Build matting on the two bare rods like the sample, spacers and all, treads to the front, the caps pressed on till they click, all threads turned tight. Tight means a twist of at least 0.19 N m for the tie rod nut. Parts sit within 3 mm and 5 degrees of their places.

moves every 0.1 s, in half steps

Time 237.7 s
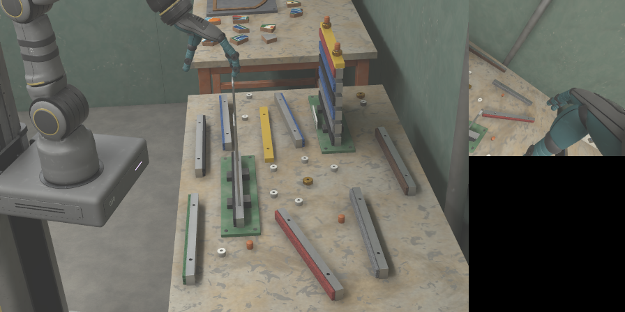C531 R480629558500600500596500472081t513490603i518589604m503590605e387602597

R501500498
Rm500499500
Ri498500500m500484499
Ri496500500m500463488
Ri496500500m501452468
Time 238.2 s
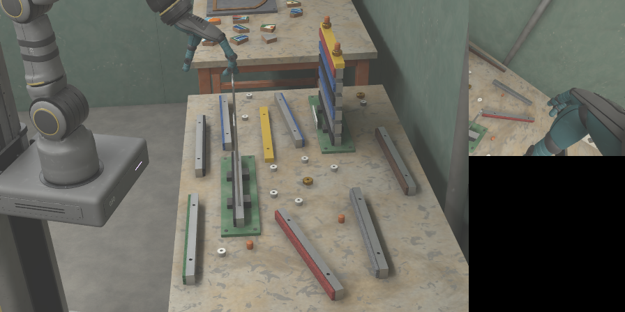C531 R480629558500600500596500472074t513490603i515589604m503563600e387602597

Ri497500500m502463463
Rm501483472
Rm501496487
Rm500499494
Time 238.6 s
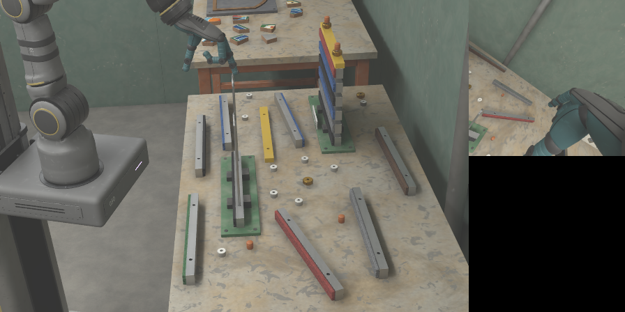C531 R480629558500600500596500472061t513490603i513589604m505537566e387602597

Rm500500496
Rm500500497 B500504502
B500513508
B500525516
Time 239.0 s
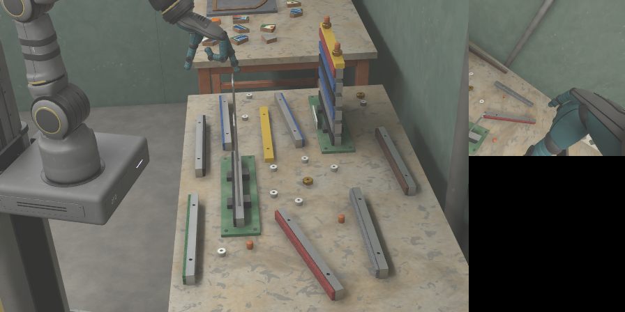C531 R482629562500600500596500473061t513489603i513589604m505537563e388602599

B499537523
B499548529
B499556534
B498561538
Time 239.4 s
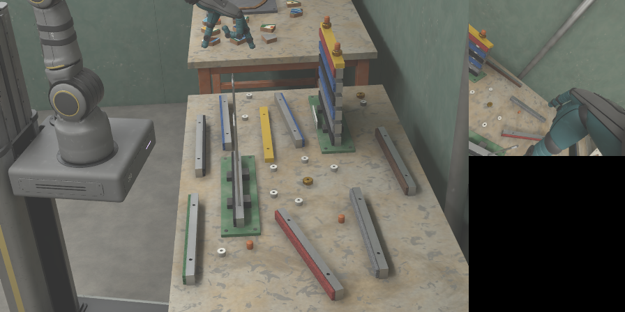C531 R490629593500600500598500482061t513489603i513589604m505537562e392602619

B498564540
B498564540
B498561537
B499555534
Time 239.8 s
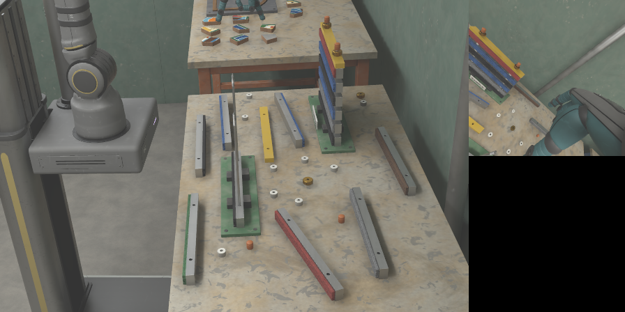C531 R496629633500600500600500494061t513489603i513589604m505537562e396602647

B499547529
B499537523
B500525516
B500512508
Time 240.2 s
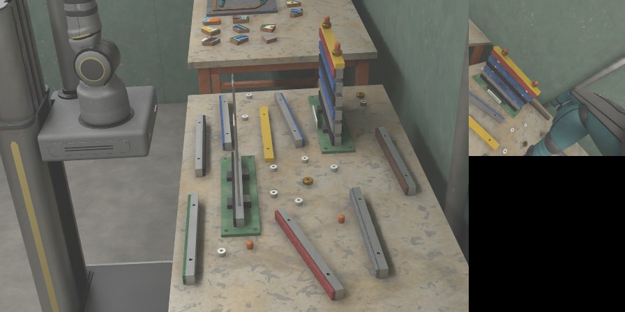C531 R498629654500600500600500500061t513489603i513589604m505537562e397602664

hold
hold
hold
hold
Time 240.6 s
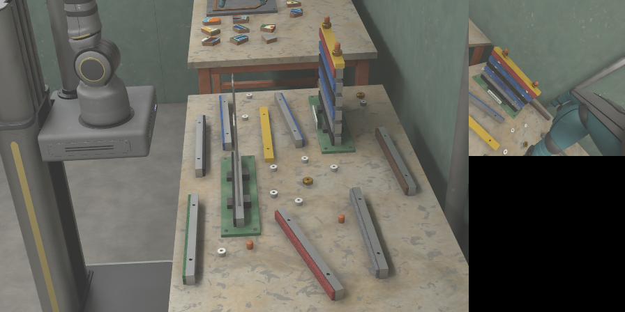C531 R498629653500600500600500500061t513489603i513589604m505537562e397602665

hold
hold
R504506489t500501500i500499500
R507516477t500506501i500494501
R512536455504504500500t500512501i500489501
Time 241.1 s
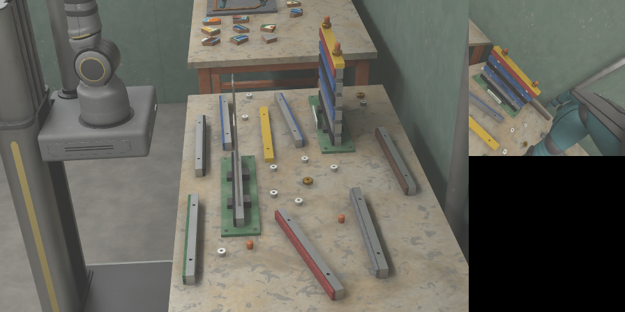C531 R498630652500600500600500500058t513491604i513587604m505537562e397602665

R515554435508508501500t500515501i500485501
R518570417515518500500t500513500i500486500
R520578409520526497500t500512500i500487500
R518582412525534497500t500513500i500489500
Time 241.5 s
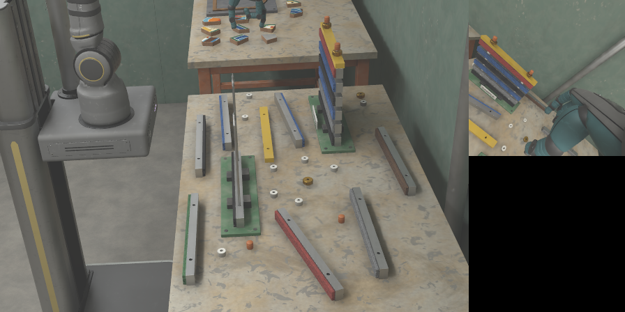C531 R501641640501600507600500492033t513507604i513569605m505537562e401601663

R516584418527536496500i500492500m500500499
R515586426528538494500t500501500i500499500m501500500
R512592432529538492500t500502500i500498500m501500500
R508598432527538492500t501509498i501489498m500500499
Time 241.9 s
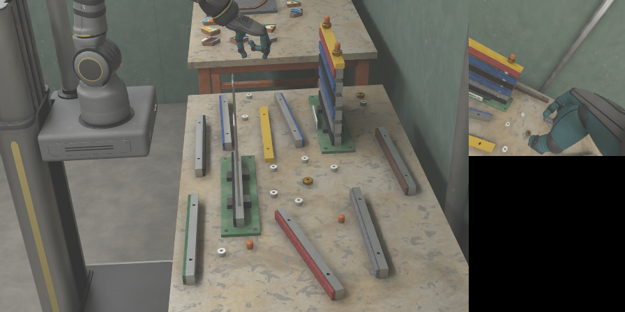C531 R503653629506598521596500474023t513515605i513563605m505537562e407602661

R505604433525540491500t502524494i503475493m500500497
R502610430522540489500t500502500i500499500m499500500
R499614428519540490500t499493501i498510502
R495618427515538491500
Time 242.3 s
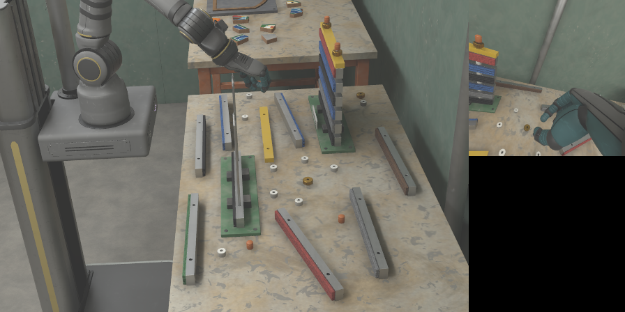C531 R504673617519592533587500450010t513523603i514555604m505537561e415603658

R493618426512536492500m500500501
R492618428507536492500
R494618429507534494500
R495620433504532495500
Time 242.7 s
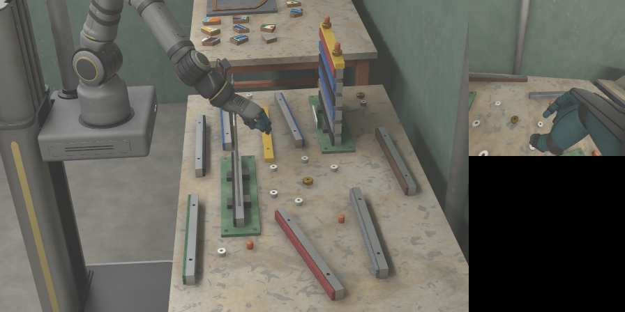C531 R503693605530589534575500434020t513517604i513562605m505537562e425607652

R501622440504526495500
R506618453501520496500
R511608468501512498500
R513582484
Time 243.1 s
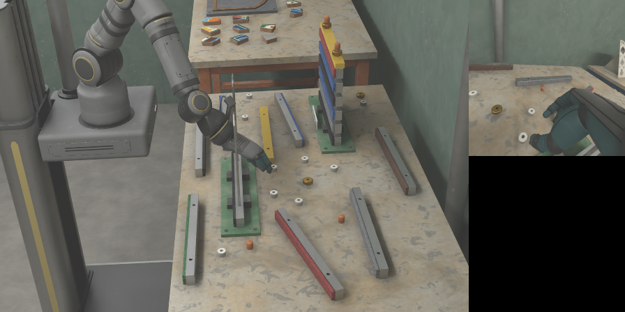C531 R504713596535588532566501425020t513517604i513562605m505537562e437616643

R510556496
R508530501
hold
hold
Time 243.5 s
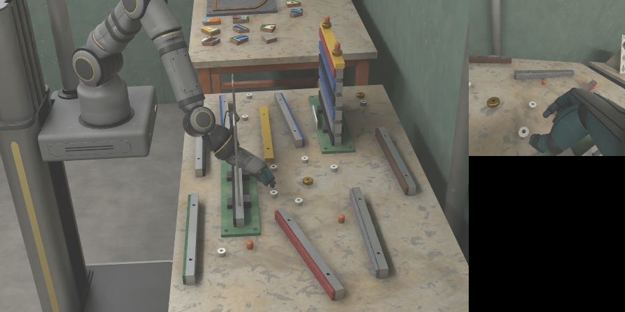C531 R506720596536588531565500424020t513517604i513562605m505537562e441620640

hold
hold
R509512506
R516524513
R522540520
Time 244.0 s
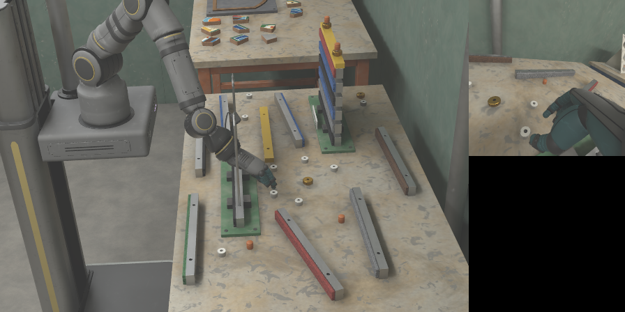C531 R507722596536588531565500424020t513517604i513562605m505537562e442621640

R526546521
R521546517
R513538510t500503500i500497500
R507526505t500505500i500495500
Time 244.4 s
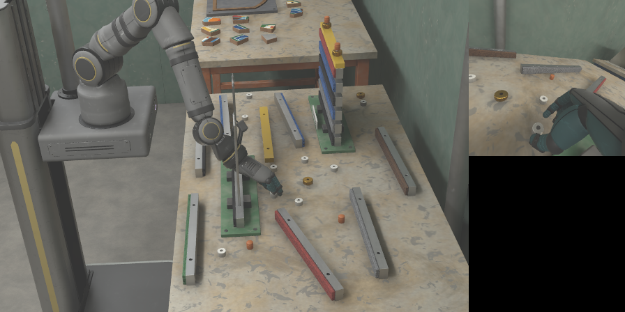C531 R510729599536588531565500424019t513517604i513562605m505537562e447626640

R504516501i500495500
R502508501t500504500i500495500
Rt500503500i500495500
Rt500503501i500495500
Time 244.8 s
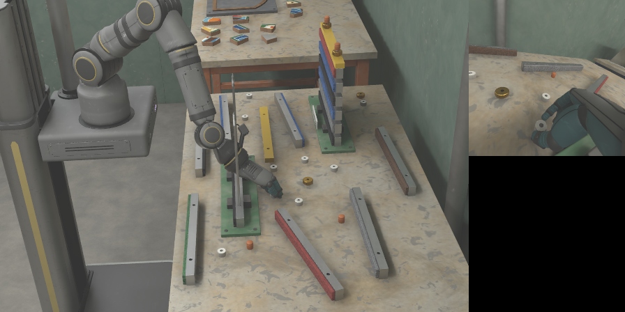C531 R511731600536588531565500424011t513522604i513556606m505537562e449628640

Rt500503501i500494500
Rt500504500i501494500
Rt500502500i500497500
Rt500505498i501495498m500500499
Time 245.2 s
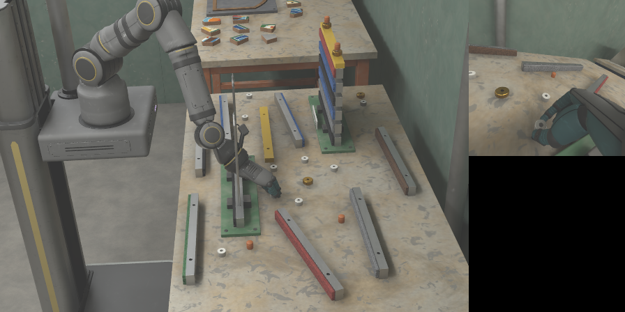C531 R511731600536588531565500424008t513524605i513552606m505537562e449628640

Rt500509497i501492497m500500497
R500494500
R498480499t500509498i501492498m500500497
R494454500m500500497
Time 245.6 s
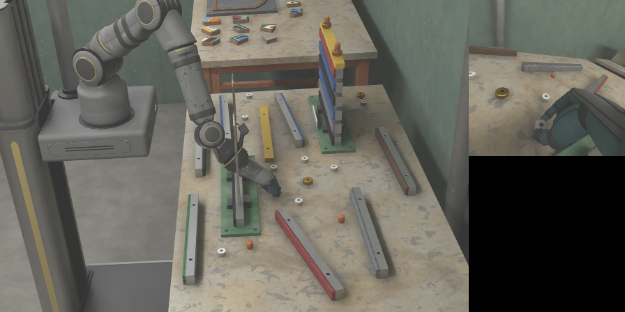C531 R510730600536588531565500424006t513525604i513551605m505537559e448627640

R486424498t501509498
R471398497500502500500m500500497
R453382494
R435378491500504500500
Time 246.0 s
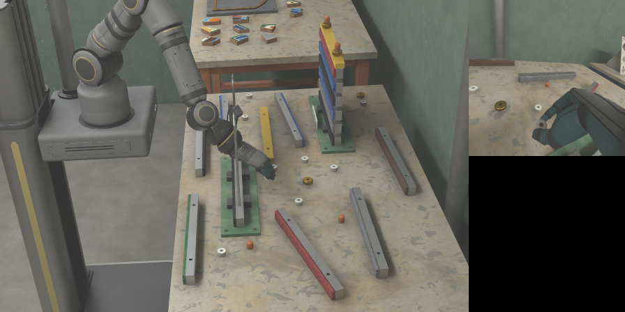C531 R506715599536588531565500424006t513525604i513551606m505537556e439617644

R421380488500508500500m500500498
R412384482500512500500
R413388476502514501500
R417388465502516501500
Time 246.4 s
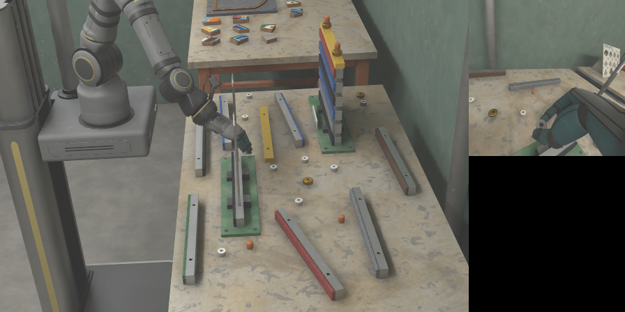C531 R493695597538588528560499420006t513525604i513551606m505537554e421606651

R425386455502516501500
R443382445499514502500
R463378436499512502500
R487382430499510502500
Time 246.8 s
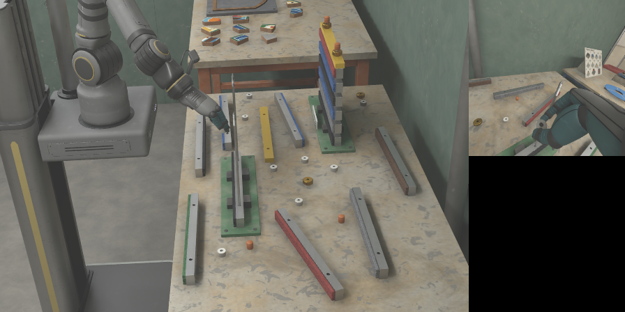C531 R482676588541588525554499416006t513525604i513551606m505537554e410602657

R507390429
R520410439502504501500
R522436455
R518462473
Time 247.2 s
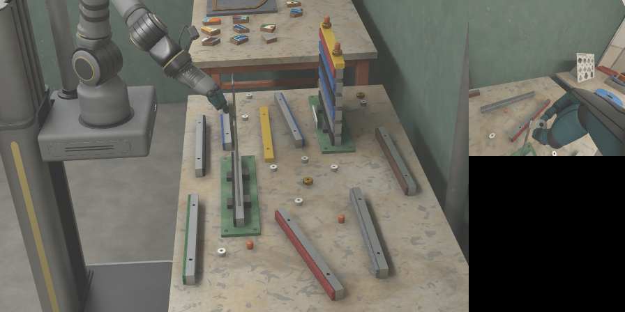C531 R484660578541588525551500414006t513525604i513551606m505537554e413603654

R512480487
hold
hold
hold
hold
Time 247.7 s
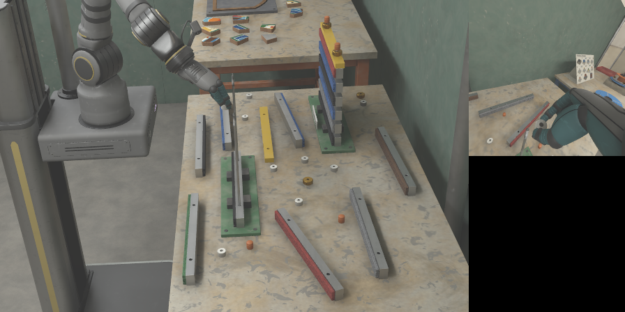C531 R485657576541588525551500414006t513525604i513551606m505537554e414603653

hold
R511502504
R520506510
R523512513
R521514513
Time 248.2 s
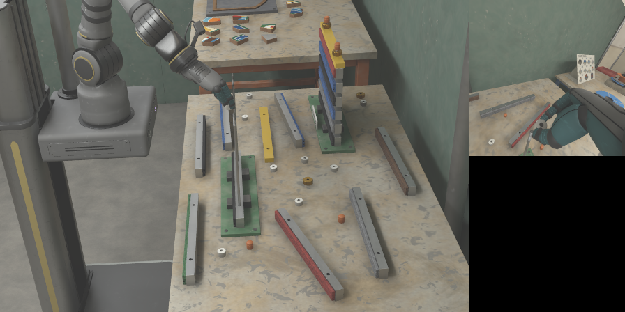C531 R488658577541588525551500414006t513525604i513551606m505537554e414603654

R514516508
R509518504
R506520502
R502524501
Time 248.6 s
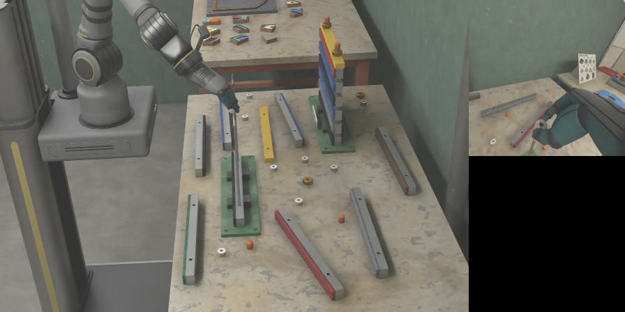C531 R489661578541588525551500414006t513525604i513551606m505537554e415604653

R502540501
R500560500
R502588501
R501608498
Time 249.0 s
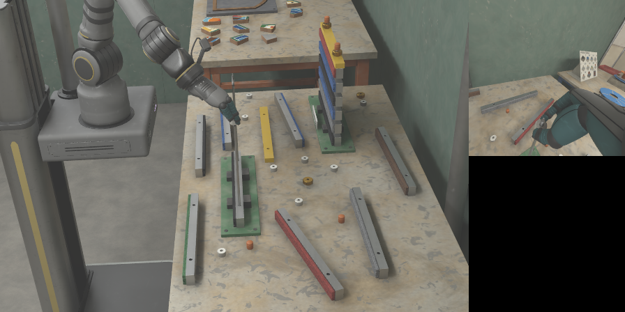C531 R489668578541588525551500414006t513525604i513551606m505537554e417604652

R501622498
R500626500
R500628500
R500628500
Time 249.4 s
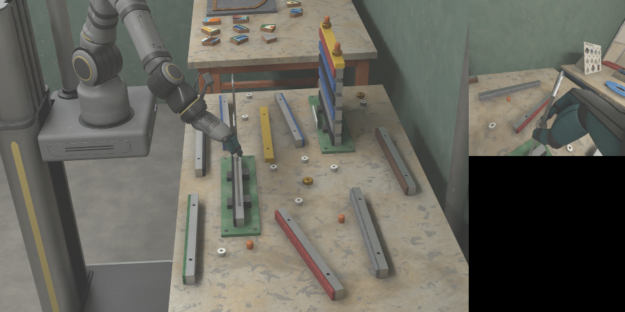C531 R490691578541588525551500414006t513525604i513551606m505537554e423608645

R500630500
R500626500
R500614500
R498596499t500506499i501493498m500501499
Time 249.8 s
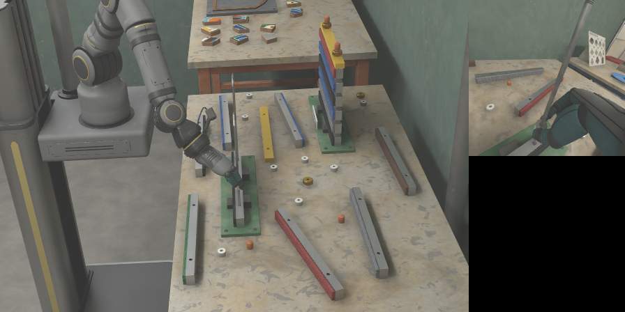C531 R489712578541588525551501414006t513525604i513551606m505537554e430615636

R500568500t500502500i500498500m500500499
R500542500t500499500i500501500m500499500
R500522500t500499500i500501500m500499501
R502510501t500498500i500502500
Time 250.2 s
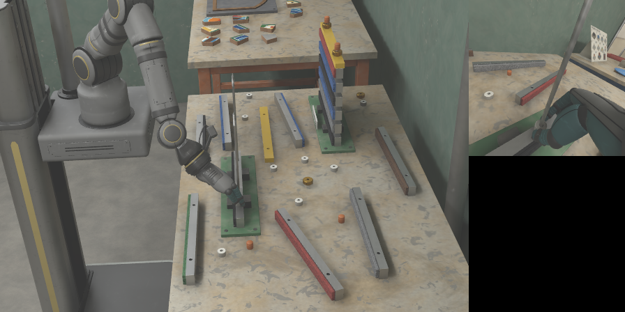C531 R489721578541588525551500414009t513523605i513552606m505537554e434620632

Rt500498500i500502500
Rt500495500i499507500m500500501
Rt500493499i500509499m500499503
Rt500496499m500498503
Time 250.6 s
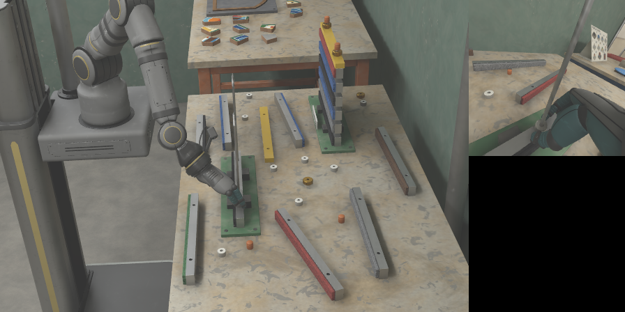C531 R489722578541588525551500414015t513519605i512558606m505536556e435620632

Rt500498500m500500505
Ri500501500m500501505
R496496499
R489488496497500501500
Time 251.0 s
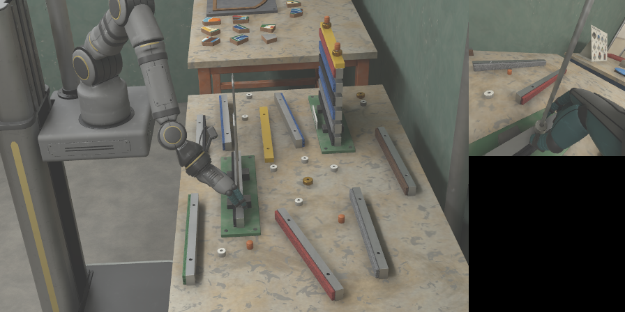C531 R489722578541588525551500414020t512517605i513562605m505536561e435620632

R474472494497498503500
R460450499495494507500m500500501
R453426515493490512500
R456408539488484519500
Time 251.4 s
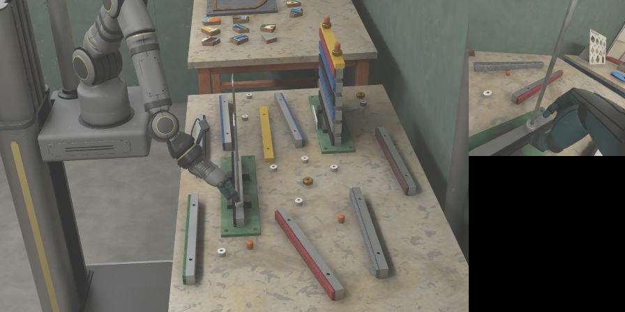C531 R484715578538590523553500415019t512517605i513562605m505536562e430615636

R472404560485480522500
R492410572484480524500
R509424573485480522500
R524438568485484520500
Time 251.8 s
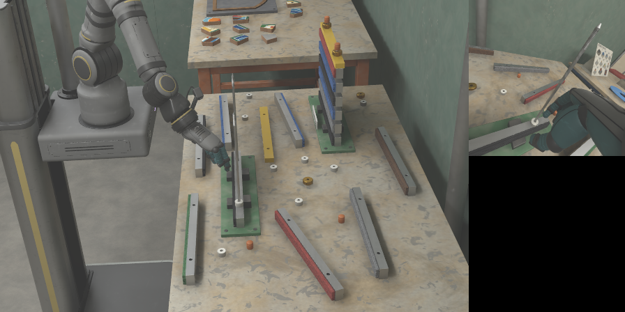C531 R480700589524595519562500422019t512517605i513562605m505536562e419605650

R532450560487484516500
R537458552488486514500
R541464547488486513500
R549466545488488513500
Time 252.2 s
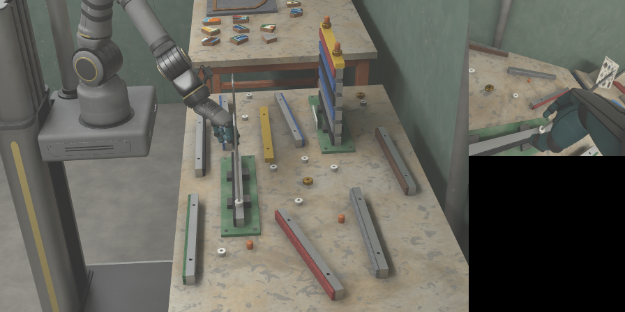C531 R486692598514598513569500427019t512517605i513562605m505536562e415603657

R555468546488488513500
R564470545489490511500
R562474540491492507500
R551480529
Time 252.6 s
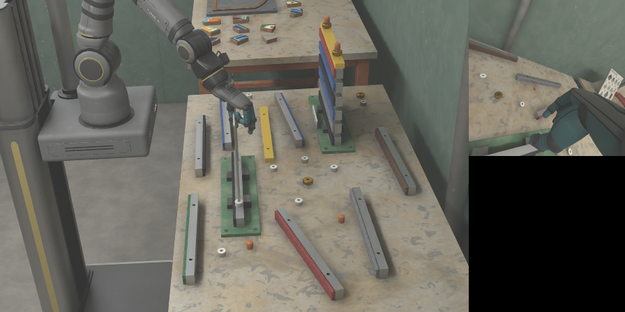C531 R495687606507600507573500432019t512517605i513562605m505536562e416603659

R536488519
hold
hold
hold
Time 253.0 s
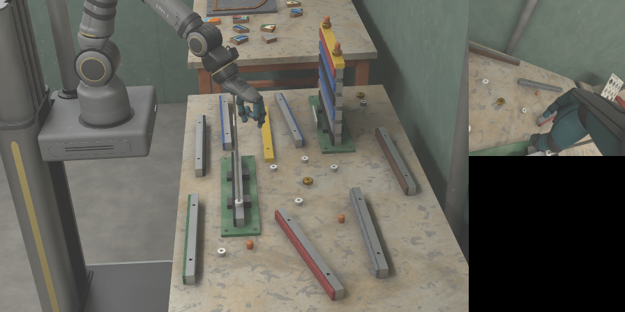C531 R500686608506600506574500432019t512517605i513562605m505536562e418603660

hold
R500496500
R500482500e500482500
R500464500e500464500
R500446500e498448499
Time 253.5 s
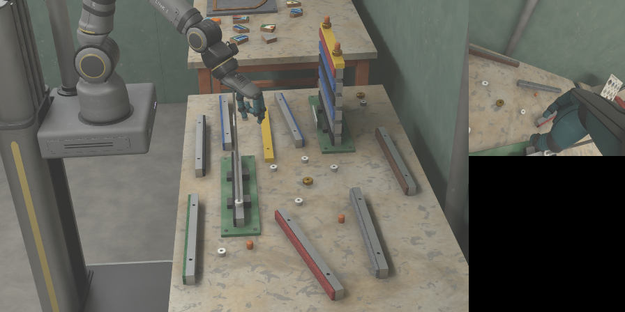C531 R500682608506600506574500432019t512517605i513562605m505536562e418601660

R500438500e498444499
R500438500e498444499
R502448501e503446499
R503466499e507458499
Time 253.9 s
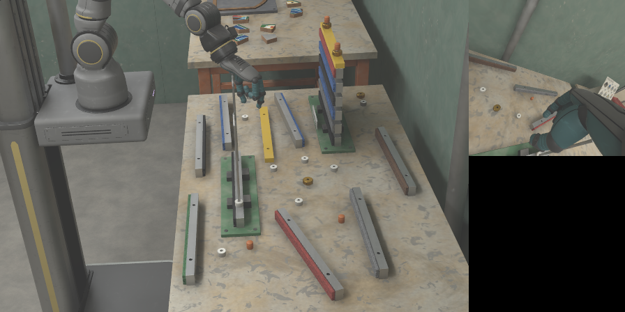C531 R500672608506600506574500432019t512517605i513562605m505536562e417592660

hold
hold
hold
hold
B504500500
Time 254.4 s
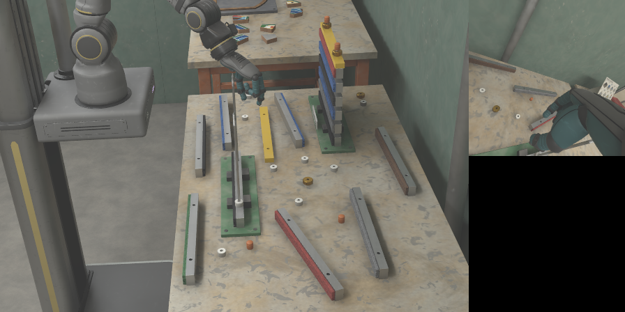C531 R500671608506600506574500432019t512517605i513562605m505536562e418589660

R500500500 B514500500
B528501500
B541501499
B551502499
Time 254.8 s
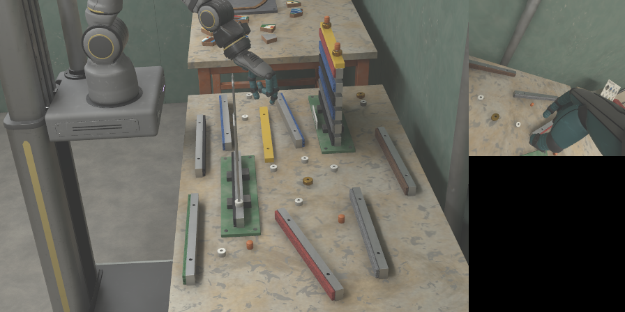C531 R510671608506600506574499432019t512517605i513562605m505536562e429589660

B558502499
B561502499
B561502499
B558502499
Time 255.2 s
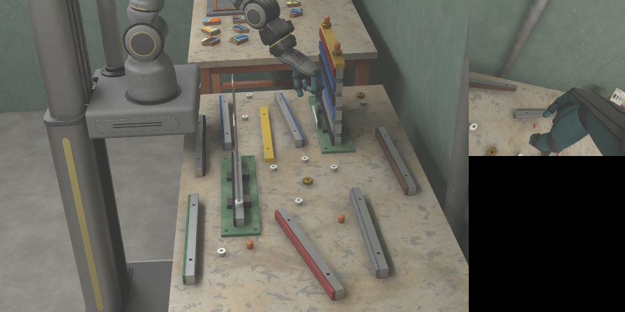C531 R533671609506600506573500432019t512517605i513562605m505536562e454589661

B552502500
B542501500
B530501500
R496496499500500500500 B516500499
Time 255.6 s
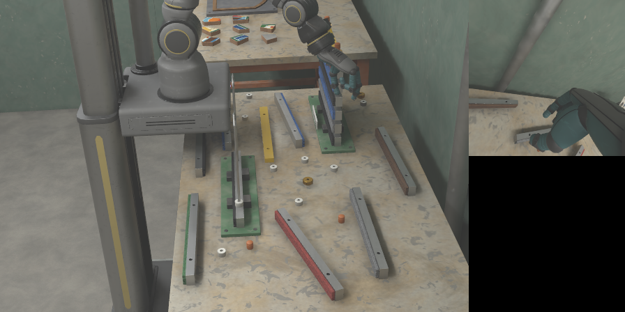C531 R555671609506600506573500432019t512517605i513562605m505536562e473589662

hold
hold
hold
hold
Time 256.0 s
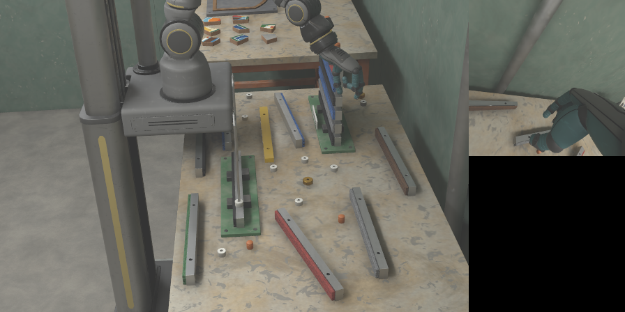C531 R555671609506600506573500432019t512517605i513562605m505536562e474589661

hold
R506502511
R511504526
R525508555499498502500
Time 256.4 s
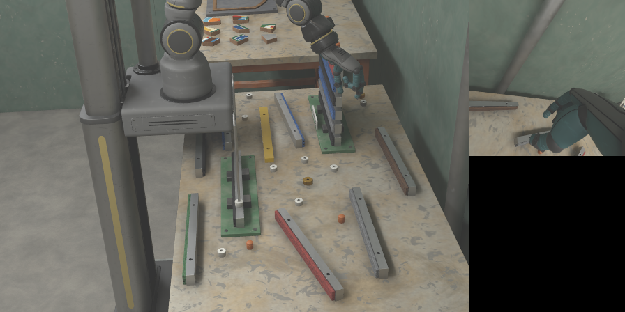C531 R556671610506600506573500432019t512517605i513562605m505536562e474589662

R536510581497496503500
R549514608493492506500
R555516621491488507500
R557518631487484510500
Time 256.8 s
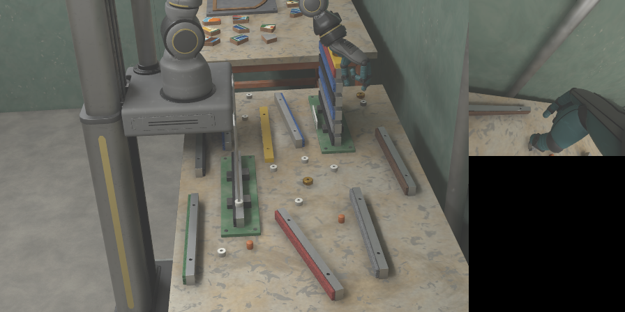C531 R563673626503600503576500435019t512517605i513562605m505536562e477589666

R556518635485480511500
R555518636482478512500
R554518638481476514500
R552518638480476513500
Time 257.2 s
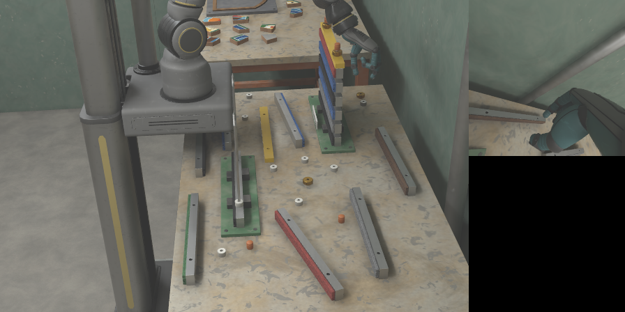C531 R573676649496600493583500445019t512517605i513562605m505536562e483592674

R547518640478474513500
R545520641476472512500
R540522641476470512500
R536526642474470511500
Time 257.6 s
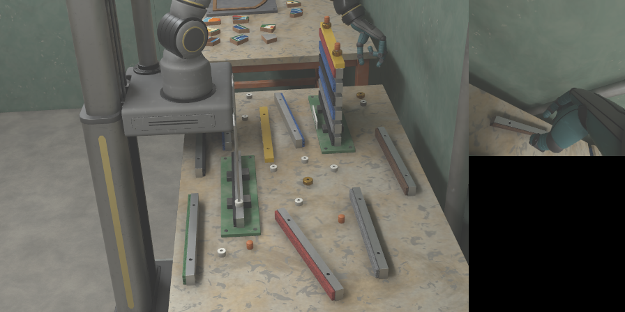C531 R580680672490597479591500458019t512517605i513562605m505536562e490597685

R531530642471468512500
R525536642468468511500
R520544637467466508500
R512554632465464505500
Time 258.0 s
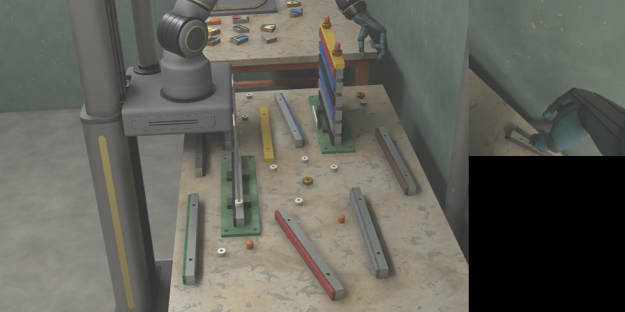C531 R585685695490591460597500476019t512517605i513562605m505536562e496607697

R506562625465464505500
R499574620464464503500
R494584612465466501500
R489598603470470501500
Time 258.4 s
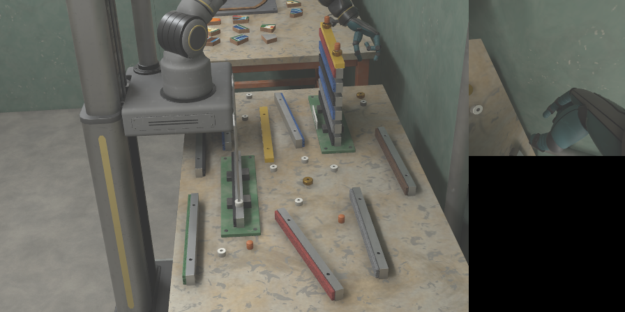C531 R586697715498580440600500496019t512517605i513562605m505536562e499622709

R488606590474474500500
R488612562481480499500
R491606533487486499500
R496584505
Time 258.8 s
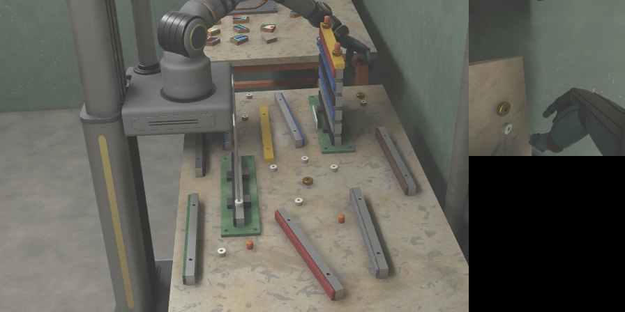C531 R584714727506571430600501509019t512517605i513562605m505536562e500639716

R499558491498496499500
R501530487
hold
hold
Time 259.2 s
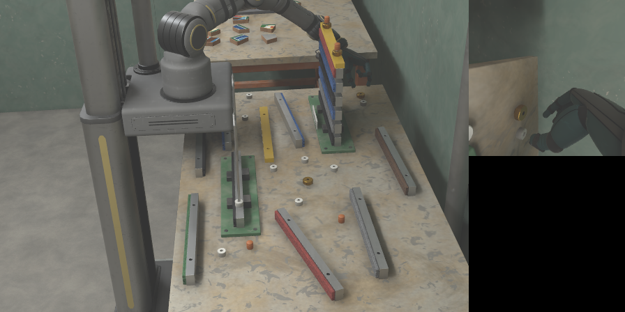C531 R584722726507571430599500510019t512517605i513562605m505536562e500644717

hold
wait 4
R500498496
hold
hold
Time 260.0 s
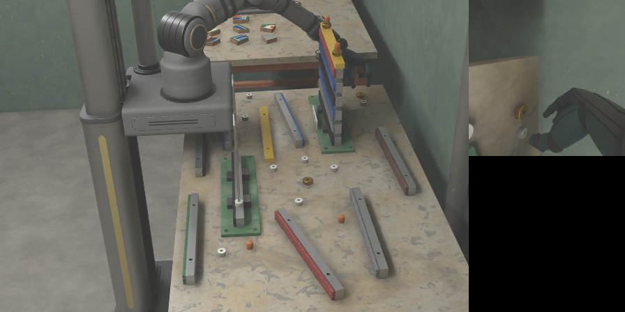C531 R584722726507571430599500510019t512517605i513562605m505536562e500644717

hold
R502508486
R504520469
R505532455
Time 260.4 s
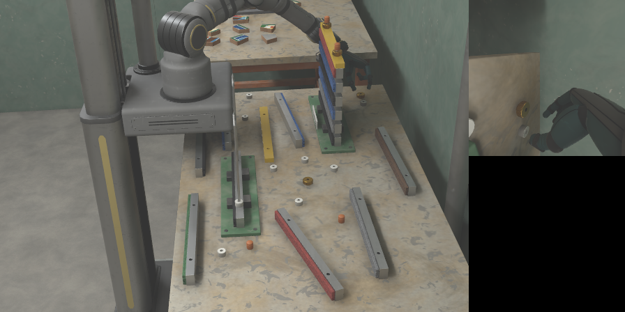C531 R585724723507571430599500510019t512517605i513562605m505536562e500644717

R508538449
R506536459
R502530473t500504500i500497500
R502522486t500506500i500495500
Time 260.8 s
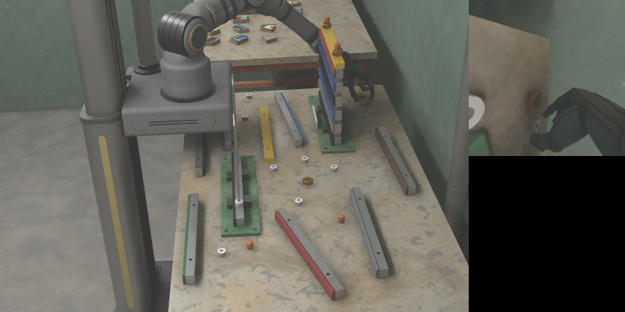C531 R585730717507571430599500510017t513519605i513561605m505536562e501645716

R501514492i500495500
Rt500505500i500495500
Rt500505500i500495500
Ri500495500
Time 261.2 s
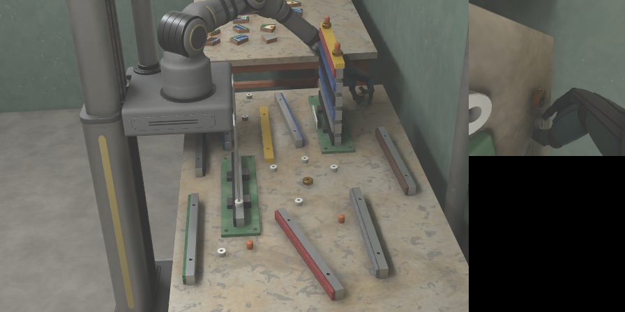C531 R585731716507571430599500510008t513525605i513555606m505536562e502647716

Rt500505500i500495500
Rt500502499i500498499
Rt501506498i501494498m500500498
Rt500508497i501492497m500500497
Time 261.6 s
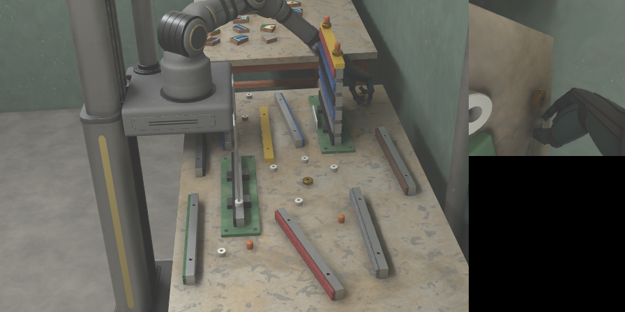C531 R585731716507571430599500510006t513526604i513553605m505536562e502647716

hold
R500492500t500507498m500500497
R499480502m500500497
R493458506
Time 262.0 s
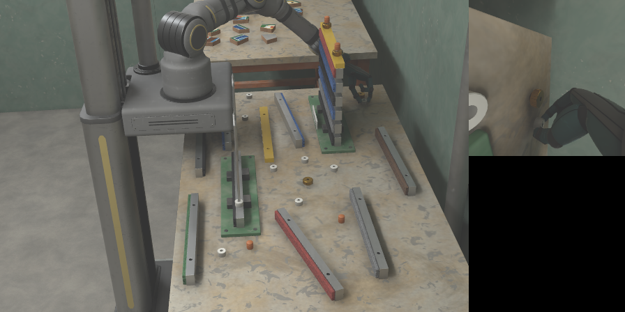C531 R585730717507571430599500510006t513527604i513553605m506537558e501646716

R485430516
R474408528m500500497
R461394544
R450390555500498500500
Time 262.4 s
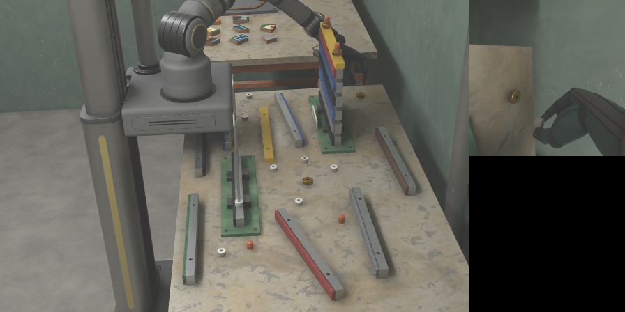C531 R581715722508571430599500511006t513527604i513553605m506537555e497635717

R439392562500496500500
R434400562500488500500m500501499
R434412557500476500500
R433422553500464500500
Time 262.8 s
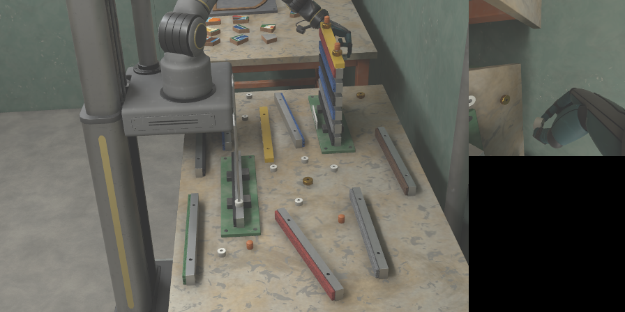C531 R570698733514571431598500520006t513527604i513553605m506537554e488622717

R433428548498456499500
R432430546497454501500
R431432543499452502500
R428434540499452502500
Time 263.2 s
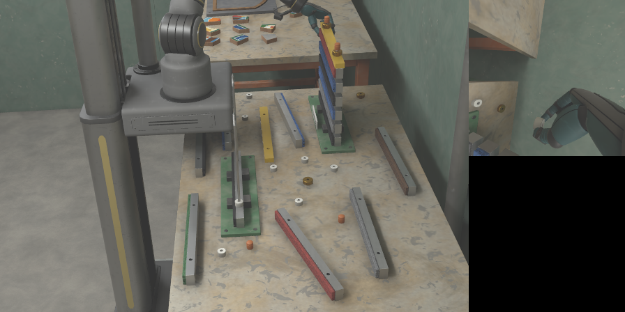C531 R559687741532571437589500545006t513527604i513553605m506538554e476609713

R425436537500452500500
R424436534500452500500
R423438531500452500500
R422438527500456500500
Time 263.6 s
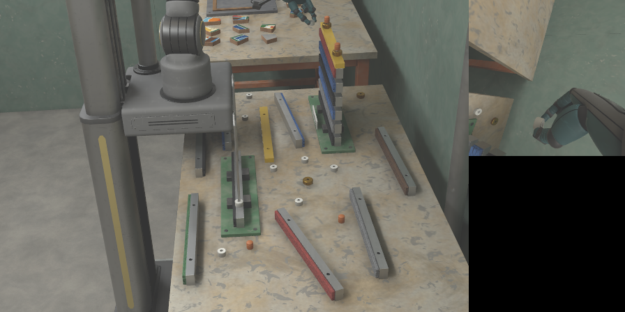C531 R547676748549571449573500569006t513527604i513553605m506538554e468598702

R421440524500462500500
R430446519500472500500
R445458512
R465472505
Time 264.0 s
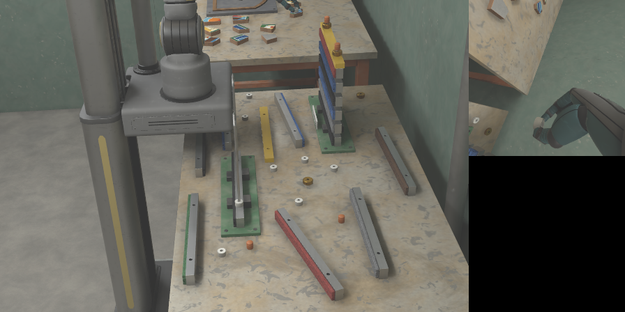C531 R536667751556570457561500579006t513527604i513553605m506538554e463592691

R482486501499498502500
hold
hold
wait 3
R503500497
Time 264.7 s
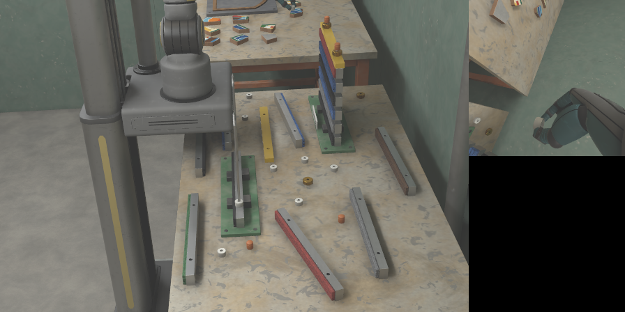C531 R534667752556571457561500579006t513527604i513553605m506538554e463591690

hold
hold
B496500501
B485500503
B474499504
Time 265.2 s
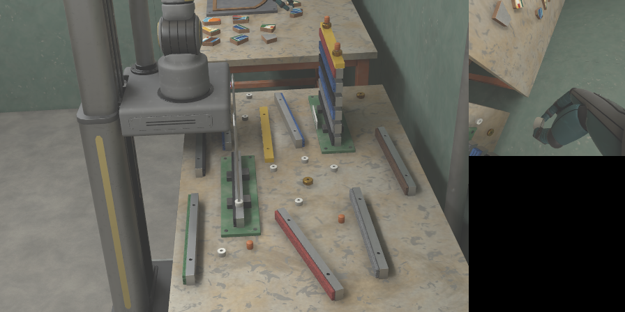C531 R531667752556571457560501580006t513527604i513553605m506538554e460591690

B473499504
B483499503
B494497501
B499492500
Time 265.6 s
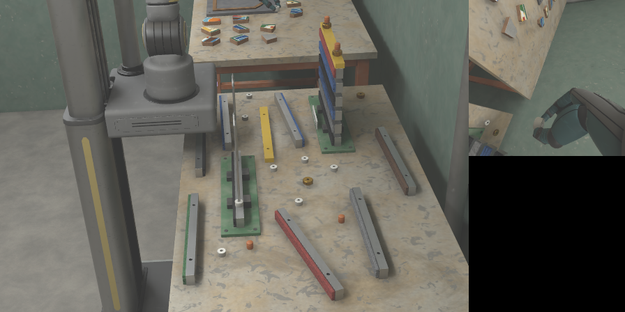C531 R523667752557571457560500580006t513527604i513553605m506538554e452591689

B499484500
B497475500
B495467500
B494460501
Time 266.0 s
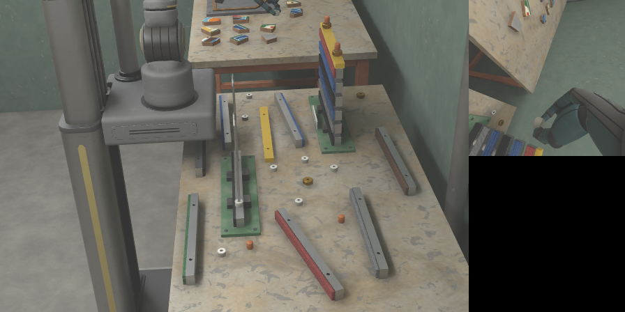C531 R522667740557571458560500580006t513527604i513553605m506538554e451591679

B493454501
B492448500
B491443500
B490438501
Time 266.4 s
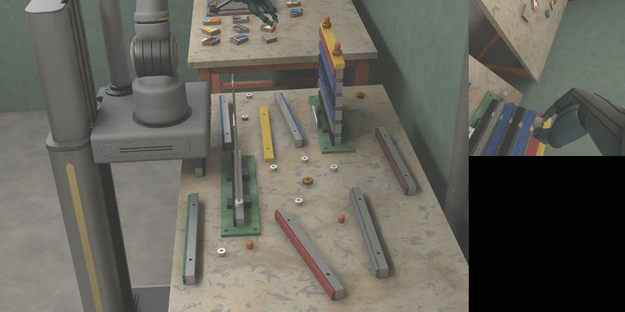C531 R518667717557571458560500580006t513527604i513553605m506538554e448591657

B489435501
B489432500
B489430500
B489429501
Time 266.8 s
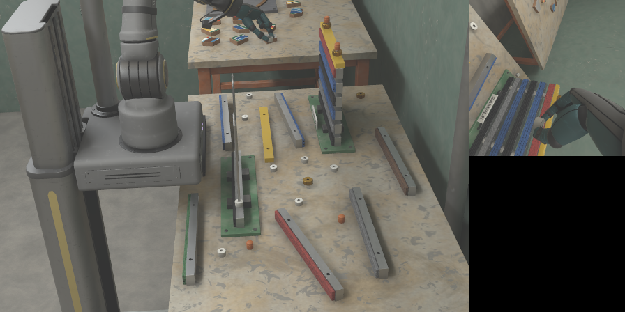C531 R513667688557571458560500580006t513527604i513553605m506538554e443591628

B489430501
B489431501
B489432500
B490435500
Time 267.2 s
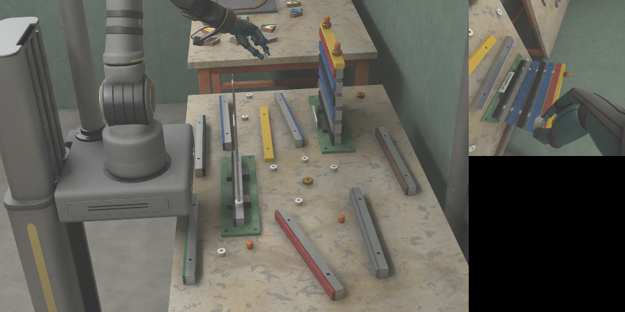C531 R509667658557571458559500580006t513527604i513553605m506538554e439591598

B491439501
B491443501
B492448500
B493454500
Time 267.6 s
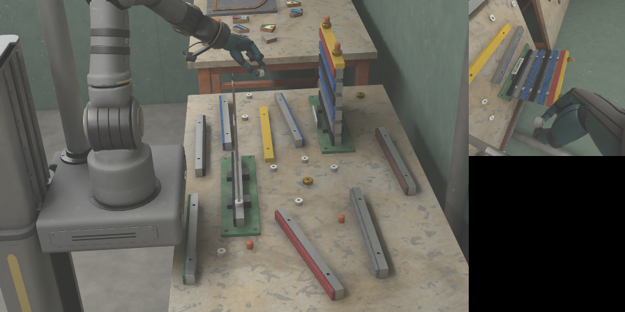C531 R505666634557571458559500581006t513527604i513553605m506538554e435591573

B494461501
B495469501
B496476500
B497484500
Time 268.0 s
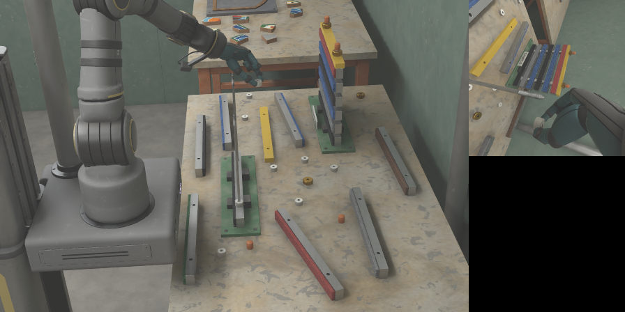C531 R503666621557571458559500581006t513527604i513553605m506538554e433591559

B499492500
hold
hold
hold
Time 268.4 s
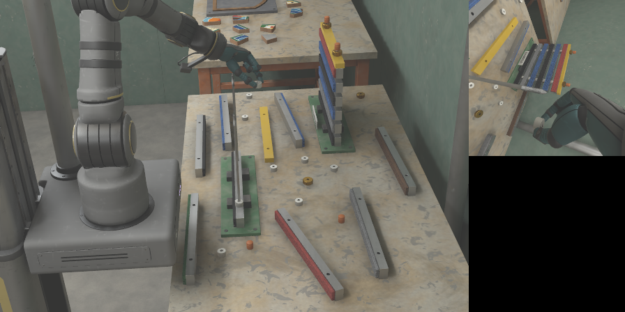C531 R503667621557571458559500581006t513527604i513553605m506538554e433591557

hold
R499498497
R491492501500496500500
R481482505500490500500
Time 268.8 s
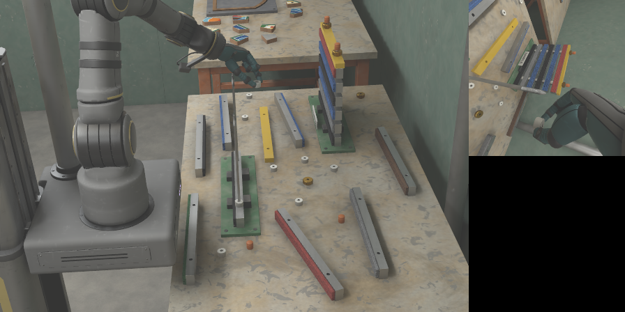C531 R502666621557571459558500581006t513527604i513553605m506538554e433591557

R462470513500476500500
R446460521500460500500
R427458531500450500500
R417462535502448501500
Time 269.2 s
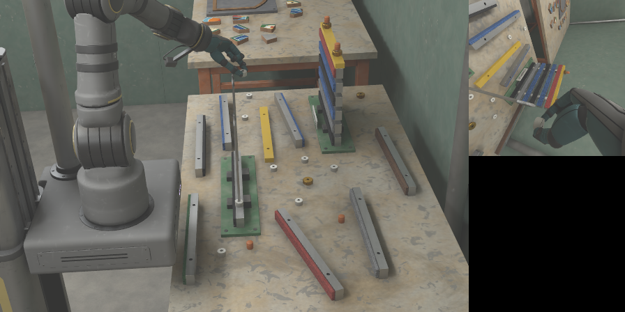C531 R495661625564571470542500591006t513527604i513553605m506538554e432588549

R426472533502462501500
R447484524
R471492514
hold
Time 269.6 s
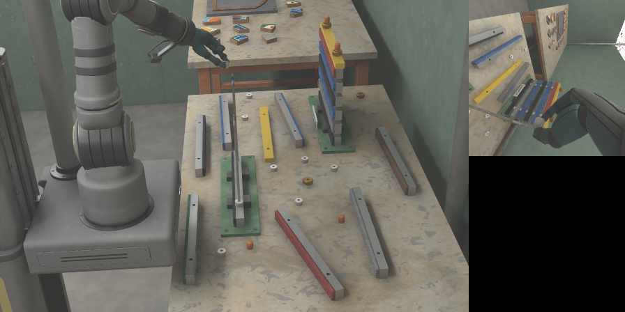C531 R484657630568571481527500596006t513527604i513553605m506538554e431587544

hold
hold
hold
R513502494
R523506490
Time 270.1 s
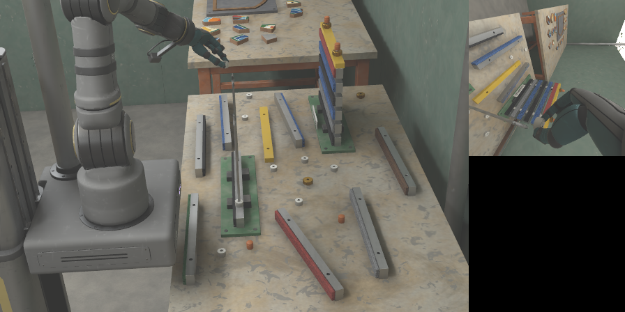C531 R485657630568571481527500596006t513527604i513553605m506538554e431587544

R529510488
R526514489
R517516494
R510516496
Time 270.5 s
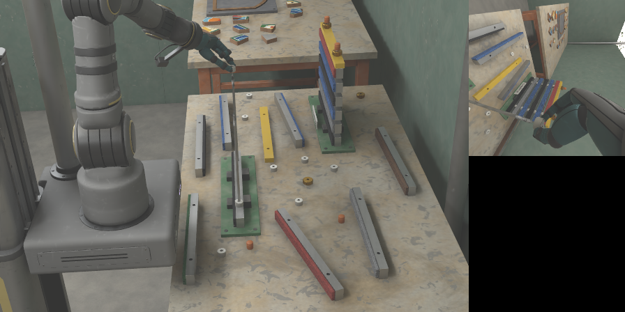C531 R488660629568571481527500596006t513527604i513553605m506538554e432588545

R505518498
R503522497
R501540496
R501560498
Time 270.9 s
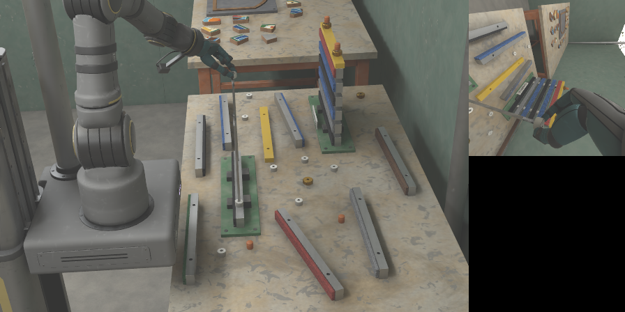C531 R489665629568571481527500596006t513527604i513553605m506538554e432588547

R501588498
R503606499500500500500
R501620496
R501626498e492540594
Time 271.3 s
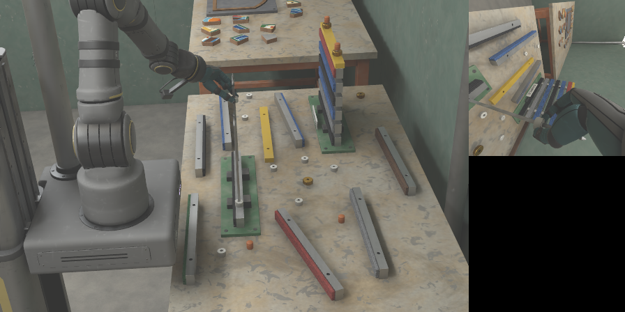C531 R489682629568570481527500596006t513527604i513553605m506538554e432591558

R501628498
R501628498
R501628498
R501624498
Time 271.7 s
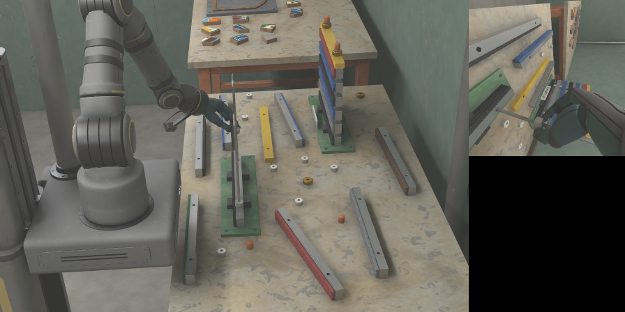C531 R489704629568570481527500596006t513527604i513553605m506538554e432600575

R499612497
R500596496t501505499i501495499e510566560
R501568496t500502500i500498500e504552543
R501544498t500499500i500501500
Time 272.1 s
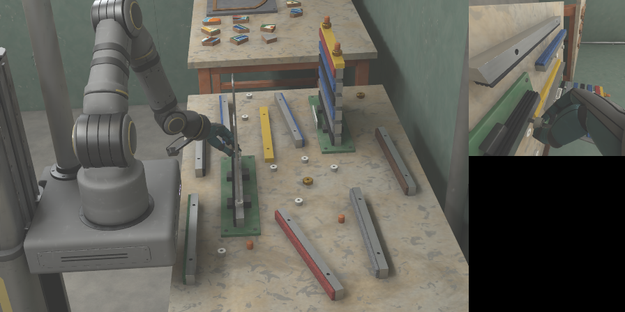C531 R489720629568571481527500596007t513526604i513554605m506538554e434612586

R501522498t500499500i500501500
R501510498t500498500i500502500
Rt500497500i500502500
Rt500494500i500505500m500500501
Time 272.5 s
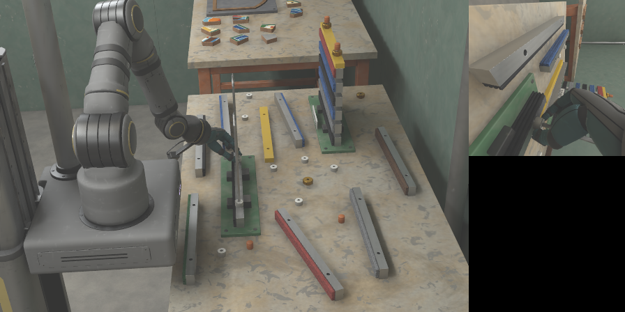C531 R489722629568571481527500596011t513524604i513556605m506538554e434614587

Rt500493500i500505500m500498503
Ri500505500m500499506
Rm500499506
Rm500501505
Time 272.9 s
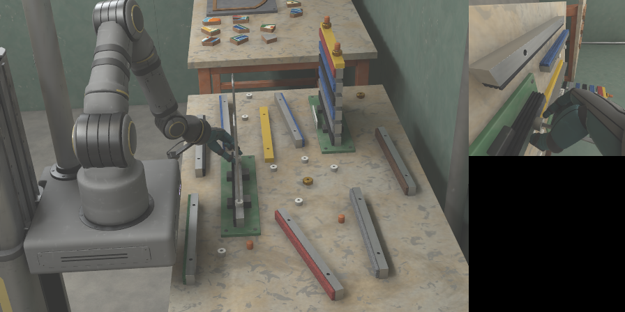C531 R489722629568571481527500596018t512518604i513561605m506536560e434614587

R496496499t500496500i500504500
R489488500
R476474495
R463458485
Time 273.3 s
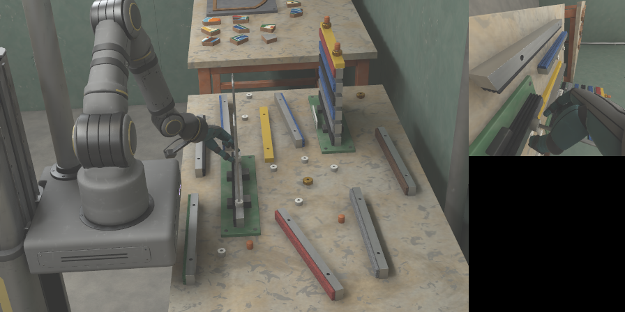C531 R486719629568571481527500596024t512514604i513565605m506537562e433612586

R465446464499506502500
R477438439500514504500
R502440421503524508500
R524448415504532510500
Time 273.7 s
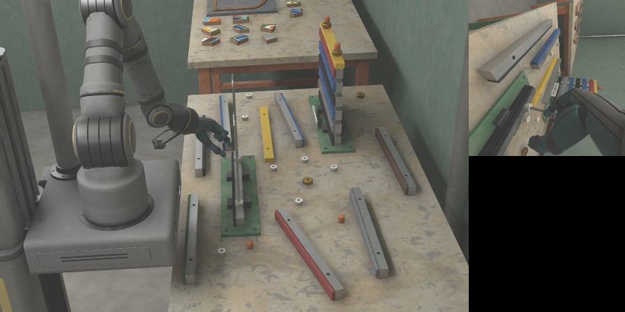C531 R483710619564573476535500594024t512514604i513565605m506537562e431603577

R542456422506540513500
R556462432507544516500
R564468442509544516500
R570470449509544515500
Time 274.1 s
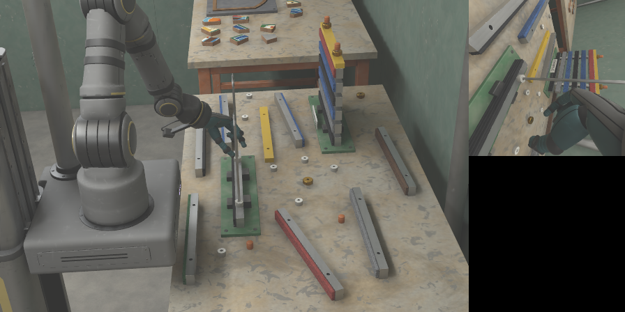C531 R491704607550579465557500582024t512514604i513565605m506537562e434597569

R576474455512544513500e518490481
R581476459512544513500
R584480458514544514500
R586482457516544513500
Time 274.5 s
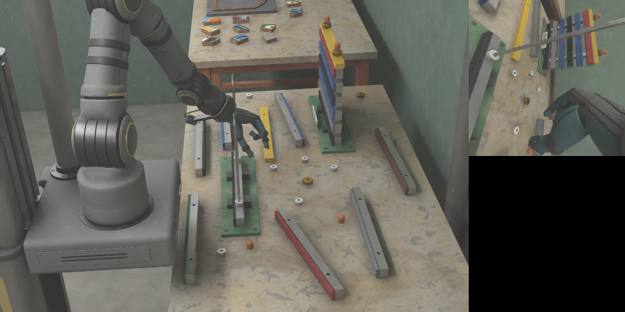C531 R504700600534585460576500565024t512514604i513565605m506537562e438595566

R589486456518542514500
R590488454521540513500
R591492450523540513500
R593494447525538512500
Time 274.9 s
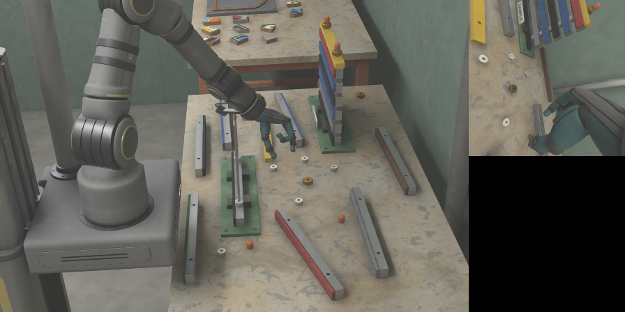C531 R518699593518592465589500545024t512514604i513565605m506537562e444596565

R591498444526538510500
R589502439528536511500
R586504436530536510500
R586508431531534508500
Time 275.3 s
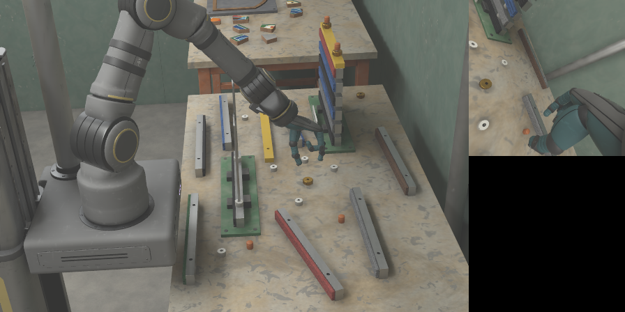C531 R532699583505597478597500525024t512514604i513565605m506537562e453598562

R587512427532534506500
R590518420531534504500
R593526414527528502500
R594538411522522500500
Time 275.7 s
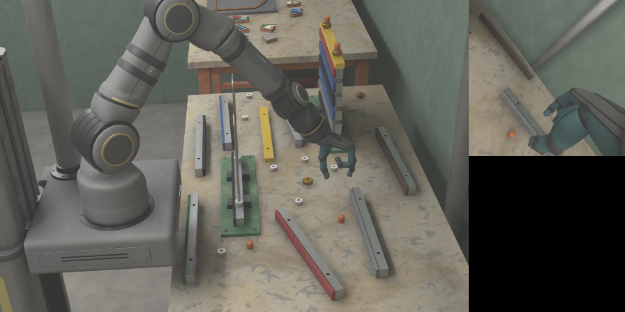C531 R547703571500600494600500507024t512514604i513565605m506537562e464601556

R588548415515512500500
R576560425
R555560443504502500500
R533552466
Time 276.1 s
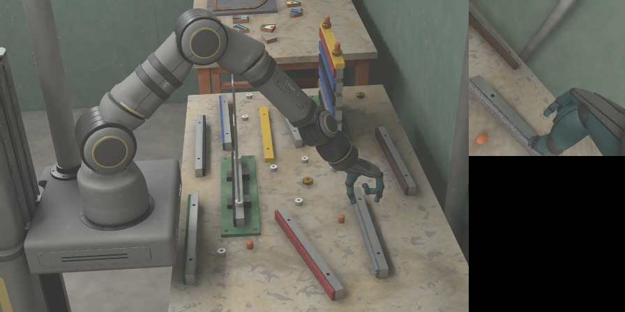C531 R559713559500600499600500503024t512514604i513565605m506537562e477609548

R516536483
hold
hold
hold
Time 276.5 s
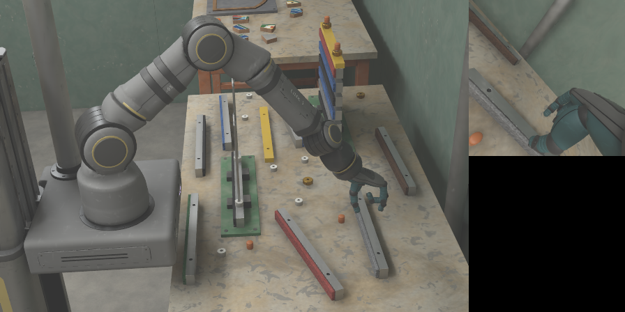C531 R560716558500600499600500503024t512514604i513565605m506537562e480613549

hold
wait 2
R498500499
hold
hold
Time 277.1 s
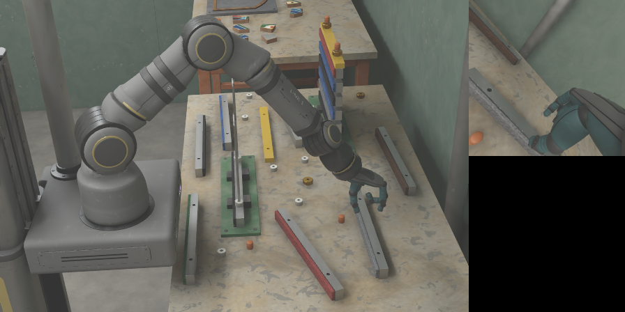C531 R560716558500600499600500503024t512514604i513565605m506537562e480613550

R500500500
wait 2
R501512498
R501528498
R500546500
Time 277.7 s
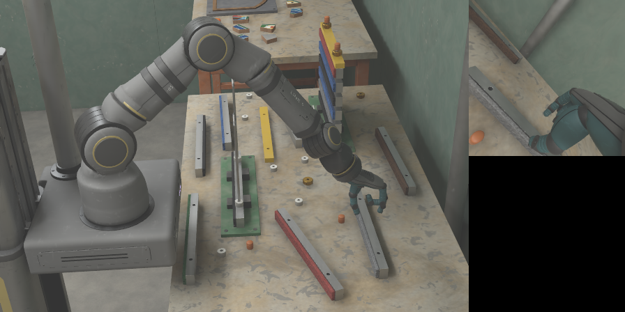C531 R560718558500600499600500503024t512514604i513565605m506537562e480614551

R500554500t500504500i500497500
R500550500t500506500i500495500
R501542498i500495500
R501530498t500505500i500495500
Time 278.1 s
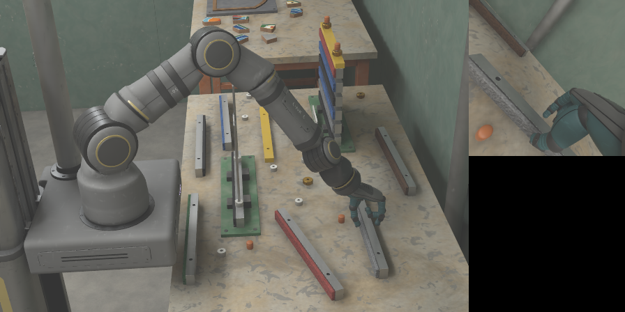C531 R560727558500600499600500503018t512519604i513561605m506537562e483621556

R501520498t500504500i500495500
Rt500504500i500495500
Rt500499500i500494500
Rt500501500i500498500
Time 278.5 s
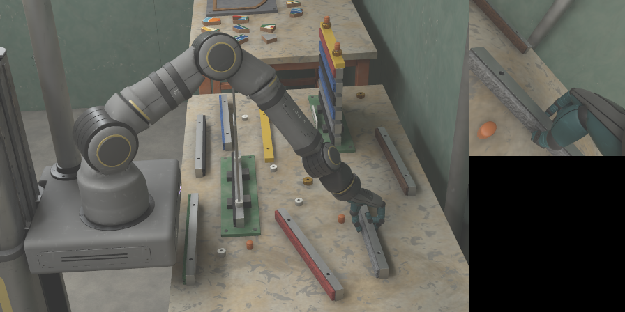C531 R560729558500600499600500503013t512521605i513556606m506537562e483623558

Rt501514496i502486496m500499499
Rt503528490i504475489m500500497
Rt505536483i507467482
Rt504535483m500500497
Rt503535483i503467482m500500497
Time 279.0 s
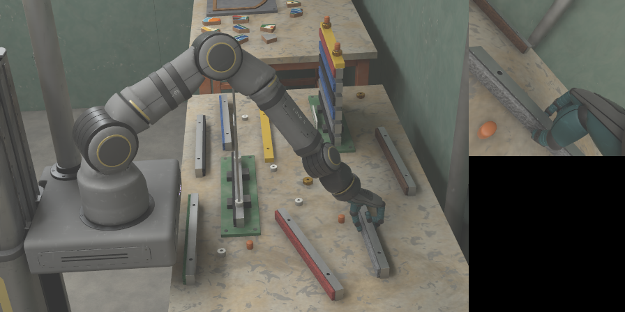C531 R560729558500600499600500503010t513523604i514554605m506537559e483623558

R501494498i506467482
R498484499t505535483m500500497
R495464502
R486440507
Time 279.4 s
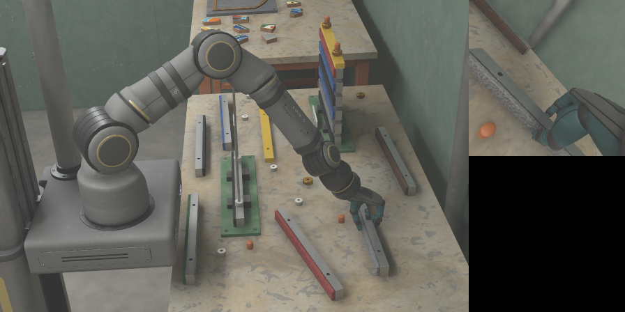C531 R560727558500600499600500503010t512523604i513554605m506537555e483621557

R474418517m500500498
R456400528
R439392538
R427390546m500501499
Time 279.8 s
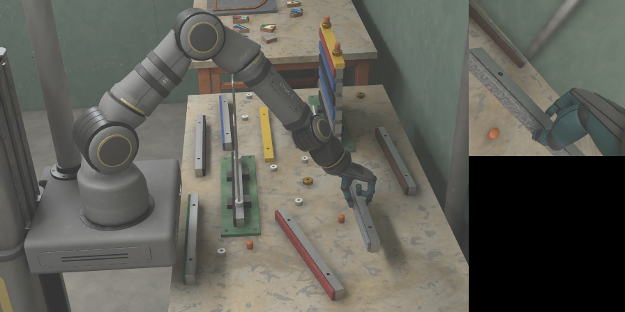C531 R554713562501600499600499503010t512523604i513554605m506537554e474609555

R419394551
R414400554499502502500e405428479
R410404557e406438471
R408408558
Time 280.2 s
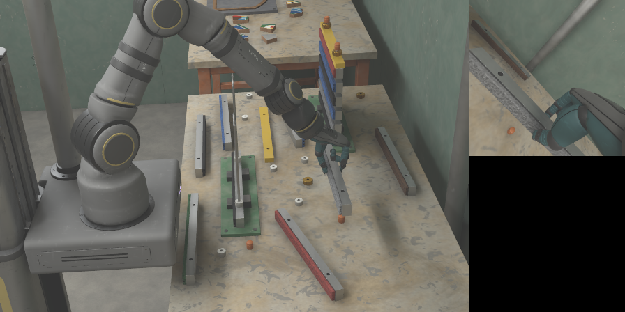C531 R540696571500600499600500503010t512523604i513554605m506538553e458596553

R407410560
R405412559
R404412561
R403414560500502500500
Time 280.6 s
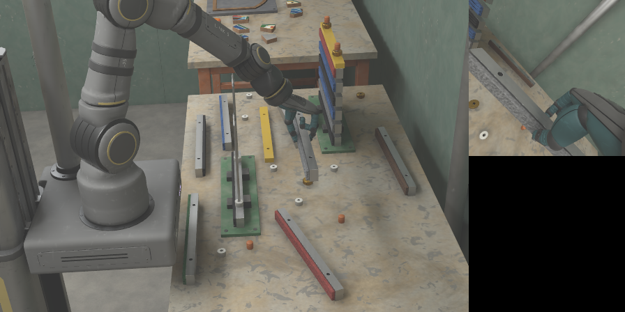C531 R525681582500600499600500502010t512523604i513554605m506538553e443589545

R402416562
R402418562
R402418562499502502500
R404418563
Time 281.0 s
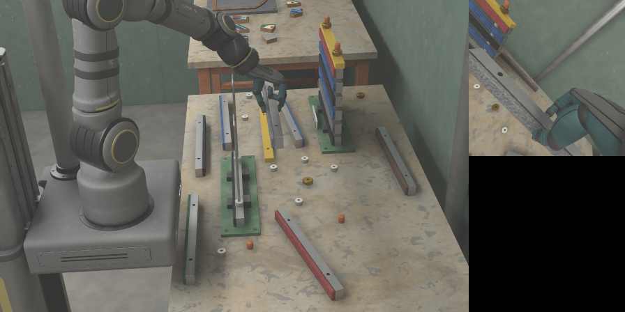C531 R509667592501600499600499501010t512523604i513554605m506538553e433587538

R409424560
R420432554
R436444541
R456460530
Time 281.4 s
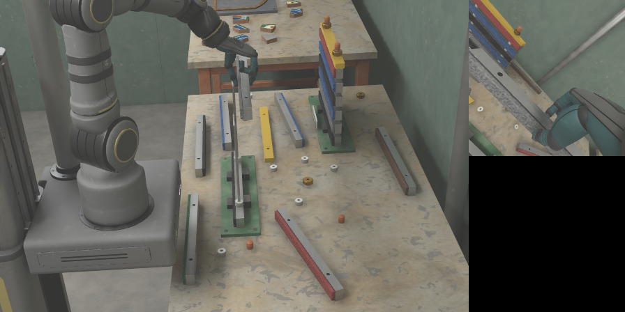C531 R495656602500600499600500501010t512523604i513554605m506538553e430587535

R474474517
hold
hold
hold
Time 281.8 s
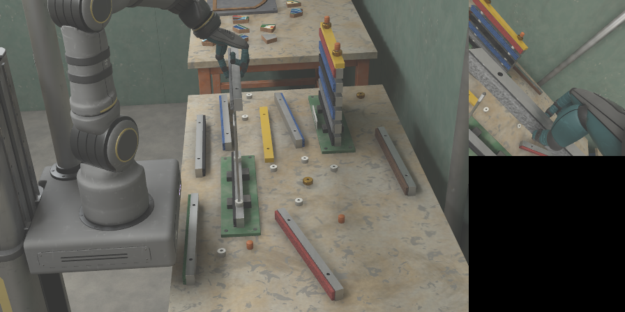C531 R491653604500600499600500501010t512523604i513554605m506538553e429587534

R501498498
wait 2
R496502499502502501500
R493508497
R490516498504502500500
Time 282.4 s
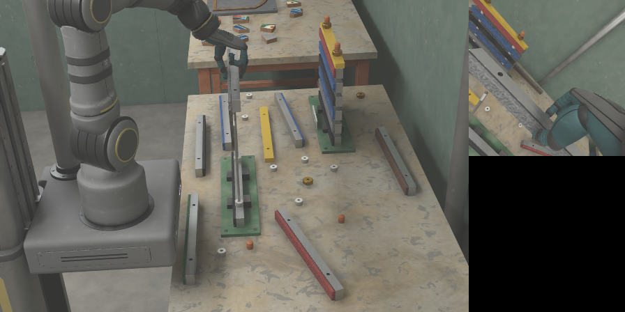C531 R490654604500600499600500500010t512523604i513554605m506538553e429587534

R490520498
R494522498
R497522497
R501522498t506535482
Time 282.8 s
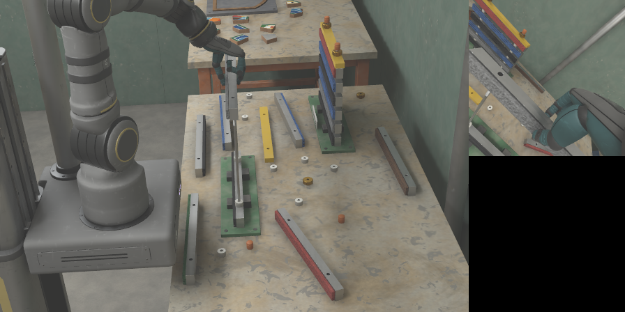C531 R489658604500600501600500500010t512523604i513554605m506538553e429587534

R501520498
R501518498
R501516498
R501510498
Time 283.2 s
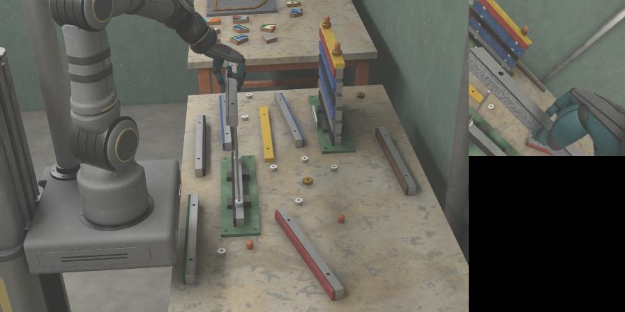C531 R489661604500600501600500500010t513524604i513554605m506538553e429587535

hold
hold
hold
R503502499
R503508499
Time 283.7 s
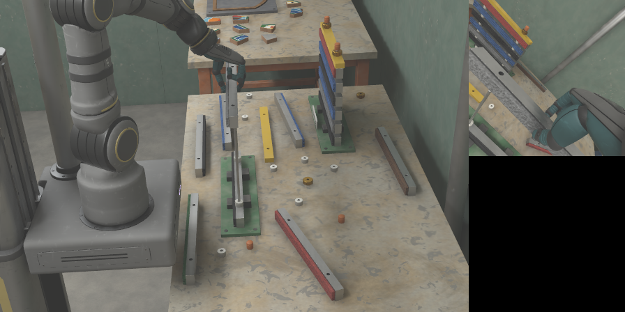C531 R489662604500600501600500500010t513524604i513554605m506538553e430587536

R501518498
R501530498
R501552498
R501574498
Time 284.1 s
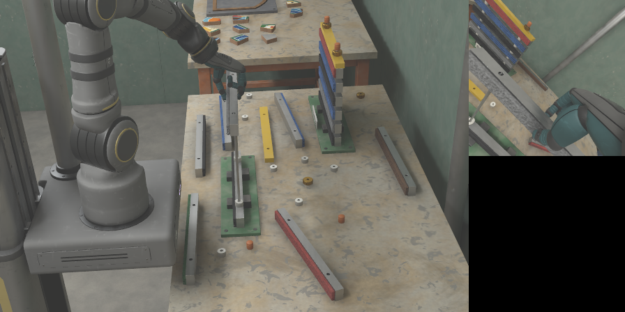C531 R489668604500600501600500500010t513524604i513554605m506538553e431587537

R501598498
R503616499
R501628498
R501630498
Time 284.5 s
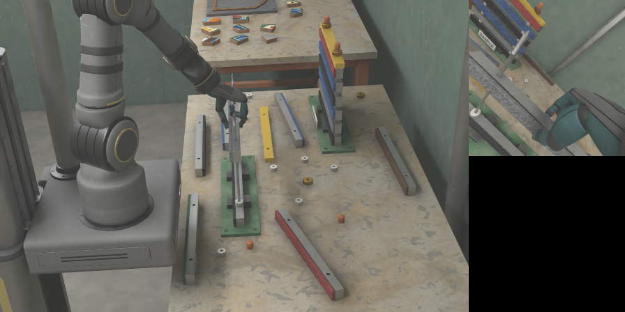C531 R489688604500600500600500500010t512524604i513554605m506538553e436588547

R500630500
R501628498
R500616500e532546591
R499598497t505527489i505475488
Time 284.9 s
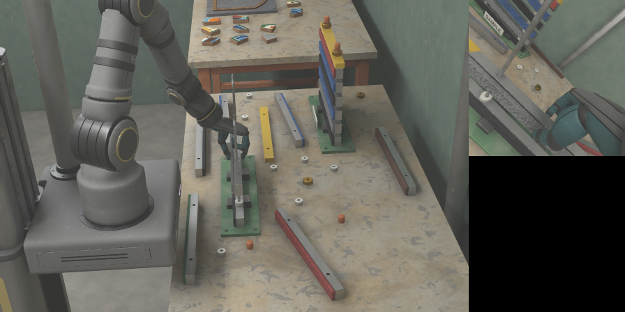C531 R489709604500600500600500500010t512524604i513554605m506538553e444594562

R501572498t501510498i501491498
R501544498t500499500i500501500
R501522498t500499500i500501500
R501508498t500499500i500501500
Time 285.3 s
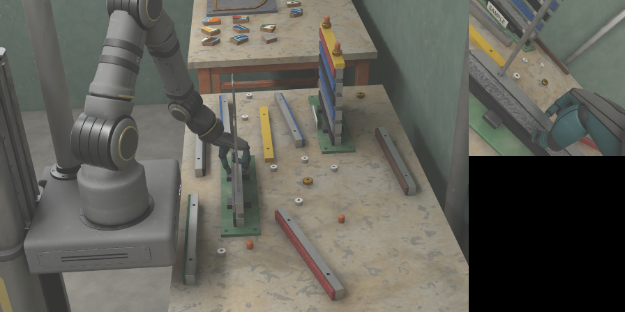C531 R489717604500600501600500500013t512521604i512557605m506538553e446600570

R501502498t500498500i500502500
Rt500494500i500505500m500500501
Rt501491500i501510500m500499504
Rt501493500i501507500m500498506
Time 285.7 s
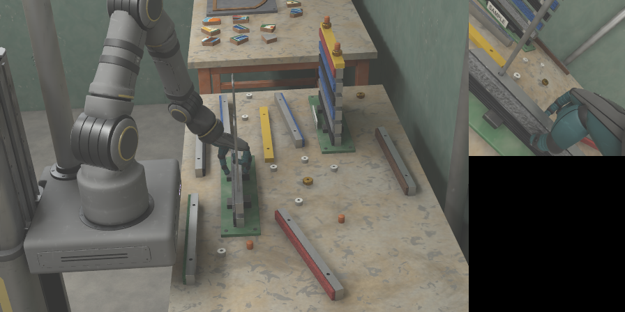C531 R489717604500600501600500500023t512515604i513564606m506537555e446600570

Ri500504500m500499506
Rt500499500m499500505
Rm499500504
hold
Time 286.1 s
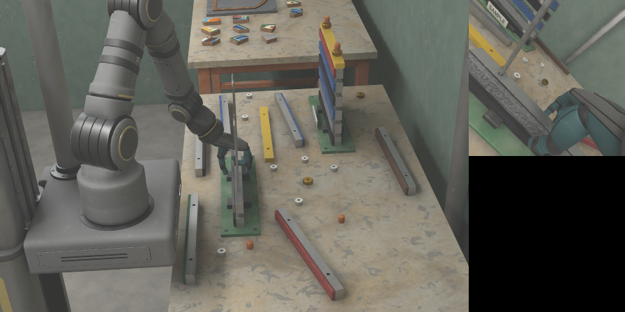C531 R489717604500600501600500500025t513513604i513566605m505536562e446600570

Rt500501500m500500501
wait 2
R503488497t500501500i500499500
R503472497t500510499i501490499m500500499
R506442500504492501500t500502500i500497500m500500501
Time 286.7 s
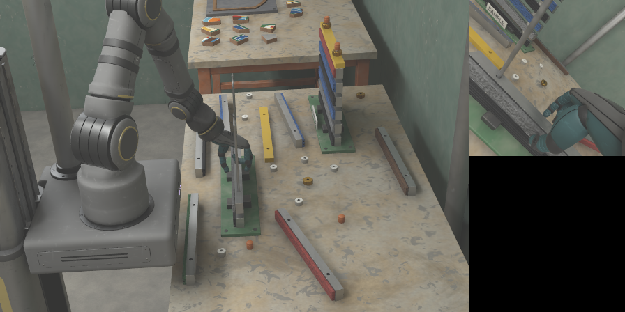C531 R489714604500600501600500500018t513518604i513561605m505536562e446599569

R511418504508482501500t501510498i501490498m500501500
R523402512514466502500t500498500i500502500m500500501
R537402521520452504500
R551414534524442505500
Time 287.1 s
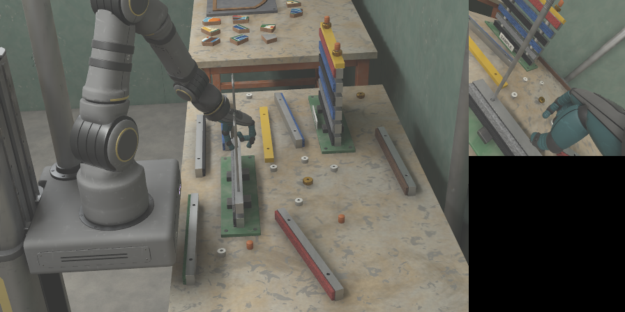C531 R493699607497600509598501520018t513518604i513561605m505536563e442592556

R560430544523438507500
R557452540521448506500
R550472535517458507500
R551492534515462506500
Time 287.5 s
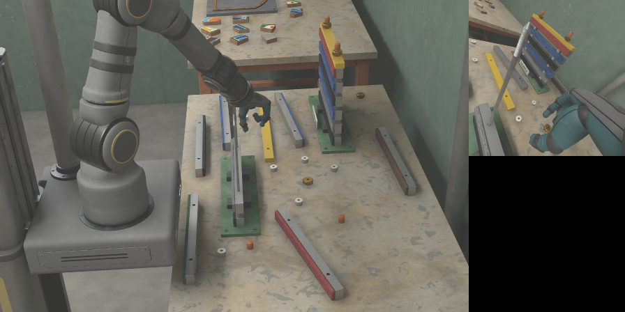C531 R502692614490598518588500548019t513517604i513562605m505536563e444591552

R557508536516458509500
R572532540518448514500e593552542
R580556541520438519500
R581580539521432522500
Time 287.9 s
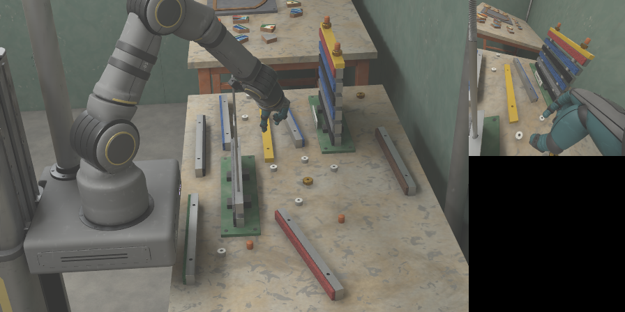C531 R513697622475594522569501573020t513517604i513562605m505536563e458598558

R568596534521432523500
R545606527515442521500
R524604520510456517500
R505584515506474511500
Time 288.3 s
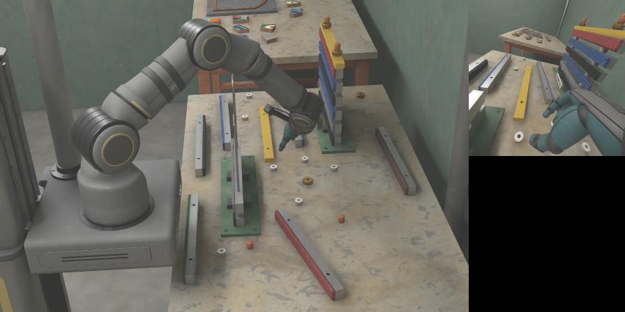C531 R520714626458589519542501591020t513517604i513562605m505536563e477620566

R494558510
R491530505
hold
hold
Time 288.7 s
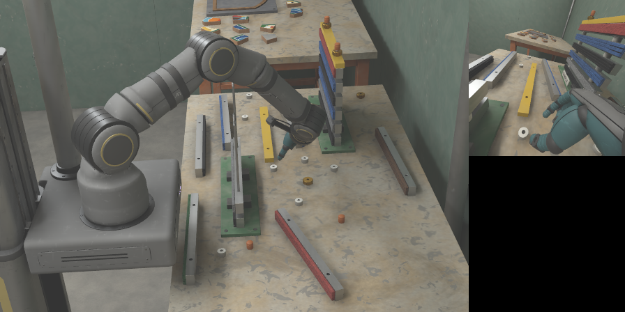C531 R519720627456588518539500592020t513517604i513562605m505536563e480627567

R501500498
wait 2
R490510503
R483524506
R472540510
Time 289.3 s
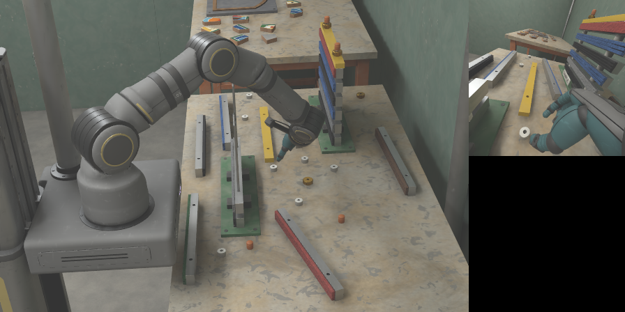C531 R518721628456588519539500592020t513517604i513562605m505536563e480628567

R470548511500498500500
R475544507
R483538504t500502500i500498500
R493526501t500505500i500496500
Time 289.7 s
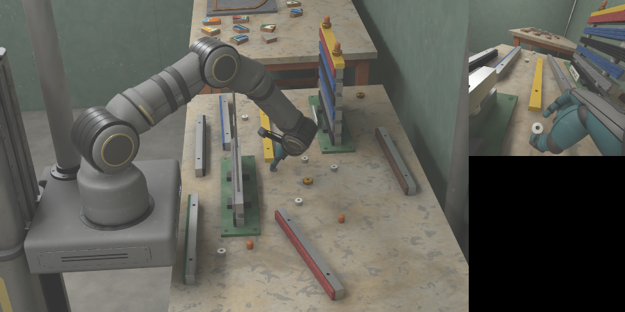C531 R514729630456588518538500592019t513517604i513561605m505536563e481631569

R498516499
Ri500496500
R501502498t500503500i500496500
Rt500503500
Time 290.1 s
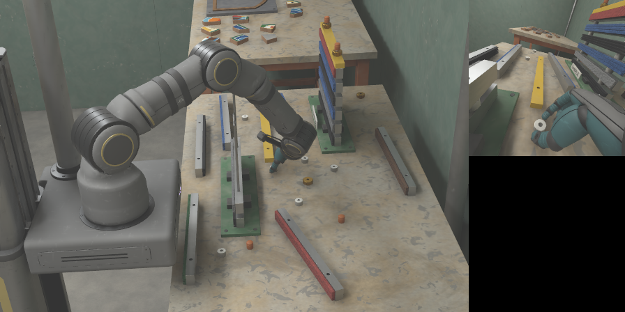C531 R513731630456588518538500592012t513522604i513557605m505536563e482633569

Rt500503500i500496500
Rt500503500i500496500
Rt500503500i500496500
Rt500503500i500496500
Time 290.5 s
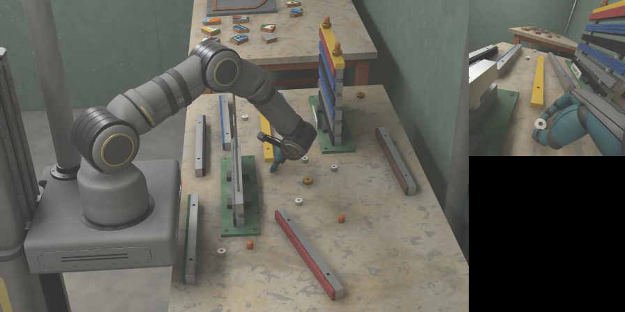C531 R513731630456588518538500592007t513525604i513553605m505536563e482633569

Rt500501500i500498500
R499492497t500505498i500495498m500500498
R499478497t501506498i501494497m500500497
R496452499t500508498i501492498
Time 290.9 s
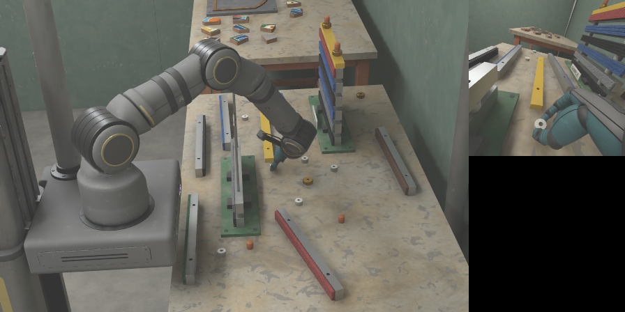C531 R513730630456588518539500592006t513525604i513551605m505536561e481632569

R494420498m500500497
R489392496m500500497
R481372494
R471362493502502501500m500500497
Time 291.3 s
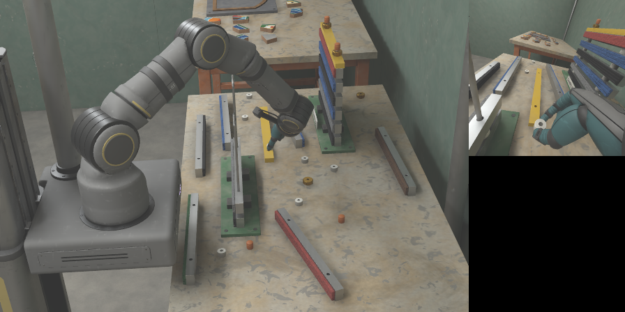C531 R511712629456588518539500592006t512526604i513551606m505536558e476620567

R463358490
R457358489
R457358489m500500498
R456360491
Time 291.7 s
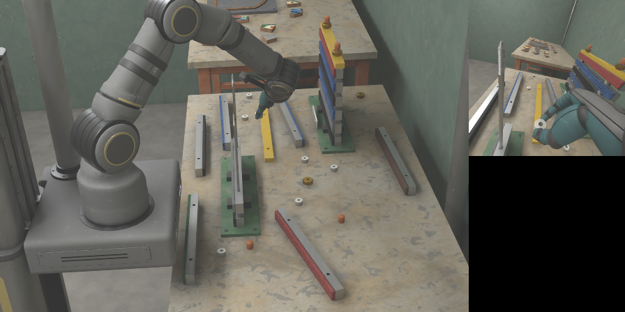C531 R504688628456588520540499592006t512526604i513551606m505537555e464604562

R458360492
R460364492t501508498m500501499
R463370491
R466390493
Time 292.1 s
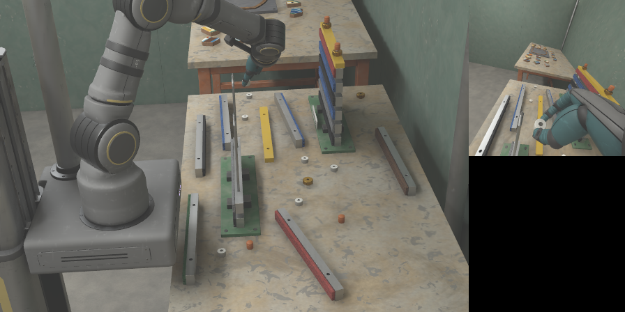C531 R497666627456588519540499592006t513526604i513551606m505537554e452594554

R474420494
R484450496
R493474497500500500500
hold
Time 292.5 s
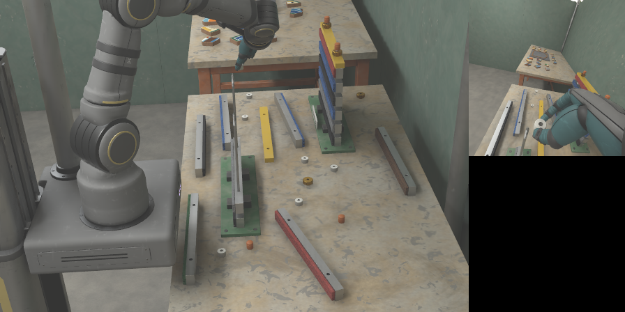C531 R495657627456588519540500592006t513526604i513551606m505538554e447591550

hold
hold
R493504501
R483506506
R477510508
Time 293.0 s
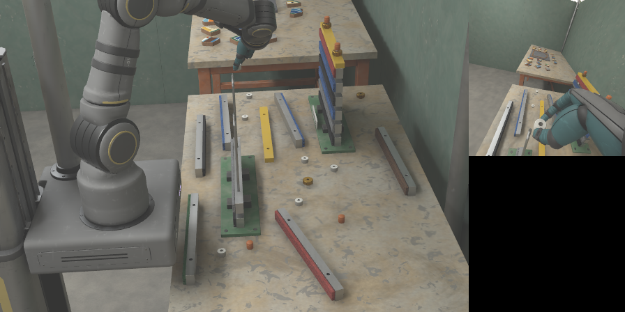C531 R493658628456588519540500592006t513526604i513551606m505538554e446591550

R480512507
R488516504
R493516501
R498518499
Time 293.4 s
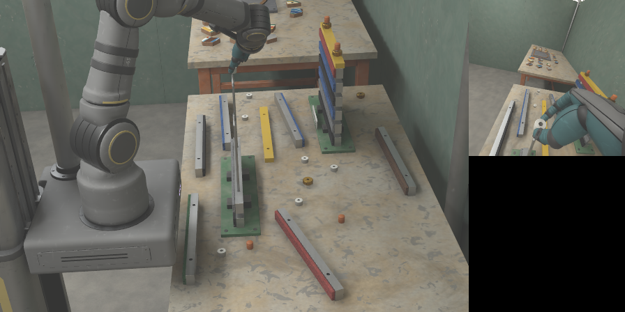C531 R490661629456588519540500592006t513526604i513551606m505538554e446591550

R501522498
R501540498
R501562498
R501588498
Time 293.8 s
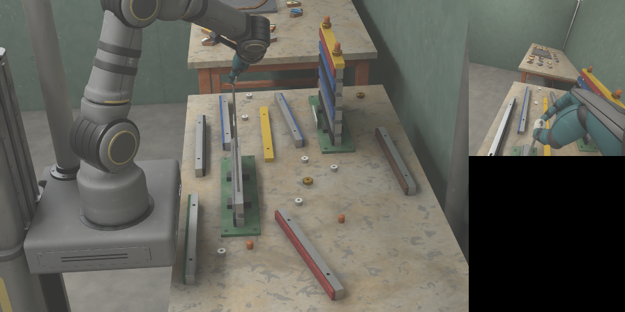C531 R490666629456588519540500592006t513526604i513551606m505538554e448592552

R501610498
R501622496
R501628496
R501630496
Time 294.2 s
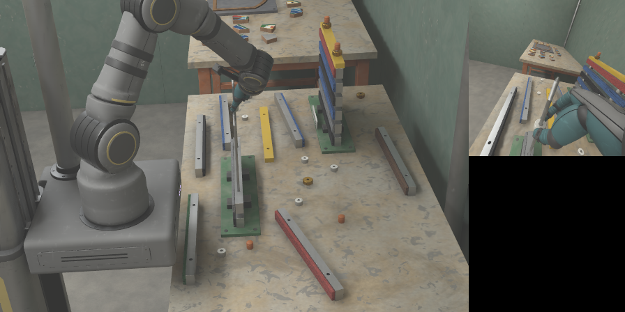C531 R491689629456588519540500592006t513526604i513551606m505538554e455597558

R501628498
R499614497
R499596497t501505499i501494498
R501568498t500502500i500498500
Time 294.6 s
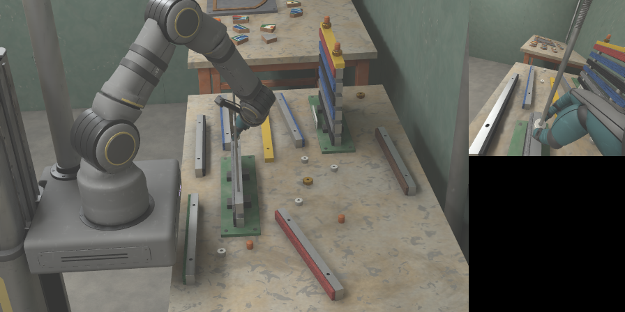C531 R490707629456588519540500592007t513525604i513551605m505538554e464605564

R501544496t500499500i500501500
R501522498t500499500i500502500
R501510498t500498500i500502500
Rt500498500i500502500
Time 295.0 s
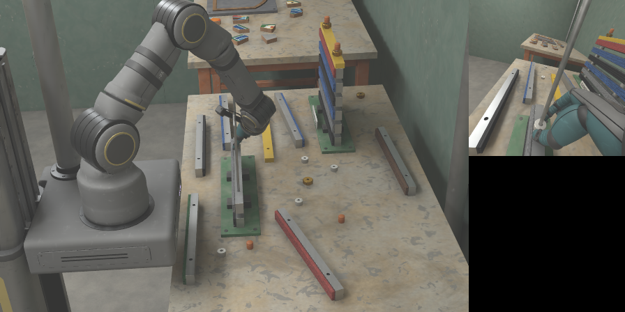C531 R490712629456588519540500592010t512524604i513554606m505538554e467609565

Rt500495500i500506500m500500501
Rt500493500i500508500m500498503
Rt500492500m500498504
Rt500494500m500499506
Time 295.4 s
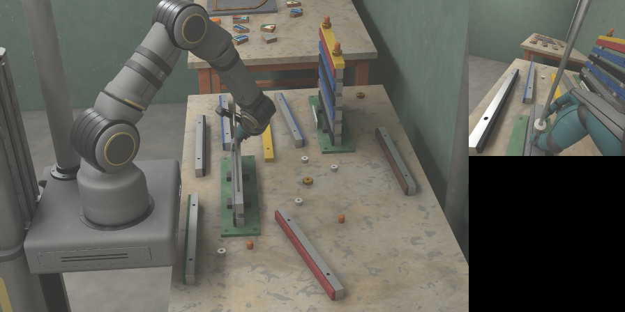C531 R490712629456588519540500592019t512517604i513561606m505536557e467609566

Rt500498500m500500505
R504494495t500501500m500501504
R514488493
R532476480
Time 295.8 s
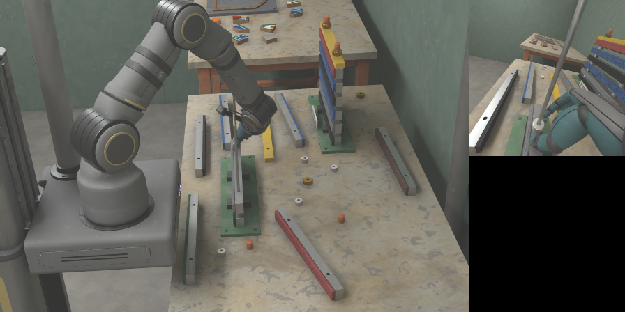C531 R492711628456588519540500592020t513516604i513562606m505536562e467609565

R557466467m500500501
R579462448
R593466430
R601474416498502499500
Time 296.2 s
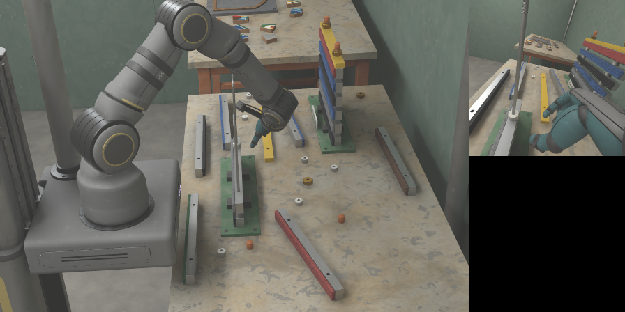C531 R504705619456588519540499592020t513517604i513562606m505536562e469608562

R600482407497502497500
R598492401
R595506398499500497500
R591522397
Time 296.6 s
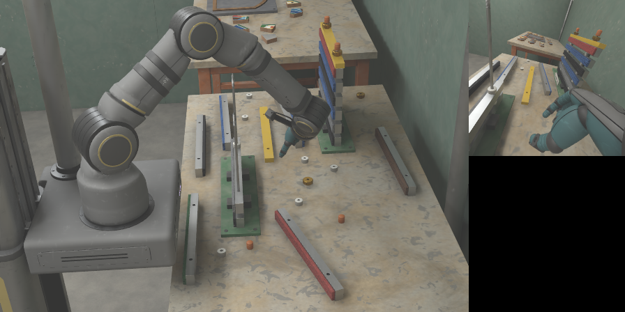C531 R521704603458589519540500591020t513517604i513562606m505536562e475611557

R585538401
R569552414
R546564434
R522564457
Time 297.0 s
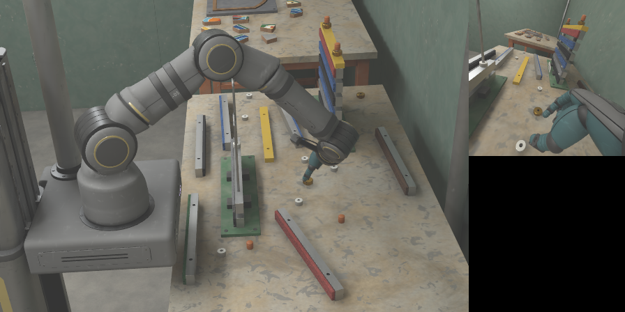C531 R532713589458589519540500592020t513517604i513562606m505536562e484621553

R504556480
R496538494
hold
hold
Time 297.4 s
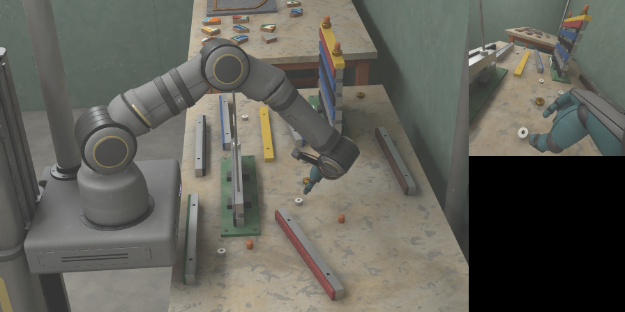C531 R531720588458589519540500592020t513517604i513562606m505536562e487625552

hold
R499500497
hold
R498502499
R492512503
R483524506
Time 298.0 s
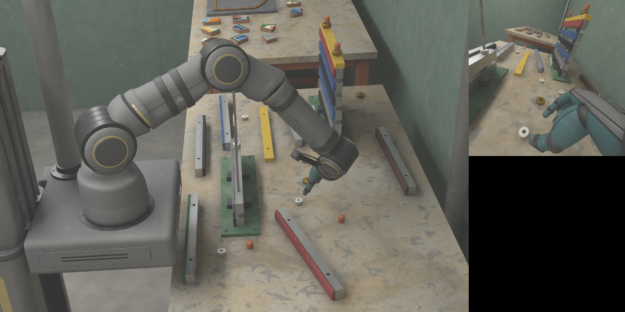C531 R531720588458589519540500591020t513517604i513562606m505536562e487626552

R475538509
R472546510
R477546510
R484538507t500503500i500496499
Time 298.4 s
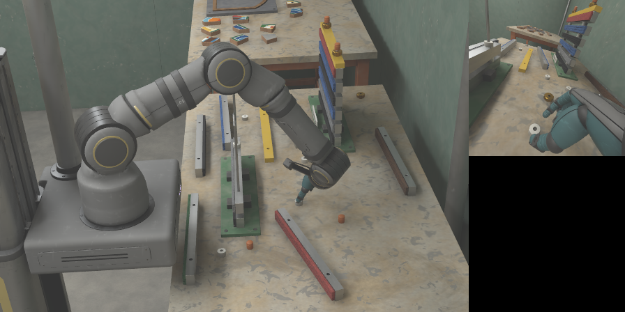C531 R527727590458589519540500591020t513517604i513562606m505536562e487628553

R493526501t500505500i500493499
R498516499t500505500
Rt500504500
Rt500504500i500497500
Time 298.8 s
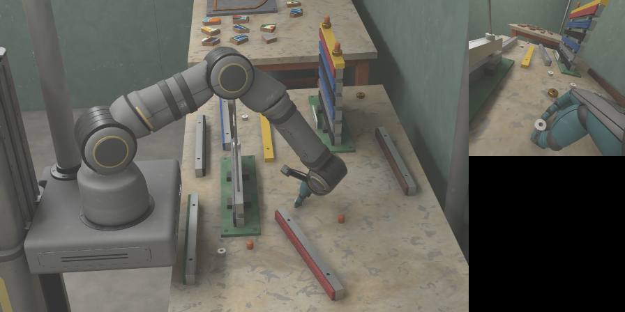C531 R526731590458589519540500592012t513522604i513556605m505536562e488630554

Rt500504500i500497500
Rt500504500
R498500499t500505500i500497500
Rt500501500i499500500
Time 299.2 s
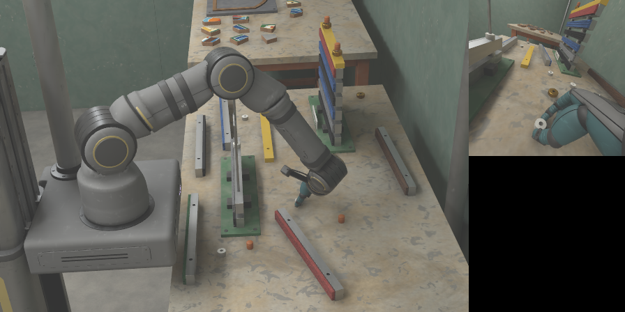C531 R526731590458589519540500591007t513525605i513554605m505536562e488630554

Rt500503499i500497499m500500499
R501500498t500506498i501493498m500500497
R501494498
R501482496t500507498m500500497
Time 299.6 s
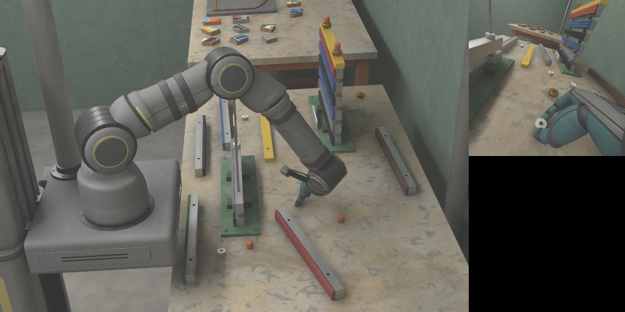C531 R526731590458589519540500591006t513526604i513553605m505536560e488630554

R498462488t501507498m500500497
R495438474499502497500
R492418456498512499500m500500497
R488406433500528500500
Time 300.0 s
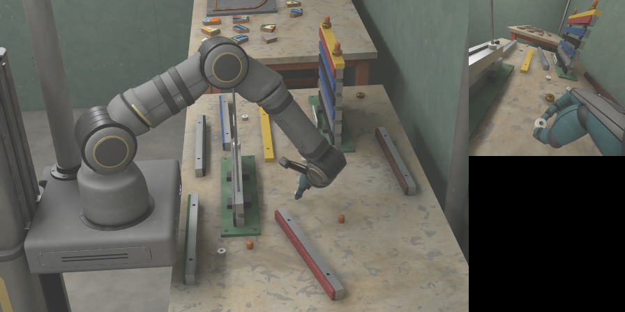C531 R525723587459589519542500591005t513527604i513553605m506536557e485623552

R485406414500544500500
R482410400502556501500i501493498m500500498
R478416394502562501500
R478420390499564502500
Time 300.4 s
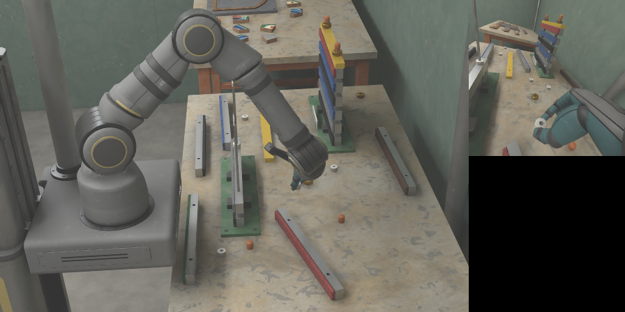C531 R523707572467589530567499575005t513527604i513553605m506537555e475606545

R478426388499566502500
R479430386499566502500m500501499
R478432383502566501500
R478434383502564501500
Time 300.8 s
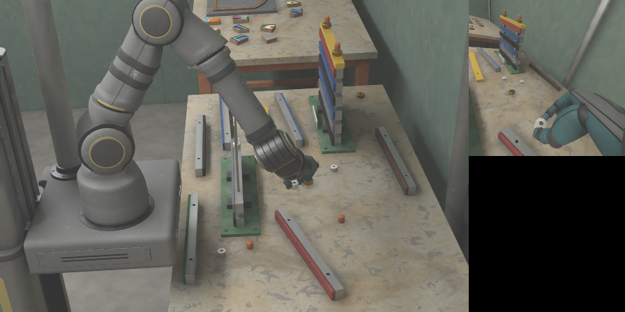C531 R520695554480589541590500544006t513527604i513553605m506537554e460594537

R481438387500558500500
R484444396499546502500
R488454413499530502500
R491466436
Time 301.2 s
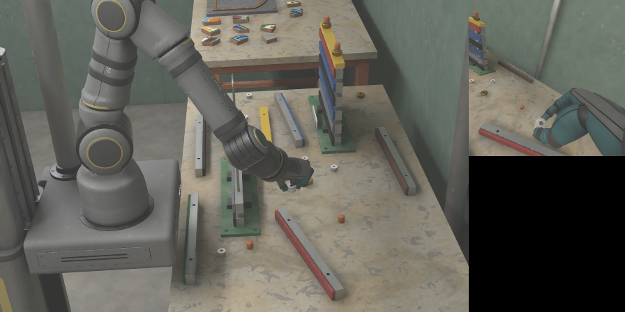C531 R517685536493589545599500516006t513527604i513553605m506537553e446589532

R496480462500506500500
R499490480
hold
hold
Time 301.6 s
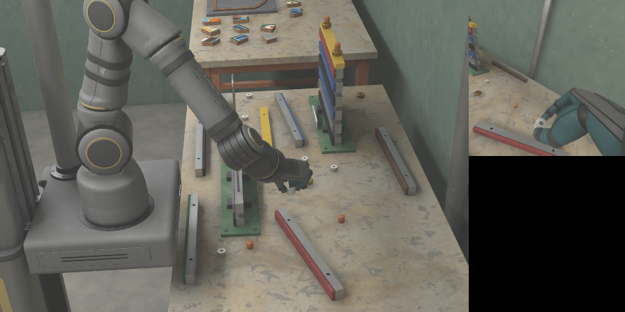C531 R516683531494589545599500513006t513527604i513553605m506537553e444588531

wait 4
R502500501
hold
hold
R502500501 B500502500
B500507500
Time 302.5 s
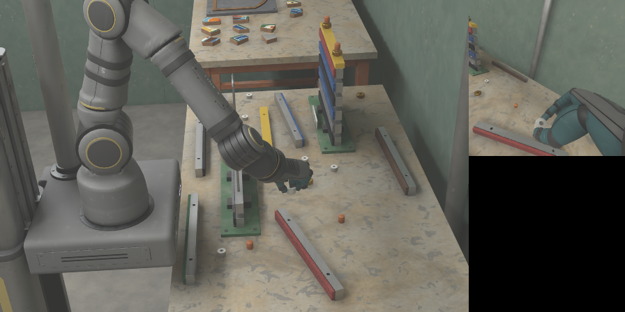C531 R516683532494589545599500513006t513527604i513553605m506537553e444588531

B500515500
B500524500
B500532500
B500539500
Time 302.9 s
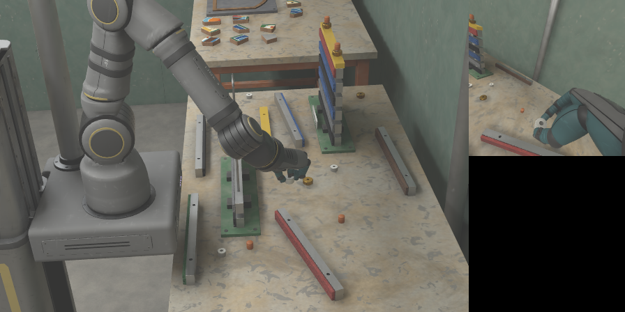C531 R516683543494589545599500514006t513527604i513553605m506537553e444588541

B500545500
B500551500
B500557500
B499562500
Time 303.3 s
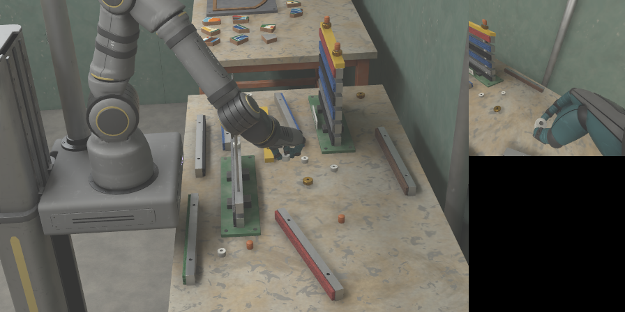C531 R516683566494589545599500514006t513527604i513553605m506537553e444588562

B499565500
B500568500
B500571500
B500572500
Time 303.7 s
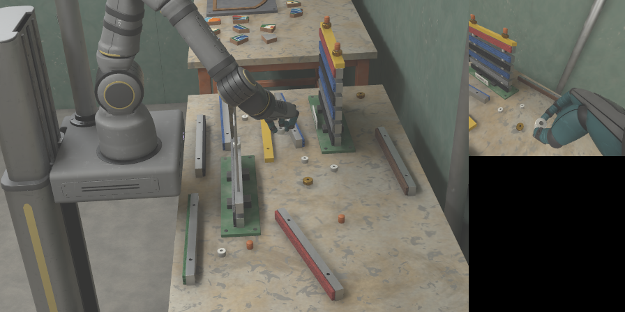C531 R515683596494589545599500514006t513527604i513553605m506537553e443588592

B500572500
B500571500
B500569500
B500567500
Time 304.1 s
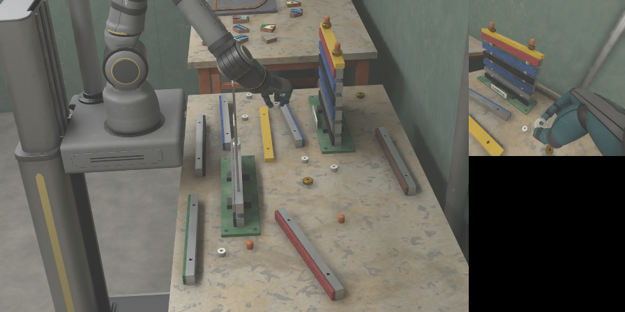C531 R515683626494589545599500514006t513527604i513553605m506537553e443588622

B500563500
B500559500
B500554500
B499548500
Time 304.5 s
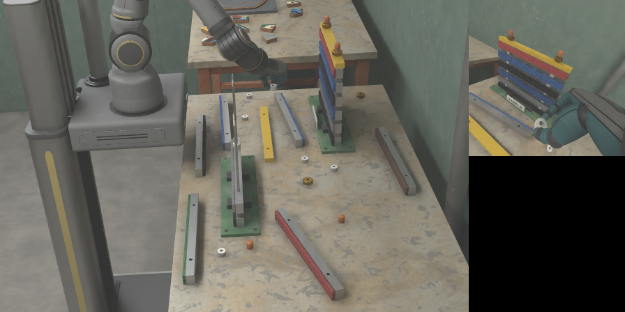C531 R514683651494589545599500514006t513527604i513553605m506537553e442588648

B499541500
B500534499
B500527499
B500519500
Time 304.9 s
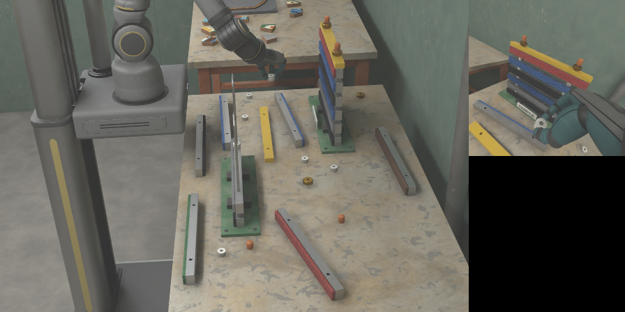C531 R514683665494589545599500513006t513527604i513553605m506537553e442588663

B500511501
hold
hold
hold
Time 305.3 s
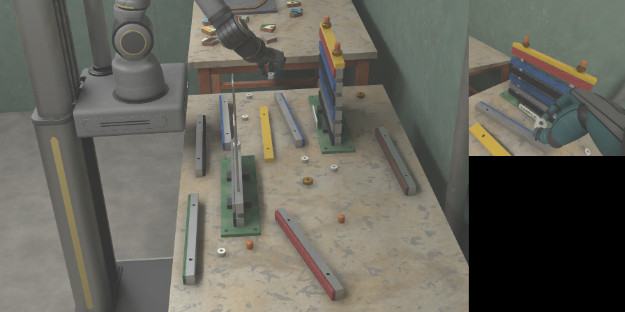C531 R514683666494589545599500513006t513527604i513553605m506537553e442588666

hold
hold
R498494488
R494488472500502500500
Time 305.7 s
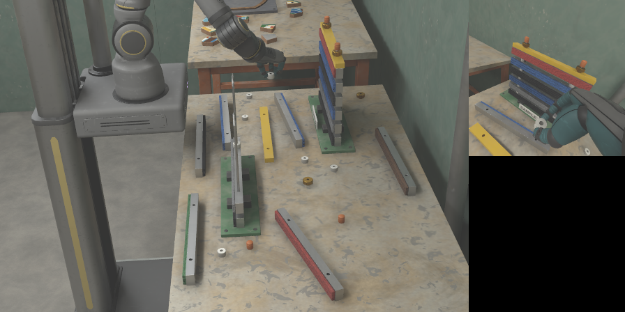C531 R514682666494589545599500514006t513527604i513553605m506537553e442588666

R486478443500510500500
R479468418500520500500
R471458396500540500500
R466454381500558500500
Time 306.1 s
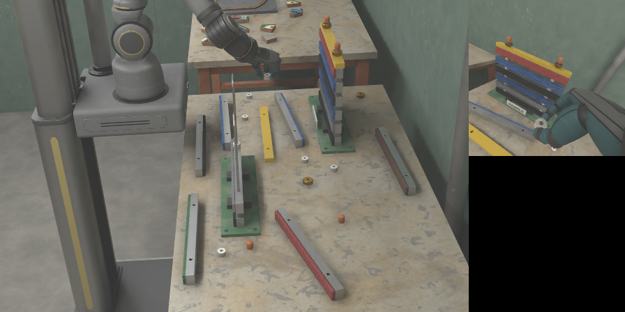C531 R510677652501589545600499499006t513527604i513553605m506537553e437587664

R460452374500572500500
R459452371499578502500
R457454371499580502500
R456456373499580502500
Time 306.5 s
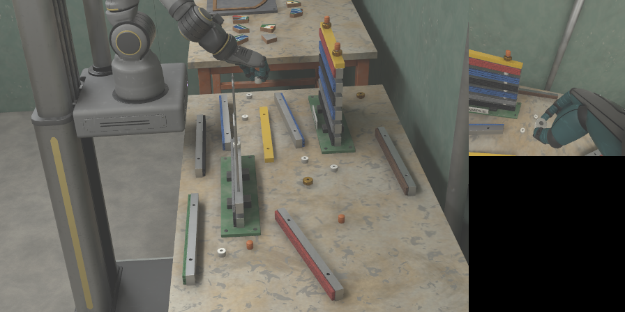C531 R504669630520589541590500456006t513527604i513553605m506537553e422587664

R455460372500576500500
R453462371500574500500
R453466371498570499500
R453468371497566501500
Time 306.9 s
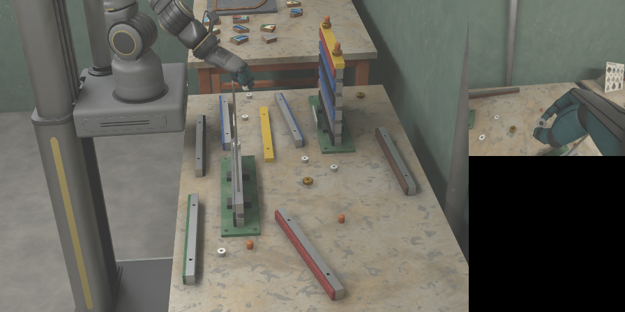C531 R496663609536589529563500423006t513527604i513553605m506537553e416587667

R455470370499556502500
R458474369499542502500
R460478374499526502500
R466484385
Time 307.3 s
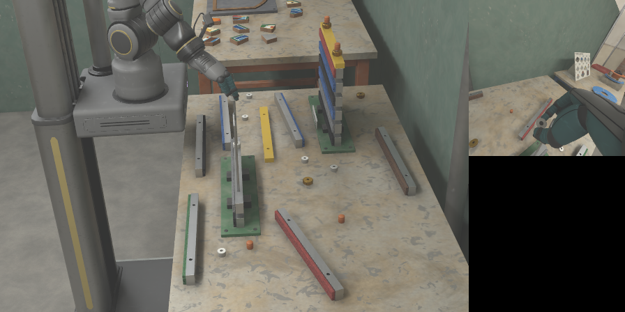C531 R488658587541589520544501410006t513527604i513553605m506537553e423587665

R474488410
R482492437
R490496466498500499500
Rt501505499
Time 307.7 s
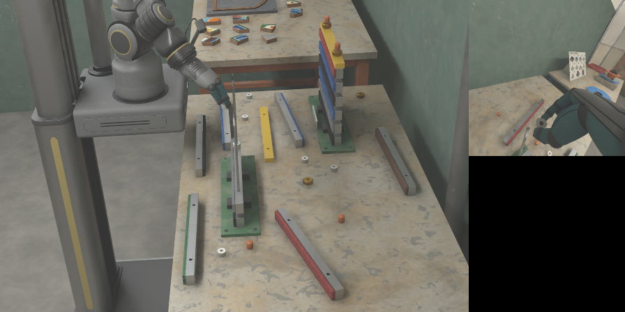C531 R485657577541589520543500410006t513527604i513553605m506537553e432587660

hold
hold
hold
R511502504
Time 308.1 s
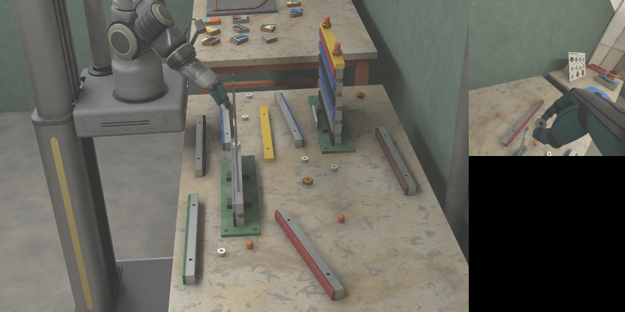C531 R485657576541589519543500410006t513526604i513552605m506537553e432587660

R520506510
R524510514
R523514513
R514516508
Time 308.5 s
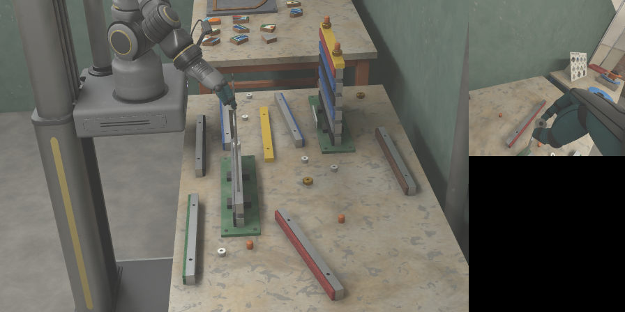C531 R488659578541589519543500410006t513526604i513552605m506537553e432587660

R509518504
R504520501
R502524501
R502540501
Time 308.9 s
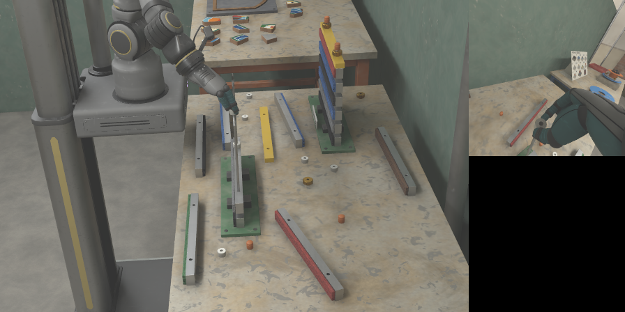C531 R489663579541589519543500410006t513526604i513552605m506537553e434588659

R503560499
R503590499
R502610501
R500624500
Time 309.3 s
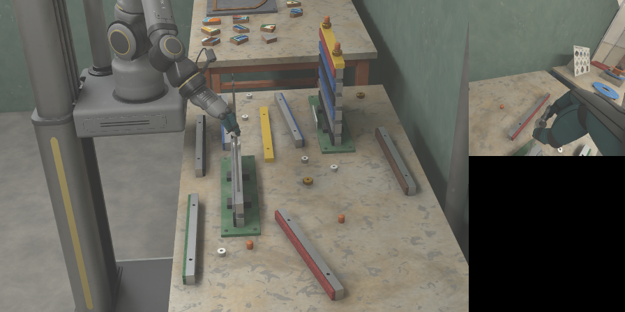C531 R489678579541589520543500410006t513526604i513552605m506537553e441590654

R500630500
R500630500
R500628500
R500616500
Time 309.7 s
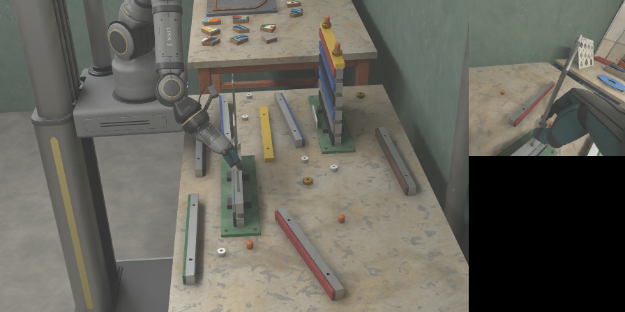C531 R489699579541589520543500410006t513526604i513552605m506537553e452597643

R500598500t500505499i500495499
R500570500t500502500i500498500
R500544500t500499500i500501500
R500522500i500501500
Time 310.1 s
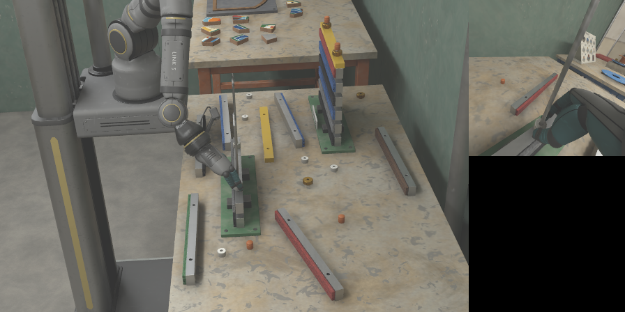C531 R489710579541589519543500410007t513525605i513553605m506537553e459605636

R502510501t500498500i500502500
Rt500497500i500502500
Rt500493500i500506500m500500501
Ri500506500m500499505
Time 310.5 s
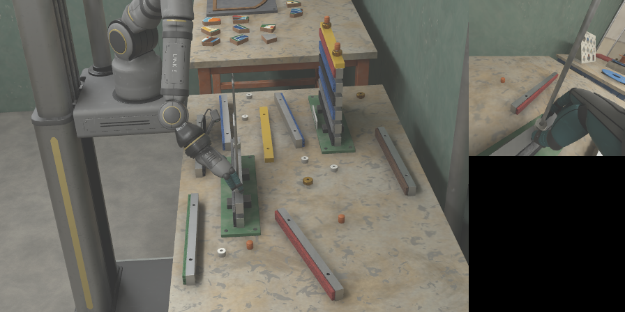C531 R489712579541589519543500410014t512521605i513557605m506537554e460606636

R500500500i500505500m500500505
Rm500500505
Rt500499500m500500505
Ri500501500
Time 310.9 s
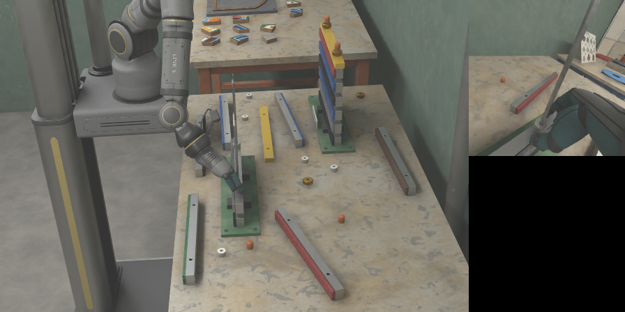C531 R489712579541589519543500410019t512518605i513561605m506537561e460606635

R500498500t500498500i500502500
R493490497t500496500i500504500
R483478495
R465454501500498500500
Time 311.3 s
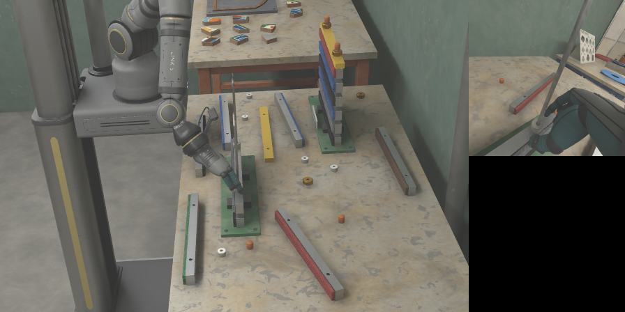C531 R487710578541589519543500410024t512514605i513565605m506537562e459606636

R456430513499492502500
R459410537499482504500
R472402560498472506500
R491410576496462509500
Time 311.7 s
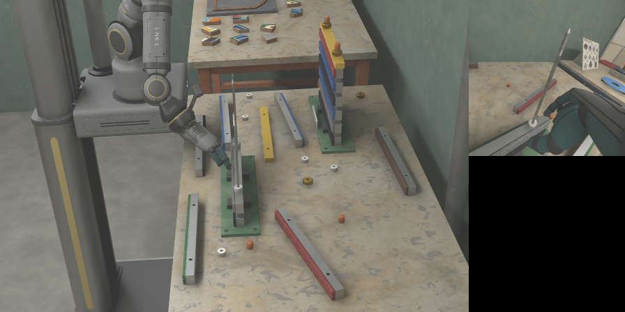C531 R481695585537590522552499415024t512514605i513565605m506537562e449596644

R508422581494456510500
R522438580492452510500
R534448581492450510500
R543458580492450510500
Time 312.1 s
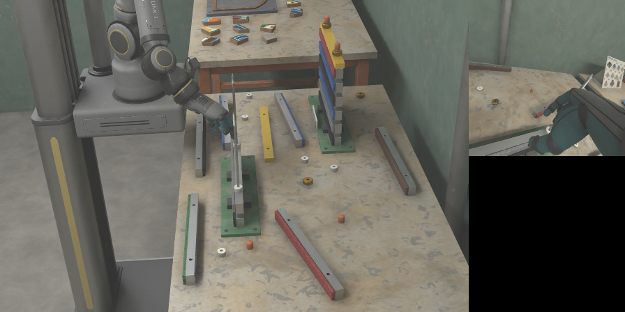C531 R484685598525593526573499432025t512514605i513565605m506537562e438589656

R552464579492450510500
R558470581491450507500
R563474584489450506500
R570478589487452506500
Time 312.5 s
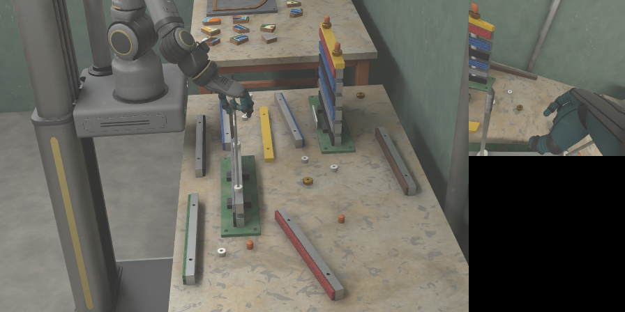C531 R493680612513596526590500456025t512514605i513565605m506537562e432587661

R576482591487452506500
R583488598485454505500
R589492605483454504500
R591498612481458503500
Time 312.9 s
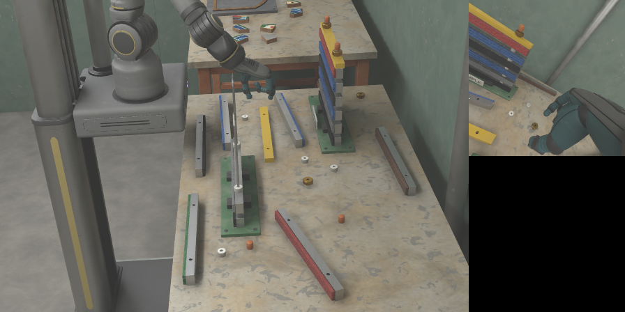C531 R507678628504598519598500481025t512514605i513565605m506537562e432587664

R590502614480462503500
R587510617480468501500
R584516618480470501500
R578524622481472499500
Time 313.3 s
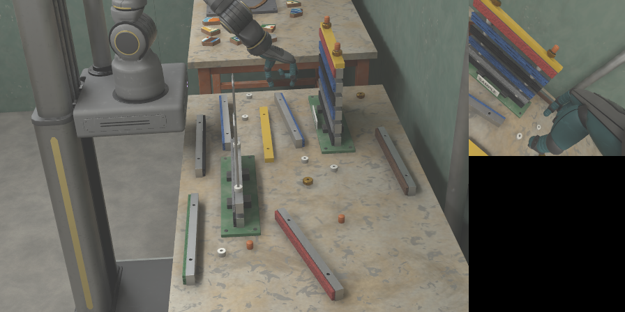C531 R521680647499600507600501500025t512514605i513565605m506537562e436587665

R570532625481474499500
R556542628486480498500
R542552627488484497500
R523562626
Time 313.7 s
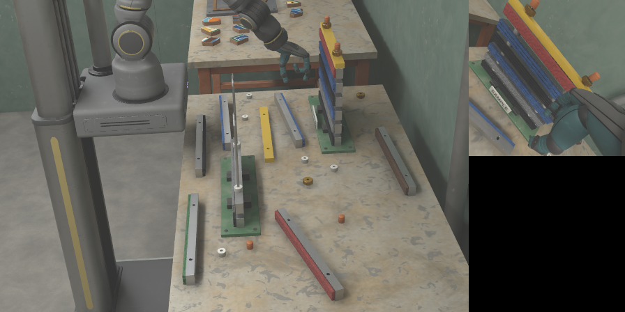C531 R531688668500600498599501512025t512514605i513565605m506537562e445589668

R510572620
R495584610
R484590599500500500500
R480594582
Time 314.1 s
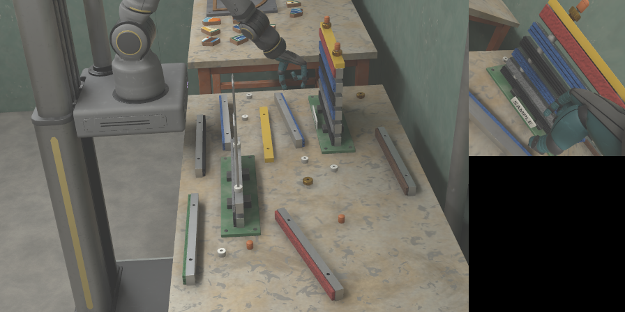C531 R530702686500600497599501513025t512514605i513565605m506537562e456593669

R479592569
R484580545
R490560524
R496534509
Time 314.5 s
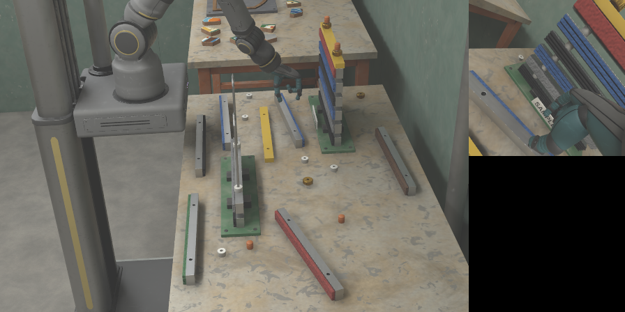C531 R527715694500600497599500513025t512514605i513565605m506537562e468601665

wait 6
R499500497
hold
hold
hold
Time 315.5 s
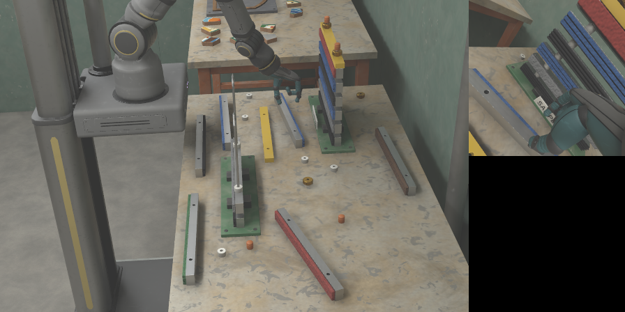C531 R527716694500600497599500513025t512514605i513565605m506537562e469602664

R501514498e511508500
R501528496e521520496
R501546496e535534488
R501554498t501504500i500497500e541544484
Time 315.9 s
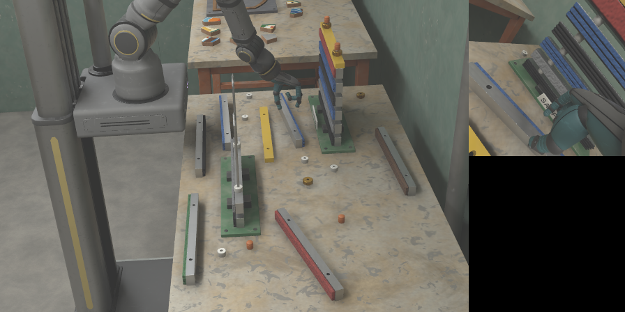C531 R527721694500600497599500513024t512514605i513565605m506537562e472605663

R501552498t501507500i500495500e538542485
R501544498t500506500e530536489
R501530498t500505500i500495500e520526493
R501518498t500504500i500495500e513516494
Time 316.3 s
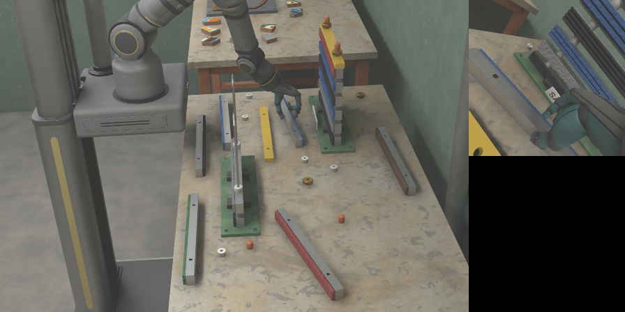C531 R527728693500600497599500513015t513520605i513559605m506537562e478611661

Rt500504500i500495500e505508498
R500504500t500499500i500495500
Rt500501500i500499500
Rt501514496i502487496m500500499
Rt503529489i504476490m500500497
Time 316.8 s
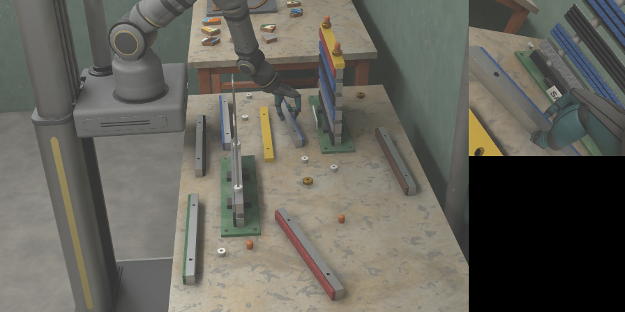C531 R527729693500600497599500513012t513521605i513555605m506537562e479613661

Rt504537482i506468483
Rt504535483i506468483m500500497
Rt504535483i506467482m500500497
R501492498
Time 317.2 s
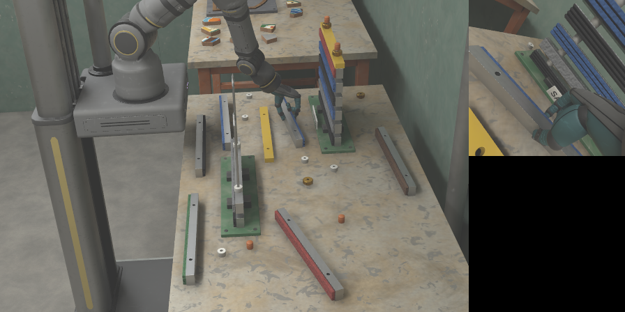C531 R527729694500600497599500513009t513524604i513555605m506537558e479613661

R499484497m500500497
R499464493500504500500
R495440485500510500500
R490418466500526500500m500500498
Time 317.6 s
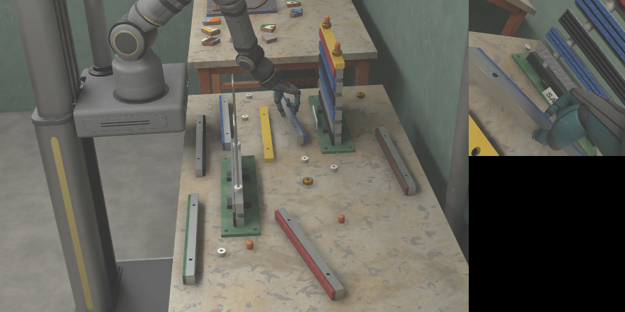C531 R527725693500600497599500511009t512524604i513555605m506537555e475608661

R478410442500546500500
R470414423500564500500
R467424422500576500500t506534483m500501499
R466434424500582500500
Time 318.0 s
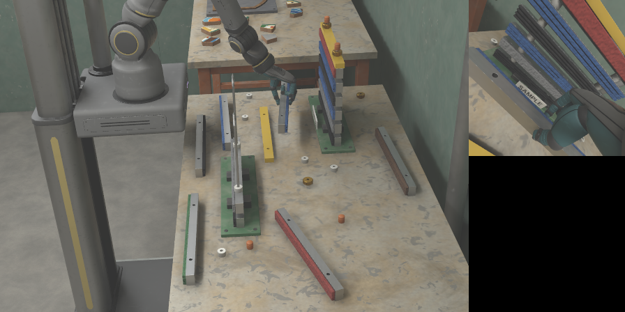C531 R523711682500600498598500480009t512524604i513555605m506537554e462597665

R466440430500584500500
R463440436500586500500
R462438439500586500500
R460434443499586502500
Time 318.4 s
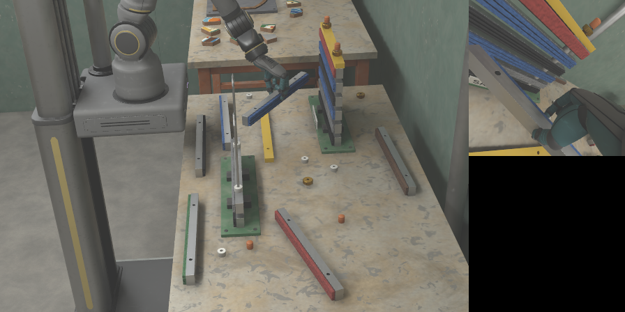C531 R517700671499600498577499437010t514524604i513555605m506538553e451591668

R461432448499586502500
R460430449501588503500
R459430451501588503500
R461428452499586502500
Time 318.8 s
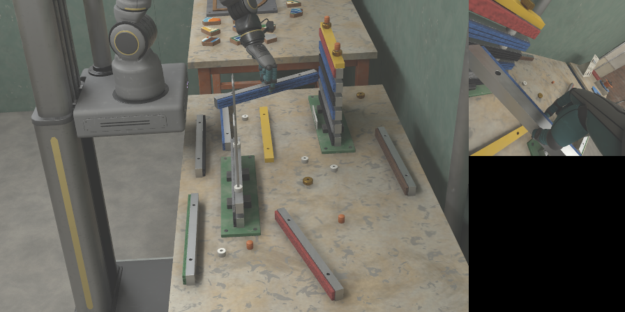C531 R510689663499600500537500407010t514524604i513555605m506538553e444589670

R461426452499586502500
R460424449499586502500
R461424448499586502500
R460424445499586502500
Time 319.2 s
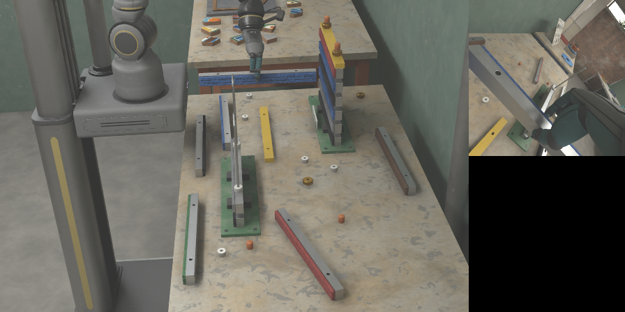C531 R504677655498600500489500401010t514524604i513555605m506538553e439588670

R460424443499586502500
R461426441500588500500
R463428438500588500500
R463432431499586502500
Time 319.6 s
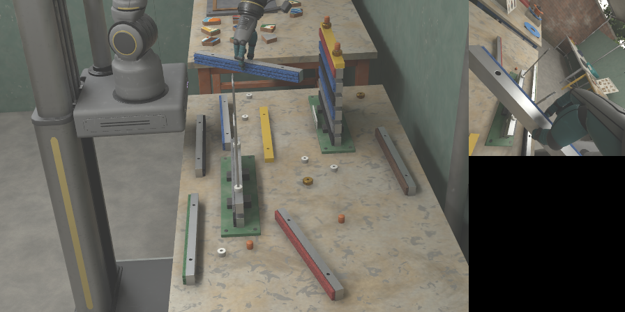C531 R497665645499600501443501418010t514524604i513555605m506538553e438588668

R466436424501586503500
R469444416501584503500
R472454409500584500500
R475464397500582500500
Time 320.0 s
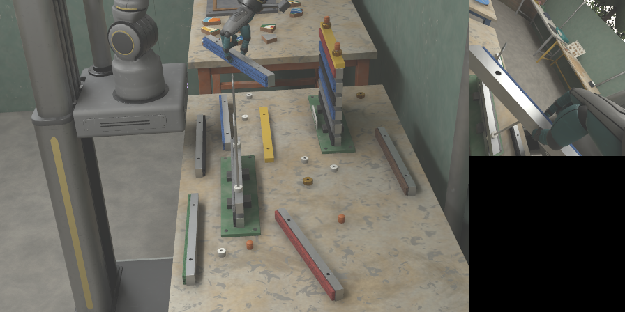C531 R491655632499600503410501455010t514524604i513555605m506538553e441588664

R478476383499578502500
R483486377499564502500
R491498384499546502500
R494502407498526499500
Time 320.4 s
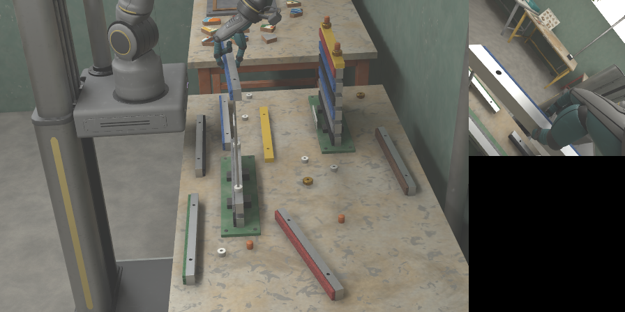C531 R488652612500600503400500494010t514524604i513555605m506538553e449592656

R498506435498512499500
R500504461
R501502481
hold
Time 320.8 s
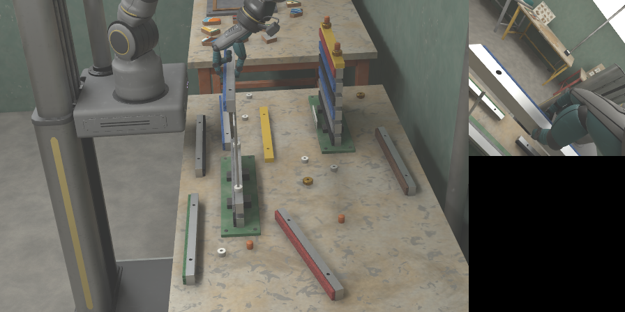C531 R488653604500600503400500499010t514524604i513555605m506538553e452594652

R501498498
hold
hold
hold
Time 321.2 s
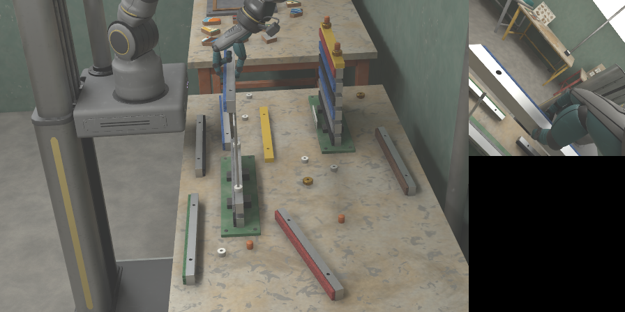C531 R488653603500600502400500499010t514524604i513555605m506538553e452594652

hold
R501498503
hold
hold
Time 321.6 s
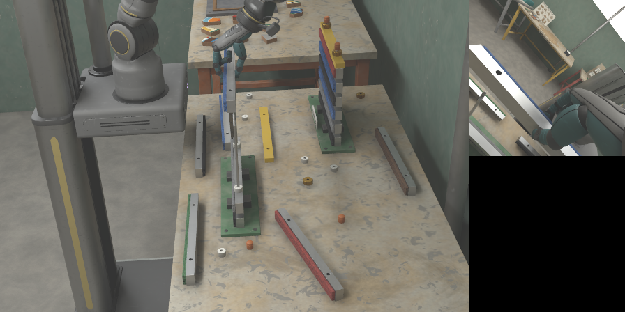C531 R488653604500600502400500499010t514524604i513555605m506538553e452594652

hold
hold
R502502501
R504508501502500501500
R506516502502498501500
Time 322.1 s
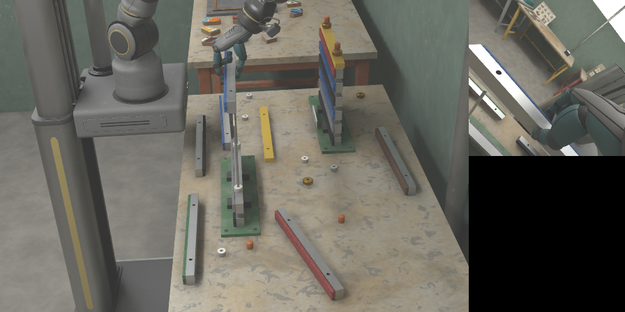C531 R488654604500600503400500499010t514524604i513555605m506538553e452594652

R506520502
R504522501
R502520501
R500520500t503534483
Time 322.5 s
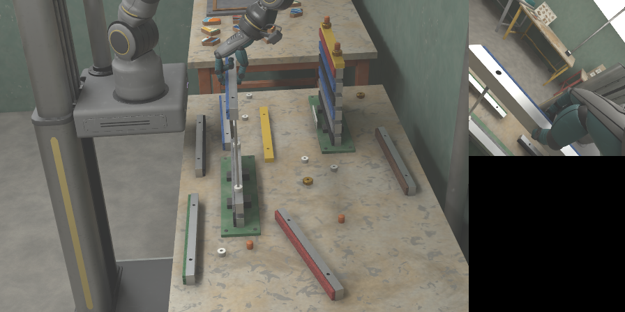C531 R489658604500600503400500498010t514524604i513555605m506538553e453595651

R500520500
R500520500
R500518500
hold
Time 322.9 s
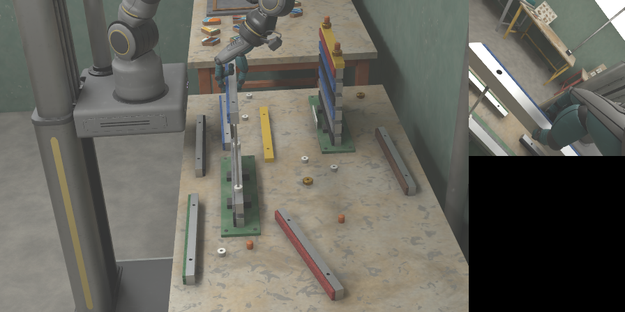C531 R489661604500600503400500498010t513524604i513555605m506538553e454595651

hold
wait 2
R502502501
R502508501
R502518501
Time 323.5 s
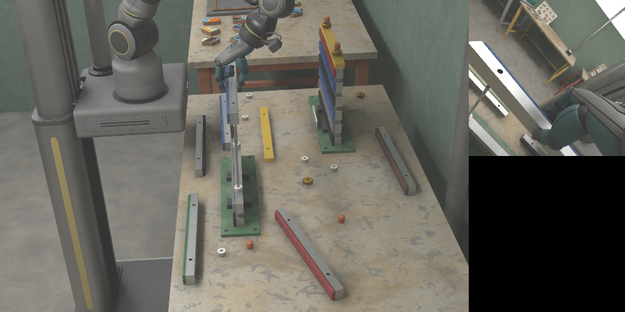C531 R489662604500600503400500498010t513524604i513555605m506538553e454595651

R500530500
R501552498e508508486
R500576500
R500602500
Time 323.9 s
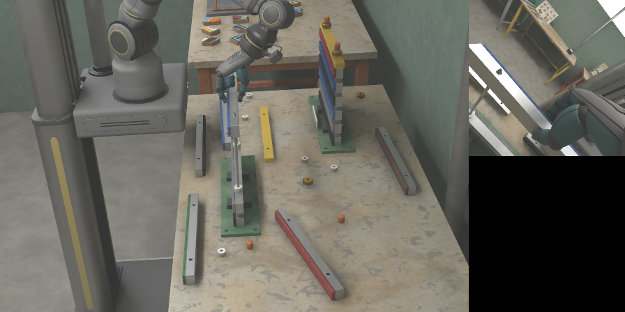C531 R489670604500600503400500498010t513524604i513555605m506538553e456597649

R502620501
R502630501
R502630501
R500616500
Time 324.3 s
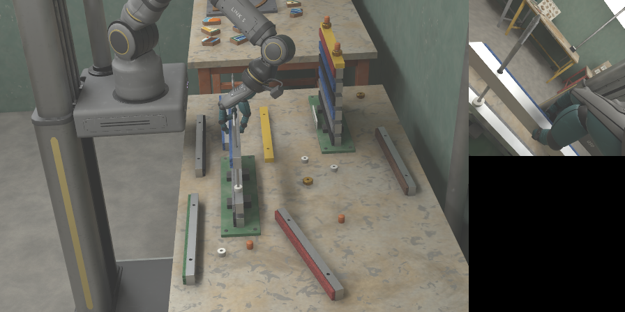C531 R489691604500600503400500498010t513524604i513555605m506538553e462602644

R499600502t502526489i504473488e530540473
R500570500t501510497i501490497
R500544500t500499500i500501500
R500524500t500499500
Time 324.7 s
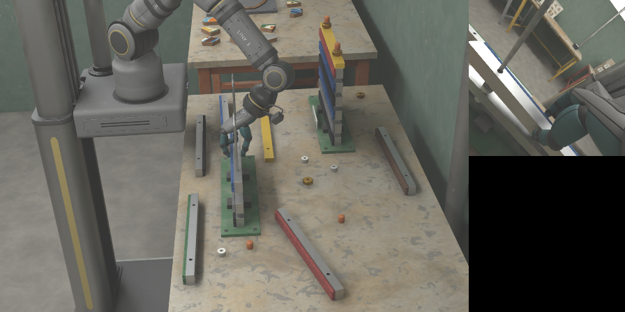C531 R489705604500600503400500498011t513523604i513556605m506538553e466608641

R500512500t500499500i500501500
R500504500t500498500i500502500
Rt500493500i500505500m500500501
Rt500490500i500510500m500499504
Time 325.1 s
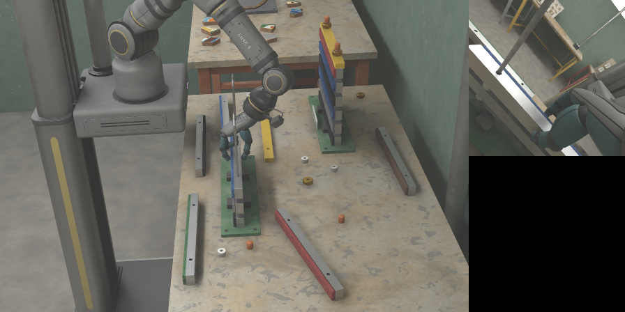C531 R489707604500600503400500498015t513521604i513558605m506538553e467609640

Rt500493500i500507500m500500505
Ri500503500m500500505
Rm499500505
R502492501t500503500m499499505
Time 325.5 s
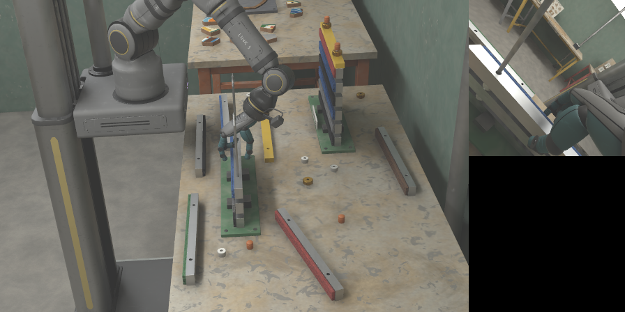C531 R489707604500600503400500498026t513513604i513565605m506537559e467609640

R503480503t500512499i500491499m500499502
R511460515502496501500t499502500i499498500m500500501
R523438535502488501500t500508499i500492499
R540428561504476500500t500497500i500501500m500500501
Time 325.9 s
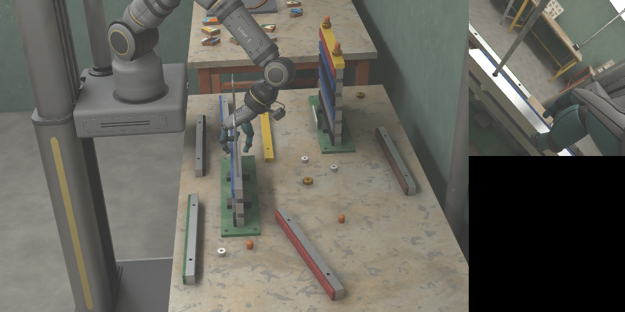C531 R490701606500600504400500496017t513519604i513561605m505537562e466606643

R554430584508462501500
R562442603512448503500
R563454612513434505500
R558466612515424506500
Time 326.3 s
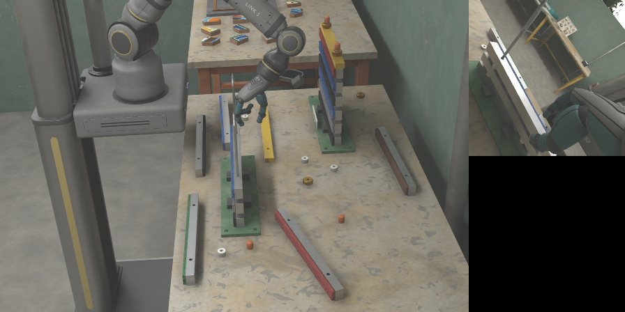C531 R500691622497600508405500469019t513517604i513561605m505536563e464601651

R553474610516418509500e500488539
R547480607515416510500e501490535
R540484609514416512500
R533486610512416513500
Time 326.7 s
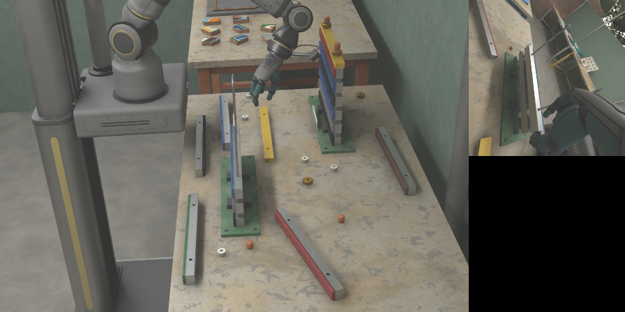C531 R508687641486598513430500428019t513517604i513561605m505536563e464599658

R530488613511416515500
R525492614509416516500
R523496615506416517500
R522500617504416517500
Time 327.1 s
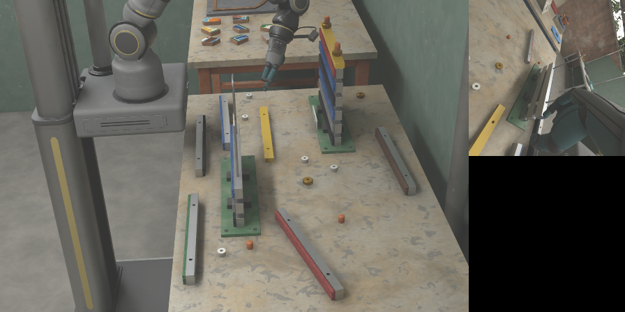C531 R512685660472596508473500404019t513517604i513561605m505536563e465599665

R522502617502418516500
R522506617501418518500e521516539
R522510617500416517500e525522540
R526514618495416517500
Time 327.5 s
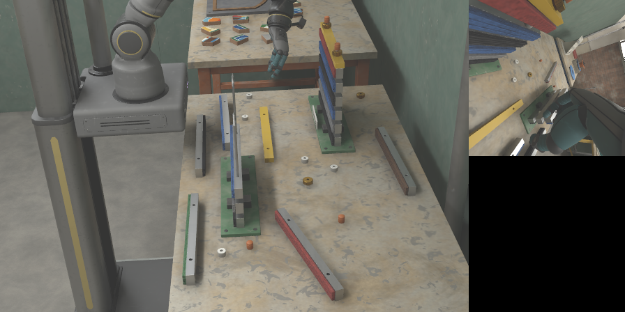C531 R516686679462592492521500402019t513517604i513561605m505536563e469602672

R528518617494416515500
R531522616492416514500
R534526613490416513500
R539530611488416513500
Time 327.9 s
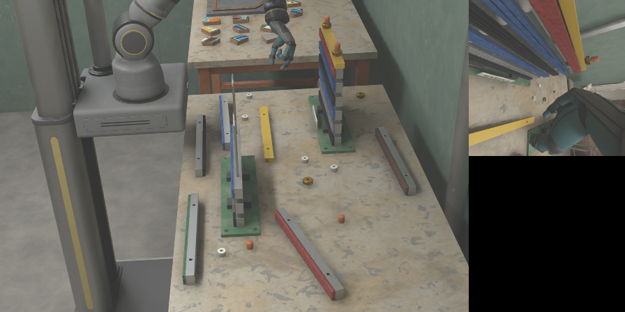C531 R521689698463587468565500424019t513517604i513561605m505536563e473607681

R543534608487416510500
R547538603486416507500
R550540600486416507500e515546547
R554542597485416505500e515546543
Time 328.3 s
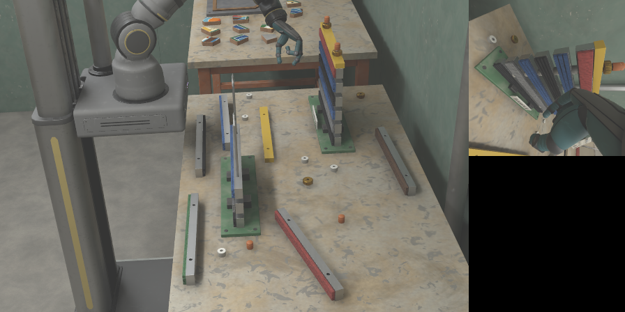C531 R529695715479582447593500463019t513517604i513561605m505536563e476615691

R555544593484416502500e512546539
R558546592485416500500
R563552590484416498500
R572558589486420497500
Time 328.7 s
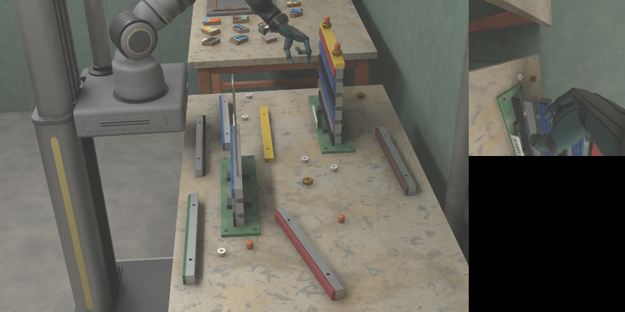C531 R540703731507576435599500511019t513517604i513561605m505536563e478623698

R579566588489430496500
R583570577491444496500
R584576560493460495500
R572568535497474497500
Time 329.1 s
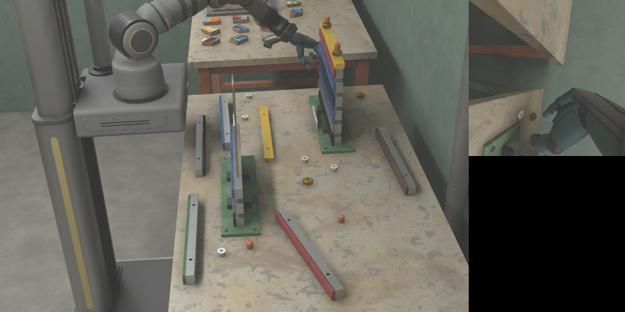C531 R554714745530571437590501544019t513517604i513561605m505536563e480637705

R554556511
R534536496501494498500
hold
R507506494
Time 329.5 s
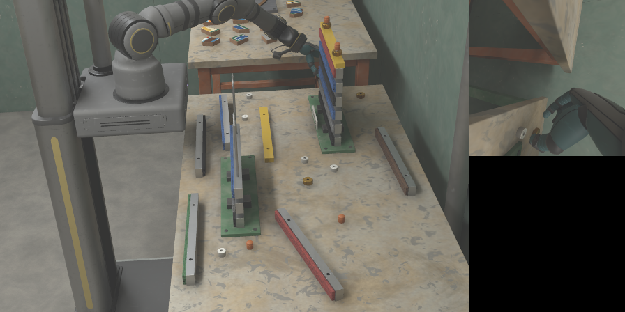C531 R561722746535570438587501550019t513517604i513561605m505536563e481648707

hold
hold
hold
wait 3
R500498496
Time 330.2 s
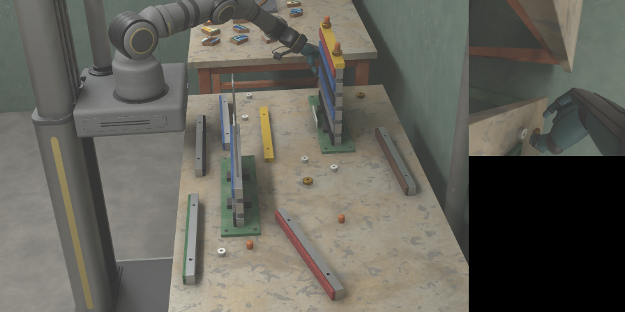C531 R561722746535570438587500550019t513517604i513561605m505536563e481647706

hold
hold
hold
hold
R508510486
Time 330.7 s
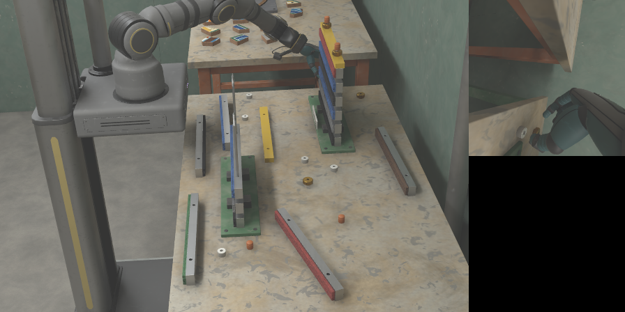C531 R561722746535570438587500550019t513517604i513561605m505536563e481647706

R515520474500498500500
R522532461
R523538458
R519536464
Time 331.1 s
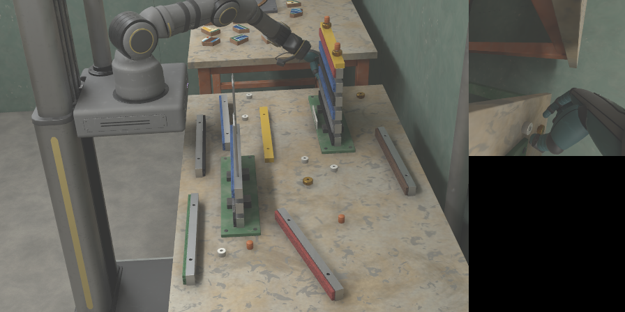C531 R563726742536570438586500550019t513517604i513561605m505536563e482649704

R512530477t500502500i500499500
R505520487t500504500i500497500
R502514494
Rt500504500i500496500
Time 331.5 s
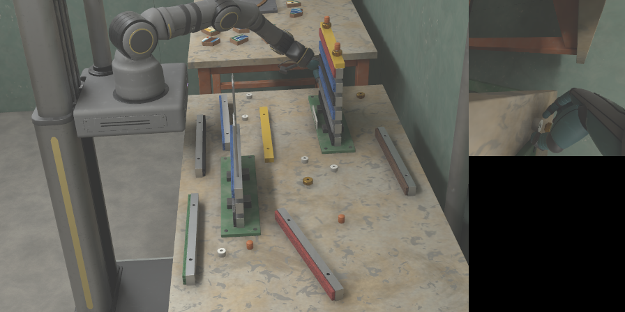C531 R565731738536570439586500550016t513520604i513559605m505536563e483652704

Rt500503500
Rt500503500i500497500
Rt500503500i500497500
Rt500503500i500497500
Rt500503500i500496500
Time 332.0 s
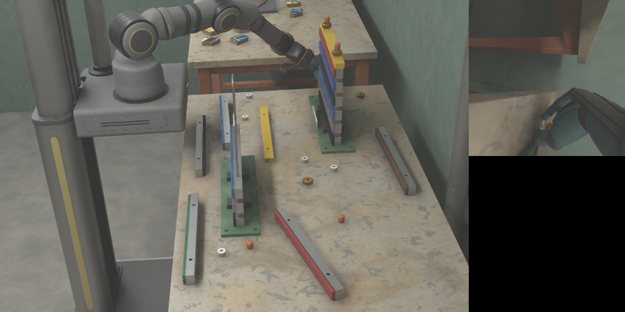C531 R566731738536570439586500550009t513524604i513555605m505536563e483652704

Rt500503500
Rt500503500i500496500
Rt500501500i500499500
Rt500505499i501495499m500500498
Rt500506498i501494498m500500497
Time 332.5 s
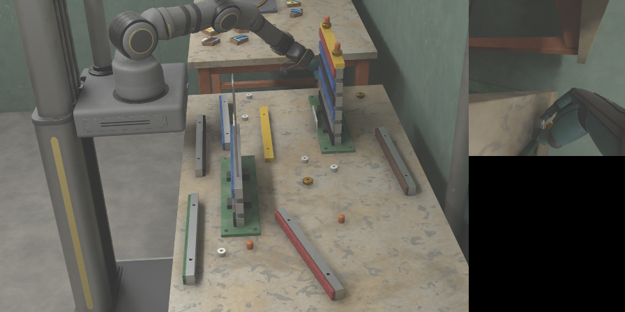C531 R566731738536570439586500550007t513525604i513553605m505536562e483652704

Rt500508498i501492498
Rm500500497
Rm500500497
hold
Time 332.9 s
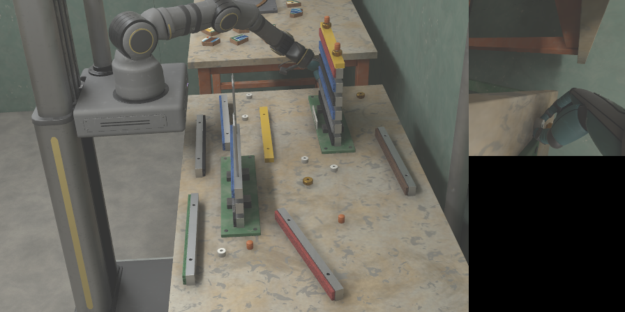C531 R566731738536570439586500550006t513526604i513552605m505537558e483652704

Rt501507498m500500497
R501496498
R499486497
R497468497m500500498e505470487
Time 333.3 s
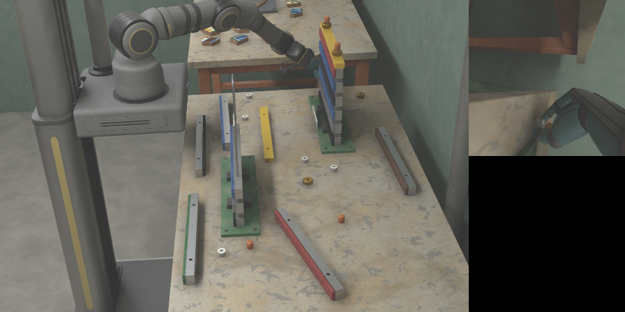C531 R565730738536570439586500550006t513526604i513552605m505537556e483652704

R484438496
R471412493502502501500
R449392488502504501500
R433386479500506500500
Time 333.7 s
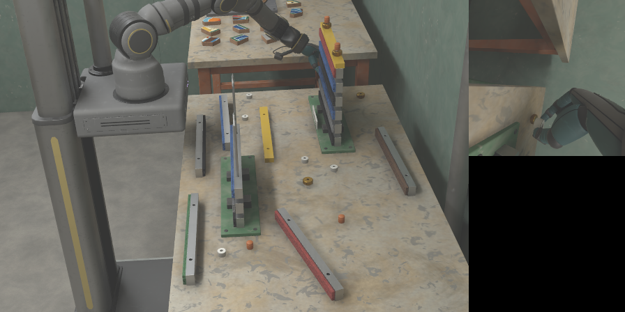C531 R560716737535571439587500550006t513526604i513552605m505537554e483638700

R420384468500506500500
R417388454500506500500
R423390439500506500500e451382444
R432394427499508502500
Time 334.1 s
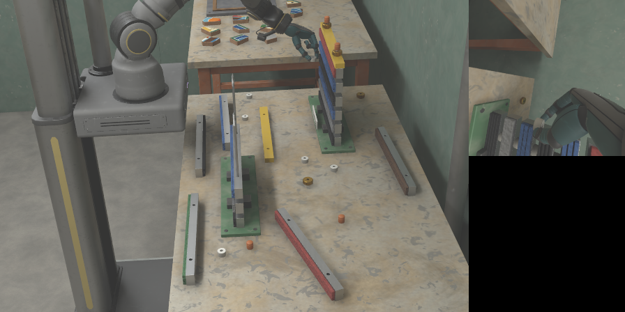C531 R547697730534571438588499547006t513526604i513552605m505537554e477616693

R451402418
R467412416497506501500
R484432427
R496454447
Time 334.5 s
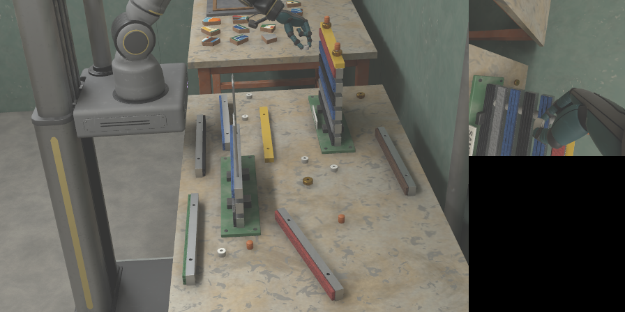C531 R541684717532571437589500545006t513526604i513552605m505537554e467602684

R499476470
R502490486
hold
hold
R501498498
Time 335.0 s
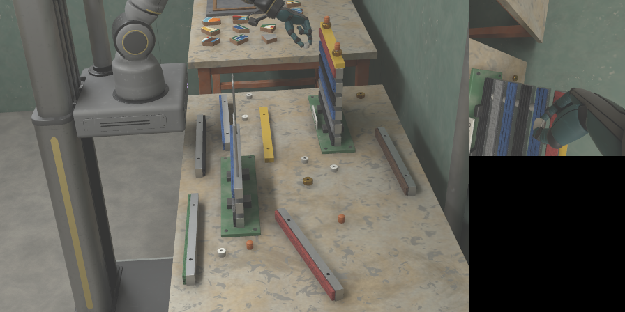C531 R541682714532570436589500545006t513526604i513552605m505537554e464600682

hold
B498498500
B493491500
B486480499
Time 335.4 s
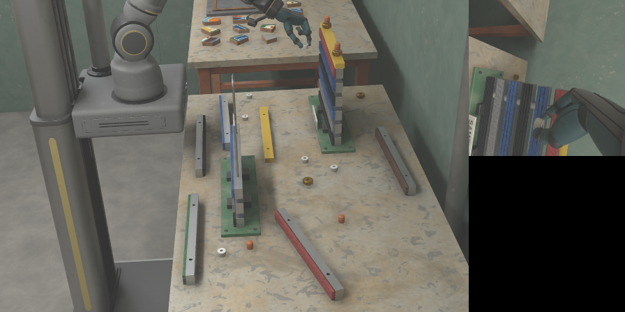C531 R540682713531570436590500545006t513526604i513552605m505537554e463600680

B479470499
B473461499
B468455499
Rt502507498m500501499 B464451499
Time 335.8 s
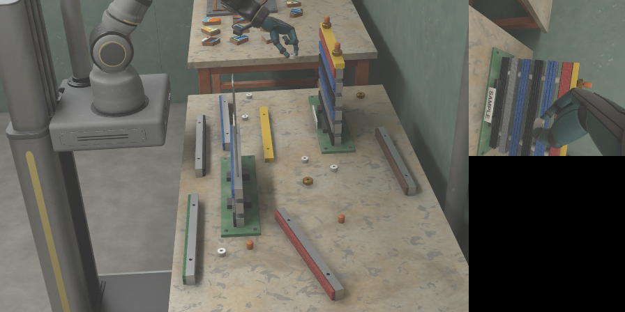C531 R528682694531570436590500544006t513526604i513552605m505537554e452600664

B462448499
B462448498
B464450498
B468455499
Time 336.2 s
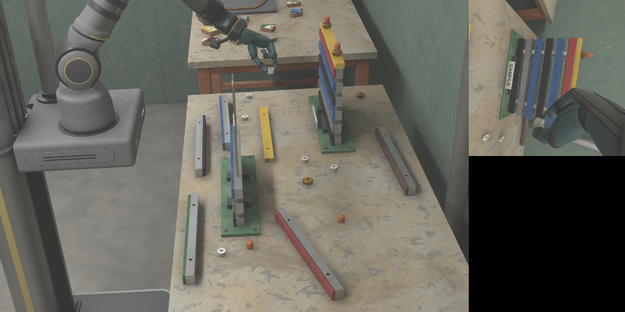C531 R512681671531570436590500544006t514526604i513552605m505538553e436600642

B472461499
B478469499
B485479500
B492489500
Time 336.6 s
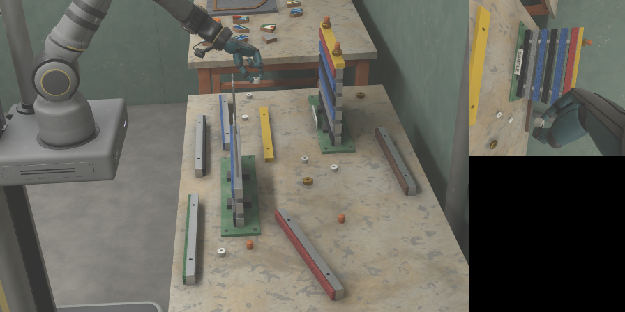C531 R503681659531571436590500544006t514526604i513552605m505538553e427600628

hold
hold
hold
hold
R500498496
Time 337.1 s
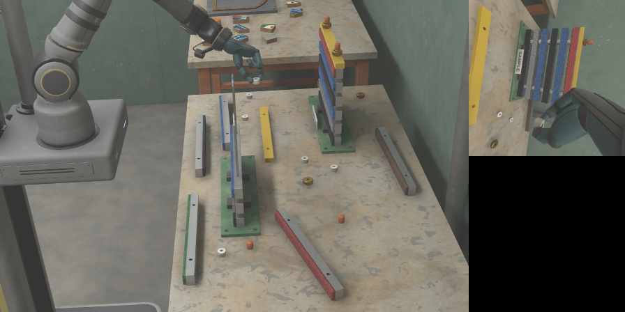C531 R504682659531570436590500544006t514526604i513552605m505538553e426600627

R501494487
R500488472
R500478446500502500500
R502468421500504500500
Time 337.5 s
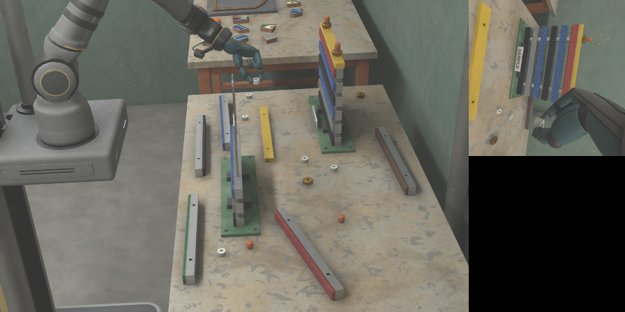C531 R504680655531570436590500544006t514526604i513552605m505538553e424598625

R502460399500516500500
R502454387500528500500
R501454384500538500500
R500454383500542500500
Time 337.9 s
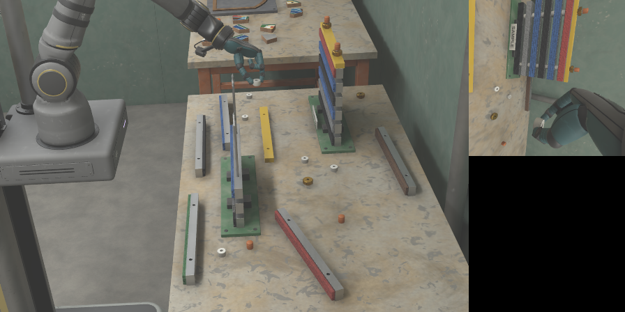C531 R503673638523570433595500532006t514526604i513552605m505538553e417593620

R495456379500542500500
R488456374500540500500t500506499
R480458369500530500500
R472462370500520500500
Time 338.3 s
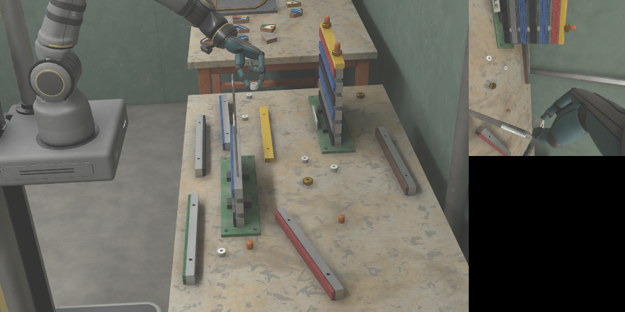C531 R501666617507571430600500510006t514526604i513552605m505538553e411590617

R464464369
R458466373
R457470381
R458474395
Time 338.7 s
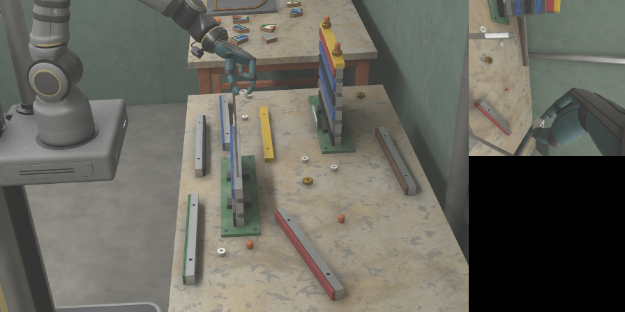C531 R494660596504571429600500506006t514526605i513552605m505538553e398587616

R468480420
R477486443
R489492470
hold
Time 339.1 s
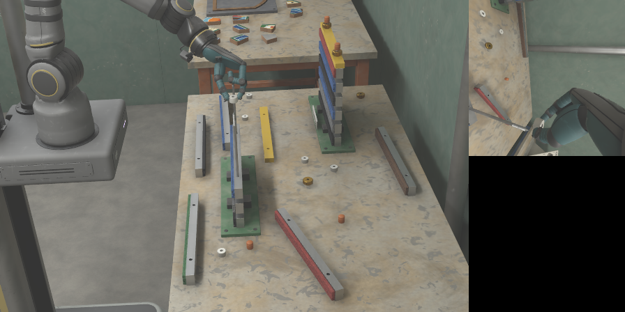C531 R490657585504571429600500506006t514526605i513552605m505538553e392587616

hold
R501500498
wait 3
Rt500508498
R502502501
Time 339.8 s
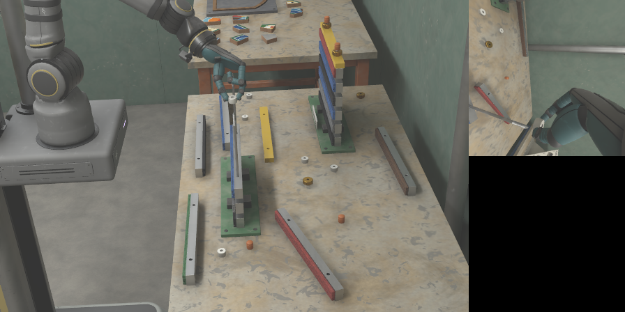C531 R489657584504571429600500505006t513526605i513552605m505538553e392587616

hold
hold
R503500499
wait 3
R500502489
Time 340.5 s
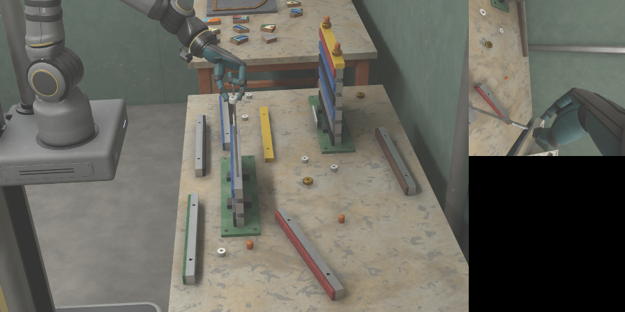C531 R490657584504571429600500506006t513526605i513552605m505538553e392587616

R502506479
R502510475
R502514475
R500516483
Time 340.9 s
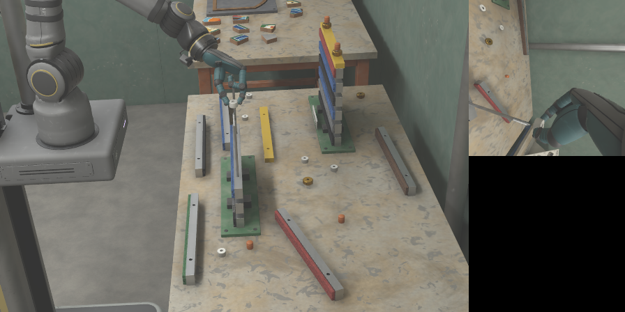C531 R490659581504571429600500505006t513526605i513552605m505538553e393587616

R502518490
R501518496
R501524498
R501540498
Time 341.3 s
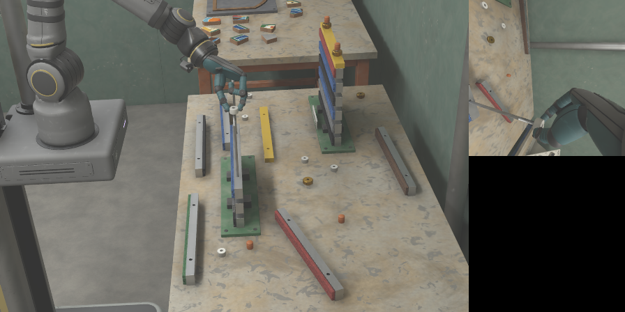C531 R490662580504571429600500506006t513526605i513552605m505538553e395587615

R501562498
R501592498
R502614501
R502628501
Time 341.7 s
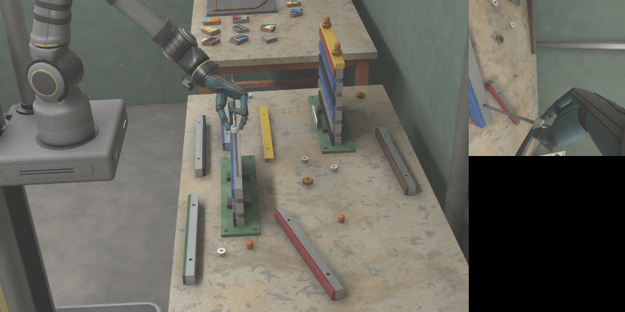C531 R490675580504570429600500505006t513526605i513552605m505538553e403588612

R502630501
R500618500
R500600500t501506498i500495498e582542468
R500572500t500502500i500498500e558534474
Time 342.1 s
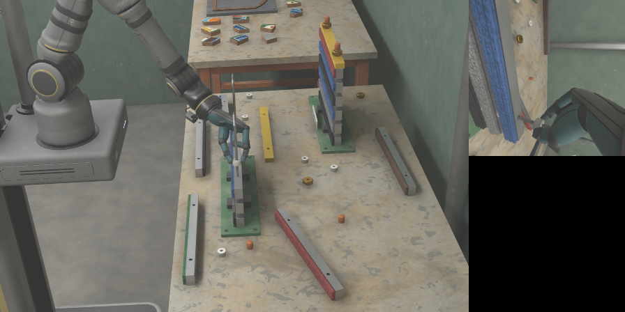C531 R490696580504570429600500505006t513526605i513552605m505538553e419595608

R500546500t500499500i500501500
R502524501t500498500
Rt500498500i500502500
R500504500t500498500i500502500
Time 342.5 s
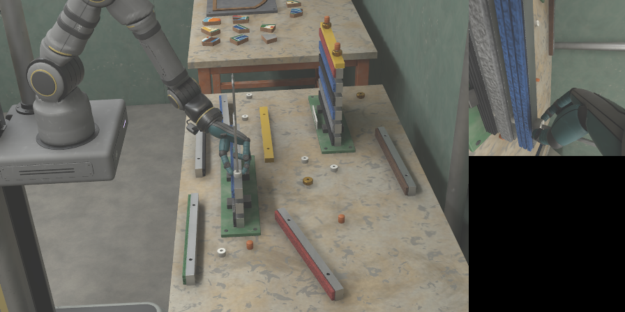C531 R490702580504570429600500505009t513524605i513554605m505538553e424598605

Rt500495500i500506500m500500501
Rt500493500i500507500m500499504
R501500498m500499506
Rm500499506
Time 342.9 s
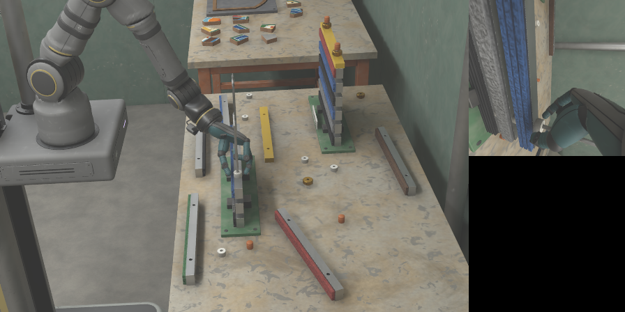C531 R490702580504571429600500506018t513518605i513560606m505537557e425598605

Rm500500505
R500496504
R502488516502500501500m500500502
R508478533506496500500
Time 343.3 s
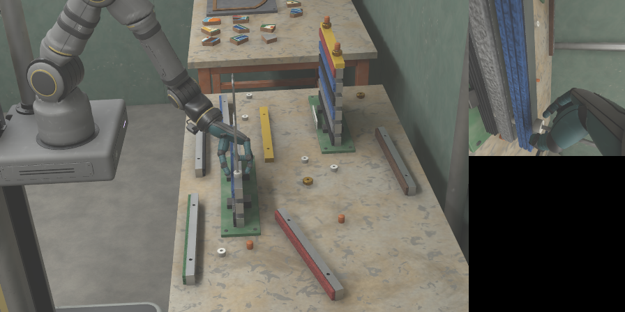C531 R490701581504571429600500506020t513517605i513562606m505536562e424598606

R517472554514492502500
R528474565525486503500
R538482565533482505500
R546490557538478507500
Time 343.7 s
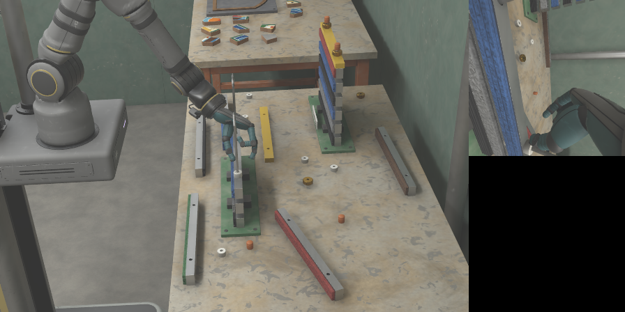C531 R494698591507578438599500512020t513517605i513562606m505536562e420595608

R551498551543476506500
R555504546544476509500
R556510542545476512500
R559516541545478512500
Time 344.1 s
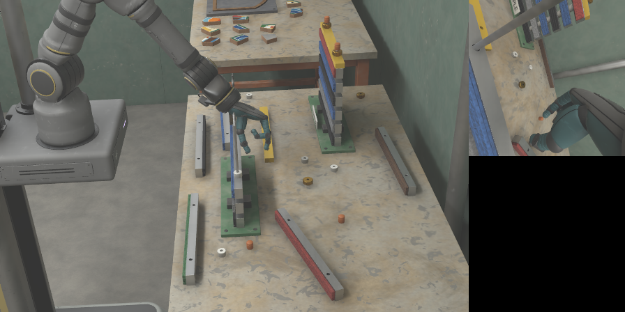C531 R503699600510591461597501525020t513517605i513562606m505536562e421596605

R562518538546480514500
R564520539546484514500
R567520542548488515500
R566522544547492517500e565556505
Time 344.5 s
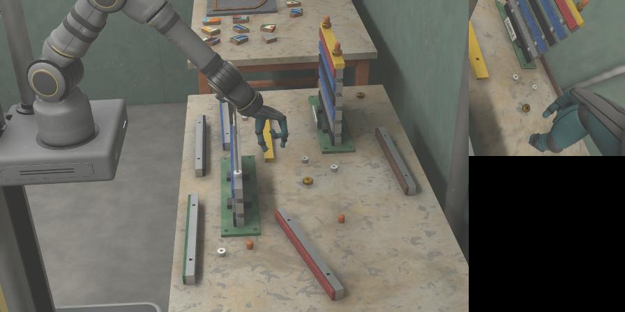C531 R513702607505599487594500535020t513517605i513562606m505536562e430602606

R566522546547496517500e565564498
R566524546546500519500e562572495
R565524548547504517500
R564526550547508517500
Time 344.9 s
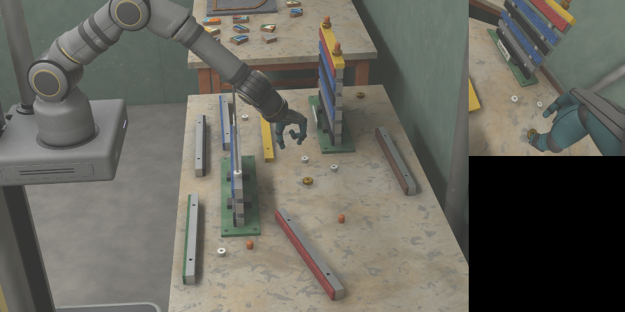C531 R523706615495599511593500536020t513517605i513562606m505536562e441614605

R562530551547510517500
R556540555543510515500
R546554557537508510500
R533558552527506507500
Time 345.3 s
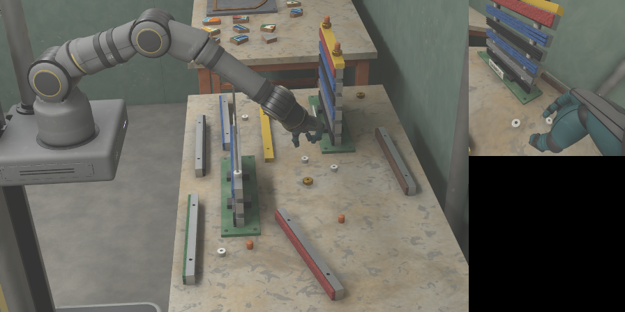C531 R533713626486591539595501531020t513517605i513562606m505536562e450630605

R518552542
R507534526508502501500
R501518513
hold
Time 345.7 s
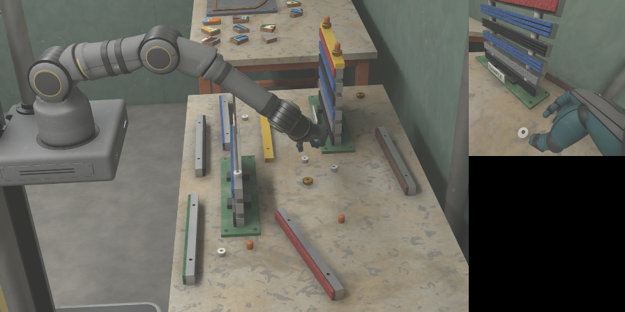C531 R536720632486588546595500530020t513517605i513562606m505536562e452638606

hold
hold
hold
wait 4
R497510507
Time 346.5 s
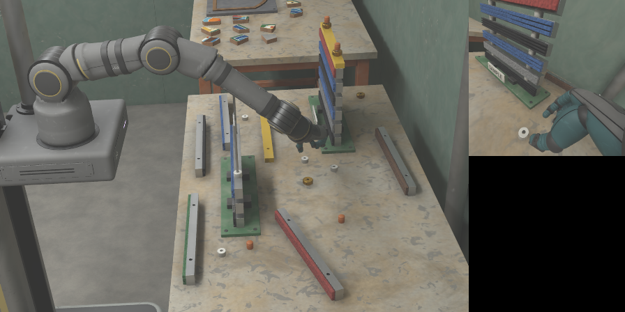C531 R536720632486588546596500530020t513517605i513562606m505536562e452638606

R493524517
R491538529
R490546530
R490546524
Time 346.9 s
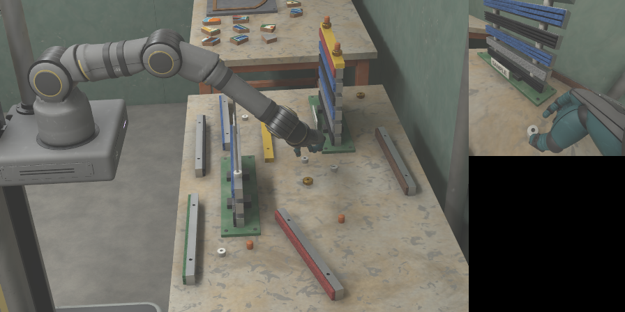C531 R534726636486588546596500530020t513517605i513562606m505536562e453640607

R493538517t500504500i500496500
R497528507t500506500i500494500
R499516504
R500508500t500505500i500494500
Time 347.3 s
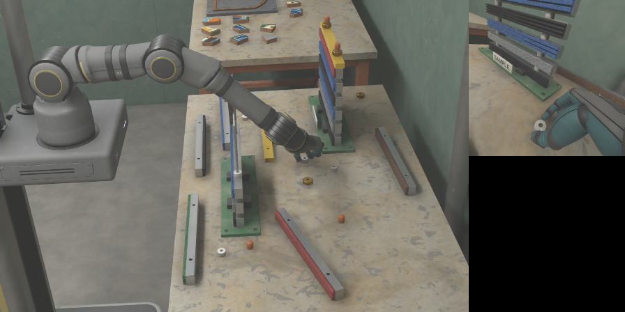C531 R534731638486588546596500530012t513522605i513556606m505536562e454644608

Rt500505500i500494500
Ri500494500
Rt500505500i501494500
Rt500503499i500496499
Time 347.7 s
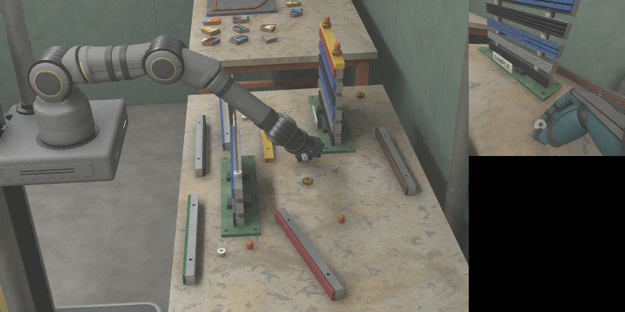C531 R534731638486588546596500530007t513525605i513552606m505536562e454644608

Rt500507498i501492497m500500498
Rt500508497i501492497m500500497
Rt501510497i502491497
R500492500m500500497
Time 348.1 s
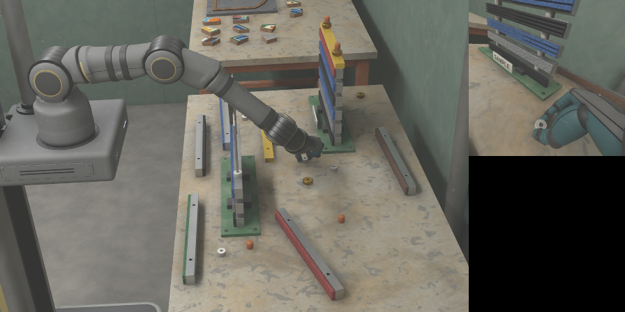C531 R534731638486588546596500530006t513525604i514551606m506536559e454644608

R498478499t501509498m500500497
R494452498e491456494
R490422494e484430491
R479394487m500500497e473404487
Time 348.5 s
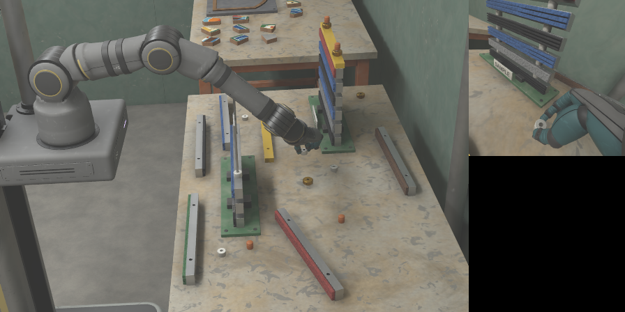C531 R533723637486588546596500529006t513525605i514551606m506536557e453638607

R463378479500502500500
R449372471
R436374466500502500500
R427376462500504500500m500501499
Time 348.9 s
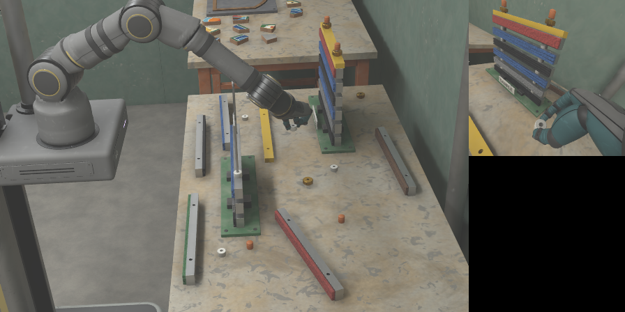C531 R525702633487588546596499528006t513525605i514551606m506537554e444618605

R422378462499508502500
R418380463499512502500
R415382466501516503500
R411384469502520501500
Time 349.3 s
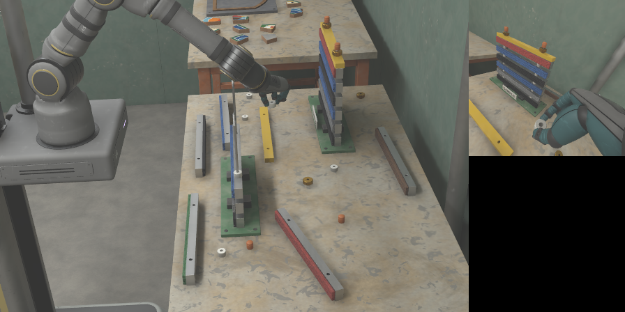C531 R511682627491588546598500521006t513525605i514551606m506538553e428600606

R410386472502524501500
R409390479501522503500
R412398484499518502500t502509498i500491498
R424414491
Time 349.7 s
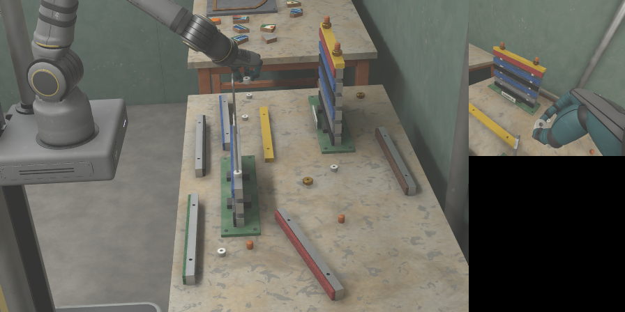C531 R496664624497588547600499508006t513526605i513551606m506538553e407589611

R442438494499506502500
R465462497
R484482498
hold
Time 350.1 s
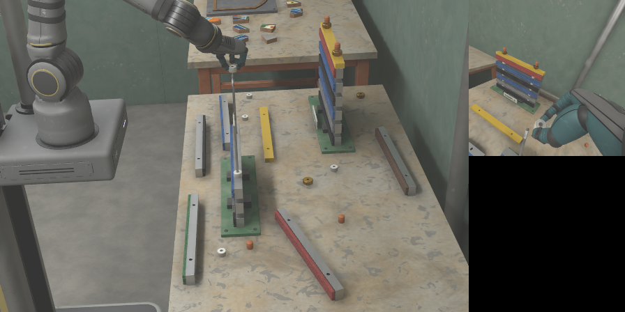C531 R490657624497588547600500507006t514526605i513551606m506537553e396587613

hold
hold
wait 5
R501502509
R501506520
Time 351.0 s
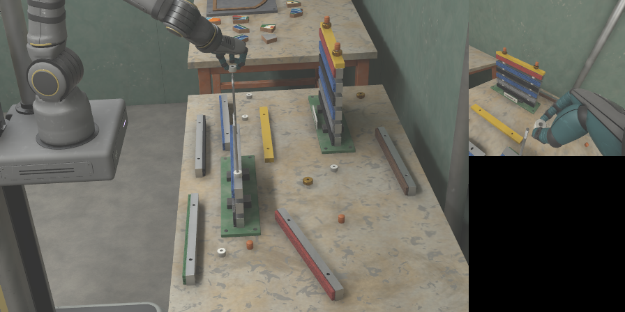C531 R490657624497588547600500507006t514526605i513551606m506537553e395587613

R500510526
R499514523
R500516515
R500518506
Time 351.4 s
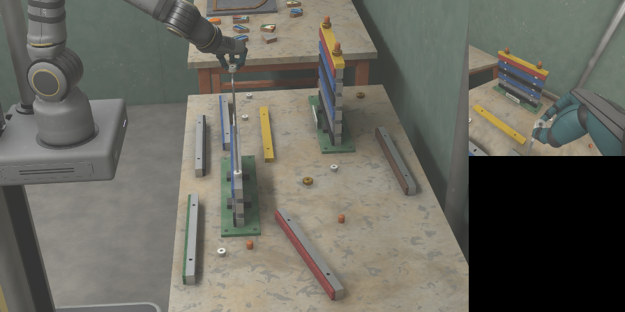C531 R490659628497588547600500507006t514526605i513551606m506537553e396587614

R501520503
R500524500
R500540500
R501562498
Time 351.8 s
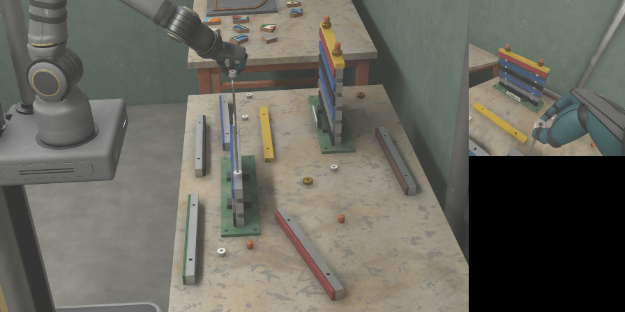C531 R490664628497588547600500507006t514526605i513551606m506537553e397587613

R503592499t500509498i502490497
R503614499
R501628498
R501630498501500498500
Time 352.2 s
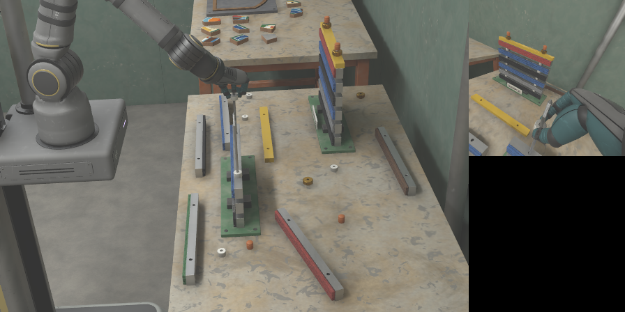C531 R490681628496588547600500507006t513525605i514551606m506537553e408589611

R500620500e582538468
R500602500t500507498i500493498e572538471
R501570498t500502499i500498499
R501544498t500499500i500501500
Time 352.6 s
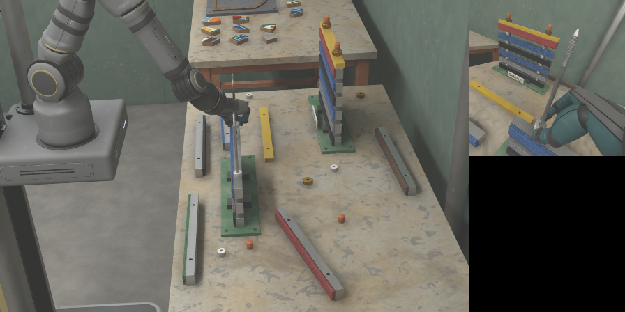C531 R490699628497588548600500507007t513525605i513551606m506537553e420595607

R501522498t500499500
R500510500t500498500i500502500
R500504500t500498500i500502500
Rt501495500i500507500m500500501
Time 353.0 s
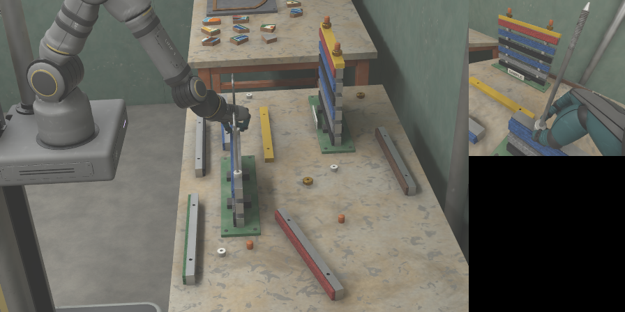C531 R490702628497588548600499507010t512523605i513553606m506537553e423597606

Rt501492499i500510499m500499504
Rt500495499i499508499m500500505
Rt500497500i500504500m500500505
Ri500501500m500500505
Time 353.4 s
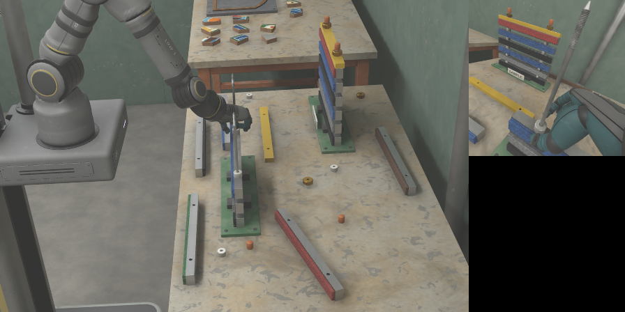C531 R490702628497588548600499507020t513517604i513562605m506537558e423597606

R500496494t500497500i500503500
R500488483m500500503
R501470466
R501448444
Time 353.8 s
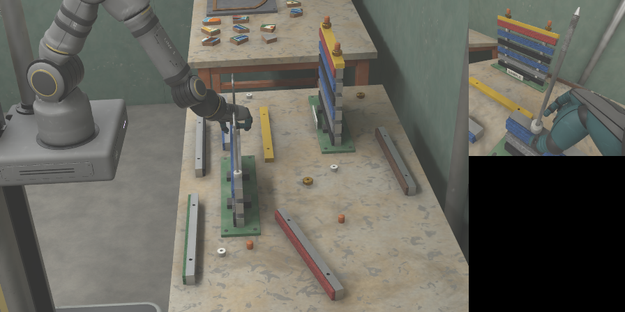C531 R490700626497588548600499507024t513514604i513565605m506537562e421596605

R499426426
R495408416
R490394418
R483384431
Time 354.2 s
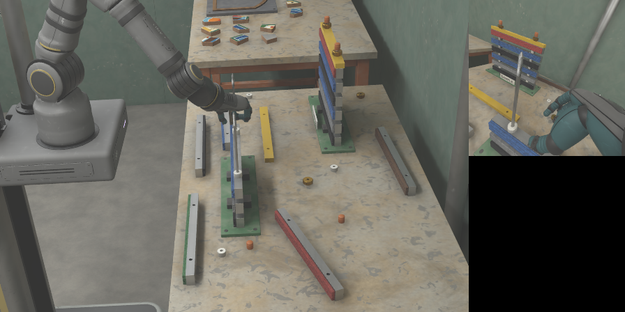C531 R489686613498588548600499507025t513514604i513565605m506537562e412592606

R475384455
R469390485
R464402526496498500500
R459416565489494500500
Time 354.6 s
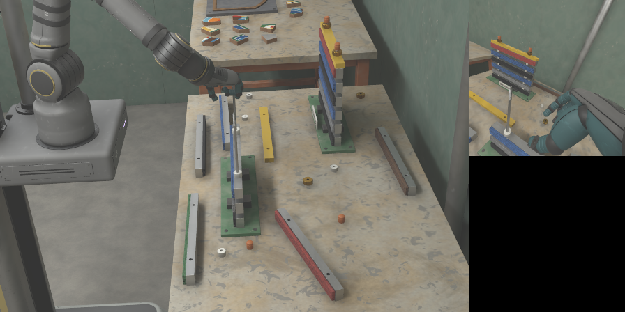C531 R485667609497588547600499507025t513514604i513565605m506537562e399588610

R457432595475484498500
R458450610457472494500
R461466612444462488500
R466480605438454484500
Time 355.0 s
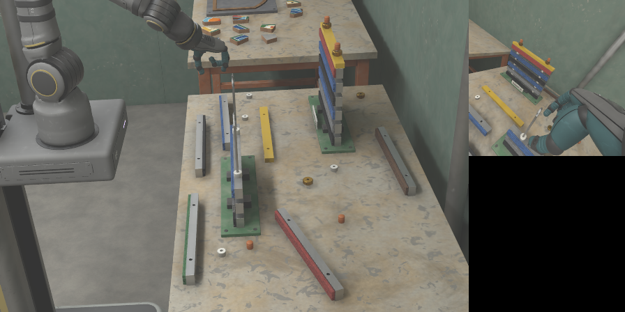C531 R477658626495596527598499520025t513514604i513565605m506537562e382587618

R469488598438450477500
R471496594440448473500e447514541
R469502593445446469500e448518550
R470510591450442469500e449522551
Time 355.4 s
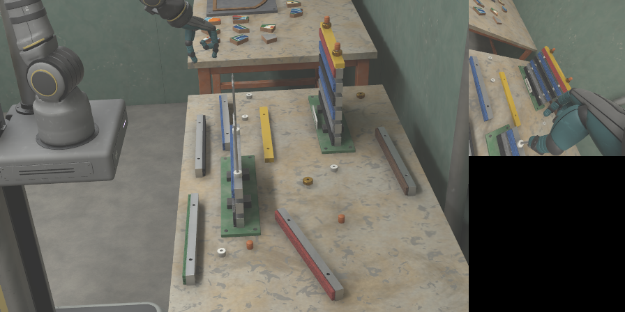C531 R472657641507599492587498548025t513514604i513565605m506537562e373589624

R469518589459436468500e460516525
R471524583469430470500
R472528575479428477500
R477530562490430483500
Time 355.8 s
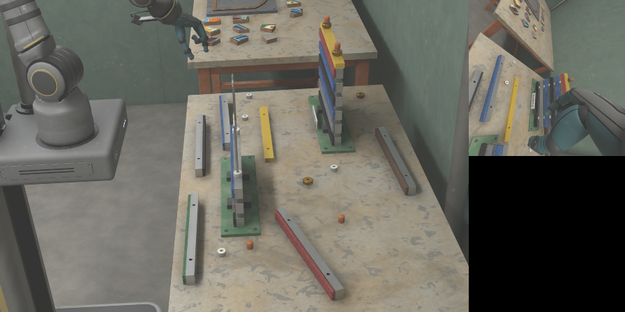C531 R468660655530593478562498578025t513514604i513565605m506537562e368591625

R482532549495434491500
R489532539499440497500
R492534531502442501500
R494534526503442503500
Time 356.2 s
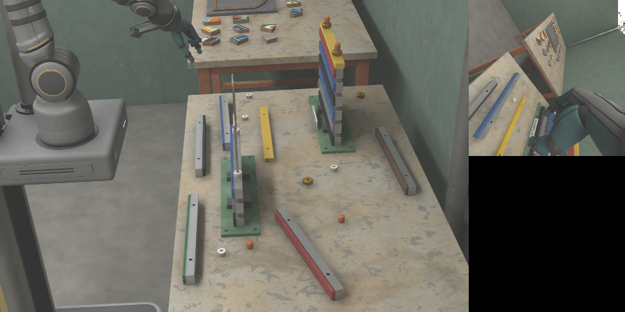C531 R466665663539591489530498595025t513514604i513565605m506537562e376588617

R494538521503438508500
R495542517502430512500
R498548516500424517500
R499550513499420519500
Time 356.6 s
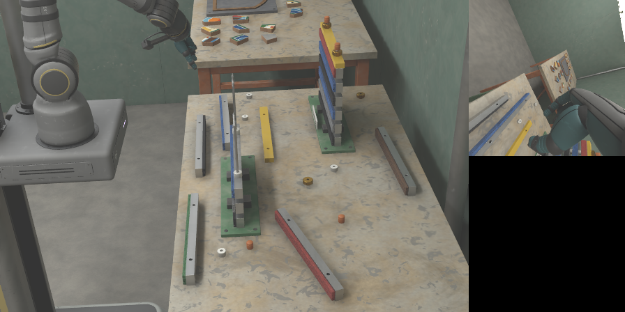C531 R464671667536593503497498600025t513514604i513565605m506537562e391587617

R501552507495418522500
R503552503493418523500
R504552501489420522500
R504552501485420520500
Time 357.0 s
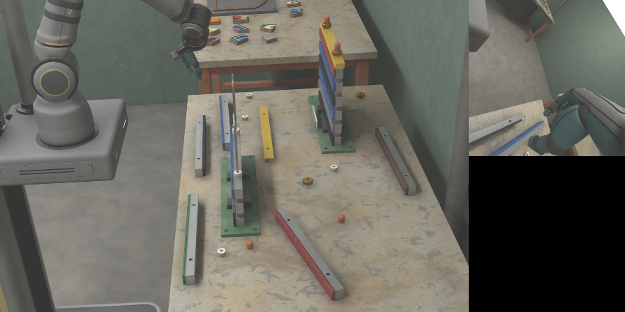C531 R464681669518597514447497585025t513514604i513565605m506537562e412591620

R503552499484420519500
R503552499480420518500
R503554497479422515500e577568555
R503556497476422512500e561570572
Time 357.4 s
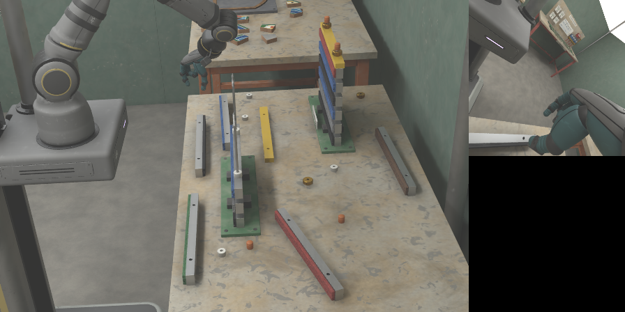C531 R464690669501600508415497552025t513514604i513565605m506537562e428601627

R502564494475422509500e544572589
R503572493473424508500e527576599
R503584488476434506500e514576598
R502596484481452503500e505576590
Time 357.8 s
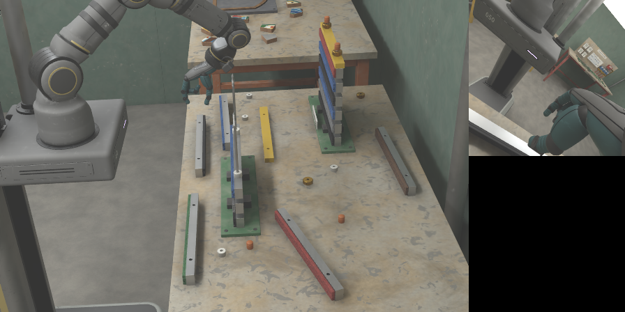C531 R464702668495600493401496511025t513514604i513565605m506537562e434614642

R503590482487470499500e499564571
R502572484e496550552
R502544490e496530531
R500522494e498516516
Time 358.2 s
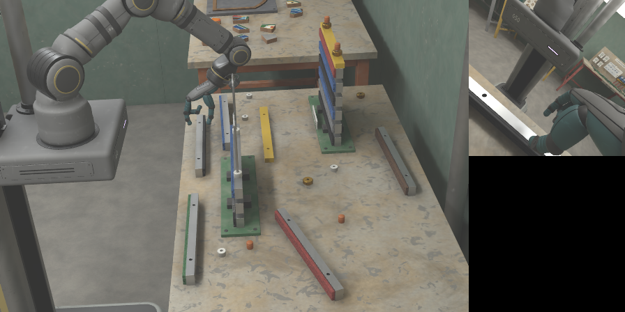C531 R464715665496599487400496499025t513514604i513565605m506537562e434623652

hold
hold
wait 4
R499498497
hold
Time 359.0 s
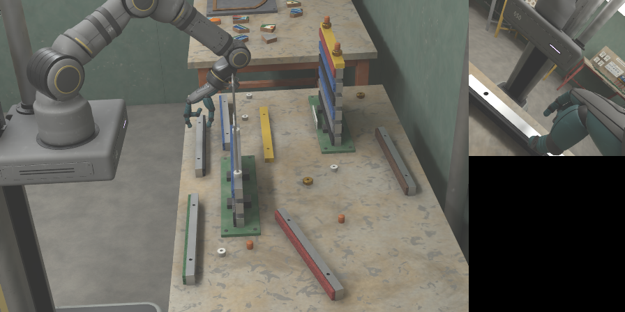C531 R464716665497599487400497499025t513514604i513565605m506537562e434624653

hold
hold
R500514496e499510508
R500528494500498500500e500522517
R499546491e501536524
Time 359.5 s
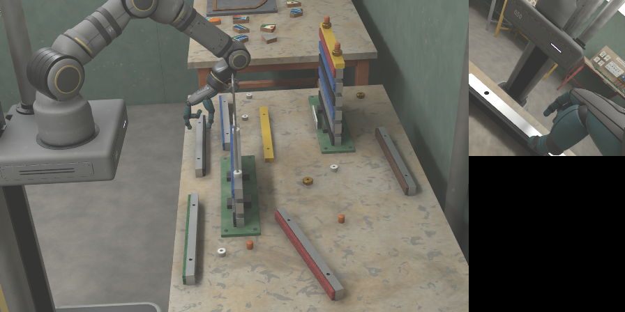C531 R464718664497599487400497498025t513514604i513565605m506537562e434625654

R499552491t500503500i500497500e501540524
R500552489t500505500i500495500e503540520
R501542492t500505500i500495500e501536518
R501530496t500504500i500495500e498528516
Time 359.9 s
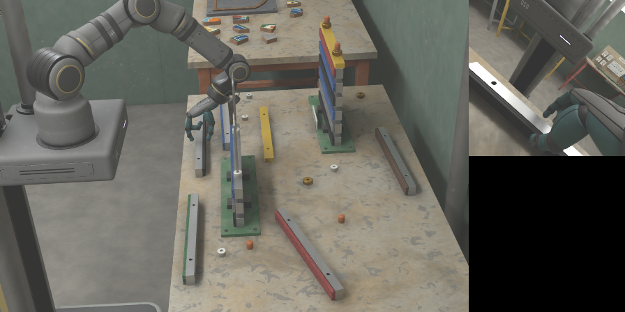C531 R464727663497599487400496498019t513518604i513561605m506537562e434631657

R501518498t500504500i500494500e497520512
Ri500494500e497510507
R501504498502500501500t500504500i500494500
R501500498t500504500i500499500
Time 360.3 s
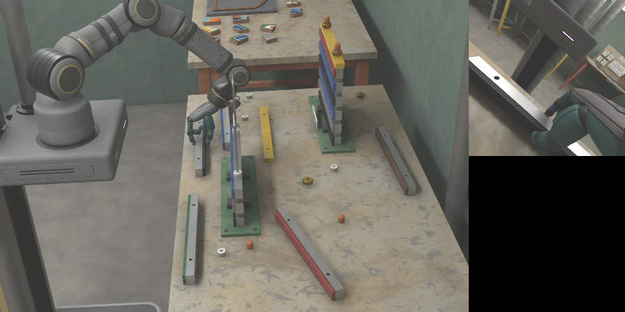C531 R464729663497599487400496498013t513521604i513556606m506537562e434634659

Rt500506499i501492498
Rt501519494i503479492m500500498
Rt503531486i506467483m500500497
Rt504534484i507466481
Rt504534484i507465481m500500497
R501494498
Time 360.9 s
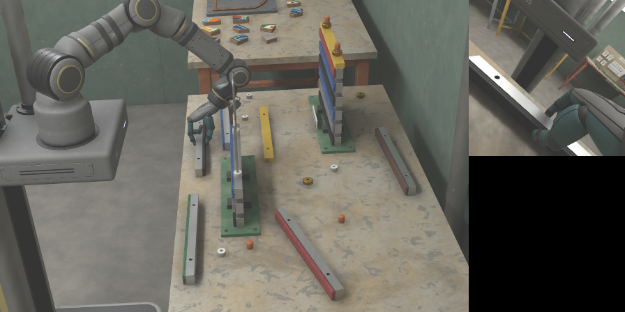C531 R464729663496599487400496498010t513523604i513554605m506537559e434634659

R499484497m500500497
R501464498500506500500
R503438499500514500500
R507414499500530500500t504534483m500500498
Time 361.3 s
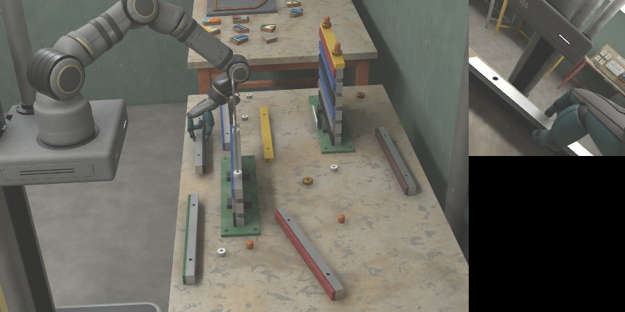C531 R464725663496599487400496501010t513523604i513554605m506537557e433631658

R513396499500548500500
R520394497500566500500
R525402493500576500500i507465480m500500498
R529412492500582500500
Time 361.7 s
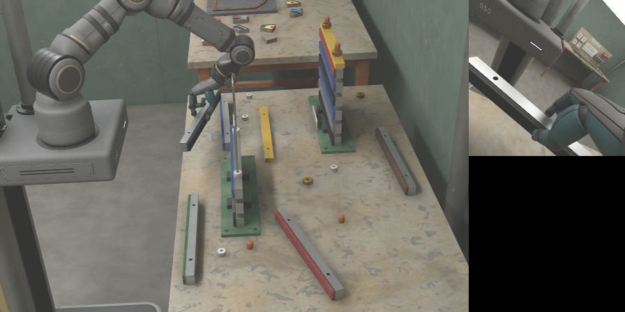C531 R467708663493599489406497533010t513523604i513554605m506537555e432620653

R533420487500584500500
R536424484499584502500
R538428481502584501500
R542432476502584501500
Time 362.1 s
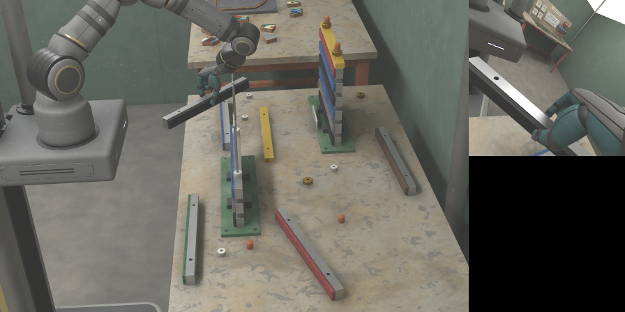C531 R473695661488599493432497574010t513523604i513554605m506537554e430612646

R543434474502582501500
R547434469500582500500
R548436467500582500500
R547436463500584500500
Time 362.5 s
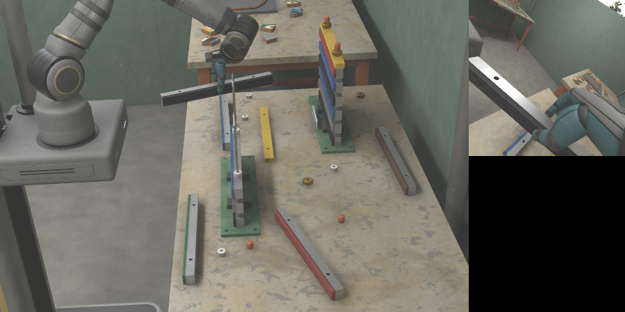C531 R480684657487599500475497597010t513523604i513554605m506537554e426605640

R548436461500584500500
R548436457500584500500
R549438453500584500500
R550440447500584500500
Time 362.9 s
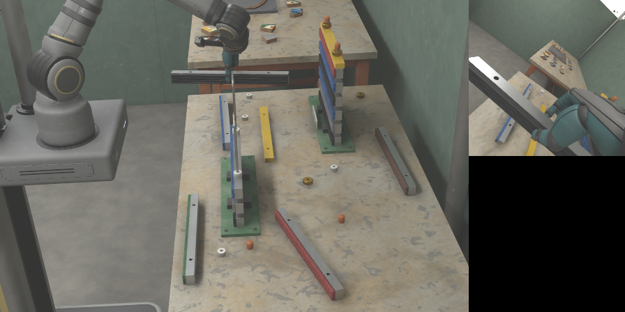C531 R488674650488599506523497597010t513523604i513554605m506537554e420598635

R547440441500584500500e460472482
R542442437500582500500
R539444430500582500500
R533448423500582500500
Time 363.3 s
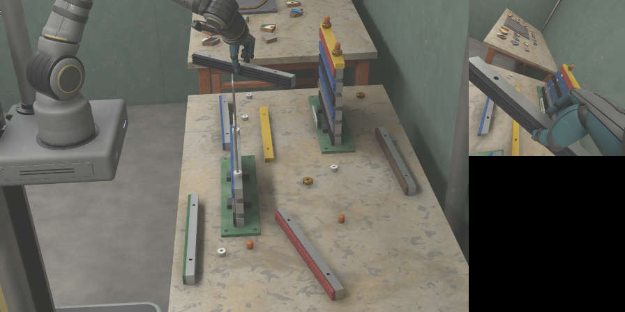C531 R496665641492599511566497575010t513523604i513554605m506537553e413594632

R525452415500584500500
R512460410500584500500
R500466403500582500500
R491474404500574500500e447482470
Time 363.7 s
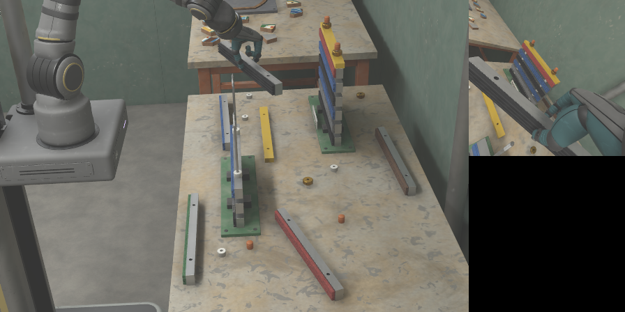C531 R499658626498599513593498535010t513523604i513554605m506537553e404590626

R484480407500560500500e461492500
R475482412500546500500
R467482416500532500500
R465482427500520500500
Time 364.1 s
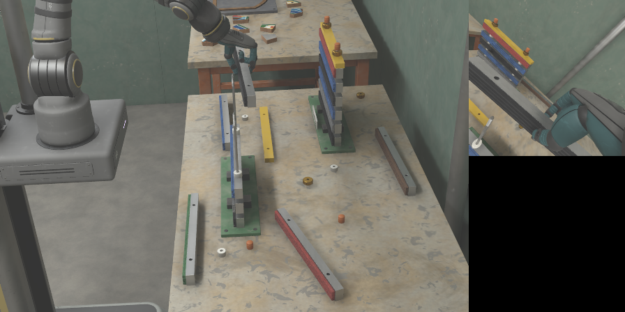C531 R495655611502599514600497506010t513523604i513554605m506537553e398589627

R470486445500512500500
R481490467
hold
hold
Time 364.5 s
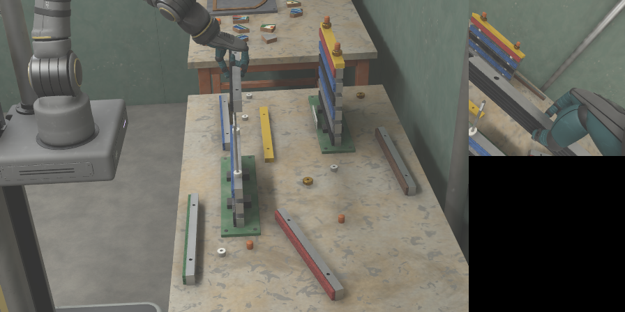C531 R491653604503599514600497500010t513523604i513554605m506537553e397589630

R499498497
hold
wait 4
R503500499
hold
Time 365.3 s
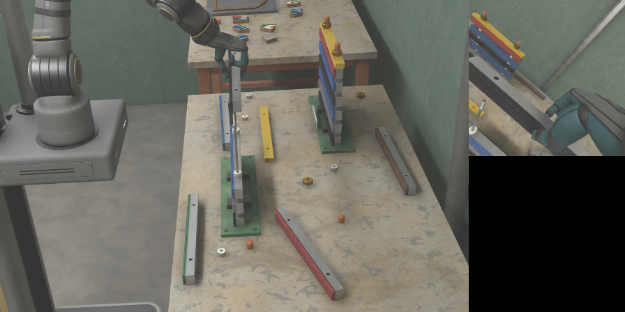C531 R491653604503599514600497500010t513523604i513554605m506537553e397589630

R501500498
hold
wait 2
R496504499
R492508499
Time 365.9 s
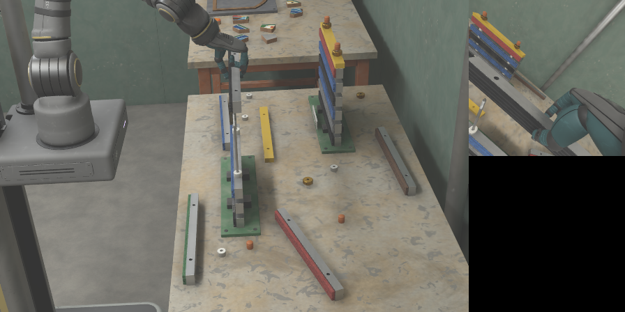C531 R491654604503599514600497500010t513523604i513554605m506537553e397589630

R490514498
R490518498
R493522497
R497520497e498496484
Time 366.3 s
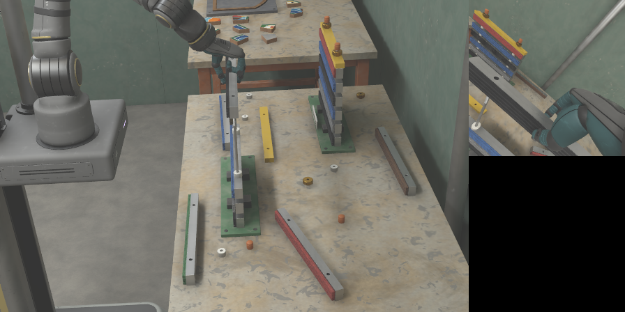C531 R489657604503599514600497500010t513523604i513554605m506537553e396589631

R499520497e499496480
R501520498
R500520500
R500518500
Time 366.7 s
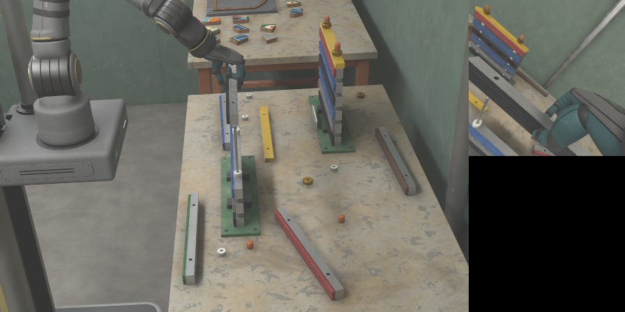C531 R489661604503599514600497500010t513523604i513554605m506537553e396588628

R500512500
hold
hold
hold
R501502498
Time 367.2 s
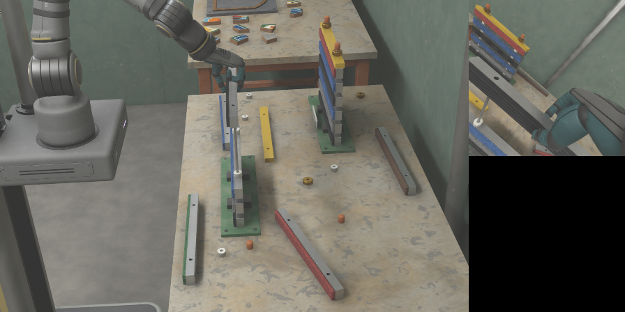C531 R489662604503599514600497500010t513523604i513554605m506537553e396588627

R501508498
R501518498
R501530498
R501556498
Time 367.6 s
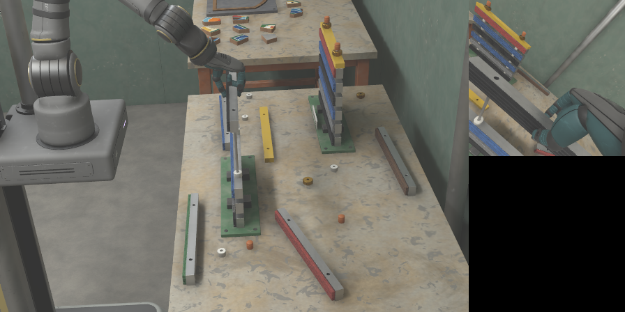C531 R489666603503599514600497500010t513523604i513554605m506537553e397588625

R499580497e504496372
R501602498e516510338
R503618499e537526344
R504622501e556538378
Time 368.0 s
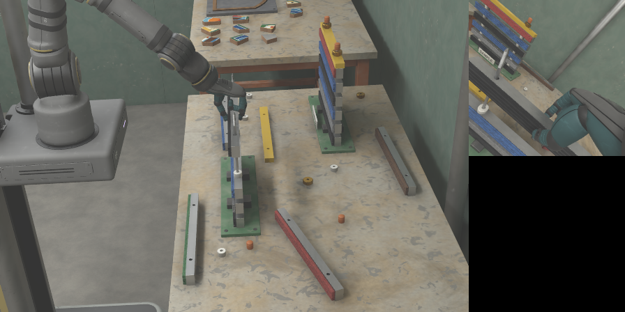C531 R489682603503599514600497500010t513523604i513554605m506537553e399589602

R501614503t502526489i505472487m500501499e558542409
R499582502t501510497i502490497m500500499
R498550499499500502500t501500500i500501500m500500501
R498524499t500499500i499502500m500499501
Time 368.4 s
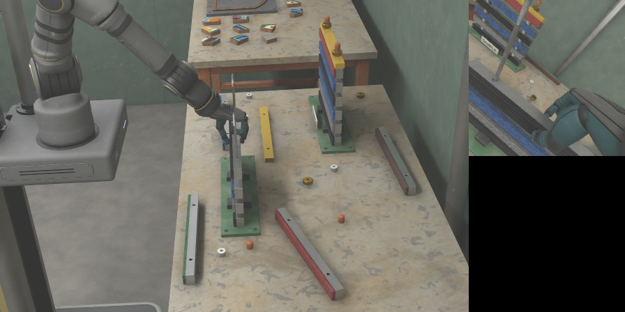C531 R489696603502599514600498500013t513521604i513555606m506537553e406595589

R500512500t500499500i500502500
Rt500499500i500502500
Rt500495500i500505500m500500501
Rt500491500i500509500m500500504
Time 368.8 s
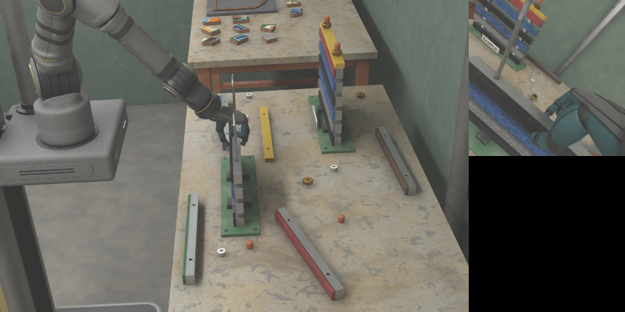C531 R489697604502599514600498501017t513518604i513559606m506537554e407595588

Rt500493500i500507500m500500505
Rt500496500m499500505
Rm499500505
R499492497t500506500i500495499
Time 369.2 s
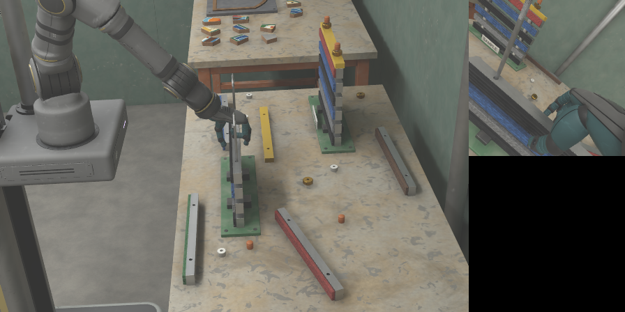C531 R489697604502599514600498501025t513513604i513565606m505537561e407595588

R499480497t501516498i502484497m500500501
R493464486t500503500i500497500m500500501
R481450471t500514497i501487497m500500499
R466452445t499495501i499506501m500500501
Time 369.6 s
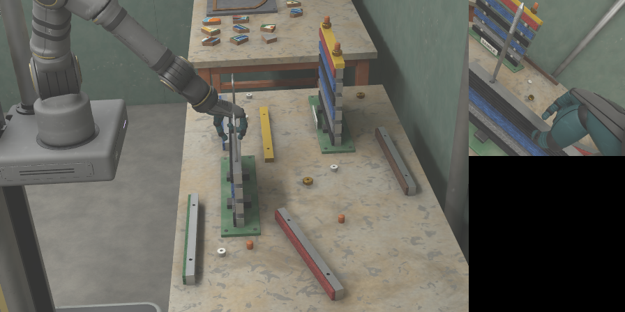C531 R487691601502599514600498501008t513524603i514554604m505536561e404593592

R449464417i499505501
R439484395502502501500
R436500380504506501500t500496500
R445516370506510502500t500499500
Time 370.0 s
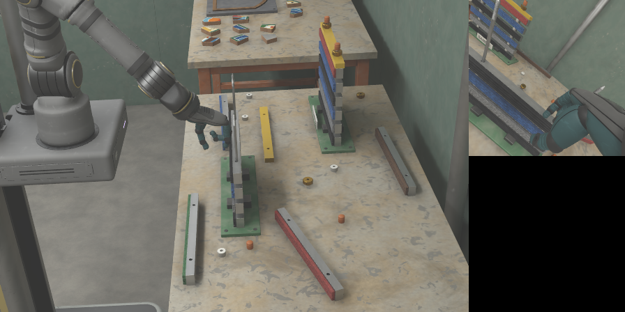C531 R477688584502599515600498499019t512517605i513561606m505537562e394591591

R459528365508514501500
R479542364513522501500
R495552369519530501500
R504560379524536499500
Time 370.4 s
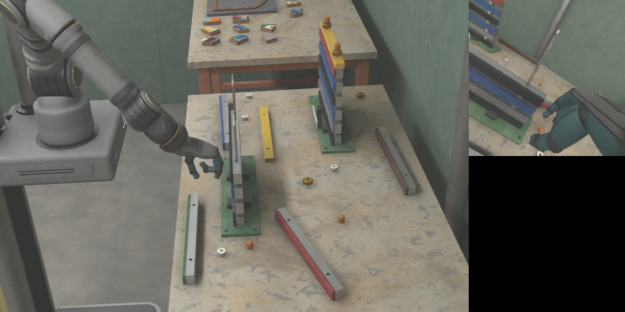C531 R474695561505597523599499486019t512517605i513561606m505537562e392597579

R505560392527540498500
R505562403526540495500
R503566413525540493500
R504574426523536492500
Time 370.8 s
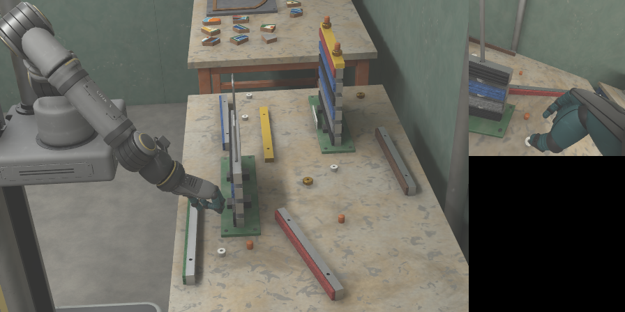C531 R474705546514592536593500463019t512517605i513561606m505537562e393608566

R505586444517528494500
R510582465512520496500
R512568487
R509544499
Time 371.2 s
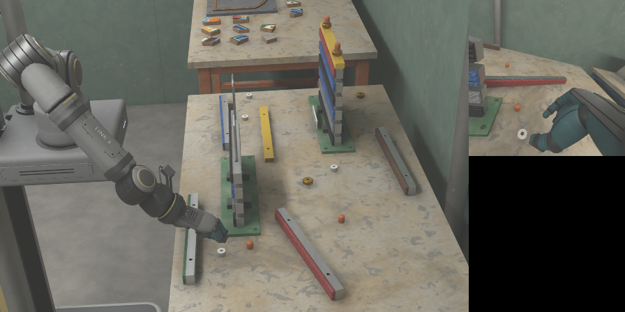C531 R476718540521589541589501453019t512517605i513561606m505537562e393621557

R505522504
hold
hold
hold
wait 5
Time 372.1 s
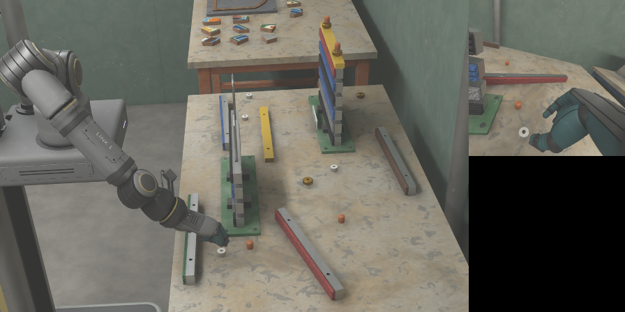C531 R476720540521589540588500453019t512517605i513561606m505537562e393624556

R506512511
R510524519
R515540528
R515548528
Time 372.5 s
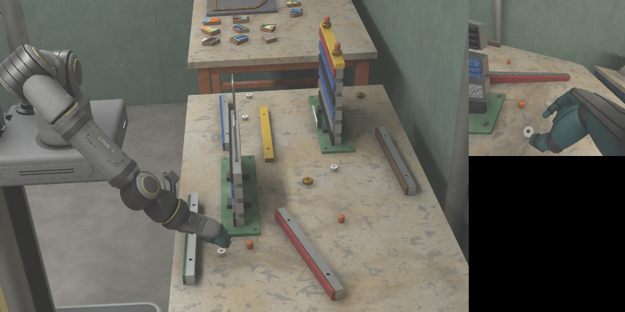C531 R477723543521589540588501453019t512517605i513561606m505537562e393626555

R513546522
R507538514t500504500i500496500
R505526509t500506500i500494500
R503518503i500493500
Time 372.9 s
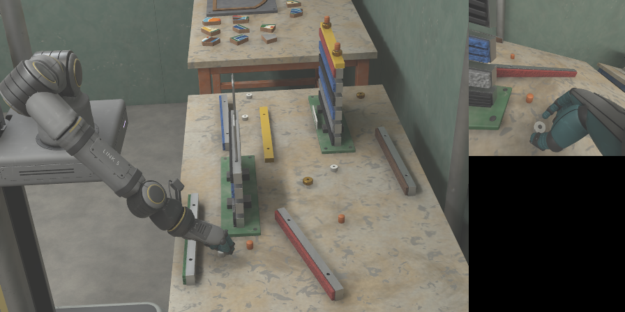C531 R479730546521589540588501453015t513520605i513559606m505537562e393633552

Rt500505500i500493500
Rt500505500i500493500
Ri501493500
hold
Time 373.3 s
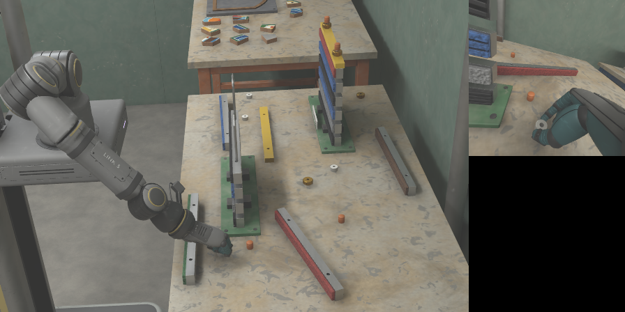C531 R479731546521589540588500453007t513524605i513552606m505537562e393634552

Rt500504499i501494498
Rt501509497i501491496m500500497
Ri501492497
Rt501511497i501491497
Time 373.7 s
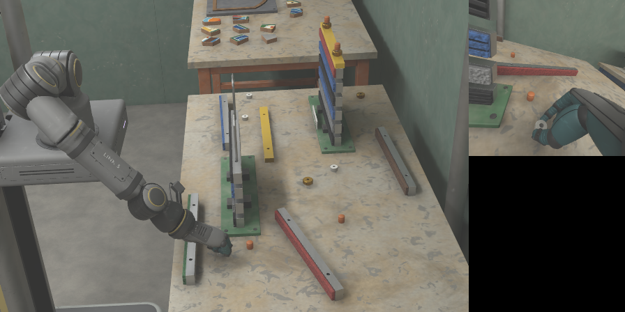C531 R479731546521589540588500453006t513524605i513550605m505537560e393634552

R500494500t501510498m500500497
R502482501
R503460503
R506432507m500500497
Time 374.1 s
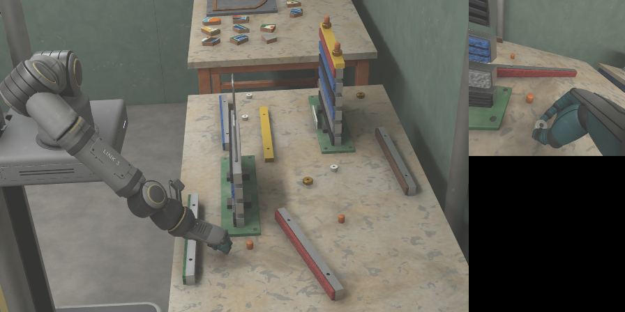C531 R479729546521589540588500453006t513525605i513550606m505537558e393632553

R513406512
R519386518
R527376528500498500500m500500498
R533374537e518402572
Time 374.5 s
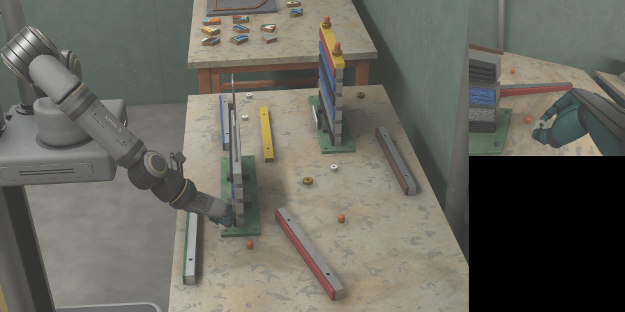C531 R482711548521589540588500453006t513525605i513550606m505537555e396616561

R537374543501498498500e518410578
R534376548500496500500e517418587
R531378551500496500500
R525378555500494500500
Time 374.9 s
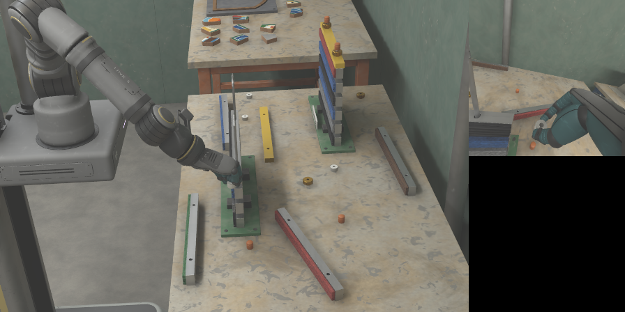C531 R487690556520589540589500455006t513525605i513550606m505537554e399601575

R517378559500494500500e491442591
R508378561500492500500e483448595
R499386562e480454598
R494396562e481462600
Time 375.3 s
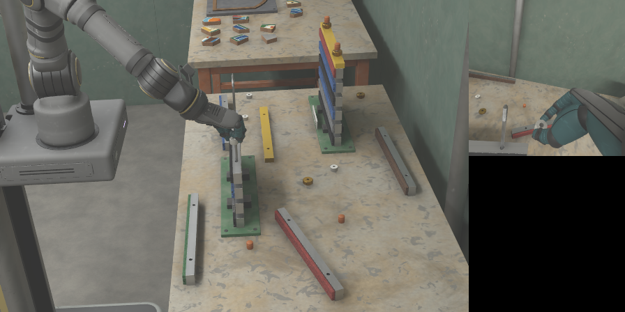C531 R489670566519589540591500458006t513525605i513550606m505537554e397592591

R492416553502498501500e488472590
R492440540502498501500
R497464525
R497482512
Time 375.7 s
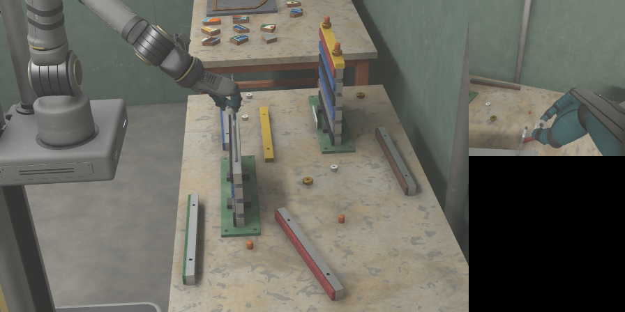C531 R488658574519589541591500459006t513525605i513550606m505537554e396588605

hold
hold
hold
R503500499
hold
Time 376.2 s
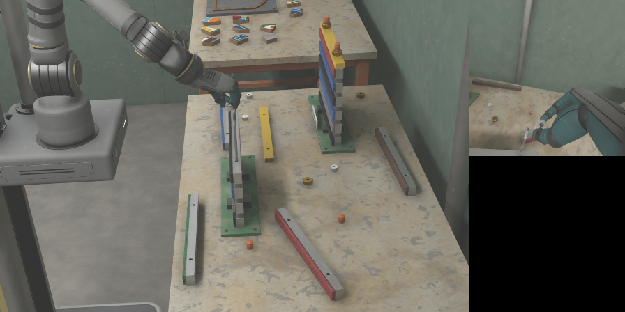C531 R488657574518589541591500459006t513525605i513550606m505537554e396587606

R505502504
R507504514
R511508522
R513512522
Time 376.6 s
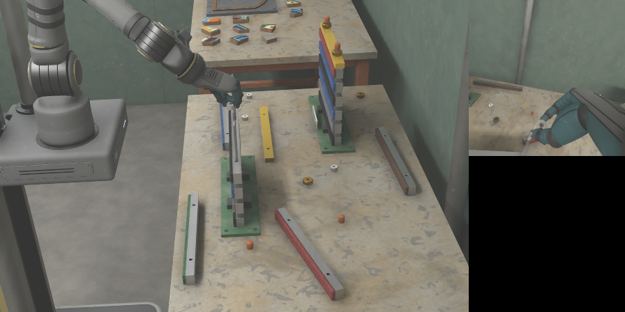C531 R489658577518589541591500459006t513525605i513550606m505537554e396587606

R510516517
R507518509
R505518504
R502520501
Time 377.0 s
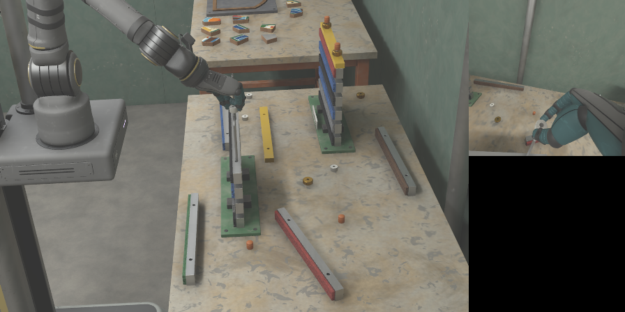C531 R490661578518589541591500459006t513525605i513550606m505537554e396588605

R502532501
R500552500
R500582500
R501608498
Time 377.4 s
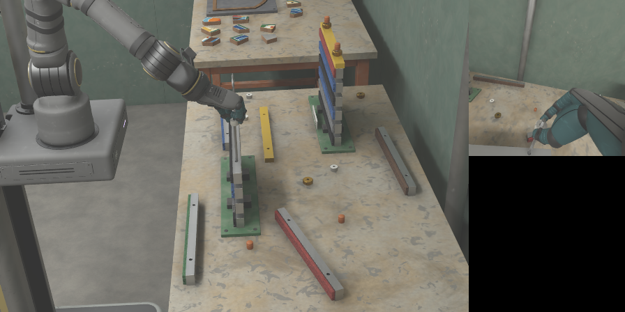C531 R490671578519589541591500459006t513525605i513550606m505537554e396589598

R502620501
R502614501
R500590500t501505499i501495499
R500560500t500501500i500501500
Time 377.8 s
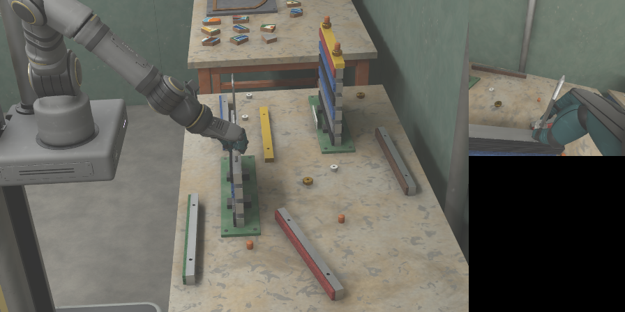C531 R490689578518589542591500459007t513525605i513551606m505537554e398597580

R500534500t500499500
R500518500t500498500i500501500
Rt500498500i500502500
Rt500497500i500503500
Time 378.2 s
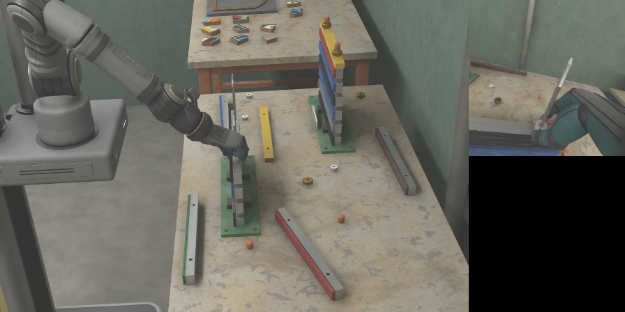C531 R490692578518589541591500459010t513523605i513553606m505537554e398600576

Rt500493499i500509499m500499502
R502500501t500494499m500500504
hold
Rt500499500m500500505
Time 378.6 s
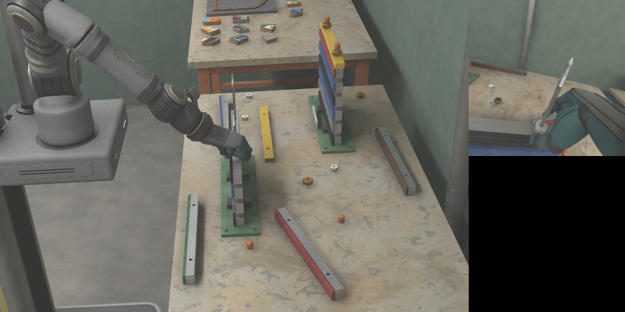C531 R490692578518589541591500459019t513517604i513561605m505537557e398600576

R501498498m500500505
R497492492
R491480484
R480454475
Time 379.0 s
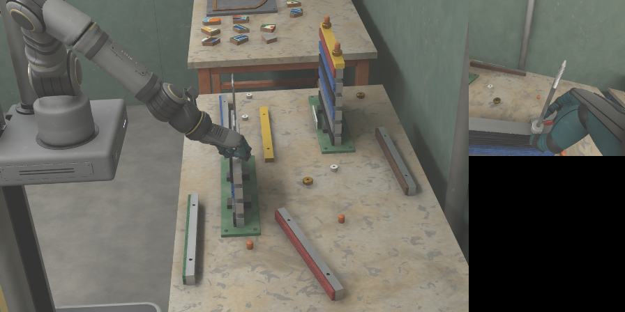C531 R489690577519589541591500459020t513517604i513562605m505537562e397599577

R468428472
R460402477
R457386489500502500500
R465386505497504501500
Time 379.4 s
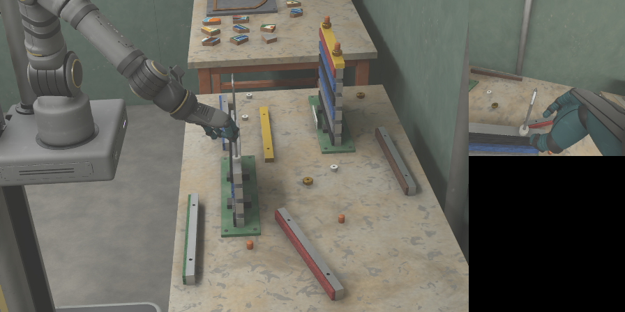C531 R483673573519589541591499458020t513517604i513562605m505537562e393591593

R479394520495506502500
R504414532494506504500
R529432540494506504500
R556458544493508506500
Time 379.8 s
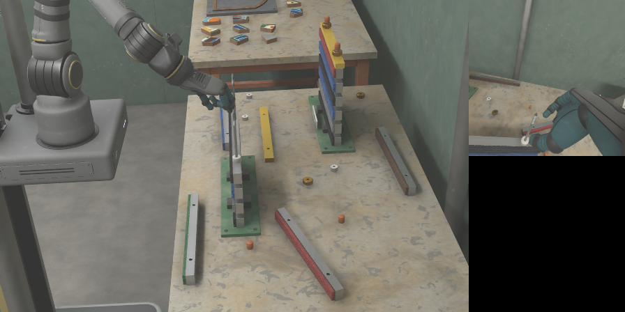C531 R483659578519591537589500455020t513517604i513562605m505537562e398587619

R573480544491510505500
R583496540491510505500
R585508536490508503500e546512510
R592520535493506501500
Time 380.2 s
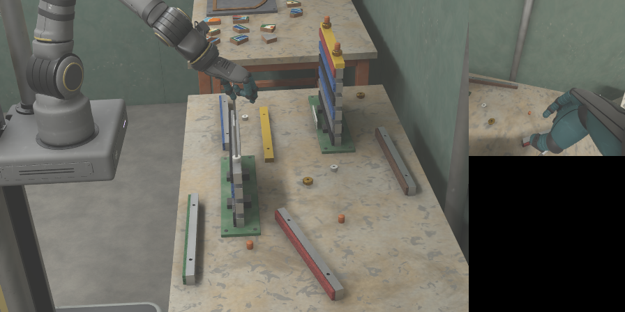C531 R497659584518594531587500450020t513517604i513562605m505537562e403588622

R603536539493504501500
R610552542497500501500
R615562542503494499500
R613570541508486497500
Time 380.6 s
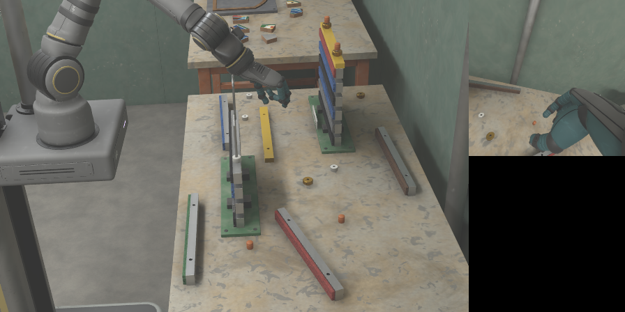C531 R515667591517594529587500451020t513517604i513562605m505537562e420596629

R614574539514478493500
R609578540519472490500
R604582537523466490500
R596588539526464489500
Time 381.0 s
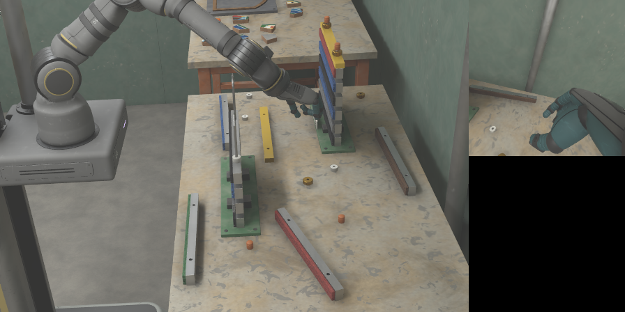C531 R531678597515591540593501463020t513517604i513562605m505537562e437609625

R589596542526462489500
R577604544523466490500
R567608548520472493500
R553614551513482494500
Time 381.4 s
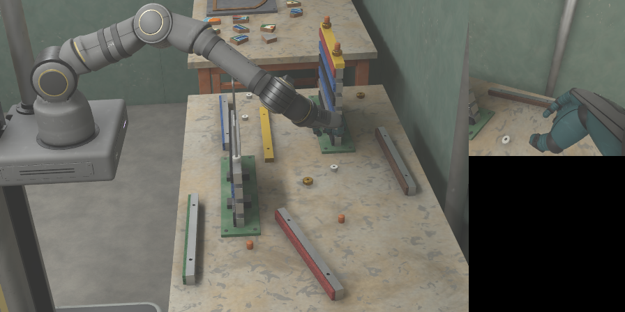C531 R546697606508583555599501483020t513517604i513562605m505537562e450628616

R540616555508488497500
R526612558
R516600556
R508576544
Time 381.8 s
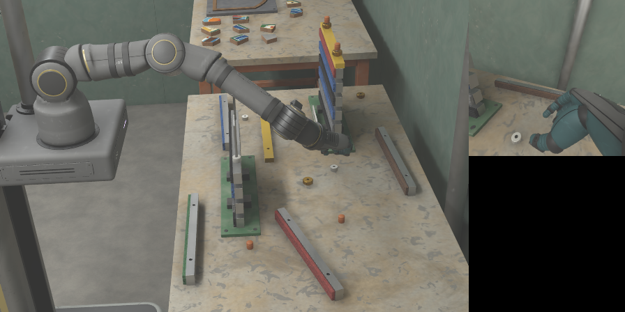C531 R550716615507581558599501487020t513517604i513562605m505537562e454644614

R504552532
R501528518
hold
hold
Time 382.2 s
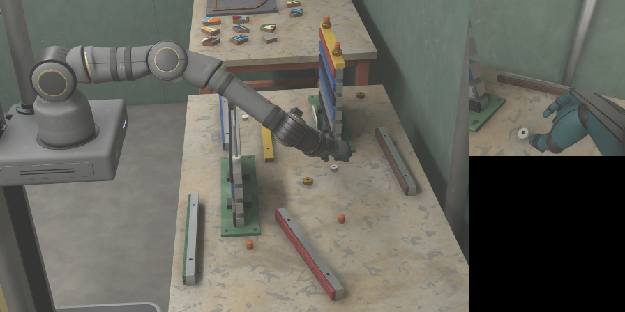C531 R550721618507582557599500487020t513517604i513562605m505537562e454649614

hold
hold
R500510511
R502522522
R504536534
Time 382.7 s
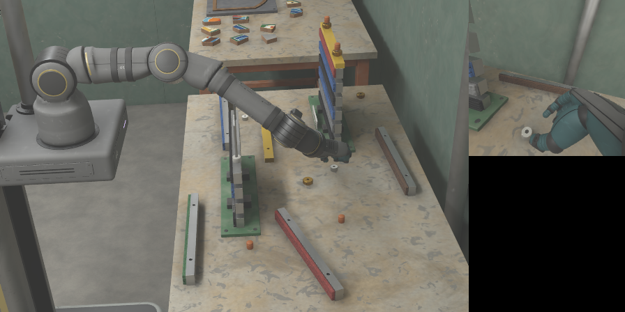C531 R551723620507582557599500487020t513517604i513562605m505537562e454650615

R504542538501502498500
R503542531
R501534520t500503500i500499500
R501524509500500500500t500505500i500496500
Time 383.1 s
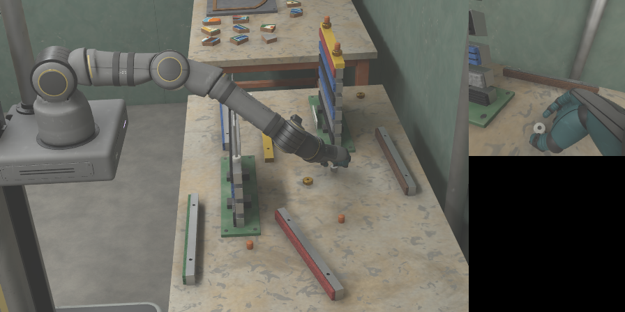C531 R551730625508581557599500486018t513518604i513561605m505537562e454655616

R499516502t500505500
Rt500504500i500496500
Rt500504500i500496500
Rt500504500
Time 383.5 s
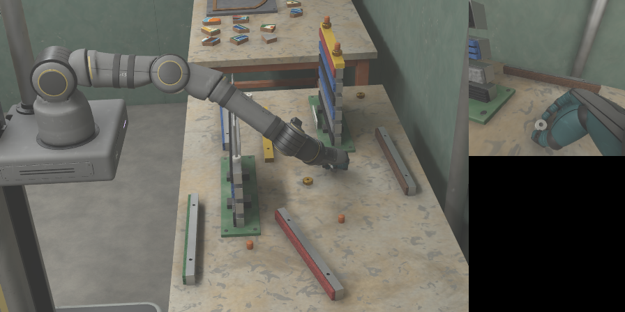C531 R551731626508581557599500486010t513523604i513556605m505537562e454657616

Rt500504500i500496500
Rt500504500i500496500
Rt500504500
Rt500502499i500499499
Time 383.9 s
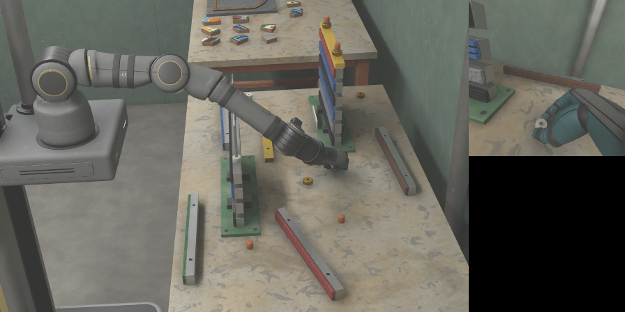C531 R551731625508581557599500486007t513526605i513554605m505537562e454657616

Rt500505498i500495498m500500498
Rt500506498i501494498m500500497
hold
Ri501494499m500500497
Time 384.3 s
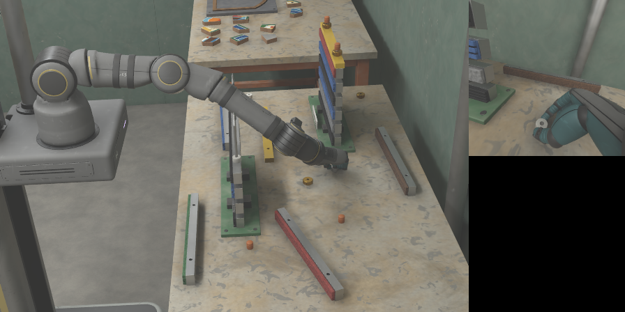C531 R551731625508581557599500486006t513527604i513553605m505537559e454657616

Rm500500497
hold
Rt500507498m500500497
hold
hold
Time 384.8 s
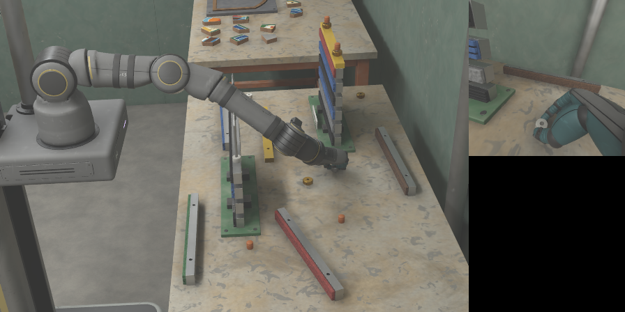C531 R551731625508581557599500486006t513527604i513553605m505537555e454657616

R498486499i501494498m500501498
R494470498
R486440498
R473414498
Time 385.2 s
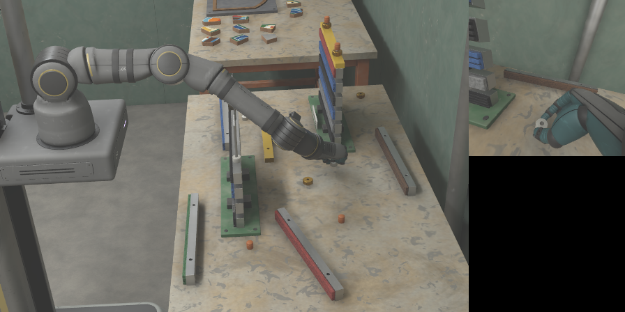C531 R550725625508581557599500486006t513527604i513553605m505538554e454652617

R453394498500498500500
R433386495
R418386495500496500500
R405390494e442370526
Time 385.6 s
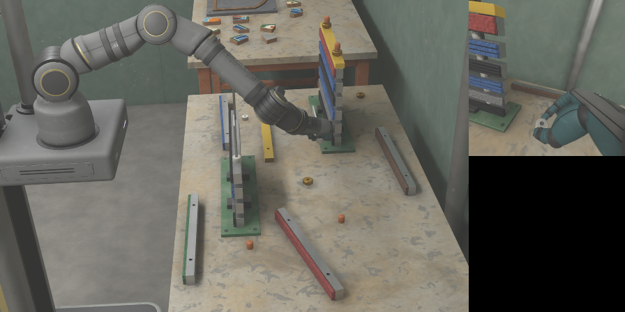C531 R539707625508582557599499487006t513527604i513553605m505538554e450630622

R400396492499494502500
R396398490501492503500
R395400488501490503500
R398400487
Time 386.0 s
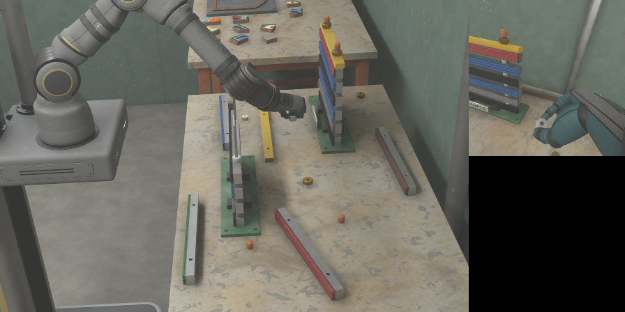C531 R522690623506582558600499491006t513527604i513553605m505538554e438610624

R398398487
R399398489499496502500
R399398494
R399400498
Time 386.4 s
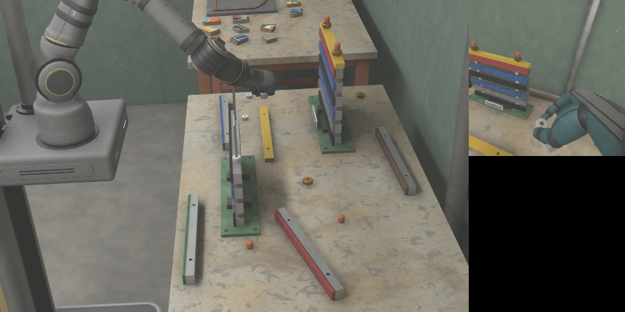C531 R505673622505582557600499492006t513527604i513553605m505538554e420595622

R404406502502498501500
R412414504
R432434503
R454454501
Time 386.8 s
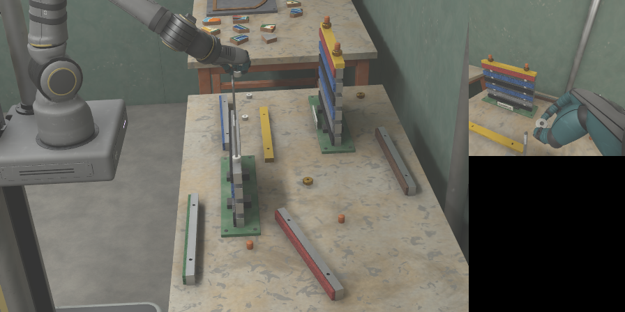C531 R491660623505581558600499493006t513527604i513553605m505538554e397587613

R477474499
hold
R498496499
hold
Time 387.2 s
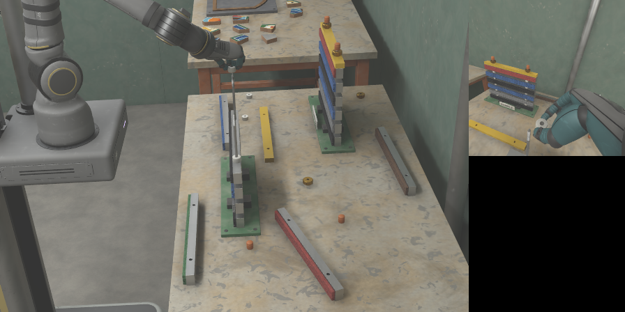C531 R489657623505581558600499493006t513527604i513553605m505538554e392587610

hold
R500502511t501507499
R500506522499500502500
R502512527
R503514525
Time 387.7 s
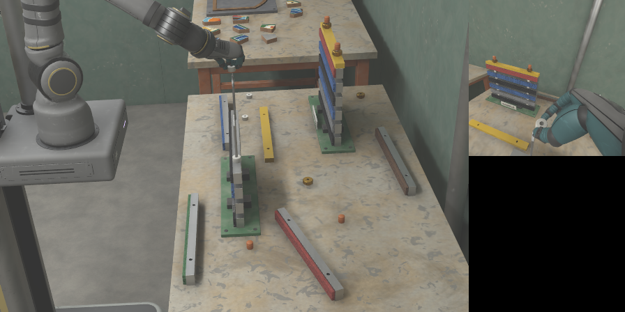C531 R489658626504581558600500493006t513527605i513553605m505538554e392587610

R502516516
R501518509
R501520503
R502524501
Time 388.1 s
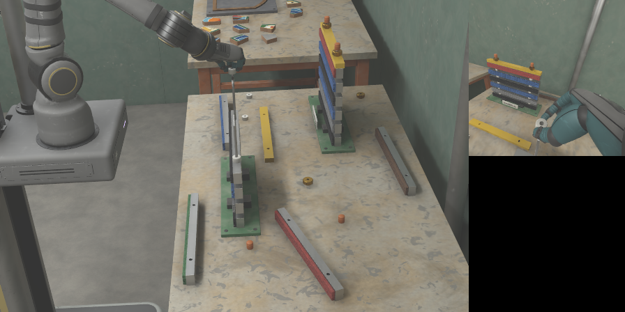C531 R489661628504582558600500493006t513527605i513553605m505538554e393587611

R503542499
R500564500
R500596500
R501618498
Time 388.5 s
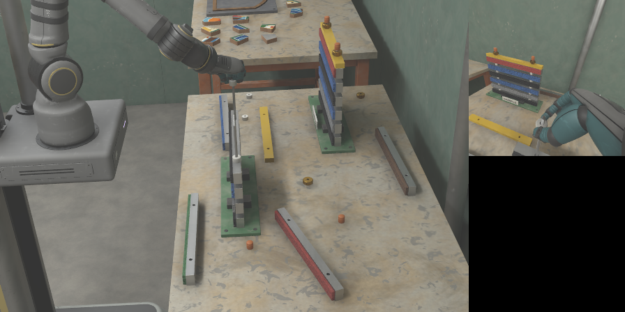C531 R489671628504581558600500493006t513527605i513554605m505538554e400588615

R501620496
R501606496t501505498i500495499e595534549
R501574498t500502500i500498500e569530537
R501546498t500499500i500501500
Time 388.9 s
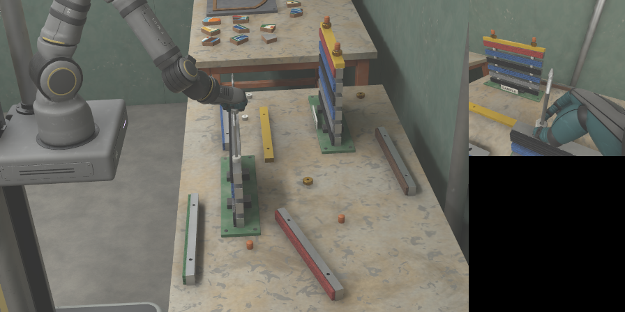C531 R489689628504581558600501493006t513527605i513554605m505538554e416593622

R501524498
R501512498t500498500i500502500
Rt500498500i500502500
Rt500493500i500506500m500500501
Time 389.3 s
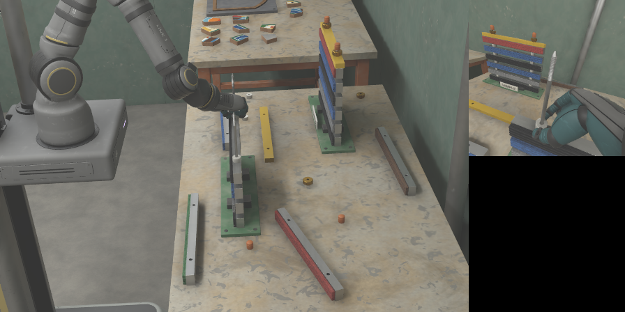C531 R489692628504582558600500493009t513525605i513556605m505538554e419594624

Rt500492500i500506500m500499504
Ri500504500m500499506
Rm500499506
Rm500500505
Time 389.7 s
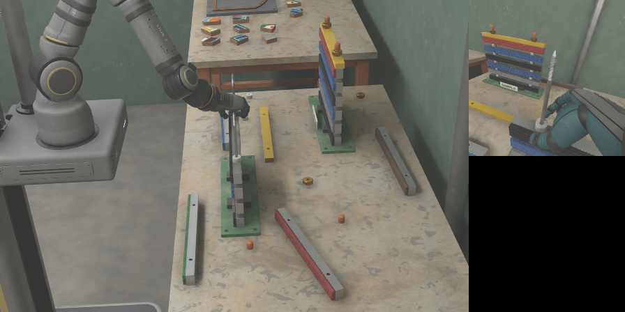C531 R489692628504582558600500493019t513518605i513561605m505537559e419594624

R500494496t500496499i500504500
R499488487
R494470472t500497500
R487446456
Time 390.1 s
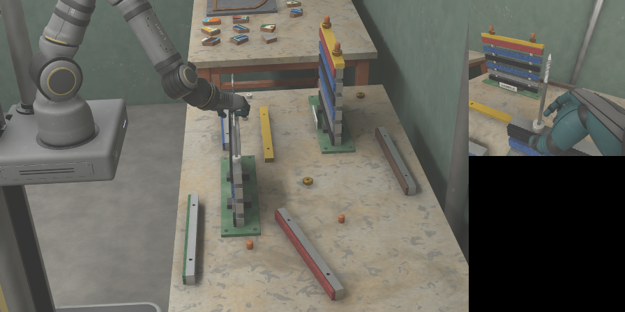C531 R489690626504581558600500493024t513514604i513565605m505537562e417594623

R479420451
R467398452
R460390471
R455394493502498501500
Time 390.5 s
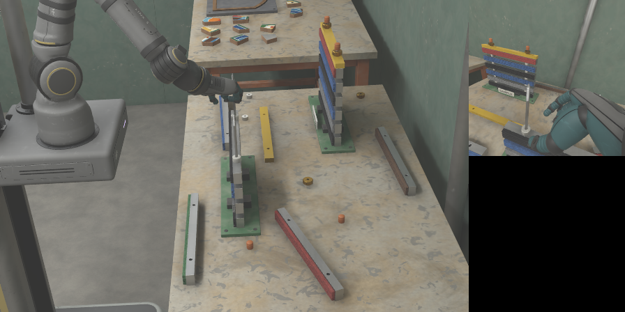C531 R484675619504581558600500493025t513514605i513565605m505537562e401588614

R458410524503494499500
R464432552506490500500
R471458583509482499500
R480484608514474502500
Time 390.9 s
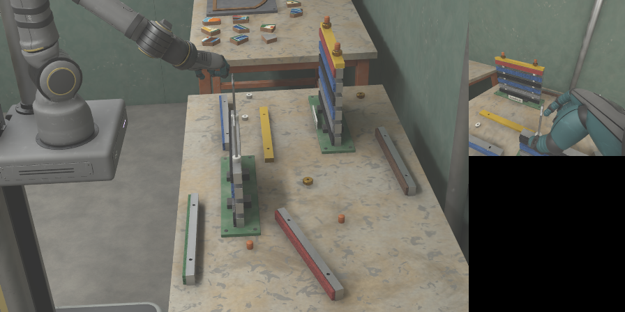C531 R477662626502580560600500498025t513514605i513565605m505537562e384587606

R487508624516468502500
R493528629516464502500
R499542627510468502500
R504554624503474499500
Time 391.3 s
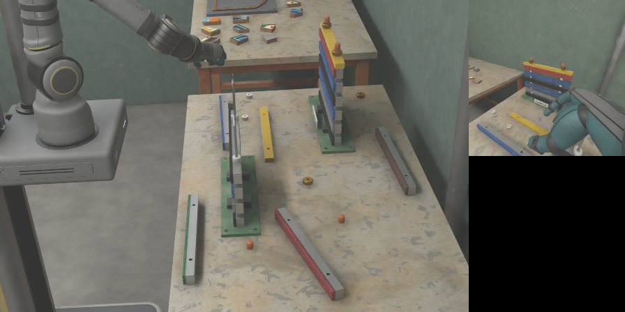C531 R475665648489575566599500517025t513514605i513565605m505537562e392587610

R505564621491484496500
R508572615479492494500
R508574604466502493500
R509570590461508491500
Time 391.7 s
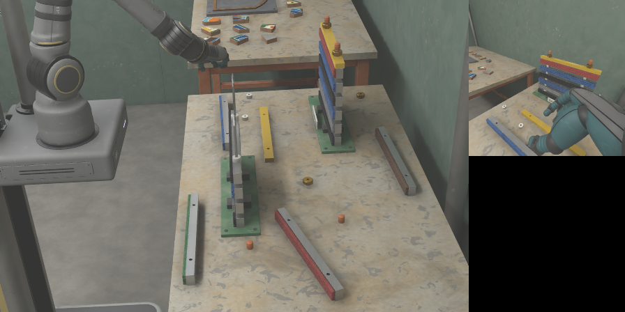C531 R477677667486581557597500524025t513514605i513565605m505537562e401588621

R508566577456514491500
R507562568456516491500e514518572
R507562563455516493500
R507564559455516493500
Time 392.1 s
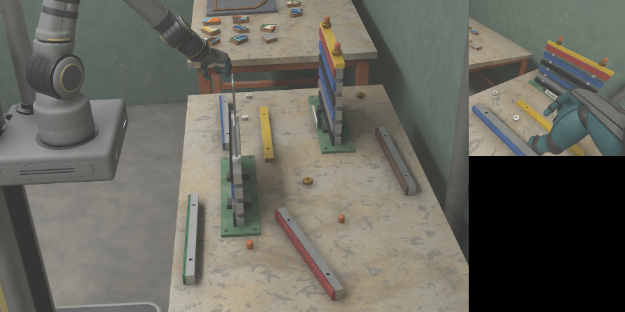C531 R478689679494593536599501516025t513514605i513565605m505537562e405591632

R508572559455516493500
R511582563457516494500
R512592561465514495500
R511600552477510497500
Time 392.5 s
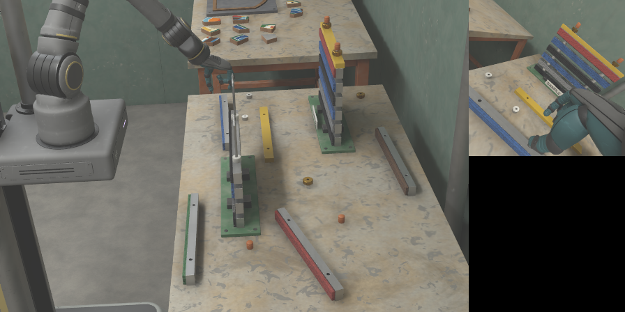C531 R480702689499599512600500506025t513514605i513565605m505537562e408600650

R508590538
R506570522
R503542510
R501520503
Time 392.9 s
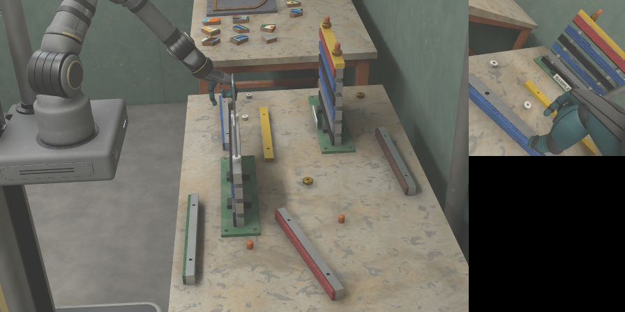C531 R481715694499600507600500504025t513514605i513565605m505537562e409610661

hold
hold
hold
R501514498
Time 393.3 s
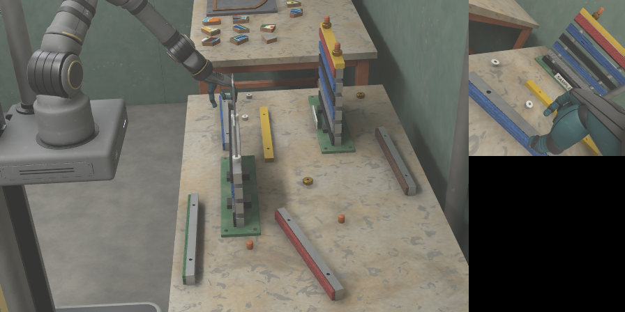C531 R481716694500600507600500504025t513514605i513565605m505537562e409611662

R502528501
R501546503
R503552503t500504500i500498500
R501552503t500506500i500495500
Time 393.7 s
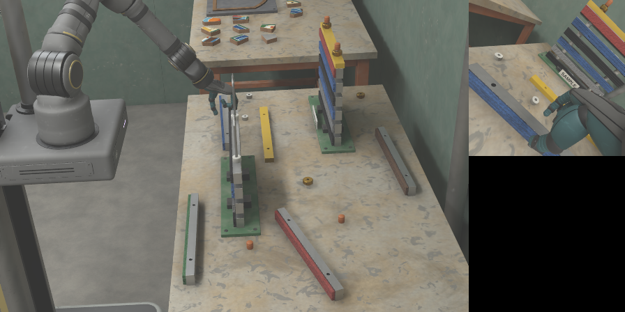C531 R481724695499600507600500504023t513515605i513564605m505537562e408617667

R502542501t500506500
R500530500t500505500i500496500
R501518498t500505500i500496500
Rt500505500i500496500
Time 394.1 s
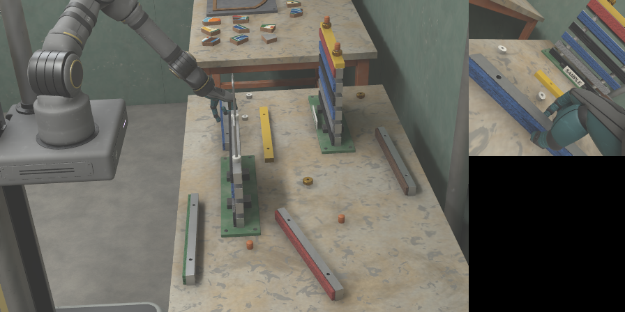C531 R481729695499600507600500504014t513521605i513559605m505537562e407623671

R501504498t500499500i500496500
Rt500499500i500496500
R501500498t500507498i500494499
Rt502522493i503481494m500500498
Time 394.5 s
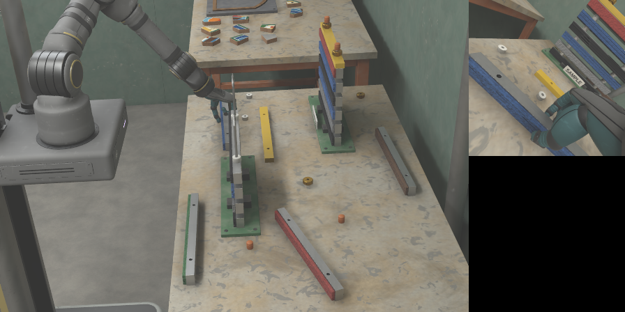C531 R481729695500600507600500504012t513522605i513556605m506537562e407624671

Rt504534485i505471486m500500497
Rt504535483i506468483
Rt504535483i505467482m500500497
hold
Rm500500497
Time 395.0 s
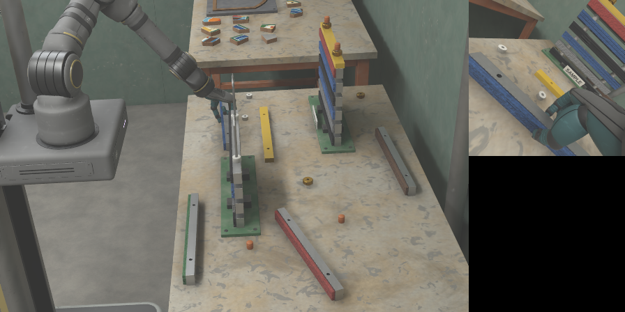C531 R481729695500600507600500504009t513525604i513555605m506537558e406624671

hold
hold
R503488497m500500498
R504474495
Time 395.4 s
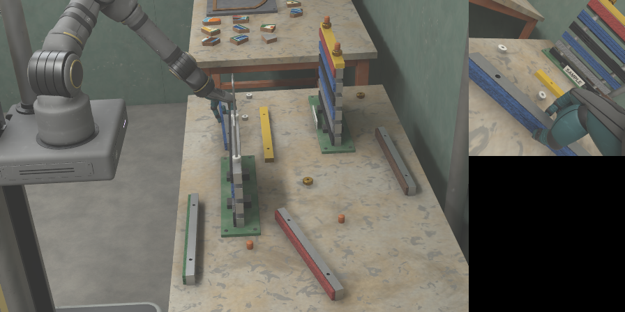C531 R481729695500600507600500504009t513525604i514555605m506537556e407623671

R510448491
R520428482m500501498
R538408466
R557400450
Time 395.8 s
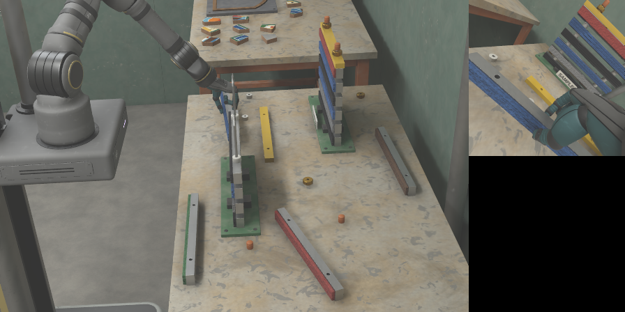C531 R484719692500600508600500504009t512525604i514555605m506538553e411614664

R571400431
R576406418
R574412407500498500500
R570416401
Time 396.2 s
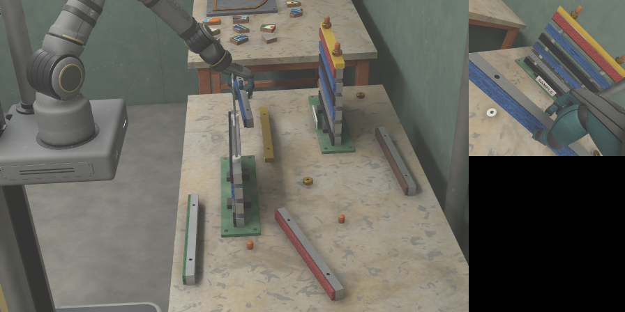C531 R496704680499600507600500504009t512525604i514555605m506538553e420603646

R560416395
R547414389
R533410386
R521410383
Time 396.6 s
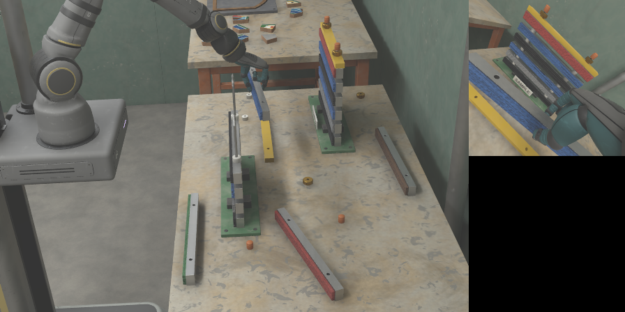C531 R504690663500600508600500505009t512525604i514555605m506538553e421597628

R511410382500502500500t506535483
R503412380
R493414379
R482418379497504501500
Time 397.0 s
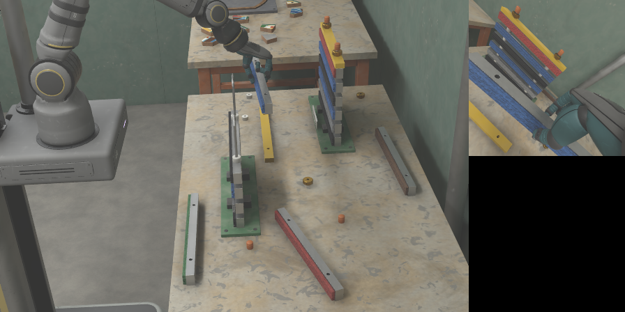C531 R505675643500600508600500504009t513525604i514555605m506538553e413591616

R474422377
R467426379500504500500
R461430378500504500500
R455434381
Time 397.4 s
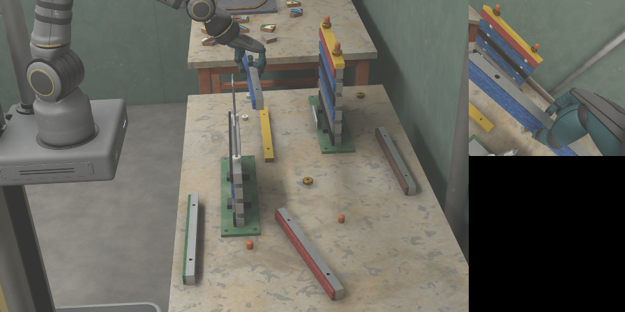C531 R500662623500600507600500501009t513525604i514555605m506538553e401588613

R455442393
R459454408
R469468432
R478478452
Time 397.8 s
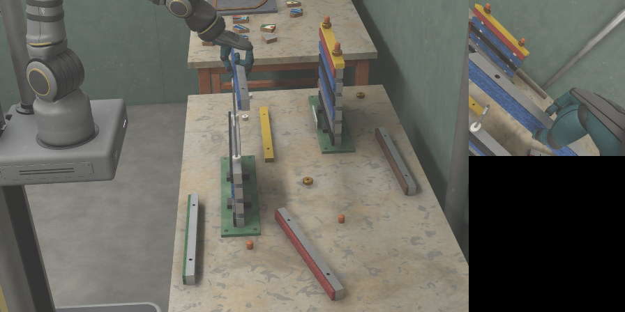C531 R493654607500600507600500501009t513525604i514555605m506538553e393587616

R489488474
R494494487
hold
R501498498
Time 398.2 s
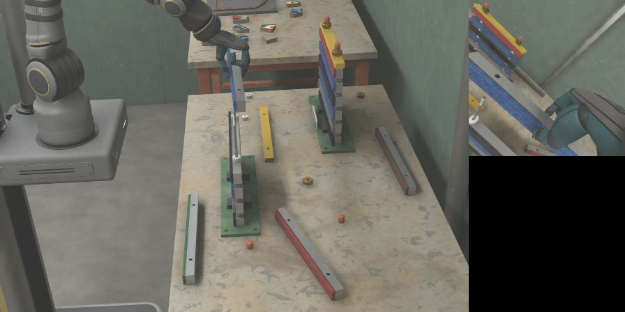C531 R491653604500600507600500501009t513525604i514555605m506538553e392587616

Rt506535482
hold
hold
hold
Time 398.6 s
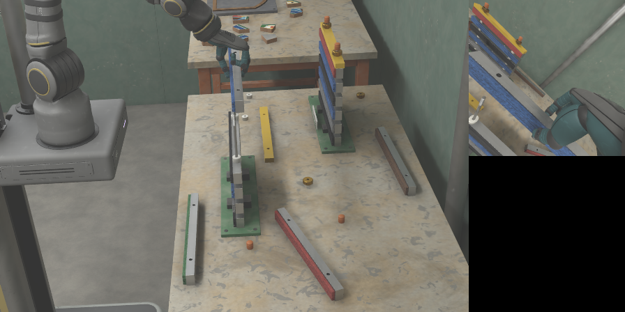C531 R491653604500600507600500501009t514525604i514555605m506538553e392587616

hold
R500500500
hold
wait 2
R496502499
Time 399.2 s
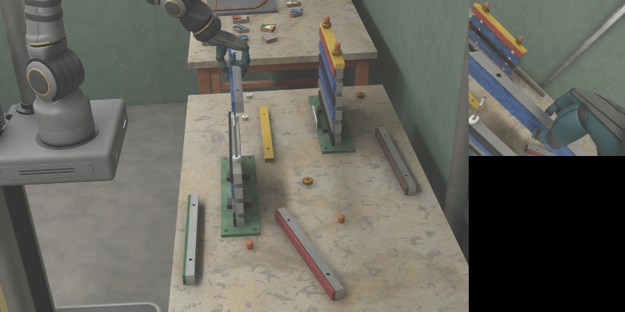C531 R491653604500600507600500501009t514525604i514555605m506538553e392587616

R490508498500502500500
R487516499
R487522499498502499500
R492522499
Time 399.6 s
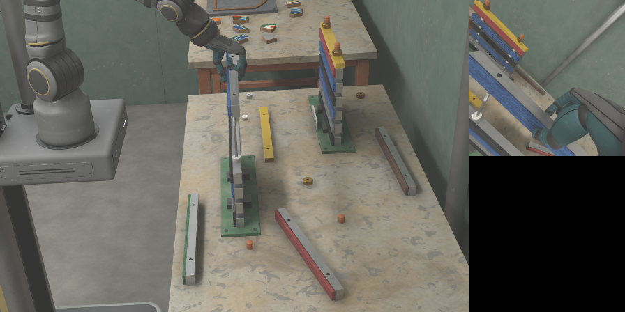C531 R489656604500600507600500500009t514525604i514555605m506538553e391587617

R496522499
R499520497
R501520498
R501520498
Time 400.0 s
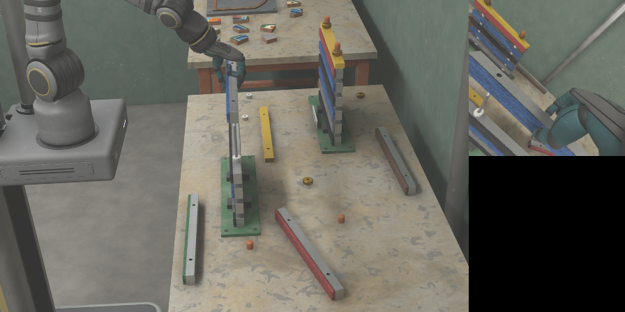C531 R489660604500600506600500500009t514525604i514555605m506538553e391587617

R501518498
R500512500
hold
hold
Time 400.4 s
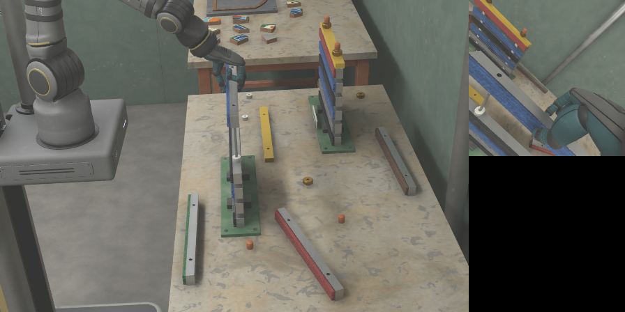C531 R489662604500600506600500500009t514525604i514555605m506538553e392587616

hold
R501502498
R501508498
R501518498
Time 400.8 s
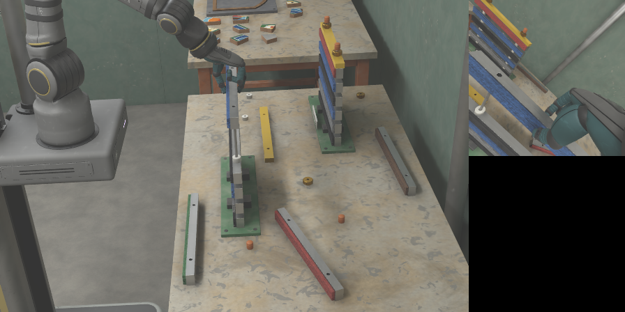C531 R489663604500600506600500500009t514525604i514555605m506538553e392587616

R501528498
R501542498
R501556498
R501570498
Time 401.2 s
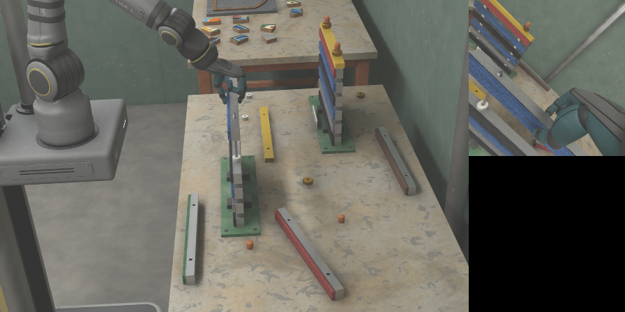C531 R489670604500600506600500500009t514525604i514555605m506538553e395587614

R501580498
R500578500
R500570500t504527489i503474489
R500552500t502510497i501491497
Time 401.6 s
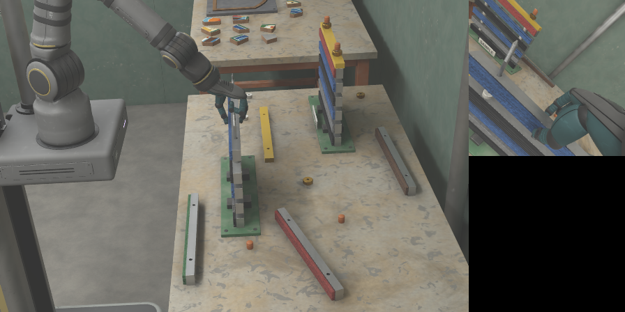C531 R489682604500600506600500500010t514524604i514555605m506538553e402588610

R501536498t500499500i500501500
R501520498t499499500i499501500
R501510498t499498500i499501500
Ri500502500
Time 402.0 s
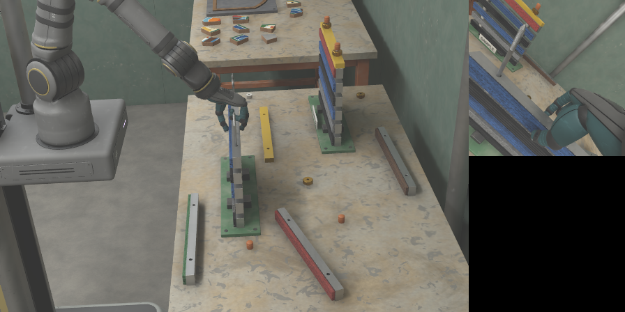C531 R489687604500600506600500500014t514522605i514558605m506538553e404589608

Rt500494500i500506500m500500501
Rt500490500i500510500m500499504
Rt499492500i499507500m500498506
Ri499502500m500499506
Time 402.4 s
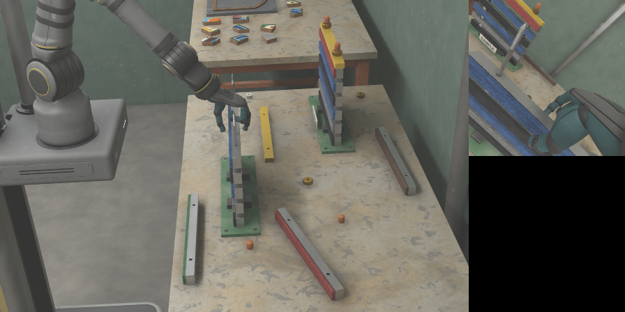C531 R489687604500600506600500500025t513514605i513566605m506536557e405589608

Rt499499500m500500505
R502496501t500504500i500495500m500500504
R502486501t500512499i500492499m500500502
R506472507t500503500i500498500m500500501
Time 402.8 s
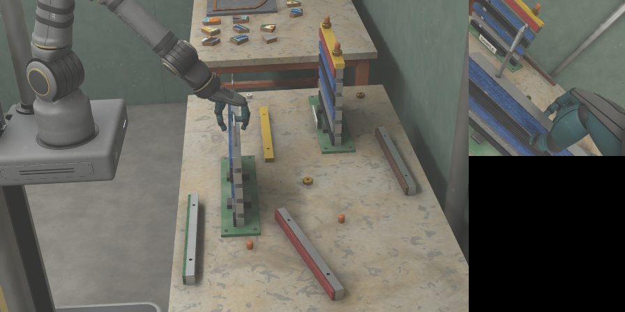C531 R489686604500600506600500500017t513519604i513560605m506536562e404589608

R514454519502498501500t501509498i501491498
R529444540504496501500t500497500i500502500
R547444566506490502500
R560456593508486501500
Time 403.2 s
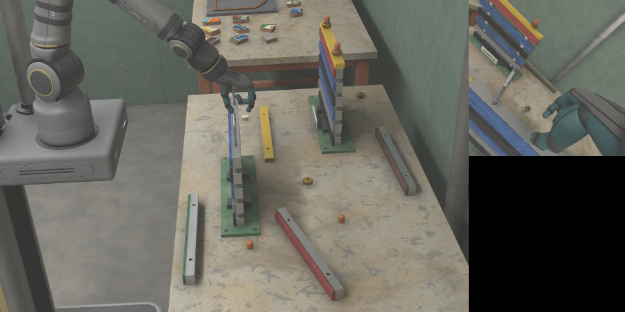C531 R494677611499600508600500503017t513519604i513561605m506536562e403588611

R565474610511482500500
R564492620514480502500
R559508627514480502500
R545524630516482502500
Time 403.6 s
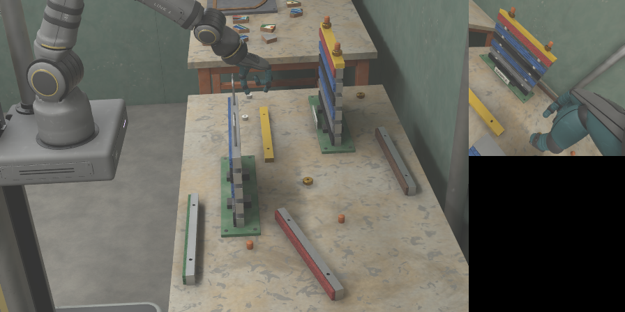C531 R505676632497599515599501514019t513517604i513562605m506536562e411591611

R529538632519486501500
R510550629521490502500
R495560625523496503500
R482568620525500503500
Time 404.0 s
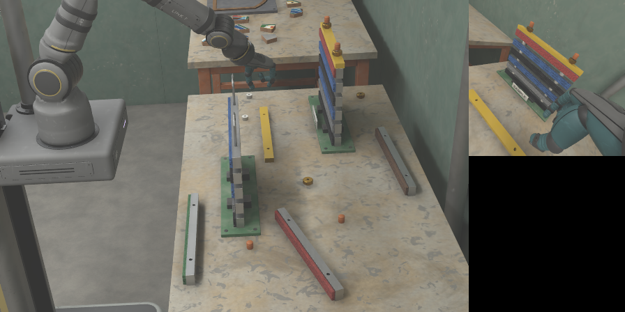C531 R506685654494596526598500520019t513517604i513562605m506536562e421595613

R473574616525504503500
R470578611525506503500
R469582610525508503500
R471584609522508505500
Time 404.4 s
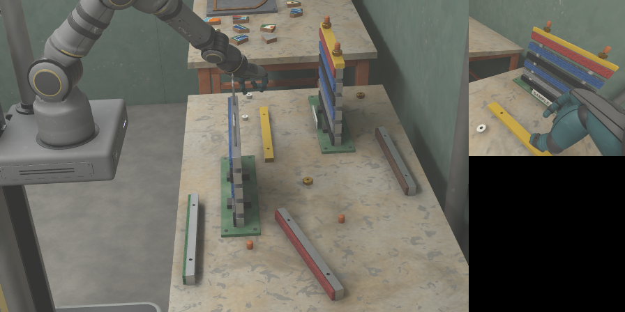C531 R501698674493592540599500517019t513517604i513562605m506536562e431602613

R474588606518506503500
R477590601512504503500
R481590589
R484580571
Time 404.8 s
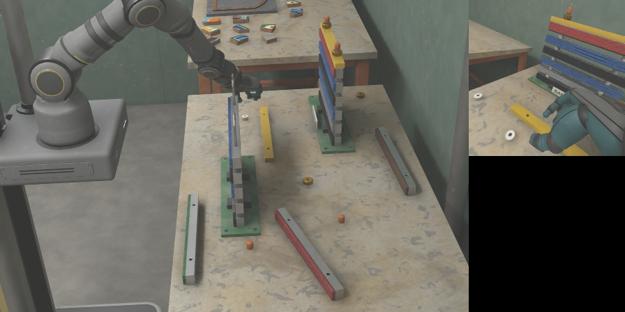C531 R498713690493589546599501514019t513517604i513562605m506536562e443614618

R489562548
R494540526
R498520510
hold
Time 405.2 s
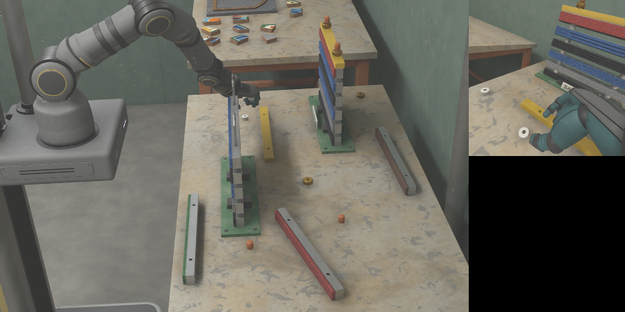C531 R497720695493589546599501514019t513517604i513562605m506536562e447622622

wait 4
R499498497
hold
hold
hold
R499510508
R497524518
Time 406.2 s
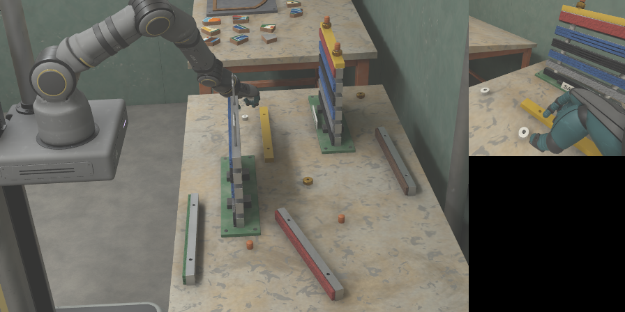C531 R497720696493589546599500514019t513517604i513562605m506536562e447622622

R496540526
R494548530
R497544523501502498500
R496538516t500503500i500499500
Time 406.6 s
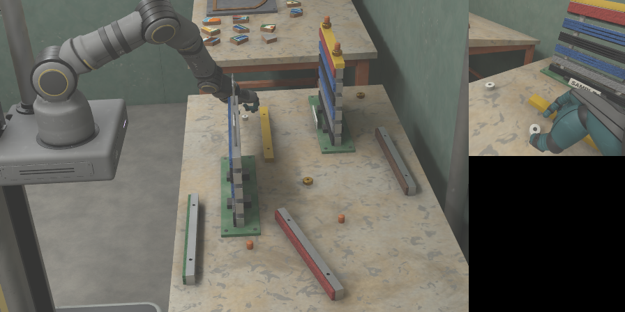C531 R496727700493589546599500514019t513517604i513562605m506536562e449629626

R498526506t500505500i500497500
R499516502
Rt500504500i500497500
Rt500504500i500497500
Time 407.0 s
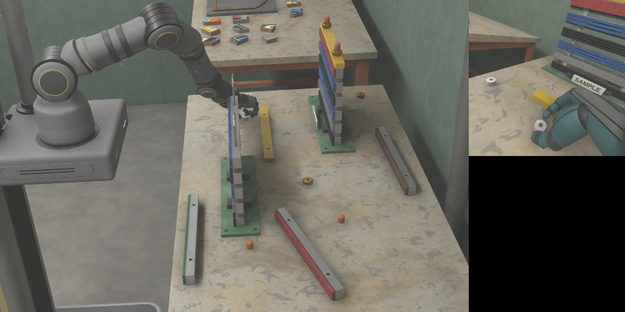C531 R496731701494589546599500513013t513522604i513559605m506536562e450632627

Ri500497500
Rt500503500i500497500
Rt500503500i500497500
Rt500503500i500497500
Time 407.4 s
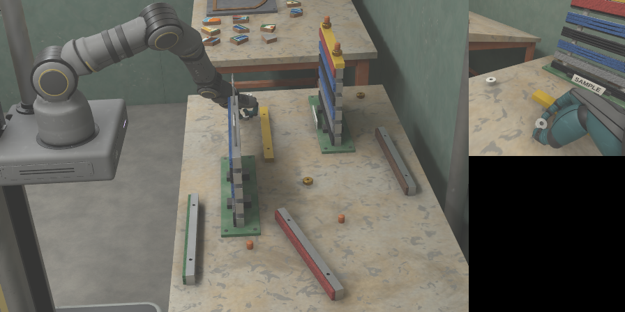C531 R496731701494589546599500513007t513526604i513555605m506536562e450632627

Rt500504500i500497500
Rt499500500i499500500
R501492498t500503499i500497499
R499480497t501506498i501494498m500500497
R499456491
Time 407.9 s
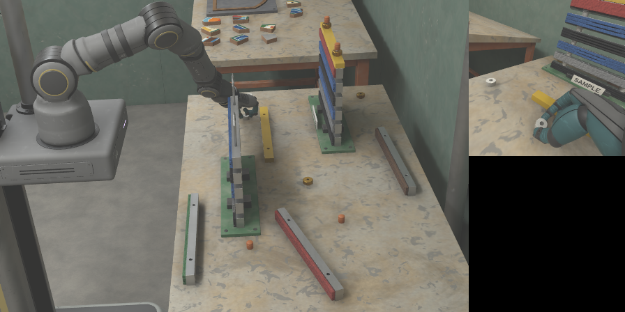C531 R496730701494589546599500513005t513527604i513554605m506536561e450631627

R500426478t501506498i501494498
R500400461500504500500t500506498m500500497
R502384442500508500500
R499380426500512500500m500500497
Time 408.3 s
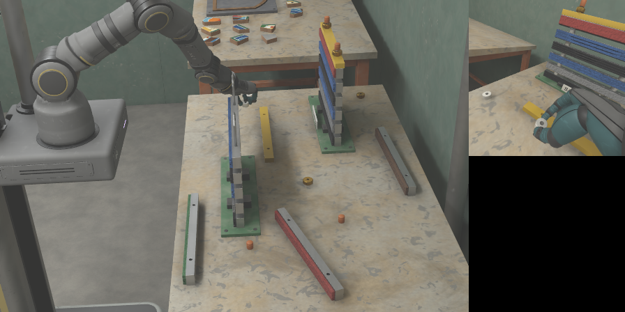C531 R496716696495589546599499512005t513528604i513554604m506537558e444618624

R500382414499516502500
R499386405499516502500i501494499m500500497
R501390401499516502500
R501394397500512500500
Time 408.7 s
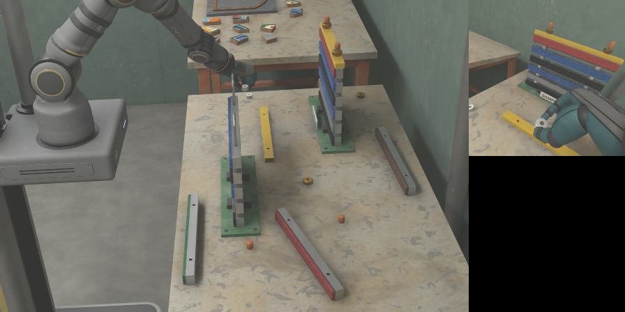C531 R496696681499589546600500503005t513528604i513554605m506537555e430601618

R500396394500510500500
R498398393
R496400393499504502500
R493402389
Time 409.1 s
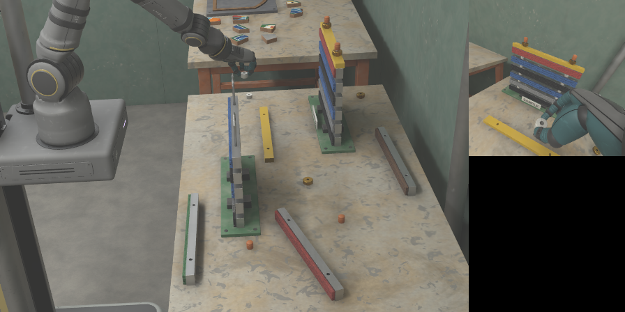C531 R496679664501589547600500498005t513528604i513554605m506537554e413591612

R488408385
R483416381
R482426379500500500500
R480436378
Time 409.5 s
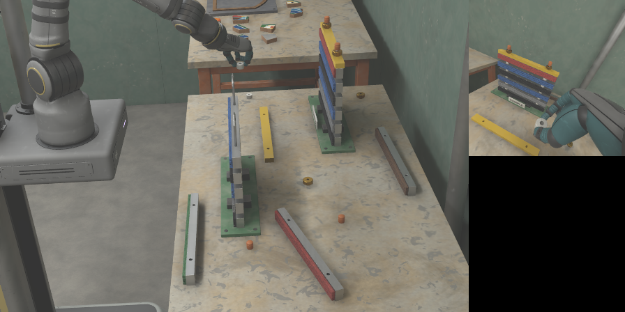C531 R493664644501589546600500497005t513528604i513554605m506537554e398587615

R479450380t501506499m500501499
R480466395
R485480419
R492490449
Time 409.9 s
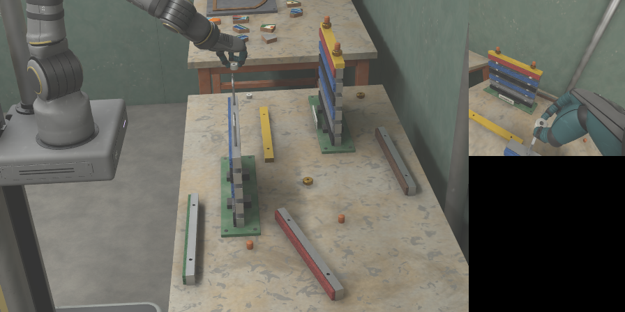C531 R490657627502589546600500497005t513528604i513554605m506537553e393587619

R498496473
R500500489
hold
hold
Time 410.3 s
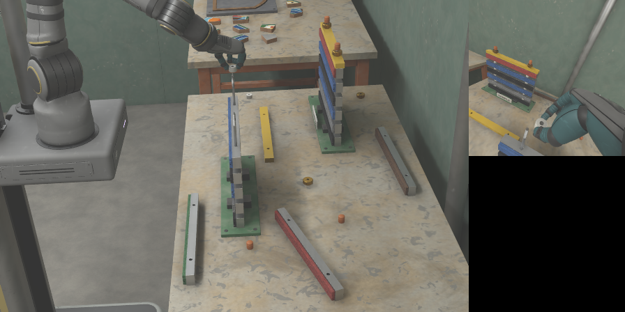C531 R489657623501589546600500497005t513528604i513554605m506538553e393587618

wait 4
R503500499
hold
hold
hold
R500504511
R499506519
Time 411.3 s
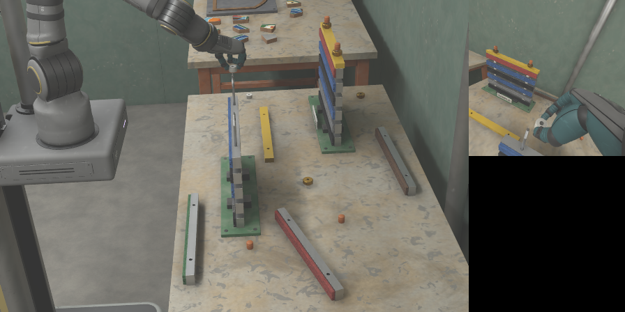C531 R490658624501589546600500497005t513528604i513554605m506538553e393587618

R498512525
R497514523
R498516516
R501516509
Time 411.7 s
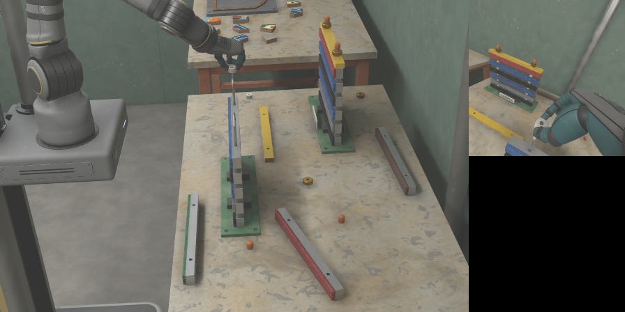C531 R489660628501589546600500497005t513528604i513554605m506538553e393587619

R501520503
R500522500
R501532498
R501544498
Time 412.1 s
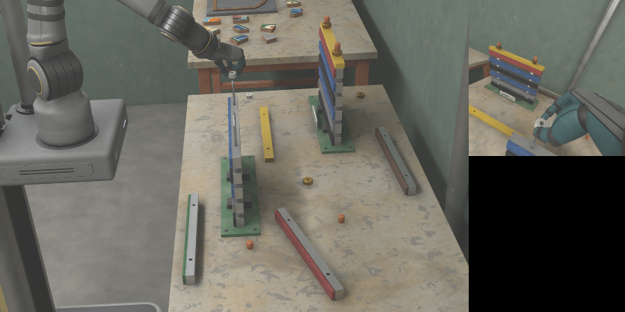C531 R489664628501589546600500497005t513528604i513554605m506538553e394587617

R503562499
R501574498
R501574498
R501566498t501505499i500496499
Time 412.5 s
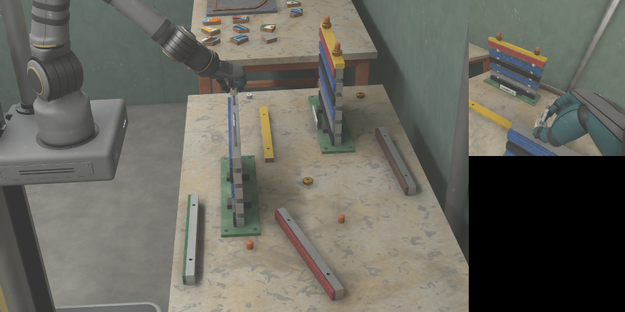C531 R489676628501589546600500497005t513528604i513554605m506538553e400588611

R500550500t500502500i500499500
R500534500t500499500i500501500
R500520500t500499500i500501500
Rt500498500i500502500
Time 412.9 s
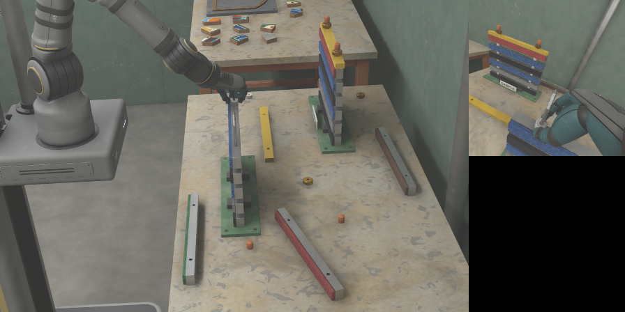C531 R489682628501589546600500497008t513526605i513556605m506538553e404589606

R501504498t500497500i500502500
Rt500493500i500506500m500500501
Rt500492500m500499505
Ri500503500m500499506
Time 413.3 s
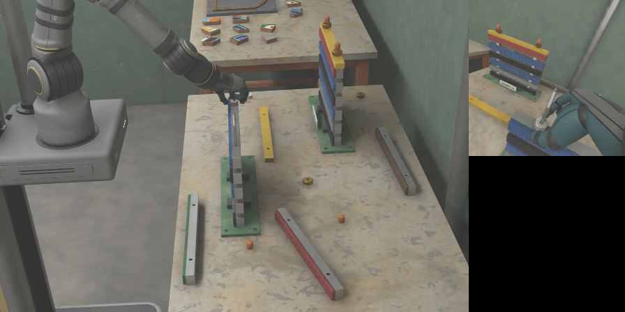C531 R489682628501589546600500497017t513520605i513561605m506537556e405589606

Rt500496500i500501500m500499506
Rm499500505
R502496494
R502488486
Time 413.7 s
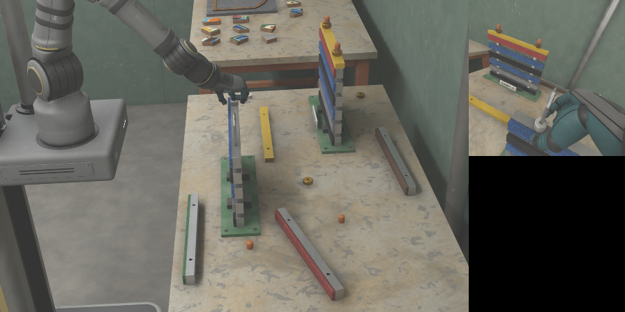C531 R489682628501589546600500497019t513517605i513561605m505536561e404589606

R510474474m500500501
R524458467
R544450472
R562450495
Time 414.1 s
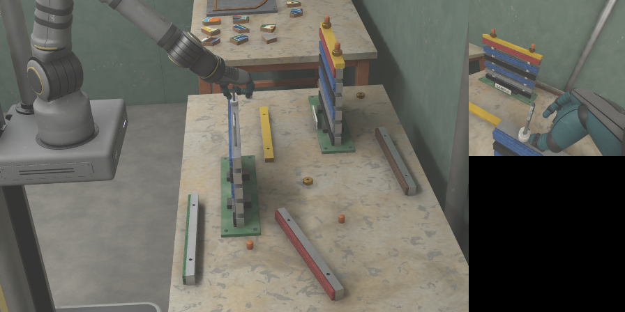C531 R494675623501589546600500497019t513517605i513561605m505536562e404589607

R573462527502500501500
R575476565
R563494594504500500500
R543510619
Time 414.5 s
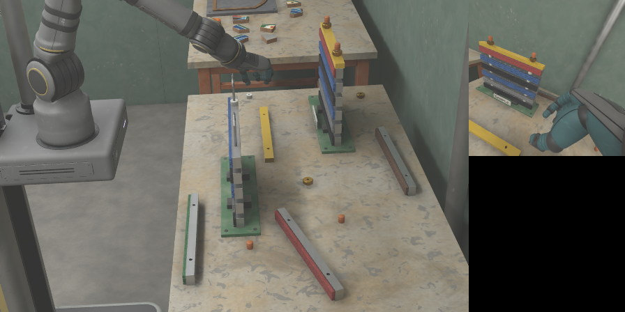C531 R505672634501588547600501498019t513517605i513561605m505536562e411591605

R521526629505502498500
R505536633507502499500
R494544633
R489550634506502500500
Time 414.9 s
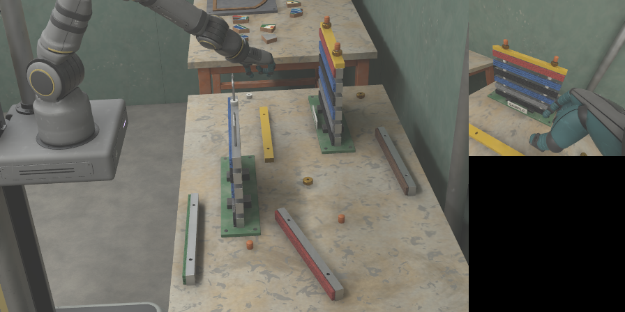C531 R506678657501587550600500497019t513517605i513561605m505536562e418594608

R487554633504500500500
R486556630504500500500
R485558628504500500500
R485560628
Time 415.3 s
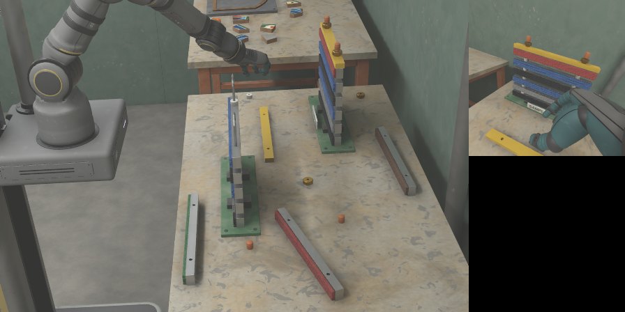C531 R504688679501585552600501497019t513517605i513561605m505536562e427599615

R486562626503502499500
R487566624503502499500
R487566624
R487568622
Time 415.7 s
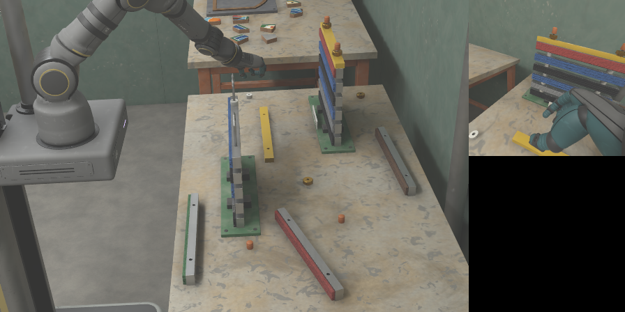C531 R502699700502585553600500496019t513517605i513561605m505536562e436608626

R487570622
R489574618
R489576612503500499500
R491576602e515594571
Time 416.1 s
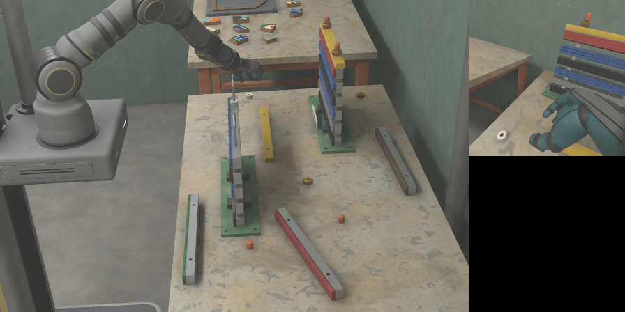C531 R500711720502584554600500496019t513517605i513561605m505536562e440621641

R495568582e509588558
R497552557
R500532532
R500514515
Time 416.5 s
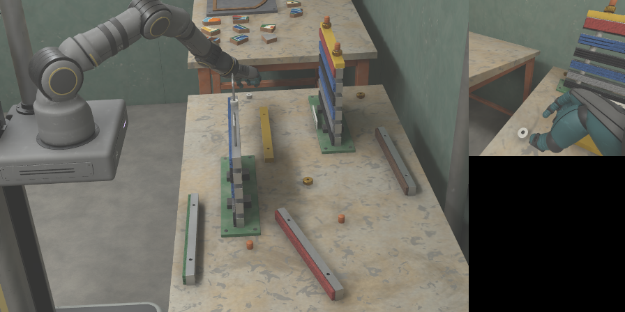C531 R500720730502584554600500496019t513517605i513561605m505536562e441633649

hold
hold
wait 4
R500498496
hold
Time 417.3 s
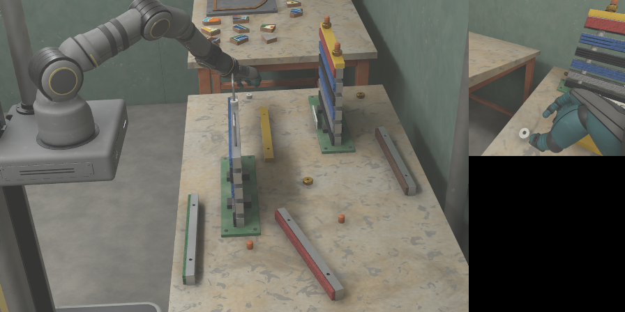C531 R500720730502584554600500496019t513517605i513561605m505536562e441634650

hold
hold
R501510509
R501522520
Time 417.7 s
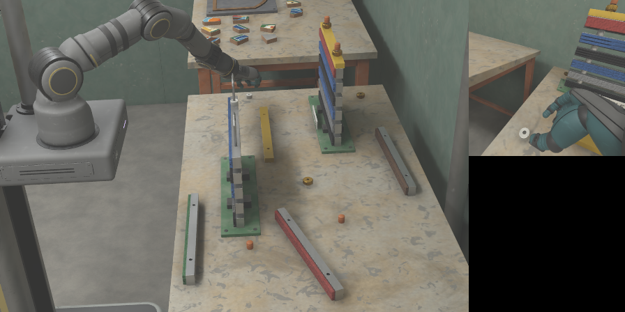C531 R500721731502584554600500496019t513517605i513561605m505536562e442635650

R501538530
R501544535
R502542527
R501536518t500504500i500498500
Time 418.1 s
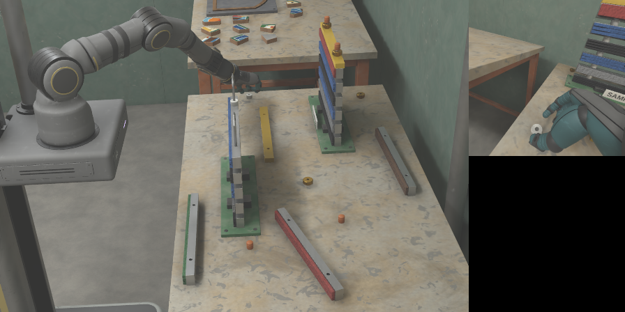C531 R500728736502584554600500496019t513517605i513561605m505536562e441643654

R501524509t500506500i500496500
R501516503500500500500
R500506500t500505500i500496500
Rt500505500i500496500
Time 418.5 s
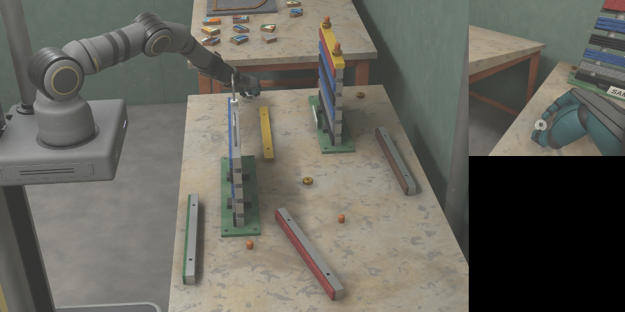C531 R500731737502584554600500496011t513524605i513557605m505536562e440647656

Ri500496500
Rt500505500i500496500
Rt500505500i500495500
Rt500504499i500497499
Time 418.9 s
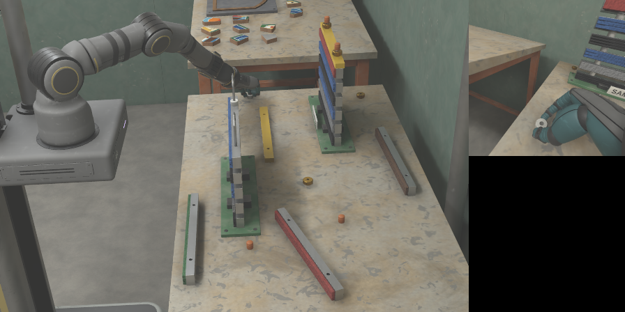C531 R500731737502584554600500496006t513527605i513555606m505536562e440647656

Rt500507497i500493497m500500498
Rm500500497
R501492498t500509497i501492498
R500480494m500500497
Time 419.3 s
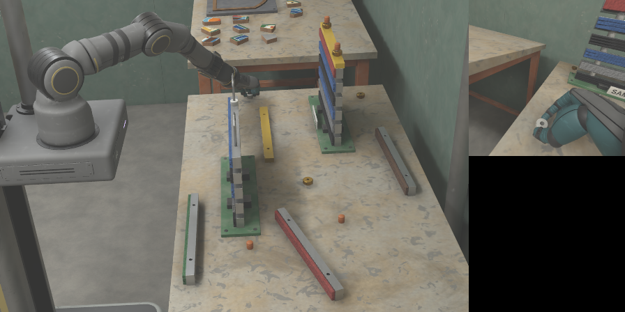C531 R500731737502584554600500496005t513527604i513554605m505536560e440647656

R501456481m500500497
R502432462t500508498
R504412437
R503406413i501492498m500500497
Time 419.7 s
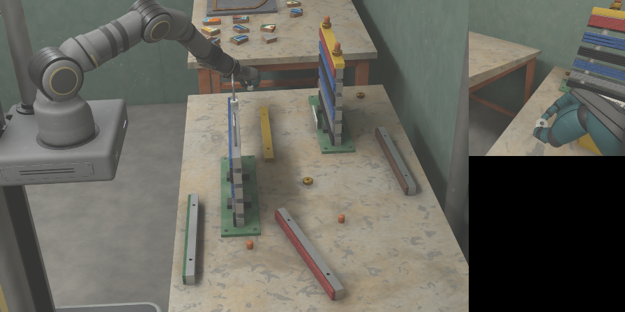C531 R501719731502584554600500496005t513528604i513554605m505536557e441637651

R502408393500504500500
R502412382499506502500
R503418376499510502500
R504422372499512502500m500501499
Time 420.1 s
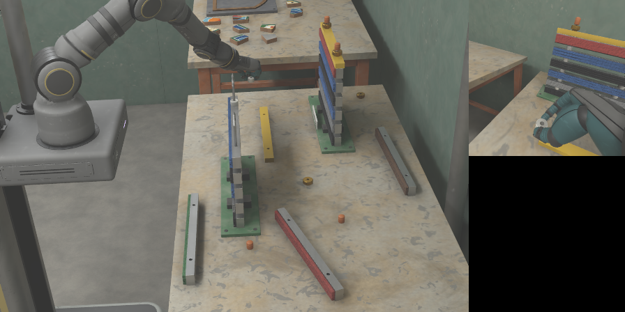C531 R501705712504584554600500492005t513528604i513554605m505536554e440618638

R505428370500516500500e463416420
R504430366500518500500e454422426
R504432366500518500500e445428433
R504434366497518501500e437432442
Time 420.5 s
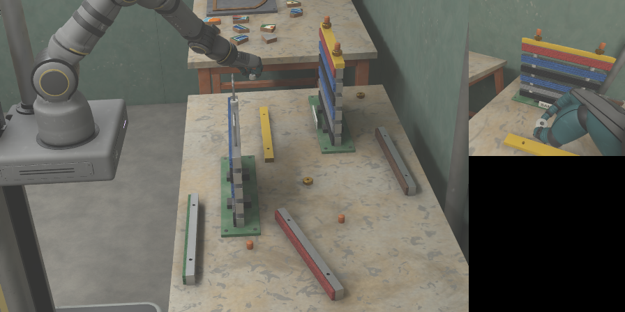C531 R502693690510584554598500482005t513528604i513554605m505537554e433604626

R504436366497518501500e430440450
R506436367499518502500
R506436367500518500500
R506436367500518500500
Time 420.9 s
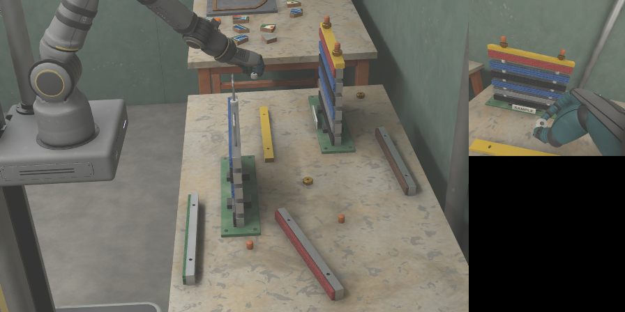C531 R503682668515584552596500472005t513528604i513554605m505537554e420595618

R504438366500518500500
R504440366499518502500
R501444364499516502500
R497446363500516500500
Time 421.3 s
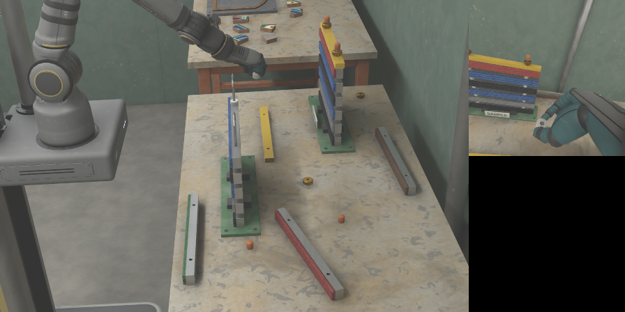C531 R503672645520584550593500463005t513528604i513554605m505537554e408590616

R491450363500516500500
R485456360500516500500
R479460360499516502500
R472466360499516502500
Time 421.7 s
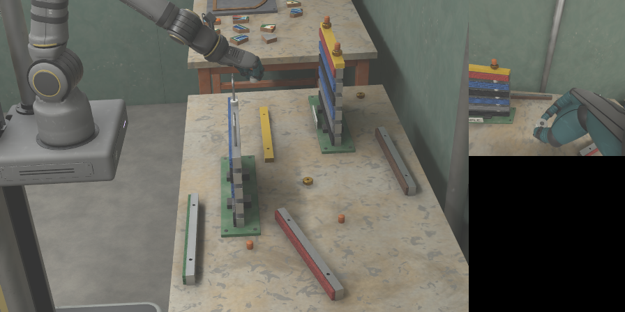C531 R501664622525584548589500454005t513528604i513554605m505537554e398587614

R468470360499516502500
R464474360500514500500
R461476361500510500500
R459478361500508500500
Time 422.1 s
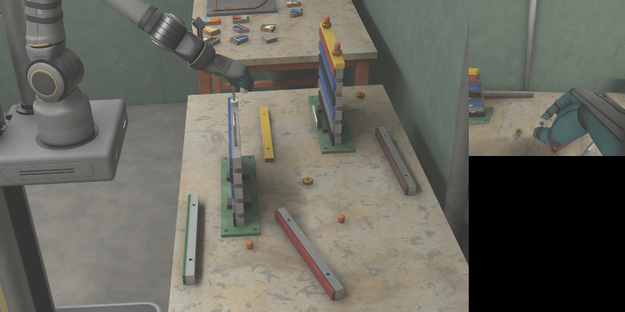C531 R494660599528584546585500448005t513528604i513554605m505537554e393587613

R459480365500506500500
R463484373
R468490392
R478494420
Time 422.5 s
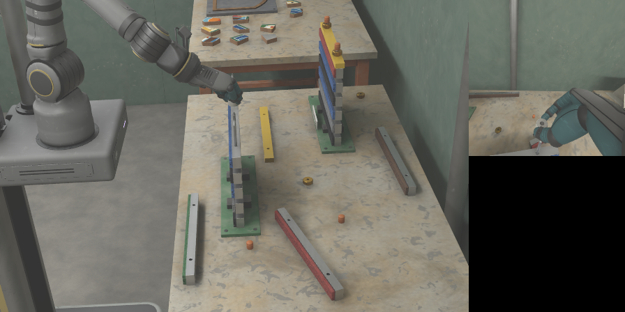C531 R488657579529584546584500446005t513528604i513554605m505537554e393587611

R488498450
R495498474
hold
hold
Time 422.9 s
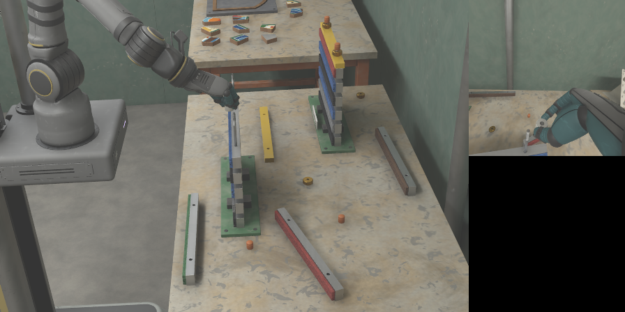C531 R487657574529584546584500446005t513528604i513554605m505537554e395587610

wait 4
R502502501
hold
R502502501
hold
hold
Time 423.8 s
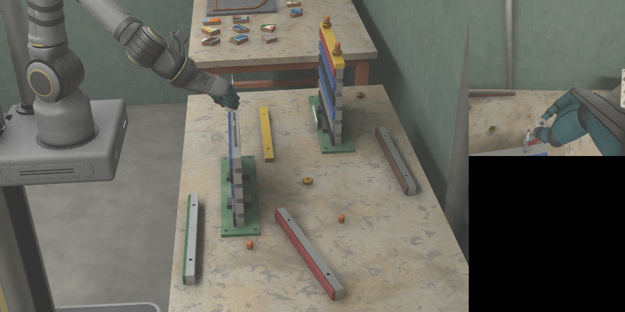C531 R487657574529584546584500446005t513528604i513554605m505537554e395587610

R506504511
R510506519
R514510525
R513514522
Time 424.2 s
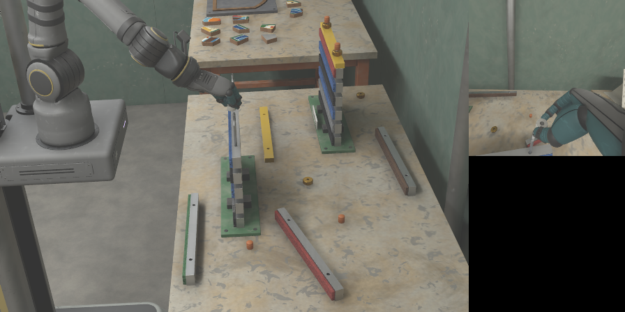C531 R488658577529584546584500446005t513528604i513554605m505537554e395587610

R509516516
R505518509
R503518503
R502522501
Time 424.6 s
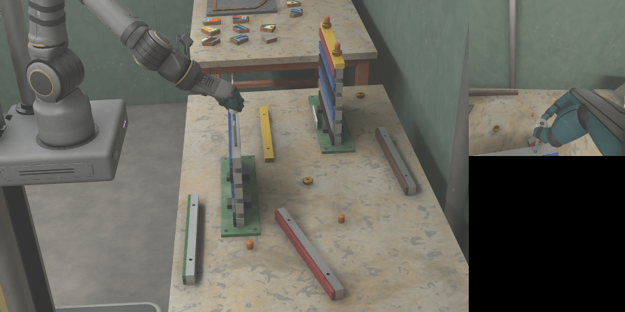C531 R489662579529584546584500446005t513528604i513554605m505537554e396587610

R501532498
R501544498t499508498i502491498
R501562498
R501574498
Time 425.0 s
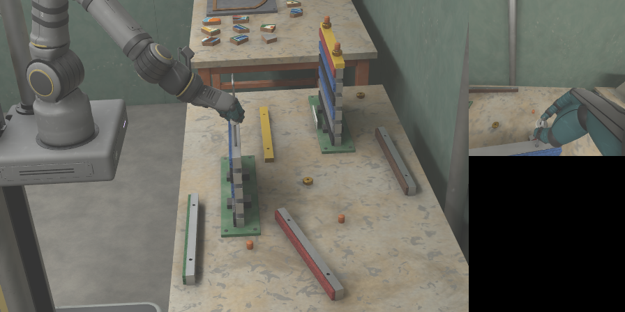C531 R489669579529584546584500446006t512527604i514553605m505537554e399588608

R500574500
R500566500t500506498i500494498
R500550500t500502500i500498500
R501536498t500499500i500501500
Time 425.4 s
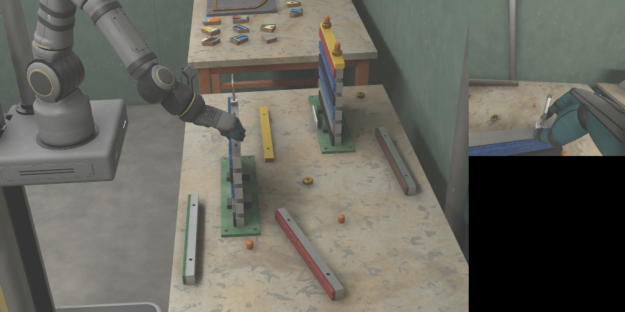C531 R489680579529584546584500446007t511526605i513554606m505537554e406590605

R501522498t500499500i500501500e517504500
Rt500498500i500502500
R502504501t500498500i500502500
Rt500494500i500506500m500500501
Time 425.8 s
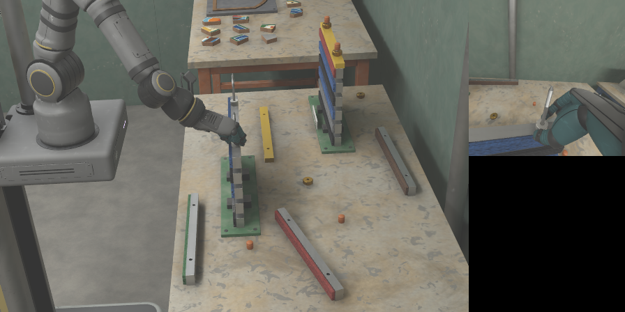C531 R489682579529584546584500446010t511524605i513556606m505537554e408590605

Rt501492500i500506500m500499505
Rm500500505
Rm500500505
R500500500t501499500i499501500m500500504
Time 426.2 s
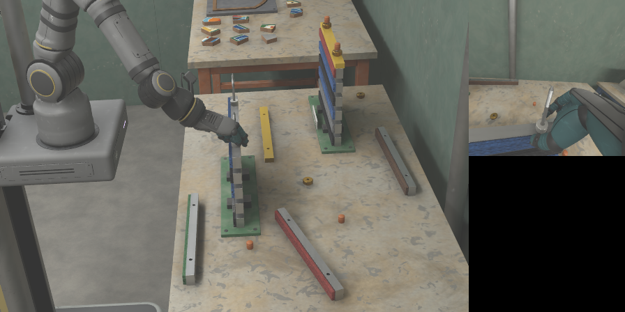C531 R489682579529584546584500446020t512517605i513562606m505537559e408590605

R498496495t501497500i500503500m500500504
R493488484t501496500
R496480466497498501500i500503500
R502474442495494502500
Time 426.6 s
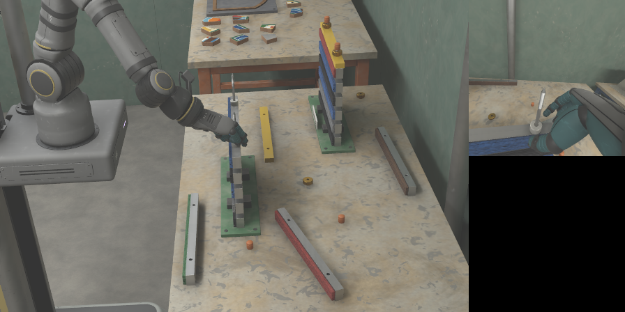C531 R489680576529584545585500447024t513514605i513565606m505537562e407590605

R516478429489488506500
R531488424484480509500
R547500431478472513500
R556512436473466513500
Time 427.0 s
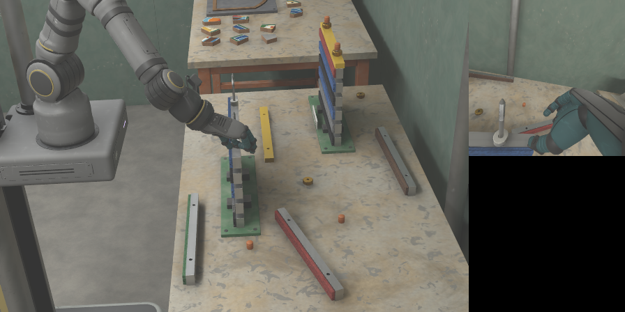C531 R493678563519590540590500457025t513513605i513565606m505537562e413593601

R561522445471464512500
R563528450470462510500
R564534454469462507500
R562540458470460505500
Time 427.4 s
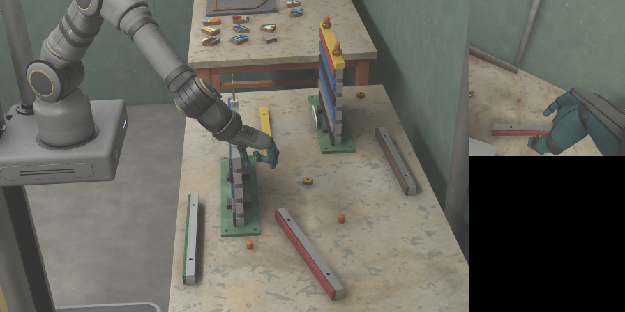C531 R503683554506596526598500479025t513513605i513565606m505537562e425601595

R562546463471460503500
R562552464471460503500
R562558469472460500500
R558562474473458498500
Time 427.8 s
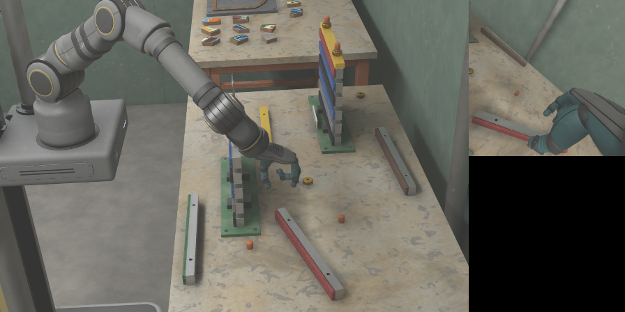C531 R514692548499599511600500502025t513513605i513565606m505537562e435613589

R557566477474458496500
R552570482474458496500
R546578486476464495500
R534588490481470494500
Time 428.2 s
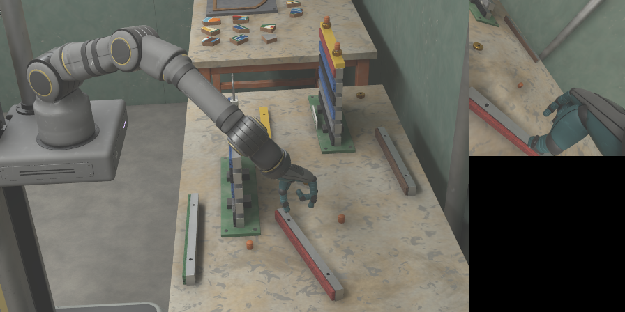C531 R522705544500600496597501525025t513513605i513565606m505537562e441628584

R523586492487480495500
R513570494
R506546496
hold
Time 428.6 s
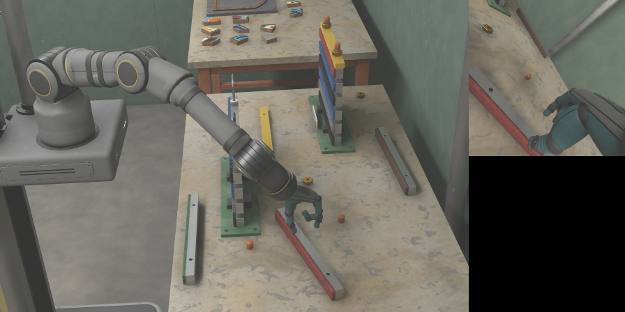C531 R524716543502600492595500532025t513513605i513565606m505537562e443638581

hold
hold
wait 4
R499498502
hold
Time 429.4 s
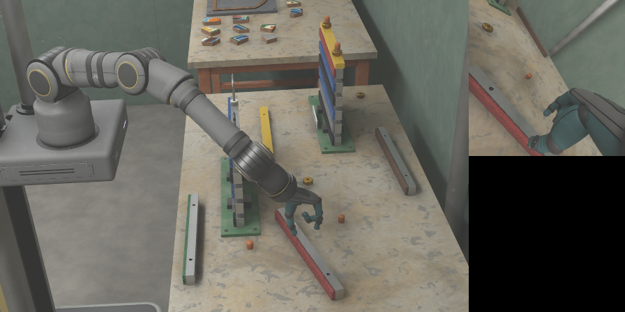C531 R524716543502600492595500532025t513513605i513565606m505537562e443639581

hold
hold
R501514498
R501528496
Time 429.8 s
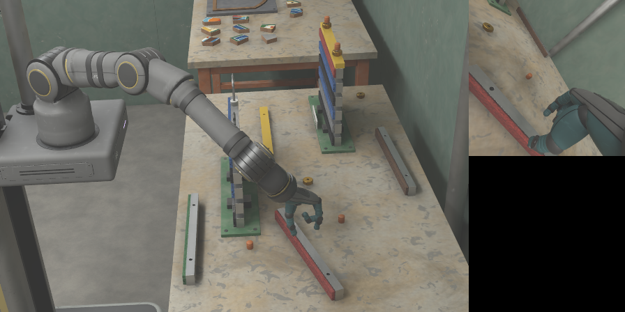C531 R524717543503600492595500532025t513513605i513565606m505537562e443639581

R502546494
R502554494t500504500i500497500
R501552496t500506500i500494500
R501544496t500506500
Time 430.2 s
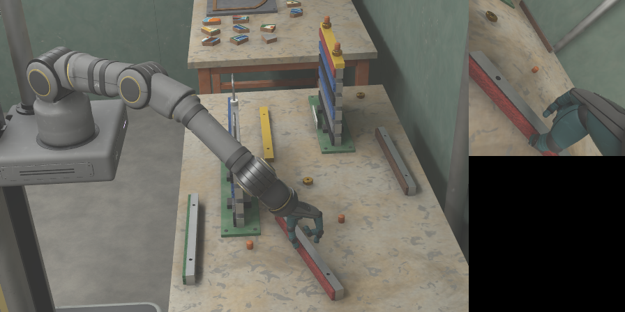C531 R525726542502600492595500532019t513517605i513561606m505537562e444646579

R501530498t500505500i500494500
R501520498t500505500i500494500
Rt500505500i500494500
R500504500t500500499i500494500
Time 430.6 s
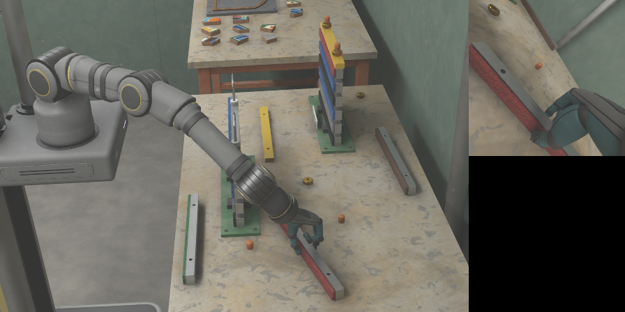C531 R525729542502600492595500532013t513521605i513556606m505537562e444650579

Rt500506498i500492498
Rt501521493i503479492m500500498
Rt504534486i506469484m500500497
Rt505537483i507467481
Ri507467481m500500497
hold
R500494500t504536482m500500497
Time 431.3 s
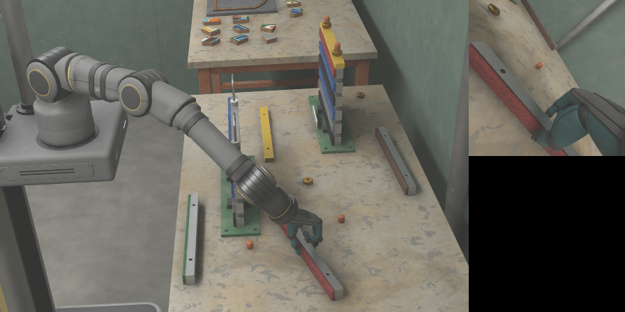C531 R525729542503600492595500532010t513522604i513553605m505537558e444650579

R499484502
R496462505
R494434510t504536483m500500498
R486406518e497402525
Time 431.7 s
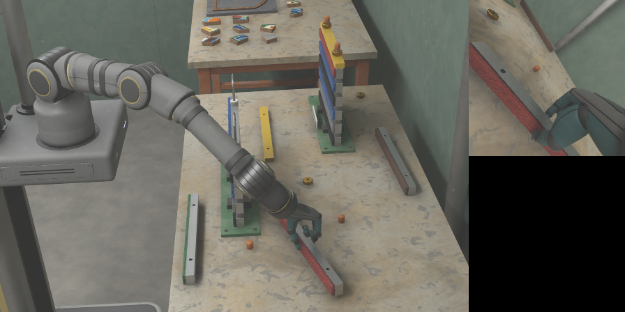C531 R524725543503600492595500532010t513523604i513553605m505537556e444645579

R478384532
R469374546m500500498
R460372557
R453374567500506500500
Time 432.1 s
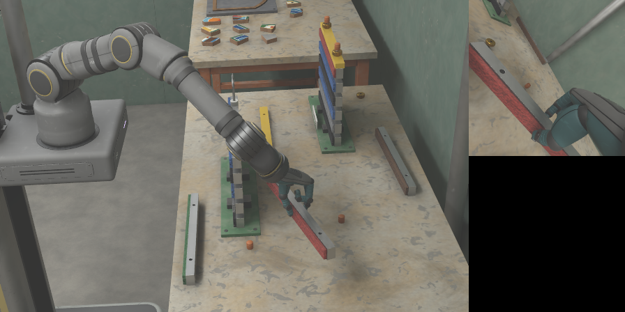C531 R520705549503600492595500531010t513523604i513553605m506537554e440624586

R450378575502510501500
R450384581502520501500
R449390585501528503500
R448394591499536502500
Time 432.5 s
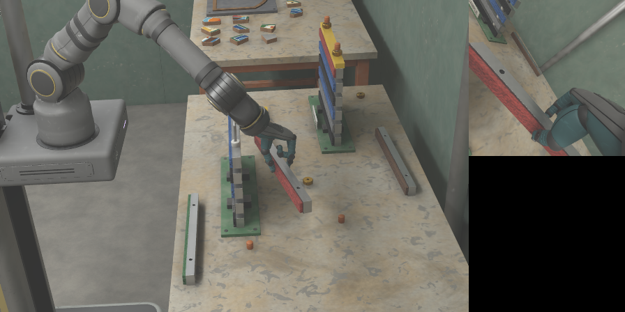C531 R513688560503600492597499524010t513523604i513553605m506537554e430604598

R448400598499538502500
R449406605500534500500
R450412607502524501500
R451416610
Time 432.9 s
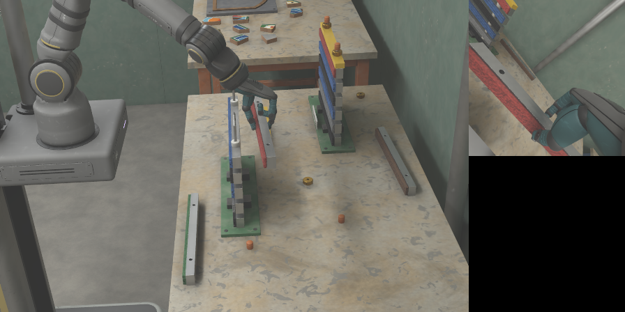C531 R503670579500600491600500503010t513523604i513553605m506537554e413591611

R451416610
R452422604
R453432591
R460450572
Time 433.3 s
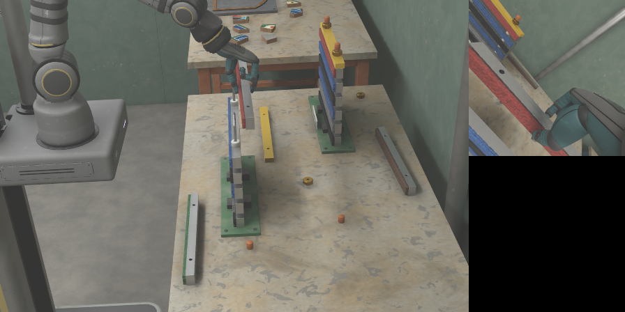C531 R495657597500600492600500501010t513523604i513553605m506537554e396587613

R471466551
R481480531
hold
R498494506500500500500
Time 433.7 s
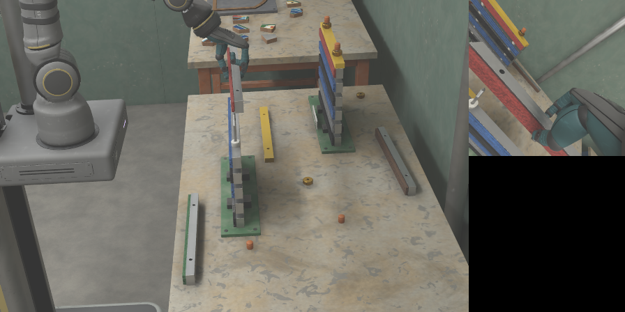C531 R491653604500600492600500501010t513523604i513553605m506537554e389587611

hold
R500498500
hold
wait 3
R503500499
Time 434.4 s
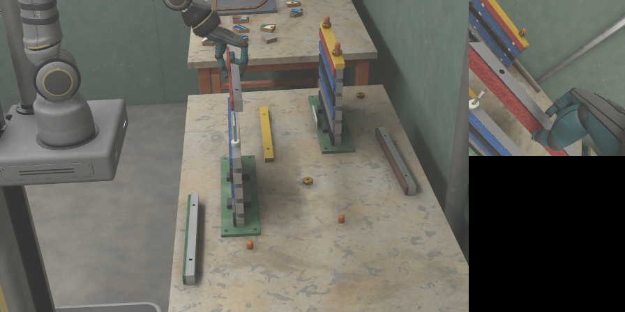C531 R491653604500600492600500501010t513523604i513553605m506537554e389587611

hold
hold
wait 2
R496502499500502500500
R492508499
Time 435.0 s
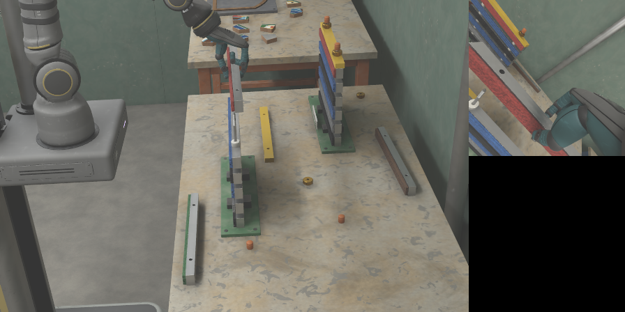C531 R491653604500600492600500501010t513523604i513553605m506537554e389587611

R490516498500504500500
R492520499
R494522500
R496520499502502501500
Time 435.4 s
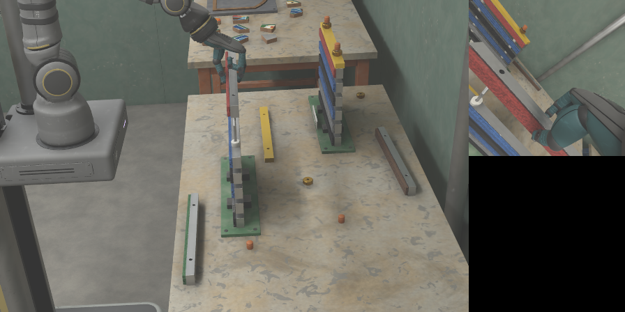C531 R489656604500600492600500499010t513523604i513553605m506537554e388587611

R498520499
R501520498
R500520500500500500500
R503518499
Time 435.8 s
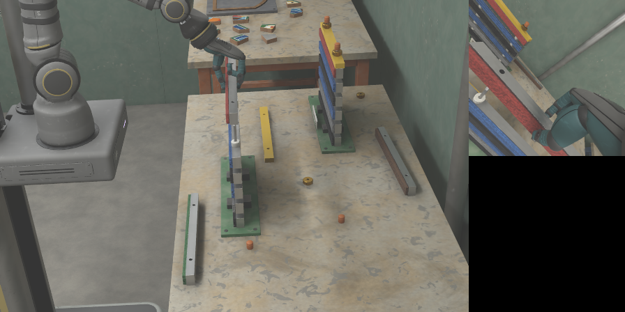C531 R489660604500600492600500498010t513523604i513553605m506537554e390587612

R500512500t506536482m500501499
hold
hold
hold
R503502499
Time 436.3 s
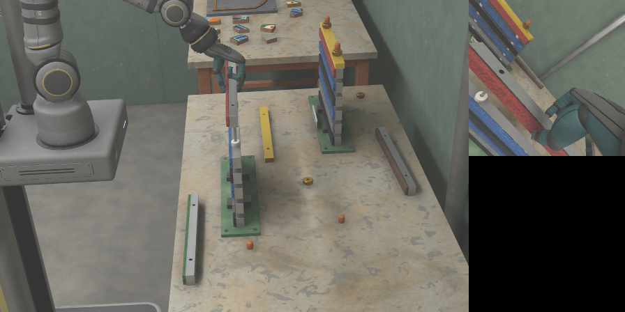C531 R489662604500600492600500498011t513523604i513553605m506538553e390587612

R503506499
R501518498
R501528498
R501540498
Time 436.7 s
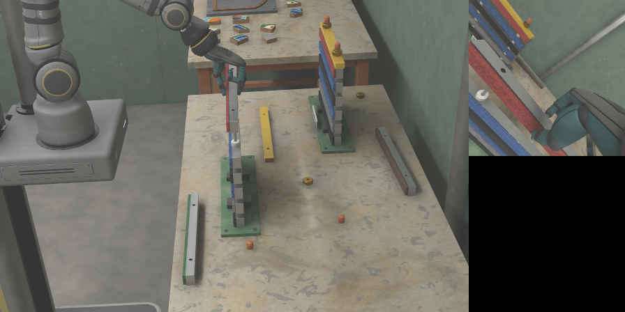C531 R489665604500600492600500498011t513523604i513553605m506538553e391587612

R501546498
R501548498
R501548498t503528489i505474488
R500540500t501510497i501490497
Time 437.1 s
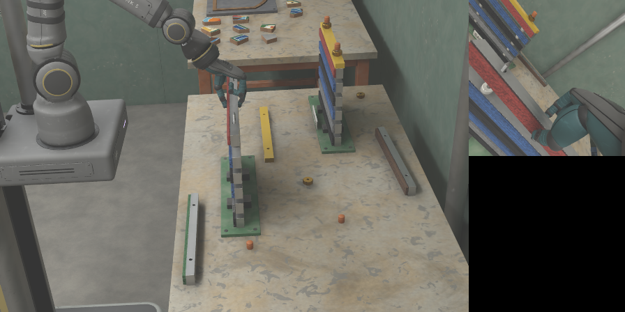C531 R489673604500600492600500498011t513522604i513553605m506538553e395587613

R500530500t500499500i500501500
R500518500t500499500i500501500
R501510498t500499500i500501500
Rt500498500i500501500
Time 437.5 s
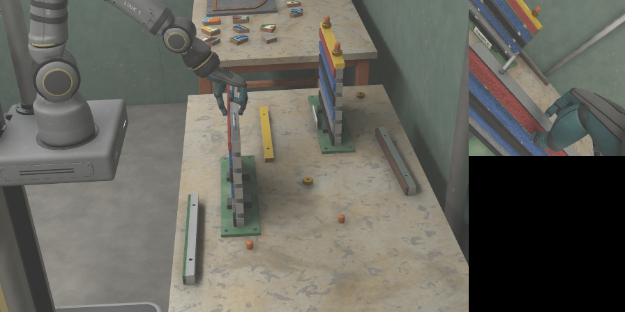C531 R489677604500600492600500498014t513520604i513556606m506538553e398587614

Rt500495500i500505500m500500501
Rt501491500i501511500m500499504
Rt500494500i500509500m500500505
Rt500497500i500505500m500500505
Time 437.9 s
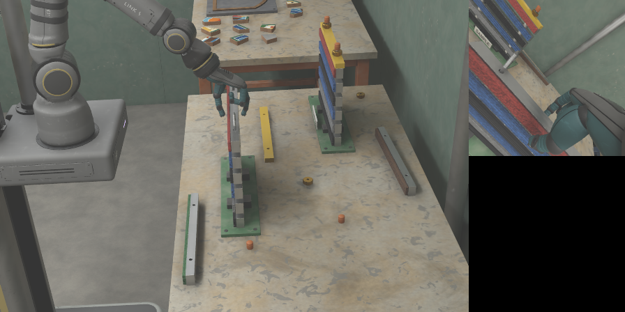C531 R489677604500600492600500498025t513513605i513564606m506537556e398587614

Rm500500505
R502492501t500501500i500499500
R502482501m500499503
R509466510m500499502
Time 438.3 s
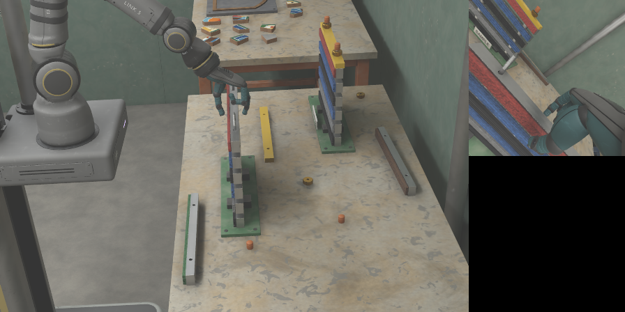C531 R489676604500600492600500498025t513513605i513565606m506537561e397587614

R518452525
R534452548
R551464572502498501500
R561488594
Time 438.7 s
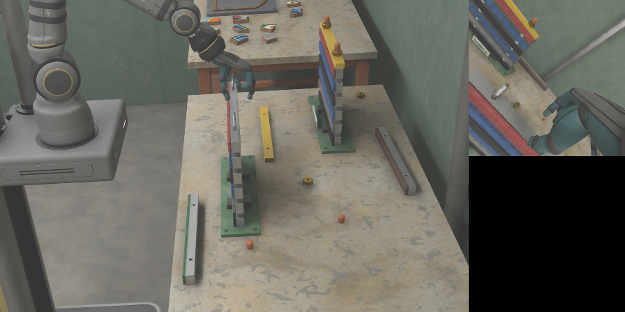C531 R494669611500600493600500499024t513514605i513565606m506536562e398587615

R566512609504498500500
R560534613504498500500
R551552613505498498500
R537568612505498498500e561528563
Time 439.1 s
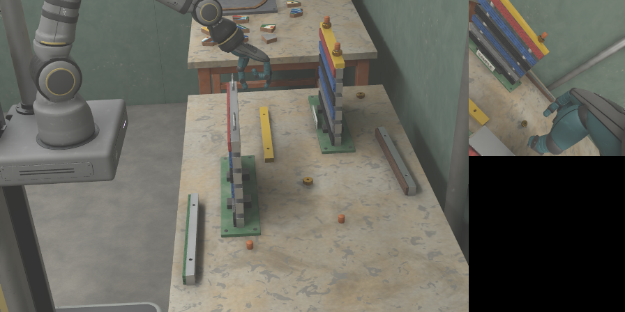C531 R504673629499600494600501500024t513514605i513565606m506536562e409590621

R523580609504498500500e551532570
R511584606504498500500
R505586605504500500500
R505586605504500500500
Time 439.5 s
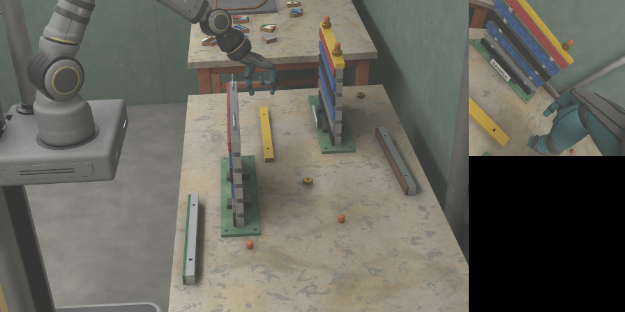C531 R507686648499600497600501500024t513514605i513565606m506536562e417596633

R506584608
R509584607
R509588605503500499500
R510592593
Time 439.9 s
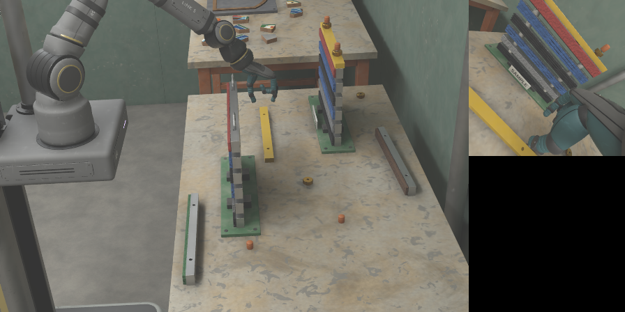C531 R509701666499600498600501500024t513514605i513565606m506536562e422606648

R510594577
R507584552
R503566529
R502542512
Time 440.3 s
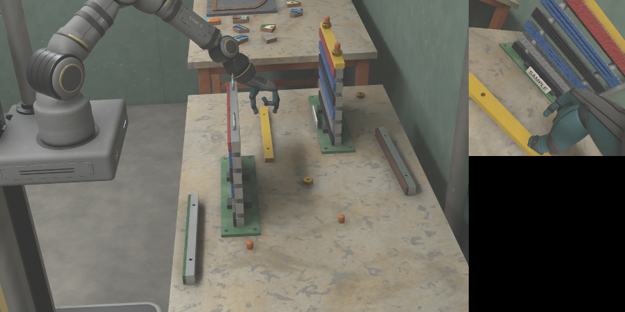C531 R510716677499600499600501500024t513514605i513565606m506536562e426619657

R501520503
hold
hold
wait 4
R500498496
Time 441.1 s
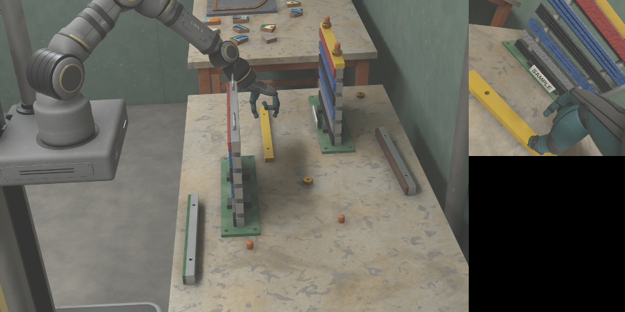C531 R510718678500600499600500500024t513514605i513565606m506536562e427621658

hold
hold
hold
hold
R501512498
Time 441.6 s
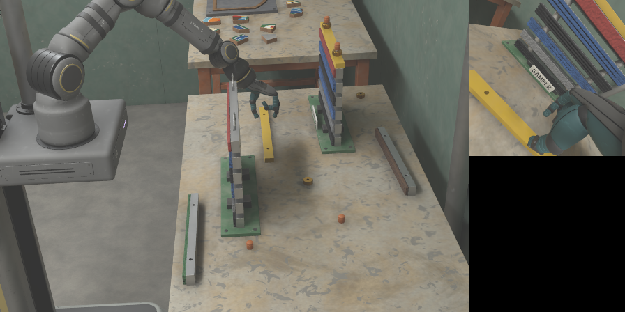C531 R510718677500600499600500500024t513514605i513565606m506536562e426620658

R501528498
R501546498
R501554498t500503500i500496500
R501552498t500505500i500494500
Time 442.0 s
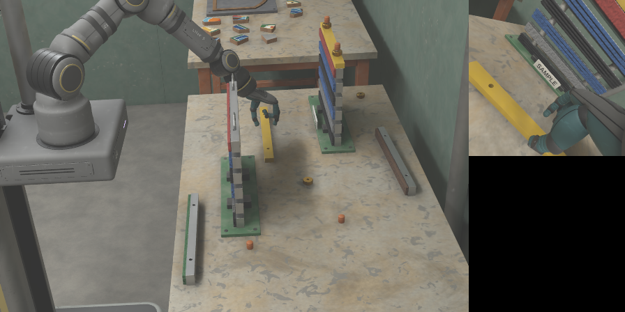C531 R510726677500600499600500500022t513515605i513563606m506536562e428625660

R499544497i500494500
R501530498t500505500i500493500
R501518498t500504500i500493500
Rt499504500i500493500
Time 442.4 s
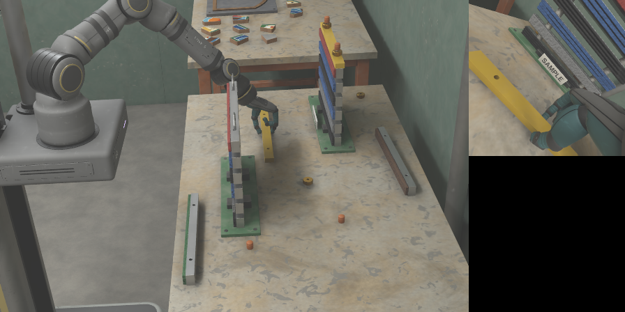C531 R510731677500600499600500500013t513520605i513555606m506536562e429629661

Rt499504500i500497500
Rt500503499i501495498
Rt501510497i502489496m500500499
Rt502516496i503483494m500500497
Rt502518495i503482494
Rm500500497
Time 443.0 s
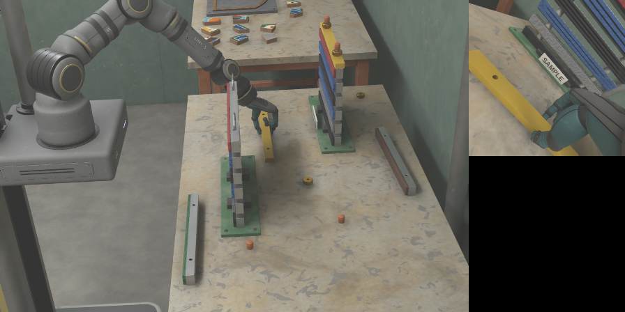C531 R510731677500600499600500500011t513521604i514552605m506537560e429630661

Rm500500497
R499494497
R499486497m500500497
R499468493
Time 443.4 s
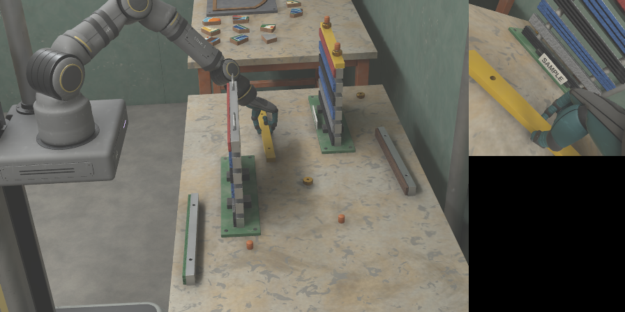C531 R510730677500600499600500500011t513521604i515552606m506537557e429629661

R499444487
R498420473m500500498
R496402457
R494392439
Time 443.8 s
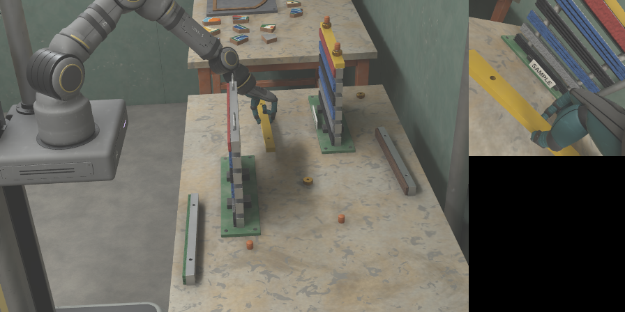C531 R510719674500600499600500500011t513521604i515552606m506537554e427620657

R491390425t502518495m500501499
R491394415
R490398407
R489402403
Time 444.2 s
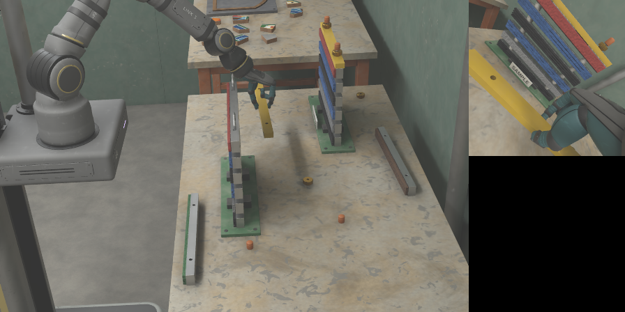C531 R508701661500600499600500500011t513521604i515552606m506538553e423605645

R488404400
R489404399
R488404400t503518494m500500499
R485406399
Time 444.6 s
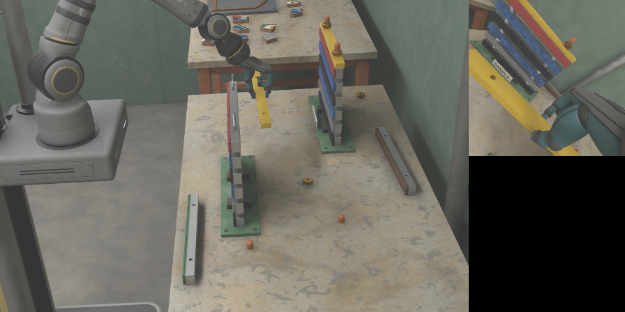C531 R506685644500600499600500500011t513522604i515552606m506538553e416594630

R479408397
R474412394
R469416395
R465422393
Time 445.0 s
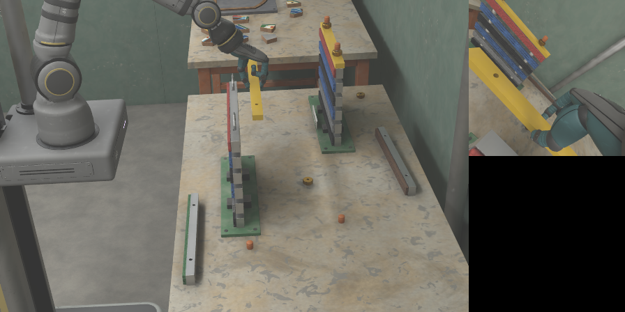C531 R502670627500600499600500500011t514522604i515553606m506538552e406589619

R463424394
R460432402
R462442413
R467456433
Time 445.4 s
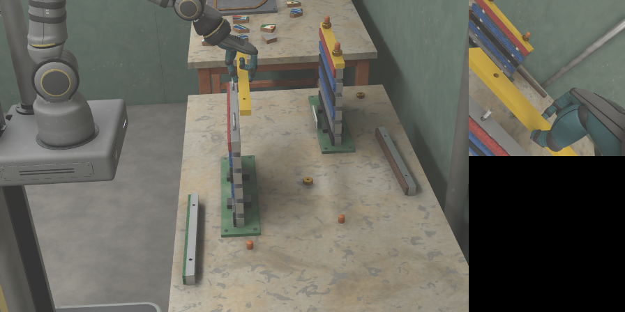C531 R495659610500600499600500500011t514522604i514553606m506538552e395587614

R476470452
R486482471
hold
hold
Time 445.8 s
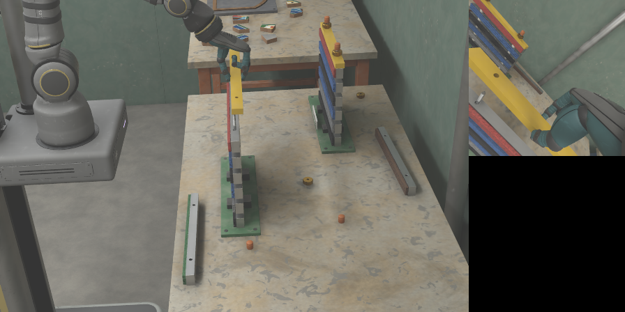C531 R492655604500600499600500500011t514522604i514553606m506538552e391587612

R501498498
hold
Rt503517495
hold
hold
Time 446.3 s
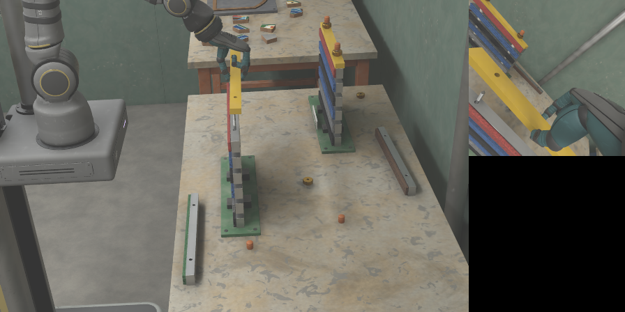C531 R492655604500600499600500500011t515522604i514553606m506538552e391587612

hold
R502500501
hold
hold
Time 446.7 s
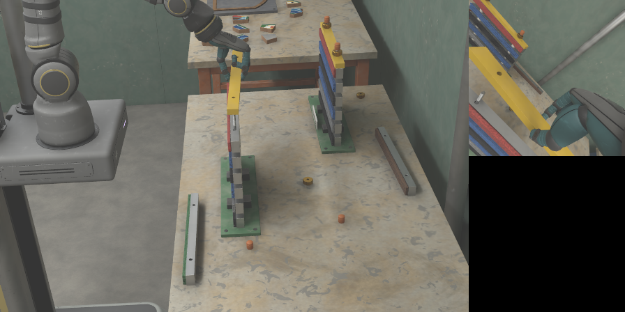C531 R492655604500600499600500500011t516522604i514553606m506538552e391587612

hold
R496504499498496499500
R493508497496492499500
R491516496496490500500
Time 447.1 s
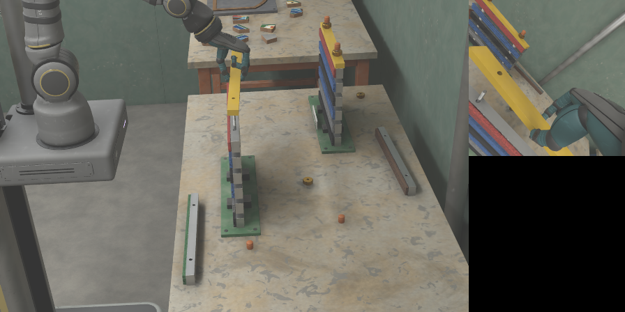C531 R491656604500600498600500502011t516522604i514553606m506538552e391587612

R493520497496492500500
R495522496496494500500t500517495
R497522497
R501520498
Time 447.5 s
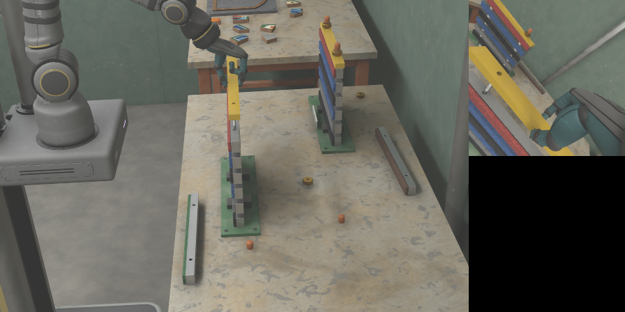C531 R490659603500600496600500506011t515522604i514553606m506538552e391587612

R500518500
R500518500
R501516498
hold
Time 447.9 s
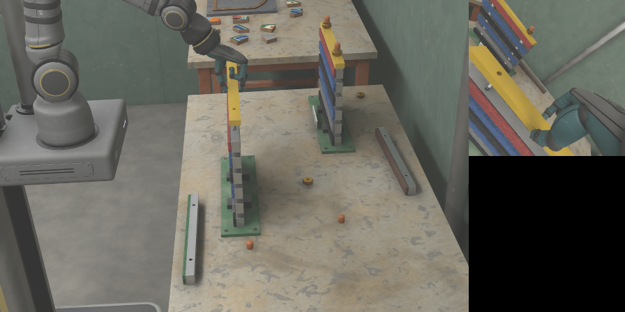C531 R490662603500600495600500506011t515522604i514553606m506538552e392587612

hold
hold
hold
R502504501
R502508501
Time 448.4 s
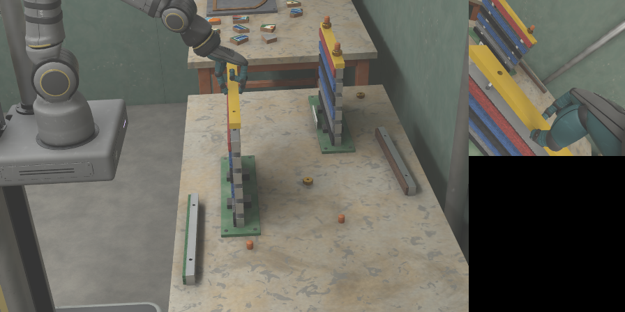C531 R490663603500600495600500506011t515522604i514553606m506538552e393587612

R500518500
R501528498
R501530498
R501530498t500513497i501486495
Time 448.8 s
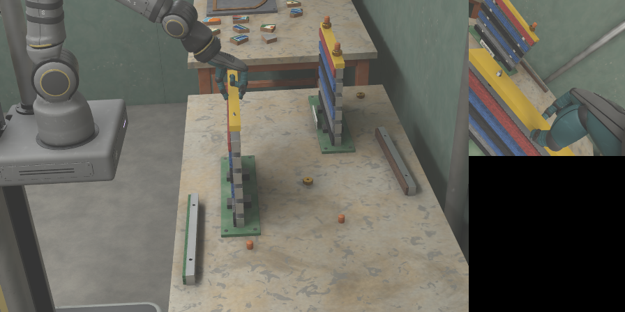C531 R490667603500600495600500506011t515522604i514553606m506538552e394587613

R500526500t500504499i500495499
R501522498t500499500i500501500
R501516498t500499500
Rt500499500i500502500
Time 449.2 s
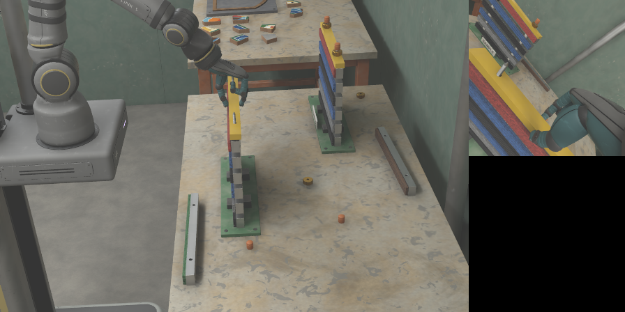C531 R490671603500600495600500506014t515520604i514554606m506538552e396587613

Rt500498500i500502500
R500498500t500495500i501507500m500500502
R500486500t499492500i500510500m500499505
R502474501t498495500i499508499m500498506
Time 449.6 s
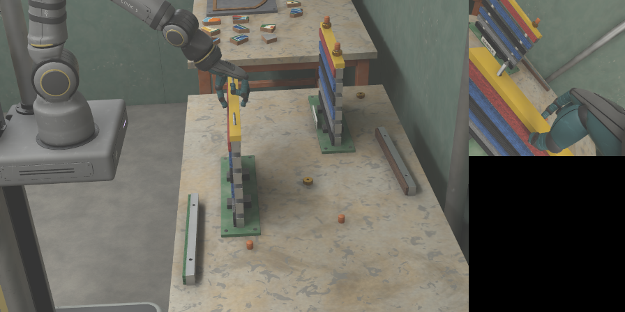C531 R490671603500600495600500506021t515516604i514560606m506537554e396587613

R501462498t498498500m500499506
R501460498m500500505
R501470498
Rm500501502
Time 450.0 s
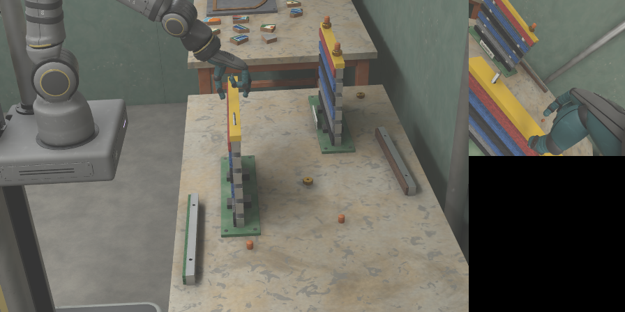C531 R490665603500600495600500506025t513513604i513565605m506536561e393587613

hold
R500498500
hold
hold
Ri500501500m500500501
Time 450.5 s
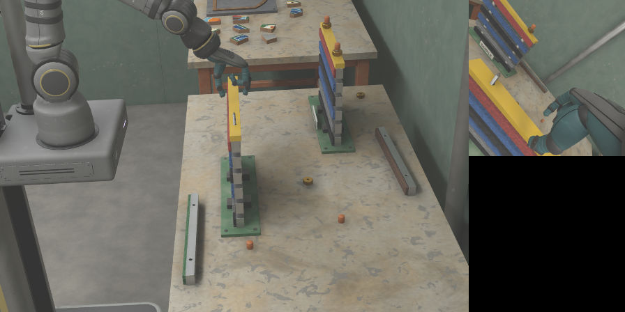C531 R490664603500600495600500506025t513513604i513565605m506537562e393587612

Rt500495501i501507501m499500510
Rt500486501i503513502m498512530
Rt500480500i505520500m499531540
Rt500481498i505517498m500549532
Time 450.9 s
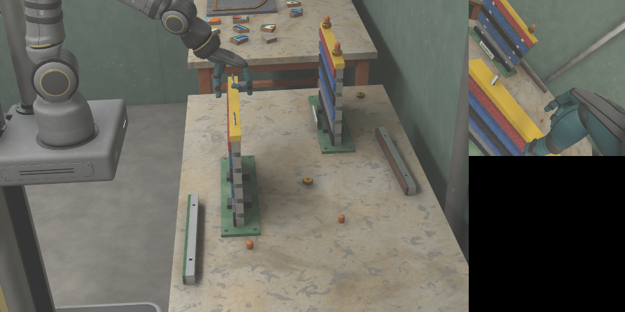C531 R490664603500600495600500506048t513502606i516578607m504546590e393587612

Ri504511498m501539515
Rm501524502
Rm501511499
hold
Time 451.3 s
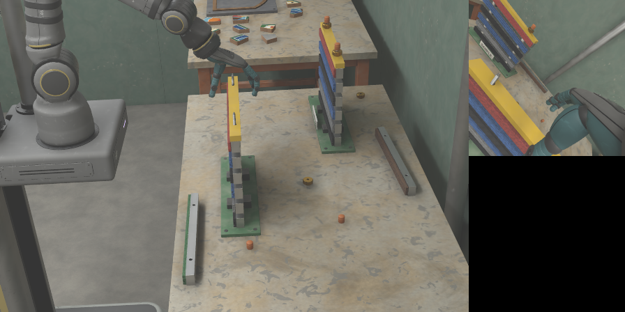C531 R490664603500600495600500506081t513490603i520589604m505586605e393587612

B502502500
B508507500
Rm500501500 B517515500
B525524500
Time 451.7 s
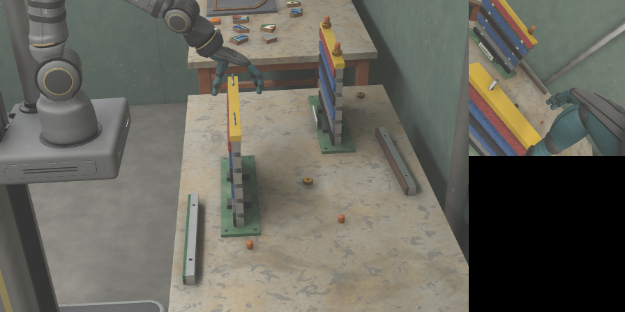C531 R493664606500600496600500506081t513490603i520589604m505589605e396587616

B533531499
B539536499
B544541499
B546544499
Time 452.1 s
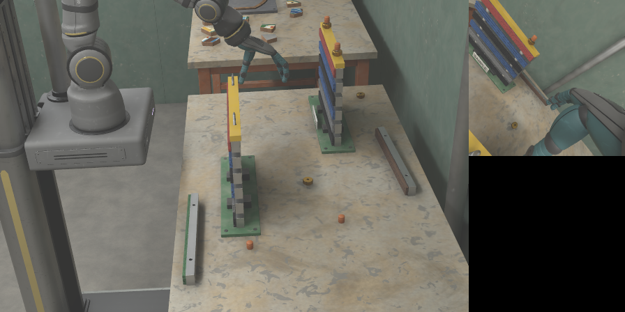C531 R509664621500600495600500506081t513489603i520589604m505590605e412587631

B548545499
B548544499
B546543499
B542540500
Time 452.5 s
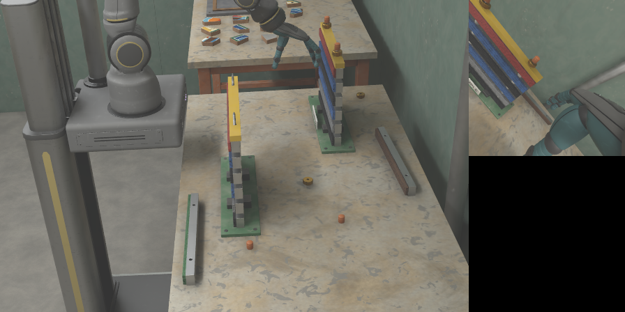C531 R530664640500600495600500506081t513489603i520589604m505590605e433587650

B537535500
B530528499
R500498496 B523521499
B515513500
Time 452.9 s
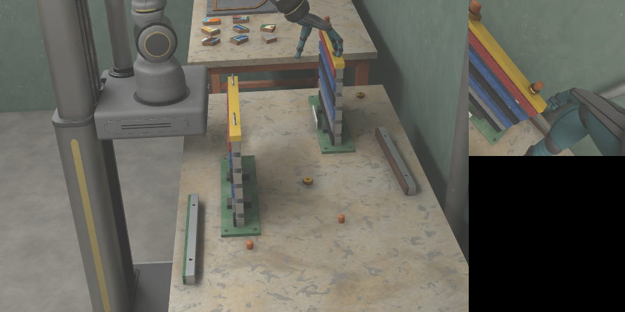C531 R544664653500600495600500506081t513489603i520589604m505590605e446587662

B506506500
hold
hold
hold
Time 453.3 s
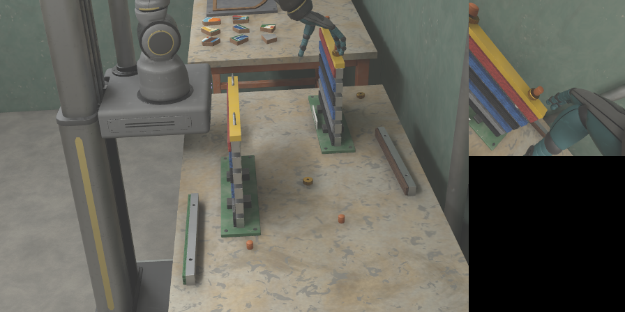C531 R545664654500600495600500506081t513489603i520589604m505590605e448587664

hold
R497506490t500503501i500494501m500497500
R492512477500502500500t500508501i500488501m500491500
R484526455500508500500t500511501i500485501m500488500
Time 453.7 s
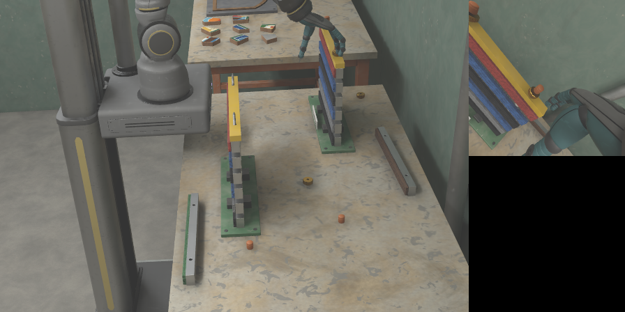C531 R544665653500600495600500505080t513492604i520583605m505586605e448587664

R478538433500516500500t500512500i500488500m500488500
R471550417500526500500t500512500i500488500m500488500
R469558412500536500500t500512500i500494500m500488500
R469564412500542500500t500506500i500495500m500490500
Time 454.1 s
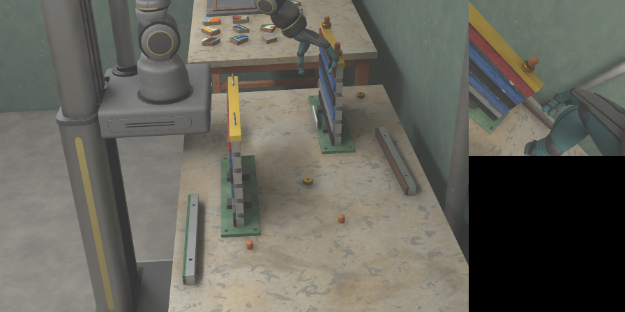C531 R540672641500600496600500493050t513507605i520568605m505571605e449587663

R470568415500546500500t500505500i500496500m500495500
R470572419500548500500t500504500m500497500
R470574423502548501500t500502500i500499500m500499500
R473576427502546501500t500507499i500497499m500496499
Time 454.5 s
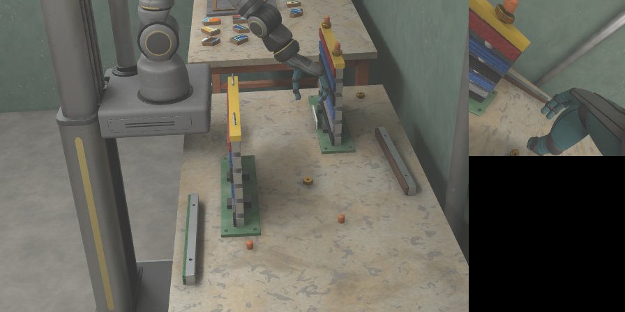C531 R535684627499600497594500466040t513512605i520565605m505565605e455588663

R474576431503546499500t500501500i500499500m500499500
R475576434503546499500t500507499i500496499m500496499
R476576436503548497500t500499500i500501500m500501500
R478582442503546497500
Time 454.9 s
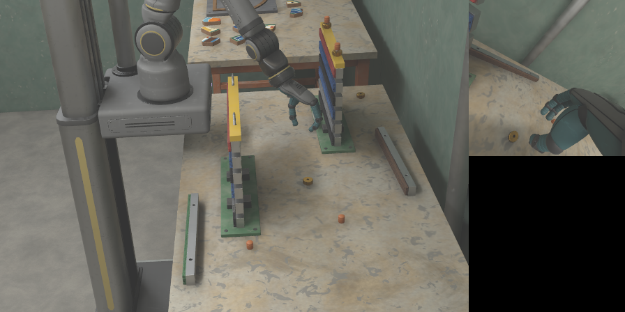C531 R530697616499600499582501442033t513517604i519562605m505562604e465591658

R482588448501542496500m500502501
R489594459501530498500
R497594471501520498500
R503578486
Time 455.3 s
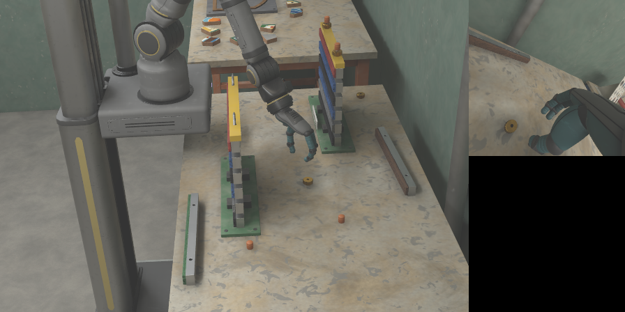C531 R528712609500600500568500427037t513514604i520564605m505565605e476598649

R507556499e531534461
R507530503
hold
hold
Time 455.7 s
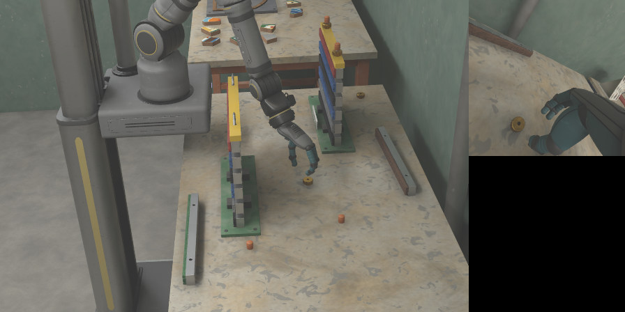C531 R529719609500600500567500426037t513514604i520564605m505565605e480602644

hold
R505512504
R511526509
R517540516
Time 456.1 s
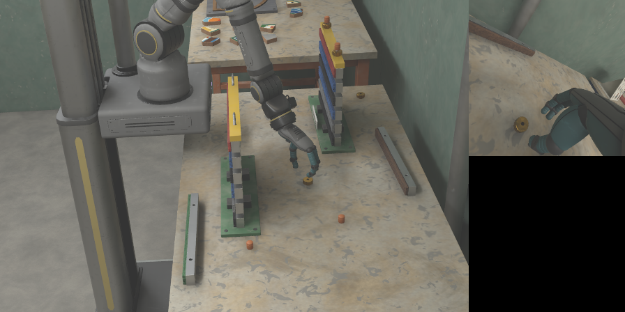C531 R530722609500600500567500426037t513514604i520564605m505565605e481603644

R521548517t500503501i500498501m500497500
R516548515t500505501i500496501m500495500
R511540509t500505500m500495500
R505528504t500505500i500494500m500495500
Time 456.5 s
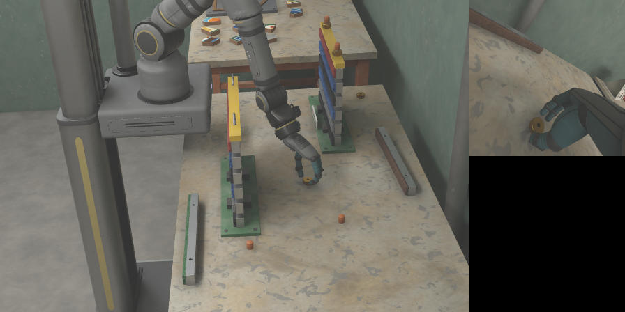C531 R533729612500600500567500426029t513519605i520561606m505560605e487609642

R502516501t500505500i500493500m500495500
R500508500t500505500i500493500m500495500
Rt500505500i500493500m500495500
Rt500500499i500497500m500495500
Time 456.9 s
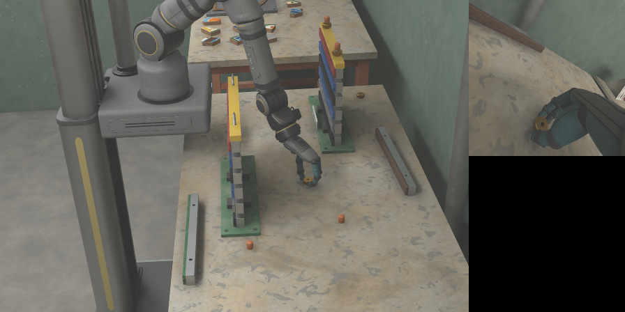C531 R533731612500600500567500426020t513522605i520554606m505554606e488611641

Ri500499499m500494499
Rt500507499i500495499m500498499
Rt501513497i500494498m500498498
R500500500t501514497
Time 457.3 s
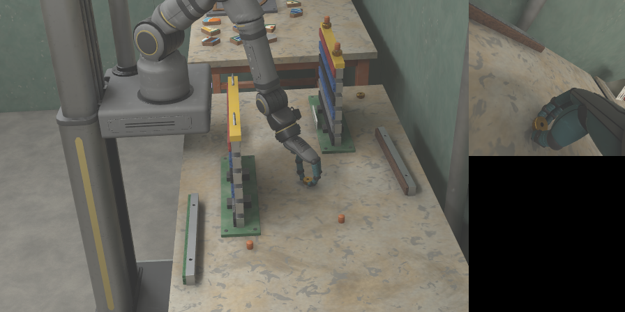C531 R533731612500600500567500426018t513523605i521553606m505553605e488611641

Ri499493498m500497498
hold
Rt501510498m500496499
hold
R500500500
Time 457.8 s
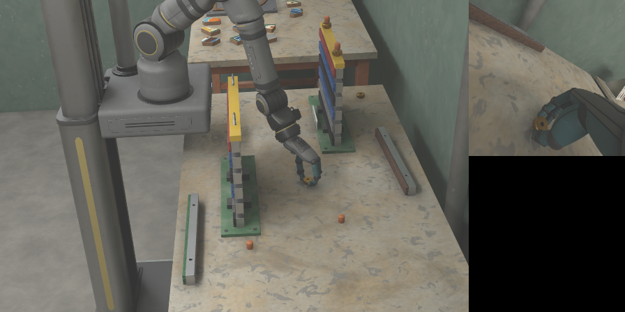C531 R533731612500600500567500426017t512523605i521553606m505553605e488611641

hold
Rt502511497
hold
R500500500
hold
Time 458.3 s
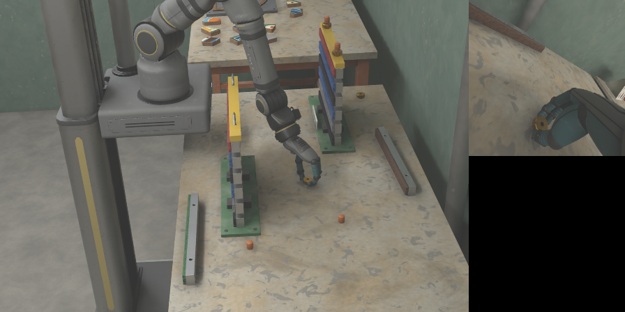C531 R533731612500600500567500426017t512523605i521553606m505553605e488611641

R500492500
R498480499
R496454494
R492424488
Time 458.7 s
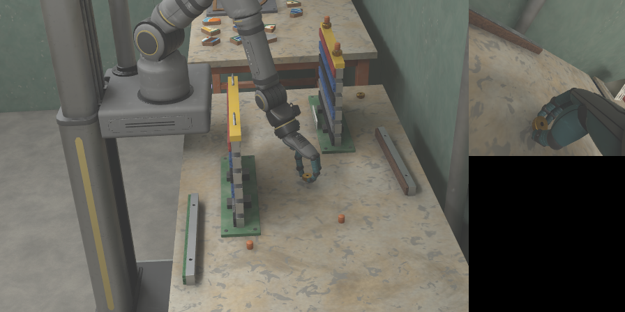C531 R532727611500600500567500426017t513523605i521553606m505553605e486608642

R485396479500498500500
R477378471500496500500t503511498
R470370462499494502500
R465368453499490502500t503513496i498491497
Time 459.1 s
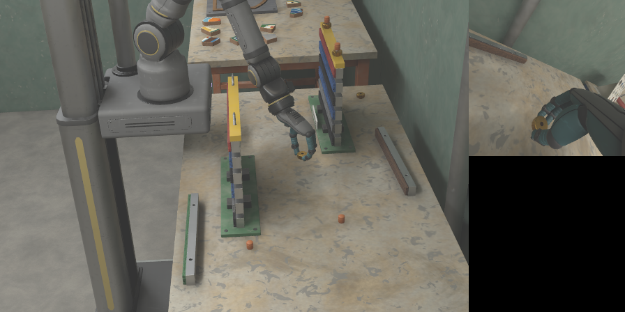C531 R528706606500600500569500428017t514523605i521553606m505553605e474597650

R460370449502484501500t502515496m500496498
R453374445502480501500t502515495i498490497m500495498
R448378442502472501500
R447384444500464500500
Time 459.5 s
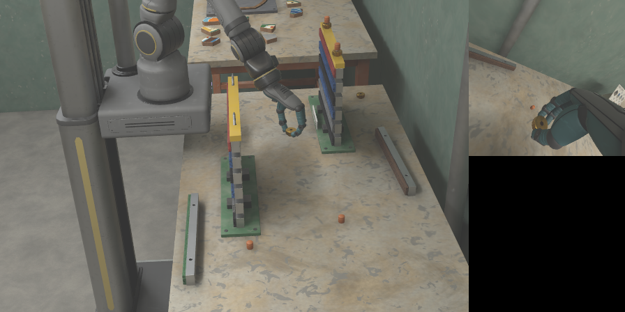C531 R520685597500600501578501437017t514524604i521554606m506552605e458589655

R446396448500456500500
R444410452498450499500
R444422456500448500500
R444430458500448500500
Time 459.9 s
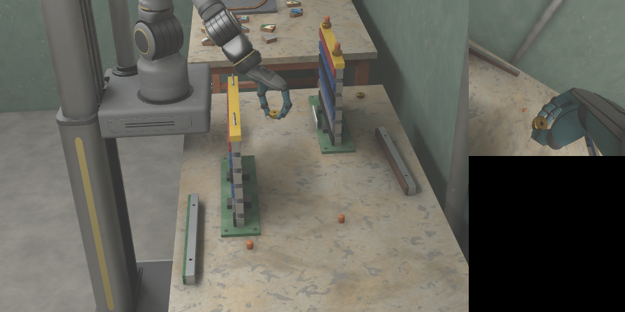C531 R511670589500600500592500461017t514524604i521554606m506552605e450588657

R442438457500450500500
R437440453500450500500
R430446448500456500500
R422454443500464500500
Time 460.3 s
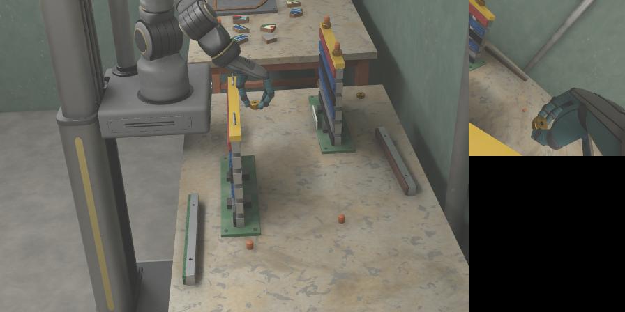C531 R500660581500600500599500487017t514524604i521554606m506552605e450588653

R425466444500476500500
R440480456
R462492472
R480498485
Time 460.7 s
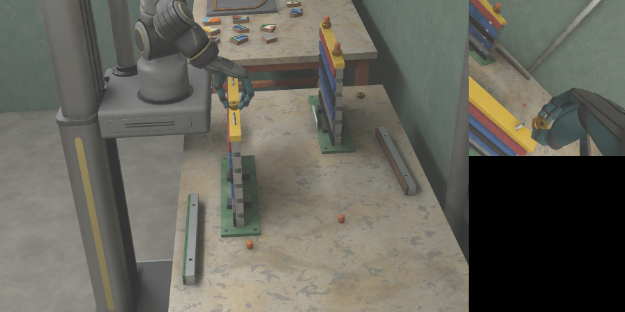C531 R490657574500600500600500495017t514524604i521554606m506552605e451590647

Rt501510497i498491497m500498499
hold
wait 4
R504498501
hold
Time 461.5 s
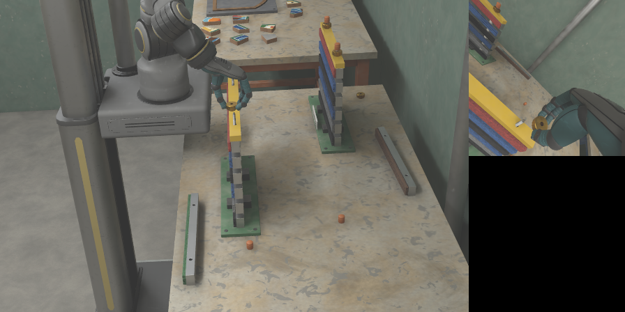C531 R489657574500600500600500495017t514523604i520553606m506552605e451590647

hold
hold
R503502510t501513497m500497499
R503506519t501515496i499491497
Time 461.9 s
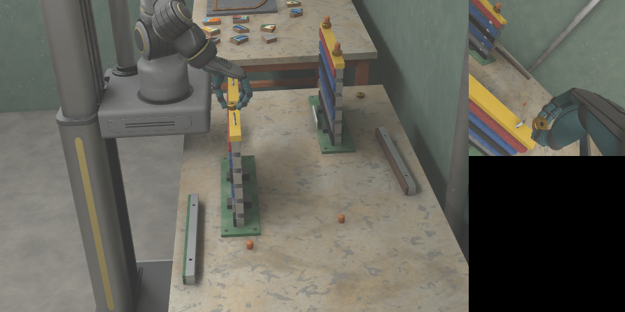C531 R489657575500600500600500495017t513523604i520553606m506552605e451590647

R506512524i499490497m499496499
R504514523
R504516517i498490497
R503516510
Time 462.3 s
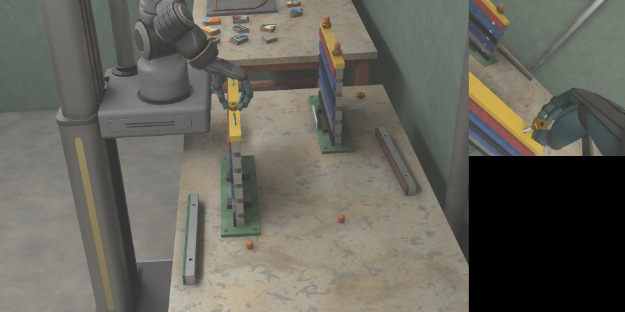C531 R490659578500600500600500495017t513524604i521553606m505553605e450589650

R503518503
R502520501
R502524501
R500524500
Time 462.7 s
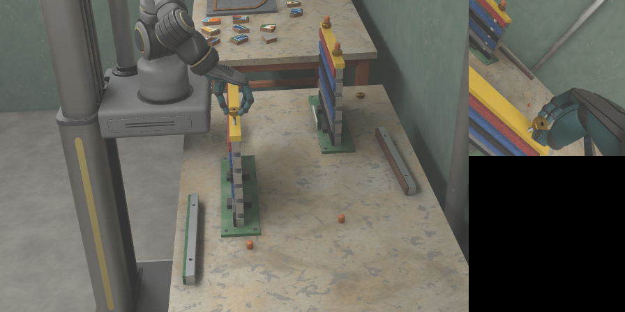C531 R490663579500600500600500495017t513524604i520553606m505553605e450589649

R501524498
R501522498
R502518501
R502512501500504500500
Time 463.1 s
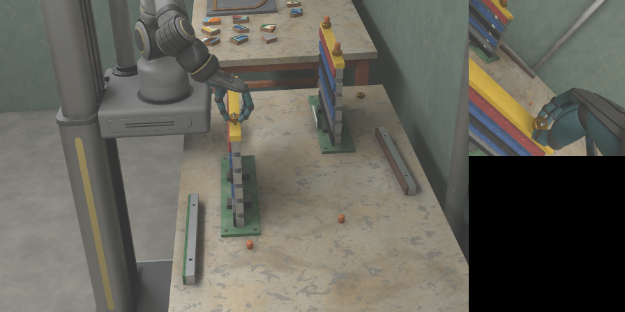C531 R490667578500600500600500495017t513524604i520553606m505552605e451590648

R502506501500524500500
R503500499500552500500
R500500500499586502500
R500500500501610503500
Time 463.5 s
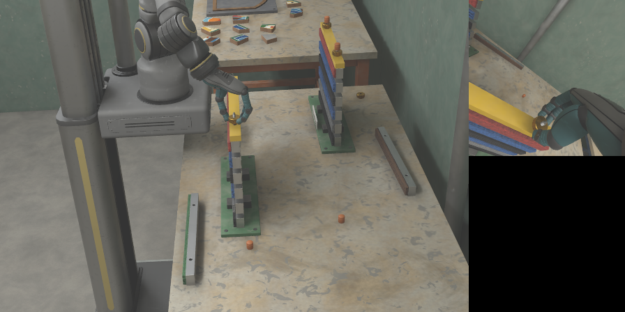C531 R490667579499600500593501463016t512524604i520553606m505552605e449588653

R499500502499610502500
R500500500498598499500t503515495i498489496
R500500500498586499500t504517495i498488496m500494498
R500500500498582499500t504519494i497486495m500493497
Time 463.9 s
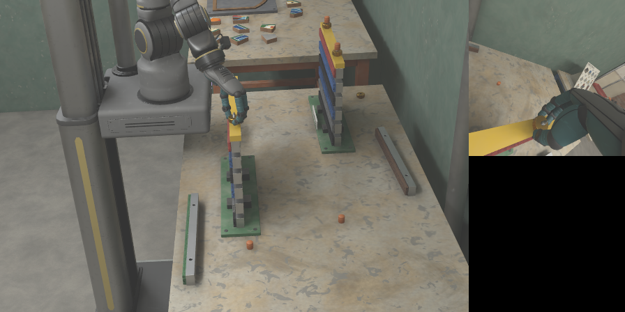C531 R489667579499600501558501419016t513524604i521553606m505553605e444587662

R502500501498580499500
R502500501500580500500
R502500501500580500500
R500500500500592500500
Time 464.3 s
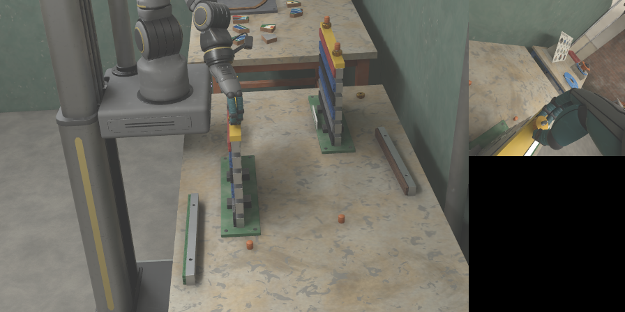C531 R490667579500600501516501401016t512525604i520554606m505553605e445587665

R500500500497610501500
R500500500497628501500
R502498501497638503500
R502498501499644504500
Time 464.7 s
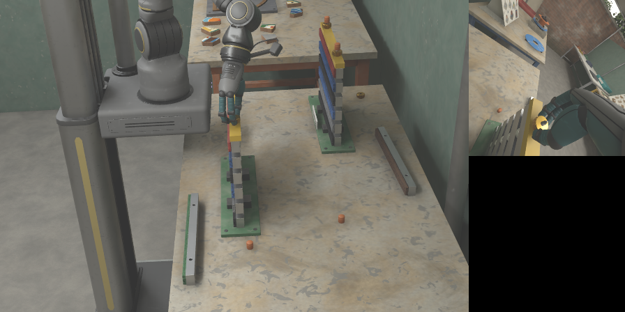C531 R490667579501600500448501415016t513524604i520553606m505552605e451588657

R502500501499644502500
R502500501499644502500
R501500503501644503500
R502500501501644503500e554560410
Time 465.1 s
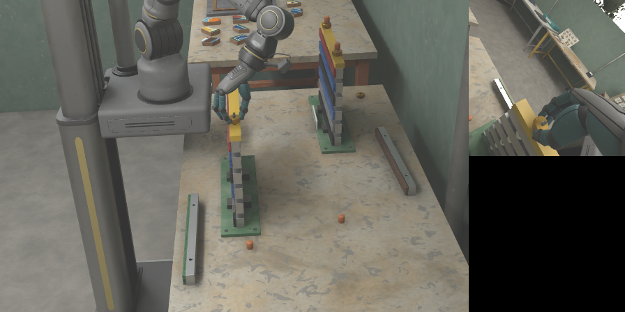C531 R490667579501600499402501481016t512524604i520553606m505552605e461594642

R504500501502644501500
R504500501502632501500
R504500501504614501500i498487496
R502500501504564501500t502509498i499494498m500497499
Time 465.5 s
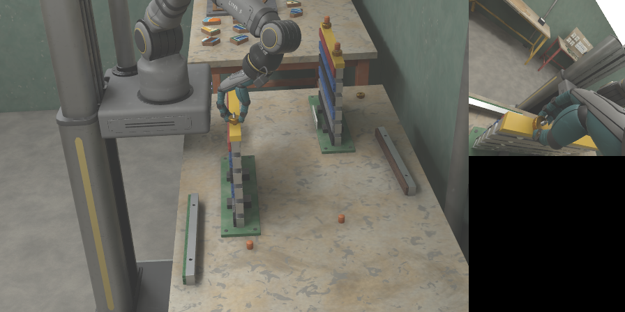C531 R490667579500600499414500551016t512524604i520554606m505552605e467603630

R502500501504504501500t500499500i500499500m500501500
R502500501503442499500i500501500
R503500499501398498500t500498500i500501500m500502500e480462544
R503500499500370500500t500498500i500502500m500502500
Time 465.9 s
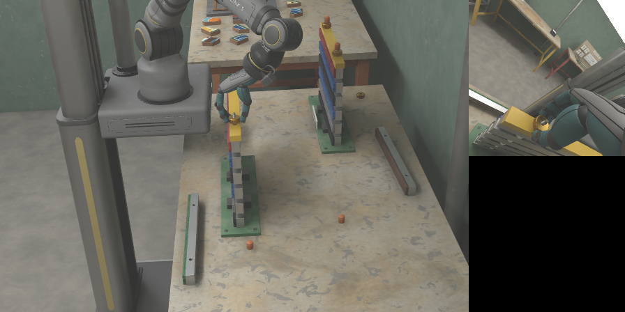C531 R490667579501600500402500522021t512522605i520556606m505555605e467602632

R503500499500358500500t500497500i500502500m500503500
R502500501499354502500t500493500i500508499m500508500
R501498503499354502500t500495500i500507499m501509500
R501498503500354500500i500504499m501506500
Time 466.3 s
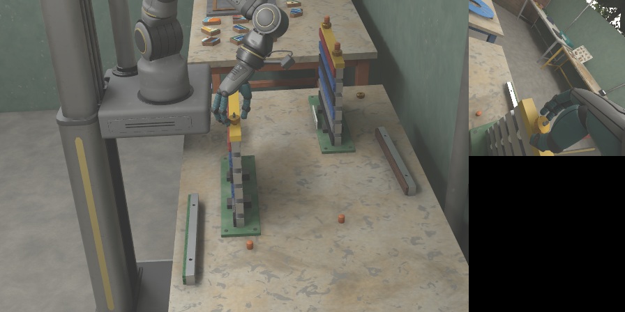C531 R490667579500600500419500441033t512517605i520563605m505563605e459592645

R501500503500354500500m500501500
R499500502500360500500m500499500
R499500502500368500500
R501500503500380500500
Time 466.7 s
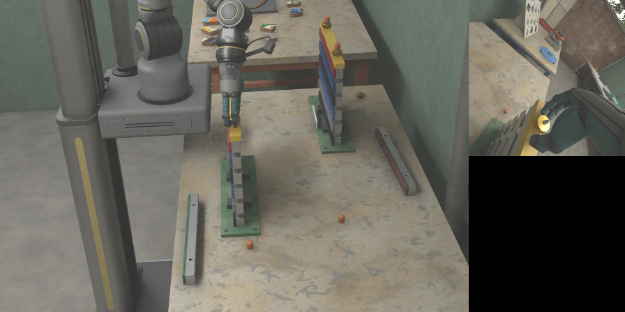C531 R490668579500600501486501401034t512516605i520563605m505563605e449587660

R500498500498394499500
R501498498498408499500
R500498496498416499500
R500498496498420499500
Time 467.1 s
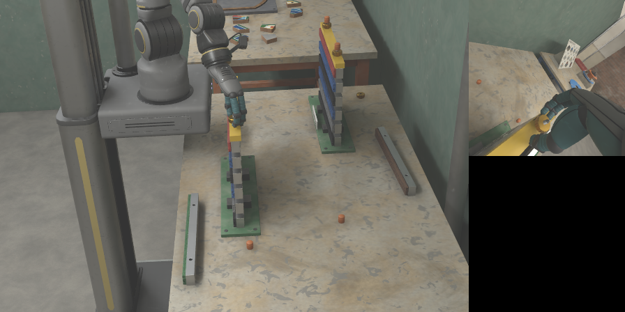C531 R490668580500600501539501408034t512516605i520563605m505563605e444587665

R501498496498420499500
R501498496498418499500
R503498497498416499500
R503498497498400499500
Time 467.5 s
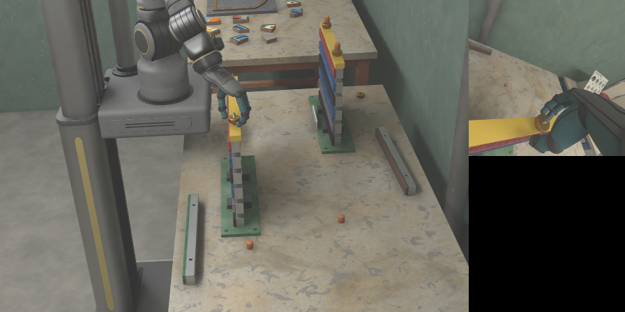C531 R489668579499600501576501435034t512516605i520563605m505563605e444587661

R505498498499380497500
R503496497499362497500
R503498497499354497500
R503498497501352498500
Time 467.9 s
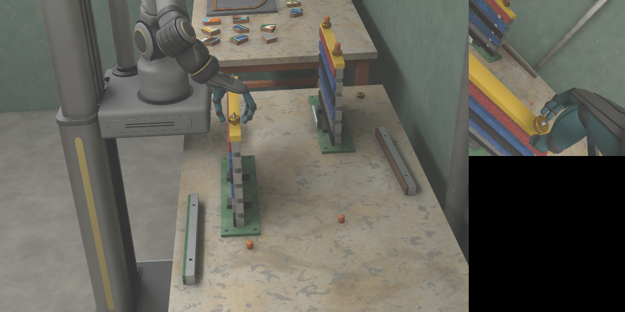C531 R489667579499600500600501507034t512516605i520563605m505563605e453590648

R503500499501352498500e545552393
R502502501503354499500
R500500500503354499500
R502500501503354499500
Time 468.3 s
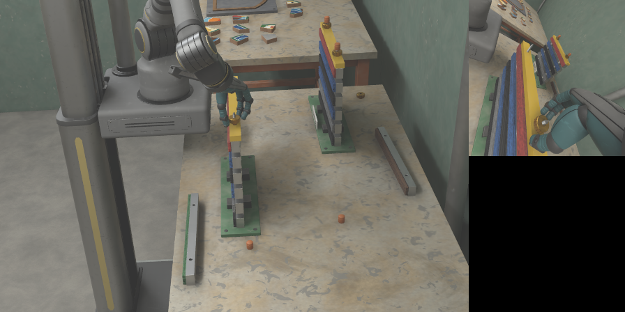C531 R490668578500600500560501580034t512516605i520563605m505563605e460599631

R502500501502356501500t501502500i500499500m500498500
R504500501502370501500t501505500i500496500m500495500
R504498501502390501500m500495500e522530479
R504498501500426500500t500505500i500496500m500495500
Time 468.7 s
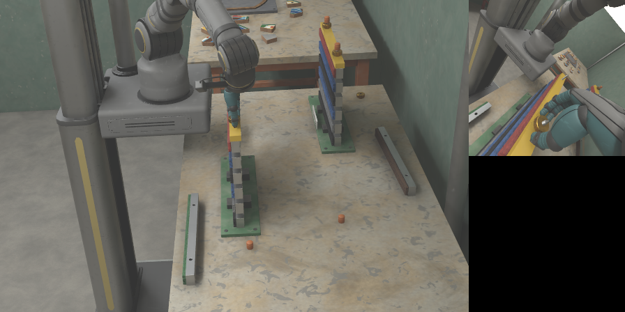C531 R490668579500600500491500600026t513520605i520559605m505558605e466607624

Rt500505500i500496500m500495500
R500498500500486500500i500496500m500495500
Rt500504500i500496500m500495500
Rt500499500i500496500m500500499
Rt500505498i500498499m500497498
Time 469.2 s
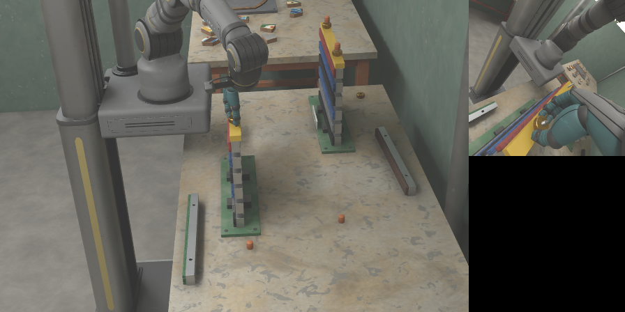C531 R490667579500600500480500598020t513522605i520555606m505555606e466608623

R503500499500510500500t501513496i499495498m500493497
R501500498500534500500t501516495i499495498m500492497
R500500500500564500500t501513497
R500500500498600499500
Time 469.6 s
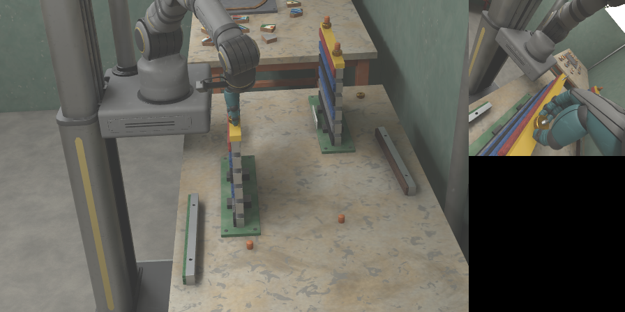C531 R490668578500600500503500600017t512525604i520555605m506554605e465607623

R499498502498626499500t502512497i499494499
R499500502500640500500t502513496
R499500502500646500500t503515495i499493498m499492497
R499500502500646500500t503517494i499492498m499491497
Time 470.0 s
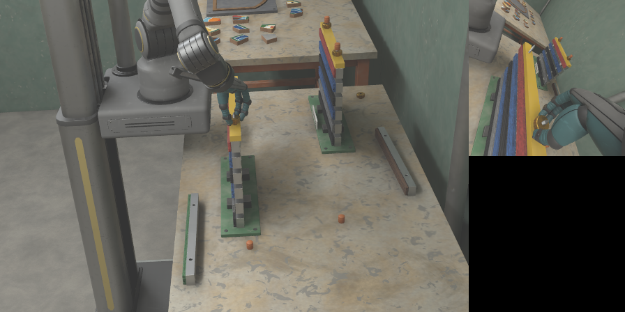C531 R490668579499600499574501568017t512525604i520555605m505554605e458599630

R499498502500646500500
R501498503501646498500
R501500503501646498500
R501500503500646500500
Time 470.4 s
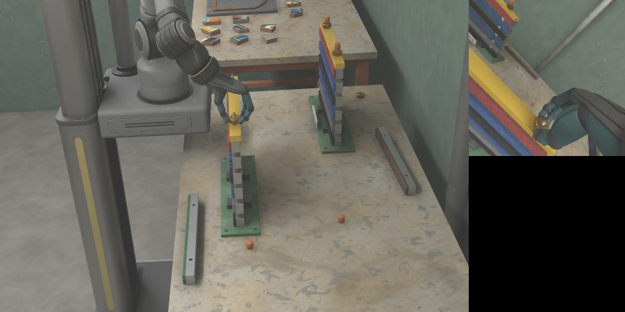C531 R489668579500600500599500489017t513525604i520555605m505553605e451590646

R501500503500640500500
R501500503500622500500
R503500503498604499500
R503500503497592501500
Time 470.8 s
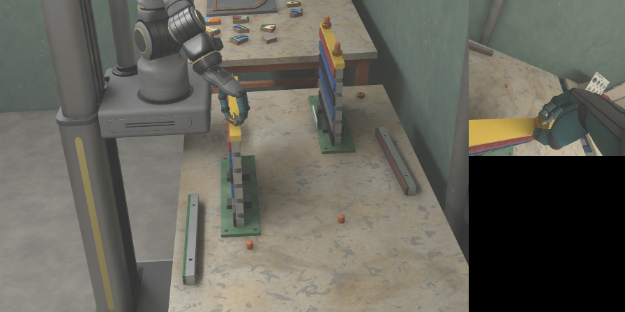C531 R489668579500600501568501427016t513526604i520555605m505554605e445587661

R504500501497584501500
R506500502497580501500
R506500502499576502500i498490497
R506500502499580502500
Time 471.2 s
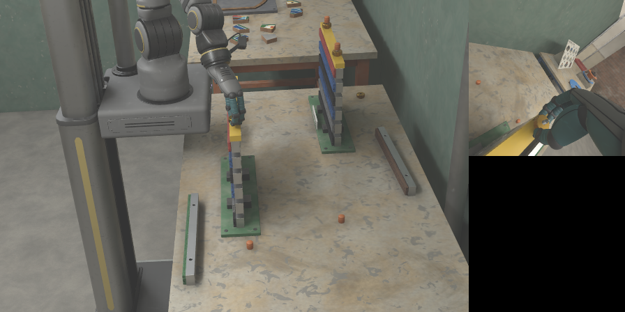C531 R489668579501600501528501404016t513526604i520556605m505554605e445587665

R504500500499592502500
R504500500499604504500
R505498498497620503500
R505498498497632503500
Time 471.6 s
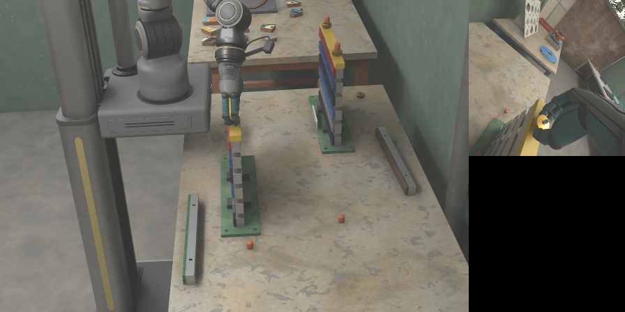C531 R490668579501600501468502405016t513526604i519555605m505554605e449587660

R505498498497642503500e552528398
R503498497499646504500
R503500497501648503500
R503500497501646503500
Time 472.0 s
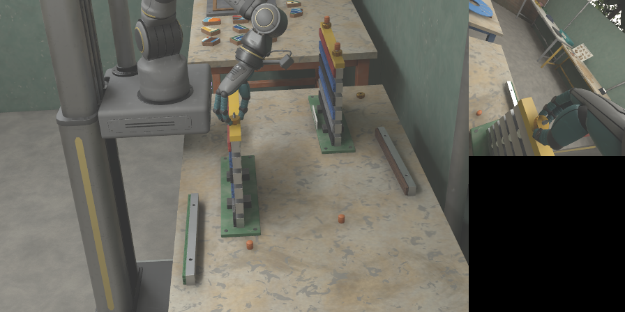C531 R490668579502600500408502461017t513525604i519555605m505554605e457592644

R503500497501646503500
R503500497501646503500
R501498498503632503500
R501498498503612503500t502515495i499492497m500492497
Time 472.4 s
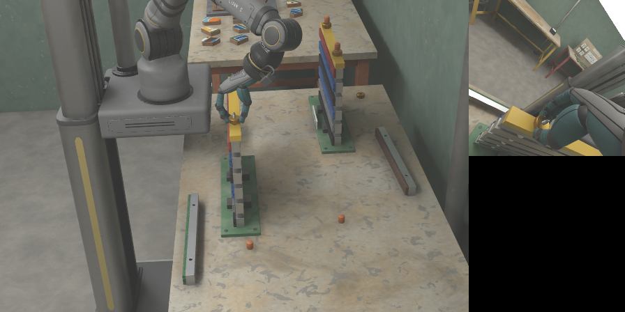C531 R490668579501600500408501540016t513525604i519555605m505554605e465602630

R501498498501560503500t501507498i500496499m500497499
R503498499501500503500t500499500i500501500m500501500
R502498501500438500500m500501500
R502500501500392500500t500499500i500502500m500501500
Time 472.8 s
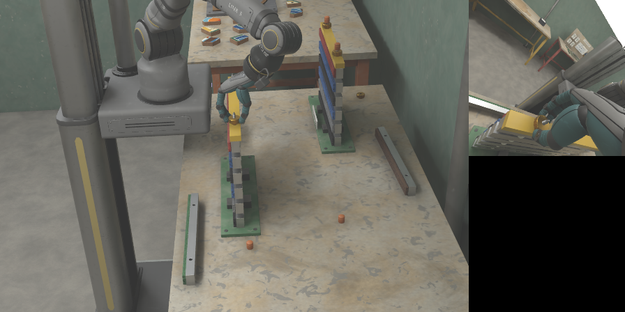C531 R490668579500600500407500538020t513524604i519557605m505556605e467604628

R502498501500366500500t500498500i500502500m500502500
R502498501499356502500t500496500i500503500m500504500
R501498503499354502500t500492500i500505500m500507499
R501498503499354502500t500494500
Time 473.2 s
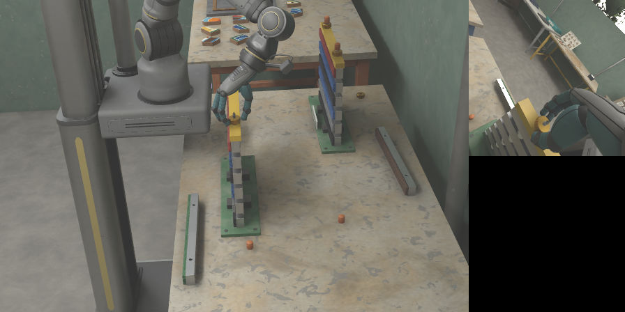C531 R490668579500600500409500458030t512519604i520561605m505561605e461594641

R499498502500354500500m500503500
R499500502502354501500
R499500504500360500500
R499500502500370500500m501500500
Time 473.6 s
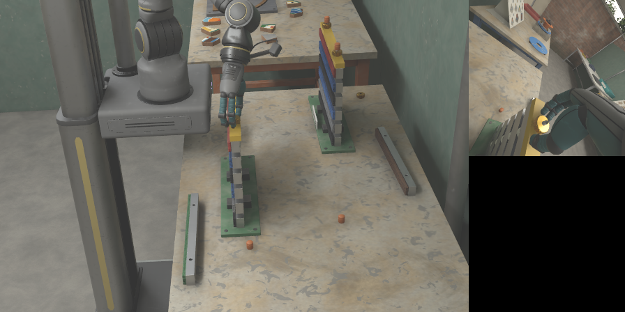C531 R490668579500600501470501405034t512516604i520563605m505563605e451588657

R501500503500382500500
R501498498498396499500
R501498498498410499500
R501498496498418499500
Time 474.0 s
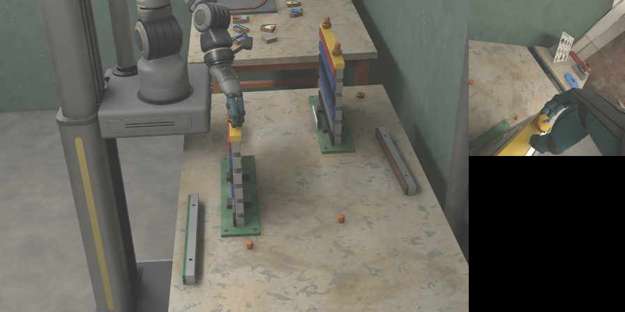C531 R490668580500600501529501404034t512516604i520563605m506563605e445587665

R501498496498422499500
R499500497498420499500
R501498498498418499500
R503498497498416499500
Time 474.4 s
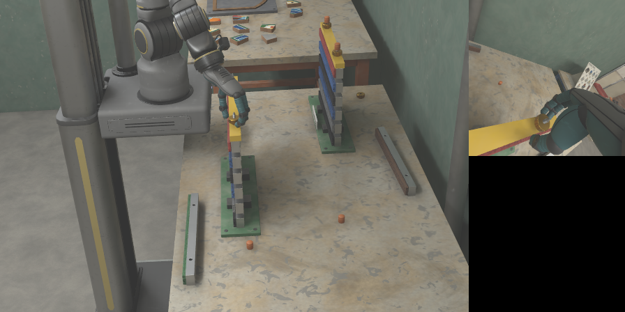C531 R489668579499600501568501427034t512516604i520563605m506563605e444587663

R505498498498400499500
R504498495499380497500
R504496495499362497500
R504498495499356497500
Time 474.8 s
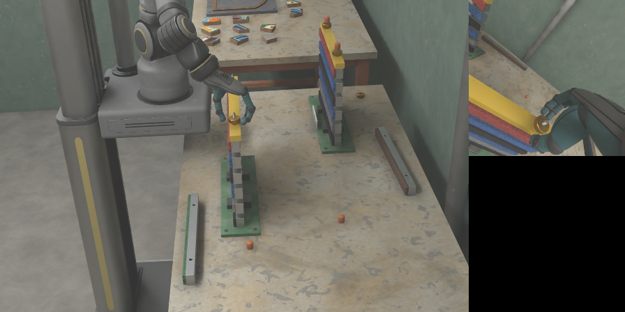C531 R489668579499600500599501486034t512516604i520563605m506563605e450589652

R503498499501352498500e547544389
R502500501501352498500
R500500500503354499500
R500500500503354499500
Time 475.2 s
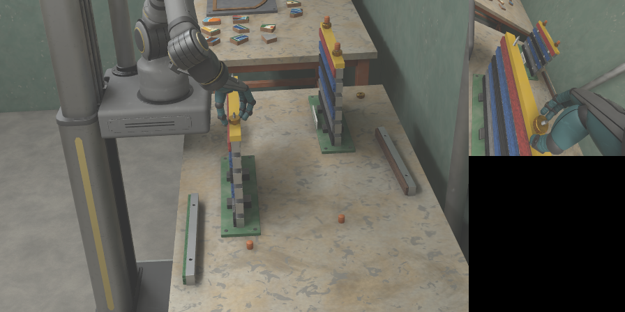C531 R490668578499600499576501566034t512516604i520563605m506563605e457596634

R502500501502354501500
R502500501502356501500t500501500i500499500m500498500
R504500500502370501500t500504500i500495500m500495500
R504500500502390501500
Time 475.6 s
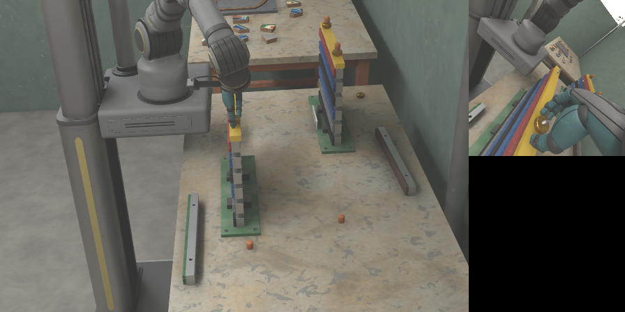C531 R490668578500600500505500600029t512518604i520560605m506560605e464606624

R502498501502426501500t500504500i500495500m500495500e515518489
R502498501t500503500i500495500m500495500
R500498500500486500500t500503500i500495500m500495500
Rt500503500i500495500m500495500
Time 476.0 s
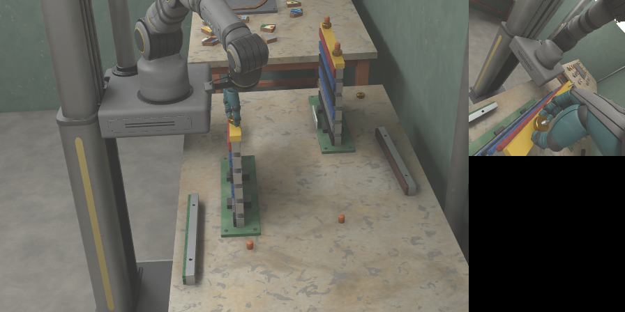C531 R490668579500600500480500598021t513522604i520556606m506555606e466608623

Rt500503501i500500499m499500500
Rt500503500
R501500498500510500500t500504499i500495499m500496498
R500500500500534500500t501510497i499491498m500491497
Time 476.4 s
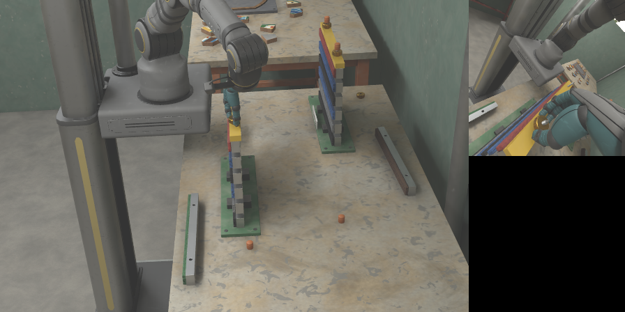C531 R490668579499600500483499599019t512524604i520555605m505555605e466608623

R500500500500566500500t502516494i499487497m500488495
R500500500498600499500t502517495i498489497m499489496
R500500500498626499500t503517494i498489497
R498500499500640500500
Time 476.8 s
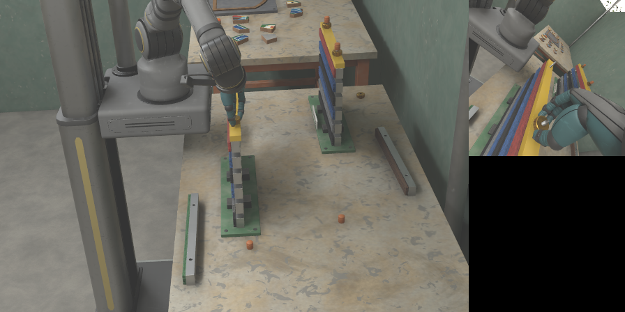C531 R490668579500600499538501592016t512524604i520553605m505553605e462604625

R500500500500646500500
R498498499500648500500
R500498500500650500500
R499500502500650500500
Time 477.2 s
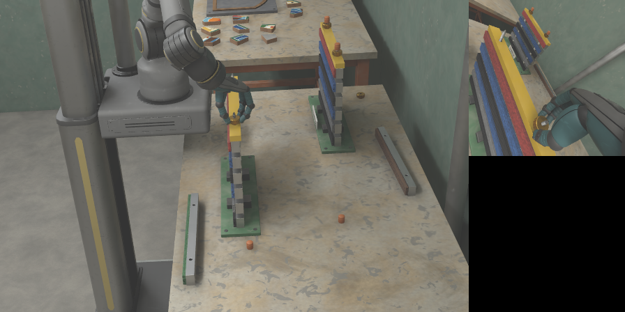C531 R490668579499600500594501533016t512524604i520553605m505552605e455595637

R499500502501650498500
R499500502498648499500
R499500502498640499500
R499500504498622499500
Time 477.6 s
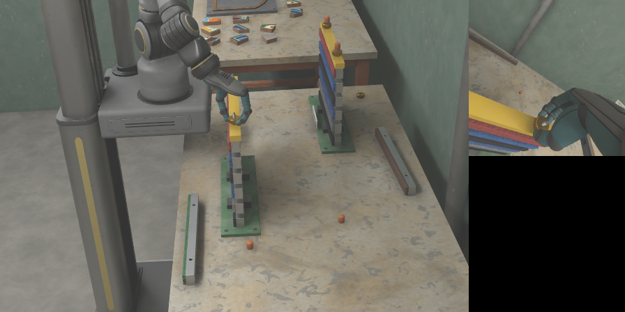C531 R490668579499600501588501452016t512524604i520553605m505553605e448588655

R499500504498604499500
R500500504500592500500
R501500503500584500500
R503500503498580499500
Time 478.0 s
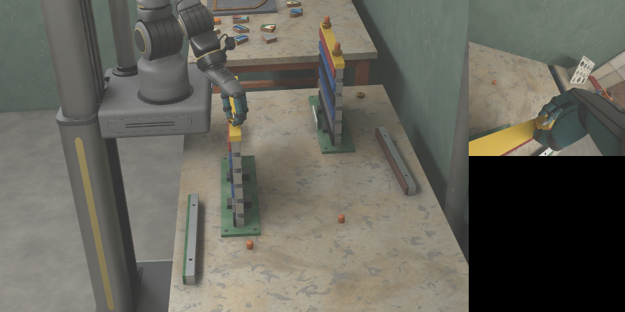C531 R489668579499600501551501414016t512525604i520554606m505553605e444587663

R503500503498578499500
R503500503497580501500
R504500501499592502500
R504500501499606502500
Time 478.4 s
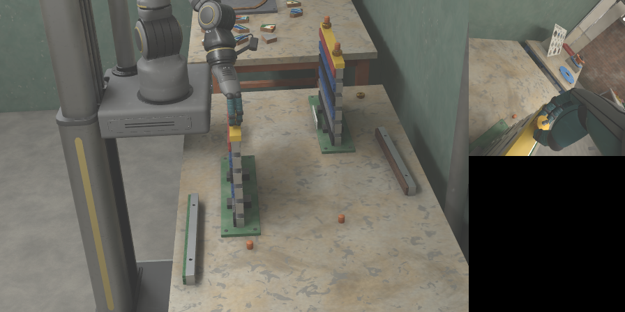C531 R490668579500600502504502400016t512525603i520554606m505553605e446587664

R504500501497620501500
R504498500497632503500
R504498500497642503500
R504500500499646504500e557536391
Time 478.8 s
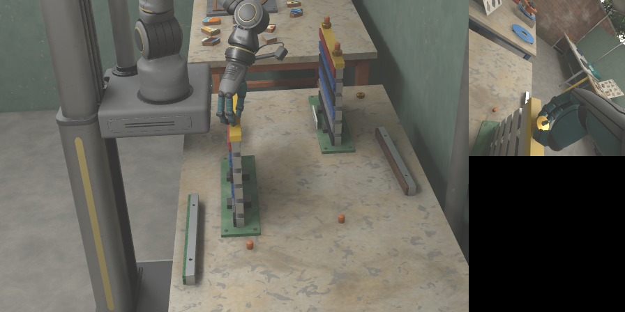C531 R490668579501600500434501424016t512525604i520554606m505553605e453589653

R504500500499648502500
R504500500499648502500
R504500500501648503500
R503500499501646503500
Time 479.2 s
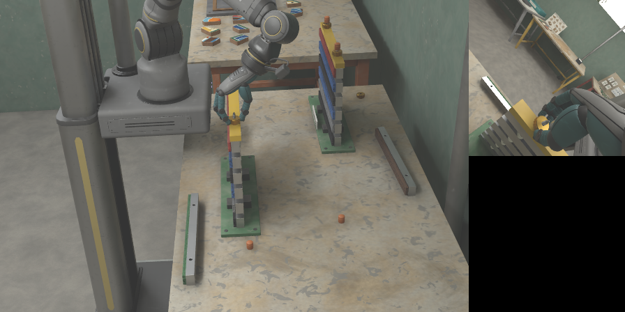C531 R490668579501600500400501500016t512525604i520554606m505553605e462597637

R503500499502634501500
R503500499502616501500t504516495m500492497
R503500499502568501500t502508498i499495498m500496498
R503500499502506501500t499500500i500501500m500501500
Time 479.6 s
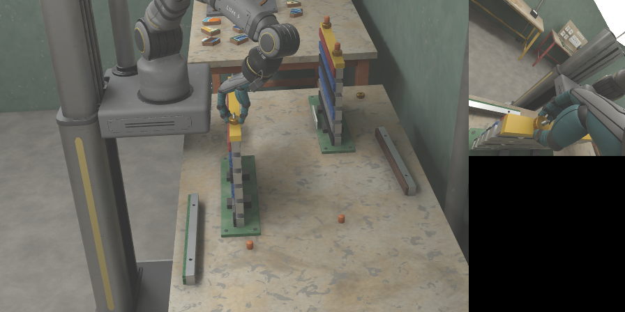C531 R490668579500600500416500555017t512524604i520554605m505554605e467605627

R503498499500444500500t500499500
R502500501500396500500t500498500i500501500m500501500
R502498501500370500500t500498500i500501500m500502500
R502498501500358500500t500497500i500502500m500503500
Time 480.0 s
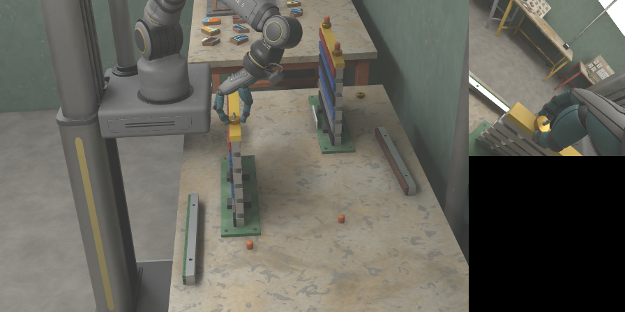C531 R490668579501600500400501501022t512522604i520556606m504556606e465599634

R502498501499354502500t500493500i500507499m500508499
R501498503499354502500t501494501i500506500m501507500
R500498504499354502500m501504500
R500500504500354500500
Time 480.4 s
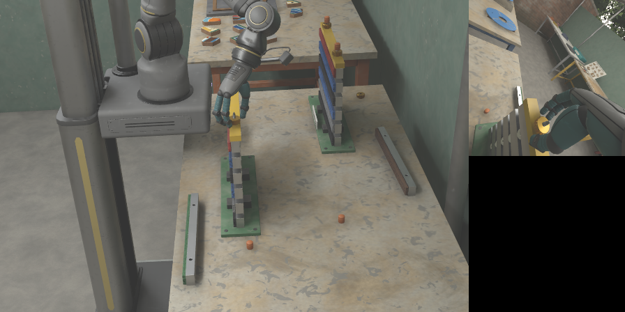C531 R490668579500600500433500425034t512516605i520563606m505563605e456590649

R500500504500360500500
R499500502500368500500
R501500503500378500500
R501498498500394500500
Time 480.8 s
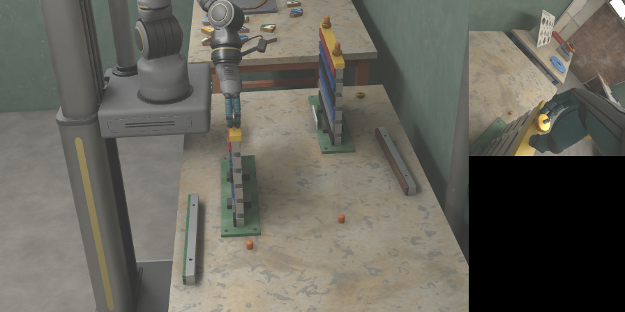C531 R490668580499600502503502400035t512516605i520563606m505563605e447587663

R501498498498408499500
R500498496498418499500
R500498496498422499500
R500498496498422499500
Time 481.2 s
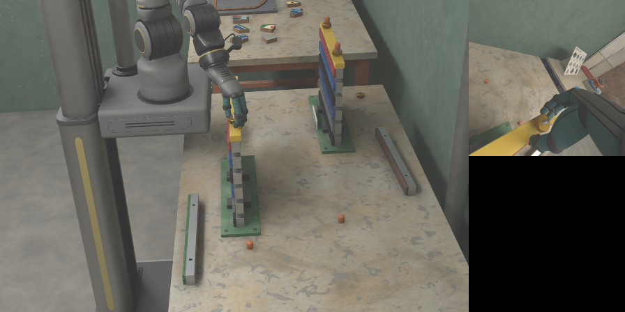C531 R489668580499600501548501413035t512516605i520563606m505563605e444587664

R501498496498420499500
R503498497499416497500
R505498498499402497500
R505498498499382497500
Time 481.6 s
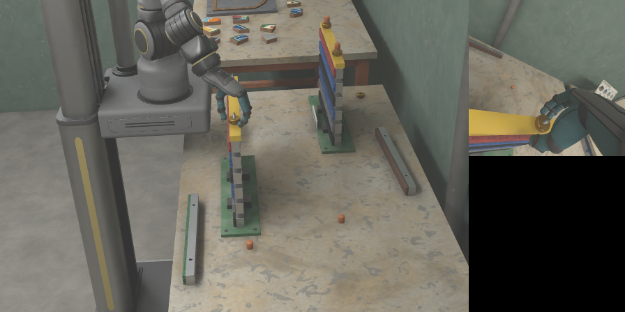C531 R489668579499600501585501447035t512516605i520563606m505563605e446587659

R504496495499364497500
R504498495499356497500
R501500496499352497500e547544389
R502500501501352498500
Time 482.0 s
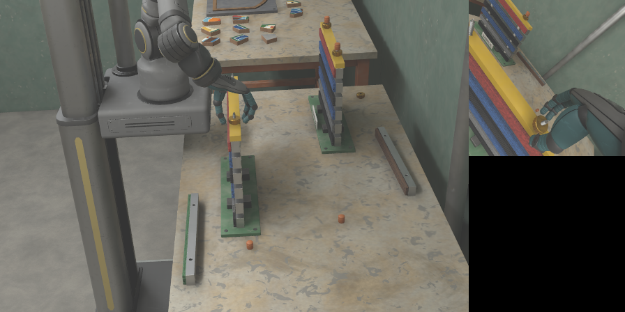C531 R490668578499600499596501527035t512516605i520563606m505563605e454592643

R500500500503352499500
R502500501502354501500
R502500501502354501500
R502500501502356501500t500503500i500497500m500499500
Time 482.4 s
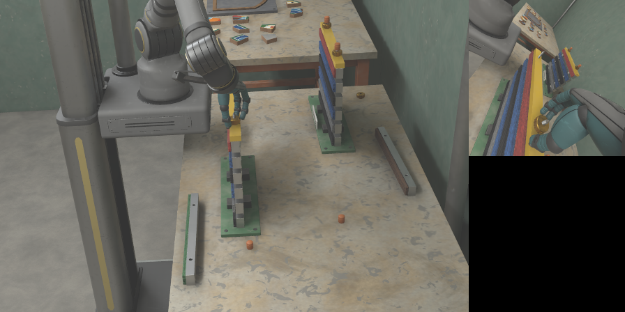C531 R490668578499600499543501590034t512516605i520563606m505563605e461602628

R502498501503368499500t500507500i500493500m500495500
R504498500503388499500m500495500
R504498501500422500500t500506500i500493500m500495500e515518489
R504500501500458500500t500505500i500493500m500495500
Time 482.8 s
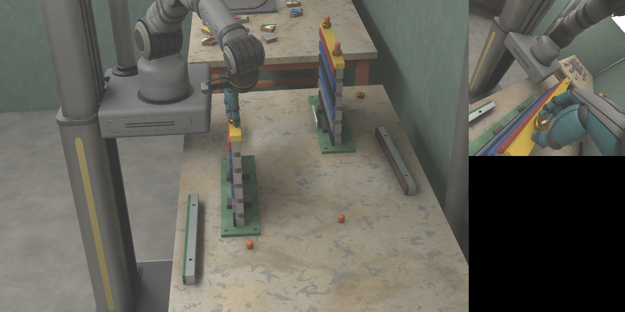C531 R490668579500600500484500599021t512523605i521556606m505557605e466608623

Rt500505500i500498500m500495500
Rt500500499m500495500
Rt500503499i499495499m500499500
Rt501511497i498490498m500496498
R501500498500508500500t502516496i498489497m500494497
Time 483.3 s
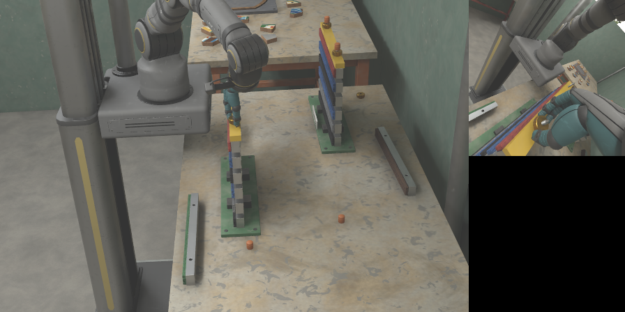C531 R490668579500600500480500598018t512524605i521554606m505555606e466608623

R501500498500530500500
R500500500500562500500
R498500499499598502500t502515495i498489496m499494497
R498500499500624500500t503517494i498488496m499493497
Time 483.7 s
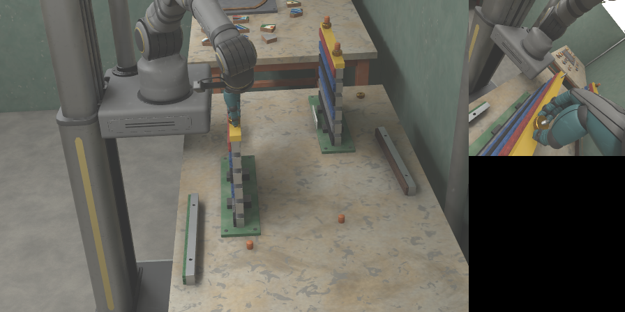C531 R490668579500600500509500600017t511525605i520554606m506554605e463607624

R500500500500640500500t504519494i498487496m499492497
R500498500500646500500
R499498502500648500500t504519494
R499498502500648500500
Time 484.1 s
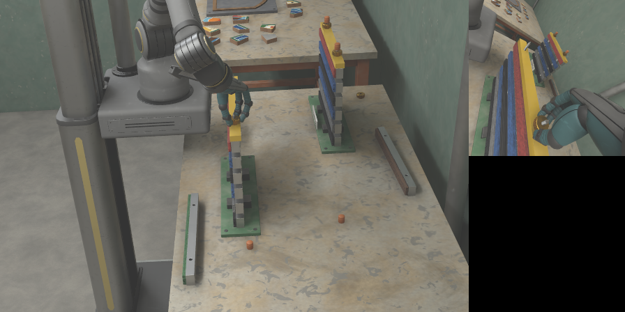C531 R490668579499600500579501562016t511525604i521554606m505553605e456597633

R499498502500646500500
R499500502500646500500
R501500503500646500500
R501500503498642499500
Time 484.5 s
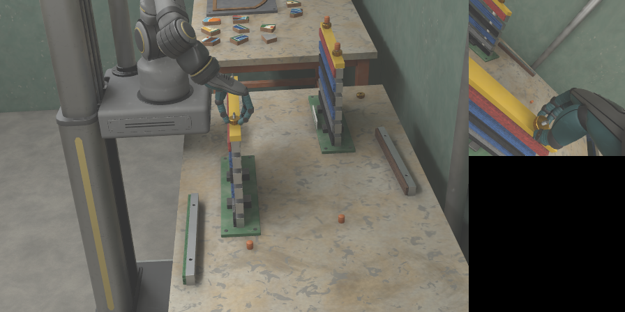C531 R490668579499600501598501481016t511525604i521553606m505553605e450589650

R501500503498624499500
R501500503498604499500
R501500503498590499500
R503500503497584501500
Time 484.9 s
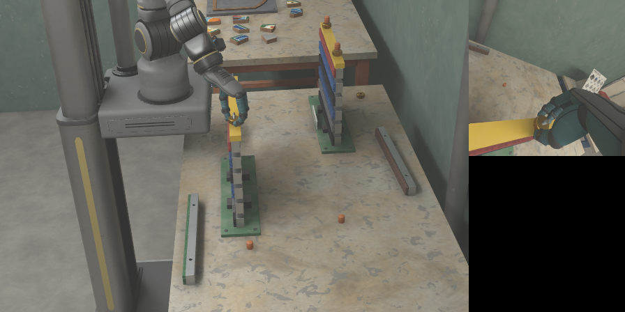C531 R489668579500600501566501424016t511525604i521554606m505554605e445587662

R503500503497580501500t505518493i497486495
R504500501499578502500
R504500501500578500500
R504500501499588502500
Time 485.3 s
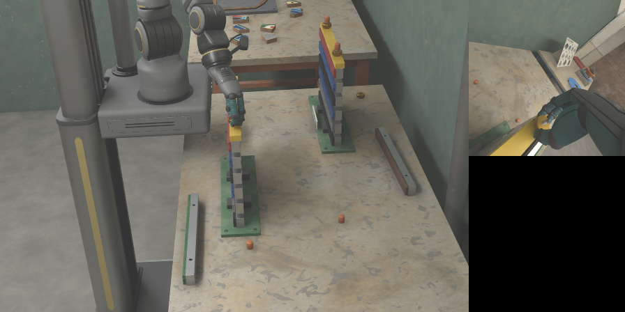C531 R490668579500600501525501403016t511526604i521554606m505554605e445587665

R504500501499602502500
R504498500499618504500
R505498498497632503500
R505498498497640503500
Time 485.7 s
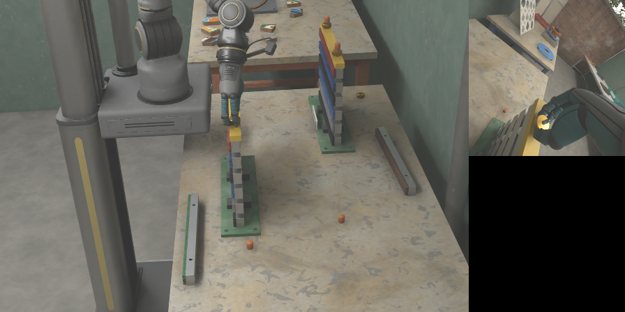C531 R490668579501600501462502407016t512526604i521554606m505554605e450588658

R505498498499644504500e559534392
R505498498500646504500
R503498497501648503500
R503500497501648503500t506519494
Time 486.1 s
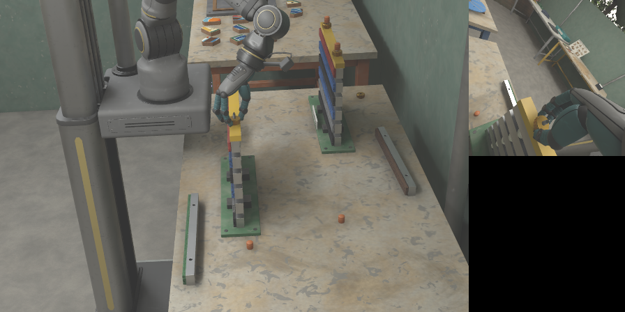C531 R490668579501600500406501466016t511525604i521554606m505554605e460594641

R503500499501648503500
R503498499501636503500e531562424
R501498498503618503500
R501498496t502510497i499493498m500496498e517532468
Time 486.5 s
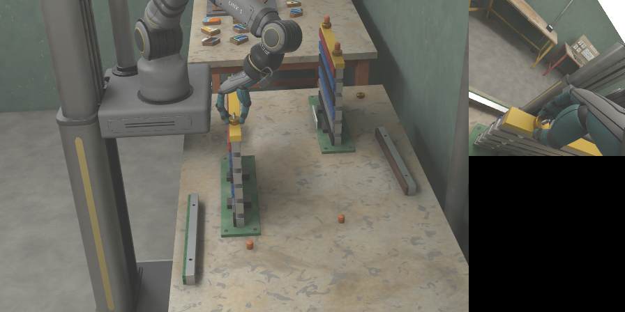C531 R490668579500600499410501544016t513525604i521554606m505553605e466603628

R501498498502512501500t499500500i500499500m500501500e513506499
R503498499500448500500t500499500i500501500
R502498501500400500500t500498500i500501500m500501500
R502498501500372500500t500498500i500502500m500502500
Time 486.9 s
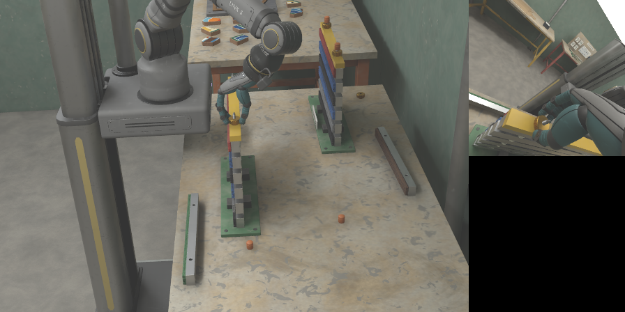C531 R490668579501600500408501540020t512523604i521556606m505555605e467602631

R502498501499358502500t500497500m500503500
R502498501499354502500t500493500i499508499m500508500
R501498503499352502500i499507499
R500500504499354502500i499505499m501504500
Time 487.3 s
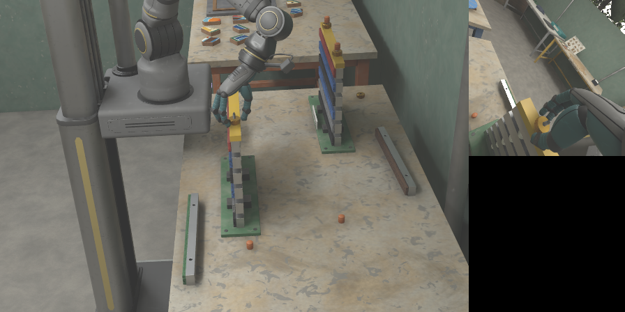C531 R490668579500600500412500452032t512518604i520562606m505562605e459592645

R499500504500354500500t501498500i500501500
R499500502502360501500
R499500502500368500500i500499500
R501500503500378500500
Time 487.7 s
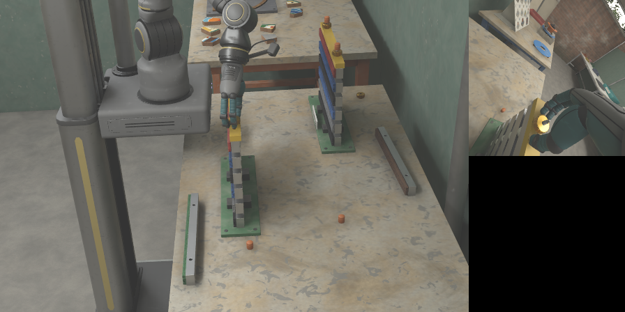C531 R490668579500600501476501403034t513516604i520563606m505563605e449587660

R500498500498394499500
R501498498498408499500
R501498496498416499500
R500498496498420499500
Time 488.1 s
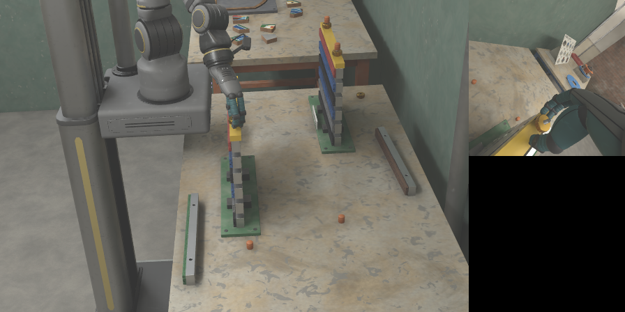C531 R490668580500600501532501405034t513516604i520563605m506563605e445587665

R500498496498420499500
R501498496498420499500
R503498497498418499500
R505498498498404499500
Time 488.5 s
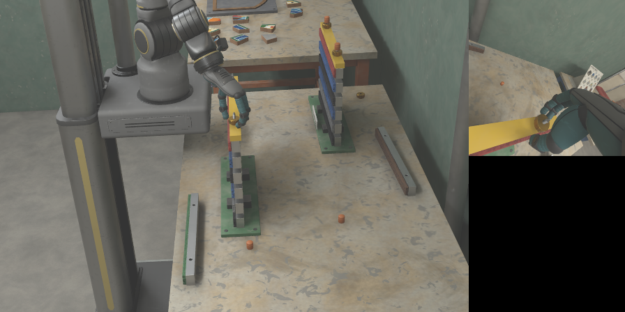C531 R489668579499600501570501429034t513516604i520563605m506563605e444587661

R503498497499384497500
R503498497499366497500
R504498495499356497500e551532395
R503498497499352497500
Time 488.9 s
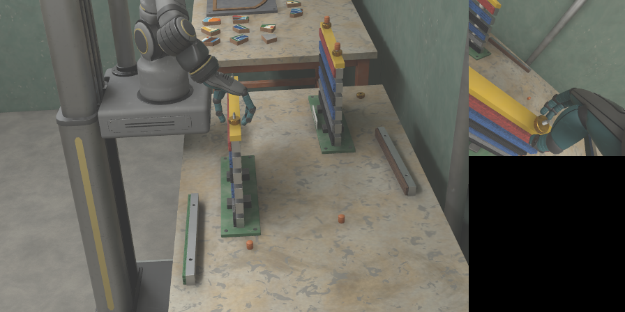C531 R489668579499600500600501492034t513516604i520563605m506563605e452590648

R503500499501352498500
R500500500503352499500
R502500501503354499500
R502500501502354501500
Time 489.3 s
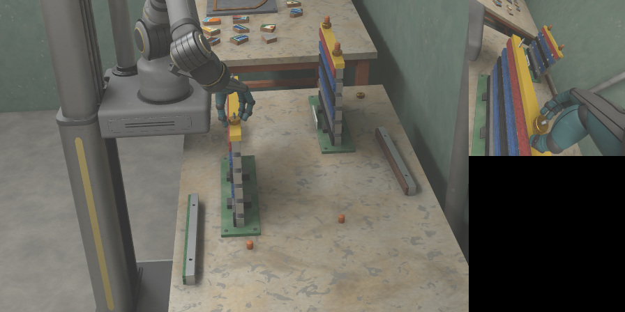C531 R490668578500600499571501571034t513516604i520563605m506563605e459599631

R502500501502354501500i500499500m500499500
R504500501502366501500t500505500i500495500m500495500
R504498501502386501500m500495500
R504498501502420501500i500495500m500495500e516520487
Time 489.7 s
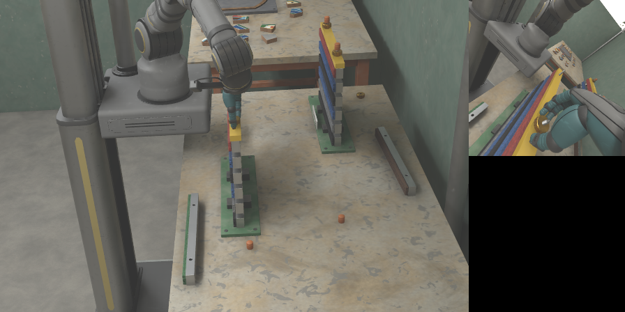C531 R490668578500600500500500600028t513519604i520559605m505560605e466607624

R502498501500454500500t500504500i500494500m500495500
Rt500504500i500494500m500495500
Rt500504500i500494500m500495500
Rt500504500i500500499m500499500
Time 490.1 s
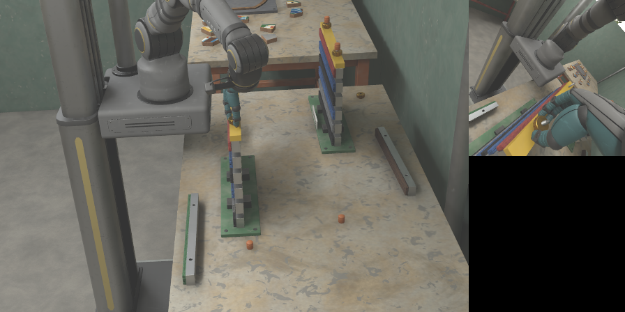C531 R490668579500600500480500598020t513523605i521555606m506555606e466608623

Rt500504499i499496499m500497499
R501500498500506500500t501511496i498492497m500494497
R500500500500528500500t502517494i498488497m499490496
R500500500500558500500t502517494m499490496
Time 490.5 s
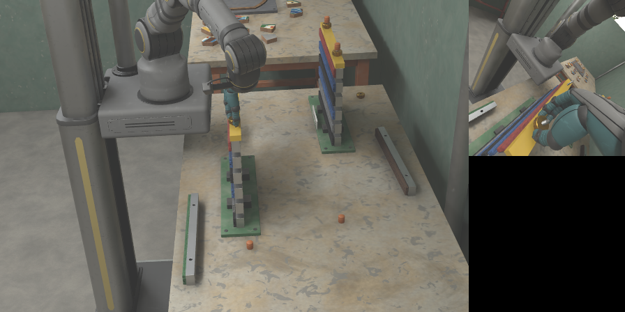C531 R490668579500600500488500599017t513524604i520554606m505554605e466608623

R500500500500594500500
R500500500500620500500
R500500500500638500500i498489496
R500500500500646500500
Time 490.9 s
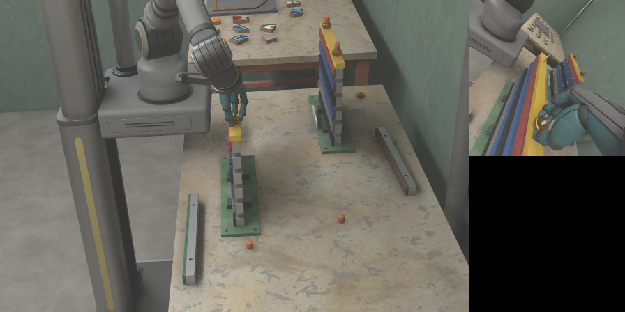C531 R490668579500600500553501585017t512524604i520554606m505553605e460603626

R500498500500648500500
R499498502500648500500
R499498502500648500500
R499500502500646500500
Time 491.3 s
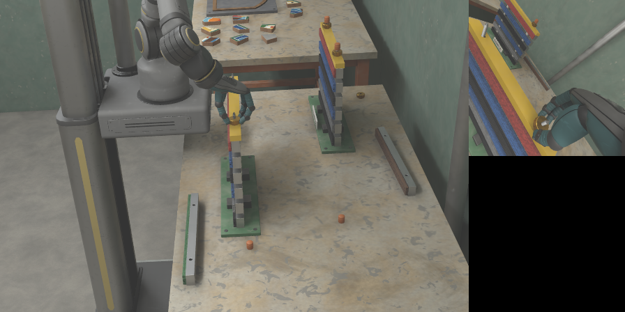C531 R490668579499600500599501516016t512524604i520553605m505553605e453593641

R499500502500646500500
R499500502498642499500
R499500504498626499500
R500500504498606499500
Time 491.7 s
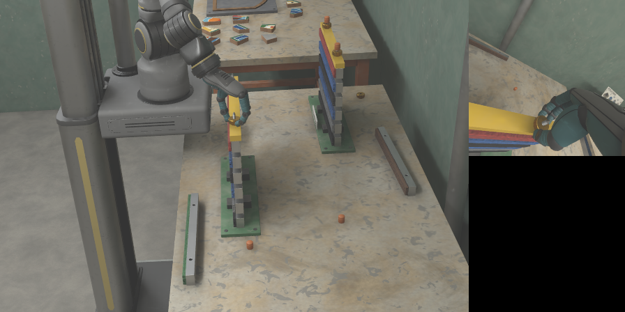C531 R489668579499600501580501441016t512525604i520554605m505554605e447587657

R501500503498592499500
R503500503498584499500
R503500503498580499500
R503500503499576502500
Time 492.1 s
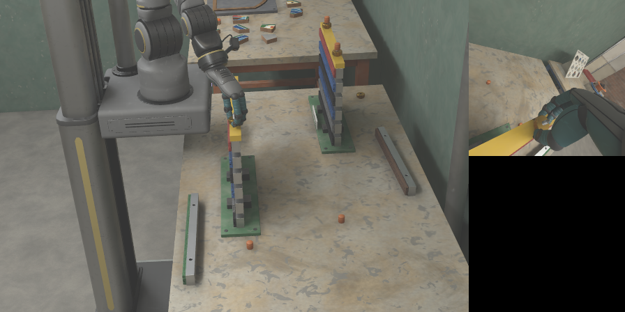C531 R490668579501600501542500409016t512525604i520554605m505554605e444587664

R504500501499578502500
R504500501499588502500
R504500501499602504500
R504498500499616504500
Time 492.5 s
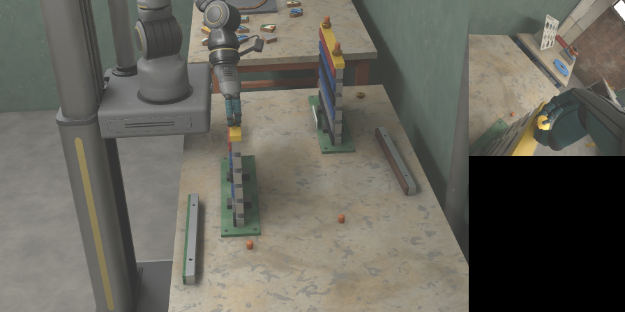C531 R490668579501600502492502400016t511525603i520554605m505554605e447587663

R504498500499630504500
R504498500497640503500
R504498500499644504500e558534394
R504498500499646504500
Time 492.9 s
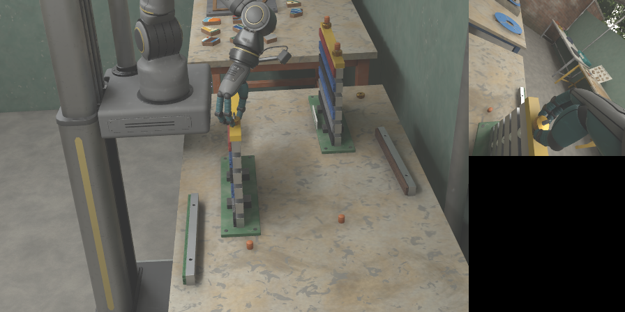C531 R490668579501600500423501436016t511525604i520554605m505554605e455590650

R503500499500646504500t505516495i498488496
R503500499501648503500
R503500499501648503500
R503498499501638503500
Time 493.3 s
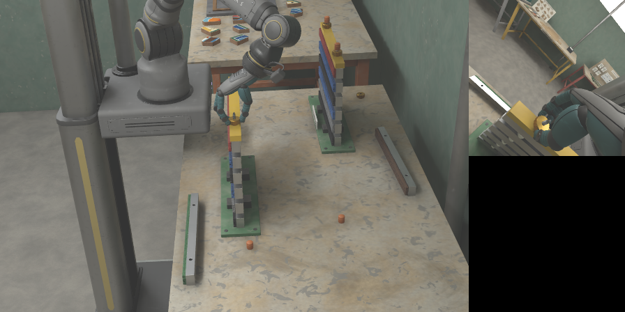C531 R490668579501600499401501516017t511525604i520553605m505554605e464599634

R503500499501620503500
R503498499501580503500t503510497i499494498m500495498
R503498499502520501500t500501500i500499500m500499500
R506498502502458501500t499499500i500502500m500500499
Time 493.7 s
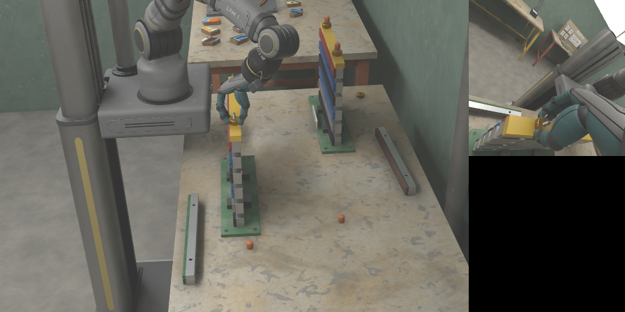C531 R490668578500600499414500552018t511524604i521553605m505556606e467605627

R505500504502408501500t499498500i500503500m500500499
R505500504502378501500t499498500i500503500m500501500
R503498503502364501500t499497500i500503500m500502500
R501498503500360500500t500494500i499507500m500507500
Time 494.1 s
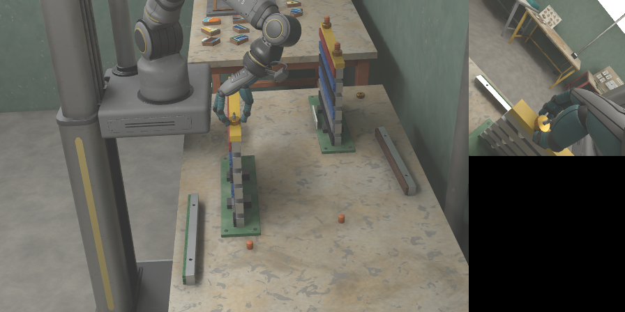C531 R490669579501600500401501487024t511521604i521558605m505558605e464598636

R499498502499358502500t501494501i499507500m500507500
R501498503499358502500t502496500i499505500m500505500
R499498502499360502500t502498500i500501500m500501500
R501498503500360500500t501499500
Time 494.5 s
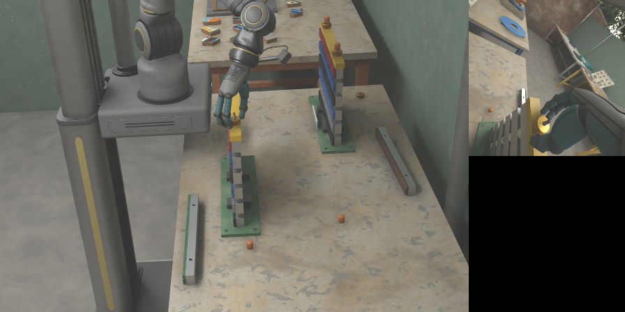C531 R490668579500600500442500419034t512517604i520563605m505563605e455589651

R499500502500360500500
R501500503500368500500
R500500500498388499500
R501498498498406499500
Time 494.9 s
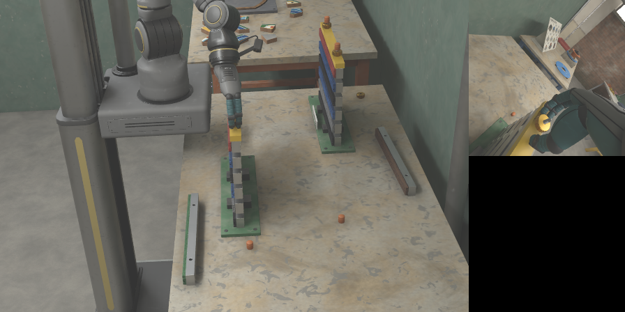C531 R490669580500600501511501401034t512516604i520563605m505563605e447587663

R501498498498418499500
R501498496498422499500
R500498496498422499500
R500498496500424500500
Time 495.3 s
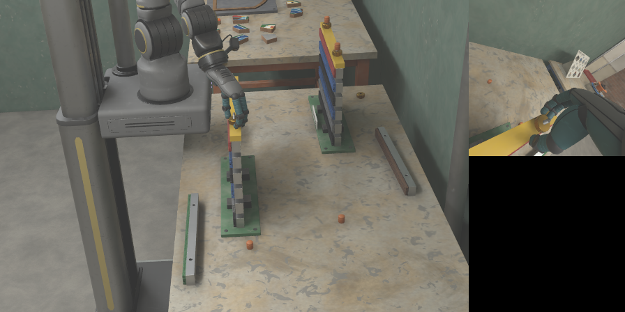C531 R489669579499600501553501415034t512516604i520563605m505563605e444587664

R501498498500418500500
R503498497498402499500
R505498498499384497500
R506498496499370497500
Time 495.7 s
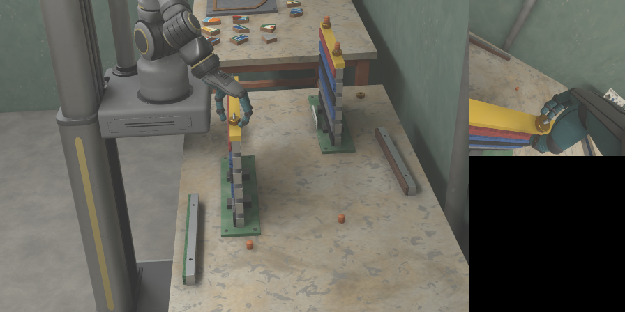C531 R489669579498600501590502457034t512516604i520563605m505563605e447587657

R504496495500362496500
R503498497499358497500
R501500498501362498500t500503500i500497500m500497500e541546398
R502500501501378498500t500505500i500495500m500495500
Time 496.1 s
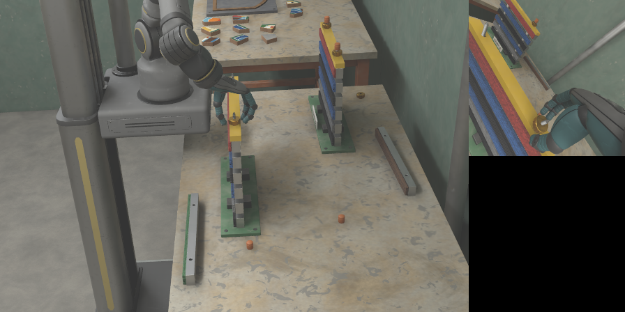C531 R490668578499600499594501535032t512517604i520561605m505561605e455593641

R500500500503400499500i500495500
R502500501503436499500t500504500i500495500m500495500
Rt500504500i500495500m500495500
R501500503500488500500t500504500i500495500m500495500
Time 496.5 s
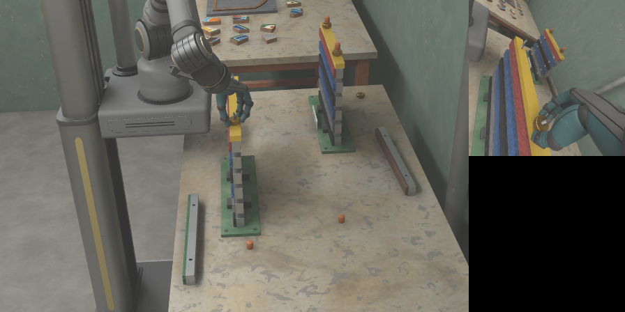C531 R490668578500600500575500566021t513522604i520556606m505555605e458598632

Rt500504500i499500500m500495500
Rt500504500i500501500m501500500
R500500500t501506499i499495499m500497499
Rt502512496i499491498m500494497
Rt502515495i499490497m499491496
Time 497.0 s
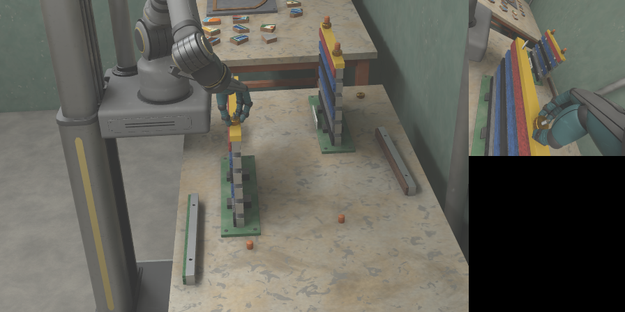C531 R490668579500600500574500567017t513525604i520555606m505554605e459598632

R500500500500510500500t502517494i499489497m500490496
R500500500500530500500
R500498500500552500500t502517494
R499498502500572500500t503520492i498488496m499490495
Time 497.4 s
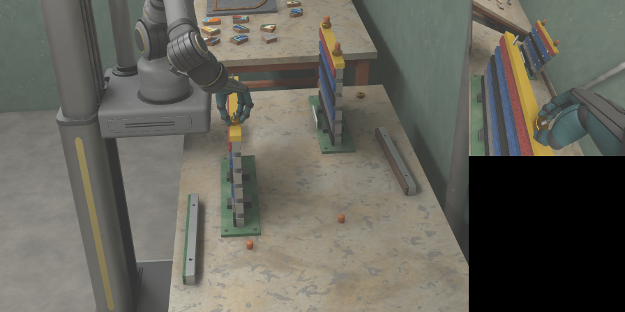C531 R490668579500600500585500552016t510525604i521554605m506554605e457597634

R499498502500578500500t505521492m499489495
R499498502500574500500t507522491m499488494
R500498500500566500500t508524490i497488495m499487494
R502498501500556500500t509523491
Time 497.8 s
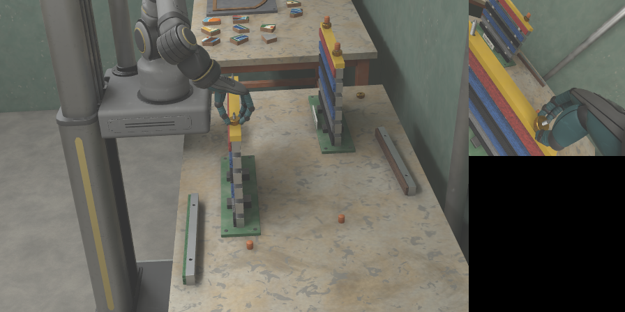C531 R490668579500600500599500513015t508526603i521553605m505554605e454592643

R502498501500552500500
R500498500500548500500t510524490
R500498500500548500500
R500498500500548500500
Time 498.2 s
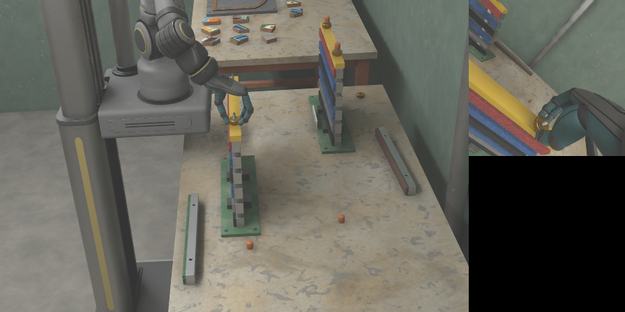C531 R490668579500600500599500488015t508526604i520553605m505554605e451589649

R502498501499546502500
R502498501499546502500t511524490
R502498501500542500500
R502498501500538500500
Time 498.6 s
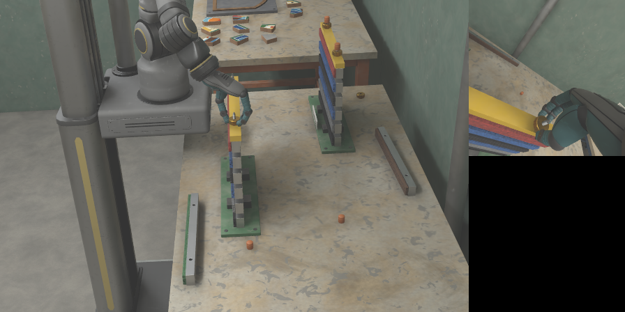C531 R490668579500600500593500463015t508526604i520553605m505554605e448588654

R502498501500528500500t513524490
hold
hold
hold
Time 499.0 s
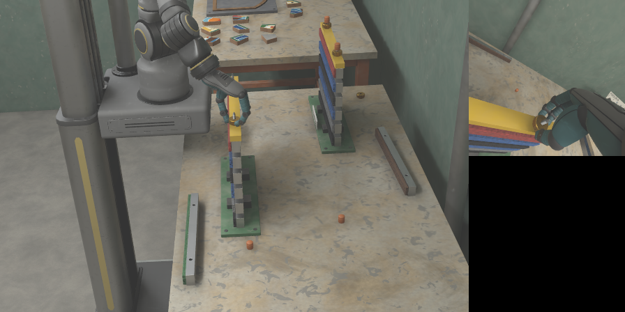C531 R489668578500600500588500452014t509526604i521554605m505552604e447587657

Rt513524489i497486495m500489495
hold
R502500505500502500500
R502500505500510500500
R502498505500520500500
R504498506500530500500t514524490i497484495
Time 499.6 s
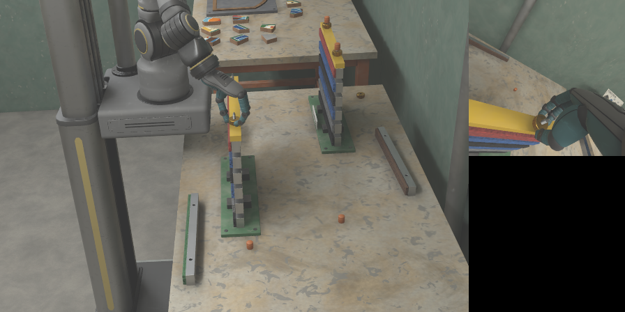C531 R489668578500600500585500448014t510526603i521555605m505552604e446587658

R504500506499538502500
R504500506501542503500
R504500506501542503500
R507500505500542500500t515524490i495483494m500491496
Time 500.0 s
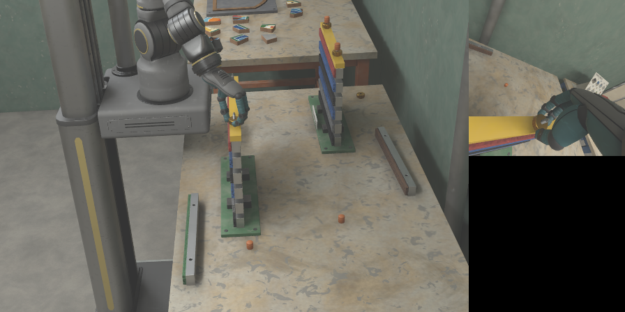C531 R489668579500600500571500430014t510527603i522555606m505551604e445587661

R507500505500542500500
R506500502500538500500
R502500501500532500500t506524489i497485494m500489495
Rt497516493m500487494
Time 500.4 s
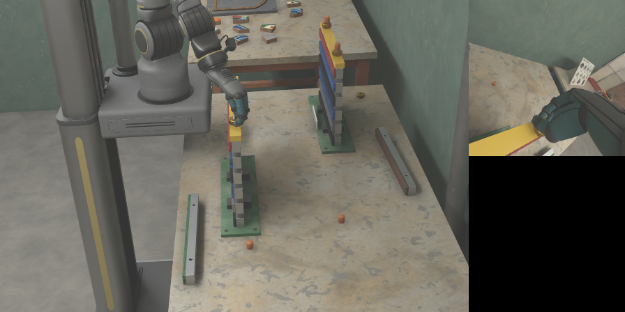C531 R491668579500600500555500416000t526542598i519550604m505552604e444587663

Rt490504498i499491496m500490495
R494498504
hold
hold
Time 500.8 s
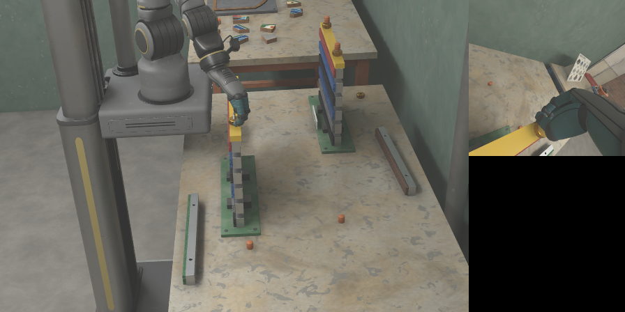C531 R491668579500600500551500414000t525543597i520548604m505551604e444587663

hold
R497498501500500500500
hold
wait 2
R499498502500500500500t491506498i498490497m500488496
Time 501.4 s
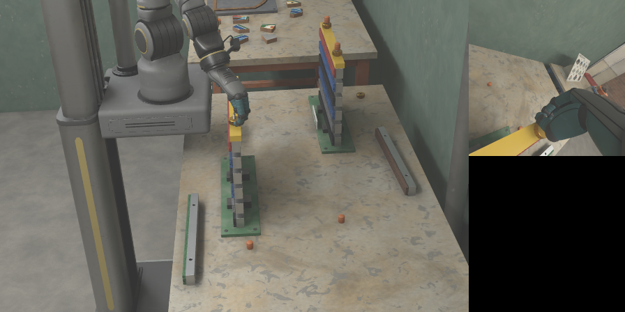C531 R491668579501600500551499414000t525543597i520548603m505551604e444587663

hold
hold
Rt492509496i498490496m499487494
Rt493510496
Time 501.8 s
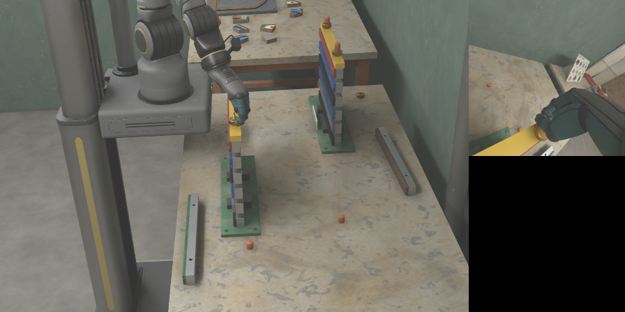C531 R492668578501600499551499414000t523542599i519546604m505550605e444587663

Rt493509495m499487494
Rt495508495m500487494
R491502505t494502498i499495498m501491496
R487500506501498503500t493487503i501506501m501503499
R486500507503498503500t491473505i501516502m501513500
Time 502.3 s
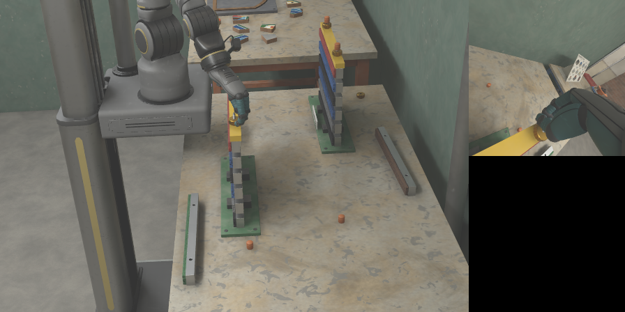C531 R492668578501600499551499414000t523543597i518548604m505550605e444587663

R486500507t491471506i501519502m500515501
Rt489466507i501514501m500514501
Rt488466506m500506501
Rt491483501i500501499
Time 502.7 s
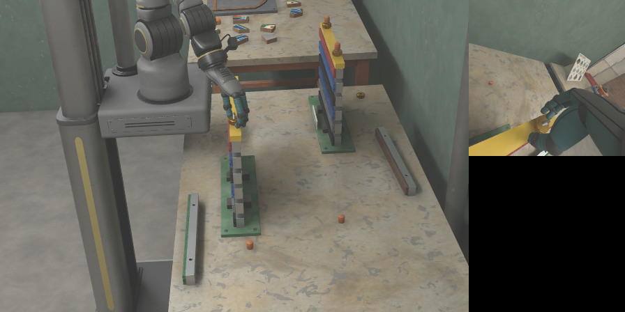C531 R490668579500600500551500414041t514512604i520566606m505565605e444587664

Rt498499501m500499500
R503500499500496500500t501506500i500497499m500497499
R501500498500482500500i501497500
R500500500500466500500t501505500m500498500
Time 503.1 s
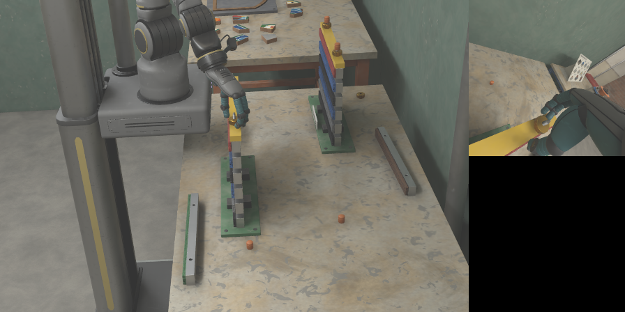C531 R490668579500600500554500416039t512511604i520564605m505563605e444587663

R500500500500454500500t500505500
R501498498498454499500t500504500i500498500m500498500
R503498497498468499500t500500501i500499500m500499500
Rt500501500i500501500m500501500
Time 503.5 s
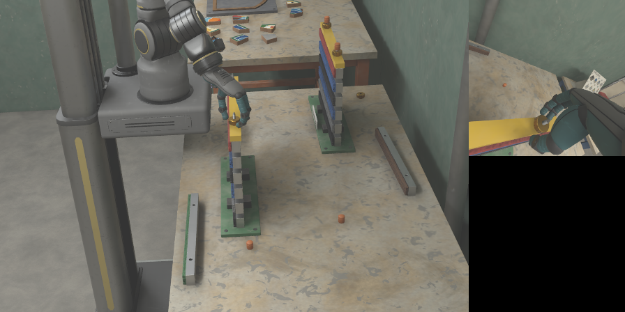C531 R489668579500600500572500431034t512515604i520561606m505562605e444587661

Rt500501500i500501500m500501500
hold
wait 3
R500500500t500504500i500495500m500496500
R499502502t500505500i500494500m500495500
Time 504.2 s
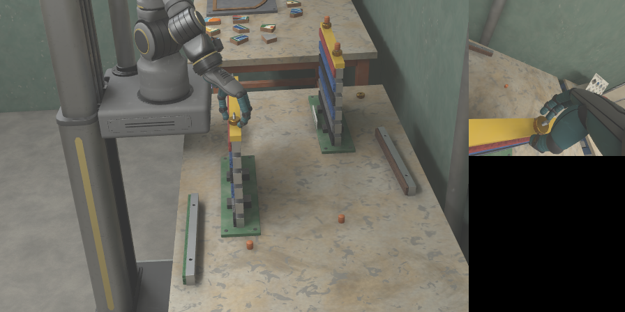C531 R490668579500600500574500432033t513517604i520562606m505562605e445587661

Ri500494500m500495500
Rt500504500i500494500m500495500
Rt500504500i500494500m500495500
Rt500504500i500499500m501500500
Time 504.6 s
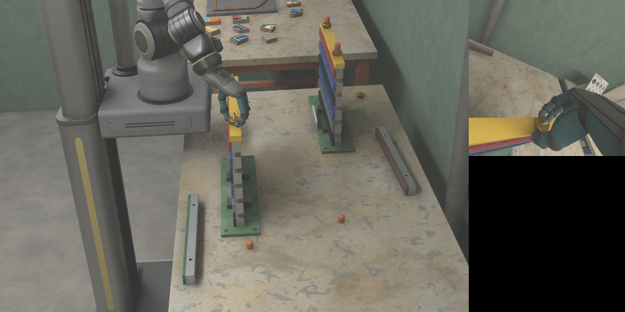C531 R489668579500600500574500432022t513522604i521556606m505557606e444587661

Rt500504500i499500499
Rt500504500m500501499
Rt500504499i499493499m499495499
Rt501513496i499487497m499489497
R502500501502506501500t502522491i498483495m499485495
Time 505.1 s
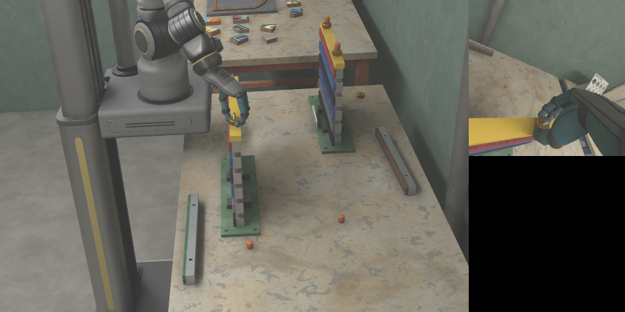C531 R490668579500600500574500432017t513525604i521554606m505556605e444587661

R500500500501520503500t503524490i497484494m500486494
R499500502501536503500t503525489i497484494m500486494
R500500500500548500500t503524490
R502500501500556500500
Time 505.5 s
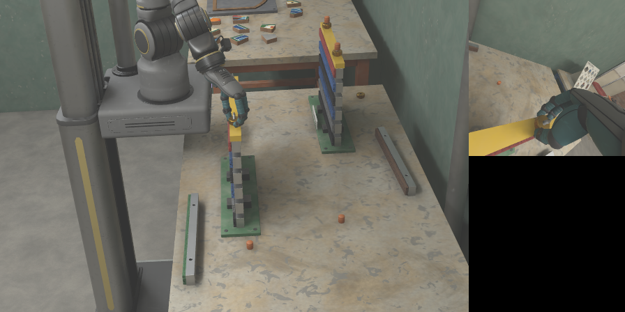C531 R489669579499600501559501419015t511527604i523553605m506555605e444587662

R502500501500560500500
R502498501498558499500
R500498500498554499500
R500498500498550499500t510523490i495486495m499485494
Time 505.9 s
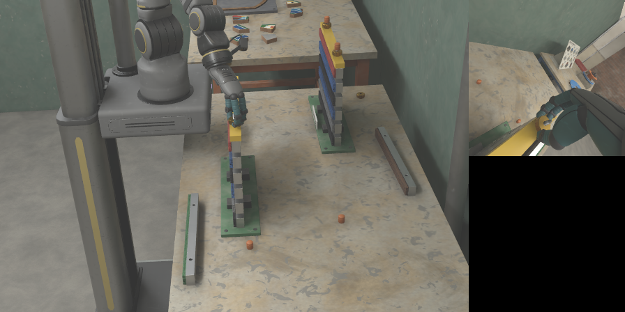C531 R490669580500600501531501405013t506528603i523551605m506556605e445587664

R498498499500550500500
R498498499500544500500t514523490m498484493
R498498499499534502500
R496498499499524502500
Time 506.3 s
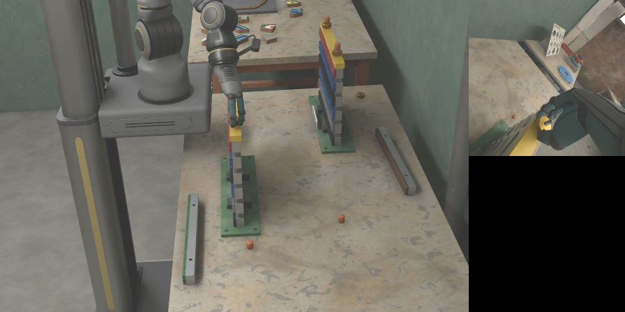C531 R490669580500600500509500400013t506527603i522551605m504556606e446587664

R496498499500520500500t515524490
R500500500500498500500
hold
Rt516524489i495486494
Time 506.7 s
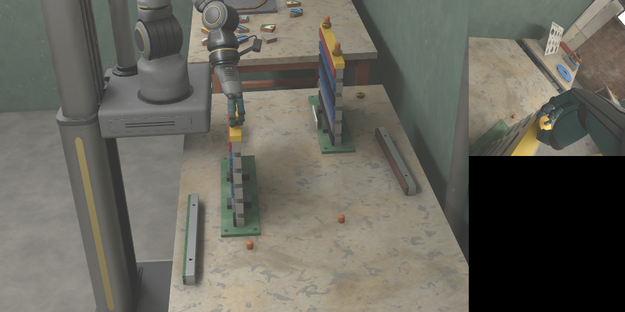C531 R490669580500600500509500400014t507527603i522551605m504556606e446587664

hold
hold
Rt517525489
R496498500t507523490i497485494m501482492
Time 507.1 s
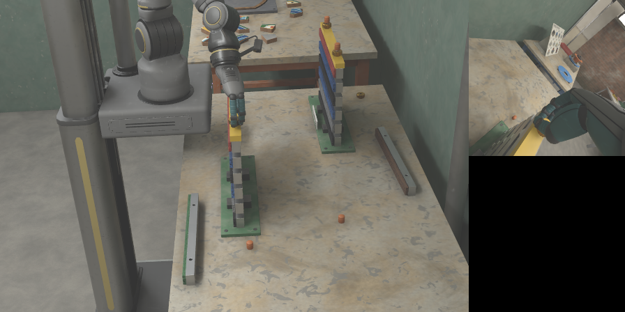C531 R491669579500600500509500400000t524542598i519548604m503554605e446587663

R492488503t493512495i498488496m501485494
R493478506t492506498
R495464507i498487495
R494458509t493507497i498486494m501486494
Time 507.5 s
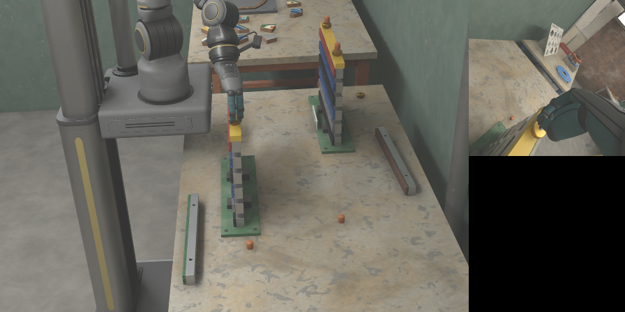C531 R490665579500600500509500400000t520543598i520548605m504549604e446587664

R499460508t495508496i497485494
R501468503m500494498
R503480499t494486506i500500501m501508505
R501490498t495491506i502496500m501504506
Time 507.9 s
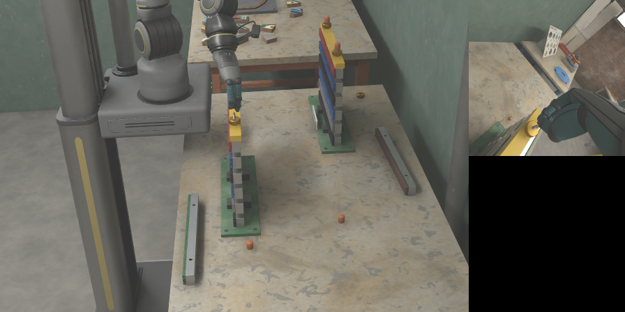C531 R490660580500600500509500400000t516539601i519548606m505543602e444587667

Ri502495500
Rt498500502i500495500m500498502
Rt499502499i499498499m500499499
Rt499500500i500503500m499499498
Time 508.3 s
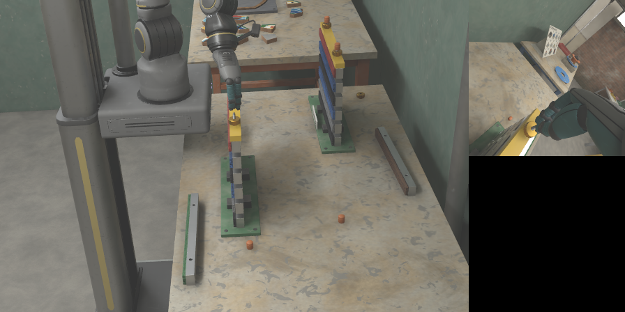C531 R490660580500600500508500400000t513535604i520543605m505543605e444587667

Rt499488502i501513502m499494491
Rt499472503i499528503m499489477
Rt500463500i495534500m500493465
Rt501471498i494531497m501500468
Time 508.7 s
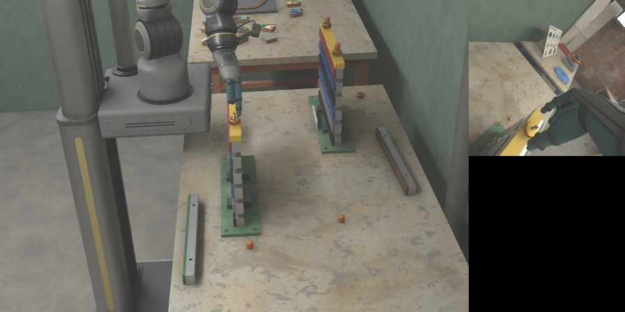C531 R490660580500600500508500400034t512506607i518573608m504533575e444587667

Rt501478496i496521496
Ri496511497
Rm500501498
Rt500497499m500500499
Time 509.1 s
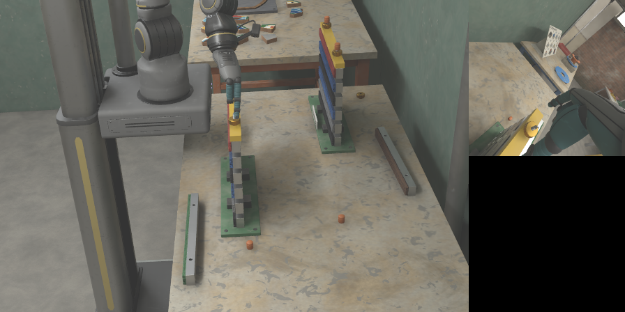C531 R490660580500600500508500400060t513490603i513589604m505537563e444587667

R502500501t500503501i499499500
R505498509t500510501i500494501
R511496520t500515501i500488501
R526492543i500485501
R540490568t500509499i500487500
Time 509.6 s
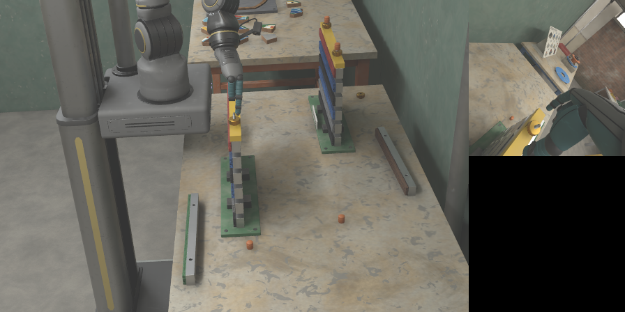C531 R492659582500600500508500400041t513503605i513577605m505536563e444587668

R554486591t500511500i500488500
R563486607500496500500t500507500i500494500m500500499
R570486616501490498500t500501500i500499500
R573486618501480498500t500503500i500498500
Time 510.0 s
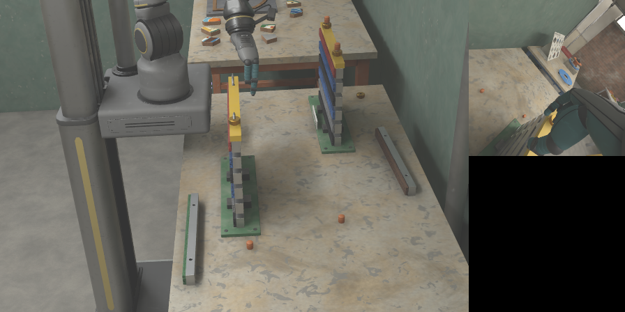C531 R500657597500600500510500400027t513512605i513567605m505536562e440587675

R572488615501470496500t501508499i501490499m500500499
R570490610502460494500t500499500i500499500m500501500
R564492599504454495500t499500500i500501500m500500501
R559494589504452495500t499498500i499503500m500500501
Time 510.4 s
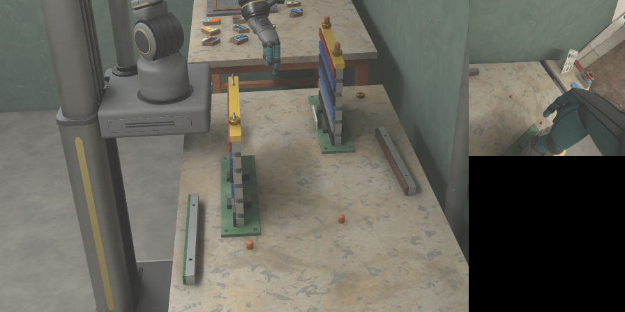C531 R513655618502600500530500405024t513513604i513564605m505537562e436588679

R555494578504452495500
R551496572504452495500
R548496569504452495500
R548496569503450497500
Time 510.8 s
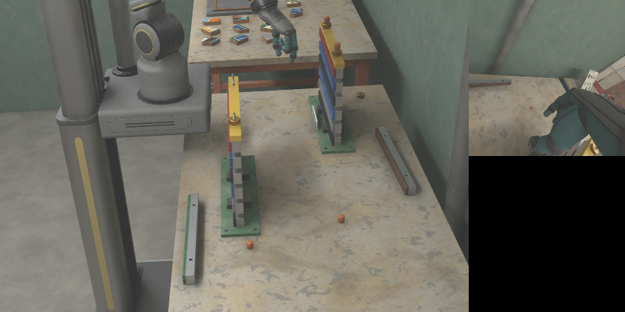C531 R522655631504600503555500417024t512514604i512564605m505537562e433589678

R548498567503450497500
R548498567503450497500
R550500568503452497500
R550500568503452497500
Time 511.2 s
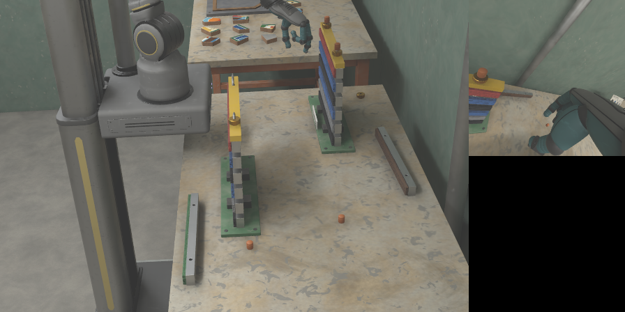C531 R530654643505600506577500436024t512514604i512564605m505537562e433588675

R553502571503452497500
R553502571503452499500
R556504576503450499500
R558506580500450500500
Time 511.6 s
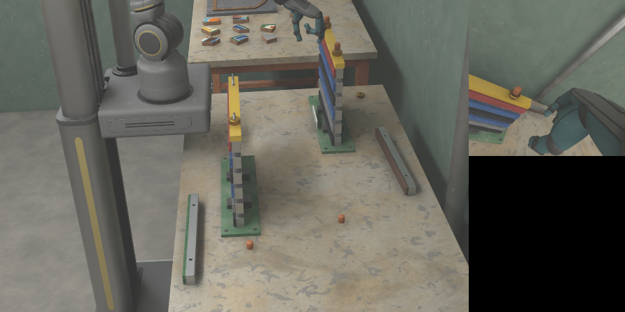C531 R539655655503600508592500460024t512514604i512564605m505537562e438587670

R562508587497450501500
R566510593496452500500
R569514601491454501500
R573518607487456499500
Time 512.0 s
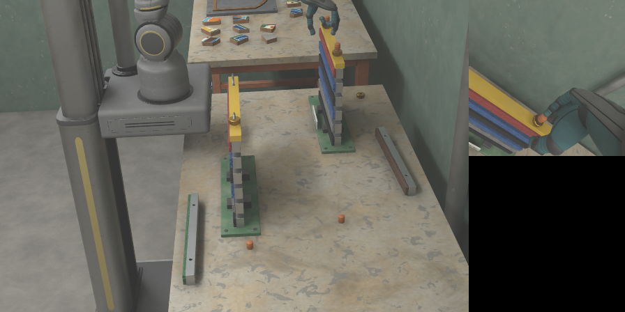C531 R550656670500600506599500488024t512514604i512564605m505537562e448587667

R575524614483458500500
R576528617477462497500
R573536620473468498500
R568542620469474496500
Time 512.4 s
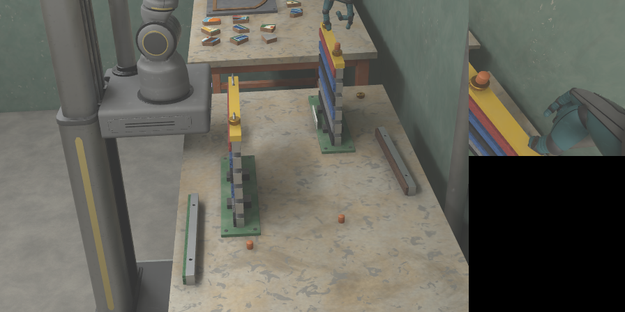C531 R562661689500600493599501510024t512514604i512564605m505537562e464590668

R564550619466480493500
R561558617465482490500
R554570612463484490500
R547580609461486489500
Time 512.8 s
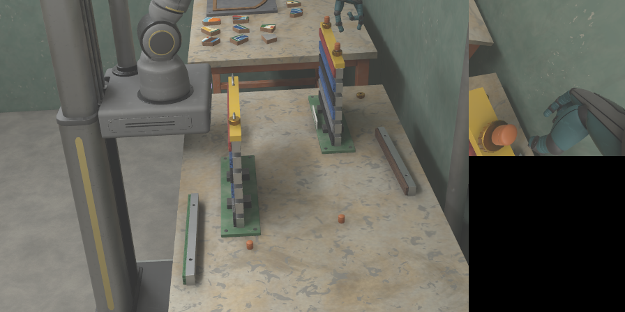C531 R573670708505596474598501522024t512514604i512564605m505537562e480598677

R540590604463488490500
R533596600464488488500
R526606590468490487500
R521612582472492489500
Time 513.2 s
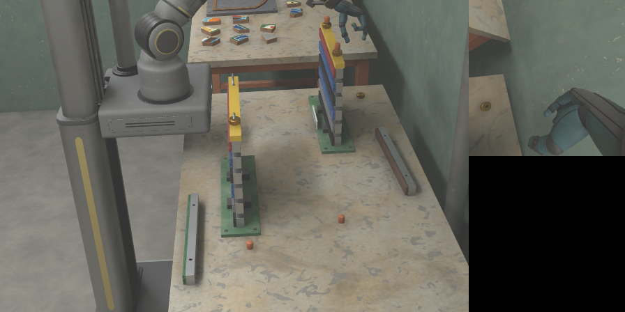C531 R579686725512588455596501528024t512514604i512564605m505537562e490614693

R517620571480496492500
R513624559485498494500
R510624541
R508620523
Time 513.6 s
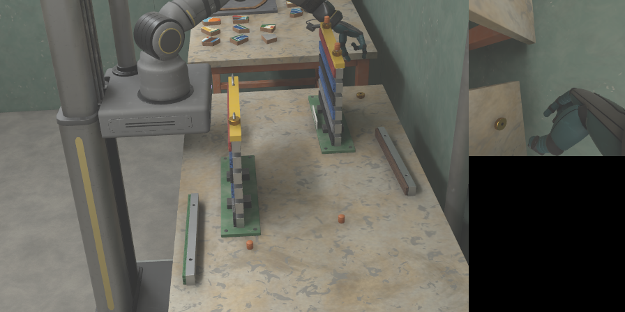C531 R582706736516583446595501530024t512514604i512564605m505537562e494634705

R509598506499500497500
R507570494
R504540491
hold
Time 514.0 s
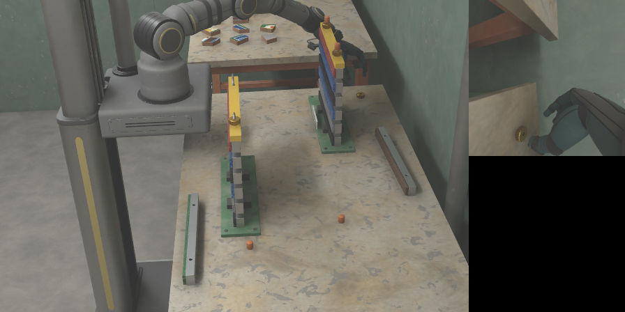C531 R583720736517582446595500530024t512514604i512564605m505537562e495646707

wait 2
R501498498
hold
R502502494
R504512484
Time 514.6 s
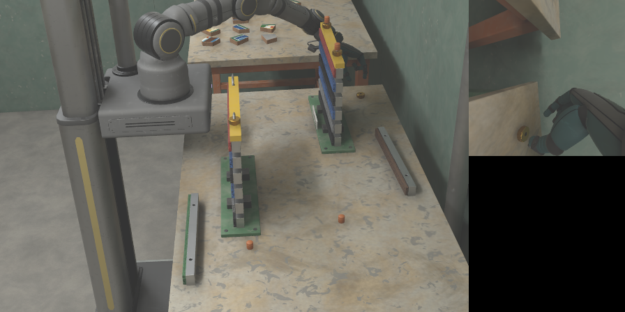C531 R583721736517582446595500530024t512514604i512564605m505537562e495647706

R507524473
R510536463
R511542461t500504500i500497500
R508540469t500505500i500496500
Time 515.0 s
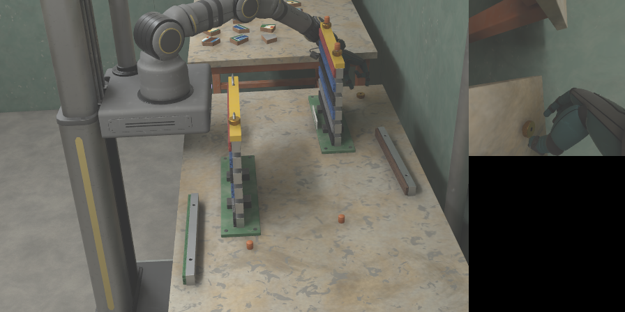C531 R584726731517582446595500530024t512514604i512564605m505537562e497648705

R506532481t500505500i500496500
R504522491t500504500i500496500
R501514496500498500500t500504500i500496500
Ri500496500
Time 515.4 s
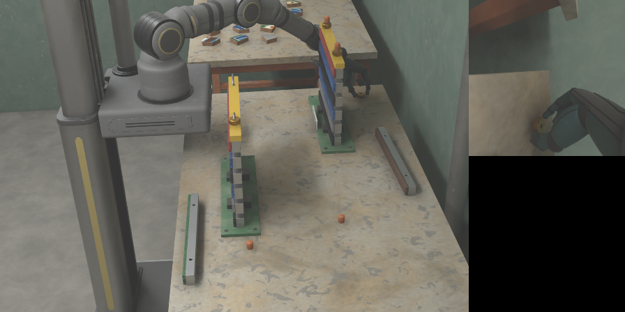C531 R585731729517582446595500530016t513519604i512559605m505537562e497651705

Rt500504500i500496500
Rt500504500i500496500
Rt500504500i500496500
Rt500502499i500497499
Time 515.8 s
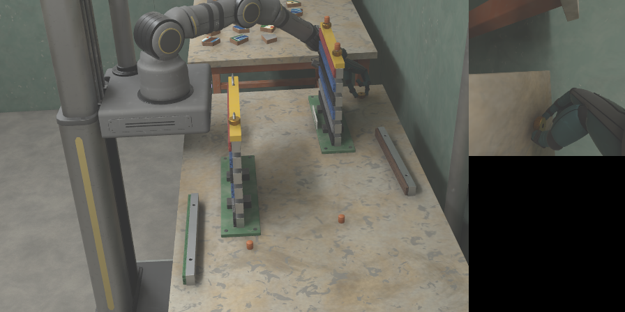C531 R585731729517582446595500531012t512522605i512556605m505537562e497651705

Rt501506498i501494498m500500498
Rt501510497i502490497m500500497
hold
Rt501510498m500500497
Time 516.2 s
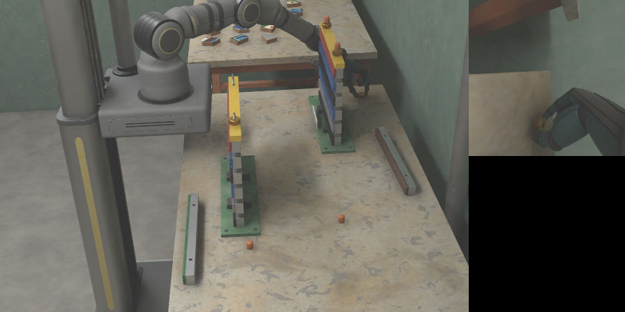C531 R585731729517582446595500531010t513523604i513555605m505537560e497651705

R499498497m500500497
R498498495
Rm500500497
hold
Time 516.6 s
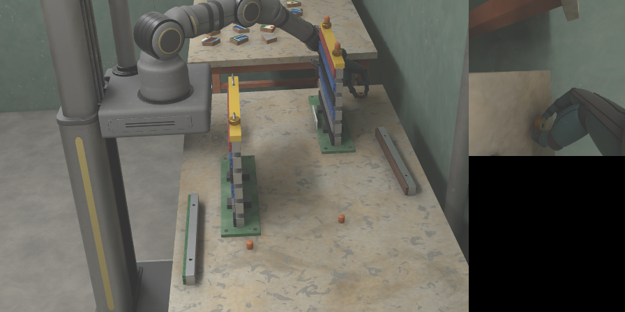C531 R585731728517582446595500531010t513523604i513555605m505537557e497651705

hold
R498486499m500500498
R496472500
R485448505e496446500
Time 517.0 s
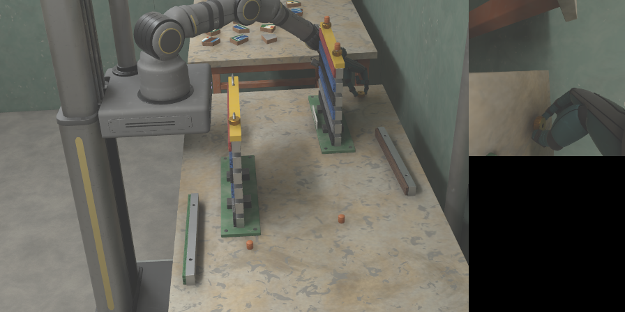C531 R585729729517582446595500531010t513523604i513555605m505537554e497649705

R468434509m500501498e487422499
R441430517500496500500
R414438526500490500500
R396456529500480500500
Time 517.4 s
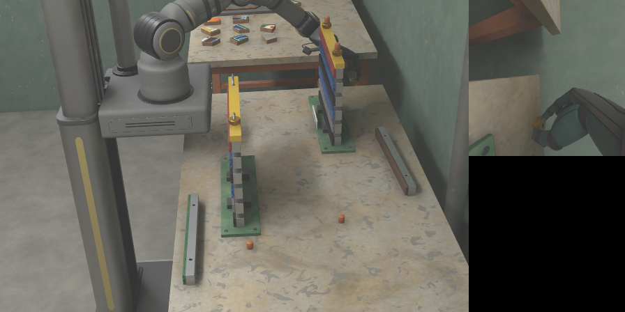C531 R577719732519582446594500533011t513523604i513555605m505538552e493634706

R386474525500470500500
R380490521499460502500
R373498511499458502500
R366506496499460502500e430432502
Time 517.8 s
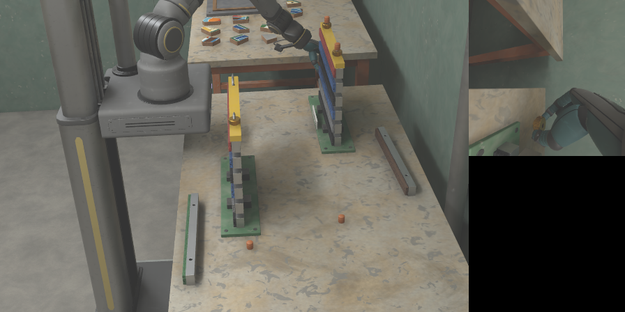C531 R558716736530582451586499551011t513523604i513555605m505538552e481619709

R364512480499464502500
R365516465499470502500
R368518458499476502500
R379516458499484502500
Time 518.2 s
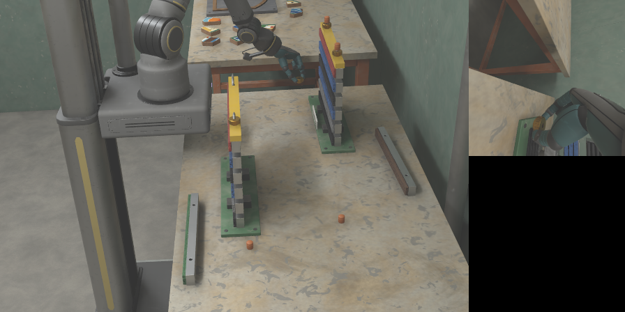C531 R535718732538582458574500567011t513523604i513555605m505538552e472609707

R393514461
R419510472
R444508479
R470504490t502510497
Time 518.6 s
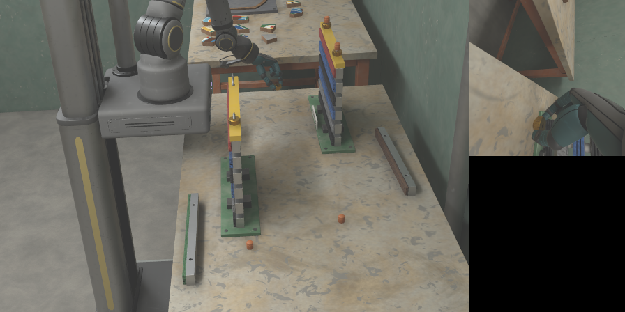C531 R520720727540582459572500570011t513523604i513555605m505538552e468606706

hold
R497500497
hold
hold
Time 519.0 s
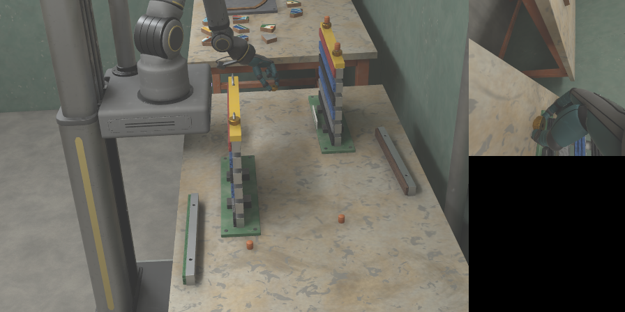C531 R518720727540582459572500569010t513523604i513555605m505538552e467606706

hold
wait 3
R502512501
R502526501502500501500
R500540500
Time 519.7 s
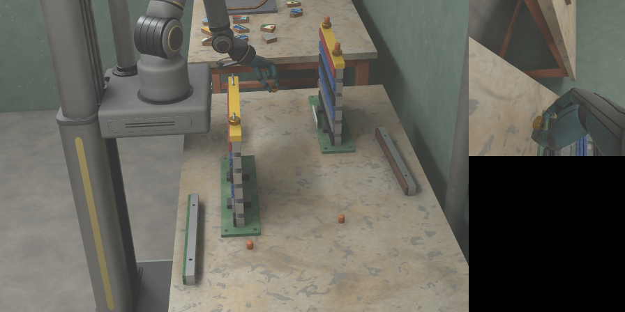C531 R518722727539582459572500569010t513523604i513555605m505538552e468607707

R501546498
R501542498
R501536498t501507498i501493498e508530523
R501524498t500502500i500498500
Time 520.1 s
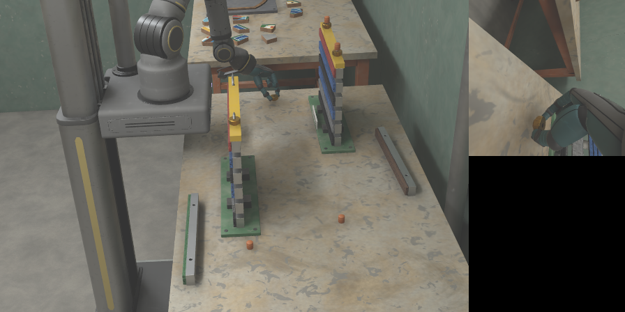C531 R518729727539582459572500569011t514523604i513555605m505538552e471613711

Rt500499500i500501500
R501504498t500499500i500501500
Rt500499500i500502500
R501500498t500498500i500502500
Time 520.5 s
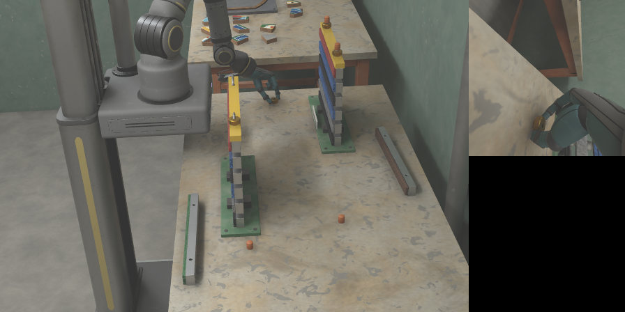C531 R518731727539582459572500569014t513521604i513557605m505538552e471614712

Rt500494500i500506500m500500502
Rt500493500i500506500m500499505
Ri500505500m500498506
Rm500499506
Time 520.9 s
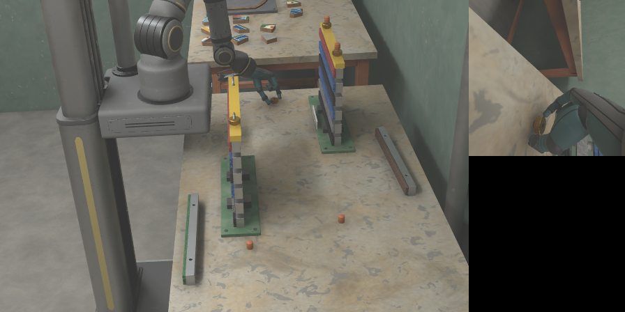C531 R518731727539582459572500569022t513515604i513563605m505537557e471614712

Rm500500505
R501494498i500501500
R501484498m500500502
R501472498
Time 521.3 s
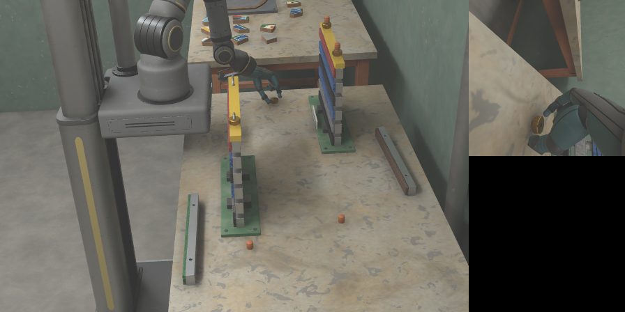C531 R518730727539582459572500569024t513514604i513564605m505536561e471614712

R501462498m500500501
R501460498
R499466497
R499476497
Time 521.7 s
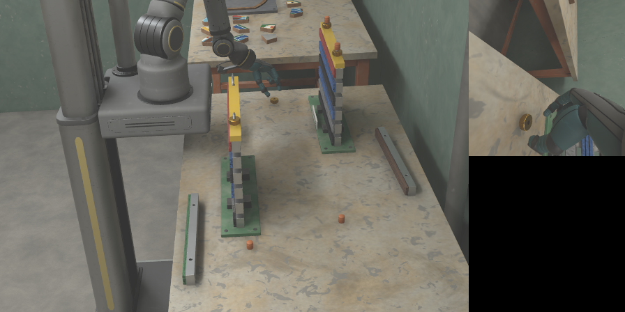C531 R518724727539583459572500569024t513514604i513564605m505536562e469609708

R501486498
hold
hold
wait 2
Rt499497501i500504501m500500504
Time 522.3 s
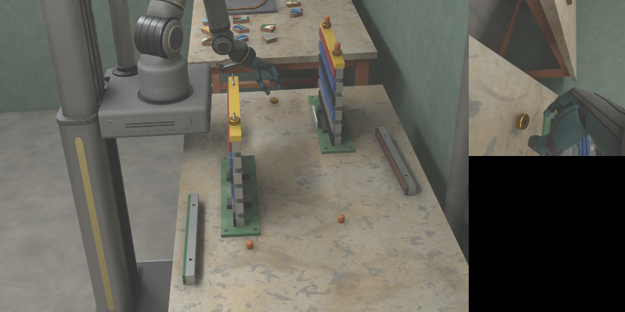C531 R518723727539582459572500569024t513514604i513564605m505536562e468607707

Rt499490501i502511501m499504519
Rt500482500i504520500m499524537
Rt500479499i505519499m499544537
Rt500484498i505512499m500545524
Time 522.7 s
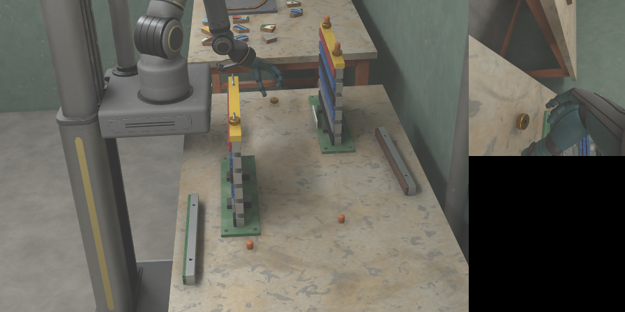C531 R518723727539582459572500569068t513495605i517585605m504565603e468607707

Ri504506498m502533507
Rm501517500
hold
R501496498t500502501i500495501m500497500
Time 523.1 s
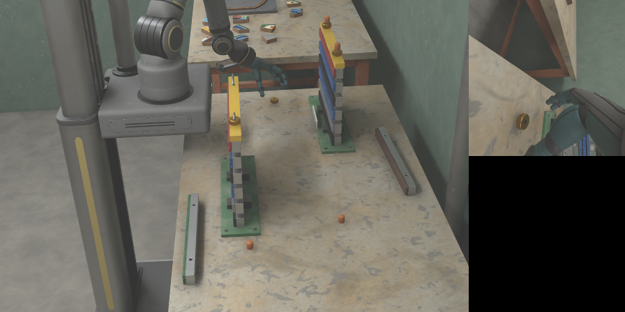C531 R518723727539582459572500569081t512490603i520588604m505589605e468607707

R501488507502500501500t500508501i500488501m500489500
R504478517505502504500t500511501i500484501m500488500
R507458526514506512500t500511501i500487500m500488500
R510440528527512524500t500509500i500488500m500488500
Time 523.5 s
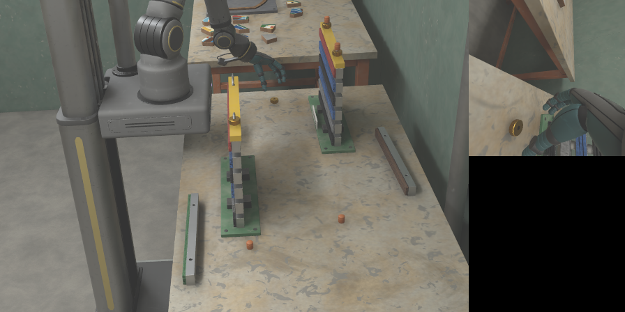C531 R519718730535586462573500568060t512501606i520572605m505575605e467605705

R514424514539520533500t500506499i500495500m500488500
R516418493545526538500t500504498i500495500m500495500
R514432465545532533500t500507499i500497500m500496500
R510454444541540527500t500501500i500498500
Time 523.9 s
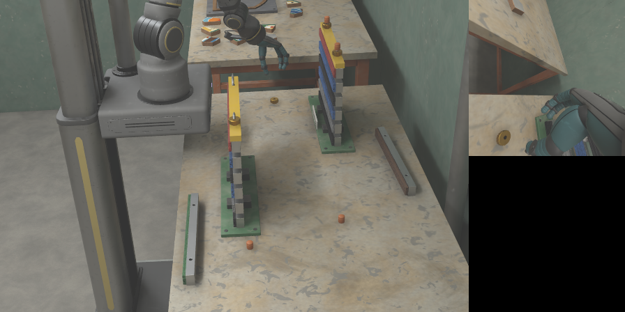C531 R520707730513597482583499556045t512508604i520566605m505566605e465596691

R505492433535550521500t500505500i500496500m500495499
R502526436528558516500t500504500i500499500m500499500
R499554454522560509500t500505500
R497568475517556505500t500502500i500499500m501500500e547532538
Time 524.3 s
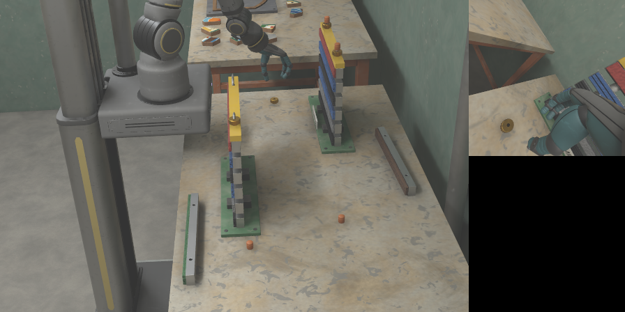C531 R520711721501600496597500526039t512512604i520564605m505564605e467594686

R498564495512540503500t501506500i500497500m500497500e543536543
R498552506508524501500t500502500i500501500m500501500
R498530506t500501500m500501500
R499514504i500502500
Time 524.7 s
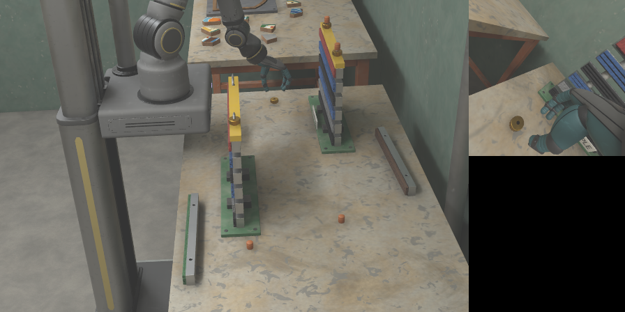C531 R519719721500600500599500512037t513515604i520564605m505564605e473600693

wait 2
R501500498
hold
R501506503
R500518511
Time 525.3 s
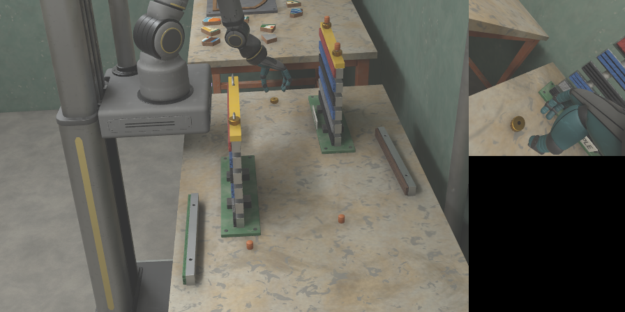C531 R519720722500600501599500512038t513514604i520564605m505564605e474600693

R499532519
R497546525
R499548523t500505500i500495500m500495500
R498544516
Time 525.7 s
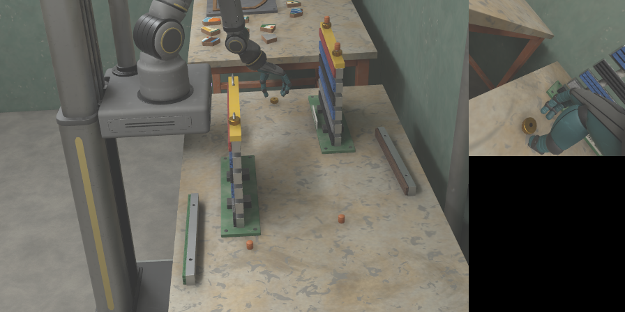C531 R519725725500600500599500512038t513514604i520564605m505564605e478606698

R501532509500502500500t500505500i500495500m500495500
R501522503t500504500i500495500m500495500
R500512500t500504500i500495500m500495500
Rt500504500i500495500m500495500
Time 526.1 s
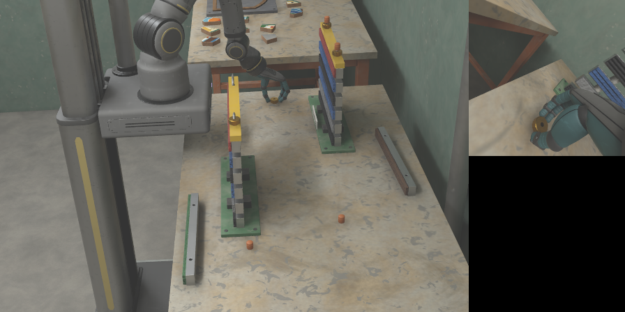C531 R519731727500600500599500511024t513520605i520557605m505557605e480609700

Rt500504500i500495500m500495500
Rt500505500i500495500m500495500
Rt500503499i500499499m500499499
Rt501508498i499497499m500498499
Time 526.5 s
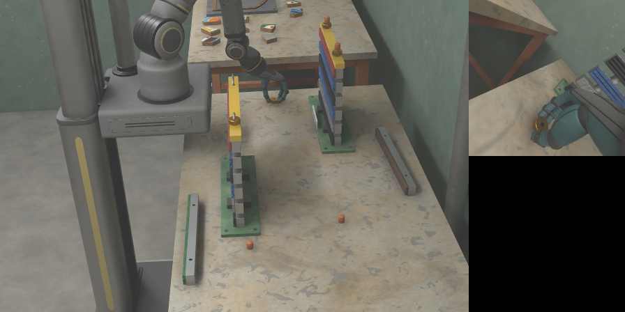C531 R519731727500600500599500511019t513522605i520553606m505554606e480610700

Rt501514496i499495498m500496497
Ri499494498m500494497
R501496498t501514496i499493498m499493497
R501486498t501511497m499494498
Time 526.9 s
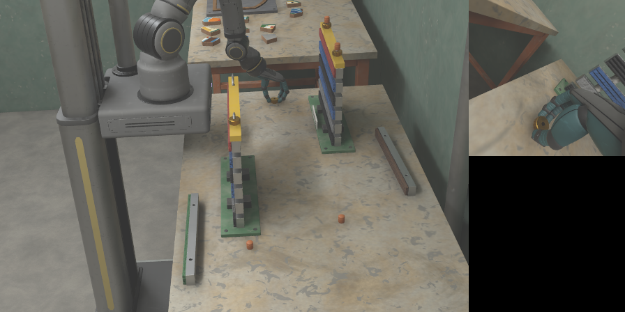C531 R519731727500600500599500511018t513524604i520553605m506554605e480610700

R501468498t501509498i499495499m500495499
R501434496m500495499e455450478
R500402494
R502376490
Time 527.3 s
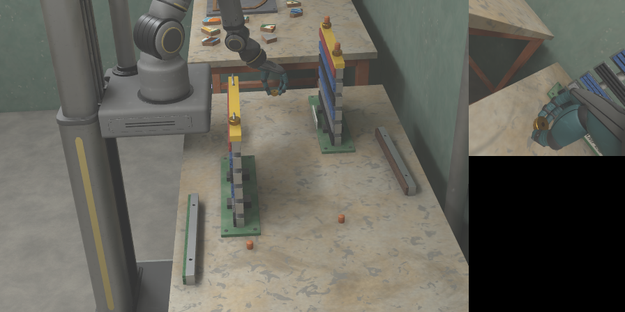C531 R519722726500600500599500511018t513523604i520553605m505554605e475603697

R502366486
R502366484t501512497m500494498
R503372482t501513496i499494498
R504376480t501514496m500493497
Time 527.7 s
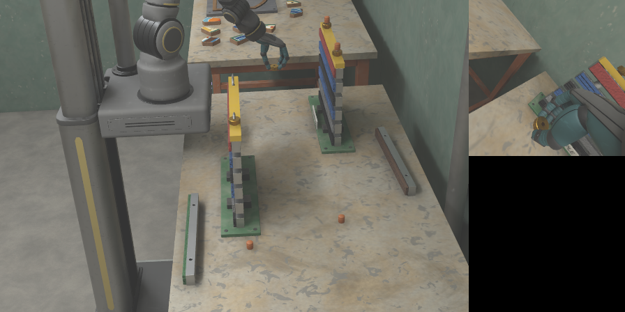C531 R519700724501600501599499511018t513523604i520553605m505554605e460591683

R503378475
R506374470
R506370464
R506372459499500502500
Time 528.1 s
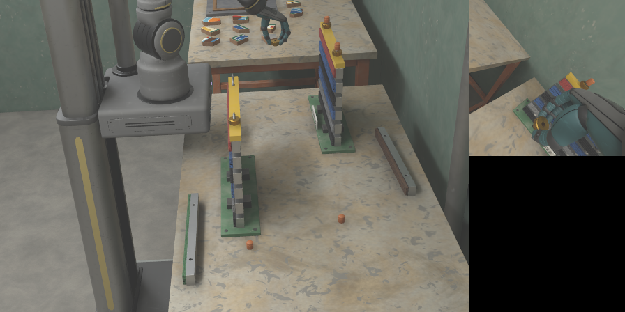C531 R520679720501600501599499511017t513524604i520553605m506554605e447587670

R505380457
R505408461
R504436469
R503466482
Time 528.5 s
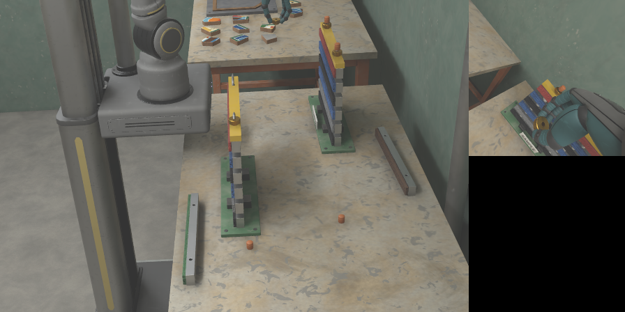C531 R521662713500600501599500511017t513524604i520553605m506554605e438587661

R504484491
hold
hold
hold
hold
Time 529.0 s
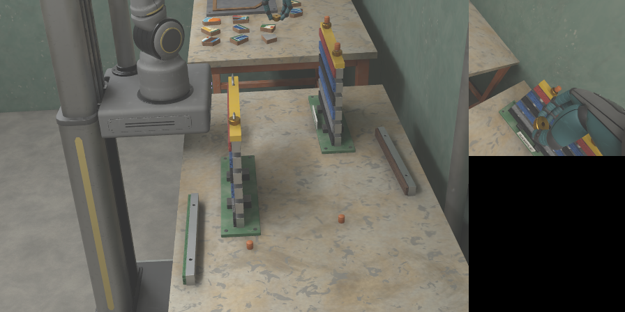C531 R521660712500600500599500511017t513524604i520553605m506554605e437587660

B498495500
B493487500
B488477500
B484468500
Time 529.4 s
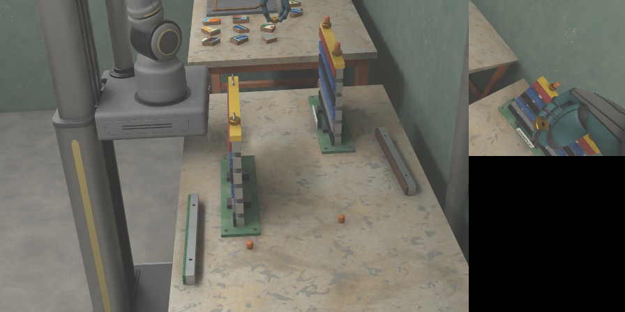C531 R519660708500600500599500511017t513524604i520553605m506554605e435587655

Rt500509498i499496499m499495498 B480460499
B477453499
B474447500
Rm500495498 B472443500
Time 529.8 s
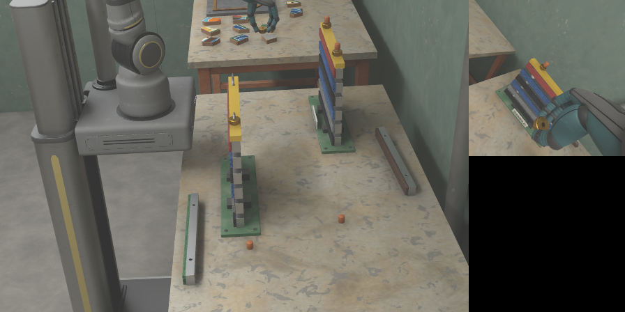C531 R509660688500600500599500511018t513523605i520553605m505554605e425587635

B470440499
B469439499
B470440499
B471442500
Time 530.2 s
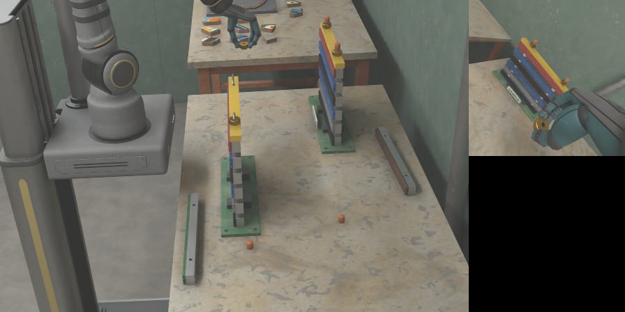C531 R496660661500600500599500510018t513523605i520553605m505554605e412587610

B473445500
B475449500
B478455499
B481463499
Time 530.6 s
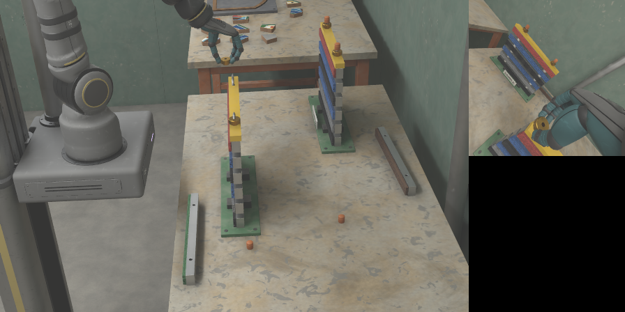C531 R485660639500600500599500510018t513523605i520553605m505554605e401587587

B485472500
B490481500
B495490500
hold
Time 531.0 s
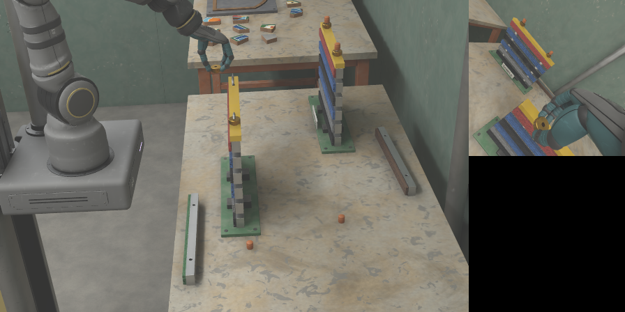C531 R480660630500600500599500510018t513523605i520553605m505554605e396587578

hold
hold
hold
R501498496
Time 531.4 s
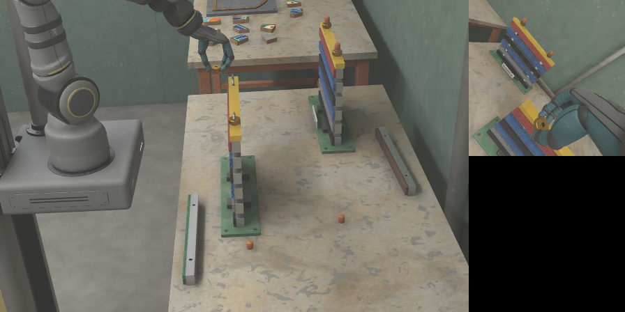C531 R480660630500600500599500510018t513523605i520553605m505554605e396587579

R509496493
R519492486500498500500
R538488474500494500500
R552486467500492500500
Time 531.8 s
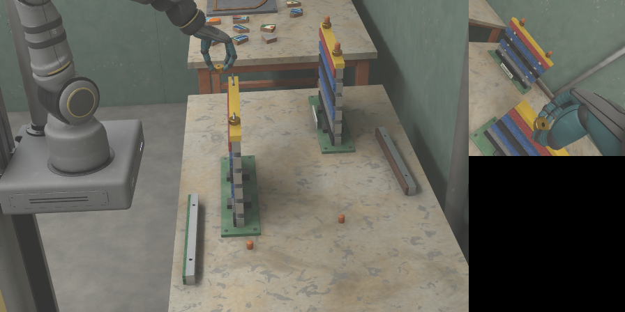C531 R482659628500600500599500511018t513523605i520553605m505554605e397587579

R551486469
R542490476500496500500
R526494484
hold
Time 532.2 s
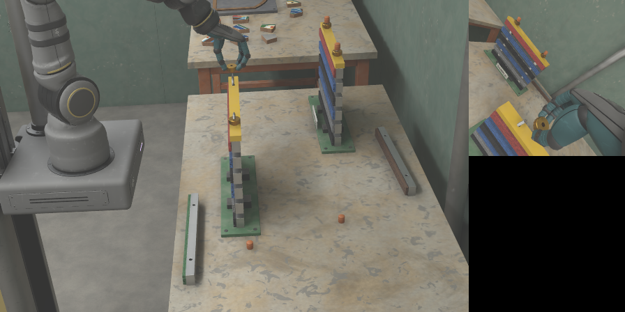C531 R490657624500600500599500514018t513523605i520553605m505554605e400587580

hold
hold
hold
R500502511t499513497i500495499m500494498
R498506521t500513496i500494498
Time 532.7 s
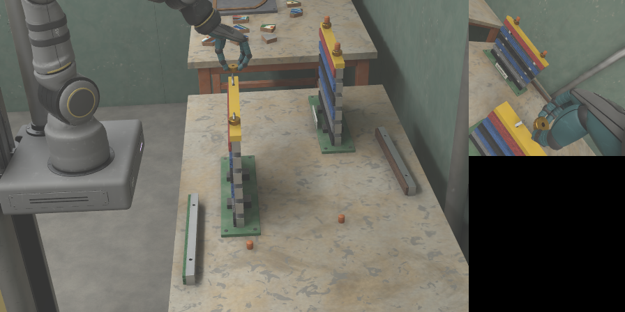C531 R490657624500600500599500514018t512523605i520553605m505554605e400587580

R498510527m500493497
R497514525
R498516516
R499518508
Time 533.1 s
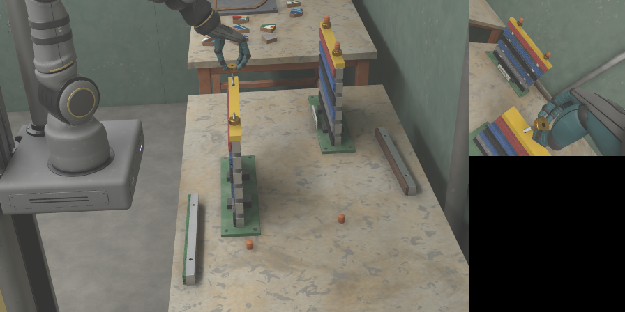C531 R489659629500600500599500514017t512523604i521552605m505554605e402587582

R501518503
R500520500
R501522498
R501524498
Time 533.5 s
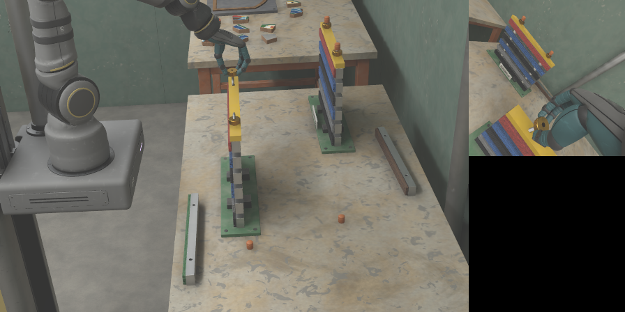C531 R489663629500600500599500514017t512523604i521552605m505554605e403587583

R501524498
R501522498
R503516499t502513496
R501512498500504500500
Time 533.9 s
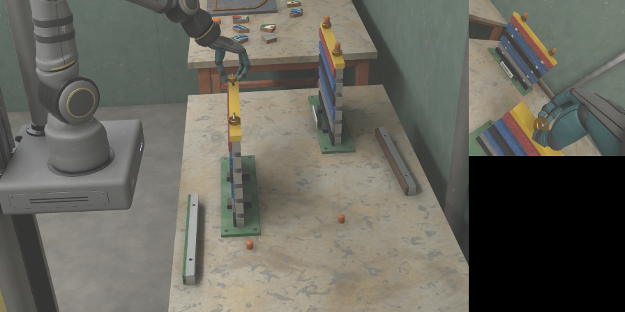C531 R489666629500600500599500515017t512523604i521552605m505554605e404587584

R501506498500524500500
R501502498500552500500
R501500498500588500500t502514497i498494499
R503498497500614500500m499492497
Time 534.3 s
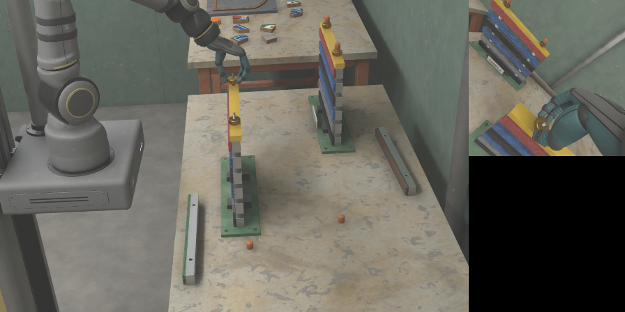C531 R489667629499600500599501490017t512524604i521553605m505554605e406587587

R503498497498632499500t503515495i498493498m499491496
R503500497498640499500t503517494i499492497m500490496
R501500496498642499500t502519494i499492497
R499500497499642497500t502519494
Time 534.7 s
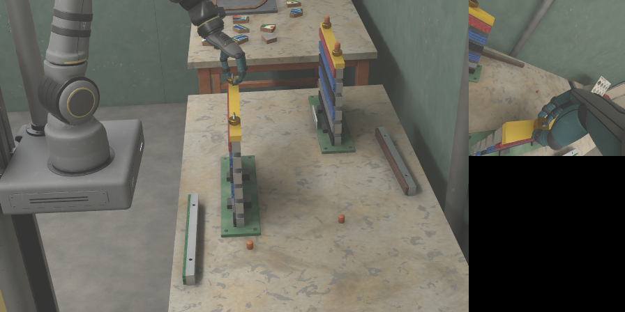C531 R490667629499600500564501423016t513524604i520552605m506553605e418590598

R499498497498640499500m499491496
R499500497500640500500e574554567
R499500497500640500500
R499500497500638500500
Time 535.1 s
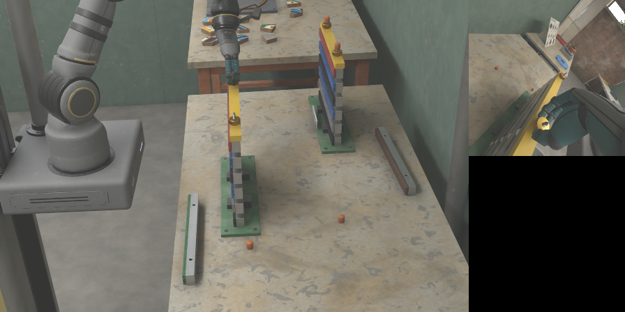C531 R490667629500600501487501401016t513524604i520552605m505553605e431598609

R499498497499622502500
R501498498499596502500t501514496i499494498m500493497
R501498498499538502500t500505499i500498499m500497499
R501500498500478500500t500499500i500501500m500501500
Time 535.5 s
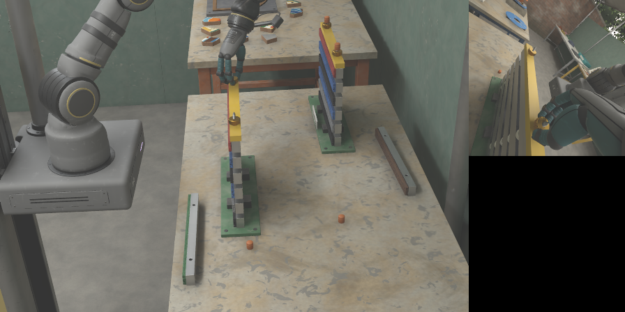C531 R490667629500600500435500424017t513524604i521552605m505554605e439605612

R500500500500420500500t500498500i500501500
R499500502500384500500t500498500i500502500m500502500
R499500502500364500500t500498500i500502500m500502500
R500498500500358500500t500495500i500506500m500506500
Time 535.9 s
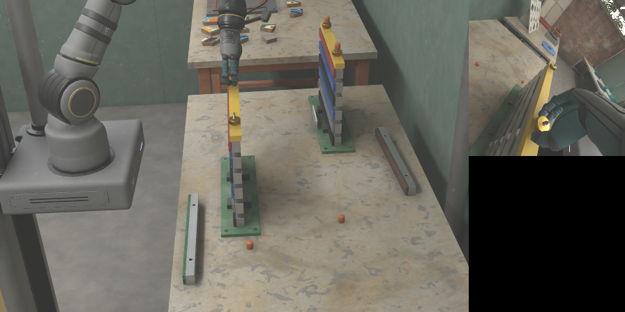C531 R490668629500600500484500401022t513521605i521556605m505556605e431599610

R498498499500356500500t500495500i499508500m500508500
R498498499500356500500m500506500
R496498499500356500500i499503500m500502500
R499498497500356500500
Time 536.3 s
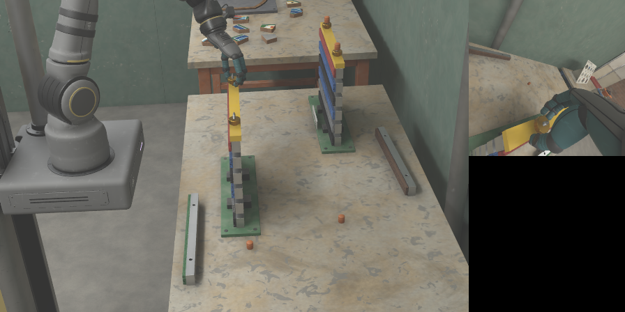C531 R489668629499600500563501422034t513517604i520563605m505563605e418590599

R499498497500356500500
R499500497500358500500
R499500497503374499500
R499498497503390499500
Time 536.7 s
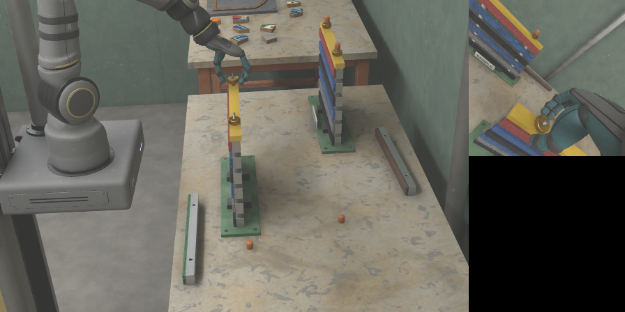C531 R489668629499600499600501492034t513517604i520563605m505563605e406587587

R501498496503404499500
R503496497501412498500
R506498496501416498500
R506498496501418498500
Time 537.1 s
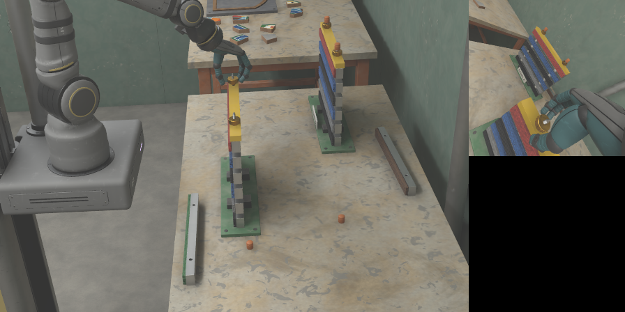C531 R489668629498600500590502543034t513517604i520563605m505563605e404587582

R505498498501416498500
R503498499501408498500
R504498501503398499500
R504496501503386499500e560514587
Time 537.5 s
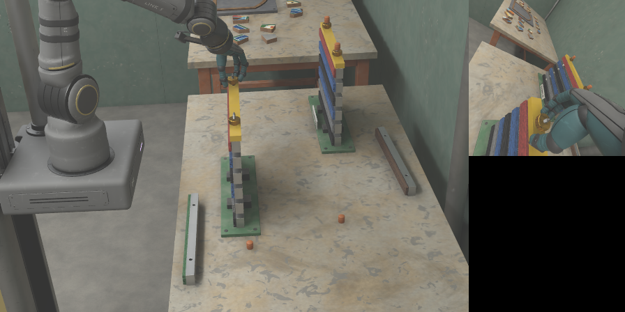C531 R489668628498600498557502582034t513517604i520563605m505563605e410587585

R506496502503372497500
R506494502503362497500
R504498501504356500500
R502500501504354501500
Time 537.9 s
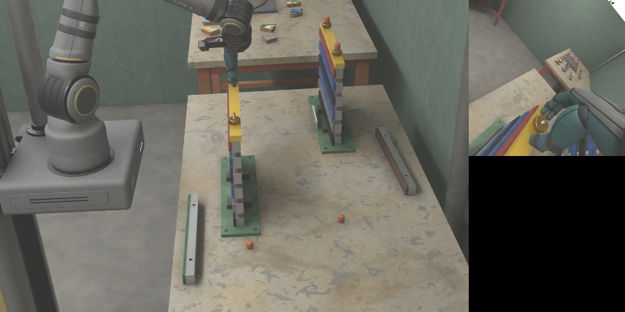C531 R490667629501600499485501599034t513517604i520563605m505563605e423592602

R501502498501354503500
R499500497501354503500e580566547
R499500497501356503500e566558533
R500500500501366503500t500506500i500496500m500495500e552544515
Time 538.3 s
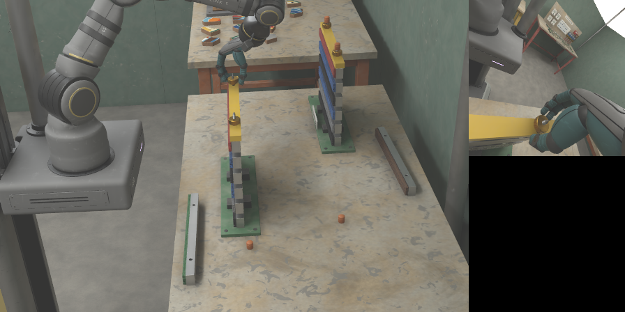C531 R490667629501600500416501554034t513517604i520563605m505563605e438603610

R500500500501384503500e538528496
R501498498500416500500i500496500m500495500
R501496498500452500500t500505500i500496500m500495500
Rt500504500i500496500m500495500
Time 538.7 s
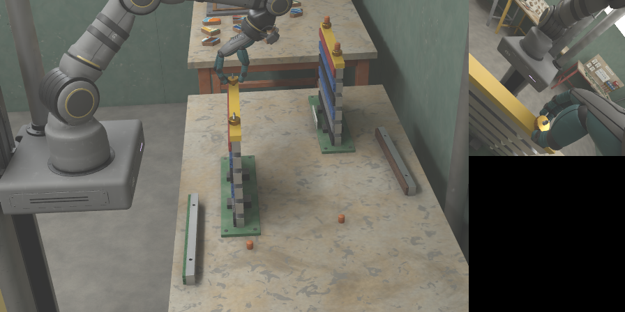C531 R490667629500600500400500501022t513523605i520558605m505557605e443607610

Rt500504500i500496500m500495500
Rt500499500i500495500m500500499
Rt500504499i500499500m500497499
R501500498500504500500t501511497i499496499m500494498e504498491
R501500498500526500500t501515495i499495498m500492497e503492477
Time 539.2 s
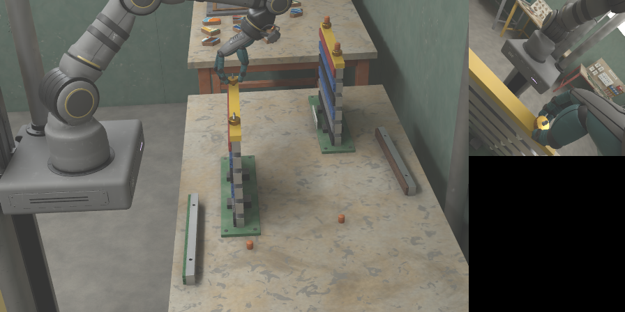C531 R490667629500600500400500499019t513524605i520555606m505556606e443607610

R501500498500554500500t501513496
R501500498500590500500t501513496i499494498m500492497
R499498497500618500500
R499498497500634500500
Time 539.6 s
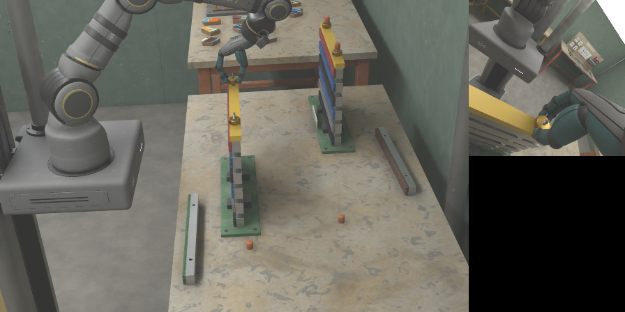C531 R490668629500600499409500541017t513525604i520555605m506555605e441603604

R499498497500642500500
R499498497500644500500t500514496m499491497
R499498497502644501500t501516495i499493498
R499498497502644501500t501518494i499492498m499490496
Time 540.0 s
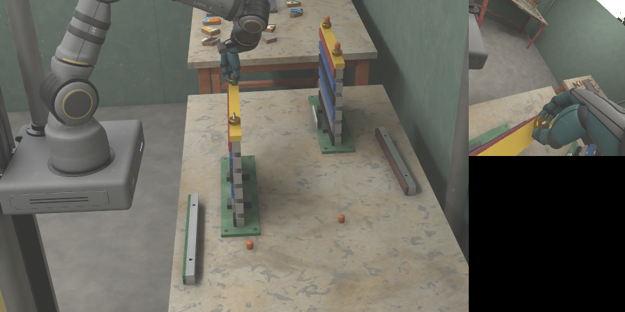C531 R489668629500600499469501595017t513525604i520555605m505555605e428593596

R499500497500644500500t501519493
R499500497500638500500m500490496
R499500497500632500500
R501500498501618498500
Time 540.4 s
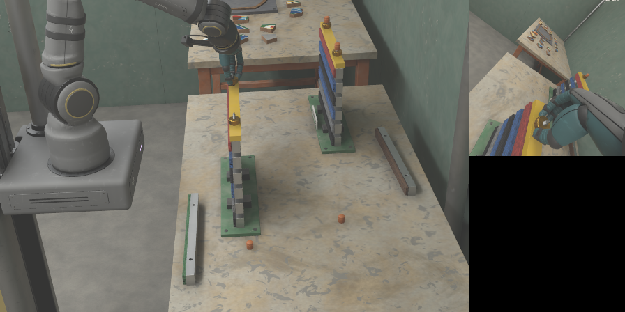C531 R489668629499600499547501588016t513526604i520554605m505556605e411587587

R501500498501600498500
R501498498501586498500
R501500498499580497500
R500500500498580499500t502517494i499491497m499488495
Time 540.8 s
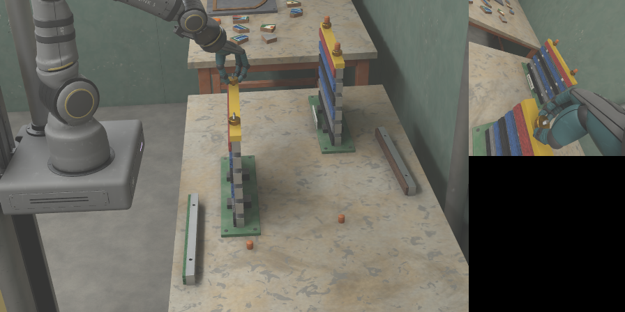C531 R489668629499600500586501550016t513527604i520555605m506556605e404587584

R503500499498580499500
R503500499498582499500
R503500499498594499500
R503498499498614499500
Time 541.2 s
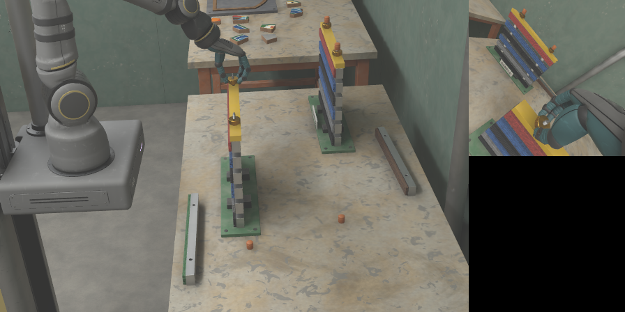C531 R489668629499600501600501505016t513527604i521554605m505556605e404587587

R503498497499632497500
R503498497497640497500
R503498499496644499500e598526563
R503498499496646500500
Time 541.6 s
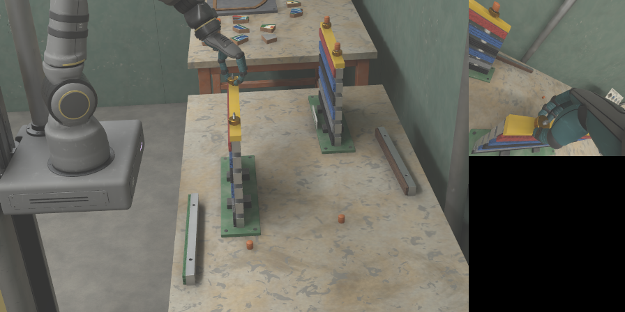C531 R489668629499600501575501434016t513526604i521554605m505556605e416589594

R503498499496646500500
R503498497498644499500
R501498496498644499500
R501498496498644499500
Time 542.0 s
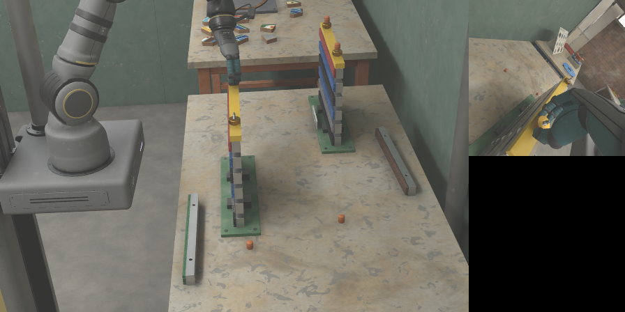C531 R490668629500600501500501400016t513526604i521554605m505556605e432597605

R501500498497634501500
R501498498499616502500
Rt501509498i499496499m500494499
R499498497500510500500t499500500i500499500m500499500
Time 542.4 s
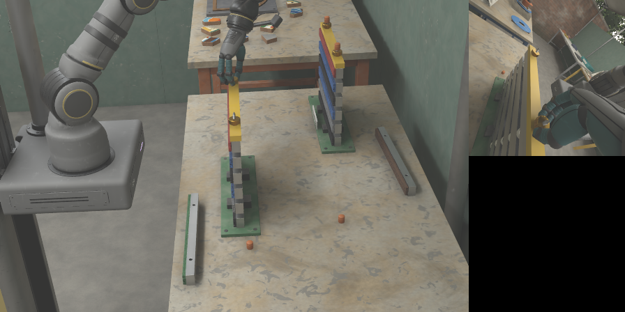C531 R490668629500600500437500423016t513526604i521554605m505556605e441605608

R498498499500448500500t500499500i500501500m500501500
R498500499500400500500t500499500i500502500m500502500
R498500499500370500500t500499500i500502500m500503500
R499498497500356500500t499498500i500503500m500503500
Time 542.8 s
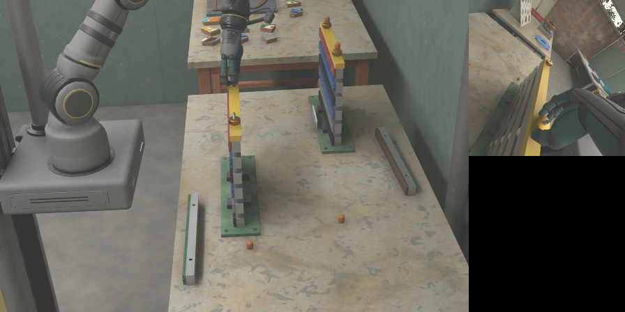C531 R490668629500600500474500403021t514523605i521557605m505558606e436600607

R499496497500352500500t499492500i500507500m500505500
R499496497500352500500t499493500i499506500
R499498497500354500500i499503500
R497498497500354500500
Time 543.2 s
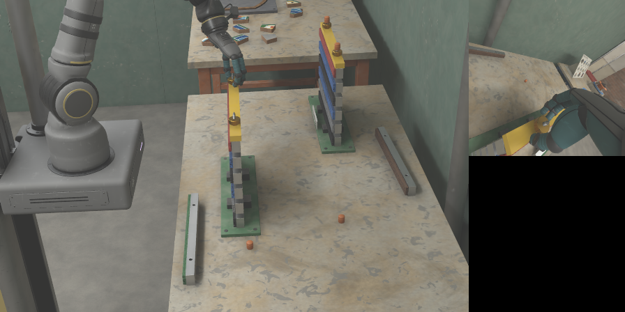C531 R490668629499600500556501417033t513517605i520563605m505562606e421591598

R497500497500354500500
R497500497500354500500
R499500497501366498500
R501498498501386498500
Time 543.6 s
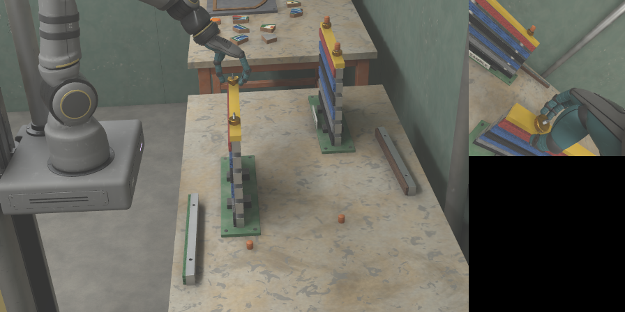C531 R489668629498600499599502486034t513516604i520562605m505563606e406587588

R503498497503404499500
R503496497503416499500
R503498497501420498500
R505498498501420498500
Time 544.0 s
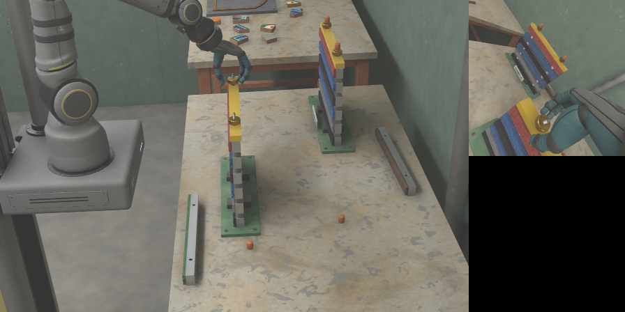C531 R489668629499600500593501538034t513516604i520562605m505563606e403587584

R505498498501420498500
R504498500501416498500
R503498499501400498500
R504496501503384499500
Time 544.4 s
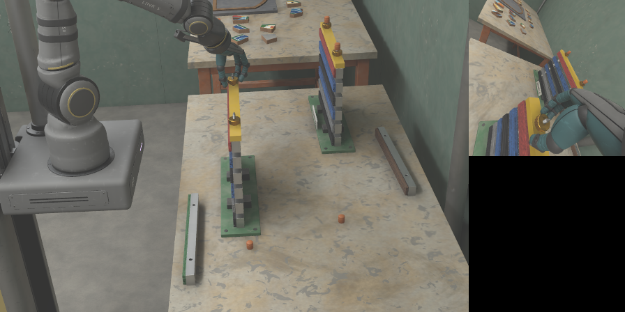C531 R489668628499600498564502576034t513516604i520562605m505563606e408587585

R506496502503368499500
R506496502504358500500
R504498500504354500500
R503500499504352501500e606552564
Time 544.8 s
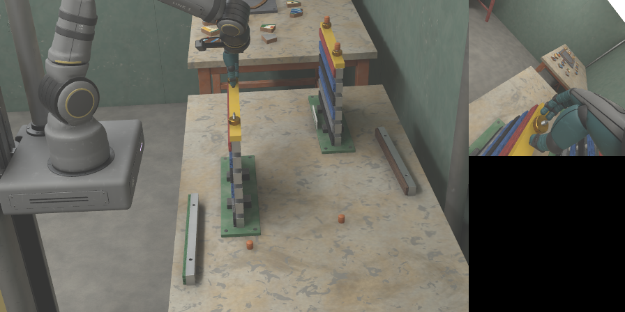C531 R490667629500600499492501600034t513516604i520562605m505563606e423591595

R501502498502352501500
R500502500501354503500
R500500500501354503500
R501498498501356503500t500503500i500498500m500497500
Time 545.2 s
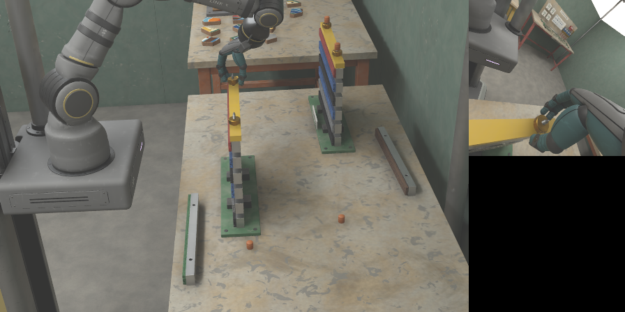C531 R490668629500600500419500559034t513516604i520562605m505563606e439601603

R501498498502372501500t500506500i500495500m500494500
R500498500500394500500e526528517
R500498500500430500500t500505500i500495500m500494500
Rt500504500i500495500m500494499
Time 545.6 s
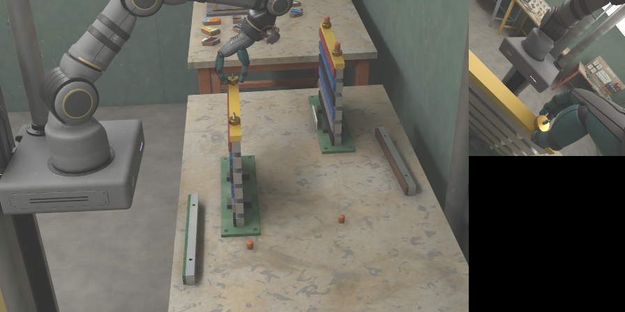C531 R490668629500600500400500498023t513522604i520558605m505557606e444606607

Rt500504500i500495500m500499499
Rt500504500i500501500
Rt500503499i500498499m500497499
R501500498500500500500t501509497i499494498m500492498
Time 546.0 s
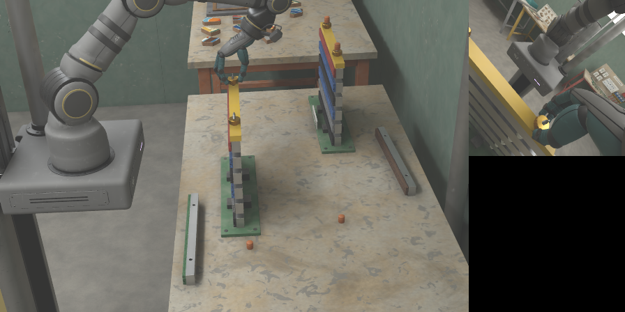C531 R490668629500600500400500492019t513525605i520556605m505557605e444607607

R499500497500512500500t501512496i499492498m500491497
R499500497500536500500
R501498496500568500500t501512496m500492497
R501498496500602500500t502513496
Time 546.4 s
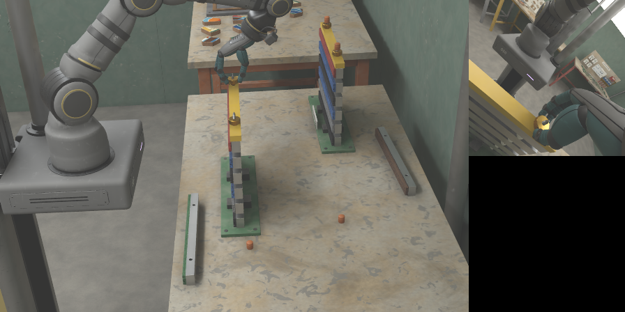C531 R490668629500600500400500509017t512525604i520555605m505555605e444605605

R501498496500626500500i499494498
R500498496500640500500t502515496i498492498m500491497
R500498496500644500500t502516495m500490497
R499498497500646500500t502517494m499490496
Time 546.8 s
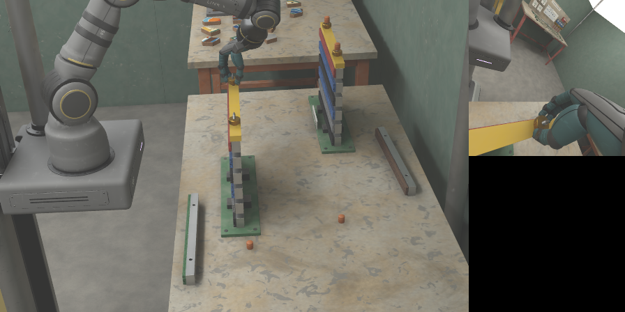C531 R490668629500600499442501581017t513525604i520555605m506555605e436597598

R499498497502646501500i499491497
R499498497503646499500
R499500497500644500500
R499500497500644500500
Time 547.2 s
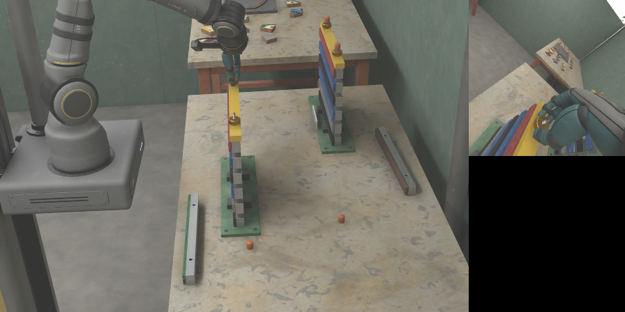C531 R489668629499600499522501597016t512526604i521554605m504554605e419589591

R499500497500634500500
R499498497501616498500
R498498499501596498500
R500498500501584498500
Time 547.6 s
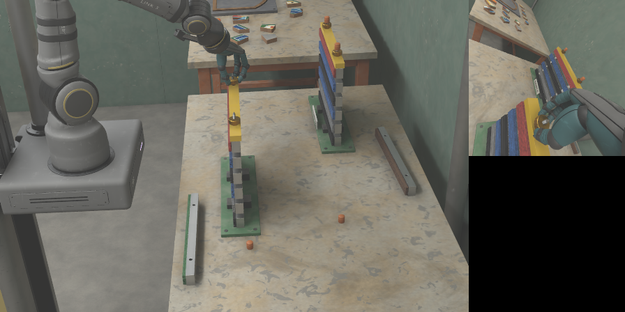C531 R489668628499600500578501563016t512526604i521555605m504554605e406587584

R500498500501580498500
R500498500501578498500
R500498500498578499500
R500500500498582499500
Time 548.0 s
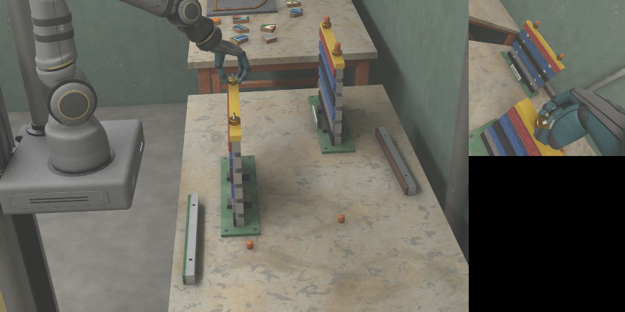C531 R489668629499600501598501522016t512527603i521555605m504555605e402586586

R502500501498596499500
R502498501498614499500
R504498501496630499500t504515495i497489497
R504498500497640497500
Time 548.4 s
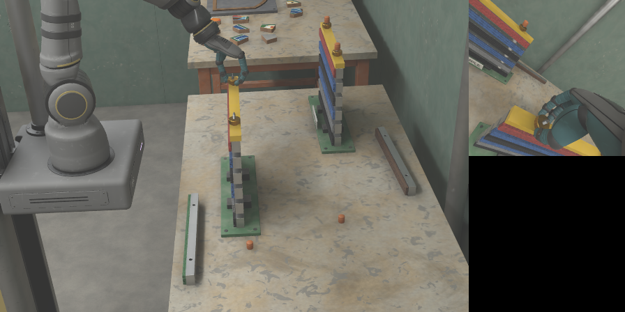C531 R489668629498600501591502458016t512526604i521555605m504554605e409587590

R504498500497644497500
R504498500496646499500
R503498499497646501500
R503498499497646501500
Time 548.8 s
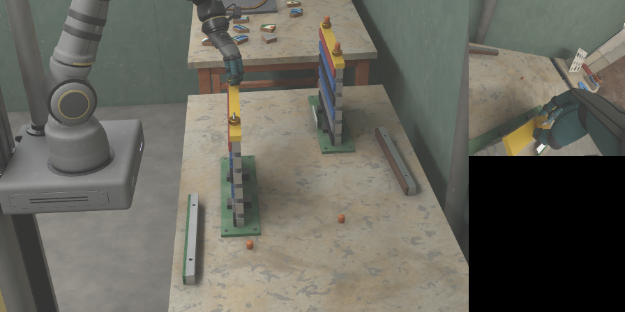C531 R489668629500600501529501404016t513526604i520554605m504554605e426592598

R503498499497644501500
R503498499497642501500
R503498499497628503500
R503498497499604504500t502513496i498492498m501494498e543542522
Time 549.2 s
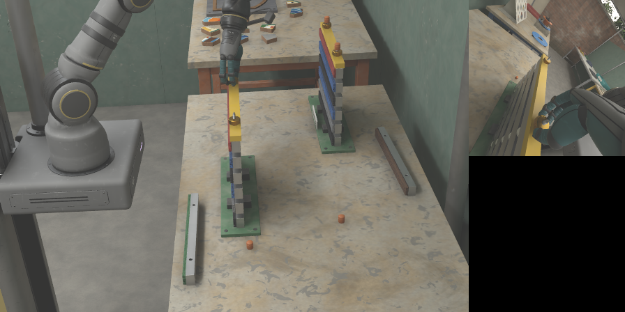C531 R490668629500600500453500412016t513526604i520555605m504554605e440602605

R503498497499548502500t501505499i499497499m500498499
R501498498500486500500t500499500i500501500m500501500
R501498498500426500500t500499500i500501500
R499498497500386500500t500498500i500501500m500501500
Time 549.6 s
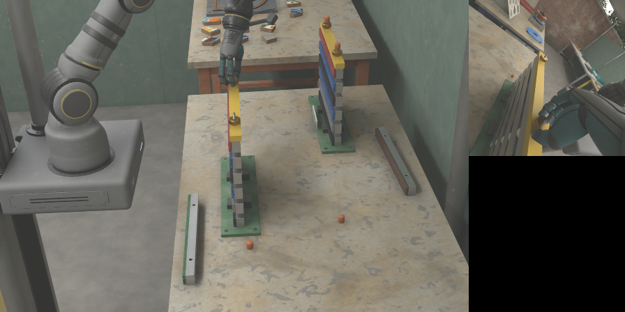C531 R490668629500600500461500408020t513524604i520556605m504556605e440603606

R499498497500364500500t500498500i500502500m500502500
R498498499500356500500t500495500i500505500m500505500
R499498497500354500500t500493500i500506500m501507500
R499498497498354499500i500504500m501505500
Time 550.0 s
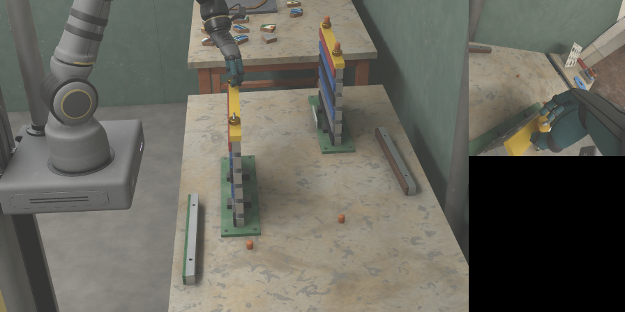C531 R490668629500600501542501409030t513518604i520561605m504561605e427593600

R497498497498354499500
R497500497500354500500
R497500497500360500500
R499500497500368500500
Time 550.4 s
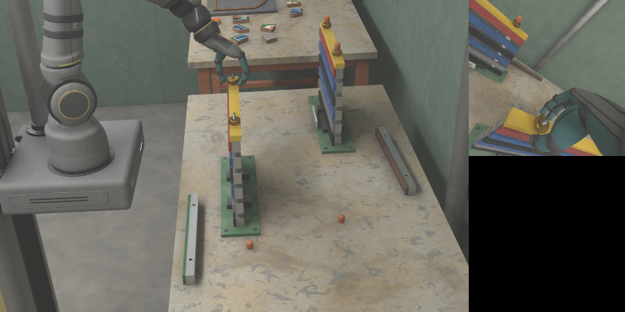C531 R489668629499600500595501469034t513516604i520562605m505563605e410587591

R501498498500382500500
R503498499501398498500
R503498497503410499500
R503498497501418498500
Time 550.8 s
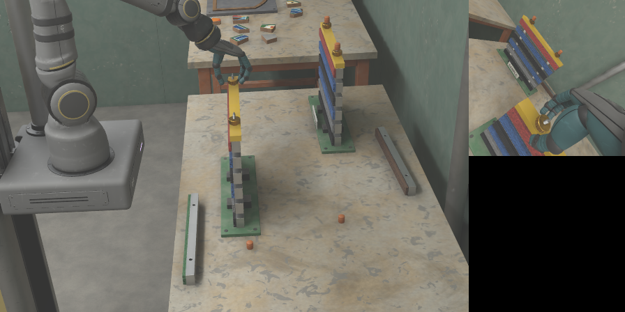C531 R489668629498600500596502528034t513516604i520562605m505563605e403587586

R504498495501420498500
R505498498501420498500
R504498500501420498500
R504498500503414499500
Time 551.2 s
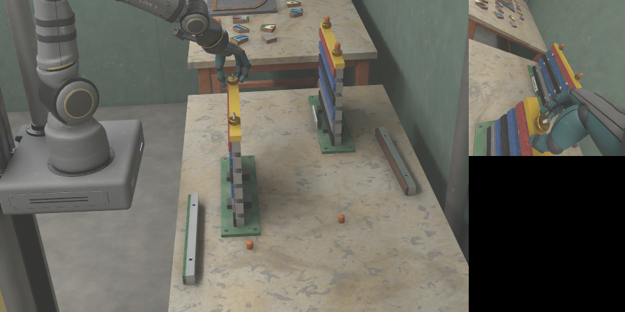C531 R489668628499600499574502567034t513516604i520562605m505563605e406587584

R504498501503396499500
R504498501503374499500
R504496500503360499500
R504498500503354499500e606536562
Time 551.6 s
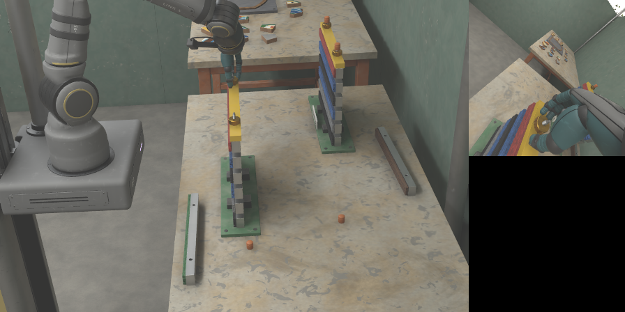C531 R489668628500600499512501599034t513516604i520562605m505563605e417588590

R503498499503352499500
R501500498502352501500
R501500498501354503500
R501500498501354503500
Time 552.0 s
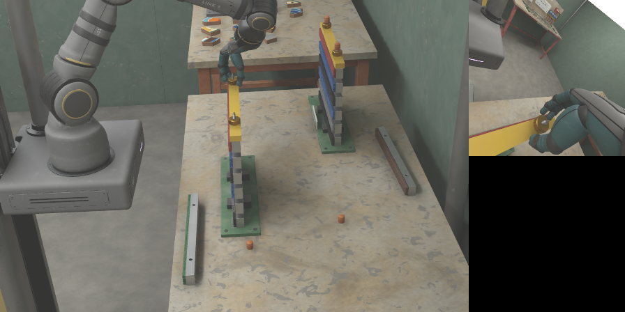C531 R490668629501600499433501574034t513516604i520562605m505563605e434596599

R500500500501354503500e565560548
R500498500501358503500t500504500i500496500m501497500
R500498500499376502500t500505500i500494500m501495500
R500498500499400502500t500505500m500495500e519524516
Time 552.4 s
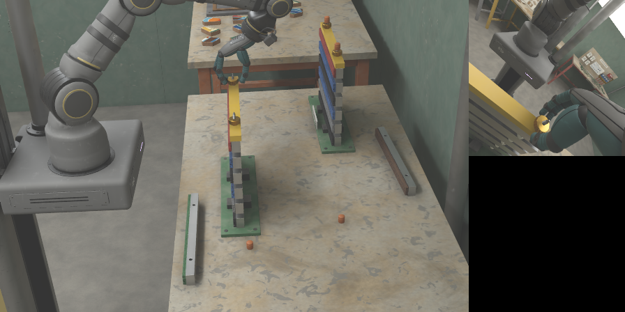C531 R490668629500600500400500505027t513519604i520558606m506559605e443605606

R500498500500438500500t500504500i500494500m500495500
Rt500504500i500494500m500495500
R501500498500490500500i500499500m500495500
Rt500504500m500500499
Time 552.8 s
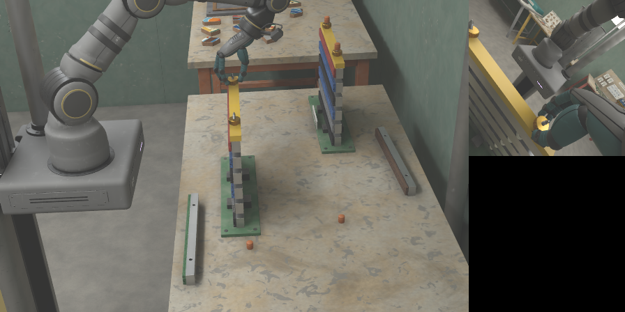C531 R490668629500600500401500485020t513523604i521556606m506556606e444607607

Rt500501500m500501499
Rt500505498i499493498m500495498
R501498498500516500500t501512496i498489497m500490497
R501498498500542500500t501517494i498487496m499488496
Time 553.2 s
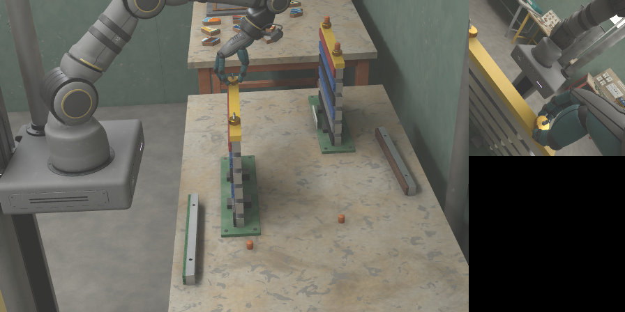C531 R490668629500600499401500489017t513525604i521554605m506555605e445607607

R501498496501578498500
R501500496501610498500i498489497
R501498496501632498500m500491497
R501498496502644501500
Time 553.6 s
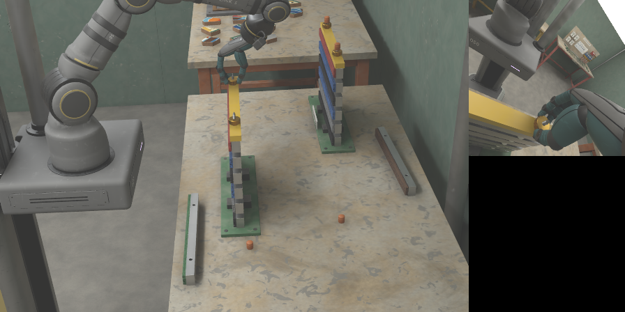C531 R490668629501600499412501548016t512525604i521553605m505554605e442602602

R501498498502648501500t503516495
R501498498502650501500
R501498498502650501500
R499498497500648500500
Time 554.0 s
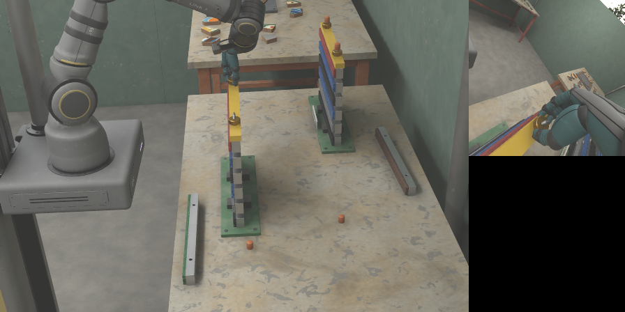C531 R490668629500600500480500598016t513525604i521553606m505553605e429593594

R499500497500646500500
R499500497500646500500
R500500496502632501500
R499500497501612498500
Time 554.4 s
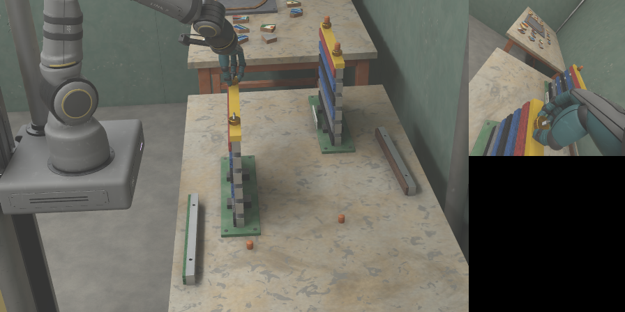C531 R489668629499600499557501582016t512525604i521553606m505554605e411587587

R499500497501594498500
R499498497501586498500
R499500497500580500500
R498500499500578500500
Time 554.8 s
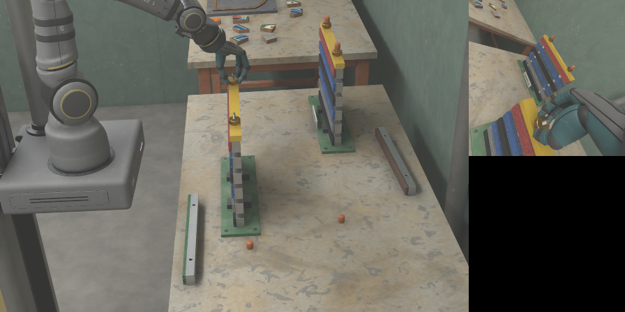C531 R489668629499600500590501545016t512526604i521554606m505554605e404586585

R500500500498578499500
R500500500498584499500
R500500500498598499500
R501500498498612499500
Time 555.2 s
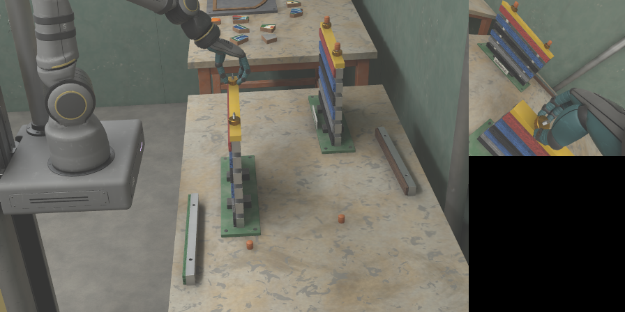C531 R489668629498600501600502495016t512526604i521554606m505555605e404587588

R503498499496626499500
R503498499497638497500i497488496
R503498499496644499500
R503498499496646499500
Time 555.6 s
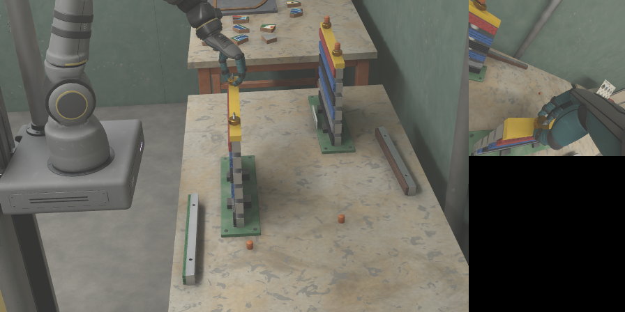C531 R489668629500600501568501426016t513525604i521554606m505554605e417589593

R502500501497646501500
R503500499497648501500
R503500499497648501500
R503500499497646501500
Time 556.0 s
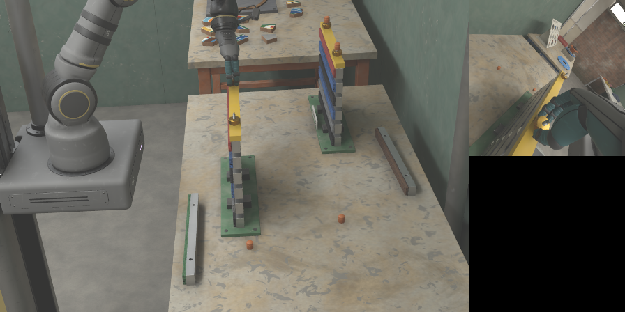C531 R490668629500600501489501401016t512525604i521554606m505554605e434597602

R501500498497630501500
R501498498499604502500t503513496i498491497m500493497e537540526
R501498498499548502500t501505499i499496499m500497499
R500498500499486502500t500499500i500501500m500501500
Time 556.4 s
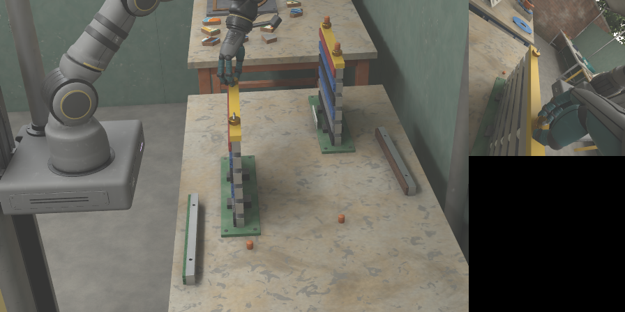C531 R490668629500600500442500419017t513524604i521554606m505554605e442604606

R500498500500426500500i500501500m500501500
R500500500500386500500t500498500i500502500m500502500
R500498500500364500500t499498500i500502500m500502500
R499498497500356500500t500495500i500506500m500505500
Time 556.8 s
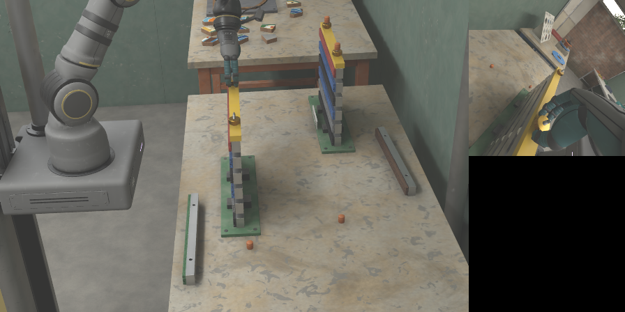C531 R490668629500600500501500400023t512522604i521557606m505557606e434599605

R499498497500354500500t500493500i499507499m500507499
R499498497500354500500t500495500m501505499
R497498497500354500500t500497500i499502500m501502500
R497498497500354500500
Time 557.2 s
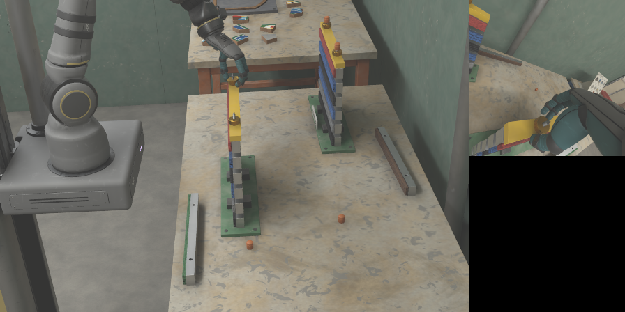C531 R489668629499600500575501434034t512517604i520563605m505563605e419590595

R497500497500360500500
R499500497500368500500
R501500498501382498500
R503498497501398498500
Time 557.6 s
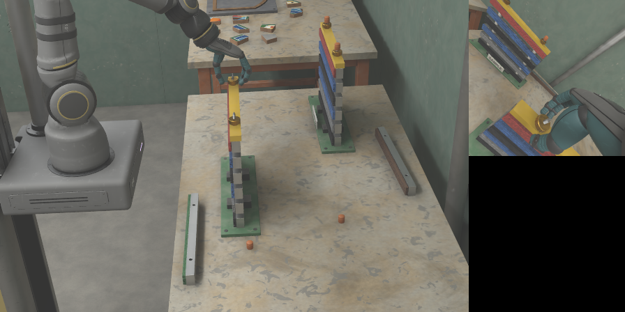C531 R489668629498600500600502503033t512517604i520563606m506563605e405587588

R503496497501412498500
R503496497501420498500
R503498497501422498500
R503498497501422498500
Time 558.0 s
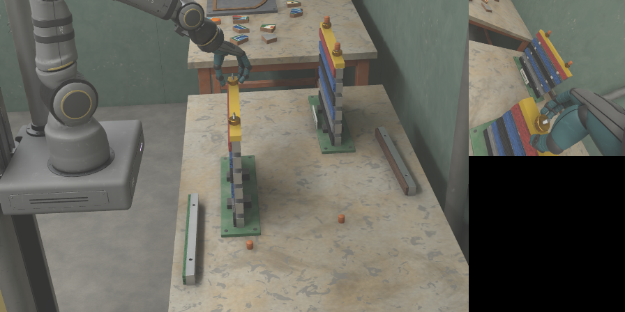C531 R489668628499600499588501548033t512517604i520563606m506563605e403587584

R505498498501420498500
R504498500503416499500
R504498501503398499500
R504498501503376499500
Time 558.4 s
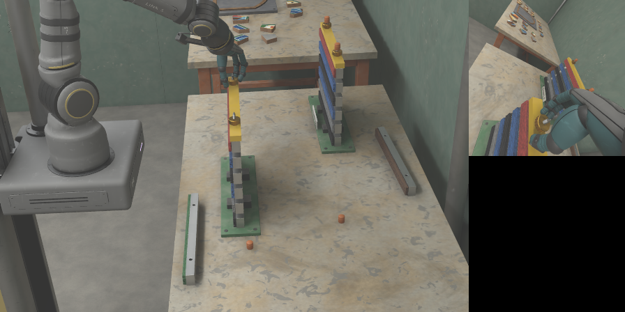C531 R489668628499600499552502585033t512517604i520563606m506563605e409587586

R504498500503362499500
R504498500503354499500e608534565
R503500499502352501500
R502500501502352501500
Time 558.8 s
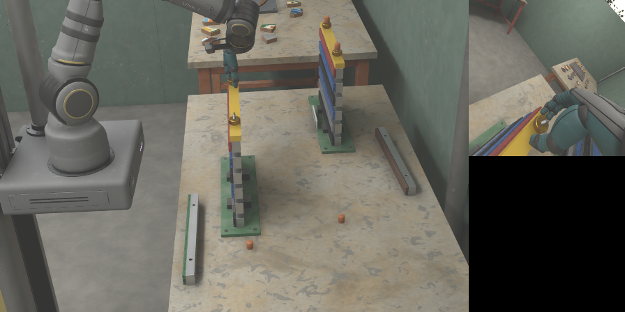C531 R490668629500600499482501598033t512517604i520563606m506563605e425592595

R501500498501354503500
R501500498501354503500
R501500498501354503500
R500498500501358503500t500503501i500496500m500497500e549554545
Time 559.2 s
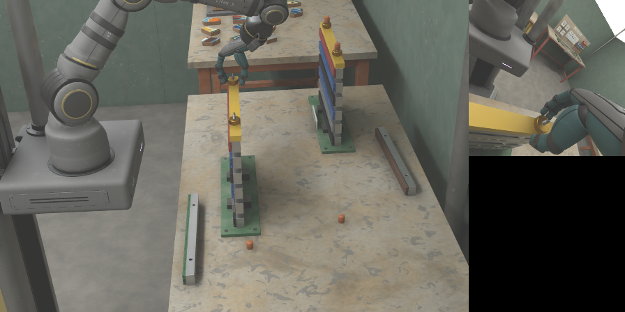C531 R490668629500600500409500542033t512517604i520562606m506562605e440601603

R500498500501374503500t500505501i500494500m500495500
R500498500500396500500t500505500i500494500m500495500e520526521
R500498500500434500500t500506500i500494500m500495500
R501498498500466500500t500506500i500494500m500495500
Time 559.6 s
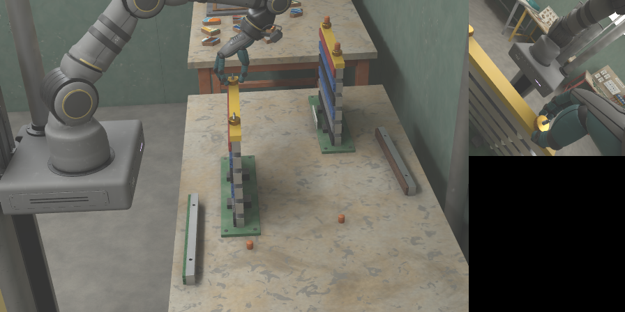C531 R490668629500600500401500488022t513522605i520557606m506557606e444607607

Rt500505500i500498500m500495500
Ri500499499m500500499
Rt501507498i499493498m500496498
Rt501514495i499489497m499493497
R501500498500514500500
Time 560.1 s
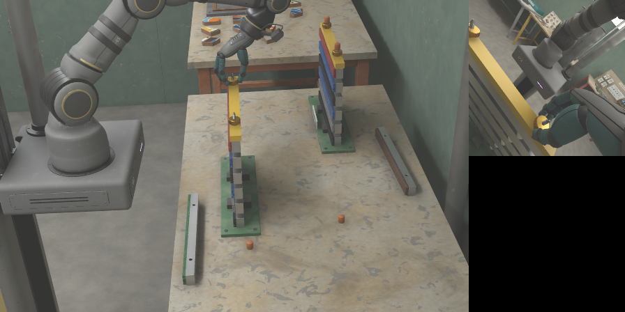C531 R490668629500600500401500485018t513525605i520555606m505555605e444607607

R501498498500538500500t501514496
R501498496501572498500
R500498496501606498500t502514496i498490497
R500498496500630500500m500494498
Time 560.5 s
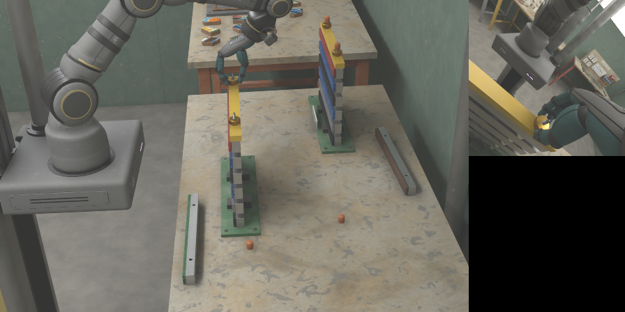C531 R490668629500600500402501518016t511525604i521555606m505554605e443605604

R500500496502642501500t504516495i498489497m500493498
R500498496502646501500t504518494i498488496m500492497
R499498497500648500500t505519493
R499498497500648500500i497488496
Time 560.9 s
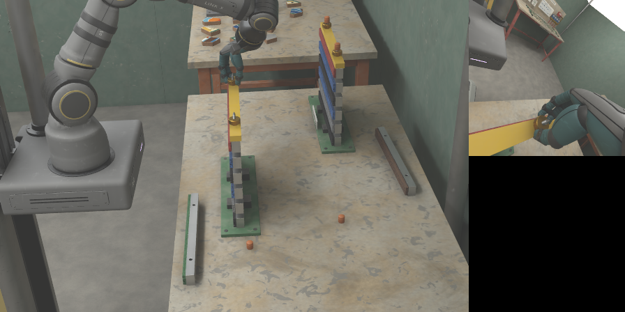C531 R490668629500600499447501585016t511526604i521554606m505554605e433596596

R499498497500648500500
R499498497502648501500
R497500497502646501500
R497500497503634499500
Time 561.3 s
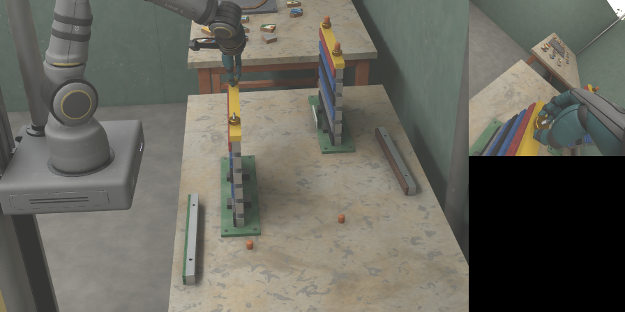C531 R490668629499600499530501595016t511526604i520554606m505553605e416588589

R496498499501614498500
R498498499500596500500
R498498499500586500500
R498498499500580500500
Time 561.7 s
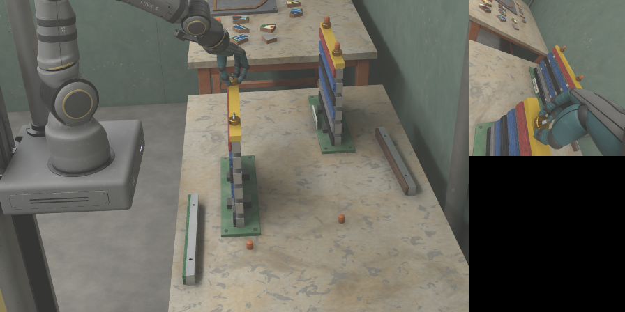C531 R489668628499600500576501565016t511526604i520555606m505554605e405587584

R499498502499578497500
R499500502498576499500
R499500502498580499500
R500500500498592499500
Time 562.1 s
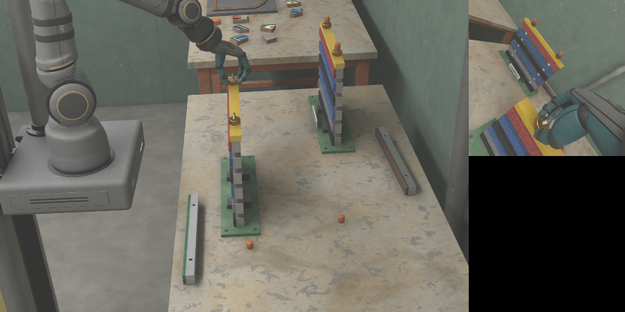C531 R489668629499600501598501520016t511526604i520555606m505554605e403587586

R502498501498608499500t506517494i498486496
R502498501497622497500
R502498501497636497500
R504498501497642497500
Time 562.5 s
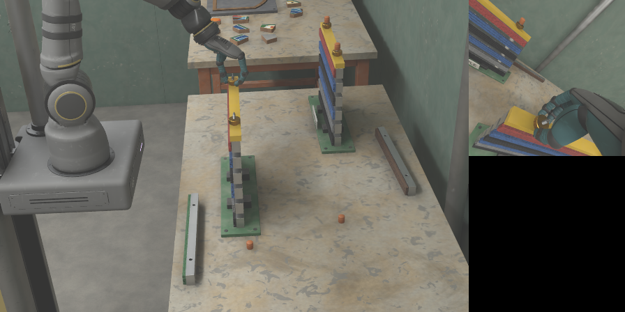C531 R489668629499600501589501455016t512526604i521555606m505554605e411588591

R504498501496646499500
R504498501497646501500
R504498501497648501500
R504500500497648501500
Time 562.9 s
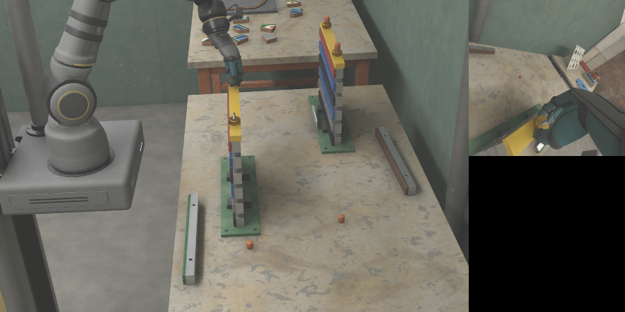C531 R489668629500600501525501403016t512526604i521555606m505553605e429594599

R504500500497646501500
R503498499497632503500
R503498497499614504500t505517495i497487496m500494498e549544524
R503498497499560502500t502508498i498494498m500497499
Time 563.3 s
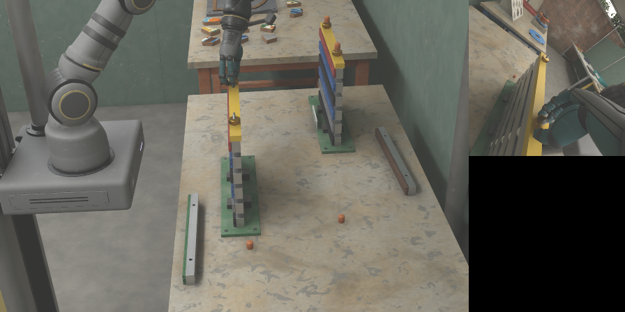C531 R489668629500600500450500413016t512525604i521555606m505553605e441603605

R503498499499500502500t499500500i500501500m500501500
R501498498500436500500t500499500m500501500
R501498498500394500500t500498500i501501500m500502500
R501498498500368500500t500498500i500502500m500502500
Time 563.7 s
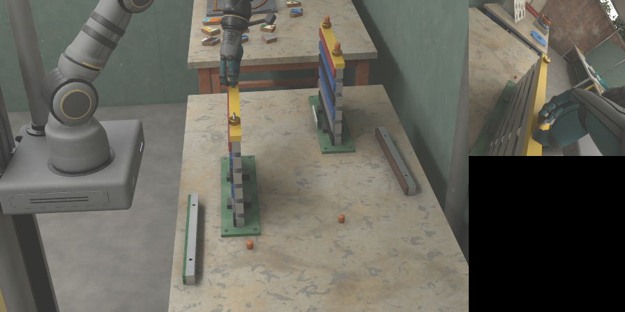C531 R490668629500600500467501406020t512524604i521557606m504556605e438601605

R499498497500358500500t500496500i500504500m500503500
R499498497500354500500t501492500i499507500m500507500
R497498497498354499500t501493500i499505499m501506500
R499498497498354499500t501496500m501504500
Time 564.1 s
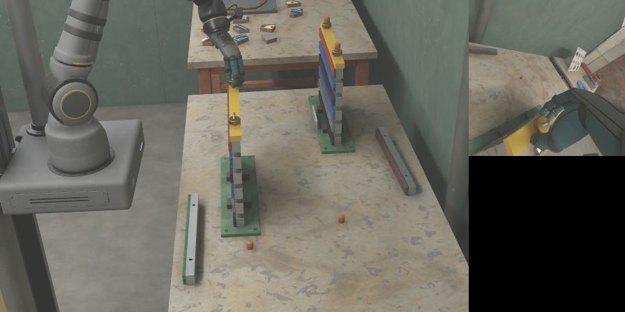C531 R490668629500600501547501412032t512517605i520562606m505562605e424592598

R499500497498354499500
R497500497500358500500
R497500497500366500500
R499500497500378500500
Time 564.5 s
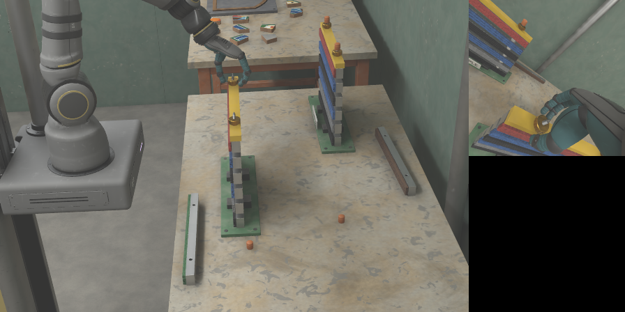C531 R489669629499600500597501475034t513516605i520563605m505563605e408587589

R501498498501396498500
R503496497501410498500i500499500
R505496498501418498500
R505498498501422498500
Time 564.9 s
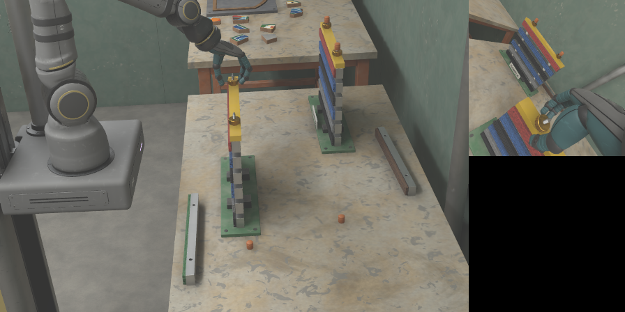C531 R489668629499600500595501531034t513516605i520563605m505563605e403587585

R505498498501422498500
R503498497500420500500
R503498499500418500500
R504498501503402499500
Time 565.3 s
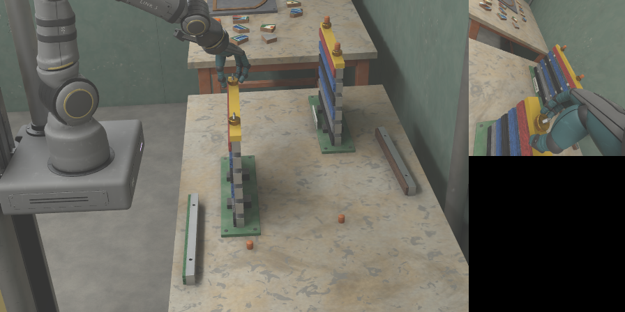C531 R489668628499600499572502569034t513516605i520562605m505563605e407587585

R504498501503380499500
R506498500503362499500
R506498500503354499500
R504498500504354500500e608542559
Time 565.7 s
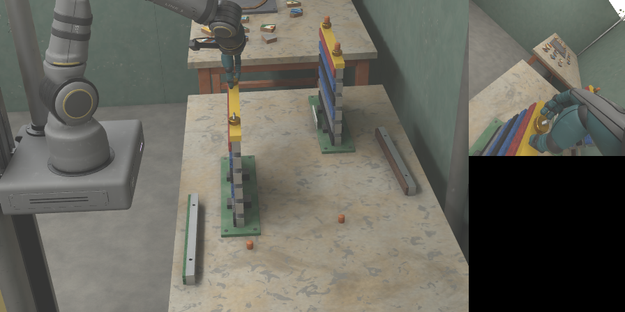C531 R490668629500600498508502600034t513516605i520562605m505563605e420589592

R501500498504354501500
R499500497501354503500
R501500498501352503500
R500500500499352502500
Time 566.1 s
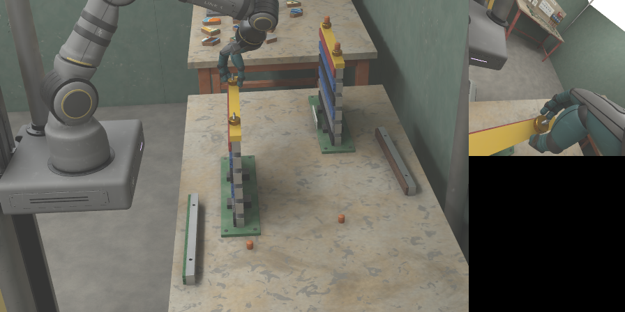C531 R490668629500600500430501571034t513516605i520562605m505563605e437598600

R500500500502356501500t500502500i500499500m500498500
R500498500502370501500t500505500i500496500m500495500
R500498500499390502500t500505500i500496500m500495500
R500498500499426502500t500505500i500496500m500495500e513518512
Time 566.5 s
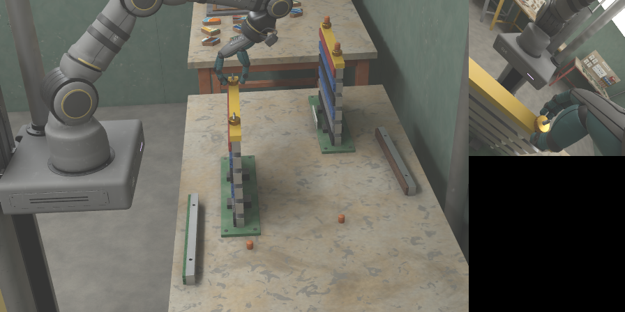C531 R490668629500600500400500502027t513520605i520559605m505559605e444606606

Rt500504500i500496500m500495500
R501498498500486500500t500504500i500496500m500495500
Rt500504500i500496500m500495500
Rt500504500i500501500m500500499
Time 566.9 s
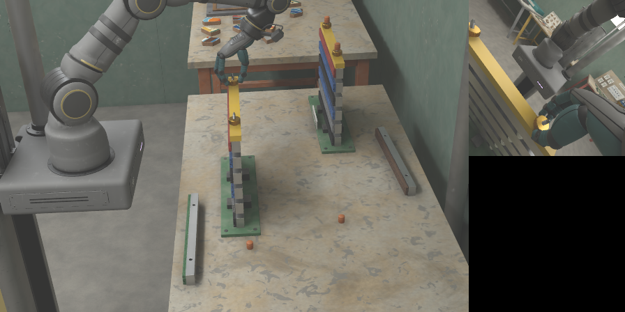C531 R490668629499600500401499484020t513523605i520556605m505555606e445607606

Rt500505498i499498499m500497498
R501500496500510500500t501513496i499493498m500493497
R501500496500532500500t502521491i498488496m499488495
R500498496500564500500t503524490i498487496m499486494
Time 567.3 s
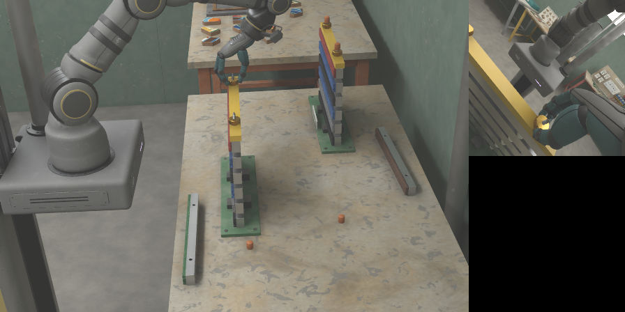C531 R490668629500600500400500494016t512526604i520555605m505554605e445607606

R500498496501600498500t503524490i498487496
R500498496501626498500
R500498496500640500500
R500498496502642501500m500488495
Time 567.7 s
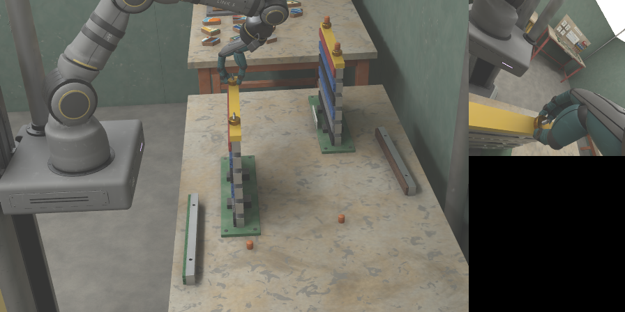C531 R490668629500600499420501560016t512526604i520555605m505553605e441601600

R500498496502636501500
R499498497502628501500
R499498497500616500500
R499498497500602500500
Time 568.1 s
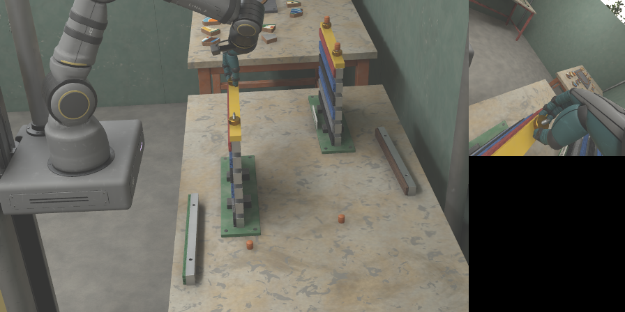C531 R490668629500600500480500598016t512526604i520555605m506554605e428593593

R499498497500586500500
R499498497500572500500
R499498497500562500500
R498498499500554500500
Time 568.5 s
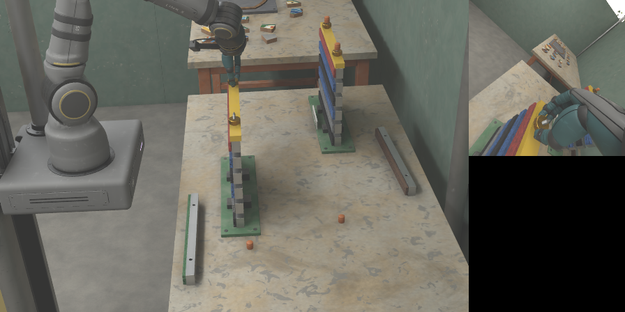C531 R489668629500600500522500598016t510526604i520554605m506554605e418589590

R498498499500552500500
R501498498500550500500t508524490m499486494
R501498498500550500500
R501498498501550498500
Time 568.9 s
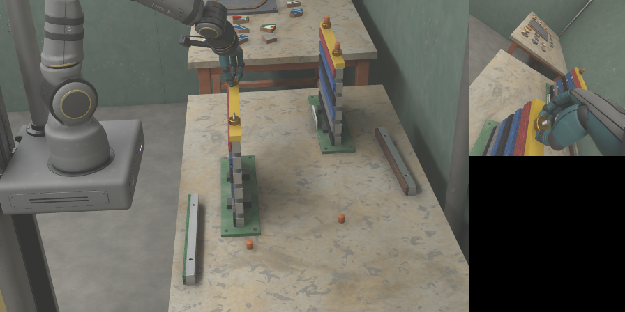C531 R489668629499600500549500587015t508526604i520553605m506555605e412587587

R501498498501550498500
R501498498500544500500t511524490
R501498498500532500500
R501498498500520500500
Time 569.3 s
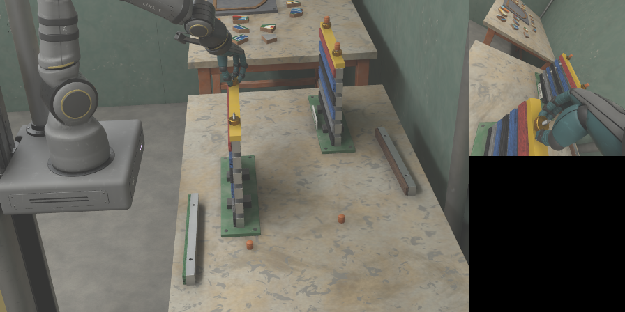C531 R489668629500600500567500575016t508526604i520553605m506555605e407587585

R501498498500514500500t512524490
R501498498500512500500
R501498498500512500500
R501498498500510500500t513525489
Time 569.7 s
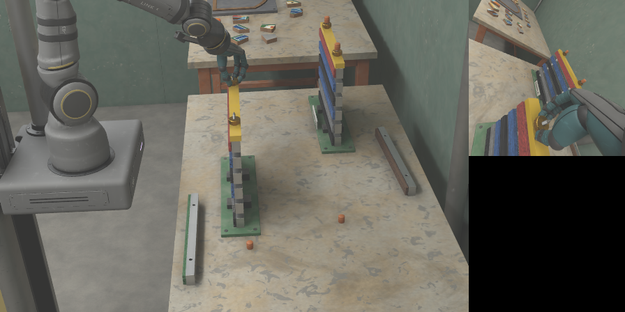C531 R489668629500600500572500569016t509526604i520554605m506554605e406587585

hold
hold
R501500498500500500500
Rt513525489i498488496m498485493
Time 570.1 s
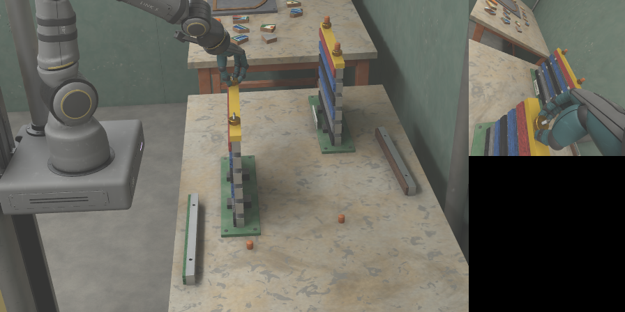C531 R489668629500600500573500568016t510526604i520554605m506554605e406587585

hold
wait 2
Rt511521492i498490496m500489495
Rt504508498i499496499m500496499
Rt500499500i500501500m500501500
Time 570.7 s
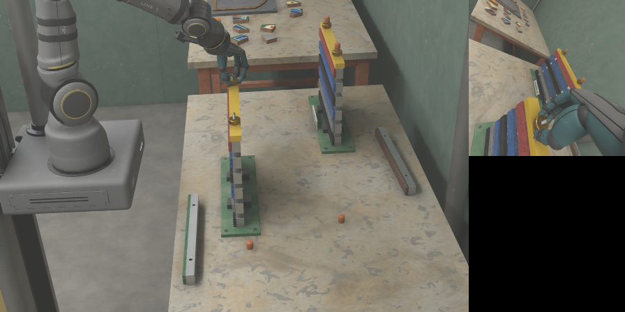C531 R489668628500600500573500569017t510525604i521554605m505554605e406587585

Rt500499500i500501500m500501500
Rt501499500i500502500m500502500
Rt501498500i500502500m500502500
Rt501495500i500505500m500505500
Rt502492500i499506500m500506500
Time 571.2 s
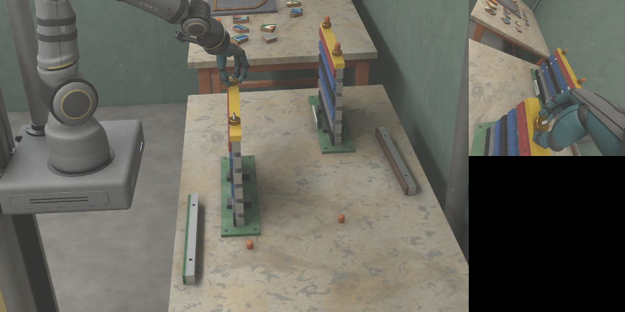C531 R489668629500600500573500568023t510522604i521558605m505558605e406587585

Rt502495500i499504500m500504500
hold
R501498498
R501488496
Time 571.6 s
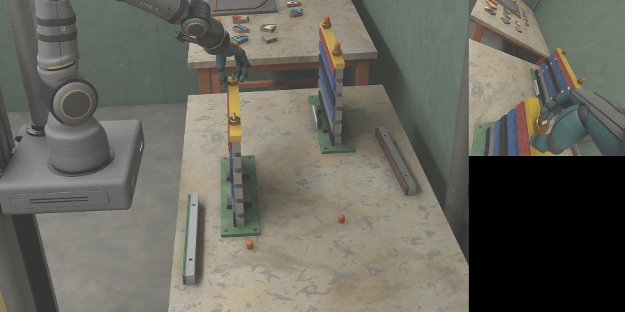C531 R489668629500600500573500568032t512517604i520561605m505562606e406587585

R503474493
R510462474500502500500
R519456452500504500500
R531464418498510499500
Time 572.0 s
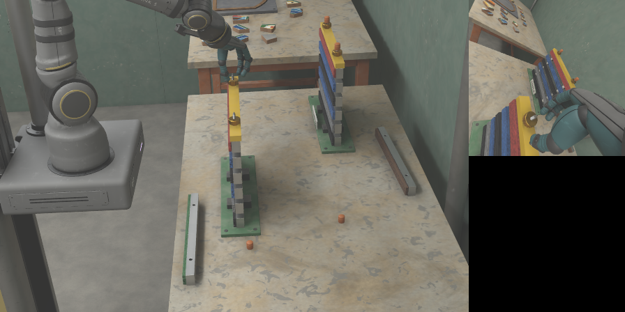C531 R491662624500600500574500567032t512517604i520561605m505562606e404587584

R541480394498516499500
R546502376496524499500
R549518369496528499500
R547534368498534499500
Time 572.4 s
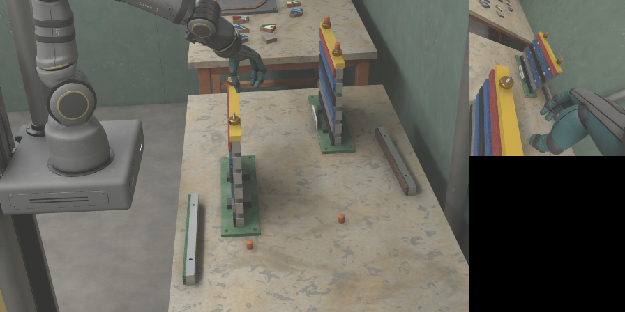C531 R498663604501600498582500557032t512517604i520561605m505562606e405587583

R544544369500540500500
R540552374502544501500
R533560380502546501500
R526570383502542501500
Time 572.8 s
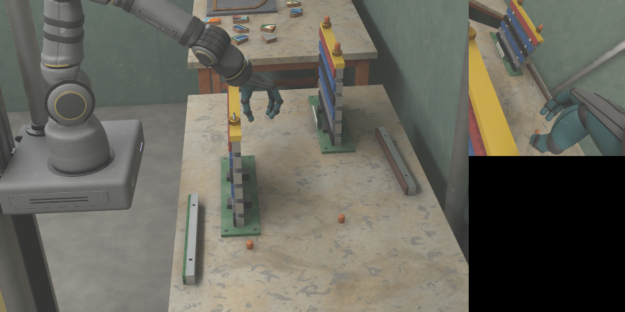C531 R505671583500600500594500535032t512517604i520561605m505562606e412587584

R515580388502534501500
R504588389500522500500
R493594394
R481598397
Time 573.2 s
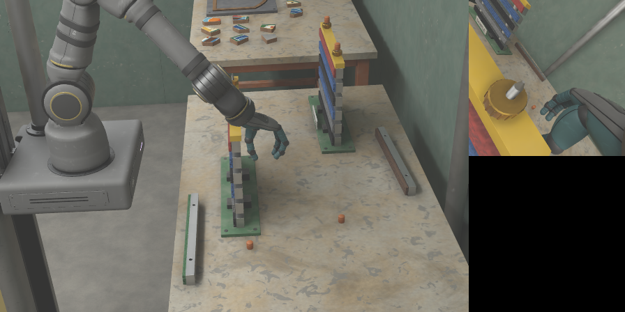C531 R505686565500600500597500523032t512517604i520561605m505562606e424590583

R473600401
R469602406
R465606415
R466608435
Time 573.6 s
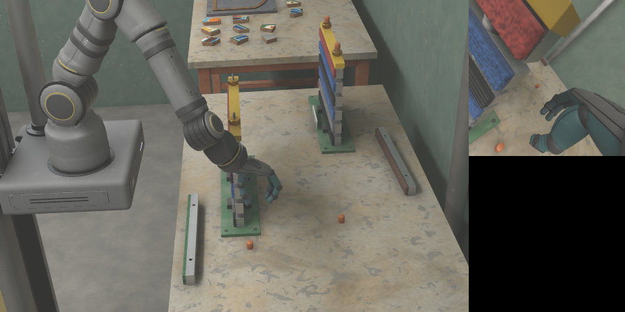C531 R500704549500600500597500523032t512517604i520561605m505562606e436596576

R467606454
R477586478e552546473
R485562494
R493534501
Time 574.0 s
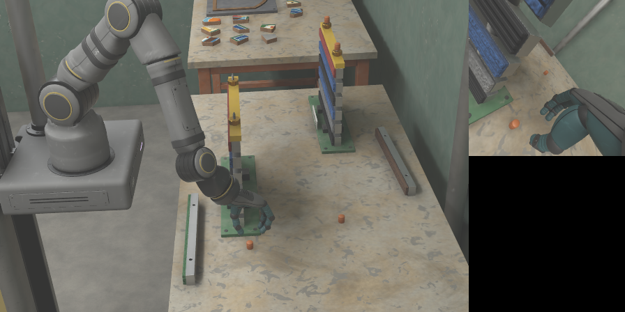C531 R496718545500600500597500522032t512517604i520561605m505562606e445604570

R497516503
hold
hold
hold
R501512509
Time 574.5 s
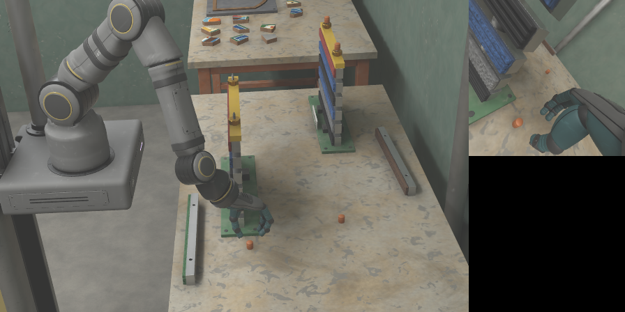C531 R495719546500600500597500523032t512517604i520561605m505562606e446605570

R500526517
R498542525
R496550526t501503500i500498500m500497499
R495548522t501505500i500496500m500494499
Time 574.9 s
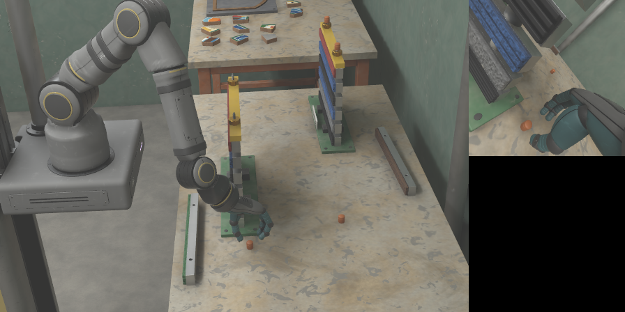C531 R495725549500600500597500523032t512517604i520561605m505561605e449609570

R497540514i500496500m500495500
R499528508t500504500i500496500m500496500
R501516503t500503500i500496500m500496500
R502508501t500503500i500496500m500495500
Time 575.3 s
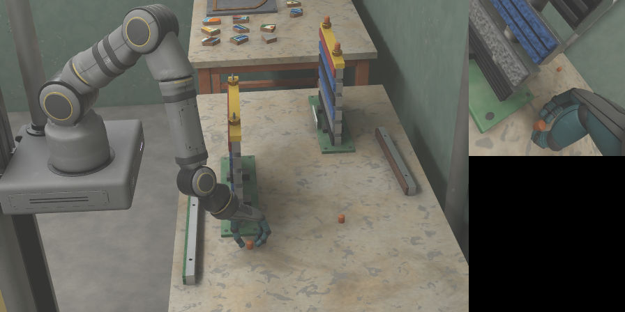C531 R495730551500600500597500523021t513522604i520556605m505555605e452612569

Rt500503500i500496500
Rt500503500i500496500m500496500
Rt500503500i500496500m500495500
Rt500503500i500496500
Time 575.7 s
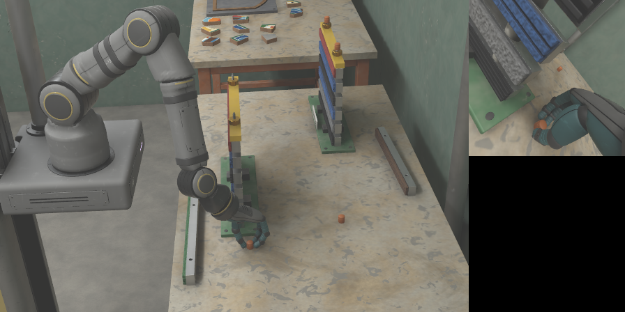C531 R495731551500600500597500523013t513525604i520551605m505550605e453613569

Rt500504500i500495500m500495500
Rt499499500i500495500m501500500
Ri500495500
R500494500t500504499i499499499m500498499
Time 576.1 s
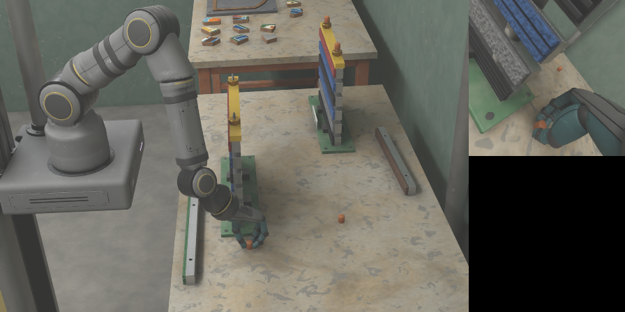C531 R495731551500600500597500523010t513525605i520547606m506548605e453613569

R498482499t501513496i499497498m499494497
R500460500m499494498
R502430501t502513496i499496498m499494497
R500404504t501513496i499494498m500493497
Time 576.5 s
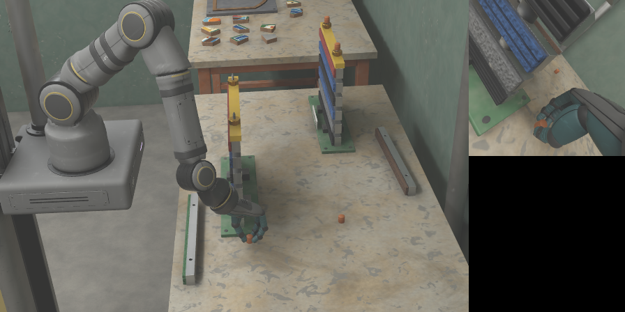C531 R495727551500600500597500523007t513528604i520547605m505547605e449608570

R501382507
R500372511t501513496i498493498
R502366512t501515495i498493497m499492496
R500366515t501517494i498492497m499491496
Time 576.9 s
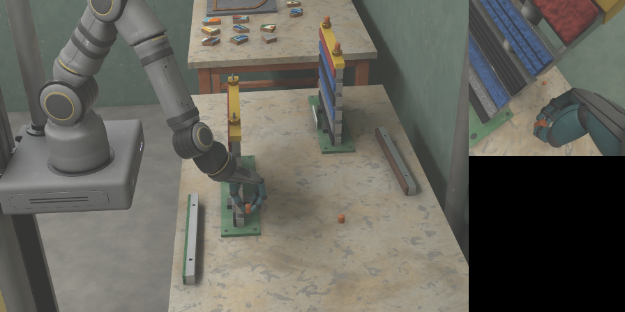C531 R495705553500600500597500523006t513528604i520547605m506547605e435596575

R499364519
R495366522
R493368527m499490495
R491372539
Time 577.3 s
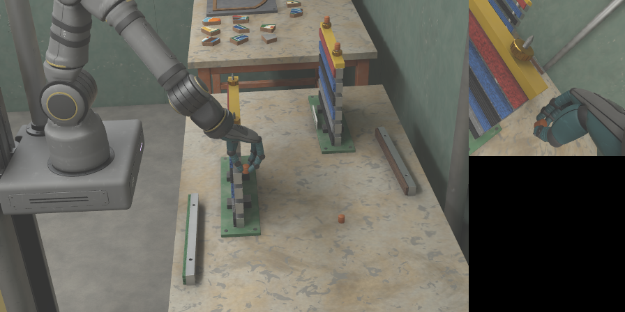C531 R495682557501600500597500523006t513529604i520547605m506547605e416588580

R488378551
R487390564
R486408572
R488432566
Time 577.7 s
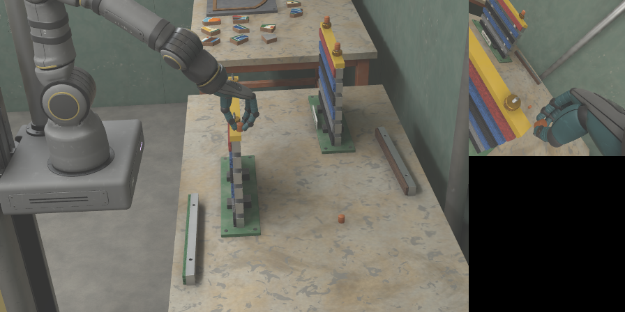C531 R492663567501600500597500523006t513529604i520547605m506547605e399587582

R491454555
R495474535
hold
R500496506502498501500
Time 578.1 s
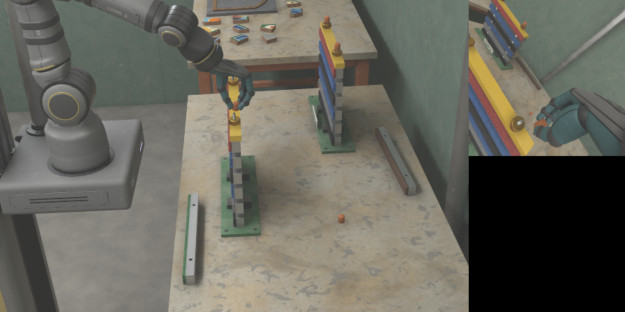C531 R491657574500600500597500523006t513529604i520547605m506547605e393587583

hold
hold
hold
R499504508
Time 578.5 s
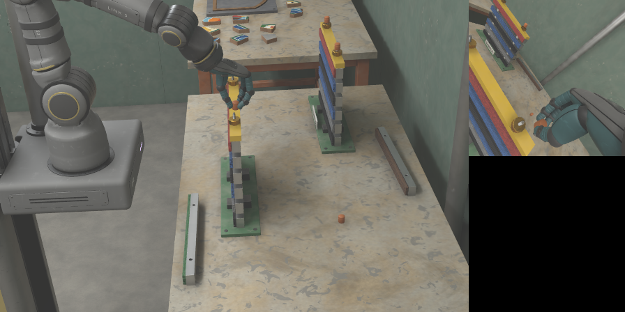C531 R491657574500600500597500523006t513529604i520547605m506547605e394587582

R497508518
R495512524
R495514522
R498516516
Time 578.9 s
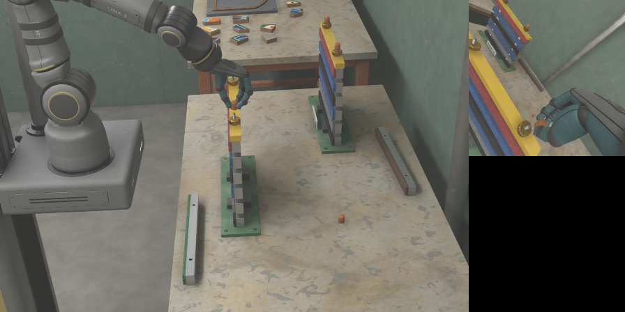C531 R490658578500600500597500523006t513529604i520547605m506547605e393587583

R499518508
R501518503
R502518501t501512496i498494498m499492496
R500516500t500504499i499498499m500497499
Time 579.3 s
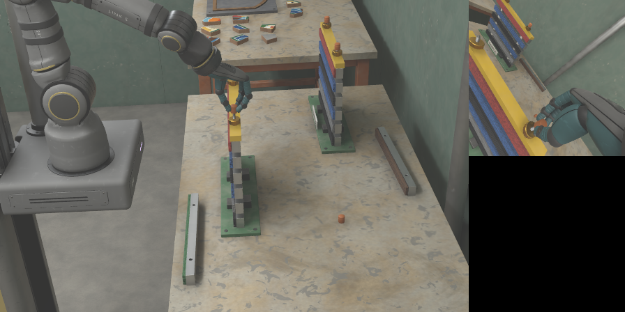C531 R490661579500600500597500523006t513529604i520547605m506547605e393587583

R501514498t500499500i500501500m500501500
R501510498t500499500
R503508499t500499500i500502500m500502500
Rt500498500i500502500m500502500
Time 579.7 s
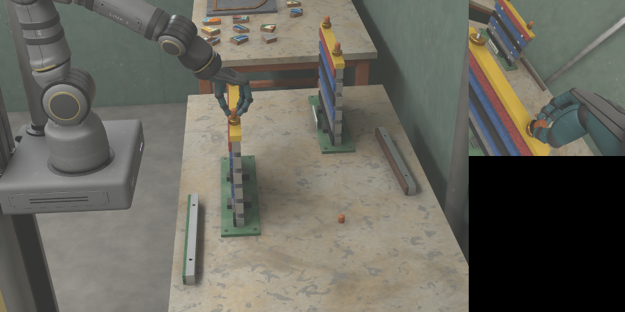C531 R490663579500600500597500523010t513526604i520549605m506549606e394587582

Rt500494500i500507500m500508500
Rt500488500i500512500m500514499
Rt500491500m500511500
Rt500496500
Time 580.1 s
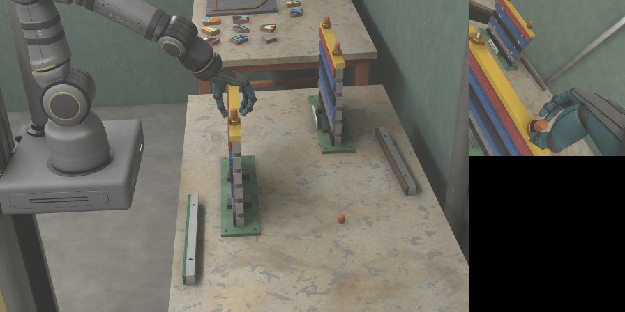C531 R490664579500600500597500523030t513517604i520559605m506561605e394587582

Rm500501500
R501492498
R503482499
R514470497
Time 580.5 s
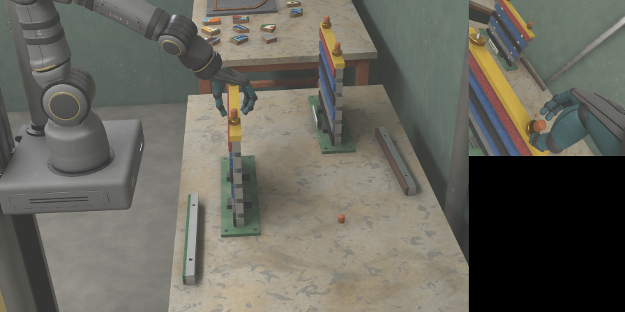C531 R490663579500600500597500523032t513517604i520562605m506562605e394587582

R531460493
R556466488
R587482483
R608506479
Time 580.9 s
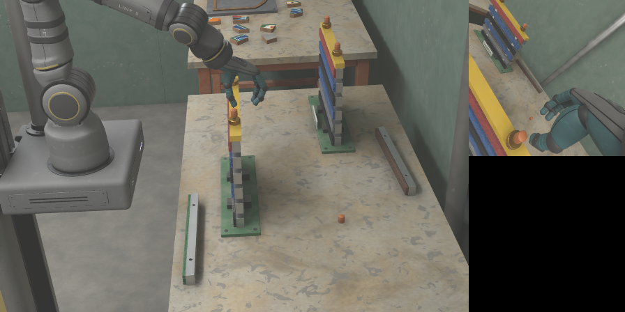C531 R498657577500600500597500523032t513517604i520562605m506562605e400587583

R621530478
R621550478498498499500
R616566475
R607582474499496497500
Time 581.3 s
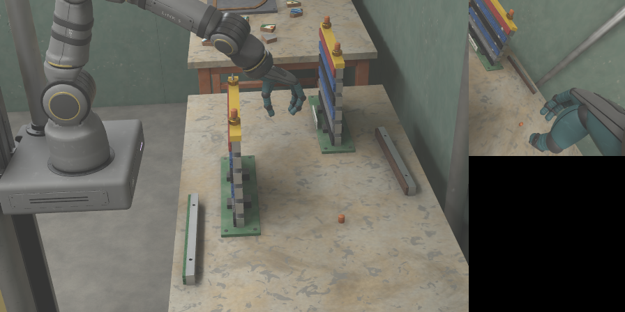C531 R517664574499600500597501524032t513517604i520562605m506562605e422589583

R597594474501494498500
R586606474501492498500
R576612472501490498500
R571616473501488498500
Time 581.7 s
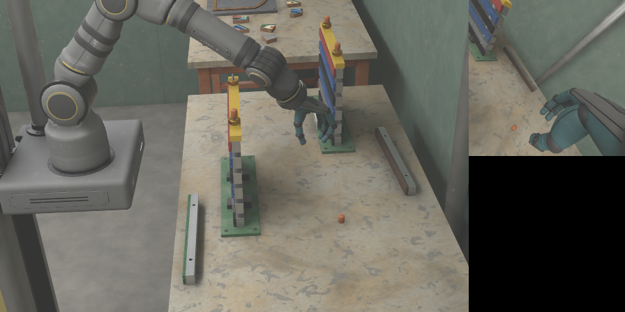C531 R531678570499600500596501528032t513517604i520562605m506562605e441599579

R570616472501486498500
R568618476501486498500
R567618479501488498500
R557618486501490498500
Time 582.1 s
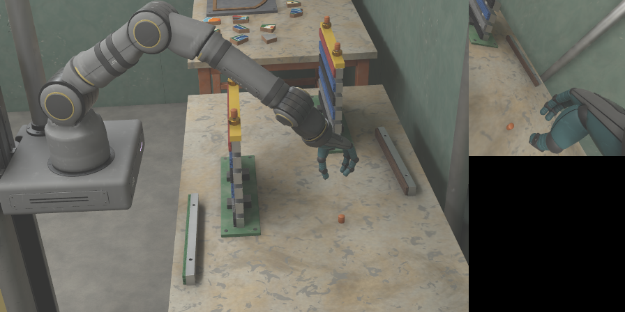C531 R544700565499600500593501536032t513517604i520562605m506562605e455615573

R543614496
R526596504499496497500
R511572509
R503544510
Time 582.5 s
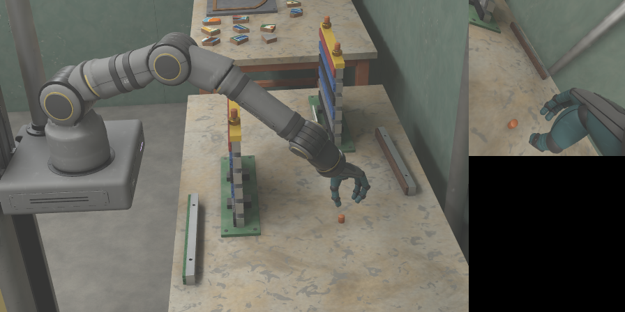C531 R550716565500600500592500539032t513517604i520562605m506562605e462629570

hold
R499506502500500500500
hold
hold
hold
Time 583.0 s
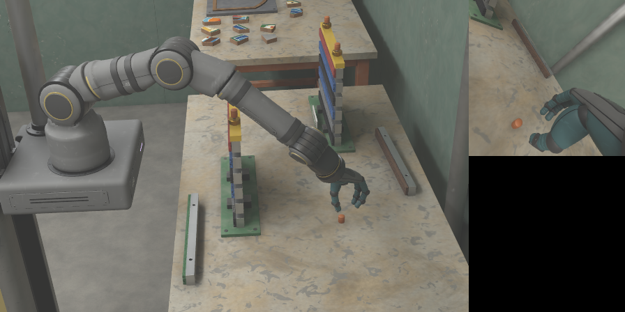C531 R550719566500600500592500539032t513517604i520562605m506562605e463631570

R497512507
R494526515
R490542524
R488550525t499503500i500497500m500497500
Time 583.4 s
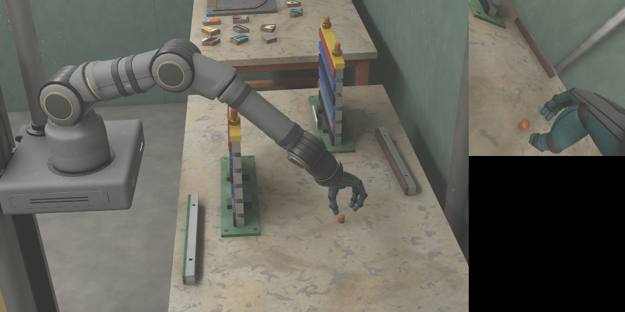C531 R549724569500600500592500539032t513517604i520562605m506562605e463632570

R492546520t499505500i500495500m500495500
R493538512
R497528507t500504500i500495500m500495500
R499518502t500504500i500495500m500495500
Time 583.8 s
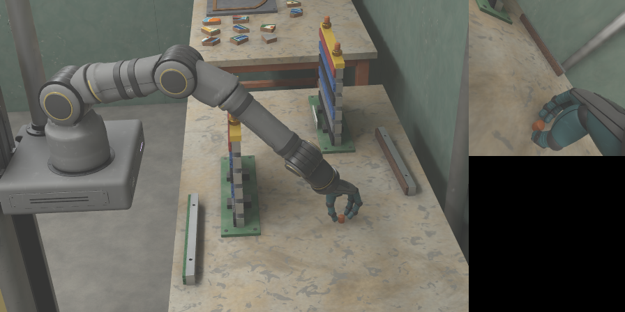C531 R548730571500600500592500539021t513522604i520556605m506556605e464635569

Rt500504500i500495500m500495500
Rt500504500i500495500m500495500
Rt500504500i500495500m500495500
Rt500504500i500495500m500495500
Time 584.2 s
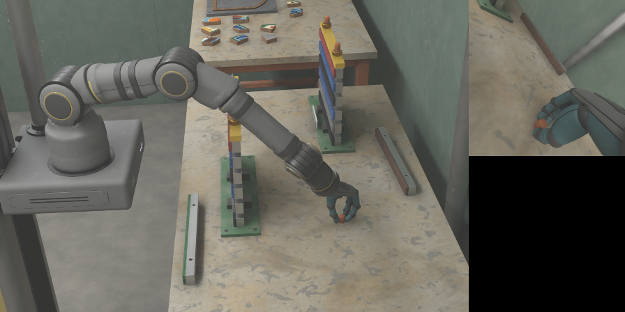C531 R548731571500600500592500539011t513527604i520550606m506550605e464636569

Rt500504500i500495500m500495500
Rt500501500i499499500m499499500
Rt501508497i499496498m499497498
Rt502515494i498494497m499494496
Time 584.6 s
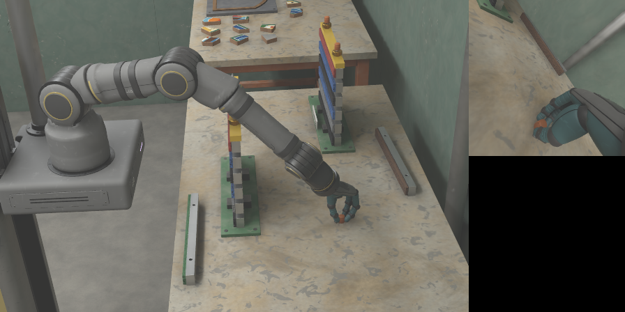C531 R548731571500600500592500539008t513528604i520548605m505548605e464636569

R498492499t502520492i498491496m499492495
R497480501t501517493
R493458506t501516494i498490496m500492496
R483432517
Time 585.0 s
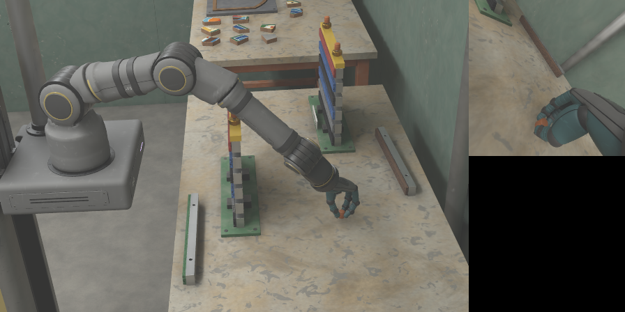C531 R547727572500600500592500539005t513530604i520548605m505547605e464634569

R469408529
R452394543
R439392555
R429396564e432392541
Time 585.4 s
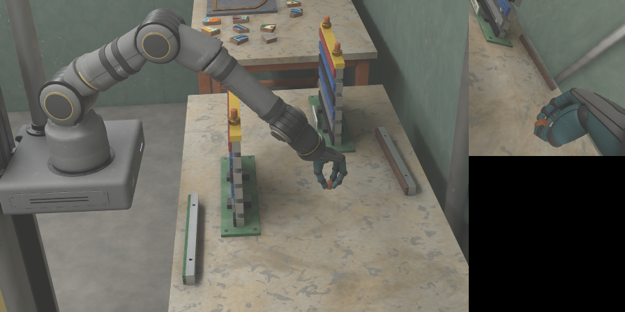C531 R540710579500600500592500539006t513530604i520548605m505548605e457617572

R425400569e425400547
R421406572
R418408575
R417412577
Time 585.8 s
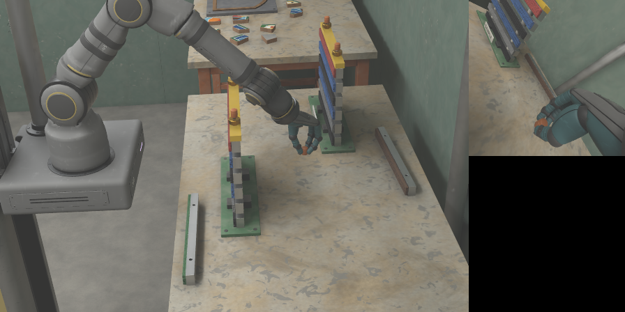C531 R527694591500600500592500539006t513530604i520548605m505548605e443601580

R417412577
R419412577
R419412577
R420412576t500516494
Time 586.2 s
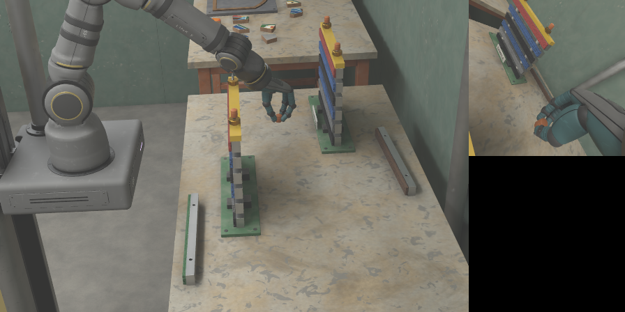C531 R513679605500600500592500539006t513530604i520548605m505548605e426591587

R420412576
R418412575
R420416571
R424422566
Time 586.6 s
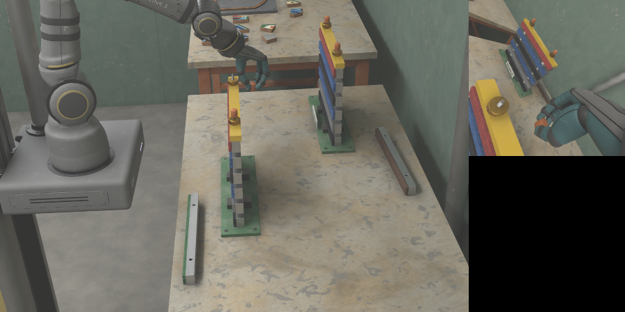C531 R499665617500600500592500539006t512530604i520548605m505548605e409587586

R437436554
R454452540
R472470526
hold
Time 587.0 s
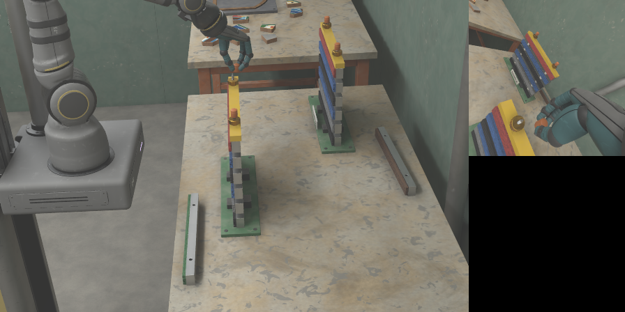C531 R492657624500600500592500539006t512530604i520548605m505548605e400587583

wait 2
R501500498
R501500498
R500500500
R497502507
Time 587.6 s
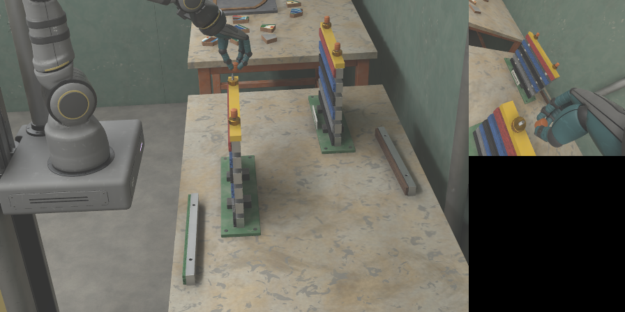C531 R491657625500600500592500539006t512530604i520548605m505548605e399587583

R491506516
R489512522
R490516520
R495518513
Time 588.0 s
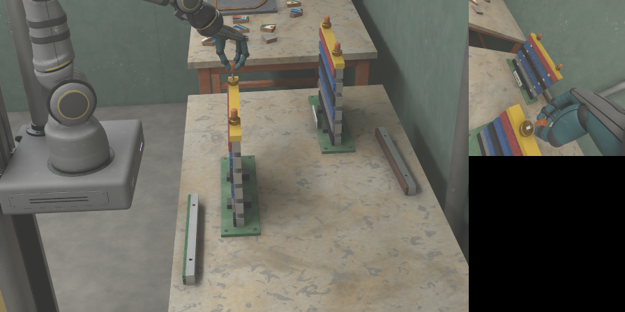C531 R489659628500600500592500539006t512530604i520548605m505548605e399587584

R498518506
R499518502
R500518500t500512496i499493497m500494497
R500516500t500504499i499498499m500498499
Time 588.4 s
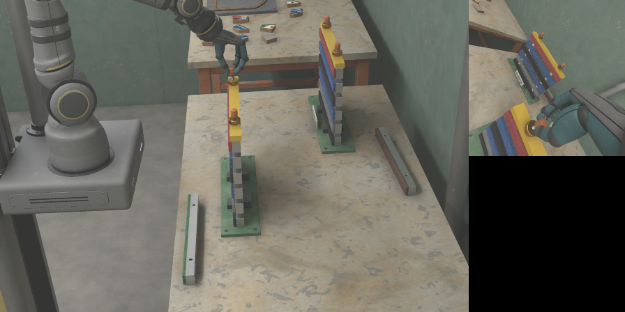C531 R489662629500600500592500539006t512530604i520548605m505548605e400587584

R503514499t500499500i500501500m500501500
R501510498i500502500m500501500
R501506498t500498500i500502500m500502500
Rt500498500i500502500m500502500
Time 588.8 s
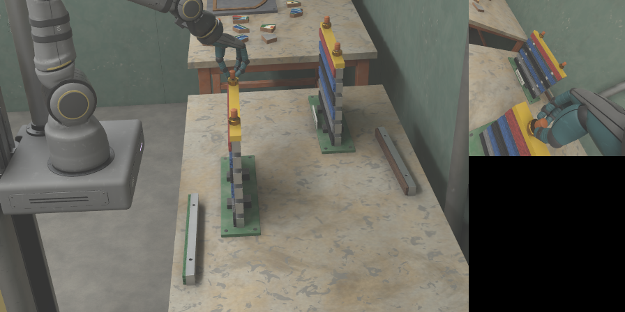C531 R489664629500600500592500539011t512527604i521550605m506550605e401587585

R501496498t500494500i500506500m500507500
R501486498t501490500i500511500m500513500
R501474498m500510500
R503464499
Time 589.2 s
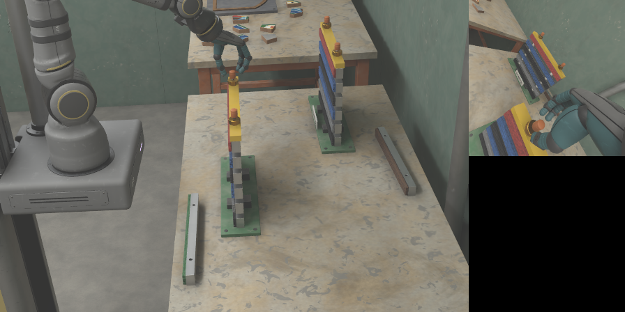C531 R489661629500600500592500539030t513518604i521560605m506561605e400587584

R503462499
R501472498
hold
hold
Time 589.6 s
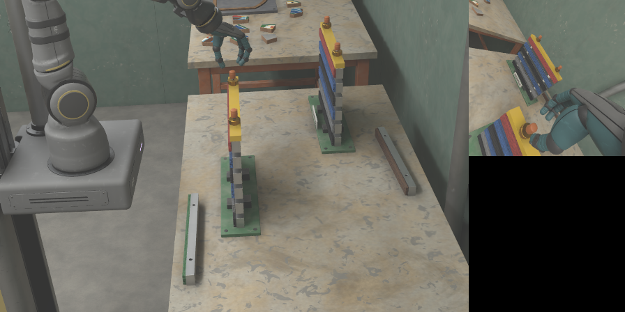C531 R489657629500600500592500539032t513517604i521562605m506562605e399587584

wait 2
Rt504502501i500503501
Rt524514498i501517500m500511503
Rt541531488i501535494m500532501
Rt540547473i502549481m499549493
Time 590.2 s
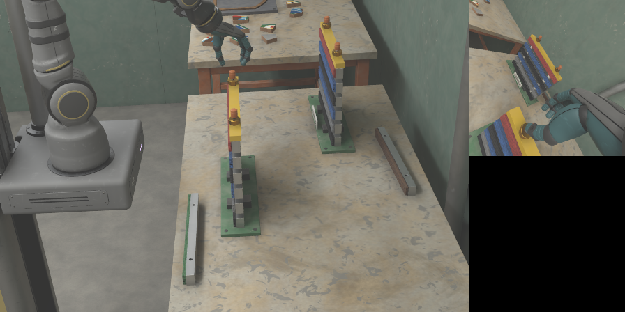C531 R489657629500600500592500539035t535528603i521578605m506574608e399587584

Rt518554463i501541478m498551482
Rt495545466i500522485m498532484
Rt487527480i500508493
Rt490511493i500505495m499508492
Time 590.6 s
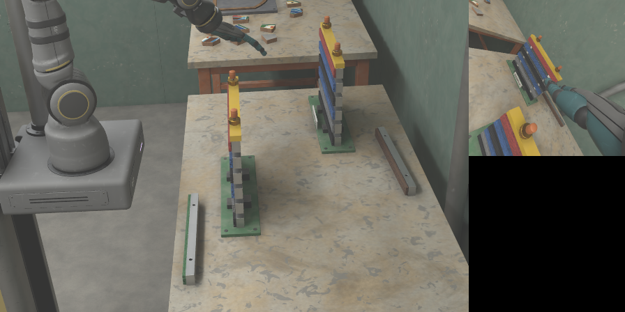C531 R489657629500600500592500539024t552583564i522617585m504622592e399587584

Rt495504498m500507494
R503500499501496498500t497502499
R504498501502492494500t498501500i500502497
R506498502506486490500
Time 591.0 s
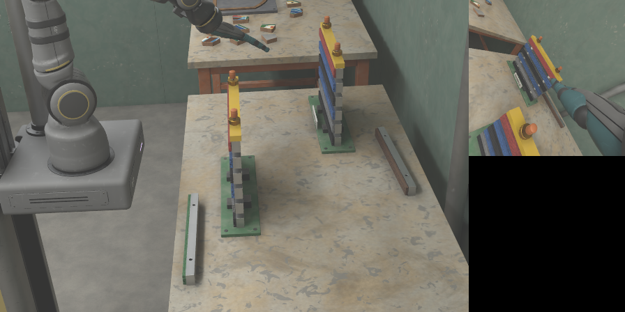C531 R489657629501600500591499541025t547587562i522621581m504629586e399587584

R509498506509480484500m500500499
R510498508513474479500i500501499
R509498510513472477500t501500500m500500499
R509500510513472479500
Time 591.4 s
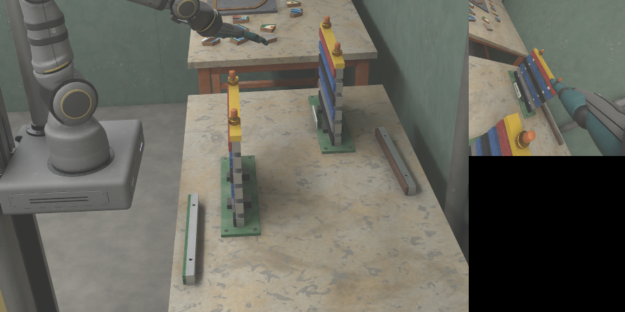C531 R491656631511599507584487552025t547587563i522621582m504629585e398587581

R508502507512474481500i500501498
R508504507513476484500t498501500m500500501
R506506507512478486500
R505506509512480486500t499500500i500501499
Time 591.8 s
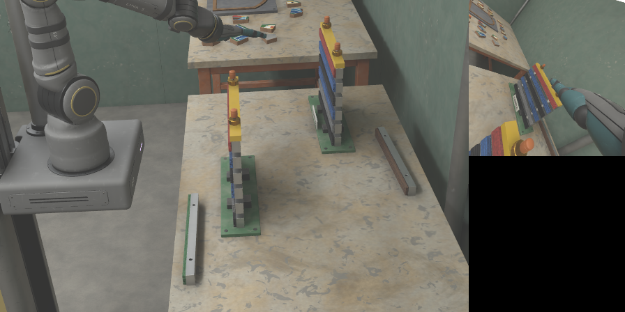C531 R492657633519597517574475562025t547587563i522620583m504629585e401587576

R505510509512480486500
R505512509512480486500
R503520508514478486500i500502498e547518441
R503530510516476487500
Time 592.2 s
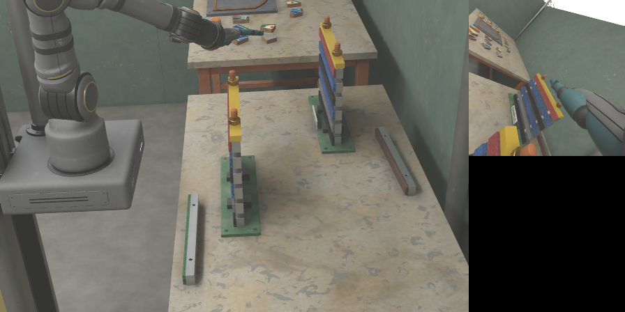C531 R493658634524594525565465567025t546587563i522621581m504629586e406589567

R501544513516474487500
R501560513513478488500e572524471
R503574510510486491500e568514502
R504574506505492493500
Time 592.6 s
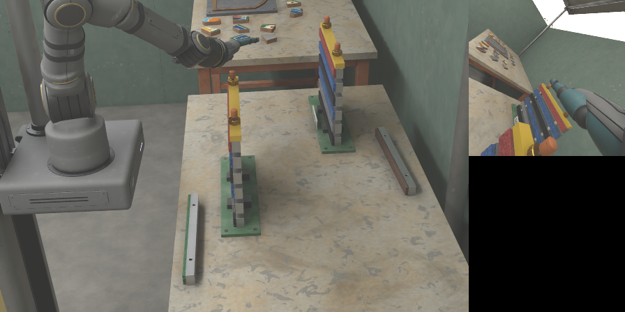C531 R493667637526589538552454572025t546587563i522621581m504629586e418593561

R504562501
R503546499
R501532498
R501524498e514502512
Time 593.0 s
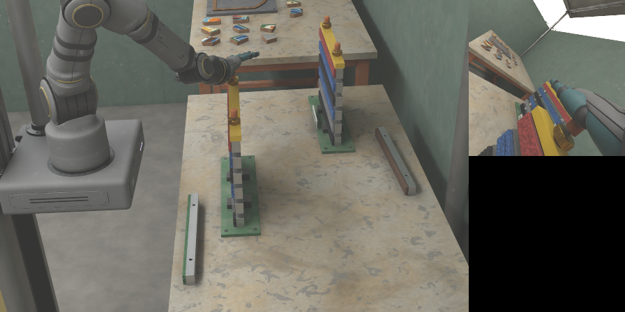C531 R493676638527588539550453572025t546587563i522621581m504629586e425594563

R501520498e511500515
R501518498e510500513
R501516498
R501520498
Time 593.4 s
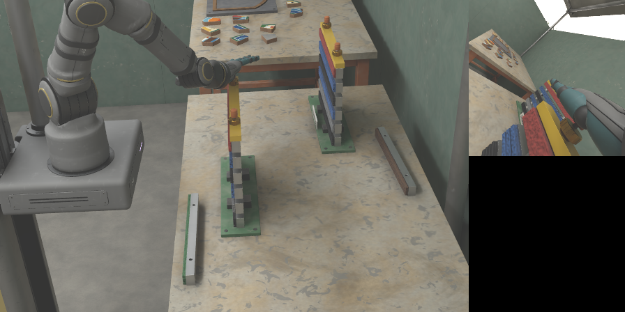C531 R493678638527588538550453573025t546587563i522621581m504629586e426594565

R500524500
hold
R501522498
hold
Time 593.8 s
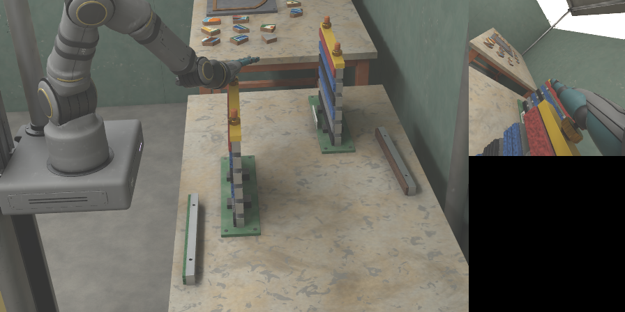C531 R493679638527589537550455573025t546587563i522621581m504629586e427594566

hold
hold
R502508501
R502496501e495496507
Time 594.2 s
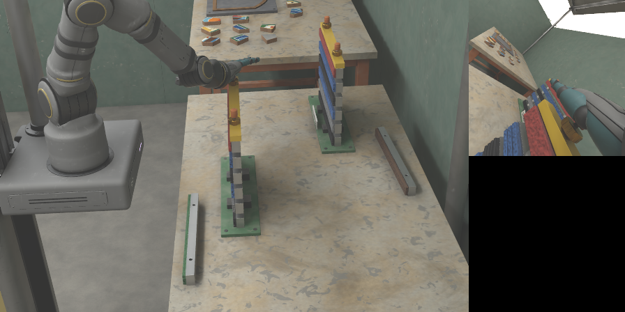C531 R493679637527590536551456574025t546587563i522621581m504629586e426594566

R502486501e487490512
R502476501
R501472498
R499470491
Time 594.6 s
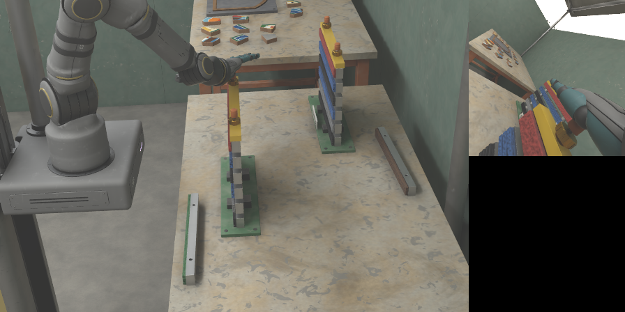C531 R493676638527589538550454573025t546587563i522621581m504629586e423592568

R500464478503498499500
R502456464503496499500
R501454440502492501500
R498460419499490502500e452482560
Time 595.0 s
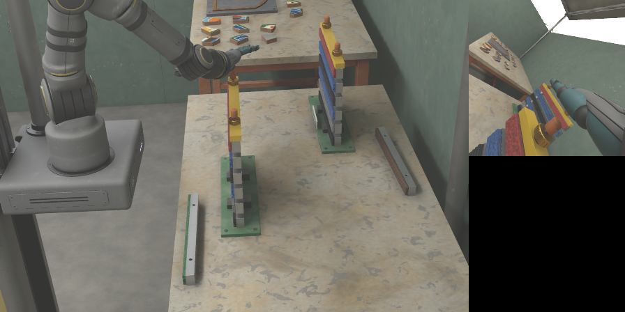C531 R493669633527588540548452573025t546587563i522621581m504629586e415589573

R497472395499486502500e471490529
R496484382499484502500
R498492372499484502500
R498498366500486500500
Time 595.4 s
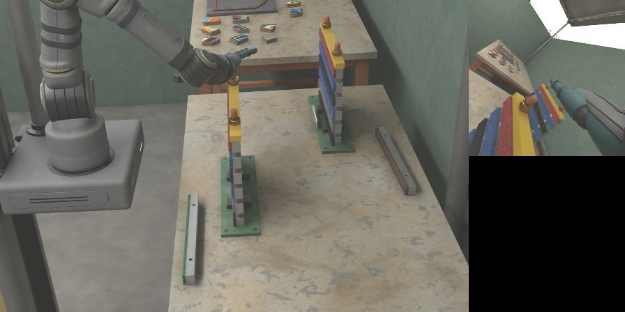C531 R493665615523588541542453577025t547587563i522621581m504629586e412588573

R499510368499488502500e505524413
R500522377499492502500e508530415
R500540399499494502500e512534421
R500552425e516536429
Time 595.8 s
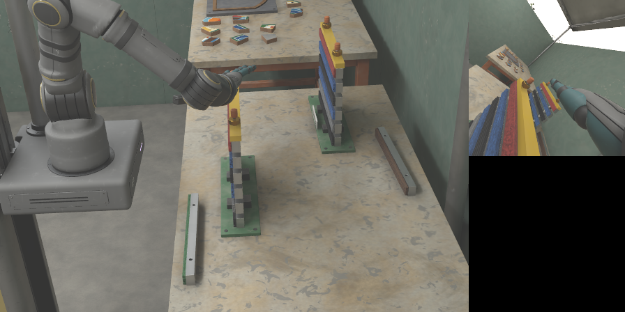C531 R492668594521588543538453579025t547587563i522621581m504629586e413593559

R501552455
R502544479
R501532492
R501524498
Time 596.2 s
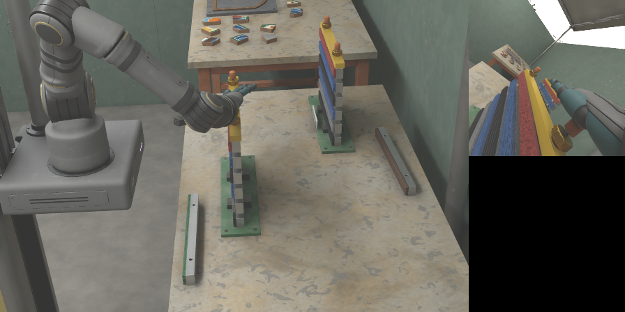C531 R492676588520588543538453580025t547587563i522621581m504629586e415598550

R500520500
R500520500
R500518500
R501518498
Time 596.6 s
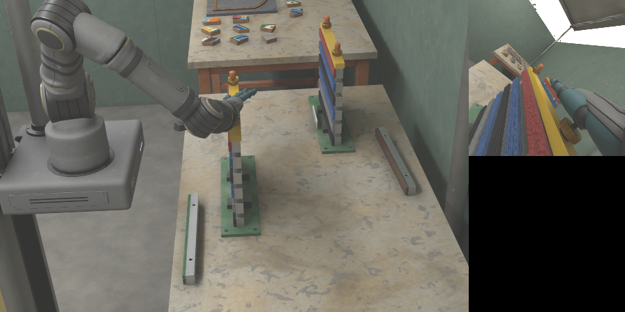C531 R492678588520588542538453580025t547587563i522621581m504629586e416599549

R502522501
R502524501
R502524501
hold
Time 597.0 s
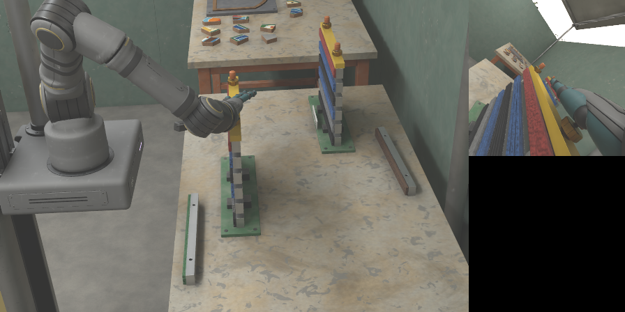C531 R492679588520589541538455581025t547587563i522621581m504629586e416599549

hold
hold
R504508501
R504496501e499502497
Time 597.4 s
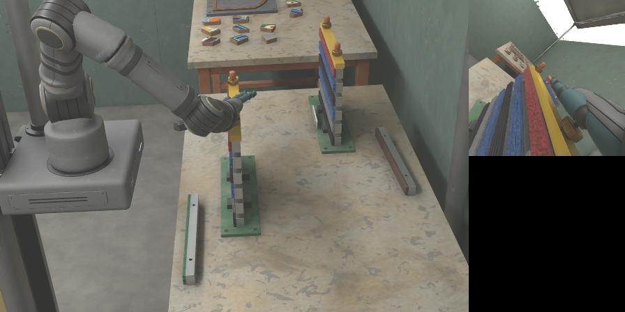C531 R492679588520590540538456581025t547587563i522621581m504629586e416599549

R503486503e497496503
R501476503e494492510
R501468503e492488514
R497460501e486482524
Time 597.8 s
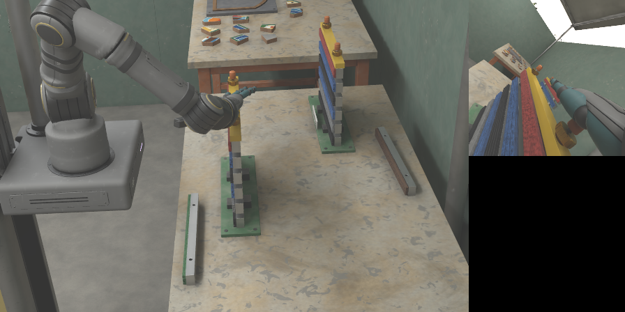C531 R492676588520589542538454580025t547587563i522621581m504629586e415597551

R490442504e476468549
R478424511e467456582
R462418519e467448625
R450428527
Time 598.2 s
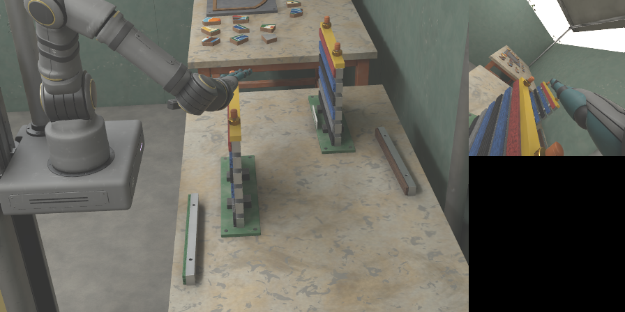C531 R489664589520588542538453580025t547587563i522621581m504629586e410591563

R450454527
R460478525
R474492516
hold
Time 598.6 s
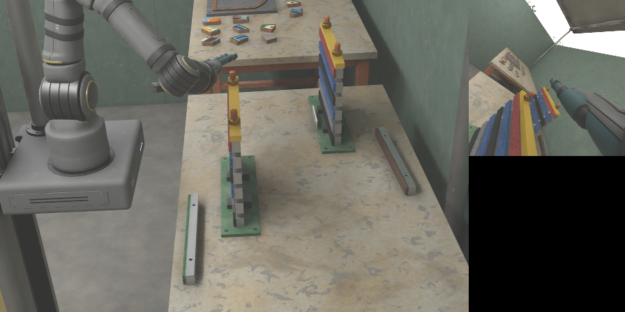C531 R482658594520588542538453580025t547587563i522621581m504629586e411587589

hold
hold
hold
hold
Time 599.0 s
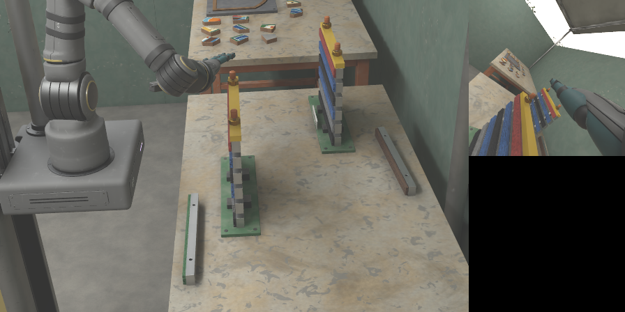C531 R481658594520588543538453580025t547587563i522621581m504629586e412588591

hold
hold
hold
hold
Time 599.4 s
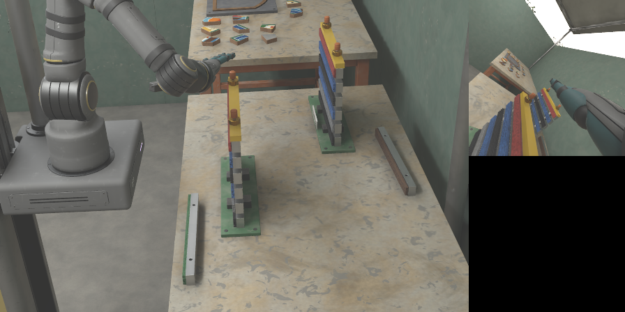C531 R481658594520588543538453580025t547587563i522621581m504629586e412588591

done
